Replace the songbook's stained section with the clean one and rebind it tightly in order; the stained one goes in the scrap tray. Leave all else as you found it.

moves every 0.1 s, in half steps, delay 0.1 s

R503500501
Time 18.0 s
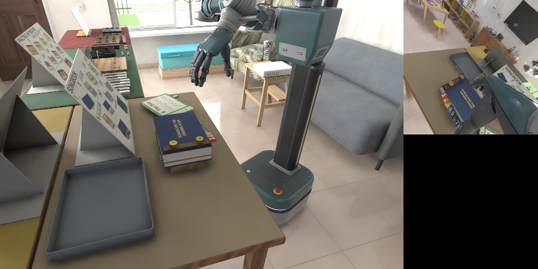C534 R509573436501600501423501436096t515488623i521606624m504606625r487607622l472604602e504538531

R503498501t500506501i500494501m500494500r500494500l500496502
R503494501t500511501i500489501m500488500r500488500l500491504
Rt500511501i500488501m500488500r500488500
R504496500t500512500i500488500m500488500r500488500l500496502
Rt500512500i500489500m500488500r500488500l501494503
Rt500512500i500490500m500488500r500488500l501489503
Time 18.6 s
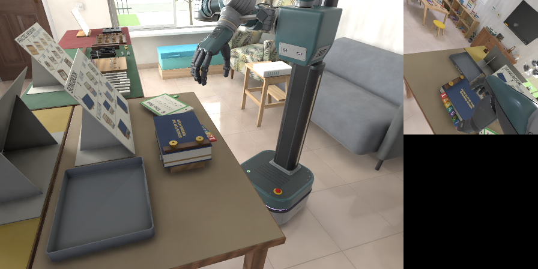C534 R509573436501600501423501436075t515501624i521591626m504592625r488592622l472596606e504538531

Rt500512500i500489500m500488500r500488500l501485502
Rt500511500i500489500m500488500r500489500l500487500
Rt500509500i500495500m500495500r500495500l500491500
R504498500t500502500i500496500m500496500r500496500
Rt500502500
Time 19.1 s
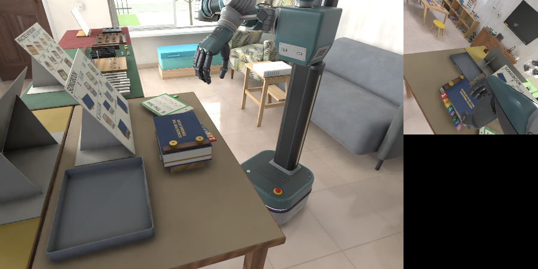C534 R509573436501600501423501436040t515519624i521575626m504574625r488575622l473577609e504538531

Rt501507498i500493499m500496499
R504498500t500502500i500499500m500499500
Rt500499500
hold
Rm500501500
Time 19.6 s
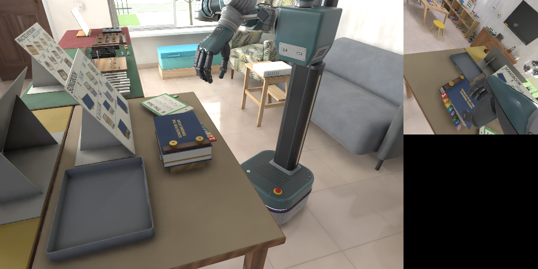C534 R509572436501600501423501436034t515523624i521571626m504572625r488573622l473575609e504537530

R503494501e501496497
R503484501e501486497
R503472501e501474497
R504462500e501464497
R504452500e501456497
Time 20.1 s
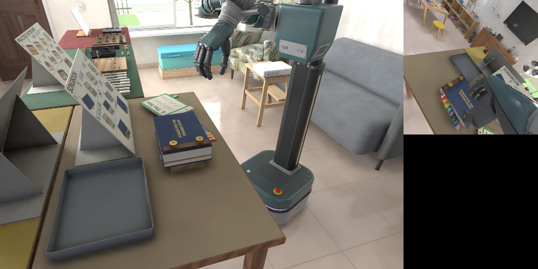C534 R509569436501600501423501436036t515521624i521572626m504573625r488573622l473575609e504535530

R504444500e502450499
R503444501e502452499
R503450501e502456499
R502458499e501460497
R502456499e501458497
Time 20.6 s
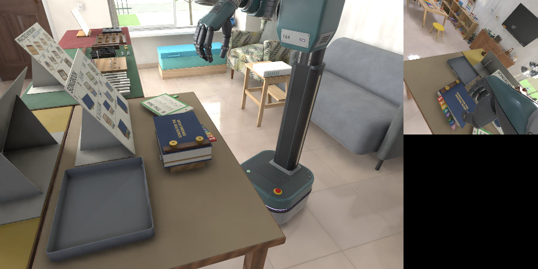C534 R509556436501600501423501436036t515521624i521572626m504573625r488573622l473575609e504523530

R504452500e501456497
R504454500e502456499
R504462500e502462499
R503466501e499468498
R503460501e499462498
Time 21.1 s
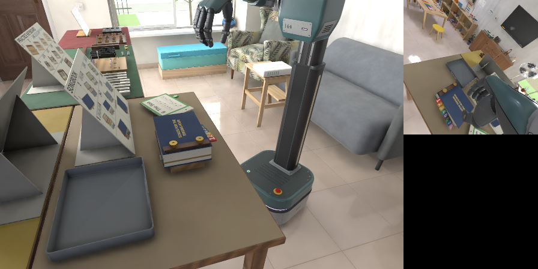C534 R509545435501600501423501436036t515521624i521572626m504573625r488573622l473575609e505512530

R503454501e499456498
R504450500e502452499
R504454500e501458497
R504456500e501458497
R503454501e499456498
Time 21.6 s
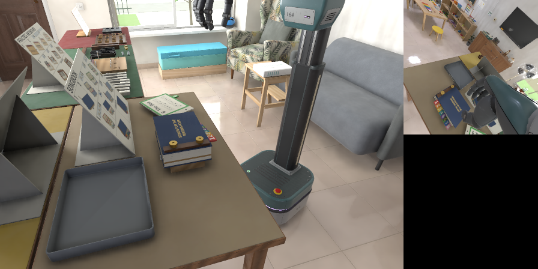C534 R509534436501600501423501436036t515521624i521572626m504573625r488573622l473575609e504501530

R503450501e502452499
R503454501e502458499
R504462500e501464497
R504462500e501462497
R504460500e501462497
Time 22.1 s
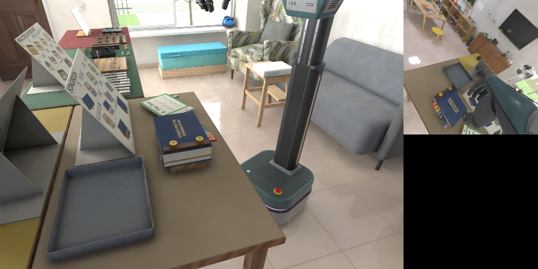C534 R509524436501600501423501436036t515521624i521572626m504573625r488573622l473575609e504490530

R503466501e499466498
R503476501e499472498
R503488501
R504496500
hold
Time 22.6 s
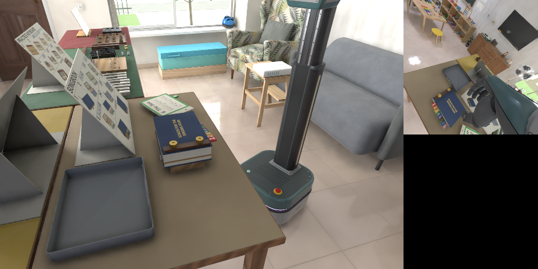C534 R509517436501600501423501436036t515521624i521572626m504573625r488573622l473575609e504482531

hold
hold
B501501500
B503505500
B508511499
B513519499
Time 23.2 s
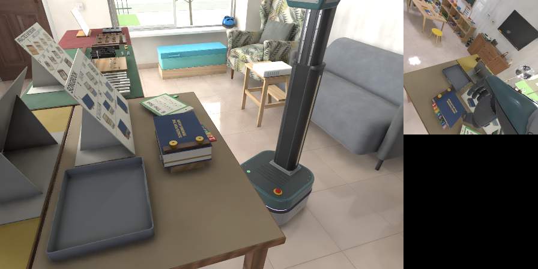C534 R509517435501600501423501436036t515521624i521572626m504573625r488573622l473575609e504482530

B518526498
B523533498
B527538498
B531544497
B534549497
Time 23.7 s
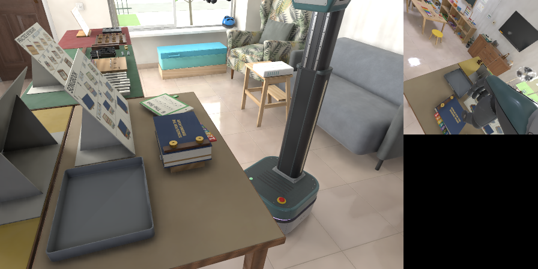C534 R510517417501600501423501436036t515521624i521572626m504573625r488573622l473575609e506482514

B537553496
B540556497
B542559496
B544562496
B544563496
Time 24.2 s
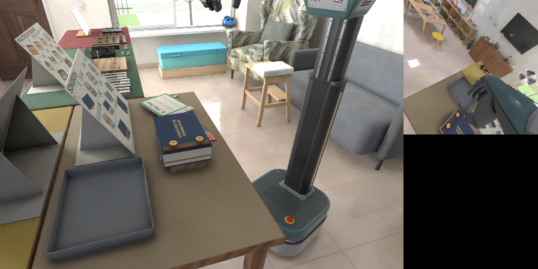C534 R511517384501600501422501437036t515521624i521572626m504573625r488573622l473575609e508482483

B545564496
B544563496
B544562496
B542560496
B540558496
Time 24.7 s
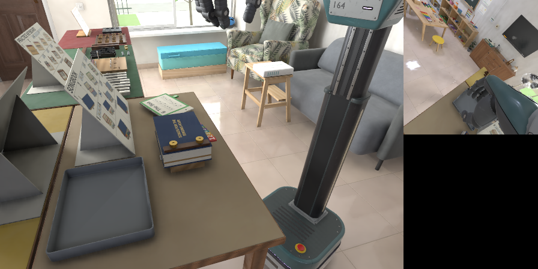C534 R512517347501600501421501438036t515521624i521572626m504573625r488573622l473575609e510482446

B538554496
B535550497
B532545497
B528540498
B524533498
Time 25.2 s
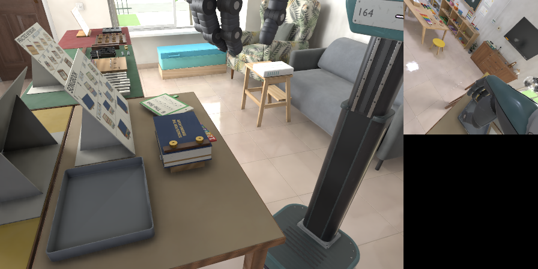C534 R512517317501600501420501439036t515521624i521572626m504573625r488573622l473575609e511482415

B519527499
B514520498
B509514499
hold
hold
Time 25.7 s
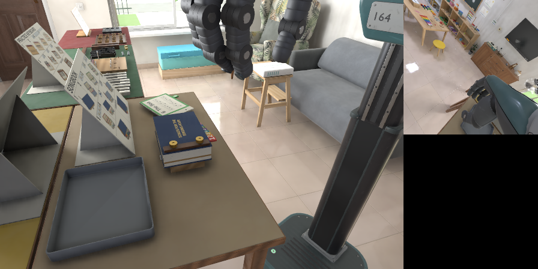C534 R512517304501600501420501440036t515521624i521572626m504573625r488573622l473575609e512482400

hold
hold
hold
hold
hold
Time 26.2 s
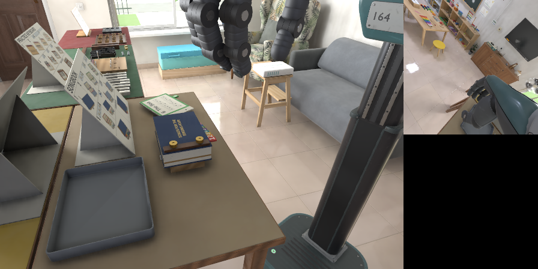C534 R512517305501600501420501440036t515521624i521572626m504573625r488573622l473575609e512482400

hold
hold
hold
R506502499499500498500
R510506494497500495500
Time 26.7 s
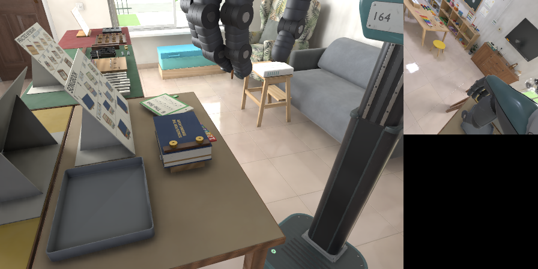C534 R512517305501600501420501440036t515521624i521572626m504573625r488573622l473575609e512482400

R520514490492500486500
R528522485488502477500e494522501
R539530480484504467500e492530505
R548536475479506459500e490538506
R557538471475508449500e488548510
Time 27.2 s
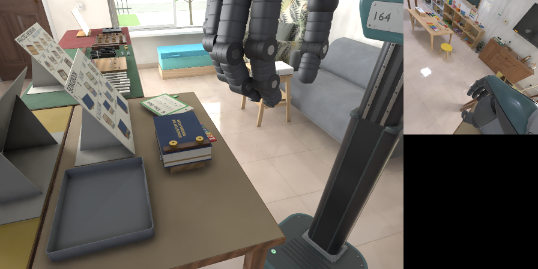C534 R519522301519598491420510441036t515521624i521572626m504573625r488573622l473575609e511486400

R565534471473512439500e487554513
R572528472472516428500e489560512
R576520471470520418500e487566520
R572506472470526408500e490576522
R561490473473532397500e493580526
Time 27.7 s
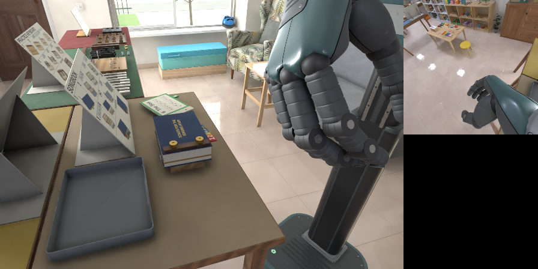C534 R537528292566566465428543445036t515521624i521572626m504573625r488573622l473575609e508499404

R546482479477536387500e496588531
R524474485478542379500e498588534
R497464492483546371500e502588541
R467468500488548364500e508594547
R434478508489548358500e515596550
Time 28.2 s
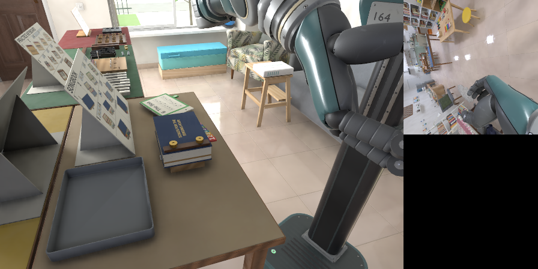C534 R543519287571479433479585452036t515521624i521572626m504573625r488573622l473575609e507519412

R404498520490550353500e521596556
R379522533493552349500
R362554551493554346500
R354582568491556345500
R354608587487558348500e544582569
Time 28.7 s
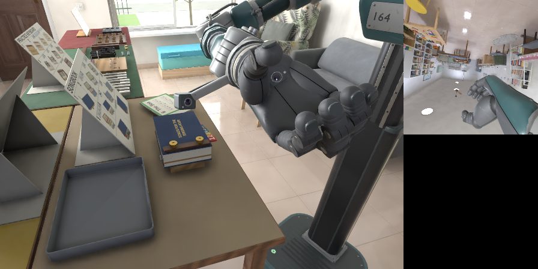C534 R511522294472442424556555438036t515521624i521572626m504573625r488573622l473575609e511540426

R359626607483562352500e545572568
R373636625477566358500e546562570
R391638642473570366500e545554568
R410630653466574375500e544544567
R428618661463578384500e543536565
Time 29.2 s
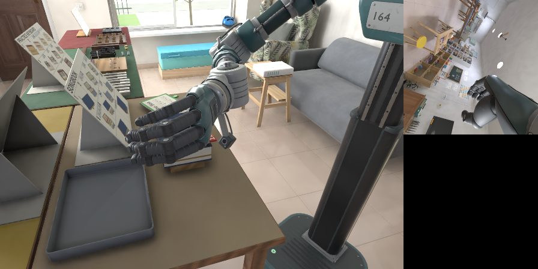C534 R476557325408518466529476408036t515521624i521572626m504573625r488573622l473575609e521557444

R447604663462580394500e541528562
R464588662462580406500e539522558
R482572655462580417500e536516553
R497560646467578429500e534512550
R508550634471574438500e530508545
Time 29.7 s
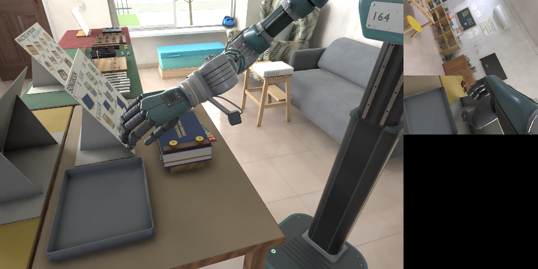C534 R467583366444582502439460431036t515521624i521572626m504573625r488573622l473575609e531563460

R517540621473570446500e528504541
R521530609479564454500e523502537
R526522595483556461500e520500532
R527516580487550468500e517498527
R525510567490542473500e515496524
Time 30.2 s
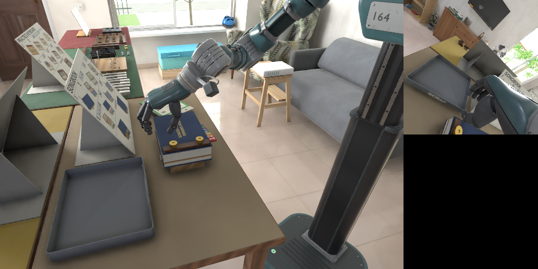C534 R473592394485599503403486482036t515521624i521572626m504573625r488573622l473575609e538564471

R521508553494534480500e510498520
R519504538496524486500e507498515
R513502525498516489500
R508498514499510494500
hold
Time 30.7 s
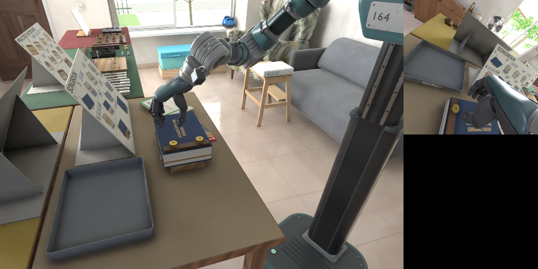C534 R477594404499600500400499505036t515521624i521572626m504573625r488573622l473575609e541564475

hold
hold
R507518496
R510538494501500502500
R514554492
R512552490
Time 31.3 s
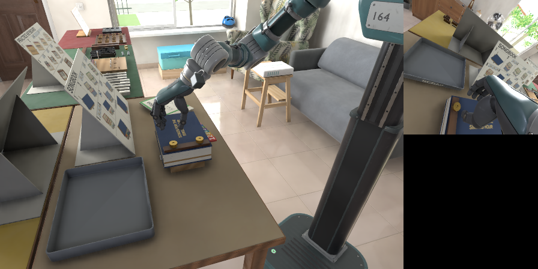C534 R478598404500600500400500507036t515521624i521572626m504573625r488573622l473575609e542565475

R507546493
R505534497
R504520500
hold
hold
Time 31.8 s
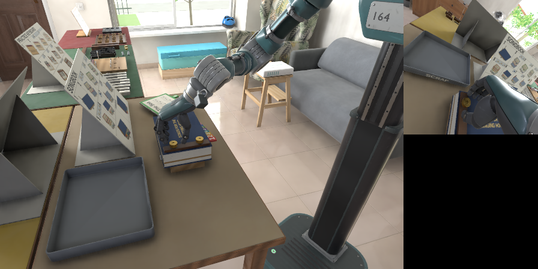C534 R479608403500600500400500507036t515521624i521572626m504573625r488573622l473575609e546568474

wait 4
R500496500
hold
hold
hold
R504500500
R504502500
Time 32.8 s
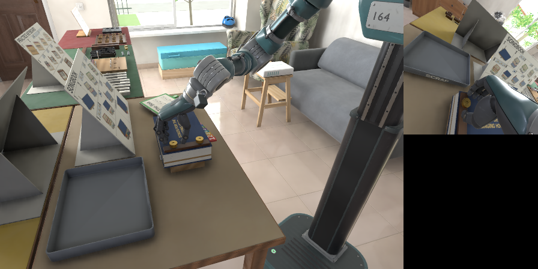C534 R479608403500600500400500507036t515521624i521572626m504573625r488573622l473575609e546568473

R504506500
R503508501
R503508501
R503506498
R503506498
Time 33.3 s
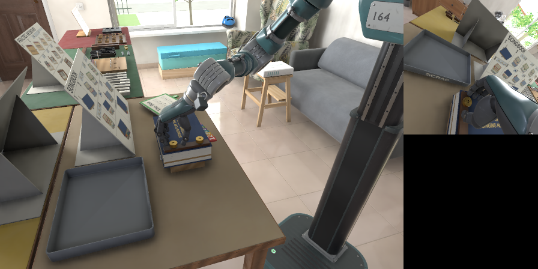C534 R479609403500600500400500507036t515521624i521572626m504573625r488573622l473575609e546568474

R503506498
R504508500
R504508500
R503498501
hold
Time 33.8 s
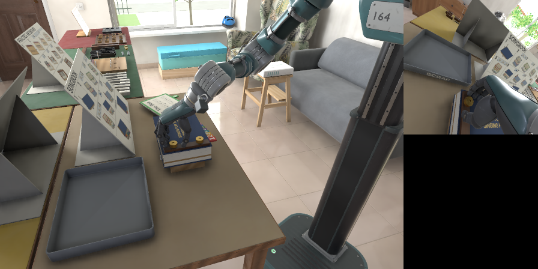C534 R479611403499600500400499507036t515521624i521572626m504573625r488573622l473575609e547569473

hold
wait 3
R504496500
R503492498t500502500i500496500m500497500r500497500l500498500
Rt500508500i500491500m500492500r500491500l500493500
R503496498t500511500m500488500r500489500l500489500
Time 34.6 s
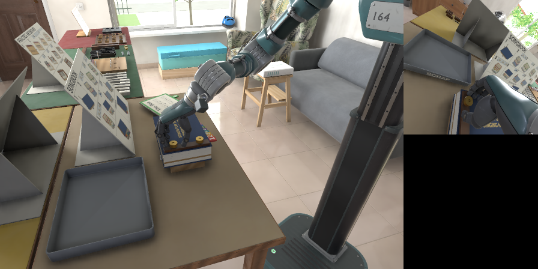C534 R480610403500600500400500507035t515521624i521571626m504572625r488572622l473575609e547569473

Rt500509500i500498499m500495500r500494500l500491500
Rt500503500i500500499m500495500r500496500
Rt500502500m500499500
Rt500504499i500494499m500498499r500496500l500497500
Rt501511496i500489498m500496498l500497500
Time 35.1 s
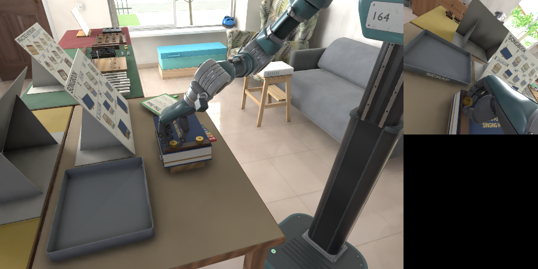C534 R480610403500600500400500507019t515532624i521568626m504563626r488561622l473563609e547569473

Rt501516494i499486497m500494498
hold
Rt501515495i499486496m501494498r500499500l500499500
hold
hold
Rm500495498
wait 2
R503498501500478500500t503523490i499482494m500492497
R503498501500456500500t503525489i499481493
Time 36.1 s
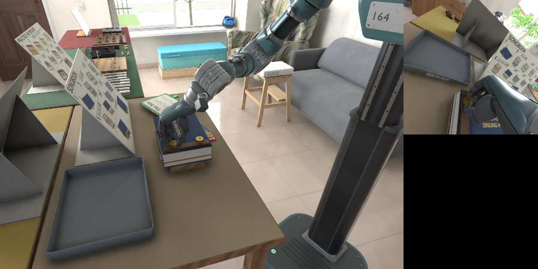C534 R480610403500600500400500507014t515534623i521566626m504561625r488557622l473560609e547569473

R504498502500444500500t503526489i499480493m501491496r500499500l500499500
R501498502500442500500t501522491i500481494m501493497
R501498502502424499500t499520492
R501498502502408499500t497516494i499484495m501495498
R501500502499404498500t497513495i498486496m501496498
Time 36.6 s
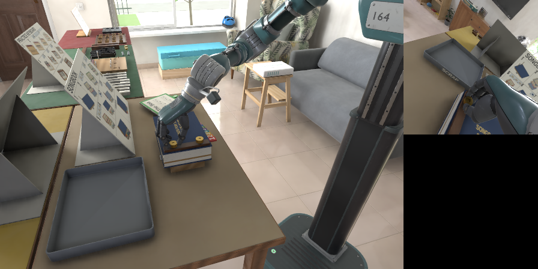C534 R480610403500600501408500461012t518535623i522566626m503560625r488557622l473559609e543558486

R503500501499412498500t497514495e442404532
R503500501499418498500t498517494i499485496m501495498
R501500502500422500500t499519493i499483495m501494498
R501500502500424500500t500520492m501493498
R501500502502420499500t500519493i499484495m501494498
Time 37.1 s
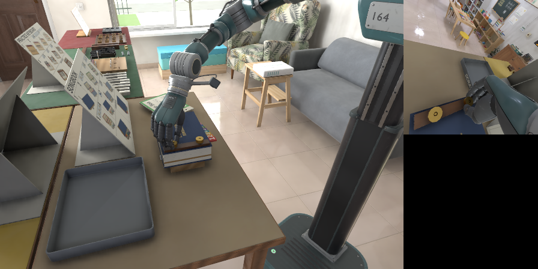C534 R479610404500600501460500409013t516535623i522565626m503561625r488556622l473559609e530538492

R500500500501414497500t499518493i499485495
R500500500501406497500t499516495i499486496
R502500499499400498500t499514495m501495498
R502500499502394499500i498487496
R501500497502392499500t499512496i498488496
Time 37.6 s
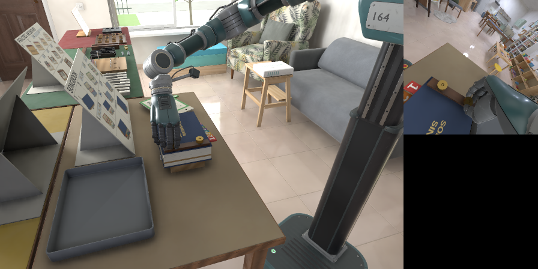C534 R478610404500600500533500406013t516535624i523565626m503561625r488556622l473559609e524543480

R502500496502392499500t499510497i498489497m501495498
R502500496502394499500t499512496i499488496e455490398
R502498496503394501500t499508497i499493498m501497499
R501498497503394501500t500502499i500499500m500499500
R503498498503426501500t500499500i500501500m500501500r500501500l500501500
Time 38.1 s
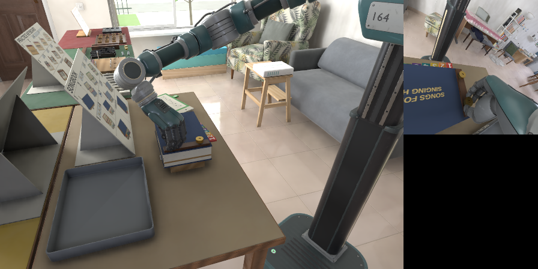C534 R478610403500600500595500469014t515534624i522565626m504561625r488556622l473559609e513543457

R503498501503506501500t500499500i500502500m500502500r500502500l500502500
R505500504501578502500t500499500i500502500m500503500r500503500l500503500
R505500508499614503500t500498500i500502500m500503500r500503500l500503500
R506500506498622501500t500493500i500505500m500507500r500510500l500509500e539504608
R506498501498624501500i499502499m500507499r500511500l500510500
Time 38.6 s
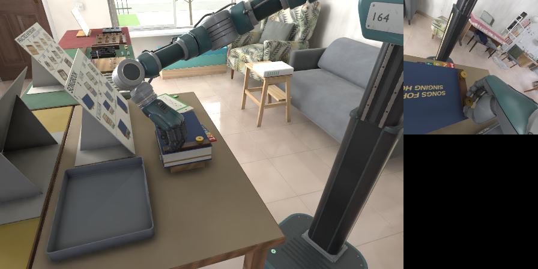C534 R478610403500600501590501457020t516531624i522569626m503564626r488559622l472562609e515544460

R506498499498622501500t499495500i499500499m501505499l500508500
R508498497498618501500m501501500
R506498499498610501500
R505498497499598503500
R504496495499586503500
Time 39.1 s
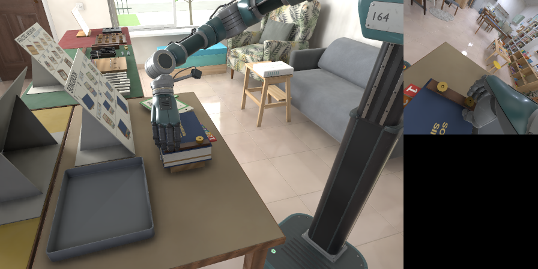C534 R479610404500600502511501401031t515525624i521570625m504570625r488570622l472572610e525540485

R506496494497580502500e524494530
R506498494497580502500e541532519
R506498494498582501500e559572503
R505498497499588503500e564590486
R502498499499600503500
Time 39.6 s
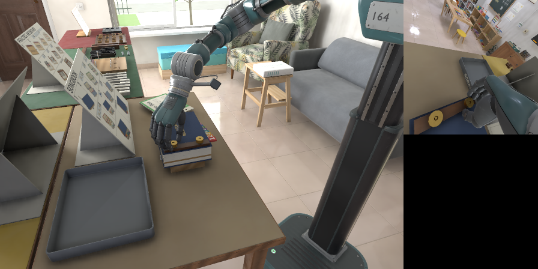C534 R479610403501600501443501418031t515524624i521570625m504570625r488570622l472572610e534544491

R502500499499614503500
R501498497501622502500
R501498497501622502500t500502500i500498500m500497500r500496500l500497500
R501496497501622502500t500508500i500492500m500495500r500494500l500495500
R505498497503612501500t500504500i500490500m500495500l500495500
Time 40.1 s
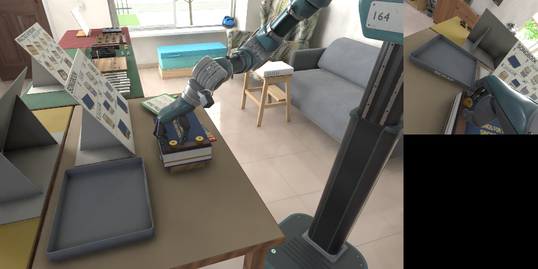C534 R479610403500600499400500498030t515525624i521570625m504569625r488569622l472571610e548569474

R507498496503572501500t500503500i500496500m500495500r500494500l500494500
Rt500498500i500501500m500495500e494508468
Rt501505499i499496499m500499500r500495500l500495500
Rt502516495i499489497m500497498
hold
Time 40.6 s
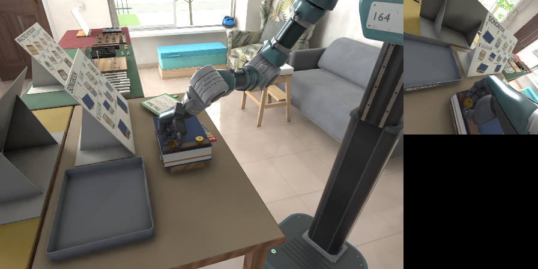C534 R479610403499600500413499549019t515529624i521564625m504563626r488561622l472563610e549576457

Rt501511497i500492498m500499499
Rt502513496i500490497m500498499
Rt502516495i499488496m500497499
Rt503517495i499487496
R501500497t503518494i499485495m500496498r500499500l500498500
Rm500495499r500498500
Rt503518494
Rt504522492i499483494m500495498
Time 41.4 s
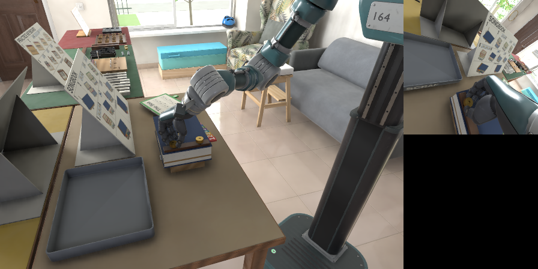C534 R479610402500600501412499548015t514532623i521563625m504562624r488558622l472559610e549576457

R502498499500472500500t504523491m500495498
R502498499499426498500t504524491i499483494m501494498r500499500l500499500
R501498502499392498500t504522492i499484495m501495498e486442624
R501498502500380500500
R502500499500378500500t504521492i498485495
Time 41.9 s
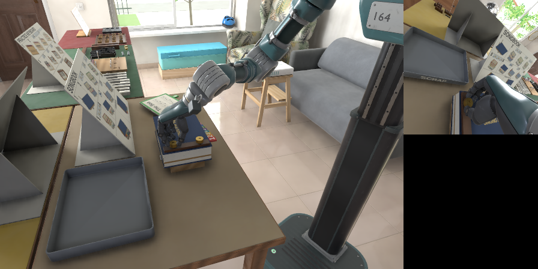C534 R479610403500600501400500509015t514532624i522562625m504561625r488556622l472558610e548571470

R503500498499376498500t504521493m500496499
R503500498499386498500
R503500498499402498500t504520493
R504500500499414498500e446420520
R503500501499420498500t503520493i500486495m500498499
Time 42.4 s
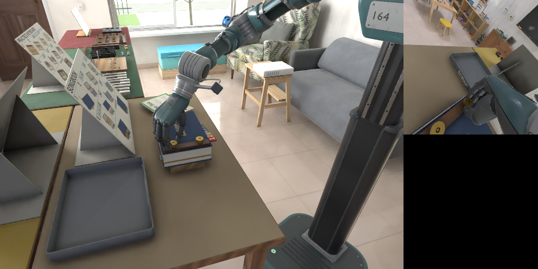C534 R479610403500600501437501422015t515532624i520563626m504560625r488556622l472558610e536547490

R503500501499420498500
R503500501499420498500t502519494
R503502501499410498500
R504500500500398500500
R504500500500386500500
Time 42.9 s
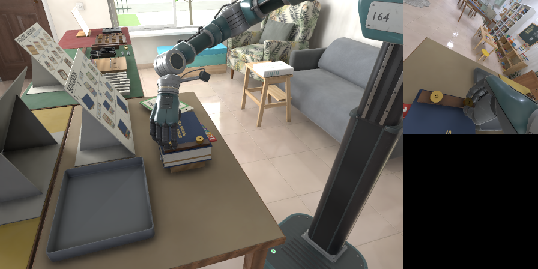C534 R478610403500600501502501400015t515532624i521563626m504561625r488556622l472558610e527542486

R503500498502380499500
R503500498501378497500
R502500499502378499500e448490386
R503500501502378499500t501510497i499492498m500499499
R503500501503378501500t499500500i500500501m500501500
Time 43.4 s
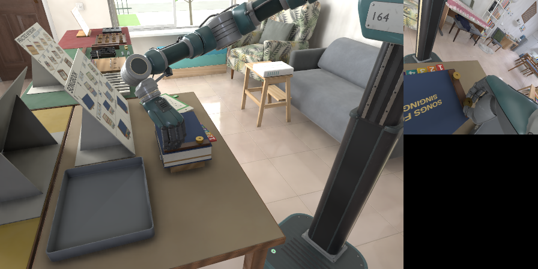C534 R478610403500600499586500448015t515532624i521563626m504561625r488556622l472558610e516545462

R503500501504428500500t500499500i500501500r500501500l500501500
R503500501503516501500t500498500i500501499m500502500r500502500l500502500
R503500505503588501500t500498500i500501499m500503500r500503500l500503500
R503498505501618502500t500498500i500502500m500503500r500504500l500504500e531510594
R504498502501622502500t500494500i500505500m500506501r500510500l500509500
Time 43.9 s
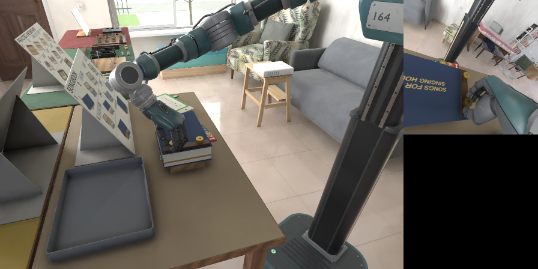C534 R478610403500600500596500472020t515529624i521566625m504563624r488558622l472560610e514544456

R504498500499624503500t500495500i500504500r500511500l500511500
R504498500498622501500
R504498500498616501500m500502500
R502498499499608503500
R502498499499598503500
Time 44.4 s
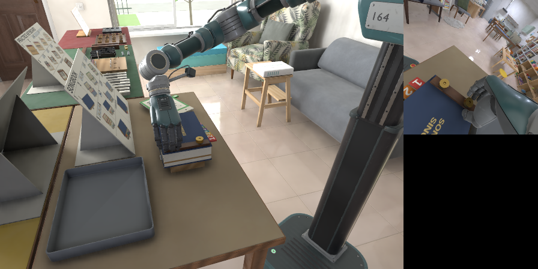C534 R479610403501600501526501403031t515524624i521570626m504569625r488570622l472572610e524543481

R503496498498590504500e529484546
R505498497497586502500e541518528
R506498494497586502500e562566508
R505498497499590503500e578602484
R504498500501600502500e582614461
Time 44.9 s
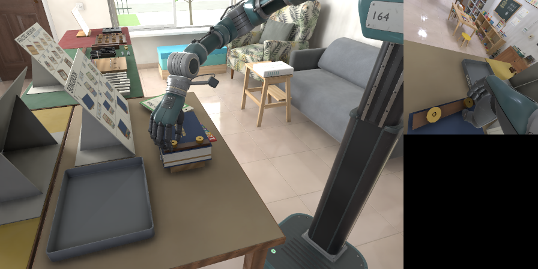C534 R479610403501600500450501413031t515524624i521570626m504570625r488570622l472572610e534545491

R501498502501612502500
R502498499499620503500
R502496499502622503500t500501500i500498500m500499500r500498500l500499500
R503496498502622503500t500505500i500494500m500495500r500494500l500495500
R503498498503622501500
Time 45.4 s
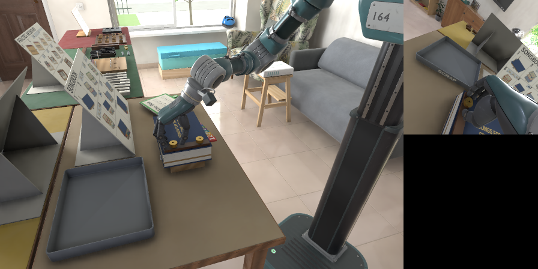C534 R479610403501600499401501489031t515524624i521570626m504570625r488570622l472572610e551571473

R505498497501590502500t500504500i500494500m500495500r500494500l501494500
R503496498503544501500t500504500i500495500m500495500r500496500l501495500
R503498501i500499499m500495500
Rt500504500m501500500
Rt500504499i499494499m500499500r500495500l500495500
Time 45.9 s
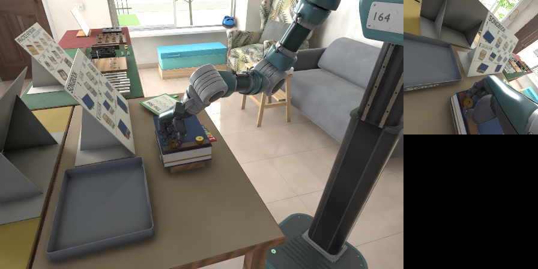C534 R479610402500600500412500548018t515530624i521564626m504562626r488562622l473564610e554579453

R503498501500486500500t501510497i499489498m500497499
R501498502500446500500t501513496i499487497m500495498e494480570
R502500503500404500500
R505498504500382500500t501515495i500488496m501495498r500498500l500498500
R504498502500378500500t500517494i499487496
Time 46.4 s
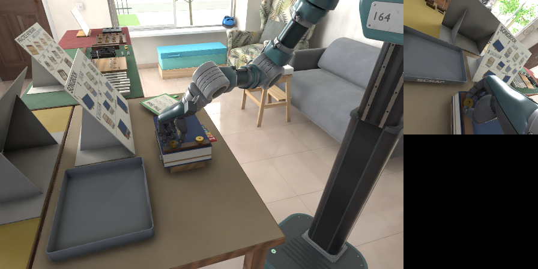C534 R479610403500600501401500517016t516531624i521562626m504561625r488557622l473559610e553576464

R503500501500378500500t500519493i499485495m500494498e446400617
R503500501499380498500t500519493
R503500501499390498500
R501500502499402498500t501518494
R501500502499408498500e435422510
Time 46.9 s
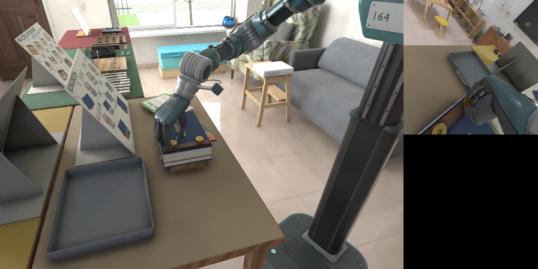C534 R479610403500600501434501425014t515533624i522562626m503562625r488555622l473557610e540553489

R501500502499410498500t502517495i499487496e441442489
R499500503500408500500t502515495i499488496m501495498
R501500502500400500500t501514496i498489497
R502500499499390498500t500511497i498490497m501496499
R502500499501384497500
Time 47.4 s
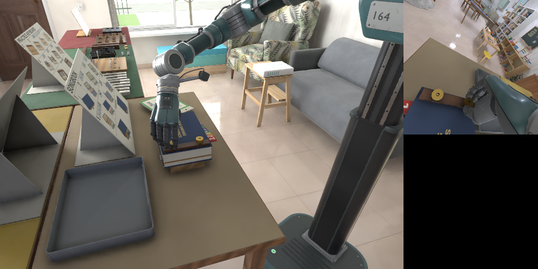C534 R479610403499600501507501400015t515532624i522563626m504561625r488555622l473557610e527543485

R502500499501380497500t500510497
R502500499502378499500i499490497m500497498
R502498499502376499500t500508498i499492498m500497499
R503498498502378499500t500504499i500497499m500499500
R502498496502384499500t500499500i500501500m500500501
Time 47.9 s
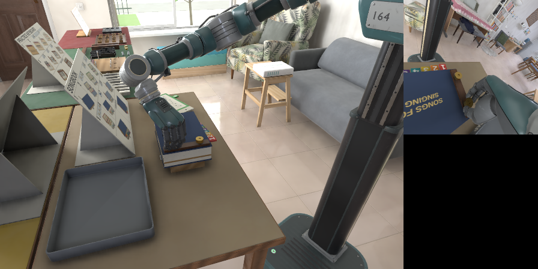C534 R478610403499600500589500454015t515531624i521563626m503561625r488555622l473557610e516546461

R503498498502452499500i500501500m500501500r500501500l500501500
R503498501503540501500t499499500i500502500m500502500r500503500l500503500e505502523
R503500505501602502500t500499500i500502500m500503500r500504500l500504500
R503498505500620500500t500496500i500504500m500505500r500506500l500506500
R506498501498622501500t500494500i500506499m501507500r500511500l499511500
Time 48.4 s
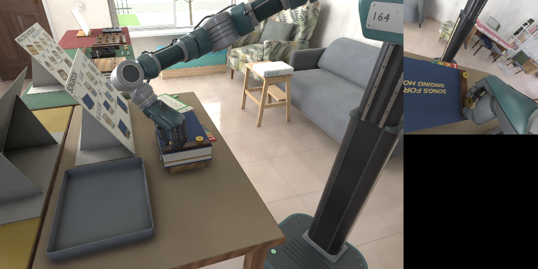C534 R478610403499600501594501466021t515529624i521566626m503564626r488558622l473560610e515545457

R503498498498622501500t500496500i500504499m501505499r500511500l500511500e548498607
R503498498498620501500t500498500i500501499
R502496499498618501500
R504498500499610503500
R506498499499600503500e534480559
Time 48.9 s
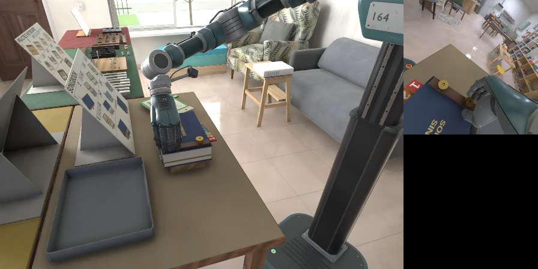C534 R478610403500600501519501402031t515524624i521570625m504570625r488570622l473572610e526544483

R507498496497592502500e544512536
R506498494497590502500e562558513
R505498497499592503500e573584492
R502498499501598502500
R500498500499610503500
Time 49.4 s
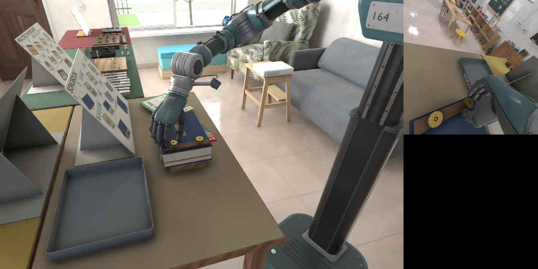C534 R479610403501600500442501419031t515524624i521570625m504570625r488570622l473572610e539551490

R502500499499618503500
R503498498501622502500
R502498496503624501500t500506500i500496500m500496500r500494500l500496500
R502498496503624501500i500490500m500490500l500491500
R504498495503602501500t500506500i500493500m500496500r500494500l500495500
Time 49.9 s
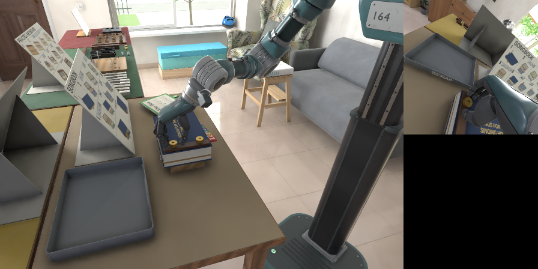C534 R479609403500600499400500493031t515524624i521570625m504570625r488570622l473572610e553574469

R505498497503556501500t500504500i500495500m500495500r500495500l500495500
R506498499503518501500t500499500i499498500m499500500r500495500l500496500
Rt501506498i499494498m500498499r500495500l500495500
Rt501515495i499490497m500497499
R503500498502494499500t502520493i499487496m500495498
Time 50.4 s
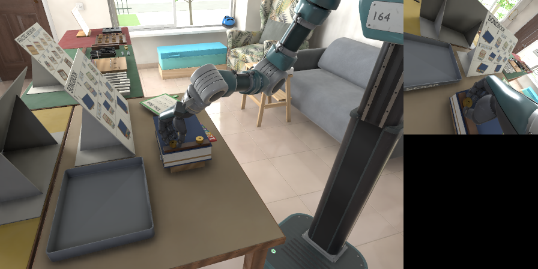C534 R479609403500600500413500548018t515530624i521564626m504562625r488560622l472562610e555579453

R502500499502458499500t501515495i499488496m500497499
R500500500500414500500t501511497i500489497r500499500l500499500e491468602
R501500502500386500500t502511497i500489497
R501500502500380500500t503514496i500489497
R502500499499378498500t502516495i499487496m500497499
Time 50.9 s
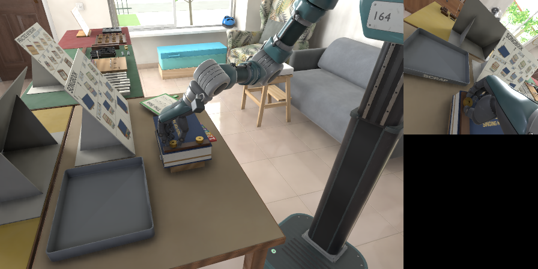C534 R479610403500600501400500502015t515532624i521564626m504560624r488557622l472560610e553574469

R503500498499378498500t502518494i499486496
R503500498499388498500
R503500498499400498500m501496499
R503500498499406498500t504518494e431416517
R503502501499406498500e434430496
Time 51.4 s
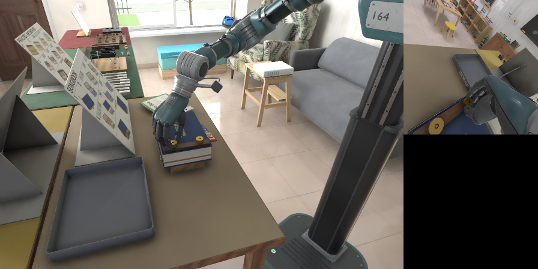C534 R479610403500600501436501423014t514533624i521564626m504560624r488557622l472559610e538551489

R501502502499408498500
R503502501501402497500
R504502500501392497500
R504502500501384497500
R506500499501380497500
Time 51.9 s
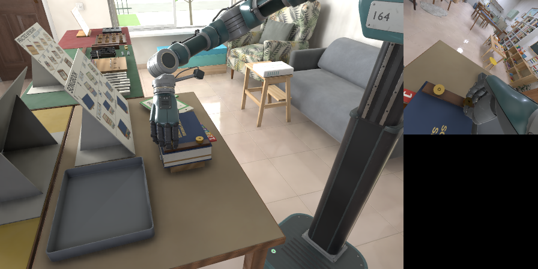C534 R478609403499600501522501402014t515533624i521564626m504560624r488557622l472559610e526544482

R506500499502378499500
R506500499502376499500t502516495i499487496m500497499
R504500500503376498500t501508498i500494498m500499499
R504500500504378500500t501500500i500501500m500501500
R504500500504436500500t500499500r500501500l500501500
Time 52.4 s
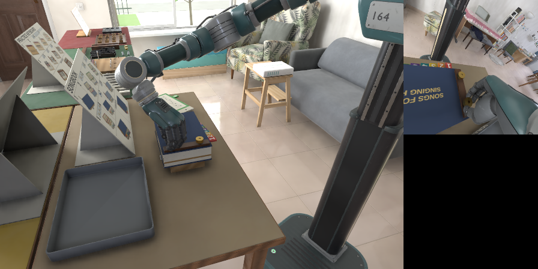C534 R478609402499600499595500469015t515532624i521564626m504560624r488557622l472559610e515545457

R504500502503526501500t500499500i500501500m500502500r500502500l500502500e501500513
R503500505500594500500t499499500i500502500m500503500r500503500l500503500
R503498505500618500500t500497500i500503500m500504500r500504500l500504500
R506498501500622500500t500493500i500505500m500507501r500511500l500509500
R504498500501624502500t500494500m500507501r500510500l500509500
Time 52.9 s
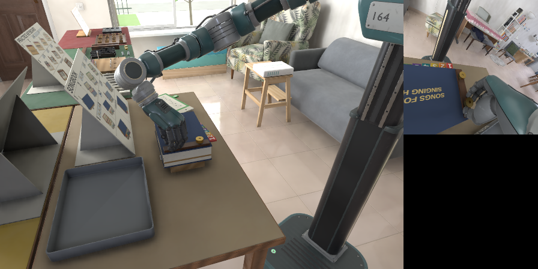C534 R478610403500600500587500451022t515529624i521567626m504564625r488560622l472563610e516546461

R503498498498622501500t500497500i500502499l500507500e550490606
R502496499498620501500i500500499m500501500
R502496499499612503500
R503496498499602503500
R505496497497594502500e543506542
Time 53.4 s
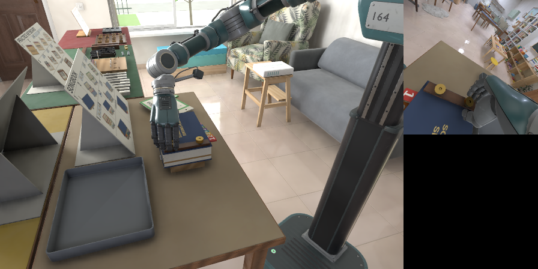C534 R478610403501600502513501401031t515524624i521570625m504570625r488570622l472572610e527543485

R506496494497592502500e563554517
R505500497498594504500e577588494
R503498498499602503500
R503498501499612503500
R502496499499620503500
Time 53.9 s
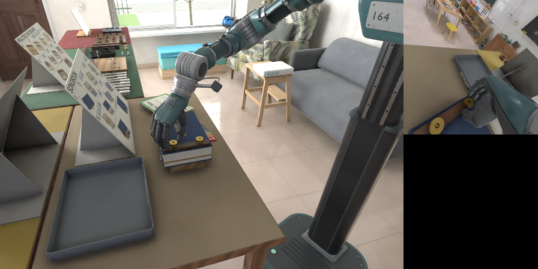C534 R479610403501600500430501428031t515524624i521570625m504570625r488570622l472572610e542555488

R502498499501622502500
R501496497501622502500t500504500i500497500m500496500r500495500l500496500
R501498497503624501500t500505500i500491500m500495500r500494500l500495500
R505498497503606501500t500505500i500491500m500495500r500494500l500495499
R505498497503562501500t500504500i500496500m500495500r500495500l500494499
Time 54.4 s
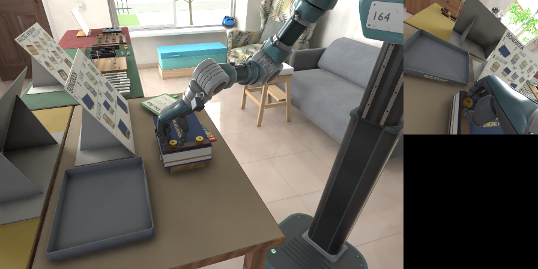C534 R479610403500600499403501523025t515527624i521567625m504567625r488566622l472569610e554577462

Rt500504500i499501500m500495500
R506498501503504501500t500504500m500499500l500497500
Rt500504499i499495499m500499499r500496500l500496500
Rt500511496i500489497m500498498
R502498499500498500500t501513495i500487496m500496498
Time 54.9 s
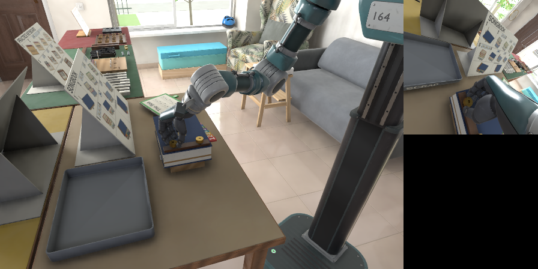C534 R479610403500600500412500548018t515531624i521566626m504563626r487561622l472562609e555579452

R500498500500462500500
R499498503500418500500t501513496i499488497m500496499r500499500l500499500
R500496504500388500500t501515496m500495499e482448634
R499498503500380500500t501517495i499488497
R499498503500378500500t501519494i499487496
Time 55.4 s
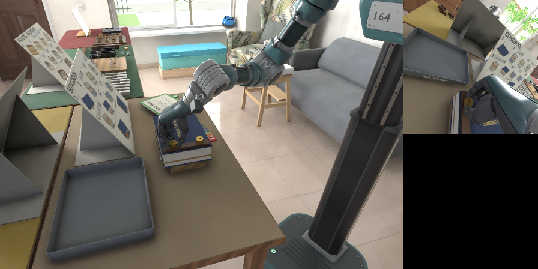C534 R479610403500600501401500515016t516532624i522563626m504562625r488558622l472559609e553575467

R500498500499378498500t501519493
R500498500499386498500
R500498500499398498500
R500498500499404498500e433416521
R500498500499406498500e433428499
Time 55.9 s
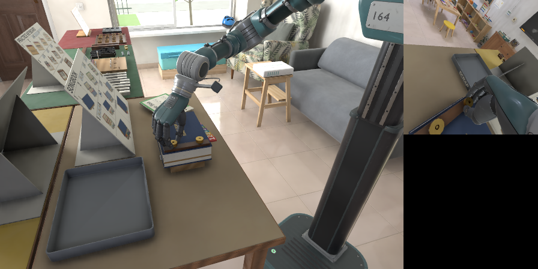C534 R479610403500600501435501424015t515532624i522563626m503561625r488557622l472559609e539552489

R498500501499408498500
R498498501499402498500
R500498500499392498500
R499498498499384498500
R501498497499380498500t500517494i498486495m501496498
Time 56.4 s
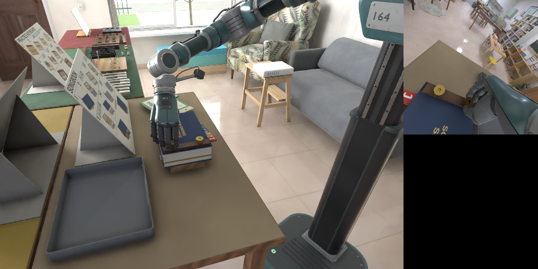C534 R478610403500600501520501402014t516533623i522564626m503561625r488557622l472559609e526545482

R501498497500378500500
R501498497500378500500
R502498496502378499500t500509497i500492498m500498499
R502496496502378499500t501500500i501500500m500499500
R503496498503428501500t500499500i500501500m500501500r500501500l500501500
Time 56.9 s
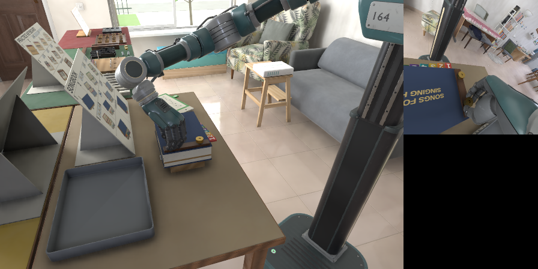C534 R478610403500600499594500467015t515533623i522564626m504561625r488557622l472559609e515546457

R503498501503516501500t500499500i500502500m500502500r500502500l500502500e500496507
R505498504501588502500t499498500i499501500m500503500r500503500l500503500
R503498505500616500500t500498500i500502500m500503500r500504500l500503500
R504498502498622501500t500494500i499505499m500506500r500510500l500510500
R503498501498622501500t499495500i500503499r500510500l500510500
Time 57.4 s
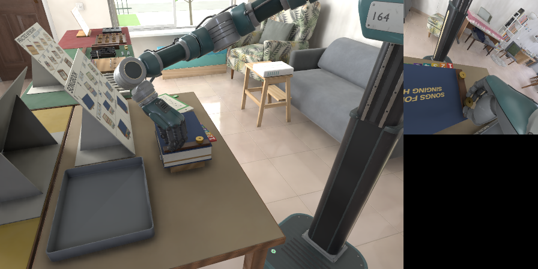C534 R478610403499600501592501462020t516530624i522567626m504564625r488560622l472562609e516546461

R504498500498622501500e550492606
R504498500498618501500
R504498500498612501500i499500500
R503498498498602501500t500499500
R505498497498594501500e540502541
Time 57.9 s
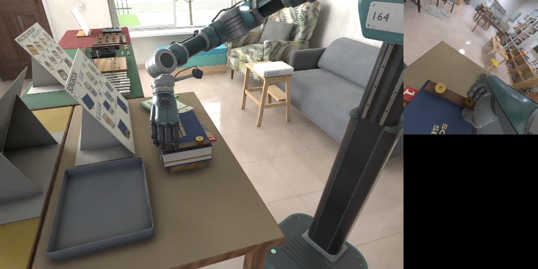C534 R478610404500600502506501400030t515525624i521570625m504569625r487570622l472572609e528543485

R506498494498592504500e558548518
R505500497499594503500e575584495
R503500498499600503500
R500498500499610503500
R502498499499618503500
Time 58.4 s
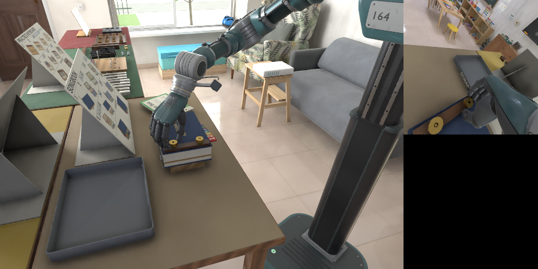C534 R479609403501600500432501427031t515524624i521570625m504569625r487570622l472572609e541555488

R502498499501622502500
R503498498503624501500t500502500i500497500m500497500r500495500l500496500
R503498498503624501500t500508500i500491500m500496500r500494500l500495500
R505498497503608501500t500509500i500493500m500496500r500494500l500495500
R505500497503566501500t500502500i500495500m500496500r500494500l500495500
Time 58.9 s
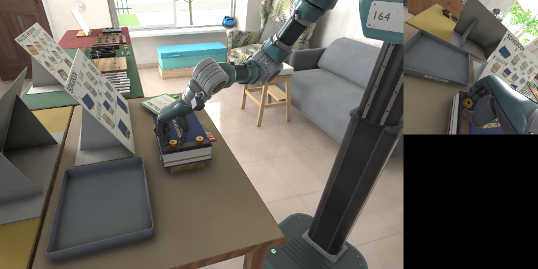C534 R478609403500600499402500521025t515527624i521567625m504567625r487566622l472569609e554577462

R504500500503526501500t500497500i501500500m500496500l501496500
R504500502t501499500i500499499m500498500l501497500
Rt501508498i500495498r500498499l500497500
Rt502517496i499491498m501498499
Rt502521494i499488497m501497499
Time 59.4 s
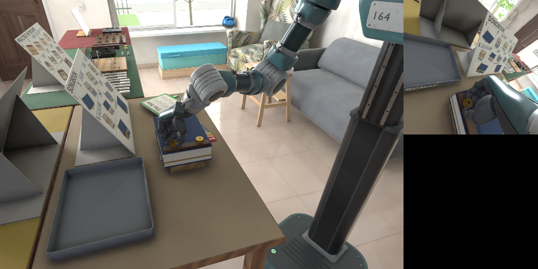C534 R479609403500600500413500548018t515529624i521563625m504562625r487560622l473563609e555579452

R502498499500468500500t502518494m500497498r500499500
R502500499500422500500t502518494i500485496m500496499r500498500l500498500e493476594
R501500502500388500500t503518494i500485495
R503500501500378500500
R503500501501378497500t504519494
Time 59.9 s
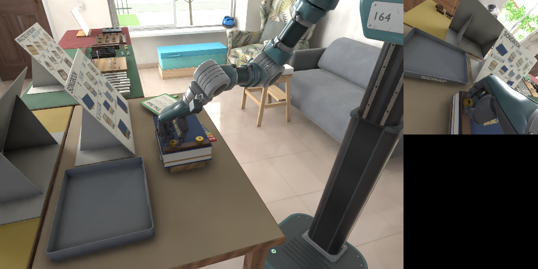C534 R479609403500600501400500507015t514532624i521563626m504561624r487558621l472560609e553575467

R503500498501378497500
R503500498499384498500
R504500500497396499500
R504500500499404498500e432410526
R504500500499406498500e431422503
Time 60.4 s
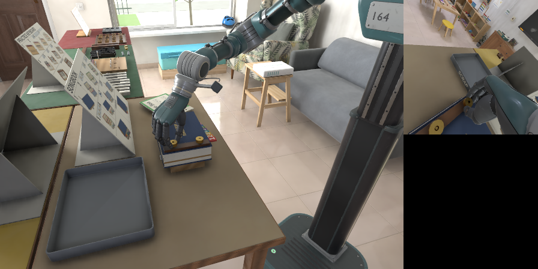C534 R479609403500600501440501420014t514532624i521563625m504560625r487557621l472559609e540553489

R503500501499408498500
R503500501499404498500
R504500500499394498500
R503500498501384497500
R503500498501380497500
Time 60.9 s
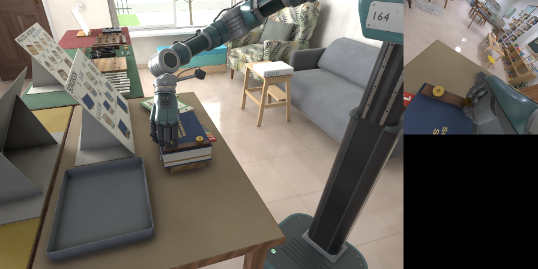C534 R478609403499600501518501402014t515532624i521563626m504560625r487557621l472559609e527545483

R503500498502378499500
R504500500502378499500
R504500500502378499500t502511497i499492498m500499499
R504500500502378499500t500501500i500499500m500499500
R504498500503420501500t500499500i500501500m500501500r500501500l500501500
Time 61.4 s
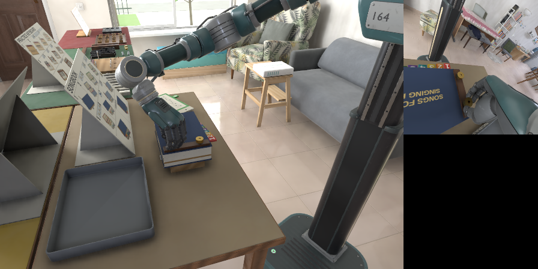C534 R478609403500600499594500465015t515532624i521563626m504560624r487557621l472559609e515546457

R503500501503508501500t500499500i500501500m500502500r500502500l500502500e498496501
R504500502501584502500t500499499i500502499m500503500r500503500l500503500
R503500505501618502500t500498499i500502499m500503500r500503500l500503500
R505498504501622502500t500494500i500506500m500507501r500510500l500510500
R503498501498622501500t500494500i500504500r500510500l500510500
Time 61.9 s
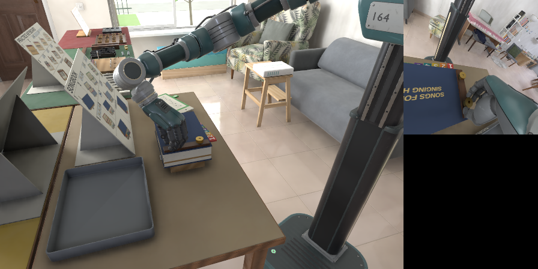C534 R478610403500600501589500455021t515529624i521566625m504563625r487560621l472562609e516546460

R502498499498622501500t500496500e552492606
R502498499499620503500t500499500m500502500
R503498501499616503500
R504498500498604504500
R505496497497596502500e540500546
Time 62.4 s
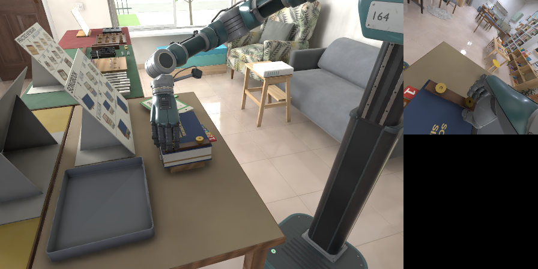C534 R478610403500600502508502400031t515524624i521570625m504570625r487570621l472572609e527544484

R505496492497592502500e558546521
R506498494497594502500e576584497
R503498498499600503500e577596476
R503496501499610503500
R502496499500618504500
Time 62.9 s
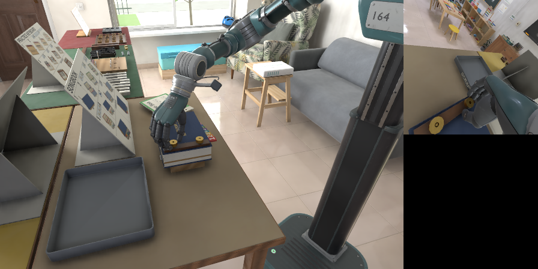C534 R479610403501600500433501426031t515524624i521570625m504570625r487570621l472572609e542555488

R500496500502622503500
R501496497501622502500t500503500i500498500m500497500r500497500l500496500
R501498497501624502500t500508500i500492500m500495500r500492500l500495500
R503498498501612502500t500509500i500491500m500495500r500496500l500495500
R505496497503572501500t500503500i500496500m500495500r500496500l500495500
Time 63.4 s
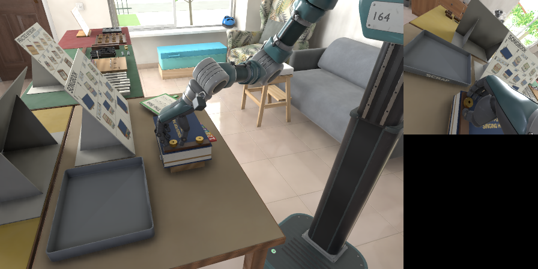C534 R479609403501600499400501508028t515525624i521569625m504568625r487569621l472570609e554577463

R504496500503530501500t500498500i500501500m500495500r500496500l500495500
Rt501505499i499495499m500498499r500495500l501495500
Rt501514496i499491497m500497498
Rt501516495i499490497m500497498
R503498501501472502500t501513496
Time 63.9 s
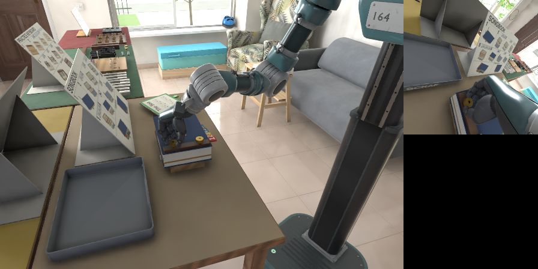C534 R479609402500600500412500548017t515532624i521564626m504563625r487560621l473562609e555580451

R501498502500426500500t501513496i499489497e492474592
R500498504500392500500t501511497i500490497
R500500504500380500500
R501500502500378500500t501514495i499490497
R501500502499376498500t501516494i499489497
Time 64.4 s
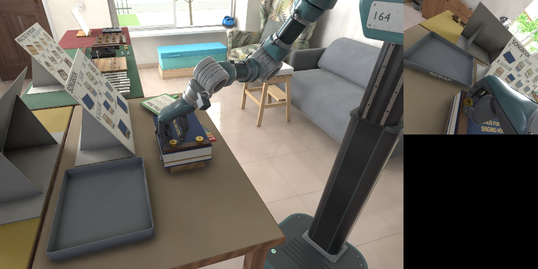C534 R479609403500600501401500488016t516532624i522564625m504562625r487560621l473561609e553572472

R501500502499382498500t501517494i499488496m501497499
R501500502499394498500
R502500499499402498500e429410526
R502500499499404498500e429420504
R500500500499406498500
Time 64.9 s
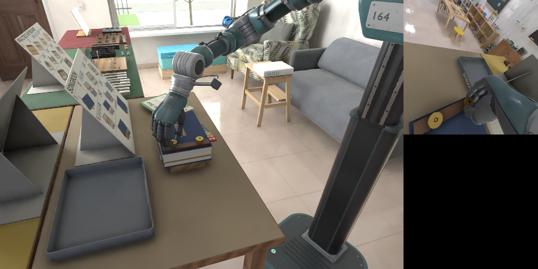C534 R479609403500600502453501412015t515533623i521564625m504563625r487560621l473561609e537549490

R500498500499402498500
R502498499499394498500
R502500499499386498500
R502500499499382498500
R503498498501378497500
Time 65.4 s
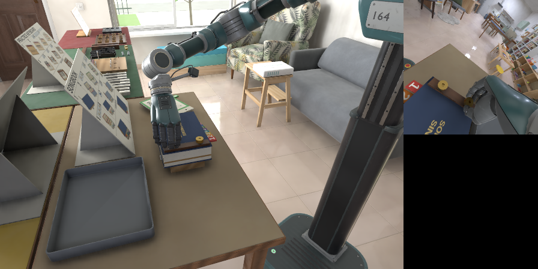C534 R478609403499600501537501407015t515533623i522564625m504563625r487560621l473561609e525546478

R503498498502378499500
R503498498502378499500t501509497i499494498m500498499
R505498497502378499500t500501500i500499500m500499500
R505498497503420498500t500499500i500501500m500501500r500501500l500501500
R504498500503506501500t500499500i500502500m500502500r500502500l500502500
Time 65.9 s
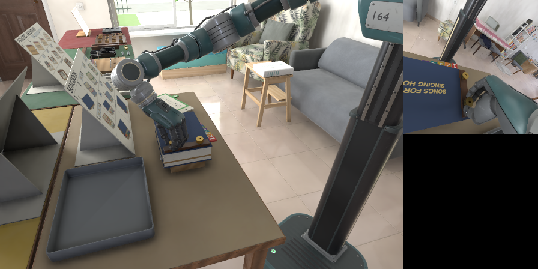C534 R478609403500600499599500485017t516532624i521564625m504563625r487560621l473561609e514545453

R504500502501582502500t499499500i500502500m500503500r500503500l500503500e517508558
R504498507501616502500t499499500i500502500m500503500r500503500l500503500
R505498504500622500500t500495500i500504500m500504500r500508500l500508500
R506498501498622501500i500503500l500508500
R506498499498622501500t500496500m500503500r500506500
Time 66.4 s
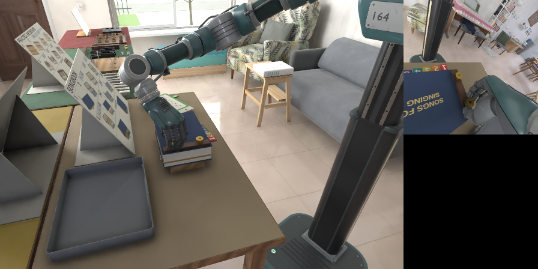C534 R478609403500600501578501437024t515528624i522568625m504567625r487565621l473566609e518546466

R504498500498620501500e548482600
R503498498499614503500
R503498498499604503500
R506496494497596502500e541502543
R505496492497592502500e559548519
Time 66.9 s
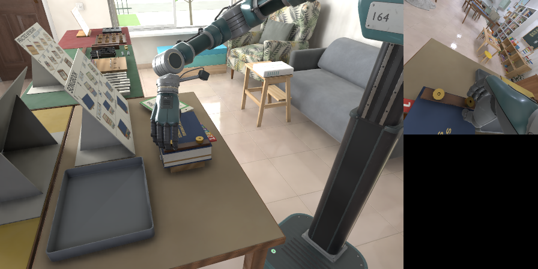C534 R479610404500600502491502400030t515525624i522570625m504570625r487571621l473572609e529542488

R506498494498594501500e576588493
R503500498499600503500e576598471
R500500500499610503500
R499498498499618503500
R499496498501622502500
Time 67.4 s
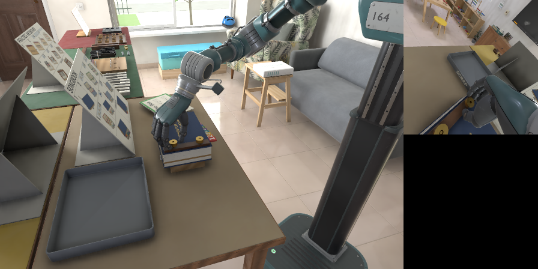C534 R480609403501600500420500440030t515524624i522570625m504570625r487571621l473572609e546560486

R500496496501624502500t500502500i499497500m500498500r500497500l500497500
R499498498503624501500t500504500i499495500m500492500r500492500l500495500
R501498497503612501500i500495500m500491500r500496500l500495500
R503498498504572502500t500503500i500495500m500496500r500495500l500495500
Rt500503500i500495500m500501500r500496500l500496500
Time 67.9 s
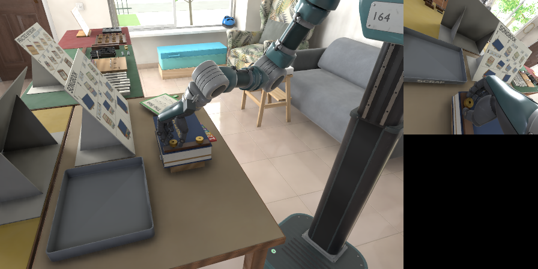C534 R479609402500600499407501536022t515528624i521566625m504564625r487565621l473568609e555579455

Ri500499500m500501500l500497500
Rt500503500i500500499
Rt500499500i500497499r500499500l500498500
R502498499500472500500t500507498i500492498m500498499r500497500l500496500
R502498499500426500500t501515495i499488497m500496498e492476590
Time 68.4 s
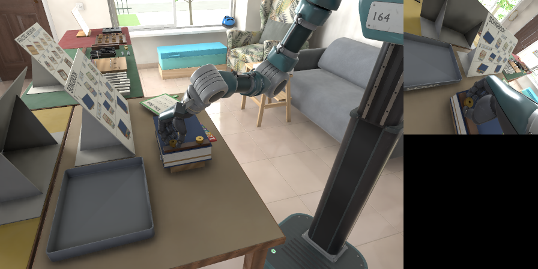C534 R479609402500600501412499548020t516530624i521565626m504564625r487561621l473563609e555580451

R504498502500392500500t502520493i499486496m500494498
R505498504500380500500i499489497
R505498504499378498500t500518494m501494498r500499500
R504498502501378497500t499517494i499488496
R504498502499384498500
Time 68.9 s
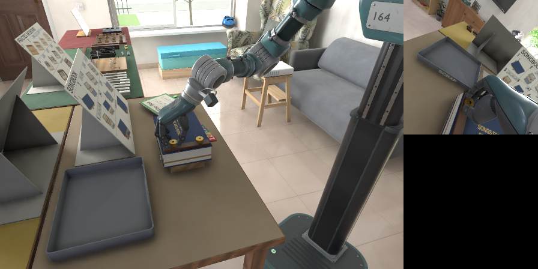C534 R479609402500600501405500468014t518533623i521562626m504563625r487558621l473559609e551569477

R504498502499392498500t498516494
R502498503499400498500
R499498506500406500500
R499496506498410501500
R498498504497404499500
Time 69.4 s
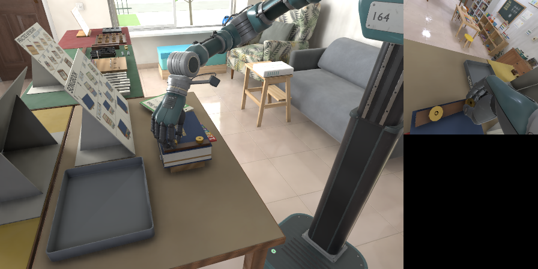C534 R480609403500600502467502405014t517534623i521561625m504564625r487557621l473559609e535548489

R497498502499392498500
R498496501499382498500t497515495
R498496501499378498500
R499496498499378498500e439490394
R499496498502378499500
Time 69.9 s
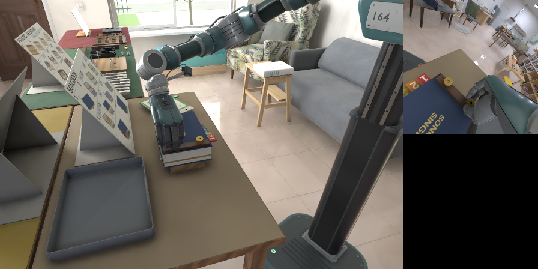C534 R479609404500600500555500417014t516534623i521561625m504564625r487557621l473559609e523549473

R498496497502378499500
R500496496502378499500
R500494496500398500500e468474426
R501494494500442500500
R502496496
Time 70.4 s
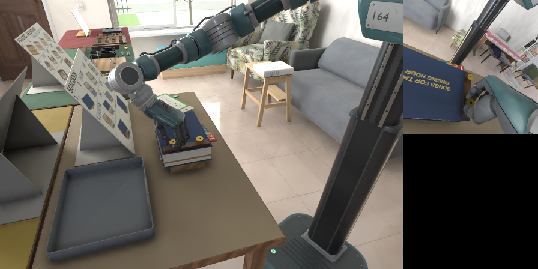C534 R478609404500600500600500502014t516533623i521561625m504564625r487557621l473559609e513544450

hold
hold
hold
R504494495
R504490495
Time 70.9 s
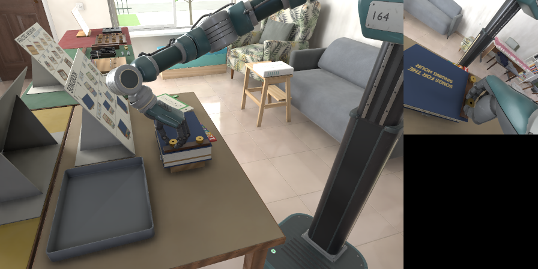C534 R478609404500600500599500510014t516533623i521561625m504564625r487557621l473559609e512543449

R502488496
R502488496e493490500
hold
hold
Ri500490497m500492497
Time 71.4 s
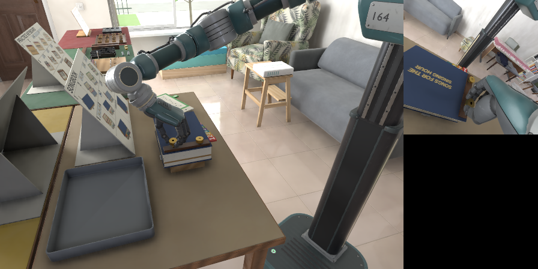C534 R478608403500600500599500510014t515533623i521560625m504564625r487557621l473559609e511542450

hold
hold
R503482498500516500500t499515495i499492497
R504470495500538500500t499513496i499493498m500493497
R505472497499570503500t499511496i499494498
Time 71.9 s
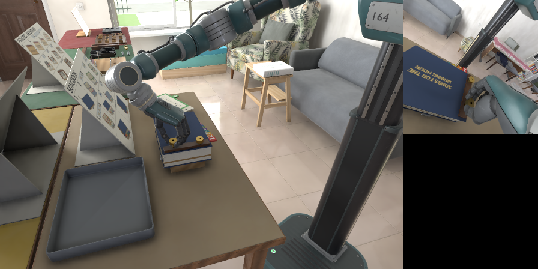C534 R478607403500600500600500510014t515533623i522560625m504564625r487557621l473559609e511542450

R504486500499596503500t500510497i500495498
R504492502498612501500m501494497
R502494499497616499500t500510497i500496499m501494498e537500597
R502494496498618501500
R503494493498616501500t500509497
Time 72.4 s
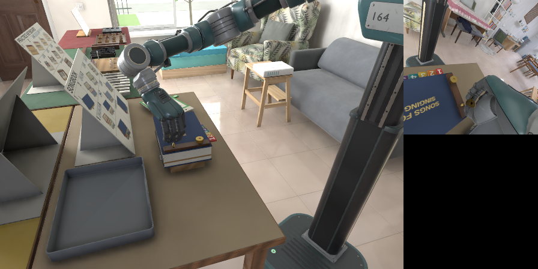C534 R478603403500600501575501434014t514533623i522560625m504564625r487557621l473559609e517543469

R506494491498610501500
R505496490498602501500
R504498488499594503500
R504500488499586503500
R506500487499580503500t501508498e519496523
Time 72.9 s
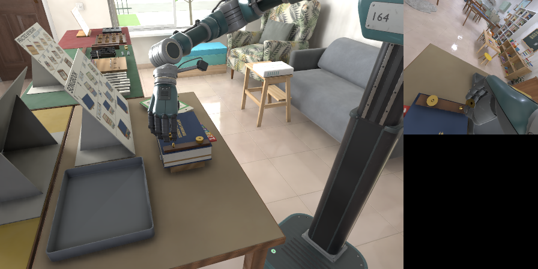C534 R479602401500600501501501400014t514533623i522560625m504564625r487557621l473559609e526537488

R508498486498578501500e521516511
R507498484498578501500
R505498482498580501500t500510498m500493498r500499500l500499500
R506498472499590503500
R509498461499604503500
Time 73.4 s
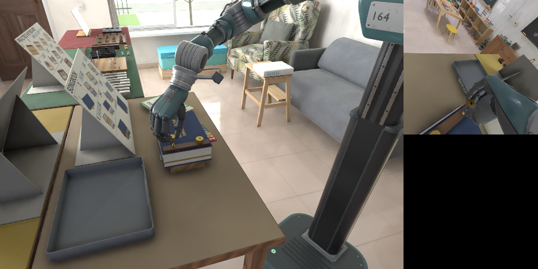C534 R479602397501600501432501427014t515532624i522560625m504564625r487557621l473559609e530542489

R511498453499616503500
R512498448501618502500
R516500436503614501500
R521500416502606499500
R526498399502578499500e504530325
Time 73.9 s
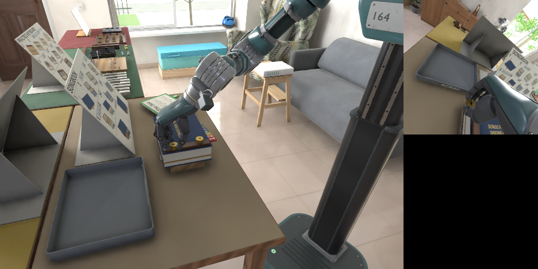C534 R481602386500600499401500512014t515533624i522560625m503564626r487556621l473558609e537568460

R530498389503544501500e499506352
R526510391503518501500e504494382
R523528398e511494401
R517558426t501510497m501493497e517498433
R512588459e522506463
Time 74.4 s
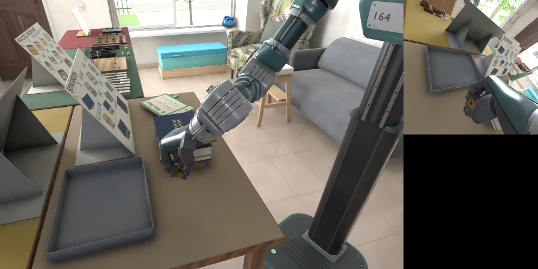C534 R487605361500600500412500548014t515533624i522560625m503564626r487556621l473558609e539571425

R506602487e522510486
R504598500e519510493
R503578501e515508493
R504558500e509504492
R503540498
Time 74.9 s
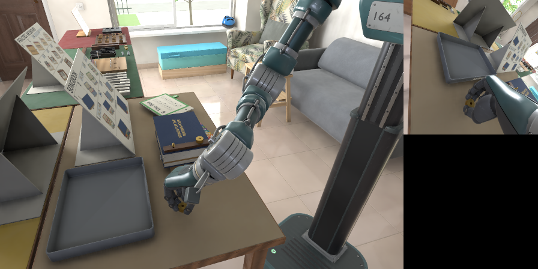C534 R488627355500600501412500548014t516533624i522560625m504563625r487556621l473558609e544573419

R503532501
R501520502
hold
R503500501
hold
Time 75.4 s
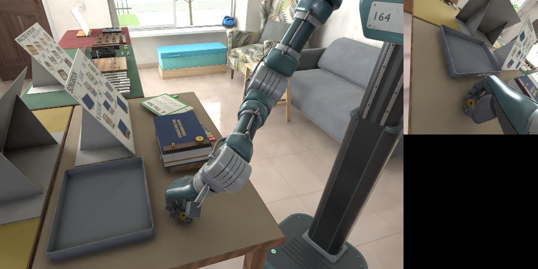C534 R488634355500600500412500548014t516533624i522560625m504563625r487556621l473558609e545573418

hold
Rt500507498i499497499m500496498
Rt500502500i500499500m500499500
Rt500499500i500501500m500501500r500501500l500501500
Rt500499500i500501500m500501500r500502500l500502500
Rt500498500i500502500m500502500r500503500l500503500
Rt500498500i500503500m500503500r500503500l500503500
Rt500493500i500508500m500506500r500509500l500509500
Rt499493500i500509500m500506500r500512500l500511500
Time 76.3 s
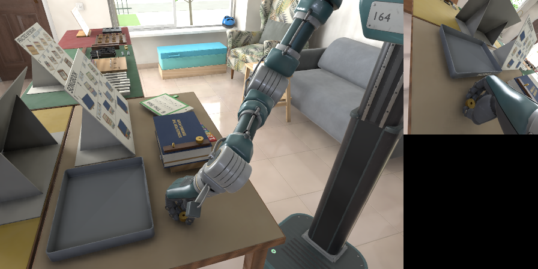C534 R488634355500600500412500548021t516529624i522563625m504567625r487560621l473562609e545573418

Rm500503500r500510500l500510500
hold
Rt500499500
Rt500499500
R502492499
R502470499
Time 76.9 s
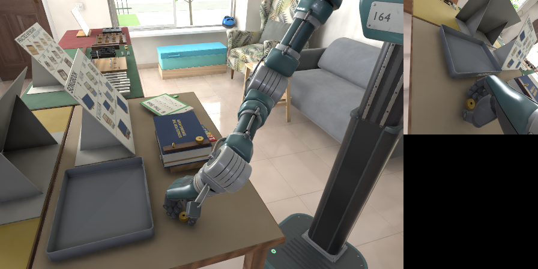C534 R488634355500600500412500548033t515523624i522571625m503571625r487572621l473574609e545573418

R502444499
R503422501
R503410501
R503404501
R505408508e476488508
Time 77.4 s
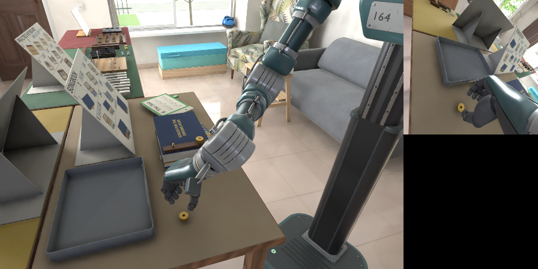C534 R488618355500600500412500548034t515522624i522571625m503571625r487572621l473574609e543573420

R510418531e479494530
R517436560
R523464589
R525486604
R527500611
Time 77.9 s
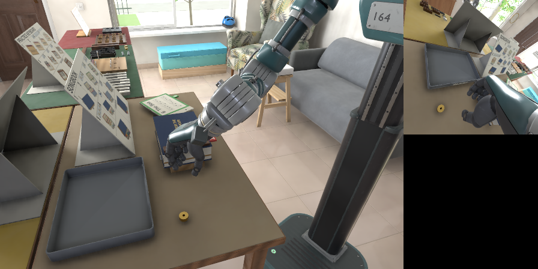C534 R491602369500600500412500548034t515522624i522571625m503571625r487572621l473574609e540573430

R529500610e519504606
R529500610e521498609
R526500609e523490608
R523504604e528486605
R519510590t500499500i499501500m501501500r500501500l500501500e528482593
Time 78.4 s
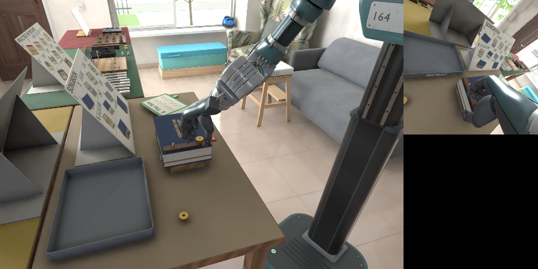C534 R497602396500600500412500548034t515522624i522571625m503571625r487572621l473574609e545574458

R510522562e523486566
R503532536m500501500
R500534514
R500528504
R502516499
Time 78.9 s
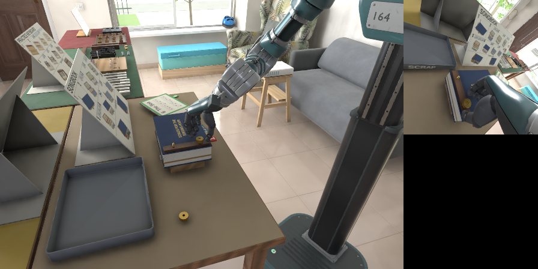C534 R498608408500600500412500548036t515522624i521572625m504572625r487573621l472575609e551571472

hold
hold
Rt500504500i500496500m500496500r500496500l500496500
Rt500510500i500490500m500490500r500491500l500490500
Rt500502500i500499500m500499500r500494500l500494500
Rt501508498i500496499m500498499r500494500l500495500
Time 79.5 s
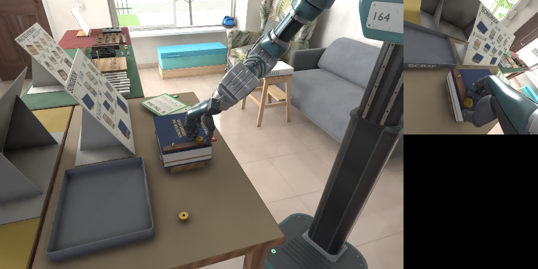C534 R498610408500600500412500548031t515524624i521570626m504570625r487570621l472572609e551572472

Rt500502500i500496500m500496500r500498500
Rt500503500m500495500r500496500l500496500
Rt500496501i500498500m500495500
Rt500503499i500498499m500500499r500496500l500496500
Rt501510497i500494498m500498499
Rt501517495i500491497m500497498
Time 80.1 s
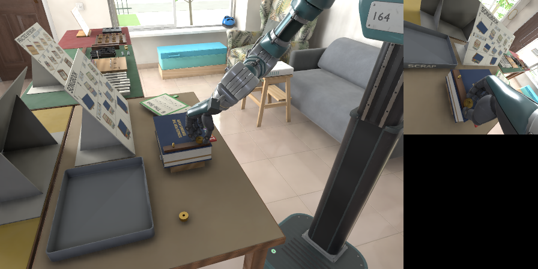C534 R498610408500600500412500548019t515529624i521564625m504563625r487560621l472562609e551572472

Ri500491497m501496498
Rt501515496i500490497m501495498r500499500l500499500
hold
Ri499490497
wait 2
R503498501500480500500t501518494i499488496m500494498
R503498501500458500500t501523491i499485495m500492497
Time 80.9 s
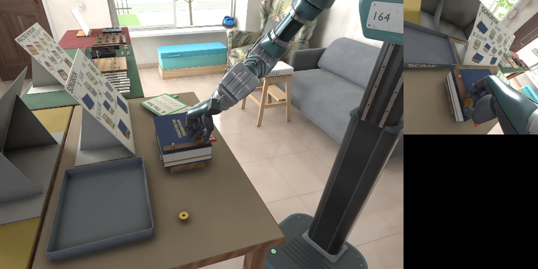C534 R498610408500600500412500548015t516533624i521563625m504563625r487558621l472560609e551572472

R503498501501446502500t501525489i499484494
R503500501500440500500t500526489i500483494e481446568
R503498501500424500500
R501498502500404500500m501492497
R501500502500392500500e454370588
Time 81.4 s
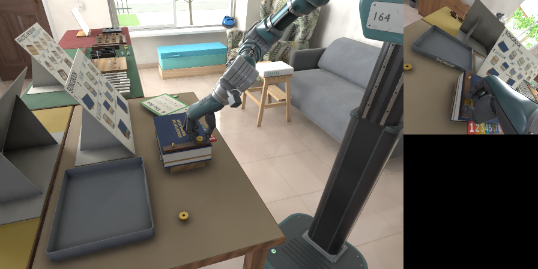C534 R498610408500600501400500495014t518534623i522562625m504562625r487558621l472560609e548561487

R502500503500390500500
R503500501500396500500
R503500501501402497500t498524490i498485494
R503500501499414498500
R501500502499428498500
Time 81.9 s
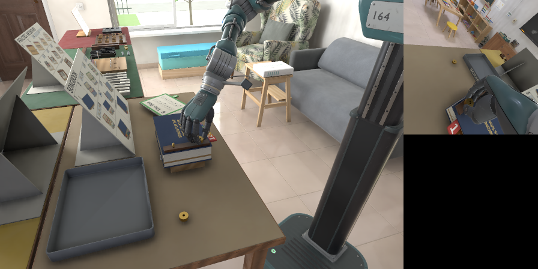C534 R499610408500600501440501420013t517534623i521562625m504563625r487558621l472560609e536532501

R502500503500440500500
R499500503500442500500
R499500503500442500500
R499500503500440500500
R501500502500440500500
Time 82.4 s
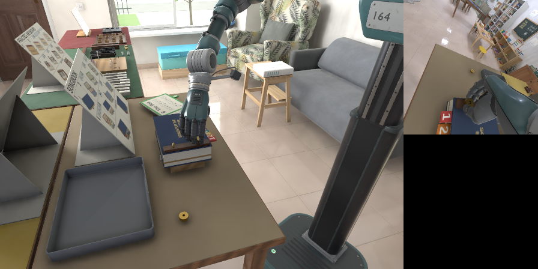C534 R499610409499600501488501401014t517534623i521562625m504563625r487558621l472560609e529523499

R500500500499432498500
R498500501501414497500
R498500501502398499500
R499500498502392499500
R499500498502390499500
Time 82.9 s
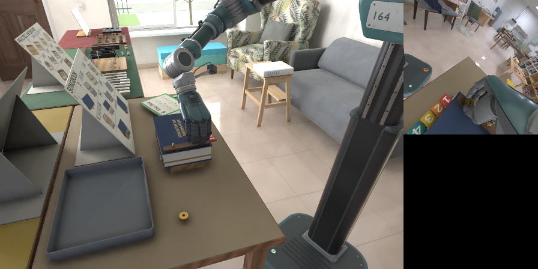C534 R498610409499600500555501417014t516534623i521562625m504563625r487558621l472560609e526532491

R499500498502390499500e460536414
R499500498502390499500t499515495i499490497m500494498
R501500497502390499500t500503500i500498500m500499500
R501498497502422499500t500499500i500501500m500501500r500501500l500501500
R503500498503504501500t500499500i500501500m500502500r500502500l500502500
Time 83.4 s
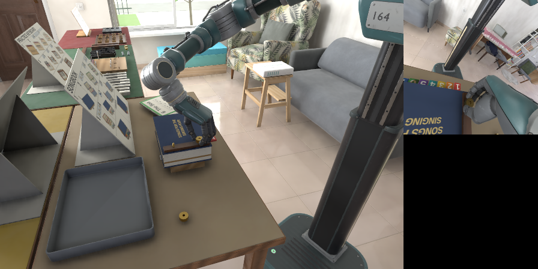C534 R497610409500600500599500486015t516533624i521563625m504563625r487558621l472560609e517540472

R504500500501578502500t499499500i500502500m500502500r500503500l500503500
R507500503500614500500t499498500i500502500m500503500r500503500l500503500e533476583
R506498501498620501500t499493500i500506500m500505500r500509500l500509500
R503498498498622501500i500506500r500509500l500510500
R505498497498618501500i500503500m500502500r500507500
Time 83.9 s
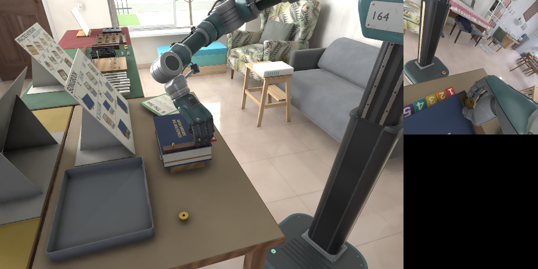C534 R498610409500600501572501431027t516527624i521569625m504569625r487566621l472567609e522537483

R503498498498606501500
R503498498499596503500i500499500
R503498498498584501500
R505498497497572502500
R505498497498564501500
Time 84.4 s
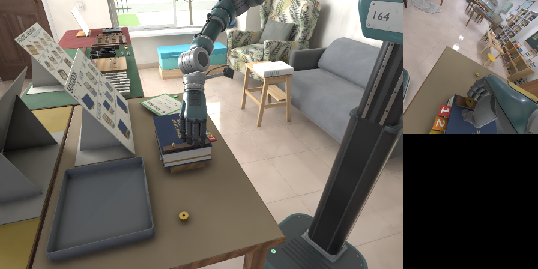C534 R498610409500600501496501400031t515524624i521570625m504570625r487570621l472573609e528525497

R507498496498560501500e520506516
R504498495498564501500e534536517
R505500497498570501500e549562514
R502498499499578503500
R502498499501588502500
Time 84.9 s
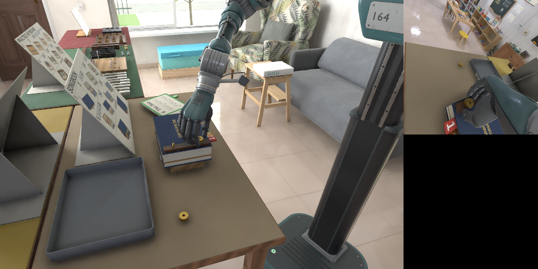C534 R498610408500600500444500417031t515524624i521570625m504570625r487570621l472573609e535529501

R501498497501604502500
R501500497501618502500
R502500499501624502500
R502500499501622502500t500505500i500495500m500495500r500495500l500495500e550628384
R502500496500622500500t500509500
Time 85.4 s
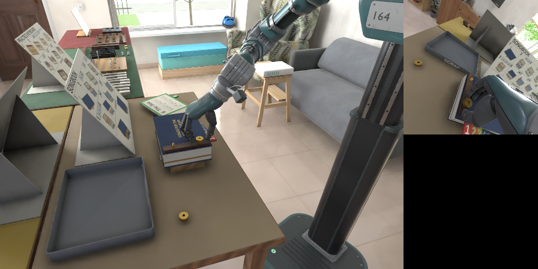C534 R498610409500600500401500486031t515524624i521570625m504570625r487570621l472573609e552560490

R504500495502596499500t500504500i500495500m500495500r500495500l500495500
R506500494502552499500t500499500i500495500m500495500r500495500l500495500
Rt500499500i500499500m501500500r500494500l500494500
Rt501511497i499495498m500499499r500496500
Rt502523492i499489496m500496498
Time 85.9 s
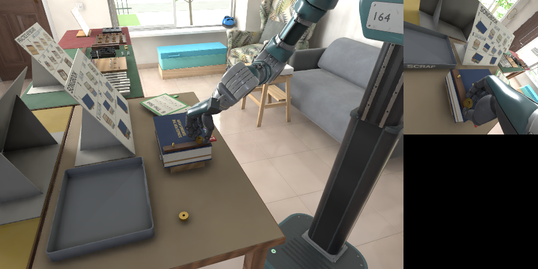C534 R498610408500600500413500548020t515528624i521564626m504563625r487561622l472563609e557576470

R503498498502492499500t502524492i499488496m500495498
R502498499500454500500t502520493e487466558
R502498499500410500500t502519494i500487496r500499500l500499500
R501498502500384500500t503520493i500486496m500496499
R503498501500378500500t503519493e450372623
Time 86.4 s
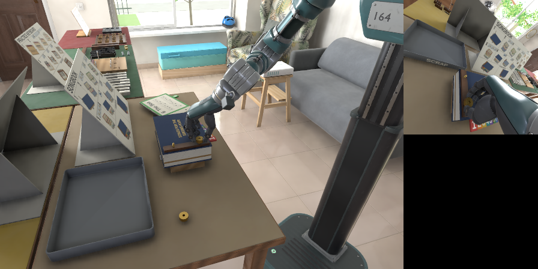C534 R498610408500600501401500511015t514533623i521564625m504562624r487559621l472561609e555570480

R502498499500378500500
R503500498499380498500
R503500498499392498500t503518494i499487496
R503500498499408498500
R503500498499418498500
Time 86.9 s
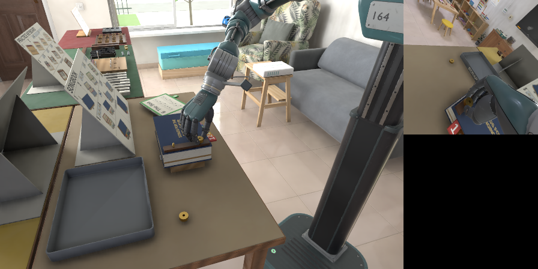C534 R498610409500600501436501423015t514533623i522564625m504561624r487559621l472561609e540537501

R504500500499428498500
R503500501499436498500
R503500501500440500500
R504500500500438500500t503517494
R504500500502426499500
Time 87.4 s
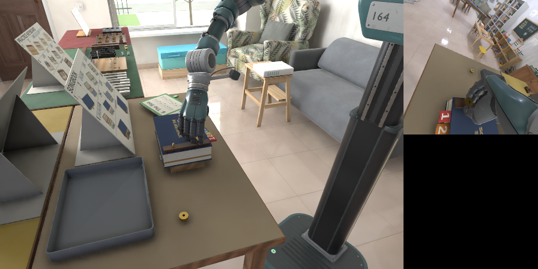C534 R498610409499600501489501401015t515533624i522564625m504561624r487559621l472561609e530525499

R504500500501414497500
R503500498501402497500
R504500500500390500500
R504500500500382500500
R504500500502378499500
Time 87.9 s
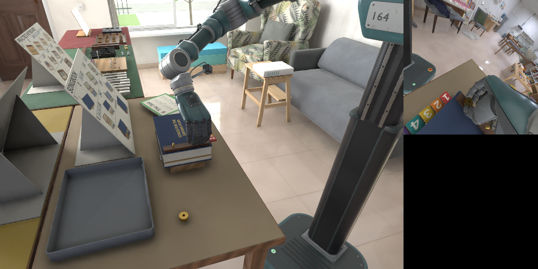C534 R498610409499600500564500423015t515533624i521564625m504561624r487559621l472561609e526535489

R503500498503378498500t502510497i499493498m500498499e456530403
R503500498504378500500t500501500i500499500m501500500
R503498501503420501500t500499500i500501500m500501500r500501500l500501500
R504500502503508501500i500502500m500502500r500502500l500502500
R503500505501584502500t499499499i500502500m499503500r500503500l500503500
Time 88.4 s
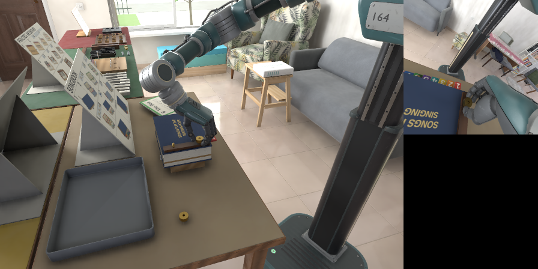C534 R498610408500600499600500498018t515530624i521565626m504561624r487559621l472561609e517542469

R503500505501616502500t500499499i500503500m500504500r500503500l500503500
R504498502501622502500t500495500i500504500m500506501r500509500l500509500e540466590
R504500500499622503500m500505501l500509500
R502498499499618503500t500496501m500504501r500506500
R502498499498608501500
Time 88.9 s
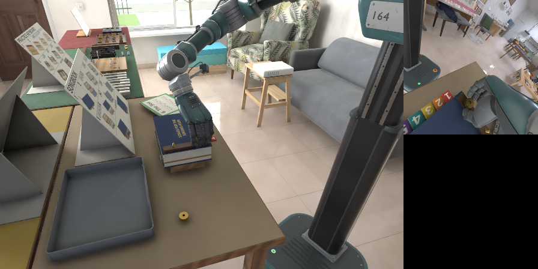C534 R498610409500600501555501416029t514525624i521570626m504568625r487569621l472571609e525537487

R502498499498600501500
R502498499498586504500
R503496498498574504500
R504496495497566502500e516490518
R506498494498564501500e531522519
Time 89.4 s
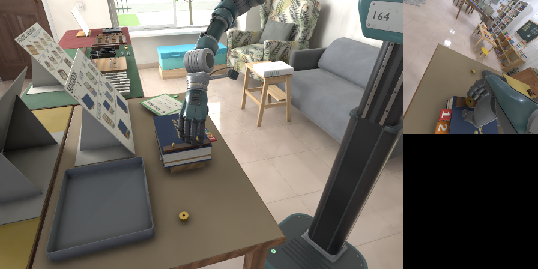C534 R498610409500600501488501401031t515524624i521570626m504569625r487570621l472573609e530525499

R507500496498572501500e553562516
R503498498499582503500e567586510
R502498499499592503500
R501496497499604503500
R502498499500616500500
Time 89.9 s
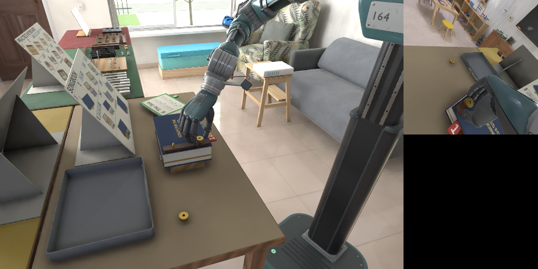C534 R498610408500600500425500434031t515524624i521570626m504569625r487570621l472573609e543540501

R502498499501622502500
R502500496501622502500t500505500i500495500m500496500r500496500l501496500
R502500496501622502500t500506500i500494500m500495500r500495500l501495500
R504500495502608499500i500494500m500495500r500495500l500495500e522576369
R506498494502566499500t500505500i500494500m500495500r500495500l500495500
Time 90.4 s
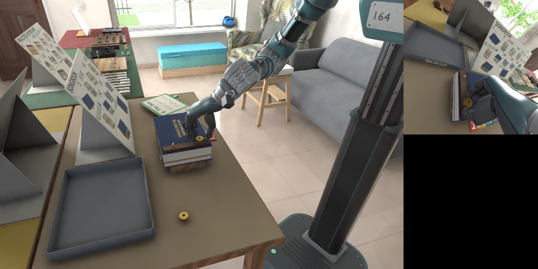C534 R498610409499600499405500531022t515528624i521565626m504565625r487566622l473569609e561573477

Rt500504500i500499500m500496500r500495500l500495500
Rt501504498i499496498m500499499r500494500l500493500
Rt502511496i499491497m500498498
Rt501514495i499489497m501497498
R502500499500466500500t501515496i499488497m501496499
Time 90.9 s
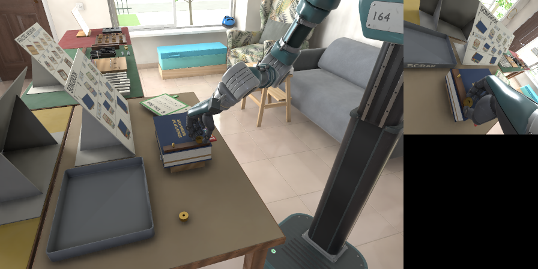C534 R498610408500600500413500549017t515531624i521564626m504563625r487559622l472560609e562578466

R500500500500422500500t501515496
R499500503500388500500t502516495i499488496e469416635
R501500502502380499500t502518494m500496498
R501500502502378499500
R502500499499378498500i500488496e420348598
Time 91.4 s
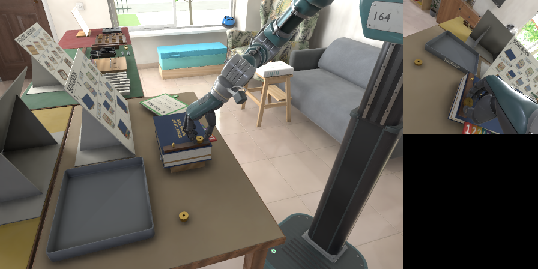C534 R498610408500600501403500476016t516532624i521563626m504562625r487558622l472560609e557565488

R502500499499386498500
R502500499499400498500
R503500498499412498500
R501500502499422498500
R501500502499432498500
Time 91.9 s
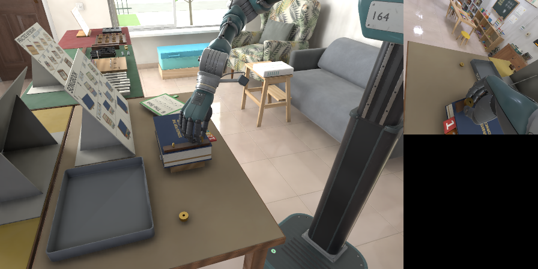C534 R498610409500600501458501409015t514532624i522562625m504563624r487558622l472560609e537532501

R501500502500436500500
R500500500500434500500
R500500500500424500500
R502500499499412498500
R502500499501400497500
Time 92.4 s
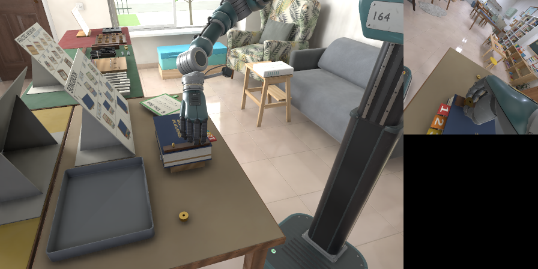C534 R498610409499600501509501400015t515533624i522563625m504562624r487558622l472560609e530529497

R502500499501390497500
R502500499502382499500
R502500499502378499500
R503500498503378501500t500509497i499494498m500498499
R503500498503378501500t500499500i500499500m500499500
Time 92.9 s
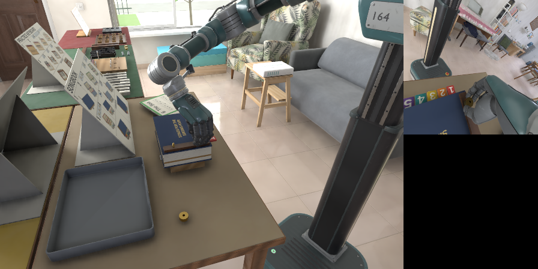C534 R497610409500600499590500457015t515533624i522563625m504563624r487558622l472560609e523542480

R503498498504428500500i500501500m500501500r500501500l500501500
R502500499504516500500t500499500i500502500m500502500r500502500l500502500e500496504
R504500502503588501500t499499500i500502500m500503500r500503500l500503500
R503500505500616500500t500498500i500502500m500503500r500504500l500504500
R505498504498622501500t500495500i500505499m500505500r500509500l500509500
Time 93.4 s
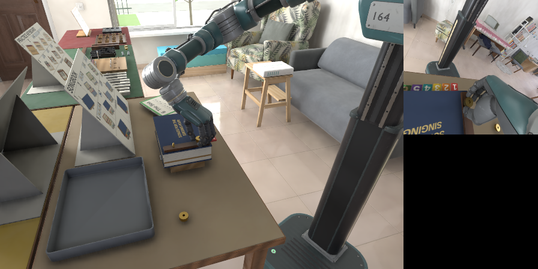C534 R497610409500600501592500462021t515530624i522566626m504565624r487561622l472562609e520543474

R504498500499622503500t500495500i499504499r500509500l500509500
R504498500499616503500i499502500m500503501l500507500e536444584
R503498498498606501500
R503498501498598501500
R503498498498586501500
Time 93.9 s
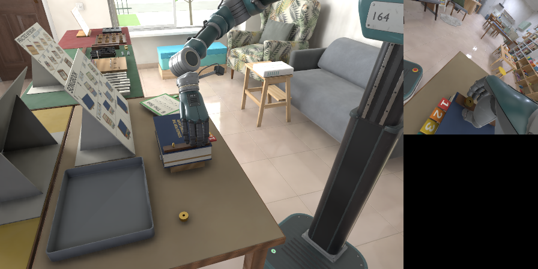C534 R498610409500600501520501402030t515525624i521570625m504570625r487570622l472572609e529533494

R505498497498574501500e516474525
R507498496498568501500e527506521
R508498495498570501500e548544520
R507500496498580501500e574588513
R502498499499590503500e592614497
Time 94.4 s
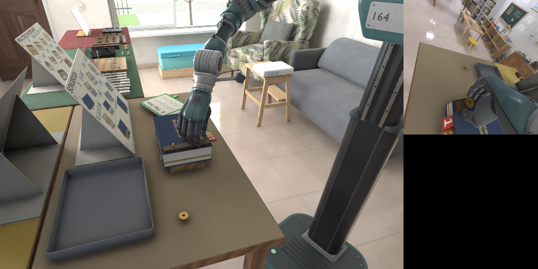C534 R498610408501600500457500409030t515525624i521570625m504570625r487570622l472572609e535530501

R501498502501602502500
R500498500501614502500
R502500499501622502500
R502500499501622502500i500499500m500499500r500499500l500499500
R501498497503622501500t500505501i500495500m500495500r500495500l500495500e547608360
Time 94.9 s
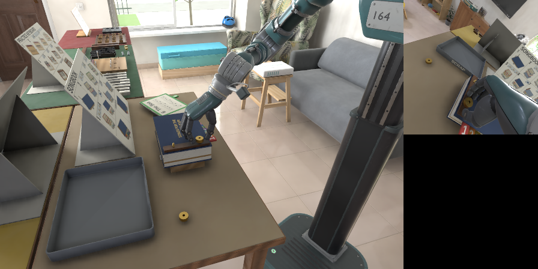C534 R498610409500600499402500480030t515524624i521570625m504570625r487570622l472572609e559563491

R502500496503620501500t500509501m500495500
R504498495503590501500t500504500i500495500m500495500r500495500l500495500
R507500496502544499500i500495500m500495500r500495500l500495500
Rt500504499i500498500m500499500r500494500l500494500
Rt501513497i499495498m500499499
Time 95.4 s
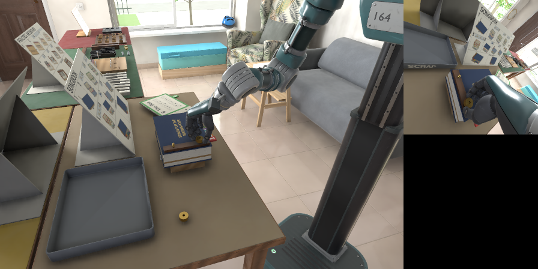C534 R498610408499600500413500549019t515529624i521564626m504563626r487563622l472565609e567581463

Rt502520494i499491497m501497498
Rt502521493i499489496
Rt502520493i500487496m500496498r500499500l500499500
R501498502500466500500m500495498
R499498503500422500500e482454603
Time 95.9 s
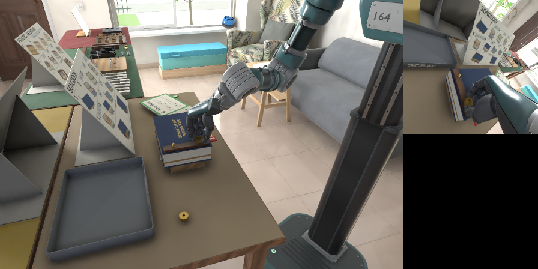C534 R498610408500600500412500548015t515533624i521564625m504562624r487559622l472561609e567581463

R498498504500390500500i499487496
R499500503500380500500
R498500501500376500500m500497499e436376632
R500500500500376500500
R502500499500386500500
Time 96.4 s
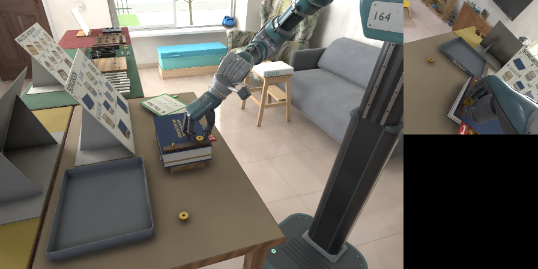C534 R498610409500600501410500456014t516533624i521564625m504561624r487559622l472561609e558562491

R502500499499400498500
R502500499499410498500
R502500499499420498500
R501500502499428498500
R501500502499430498500
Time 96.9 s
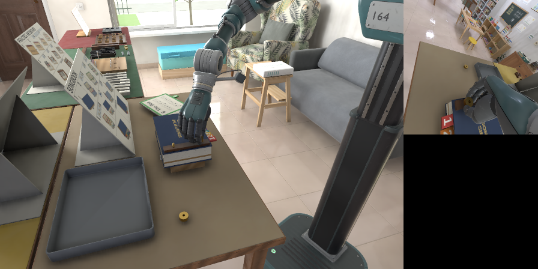C534 R498610409500600501469501405014t515533624i521564625m504561624r487559622l472561609e536532501

R500500500500426500500
R502500499500416500500
R502500499499406498500
R502500499501394497500
R502500499501384497500
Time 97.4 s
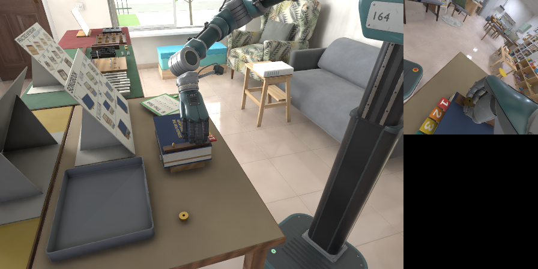C534 R497610409499600501530501405014t515534624i521565626m504562624r487559622l472561609e531535494

R503500498502380499500
R503500498502378499500t501515495i499489497m500497499e451522406
R504500500503378501500t500506499i500496499m500499500
R503498501503388501500t500499500i500501500m500501500
R503500501503462501500i500501500m500501500r500502500l500502500
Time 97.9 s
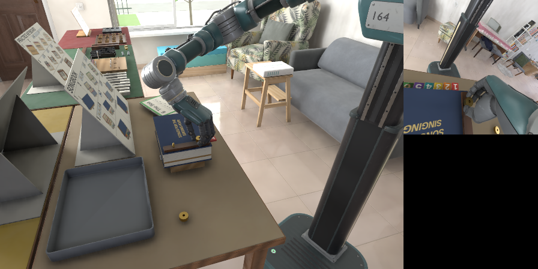C534 R497610409500600499599500486016t515532624i521565626m503562625r487559622l472561609e520544473

R504500502502552499500t500499500i500502500m500502500r500503500l500503500
R503500505500608500500t500499500i500502500m500503500r500503500l500503500
R505498504498622501500t501495500i500505500m500505500r500506500l500506500e538474592
R504498500499622503500t501493500i500503500m500506500r500509500l500509500
R503498498498622501500t500494500m501506501
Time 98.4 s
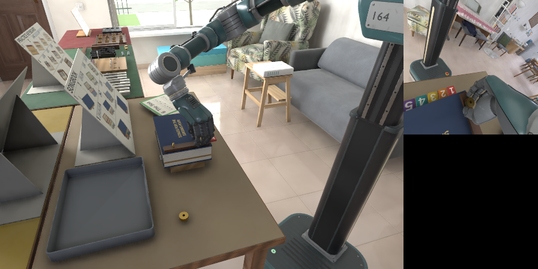C534 R498610410500600501578501437025t515528624i521570626m503567625r487564622l472566609e524542480

R502498496498614501500m501502501
R501496497498606501500
R501496497498596504500i500499500
R503496498498584504500
R507496496497574502500e519480526
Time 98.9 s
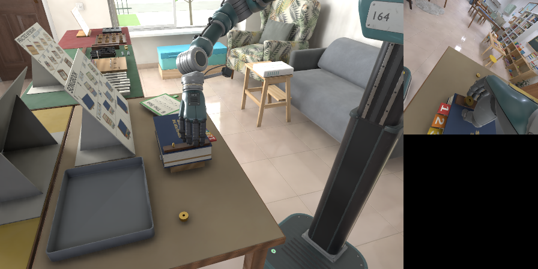C534 R497610410500600502498502400031t515524624i521570626m504570626r487570622l472572609e531530497

R507496493496570500500e535522518
R507498493498578501500e569576516
R503498498499588503500e591612502
R500498500499598503500
R500498500499608503500
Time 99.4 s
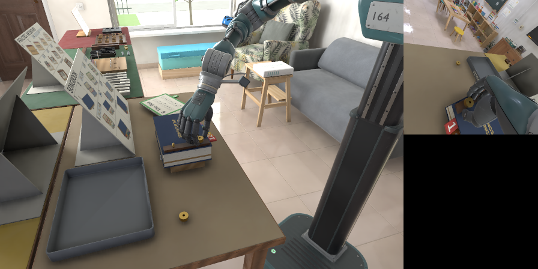C534 R498610409500600501436501423031t515524624i521569626m504570626r487570622l472572609e543540502

R501498497499618503500
R502498496501622502500
R502498496501622502500t500505500i500494500m500495500r500496500l500495500
R504500495500622500500m500494500r500495500e537590352
R503500493500604500500t500505500i500493500m500494500r500495500l501495500
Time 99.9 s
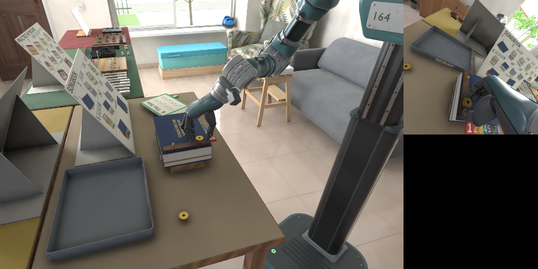C534 R498609409500600500401500513026t515526624i521566626m504568626r487568622l472569609e565573480

R505498492502560499500t500505500i500495500m500494500r500495500l501495500
Rt500502499i500497499m500499499r500494500l500494500
R504498500503502501500t501509497i499494497m500498498r500494500l500494500
Rt501511496i499492497
R503498498t500509498i499493498
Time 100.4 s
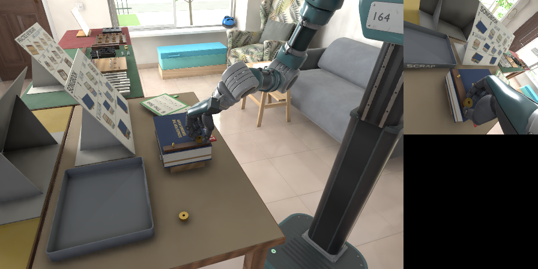C534 R498610408499600500413499548017t516530624i521563625m504562624r487559622l472561609e568581462

R502498499500496500500t500510498i499491498m500498500r500499500
R501498502499462498500t501512496i499490497
R501498502500418500500t501512496e484454607
R501500502500388500500t501515496i499489497m500496499r500498500l500498500
R501500502500378500500t501517495i499488497
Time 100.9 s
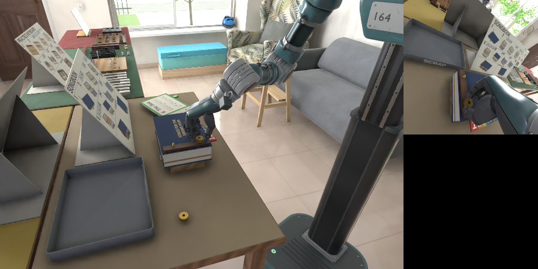C534 R498610408500600501401499515016t516531624i521562625m504561625r487558622l473560609e567578471

R501498502502378499500t501519494i500487496m500496498e434376631
R503500501502378499500t500520493i500486495m500496498
R503500501499386498500
R503500501499398498500
R503500501499410498500
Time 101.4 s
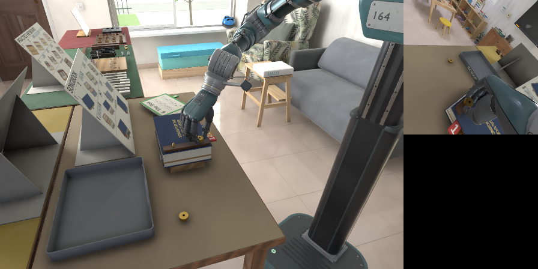C534 R498610409500600501435501424014t515532624i522563626m504561624r487556622l473558609e549548500

R501500502499420498500
R499500503499428498500
R499500503500430500500
R501500502500424500500
R500500500499412498500t502517494i498485495m501495498
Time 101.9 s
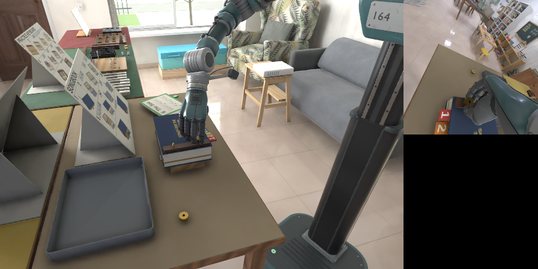C534 R498610409500600501488501401014t515533623i522563626m504561624r487556622l473558609e533530500

R500500500501402497500
R500500500502392499500
R502500499502384499500
R502500499502378499500
R502498499502378499500t501512497i499489497m500496499e449522404
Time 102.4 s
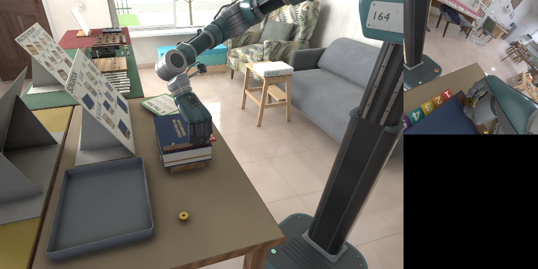C534 R497610409499600500574501433014t515533623i522563626m504561624r487556622l473558609e527541486

R502498499502378499500t500504499i500497499m500499500
R500498500502398499500t500499500i500501500m500501500r500501500l500501500
R501498502502480499500i500502500m500501500r500502500l500502500
R504500502501564502500t500498500i500502500m500502500r500503500l500503500
R505500504501612502500t500498500i500502500m500503500r500503500l500503500e534484580
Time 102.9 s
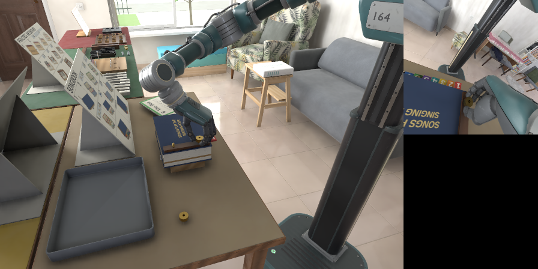C534 R497610408500600500600500496018t515531624i523565626m504563625r487557622l473559609e519545469

R504498502498622501500t500494500i499506500m500506500r500508500l500508500
R502498499498624501500i499504499m501507500r500512500l500510500
R502498496498622501500t500496500m501506500l500509500
R504496495498612501500m500501500r500505500
R503496498497604502500
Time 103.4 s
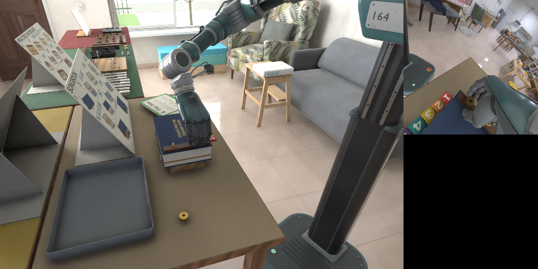C534 R497610409500600502543502410031t515525624i522570625m504572625r487570622l473571609e528538490

R503498498497594502500l500501500
R505498497497584502500
R506496494498574501500e522492524
R507496493498572501500e547540518
R506498494498580501500e580592511
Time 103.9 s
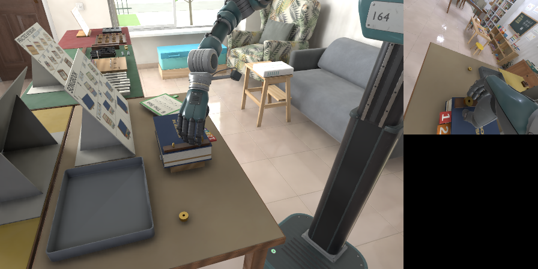C534 R498610409500600501471501404031t515524624i522570625m504570625r487570622l473572609e533529500

R504498500498590501500e598618495
R503498501499602503500
R500498500499612503500
R501500497499620503500
R502500496501622502500t500499500r500499500
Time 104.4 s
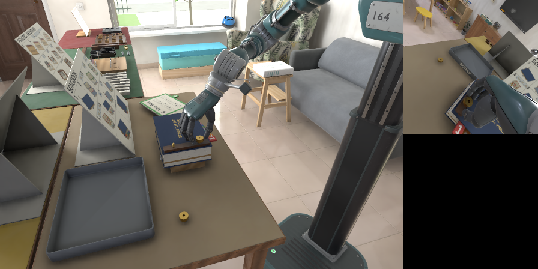C534 R498609409500600499410500457031t515524624i522570625m504570625r487570622l473572609e556557496

R504500495503622501500t500504500i499495500m500495500r500495500l500495500e549604356
R504500495502622499500t500509500i499490500m500490500
R504498495500594500500t501504500i500498500m500499500r500496500
R506500494502548499500t500498500i500499500m500499500r500498500l500498500
R503500498t501499500i500499500m500499500r500495500l500495500
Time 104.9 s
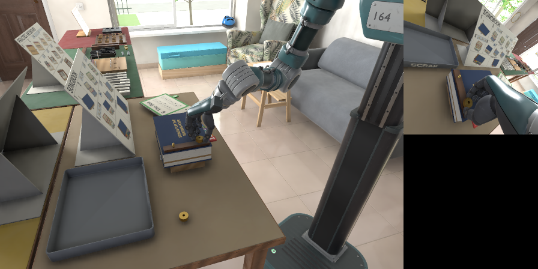C534 R498609408499600499412500547021t514529624i521565625m504565625r487565622l472567609e569581463

Rt501508499i500494499m500496500
Rt502517496i500491498m500495499
R503498498500488500500t502520493i500489496m500495498r500497500l500497500
R502498499500448500500e490476570
R502498499500408500500t502518494i499487496m501496499r500497500l500497500
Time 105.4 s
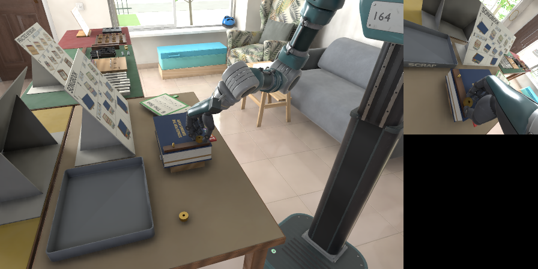C534 R498610408500600500410500544015t515532623i522564625m504561624r487560622l472561609e569582461

R500498500500384500500e465420647
R502498499500378500500
R502498499500378500500
R503500498499380498500
R503500498499390498500
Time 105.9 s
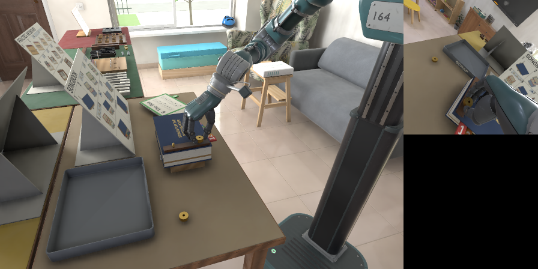C534 R498609409499600501414500449015t515532623i521563625m504561625r487557622l472559609e559562492

R505500497498402497500
R505500497499412498500
R503500501499422498500
R503500501499428498500
R503500501501428497500t504518494m500495498
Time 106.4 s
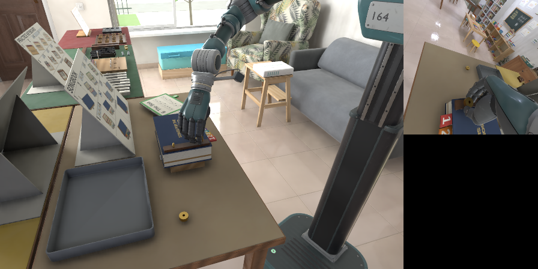C534 R498609409499600501475501403015t514532623i521563625m504561625r487557622l472559609e537533501

R503500501502418499500
R503500501499406498500
R504500500499394498500
R504500500499384498500
R503500498502380499500
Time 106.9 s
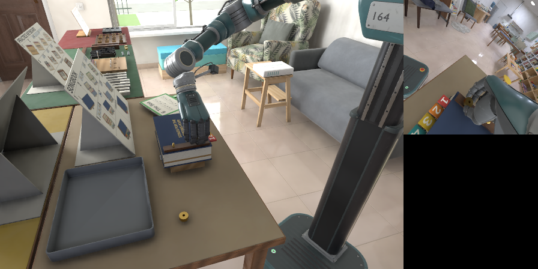C534 R497609409500600500550500414015t515532624i521563626m504561625r487557622l472559609e530538492

R503498498502378499500t502517495e449526404
R504498500503378501500t501508498i500494498m500498499
R503498501503380501500t499500500i500501500m500501500
R503498501503438501500t500499500r500501500l500501500
R503500501502526499500i500502500m500502500r500502500l500502500
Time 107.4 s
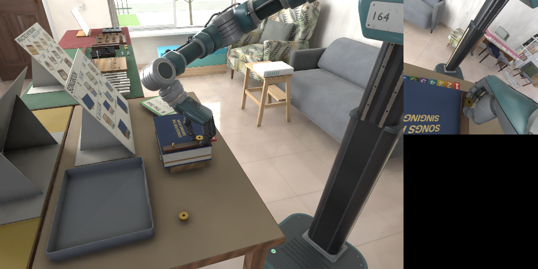C534 R498609408500600500600500498017t515531624i521565626m504561625r487557622l472559609e520545470

R503500505500594500500t500499500i500502500m500503500r500503500l500503500e525488567
R503500505499618503500t500497499i500503500m500504500r500504500l500504500
R504498502499624503500t500494500i500504500m500507501r500510500l500509500
R503498498498624501500t500495500m500506500r500510500l500510500
R502496499498618501500m500504500
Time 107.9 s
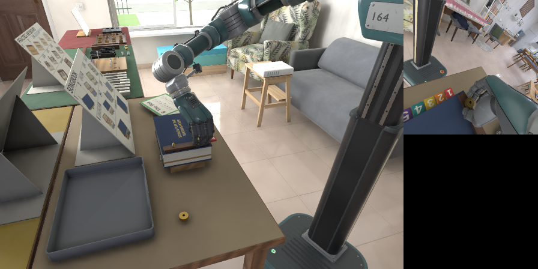C534 R498610409500600501568501427028t515526624i521569626m504568625r487566622l472567609e525542483

R502496499498608501500m500501500
R502496499498600504500
R502498496498588504500
R504496495497578502500e519476526
R506496494497572502500e536516520
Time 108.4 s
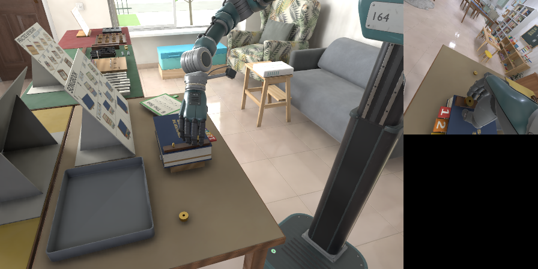C534 R498610409500600502495502400031t515524624i521570626m504570625r487570622l472572609e532530499

R507498493498578501500e569572516
R505498497498588501500e595614502
R501498502499600503500
R501496502499610503500
R502498499499618503500
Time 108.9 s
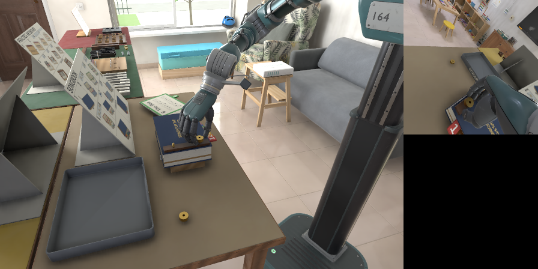C534 R498609409501600500425500434031t515524624i521570626m504570625r487570622l472572609e549548500

R501498497501622502500
R502498496501622502500t500503501i500495500m500496500r500496500l500496500
R502498496503622501500t500508501i500494500m500495500r500495500l500495500e538588349
R504498495503608501500t500504500i500494500m500495500r500495500l500495500
R504498495503566501500t500505500i500494500m500495500r500495500l500495500
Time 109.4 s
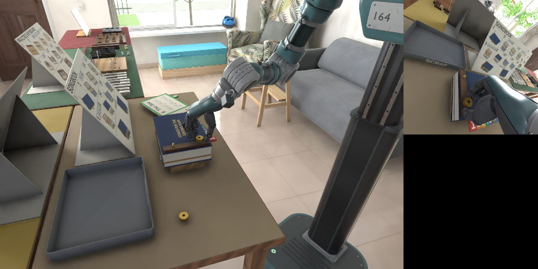C534 R498609409500600499405500531022t515529625i521565626m504566625r487566622l472568609e569578471

Rt500501499i500498499m500498500r500495500l500495500
Rt501509498i499494498m500499499r500495500l500495500
Rt501516495i499491497m500498498
R503498498500498500500t502520493i499488496m500496498
R502498499500466500500t501519493
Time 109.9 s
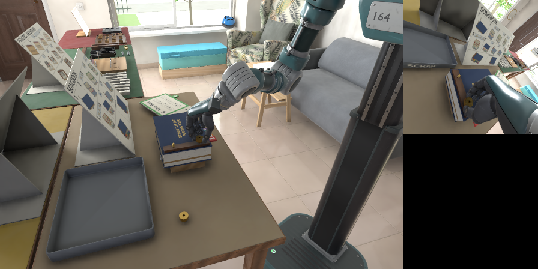C534 R498609408500600500412499548016t516533624i521564626m504563624r487560622l472561609e570582460

R501498502500422500500i499486496m500496499r500499500l500499500e487460603
R500498504500390500500i499487496m501495499
R499498503502380499500
R501500502502378499500e433384638
R500500500500376500500
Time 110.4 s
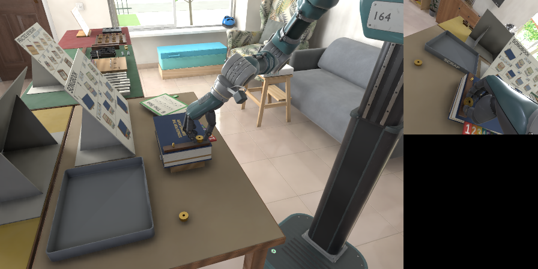C534 R498609408500600501403500476015t516533624i521563625m504562625r487559622l472560609e565571483

R502500499499384498500
R502500499499396498500
R502500499499406498500
R502500499499414498500
R500500500499422498500
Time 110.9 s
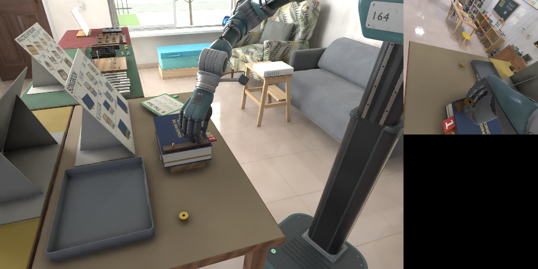C534 R498609409499600501460501408015t515533624i521563625m504562625r487559622l472560609e542538502

R500500500499426498500
R500500500502418499500
R502500499502408499500
R501500497499396498500
R501500497499388498500
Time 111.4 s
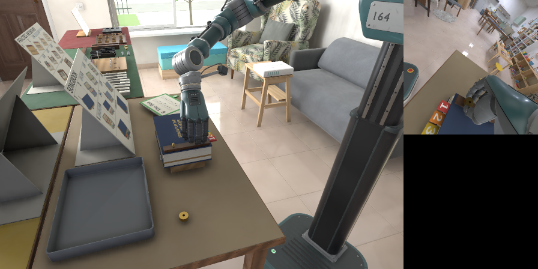C534 R498609409499600501529501404015t515533624i521563625m504562625r487559622l472560609e532535496

R501500497501380497500
R502500496502378499500
R502498496502376499500t500510497i499493498m500498499e449518404
R502498496502378499500t500501500i500499500m500499500
R503498498502420499500t500499500i500501500m500501500r500501500l500501500
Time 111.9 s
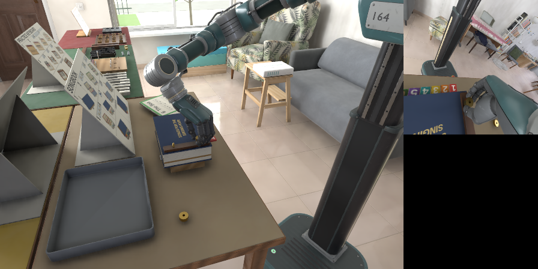C534 R497609409500600499597500475016t515532624i521564625m504562625r487559622l472560609e522545475

R504500500503506501500t500499500i500501500m500502500r500502500l500502500
R504500502501582502500t499499500i500502500m500503500r500503500l500503500
R505498504500616500500t499499500i500502500m500503500r500503500l500503500
R504498502498620501500t500494500i500505500m500505501r500509500l500509500
R504498500498622501500i500503499m500504500r500509500l500509500e544458593
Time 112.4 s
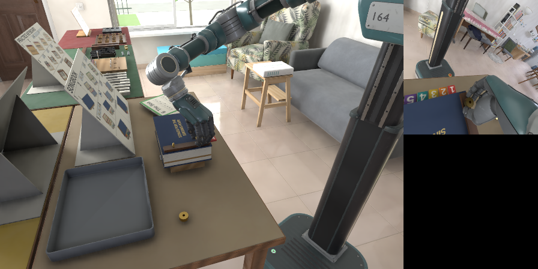C534 R498609409500600501589501454021t515530624i521567626m504565625r487562622l472563609e523544478

R505498497498618501500t500496500m500503500
R504498500498610501500
R503498498499600503500
R503498498499590503500
R506498494497580502500e518476529
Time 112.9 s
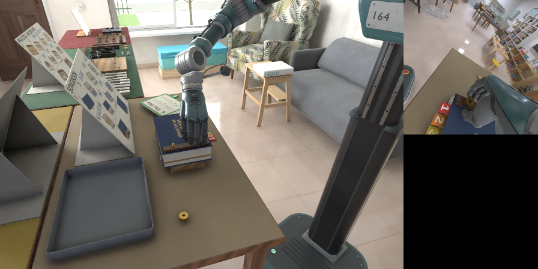C534 R498609409500600502504502400030t515524624i521570625m504570625r487570622l472572609e532533497

R507498493497574502500e537518522
R509498492498576501500e571574515
R505498497498588501500e599616499
R502500499501598502500
R498498501501610502500
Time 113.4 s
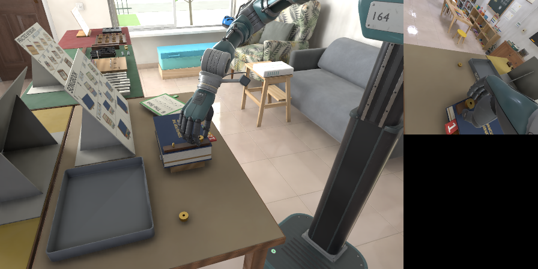C534 R499609408500600500439500420030t515524624i521570625m504570625r487571622l472572609e544542501

R499498498501618502500
R499500498501622502500
R500500496501622502500t500503500i500499500m500497500r500496500l500496500
R501500494501622502500t500504500i500493500m500496500r500495500l500495500
R504500495503612501500t500504500i500491500m500496500r500495500l501494500
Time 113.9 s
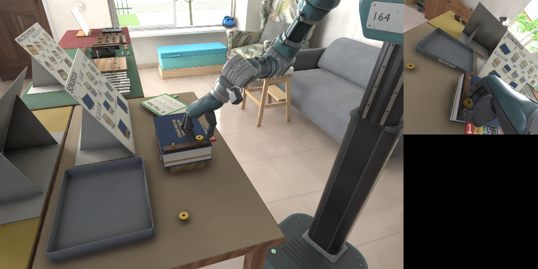C534 R498609408500600499400500509028t515526624i521569625m504568625r487568622l472570609e567574479

R504500495502570499500t500504500i499497500m500495500r500495500l501494500
R504500495502528499500i499502500m500495500r500495500
Rt499503500m500496500
R504498500t500503499i500498500m500500499r500496500l500497500
R503498498t501509498i500494499m500499499
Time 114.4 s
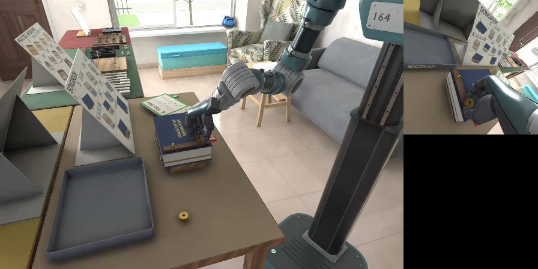C534 R498609408500600500413500549019t515530624i521566625m504563626r487561622l473563609e571583459

R502498499502470499500t501508498e490486541
R502498499500426500500t501509497i500494498m500497499
R504498502500392500500t501510497i500493498e476436642
R505498504500380500500t501512496i500493498m501496498
R504498502500378500500t500514495i499492498
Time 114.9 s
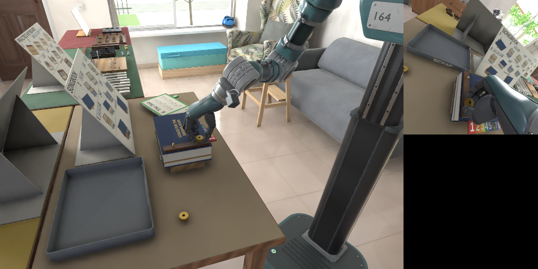C534 R498609408500600501400500499016t517532624i521563625m504563625r487559622l473561609e568577474

R503498501499378498500t499515495i499491498m501495499
R504498500499384498500t498516494i499490497m500495498
R504498500499392498500t498515495
R504498500499402498500
R503498501499412498500e400376506
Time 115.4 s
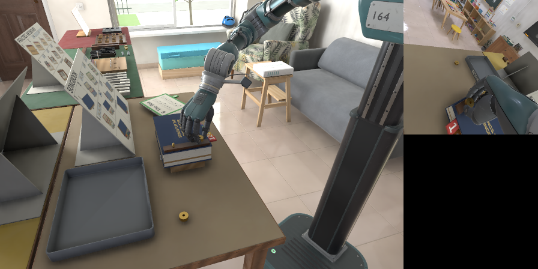C534 R499609408500600501446501416015t516533623i521563625m503563625r487559622l473561609e548547500

R501498502499420498500e423412489
R499498503500424500500
R499500503500418500500
R501498502499410498500
R500498500499400498500
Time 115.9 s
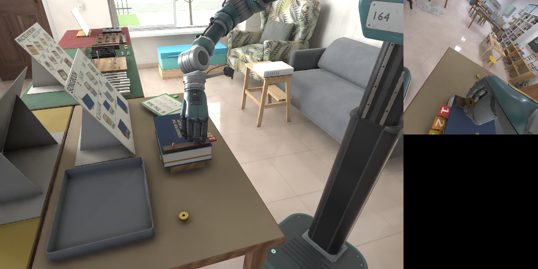C534 R498609409499600501514501401015t515533623i521562625m503563625r487559622l473561609e532531498

R500498500501390497500
R502500499501382497500
R501498497502378499500
R501498497502378499500
R501498497504378500500
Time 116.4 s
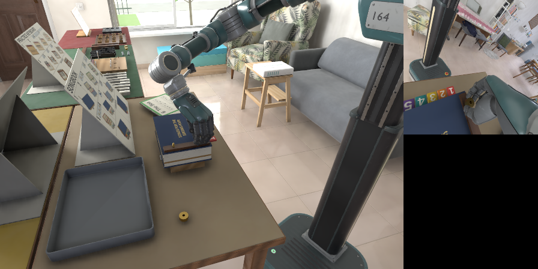C534 R498609409499600499590500456015t515533623i521562625m503563625r487559622l473561609e524543481

R501496497504400500500t502515495m501493498
R502496499504442500500
R504498500502480499500
Rt501513496i499492498m501494498
Rt500509497i499494498m501495498
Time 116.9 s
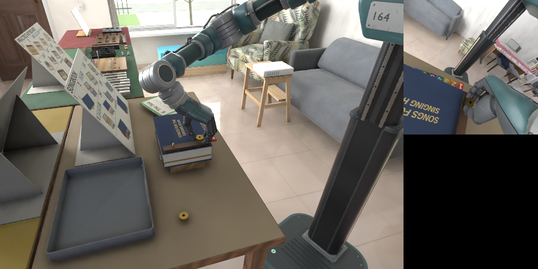C534 R497609409500600500599500511015t516533623i521562625m504563625r487559622l473561609e518546467

hold
R502498499
R502496499m500496498
R502494499
R503492501
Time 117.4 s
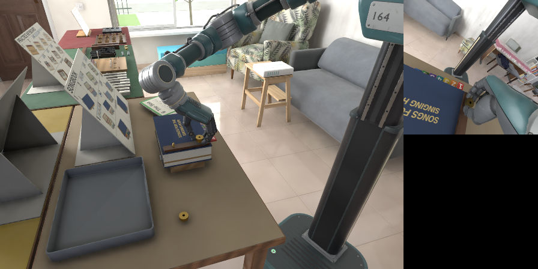C534 R497609409500600500599500511015t516532623i521563625m504563625r487559622l473561609e518546466

R503490501
R503490501
hold
hold
hold
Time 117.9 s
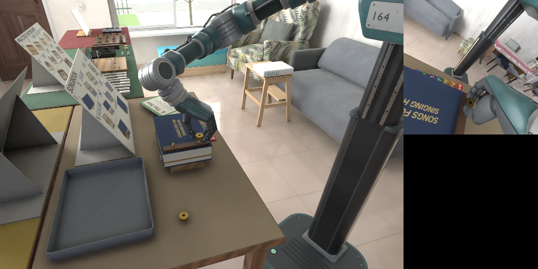C534 R497607409500600500599500510015t516532623i521563625m503563625r487559622l473561609e518545467

R503484498500518500500
R503472498500542500500t499507498i500496499
R503474501499576503500t499506498m501497499e514480557
R503486501499602503500
R502492499498618501500
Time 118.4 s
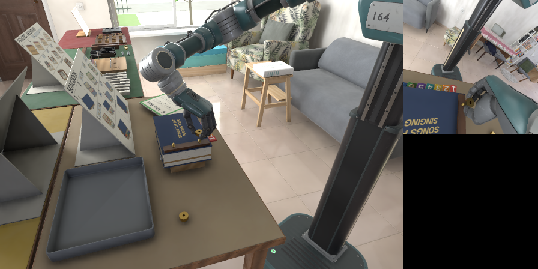C534 R497603409499600501597501475016t515532623i521563625m504563625r487559622l473561609e519543472

R502492496498620501500t500508498
R502494496498620501500t501509498i499495499
R503494493498618501500m501496499
R500496493498604501500
R501496490498588501500
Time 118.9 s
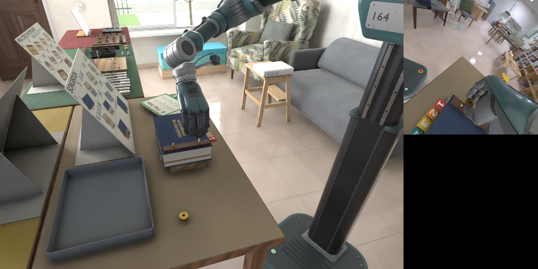C534 R497602408500600501538501408016t515532623i521563625m504563625r487559622l473561609e529534494

R500500488499578503500
R501500490499574503500
R502498492497572502500
R504498491497570502500
R503498486498574501500e531554500
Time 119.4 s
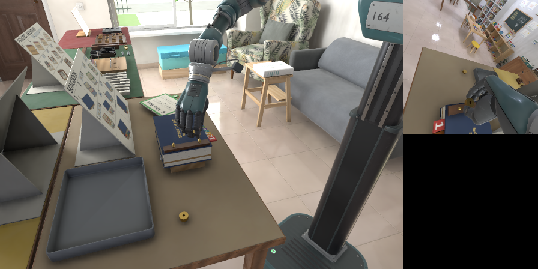C534 R497602406500600500465501406016t515532624i521563625m504563625r487559622l473561609e532526500

R500498481500590500500
R495498477501606502500
R493498469499616503500
R493498459499620503500
R494500452501622502500
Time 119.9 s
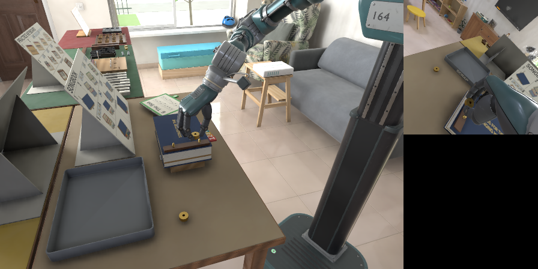C534 R495602401500600499407500463016t515532624i521563625m504563625r487559622l473561609e543552492

R493500443502618499500
R491500421502602499500e497572306
R486500398503578501500e482536313
R483510386503544501500
R485526394
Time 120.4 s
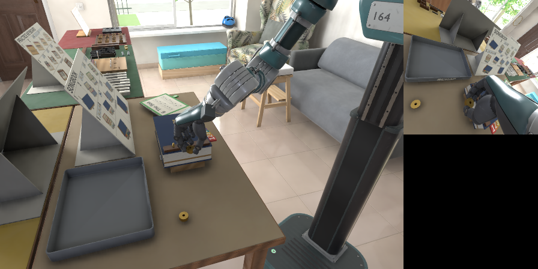C534 R492602382500600500411500546016t515532624i521563625m504563625r487559622l473561609e546576449

R491562425
R496592460
R501608487
R503600498t501507498i500495498e515508498
R503578501
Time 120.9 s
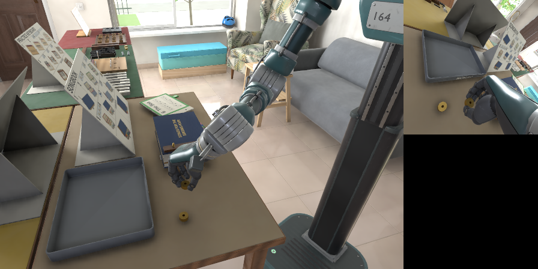C534 R489621369500600501413500549016t515532624i521563625m504563625r487559622l473561609e548577431

R503554501
R504538500
R504530500
R502518499t500504499i499497499m500497498
hold
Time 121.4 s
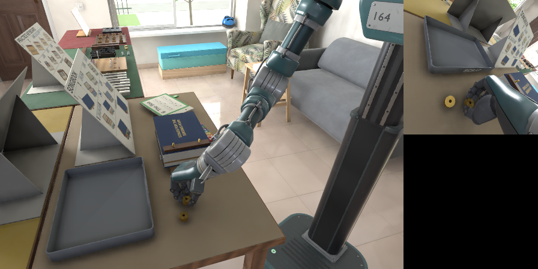C534 R489634369500600500413500549016t516532624i521562625m504563625r487559622l473561609e550578431

R503500501
Rm500498500
hold
Rt500502500i500499500m500499500
Rt500499500i501500500m500500499
Ri500501500m500501499r500501500l500501500
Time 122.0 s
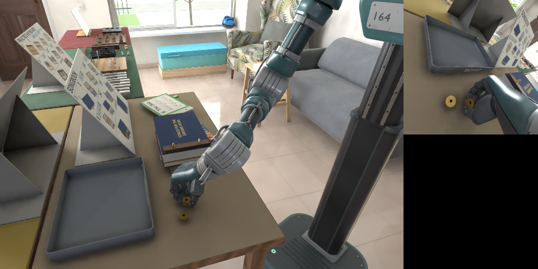C534 R489634369500600500412500548018t516530624i522563625m504563624r487559622l473561609e550578431

Rt500498500i500502500m500502500r500502500l500502500
Rt500498500i499503500m500503500r500503500l500503500
Rt500497500i500503500m500503500r500504500l500504500
Rt500495500i500505500m500505500r500510500l500510500
Rt499495500m500505501r500510500l500510500
Ri500503500
Ri500502500
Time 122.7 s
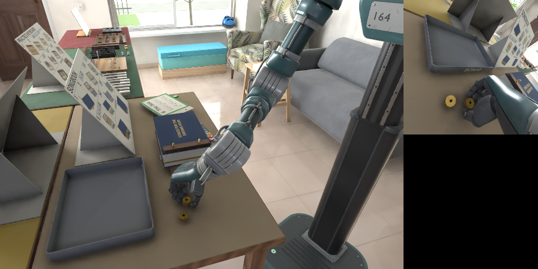C534 R489634369500600500412500548030t516524624i521569625m504569625r487569622l473571609e550578431

R502484499
R502460499
R502432499
R503416501
R503406501e476488503
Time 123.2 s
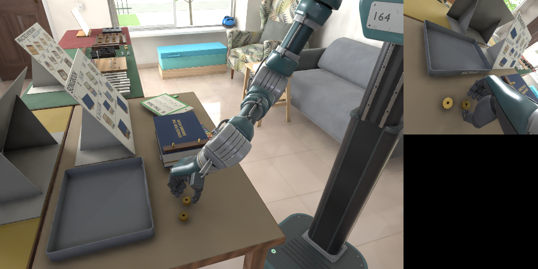C534 R489627369500600500412500548033t515523624i521571625m504571625r487572622l473574609e549578432

R502406499
R504406502500498500500
R505406508500496500500
R507408522500488500500
R507414538502478499500i500501500r500499500
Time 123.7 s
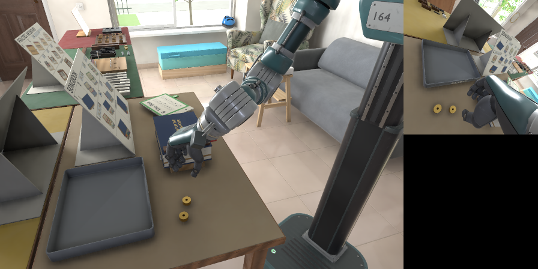C534 R490604370500600500412500547033t515523624i521571625m504571625r487572622l473574609e544575432

R510430562502466499500t500504500i500497500m500495500r500495500l500496500e475486581
R513444581500454500500r500495500
R516462594500446500500t500504500i500496500m500495500r500495500l500496500
R518476597502444499500t500503500i500497500m500497500r500497500l500496500
R517486595502444499500t500503500i500497500
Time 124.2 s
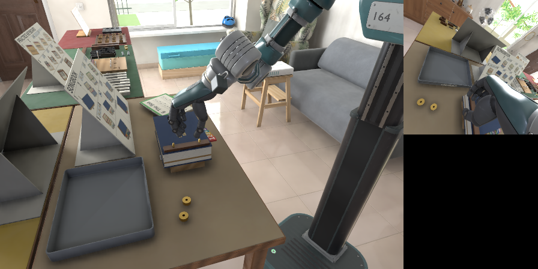C534 R492588386499600500401500517025t515527624i521568625m504566625r487567622l473570609e540572455

R517488591500446500500t500500501i500499500m501500500
R514488576500456500500t500503500i500499500m500499500
R512490556500468500500t500501500
R509494532500480500500t500503499e510454562
Rt500507498i500497499m500498499
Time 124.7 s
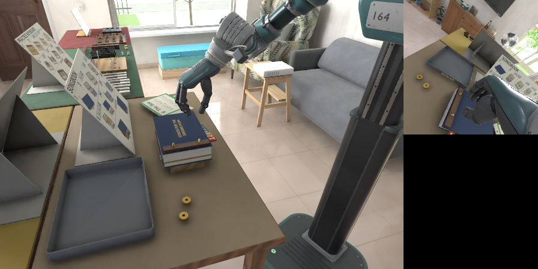C534 R495585406500600500403500476020t515530624i521565625m504564625r487565622l473567609e545558488

Rt500501500i500501500m501500500
Rt500503500i500499500m500499500
Rt501506499i500497500m500498500
Rt500497501i500499501m500501501
Rm500502500
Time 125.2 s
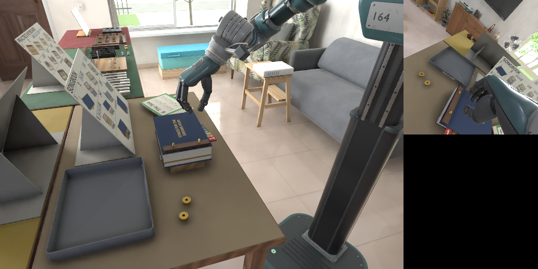C534 R495584408500600500404500472012t516535623i521563625m504562625r487565622l473567609e546555491

Rm500502500
hold
R502498499
R500498500 B499501500
R498498501
R497498499 B497502500
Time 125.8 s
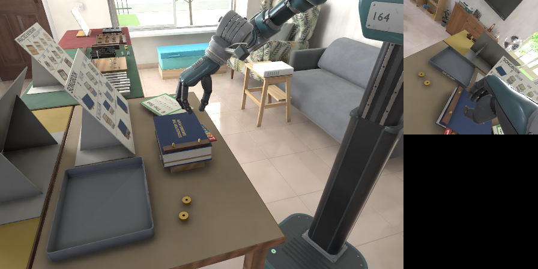C534 R495584408500600500404500473018t515530625i521564626m504564625r487565622l473567609e546555491

R494498499 B497503500
R493500500 B495504500
R491500501 B495504499
R488500500 B494505499
R486498500 B494506499
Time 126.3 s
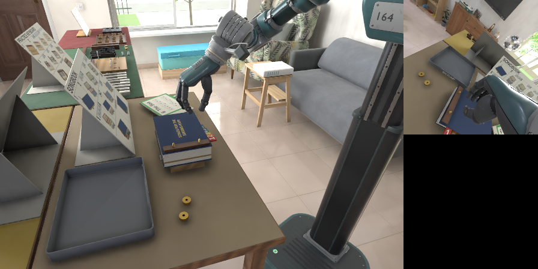C534 R495584408500600500404500473018t515530625i521564626m504564625r487565622l473567609e547555491

R483498499 B493506500
R483498499 B492506500
R479498501500498500500 B492507500
R479498501 B491508499
R477498500 B490509499
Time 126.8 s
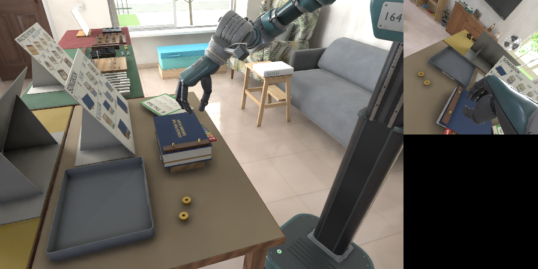C534 R495584408500600500404500472018t515530625i521564626m504564625r487565622l473567609e550554490

R477500500 B490509499
R475498502 B489510500
R474498500 B489510499
R469498500 B488510499
R472500501 B488511499
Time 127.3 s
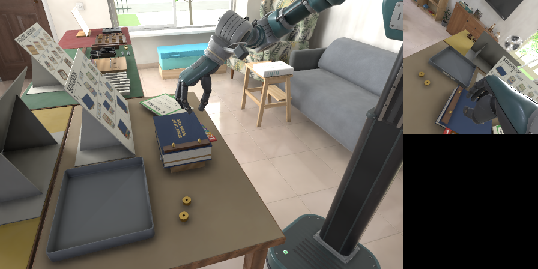C534 R495584408500600500404500472018t515530625i521564626m504564625r487565622l473567609e555554488

R468500501 B487511500
R469498500 B487512499
R469496500 B487511499
R468498501 B487512499
R466500502 B486512499
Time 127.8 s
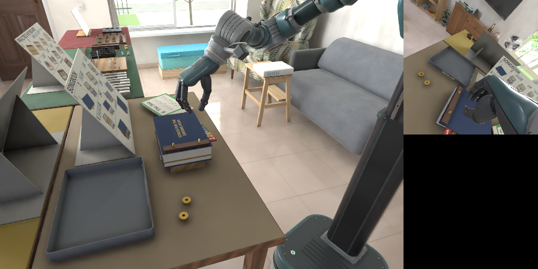C534 R495584408500600500404500473018t515530625i521564626m504564625r487565622l473567609e560553485

R466500502 B486513499
R467498500 B486512499
R467496500 B486512499
R465498501 B486512499
R464498503500498500500 B486513499
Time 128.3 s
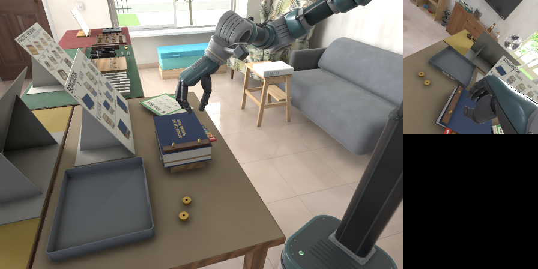C534 R495585408500600500404500473018t515530625i521564626m504564625r487565622l473567609e566553481

R466498502 B486513499
R465496501 B486512499
R468498501 B486512499
R468500501 B486512499
R468500501 B486512499
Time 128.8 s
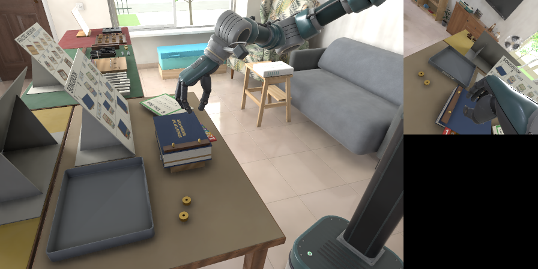C534 R495584409500600500404500472018t515530625i521564626m504564625r487565622l473567609e572552477

R469498500 B487511500
R471496502 B487511500
R471498502 B488511499
R472498501 B488511499
R474498500 B489510499
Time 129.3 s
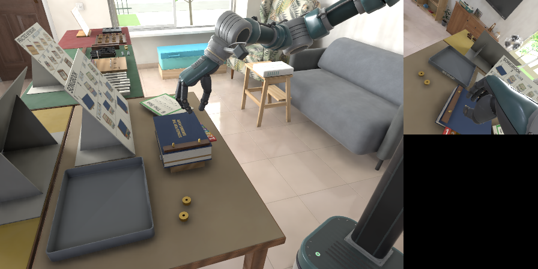C534 R495585409500600500404500472018t515530625i521564626m504564625r487565622l473567609e577552472

R475498502 B489509499
R475498502 B490509499
R477498500 B490509499
R480498498 B491508500
R483498499 B492507500
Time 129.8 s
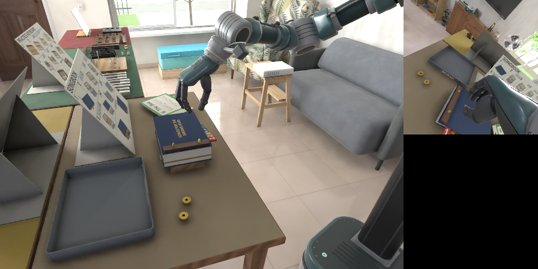C534 R495585409500600500404500473018t515530625i521564626m504564625r487565622l473567609e582551468

R482498502 B492507500
R483498503 B493506499
R487496501 B493506499
R490498499 B495505500
R490500499500498500500 B495504500
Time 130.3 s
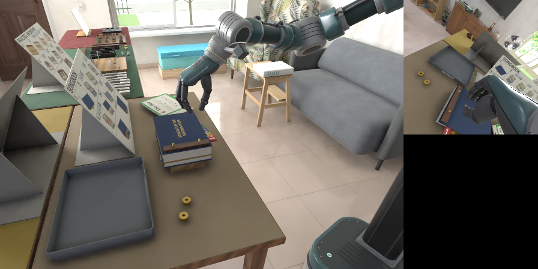C534 R495584409500600500404500473018t515530625i521564626m504564625r487565622l473567609e584550465

R493498500 B496503500
R494498501 B496503499
R498498501
R501496497 B499501500
R502498499
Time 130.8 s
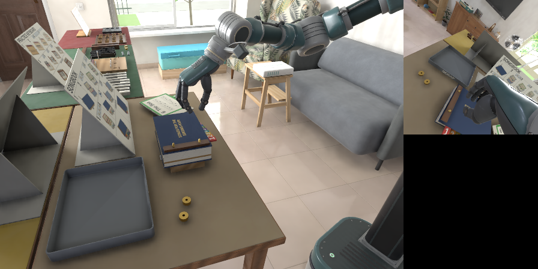C534 R495585409500600500404500472018t515530625i521564626m504564625r487565622l473567609e586549463

hold
hold
hold
R522502501518482505500t500501500i500499500r500498500l500498500
R540510501535464511500t500506499i500496499m500499500
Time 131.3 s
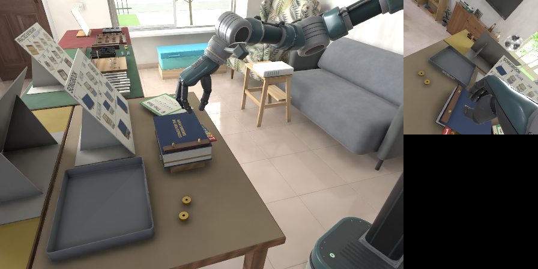C534 R495585409500600500404500472018t515530625i521564626m504564625r487565622l473567609e586549463

R559516501554444515500t500501500i500498500m500498500r500498500l500498500
R569522504566434518500
R568526507574426520500
R564530512574424520500
R558532513574422520500
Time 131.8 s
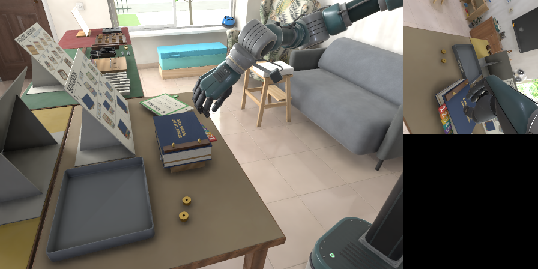C534 R507589412477589540426511433015t515532624i521562626m504562625r487562622l473564609e589546472

R554534515575422519500
R553536516575424519500
R547534518575424519500
R539538518576424516500
R528538518577426513500
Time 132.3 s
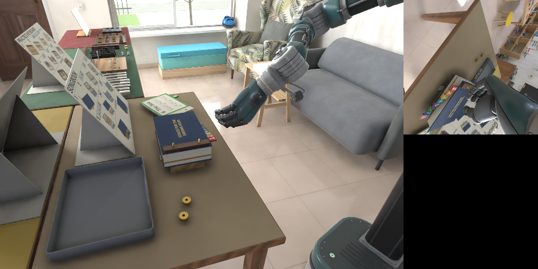C534 R518596416430547554474553419015t515532625i521562626m504562625r487562622l473564609e591541481

R518540517579428509500
R510540515581428508500
R504540514581428508500
R502538515576432509500
R495542510561446507500
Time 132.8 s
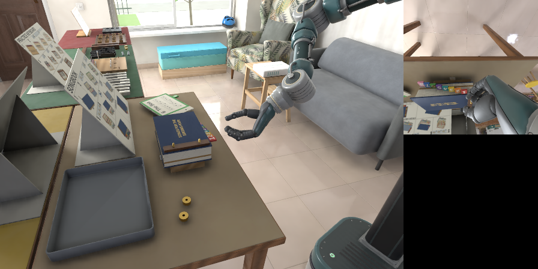C534 R521605419402512517506594466015t515532625i521562626m504562625r487562622l473564609e591538483

R486546504543462504500
R479544497523480502500
R478536495
R488522496500498500500
hold
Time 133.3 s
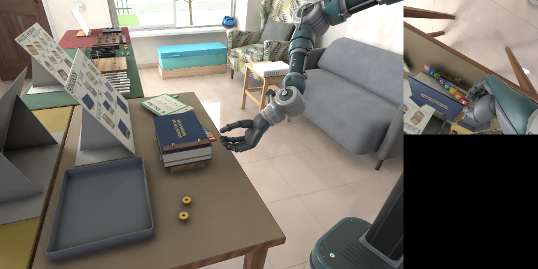C534 R517616419401507490506600501015t515532625i521562626m504562625r487562622l473564609e591541480

R503500501
hold
hold
hold
R491500496t500498500i500502500m500502500r500502500l500502500
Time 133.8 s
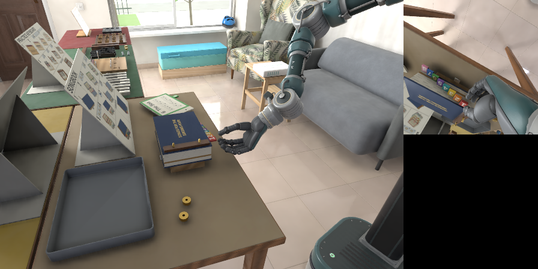C534 R516617419401507490507600500015t515532625i521562626m504562625r487562622l473564609e591542480

R480502494
R471500492502500499500
R474494493501500497500
R484484493500500493500
R493478497501500490500
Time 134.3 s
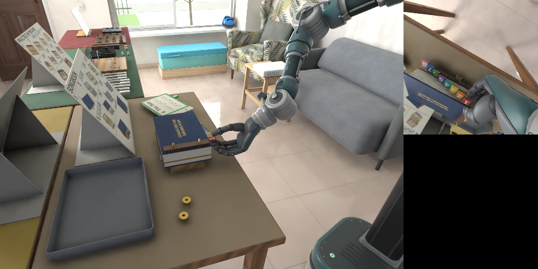C534 R510617417401508490508600501019t515530625i521564626m504564625r487564622l473566609e589542477

R497476499501500490500
R497478499501500490500
R500484500
Ri500498499
hold
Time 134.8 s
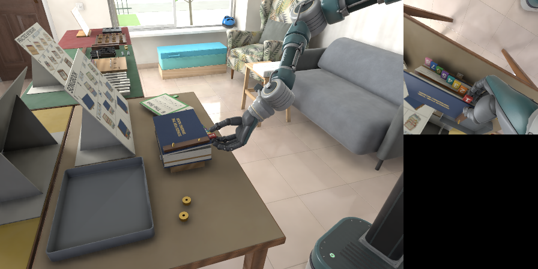C534 R509613417402516490516599501020t515530625i521565626m504564625r487564622l473566609e587538478

hold
Ri499498499
R499498498i499497499
R492498498
R486498497
R483498496
R487498499
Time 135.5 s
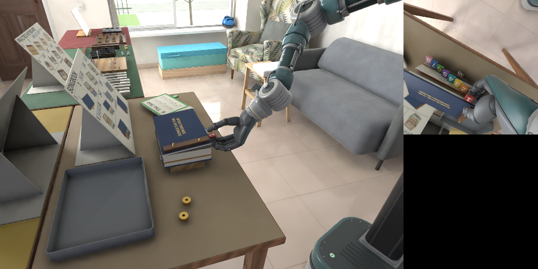C534 R507613417402515490515599501019t515530624i520564625m504564625r487564622l473566609e587538477

Ri501498500
hold
hold
Rt500503500i500501500m500502501r500497500l500497500
Rt500505500r500495500l500495500
Rt500505500r500494500l500494500
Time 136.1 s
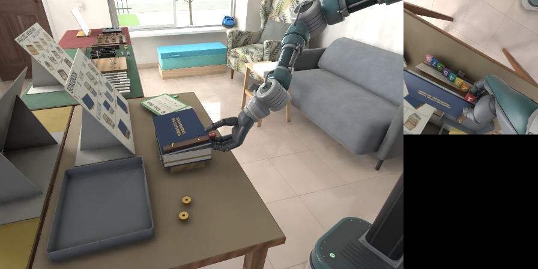C534 R506613417402516490516599501018t515530625i521563625m504563625r487564622l473566609e586539476

Rt500505500r500500499l500494500
Rt500505500i500501500m500502501l500494500
Rt500505500l500494500
Rt500505500l500495500
Rt500505500r501500500
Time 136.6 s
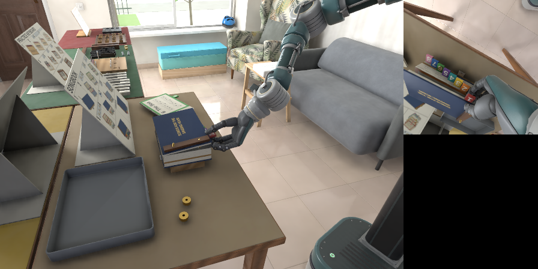C534 R506613417402516490516599501010t515538625i521565625m504563625r487563621l472556610e586539476

Rt501511496i499495499m500498500r501499500l500507500
Rt503527486i499486495m500493497r501496499
Rt506540473i499477491m500488495r500493498
Rt507542470i499475489m500486494r500492497
Ri499474489m500486494
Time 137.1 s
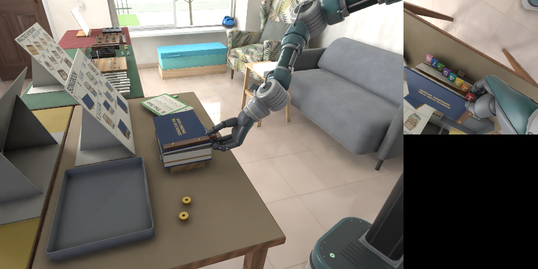C534 R506613417402516490516599502004t515544623i521563625m504563624r488563621l472561610e586539476

hold
Rt506540471m501486494
Rt506540472i498473488r501493498
hold
hold
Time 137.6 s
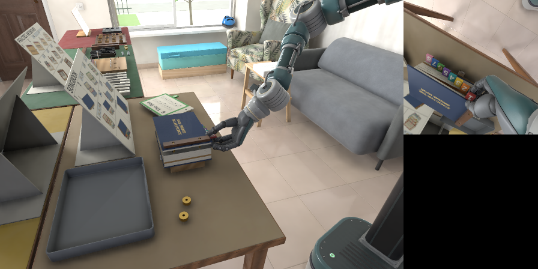C534 R506613417402516490516599502003t516545623i521563625m504563624r488562621l472561610e586539476

hold
Rt506539472
hold
hold
hold
Rt506539473
Rr501493497
hold
hold
Rm501486494
hold
hold
Rt505539473
hold
hold
hold
hold
Rt505539474
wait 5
Rt505538474
hold
Ri499473487
Rm500486494
hold
Rr500494498
Ri498474488m500486494
hold
hold
Rt504539474
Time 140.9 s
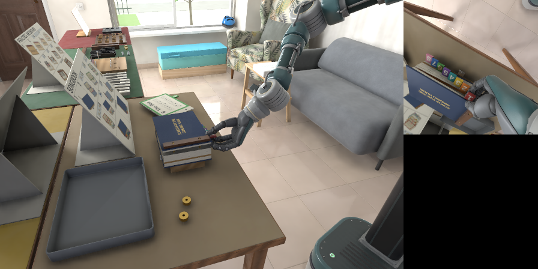C534 R506613417402516490516599501003t516544623i524563625m504562624r487562621l472561610e586539476

hold
Rr501493498
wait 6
Rt504538475
Ri496474488
hold
Ri497473487
Rr501493497
R502496499497500507500i500473487
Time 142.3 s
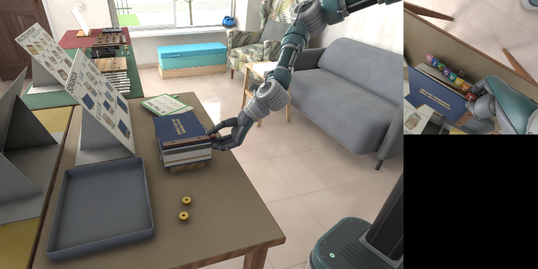C534 R506613417402516490516599502003t515544623i520563625m504562624r488562621l472561610e586539476

R501496502491500513500m501486494
R501494502489500516500
R502492499491500515500
R502488499495500510500
R502486499
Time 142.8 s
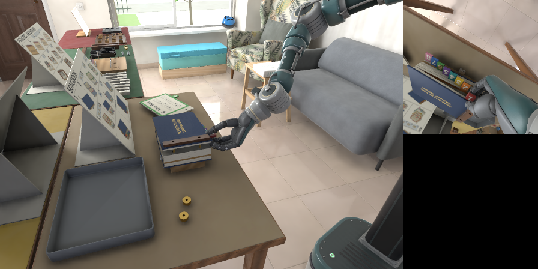C534 R506612417401506489507600496003t515544623i520562624m504562624r488562621l472561610e588540478

R500484500r500494498
R502486499
R501484497
R501486497
R502486499
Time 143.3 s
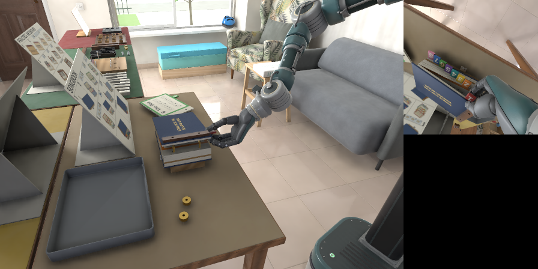C534 R506609417401505489505600495003t516544623i519562624m504561624r487560620l472561610e588539479

R504486500
R504488500
hold
Rt503538475
hold
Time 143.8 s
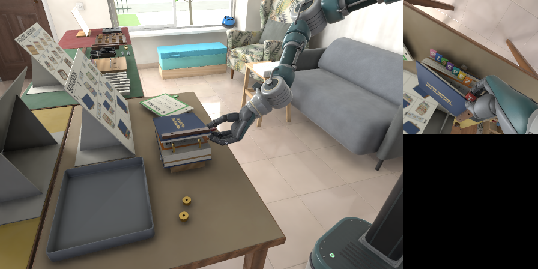C534 R505607417401505489505600495003t516544623i519562624m504561624r487559620l472561610e588538479

hold
Rr500497499
hold
hold
hold
hold
hold
Rt502538475
hold
hold
hold
Rt502538476
Rm501487494
hold
hold
Rt502538475m500487494
hold
hold
hold
Ri501473487
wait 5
R506496501494498499500
R509496504490496495500r500498500
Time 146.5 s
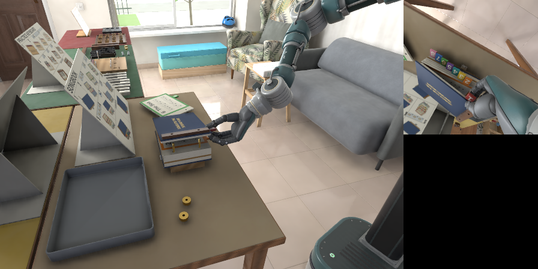C534 R506607417401505489505600495003t516543623i519562624m505560624r487559620l472561610e588538479

R511496507487494491500t501538476
R513498506489494490500r501497499
R509504504494496490500t502538475m500487493r501495498
R504510500496496490500
R502510499499498491500
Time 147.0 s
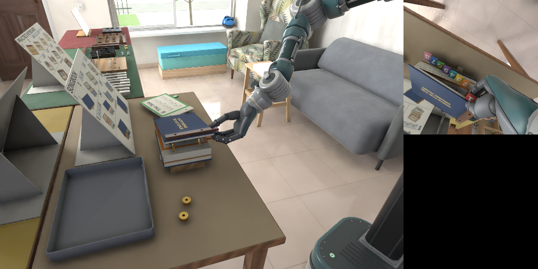C534 R508607418402511485513598487003t514543623i519562624m504561624r487561621l472561610e589534483

R500510500502498492500
R503506501501500494500
Rt505539475
hold
hold
hold
Rt505539476
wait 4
Ri501475488
hold
hold
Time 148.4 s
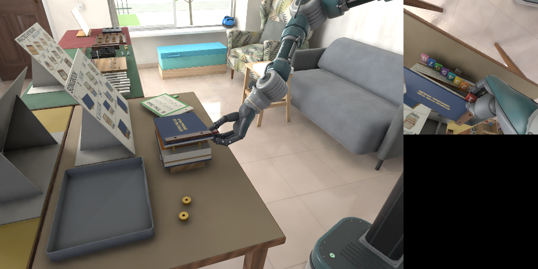C534 R507609418403516484518598488003t513543623i519561624m503561624r487561621l472561610e588534482

Rt506539476
hold
hold
hold
Rt506539475
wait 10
Rt507539475
Rt506536479i500477489m501488494r500494498
Rt502517493i501489497m501494498r500497499
Rt499500500i498500500m500501500r500501500
Rt498500500i494502500l500501500
Rt499499499i498502499m499502500r500502500l500502500
Rt500499499i499502500m500502500r500502500l500503500
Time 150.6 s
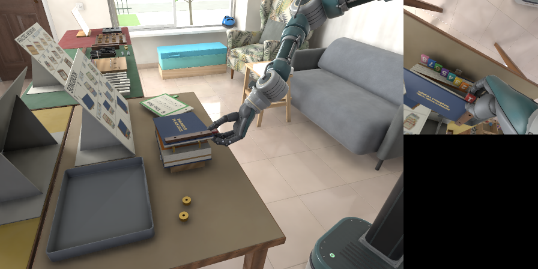C534 R507610418403516484518598488007t514540624i521563625m504562624r487562621l472561610e588534483

Rt500497499i499504500m500504500r500504500l500505500
Rr500503500
Ri499501500m500501500r500501500
R505496497t501493501i500499501m500500501r501499500l500502500
R507496493500502500500t501493501m500499501l500501500
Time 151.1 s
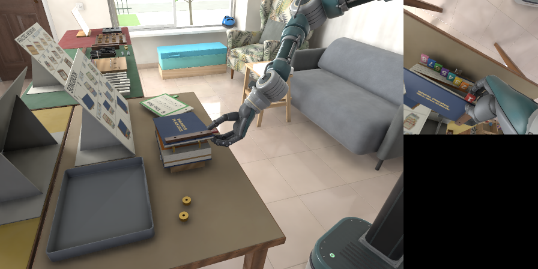C534 R507610418403516484518598488014t513537623i520567624m503566624r487566621l472567610e588534482

R504496495t501494501i501498500m500499501
R496498500
R493498504t501498500i501499500
hold
hold
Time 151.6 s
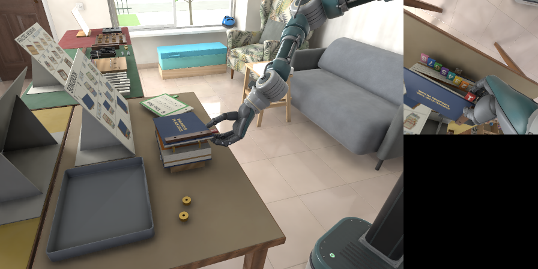C534 R507609418403516485518598488020t515530624i521565625m503565625r487565621l472568610e588534482

R503498501t500501500m501499500l500498500
Rt500504500i500495500m501495500r500496500l500494500
Rl500494500
Rt500504500i500499500m499500500r500495500l501494500
Rt500504500i500502500m500502500r500495500l501494500
Rm500502500r500498500l500494500
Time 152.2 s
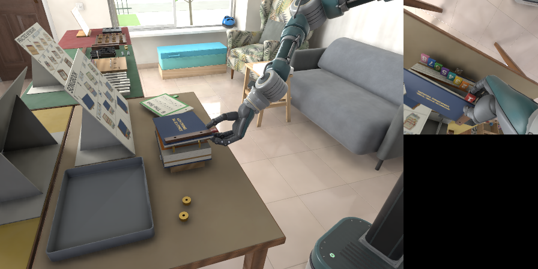C534 R507609418403516485518598488013t515533624i521561626m504562625r487561621l472561610e588534482

Rt500504500r500501500l500494499
Rt500504500
Rt500504500
Rt500504500l500499500
Rt500504500
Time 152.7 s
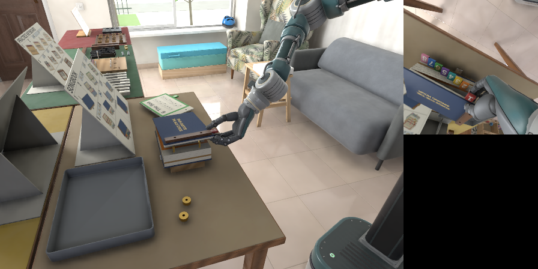C534 R507609418403516485518598488010t515539624i521564626m504564625r487563622l473553609e588534482

Rt500501500i500498500m500499500r500498499l500504500
Rt501514494i500491497m500495498r501496499l500507500
Rt504530484i499482493m500491496r501494498
Rt507543470i499474488m501487494r501492497
Rt507543470i499474488m501487494r501492497
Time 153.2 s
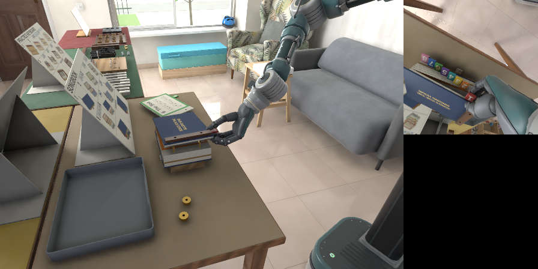C534 R507609418403516485518598488005t516542624i521562625m504562625r488562622l472559609e588534482

Rm501486494
Ri502473488m500486494l500499500
hold
Rt507541471r500492497
Ri498474488
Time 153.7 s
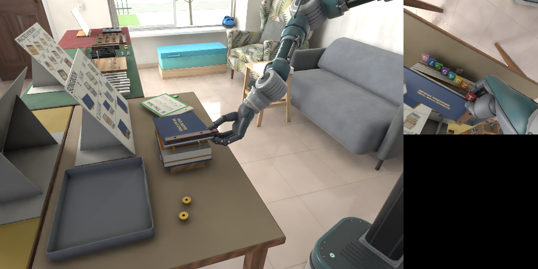C534 R507609418403516485518598488003t516544623i522562625m504562625r488562622l472559609e588534482

hold
hold
hold
hold
hold
hold
hold
hold
hold
Rt506541471
hold
hold
hold
Rr501491497
hold
hold
hold
Rt506541472
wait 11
Rt505540472
hold
hold
hold
Ri500473487
hold
hold
hold
hold
hold
hold
hold
R502498499503502505500
R503496498509502511500
R503492498517504515500t505540473
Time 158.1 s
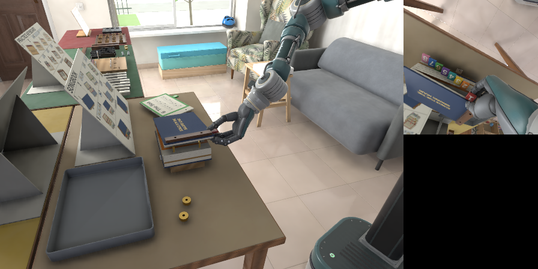C534 R506609418402515485517598489003t515544623i519562625m503562625r487562622l472559609e588534482

R503488498519504519500
R503486498520504521500
R504484500520504521500i501472487m501488495
R504478500522502519500t503540472m501489495
R504474500521500518500i501471486r500498500
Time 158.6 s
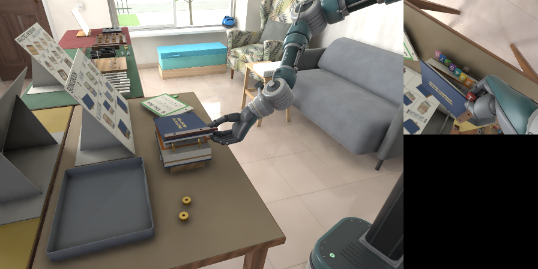C534 R506607418401504489504600503002t517544623i519562625m504560624r488557620l472559609e588539479

R503476498518500514500t501541472m501491496
R502482499515500512500m501492496r500498500
Rt500541472i500472487r501497499
hold
Rm500492497
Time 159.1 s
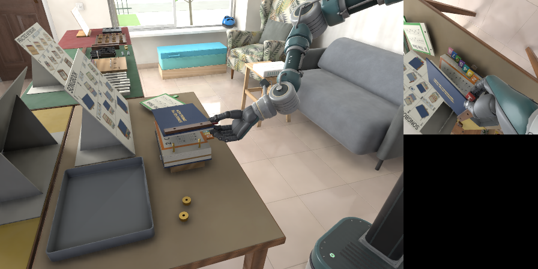C534 R507602418401494489492598518002t519543623i520562625m504558623r488554620l472559609e588540477

Ri498473487r500497499
Rt499542472
Ri498473488
Rt498542471i497475489m500493497
Ri498474488
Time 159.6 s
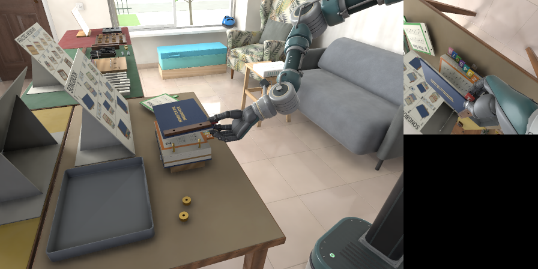C534 R507602418401494489492598518003t519542624i522562625m504558624r488554620l472559609e588540477

Ri500471487r500499500
Ri501470486m501493497r500501500
Rt498541472i500471487
Ri498473488r500497499
Rt497541472r501495498
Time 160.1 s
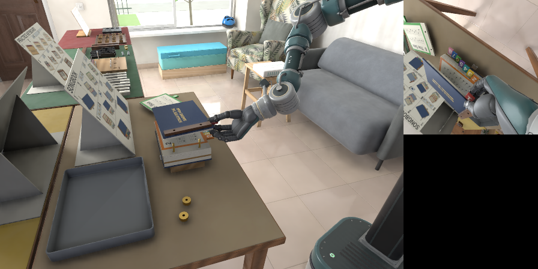C534 R507602418401494489492598518003t518543623i521562625m504559624r488555620l472559609e588540477

hold
Rt497542471i497474488
hold
hold
Ri498473488
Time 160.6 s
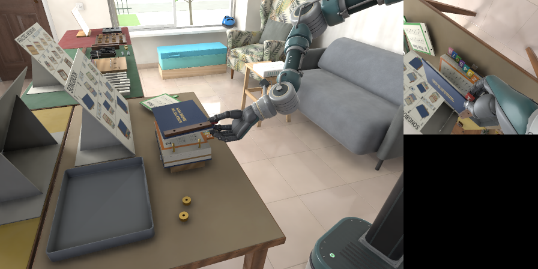C534 R507602418401494489492598518003t518543624i522562625m504559624r489554620l472559609e588540477

Rt496541472
Rr500495498
Ri499472487m501493497
hold
hold
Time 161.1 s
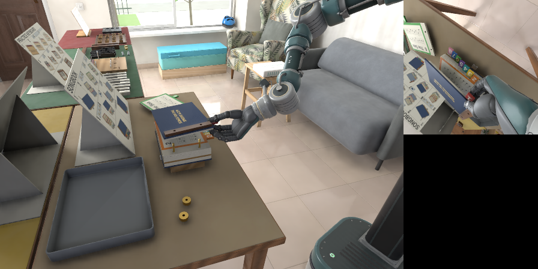C534 R507602418401494489492598518003t518543623i520562625m504559624r488554620l472559609e588540477

Ri498473487r500496498
hold
Rt496542471i498474488m500493497r501496498
Ri497476489r501493497
Ri497475489m500494498
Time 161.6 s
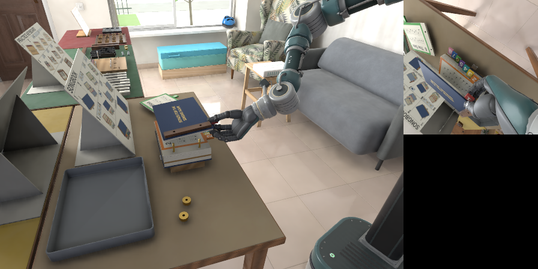C534 R507602418401494489492598518003t518542624i522561625m505559624r488555620l472559609e588540477

Ri501472487m500493497
Rr501498499
Ri498474489r501494497
Ri499473487
Ri501472487
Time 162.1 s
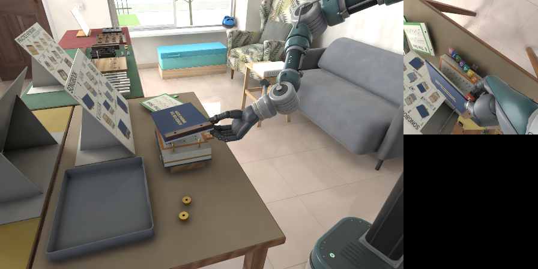C534 R507602418401494489492598518003t517543623i519562625m504559624r488553619l472559609e588540477

hold
Ri498474488
Ri500473488
Rm501493498
Ri498474489r501493497
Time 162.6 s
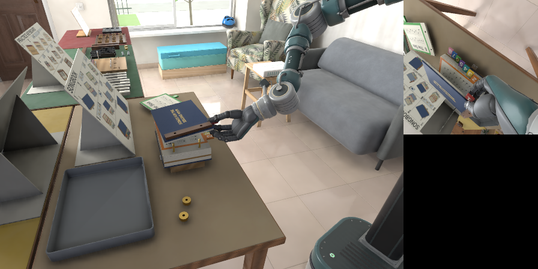C534 R507602418401494489492598518003t517542624i521562625m504559624r488554620l472559609e588540477

Ri500472487r501494497
Rm500493497
Ri498474488
hold
Ri498474489r501494497
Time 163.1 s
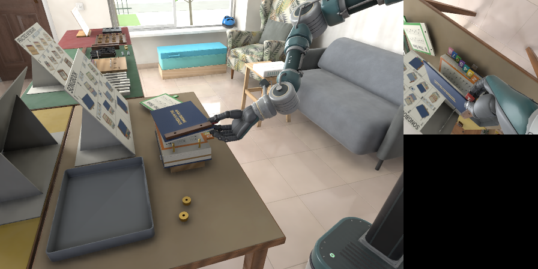C534 R507602418401494489492598518003t517542624i522562625m504559624r488554619l472559609e588540477

Ri495478491
Ri497476490
Ri501471486r500495498
Rt499541472i504468485m501492497r500497499
Ri503469485
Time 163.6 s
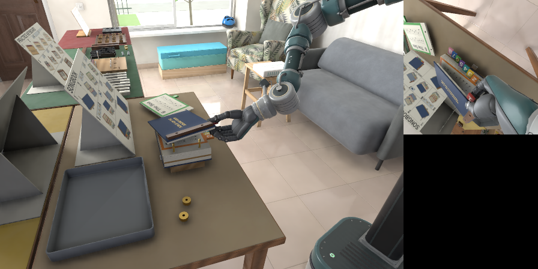C534 R507602418401494489492598518004t515543623i516563625m504560624r488552618l472559609e588540477

Ri499472487r501494497
Ri499473488
Ri499474488
Rt499542471i498475489r501493497
hold
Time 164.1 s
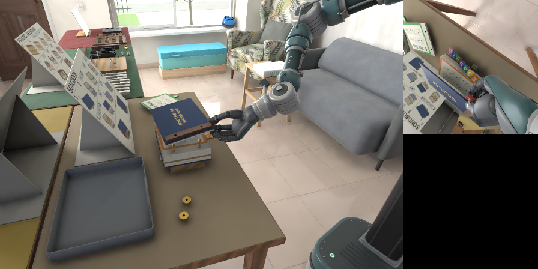C534 R507602418401494489492598518004t515542624i521562625m505560625r488556619l472559609e588540477

Ri502471487r500495498
Ri504469485
Rt500542472i503470486
Ri500472487
Ri499474488m500492497
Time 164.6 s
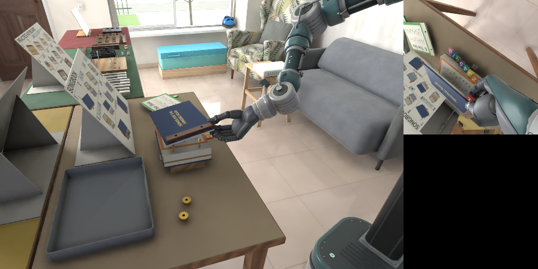C534 R507602418401494489492598518004t514542623i520562625m504560625r488555619l472559609e588540477

Ri498475489r501493497
Rt501543471i497477490
hold
R504496500
R507482496499504506500
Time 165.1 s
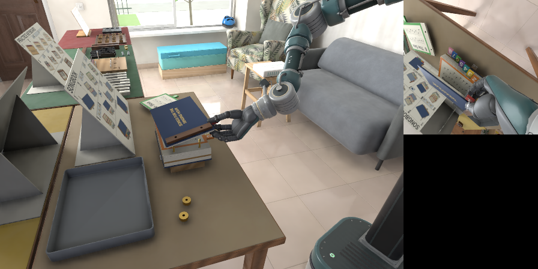C534 R507602418401494489492598518004t514541624i524561625m504560625r488556620l472559609e588540477

R510468489496508509500t502543471
R521468470495510510500
R535480450496510509500
R546490434496508509500
R549496427498508508500t502543471e494536449
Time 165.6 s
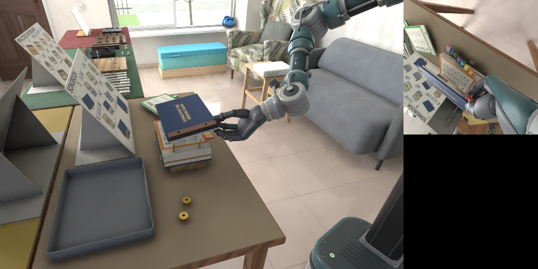C534 R511597411401489496488598516004t514541624i524561625m504560625r488556620l472559609e587542474

R553498427
R553498427
R553498427t503543471r501492496
R553498427
R553498427r501493496
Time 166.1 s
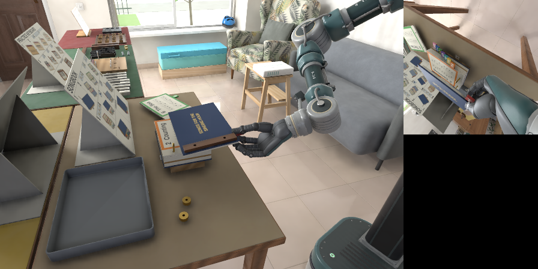C534 R524597393401486499486598515004t514541624i524561625m504560625r488556619l472559609e587551462

R553498427m500493497
R553498427r500494497
R553498427t503543471r500494497
R553498427
R553498427
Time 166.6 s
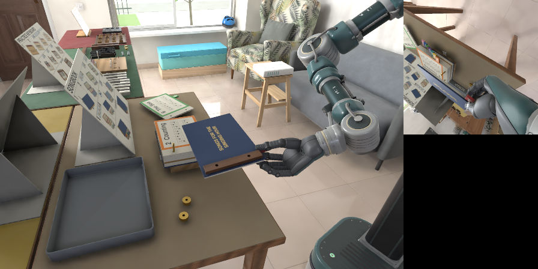C534 R536597375401486499486598515004t515541624i524561625m504560625r488557619l472559609e589559447

R553502427r501494498
R553506427
R549520431t504543471
R544540439r500494497
R535560454
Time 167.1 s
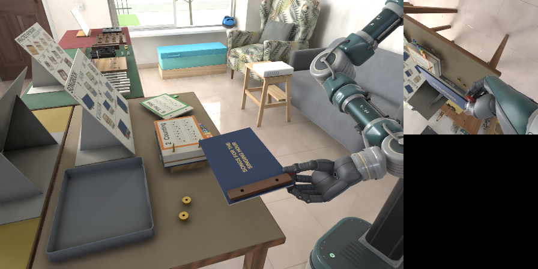C534 R549600357401486499486598515004t515541624i524561625m504560625r489557619l472559609e594565430

R526572467i496476490
R516580480
R511584488i498474489m501492497
R509580492i504470486r500498499
R507570493501498497500
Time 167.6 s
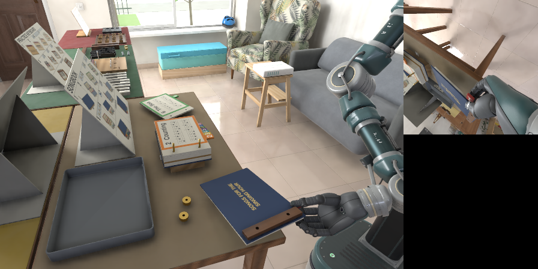C534 R553619350401486499486598515004t515542623i521563626m504561625r488555618l472559609e603570418

R506554494503498489500i498474488
R505542497505500482500i499473488m500491496
R503528501505500482500
R503520501505500482500i498474488
R503510501
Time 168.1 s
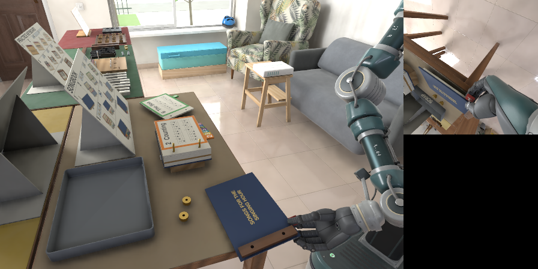C534 R554632350400497498496598518004t515542623i523562625m505561625r488557618l472559609e607572413

R502504499501500494500
Rt504541472
hold
R503498501
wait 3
Ri496473488
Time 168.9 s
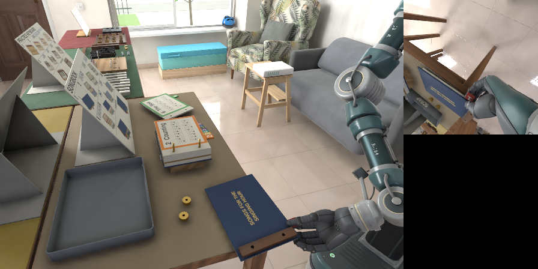C534 R554633350400501498501598519004t516543623i524563625m505561625r488557619l472559609e607572414

hold
Ri497472487
Rt505540474m500490496
hold
hold
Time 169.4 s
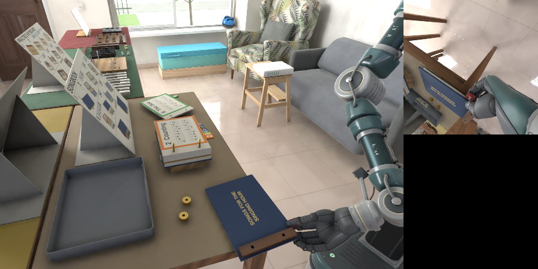C534 R554633350400501498501598519003t515544623i521563625m504561625r488558619l472559609e607572414

hold
Rt505540473
hold
hold
Rr501494498
hold
hold
Rm501490495
hold
Rt505539474
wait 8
Ri498471486
Rt505539474
hold
hold
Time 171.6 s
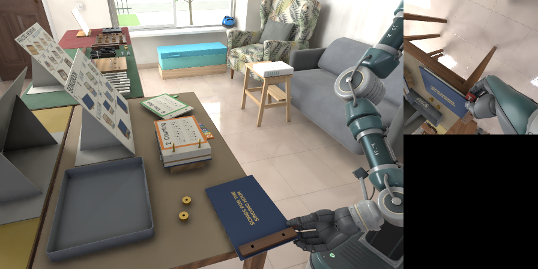C534 R554633350400501498501598519003t515544623i521563625m505561625r488558619l472559609e607572414

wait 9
R506500501500504500500
R507504503501508502500
R507506503501508502500t505539475
R505508504500506500500
R504508502
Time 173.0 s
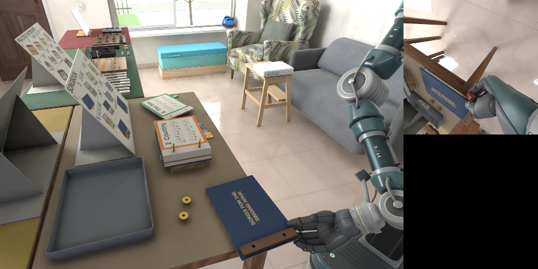C534 R555634350400501501501598519003t515544623i520563625m505561625r488557619l472559609e608572412

R504508502500502500500
R503504501
hold
hold
hold
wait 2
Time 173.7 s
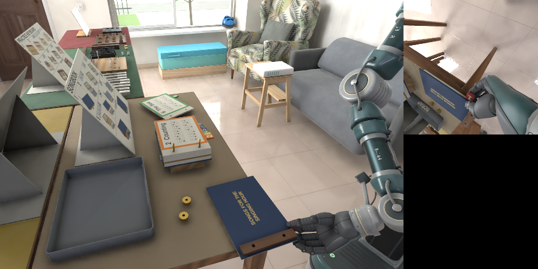C534 R555636351400501503501598519003t515544623i520563625m505561625r488557619l472559609e609572411

R501500502
hold
hold
hold
hold
Rt506538475
hold
hold
hold
hold
hold
hold
hold
hold
Ri499471486
hold
hold
hold
hold
hold
hold
Rt504538476
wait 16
Ri497470485
hold
hold
hold
hold
hold
hold
hold
hold
Ri497470485
hold
hold
hold
hold
hold
hold
hold
hold
R503498501493494500500t502522489i499482493m500494498r500497499
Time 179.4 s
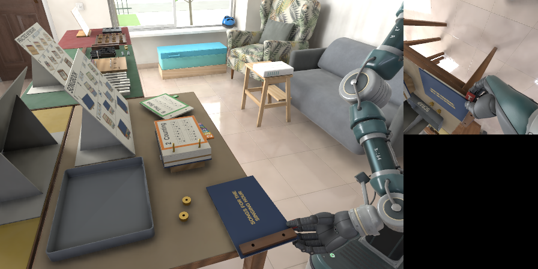C534 R555636351400501503501598519003t516543623i522563625m505561625r488557619l472559609e609572411

R502498503487488499500t500502500i500498500m500499500r500499500
R500500504479480497500t500499500i500501500m500501500r500501500l500501500
R503498505476476496500t500499500i500502500m500501500r500501500l500502500
R516498507479480497500t500499499i500502499m500502499r500501499l500503500
R534498509487486499500t500499499i500503500m500502499r500501499l500503500e492500543
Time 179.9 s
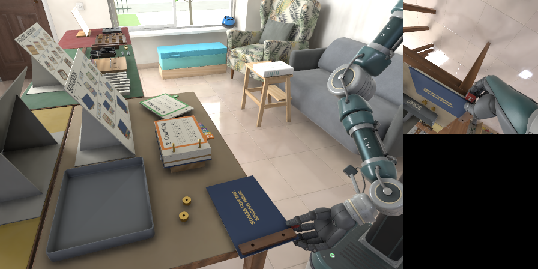C534 R555636351401503489502600505009t516540624i522564626m505563625r488561620l472560609e606573421

R551498510t500491500i499503500m500504500r500504500l500506500
R559498519t500490500i499501500r500506501
R548494539499500498500t500492501i499498500m500502501r500507502
R524486561m499499500r500503502
R498480586500502500500i500498500m499498500r500499501
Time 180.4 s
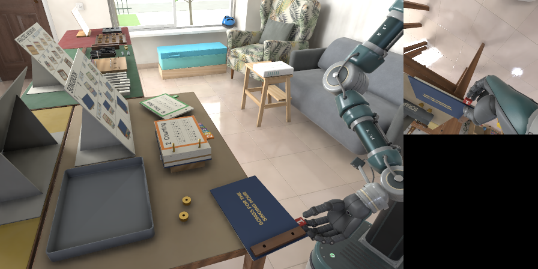C534 R566635357401504485504600501021t515530624i521566625m505567625r488569621l472567609e606574431

R481476602500504500500m500497500r500496500
R472472610
R469470609
R471472608500502500500
R472472610502504499500
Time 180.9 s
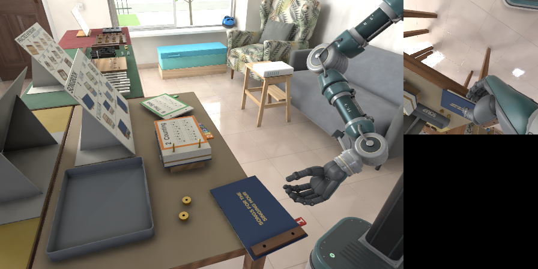C534 R561629380401505486505600501020t515529624i521565625m504564625r488565621l472567609e601567455

R472472610
R472470610
R472472610500502500500
R469472609
R459474604500504500500
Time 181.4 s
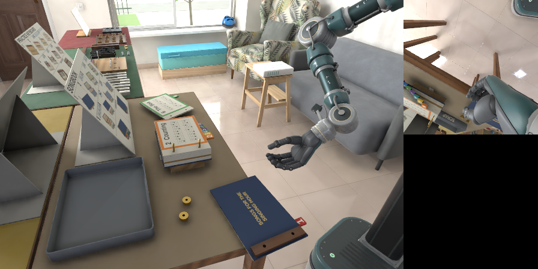C534 R553622411401506488506600501020t515529624i521565625m504564625r488565621l472567609e597552478

R446476595t500502500i500497500m500498500r500498500l500498500
R425482568500502500500t500504499i500498499m500498499r500497500e484438531
R402488540t501516495i500492497m500495498l500498500
R389496508t500502500i500499500m500499500
R389502489502500499500t501509497i500495499m500497499
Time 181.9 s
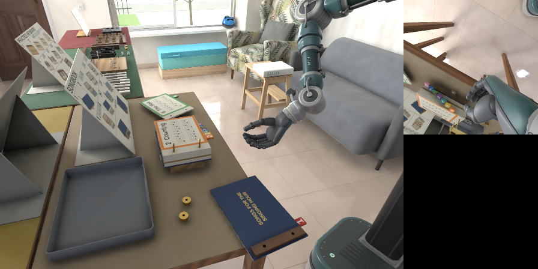C534 R534618428401506490506600501006t516539622i521559623m504560624r488563621l472565609e595536488

R403504481t502516493i499491497m500495498
R420502482t499494502i500503501m500502501
R438500484
R449496487499500498500
R466488491500500496500
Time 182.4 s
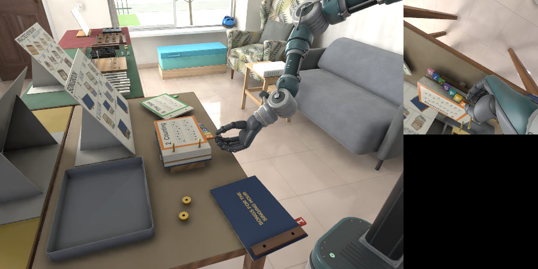C534 R512619424401506490506600502011t515535624i521561625m504561625r488562621l472564609e590540481

R480480494501500490500
R491474496501500487500t500499500i500499500
R494472499501500487500
R499480498
hold
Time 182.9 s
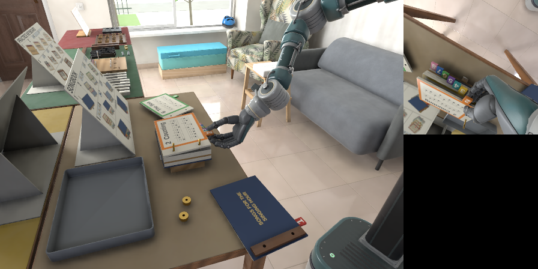C534 R508615423401514490514599502015t515532624i521563625m504562625r488562621l472564609e587536480

hold
Ri500498500
hold
R502500499
R496504498
R492504495
R487502494
R489500493
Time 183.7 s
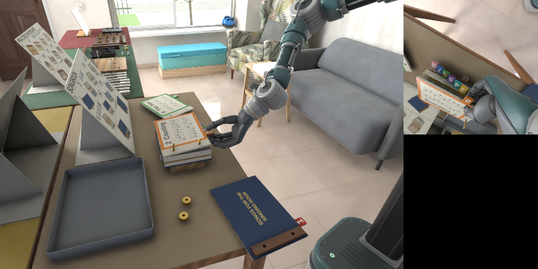C534 R507614423402515490515599502015t515532624i521561626m504562625r488562621l472564609e587536479

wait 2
Ri500500499
hold
Rt500502500m500498500r500498500l500498500
Rt500505500i500501500m500496500r500495500l500495500
Ri500502500m500501500
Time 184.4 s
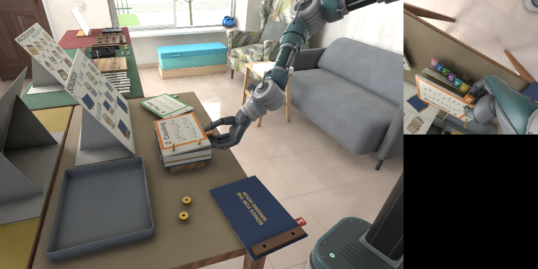C534 R505615422402515490515599502014t515532624i521561625m504561625r488562621l472564609e586537478

Rt500504500i500502501r500495500l500495500
Rt500504500r499500500l500495500
Rt500504500i500501500r500501500l500495500
Rt500504500l500495500
Ri500499500r500499500l500499500
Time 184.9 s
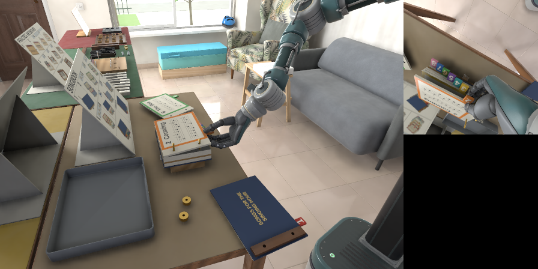C534 R505615422402515490515599502008t515539624i521564625m504561625r487559622l472556609e586537478

Rt502518493i499489497m500496499r500497499l501504500
Rt505534480i499479492m500491496r501494498
Rt508543469i499475488m500486494r501491497
Rt507540471i499474488r501492497
Rr501492497
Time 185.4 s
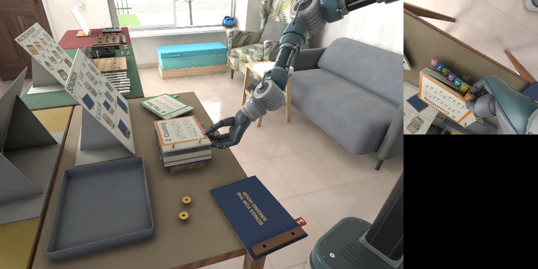C534 R504615422402515490515599502000t516546622i521561625m504560624r488559622l473558609e586537477

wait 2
R502496499507502503500t506539472m501486493
R502494499510502505500
R502490499511502507500
R503488498509500506500
R503482498i500473487
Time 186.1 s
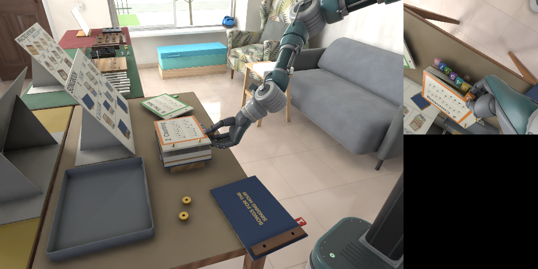C534 R504614422401513492513599508000t516546622i520561625m502559624r488557621l473558609e586538476

R503480498
R503484501
hold
Ri500472486r500498499
Rt504538472
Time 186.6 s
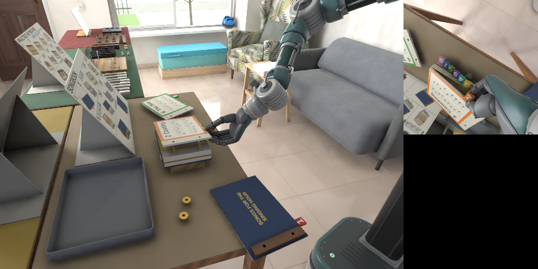C534 R504611422401512492511599510000t517546622i519561625m502558624r488554620l473558609e585536477

hold
hold
R502496496507502503500
R503494493512504504500t502538473
R505486492512504504500
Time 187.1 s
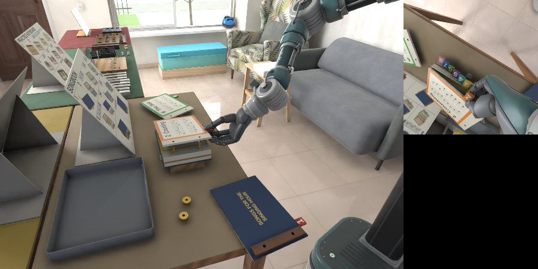C534 R504611422401512492511599511000t517546622i522561625m503557623r488554620l473558609e585537477

R505478497
R503480501502502503500
hold
hold
hold
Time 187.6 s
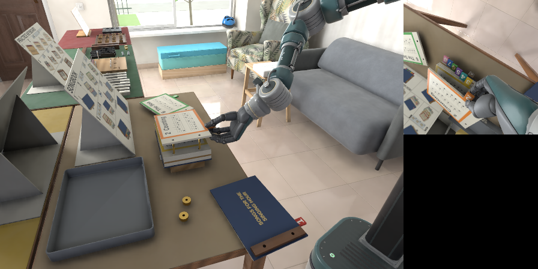C534 R505608421401510495509598516000t517546622i522561625m503557623r488555620l473558609e585537475

hold
Rt501538474i498472486m502488494r500498500
R503496498
hold
hold
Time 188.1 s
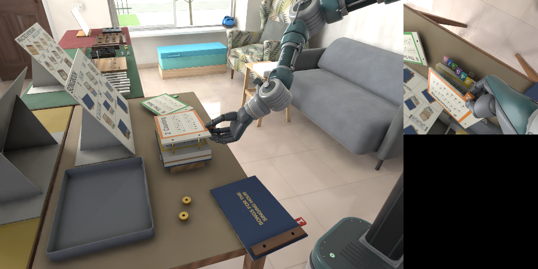C534 R505608421401510495509598516000t517546622i521561625m503557624r488554621l473558609e585537475

Rt500538474r500499500
hold
Rm502488494r500501500
R506490499504496502500
R510474496509490506500
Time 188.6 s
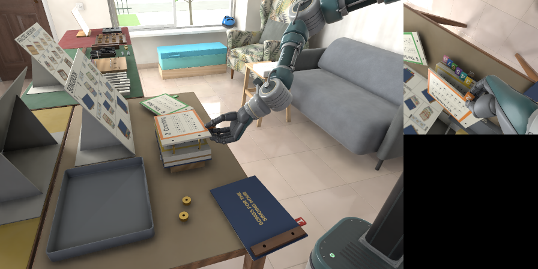C534 R505608421401510495509598516000t517546622i520561625m504558624r487555621l473558609e585537475

R524468482513484509500m500489494r500496499
R548474460513482509500
R572488441511484507500
R581494430509490506500t500538474m501488494r500502501
R585498425
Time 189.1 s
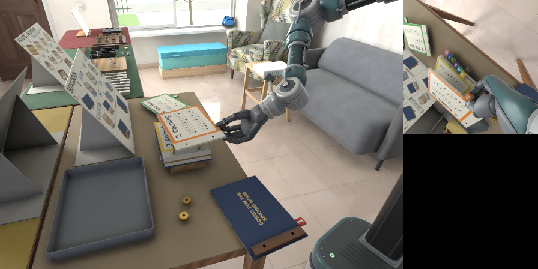C534 R515603412402506483501596526000t516545622i520561625m503557623r487554621l473558609e585536477

R589498423
R592500424t499537475r501498499e497536454
R590498425
R587498424
R589498423i499472486r500496498
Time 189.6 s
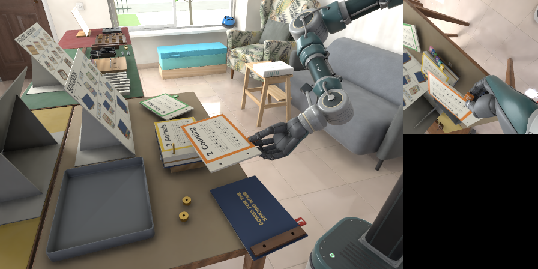C534 R535603395402505482500596528000t516545622i520561625m503558623r488556622l473558609e585545467

R586510427
R580530431
R561560450
R534586472
R514598492
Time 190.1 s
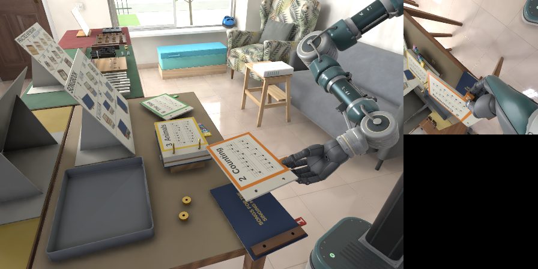C534 R555611377402505482500596528000t516545623i521561625m503558623r487555621l473558609e589558451

R504588500
R503570501
R503552501
R503540501
R502530499
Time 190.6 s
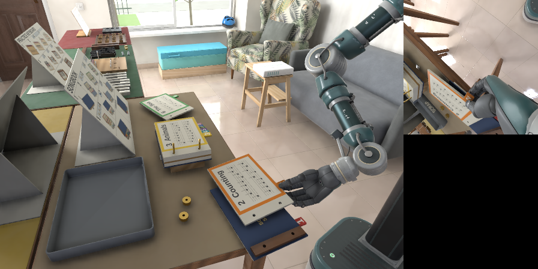C534 R555630377402505482500596528000t516545623i521561625m503558623r487555621l473558609e595565445

R502518499
hold
hold
hold
R502500499t497520490i499485494m501494497r500499500
Rt501500500i500499500m500499500r500499500
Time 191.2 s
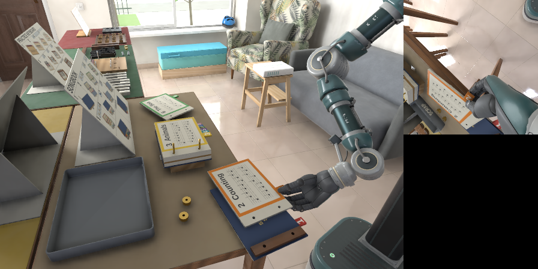C534 R555633377402505482500596527000t516545623i521561625m503557623r487555621l473558609e597567444

Rt500499500i500501500m500501500r500501500l500501500
Rt499499500i501501500m500502500r500503500l500502500
Rt499499500i500502500m500502500r500504500l500503500
Rt499498500i500502500m500503500r500504500l500504500
Ri500502500
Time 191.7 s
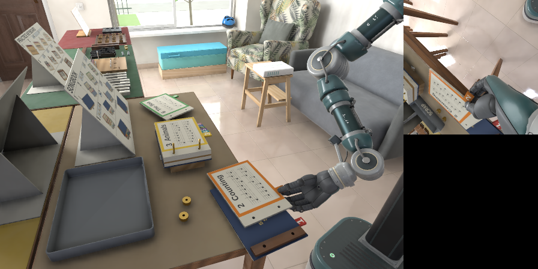C534 R555633377402505482500596528005t516542623i521564625m503560624r487558621l473561609e597567444

hold
Rm500499500
Rm500498500
R503500501494498499500m500497500
R503500501486496497500i500499500m500498500
R504502502479494497500i500498500
R505502504471494495500i500496499m500499499
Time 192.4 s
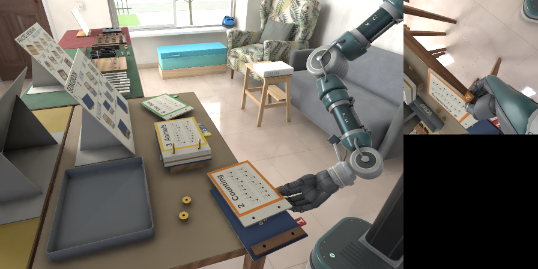C534 R555633377402505481501597524007t516541623i521566625m503560624r487559621l473563609e596566445

R507502503469492496500i500496499
R504500502472494496500i500497500
R516502507483496499500
R536500515
R555500520497498499500
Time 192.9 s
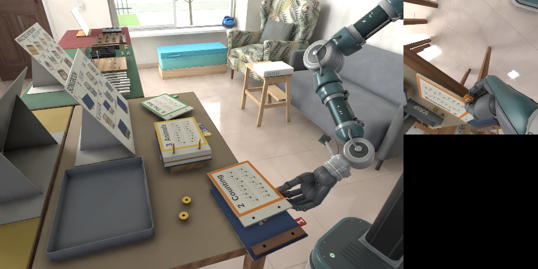C534 R556634378403504476503600502005t516540623i521561625m503559623r487560621l473563609e597565453

R564500519t500501499
R557502490501498497500t500496500i500502500m500502501r500504500l500503500e509510492
R542504446505498492500t500492501m500504501
R525504409504498488500t499491501i500502500m500504501r500504500
R520506400503498486500m500503501
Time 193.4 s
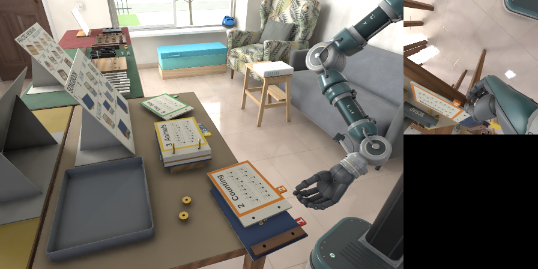C534 R569635377404506474506600502010t516537623i521562625m503561624r487563621l473565609e599567453

R513504416503498489500t500496500i500501500
R505502440
R497500464
hold
R500498496
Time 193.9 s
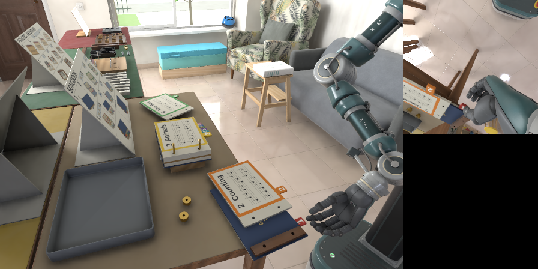C534 R571636358405514473513599504019t515530624i521563625m503564625r487564621l473566609e601570438

hold
hold
R489500493
R475502487500498500500
R467500481
R468500482
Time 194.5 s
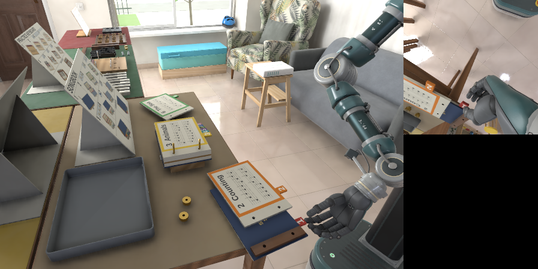C534 R569636357405514473513599504019t515530624i521563625m503564625r487564621l473566609e600570437

R469498484
R471500488
R476500489
R481500493
R490498495
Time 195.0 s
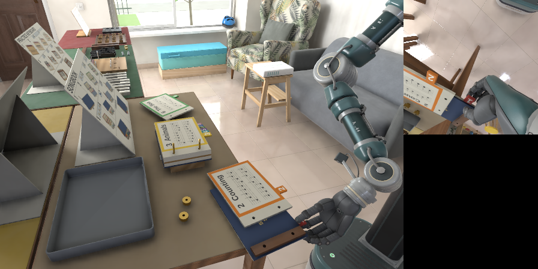C534 R561637353405514472513599504019t515530624i521563625m503564625r487564621l473566609e598569433

hold
hold
Rt500502500i500498500m501498500r500498500l500498500
Rt500504500i500496500m501496500r500496500l500495500
hold
Rt500503500i500496500m500496500r500496500l500495500
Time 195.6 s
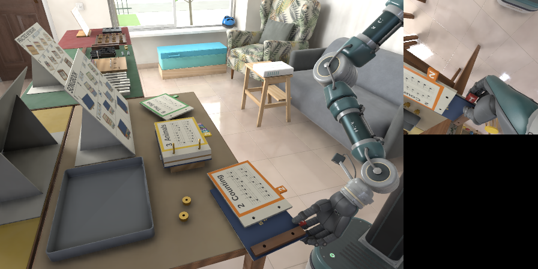C534 R559637352405514472513599504015t515531624i521562625m504562625r487562621l473564609e598568433

Rt500503500i500496500m500496500r500496500l500495500
Ri500496500m500496500r500496500l500495500
Rt499503500i500501500m500501500r501500500l500495500
Rt500501500i500499500m500500499r501500500l500497500
Rt501510497i500494498m500497499r500499500
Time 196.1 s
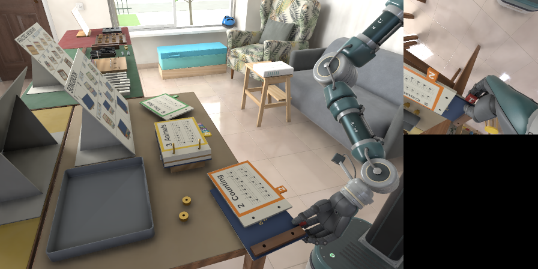C534 R559637352405514472513599504008t515535624i521558626m504558625r487558622l473556609e598568433

Rt502519493i500488496m500493498r500497499
Rt503525489i499485494m500491497r500496498
Ri499485494m500492496r500495498
Rt503524489i499484493m501491496r500496499l500499500
Rm501491496
hold
Rr501495498
hold
hold
Rr500496498
hold
hold
Rr501496499
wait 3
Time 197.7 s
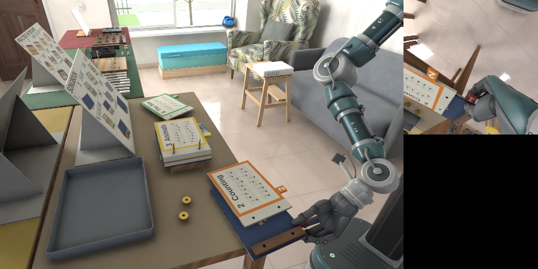C534 R559637352405514472513599504004t516537624i522556625m504557625r488557621l473553609e598568433

hold
hold
hold
hold
hold
hold
hold
Rr500495498
hold
hold
hold
hold
hold
hold
hold
hold
hold
Rr501495498
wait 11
Rt503524489
hold
Rt503524490
hold
hold
R497498499
R491498496
R485498495t504524489
R485498495
R486498497
R489498497t503524490
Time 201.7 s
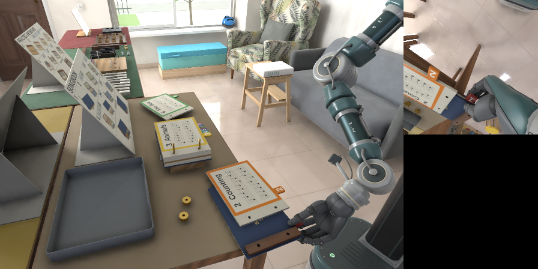C534 R556637352405514472513599504004t516537623i522556625m504557625r488557621l473553609e597568432

R493498497
R499498498
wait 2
Rt501513496i499492497m500496498r500498499
Rt500500499i500499500m500499500r500500501
Rt500499500i500501500m500501500r500501500l500501500
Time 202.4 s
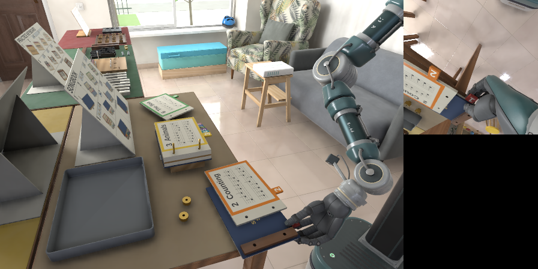C534 R554636351405514472513599504005t516537624i522557625m504557625r487558622l473553609e597567431

Rt500499500i500501500m500502500r500502500l500502500
Rt500499500i500502500m500502500r500502499l500503500
Rt500498500i500502500m500502500r500503500l500504500
Rt500495500i500505499m500505499r500505500l500509500
Rl500510500
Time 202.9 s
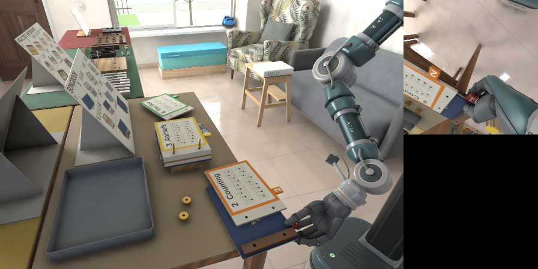C534 R554636351405514472513599504011t516534624i522560626m504561626r487561622l473557609e597567432

Rt499496500i499503500m500503500
hold
R506500501
R511500503t500500501
R524502508
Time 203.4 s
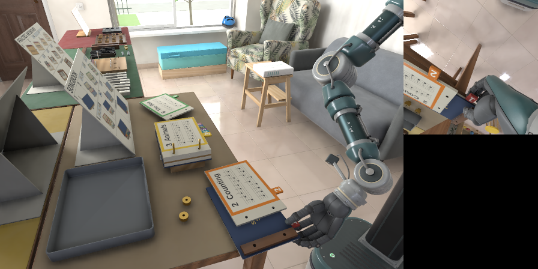C534 R555637351405514472513599504020t515529624i521564625m504565625r487565622l473566609e597567432

R545500515
R560500521
R571498524
R564496535
R550494549500502500500
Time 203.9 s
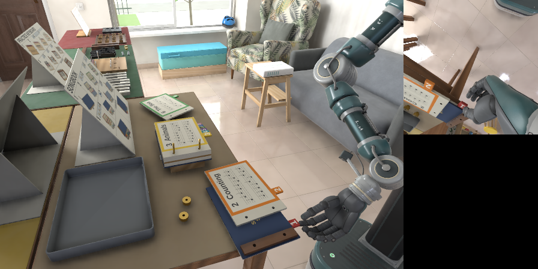C534 R567637356405514472514599504020t515530625i521564625m504565625r487565622l473566609e600570436

R523488571501504502500
R495482590499506503500
R478478604500508504500e478464585
R471474608500508504500
R471474608500508504500
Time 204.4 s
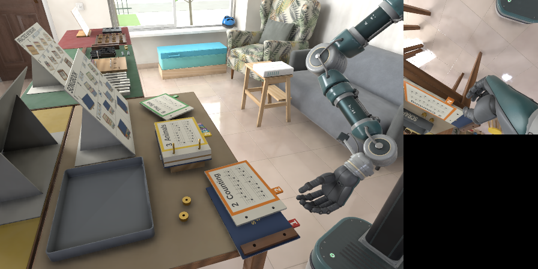C534 R569633374404513475513599503020t515530625i521564625m504565625r487565622l473566609e599566452

R471474608499508503500
R471476608499508503500
R473476607499508503500
R471476608499508506500
R471474608500506504500
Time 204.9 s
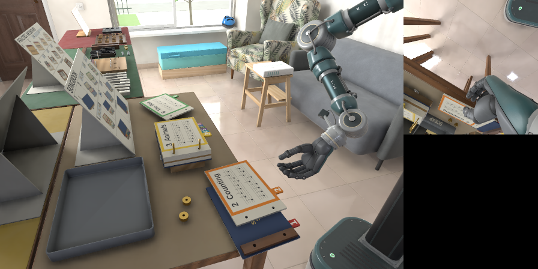C534 R561627404402511482511599502020t515530625i521564625m504565625r487565622l473566609e596554473

R468474607500506504500
R466476604499508503500
R451480595499508503500
R430482577499506503500
R409488550t500503499i500499500m500499500r500497500l500498500
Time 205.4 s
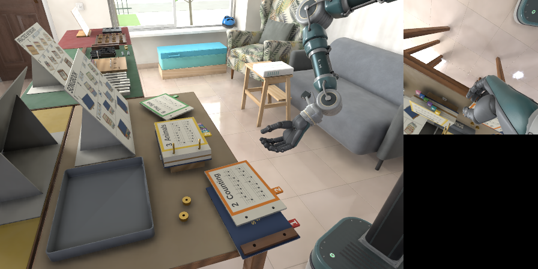C534 R550621430401508488508600501020t515530625i521564625m504565625r487565622l473566609e596537489

R394494519501502502500t501512497i500495499m500497499
R388500495t500503499i500499500m500499500r500498500
R387502478t501509497i500495498m500497499e473514465
R399504478t499495501i500501500m500499500
R416502479t500502500i500498500
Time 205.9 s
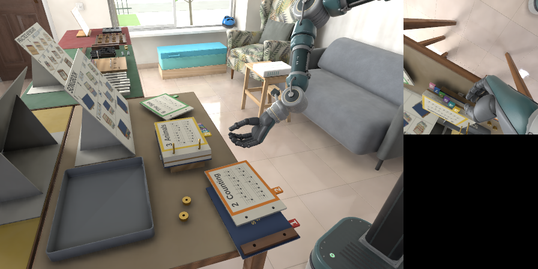C534 R523621432401507489507600501007t516538622i521560624m504562625r487562622l472564609e592534487

R434500485t500508497i499496499m500498499
R444498486t500496502i500501501m500500501
R458494489501502497500t499492502
R473484491500500493500
R487476494500500488500
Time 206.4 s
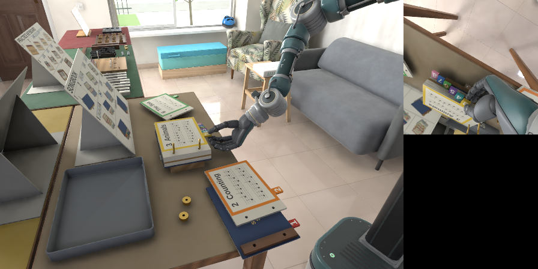C534 R507621428401508490508600501013t515533624i521561625m504562626r487562622l472564609e588537479

R493472497501500487500t500499500
R497476499501500490500
R500486500501500494500
hold
hold
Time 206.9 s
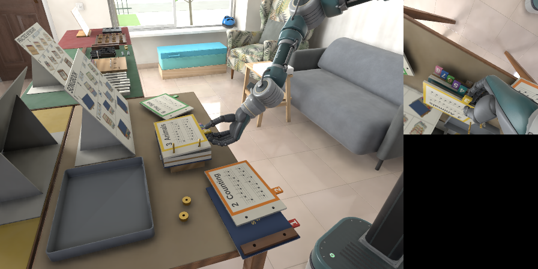C534 R505616428402516490516599502015t515532624i521562626m504562626r487562622l472564609e586532480

hold
R497498499
R493498497i500499499
R489498497
R489498497
R493498497i499499500
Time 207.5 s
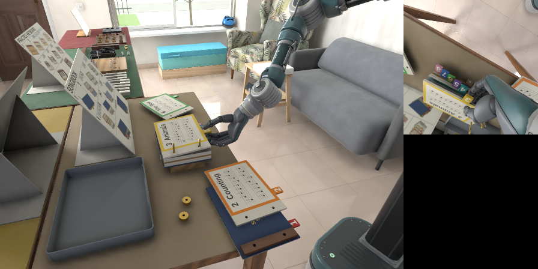C534 R504616428402516490516599502015t515532624i521562625m504562626r487562622l472564609e585533479

hold
Ri500499500
Rm499501500
hold
Rt500504500i500496500m499500500r500495500l500495500
Ri500501500
Rt500504500i500501500r500494500l500495500
Rt500504500m501501500r500500499l500495500
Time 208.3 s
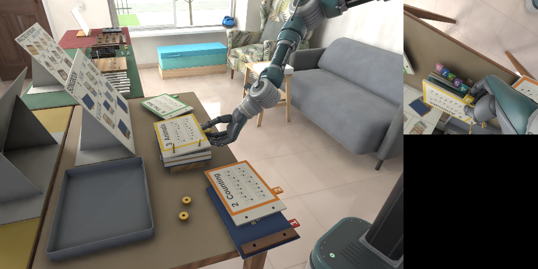C534 R503616427402516490516599502011t515534624i521560625m503561625r487559622l472561609e585533479

Rt500504500l500495500
Rt500504500r500502500l500495500
Rt500504500
Rt500504500
Rt501508497i500495499m500498500r500498499l500504500
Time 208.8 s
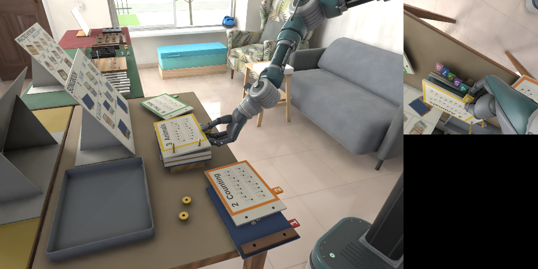C534 R503616427402516490516599502006t515540624i521562625m504561625r487560622l472554609e585533478

Rt503526487i499485495m500493498r501495498
Rt506540474i499477490m500488495r501493497
Rt507542470i499475488m500487494r501493497
Ri500474487m501486493
Rt507540472i500473487
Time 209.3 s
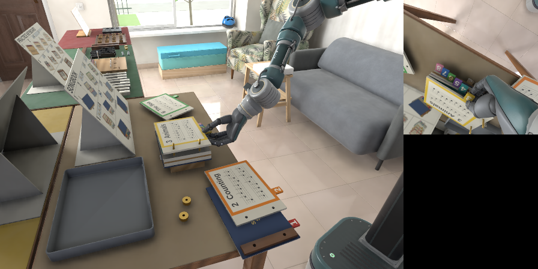C534 R503617427402516490516599502000t515546622i519560625m504559625r488559621l472557609e585533478

hold
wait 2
R503496501507502503500
R503494501511502507500
R504492500514502508500
R504488500511502507500
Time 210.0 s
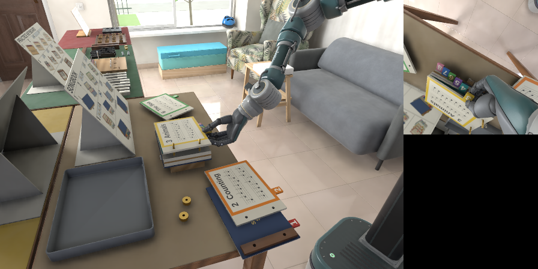C534 R503616427402515491515599506000t517545623i521560625m505559624r488558621l472557609e585534478

R504482500508502505500t505540472r500497499
R503480501
R503484501
hold
hold
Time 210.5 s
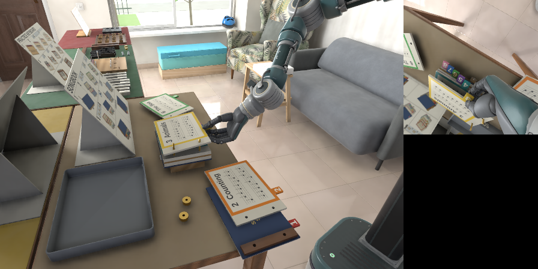C534 R503613427401513493512599511000t517545623i521560625m505559624r488557621l472557609e584533478

hold
R505498497499502506500
R506498494498504508500
hold
hold
hold
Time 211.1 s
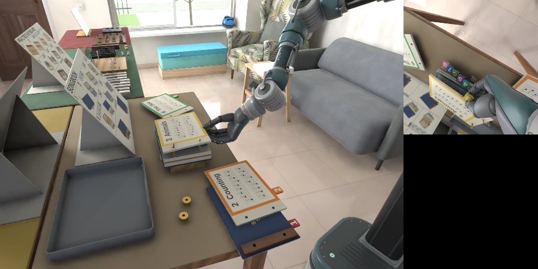C534 R503613427401509495509599510000t517545623i521560625m505559624r488557620l472557609e584534477

Rt504540472i498473486
hold
R503498501500500504500
R503498501503498508500
R504496500502498511500
R503492498502500511500
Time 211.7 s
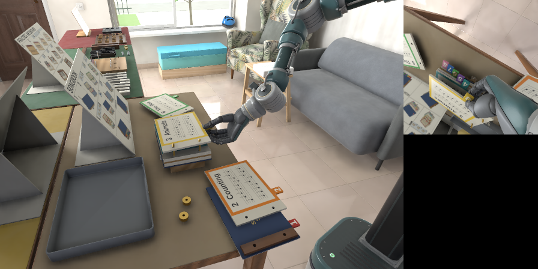C534 R503613426400507494507599511000t517545623i521560625m505558624r488557620l472557609e585535477

R502492499501500509500
R503496501
Rt503540472
hold
hold
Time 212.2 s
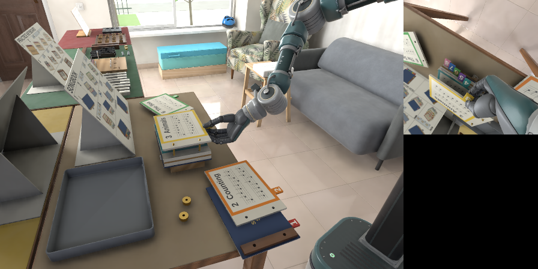C534 R503612426400502494502599511000t517545623i521560625m505558624r488557620l472557609e585536477

R502492499501500506500
R503488501502500511500
R504480500
R504474500
R502476499t503539473i498473486r501498500
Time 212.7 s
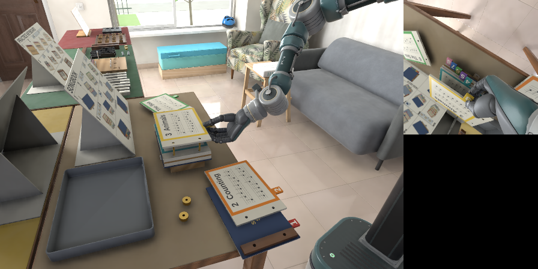C534 R503610427400498494498599512000t516545623i521560625m505558624r488557620l472557609e585536477

hold
hold
Rm499486493r500496499
R503498501499500503500
hold
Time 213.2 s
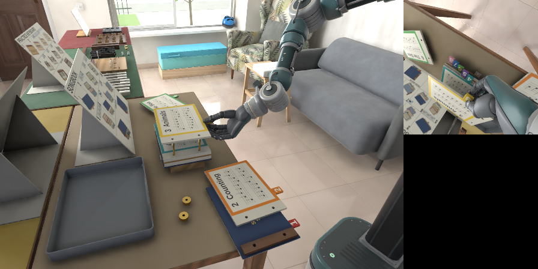C534 R503607426400498494497599512000t516545623i522560625m505558624r488557621l472557609e585535478

hold
hold
R514480489502498499500
R529466475503494498500
R552468451503494498500
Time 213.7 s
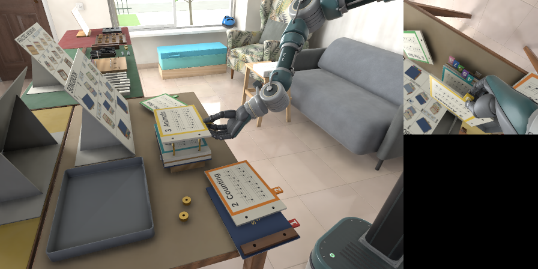C534 R503607427400498494497599512000t516545623i522560625m503558624r488556621l472557609e585534479

R569486433502494499500
R583498417
R585500416e494530464
R588500414t502539474i498472486
R586498415
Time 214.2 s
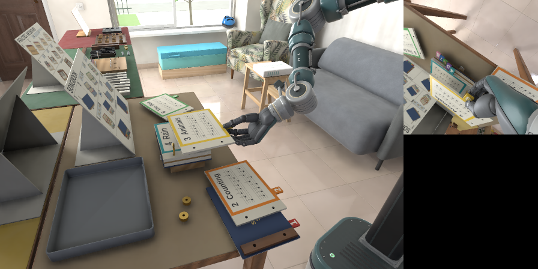C534 R520603410401500489499599514000t516545623i522559625m503558624r488556621l472557609e585537475

R589500416
R587498417
R586498415
R586502415
R583514417
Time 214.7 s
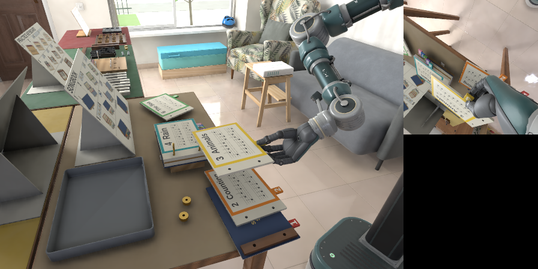C534 R542603389401500489498599514000t516545623i520560625m503557624r488556621l472557609e585549461

R578532425e518550423
R559564444
R540588463t501539474i499472485m502487493r500498500
R522594482
R512582490
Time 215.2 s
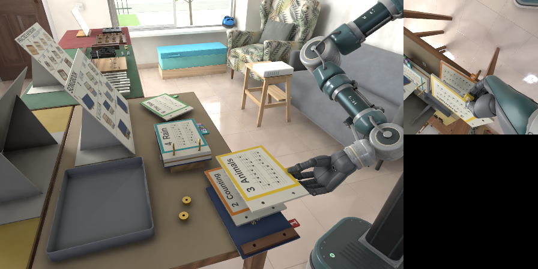C534 R558615373401499489498599514000t516544623i520560625m503557624r488556621l472557609e591562444

R507566496r500496499
R505552497
R503538498
R503526501
R500512500r501498499
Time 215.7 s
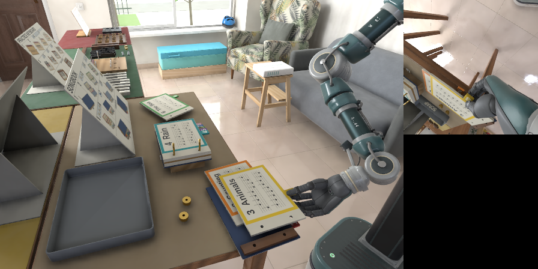C534 R559631371401499489498599514000t516544623i521559625m503557624r487556622l472557609e597567438

R503504501
hold
Rr500496499
hold
R502500499502500499500t499522489i499486494m501493497r500498499
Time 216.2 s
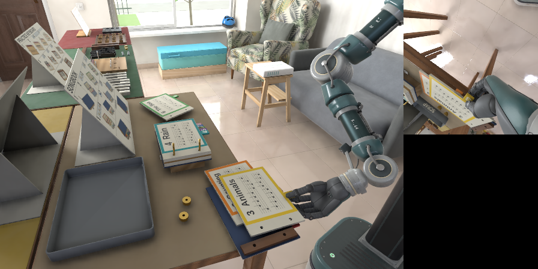C534 R559633372401499489498599514000t516544623i521559624m503557624r487556622l472557609e597568438

Rt500501500i500499500m500499500r501500500
Rt500499500i500501500m500501500r501502500l500501500
Rt500500499i500502500m500502500r500503500l500502500
Rt499500499i500502500m500503500r500503500l500503500
Rt499499499i500503500m500503500r500503500l500504500
Rt499492500i500505501m500504501r500505500l500506500
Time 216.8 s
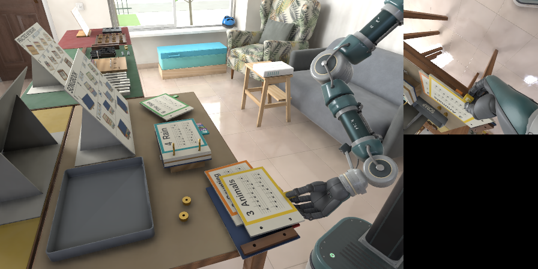C534 R559633371401500489498599514005t516540624i521561625m503559624r488558622l472559609e597568438

Rt499490500i500503500
R503498501494500499500t499492501i500501500m501500501
R506498501488498496500t500497501i500498500
R506498501482496495500i500497500m500499500
R507498503481496493500
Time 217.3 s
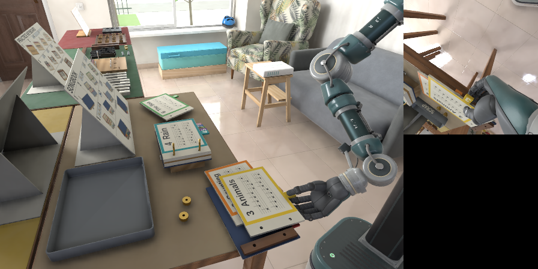C534 R559633371401501489500599511018t515530624i521564625m504562625r488563622l472565609e597567439

R516500507485496495500i500499500m500501500
R535500511492498498500
R553500516
R560498521
R546496540
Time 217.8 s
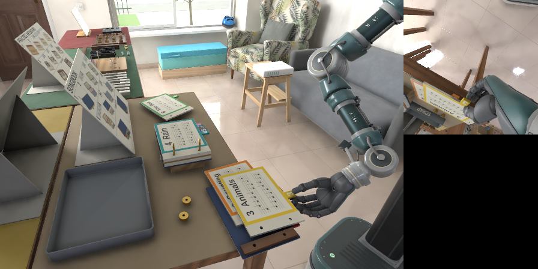C534 R565633373401503486503600500017t515531624i521562625m504563625r488563622l472565609e598567445

R517490565500502500500
R491486591e481464575
R478482604
R473480607502502499500
R471480608
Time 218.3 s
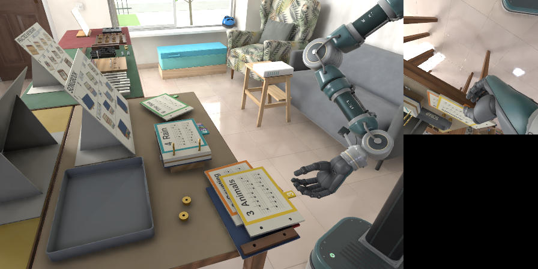C534 R569630391401504487504600500017t515531624i521562625m504563625r488563622l472565609e596562459

R471480608
R472480610499502498500
R472480610
R471480608
R466482604502502499500
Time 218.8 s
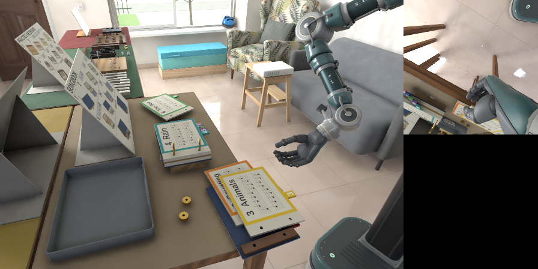C534 R561626418401506489506600500017t515531624i521562625m504563625r488563622l472565609e594546480

R454482600
R433484582t500503499r500499500l500499500
R413490557t501508498i500497499m500498499
R397494524t500502500i500499500m500499500
R390498498t500505499i500497500m500499500e479494482
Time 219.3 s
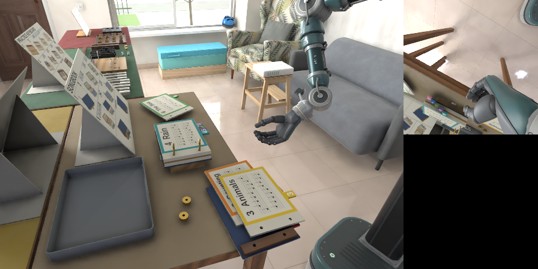C534 R546622441401506490506600501013t515534624i521561625m504562625r488562622l472565609e595531491

R390502482t499496501i500501501m500500501
R390502475
R401502477
R419500480501500497500
R436500484
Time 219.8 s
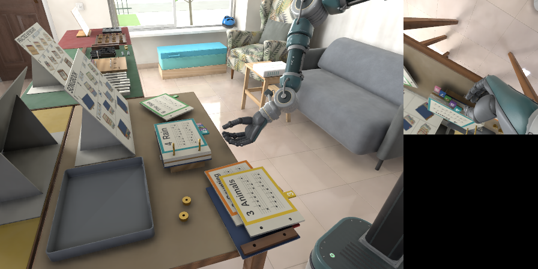C534 R521623438401506490506600501013t515533624i521561626m504562626r488562622l472564609e589533485

R446498485
R459492488501500497500
R476484492500500493500
R486474497501502490500
R494472499501500487500
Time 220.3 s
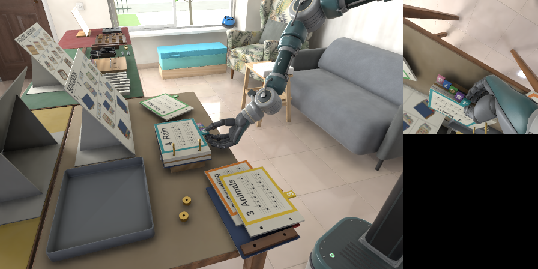C534 R505622434401509490509600501014t515532624i521561626m504562626r488562622l472564609e586534479

R499476498501500490500
hold
R502496499
hold
Ri500499499
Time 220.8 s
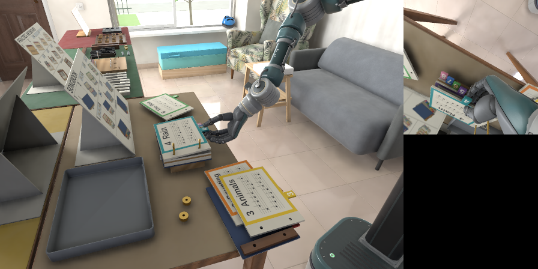C534 R504618434402515490515599501015t515532624i521562626m504562626r488562622l472564609e585530481

hold
R498496497
R492494495
R487494494
R485496495
R491496496
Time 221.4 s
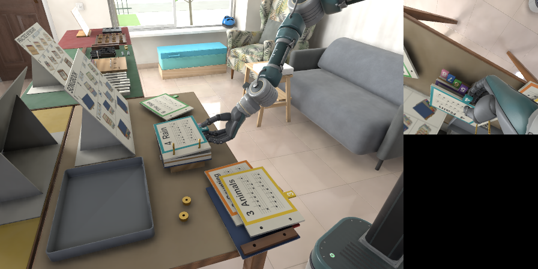C534 R502618433402515490515599501015t515532624i521562625m504562626r488562622l472564609e584530480

hold
Rm500501500
Rr499500500
hold
Rt500505500i500501500l500494500
hold
Rt500505500l501494500
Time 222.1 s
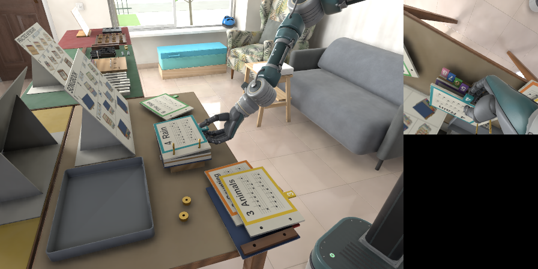C534 R501618433402515490515599501013t515534624i521562625m504562625r487563622l472561609e584530479

Rt500504500i500501500l501494500
Rt500504500l500494500
Rt500504500
Rt500504500i500501500
Rt501510496i500495499m500498499r501498499l500507500
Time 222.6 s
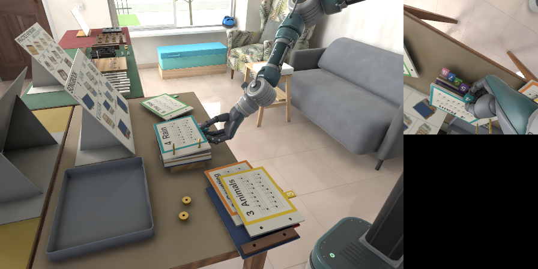C534 R501618433402515490515599501007t515540624i521564625m504562625r487563622l472553609e584530479

Rt504526486i499486495m500493497r501496499
Rt507538474i499478491m500488495r501494498
Rt507539471i499477489m501486494r501493498
Rt507538472m501486494
Rt506537473i500476489r500493498
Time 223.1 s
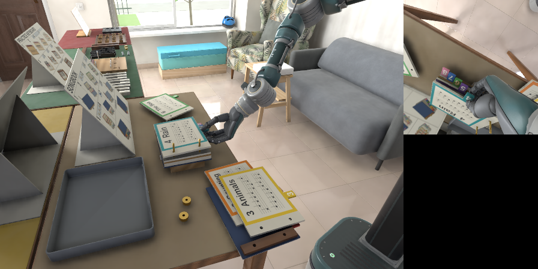C534 R501618433402515490515599502000t515547622i519562624m504561624r488561621l472560609e584530479

Ri502474489
hold
R502498499501500502500
R503496501508502505500
R504496502514502508500
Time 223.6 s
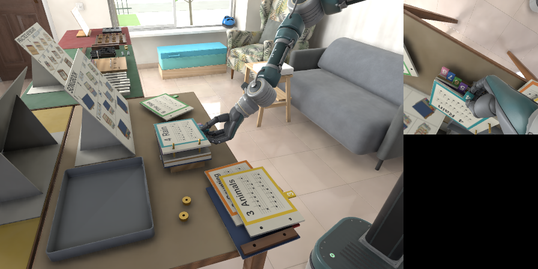C534 R501618432402515490515599502000t517547622i522562625m505560624r487559621l472560609e584530479

R506494501517504508500
R506490501514504508500
R506482501509502504500
R504478502t503537474
hold
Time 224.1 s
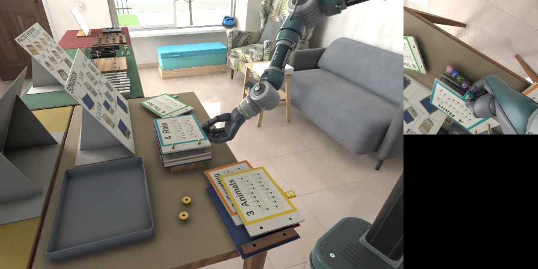C534 R502615432401512493511599513000t518547622i523561625m505559624r487558621l472560609e583531477

hold
R501496502
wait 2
R503492498496502505500
R504490495494504506500t503537474r501495498
R504490495494502506500
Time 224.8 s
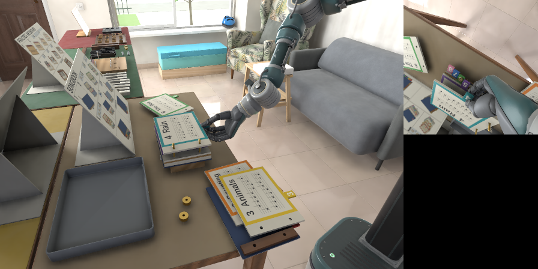C534 R502614432401511493510599513000t517547622i523561625m505560624r487559621l472560609e583530478

hold
hold
Rt502536475i497475488
hold
hold
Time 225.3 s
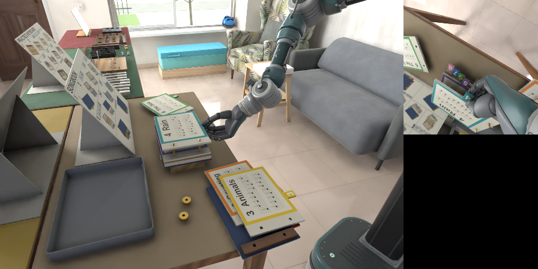C534 R502613432401509494508599510000t517547622i522561625m505559624r488558621l472560609e584530478

R502494499502500503500
R503488498503500505500
R503482498
R503476501t501536475i498474487
R503474501
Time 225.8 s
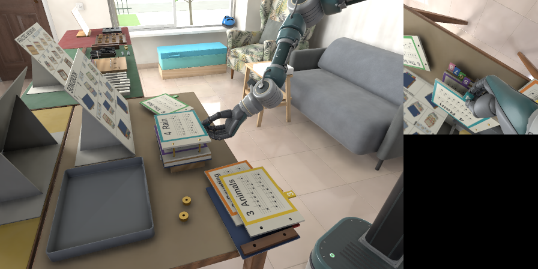C534 R502611432400507494506599512000t517547622i522561625m505559624r488558621l472560609e584530479

R503474501
hold
R502492499499500503500
hold
hold
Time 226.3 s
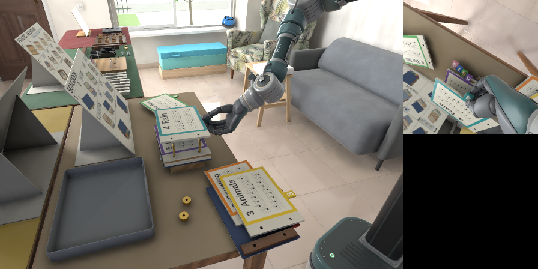C534 R502607432400507493506599511000t517547622i521561625m505559624r488558621l472560609e584528480

hold
R512480493504494500500t501535476
R523464481506490499500
R541466460505488497500
R560484441503490498500
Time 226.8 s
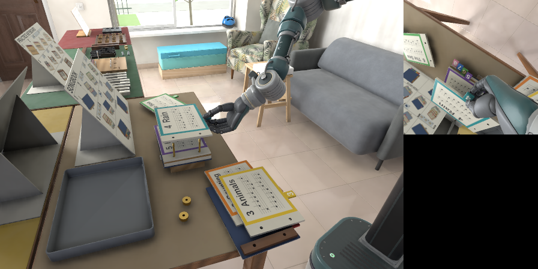C534 R504604430401507490506599514000t517546622i521561625m505559624r488558620l472560609e584526482

R572496427e490510480
R578498421503498501500
R577498416501498502500
R579498420
R578498421
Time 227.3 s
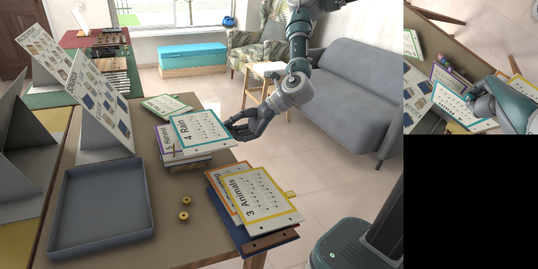C534 R520602413402509485507598517000t516546622i521561625m504559624r488557620l472560609e582529477

R578498421t500535476r500497499
R579500420
R579498420
R579498420
R579498420
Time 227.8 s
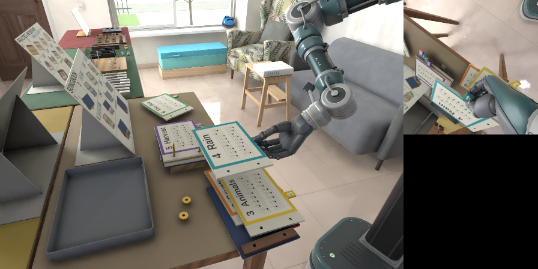C534 R540602393402509485507598516000t516546622i521561625m504559624r488558621l472560609e580539464

R579500420e501542422
R579502420
R574518426t500535477i499473486
R569540433
R550566452
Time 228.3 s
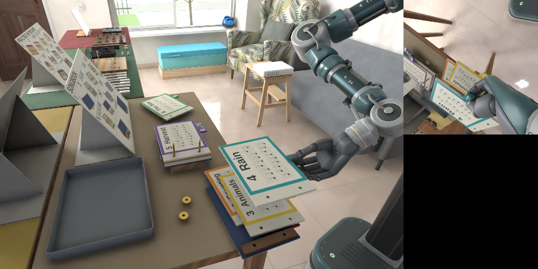C534 R559603373402509485507598517000t516546622i521561625m504559624r488558621l472560609e582551445

R532584468
R517586485
R512572493
R505554497
R504542500
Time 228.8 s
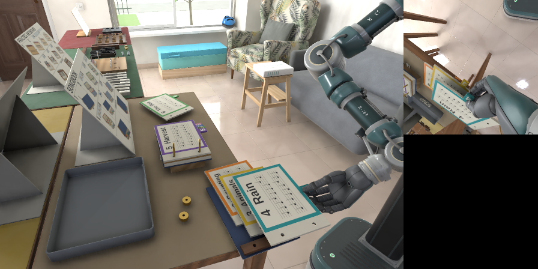C534 R566622366401509486506598517000t516546622i520560624m504559624r488558621l472560609e590561434

R502530499
R503524501
hold
R503504501
hold
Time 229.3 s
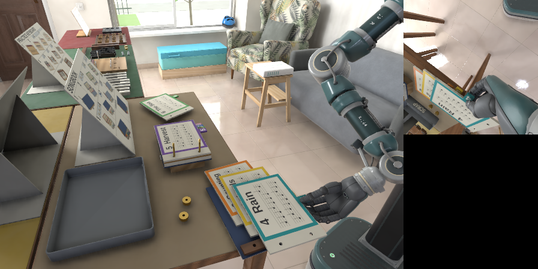C534 R566630366401509485506598516000t516546622i520561624m504558624r488557620l472560609e592564433

hold
Rt499519490i500486494m500494497r500499500
Rt501500500i500499500m500500501r500501500
Rt500499500i500501500m500501500l500501500
Rt499499500i500501500m500502500r500502500l500502500
Rt499499500i500502500m500502500r500503500l500503500
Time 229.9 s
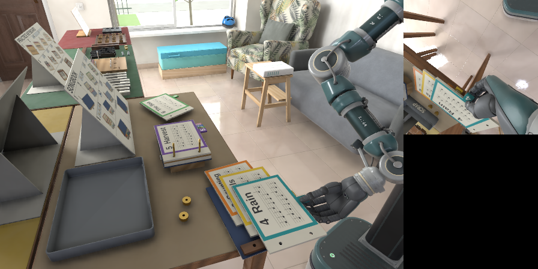C534 R566630366402509485506598516003t516543623i520563625m504560624r488558620l472561609e592564433

Rt499499500m500502500l500503500
Rm500502500r500501500
hold
R503500501496502500500i500500499
R504502500488502503500m500499500
R504504500482504504500m500497500
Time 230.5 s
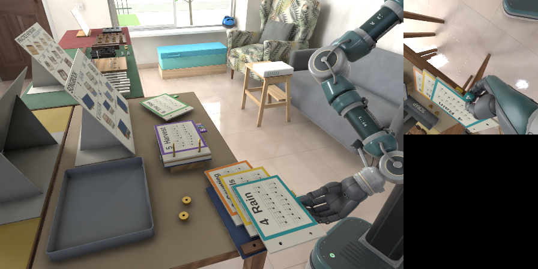C534 R566630366401509485506599516006t515542623i520565625m504563624r488560620l472564609e592564433

R504504500479504504500t500498500l500501500
R511502503482504504500t500492501i500500501m500499501r500501501
R526502507489502502500i500498501l500501500
R542502511496500500500i500497500
R556500514t500497500i501497500m500501500r500501500
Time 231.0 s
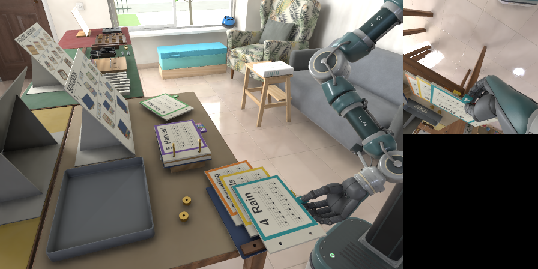C534 R569631366401504488504600501011t515536624i520564625m504561625r488561621l472565609e594565435

R554498530t500497500e506506517
R535494549m500501500r500501500
R508492573500500500500m500501500
R487490593501502497500i500501500
R477488606
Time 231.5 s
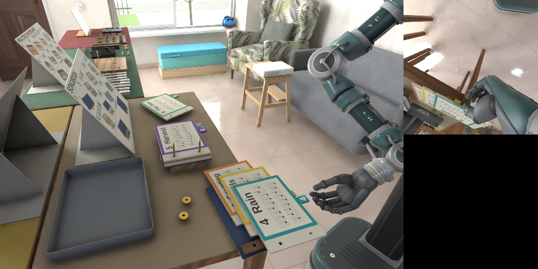C534 R578630376401504487504600500014t515532624i521562625m504562625r488562621l472565610e595565443

R472486610501502497500
R471488608501500497500
R471488608500502496500
R471488608501502497500
R473486607501502497500e495430579
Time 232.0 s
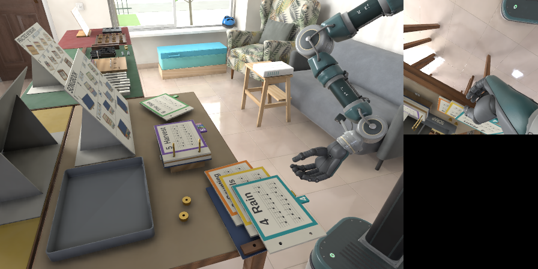C534 R570627403401508488508600500015t515532624i521563625m504562625r488562621l472565610e591554466

R473486607502500496500t500499500e497426575
R474486609e502424572
R471488608501502497500
R468488607500502496500
R456488599
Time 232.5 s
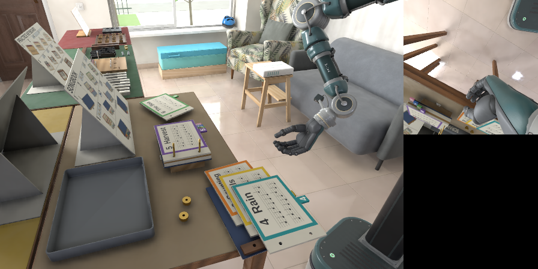C534 R563624430401511490511599501016t515531624i521563625m504562625r488562621l472565610e591536484

R436490587501500497500
R417494559501500497500t500501500l500499500
R399498528t501509498i500496499m500498499
R393500499t500501500i500501500m499500500
R390502482t501509497i500496499m500497499
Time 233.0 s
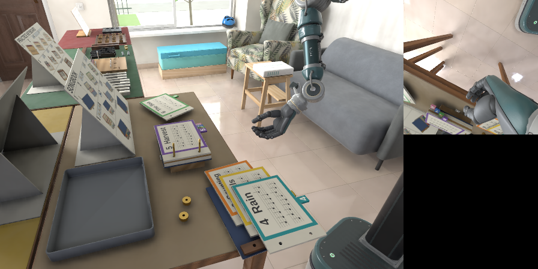C534 R545623449401514490514599501013t515534623i521562625m504562625r488562621l472564609e593523493

R391502476t500496501i500501501m500501501
R392502475502502499500t500502500i500499500m501500500
R401502477t499494502i500502501m500501501
R413500479e473514460
R431500484
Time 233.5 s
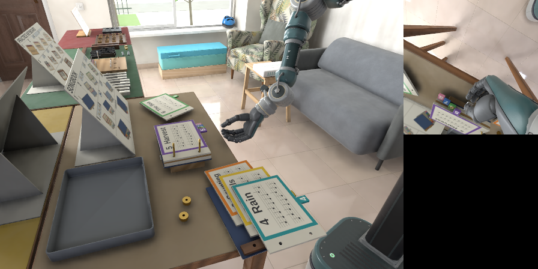C534 R520624444401514491514599501010t515536623i521561625m504561625r488562621l472564609e588527485

R446498485
R461494487
R473484491
R485478495501500497500
R493474500
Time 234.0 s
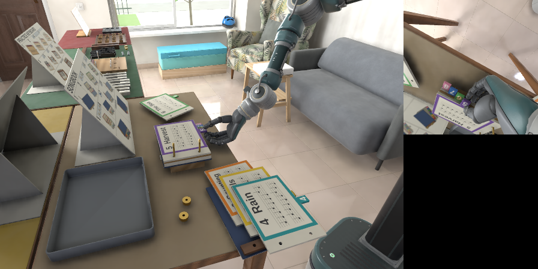C534 R504623440401514491514599501014t515532624i521562625m504561625r488562621l472564609e583529479

R497478499501500497500
R502488499
Ri500498500
hold
hold
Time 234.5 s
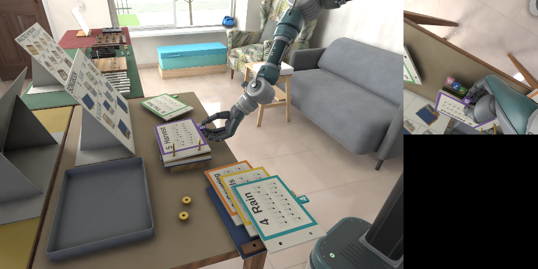C534 R503620440402516491516599502015t515532624i521563626m504561625r488562621l472564609e583526480

Ri500498499
R499494498
R495492496
R489492493
R483494492i499499500
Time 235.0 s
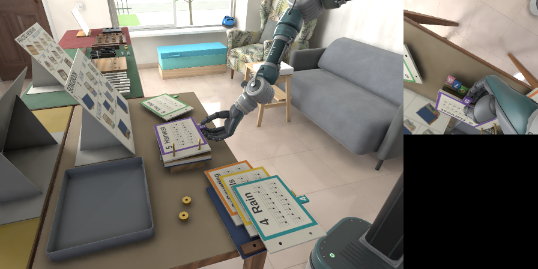C534 R502619439402516491516599502015t515532624i521562625m504561625r488562621l472564609e583526480

R484496493
hold
hold
Ri501500500m500501500
hold
Rt500502500i500497500r500498500l501496500
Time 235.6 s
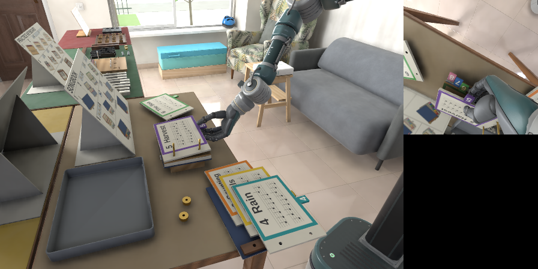C534 R499619438402516491516599502014t515532624i521561625m504561625r488563621l472564609e582526478

Rt500505500i500495500r500495500l501494500
Ri499500500l500494500
Rt500504500i500501499r500495500l500494500
Rt500504500r500501500l500494500
Rt500504500i500501500r500501500
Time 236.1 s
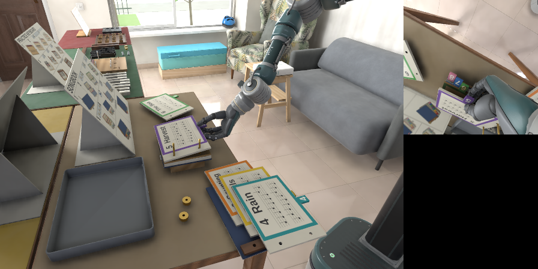C534 R499619438402516491516599502008t515537624i521560625m504561625r487558622l472556610e582526478

Rt500504500i500502500
Rt500500499r500499500l500501499
Rt502518492i500491497m500496498r500497499l500504499
Rt505535480i499481493m500491496r501495498
Rt508543470i499476489m500487494r501492497
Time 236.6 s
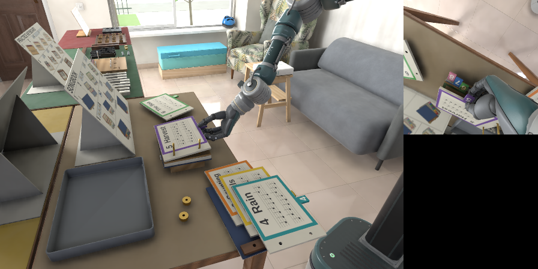C534 R499619438402516491516599502002t515543623i521559624m504560624r487560622l472557609e582527478

Rt507541472l501500500
Rt507539473i499475488l500498500
hold
Rl500499500
Rl500502500
R503498501500500504500
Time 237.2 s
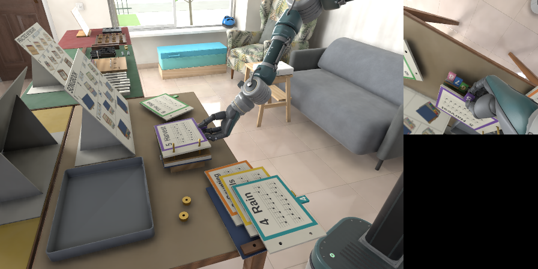C534 R499619438402516491516599502000t516545622i523559625m503559624r488558621l473556609e582527478

R506496501505502511500
R507494500508502514500l500498500
R507492500508502514500
R504486500506502510500
R504482500t505539472l500502500
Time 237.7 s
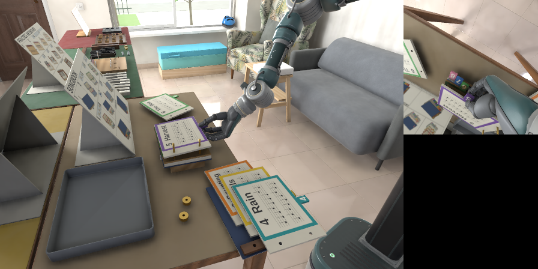C534 R499618438401509492509599506000t517545622i523559625m503559624r488558621l473557609e582528477

R503480501
R503488501499500503500
R503494501m502489495l500498500
hold
hold
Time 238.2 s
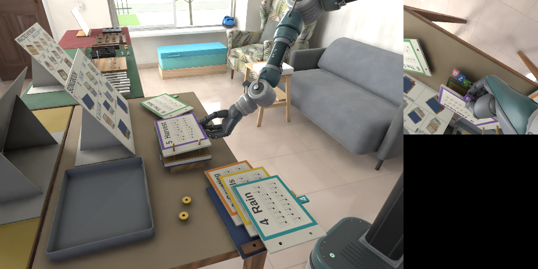C534 R500615438400507493506599508000t516545622i523559625m504559624r488558621l473558609e582528478

R503496501498500504500i497475487l500502500
R503496498496500509500
R505494497496500512500
R504494495496500509500l500498500
hold
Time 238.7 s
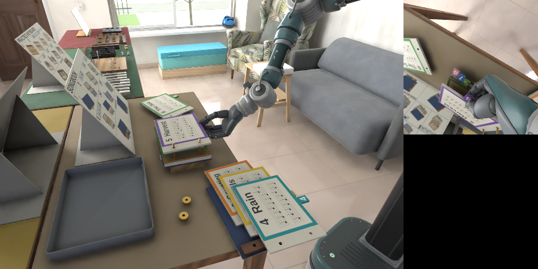C534 R500615438400502493502600506000t516545622i521559624m505559624r488557621l473558609e583529478

R503496498499500503500
Rl500501500
hold
R502498499
R502498499502500503500
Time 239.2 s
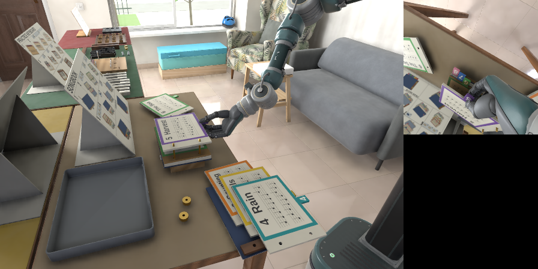C534 R500614438400500493500600505000t516545622i521559624m505559624r488557621l473557609e583529479

R502496499505500508500t504539473i499474487l500499500
R503488501506500510500
R502476499504500507500
R502468499
R502466499l499501500
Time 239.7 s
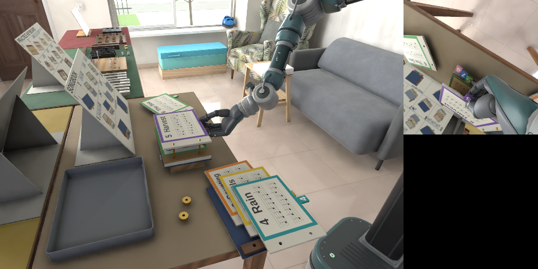C534 R500612438400496493495599509000t516545622i521559624m505559624r488557621l473557609e583529478

R504474500
R504484500
R503494501
hold
hold
R514478492500498500500
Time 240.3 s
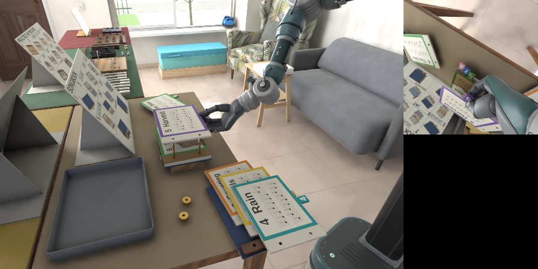C534 R500608438400496493495599509000t516545622i521559624m505559624r488557621l472558609e583527481

R528462480502496499500
R551464461502496499500
R574484444502496499500
R589496430e494510487
R593498426e491516478
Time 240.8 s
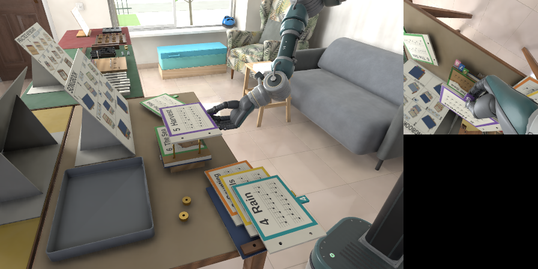C534 R508602431401498490497599510000t516545622i521559624m505559624r488557621l472558609e584524483

R593498423
R597500425
R597498425
R595498426
R595498426t503539473m500490495
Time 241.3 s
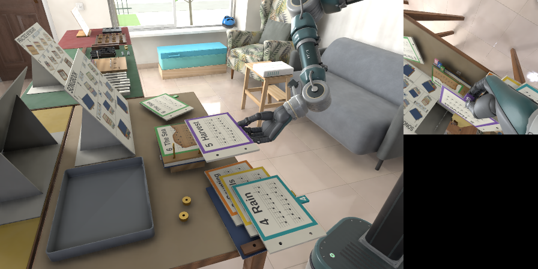C534 R532602413401498490497599510000t516545622i521559624m505559624r488557621l472558609e582531476

R595500426
R595504426e495552435
R590516429
R572546441
R554576459
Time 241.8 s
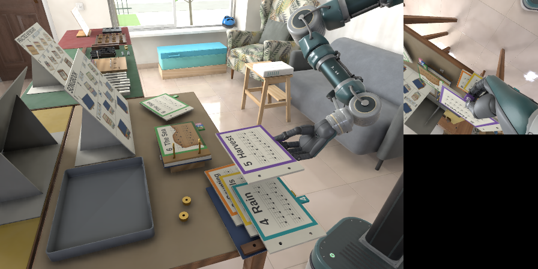C534 R555604395401498489497599511000t516545622i521559624m505559624r488557621l472558609e581544461

R533588477
R520580487
R508564495
R505550497
R503538501
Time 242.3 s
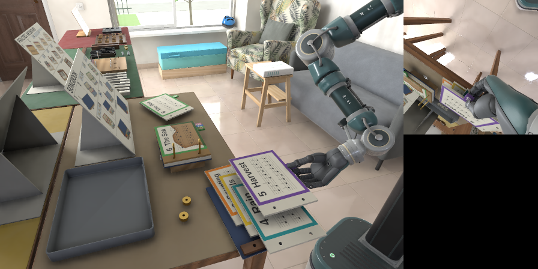C534 R563622388401497490496599511000t516545622i521559624m505559624r488557621l472558609e587557450

R503528501
hold
R502504499
hold
hold
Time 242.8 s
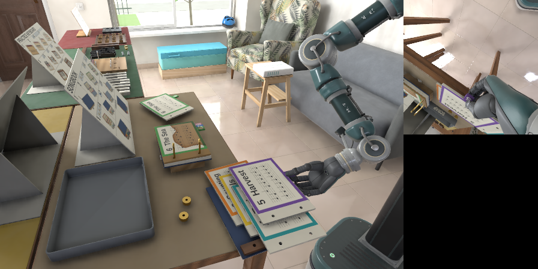C534 R563629388401497490496599511000t516545622i521559624m505559624r488557621l472558609e589559448

Rt502538474i499473486m500490496
hold
R502502499
R502502499500500500500t500521489i500486494m500495498r500498499
Rt501500500i501500500m501500500r501500500
Rt500499500i500501500m501501500r500501500l500501500
R503500501t500499500i500501500m500502500r500502500l500502500
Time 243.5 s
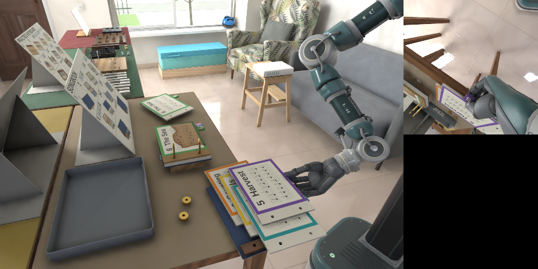C534 R563629388401498490497599511001t516543623i521560624m504559624r488557621l472558609e589559448

Rt499499500i500502500m500502500r500503500l500503500
Rt500499500i500502500m500502500r500503500l500503500
hold
Rm500499500
R504498500496498498500t499494500r500501500l500503500
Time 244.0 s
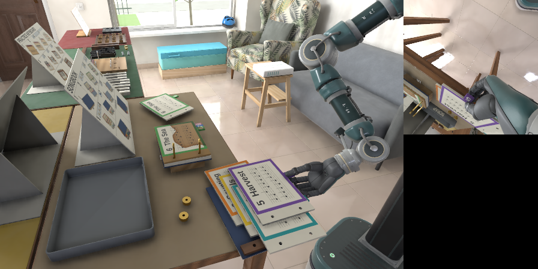C534 R563629388401498490497599511007t516541623i521563625m505562624r488561621l472562609e589559448

R506498501490496492500t499492501i500499501m500500501r500501500l500503500
R507500503486496490500t499493501
R508500502486496490500t500496501
R520500506489496493500r500501500e496490517
R541498512t500498500
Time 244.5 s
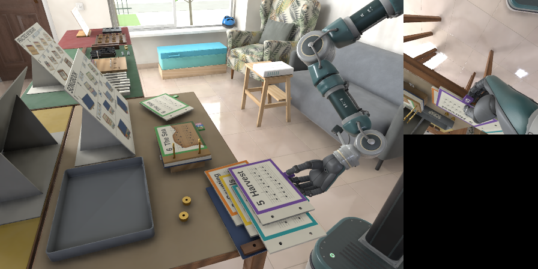C534 R564630389401503487503600502014t515533624i521562626m505562625r488562621l473565609e588557452

R556500522
R560498528t500499500
R540494548501502497500
R508492577501502494500
R480488600502502492500m499501500
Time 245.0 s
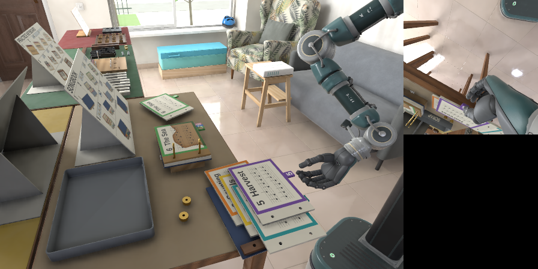C534 R575629395401505486505600500016t515531624i521562626m505562625r488563621l472565609e590558457

R470488611501502490500
R470486611503502489500
R471486612503502489500e498418579
R471486612503502489500
R470486611501502490500
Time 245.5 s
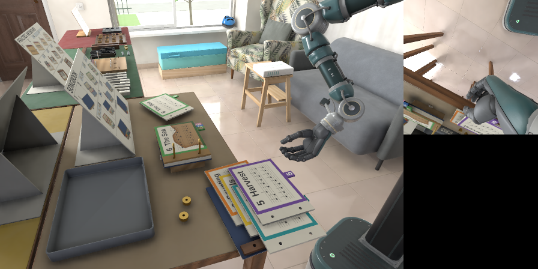C534 R567626425402515488515599502016t515531624i521562626m504563625r488563621l473565609e589541478

R467486610501502490500
R462486609501502490500
R447488597501502490500m500499500r500499500
R425492576502502492500
R403494544503500493500
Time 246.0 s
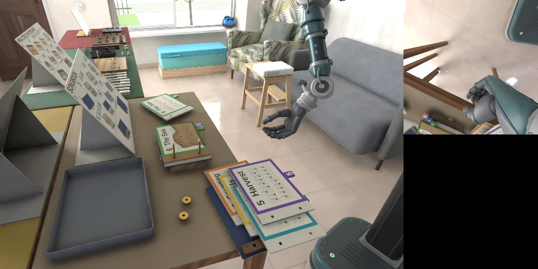C534 R556624451403524490524597502016t515531624i521562626m504562625r488563621l473565609e593521494

R389498511
R387500488
R386502477
R387502474
R389502473e463520452
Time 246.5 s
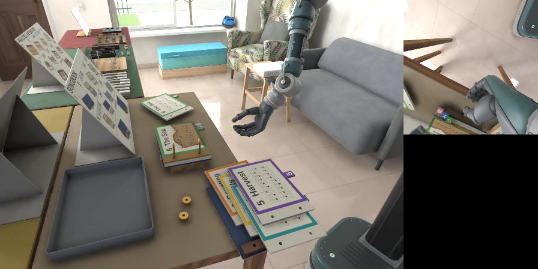C534 R531624452404526490526597503016t515531624i521562626m504562625r488562621l473565609e591519492

R400502475e465518451
R413500479
R433500483
R446498485
R462494488499502503500
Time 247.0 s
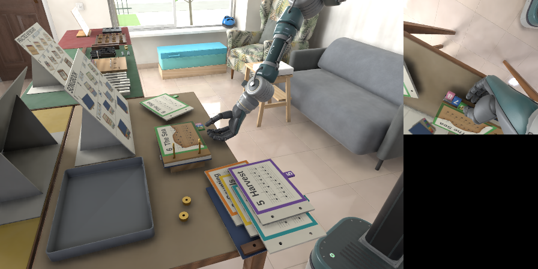C534 R505625446404526490526597503016t515531624i521562626m504562625r488562621l473565609e583524481

R479486492500502507500
R492480498499500513500
R500478500498500515500i500499500
R503480501499500513500
Ri500498499
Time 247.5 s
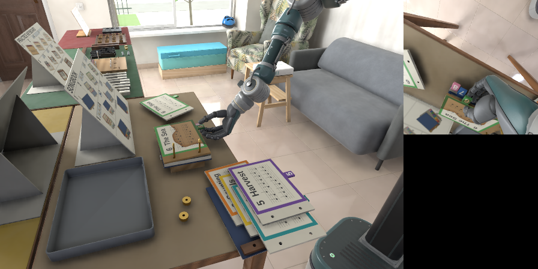C534 R501622445402518491518598501016t515531624i521563626m504562625r488562621l473565609e583526480

hold
hold
hold
hold
R498498497
R491500494
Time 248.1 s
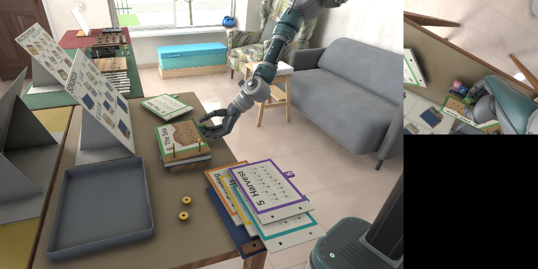C534 R500621445402516491516599501016t515531624i521562625m504562625r488562621l473565609e583525481

R487500491i501499500
R489498493
R493498497
hold
Ri499500500m501501500
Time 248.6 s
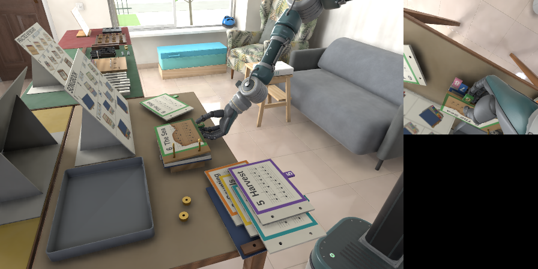C534 R498621444402516491516599501015t515531624i522561625m504561625r488562621l473565609e582526479

hold
hold
Rt500504500i500495500m500501501r500496500l500495500
hold
Rt500504500i500497500r500501500l500495500
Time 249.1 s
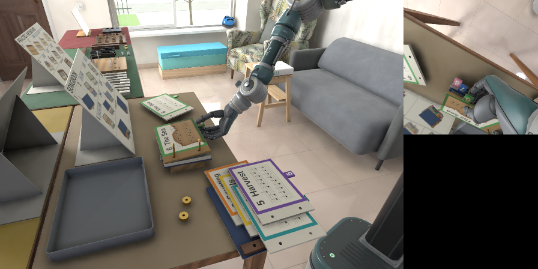C534 R498621444402516491516599501012t515533624i521560626m504561625r488560621l472562609e582526478

Rt500504500i500501500r500502500l500495500
Rt500504500i500502500l500495500
Rt500504500l500495500
Rt500504500
Rt500504500
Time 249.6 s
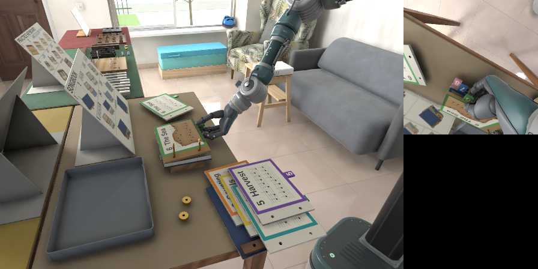C534 R498621444402516491516599501007t515539624i521560626m504561625r488562621l472555609e582526478

Rt500500499i500498500m499500500l500503500
Rt501513495i499491497m500496499r500499500
Rt504530483i499481492m500491496r500496499
Rt507543471i499473487m501487494r500494498
Rt507541471i499473487r501494498
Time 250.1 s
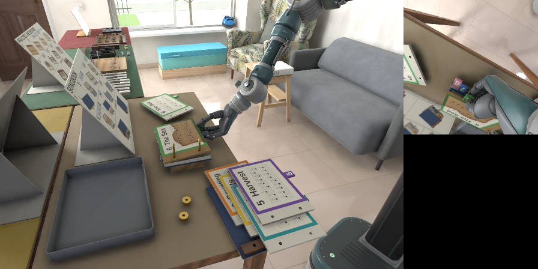C534 R497621444402516491516599501000t515544623i521559625m504560625r488561621l472557609e582526478

Rt506537476i499475488r501494498
Rt507540472i499472486m500487494
hold
hold
R506496499500502507500r500494498
R508496497500502514500
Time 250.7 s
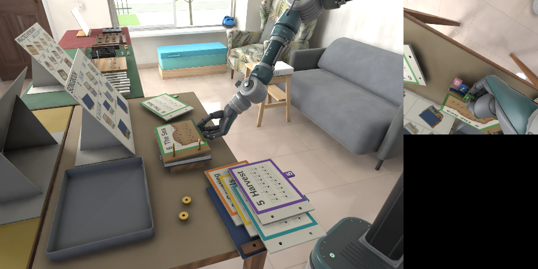C534 R498621444402516491516599502000t516545622i522559625m504559624r488560621l472557609e582526478

R511494498499502517500
R506488499499502513500
R504482500498502508500
R503478501
R504484500
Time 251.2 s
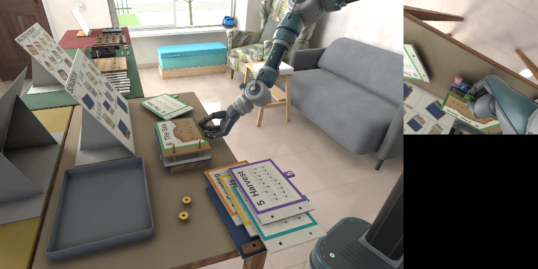C534 R498619443401507492507600501000t516545623i522559625m503559624r487559621l472557609e584528480

hold
hold
hold
R502490499499500503500
R502482499
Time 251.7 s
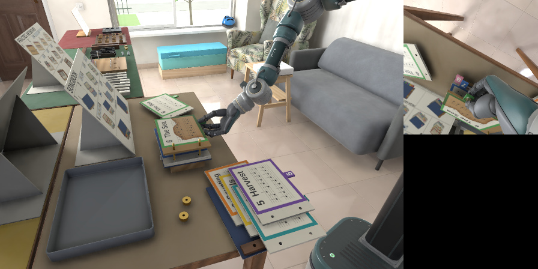C534 R499617443400506492506600501000t516545623i522559625m503559624r487559621l472557609e584527480

R500474500
R502472499
R503470501501500502500
R504470500
R503470501
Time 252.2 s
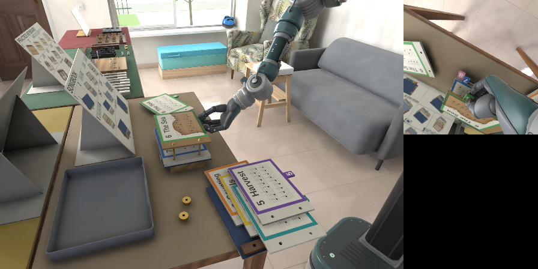C534 R499612443400506492506600501000t516545623i522559625m503559624r487559621l472557609e584524483

R502474499
R502484499
hold
hold
R502496499
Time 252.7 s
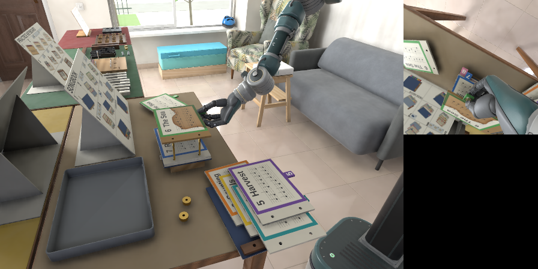C534 R498608443400505492505600501000t516545623i522559625m503559624r487559621l472557609e585522485

hold
R504486495
R506466487
R511454469t506539473r501494498
R518454446500500500500
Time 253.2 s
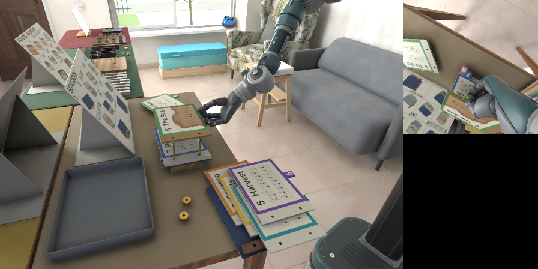C534 R499605442400505492505600501000t516545623i522559625m503559624r487559621l472557609e585521485

R525468423
R528480405501500497500
R531490395
R532492393501500497500
R533492394e470522441
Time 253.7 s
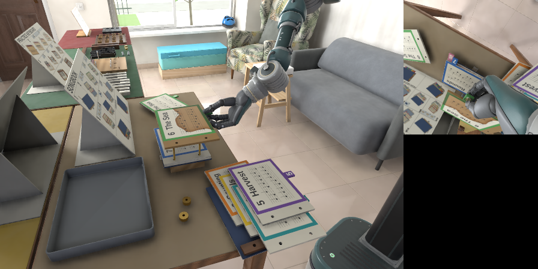C534 R504598424401507492507600502000t516545623i522559625m503559624r488559621l472557609e582521480

R532492397502500499500
R533492399
R533492402501500497500
R527492415
R521494435
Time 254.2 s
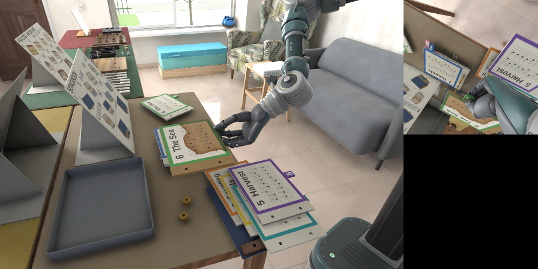C534 R512597398401510492509600503000t516545623i522559625m503559624r488559621l472557609e575527465

R514498463500500500500
R507498484
R503498498
hold
hold
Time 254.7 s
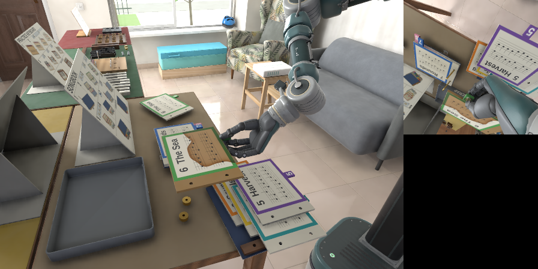C534 R514597389401511492510599504000t516545623i522559625m503559624r488559621l472557609e574530458

B502499500
B508495500
R502498499 B518489500
B529482500
B538476500
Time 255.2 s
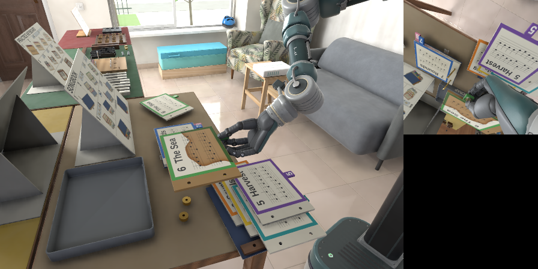C534 R512596389401510492510599503000t516545623i522559625m503559624r488559621l472557609e570530458

Rt505539474i498472485r501493497 B545472500
B550469500
B553467500
B554467500
Rr500495498 B552467500
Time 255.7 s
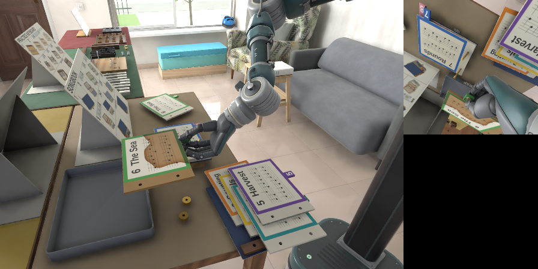C534 R485597387401511492510599504000t515544623i520559625m503559624r488558621l472557609e544530456

B549469500
B544472500
B538477500
B530482500
B521487500
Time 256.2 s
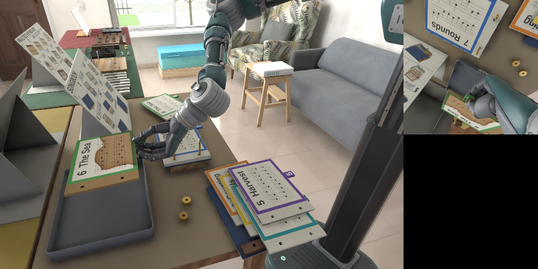C534 R459597385401511492510599503000t515544623i520559625m503559624r488558621l472557609e516530455

B511494500
hold
hold
hold
hold
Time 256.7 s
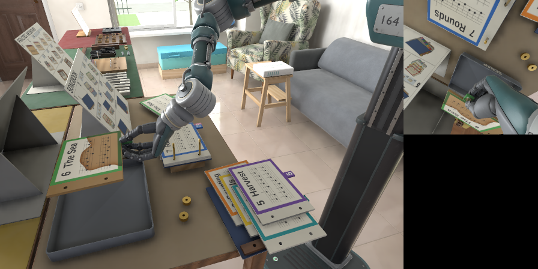C534 R451596384401510492510599503000t515544623i520559625m503559624r488558621l472557609e510529454

hold
hold
hold
hold
R496506498504500495500
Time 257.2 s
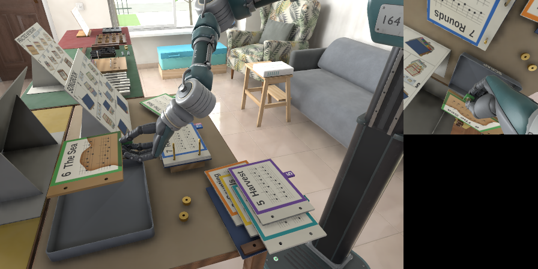C534 R450597384401511492510599503000t515544623i520559625m503559624r488558621l472557609e510530454

R489516497506500487500
R480524494509500480500
R477530493511500476500
R476534492512500474500
R481538493512500474500
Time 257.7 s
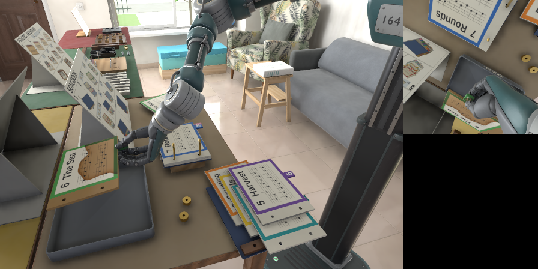C534 R446602383403523493522597510000t515544623i520559625m503558624r488558621l472557609e508530449

R485538495507500477500
R491540496506500480500
R494536499504500483500
R498530497503500486500
R499516498
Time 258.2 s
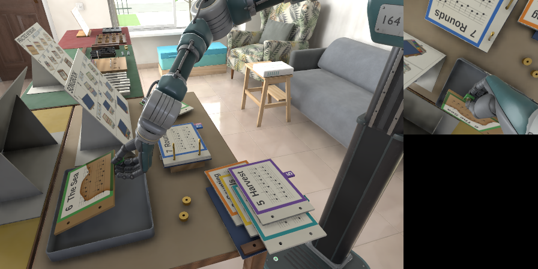C534 R443612382409540495539590516000t515544623i520559625m503558624r488558621l472557609e507532441

R502504499
hold
hold
hold
R502506499t504538475
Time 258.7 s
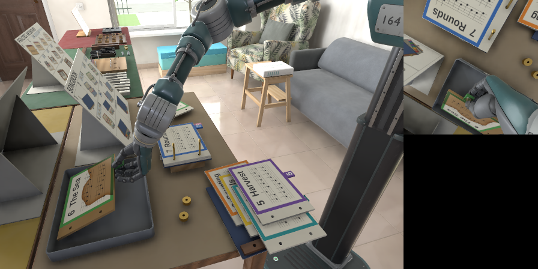C534 R442615382411545496543588517000t515544623i520559625m503558624r488558621l472557609e508533439

R502516499501498502500
R502520499
R503518498
R503510498500498500500
hold
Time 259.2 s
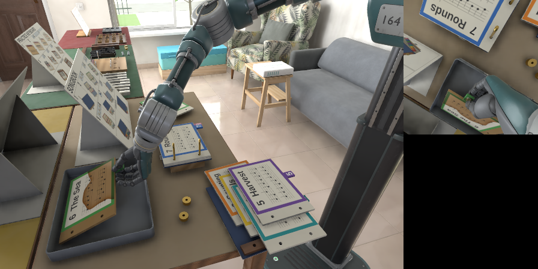C534 R442619382411544495543588518000t515544623i520559625m503558624r488558621l472557609e508535437

hold
hold
R503498501497502492500t503530483i500478490m501491496r500497499
R503500501495504484500t500511496i500492498m501497499r500499500
R500500500493506474500t501500500i501500500m500501500r500501500
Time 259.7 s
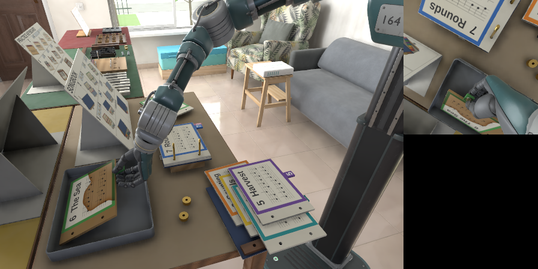C534 R442620382411546495545588518000t515544623i518559625m503558624r488558620l472557609e508535437

R503502501491508468500t502499500i503501500m500502500r500502500l500502500
R502500499491510463500t501499500i501501500m499502500r500502500l500503500
R503504501491510463500t501498500i501502500m500502500r500503500l500503500
R502502499491506468500t501493500i501504499m500505500r500505500l500506500
R503502501494506475500i501502499m500502500r500503500
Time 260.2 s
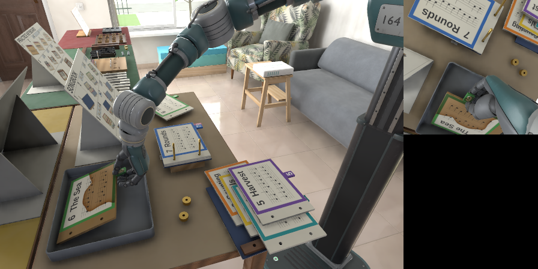C534 R442621382427568497568573508005t515542623i520562626m503561624r488561621l473559609e508534433

R506500501496504486500t500489501i501507500m500507501r500507501l500509500
R506498501499502494500t500485501i501512500m500512501r500512501l500511500
R507498503t500482501i500519499m501516501r500515501l500514500
R506498501t500483500i500520498m501515500r500515500l500512500
R507498500i500516498m500508500r500508500l500509500
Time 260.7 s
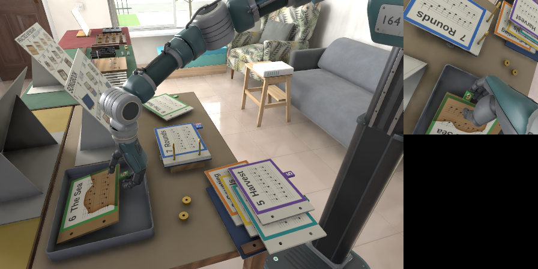C534 R443622382436577496576564504038t515523624i521578625m504575625r488575622l473574609e508535430

R507496500m500502500r500503500l500506500
R506488501
R506476501i500493502
R504466500i500489502
R503462501
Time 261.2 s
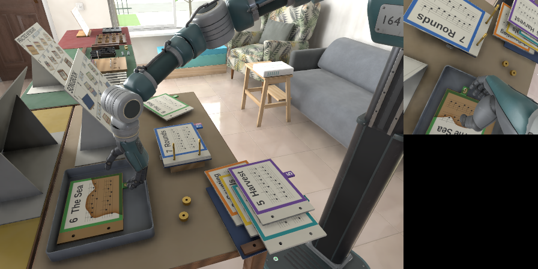C534 R443620382436576496576565504059t515513624i521592624m504582626r488583622l473585609e508534432

R503462501
R503464501
R504476500
hold
hold
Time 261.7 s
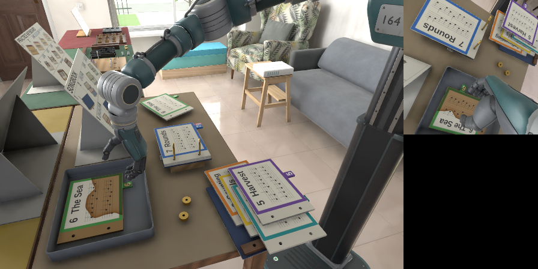C534 R444612382436576496576565504055t515512624i521582625m504582626r488583622l473585609e506531436

hold
R514478508t500505501i500495500m500495500r500495500l500495500e496486517
R529458520l500490500e495472545
R543436535t500504500i500495500m500495500r500495500l500497500
R554430544500496500500t500504500i500495500m500495500r500495500l500497500
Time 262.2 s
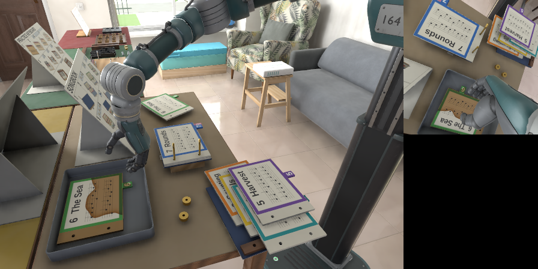C534 R446608384435576496576565504048t515516625i521579625m504578626r488579622l473579610e506528440

R562438558499490498500t499500500i500498500m500499500l500498500
R571460571501482497500t500512498i499494499m500497499r500497500
R574482581500476496500t500502500i500498500m500498500l500500499
R575496583500470496500t501510498i500495499m500496499l500499500
R575504585500468496500t500497500i500501500m500499500
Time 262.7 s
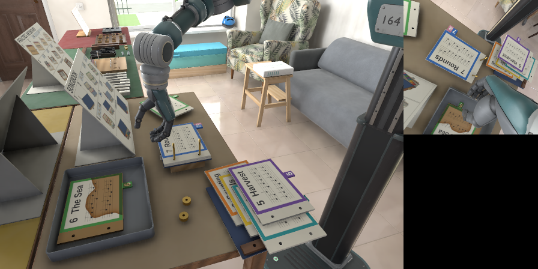C534 R463596401438577487576563514034t515523624i521572625m504573625r488574622l473576609e511519464

R575506585500468496500
R575504585500470496500t499495501i500502501
R575506585500470496500
R575510583500472496500
R575520578501474497500
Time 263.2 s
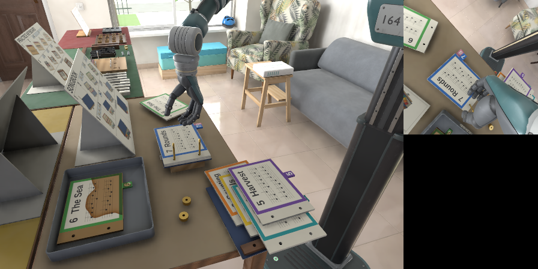C534 R481598422446579471571561534037t515521624i521573625m504572625r488573622l473575610e524511487

R571536564501482497500
R566552548499490498500
R550550530
R535538518500498500500
R519520507
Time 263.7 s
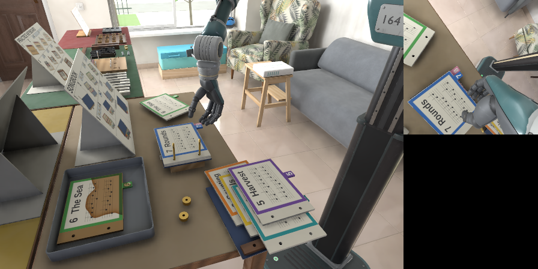C534 R496608435450579464568561541037t515521624i521573625m504572625r488573622l473575610e533505496

R511508503
hold
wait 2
B499499500
B497495501
B493490503
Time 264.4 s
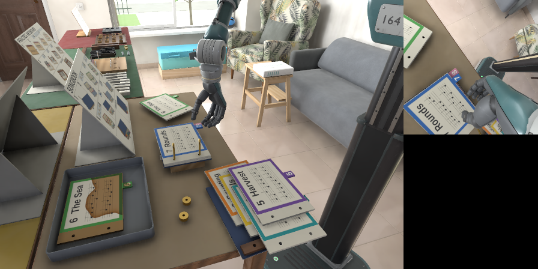C534 R498610436451579465568561541037t515521624i521573625m504572625r488573622l473575610e533505496

B490483506
B486477507
B483472508
B480467510
B478463512
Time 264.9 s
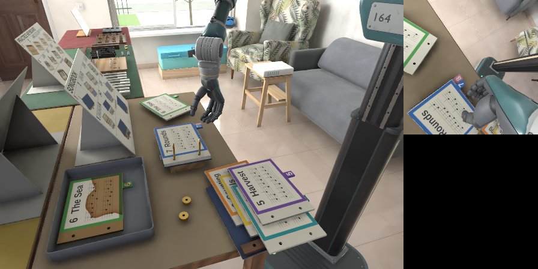C534 R496610444451579464567561543037t515521624i521573625m504572625r488573622l473575610e531505505

B475458513
B473455513
B471452514
B471450515
B470449516
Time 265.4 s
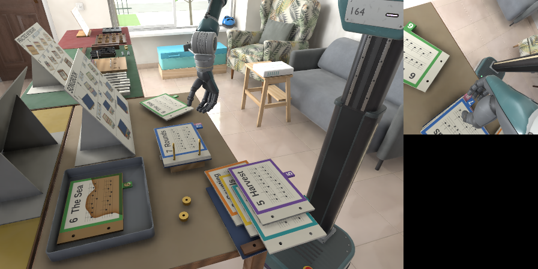C534 R493610460453579462565561545037t515521624i521573625m504572625r488573622l473575610e524505525

B469447517
B468447517
B469447516
B470449515
B471450515
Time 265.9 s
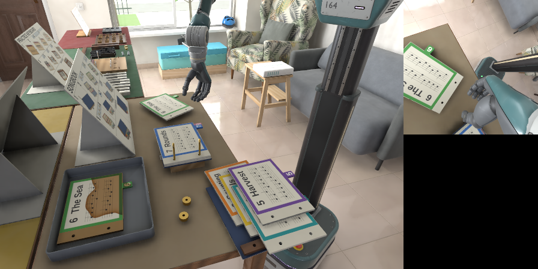C534 R487610483455579459563561549037t515521624i521573625m504572625r488573622l473575610e514505549

B472453515
B474456514
B476460512
B478464511
B481469509
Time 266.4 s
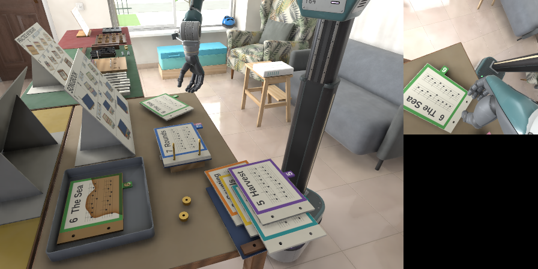C534 R480610505457579457560561552037t515521624i521573625m504572625r488573622l473575610e504505570

B484474508
B487479506
B490484505
B494490503
hold
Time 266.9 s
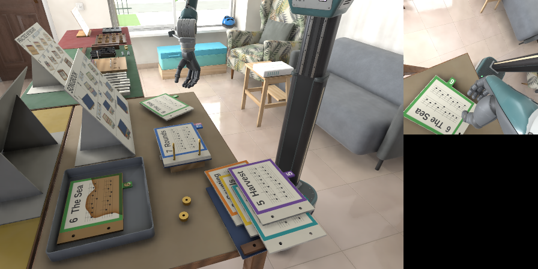C534 R476610516458579456559561554037t515521624i521573625m504572625r488573622l473575610e499505582

hold
hold
hold
hold
hold
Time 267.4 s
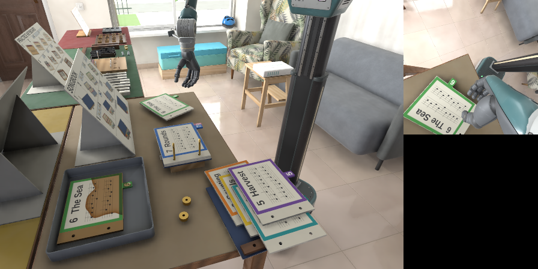C534 R476609516459579456558561554037t515521624i521573625m504572625r488573622l473575610e498505583

hold
hold
R503502501
R497518502
R492536505500498500500
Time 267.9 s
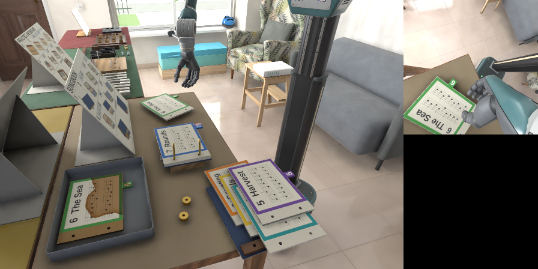C534 R476610517459579456558561554037t515521624i521573625m504572625r488573622l473575610e498505583

R488552507500496500500
R485560507500496500500
R489556505
R493544500
R496532498
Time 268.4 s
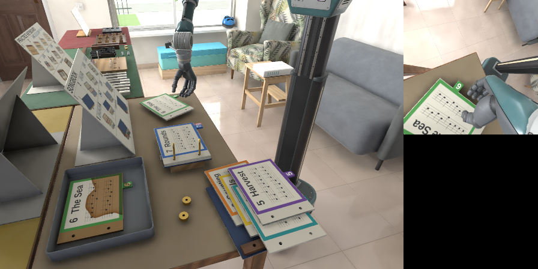C534 R472623518460580455557561555037t515521624i521573625m504572625r488573622l473575610e495511578

R498526497
R501516497
hold
hold
hold
R502500499
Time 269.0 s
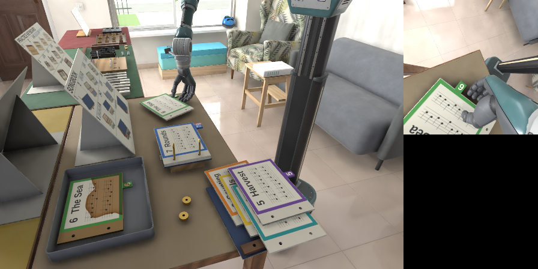C534 R471628518460580455557561555037t515521624i521573625m504572625r488573622l473575610e494515575

R502504499
R502508499
R503508501
R503508501
R503508501
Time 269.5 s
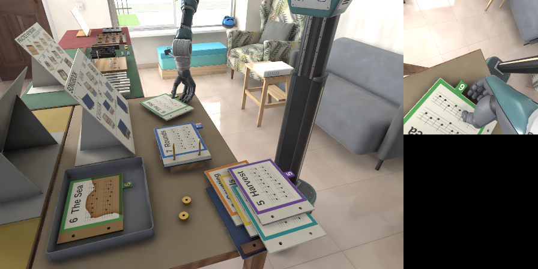C534 R471630518460580455557561555037t515521624i521573625m504572625r488573622l473575610e494516575

R503508501
R503508501
R503498501
Rm500502501
R502498499
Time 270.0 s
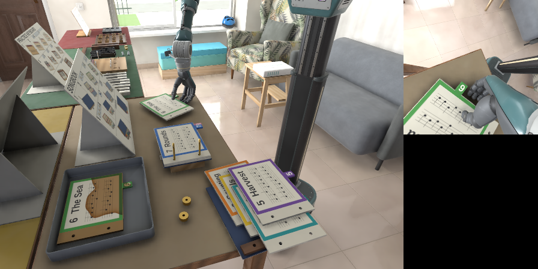C534 R471631518460580455557560555036t515521624i521572625m504572625r488573622l473575610e494517574

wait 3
R503500498
R499500491
R493500485500498500500
R488500484m500501500
R487500487
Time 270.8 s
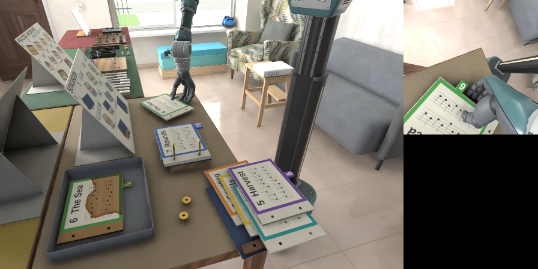C534 R470631516460580455557560556037t515521624i521572625m504573626r488573622l473575610e493517574

R489500490
R492500491
R493500493i500501500
R495500492
R497500495501500502500m499500500
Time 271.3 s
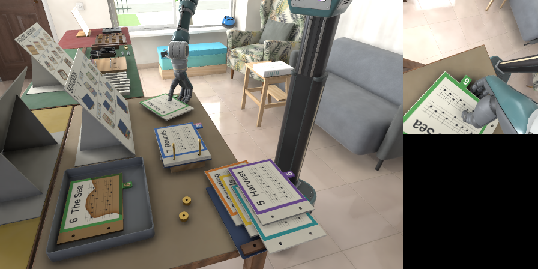C534 R468631514461580455557560556037t515521624i521572625m504573625r488573622l473575610e492519572

hold
hold
hold
R503496501495500508500m500501500
R506492501491500515500
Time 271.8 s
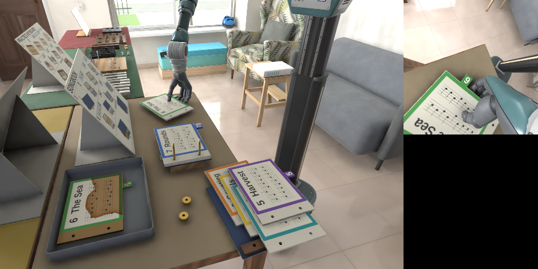C534 R467631513460580455557560556037t515521624i521573625m503573625r488573622l473575610e492519571

R508486505487502520500m501501500
R509482504485500521500m501500500
R509478506483500522500
R508478505481500522500i500499500
R507480503482500516500
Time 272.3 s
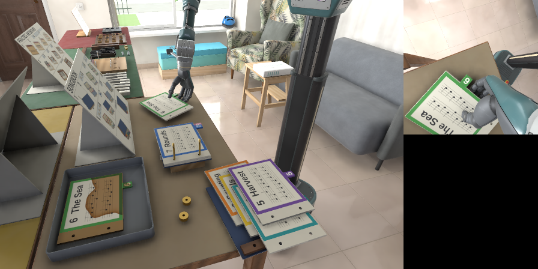C534 R467627514449568447547574549038t515521624i521573625m504573625r488573622l473575610e495515576

R507484503486500511500
hold
hold
hold
Rt500503500i500497500m500497500r500496499l500498500
Rt500505500i500495500m500495500r500494500l500496500
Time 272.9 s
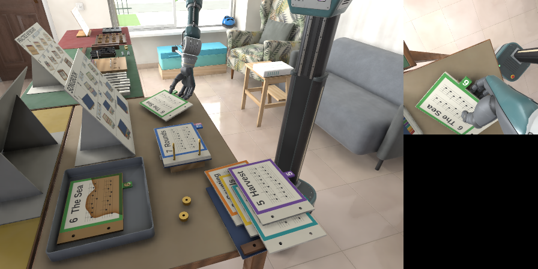C534 R468624514443558441540582541037t515521624i521573625m504573625r488574622l473575610e496513579

Rt500505500i500495500m500495500r500498500
Rt500504500i500494500m500495500r500502500l500496500
Rt500504500i500494500m500495500l500495500
Rt500504500i500499500m500495500
Rt500504500m500495500l500495500
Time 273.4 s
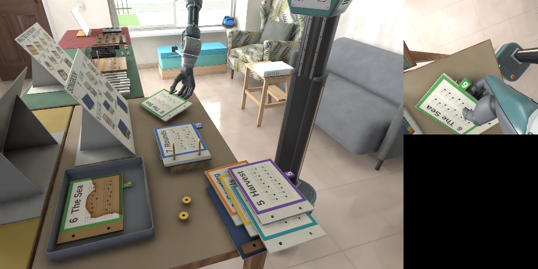C534 R468624514443558441540582541023t515527624i521565626m504566625r488572622l473569610e496513579

Rt500504500m500495500l500495500
Rt500504500m500500499l500494500
Rt500504500l500494500
Rt500504500m500502500l500494500
Rt500504500l500494500
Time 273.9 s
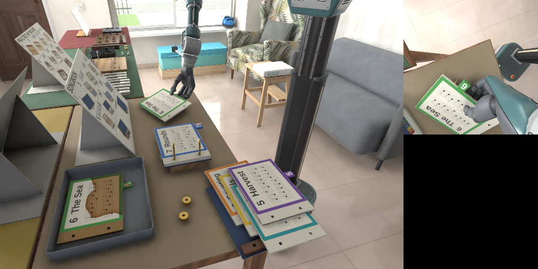C534 R468624514443558441540582541016t515533624i521566626m504563625r488573622l473561610e496513579

Rt500504500l500494500
Rt500504500
Rt500504500
Rt500504500
Rt500502500i500498500l500503500
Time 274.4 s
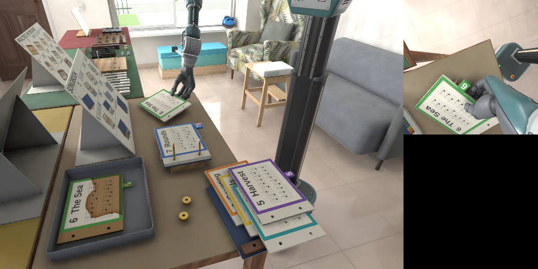C534 R468624514443558441540582541011t515539624i521566626m504565626r488573622l473553610e496513579

Rt501510496i500493498m500496498r500498500l500508499
Rt503524487i499485495m500491496r500496499
Rt505536476i499478491m500488494r500494499
Rt506536475i499477490m500487494r500494499
Rt506533477m501486494r500495499
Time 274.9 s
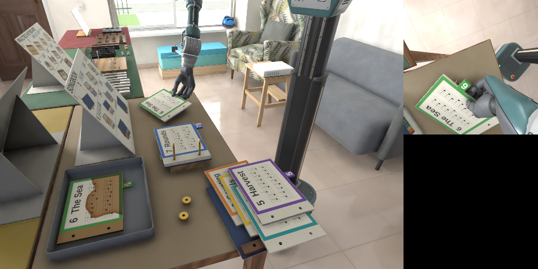C534 R468624514443558441540582541001t516547622i521563625m504563625r488570621l473560609e496513579

Rt506532478i499476490r500496499
Rr500496499
Ri502476489
Rt506531479i505474489
hold
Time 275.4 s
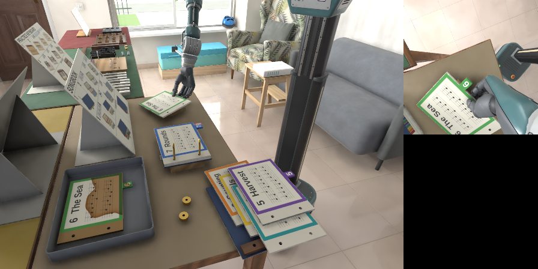C534 R468624514443558441540582541000t515549621i515563625m504563625r487564620l473561609e496513579

R504496500
R504478500
R502456499
R499440498498500504500t504530479i504473488
R498438497495502508500t504530480r501498500
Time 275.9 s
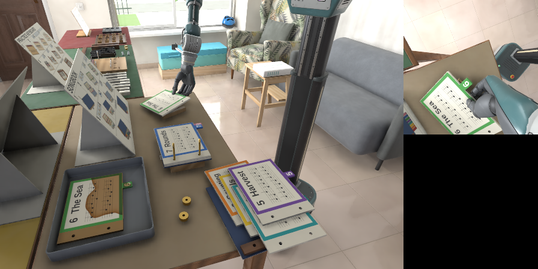C534 R468620514443558441540582541000t516549621i515563625m504562624r487562620l473561609e497510581

R494448494489508516500t502530480i502474489m500489495
R487458491484512527500t501532479i497477490r500498500
R484468489478514533500
R483472487477516535500i501476489r500498500
R483476487476516536500
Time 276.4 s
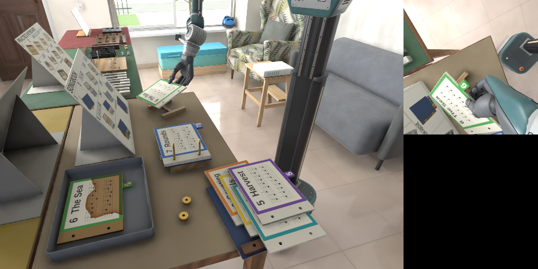C534 R464608513431542441529591530000t517548621i519563625m503560624r488560620l473561609e500505584

R482476483474516538500
R482476486476516536500t501531479i503475489m501491496r500498500
R482476486477514535500
R486480490482512528500
R493486493487508520500t500531479r500497499
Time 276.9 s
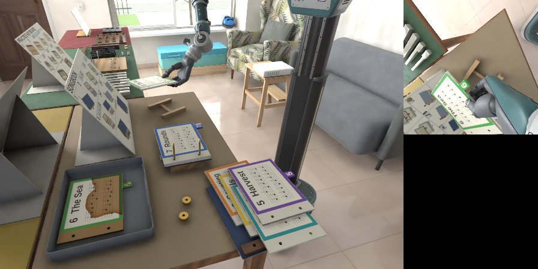C534 R458601510416507447502600509000t517548621i519563625m503560624r488558620l473561609e498511581

R498492497
hold
R502498499
hold
hold
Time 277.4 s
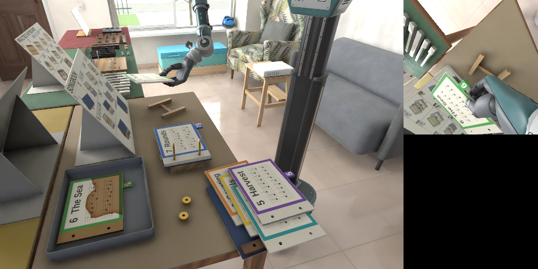C534 R457599509414497450494600504000t517548621i519563625m503560624r488557620l473561609e497513580

Rt499531480r500497499 B500502500
B500508498
B500518496
B501528494
B501538492
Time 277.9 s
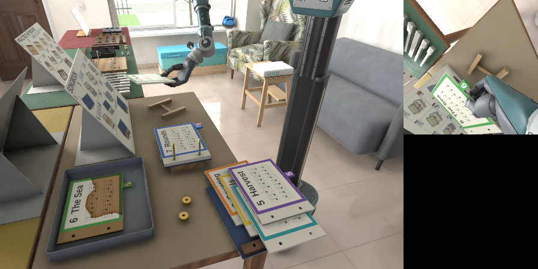C534 R459599507413497450494600504000t517548622i519563625m503560624r488557620l473561609e499513579

B502546491
Rt498531480r501496499 B502554489
B502560488
B502566486
B502570485
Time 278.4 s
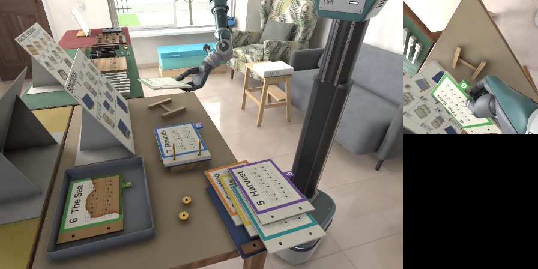C534 R478599494412497453494600504000t517548622i519563625m503560624r488557620l473561609e518514565

B503573484
Rt497531480r500496498 B503575484
B503576484
B503575484
B503573484
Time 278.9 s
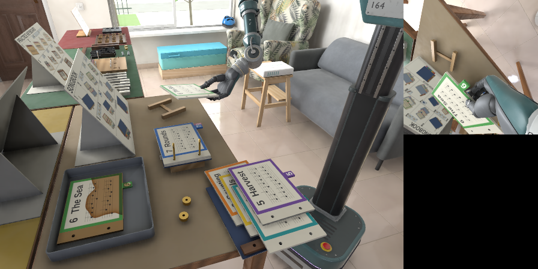C534 R503599474409497458495600504000t517547622i519563624m503560624r488557620l473561609e547514544

B503570485
Rt496530481m501492497 B502565486
B502559488
B502552489
B501544491
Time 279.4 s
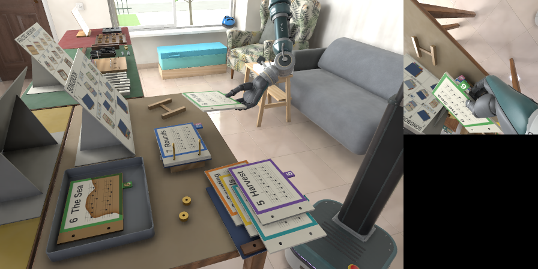C534 R524599455407497463495600505000t516547622i519562624m503560624r488557620l473561609e573513522

B501536492
B500527494
B501517496
hold
hold
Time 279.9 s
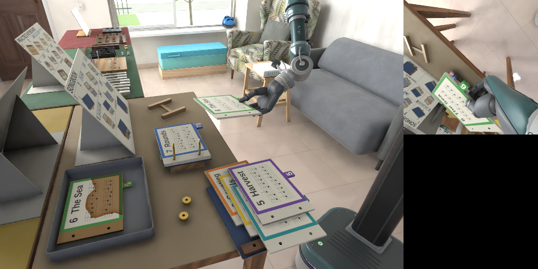C534 R534599447406497465495600505000t516547622i519562624m503560624r488557620l473561609e585513511

hold
Rt497531480r501495498
hold
hold
hold
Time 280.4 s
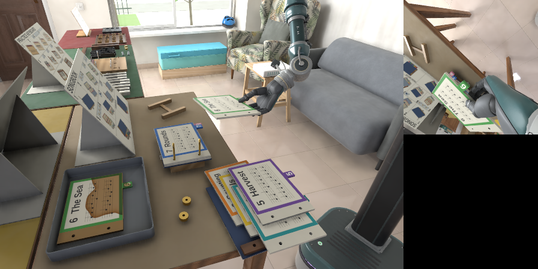C534 R533599447406497465495600505000t516547622i519562624m503560624r488557620l473561609e585513511

hold
hold
R481498493503502501500
R457500484507504500500
R429502474512506500500
R413504467516506499500
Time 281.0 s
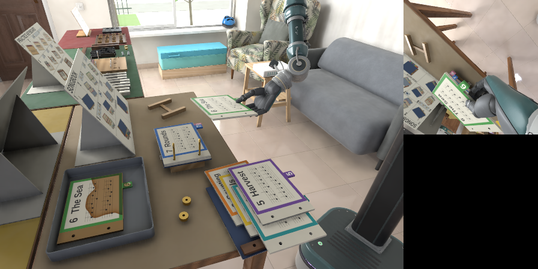C534 R529599446406498466495600507000t516547622i519562624m503560624r488557620l473561609e584515510

R402502464518508498500
R403502466515508498500r500494497
R416506472511506498500
R431512477509504499500
R447516484
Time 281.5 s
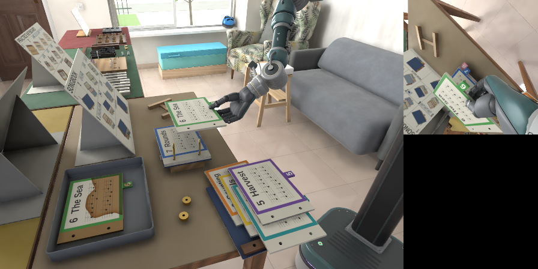C534 R506601438404503471497598520000t516547622i519562624m503560624r488556620l473561609e577523500

R460516489
R480510494
hold
hold
hold
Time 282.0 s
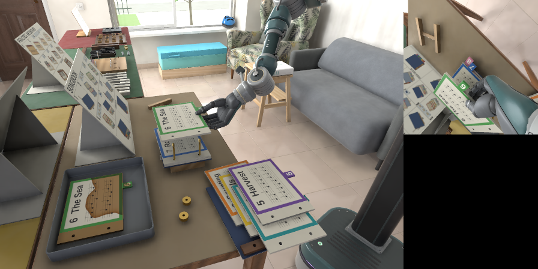C534 R497605435404504472497598522000t516547622i519562624m504560624r487556619l473561609e575527495

hold
R504508495500502504500
R505518492501504506500
R507522493
R505514497
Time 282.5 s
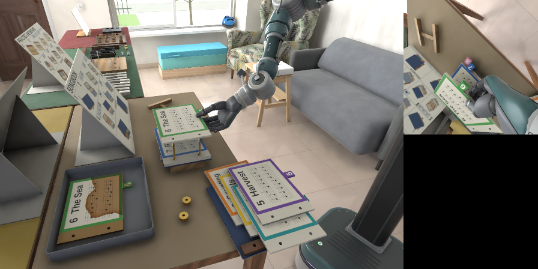C534 R497607435404502474496597523000t516547622i519562624m504560624r487556619l473561609e574529493

R504512500
R503510501
R503510501
R503508498
hold
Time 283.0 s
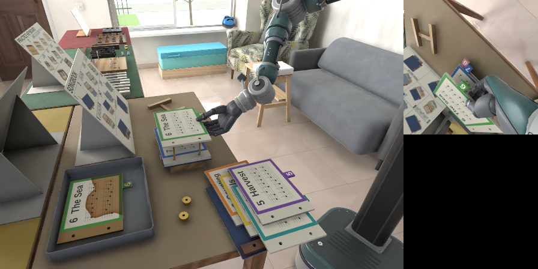C534 R497610434404502474496597523000t516547622i519562624m504559624r487556619l473561609e574531491

hold
R503498501
hold
Rm501493497r501494497
R502504499
R502518499500500500500
R502526499500500496500
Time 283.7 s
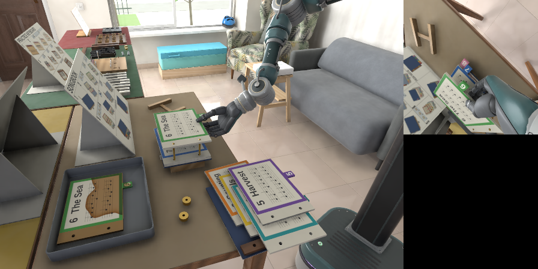C534 R497611434404502474496597523000t516547622i519562624m504560624r488556619l473561609e574532491

R503524501502500492500
R502516499503500489500
R502514499503500489500e491494489
R502508499502500492500
R502502499
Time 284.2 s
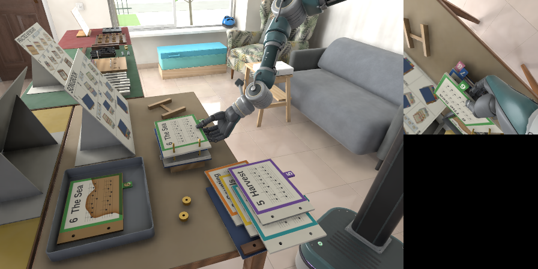C534 R497617434404509474503597524000t516547622i519562624m504560624r488556619l473561609e573533488

hold
R503500501500500500500t496532479m500494498
hold
R502498499
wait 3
R503500498496502493500t498528483i501479491m501495498r501495498
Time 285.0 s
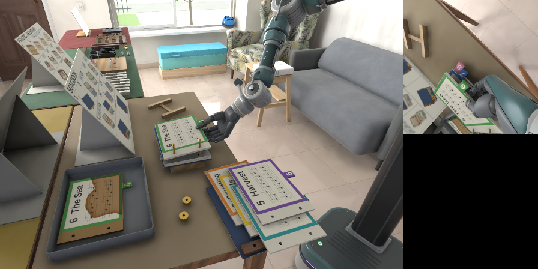C534 R497618434404511474505597525000t516547622i519562624m504559624r488556619l473561609e573533488

R503500501493502485500t498512494i501491497m500498499r500498499
R503500501491504478500t499500500i499500500m500501500r500501500
R503500501487504472500t499499500i499501500l500501500
R503500501486506471500i499502500m500503500r500502500l500503500
R503498501486506471500t499500499i500502500l500502500
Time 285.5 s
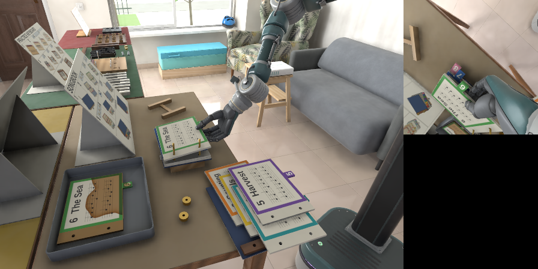C534 R498619434406524475519596518003t517544623i519563624m504560624r488557619l473561609e572529489

R506496501491504478500
R510496501493502485500i500499500
R517498504496500493500i500498500
R525500506t500502499i500497500m500498500
R525508506i500496500r500497498
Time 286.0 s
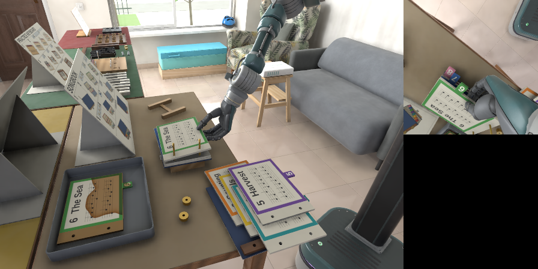C534 R499619435410537476536593510006t516542623i519563624m504562624r488560620l473563609e571525490

R518516503i500496500m500498500
R510522501t500500501r500499500
R510522501t500492502i501500501m500500501r500502502
R519518504t499490502i501502501m500501501r500503503l500501500
R530510507t499491501r500503502
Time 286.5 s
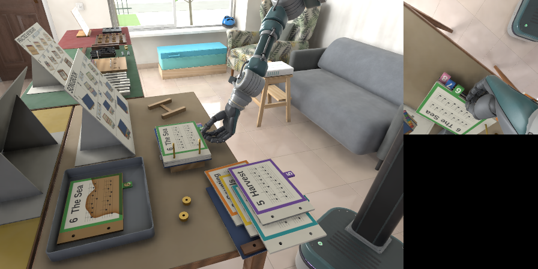C534 R502623436411537475536593510003t516542623i520559625m504560624r488558619l473563609e572527491

R540502511m500501500r500503501
R540500511t500497500i501501500
R527498505m500501500
hold
hold
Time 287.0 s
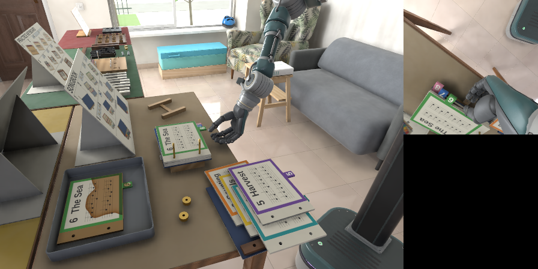C534 R510625438411537475536593510014t515532624i521561625m504561625r488562621l473564609e574527494

hold
R527498505500502504500
R554498511499504510500
R584500518497504514500
R598498521496504519500
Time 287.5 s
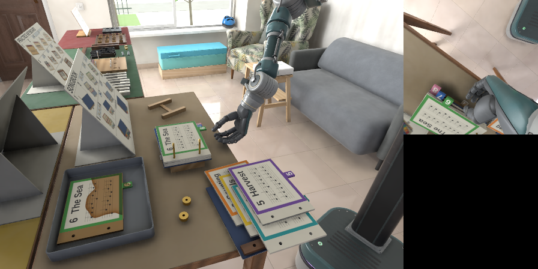C534 R514625439409535476534594510015t515532624i521562625m504562625r488562621l473564609e576527496

R608498522494504520500
R609496519495504522500
R610498518495506522500
R611500515495506522500
R612502501494504520500
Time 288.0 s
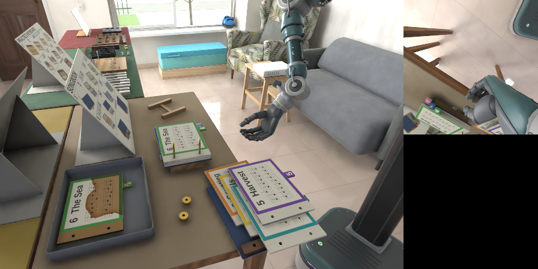C534 R540623444404518479518598505015t515532624i521562625m504562625r488562621l473564609e582529503

R607504483496504519500e515554483
R592508452497504514500e511570465
R574510426499502510500e510578451
R552514406499502506500e509578440
R538514398
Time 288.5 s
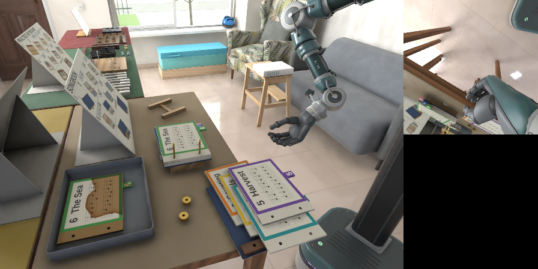C534 R563624437402505482505600501015t515532624i521562625m504562625r488562621l473564609e586544498

R527514393
R527514393
R529514392
R529512395
R520510405
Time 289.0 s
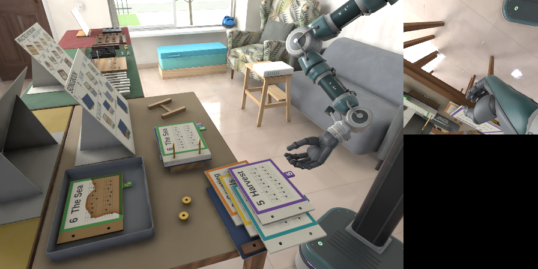C534 R570628414402503482503600500015t515532624i521562625m504562625r488562621l473564609e589561479

R512508417
R502504435
R495502451
R495500473
R498498489
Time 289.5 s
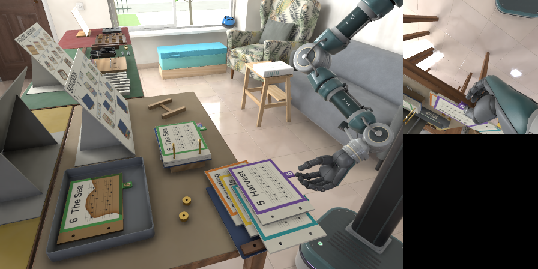C534 R573630392402503482503600500015t515532624i521562625m504562625r488562621l473564609e592569464

R502498499
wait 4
R503500501
hold
hold
R482500497e486492497
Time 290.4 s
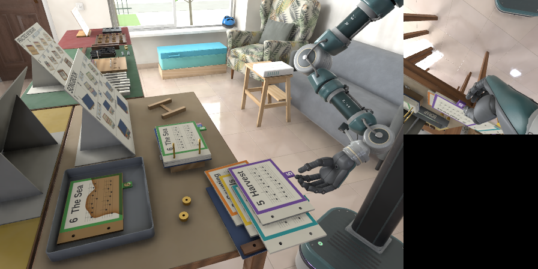C534 R573630391402504482504600500015t515532624i521562625m504562625r488562621l473564609e592569463

R464500495
R451500490
R458500489
R466498491494500499500
R479496492490500499500
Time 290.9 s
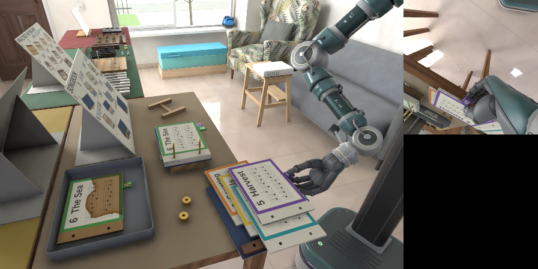C534 R563630389402503482503600500015t515532624i521562625m504562625r488562621l473564609e589567462

R491498496
hold
hold
Rt500501500i500497500m500498500r500498500l500498500
Rt500504500i500495500m500495500r500495500l500496500
Ri500494500
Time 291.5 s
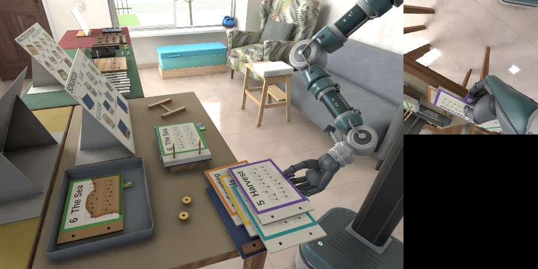C534 R561630388402503482504600496014t515532624i521561626m504561625r488562621l473564609e588566462

Ri500494500m500495500r500495500l500496500
Rt500503501i500494500m500495500r500495500l500496500
Ri500495500m500495500r500495500l500496500
Rt500501500i500497499m500499500r500494500l500495500
Rt502520492i499489495m501496497r500497499l500493500
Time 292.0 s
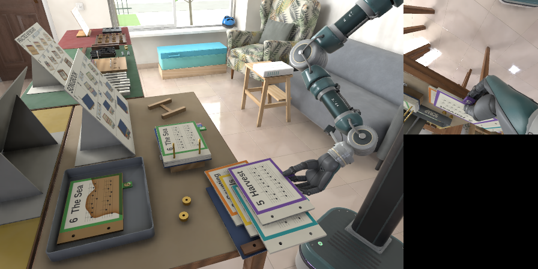C534 R561630388402503482504600496004t515535625i521553626m504554626r487555622l473557609e588566462

Rt505538479i498480489m501491494r501494497
Rt508548467i497476485m501488493r501492496l500497500
R502498499t508546469i497474484r501493497
Rt507545470i497469483m501486493l500498500
Rt506544471
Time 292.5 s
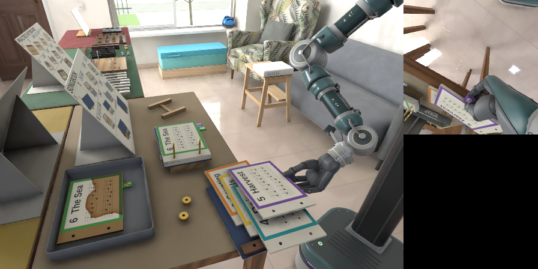C534 R561630388402503482504600496000t516539623i521554626m505553624r487552621l473550609e588566462

hold
hold
R502480499
R501458502
R494438506503502501500
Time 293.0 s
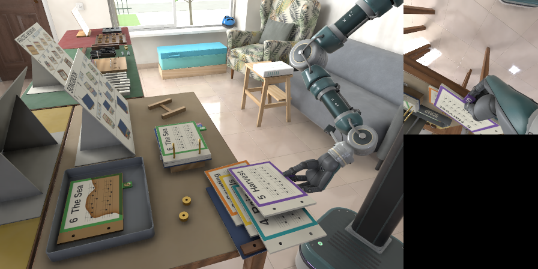C534 R561630388402503482504600496000t516539623i521553626m501552624r487551621l473549609e588566463

R489426512508504502500
R480414517514506503500
R471406525518506503500t505544470i497468481
R455416538517506504500
R440434552514506503500
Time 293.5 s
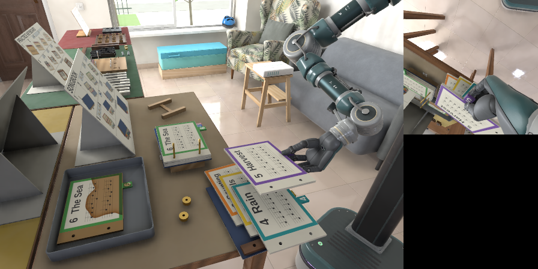C534 R557611392401504485504600504000t516539623i521554626m501552624r487551621l473549609e582559467

R427464565
R420484569e481440564
R420498572
R418500573
R418500573501500502500t504544471
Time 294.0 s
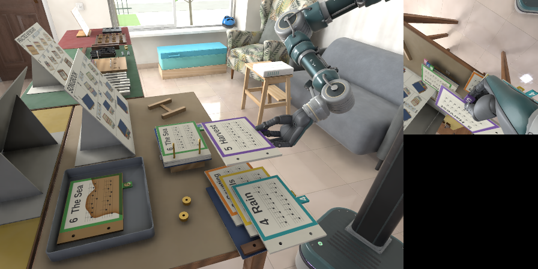C534 R539602407401504488503599511000t516539623i521553626m501552624r487551621l473549609e576546480

R419498570
R419500570
R419500570
R426504567
R434506560
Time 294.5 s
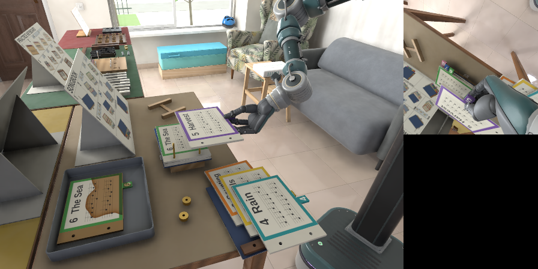C534 R517603425401504488502599511000t516539623i521553626m501552624r487551621l473549609e576535492

R443510552
R448512545
R460512537
R469510529
R485506517
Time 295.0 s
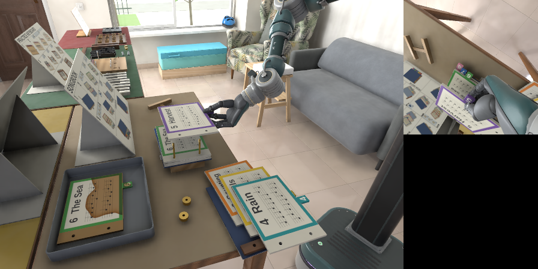C534 R502606438401504488502599511000t516539623i521553626m501552624r487551621l473549609e577531496

Rt503544471i497467481m504486492
hold
hold
hold
R500502496501500502500
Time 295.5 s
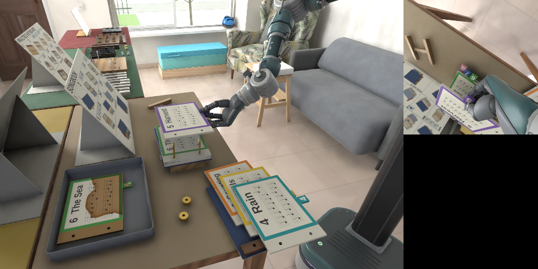C534 R500607440401504488502599511000t516539623i521553626m502552624r487551621l473549609e577531496

R496508490504502502500
R495510489
R495510489504502502500
R499504494
hold
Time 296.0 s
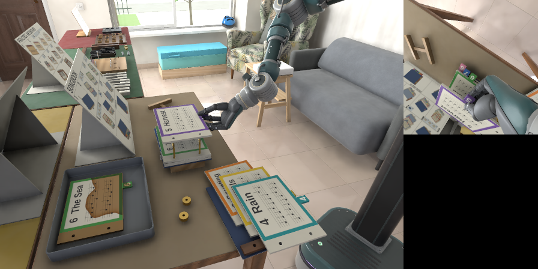C534 R499609438401503489502599513000t516539623i521553626m503552624r487551621l473549609e577533493

hold
hold
Rt502544472m503487493r501497499
R503502501
R503508501m504486492
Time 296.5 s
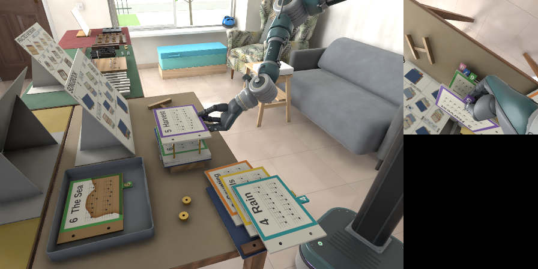C534 R499609438401503489501599514000t516539623i521553626m502552624r487551621l473549609e576534493

R504512500498502501500
R503510498
R502510499
R503510501
R503508501
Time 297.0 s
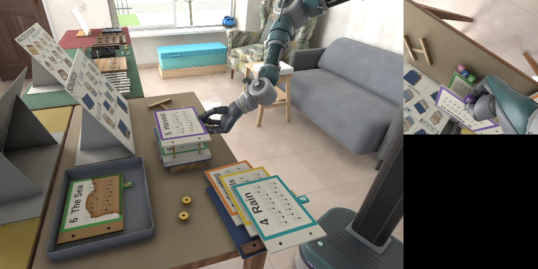C534 R499612438401503490501599513000t515539623i521553626m503552624r488551622l473549609e577536491

hold
hold
Rt502544471i497467480m502486492r501496498l500499499
hold
Rm501488494l500499500
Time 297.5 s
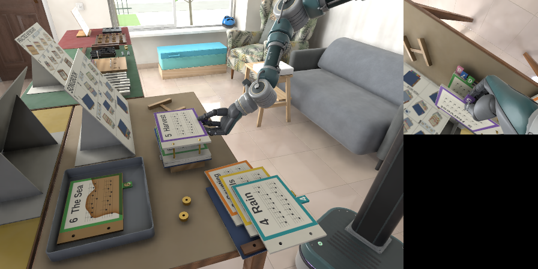C534 R499613438401503490501599513000t515539623i521553626m504552625r488551621l473548609e577536491

Rm498491496r500496498
hold
R502496499m499489494
Rm500488493
Rt502544472m501487493
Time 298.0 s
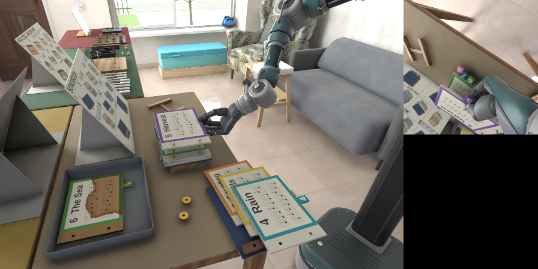C534 R499613438401503490501599513000t515539623i521553626m504553625r487552621l473548609e577536491

Rm503486492
Rm504485491
hold
R503508501497500499500m503486492
R503516501495498496500m501488493
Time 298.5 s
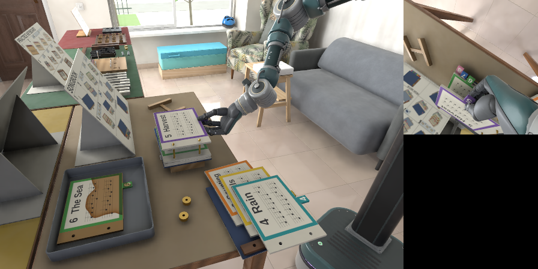C534 R499613438401503490501599513000t514538623i521553626m504552625r487551621l473548609e577536491

R503520501496498493500
R503514501498500489500m503486492
R504510500503500489500m504485491
R502506499504500491500m503486492
R502504499501500494500m501488494
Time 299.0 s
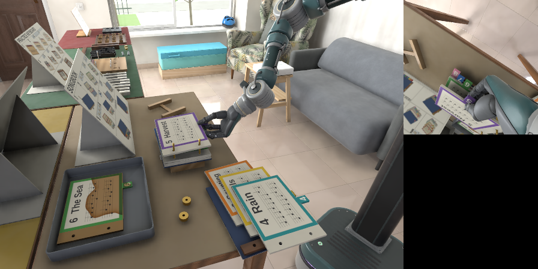C534 R499617438401509489508599511000t514538623i521553626m504552625r487551621l473548609e576536491

hold
hold
hold
R503496501494502499500t500525489i499482492m500494497r500498499
R504494502490502495500t501500500i500499500m500499500r500499500
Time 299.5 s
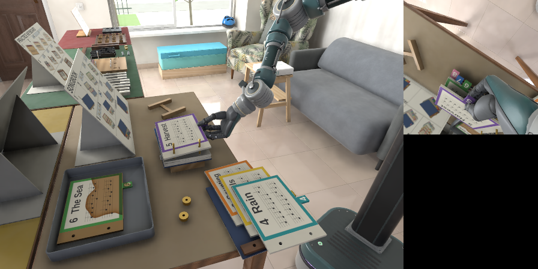C534 R499618438401512489511599512000t514538623i521553626m504552625r487552621l473548609e576536490

R506494501484502493500t500499500i501501500m500501500r500501500l500501500
R507494500485502495500t501499500i502502500m500502500r500501500l500502500
R513496501489502497500t500500499i501503500r500502499l499502500
R519496504t501499499i500503500m500503500r500502499l499502500
R524502504497500499500t501495500i500508500m500507500r500507499l500509500
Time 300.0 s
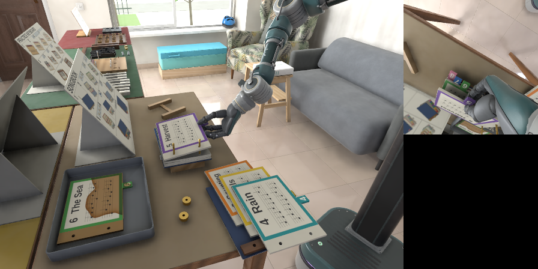C534 R500618438402515489515599502005t514534624i521555626m504555626r487555622l472551609e577534493

R524508504t501496500m500507499r500509500l500513500
R517516504t500499500i500504499r501506500l501508500
R511522503t500501500m500501500r501502500l501505500
R504526500499500503500t500501501r501499500e496512486
R507524500e500514488
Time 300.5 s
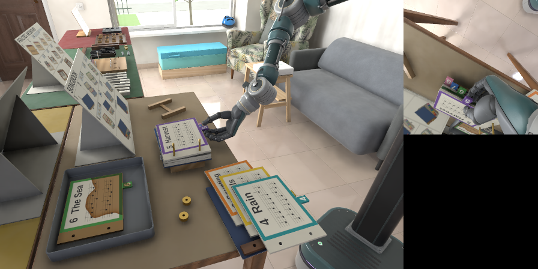C534 R504620439402515489515599501016t515532624i521563625m504563625r487563621l473562609e578535494

R518516503e503510498
R533510508
R541504510
R539500509
R525498506
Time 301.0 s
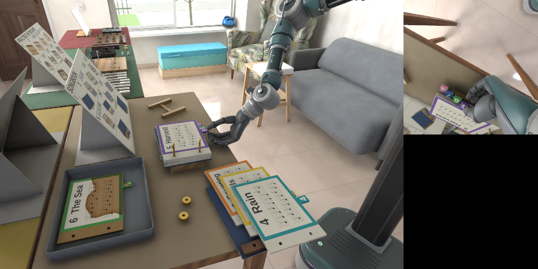C534 R509625440402514489514599500015t515532625i521562625m504562625r488562621l473564609e579537494

hold
R503498501
hold
hold
R528498504499498503500
R557498512500498504500
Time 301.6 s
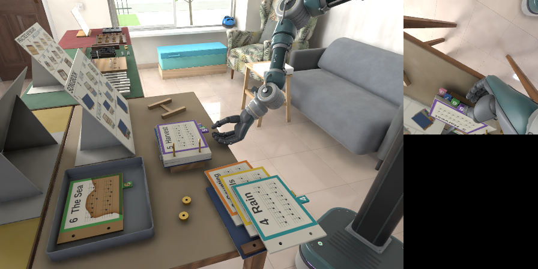C534 R511625441402514489514599501015t515532625i521562625m504562625r488562621l473564609e580536495

R590496519501496506500
R604494522501496509500
R615496522498496508500
R617496521498496508500
R617498514501496509500
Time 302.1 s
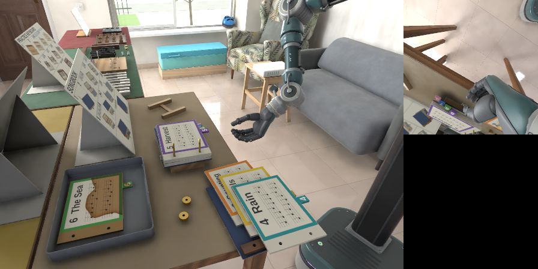C534 R532624446401510486510600501015t515532625i521562625m504562625r488562621l473564609e584534502

R617500502501496509500
R607504471500496507500
R591506438499498506500
R568510408e510574451
R549512394e506576437
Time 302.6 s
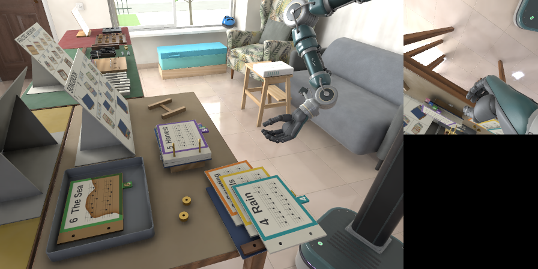C534 R559624442402504483504600501015t515532625i521562625m504562625r488562621l473564609e590542503

R533512387
R530514387
R530512387
R532512385
R532512385
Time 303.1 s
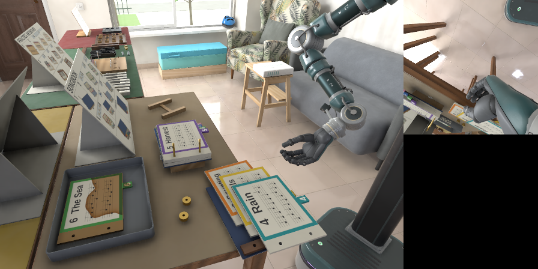C534 R568627415402503483503600501015t515532625i521562625m504562625r488562621l473564609e593561485

R530512387
R530512387
R529512388
R524510395e520528405
R517508407e517518414
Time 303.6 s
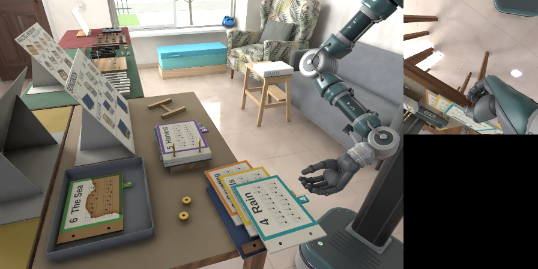C534 R576631386402503483503600501015t515532625i521562625m504562625r488562621l473564609e599574461

R505504426e510508433
R497502446
R494500471
hold
hold
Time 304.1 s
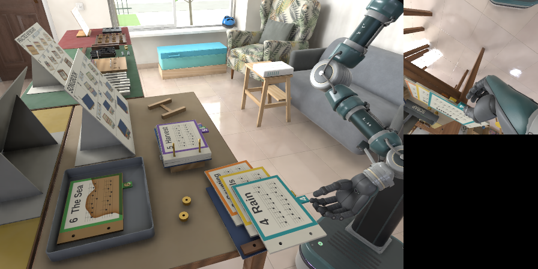C534 R576632369402503483503600501015t515532625i521562625m504562625r488562621l473564609e602577445

hold
hold
hold
R502502499
hold
hold
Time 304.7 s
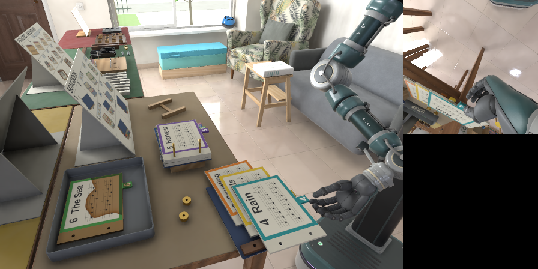C534 R576632369402503483503600501015t515532625i521562625m504562625r488562621l473564609e602577445

hold
R490496495
R476494489
R464494487
R464498487
R466498491498500501500
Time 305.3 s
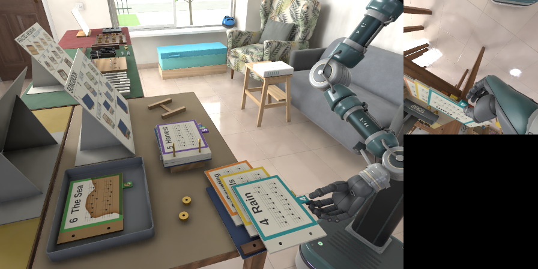C534 R573632368402503483503600501015t515532625i521562625m504562625r488562621l473564609e600576444

R471498492496500500500
R477498493493500500500
R484498493492500498500
R492498495
hold
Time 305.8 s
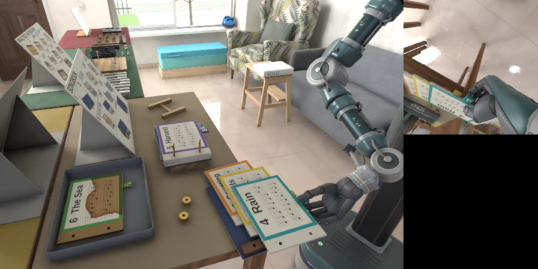C534 R565631365402503483504600497015t515532625i521562625m504562625r488562621l473564609e598574444

hold
R503500501t500504500i500498500m500497500r500498500l500497500
Rt500506500i500496500m500495500r500496500l500495500
Rt500506500i500496500m500495500r500496500l500495500
Rt500506500i500495500m500495500r500495500l500494500
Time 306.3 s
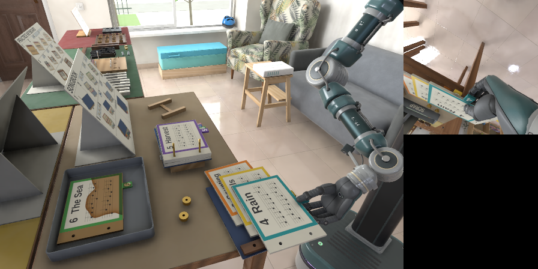C534 R564631365402503483504600496008t515536625i521560625m504559625r488560621l473560609e598574444

Rt500506500i500495500m500500499r500495500l500495500
Rt500501499i500495500m500501499r499500500l500495500
Rt500504499i500499500m500498500r500499499
Rt502523491i500490496m500493498r500496498
Rt506540478i499481490m501488495r501495498
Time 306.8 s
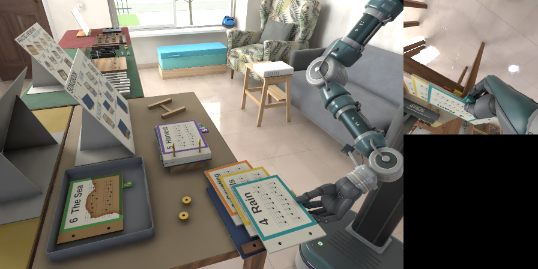C534 R564632365402503483504600496003t515538625i521556626m504557626r487558622l473554610e598574444

Rt508550466i498474485m501485492r501493497
Rl500496499
Rt508548467
hold
Rl501497499
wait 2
R503480501
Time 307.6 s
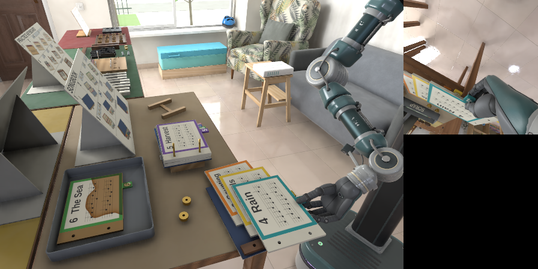C534 R564631365402503483504600497000t515541624i521555625m503556625r487557621l473554610e598574444

R501458502498502501500
R495436508504502502500
R491424513509504506500
R482410521516504511500t507546468i498471485r500497499
R475404528518506514500
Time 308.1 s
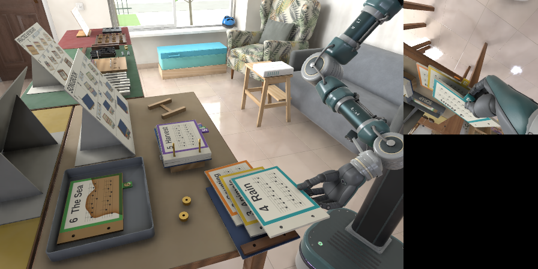C534 R563619367401502484502600500000t516542624i521556625m503555625r488554620l473551609e594572446

R458412543517504513500
R445432558515504509500
R432460573
R427484579
R424496583
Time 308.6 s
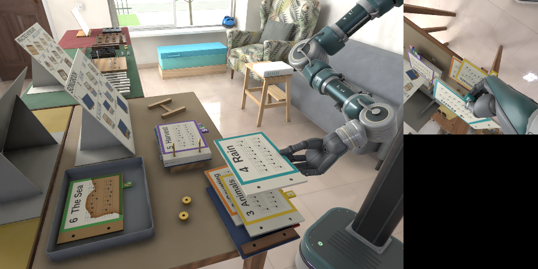C534 R550602381401497486495599513000t516542624i520557626m503555625r487554620l473551609e585565455

R423500581500502504500
R426500582t506546468i499470483m502486492e477452573
R426502582501500502500
R424500583
R423500581
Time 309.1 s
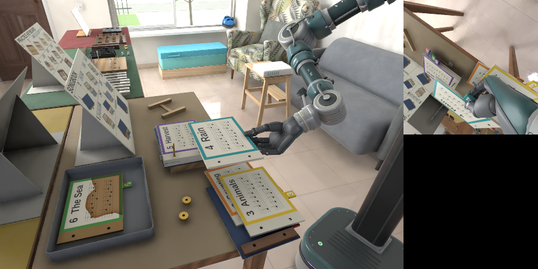C534 R530602401401496487494599513000t517542624i520556625m507555625r487554620l473551609e579554474

R423500581
R425500580
R432504576
R438506570
R446510560
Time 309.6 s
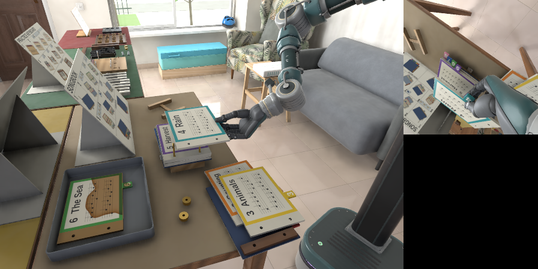C534 R511603421401496487494599513000t517542624i520556625m507555625r487554620l473551609e578543488

R453512553
R463512542
R472510534t504546468r501498500
R484506520
hold
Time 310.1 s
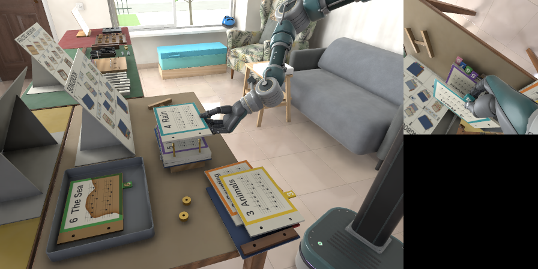C534 R500607432401496487494599513000t516542624i520556625m507555625r488554621l473551609e579539492

hold
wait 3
R503496501
hold
hold
R503496498
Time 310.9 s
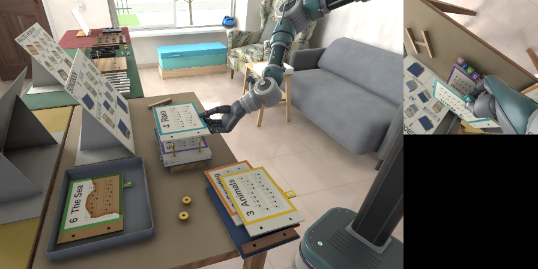C534 R500607433401496487494599513000t516542624i520556625m507555625r488554621l473551609e579539492

hold
hold
R504506495499498503500t504546469m498485492r500497499
R506514491499498506500
R507514493
hold
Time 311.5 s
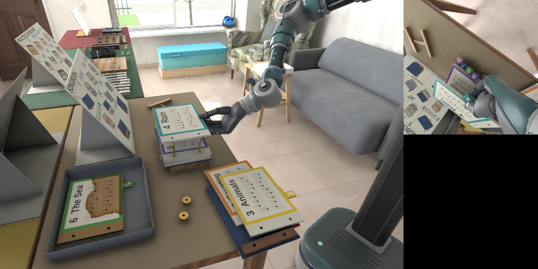C534 R500608432401494486493599512000t516542624i520556625m507555625r488553621l473551609e579540492

hold
hold
hold
R503504501
R501508502
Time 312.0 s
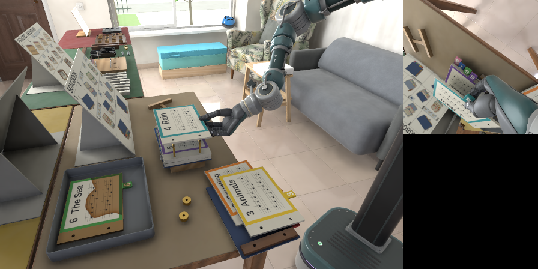C534 R500609432401494486492599512000t516541624i520556625m507555625r488553621l473551609e579541491

R503512501
R502510499
R503510498i498471483m498484491r501497499
R502508499
Rm499485492
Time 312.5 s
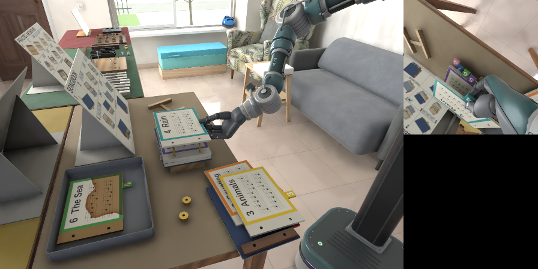C534 R500612432401494486492599512000t516542624i521556625m506555625r488553621l473551609e579542490

Rm502488494r500497499
hold
R503498501
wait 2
R503506501501498494500
R503514501503498489500
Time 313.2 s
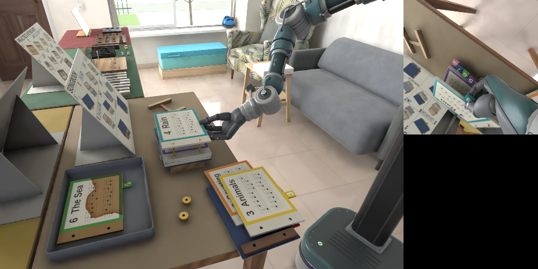C534 R500613432401494486492599512000t516541624i521556625m502555625r488553621l473551609e580543490

R502514499503500486500
R503510498501500487500
R503504498502500492500
hold
R502500499500500500500
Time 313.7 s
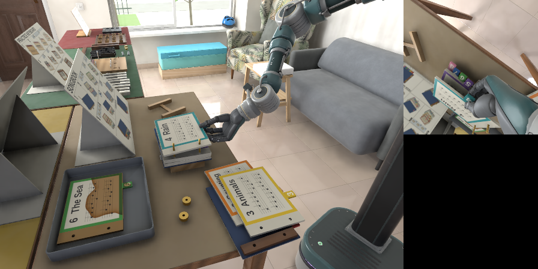C534 R500616432401504485502599514000t516541624i521556625m502554624r488553621l473551609e579542489

Rt503546469
hold
hold
R503500501494500494500t500526488i499484493m501494497r500498499
R503498501490502488500t501500500i500499500m500499500r500499500
R503494501485502483500t500499500i499501500m500501500r500501500l500501500
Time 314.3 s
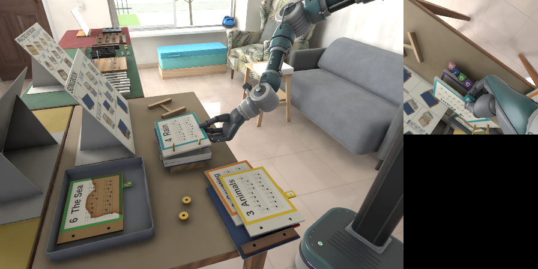C534 R500616432401505485504599513000t516541624i522556625m503554624r488553621l473551609e578541490

R506492501483502485500t500500499i499502500m500502500r500502500l500502500
R510492501486500490500t500500499i500503500m500503500r500503500l500503500
R518496503493500493500t500499499i500503500m500502499r500502499l500504500
R524500504t499492500i500507500m500507500r500506499l499508500
R525504506498500501500t499493500i500505500r500507500
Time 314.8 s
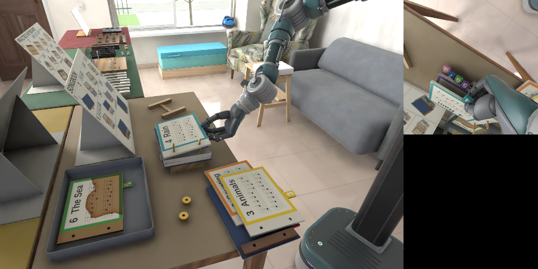C534 R502616432402516485516599502007t516537624i522560625m502559625r488558621l474555609e578537493

R518514505499500506500i500502500m501503500r500504501l499508500
R511522503498500508500t500499500i500498500m501499500
R507528500499500510500m501498500r500499500
R507526500499500510500i499498500
R518520503498500508500i499498500
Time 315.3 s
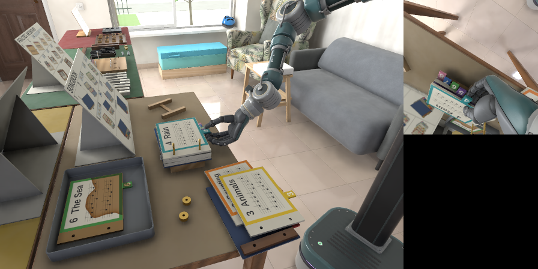C534 R505620433402510485510599501016t515531624i522563626m503562625r488563622l473564609e580540493

R529512505499500506500
R540506508
R540500511
R528498506i500501500
R513498501
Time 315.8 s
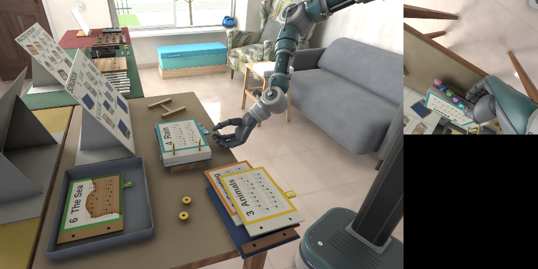C534 R512623435401507485507600500015t515531624i521561626m504562625r488562622l472564609e583542495

hold
hold
R527498505
R554496511499498503500
R584496518499496503500
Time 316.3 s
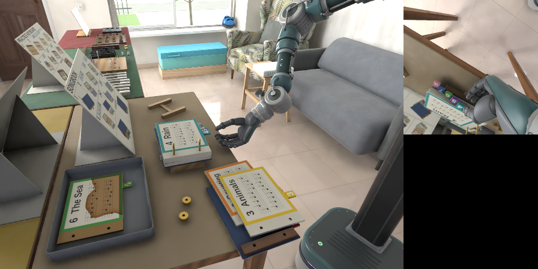C534 R516623435401507485507600500016t515531624i521562626m504562625r488562622l472564609e583542496

R600494520500494504500
R610494521500494504500e516482530
R613496519
R611498508499496503500
R610502490499494503500
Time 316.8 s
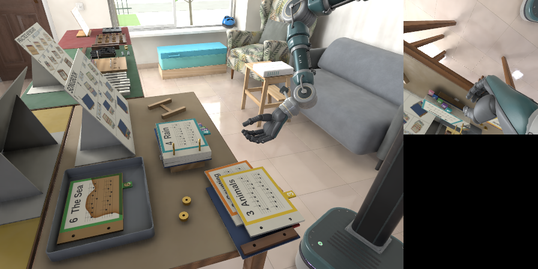C534 R541622441402505481505600500016t515531624i521562626m504562625r488562622l472564609e588538503

R597508458
R581514430501498502500
R558518407
R541520396501500502500
R531520391
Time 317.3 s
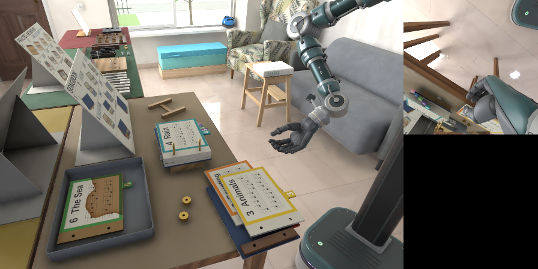C534 R561625426402504478504600501016t515531624i521562626m504562625r488562622l473564609e593550499

R528520390
R526520391
R527520393
R529520392
R527520393e517544407
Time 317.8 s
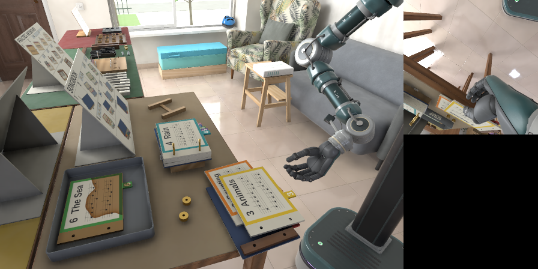C534 R568630399402503478503600501016t515531624i521562626m504562625r488562622l472564609e598568479

R523518401e515534411
R514512413
R502506432
R494502449
R494500471
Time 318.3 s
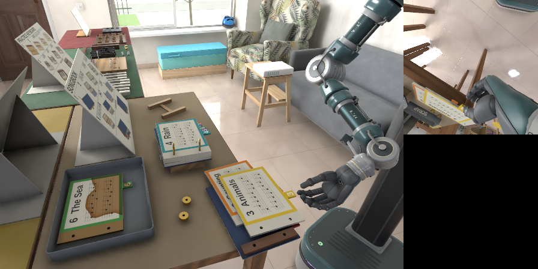C534 R571633377402503478503600501016t515531624i521562626m504562625r488562622l472564609e603577458

hold
hold
hold
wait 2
R501500502
R501502502
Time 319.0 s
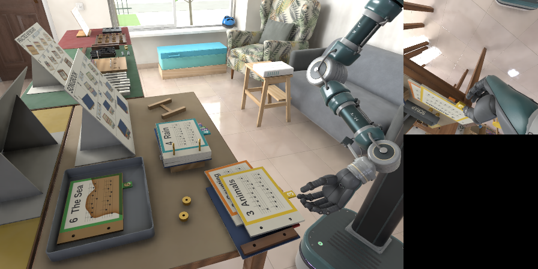C534 R570633375402503478503600501016t515531624i521562626m504562625r488562622l472564609e603577455

hold
hold
hold
R490496495
R475494490
R464494487
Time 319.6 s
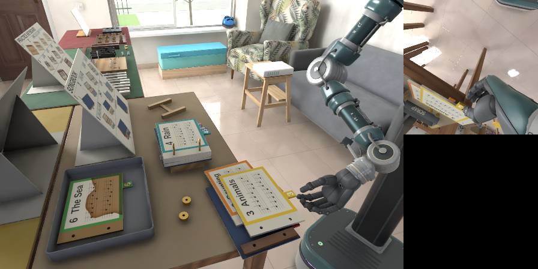C534 R570634375402503478503600501016t515531624i521562626m504562625r488562622l472564609e602577455

R463498490
R466498491
R469498491
R476498492
R481500493
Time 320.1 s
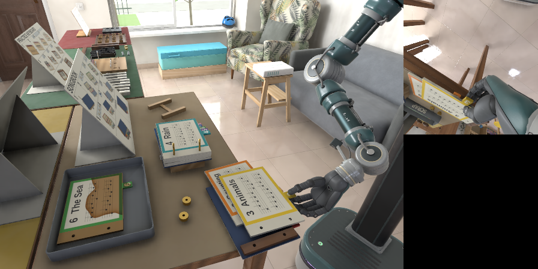C534 R560633372402503478503600501016t515531624i521562626m504562625r488562622l472564609e599575452

hold
hold
R503498501
Rt500505500i500494500m500496500r500495500l500496500
hold
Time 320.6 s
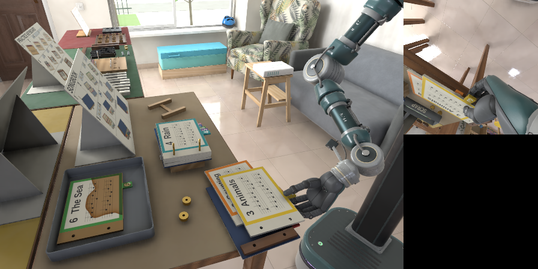C534 R558633371402503478503600501015t515531624i521562626m504562625r488562622l472564609e598575452

Rt500505500i500494500m500495500r500495500l500496500
Rt500504500i500494500m500495500r500495500l500496500
Rt500504500i500499499m500495500r500495500l500496500
Rt499500500m500495500r500495500l500496500
Rt501511496i500492497m501498498r500498499l500493500
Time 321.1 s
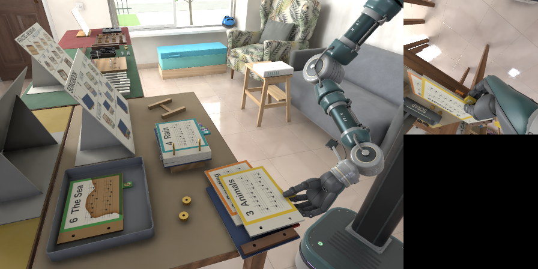C534 R558633371402503478503600501004t515536625i521555626m503555626r487555622l472557609e598575452

Rt503530486i499482494m501494496r501495498
Rt507544472i498474487m501489493r501493497
Rt507546469i497472485m501487493
Rt507546469i497471484r501492496l500499500
hold
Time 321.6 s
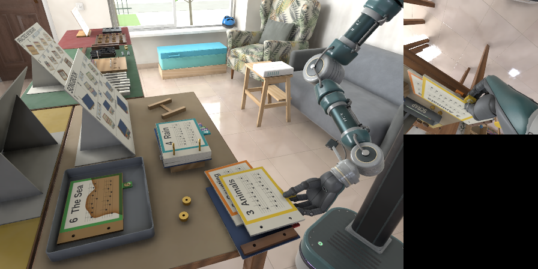C534 R558633371402503478503600501000t516539624i521553626m505554625r487554622l472551609e598575452

hold
R502480499
R500458500501500502500r501493497l501498499
R496434505504500502500
R490424511509502506500i497469483r501496498
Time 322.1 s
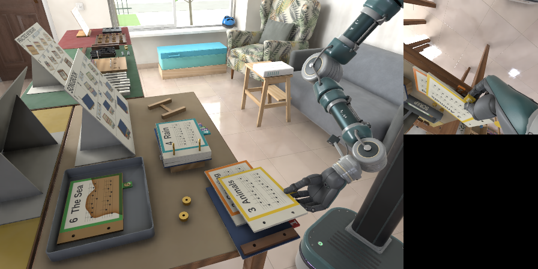C534 R557628371402503478503600502000t517539624i521554626m505553624r488551621l473549608e597574453

R485410517513504509500
R479402523516504511500
R465404534518504510500
R451420550515506509500
R436446564509504506500
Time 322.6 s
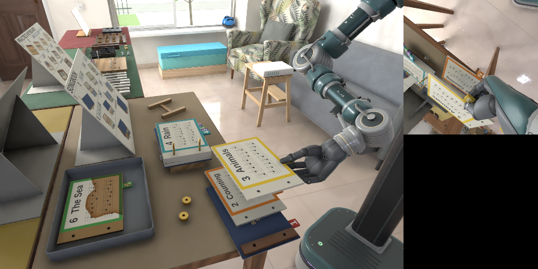C534 R551606378402500480497599514000t517540624i521554626m505553624r488551620l473549608e590569457

R428472573505502504500
R423488577t505545470i497468482r500498499
R423496577
R422500579
R422500579501500502500
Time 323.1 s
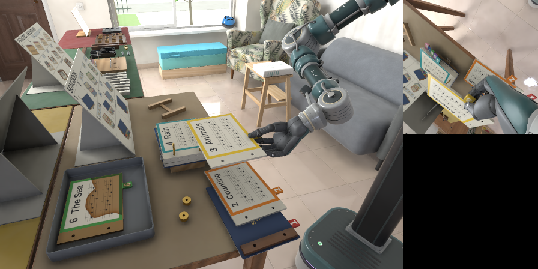C534 R532601396402499482496598517000t517539624i521554626m505553624r488551621l473549608e583559473

R422500579
R423500577
R430504572
R437508565
R448516556i497468481m499490495
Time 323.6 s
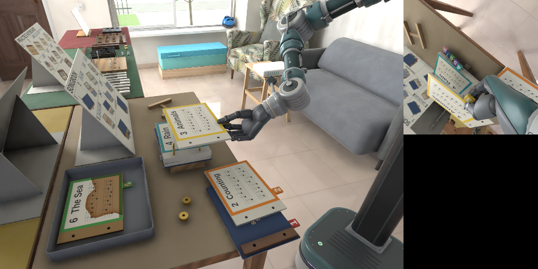C534 R512602415402498482495598517000t517539624i521554626m505553624r488551621l473549608e581547486

R454520548
R462520538
R470516531
R484508520
hold
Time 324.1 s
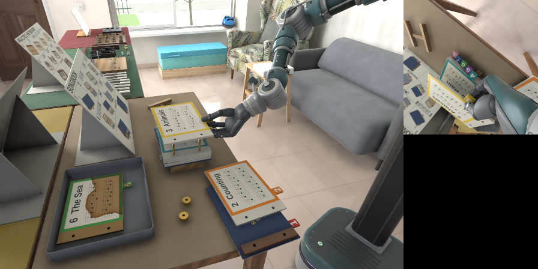C534 R502606425402498482495598517000t517539624i521554626m503553624r488551621l473549608e581544490

hold
hold
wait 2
Rt505545470i497467480m502491495r500498500
hold
R503496498
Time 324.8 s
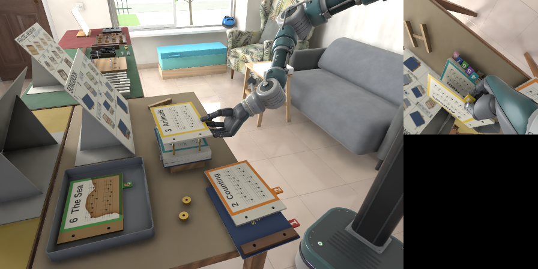C534 R501607426402498482495598517000t517539624i521554626m504553624r488551621l473549608e581544490

Rm500490495r501496499
hold
hold
R503504501496502500500
R504510502493504500500e498500497
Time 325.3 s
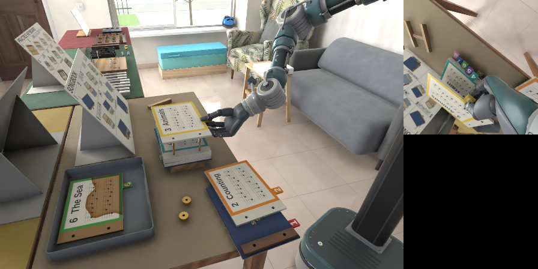C534 R501606426402498482495598517000t517539624i521554626m504553625r488551622l473549608e581544490

R505512504493506500500
R505508504496506500500
R504506502
hold
hold
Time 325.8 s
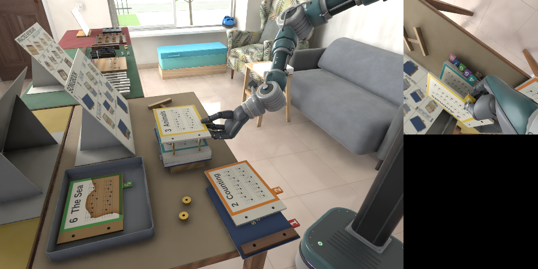C534 R502609427401498486496599513000t517539624i521554626m504553625r488551622l473549608e581545490

Rt504544470i497466479m500491495
hold
R503500498500500500500
R503504498502498499500t504544471m502492496
R504508500
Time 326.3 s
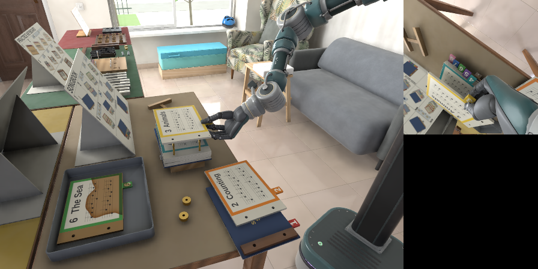C534 R502610427401499486497599513000t516539624i521554626m503553624r488551622l473549608e581545489

R503510501
R503510501
R502510499
R503508501
hold
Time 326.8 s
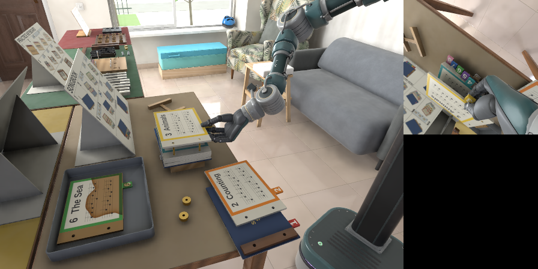C534 R502613426401499485497599514000t516539624i521554626m505553625r488551622l473549608e581546489

hold
hold
R503500501503500493500
R503502501503500486500
R502504499502500485500
R502506499501500487500
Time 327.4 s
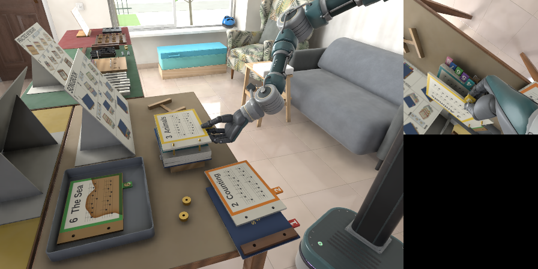C534 R502614427401503485500599515000t516539624i521554626m505553625r488551622l473549608e580545488

R502506499502500492500
hold
hold
R504496500493500497500t502535481i498473485m500494497
R504496500487502494500t500513495i499490496m500498499r500499500
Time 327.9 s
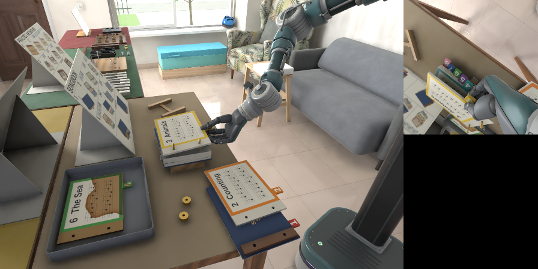C534 R502615427402511485509598516000t516539624i521554626m505553625r488551622l473549608e579544488

R504494500483502492500t500499500i500501500m500501500r500501500l500501500
R506494501483502492500t500499500i500501500m500501500r500502500l500502500
R512494504487502494500t500499500i500502500m500502500r500502500l500503500
R519498504t500499500i500502500m500502500r500502500l500503500
R524502504t500496500i500507500m500505500r500507500l499507500
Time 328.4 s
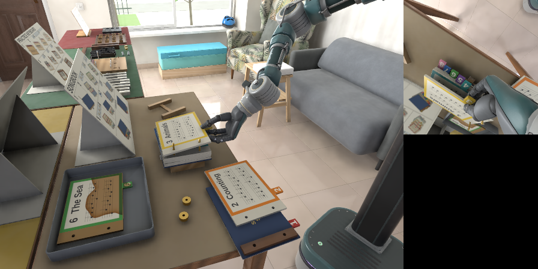C534 R503615427402515485515599503004t516536624i521556626m505555625r488554622l474550608e580542491

R522506505499500503500t499495500m500506500r500511500l499509501
R517514504499500506500t499497500i500504499r500507499l499508501
R511522503498500508500r500502499l500507501
R507526500497500511500
R507526500499500510500l500503500
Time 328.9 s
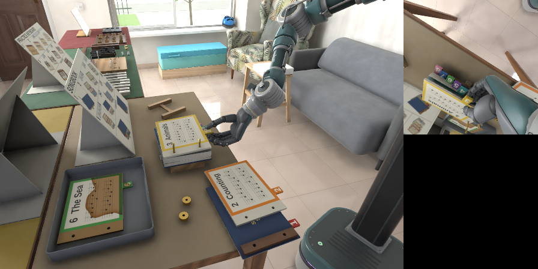C534 R507617428402513485512599502016t515532624i521563626m504562625r488563622l473561609e582543492

R518520503500500507500i500499499
R530512507499500506500i500499500
R541506510
R541500510
R528498506
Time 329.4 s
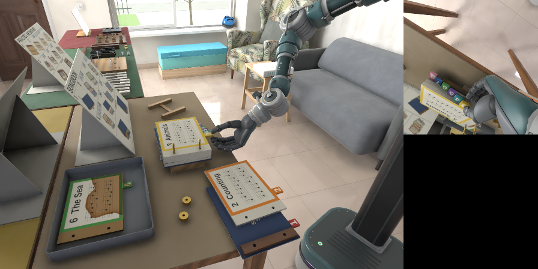C534 R511622429401507485507600501015t515532624i521562625m504562625r488563621l473564609e585547493

hold
hold
hold
hold
R529496505500496500500
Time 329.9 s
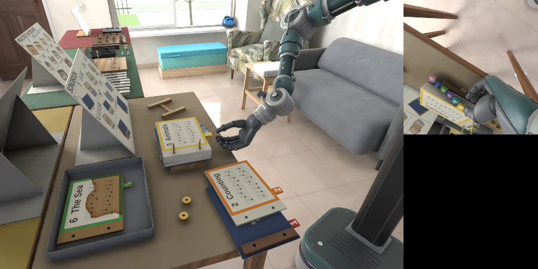C534 R515622430401507485507600501015t515532624i521562625m504562625r488563621l473564609e586546494

R557496512501494502500
R590494519501492502500
R605494521499490503500
R617494517499488503500
R616498505499488506500
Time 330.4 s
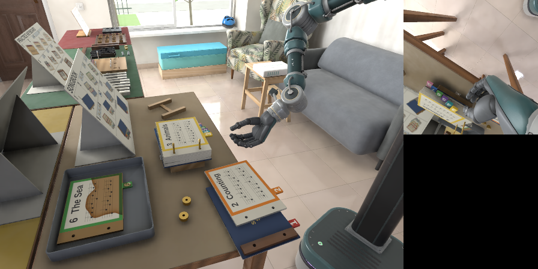C534 R527621433402506481506600501015t515532624i521562625m504562625r488563621l473564609e589543501

R608506477499490503500
R596516449499492503500
R572524419
R551530400
R534530389
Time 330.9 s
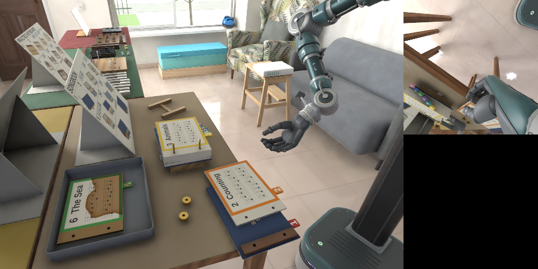C534 R555623426404504472504600501015t515532624i521562625m504562625r488563621l473564609e596550501

R531532388500498500500
R530532389
R528532390
R523526398
R515520408
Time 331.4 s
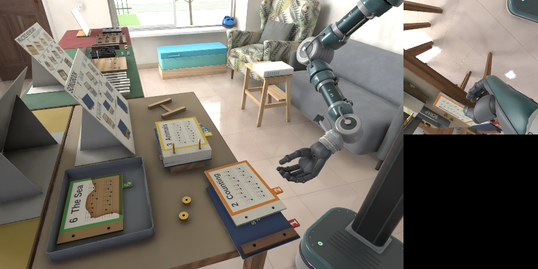C534 R562631398404503471503600501015t515532624i521562625m504562625r488563621l473564609e602570480

R504512427
R495506447
R495500473
hold
R502498499
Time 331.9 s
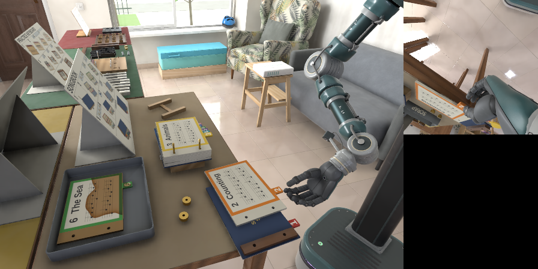C534 R563635382404503471503600501015t515532624i521562625m504562625r488563621l473564609e604576465

hold
hold
hold
R490498492
R476498484
R465498482
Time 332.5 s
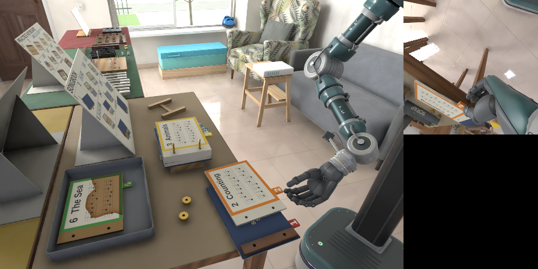C534 R563635381404504471504600501015t515532624i521562625m504562625r488563621l473564609e604576465

R465498486
R468498487
R471498488
R475500490
R480498491
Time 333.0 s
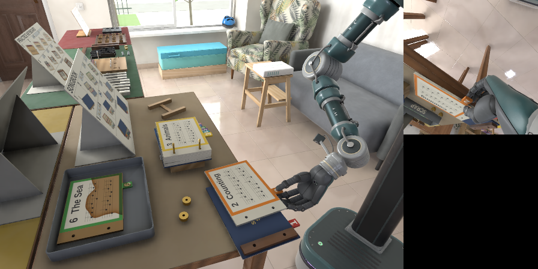C534 R553634377404504471504600501015t515532624i521562625m504562625r488563621l473564609e600575461

hold
R499500498
hold
Rt500505500i500495500m500495500r500495500l500495500
hold
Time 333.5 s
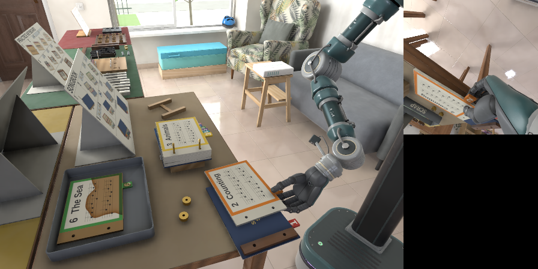C534 R551634376404504471504600501015t515532624i521562625m504562625r488563621l473564609e599575459

R502498499t500505500i500495500m500495500r500495500l500495500
Rt500504500i500495500m500495500r500495500l500495500
Rt500504500i500494500m500495500r500495500l500495500
Rt500501500i500498500m500499500r500494500l500494500
Rt502520492i499491496m500496497
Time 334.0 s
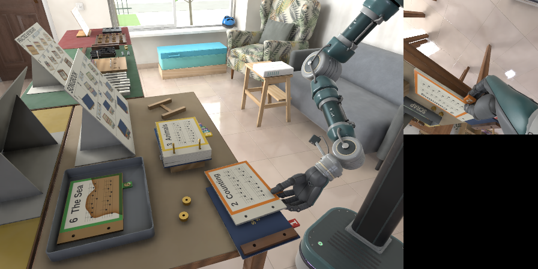C534 R551634376404504471504600501003t515537625i521555626m504555626r488554622l473555609e599575459

Rt505538479i499481490m500491494r500495498
Rt508547467i498475485m500487492r501492496
Rt508545469r502491496
Rt508545469i501474486m502487493r502491496l500499500
hold
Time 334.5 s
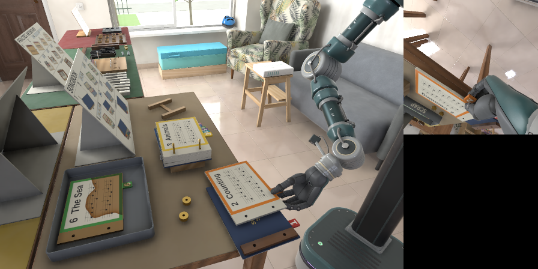C534 R550634376404504471503600501000t515540624i521554625m501554624r488553622l473552609e599575459

Rr501492496
hold
hold
R503478501500502500500e489492505
R503454501501502502500
R502430499505504504500
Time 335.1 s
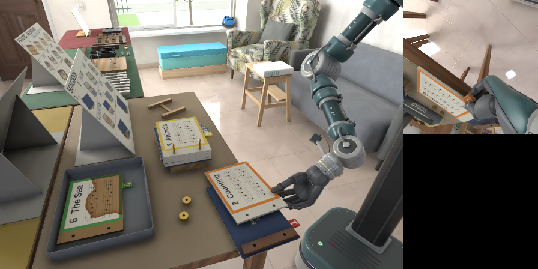C534 R551632376404504472504600502000t517540623i521555625m503554624r488552621l473551609e599574459

R503418501511506507500t505544470i498471484r501496498
R500400500519510512500
R496390505523512514500
R476396522522512512500t502544470i498470483m501490495r500499500
R453416546519510512500
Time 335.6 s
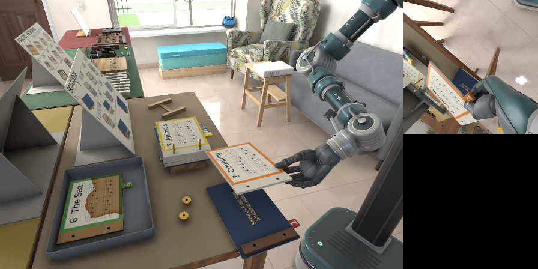C534 R550609377403501478497599515000t518541623i521556626m504552624r489549620l473551609e594571459

R431450567
R421478578
R417494583502502503500
R417498583
R418500580
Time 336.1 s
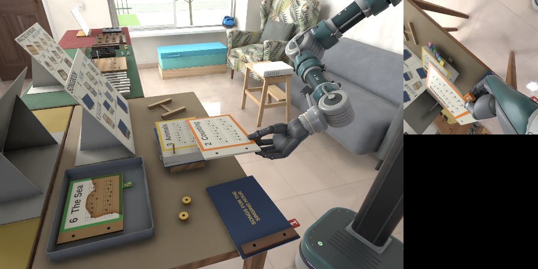C534 R533601392402498481494597522000t518541623i521556626m503552624r488549620l473551609e587563471

R420502579t501543471i498469483m502489494
R425506576
R431510571
R441514560m500490495
R450518552
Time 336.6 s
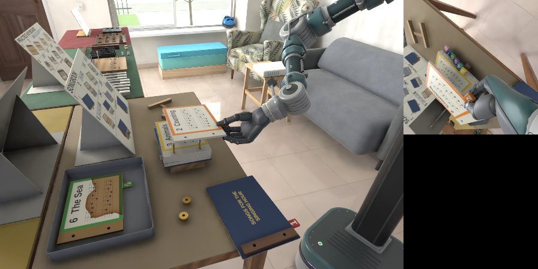C534 R512603413402498482494597522000t518541623i521556626m506553624r488549620l473551609e583552484

R460520542
R469518534
R483510518
hold
hold
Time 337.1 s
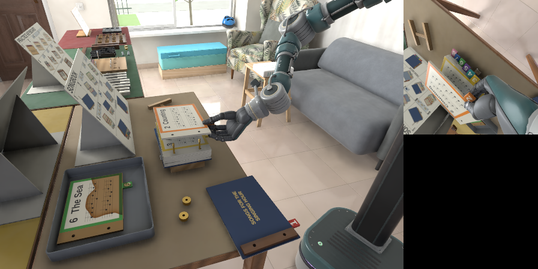C534 R503607422402498482494597522000t518541623i521556626m505553624r488549620l473551609e583549487

Rt500543471
hold
R503504498503500501500
R503512493507498500500
R504516491509498499500
R503512493506500499500
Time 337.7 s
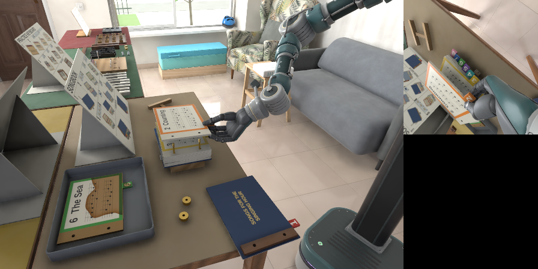C534 R503608421402498481494597524000t518541623i521556626m505553624r488549620l473551609e583550486

R503512498t499543471i498469482
R504510500
R504510500
R503510501
R503508501
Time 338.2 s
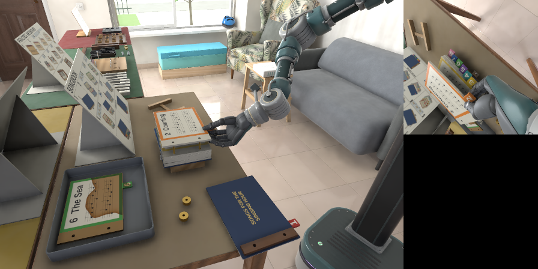C534 R503612420402500481495596526000t518541623i521556626m505553624r488549620l473551609e583552484

hold
hold
R503496501503500493500
R503494501504500488500t498543471
R502496499503500486500
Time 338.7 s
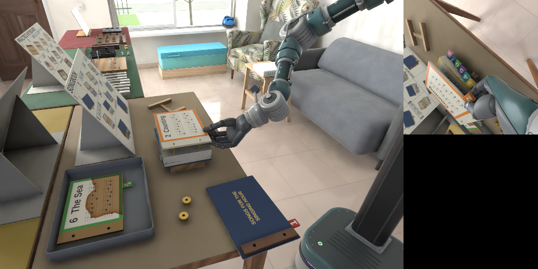C534 R503613420402502481496596527000t518541623i521556626m505553624r488549620l473551609e583552484

R502500499503500489500
hold
R503500501501500497500
hold
hold
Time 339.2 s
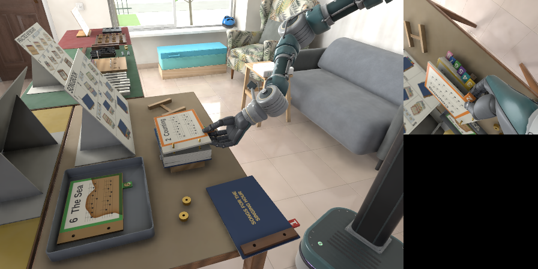C534 R503613420402510481504596529000t517541623i521556626m505553624r488549621l473551609e582550484

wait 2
R504498500493500497500t496524489i499483493m500495498r500499500
R504496500485502495500t500501500i500499500m500499500r500499500
R503496501476504492500t500499500i500501500m500501500r500501500l500501500
R503494501472504489500t500499500i501502500m500502500r500502500l500502500
R504494500472504489500t500500499i500502500m500502500r500503500l500503500
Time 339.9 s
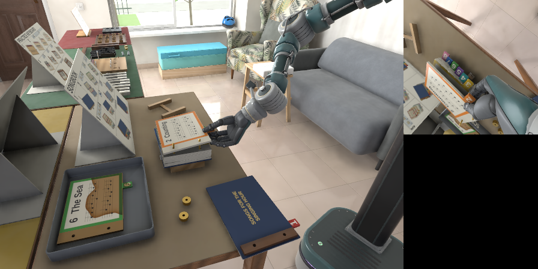C534 R503613420403512481509598520002t517538624i520557626m505554625r488550621l473551609e582549486

R507494500476502492500t500499499i500503500m500502500r500503500l500504500
R511496503485502495500t499495500i500504500m500506500r500507500l500509500
R518498503492500498500t498494501m499505500r500509499l500509500
R524504504t498496501m499504500r500510500l500507500
R522508505499500503500r500505500
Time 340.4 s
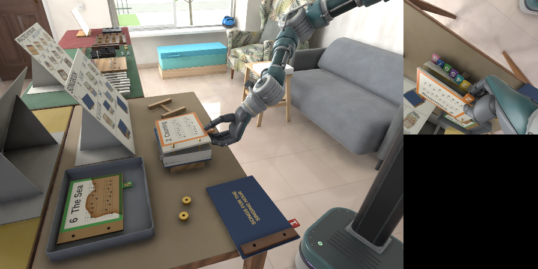C534 R505613421403516481516599503013t517533624i521562626m505561625r488559621l473561609e583546490

R517516504500500507500r499500501
R510522501499500510500i501499499
R507526500499500510500
R507524500498500508500i500498499r500499500
R519520504499500506500
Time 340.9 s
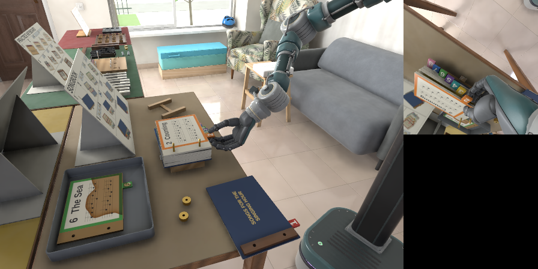C534 R508617422402510481510599502015t515532625i521563625m505562625r487563622l473564609e586550491

R530510507499500506500
R540504508
R539500509i500501500
R528500506
hold
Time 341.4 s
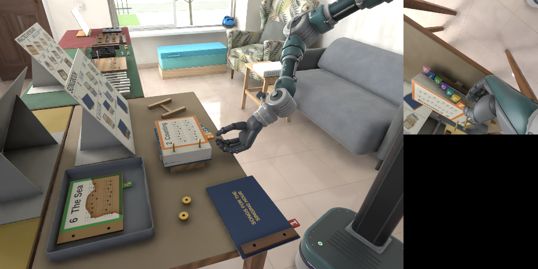C534 R515620423402507481507600501015t515532625i521561625m504562625r487562622l473564609e589552493

hold
hold
hold
R527496505
R553494509501498497500
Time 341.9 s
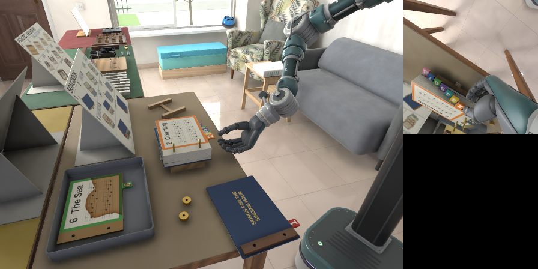C534 R516620424402507481507600501015t515532625i521562625m504562625r487562622l473564609e589551493

R583492516501498494500
R598492517501498494500
R608496510501498494500
R609498498501498494500t500498500i500502500m499502500r500502500l500502500
R600506471
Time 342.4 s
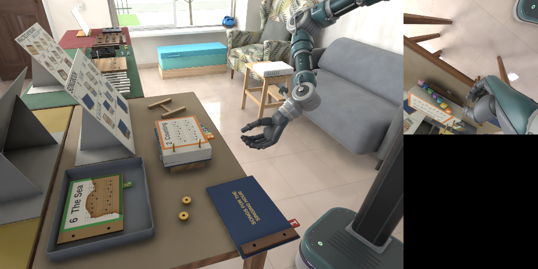C534 R538619427403512479512599502015t515532625i521562625m504562625r487562622l473564609e593548501

R587514443501500497500m500502500
R566522416
R547524402
R534526396
R530526397
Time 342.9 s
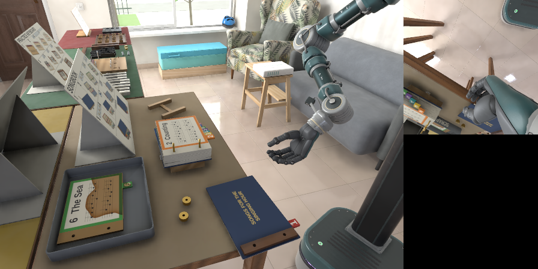C534 R556624410403514479513599503019t515530625i521564625m504564625r487564622l473566609e599561492

R529528395
R529528395
R529528395
R529526395
R529526395
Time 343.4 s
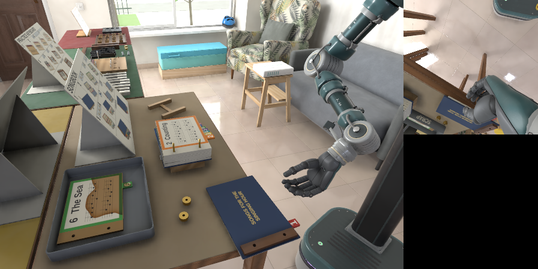C534 R562631384403513479513599503019t515530625i521564625m504564625r487564622l473566609e605576469

R530526397
R523522405
R513516416
R502510435
R495504451
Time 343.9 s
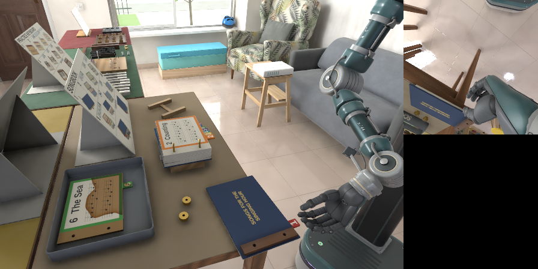C534 R567636360403513479513599503019t515530625i521564625m504564625r487564622l473566609e610581444

R493500474
R498498489
R503500501502500499500
hold
hold
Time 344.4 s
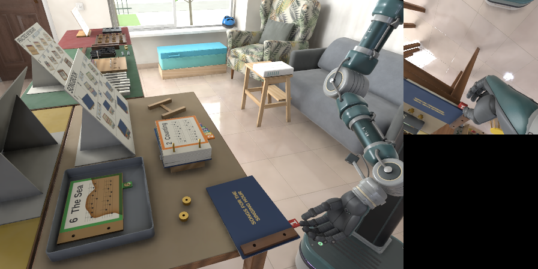C534 R566637355403514479514599503019t515530625i521564625m504564625r487564622l473566609e611580437

hold
R482500495
R466500491
R454498486
R458500486
R465498486
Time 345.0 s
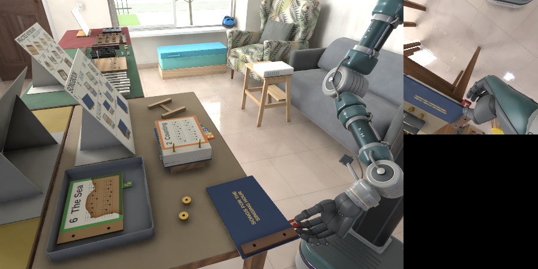C534 R560637354403514480513599503019t515530625i521564625m504564625r487564622l473566609e609579435

R475498490
R487498494
hold
hold
Rt500504500i500499500m500497500r500497500l500497500
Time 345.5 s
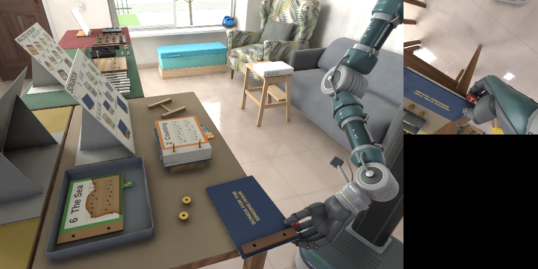C534 R554637351403514479514599503019t515530625i521564625m504564625r487564622l473566609e606577432

Rt500506500i500497500m500495500r500495500l500495500
Rt500506500m500495500r500494500
Rt500505500i500496501m500495500r500494500l500495500
Rt500501500i500496501m500495500r500494500l500495500
Rt500500499i500495500m500495500r500499500l500495500
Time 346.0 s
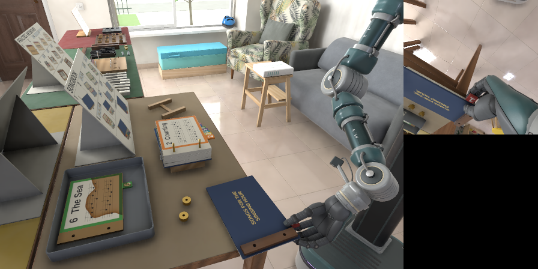C534 R554637351403514479514599503010t515535625i521561625m504558625r487558622l473560609e606577432

Rt500500499i500493499m500500499l500495500
Ri500493499m500501499l500496500
Rt500506499i500497499m500497499r501498499l500496500
Rt502522492i499490496m500492498r501496499
Rt505538481i498481491m500488495r501495498
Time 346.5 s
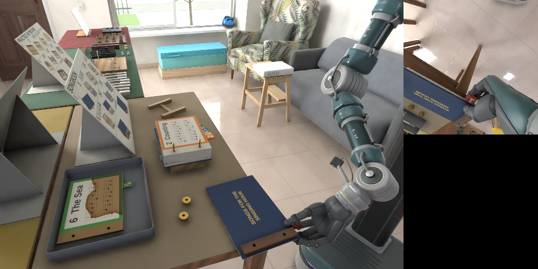C534 R554637351403514479514599503007t515534625i521556626m504556625r488557622l473552609e606577432

Rt508547469i498474485m501485492r501493497
Rt507546470r501492497
Rt506547470i493473485m502484492r500493497l500499500
Rt507546471
Rm503483491r501492496
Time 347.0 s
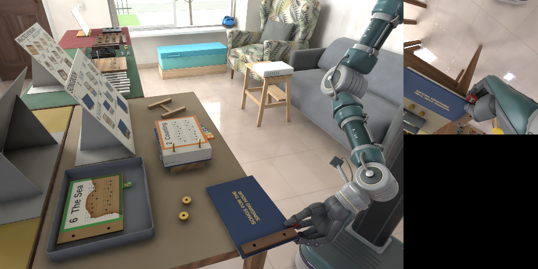C534 R554637351403514479513599503003t515537624i522555625m502556626r488556622l473551609e606577432

Rt509546470r502492497
hold
R504498500497500499500r501493497
R504498500498500501500t508546470m505483490r501492497
R503490501504502507500
R502480499508506514500
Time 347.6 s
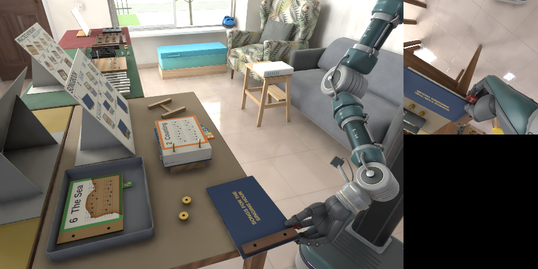C534 R554637351403513480513599504003t514537624i522555625m502555625r487556622l473551609e606577432

R502470496513510520500
R503466498515512524500t507546471i497471484
R503464498515510521500m502485492r501496499
R501460502511506517500t505546470i498470483r500499500
R499446506506504510500t503546470m500488494r500498499
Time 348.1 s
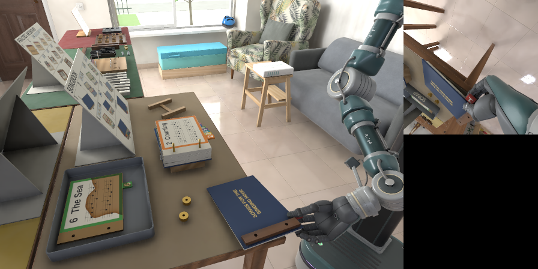C534 R554629351401500488498599515002t519537624i521556626m506552624r488549620l473551609e608576425

R495430510i498470483m498489494r500498499
R493418511t500545470i499469483
R493416511t499545471i499468482m502491495r500499500
R492418514r500499500
R487420520t498544471m499490494
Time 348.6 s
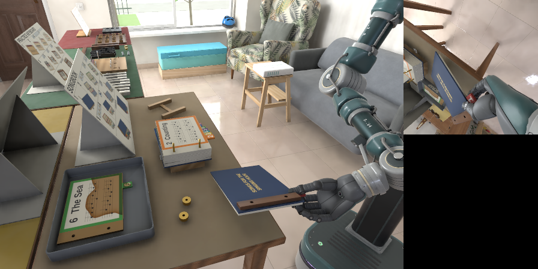C534 R553613354401498488496599516001t522538624i520558626m506551624r488547619l473551609e604576430

R475430532t497544471r500499500
R467442545
R457462555r500499500
R454480562t497544471
R453494565t496544471r500499500
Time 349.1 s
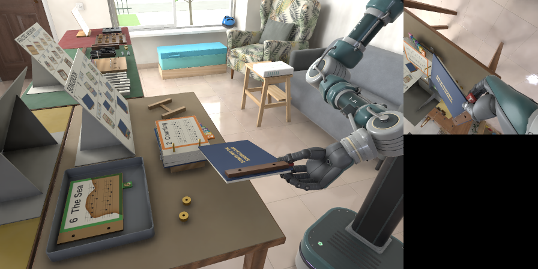C534 R544597364401497488496599516001t521538624i520558626m505551624r488545619l473551609e597573440

R452498566
R452500566t496544471r500499500
R452498566t496544471m500490495r500499500
R453500565t495544471r500499500
R452500566i498467482r501498499
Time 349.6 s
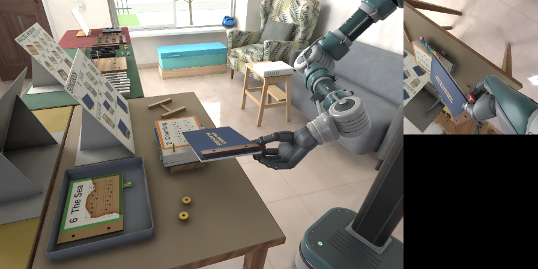C534 R531597380401497489495599516001t520538624i520558626m504551624r488545619l473551609e591570456

R452500566m501490494r501499500
R450498567t495544472m501489494r501498499
R452500566
R452500566m503489494r500497498
R453502565t495545471m503489493
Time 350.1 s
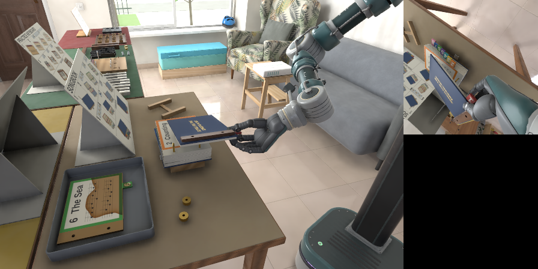C534 R518598397401497489495599516001t519538624i521558626m502550624r489545619l473551609e588564470

R452502563m503489494
R454506562i498468482m500491495
R456508558i497469483m496491496
R465510550m497491495
R472506539m499490495
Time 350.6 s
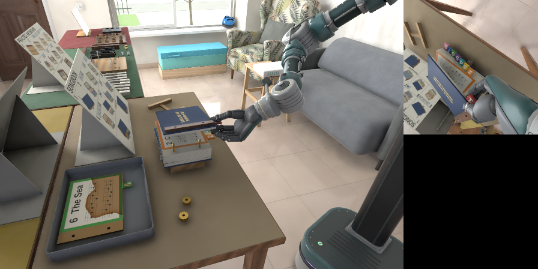C534 R506600412401497489495599516002t519537624i521557626m504552625r488545619l473551609e586557481

R486504523m501489494r501496498
Rm501489494
R503498501
hold
Ri497468482m503488493
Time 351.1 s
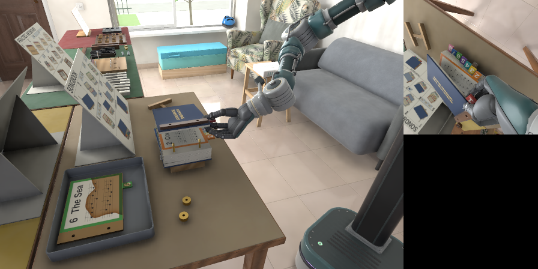C534 R503601416401497489495599516002t518537624i521557626m502551624r488545619l473551609e585555484

Rr501496498
R503502501504500502500
R504512500508498502500
R506520499510498501500
R507524496512498500500
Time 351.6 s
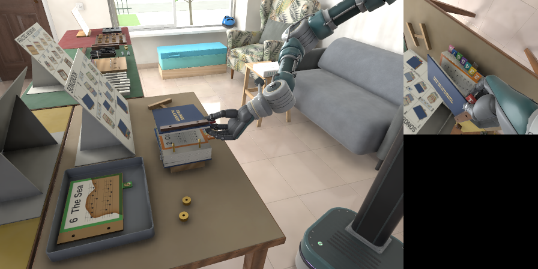C534 R503603416401497488495598519002t519537624i521557626m502550624r488545619l473551609e585555483

R505522497512498500500
R506522499510498501500
R504514500508498502500
hold
hold
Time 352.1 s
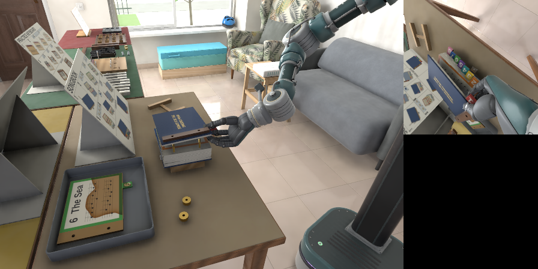C534 R504608416401499486495596527002t519537624i521557626m502550624r488545619l473551609e586557481

hold
hold
R503504498501502502500
R503508498502504503500
R503512498r501496498
R503510501
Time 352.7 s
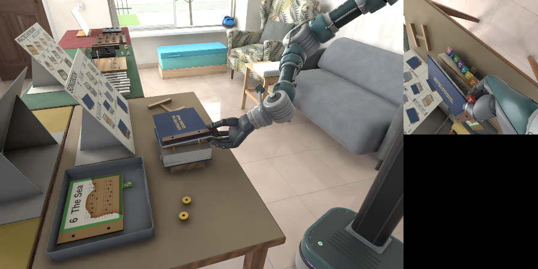C534 R504609416401499487495596527002t519537624i521557626m502550624r488545619l473551609e586558479

hold
R503502501m503489494
hold
Rm503490494
Rm502490495
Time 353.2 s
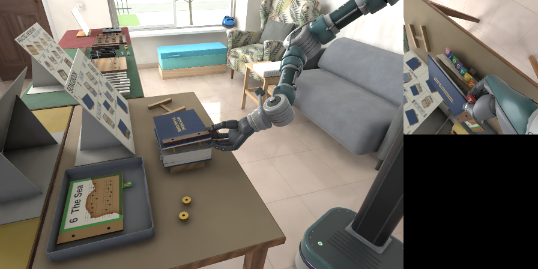C534 R504611416401498488495596528002t519537624i521557626m503551624r489545619l473551609e587559478

Rm501492496
Rt495546470m500492496
Ri497468482m501491496
R502500499
R503502498500502504500m501492496
R503502498
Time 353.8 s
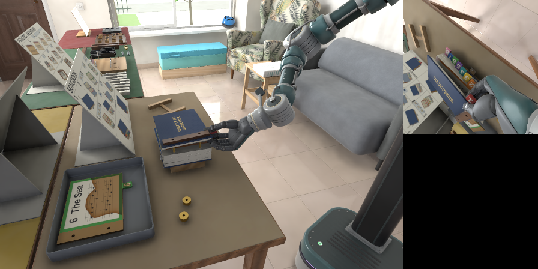C534 R504611416401498488495596528002t519537624i521557626m505551625r489545619l473551609e587559478

R502502499500500504500
Rm500493496
Rt495546470
hold
Rt495545472i497470484
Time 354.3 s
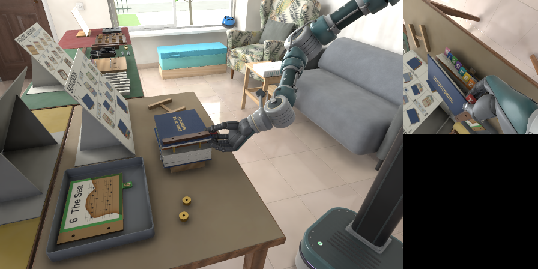C534 R504611416401497488493596527002t519537624i521557626m505551625r489545619l473551609e587560478

R502500499494500499500t493541476i498473486m500495497r500497498
R502502499487500494500t491537479i498475487m500496498
R502502499478500490500t490535481i498476489m500497499r500498499
R502502499473500486500t490534482i498477489m500498499
R502502499473500484500t490533483r501496498
R499504498478500481500t490532484i498479490
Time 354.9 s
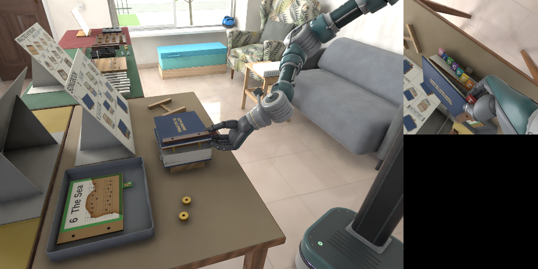C534 R504612416401502488500599515003t517536624i522556626m505552625r488547620l473551609e587558481

R499506498484500482500i497481491
R499506498488500484500t491532484m500498499r502493496
R500506496491500489500t492531485i501481491r502491495
R500506496i502481491r502491495
Rt494531486i503481491
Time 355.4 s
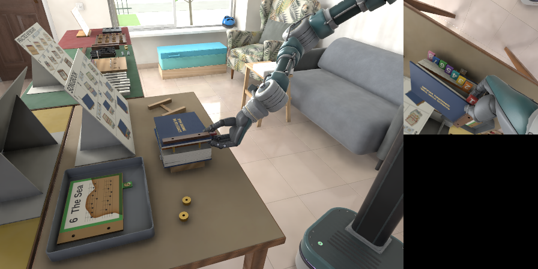C534 R504612417402513488513599501004t513535624i517554625m505553625r487551621l473551609e586555484

Ri501482492
Ri498485493
Rt494531486i500484492
Rt495519493i501490496m500499500r501494497
R499504494t499503499i499498499m500500499r500499500
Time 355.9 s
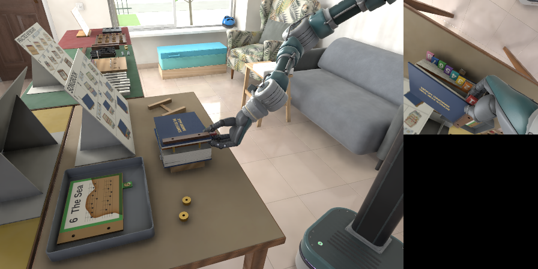C534 R504613416402514488514599500004t513534625i521554625m505552625r488550621l473551609e586555485

R499502494501500497500t500499500i499501500m500501500r500501500l500501500
R499500494t500499500i499502500m500503500r500502500l500502500
Rt500500499i499503500r500503500l500503500
R500498496t500499499i499503500m500505501r500503500l500503500
R502498496499500498500t500496499i500508500m500514501r500511500l499509500
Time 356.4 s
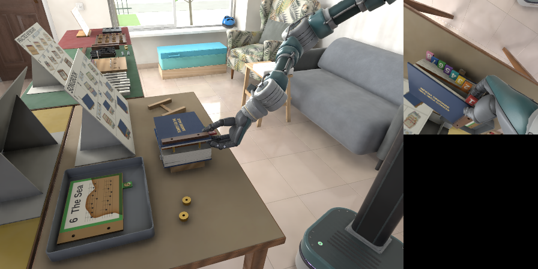C534 R504613416402515488515599501008t513530625i519555625m505551624r487552621l473552609e585554484

R502498496t501497499m499516501r500511500l500510500
R502500496501500497500t501500500i501506501m499517502l500508500
Rt501502500m498516503r500506501l500506500
R502504496i502501501m498516504
Rt501502500m498517504r500504501
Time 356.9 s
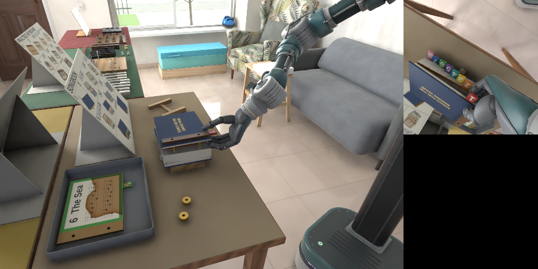C534 R504611416402516488516599501018t514528624i519563625m505558622r488562621l472563609e585554484

R501504497i501500500m498517505r500501500
R499502498500500500500r500499500
R502502499m499513504
R512504497m499513504
R522508498499500503500i500498499m499512504
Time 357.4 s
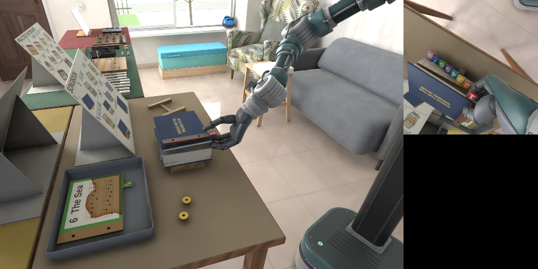C534 R504611416402517487517598501020t515530624i521565626m504565624r488565622l472566609e585553485

R522512498500500507500
R517516501500500507500m500507503
R514522500500500507500i500498499m500506502
R514526500500500507500m500507502
R515528502500500507500i500498500m500509503
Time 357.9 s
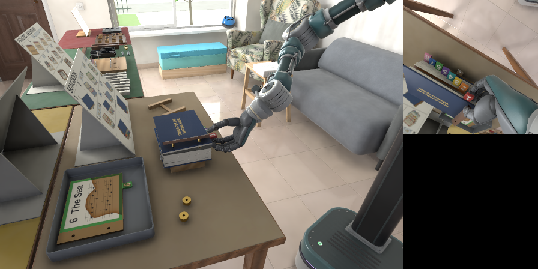C534 R507613416402512487512599500020t515530624i521564625m504565626r488565622l472566609e587555486

R519526504499500506500
R522514505499500506500i500499500m500504501
R533508508m500497499
R543502508501500502500i500501500m500493497
R539498509m500493498
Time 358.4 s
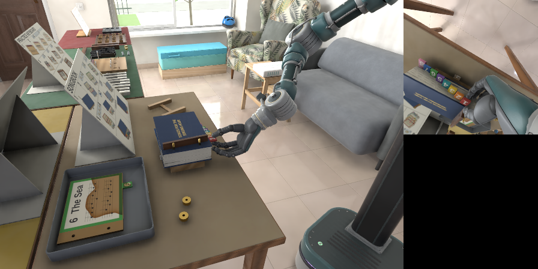C534 R512618417401508487508600499022t515530624i521563625m504571628r488564622l472566609e590558487

R525500506
R508498502
hold
hold
R503494501494502494500t500498500i500501500m500501499r500501500l500502500
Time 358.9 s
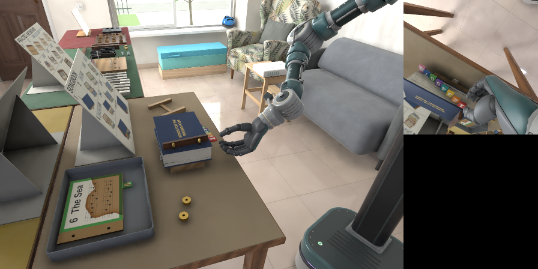C534 R517618418401507487507600500019t515530624i521564625m504564626r488564622l472566609e592558489

R503488501490506488500
R502482499485508479500i500501500m500501500r500501500
R502482499480510475500
R502478499478512472500
R502478499478512472500
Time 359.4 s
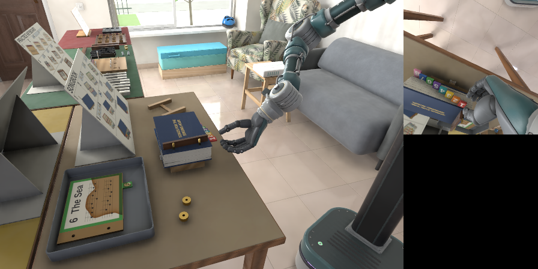C534 R517616418402519491520597490022t515528624i521565625m504565625r488566622l472568609e590554491

R501476497478510472500
R502478499478510472500
R502476499478510472500
R502478499478512472500
R501478502478512472500
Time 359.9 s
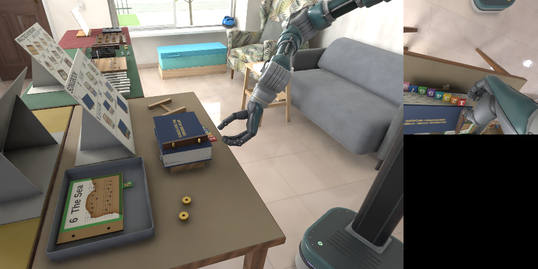C534 R517611418409541494541586469022t515528624i521565625m504565625r488566622l472568609e586547494

R500478500476512473500
R498480501476510473500
R497484499474510474500
R493488500472512478500
R492494498469512481500
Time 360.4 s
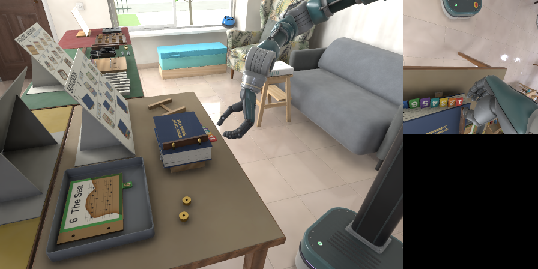C534 R517607418421561492555565448022t515528624i521565625m504565625r488566622l472568609e584542497

R488500500467514485500
R486500500466514488500
R486500500466514488500
R486500497466512488500
R486502497466512488500
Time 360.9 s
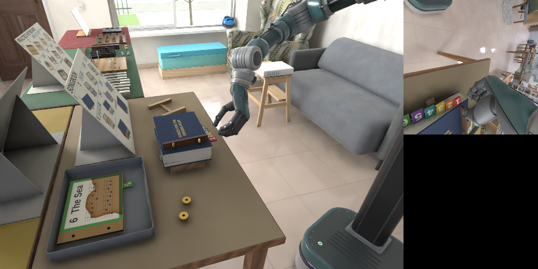C534 R513607418428568483555540427022t515528624i521565625m504565625r488566622l472568609e586542499

R486500497466514488500
R487500499466514488500
R487500499466514488500
R489502497466512488500
R489502497469512489500
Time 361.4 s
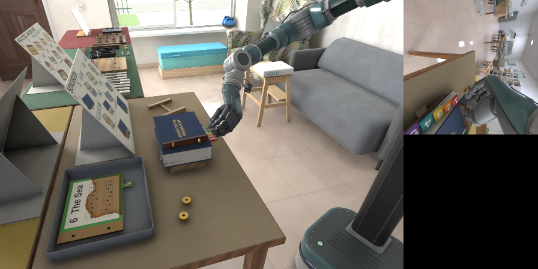C534 R509607417433569471548510413022t515528624i521565625m504565625r488566622l472568609e590548498

R492502498476510492500
R494500499484506493500
R499498498492504498500
R502498499497502499500
hold
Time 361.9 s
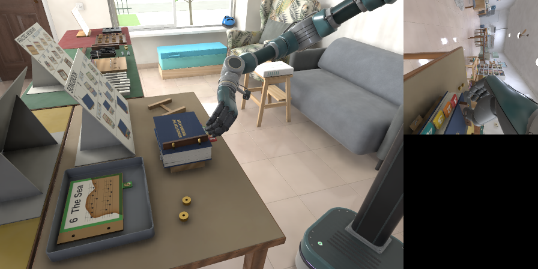C534 R507608416436568463542490410022t515528624i521565625m504565625r488566622l472568609e593555494

hold
hold
R495502496
R489508493
R486512490
R488512489
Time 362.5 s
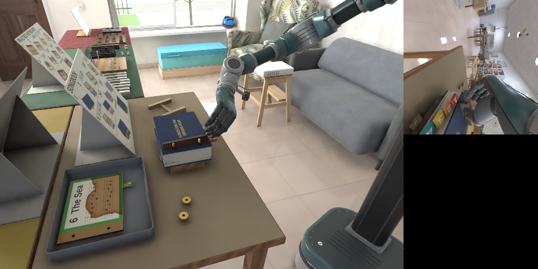C534 R505609416436567463541490410022t515528624i521565625m504565625r488566622l472568609e593556492

R486510490
R489510490
R494506494
hold
hold
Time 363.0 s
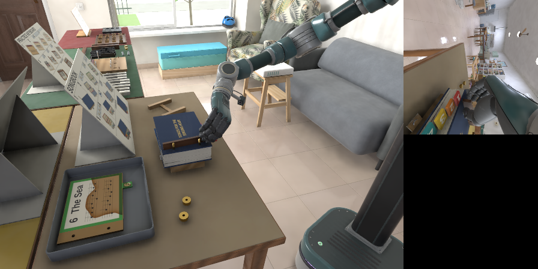C534 R502612414436568463541490410022t515528624i521565625m504565625r488566622l472568609e591558487

Rt500502500i500498500m500497500r500497500l500497500
Rt500504500i500496500m500495500r500495500l500495500
Rt500504500i500496500m500495500r500495500l500494500
Rt500504500i500495500m500495500r500495500l501494500
Rt500503500i500495500m500495500r500495500l501494500
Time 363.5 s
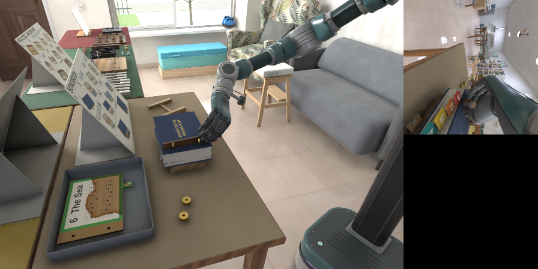C534 R502612414436568463541490410015t515531624i521562625m504561625r488561622l472563609e591558487

Rt500503500i500495500m500494500r500495500l500494500
Rt500503500i500495500m500495500r500495500l500495500
Rt500504500i500495500m500494500r500495500l500496500
Rt500501500i500499500m500499500r500495500l500496500
Rt501509497i500496498m501498498r500496500
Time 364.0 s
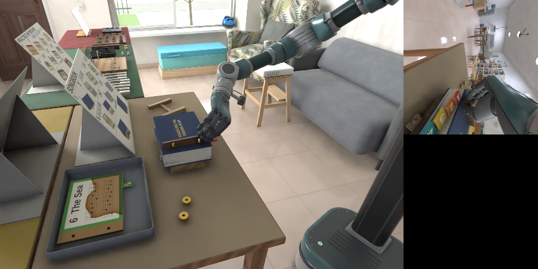C534 R502612413436567463541490410005t515534625i521555626m503553626r488553622l472554609e591558487

Rt502518493i499492496m501496497
Rt502522491i499489495m501494496
Rm500493496
Ri499487495m500492496r500499500l500499500
Rt502519493
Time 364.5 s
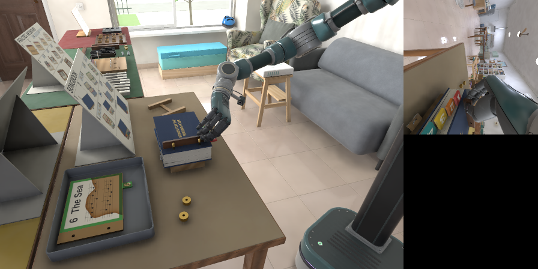C534 R502612414436568463541490410002t515538623i521555625m504555625r488550622l472552609e591558487

hold
hold
R503484501
R502472503
R502464503503500501500
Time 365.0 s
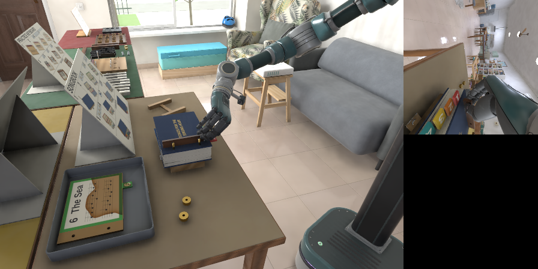C534 R502610414436567463541490410002t515537624i520555625m503554625r488549622l472551609e591558487

R504466502506500501500
R504474500512500504500
R503484498520498506500
R505492492530498507500
R504492491536498508500e467456507
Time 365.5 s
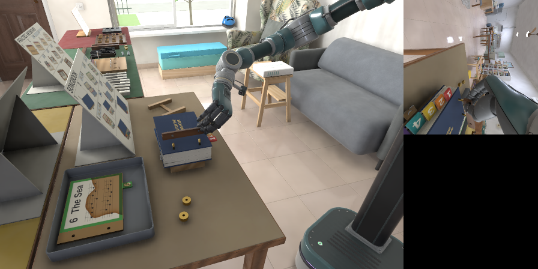C534 R502605414434569470542501409002t515537624i520555625m503554625r488549622l472551609e589552492

R505494492539500509500
R503492493539500509500
R505494492539498509500
R505494492539498509500
R506496491539500509500t501519493m501492497
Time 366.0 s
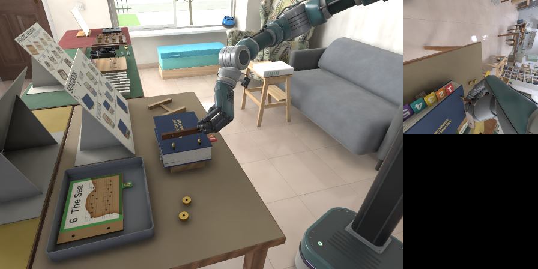C534 R502604413429570493542534416002t515537624i520555625m503554625r488549622l472551609e581543491

R505496490539500509500
R504496491539498509500
R505496492539498509500
R505498492539500509500
R506500491539500509500
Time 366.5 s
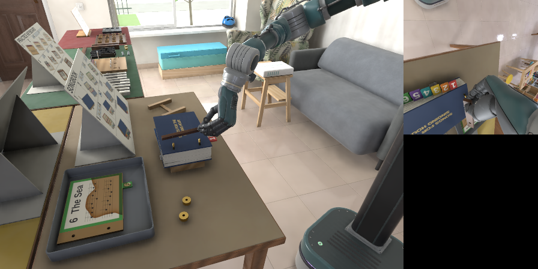C534 R502603412424563514539562432002t515537624i520555625m504554626r488549622l472551609e576543484

R505502490539500509500
R506502491539498509500
R505504492539498509500
R505504492539500509500
R505504490539500509500
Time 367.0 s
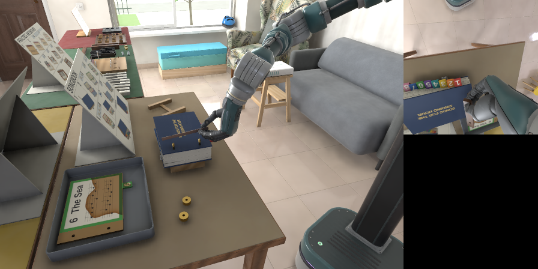C534 R502604411419549532534584457002t515537624i520555625m504554626r488549622l472551609e573546472

R506504491539498509500
R505506492539498509500
R505506492537500510500
R505504492537500510500
R506504494534500509500
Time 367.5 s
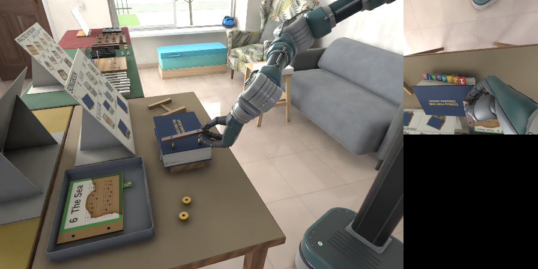C534 R503605409416532544528595485002t515537624i520555625m504554626r488549622l472551609e571548458

R507502496529498508500
R505502497520500506500
R503500498511500503500
hold
hold
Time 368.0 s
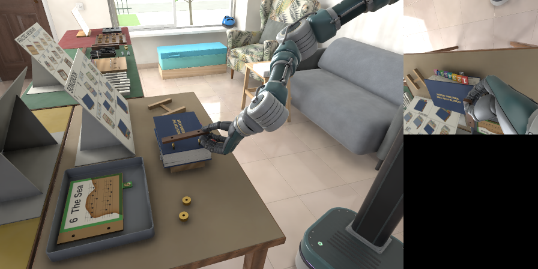C534 R503605408414517549523597506002t515537624i520555625m504554626r488549622l472551609e571550449

hold
R504502502496496500500
R505506504492492503500
R506508506490492504500t500519492i500487495m501492496
R505508504492494503500
R503502501494496501500
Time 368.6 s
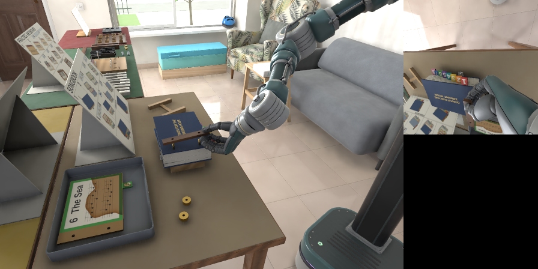C534 R503607409412518545521598503002t515537624i520555625m504554626r488549622l472551609e572550453

hold
hold
hold
R504500500
R503504498501502502500
R503506498
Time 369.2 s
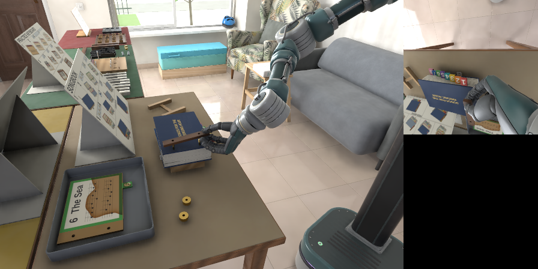C534 R503607409412519543521598500002t514537624i521555625m504554626r488549622l472551609e572550455

R503506498
R503506501
R503506501
R502504499t502519492i499488495m500491495
R503502498
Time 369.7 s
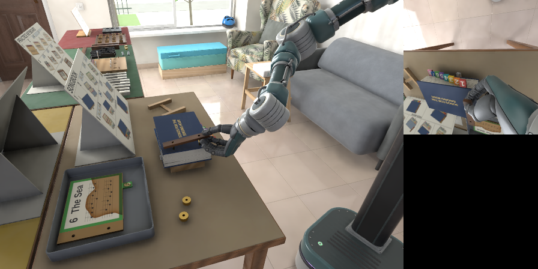C534 R503609409412518544520598501002t514537624i521554625m504554626r488549622l472551609e572551453

hold
hold
hold
R503500501
R503504501
R503506501500502500500
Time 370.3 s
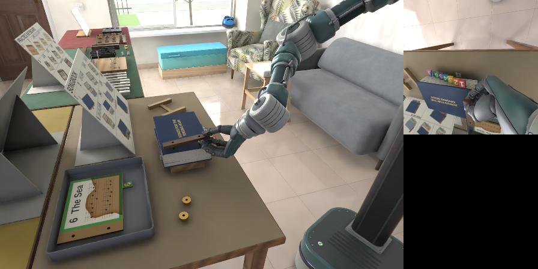C534 R503609409412518543520598501002t515537624i520555625m503554625r488549622l472551609e573551453

R503508501i500488495m501494497
R503498501500500500500
R503496501
hold
hold
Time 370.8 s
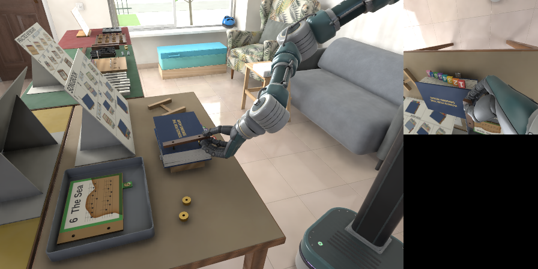C534 R503610408412518544521598500002t515536624i521554625m504553625r488549622l472551609e573551453

hold
hold
Rt500515495i500492497m500496498
Rt500504499i500498499m500499499
R503498501t500499500i500501500m500501500r500501500l500501500
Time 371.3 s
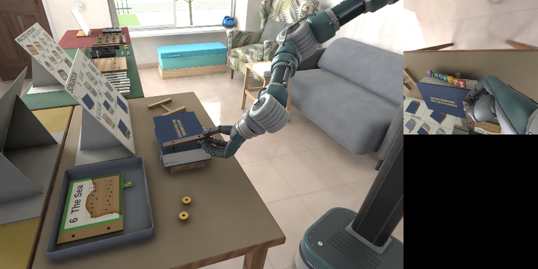C534 R503610409412518544521598500003t515536624i521554625m504553625r488549622l472551609e573551453

Rt500499500i499501500m500502500r500502500l500502500
Rt500499499i500502500m500503500r500503500l500503500
Rt500499500i500503500r500503500l500503500
Rt500498500i500503500m500505501r500503500l500503500
Rt500498500m500506501
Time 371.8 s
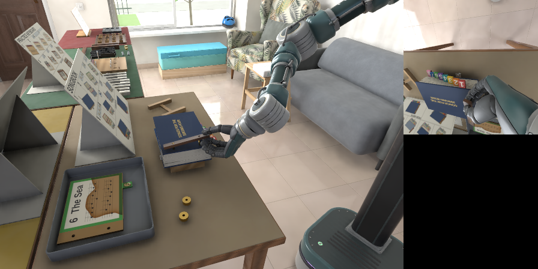C534 R503610409412518544520598500008t515532624i521558625m504553624r488552622l472554609e573551453

hold
Rt500501500m500507502
Rt500502500m500507503
Rm500508503
R504498500
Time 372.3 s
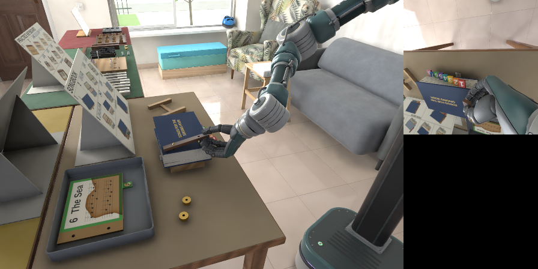C534 R503609408412518544520598500009t515532624i521559625m504555624r488553622l472556609e573551453

Rm500508503
Rm500508503
R504500502
hold
Rm499507502
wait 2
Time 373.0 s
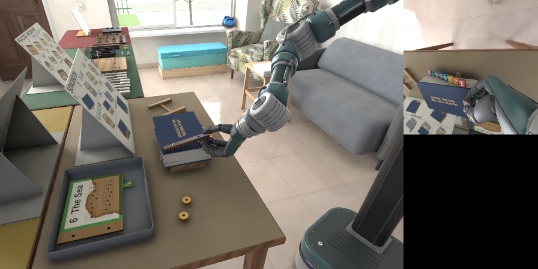C534 R503609409412518544520598500010t515533624i521559625m504557625r488553622l472556609e572551453

hold
R506500501
R508500502
R511500503
R514502503m500506502
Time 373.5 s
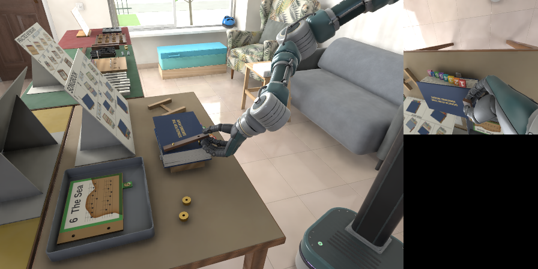C534 R504609409412518544520598500010t515533624i521559625m503558625r488553622l472556609e572551454

R514500503
R515500505
R513500506m501503502
R513500506m501501501
R510498505501502502500m501500500
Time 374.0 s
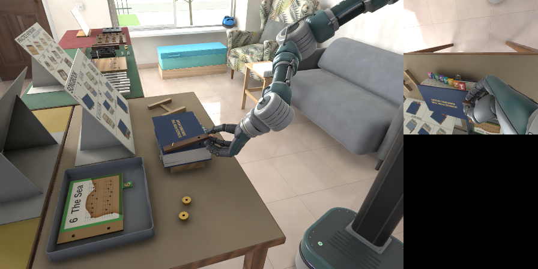C534 R507609409412519543521598500012t515533624i521559625m503562627r488553622l472556609e573551455

R511498507m501499499
R511498507m500498499
R513498506m500498499
R512498504m500498500
R515498502m500498499
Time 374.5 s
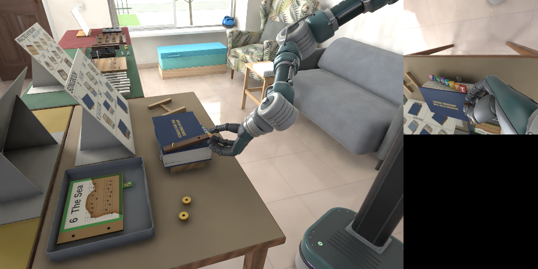C534 R509609410412518544520598500011t515533624i521559625m504560626r488553622l472556609e573552457

R519498504
R522498505i500501500m500500499r500501500l500501500
R517498504m500503500r500506500l500506500
R510498501r500508500l500507500
Rr500506500
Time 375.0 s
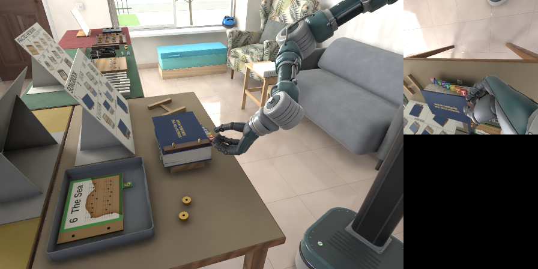C534 R513609411412518544520598500011t515533624i521560625m504559625r488555622l472558609e574552459

hold
hold
R521482503485516502500t500494500i500507500m500506500r500506500l501507500
R540468508470534505500t500488501i500512500m500511500r500512500l500511500
R555456508454552505500m500510500l500510500
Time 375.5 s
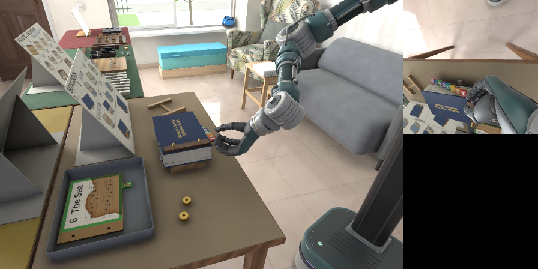C534 R514608411413519546520598497015t515532624i521562625m504562625r488563622l472564609e574552460

R557456504443562507500t500494500
R550458501439570508500
R544464498437572509500
R540468496438572510500
R539468499438572510500
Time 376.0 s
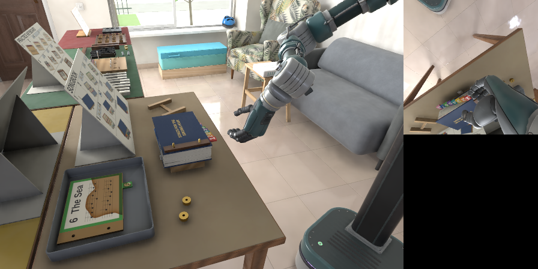C534 R527599413444544570499584446035t515522624i521572625m504572625r487573622l472574609e578554467

R539468502439572508500
R540468503439572508500
R540470503437572509500
R543470504437572509500
R544470506437572509500
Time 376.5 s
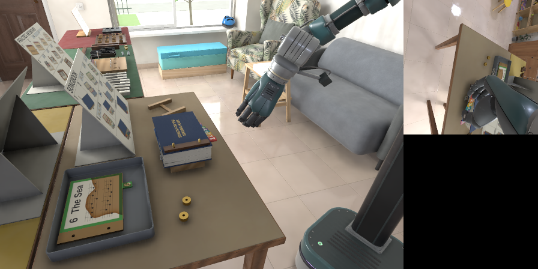C534 R538593413482579559452545425035t515522624i521572625m504572625r487573622l472574609e586560477

R544472506439570508500
R543474508441570508500
R542476507444566509500
R535480507455552507500
R525486503467536504500
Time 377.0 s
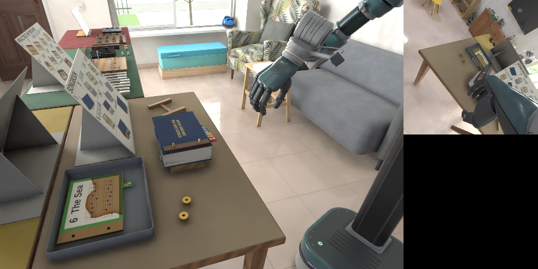C534 R549586413500599515411507454035t515522624i521572625m504572625r487573622l472574609e605569485

R513494501484520501500
hold
hold
R503500498501500502500
R504498500
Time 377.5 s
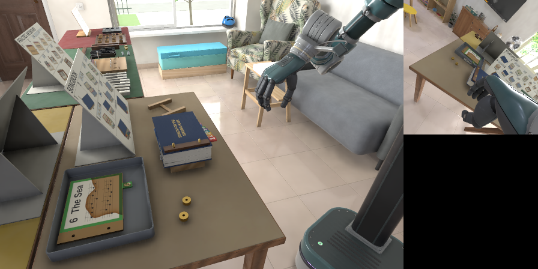C534 R552585413500600500405500470035t515522624i521572625m504572625r487573622l472574609e613573485

hold
B502499500
B510495499
B521490497
B533484495
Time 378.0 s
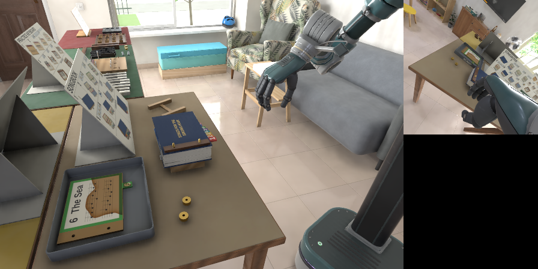C534 R551584413499600500405499470035t515522624i521572625m504572625r487573622l472574609e612573485

B543480494
B550476494
B555474493
B557473493
B556473492
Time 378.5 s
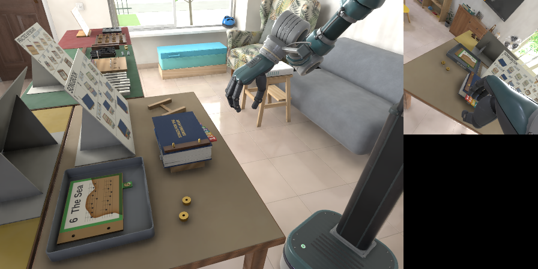C534 R528585411499600500404499472035t515522624i521572625m504572625r487573622l472574609e590573482

B553475493
B547477493
B540481495
B530486496
B519491498
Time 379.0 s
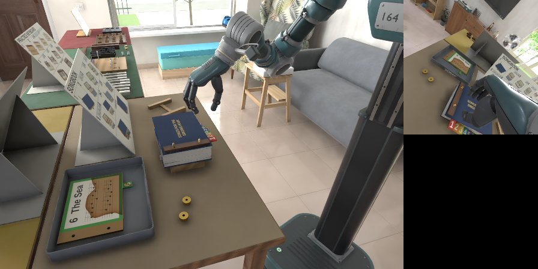C534 R499585409499600500403500474035t515522624i521572625m504572625r487573622l472574609e564573478

hold
hold
hold
hold
hold
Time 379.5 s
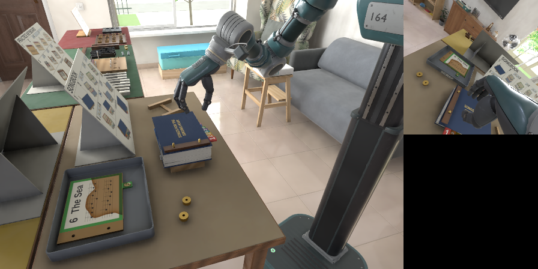C534 R495584409499600500403499475035t515522624i521572625m504572625r487573622l472574609e559573478

hold
hold
hold
R502500496500502500500
R499508479500512500500
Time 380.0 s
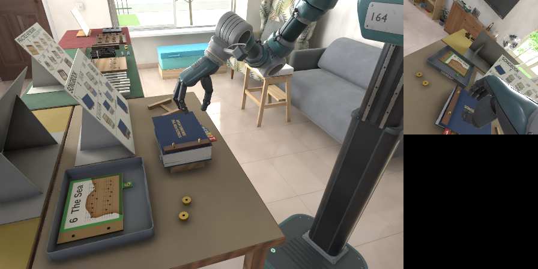C534 R495585409499600500403499475035t515522624i521572625m504572625r487573622l472574609e559573478

R496516455500524500500
R491526430500536500500
R488532413500546500500
R487536404500552500500
R489538403500554500500
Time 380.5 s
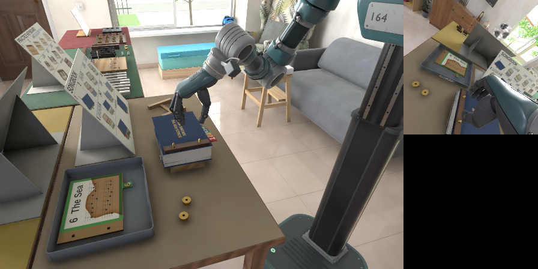C534 R492590397500600500400500498035t515522624i521572625m504572625r488573622l472574609e556579460

R490540405500552500500
R490546412498550501500
R492552427499540503500
R495556447501530502500
R498558466500518500500
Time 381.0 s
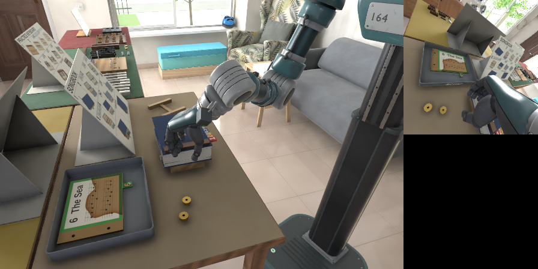C534 R489601374500600500408500540035t515522624i521572625m504572625r488573622l472574609e556581430

R499560479500512500500
R500564488e506500494
R500562493499504503500e504502500
R502556499
R503544501
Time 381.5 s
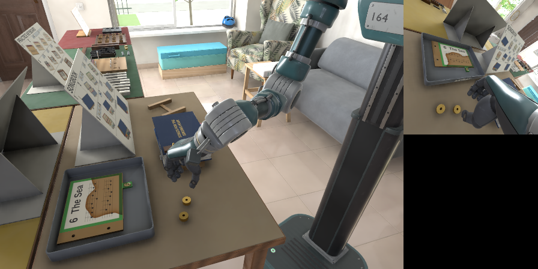C534 R488617369500600500413500549035t515522624i521572625m504572625r488573622l472574609e558580424

R504524500
hold
hold
hold
R504514500
R509528499e494498509
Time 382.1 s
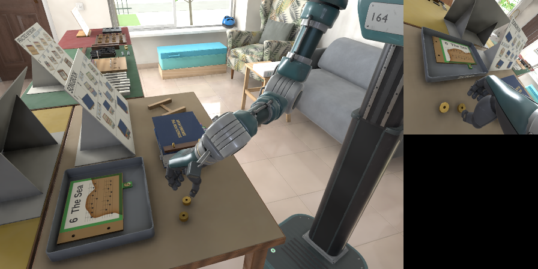C534 R488623369499600500413500550035t515522624i521572625m504572625r488573622l472574609e559581424

R511538498e485498514
R506534499500500500500e486496511
R506530499e492498505
R504524500e490498504
hold
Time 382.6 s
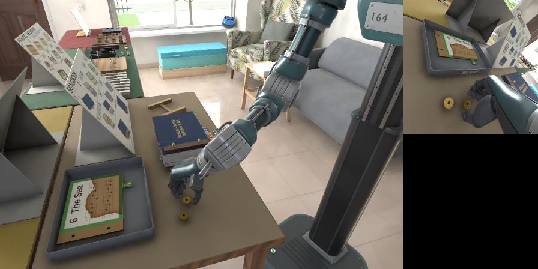C534 R489631368500600500413500550035t515522624i521572625m504572625r488573622l472574609e557581426

R502504499
R502498499
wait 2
R503500501
R502504499
R502506499
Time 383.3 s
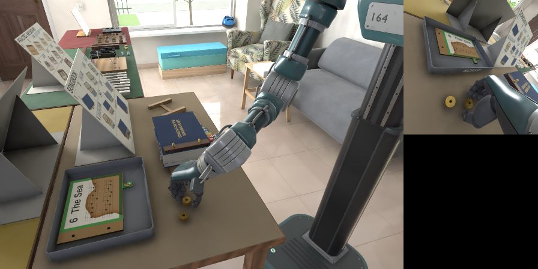C534 R490633368500600500413500550035t515522624i521572625m504572625r488573622l472574609e557581427

R502506499
R503506501
R503508501
R502508499
R503498501
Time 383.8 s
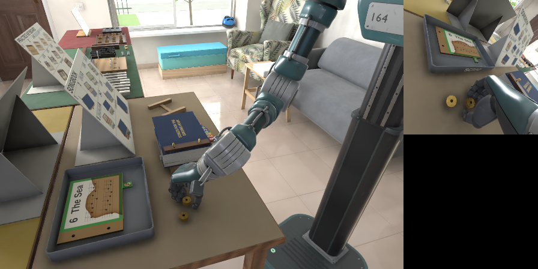C534 R489634368500600500413500550035t515522624i521572625m504572625r488573622l472574609e557581427

R504498500
hold
hold
hold
hold
Rt500503500i500497500m500497500r500496500l500497500
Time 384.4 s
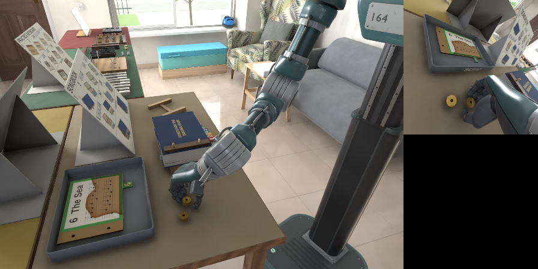C534 R490634368500600500413500550036t515522624i521572625m504572625r488573622l472574609e557581427

Rt500509500i500491500m500491500r500490500l500491500
Rt500504500i500496500m500497500r500494500l500495500
Rt500505499i500498499m500499499r500495500l501495500
Rt501509498i500496499m500498499r500496500l501496500
Rt501511498i500494499
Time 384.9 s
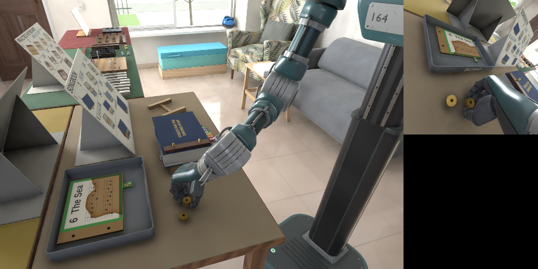C534 R490634368500600500413500550023t515529624i521566625m504567625r487565622l472567610e557581427

Rt500498501i500500501m500499501r500497500l500497500
Rt499497501i500501500m500501500r500499500l500499500
Rt500502500i500499500m500499500
Rt500509498i500495499m500497499
Rt501510497i500494498
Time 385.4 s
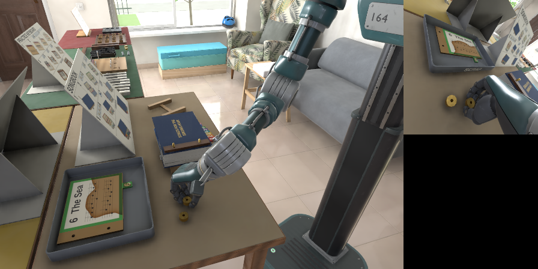C534 R490634368500600500413500550018t516532624i521564625m504566625r488561622l473563610e557581427

Rm500496499r500498500l500498500
Ri500495499
Rt500507498
R502496499
hold
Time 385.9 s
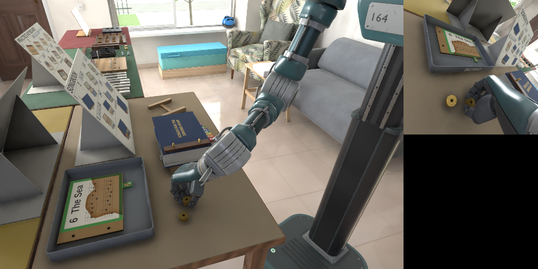C534 R490634368500600500413500550015t516534623i521563625m503565625r488559622l473561610e557581427

hold
hold
R503474501
R503446501
R503420501
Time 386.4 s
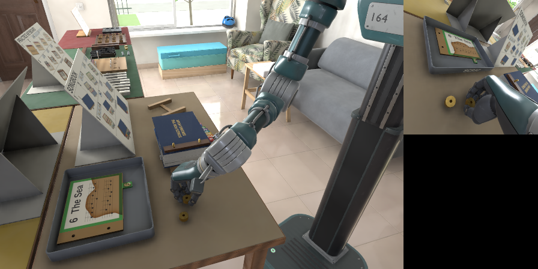C534 R490631368500600500413500550015t516534623i521563625m503565625r488559622l473561609e557581427

R503410501
R502402499
R502404503e475490497
R505410523
R511424547
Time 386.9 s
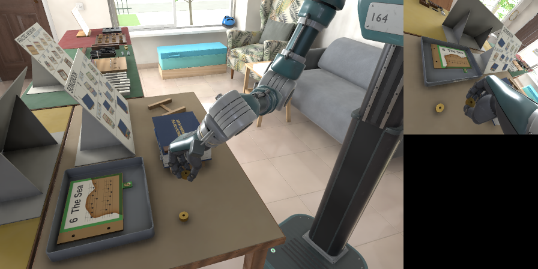C534 R490608369499600500413500550015t516534623i521562625m503565625r488559622l473561609e554580427

R518450578502496499500
R520476600502486499500
R519494606502456499500
R516498596500424500500m501495498e513482676
R513498574500400500500e503454689
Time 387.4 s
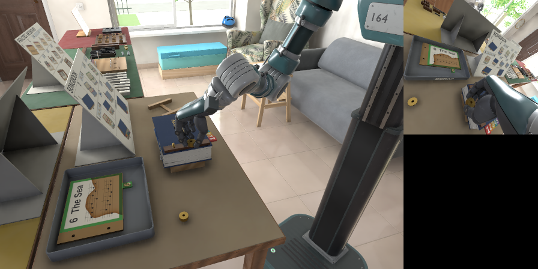C534 R493600390500600500405500532015t516534623i521562625m504565625r488559622l473561609e555581446

R512498556500388500500e491426685
R510500543500382500500e480400671
R509500537499382498500
R508498528499384498500
R507498522499388498500
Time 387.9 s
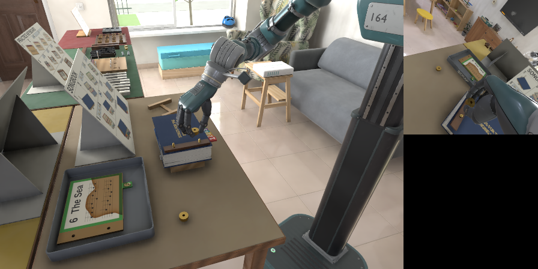C534 R496600404500600501421501439015t516533623i521562625m504565625r488559622l473561609e552562489

R504498514499396498500e429370549
R500498512497408499500e427384520
R497498511497414499500e445428499
R499498513499412498500
R501498509499408498500
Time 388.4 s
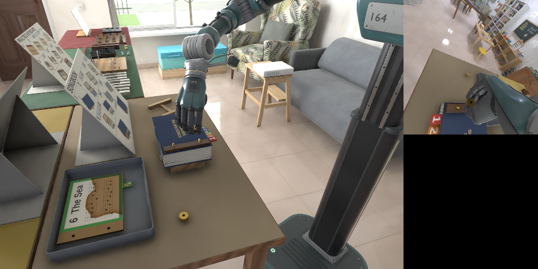C534 R496600407500600501493501400015t516533623i521562625m504565625r488559622l473561609e536533501

R504500507499400498500
R502502503499390498500
R503502501501384497500
R503502501502382499500
R503502501502384499500
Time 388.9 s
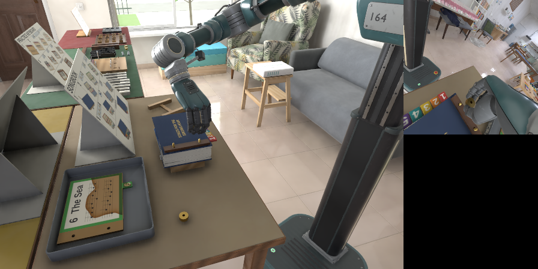C534 R497600409500600500574500433015t516533623i521562625m504565625r488559622l473561609e528542487

R501502502502388499500e454508415
R500500500503406501500e457486435
R501500502503430501500e462472458
R501498502503460501500
R501500502503484501500
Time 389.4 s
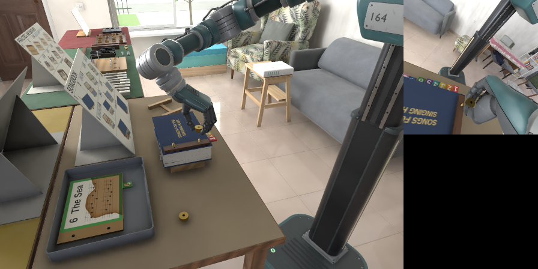C534 R497601409500600499600500506015t516533623i521562625m504565625r488559622l473561609e517542470

hold
hold
hold
R503510498
R504522500
R506528501
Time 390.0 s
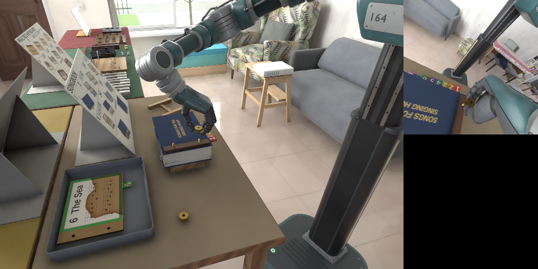C534 R497602409500600500600500509015t516533623i521562625m504565625r488559622l473561609e516541468

R504520500
R504510500
hold
hold
hold
R502500499
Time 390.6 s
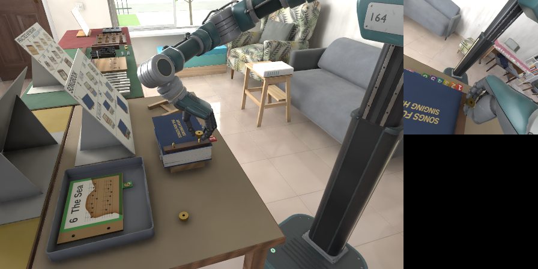C534 R497606410500600500600500509015t516533623i521562625m504565625r488559622l473561609e517543468

R502504499
R502508499i499495498m500496499
R504510500
R504510500
R503508501
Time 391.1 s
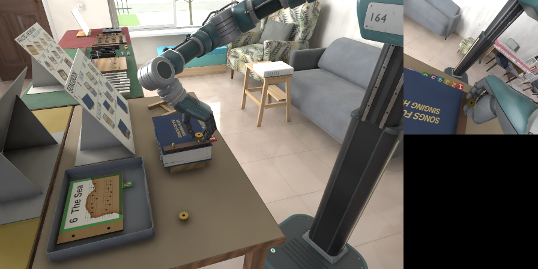C534 R497607409500600500600500509015t516533623i521562625m504565625r488559622l473561609e517544467

R503498501
hold
hold
hold
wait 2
Rt501509498i500495499m500495498
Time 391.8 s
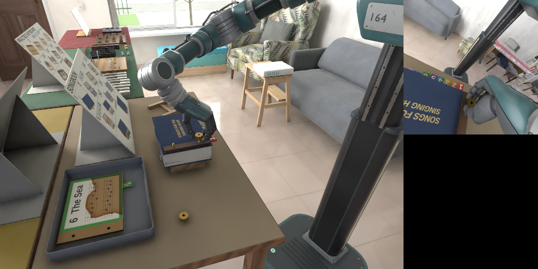C534 R497608410500600500600500509015t516533623i520562624m504565625r488559622l473561609e517544467

R502500499t501513496i500493498
Rm500494498
R502502499t501513496i500492498r500499500l500499500
hold
R503502498
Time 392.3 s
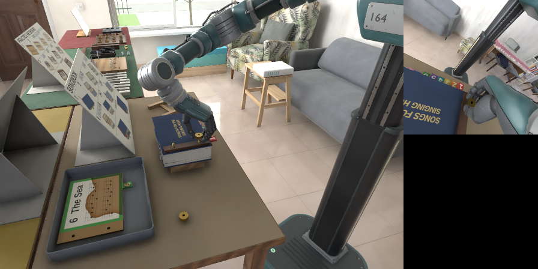C534 R497608410500600500600500509014t516534623i521562625m503564625r488559622l473561609e517544467

hold
hold
R500498500
hold
R501498502
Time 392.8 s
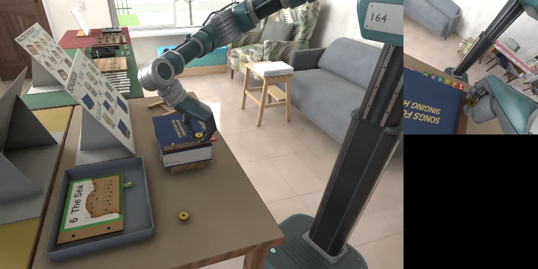C534 R497608410500600500600500509014t516534623i521562625m503565625r488558622l473560609e517544467

R503496501
hold
R503500498
hold
R504502500
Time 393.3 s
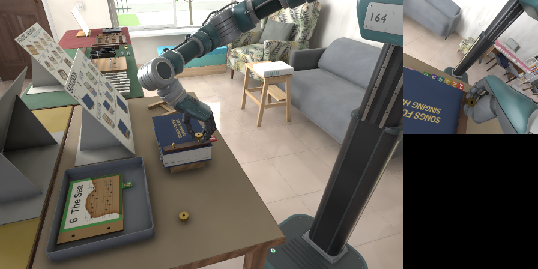C534 R497608410500600500600500509014t516534623i521562625m503565625r488558622l473560609e517544467

R503504501
R504504500
R506502501
R506500501
R504498500
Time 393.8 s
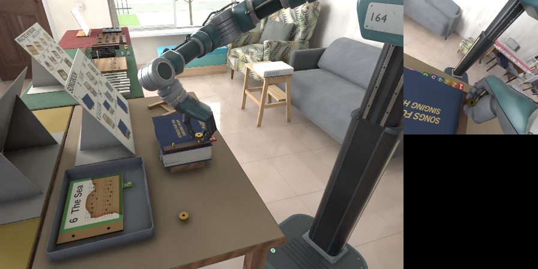C534 R497608410500600500600500509014t516534624i521561625m503564625r488558622l473560609e517544467

R502496496t499512496m501493497
hold
R502494499
hold
R501500502
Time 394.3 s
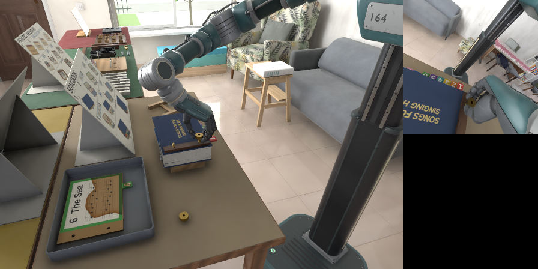C534 R497607409500600500600500509014t515534623i521561625m504564625r488558622l473560609e517544467

hold
R503504501
R503502498
R503504498
hold
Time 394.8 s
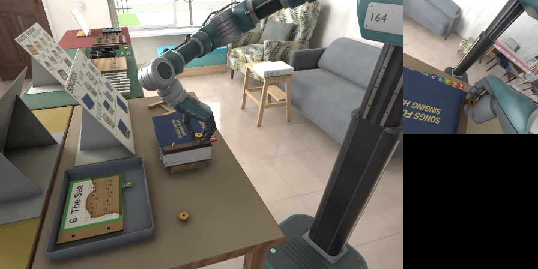C534 R497608410500600500600500509014t515534624i521561625m504564625r488558622l473560609e517544467

R502500499
R500498500
hold
R502500499
R504502500
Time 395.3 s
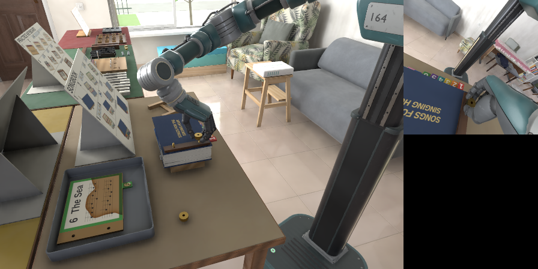C534 R496608410500600500600500509014t515533624i521561625m504564625r488558622l473560609e517544467

hold
R503504501
R502502499t501513496m501494498
R504500502
hold
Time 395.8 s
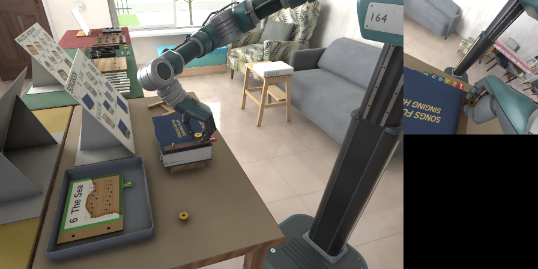C534 R496608409500600500600500509014t515533624i521561625m504564625r488558622l473560609e517544467

R504500502
hold
R503502501
hold
R504502502
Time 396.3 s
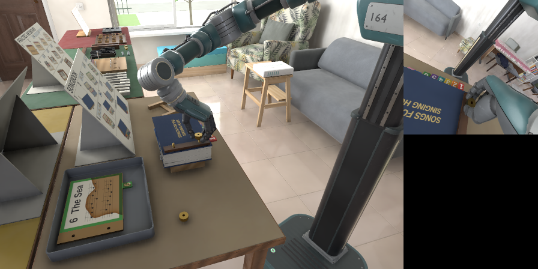C534 R496608410500600500600500509014t515533624i521561625m505564625r488558622l473560609e517544467

R507498503
R504498502
R504498500
R506496499
R505498497
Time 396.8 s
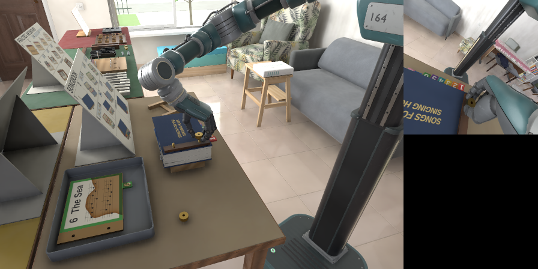C534 R497608410500600500600500509014t515533624i521561625m505564625r488558622l473560609e517544468

hold
R501502497
R502502499
hold
R503502501
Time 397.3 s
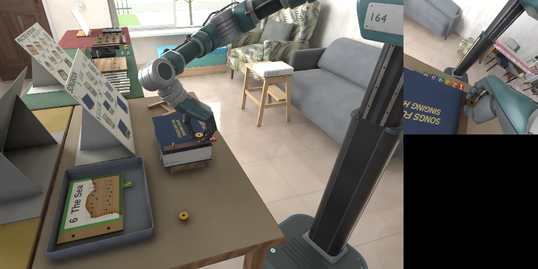C534 R497608410500600500600500509014t515533624i521561625m505564625r488558622l473560609e517544468

R503504501t502513496
hold
R502502499
R502502499
R503502501
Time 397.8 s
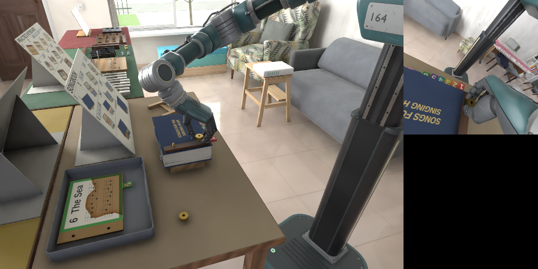C534 R497609410500600500600500509014t516534624i521561625m505564625r488558622l473560609e517544467

R503502501
R503502501
R503502501
R503502501
R502502499
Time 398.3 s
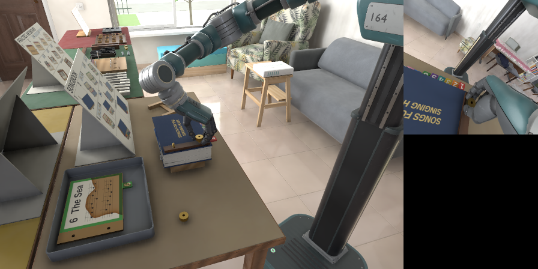C534 R497610410500600500600500509014t516534624i521561625m505564625r488558622l473560609e518545467

R503502498
R502502499
R503502501
R504504500
hold
R502506499
R502504499
hold
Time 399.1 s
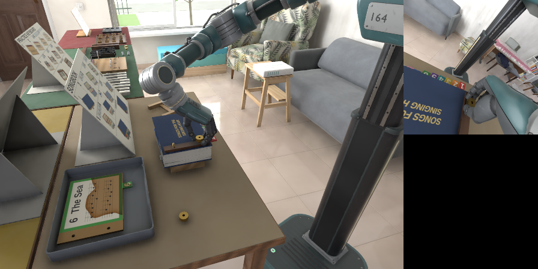C534 R497610410500600500600500509014t516534623i521561625m505565625r488558622l473560609e518545467

R504502500500498500500
hold
R502500499500500500500
hold
hold
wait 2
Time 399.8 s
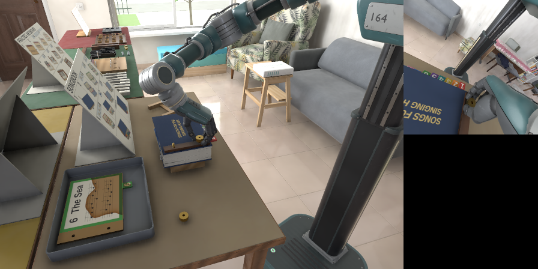C534 R497610410500600500600500509014t516534623i521561625m505565625r488558622l473560609e518545467

R504500500499546503500t501515495i499492497m500492497
R507500500499594503500t501516495i499491497
R508500502498620501500
R509500499498622501500
R508500497498622501500e546464596
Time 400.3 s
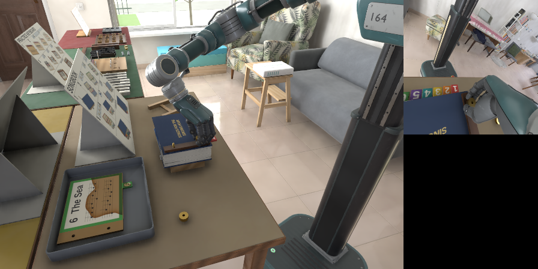C534 R498610410500600500592501461013t516534624i521561625m504565625r488558622l473560609e522544477

R507500496498622501500
R507500496498612501500
R504500495498602501500
R502500496499592503500
R504500495498586501500e523476533
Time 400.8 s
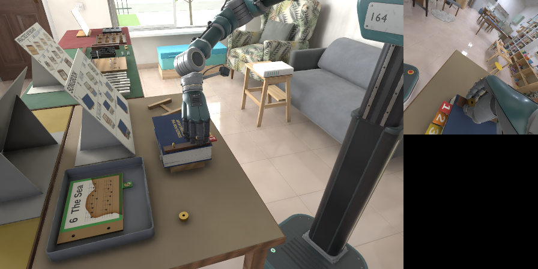C534 R499610409500600501511501401013t517534624i521561625m504564625r488558622l473560609e532534497

R504500495497578502500e536512524
R505500492497578502500e562558516
R502500492498586501500e590604500
R500500493500598500500
R500500496501610502500
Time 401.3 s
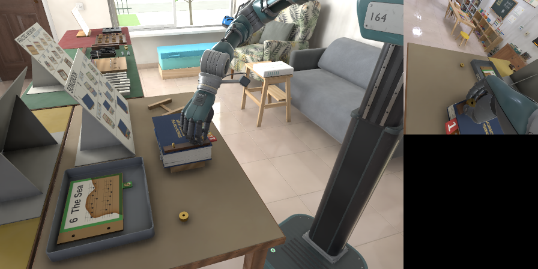C534 R499610408501600500443500418013t517534624i521560625m504564625r488558622l473560609e544542502

R498500497501618502500
R496498498499622503500
R496498498501622502500t500514495i499493497m500493497
R496500498501622502500t500506498i500497499m500497499
R496498498503616501500t499500500i501500500m500501500
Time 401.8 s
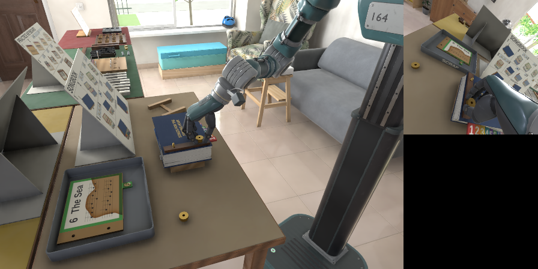C534 R498610407500600499400500504014t517534624i521561625m504564625r488558622l473560609e566574480

R500498500503546501500t500499500i500501500m500502500r500501500l500501500e503524441
R504498500503458501500t500499500i500502500m500502500r500503500l500503500
R507498507502396499500t500498500i499503500m500502500r500504500l500504500
R509496506502378499500t500495500i500505500m500504500r500506500l500506500e457412650
R508496502500376500500t498493500i500506500m500504500r500510500l500510500e435386645
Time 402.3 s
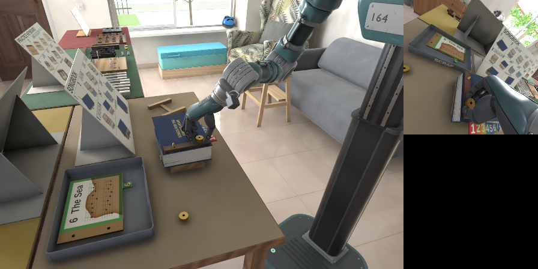C534 R498610408500600500400500497021t517529624i521564625m504567625r488562622l473564610e568577474

R508498497500376500500t498494499i500505500m500502500r500508500
R506498499499382498500t499497500
R504496500499392498500l500501500
R503494501499402498500
R501494502499412498500
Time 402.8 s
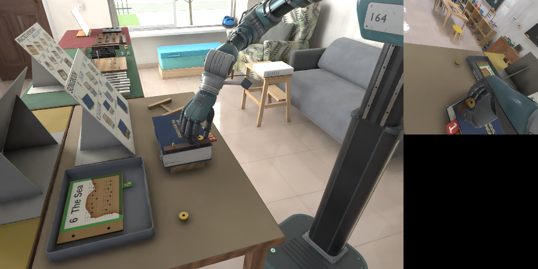C534 R499610408500600501447501415031t515524624i521570625m504570625r487571622l473573610e547547501

R499496503499418498500
R499496503499420498500
R501496502499410498500
R503496501497402499500
R502498499498392497500
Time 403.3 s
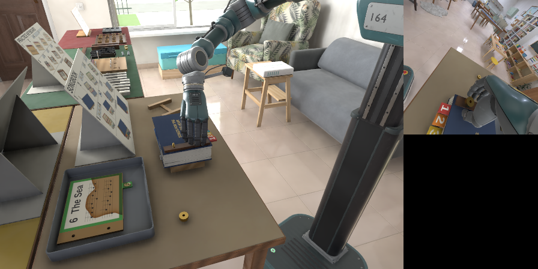C534 R498610409499600502510502400031t515524624i521570625m504570625r487571622l473573610e535537498

R500498500499386498500
R501496497501380497500
R502496499502378499500t500502500m500499500r500498500l500499500e446518406
R499496498502378499500t500505500i500494500m500493500r500494500l500493500
R497498499503382501500i500490500m500490500
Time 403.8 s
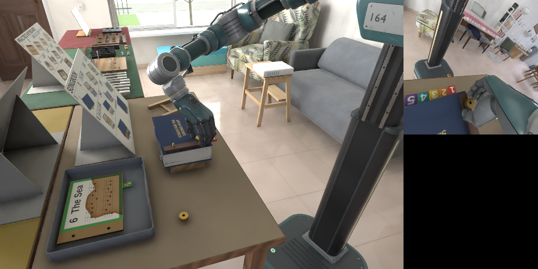C534 R498609409500600499593500462030t516525624i521570625m504569625r487569622l473572610e524546479

R499498498503416501500t499504500i500494500m500495500r500494500
R502498499503460501500t499504500i500501500m500500499r500495500l500496500
Rt500504500m500501500
Rt500501500i500498500r500497500l500497500
Rt501506498i500494499m500497500r500497500l500497500
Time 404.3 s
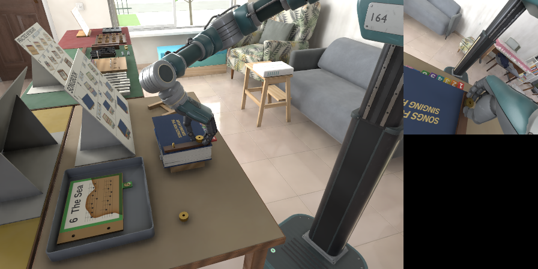C534 R497609409500600500600500509019t515531624i521566625m504564625r488561622l472563610e519546467

Rt501508497i500493498m500495498
R503498501500504500500t501510497
R503498501500538500500t501512496i499493498m500495498
R506498501500582500500
R507498503499612503500i499492498l500499500e535488582
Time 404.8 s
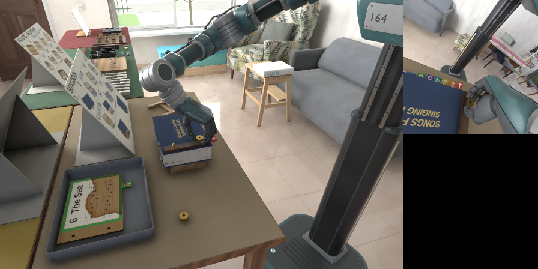C534 R497609409500600500600500501016t515532624i521564625m504563625r488558622l472561610e519547468

R507498500498620501500t502514496i500491498m501495498
R507498500498620501500t502516495i500490497m501494498
R506498499498620501500t503518494i499490497m501493498
R506498499498614501500i499490497
R505498497499606503500
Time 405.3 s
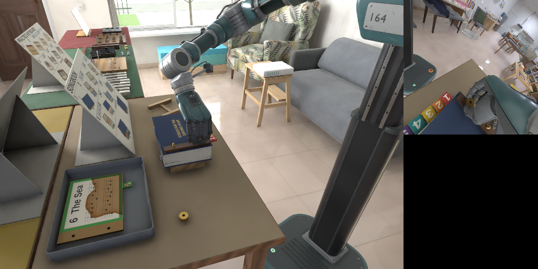C534 R498609409500600501546501411015t515533623i521563625m504563625r488558622l472560610e530542490

R503500498499596503500m501492497
R505498497498588501500e526472538
R504498495498582501500e540510527
R506498494498584501500e567562512
R506498494499592503500e588600497
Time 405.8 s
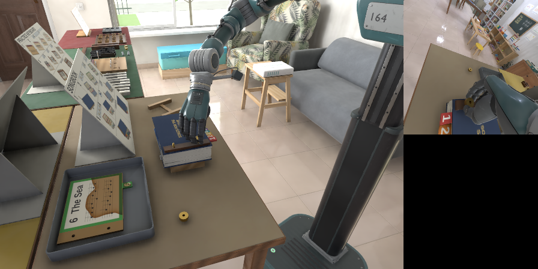C534 R499609409500600501470501405015t516533624i522563625m504563625r488558622l472560610e538535501

R504498495499600503500e599622473
R501498494499608503500
R500498496501616502500
R498498497501622502500
R498498497500624500500t501514495i499492497m500494497
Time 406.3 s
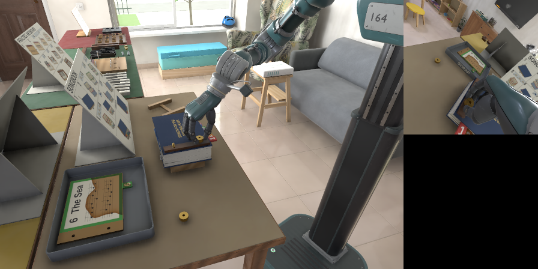C534 R499609408500600500407500464015t516533624i522563625m504563625r487558622l472560610e561564492

R499498498500622500500t500505498i500497499m500498499
R501496497501612502500t499500500i500501500m500501500e520558358
R502496499503538501500t500499500i500502500m500502500r500502500l500502500
R503498498503450501500t500499500i500502500m500502500r500503500l500503500
R505500504504394500500t500499500i500503500m500502500r500503500l500503500
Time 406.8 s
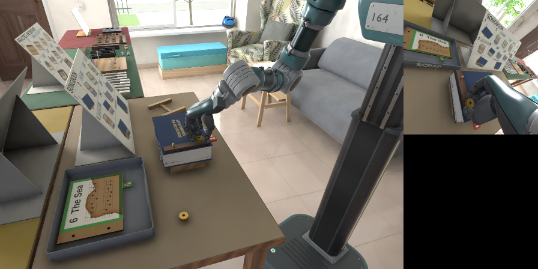C534 R498609407499600500405500533019t515530624i522564625m504565625r487559622l472561610e571582463

R507500503502380499500t500496500i500505500m500505500r500506500l500506500e455414646
R506498499502376499500t500494500r500510500l500510500
R505498497499376498500i499503500r500508500
R505498497499384498500
R504500500499392498500
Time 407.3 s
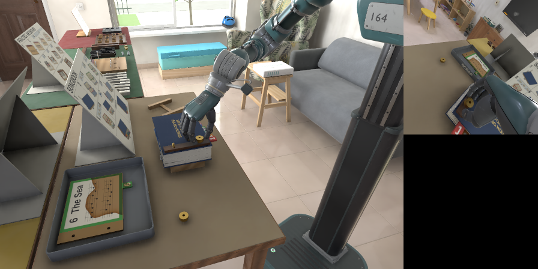C534 R499609408500600501423500437030t515524624i521570625m504569625r487570622l472572610e558561494

R504498500499400498500
R500498504500410500500
R500498504500418500500
R502500503499416498500
R503498501499406498500
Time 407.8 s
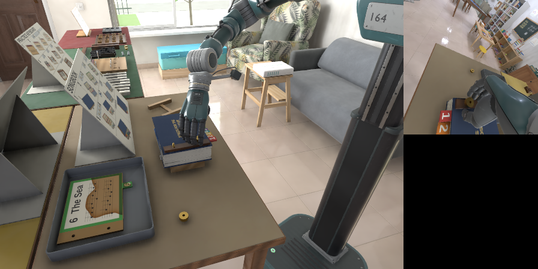C534 R499610409499600501491501400031t515523624i521570625m504570625r487571622l472572610e538537501

R502498499499398498500
R502498499499390498500
R502498499501382497500
R501498497502378499500
R501498497502378499500t500502500i500497500m500497500r500496500l500497500e444514403
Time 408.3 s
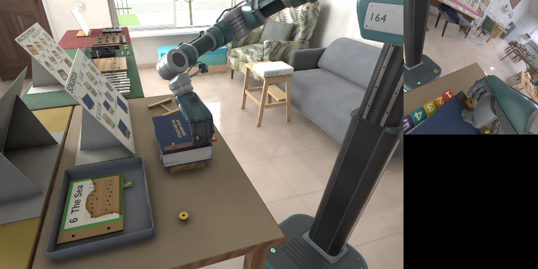C534 R498609409499600500573500432031t515523624i521570625m504570625r487571622l472572610e529544487

R499496498503378498500t500508500i500492500m500495500r500494500l500495500
R499496498504388500500t500510500i500496500m500495500r500494500l500495500
R501496497503428501500t499503500i500495500m500495500r500494500l500494500
R502498499503470501500t499503500i500499500m500495500l500495500
Rt500503499i500497499m500499499r500496500l500495500
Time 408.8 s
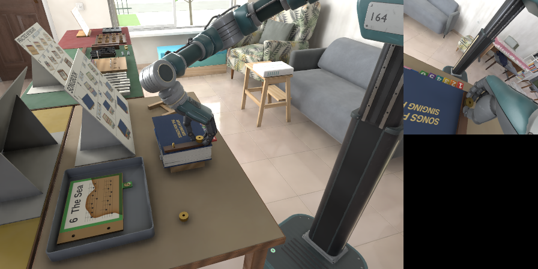C534 R497609409499600499600501508019t515530624i521564626m504564626r487563622l472565610e519547467

Rt501511497i500494498m500498498
Rt502519494i500490497m501496498
R503498501t502518494m501495498
R504498500500510500500t501515495m500494498r500498500l500499500
R506498501500550500500t500511497i499492498
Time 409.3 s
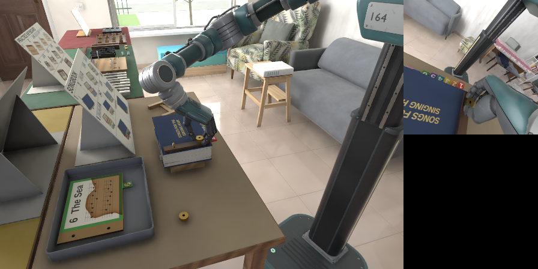C534 R497609409500600500600500509015t516533624i522563625m504564625r487559622l472561610e519547466

R508498502498592501500m500495498
R508498502498616501500i499493498e538488587
R507498500498622501500t502513496
R506498499498622501500t503516495i499493498m501494499
R505498497498620501500t504518494i499492498m501493498
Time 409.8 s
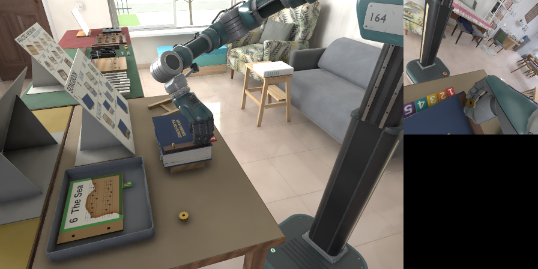C534 R498609409500600501574501432015t514533624i521562625m504564625r487558622l472560610e526545482

R505498497498612501500t504518493i499491497
R503500498498602501500
R503500498499594503500t502517494
R504498495499588503500e533488534
R504498495498584501500e557536523
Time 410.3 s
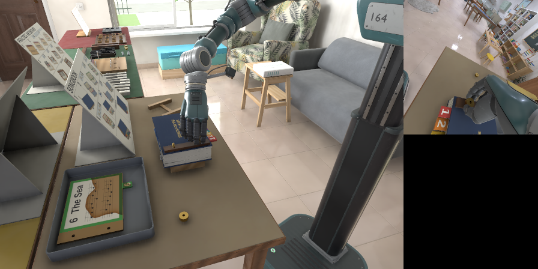C534 R499609409500600501493501400014t516534623i521563625m504564626r487558622l472560610e535535499

R504498495497590502500e586588505
R502498496499598503500
R501498497499608503500e608632454
R498498497501616502500
R499498498501622502500
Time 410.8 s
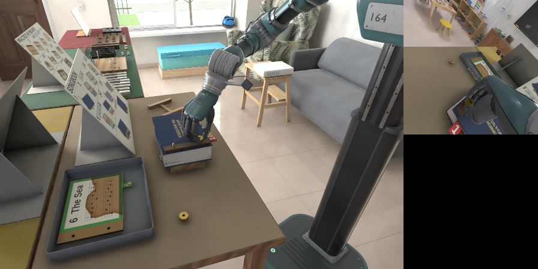C534 R499609408500600500429500430014t516534624i521562625m504564626r487558622l472560610e554555498

R499498498501622502500
R499498498501622502500t500509497i500494498m500496498
R497498499501622502500t500501500i500499500m500499500e527568346
R500496500503580501500t500499500i500501500m500501500r500501500l500501500
R503498501503492501500t500499500i500502500m500502500r500502500l500502500
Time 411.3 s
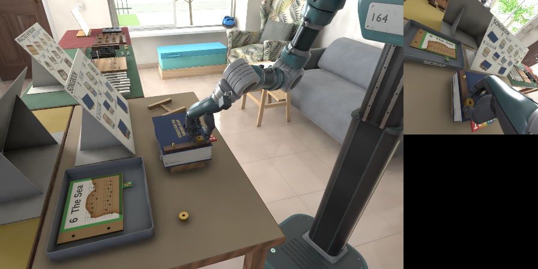C534 R498609407500600499407500536017t516532624i521563625m504564626r487558622l472560610e572582465

R504500502502414499500t500499500i500502500m500502500r500503500l500503500
R506500506502382499500t500498500i500503500m500503500r500503500l500503500e465426652
R506498501500376500500t499494500i500505500m500505500r500509500l500509500e445402653
R506498499500376500500t498493500m500503500r500510500l500509500
R505498497500378500500t499495500
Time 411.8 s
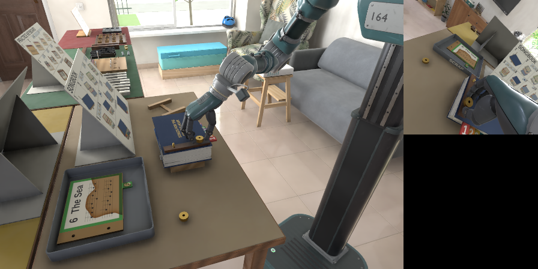C534 R498610408500600501407500464027t516527624i521568625m504570626r487565622l472568610e566571484

R506498499499386498500
R504496500497394499500
R503496501497406499500
R499496503497414499500
R499496503499418498500
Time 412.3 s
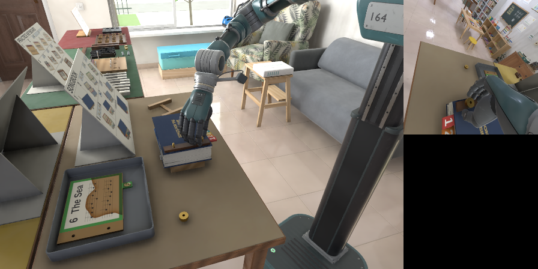C534 R499610409499600501470501404031t515524624i521569625m504570626r487571622l472572610e543541501

R501496502499412498500
R503496501499404498500
R503498501499394498500
R502498499499386498500
R501498497501380497500
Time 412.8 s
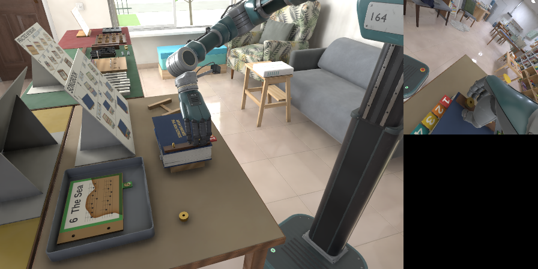C534 R498609410499600501540501408031t515524624i521569625m504570626r487571622l472572610e533542493

R499496498501378497500m500498499r500498500l500499500e443520406
R499496498502378499500t500505500i500495500m500494499r500494500l500495500
R498496501503380501500
R500498500503408501500i500495500m500496500r500494500l501494500
R500498500503452501500t500504500i500495500m500496500r500495500l501495500
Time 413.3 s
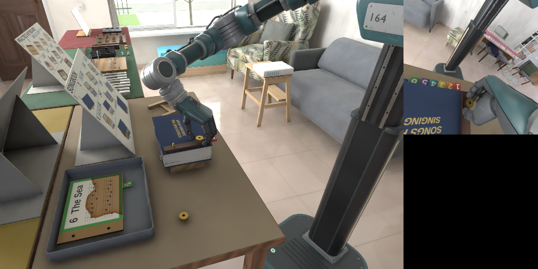C534 R497609409499600499600501497022t515528624i521565625m504565625r487565622l472568610e521547471

Ri500499500m500496500
Rt500504500m500501500
Rt500503499i500496499m500499499r500497500l500496500
R503500501500510500500t501510497i499491498m500496499r500496500
R504502502500550500500t501513496i499490497m500494498
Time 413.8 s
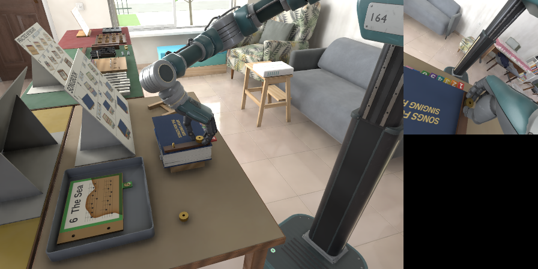C534 R497609409499600500600501509018t515531624i521564626m504564625r487559622l473561610e519547467

R504502502500592500500
R506502501498618501500t502514496i499490497m500495498l500499500e539488584
R506500501498622501500t503516495i499490497m501494498
R506500501498622501500t503518494i499488497
R504502500498620501500i499488496m501493497
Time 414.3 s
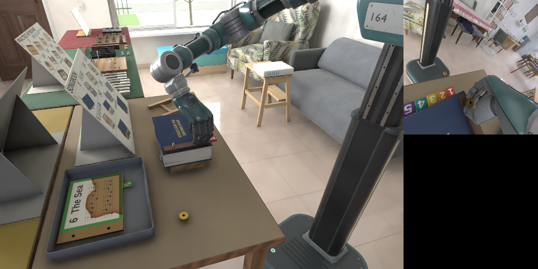C534 R498609409500600500574500433015t515532624i521563625m504563625r487557622l473559610e526545482

R504502500498614501500t503518494
R503502498499608503500
R503502498499600503500
R503500498498592501500e537494533
R504500495498586501500e568552519
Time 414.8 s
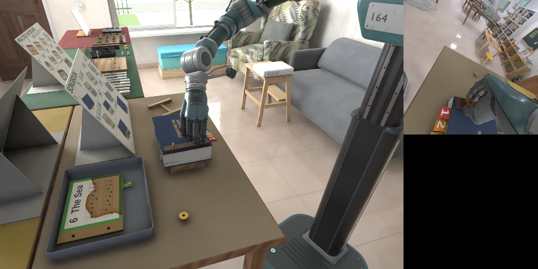C534 R498609409500600501491501400015t516533624i521563626m504563625r487557622l473559610e536536499

R504502495498592501500e596602499
R502500496499602503500
R501500497499612503500e611634444
R501500497501618502500t500517494i500487496m500493498
R499500498501622502500
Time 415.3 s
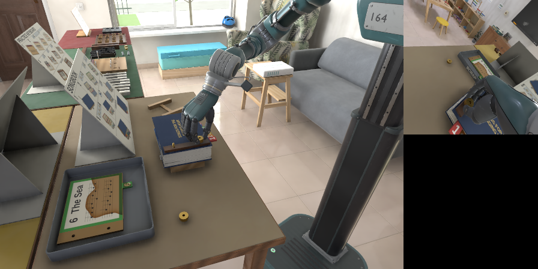C534 R499609408500600500419500441015t516533624i521563625m504563625r487557622l473559610e557558497

R499500498501622502500i499488496
R497500499501622502500t500508498i499495499m501497499
R497500499501622502500t501500500i499501500m500501500
R502498499501564502500t500499500i500502500m500502500r500501500l500501500
R503500501503474501500i500502500m500503500r500502500l500502500e492486536
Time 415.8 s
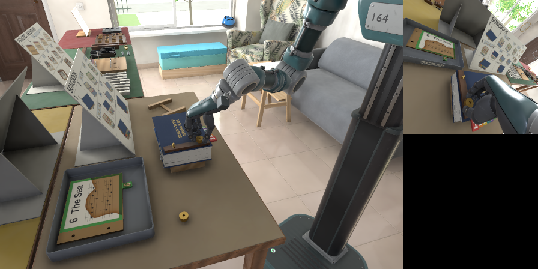C534 R498609408500600499408500539017t516531624i522563626m504563625r487557622l473559610e574583462

R504500502502404499500t500499500i500502500m500502500r500503500l500503500
R505500504502380499500t500498500i500503500m500503500r500504500l500504500
R504498500500376500500t499494500i500505500m500504500r500510500l500509500e441404650
R505498497500376500500t499494500r500511500l500509500
R505498497499380498500t499496500l500508500
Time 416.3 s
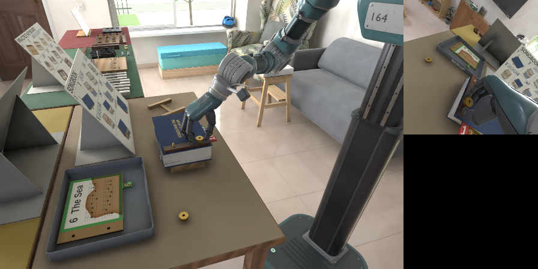C534 R498610409499600501409500460027t516526624i522568626m504568625r487565622l473567610e567572484

R506496499499386498500t499499500i499501500m500501500r500503500
R504496500497394499500
R503496501497406499500
R499496503499414498500
R499496503499412498500
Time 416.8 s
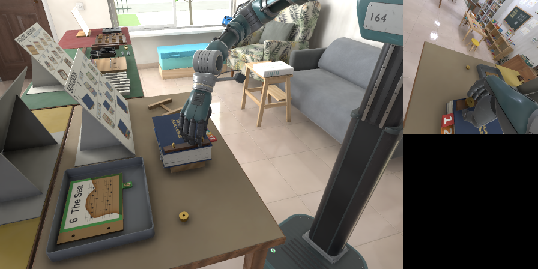C534 R499610409499600501475501403031t515524624i521570626m504570625r487571622l473573610e543542501

R503496501499404498500l500500499
R503498498498396497500
R501498497498388497500
R501496497499382498500
R501496497500378500500
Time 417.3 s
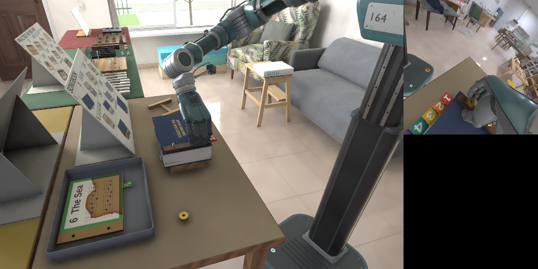C534 R498610410499600500558501418031t515524624i521570626m504570625r487571622l473573609e532544490

R501496497502378499500t500503500i500496500m500497500r500496500l500497500e443512406
R499498498502378499500t500505500i500494500m500495500r500494500l500495500
R499496498502388499500t500505500i500494500r500494500l500495500
R501496497502428499500t500504500i500494500m500495500r500494500l500495500
R502496499t500504500m500495500l500496500
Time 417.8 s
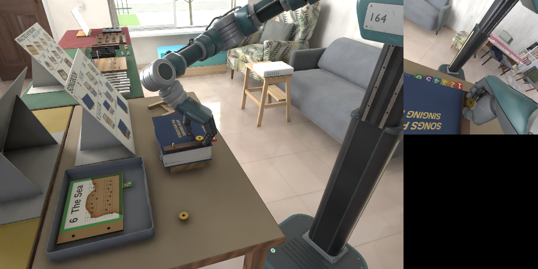C534 R497610409500600499600500504021t515528624i521564626m504565625r487564622l473568609e521548469

R501500502503496501500t500504500i500498499l500496500
Rt500504499i500495498m501499499r500495499l500493500
Rt501511496i500491497m501497498
R502498499500528500500t502518493i500487496m501494497
R504498500498574501500t501518494m500493497r500499500
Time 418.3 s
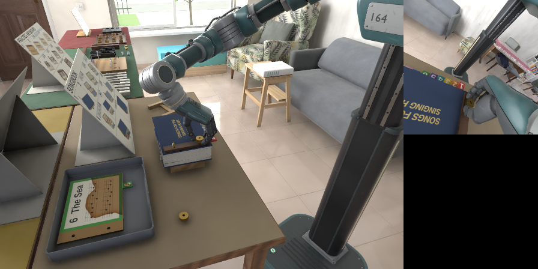C534 R497610409500600500600500508015t516533624i521562625m504564625r487558621l472559609e519548466

R504498500499608503500i499487496m500492497r500499500
R506498499499620503500e544486588
R505498497498622501500
R503498498498622501500t502516494
R502498496497618502500
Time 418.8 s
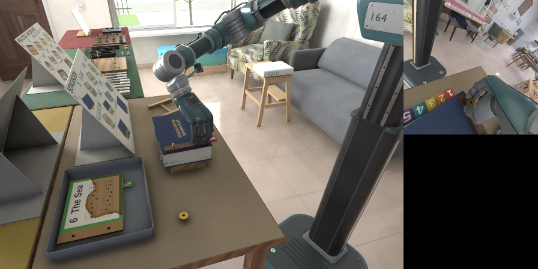C534 R498610410500600501574501433014t515534623i522561625m504564625r487556621l472559609e528546484

R501500497498610504500
R501500497499602503500
R500498496498594501500e531476542
R500498496498590501500e552522526
R501498494498590504500e585578508
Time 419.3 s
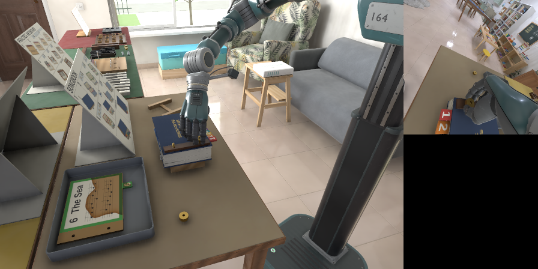C534 R499610409501600501484501401014t516533623i522561625m504563625r487556621l472559609e537537500

R500498496499598503500e608614484
R499498498499606503500
R497498499501614502500
R497498499501620502500
R497498499501622502500
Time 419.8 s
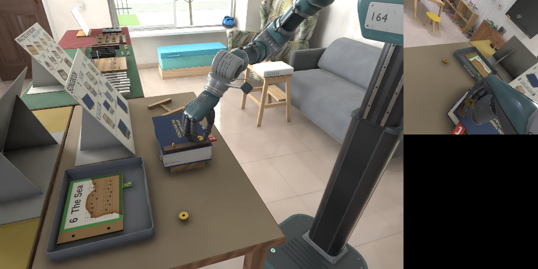C534 R499610408501600500419500441014t516533623i522561625m504563625r487556621l472559609e561563493

R497498499502622503500t501512496i499492497m500495498
R498498501504620502500t500504499i500498499m500499499
R501496502503600501500t500499500i500501500m500501500r500501500l500501500
R501498502503518501500i500501500m500502500r500502500l500502500e498508478
R502500503503434501500t500499500i500502500m500502500r500503500l500503500
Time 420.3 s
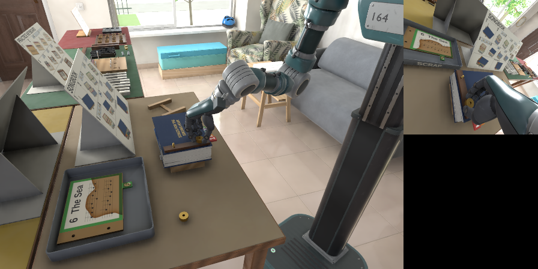C534 R498610407500600499409500541017t516531624i522562625m503564625r487557621l472559609e575584458

R504500507503386501500t500498500i500503500m500502500r500503500l500503500e470442651
R507498503500378500500t499494500i500508500m500506500r500508500l500508500e452418657
R504498500500376500500t498494500m500504500r500511500l500510500
R505498497500376500500t499496500i499504500l500508500
R506498499499382498500
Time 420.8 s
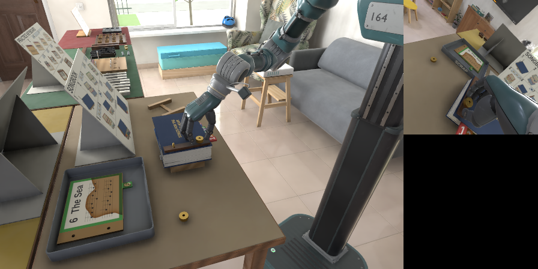C534 R498610409500600501413500451030t516524624i522569625m503570625r487568621l472569609e566570486

R506498499499388498500l500502500
R504496500497398499500
R502496503497406499500
R500496504499412498500
R500498504499406498500
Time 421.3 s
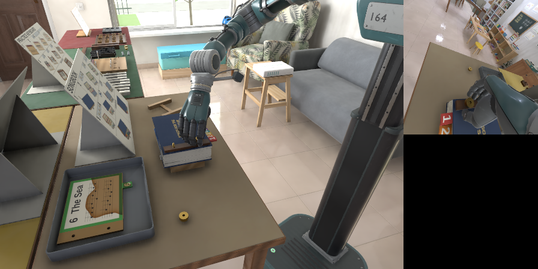C534 R498610409499600502483501401031t515524624i521570625m503570625r487570621l472572609e542542500

R501496502499398498500
R502496499498390497500
R502496499499384498500
R500498500499380498500
R500498500502378499500i500499500m501499500l500499500
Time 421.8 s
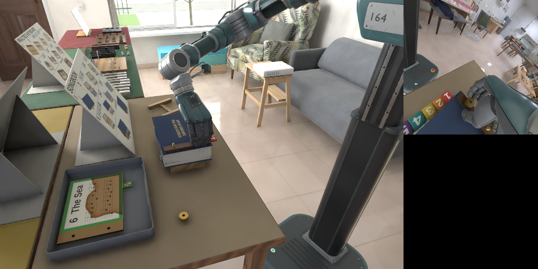C534 R498610409499600500567501426031t515524624i521570625m503570625r487570621l472572609e531546487

R499498498502378499500t500506500i500495500m501495500r500494500l500495500e444504407
R499496498502378499500t500510500i500495500m500495500r500491500
R498496501502412499500t500506501i500495500m500495500r500496500l500495500e463488441
R503498501502456499500m500495500r500496500l500495500
Rt500499500m500499500r500496500l500494500
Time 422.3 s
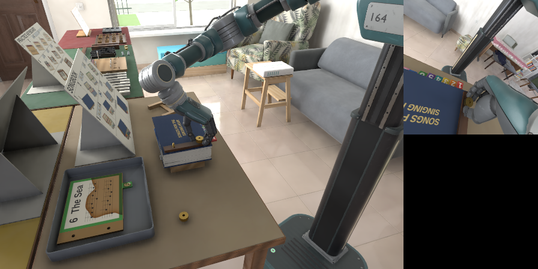C534 R497610409500600500600500507019t515531625i521566626m504564625r487564621l472566609e520547467

Rt500508497i500494498m500498499
Rt501516494i500491497m500497498
R501500502501514502500t501513496
R504500502501556502500t502512496i499492498m500495498r500499500l500499500
R507500503498596501500t502511497m501494498
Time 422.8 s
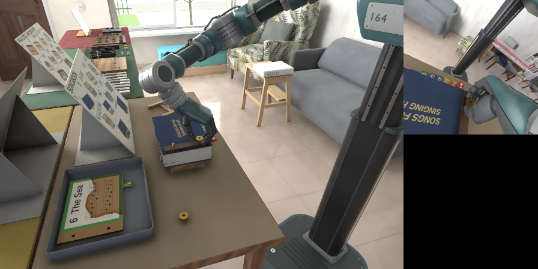C534 R497610409500600500600500503016t515533623i522563625m504565625r487559621l472561609e519547467

R507500503498618501500t502513496
R507500500498622501500t502515495i499490497m501494498e547480593
R506500499498622501500t503517494i499489497m500493498
R504500500498618501500t503518494
R503500498498612501500
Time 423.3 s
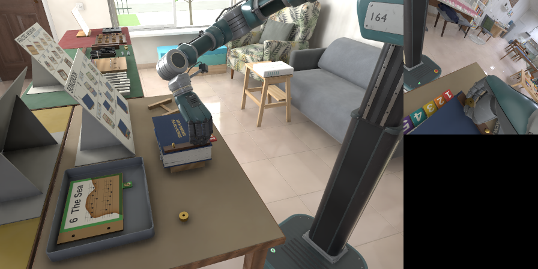C534 R498610409500600501557501418015t515534623i521563625m503564625r487559621l472560609e529544487

R503500498499606503500t502517494i499489496m501493497
R502500496499598503500
R502500496498590501500e537496533
R503500493498584501500e564550519
R503500493498590501500e593598501
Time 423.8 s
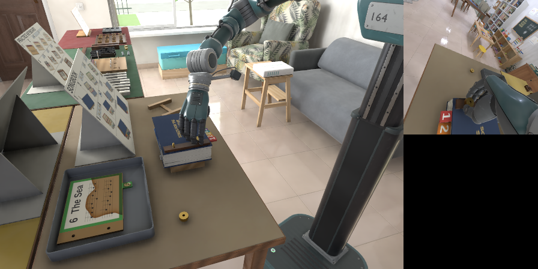C534 R498610409500600501482501402014t516534624i521563625m504563625r487559621l472560609e537536501

R502500496499600503500
R501500497499610503500e613634446
R498500497501618502500
R496498498501622502500
R496498498501622502500t500516494m501494498
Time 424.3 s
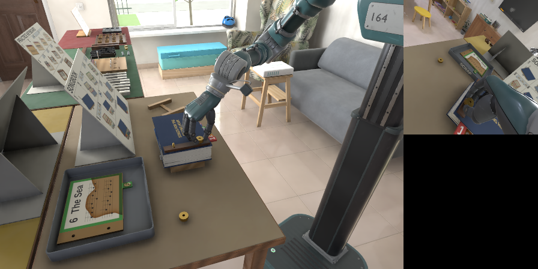C534 R499610408500600499409500459015t517533624i521563625m504563625r487559621l472560609e562565492

R496498498501622502500t500508498i500495499m500497500
R497498499501622502500t499500500i500501500m500501500e524562346
R499498498503564501500m500502500r500501500l500501500
R502500499503474501500t500500499i500502500m500503500r500502500l500502500
R504500502502404499500t501500499i500502500m500503500r500503500l500503500
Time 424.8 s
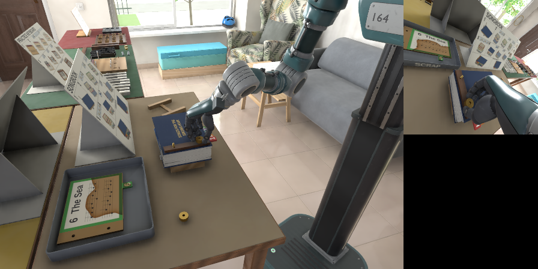C534 R498610408499600500407500537019t516530624i521564625m504564625r487559621l472561609e573583460

R505500504502380499500t501499500i500504500m500504500r500504500l500504500e462426651
R504498500502376499500t499495500i500504500r500510500l500510500
R505498497500376500500t498494500m500503500
R507498496499380498500t498496500i500502500
R508498497499388498500
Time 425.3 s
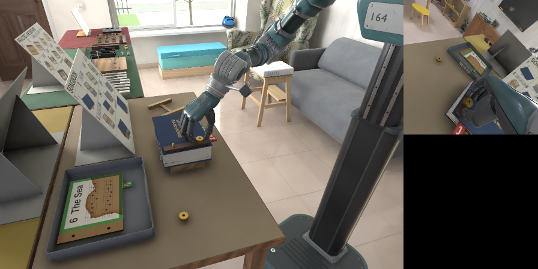C534 R498610409499600501419500442030t516524624i521569625m504569625r487569621l472571609e562565491

R504498500499398498500
R501498502499406498500
R499498503499414498500
R501498502499414498500
R503498501499404498500
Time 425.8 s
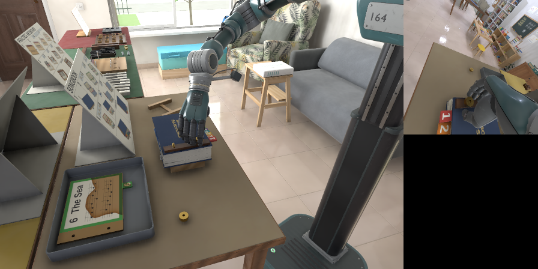C534 R498610409499600501487501401031t515523624i521570625m504570625r487570621l472572609e540539500

R503496501499396498500
R502496499499388498500
R501496497499382498500
R501498497501378497500
R501498497501376497500t500503500i500498500m500498500r500498500l500497500e442514404
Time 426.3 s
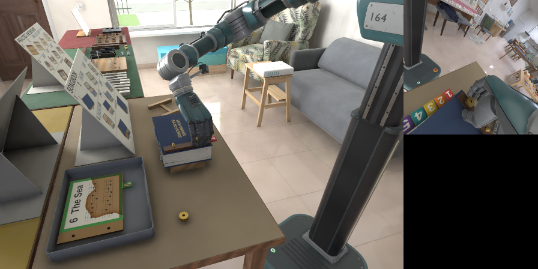C534 R498610410499600500572501430031t515523624i521570625m504570625r487570621l472572609e530545487

R501496497502378499500t500508500i500493500m500492500r500492500l500495500
R499494498502386499500t500502500i499500500m501500500r500495500
R502496499504424500500t501508498i500497499m500499499r500496500l500496500
R502498499503466501500t501513496i500495498m500498499
R503498501t502520494i500489498m500494499r500497500l500496500
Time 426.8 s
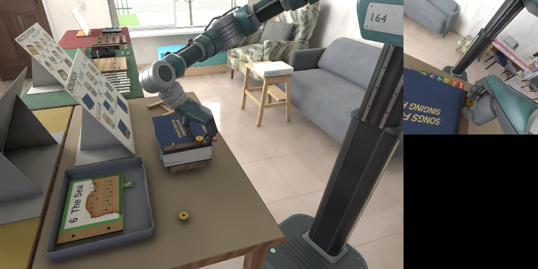C534 R497610409500600500600500508020t515531623i521566625m504567624r487564621l472566609e520547467

Rt501513496i499493498
Rt500508498i499494499m500496499
R504498500500524500500t501515495i499491497m500494498r500499500
R509498499500570500500t501518494i500489497
R509498499500606500500t501519493i500489497m501493498r500498500l500499500
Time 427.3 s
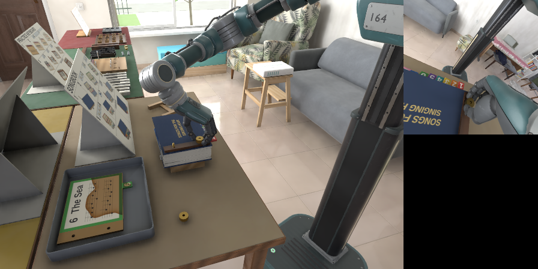C534 R497610409499600500600501498014t516535623i521563625m504565625r487561621l472563609e520548467

R509498499498618501500t501520493i500489497e542486587
R508498497498620501500t502523491i499488496m501491497l501499500
R507498496498622501500t503526488i499487495m500490496
R506498494498618501500t503527488i499486495m500489496
R504498495498610504500t503528487i499484495m500488496r500499500l500498500
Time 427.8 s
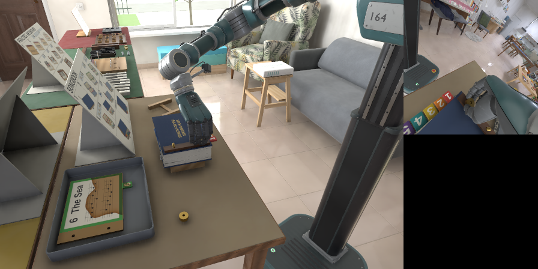C534 R498610410500600501551501414013t516535623i521562625m504565625r487560621l473562609e530544488

R502498496499602503500
R501500494498594501500e531476542
R501500494498588501500e549518529
R502498492497590502500t502524490i499486495m501490496e582574510
R501500494498596501500t501522491i499488496e605612486
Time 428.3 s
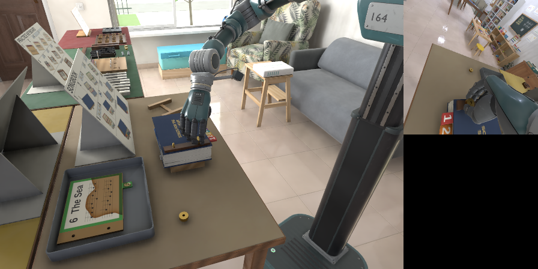C534 R499610409500600501478501402012t516535623i521561625m503564625r487559621l473560609e540538501

R498500497498606501500t501521492i499490496m501492497
R496500498501614502500t500519493i499491497
R497498499501620502500t500517494i499492497
R497498499503622501500m500492497
R497500502502624499500t500513496i499494498m500494498
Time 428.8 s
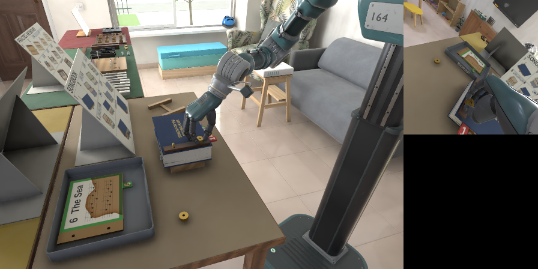C534 R499610407500600499406499466013t516535623i521562625m504565626r487559621l473560609e565568489

R497498502503624501500t500504499i500498499m500498499
R499498503503606501500t500500499i500501500m500501500r500501500l500501500e518548363
R503498501503528501500t500500499i500501500r500502500l500502500
R504500502503442501500t501500500i500501500m500502500r500503500l500503500
R505500504501390502500t501499500i500502500m500502500r500503500l500503500e471444646
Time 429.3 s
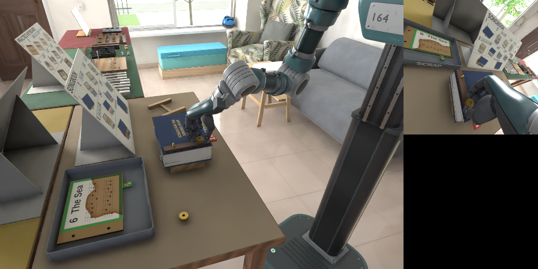C534 R498610407500600500405500532018t516531624i521563625m504566626r487560621l473561609e575584458

R507500503500378500500t500495500i500506500m500505500r500507500l500507500
R506498499500376500500t499493500i500507500r500509500l500509500
R505498497500376500500m500502499
R505498497499380498500i500501500
R506498499499388498500t499499500
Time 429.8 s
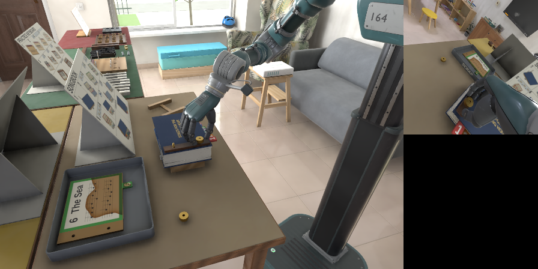C534 R499610408499600502423500436032t516524624i521571625m504570625r487570621l473571609e562564492

R504496500499398498500
R501496502497406499500
R499496503497410499500
R501498502499406498500
R503496501498400497500
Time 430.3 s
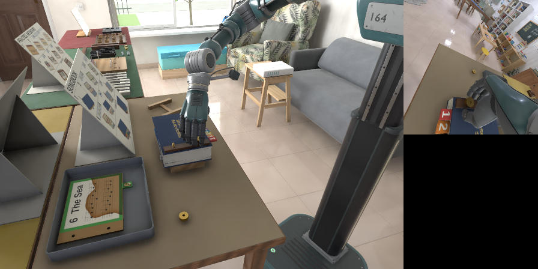C534 R498610409499600502497501400032t515523624i521570625m504570625r487570621l473572609e539540500

R502496499498392497500
R502496499499384498500
R501498497499378498500
R499498498501378497500l500499500
R499498498502378499500t500505500i500495500m500495500r500494500l500494500e444506407
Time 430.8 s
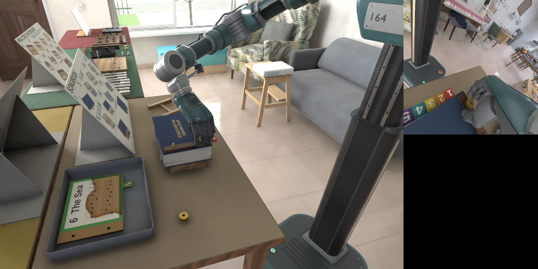C534 R498610409499600500580500440032t515523624i521570625m504570625r487570621l473572609e529547484

R501496497502378499500t500511500i500489500m500489500r500489500l500489500
R500496500502408499500t500511500i500489500m500489500r500489500l500493500e462488439
R502498499502452499500t501503500i499498500m500499500r500495500l500496500
Rt501512495i499495497m500499498
Rt502524490i499488495m501495497
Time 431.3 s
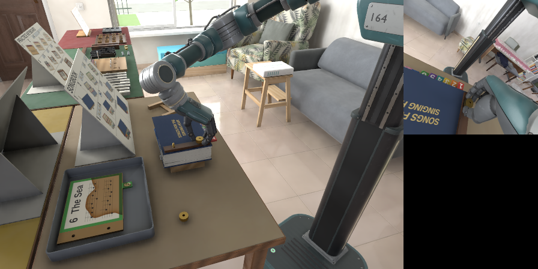C534 R497610409500600500600500509017t516531625i521563626m504563626r487559621l472562609e519547467

Rt502529487i499484494m501493497
R504498500500504500500t501526489m501492497
R504498500500518500500t501527488i499483493m500490496r500498500l500498500
R504498500499532503500i500482493
R506498499499540503500t501528488i500482494m501489496r500498500l500498500
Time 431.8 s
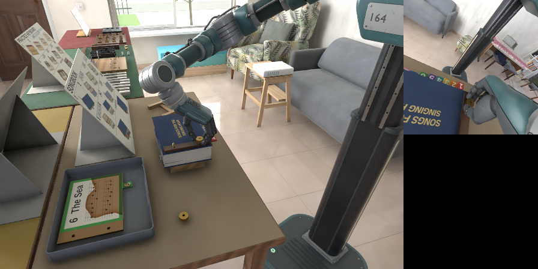C534 R497610409500600500600500501013t516534623i521562625m504563625r487559622l472561609e519547467

R505498497498542501500
R503498498500542500500i498485495
R503498498500542500500
R505498497498544501500
R505498497498540501500
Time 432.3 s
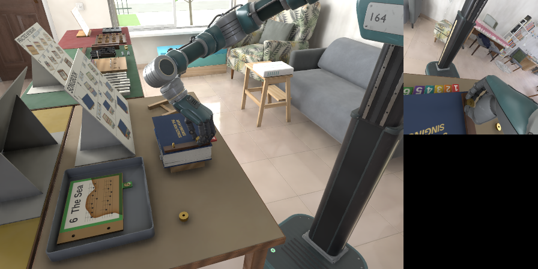C534 R498610410500600501594500466013t514534623i521560625m505564625r487557621l472559609e522547474

R502498496498530501500
R502498496500520500500
R502498496498516501500
R502498496498516501500t506529488m500487495
R502498496498516501500
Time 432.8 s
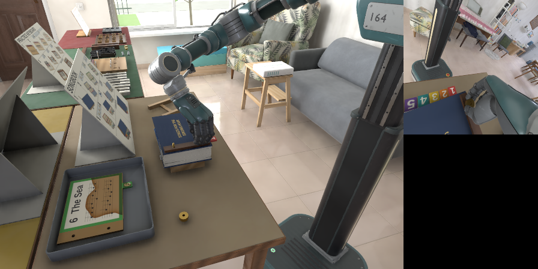C534 R498610410500600500584500446013t513534623i521560625m505564625r487557621l472559609e525546480

R502498496501514502500
R502500496501514502500
R502500496500514500500
R502498496498514501500
R502498496498514501500
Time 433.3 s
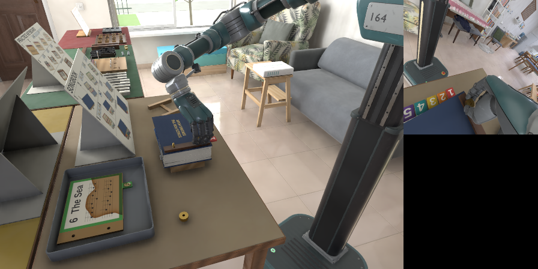C534 R498610410500600500577500436013t514534624i521560625m505564625r487557621l472559609e527545483

R502500496499514503500
R502500496500516500500
R502498496500526500500e507488519
R502500496498536501500
R502500496499542503500
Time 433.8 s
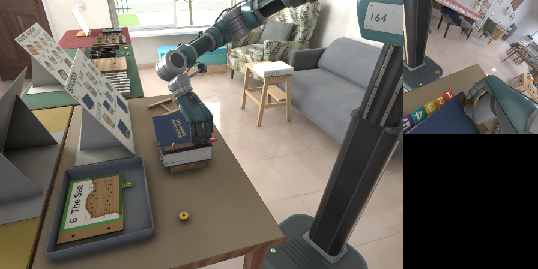C534 R498610410500600500565500424013t515534624i521560625m505564625r487557621l472559609e528544486

R502498496499540503500
R501498497500532500500
R501500497498522501500
R501498497498516501500
R501498497499514503500
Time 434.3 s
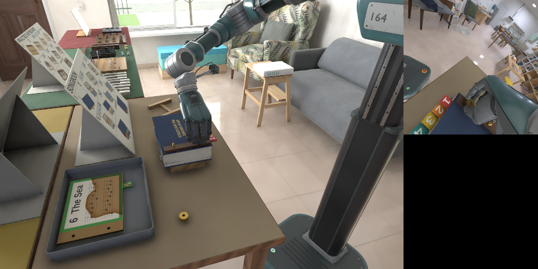C534 R499610409500600500543500410013t514534624i521559625m505564625r487557621l472559609e532541492

R500500496501514502500
R501500497501518502500
R501498497500528500500t506529487i499486494
R501498497500534500500
R501500497499530503500
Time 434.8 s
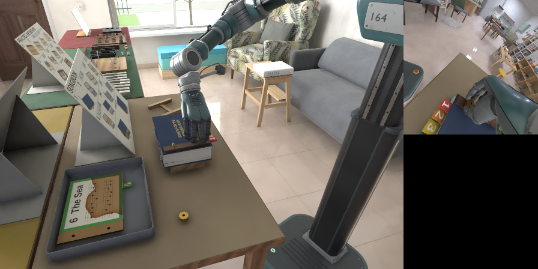C534 R499610409500600500526500403013t515534624i521559625m505564625r487557621l472559609e533539495

R499498498499520503500
R499498498499516503500
R498498497500514500500
R499498498500514500500
R499498498500514500500
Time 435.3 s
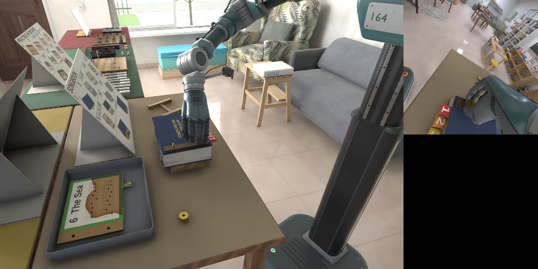C534 R499610409500600500510500401013t515534624i521559625m505564625r487557621l472559609e535537498

R499498498501516502500
R499498498501516502500
R502500499500494500500
hold
hold
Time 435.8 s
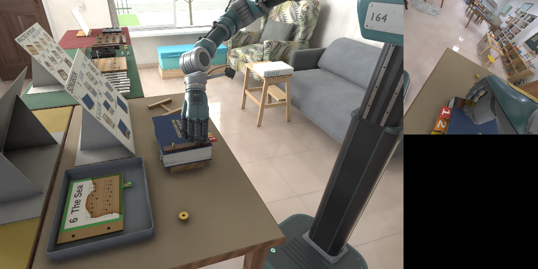C534 R499610409501600500505500400013t516534624i521559625m505564625r487557621l472559609e535536499

hold
hold
R500498500501514502500
R499500498501528502500
R499500498501536502500
R499498498499534503500t503528488i499487495m500487494
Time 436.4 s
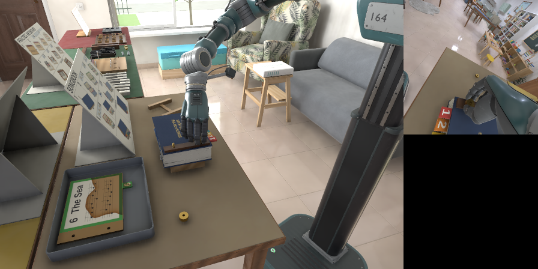C534 R499610409500600500498500400013t516534623i522559625m505564625r487557621l472559609e535535499

R499498498499522503500
hold
hold
hold
R502500499500500500500
hold
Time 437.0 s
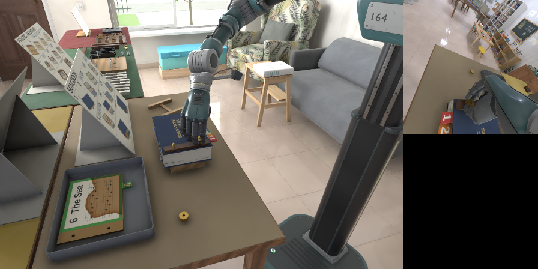C534 R499610409500600500483500402013t515534623i522559625m504564625r487557621l472559609e536534501

hold
hold
R502498499
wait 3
Rt503520492i499491497m500490496
Rt501506498i500497499m500497499
Rt500499500i500501500m500501500r500501500l500501500
Rt500499500i500501500m500501500r500502500l500502500
Rt500499500i500502500m500502500r500503500l500503500
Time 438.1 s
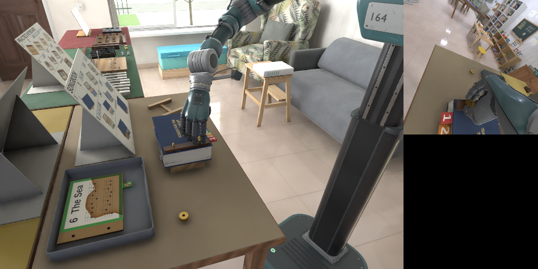C534 R499610409500600499483499401015t515532624i522560625m504565626r487557622l472560609e536534501

Rt500499500i500502500m500502500r500503500l500503500
R504500500t500494500i500507500m500506500r500508500l500508500
Rt500490500i499509500m500506500r500512500l500511500
Rt500493500m500503499l500509500
Rr500505500
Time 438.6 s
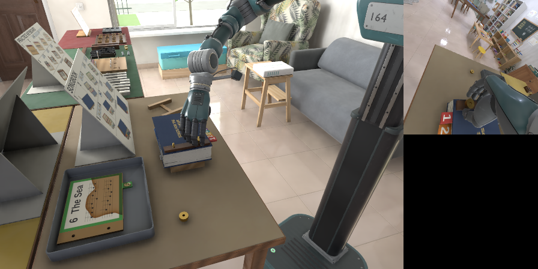C534 R499610409500600500483500402032t515523624i522569625m504572626r487569622l472571609e536534501

hold
hold
Rm500500501
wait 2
R499476498501506502500t500499501i500502501m500501500r500501500l500502500
R497458499501514502500
R499460498501536502500i500501500l500501500e508486514
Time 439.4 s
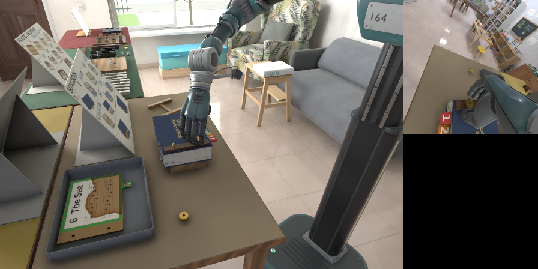C534 R499607409499600500480500402036t515521624i521572626m504572626r487572622l472574609e536533501

R502478496500558500500e525516510
R505488492499578498500e542554502
R501488490498592501500
R498492485499602503500
R495494477499606503500
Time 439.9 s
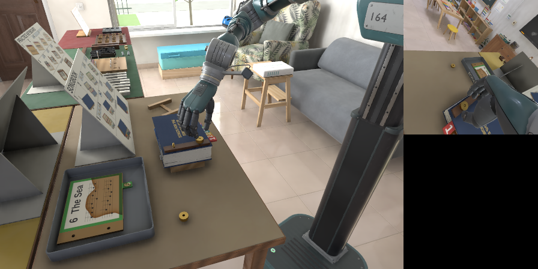C534 R499603408500600500436500423036t515521625i521572625m504572626r487573622l472575609e543540502

R494498464498606501500
R493498450500604500500
R488500432500602500500
R484500411502600499500e490580299
R484500395502586499500
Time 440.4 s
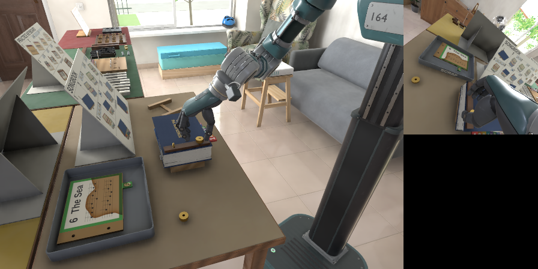C534 R496602399500600499400500503036t515521625i521572625m504572626r487573622l472575609e554573473

R481496387503564501500
R481496387503538501500
R480496390
R482504396
R483514405
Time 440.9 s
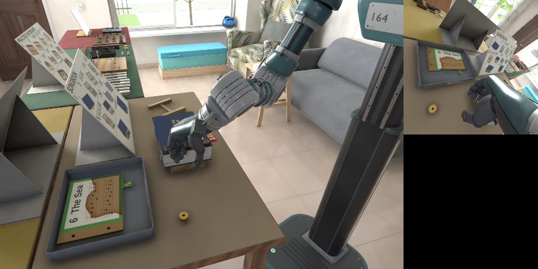C534 R490602369500600501413500550036t515521625i521572625m504572626r487573622l472575609e549578431

R486530424
R493548450498500501500
R498562478e503498486
R500566493
R502562499
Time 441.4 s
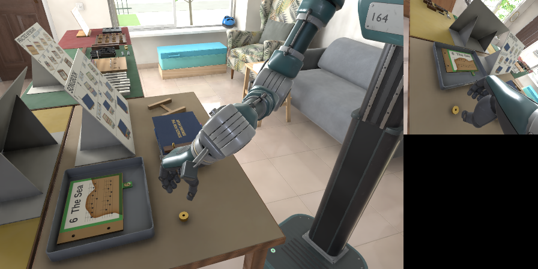C534 R487613356500600500413500550036t515521625i521572625m504572625r487573622l472575609e548574417

R504554500
R504536500
R502516499
hold
hold
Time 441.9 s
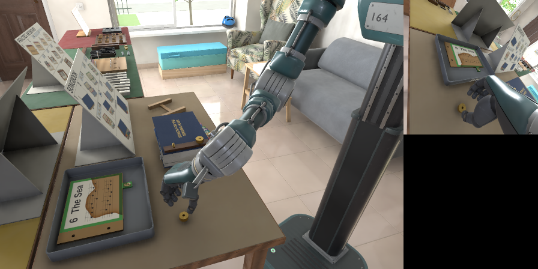C534 R487623356500600500413500550036t515521625i521572625m504572626r487573622l472575609e549575417

hold
R506514501
R510530501
R511538503
R507534500
R504530500
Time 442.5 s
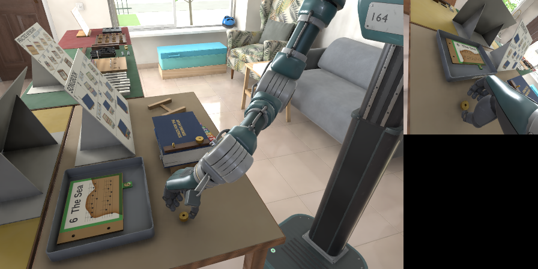C534 R488628356500600500413500550036t515521625i521572625m504572625r487573622l472575609e551576417

R504524500
R503514501
hold
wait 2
R502500499
R502502499
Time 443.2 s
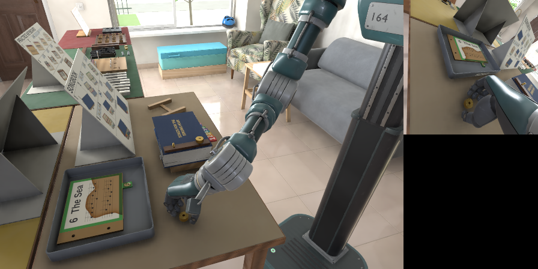C534 R488633356500600500413500550036t515521625i521572625m504572626r487573622l472575609e551576416

R502506499
R503506501
R503506501
R503506501
R502506499
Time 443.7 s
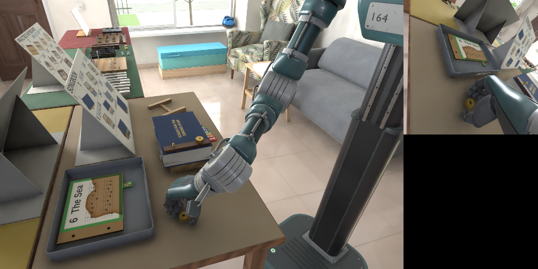C534 R488634356500600500413500550036t515521625i521572625m504572625r487573622l472575609e552576416

R503498501
R503498501
Rt501501499
Rt501500500
hold
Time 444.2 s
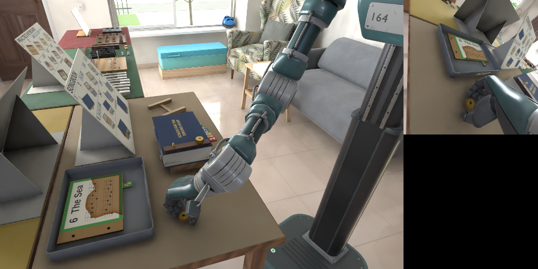C534 R488634356500600500413500550036t515521624i521572625m504572625r487573622l472575609e552576416

hold
Rt500506500i500495500m500494500r500494500l500494500
Rt500512500i500489500m500488500r500489500l500488500
Rt500504500i500496500m500498500r500494500l500494500
Rt500507498i500497499m500498499r500494500l501495500
Rt501511497i499495499m500497499l501497500
Rt501513497i499494499m500495499l500497500
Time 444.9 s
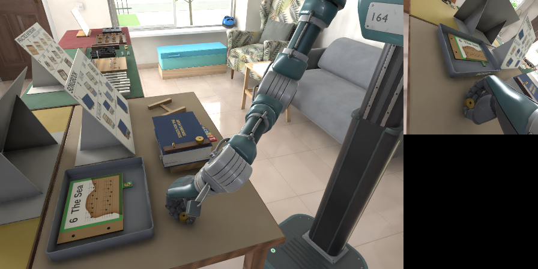C534 R488634356500600500413500550021t515529624i521565625m504566625r487564622l472566609e552576416

Rt500509498r500497500l500497500
Ri500495499m500496499
Rm500495499r500498500l500498500
R503498501t500509497i500494498
Rr500499500l500499500
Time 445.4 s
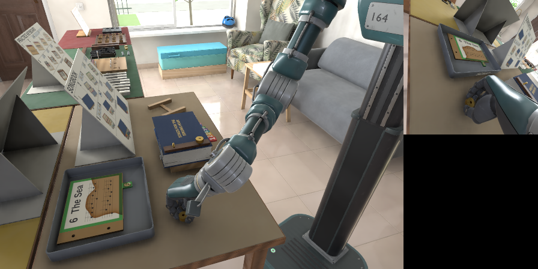C534 R488634356500600500413500550015t516533624i521563625m503564626r487559622l472561609e552576416

hold
R502498499
hold
hold
R503472501
R503442501
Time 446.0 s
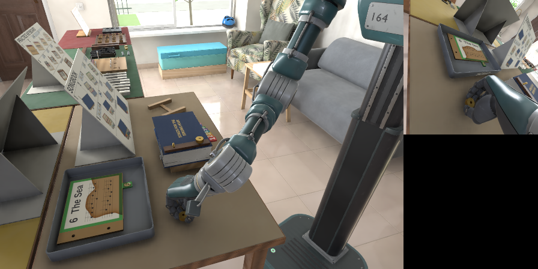C534 R488634356500600500413500550015t515533624i521563625m503564626r487558622l473560609e552576416

R503416501
R504408500t500509498i500495499m501495498
R503402501
R500402507
R495412529e474492519
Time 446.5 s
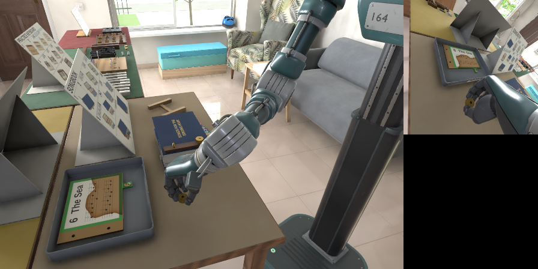C534 R488615356500600500413500550015t515533624i521563625m504564626r487558622l473560609e550576417

R490426556
R485454585502498499500
R480478604502492499500
R478496613502466499500
R479498610500436500500e493496662
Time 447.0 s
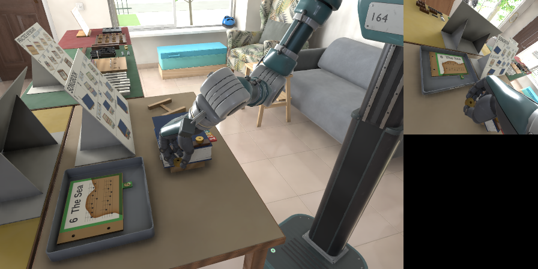C534 R485600371500600500412500548015t515533624i521562625m504564626r487558622l473560609e546576429

R482498592500408500500e490474681
R488498571500390500500e486450681
R492498555500382500500e480426668
R492498547500382500500
R493498538500388500500
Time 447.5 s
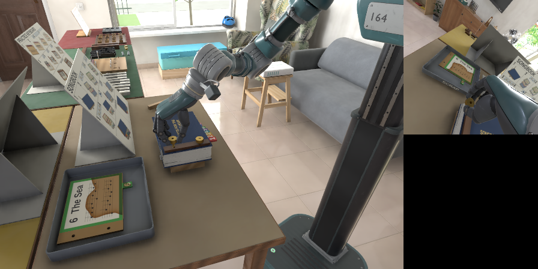C534 R480600393500600501404500472015t515533624i521562625m504564626r487558622l473560609e543568471

R496500528499394498500
R497500518499400498500
R495498515499406498500
R496498512499408498500
R497498514499404498500
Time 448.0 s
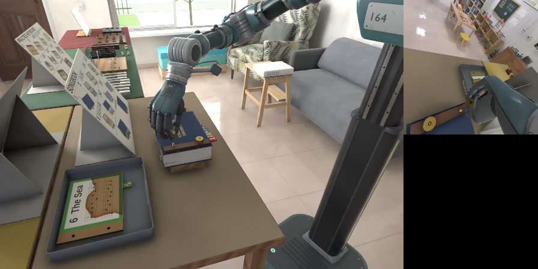C534 R479600400499600502455501411015t515533624i521562625m504564626r487558622l473560609e533547489

R499498513498398497500
R501498509498390497500
R500500504499384498500
R503502501502380499500
R503502501502380499500e442486397
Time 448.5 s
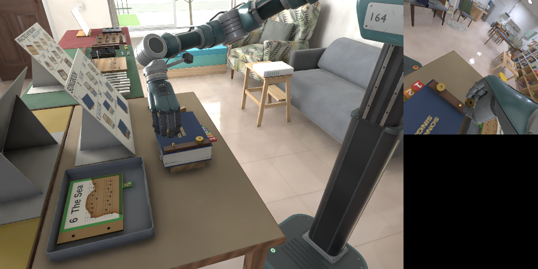C534 R478599403499600500540500408015t515533624i521562625m504564626r487558622l473560609e523546477

R503500501503382498500
R501500502503386498500e454468408
R503500501503404498500e461462430
R503498501503428501500e467458455
R503498501503458501500
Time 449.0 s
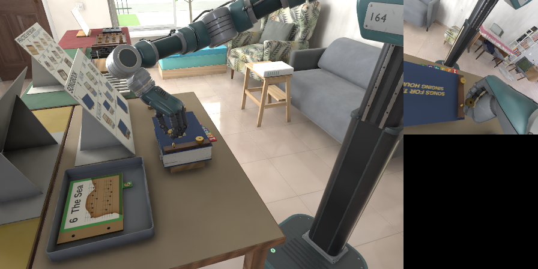C534 R478600404500600499600500491015t515533624i521562625m504564626r487558622l473560609e512540455

hold
R503500501502496499500
hold
hold
R503510498
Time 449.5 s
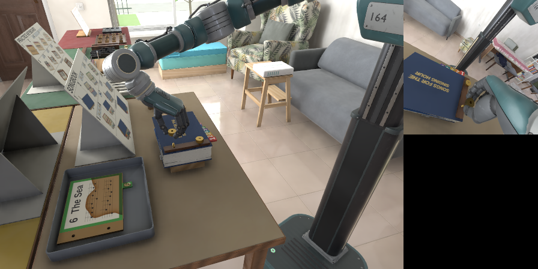C534 R478601404500600500600500510015t515533624i521562625m504564626r487558622l473560609e510537452

R503524498
R504528500
R504520500
R504510500
hold
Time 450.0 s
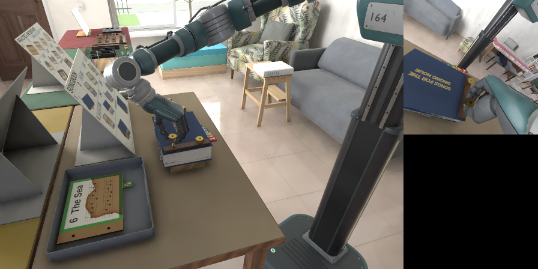C534 R478605404500600500600500509015t515533624i521562625m504564626r487558622l473560609e510539451

hold
hold
R503500501
R503504501
R503508501
R503508498m500494497
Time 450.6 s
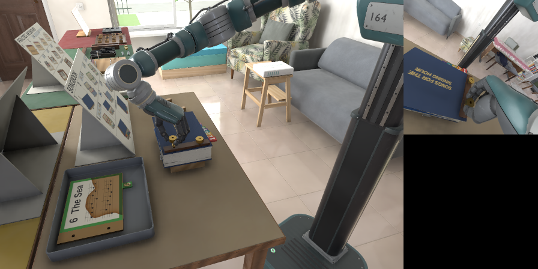C534 R478607404500600500600500509015t515533624i521562625m504564626r487558622l473560609e510539450

R503508498
R503498501
R503496501
hold
R503498498
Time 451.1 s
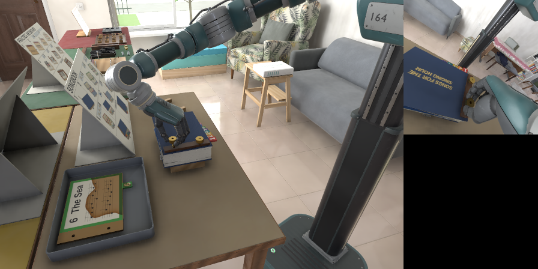C534 R478607404500600501600500509015t516533624i521562625m504563625r487558622l473560609e510540450

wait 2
Rt500511497
R504500500t501515495i499493498
Rt501516495m501494498
R504502500r500499500l500499500
R502502499i500492498m500493498
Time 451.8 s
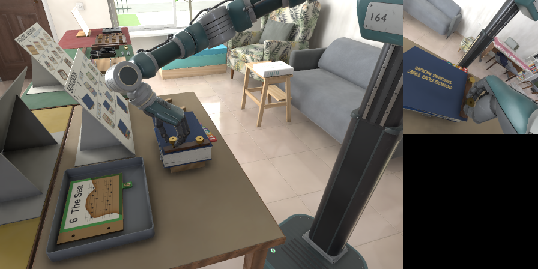C534 R478607404500600500600500509015t516534624i521562625m504564625r487558622l473560609e510540450

R502502499
R503500501
R503502501
R503502501
R503502501
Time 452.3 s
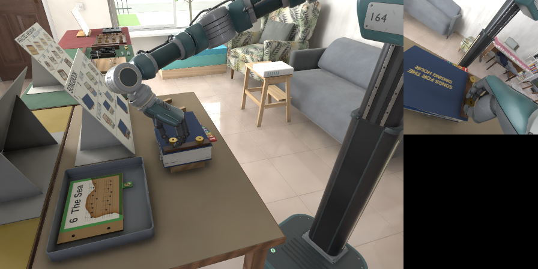C534 R478608404500600500600500509014t516534624i521562625m503564625r487557622l472559609e511540450

R503502501
R503502501
R503502501
R503502501
R504502500
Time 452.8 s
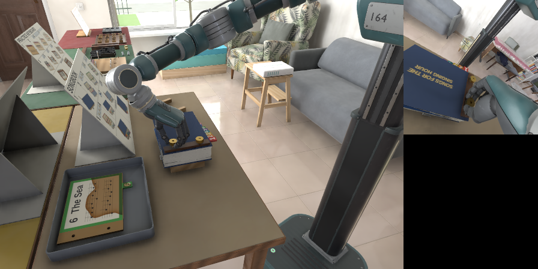C534 R478609404500600500600500509014t516534624i521562625m503564626r487557622l472559609e511540449

R503502501
R503502501
R503502501
hold
hold
Rt500514495m501492497
hold
hold
R503500498
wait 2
R503500501
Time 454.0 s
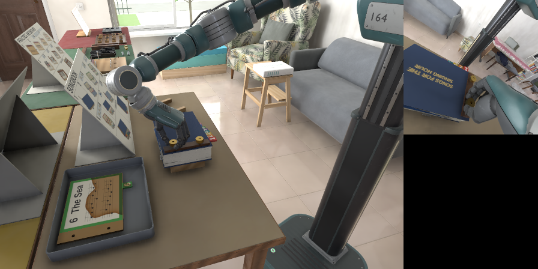C534 R478610404500600501600500509014t515534624i522562625m503564625r487557622l472559609e511541449

R503498498
hold
R500496500
R501494502
R503498501
R502500499
R502502499
R503502498
R503504498
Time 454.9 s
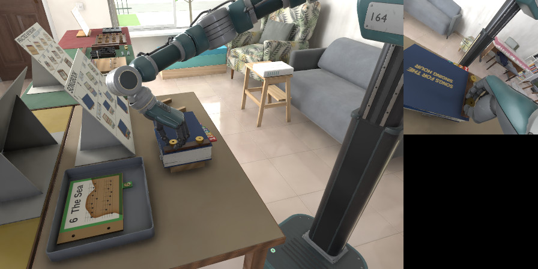C534 R478610404500600500600500509014t515534624i522562625m503564626r487557622l472559609e511541449

hold
R503504501
R506502501
R504500500
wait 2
R504502500
hold
R506500499
R506498499
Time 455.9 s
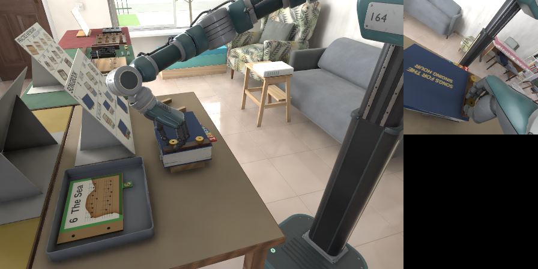C534 R478610404500600500600500509014t515534624i522562625m503564625r487557622l472559609e511541449

hold
R505498497
R505496497
R503498498
hold
R503500498
R502502499
R502504499
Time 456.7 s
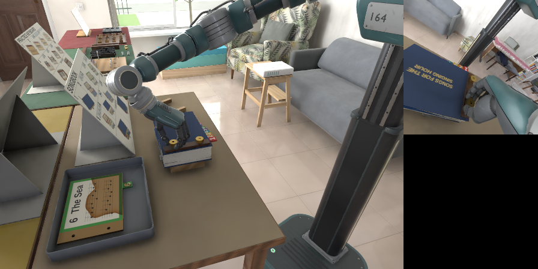C534 R478610404500600501600500509014t516533624i522561625m503564625r487557622l472559609e511541449

R503502498
hold
R501498497
R499498498
R500500500
Rt499514496i499492497m501492497
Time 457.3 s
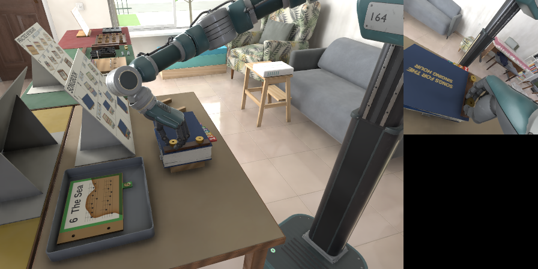C534 R478610404500600501600499510014t516534624i522562625m503564625r487557622l472559609e511541448

R501502502
hold
R500502500
R498500501
R499498503
R501500502
hold
R501502502
hold
R499500503
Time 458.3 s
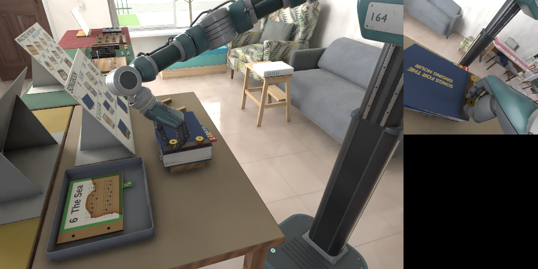C534 R478610404500600500600500510014t515534624i521562625m504565625r487557622l472559609e511541448

R500498504
R502500503
hold
R502502503
R504504502
R502504503
R501500506
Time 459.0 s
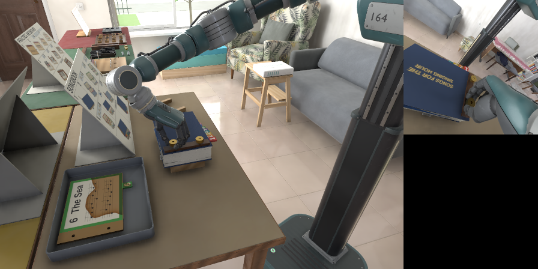C534 R478610404500600500600500509014t515534624i521562625m504564625r487557622l472559609e511541449

R502500503
R504500502
R504502502
hold
R504504502
R504502502t502514495
R505500504
hold
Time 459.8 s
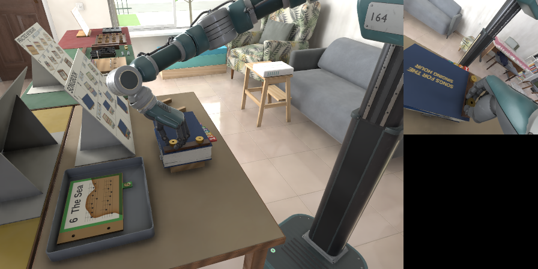C534 R478610404500600500600500509014t514534624i521561625m504564625r487557622l472559609e511541449

hold
R504502502
hold
R504504502
R505502504
R506500501
hold
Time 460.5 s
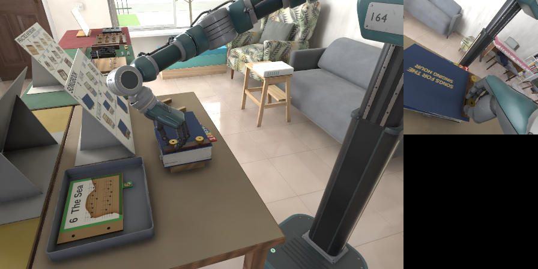C534 R478610404500600500600500509014t515533624i521561625m504564625r487557622l472559609e511541450

hold
R506502501
R504504500
hold
R506500501
R506500499
hold
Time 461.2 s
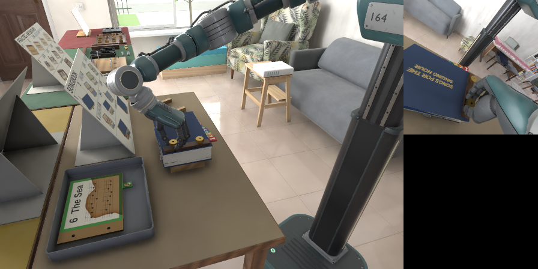C534 R478610404500600500600500509014t515533624i521560625m504563625r487557622l472559609e511541449

hold
R504502500
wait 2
R505498497
hold
R503500498
R503502498
hold
R503504498
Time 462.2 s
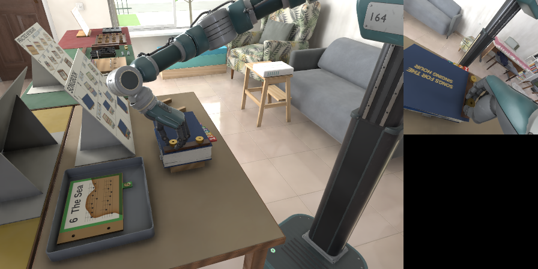C534 R478610404500600501600500509014t516533624i521560625m504563625r487557622l472559609e511541449

R504502495
R502500496
hold
R502500499
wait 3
R500498496
R502496496
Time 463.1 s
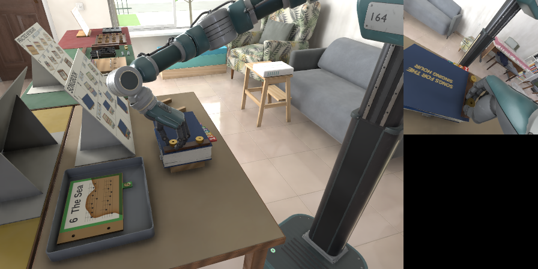C534 R478610404500600501600500510014t516533624i521561625m504563625r487557622l472559609e511541449

R503498498
hold
R503500498
R503502501
R503502498
R502502496
R501500494
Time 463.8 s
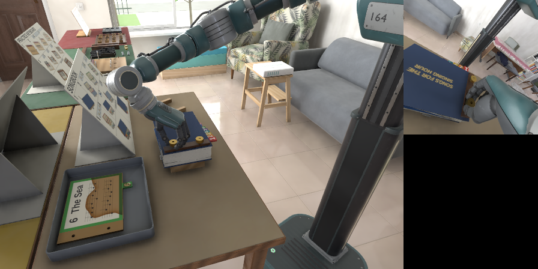C534 R478610404500600501600500510014t516533624i521561625m504564625r487557622l472559609e511541449

R500498496
R500498500
hold
R502500499
R502502499
hold
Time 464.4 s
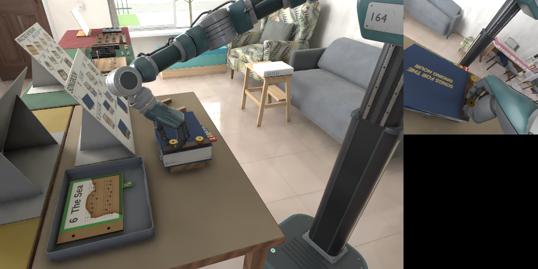C534 R478610404500600501600500510014t516534624i521561625m504564625r487557622l472559609e511541448

hold
R498498497
R500498500
hold
R501500502
R501502502
R503504501t499514495
R500502500
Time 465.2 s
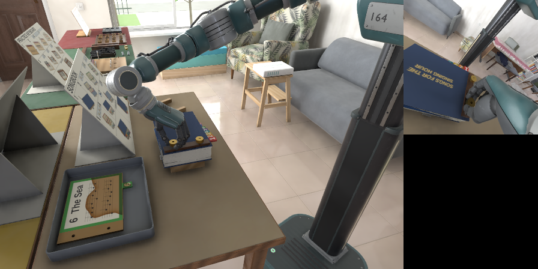C534 R478610404500600500600500510014t516534624i521562625m504564625r487557622l472559609e511541448

R498500501
R499498503
R501500502
hold
R501502502
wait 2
R499498503
hold
R501500502
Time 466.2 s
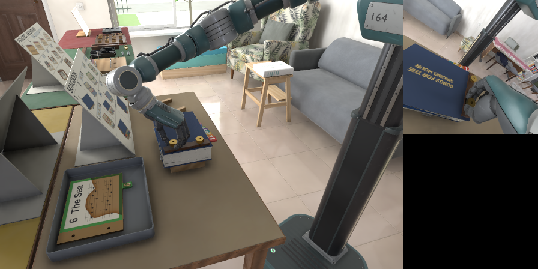C534 R478610404500600500600499510014t515534624i521562625m504565625r487557622l472559609e511541449

R504502502
hold
R501502502
R499500503
R500500504
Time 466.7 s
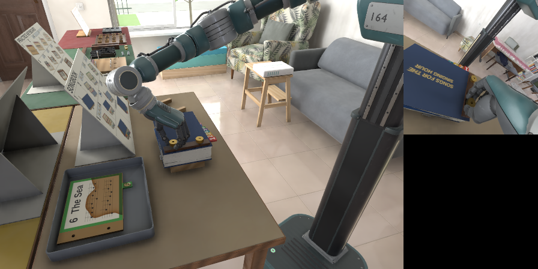C534 R478610404500600500600500509014t515534624i521561625m504565625r487557622l472559609e511541449

R502500503
R504500502
R504502502
hold
hold
R502500503t502514495i499494498
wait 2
R504500502
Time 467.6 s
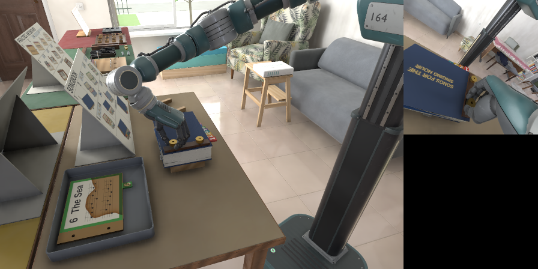C534 R478610404500600500600500510014t515534624i521561625m504564625r487557622l472559609e511541449

R504502502
R503502501
hold
R505500504
R504500502
hold
R503500501
R503502501
hold
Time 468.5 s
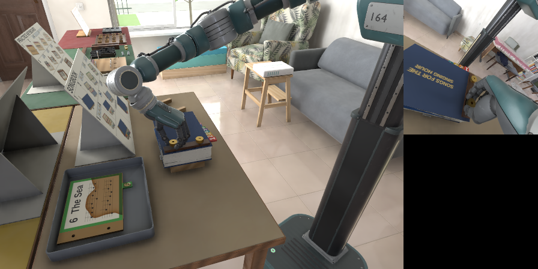C534 R478610404500600500600500509014t515534624i520561625m504564625r487557622l472559609e511541449

hold
R506500501
hold
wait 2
R504502500
hold
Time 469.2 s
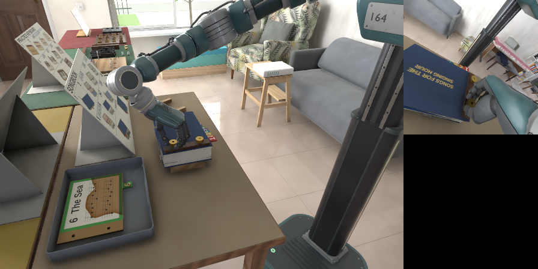C534 R478610404500600500600500509014t515533624i520561624m504564625r487557622l472559609e511541450

R506500501
R507498500
R506498499
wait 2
R509500499498546501500t502518494m501492496
R510502501498592501500t502520493i500493498m501491496
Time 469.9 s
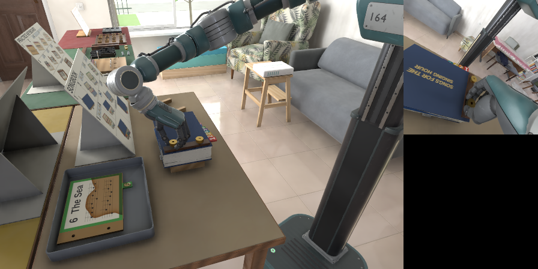C534 R478610404500600501600500509014t515533624i520560624m504563625r487557622l472559609e511541450

R511500503498620501500m500492497
R512500500498622501500e540510605
R511500498498622501500e545500609
R510500496497622499500m501491497e550492606
R510500496497616499500e548484595
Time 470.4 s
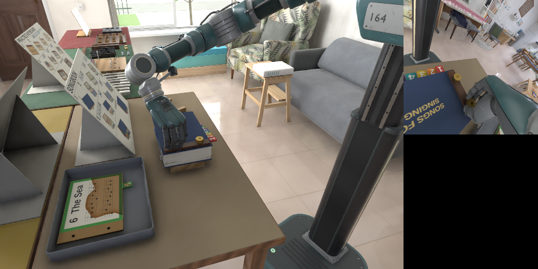C534 R479610404499600501568501427013t515533624i521560624m504563625r487557622l472559609e519544472

R507500496498610501500
R507502496498600501500
R507502496498592501500
R507502496498584501500e532504532
R506500494498582501500e546542516
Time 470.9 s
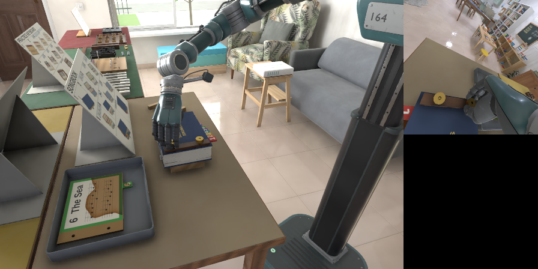C534 R480610403500600501485500401013t515534623i521560625m504564625r487557622l472559609e528538490

R506500494497584499500e564584497
R504500495500588500500e575606477
R502500496500602500500
R500500496500614500500
R500500496498622501500t503518494m500488495
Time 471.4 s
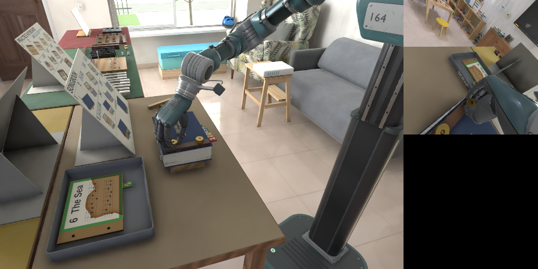C534 R480610402500600500422500437013t515535623i521561625m504565626r487557622l472559609e543557488

R499500498501624502500t502514495i499494498m500491496
R499500498501624502500t500505499i500497500m500496499
R500500500502614499500t499499500i500499500m501501500
R503498501502540499500t499499500i500501500m501502501r500502500l500502500
R507500503503452501500t499498500m500502500r500503500l500503500e492478559
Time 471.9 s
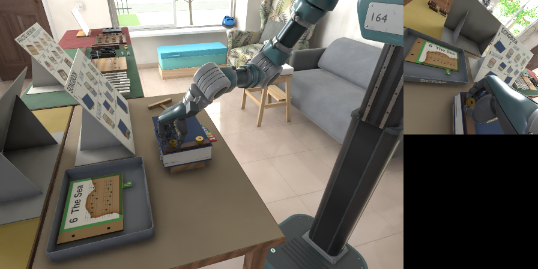C534 R479610401499600499406500534015t515534624i521562626m504566626r487557622l472559609e552578459

R509498506503394501500t500498500i500502500m500501500r500503500l500503500
R509496506500380500500t500493500i500505500m500504500r500506500l500506500
R507496503500378500500t500491500i500506499m500503499r500511500l500510500
R507496500500378500500t500493500i500505499m500501499r500509500
R504496500499386498500t500497500i500502500l500505500
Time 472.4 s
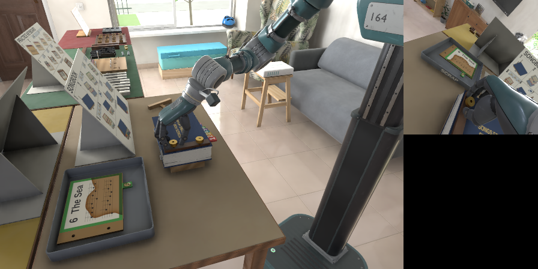C534 R480610402500600501407500463028t515527624i521568625m504570626r487565622l472567609e548566481

R503494501499396498500e433396547
R501494502497406499500e429402523
R499494506497412499500i500499500e438424503
R497494507497416499500
R499494503497412499500
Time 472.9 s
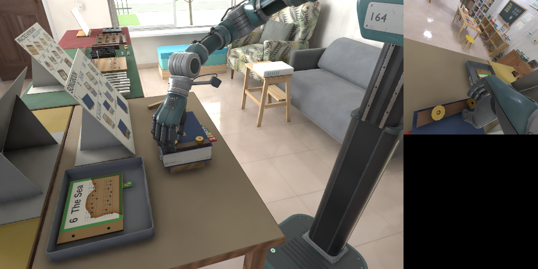C534 R480610403500600501469501405032t515524624i521570625m504570625r487570622l472572609e531542491

R502496499499400498500
R502496499500388500500
R501496497500380500500
R500496500500378500500
R499496498502378499500
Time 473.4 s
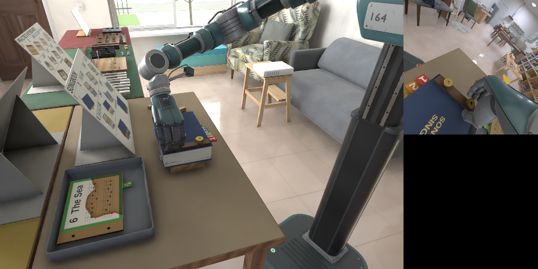C534 R480609404499600500544500410031t515524624i521570625m504570625r487570622l472572609e522545476

R500496500502380499500t500503500i500496500m500496500r500495500l500496500
R499496498504380500500t500509500i500491500m500495500l500495500
R500496500504396500500t500509500i500496500m500495500r500495500l500495500
R500496500503438501500t500503500i500495500m500495500r500495500l500495500
R503496501t500497500i500497500m500495500r500495500l500495500
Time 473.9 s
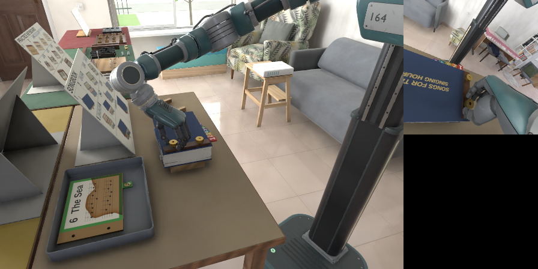C534 R479609403500600499600500499021t515529624i521563625m504565625r487565622l472567609e513544452

Rt500505499m500500499r500495500l500495500
Rt501514496i499495498m500500499
R502500499502502499500t502521493i499491496m500497498
R505500497500536500500t502520493m500495498e503500517
R508500497500582500500t502519494i500490497m500494498r500499500l500499500
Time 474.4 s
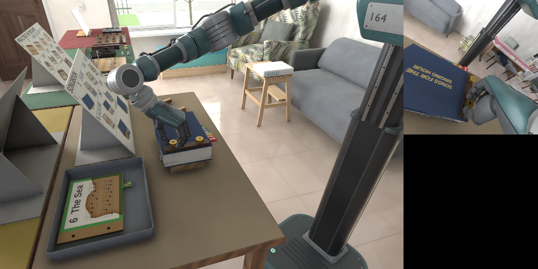C534 R478609404500600499600500509017t515530624i521561625m504563625r487559622l472561609e512543450

R508498497499612503500
R508498497498622501500
R505500497498622501500e544508604
R504500495497622499500
R504498495498620501500
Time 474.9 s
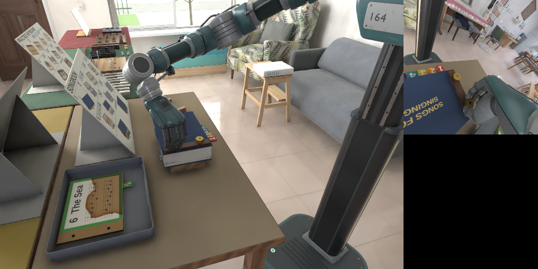C534 R479609403499600500571501430015t516532624i522560625m504562624r487558622l472560609e519546469

R502498496498616501500
R500500496498608501500
R500500496498598501500
R500500496498592501500e537510533
R501500494498592501500e558554513
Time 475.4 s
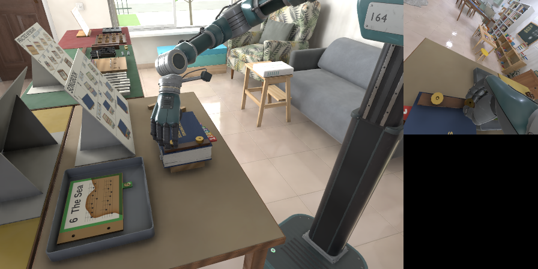C534 R479609403500600501484501401015t516532624i522560625m504562625r487558622l472560609e529542489

R500498496498596501500e570584491
R498498497498602501500
R496498498498612501500
R496498500501620502500
R496498500501622502500t500519494
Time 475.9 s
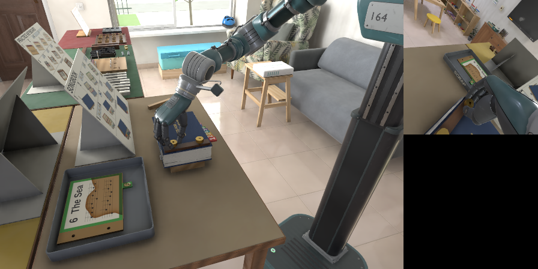C534 R479609402500600499416500446015t516531624i522560625m504562625r487558622l472560609e544559486

R494498501501622502500t500510497i499495498m500497499
R495498503500624500500t500501500i500499500m500499500
R499498503502582499500t501500500i500501500m500501500r500501500l500501500
R503498501504494500500t500500499i500503500m500503500r500502500l500502500
R504500502504418500500t501500499i500503500m500503500r500503500l500503500e487464593
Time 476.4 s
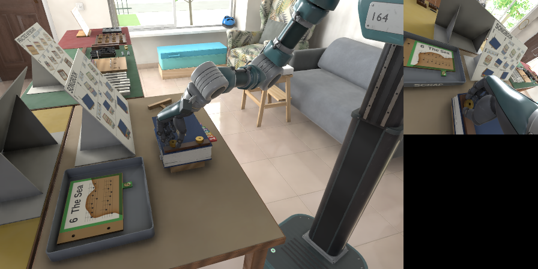C534 R478609402499600498407500538018t515528625i522560625m504562625r487558622l472560609e552577458

R508500505503384501500t500499499i500504500m500503500r500503500l500503500
R508500502502378499500t499497500i500506500m500505500r500509500l500509500
R509500499502376499500t498497500i500506500r500509500l500509500
R508500497501380497500i499504501
R507500500499390498500i499502501m500501501
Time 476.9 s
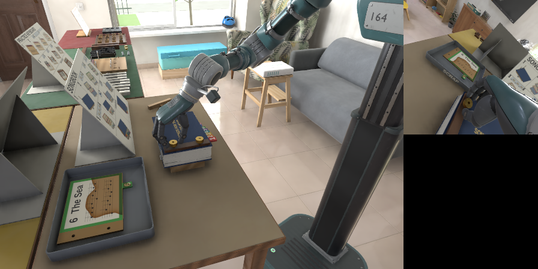C534 R479609403499600501411500454028t516525624i522567625m504568625r487568622l472570609e546563483

R506498501499398498500e430400535
R505498504499406498500e432412512
R500496507499412498500
R500498504499410498500
R503498501499400498500
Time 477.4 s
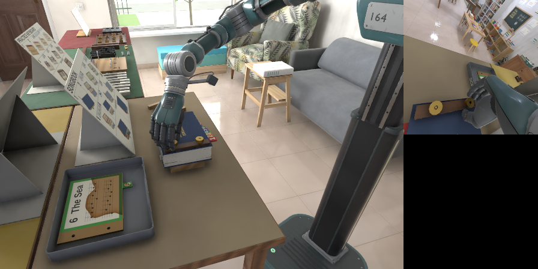C534 R479610403500600501470501405031t515523624i521569626m504570626r487570622l472572609e530542490

R502496499499390498500
R502496499499382498500
R502498499499378498500
R502496499502378499500
R502496499502378499500t500502501i500496500m500497500r500497500l500497500
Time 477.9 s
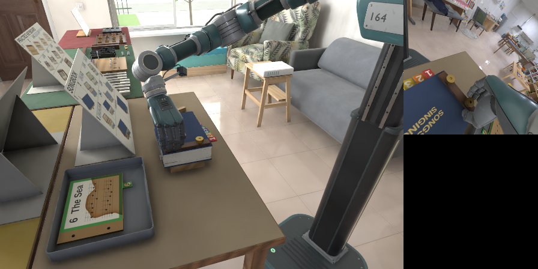C534 R478610404499600499565500424031t515523624i521569626m504570626r487570622l472572609e521546471

R502494499502378499500t500508501i500494500m500494500r500495500l500495500
R500496500504386500500t500505500i500494500r500495500l500495500
R500494500504424500500t500506500i500494500m500494500r500494500l500495500
Rt500503499i500498499m500499499r500493500l500493500
Rt501509498i500494498m501498499
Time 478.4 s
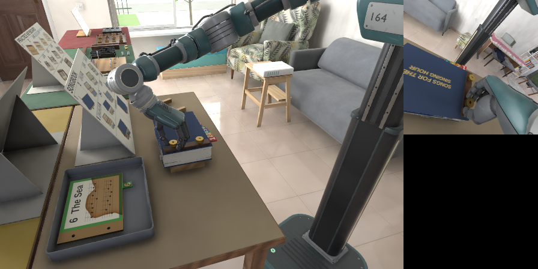C534 R478610403500600499600500507019t515530625i521564626m504564626r487564622l472566609e512543450

Rt502516495i500491497m501496498
Rt502519493i499489496m501494497
R504498500500524500500m500493497e500498512
R507498500500568500500t501517494i499488496m500492497r500498500l500498500
R507498500498604501500t500514496i500489497m500493498
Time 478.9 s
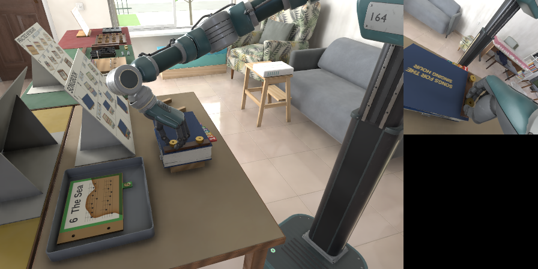C534 R478610404500600500600500504014t516534623i521563625m504564625r487559622l472561609e512543450

R507498500498618501500t500511497i500491498
R506498499498620501500t500512496e542508606
R506500499498622501500t501515495i499491497
R503500498498620501500t502518494i499490497m500492497
R503498498498616501500
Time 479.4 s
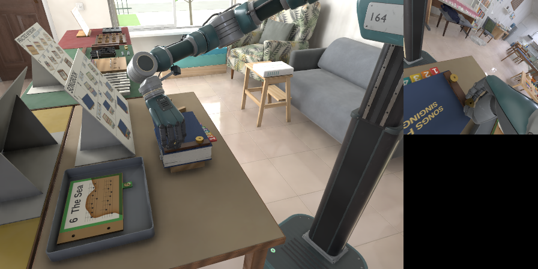C534 R479609404500600500560500420014t515533624i521561625m504564625r487557622l472559609e521546473

R501500497498608501500t502518493
R501500497499600503500i499489496m501492497
R502500496499594503500e534498540
R502500496498592501500e552542519
R502500496498594501500e569580497
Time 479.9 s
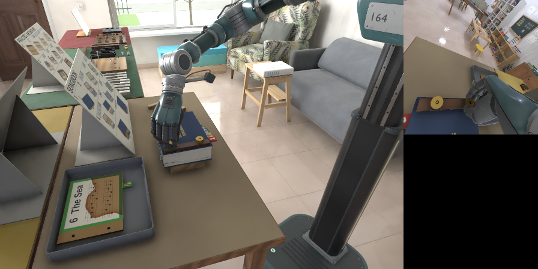C534 R480609403500600501481500402014t516534623i521562625m504564625r487557622l472559609e531542490

R501498497500598500500
R499498498500608500500e565598450
R499498498501618502500
R497498499501622502500
R497498499501622502500t501513496i499493498m500494498
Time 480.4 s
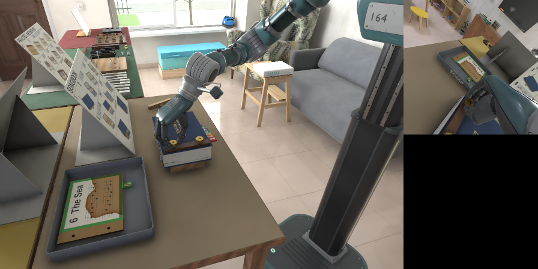C534 R479609402500600499409500458014t515533623i521561625m504563625r487557622l472559609e547564482

R498498501501622502500t500504499i500498499m500498499
R500496500503602501500t500499500i500501500m500501500r500501500l500501500e506538385
R503498501503520501500i500501500m500502500r500502500l500502500
R504498502503434501500t500499500i500502500m500502500r500503500l500503500
R506500506503386501500t500498500i500503500m500502500r500503500l500503500
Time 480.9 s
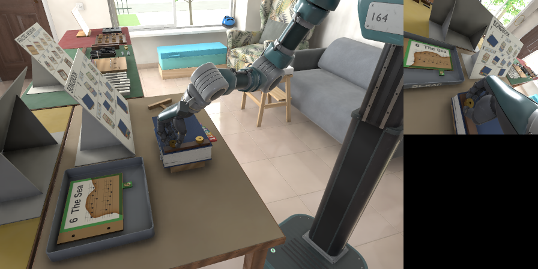C534 R478609401500600499407500537018t516531624i521563625m504565626r487558622l472560609e553578458

R507498503500378500500t499494500i500506500m500505500r500508500l500508500e469424631
R506500499500376500500t499494500i500505500r500511500l500510500
R507500496499378498500l500509500
R506498499499386498500t500498500
R504496500497398499500
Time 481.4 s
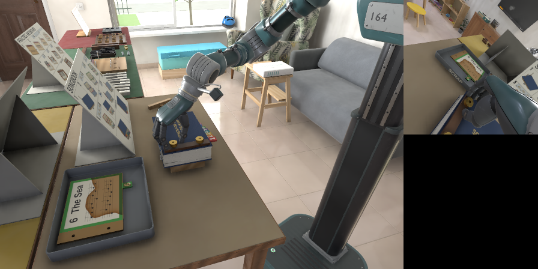C534 R479610403500600501419501442030t515524624i522569625m504570625r487569622l472571609e544560486

R504496502497404499500e438418518
R502496503497408499500e441434499
R499496506498410501500
R501498502497402499500
R502496499497390499500
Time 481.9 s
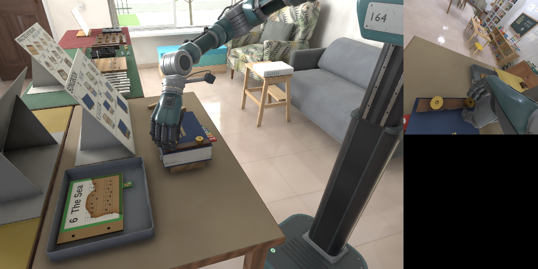C534 R479610404500600502487501401031t515524624i522570625m504570625r487571622l472573609e530543489

R502496499499384498500
R502496499499380498500
R502498499499378498500
R499496498500378500500t500501500i499499500m500498500r500498500l501499500
R499496498503378501500t500506500i499495500m500495500r500495500l501495500
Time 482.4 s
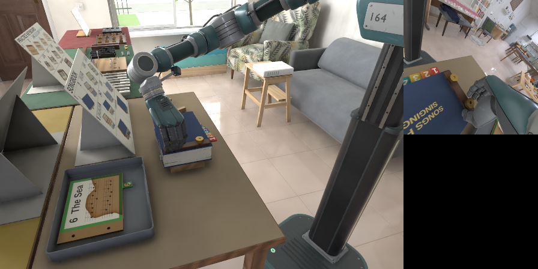C534 R479610404500600499575500434031t515524624i522570625m504570625r487571622l472573609e519546468

R499496498503380501500t500509500m500495500r500495500
R500496500503412501500t500504500i500495500m500494500r500495500l500495500
R503496501502456499500t500503500i500495500m500494500r500495500l500495500
R504498502t500503499i500497499m500499499r500494500l500494500
Rt501511497i500494498m500499499
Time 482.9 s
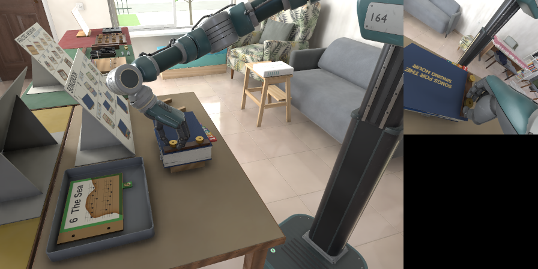C534 R478609403500600499600500509019t515530624i521564626m504563626r487564622l473566609e512544449

Rt502519494i500491497m501497498
Rt502519494i500491497m501495498
R503498501501502502500t502514496i499492498r500498500l500498500
R506500501501534502500t501512496i499493498e503498520
R507500503499578503500t502512496r500499500
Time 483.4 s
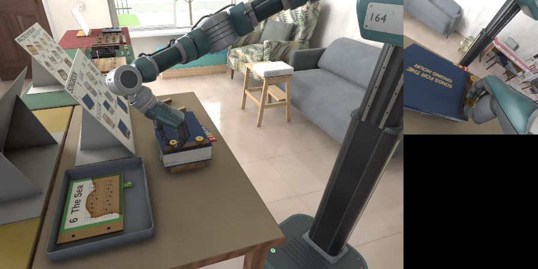C534 R478609403500600500600500509015t515533624i521563625m504564625r487559622l473561609e512543449

R507500503498610501500t502514495i499492497
R507500500497620499500t502516495i499491497m500494498
R507500500497622499500t503518494i499490497m500493498
R506500499498622501500e551500607
R506500499498620501500
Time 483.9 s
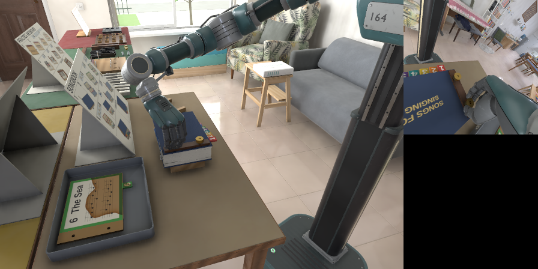C534 R479609404500600500573500432015t515533624i521563625m504563625r487558622l473560609e519546468

R505500497498616501500
R503502498498608501500
R503502498498600501500
R505500497498592501500e538508538
R504500495498592501500e558554513
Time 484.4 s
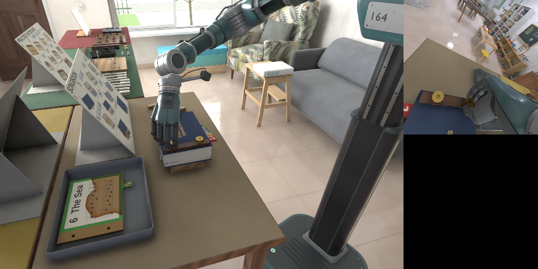C534 R479609403500600500486500401015t516533624i521563625m503563625r487558622l473560609e530542489

R504500495498594501500e570586491
R502500496500602500500
R501500497501610502500
R500500496501618502500
R499500498501622502500
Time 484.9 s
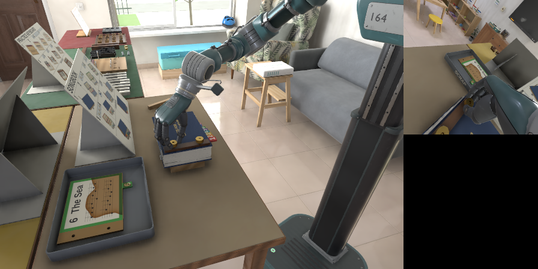C534 R479609402501600500417500444015t517533624i521563625m503563625r487558622l473560609e544560486

R499500498501624502500t500511497i500493498m501496499
R497500499501624502500t500502500i500499500m500499500
R499498498501588502500t499500500i500501500m500501500r500501500l500501500
R502498499503502501500t500500499i500502500m500502500r500502500l500502500
R504500502503424501500t501499499i500503500m500503500r500503500l500503500
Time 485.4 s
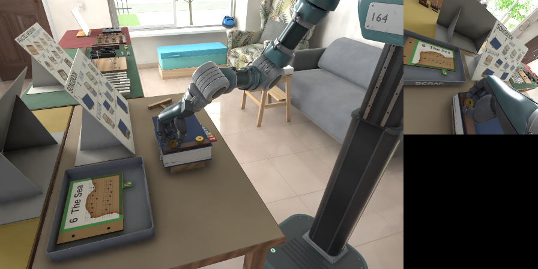C534 R479609402499600499407500538017t516531624i521564625m503564626r487558622l473560609e553578457

R506500506502384499500t501498500i500503500m500502500r500503500l500503500
R507498503500378500500t499494500i500505500m500505500r500508500l500509500e466420630
R506496499500376500500t498493501r500510500l500510500
R505498497500380500500t498495500
R504498500499390498500t499499500
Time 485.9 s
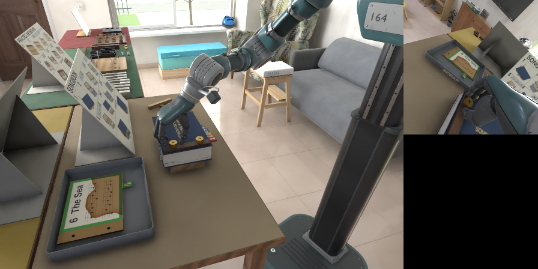C534 R479610403500600501410500456029t516525624i521569625m504569626r487567622l473570609e547564483

R503498501497400499500
R503496501497406499500e437420513
R501496502498408501500e441440492
R498496504500406500500
R501498502499396498500
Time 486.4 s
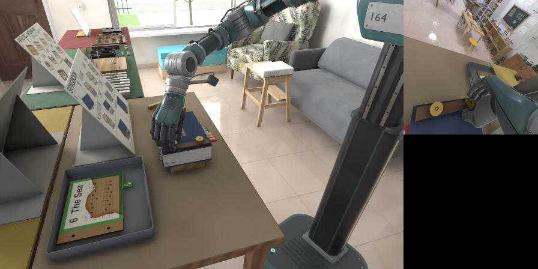C534 R480610403500600501468501405031t515524624i521570625m504570626r487571622l473573609e532543490

R503496501499388498500
R502496499499382498500
R502496499499378498500
R501496497499378498500
R501496497502378499500t500502500i500497500m500496500r500497500l500498500
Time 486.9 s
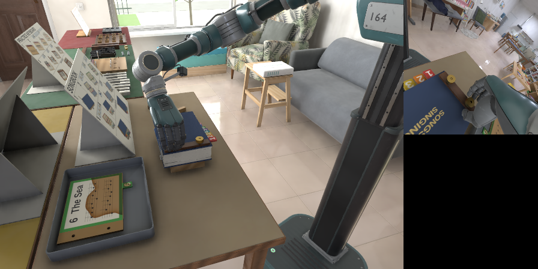C534 R479610404499600500564500424031t515524624i521570625m504570626r487571622l473573609e521546472

R501496497503378501500t500505500i500495500m500494500r500494500l500492500
R499496498503384501500i500495500m500494500l500495500
R500496500503424501500t500504500i500495500m500494499r500494500l500495500
R502496499503468501500t500503500i500495500r500495500l500496500
Rt500503500i500499500m500499500
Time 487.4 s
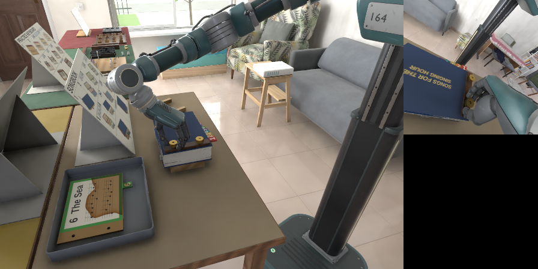C534 R478610403500600499600500507020t515529624i521565625m504564626r487564622l472566609e513544450

Rt500499500i500499500m501499500r500497500l500497500
Rt500507498i499495498m501497499r500496500l500496500
R503498501500524500500t501515495i499491497m501494498
R504498502500568500500t501517495i499490497e510504543
R506498501500604500500t501512497i500492498r500499500l500498500
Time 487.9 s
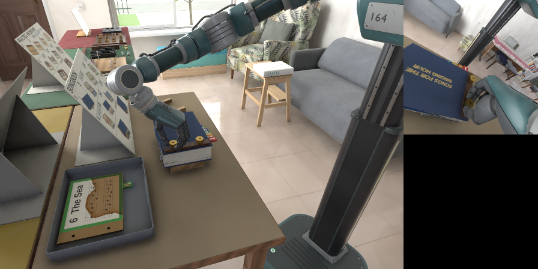C534 R478610403500600500600500504016t516532624i521562625m504563626r487558622l472560609e513544450

R506498501498620501500t501513496i500491497m500492497
R506498499498622501500t501515495i500490497
R504498500498622501500t502517494i499489496m500491496e549502609
R503498498498620501500
R503498498498616501500
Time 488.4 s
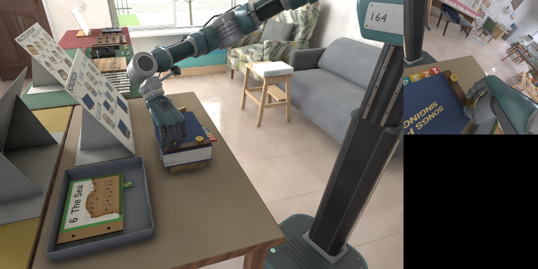C534 R479610404500600501560501420014t515533623i522561625m504564626r487557622l472558609e521546472

R502498499498610501500
R502498499498602501500
R501498497499594503500e538500542
R502498496499592503500e554544518
R502498496499594503500e571580496
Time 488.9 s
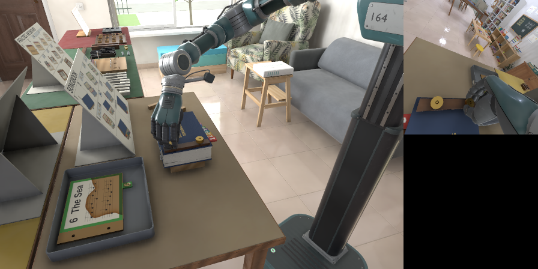C534 R480610403501600501474501403014t516534623i521562625m504563626r487557622l472558609e531543490

R501498497499598503500
R499498498499608503500e567598449
R497498499499618503500
R497498499501622502500
R497496499501622502500t500511496i499492498m500494498
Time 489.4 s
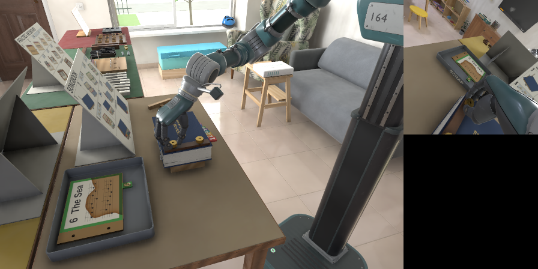C534 R479610402500600499409500459014t517533623i521562625m504563625r487557622l472558609e548565482

R498496501501622502500t500503499i500498499m500498499
R500496500501600502500t499500500i500501500m500501500r500501500l500501500e507536387
R503498501503520501500t500499500i500502500m500502500r500502500l500502500
R504498502503434501500i500502500m500502500r500503500l500503500
R506500506503386501500t500498500i500503500m500502500r500503500l500503500
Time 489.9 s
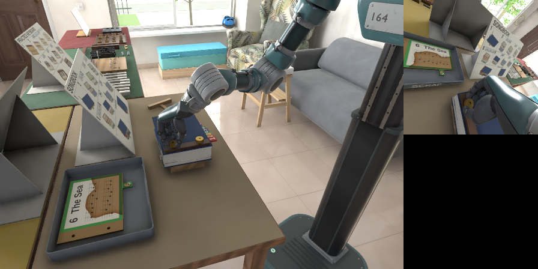C534 R478609401500600499407500537018t516531624i521563625m504565626r487558622l472559609e554578457

R505498504500376500500t499495500i500506500m500506500r500508500l500508500e466426634
R504500500500376500500t498494500m500505500r500511500l500511500
R506500499500378500500m500503500l500509500
R506498499500388500500t499498500
R506496501497398499500
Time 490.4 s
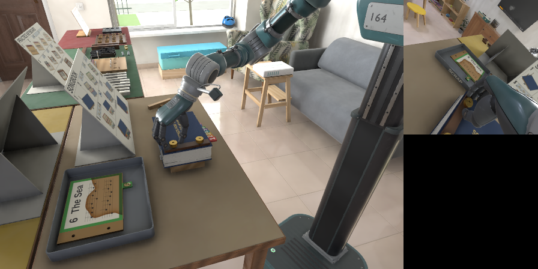C534 R479610403500600501419501442030t516524624i521569625m504570626r487569622l472571609e545561485

R504496500497404499500e435414520
R502496503497406499500e438430499
R499496506498406501500
R500496504497398499500
R503498501499388498500
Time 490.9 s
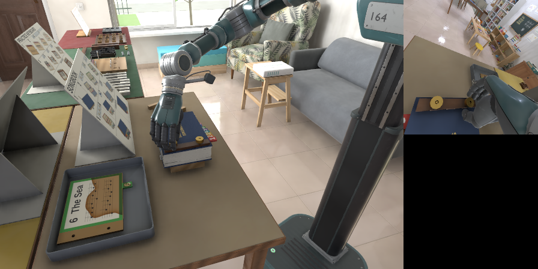C534 R479610403500600501480501402031t515524624i521569625m504570626r487571622l472572609e530543488

R502496499499382498500
R502496499499380498500
R500496500499378498500
R500496500500378500500t500501500i500499500m500498499r500498500l500498500
R500496500503378501500t500507500i500496500m500494499r500494500l500495500
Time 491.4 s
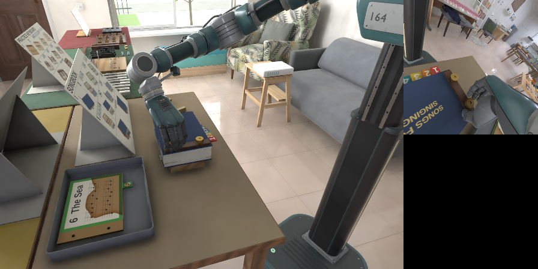C534 R479610404500600499576500436031t515524624i521569625m504570626r487571622l472572609e519547467

R500496500503382501500t500509500m500495500
R499496498502416499500t500504500i500496500m500496500r500494500l500495500
R500498500502460499500t500503500i500496500m500496500r500495500l500495500
Rt500497500i500498500m500496500
Rt500505499i499497499m500499500r500497500l500497500
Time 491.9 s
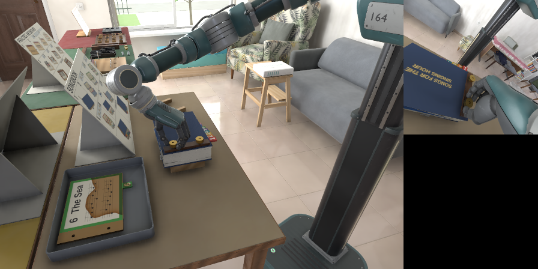C534 R478609403500600499600500508020t515530624i521565625m504564625r487564622l472566610e512544449

Rt501513496i499494498m501498499
R503500501501518502500t502521493i499491497m501496498
R504500502499560503500t501513496i500493498e507504541
R507500503498598501500t501510497i500494498
R507500503498618501500t501511497
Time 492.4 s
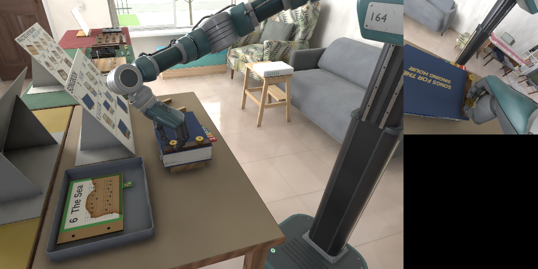C534 R478610403499600500600501494015t515533623i521563625m504564625r487560622l472562609e513544452

R507500500498622501500t502513496i499493498
R507500500498622501500t502515495i499492498m500494498
R506500499498620501500t502516494i499491497e551496605
R504500500498616501500
R503500498498612501500t502515495m501494497
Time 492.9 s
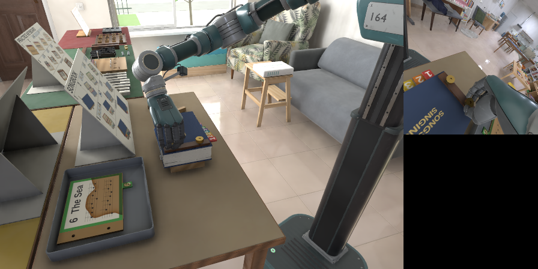C534 R479610404499600501547501412015t515534623i521563625m503564625r487560622l472562609e524546477

R503500498498604501500
R502500496498596501500e538496545
R504500495498590501500e552536522
R502500496498592501500e570576499
R502500496498598501500
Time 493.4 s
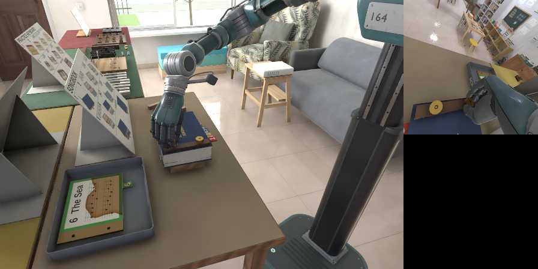C534 R479610403500600500462500407015t516534623i521564625m504564624r487560622l472562609e534546491

R500500496501608502500e570598454
R498498497501616502500
R496498498501622502500
R496498498501622502500t500513496i499492498m500496499
R497498499501622502500t499505499i500497500m500499500
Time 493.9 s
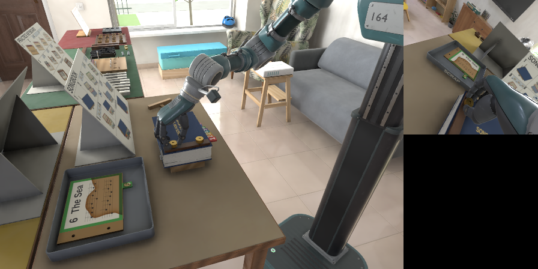C534 R479610402500600499403500474015t517533623i521563625m504563624r487560622l472562609e550569477

R497498499501612502500t499500500i500501500m500501500
R500498500503538501500t500500499i500502500m500502500r500502500l500502500e498512456
R503500501503450501500t500500499i500503500m500503500r500503500l500503500
R505500504503392501500t501499500i500503500m500503500r500503500l500503500
R507500503502378499500t500499500i500503500m500503500r500504500l500504500
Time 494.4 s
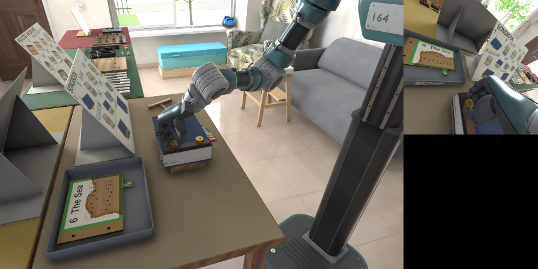C534 R478610402499600499403499524021t517529624i521565625m504565625r487561622l472564610e554577461

R506498499502376499500i500501500e452410622
R507498496502378499500
R506498499499386498500t499497500i500501500m500501500r500505500l500505500
R506498501499396498500t498496500i500502500r500505500l500505500
R503496501497404499500m500501500e437416523
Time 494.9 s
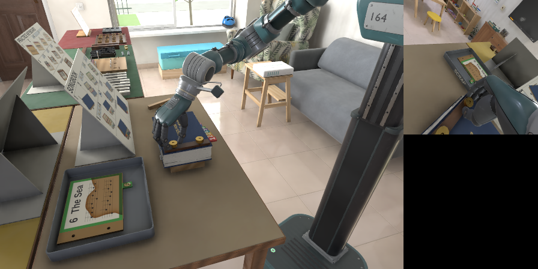C534 R479610403500600501428501430025t517528624i521567625m504568625r487566622l472569610e542557488

R503496501497406499500m500501501e437430502
R499496503499406498500
R502498503499400498500
R504498500499390498500
R502496499499384498500t500499501
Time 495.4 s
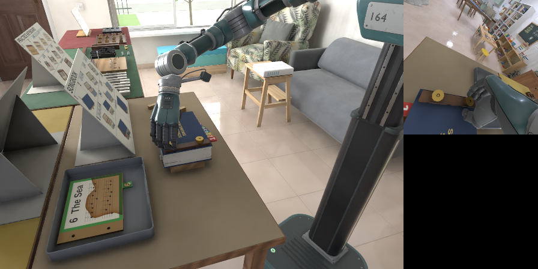C534 R479610404500600501502501400030t515525624i521569625m504570626r487570622l472572610e529545486

R501496497499380498500
R501496497499378498500
R502496499502376499500t500501500i500501501m500499500r500499500l500499500
R500494500502378499500t500506500i500495501m500494500r500494500l500495500
R499494498502378499500i500493500
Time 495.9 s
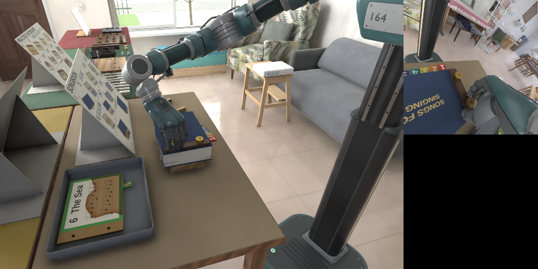C534 R478610404499600499586500449031t515524625i521570625m504569626r487570622l472572610e517547463

R499494498502406499500t500506500m500494500r500494500l501494500
R502496499503452501500t500505500i500495500m500500499r500495500l501494500
R503496501503486501500t500503499i499497499m500498499r500494500l500493500
Rt501509497i499494498m501497499
R502498499t501517494i499491497m501494498
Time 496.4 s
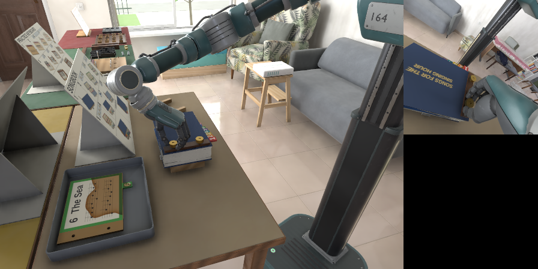C534 R478610404500600500600500509018t515531625i521563626m504565625r487561622l473563610e513544449

R502498499500510500500t502523491i499487496m501492497
R505498497498550501500t502526488i499484494m500490496e506502532
R508498497498594501500t502526488i499483493
R508498497498618501500t502527488i499481493m500487495r500499500l500499500
R507498496498620501500t501526488
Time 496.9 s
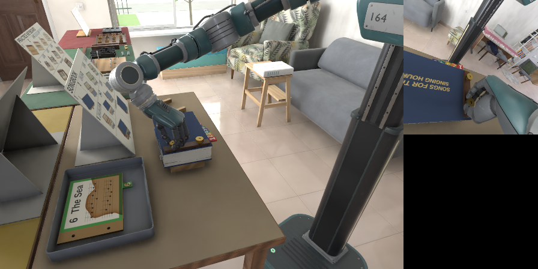C534 R478610404500600500598500478012t517536623i521562625m503564625r487558622l472560610e514545455

R504498495498620501500t499522491i500485495m501488496
R501498494498620501500t498521491e550496603
R501498494498618501500t497520492i499489496m502489496
R500498496499612503500t496515494i498492497m502492497
R498498497499604503500t495512496i498494498m501493498
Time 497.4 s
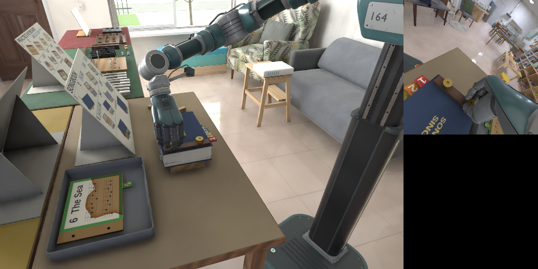C534 R480610404500600501532500405010t518536623i522559625m503564626r487557622l472559610e526546480

R498500497499596503500t495511496e535492549
R497500495499592503500t496510497i499495499m501492497e548528527
R497500495499592503500t496510497i500496499e567572501
R496500498499596503500e573590480
R496500500501604502500t497510496i500498499m501493497
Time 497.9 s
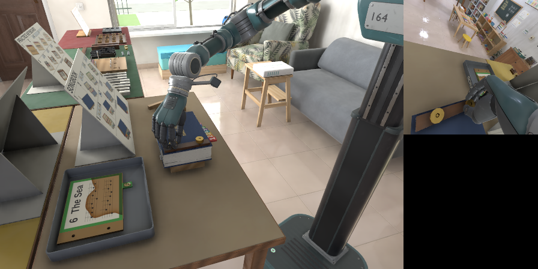C534 R480610402501600500451500413012t516533624i521558625m504563626r487557622l472559610e537550490

R494498501501614502500t498509497i499499499m500494497
R494498501501622502500m500493497
R495498503501624502500t498511496i499497499
R496498505503624501500t499505499i500498500m501497499
R499498506503620501500t500500499i500499500m501500500
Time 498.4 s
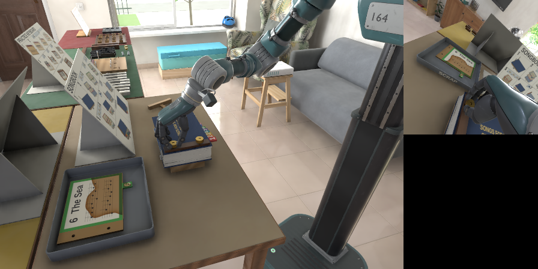C534 R479610401500600498400500491013t515533624i521559625m504564626r487557622l472559610e552573471

R502498503503554501500t500499500i500500499m500501500r500501500l500501500
R504500500503464501500i500501499m500502500r500502500l500502500
R505500504503400501500t501500500i500501500m500503500r500503500l500503500e485458616
R507500503503380501500t500498499i500503500m500504500r500505500l500505500
R507500500501376502500t499495500i500508501m500504500r500511500l500509500
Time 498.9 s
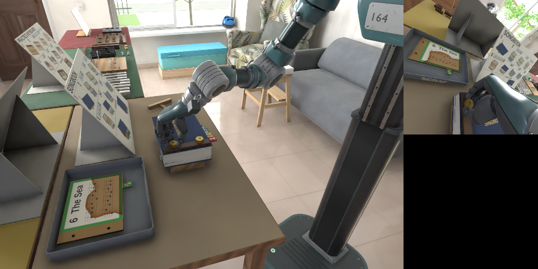C534 R478610402500600500400500509020t516529624i522562625m504566626r487559622l472561610e554576466

R508500497500374500500t499494500i499509500r500510500l500510500
R508498497499382498500t500496501
R504496500499392498500i499501500
R504496500497400499500t500501500i500499500e431410529
R503496501497402499500t500501500e432420507
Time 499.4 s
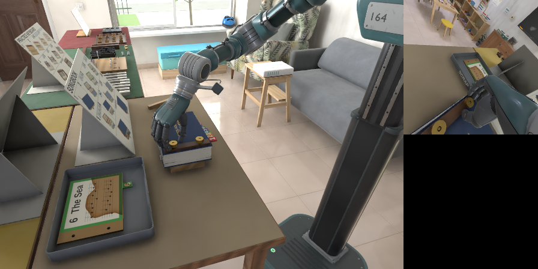C534 R479610403500600502439501421033t515523625i521571625m504570626r487570622l472572610e540554489

R502498503497406499500
R499498503497402499500
R503498501497392499500
R502494499499384498500
R502496499499380498500
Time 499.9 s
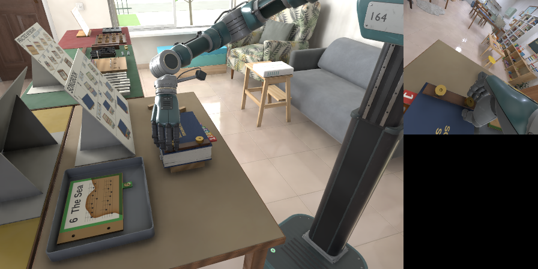C534 R479610404499600501519501402031t515524625i521570625m504570626r487571622l472572610e528546483

R501496497499378498500
R499498498500378500500
R499496498503378501500t500506500i500495500m500494500r500493500l500494500
R500496500503378501500t500512500i500489500m500488500r500488500l500489500
R502496499502404499500t500508500i500491500m500492500r500494500l500492500
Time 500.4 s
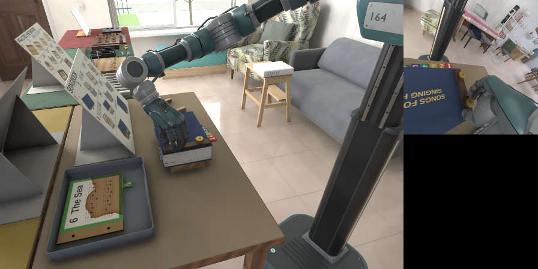C534 R478610404499600499594500466029t515525625i521569625m504569626r487569622l472571610e516546458

R502496499502448499500t500507498i500498499m500499498r500497499
Rt501517493i499494497m500497497
Rt501526488i499489495m500495496
Rt500518493i499491497m500495498
R504498500501502502500t499518493i500488496m501491497r500498500l501498500
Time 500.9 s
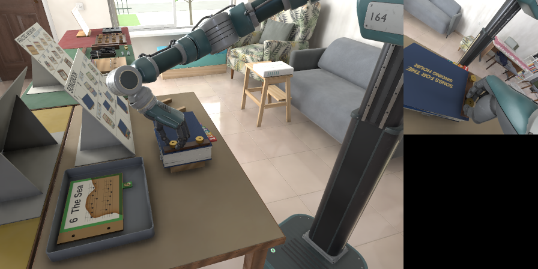C534 R478610404500600499600500509014t517535623i521563625m504564625r487561621l472563610e513544449

R506498499501516502500t500520492i500486496m501490497
R507498500500530500500t499518493i500488496m501491497e502500518
R507498500500540500500m500492497
R506498499500542500500t500522491i499489496m500491497
R506498499498542501500t501521492i499490497m500491497
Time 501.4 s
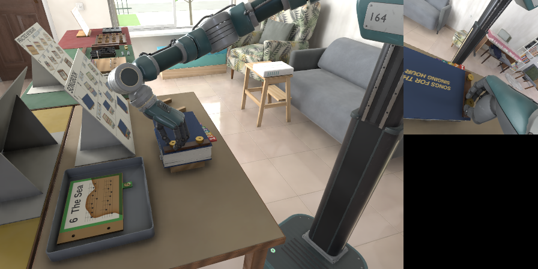C534 R478610404500600500600500492014t515534623i522561624m504564625r487559621l473561610e513544452

R506498499498542501500t502523491
R506498499498542501500t503526489i498488496m501490496
R505498497500544500500t504529487i498487495m501489496
R505498497500544500500
R505498497498542501500t504530487i499485495m501488496r500498500l500498500
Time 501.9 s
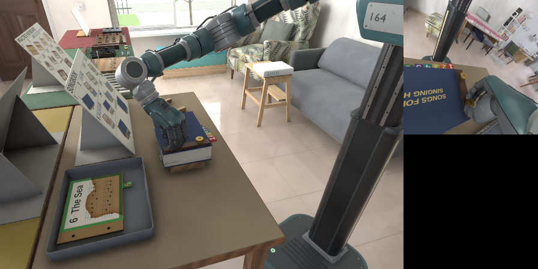C534 R479610404500600500590500457013t514534623i521561624m504564625r487559621l473561610e516546460

R505498497498542501500
R504498495498540501500
R504498495500532500500
R502498496500522500500
R502498496498516501500
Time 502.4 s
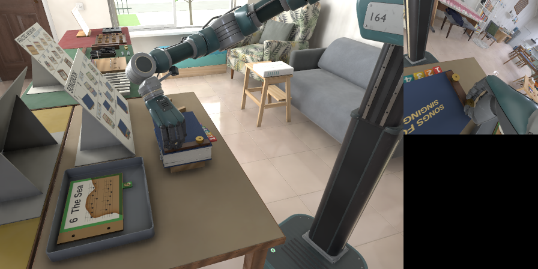C534 R479610404500600500571500429013t514534623i520560625m505564626r487557621l473559610e520547469

R502498496499514503500
R502498496499514503500e503496512
R502498496500514500500
R502498496500514500500
R502500496500514500500
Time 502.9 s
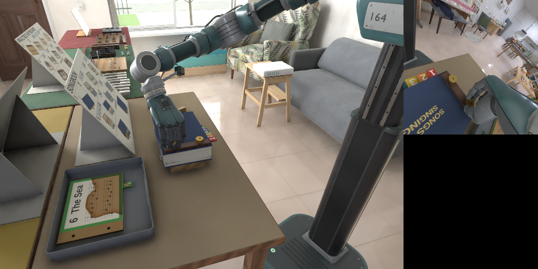C534 R479610404500600500561500421013t514534623i520560625m505564626r487557621l473559610e522547472

R502500496499514503500
R502498496499514503500
R502498496498514501500
R501500497500516500500
R501500494500526500500t506530487m500487495
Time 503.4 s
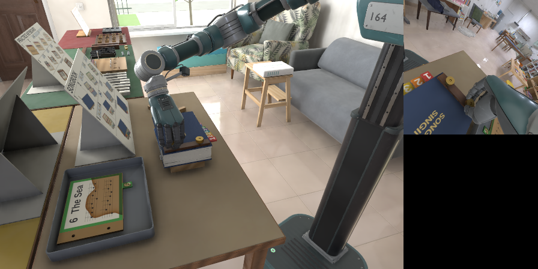C534 R479610404500600500551500414013t514534623i520560625m505564626r487557621l473559610e523547475

R503498501500496500500
R503498501
hold
hold
hold
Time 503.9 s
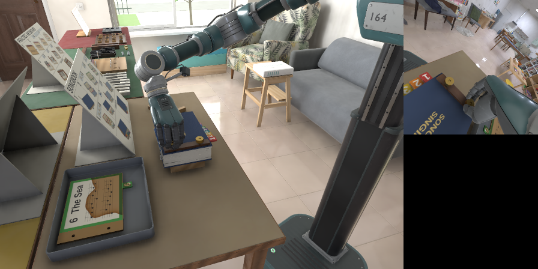C534 R479610404501600500550499414013t517534624i520561625m504564626r487557621l473559610e524547476

R501500497501514502500
R500500496501528502500t502529487
R501500497499536503500
R501500497499534503500
R499500498501522502500
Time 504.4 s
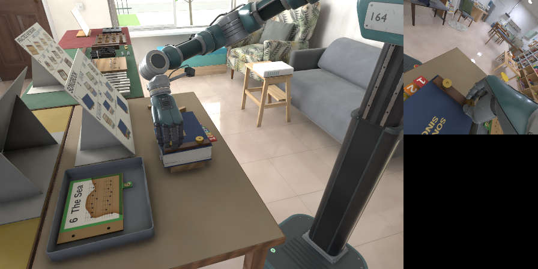C534 R480610404500600500537500407013t517534624i520560625m504564626r487557621l473559610e526547479

hold
hold
R502500499500500500500
Rt501529487i500486494m500487494
hold
hold
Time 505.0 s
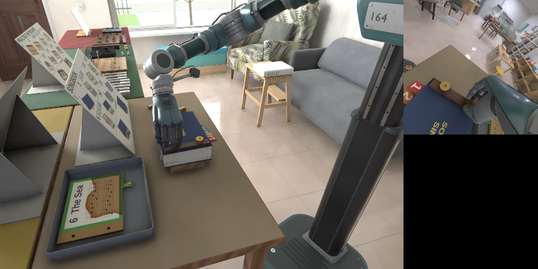C534 R480610404500600500529500404012t516534624i521560625m504564626r487557621l473559610e527547481

Rt501525490i499489496m501489496
Rt500511497i500495499m501495499
Rt500499500i500501500m500501500
Ri500501500r500501500l500501500
Rt500499500i500502500m500502500r500503500l500503500
Rt500499500i500502500m500502500r500504500l500504500
R503498501t500496500i500504500m500504500r500506500l500506500
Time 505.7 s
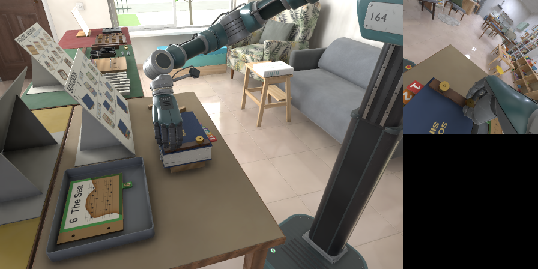C534 R479610403500600500528500404018t516531624i521562625m503566626r487559621l473561610e527547481

Rt499490499i500509500m500507499r500512500l500510500
Rt499491500m500504500l500510500
Rt499495500i500504500
hold
hold
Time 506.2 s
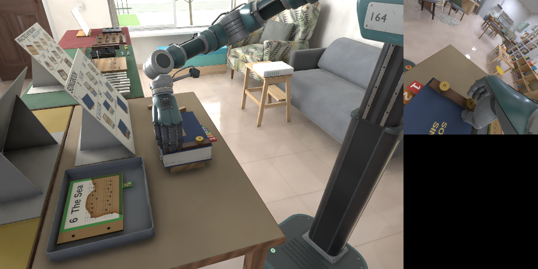C534 R480610403500600500528500404034t515522624i521571625m503571626r487572621l473573610e527547481

R500500500501464502500t500502500i500501500m501499499r500499500l500499500
R498500501501424502500t501507499i499498500m501497499
R498498497500402500500t500501501i500499501m500499500
R498498497502400499500t500505500i500498500m500498500
R501496497502398499500t499498500i500499500m500501500
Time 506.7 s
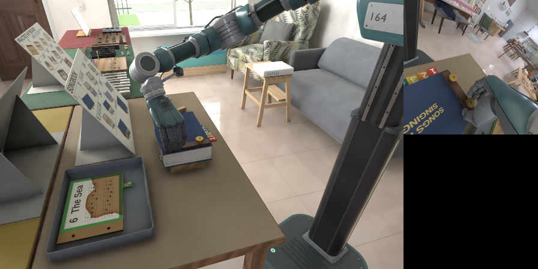C534 R479610404499600500570500429029t515525624i521570626m504570625r487571621l473572610e522548471

R502496499502398499500t500502500i500497500m500497500r500498500l500498500
R502496499502398499500t500506500i500492500m500492500r500492500l500493500
R502496499503406501500t500503500i500496500m500497500r500493500
R501496497503438501500t501509498i500495499m500498499r500493500l500493500
R502498499502472499500t502519494i499490497m500496498r500496500
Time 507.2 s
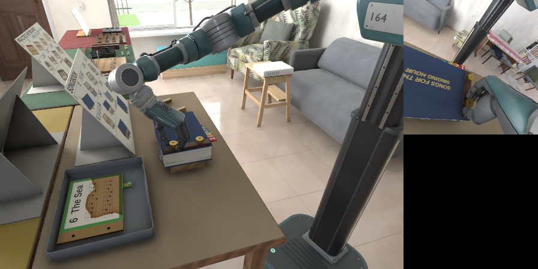C534 R478610403499600500600501504020t515530624i521564625m504565625r487564621l473566610e513545451

R503498501500494500500t503530488i499484494m500492497
Rt503529488i499484494m500491497
Ri499483494m501490497r500498500l500498500
Rt504528487
R504498500500510500500m501490496
R504498500500526500500
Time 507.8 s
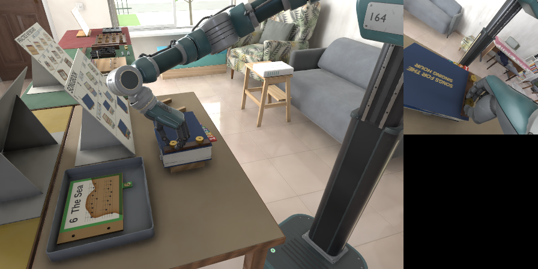C534 R478610403499600500600501510014t515534623i521562625m504564625r487559621l473561610e513544449

R507498500500538500500
R507498500500542500500
R506498499500536500500
R506498499498526501500e502498518
R505498497498520501500
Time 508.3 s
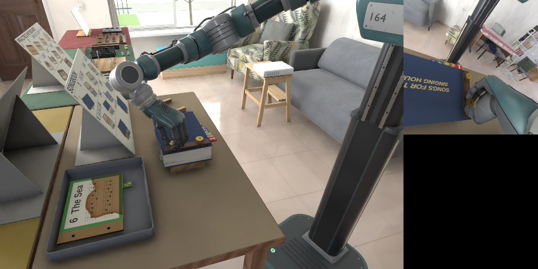C534 R478610404500600500599500485014t513534623i521561625m503564625r487559621l473561610e514546453

R505498497500516500500
R505498497500514500500t508529487m501489495
R505498497500514500500
R505498497498522501500
R504498500500500500500
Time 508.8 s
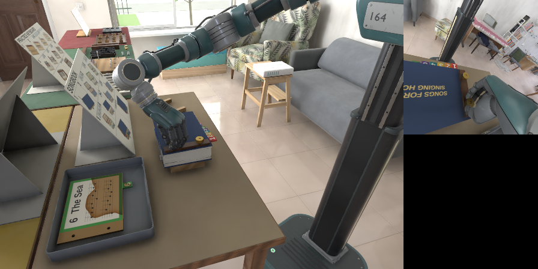C534 R478610404500600500595500469014t513534623i522561625m504564625r487559621l473561610e515545457

hold
Rt509529487
hold
hold
R504498500500502500500
R504498500500514500500
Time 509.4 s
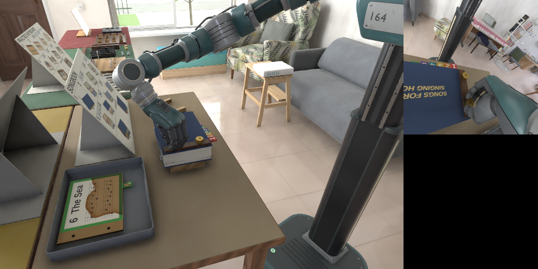C534 R478610404500600500595500469014t514534623i521561625m504564625r487559621l473561610e515546457

R506498499498528501500
R506498499498534501500
R506498499498534501500
R506498499500522500500
hold
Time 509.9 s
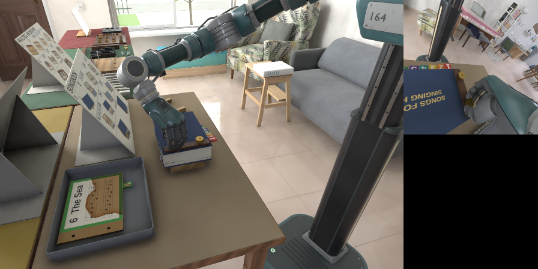C534 R478610404500600500589500453014t514534623i522561625m504564625r487559621l473561610e517547462

R505498497500502500500
hold
hold
Rt505515495i499492497m500494498
Rt500499500i500499500m500499500
Ri500501500m500501500r500501500l500501500
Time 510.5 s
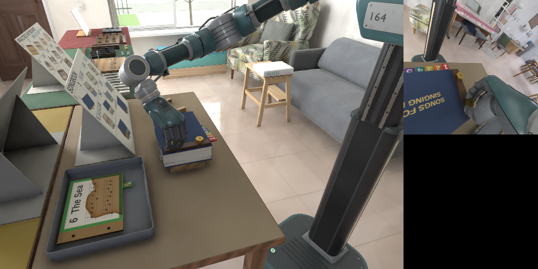C534 R478610404500600500585500447015t514533624i522562625m503564625r487559621l473561610e518547463

Rt500499500i500502500m500502500r500502500l500502500
Rt501500500i500503500m500503500r500503500l500503500
Rt501499500i500503500m500503500r500504500l500504500
Rt501492500i500508500m500507500r500511500l500510500
Rt501490500i499506500m500505500l500510500
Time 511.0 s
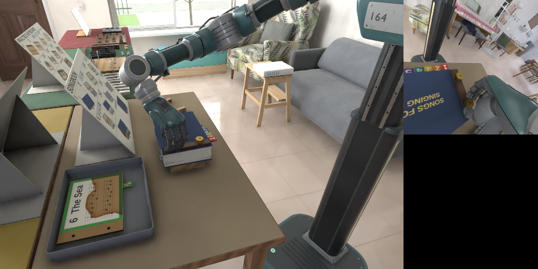C534 R479610403500600500585500447022t514529624i522565625m503568625r487563621l473565610e518547463

Rt501493500m501502500
Rt501498500
hold
Rt500501500
R503498501
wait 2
Rt500502500i500498500m500498500r500498500l500499500
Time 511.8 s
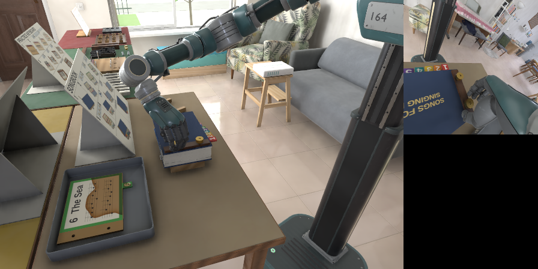C534 R479610404500600500585500447034t515522624i521571625m504571625r487572621l472574610e518547463

Rt500508500i500493500m500492500r500492500l500493500
Rt500511500i500489500m500489500r500489500l500490500
Rt500511500i500490500m500490500r500490500l500489499
Rt500501499i500500499m500501499r500497500l500496499
Rt502515494i500494497m500498498
Rt504529487i499487494m500494496
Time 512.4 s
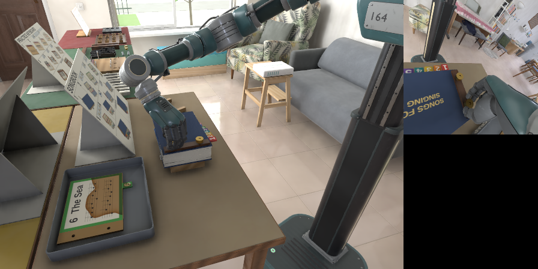C534 R479610404500600500585500447018t515530625i521563626m504564626r487560621l472562609e518547463

Rt503523491i499488496
Rt502523492i499487496m500490497r500498500l500498500
Rt499522491i499485495m501488496
Rt498525488i499484494m501487495
Rt498528485i499483493m502486494
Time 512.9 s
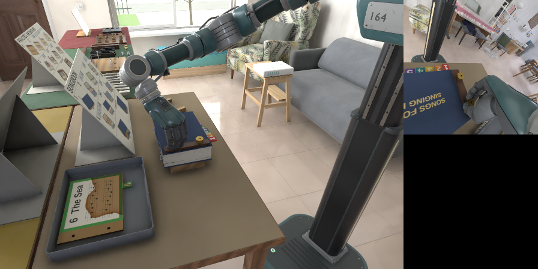C534 R479610404500600500585500447009t520537622i521559624m503564625r487559621l472562609e518547463

Rm502486494
Rt497529485i499482492m502483493r500497500l500497500
Rt496528486i499483493
hold
R495498492499510503500t499519489i500485494m500486495r500498500l500498500
R493498493499524503500
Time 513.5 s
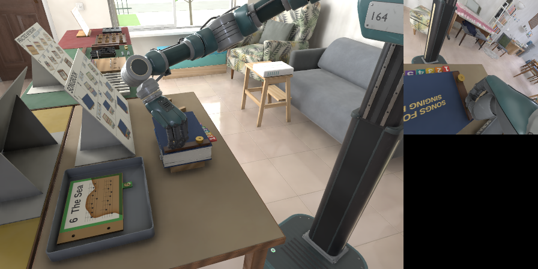C534 R480610405500600500585500448000t522551617i520555623m505562625r487557621l472559609e518547463

R494498494499534503500t498518489i500484493m500487495r500498500l500498500
R492498495499538503500t497517491i500484493r500498500l500498500
R492498495498540501500t496514493i500486494m500487495
R493498497498540501500t495511495i499486495m500488496l500498500
R496498498499540503500t493508496i498487495r500498500
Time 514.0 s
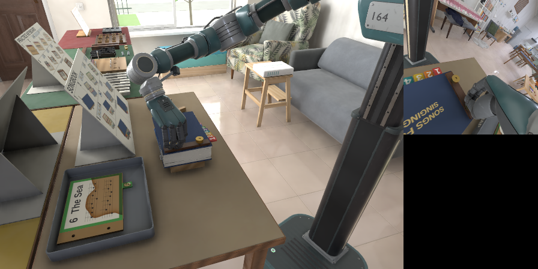C534 R480610404500600501569500428000t525551618i522556624m504561625r487554621l472556609e521548469

R496498498499540503500t493504499i499489496m501490497
R494500501499540503500t493499501i500490497m501493498l500499500e516492537
R494500501499540503500t492496503i500492498m501494498
R494502501499540503500t492494503i500495499m500494498
R494502501499540503500t492492503i500498499m500494498
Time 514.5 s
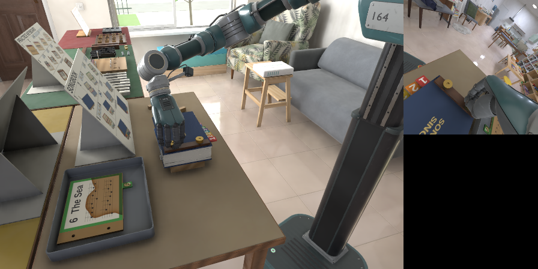C534 R480609403501600500543500410000t524550619i521555625m504560626r487552621l472554609e525547477

R493502504499540503500t492491503m500495498
R492502503501540502500t492491504i500500499
R492504505501540502500t492491504i500501501m500495498
R492504505501540502500
R492504505499540503500i500499500
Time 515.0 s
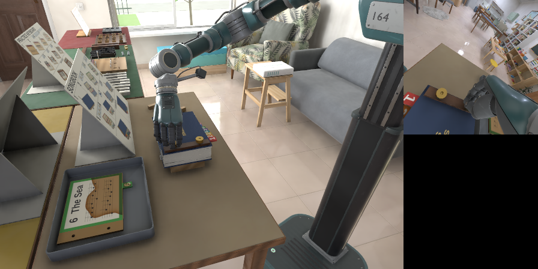C534 R481609402501600500511499401000t524547621i521556625m504562627r487552621l472554609e529546484

R493506504502540503500
R494506506502540503500t491492503
R494506506501540502500t491492503
R494508506501530502500t491492502i500499499
R494508506501516502500t491492502m500494498
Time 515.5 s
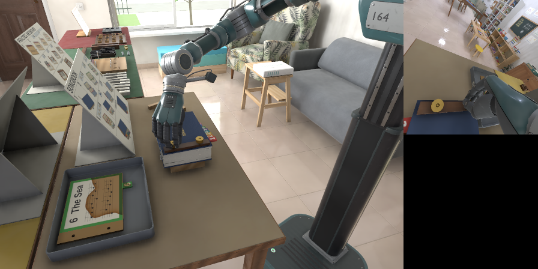C534 R480609402500600499478499402000t524545622i521557626m504562627r487552621l472554609e532544490

hold
Rt491494502
Rt492498501i499497499m500494497
R502500499500500500500t492499500
Rm501493497
Rt492499501
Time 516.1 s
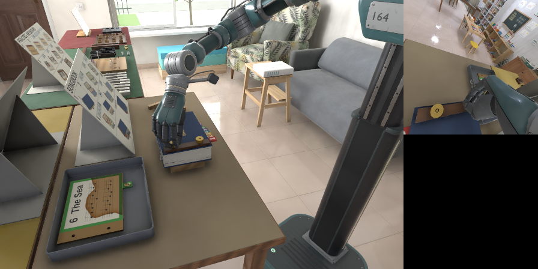C534 R481609402501600499471499404001t523543622i521556625m503561627r487552621l472554609e532544490

hold
R504498500500500500500
hold
hold
hold
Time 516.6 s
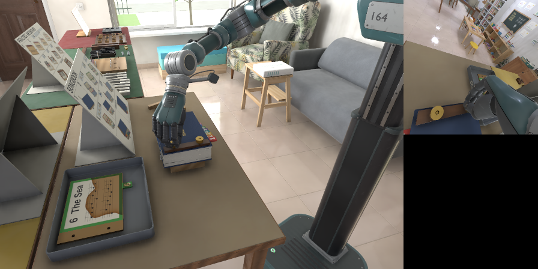C534 R481608401501600498471498404000t521542623i520555624m504559626r487552621l472554609e532544490

R504498500500500500500
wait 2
R501500502
hold
Rt497500499i500499500m500497499r500501500l500501501
Rt496493501i501506501m500503500r500508501l499507501
Rt496485501i501513501m500510500r500516501l500512501
Rt496482502i500515501m500513500r501513500l500515500
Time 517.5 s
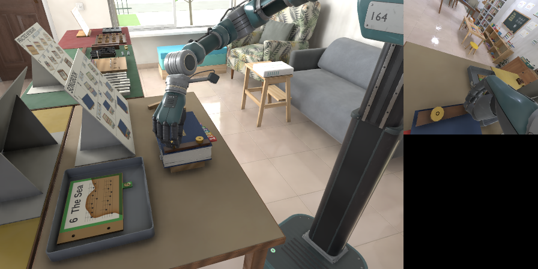C534 R481608401502600498471498404002t519541623i521556625m504559625r487554622l472556610e533544490

Rt497484501r501511499
Rt499492500i500505500r500506499l501508499
Rt500498500m500501500r500504500
hold
hold
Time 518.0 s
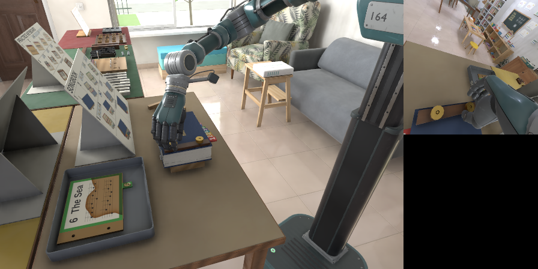C534 R481608401502600498471498404035t515521624i521571625m504572625r488571621l472573609e533544490

hold
R492508510504500502500
R484516520506500506500
R484518520507502507500
R491512513
R497506507504500502500
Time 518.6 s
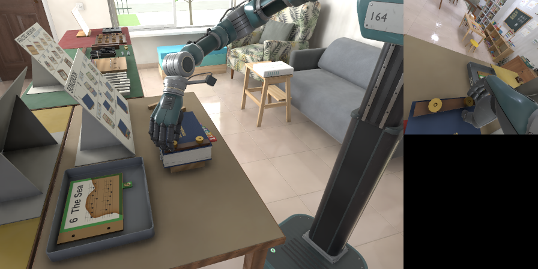C534 R478611404499600501471500404034t515522624i521571625m504571625r488572622l473574609e533544490

hold
hold
hold
R506498499m499501501
R510494496
R512494493498500497500
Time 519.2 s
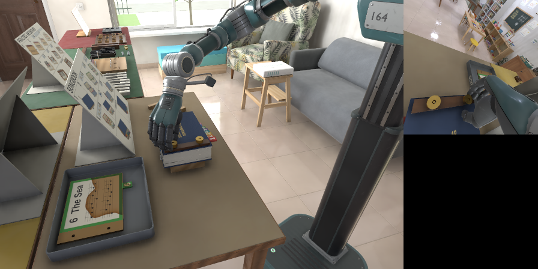C534 R478611404498600502471501404034t515522624i521571625m504571625r488572622l473574609e532544490

R512494490497500495500
R509496492497500495500
hold
hold
hold
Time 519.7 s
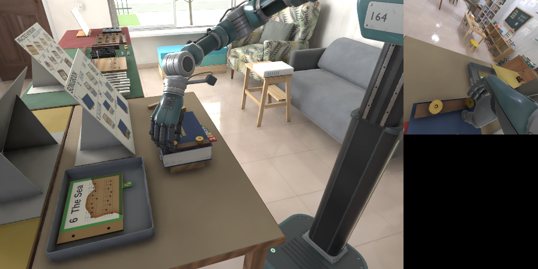C534 R479610403501600500471501404034t515522624i521571625m504572626r488572622l473574609e532544490

Rt500506500i500494500m500494500r500494500l500494500
Rt500512500i500489500m500488500r500489500l500489500
R503498498t500512500i500488500m501487500r500488500l500488500
Rt501508498i500496499m501497499r500494500l500494500
R504500500t502517494i499492497m501497497
Rt503529487i499487494m500494495
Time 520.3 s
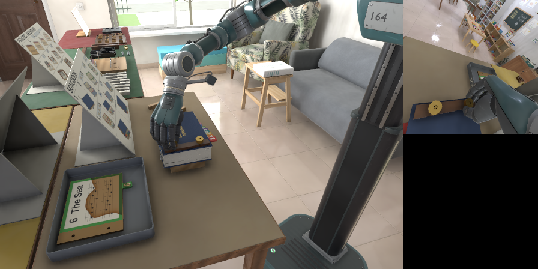C534 R479610403501600500471501404017t515531625i521562626m504563626r488560622l472562609e532544490

Rt503529487i499485494m500492496
Rt502522491i499486495m500491497r500499500l500499500
Rt502520492r500498500l500498500
R502498496t502519493i499487496
R502498496i499488496m501492497
Rt502522492i499487496
Rt503526490i499486495m501492497
Rt503529487i499484494m501491496
Rt504530486m501490496
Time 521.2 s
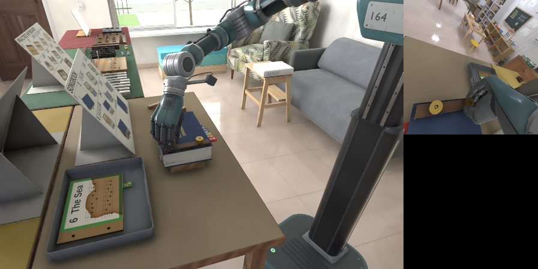C534 R479610403501600500471501404014t515534624i521562625m504563625r488558622l472560609e532545490

hold
R502498496
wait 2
R502498496500514500500
R502498496501528502500
R504498495501538502500
R502498496498540501500
R501498494498540501500
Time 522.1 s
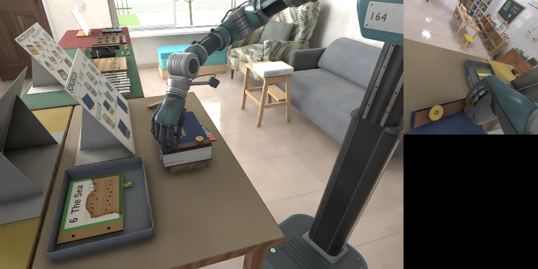C534 R480610403501600501457501410014t513533623i521562625m504563625r488558622l472560609e534545490

R500498496501538502500
R500498496501538502500
R498498497501540502500t510530487
R499496498498540501500
R499496498498540501500t512531487
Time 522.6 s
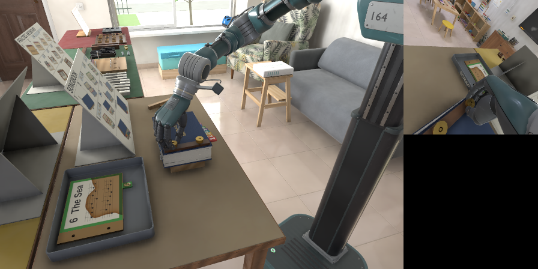C534 R480610402501600501433501426014t510533623i521560625m504564625r488558622l472560609e538551490

R499496498501540502500
R499496498501538502500
R499496498501530502500t513531487
R499496498501520502500
R499496498501516502500
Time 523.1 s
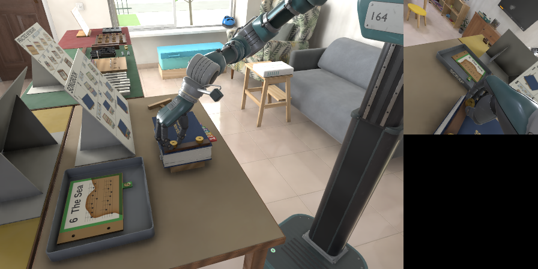C534 R480610402501600500412501452014t511533623i521560625m504564625r488558622l472560609e542558485

R499496498500514500500
R499496498500514500500
R499496498501516502500
R500496500499524503500t512531486
R500496500499530503500
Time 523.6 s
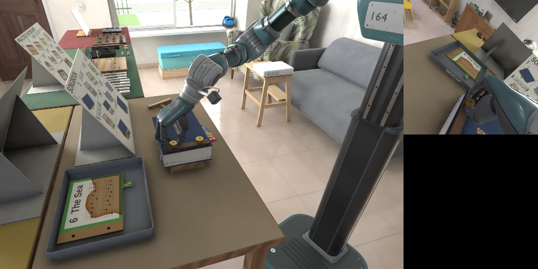C534 R480610402501600501408501462014t512533624i521560625m504564625r488558622l472560609e544561483

R500496500500524500500
hold
hold
hold
R500496500501514502500t512531485
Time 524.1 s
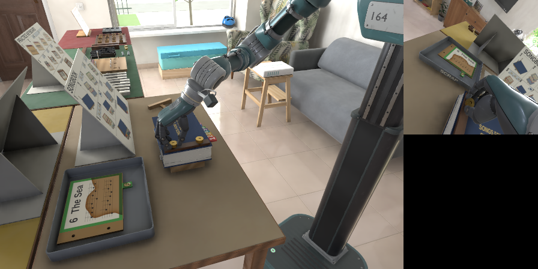C534 R479610402501600500403501477014t513533624i521561625m504564625r488558622l472560609e545565479

R499496498501526502500
R499496498501534502500
R499496498498536501500
R501498502500536500500t500522490i499486494m501487494
R507498503500534500500t494511495i500486495m501490496r500498500l500498500
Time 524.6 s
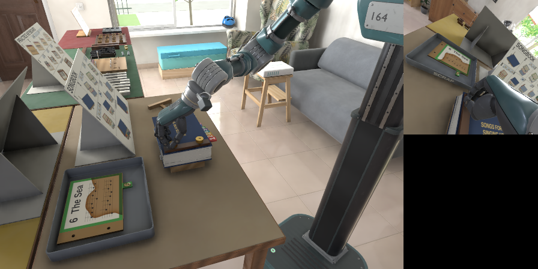C534 R478610401500600500400500496000t526552617i520558624m504562625r488558622l472560609e547569473

R508498502503534501500
R508500502502534499500r500498500l500498500
R508500502502534499500t494513494i499485494m500489496r500498500l500498500e499512465
R507500503502532499500t494512495i499486495
R508502502502522499500t494510495
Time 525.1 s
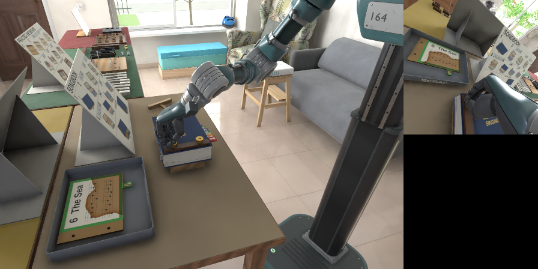C534 R478610401500600500402500522000t525551618i522557624m505562625r488556622l472558609e548573465

Rt493508497i498486495m500490497r500498500l500498500
Rt493504499i498488496m500491497
Rt492500500i499490497m500492497
Rt492497502i500492498m500493498r500499500l500499500
R504498500500500500500t492496502i500493498
hold
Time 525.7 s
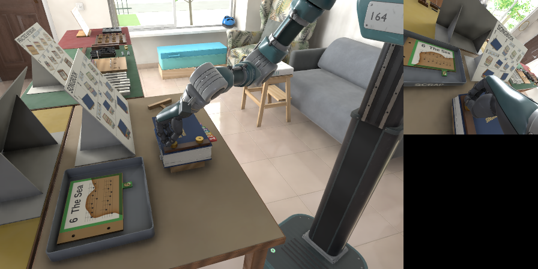C534 R477609401500600500406500534000t524551619i521558626m504560626r488553622l472555609e548574462

Rr500499500l501499500
R507502500i500493498
R502498499500500500500
hold
R504500500t493500500
hold
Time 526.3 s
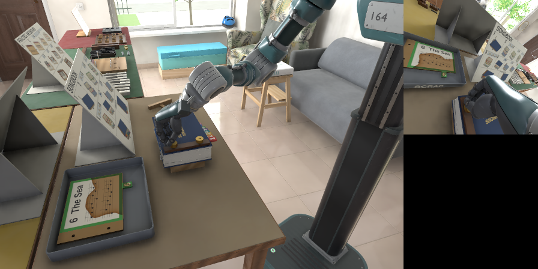C534 R477609401499600499406499534000t522547621i521557626m503558626r488552622l473553609e547574461

Rt494500500i500494498
R502498499500500500500i500495498
hold
Rt495499499
Rt495495501i500498499m501499499
hold
Rt495493502i500501500m500501500r499503500l499503500
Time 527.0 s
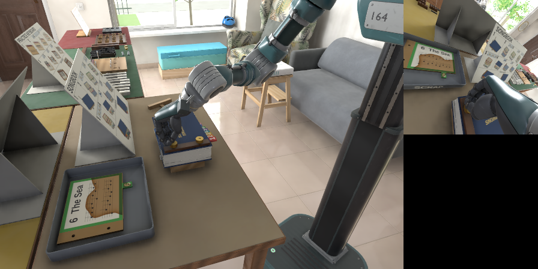C534 R476608401499600499406499534000t521546620i521557625m504556625r488552622l473553609e547574461

Rt496485503i500508501m500508501r499511500l498511501
Rt497478503i500515501m500514501r500517500l498516501
Rt498478502i500514500m500514500r501513499l500515500
Rt499481502r501511500l501510499
Rt500490501l501506499
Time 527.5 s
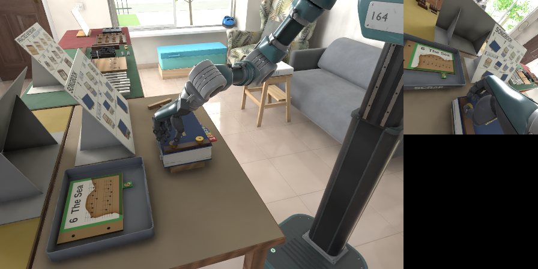C534 R476608401499600499406499534026t515528623i521570626m504569625r487567622l471569610e547574461

Rt500499501
hold
Rt500503500i500499500
Rt500502500
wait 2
R511484503502500496500
R519470504502494496500
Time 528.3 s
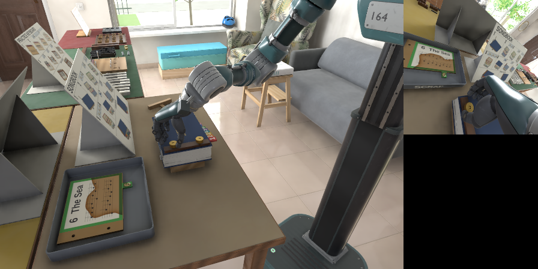C534 R476608401499600499406499534035t515521624i521572626m504572625r488573622l472575609e547574461

R526466507502470499500
R531474509500444500500
R536484513500420500500
R541492512499406498500e499430623
R543498513499398498500
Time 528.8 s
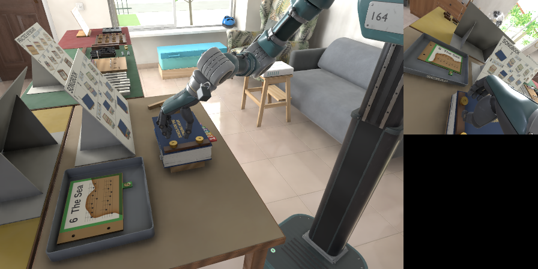C534 R483602403500600501400500501035t515522624i521572626m504572625r488573622l472575609e548569474

R545498512499398498500
R545498512499398498500
R545496512497398499500
R541496512497404499500
R536498513497414499500
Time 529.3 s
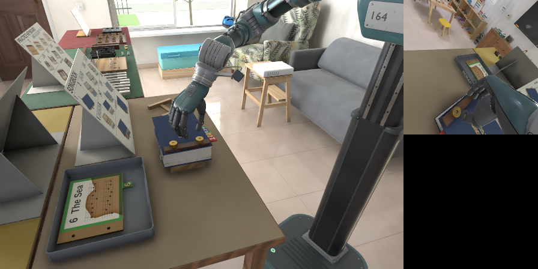C534 R494602406501600501435502424035t515522624i521572626m504572625r488573622l472575609e543544499

R526506507497438499500
R518516505499462498500
R510514501499482498500
hold
hold
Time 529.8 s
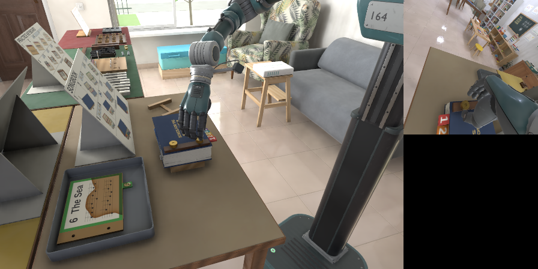C534 R499604408501600501477501403035t515522624i521572626m504572625r488573622l472575609e537532502

hold
R503508501
R504518502
R505522504
R504520502
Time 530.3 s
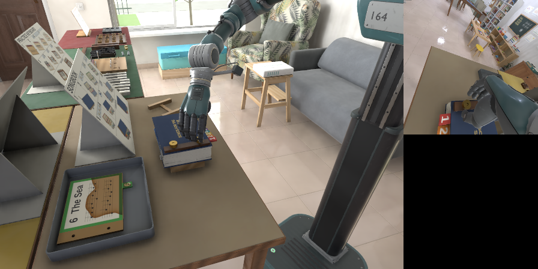C534 R499607409501600500478500402035t515522624i521572626m504572625r488573622l472575609e537533502

R503516501
R503514498
R503508498
R503504498
hold
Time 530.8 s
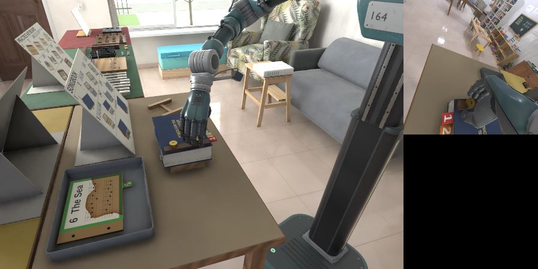C534 R499610409501600500478500402035t515522624i521572626m504572625r488573622l472575609e538535501

Rt500503500i500496500m500498500r500497500l500497500
Rt500508500i500491500m500492500r500491500l500491500
Rt500512500i500487500m500489500r500488500l501488500
Rt500511500i500494500m500489500r500492500l501489500
Rt500504500m500501500r500494500l500495500
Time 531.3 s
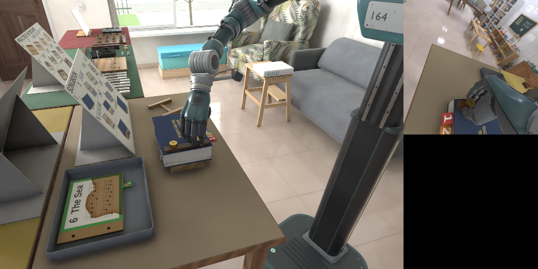C534 R499610409501600500478500402018t515531625i521562626m504565626r488563622l472564609e538536501

Rt500505498i500494498m500498498r500494500l500495500
Rt502517493i500487496m500494497
Rt503528488i499482493m500489496
Rt503523491i499485495m501490497
Rt502521492
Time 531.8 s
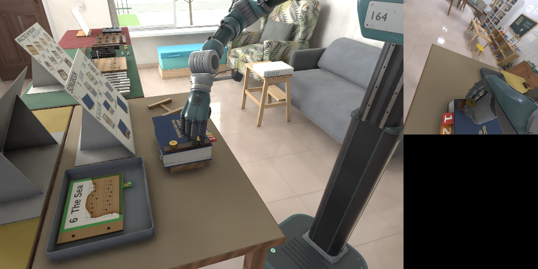C534 R499610409501600500478500402014t515534624i521560625m504565625r488556622l473558609e538536501

Rt503524490i499484494m501489496
Rt503528488i499483493
Rt503525490i499485494
Rt504527487i498483493
R502498499501508502500t504529487m500488495
R502498499501522502500
R500498500501534502500t503528487
R497498502501538502500t496521490i500483493m501485494r500499500l500499500
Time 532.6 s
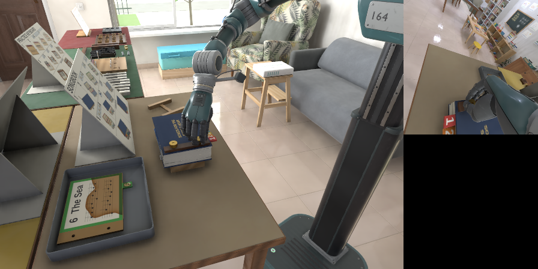C534 R500610408501600500469500405000t522545620i520556624m503565625r488556622l473558609e539536501

R496498505501538502500t497513494m501489497
R496498505500538500500r500499500l500498500
R497498507503540501500m501488496r500498500l500498500
R499500506503540501500t495510495i497485494l500498500
R499500506501536502500t494506497i497486495m501489496r500498500
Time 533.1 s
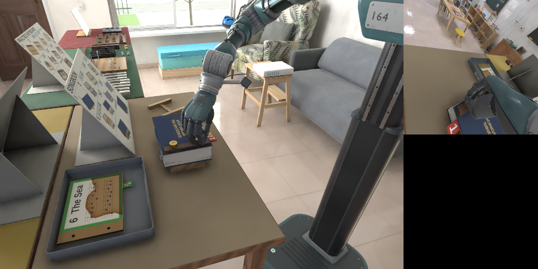C534 R500610407501600500441500419000t524551618i523557625m503564626r488554622l472555609e545543501

R499502506501526502500t493503499i498487496m501490497
R500502507503518501500t493501500i499489496m501491497l500499500
R500502507503514501500t493499501i499490497
R500502507503514501500t492497502i498492497m500492497r500499500
R501504509503514501500t492495503i499493498
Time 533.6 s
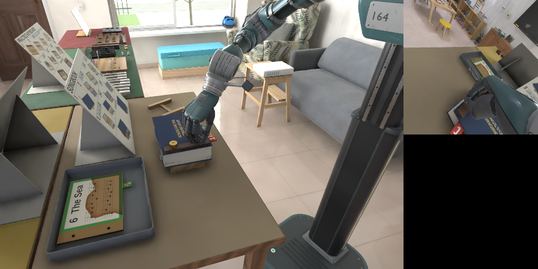C534 R499610407501600499428500431000t524549619i522557626m504564627r488552622l472554609e550550500

R501504509503520501500t492493503i499494498m500494498
R501504509503528501500t492492503i499495498
R501504509503536501500t491491503
R501504509503538501500t492491503i499496498m500494498
R501504509503540501500t492491503i500496499
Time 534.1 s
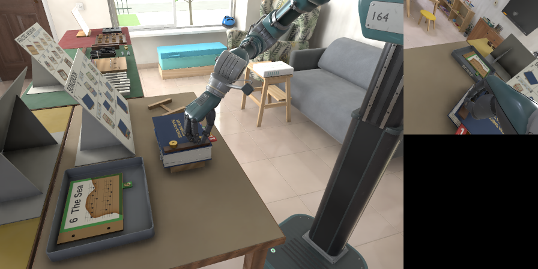C534 R499609407500600499414500448000t523546620i521557626m504564627r488551622l472554609e555557496

R502504511503540501500t492494503i500495499
R504506510502532499500t493498501i499493498m500493497
R504506510503518498500i499494498
Rt493497501i499495498m501493497
Rt493496502i500496499m501494498
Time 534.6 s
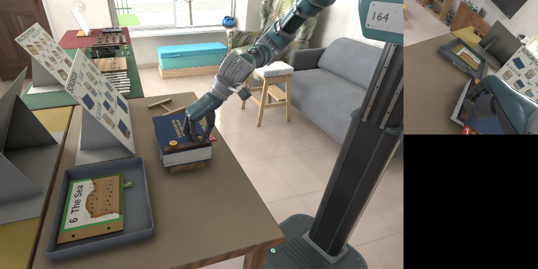C534 R499609406500600499405500470001t523544622i521556626m503564627r488551622l472554609e561566489

Rt493495502i500497499
R503498501500500500500
hold
hold
hold
R503498498500500500500
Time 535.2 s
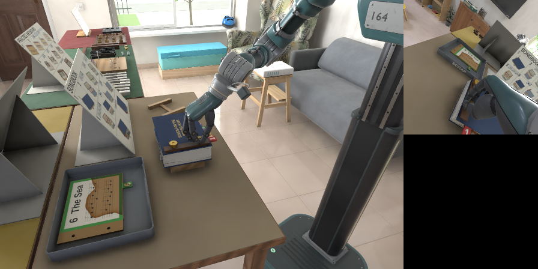C534 R498609406500600498405500470002t522542623i521555626m504563627r488551622l472554609e561566489

hold
hold
Rt495499500l500499500
R502498499500500500500
hold
R503500501
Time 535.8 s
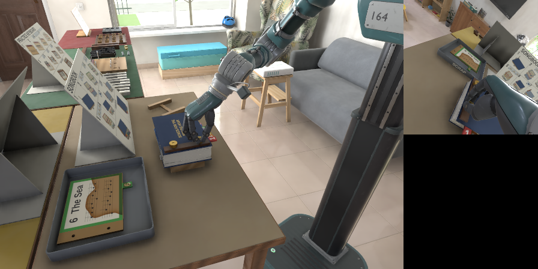C534 R498608406500600498405500469003t519540623i521554625m504561626r488551622l472553609e560566488

Ri500499500m500497499
hold
Rt498500500m500498500
Rt499500500i500501500m500501500
Rt500499500r500501500l500501500
Rt500498500i500502500m500502500r500502500l500502500
Rt500497500i500503500m500502500r500503500l500503500
Rt499495501i500504500m500503500r500503500l500503500
Rt498488501i500511500m500507499r500510500l500510500
Rt496480501i500516500m500512499r500514499l500514500
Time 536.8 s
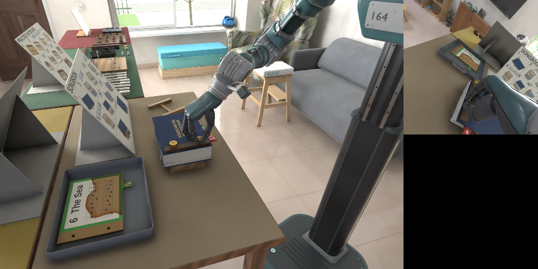C534 R498608406500600498405500469007t519537623i521556625m504563626r488554622l472556609e560566488

Rt496480500i500515500m500510500r500517500l500516500
Rt498491500m500505500r500513500l500512500
Rt499499500l500508500
hold
R504490502503500501500t500498500i500505500m500504500r500504500l500505500
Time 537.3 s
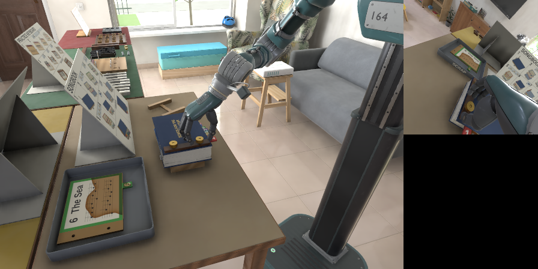C534 R498608406500600498405500469042t515518624i521574625m504575625r488575622l472576609e560566488

R506476510504502500500t500496500i500505500m500505500r500505500l500505500
R506456520504502500500
R502436525
R496424535
R491422553
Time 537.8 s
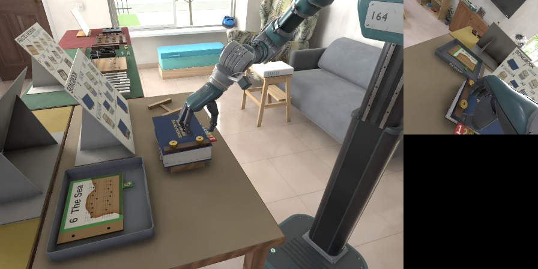C534 R499601409501600500404501470049t515515624i521579625m504579625r488580622l472582609e558563491

R488424567
R486424575
R486426575
R486430572
R487440562
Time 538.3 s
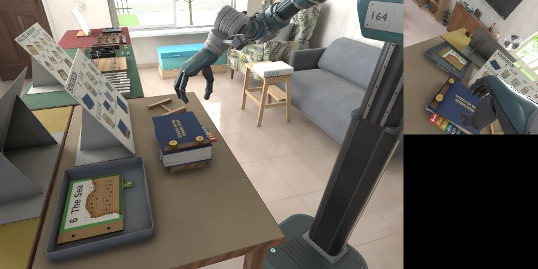C534 R495584424501600500405501470049t515515624i521579625m504580625r488580622l472582609e558549504

R489454547
R494472528
R499488513
hold
R502500499
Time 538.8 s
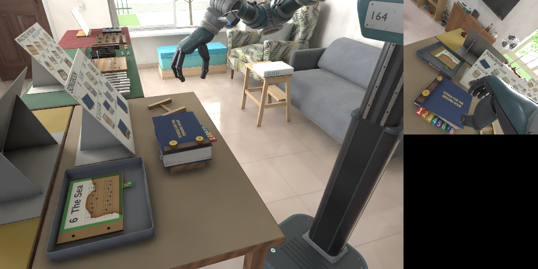C534 R492572436501600500405500470049t515515624i521579625m504580625r488580622l472582609e562544509

hold
hold
hold
hold
R502500499
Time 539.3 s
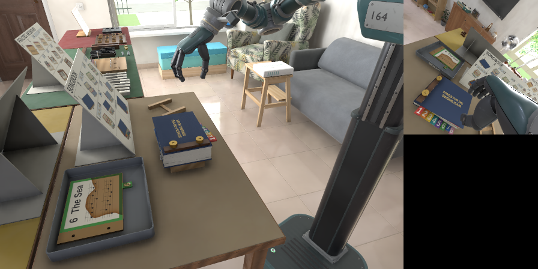C534 R492572436501600500405501470049t515515624i521579625m504580625r488580622l472582609e562544509

hold
hold
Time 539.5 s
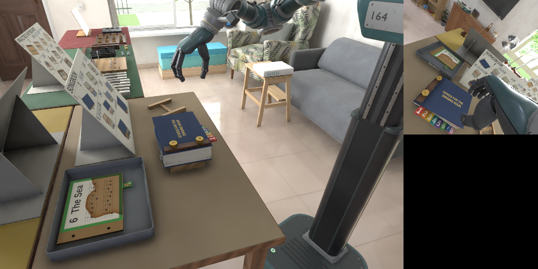C534 R492572436501600500405501470049t515515624i521579625m504580625r488580622l472582609e562544509

hold
hold
hold
hold
hold
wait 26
done
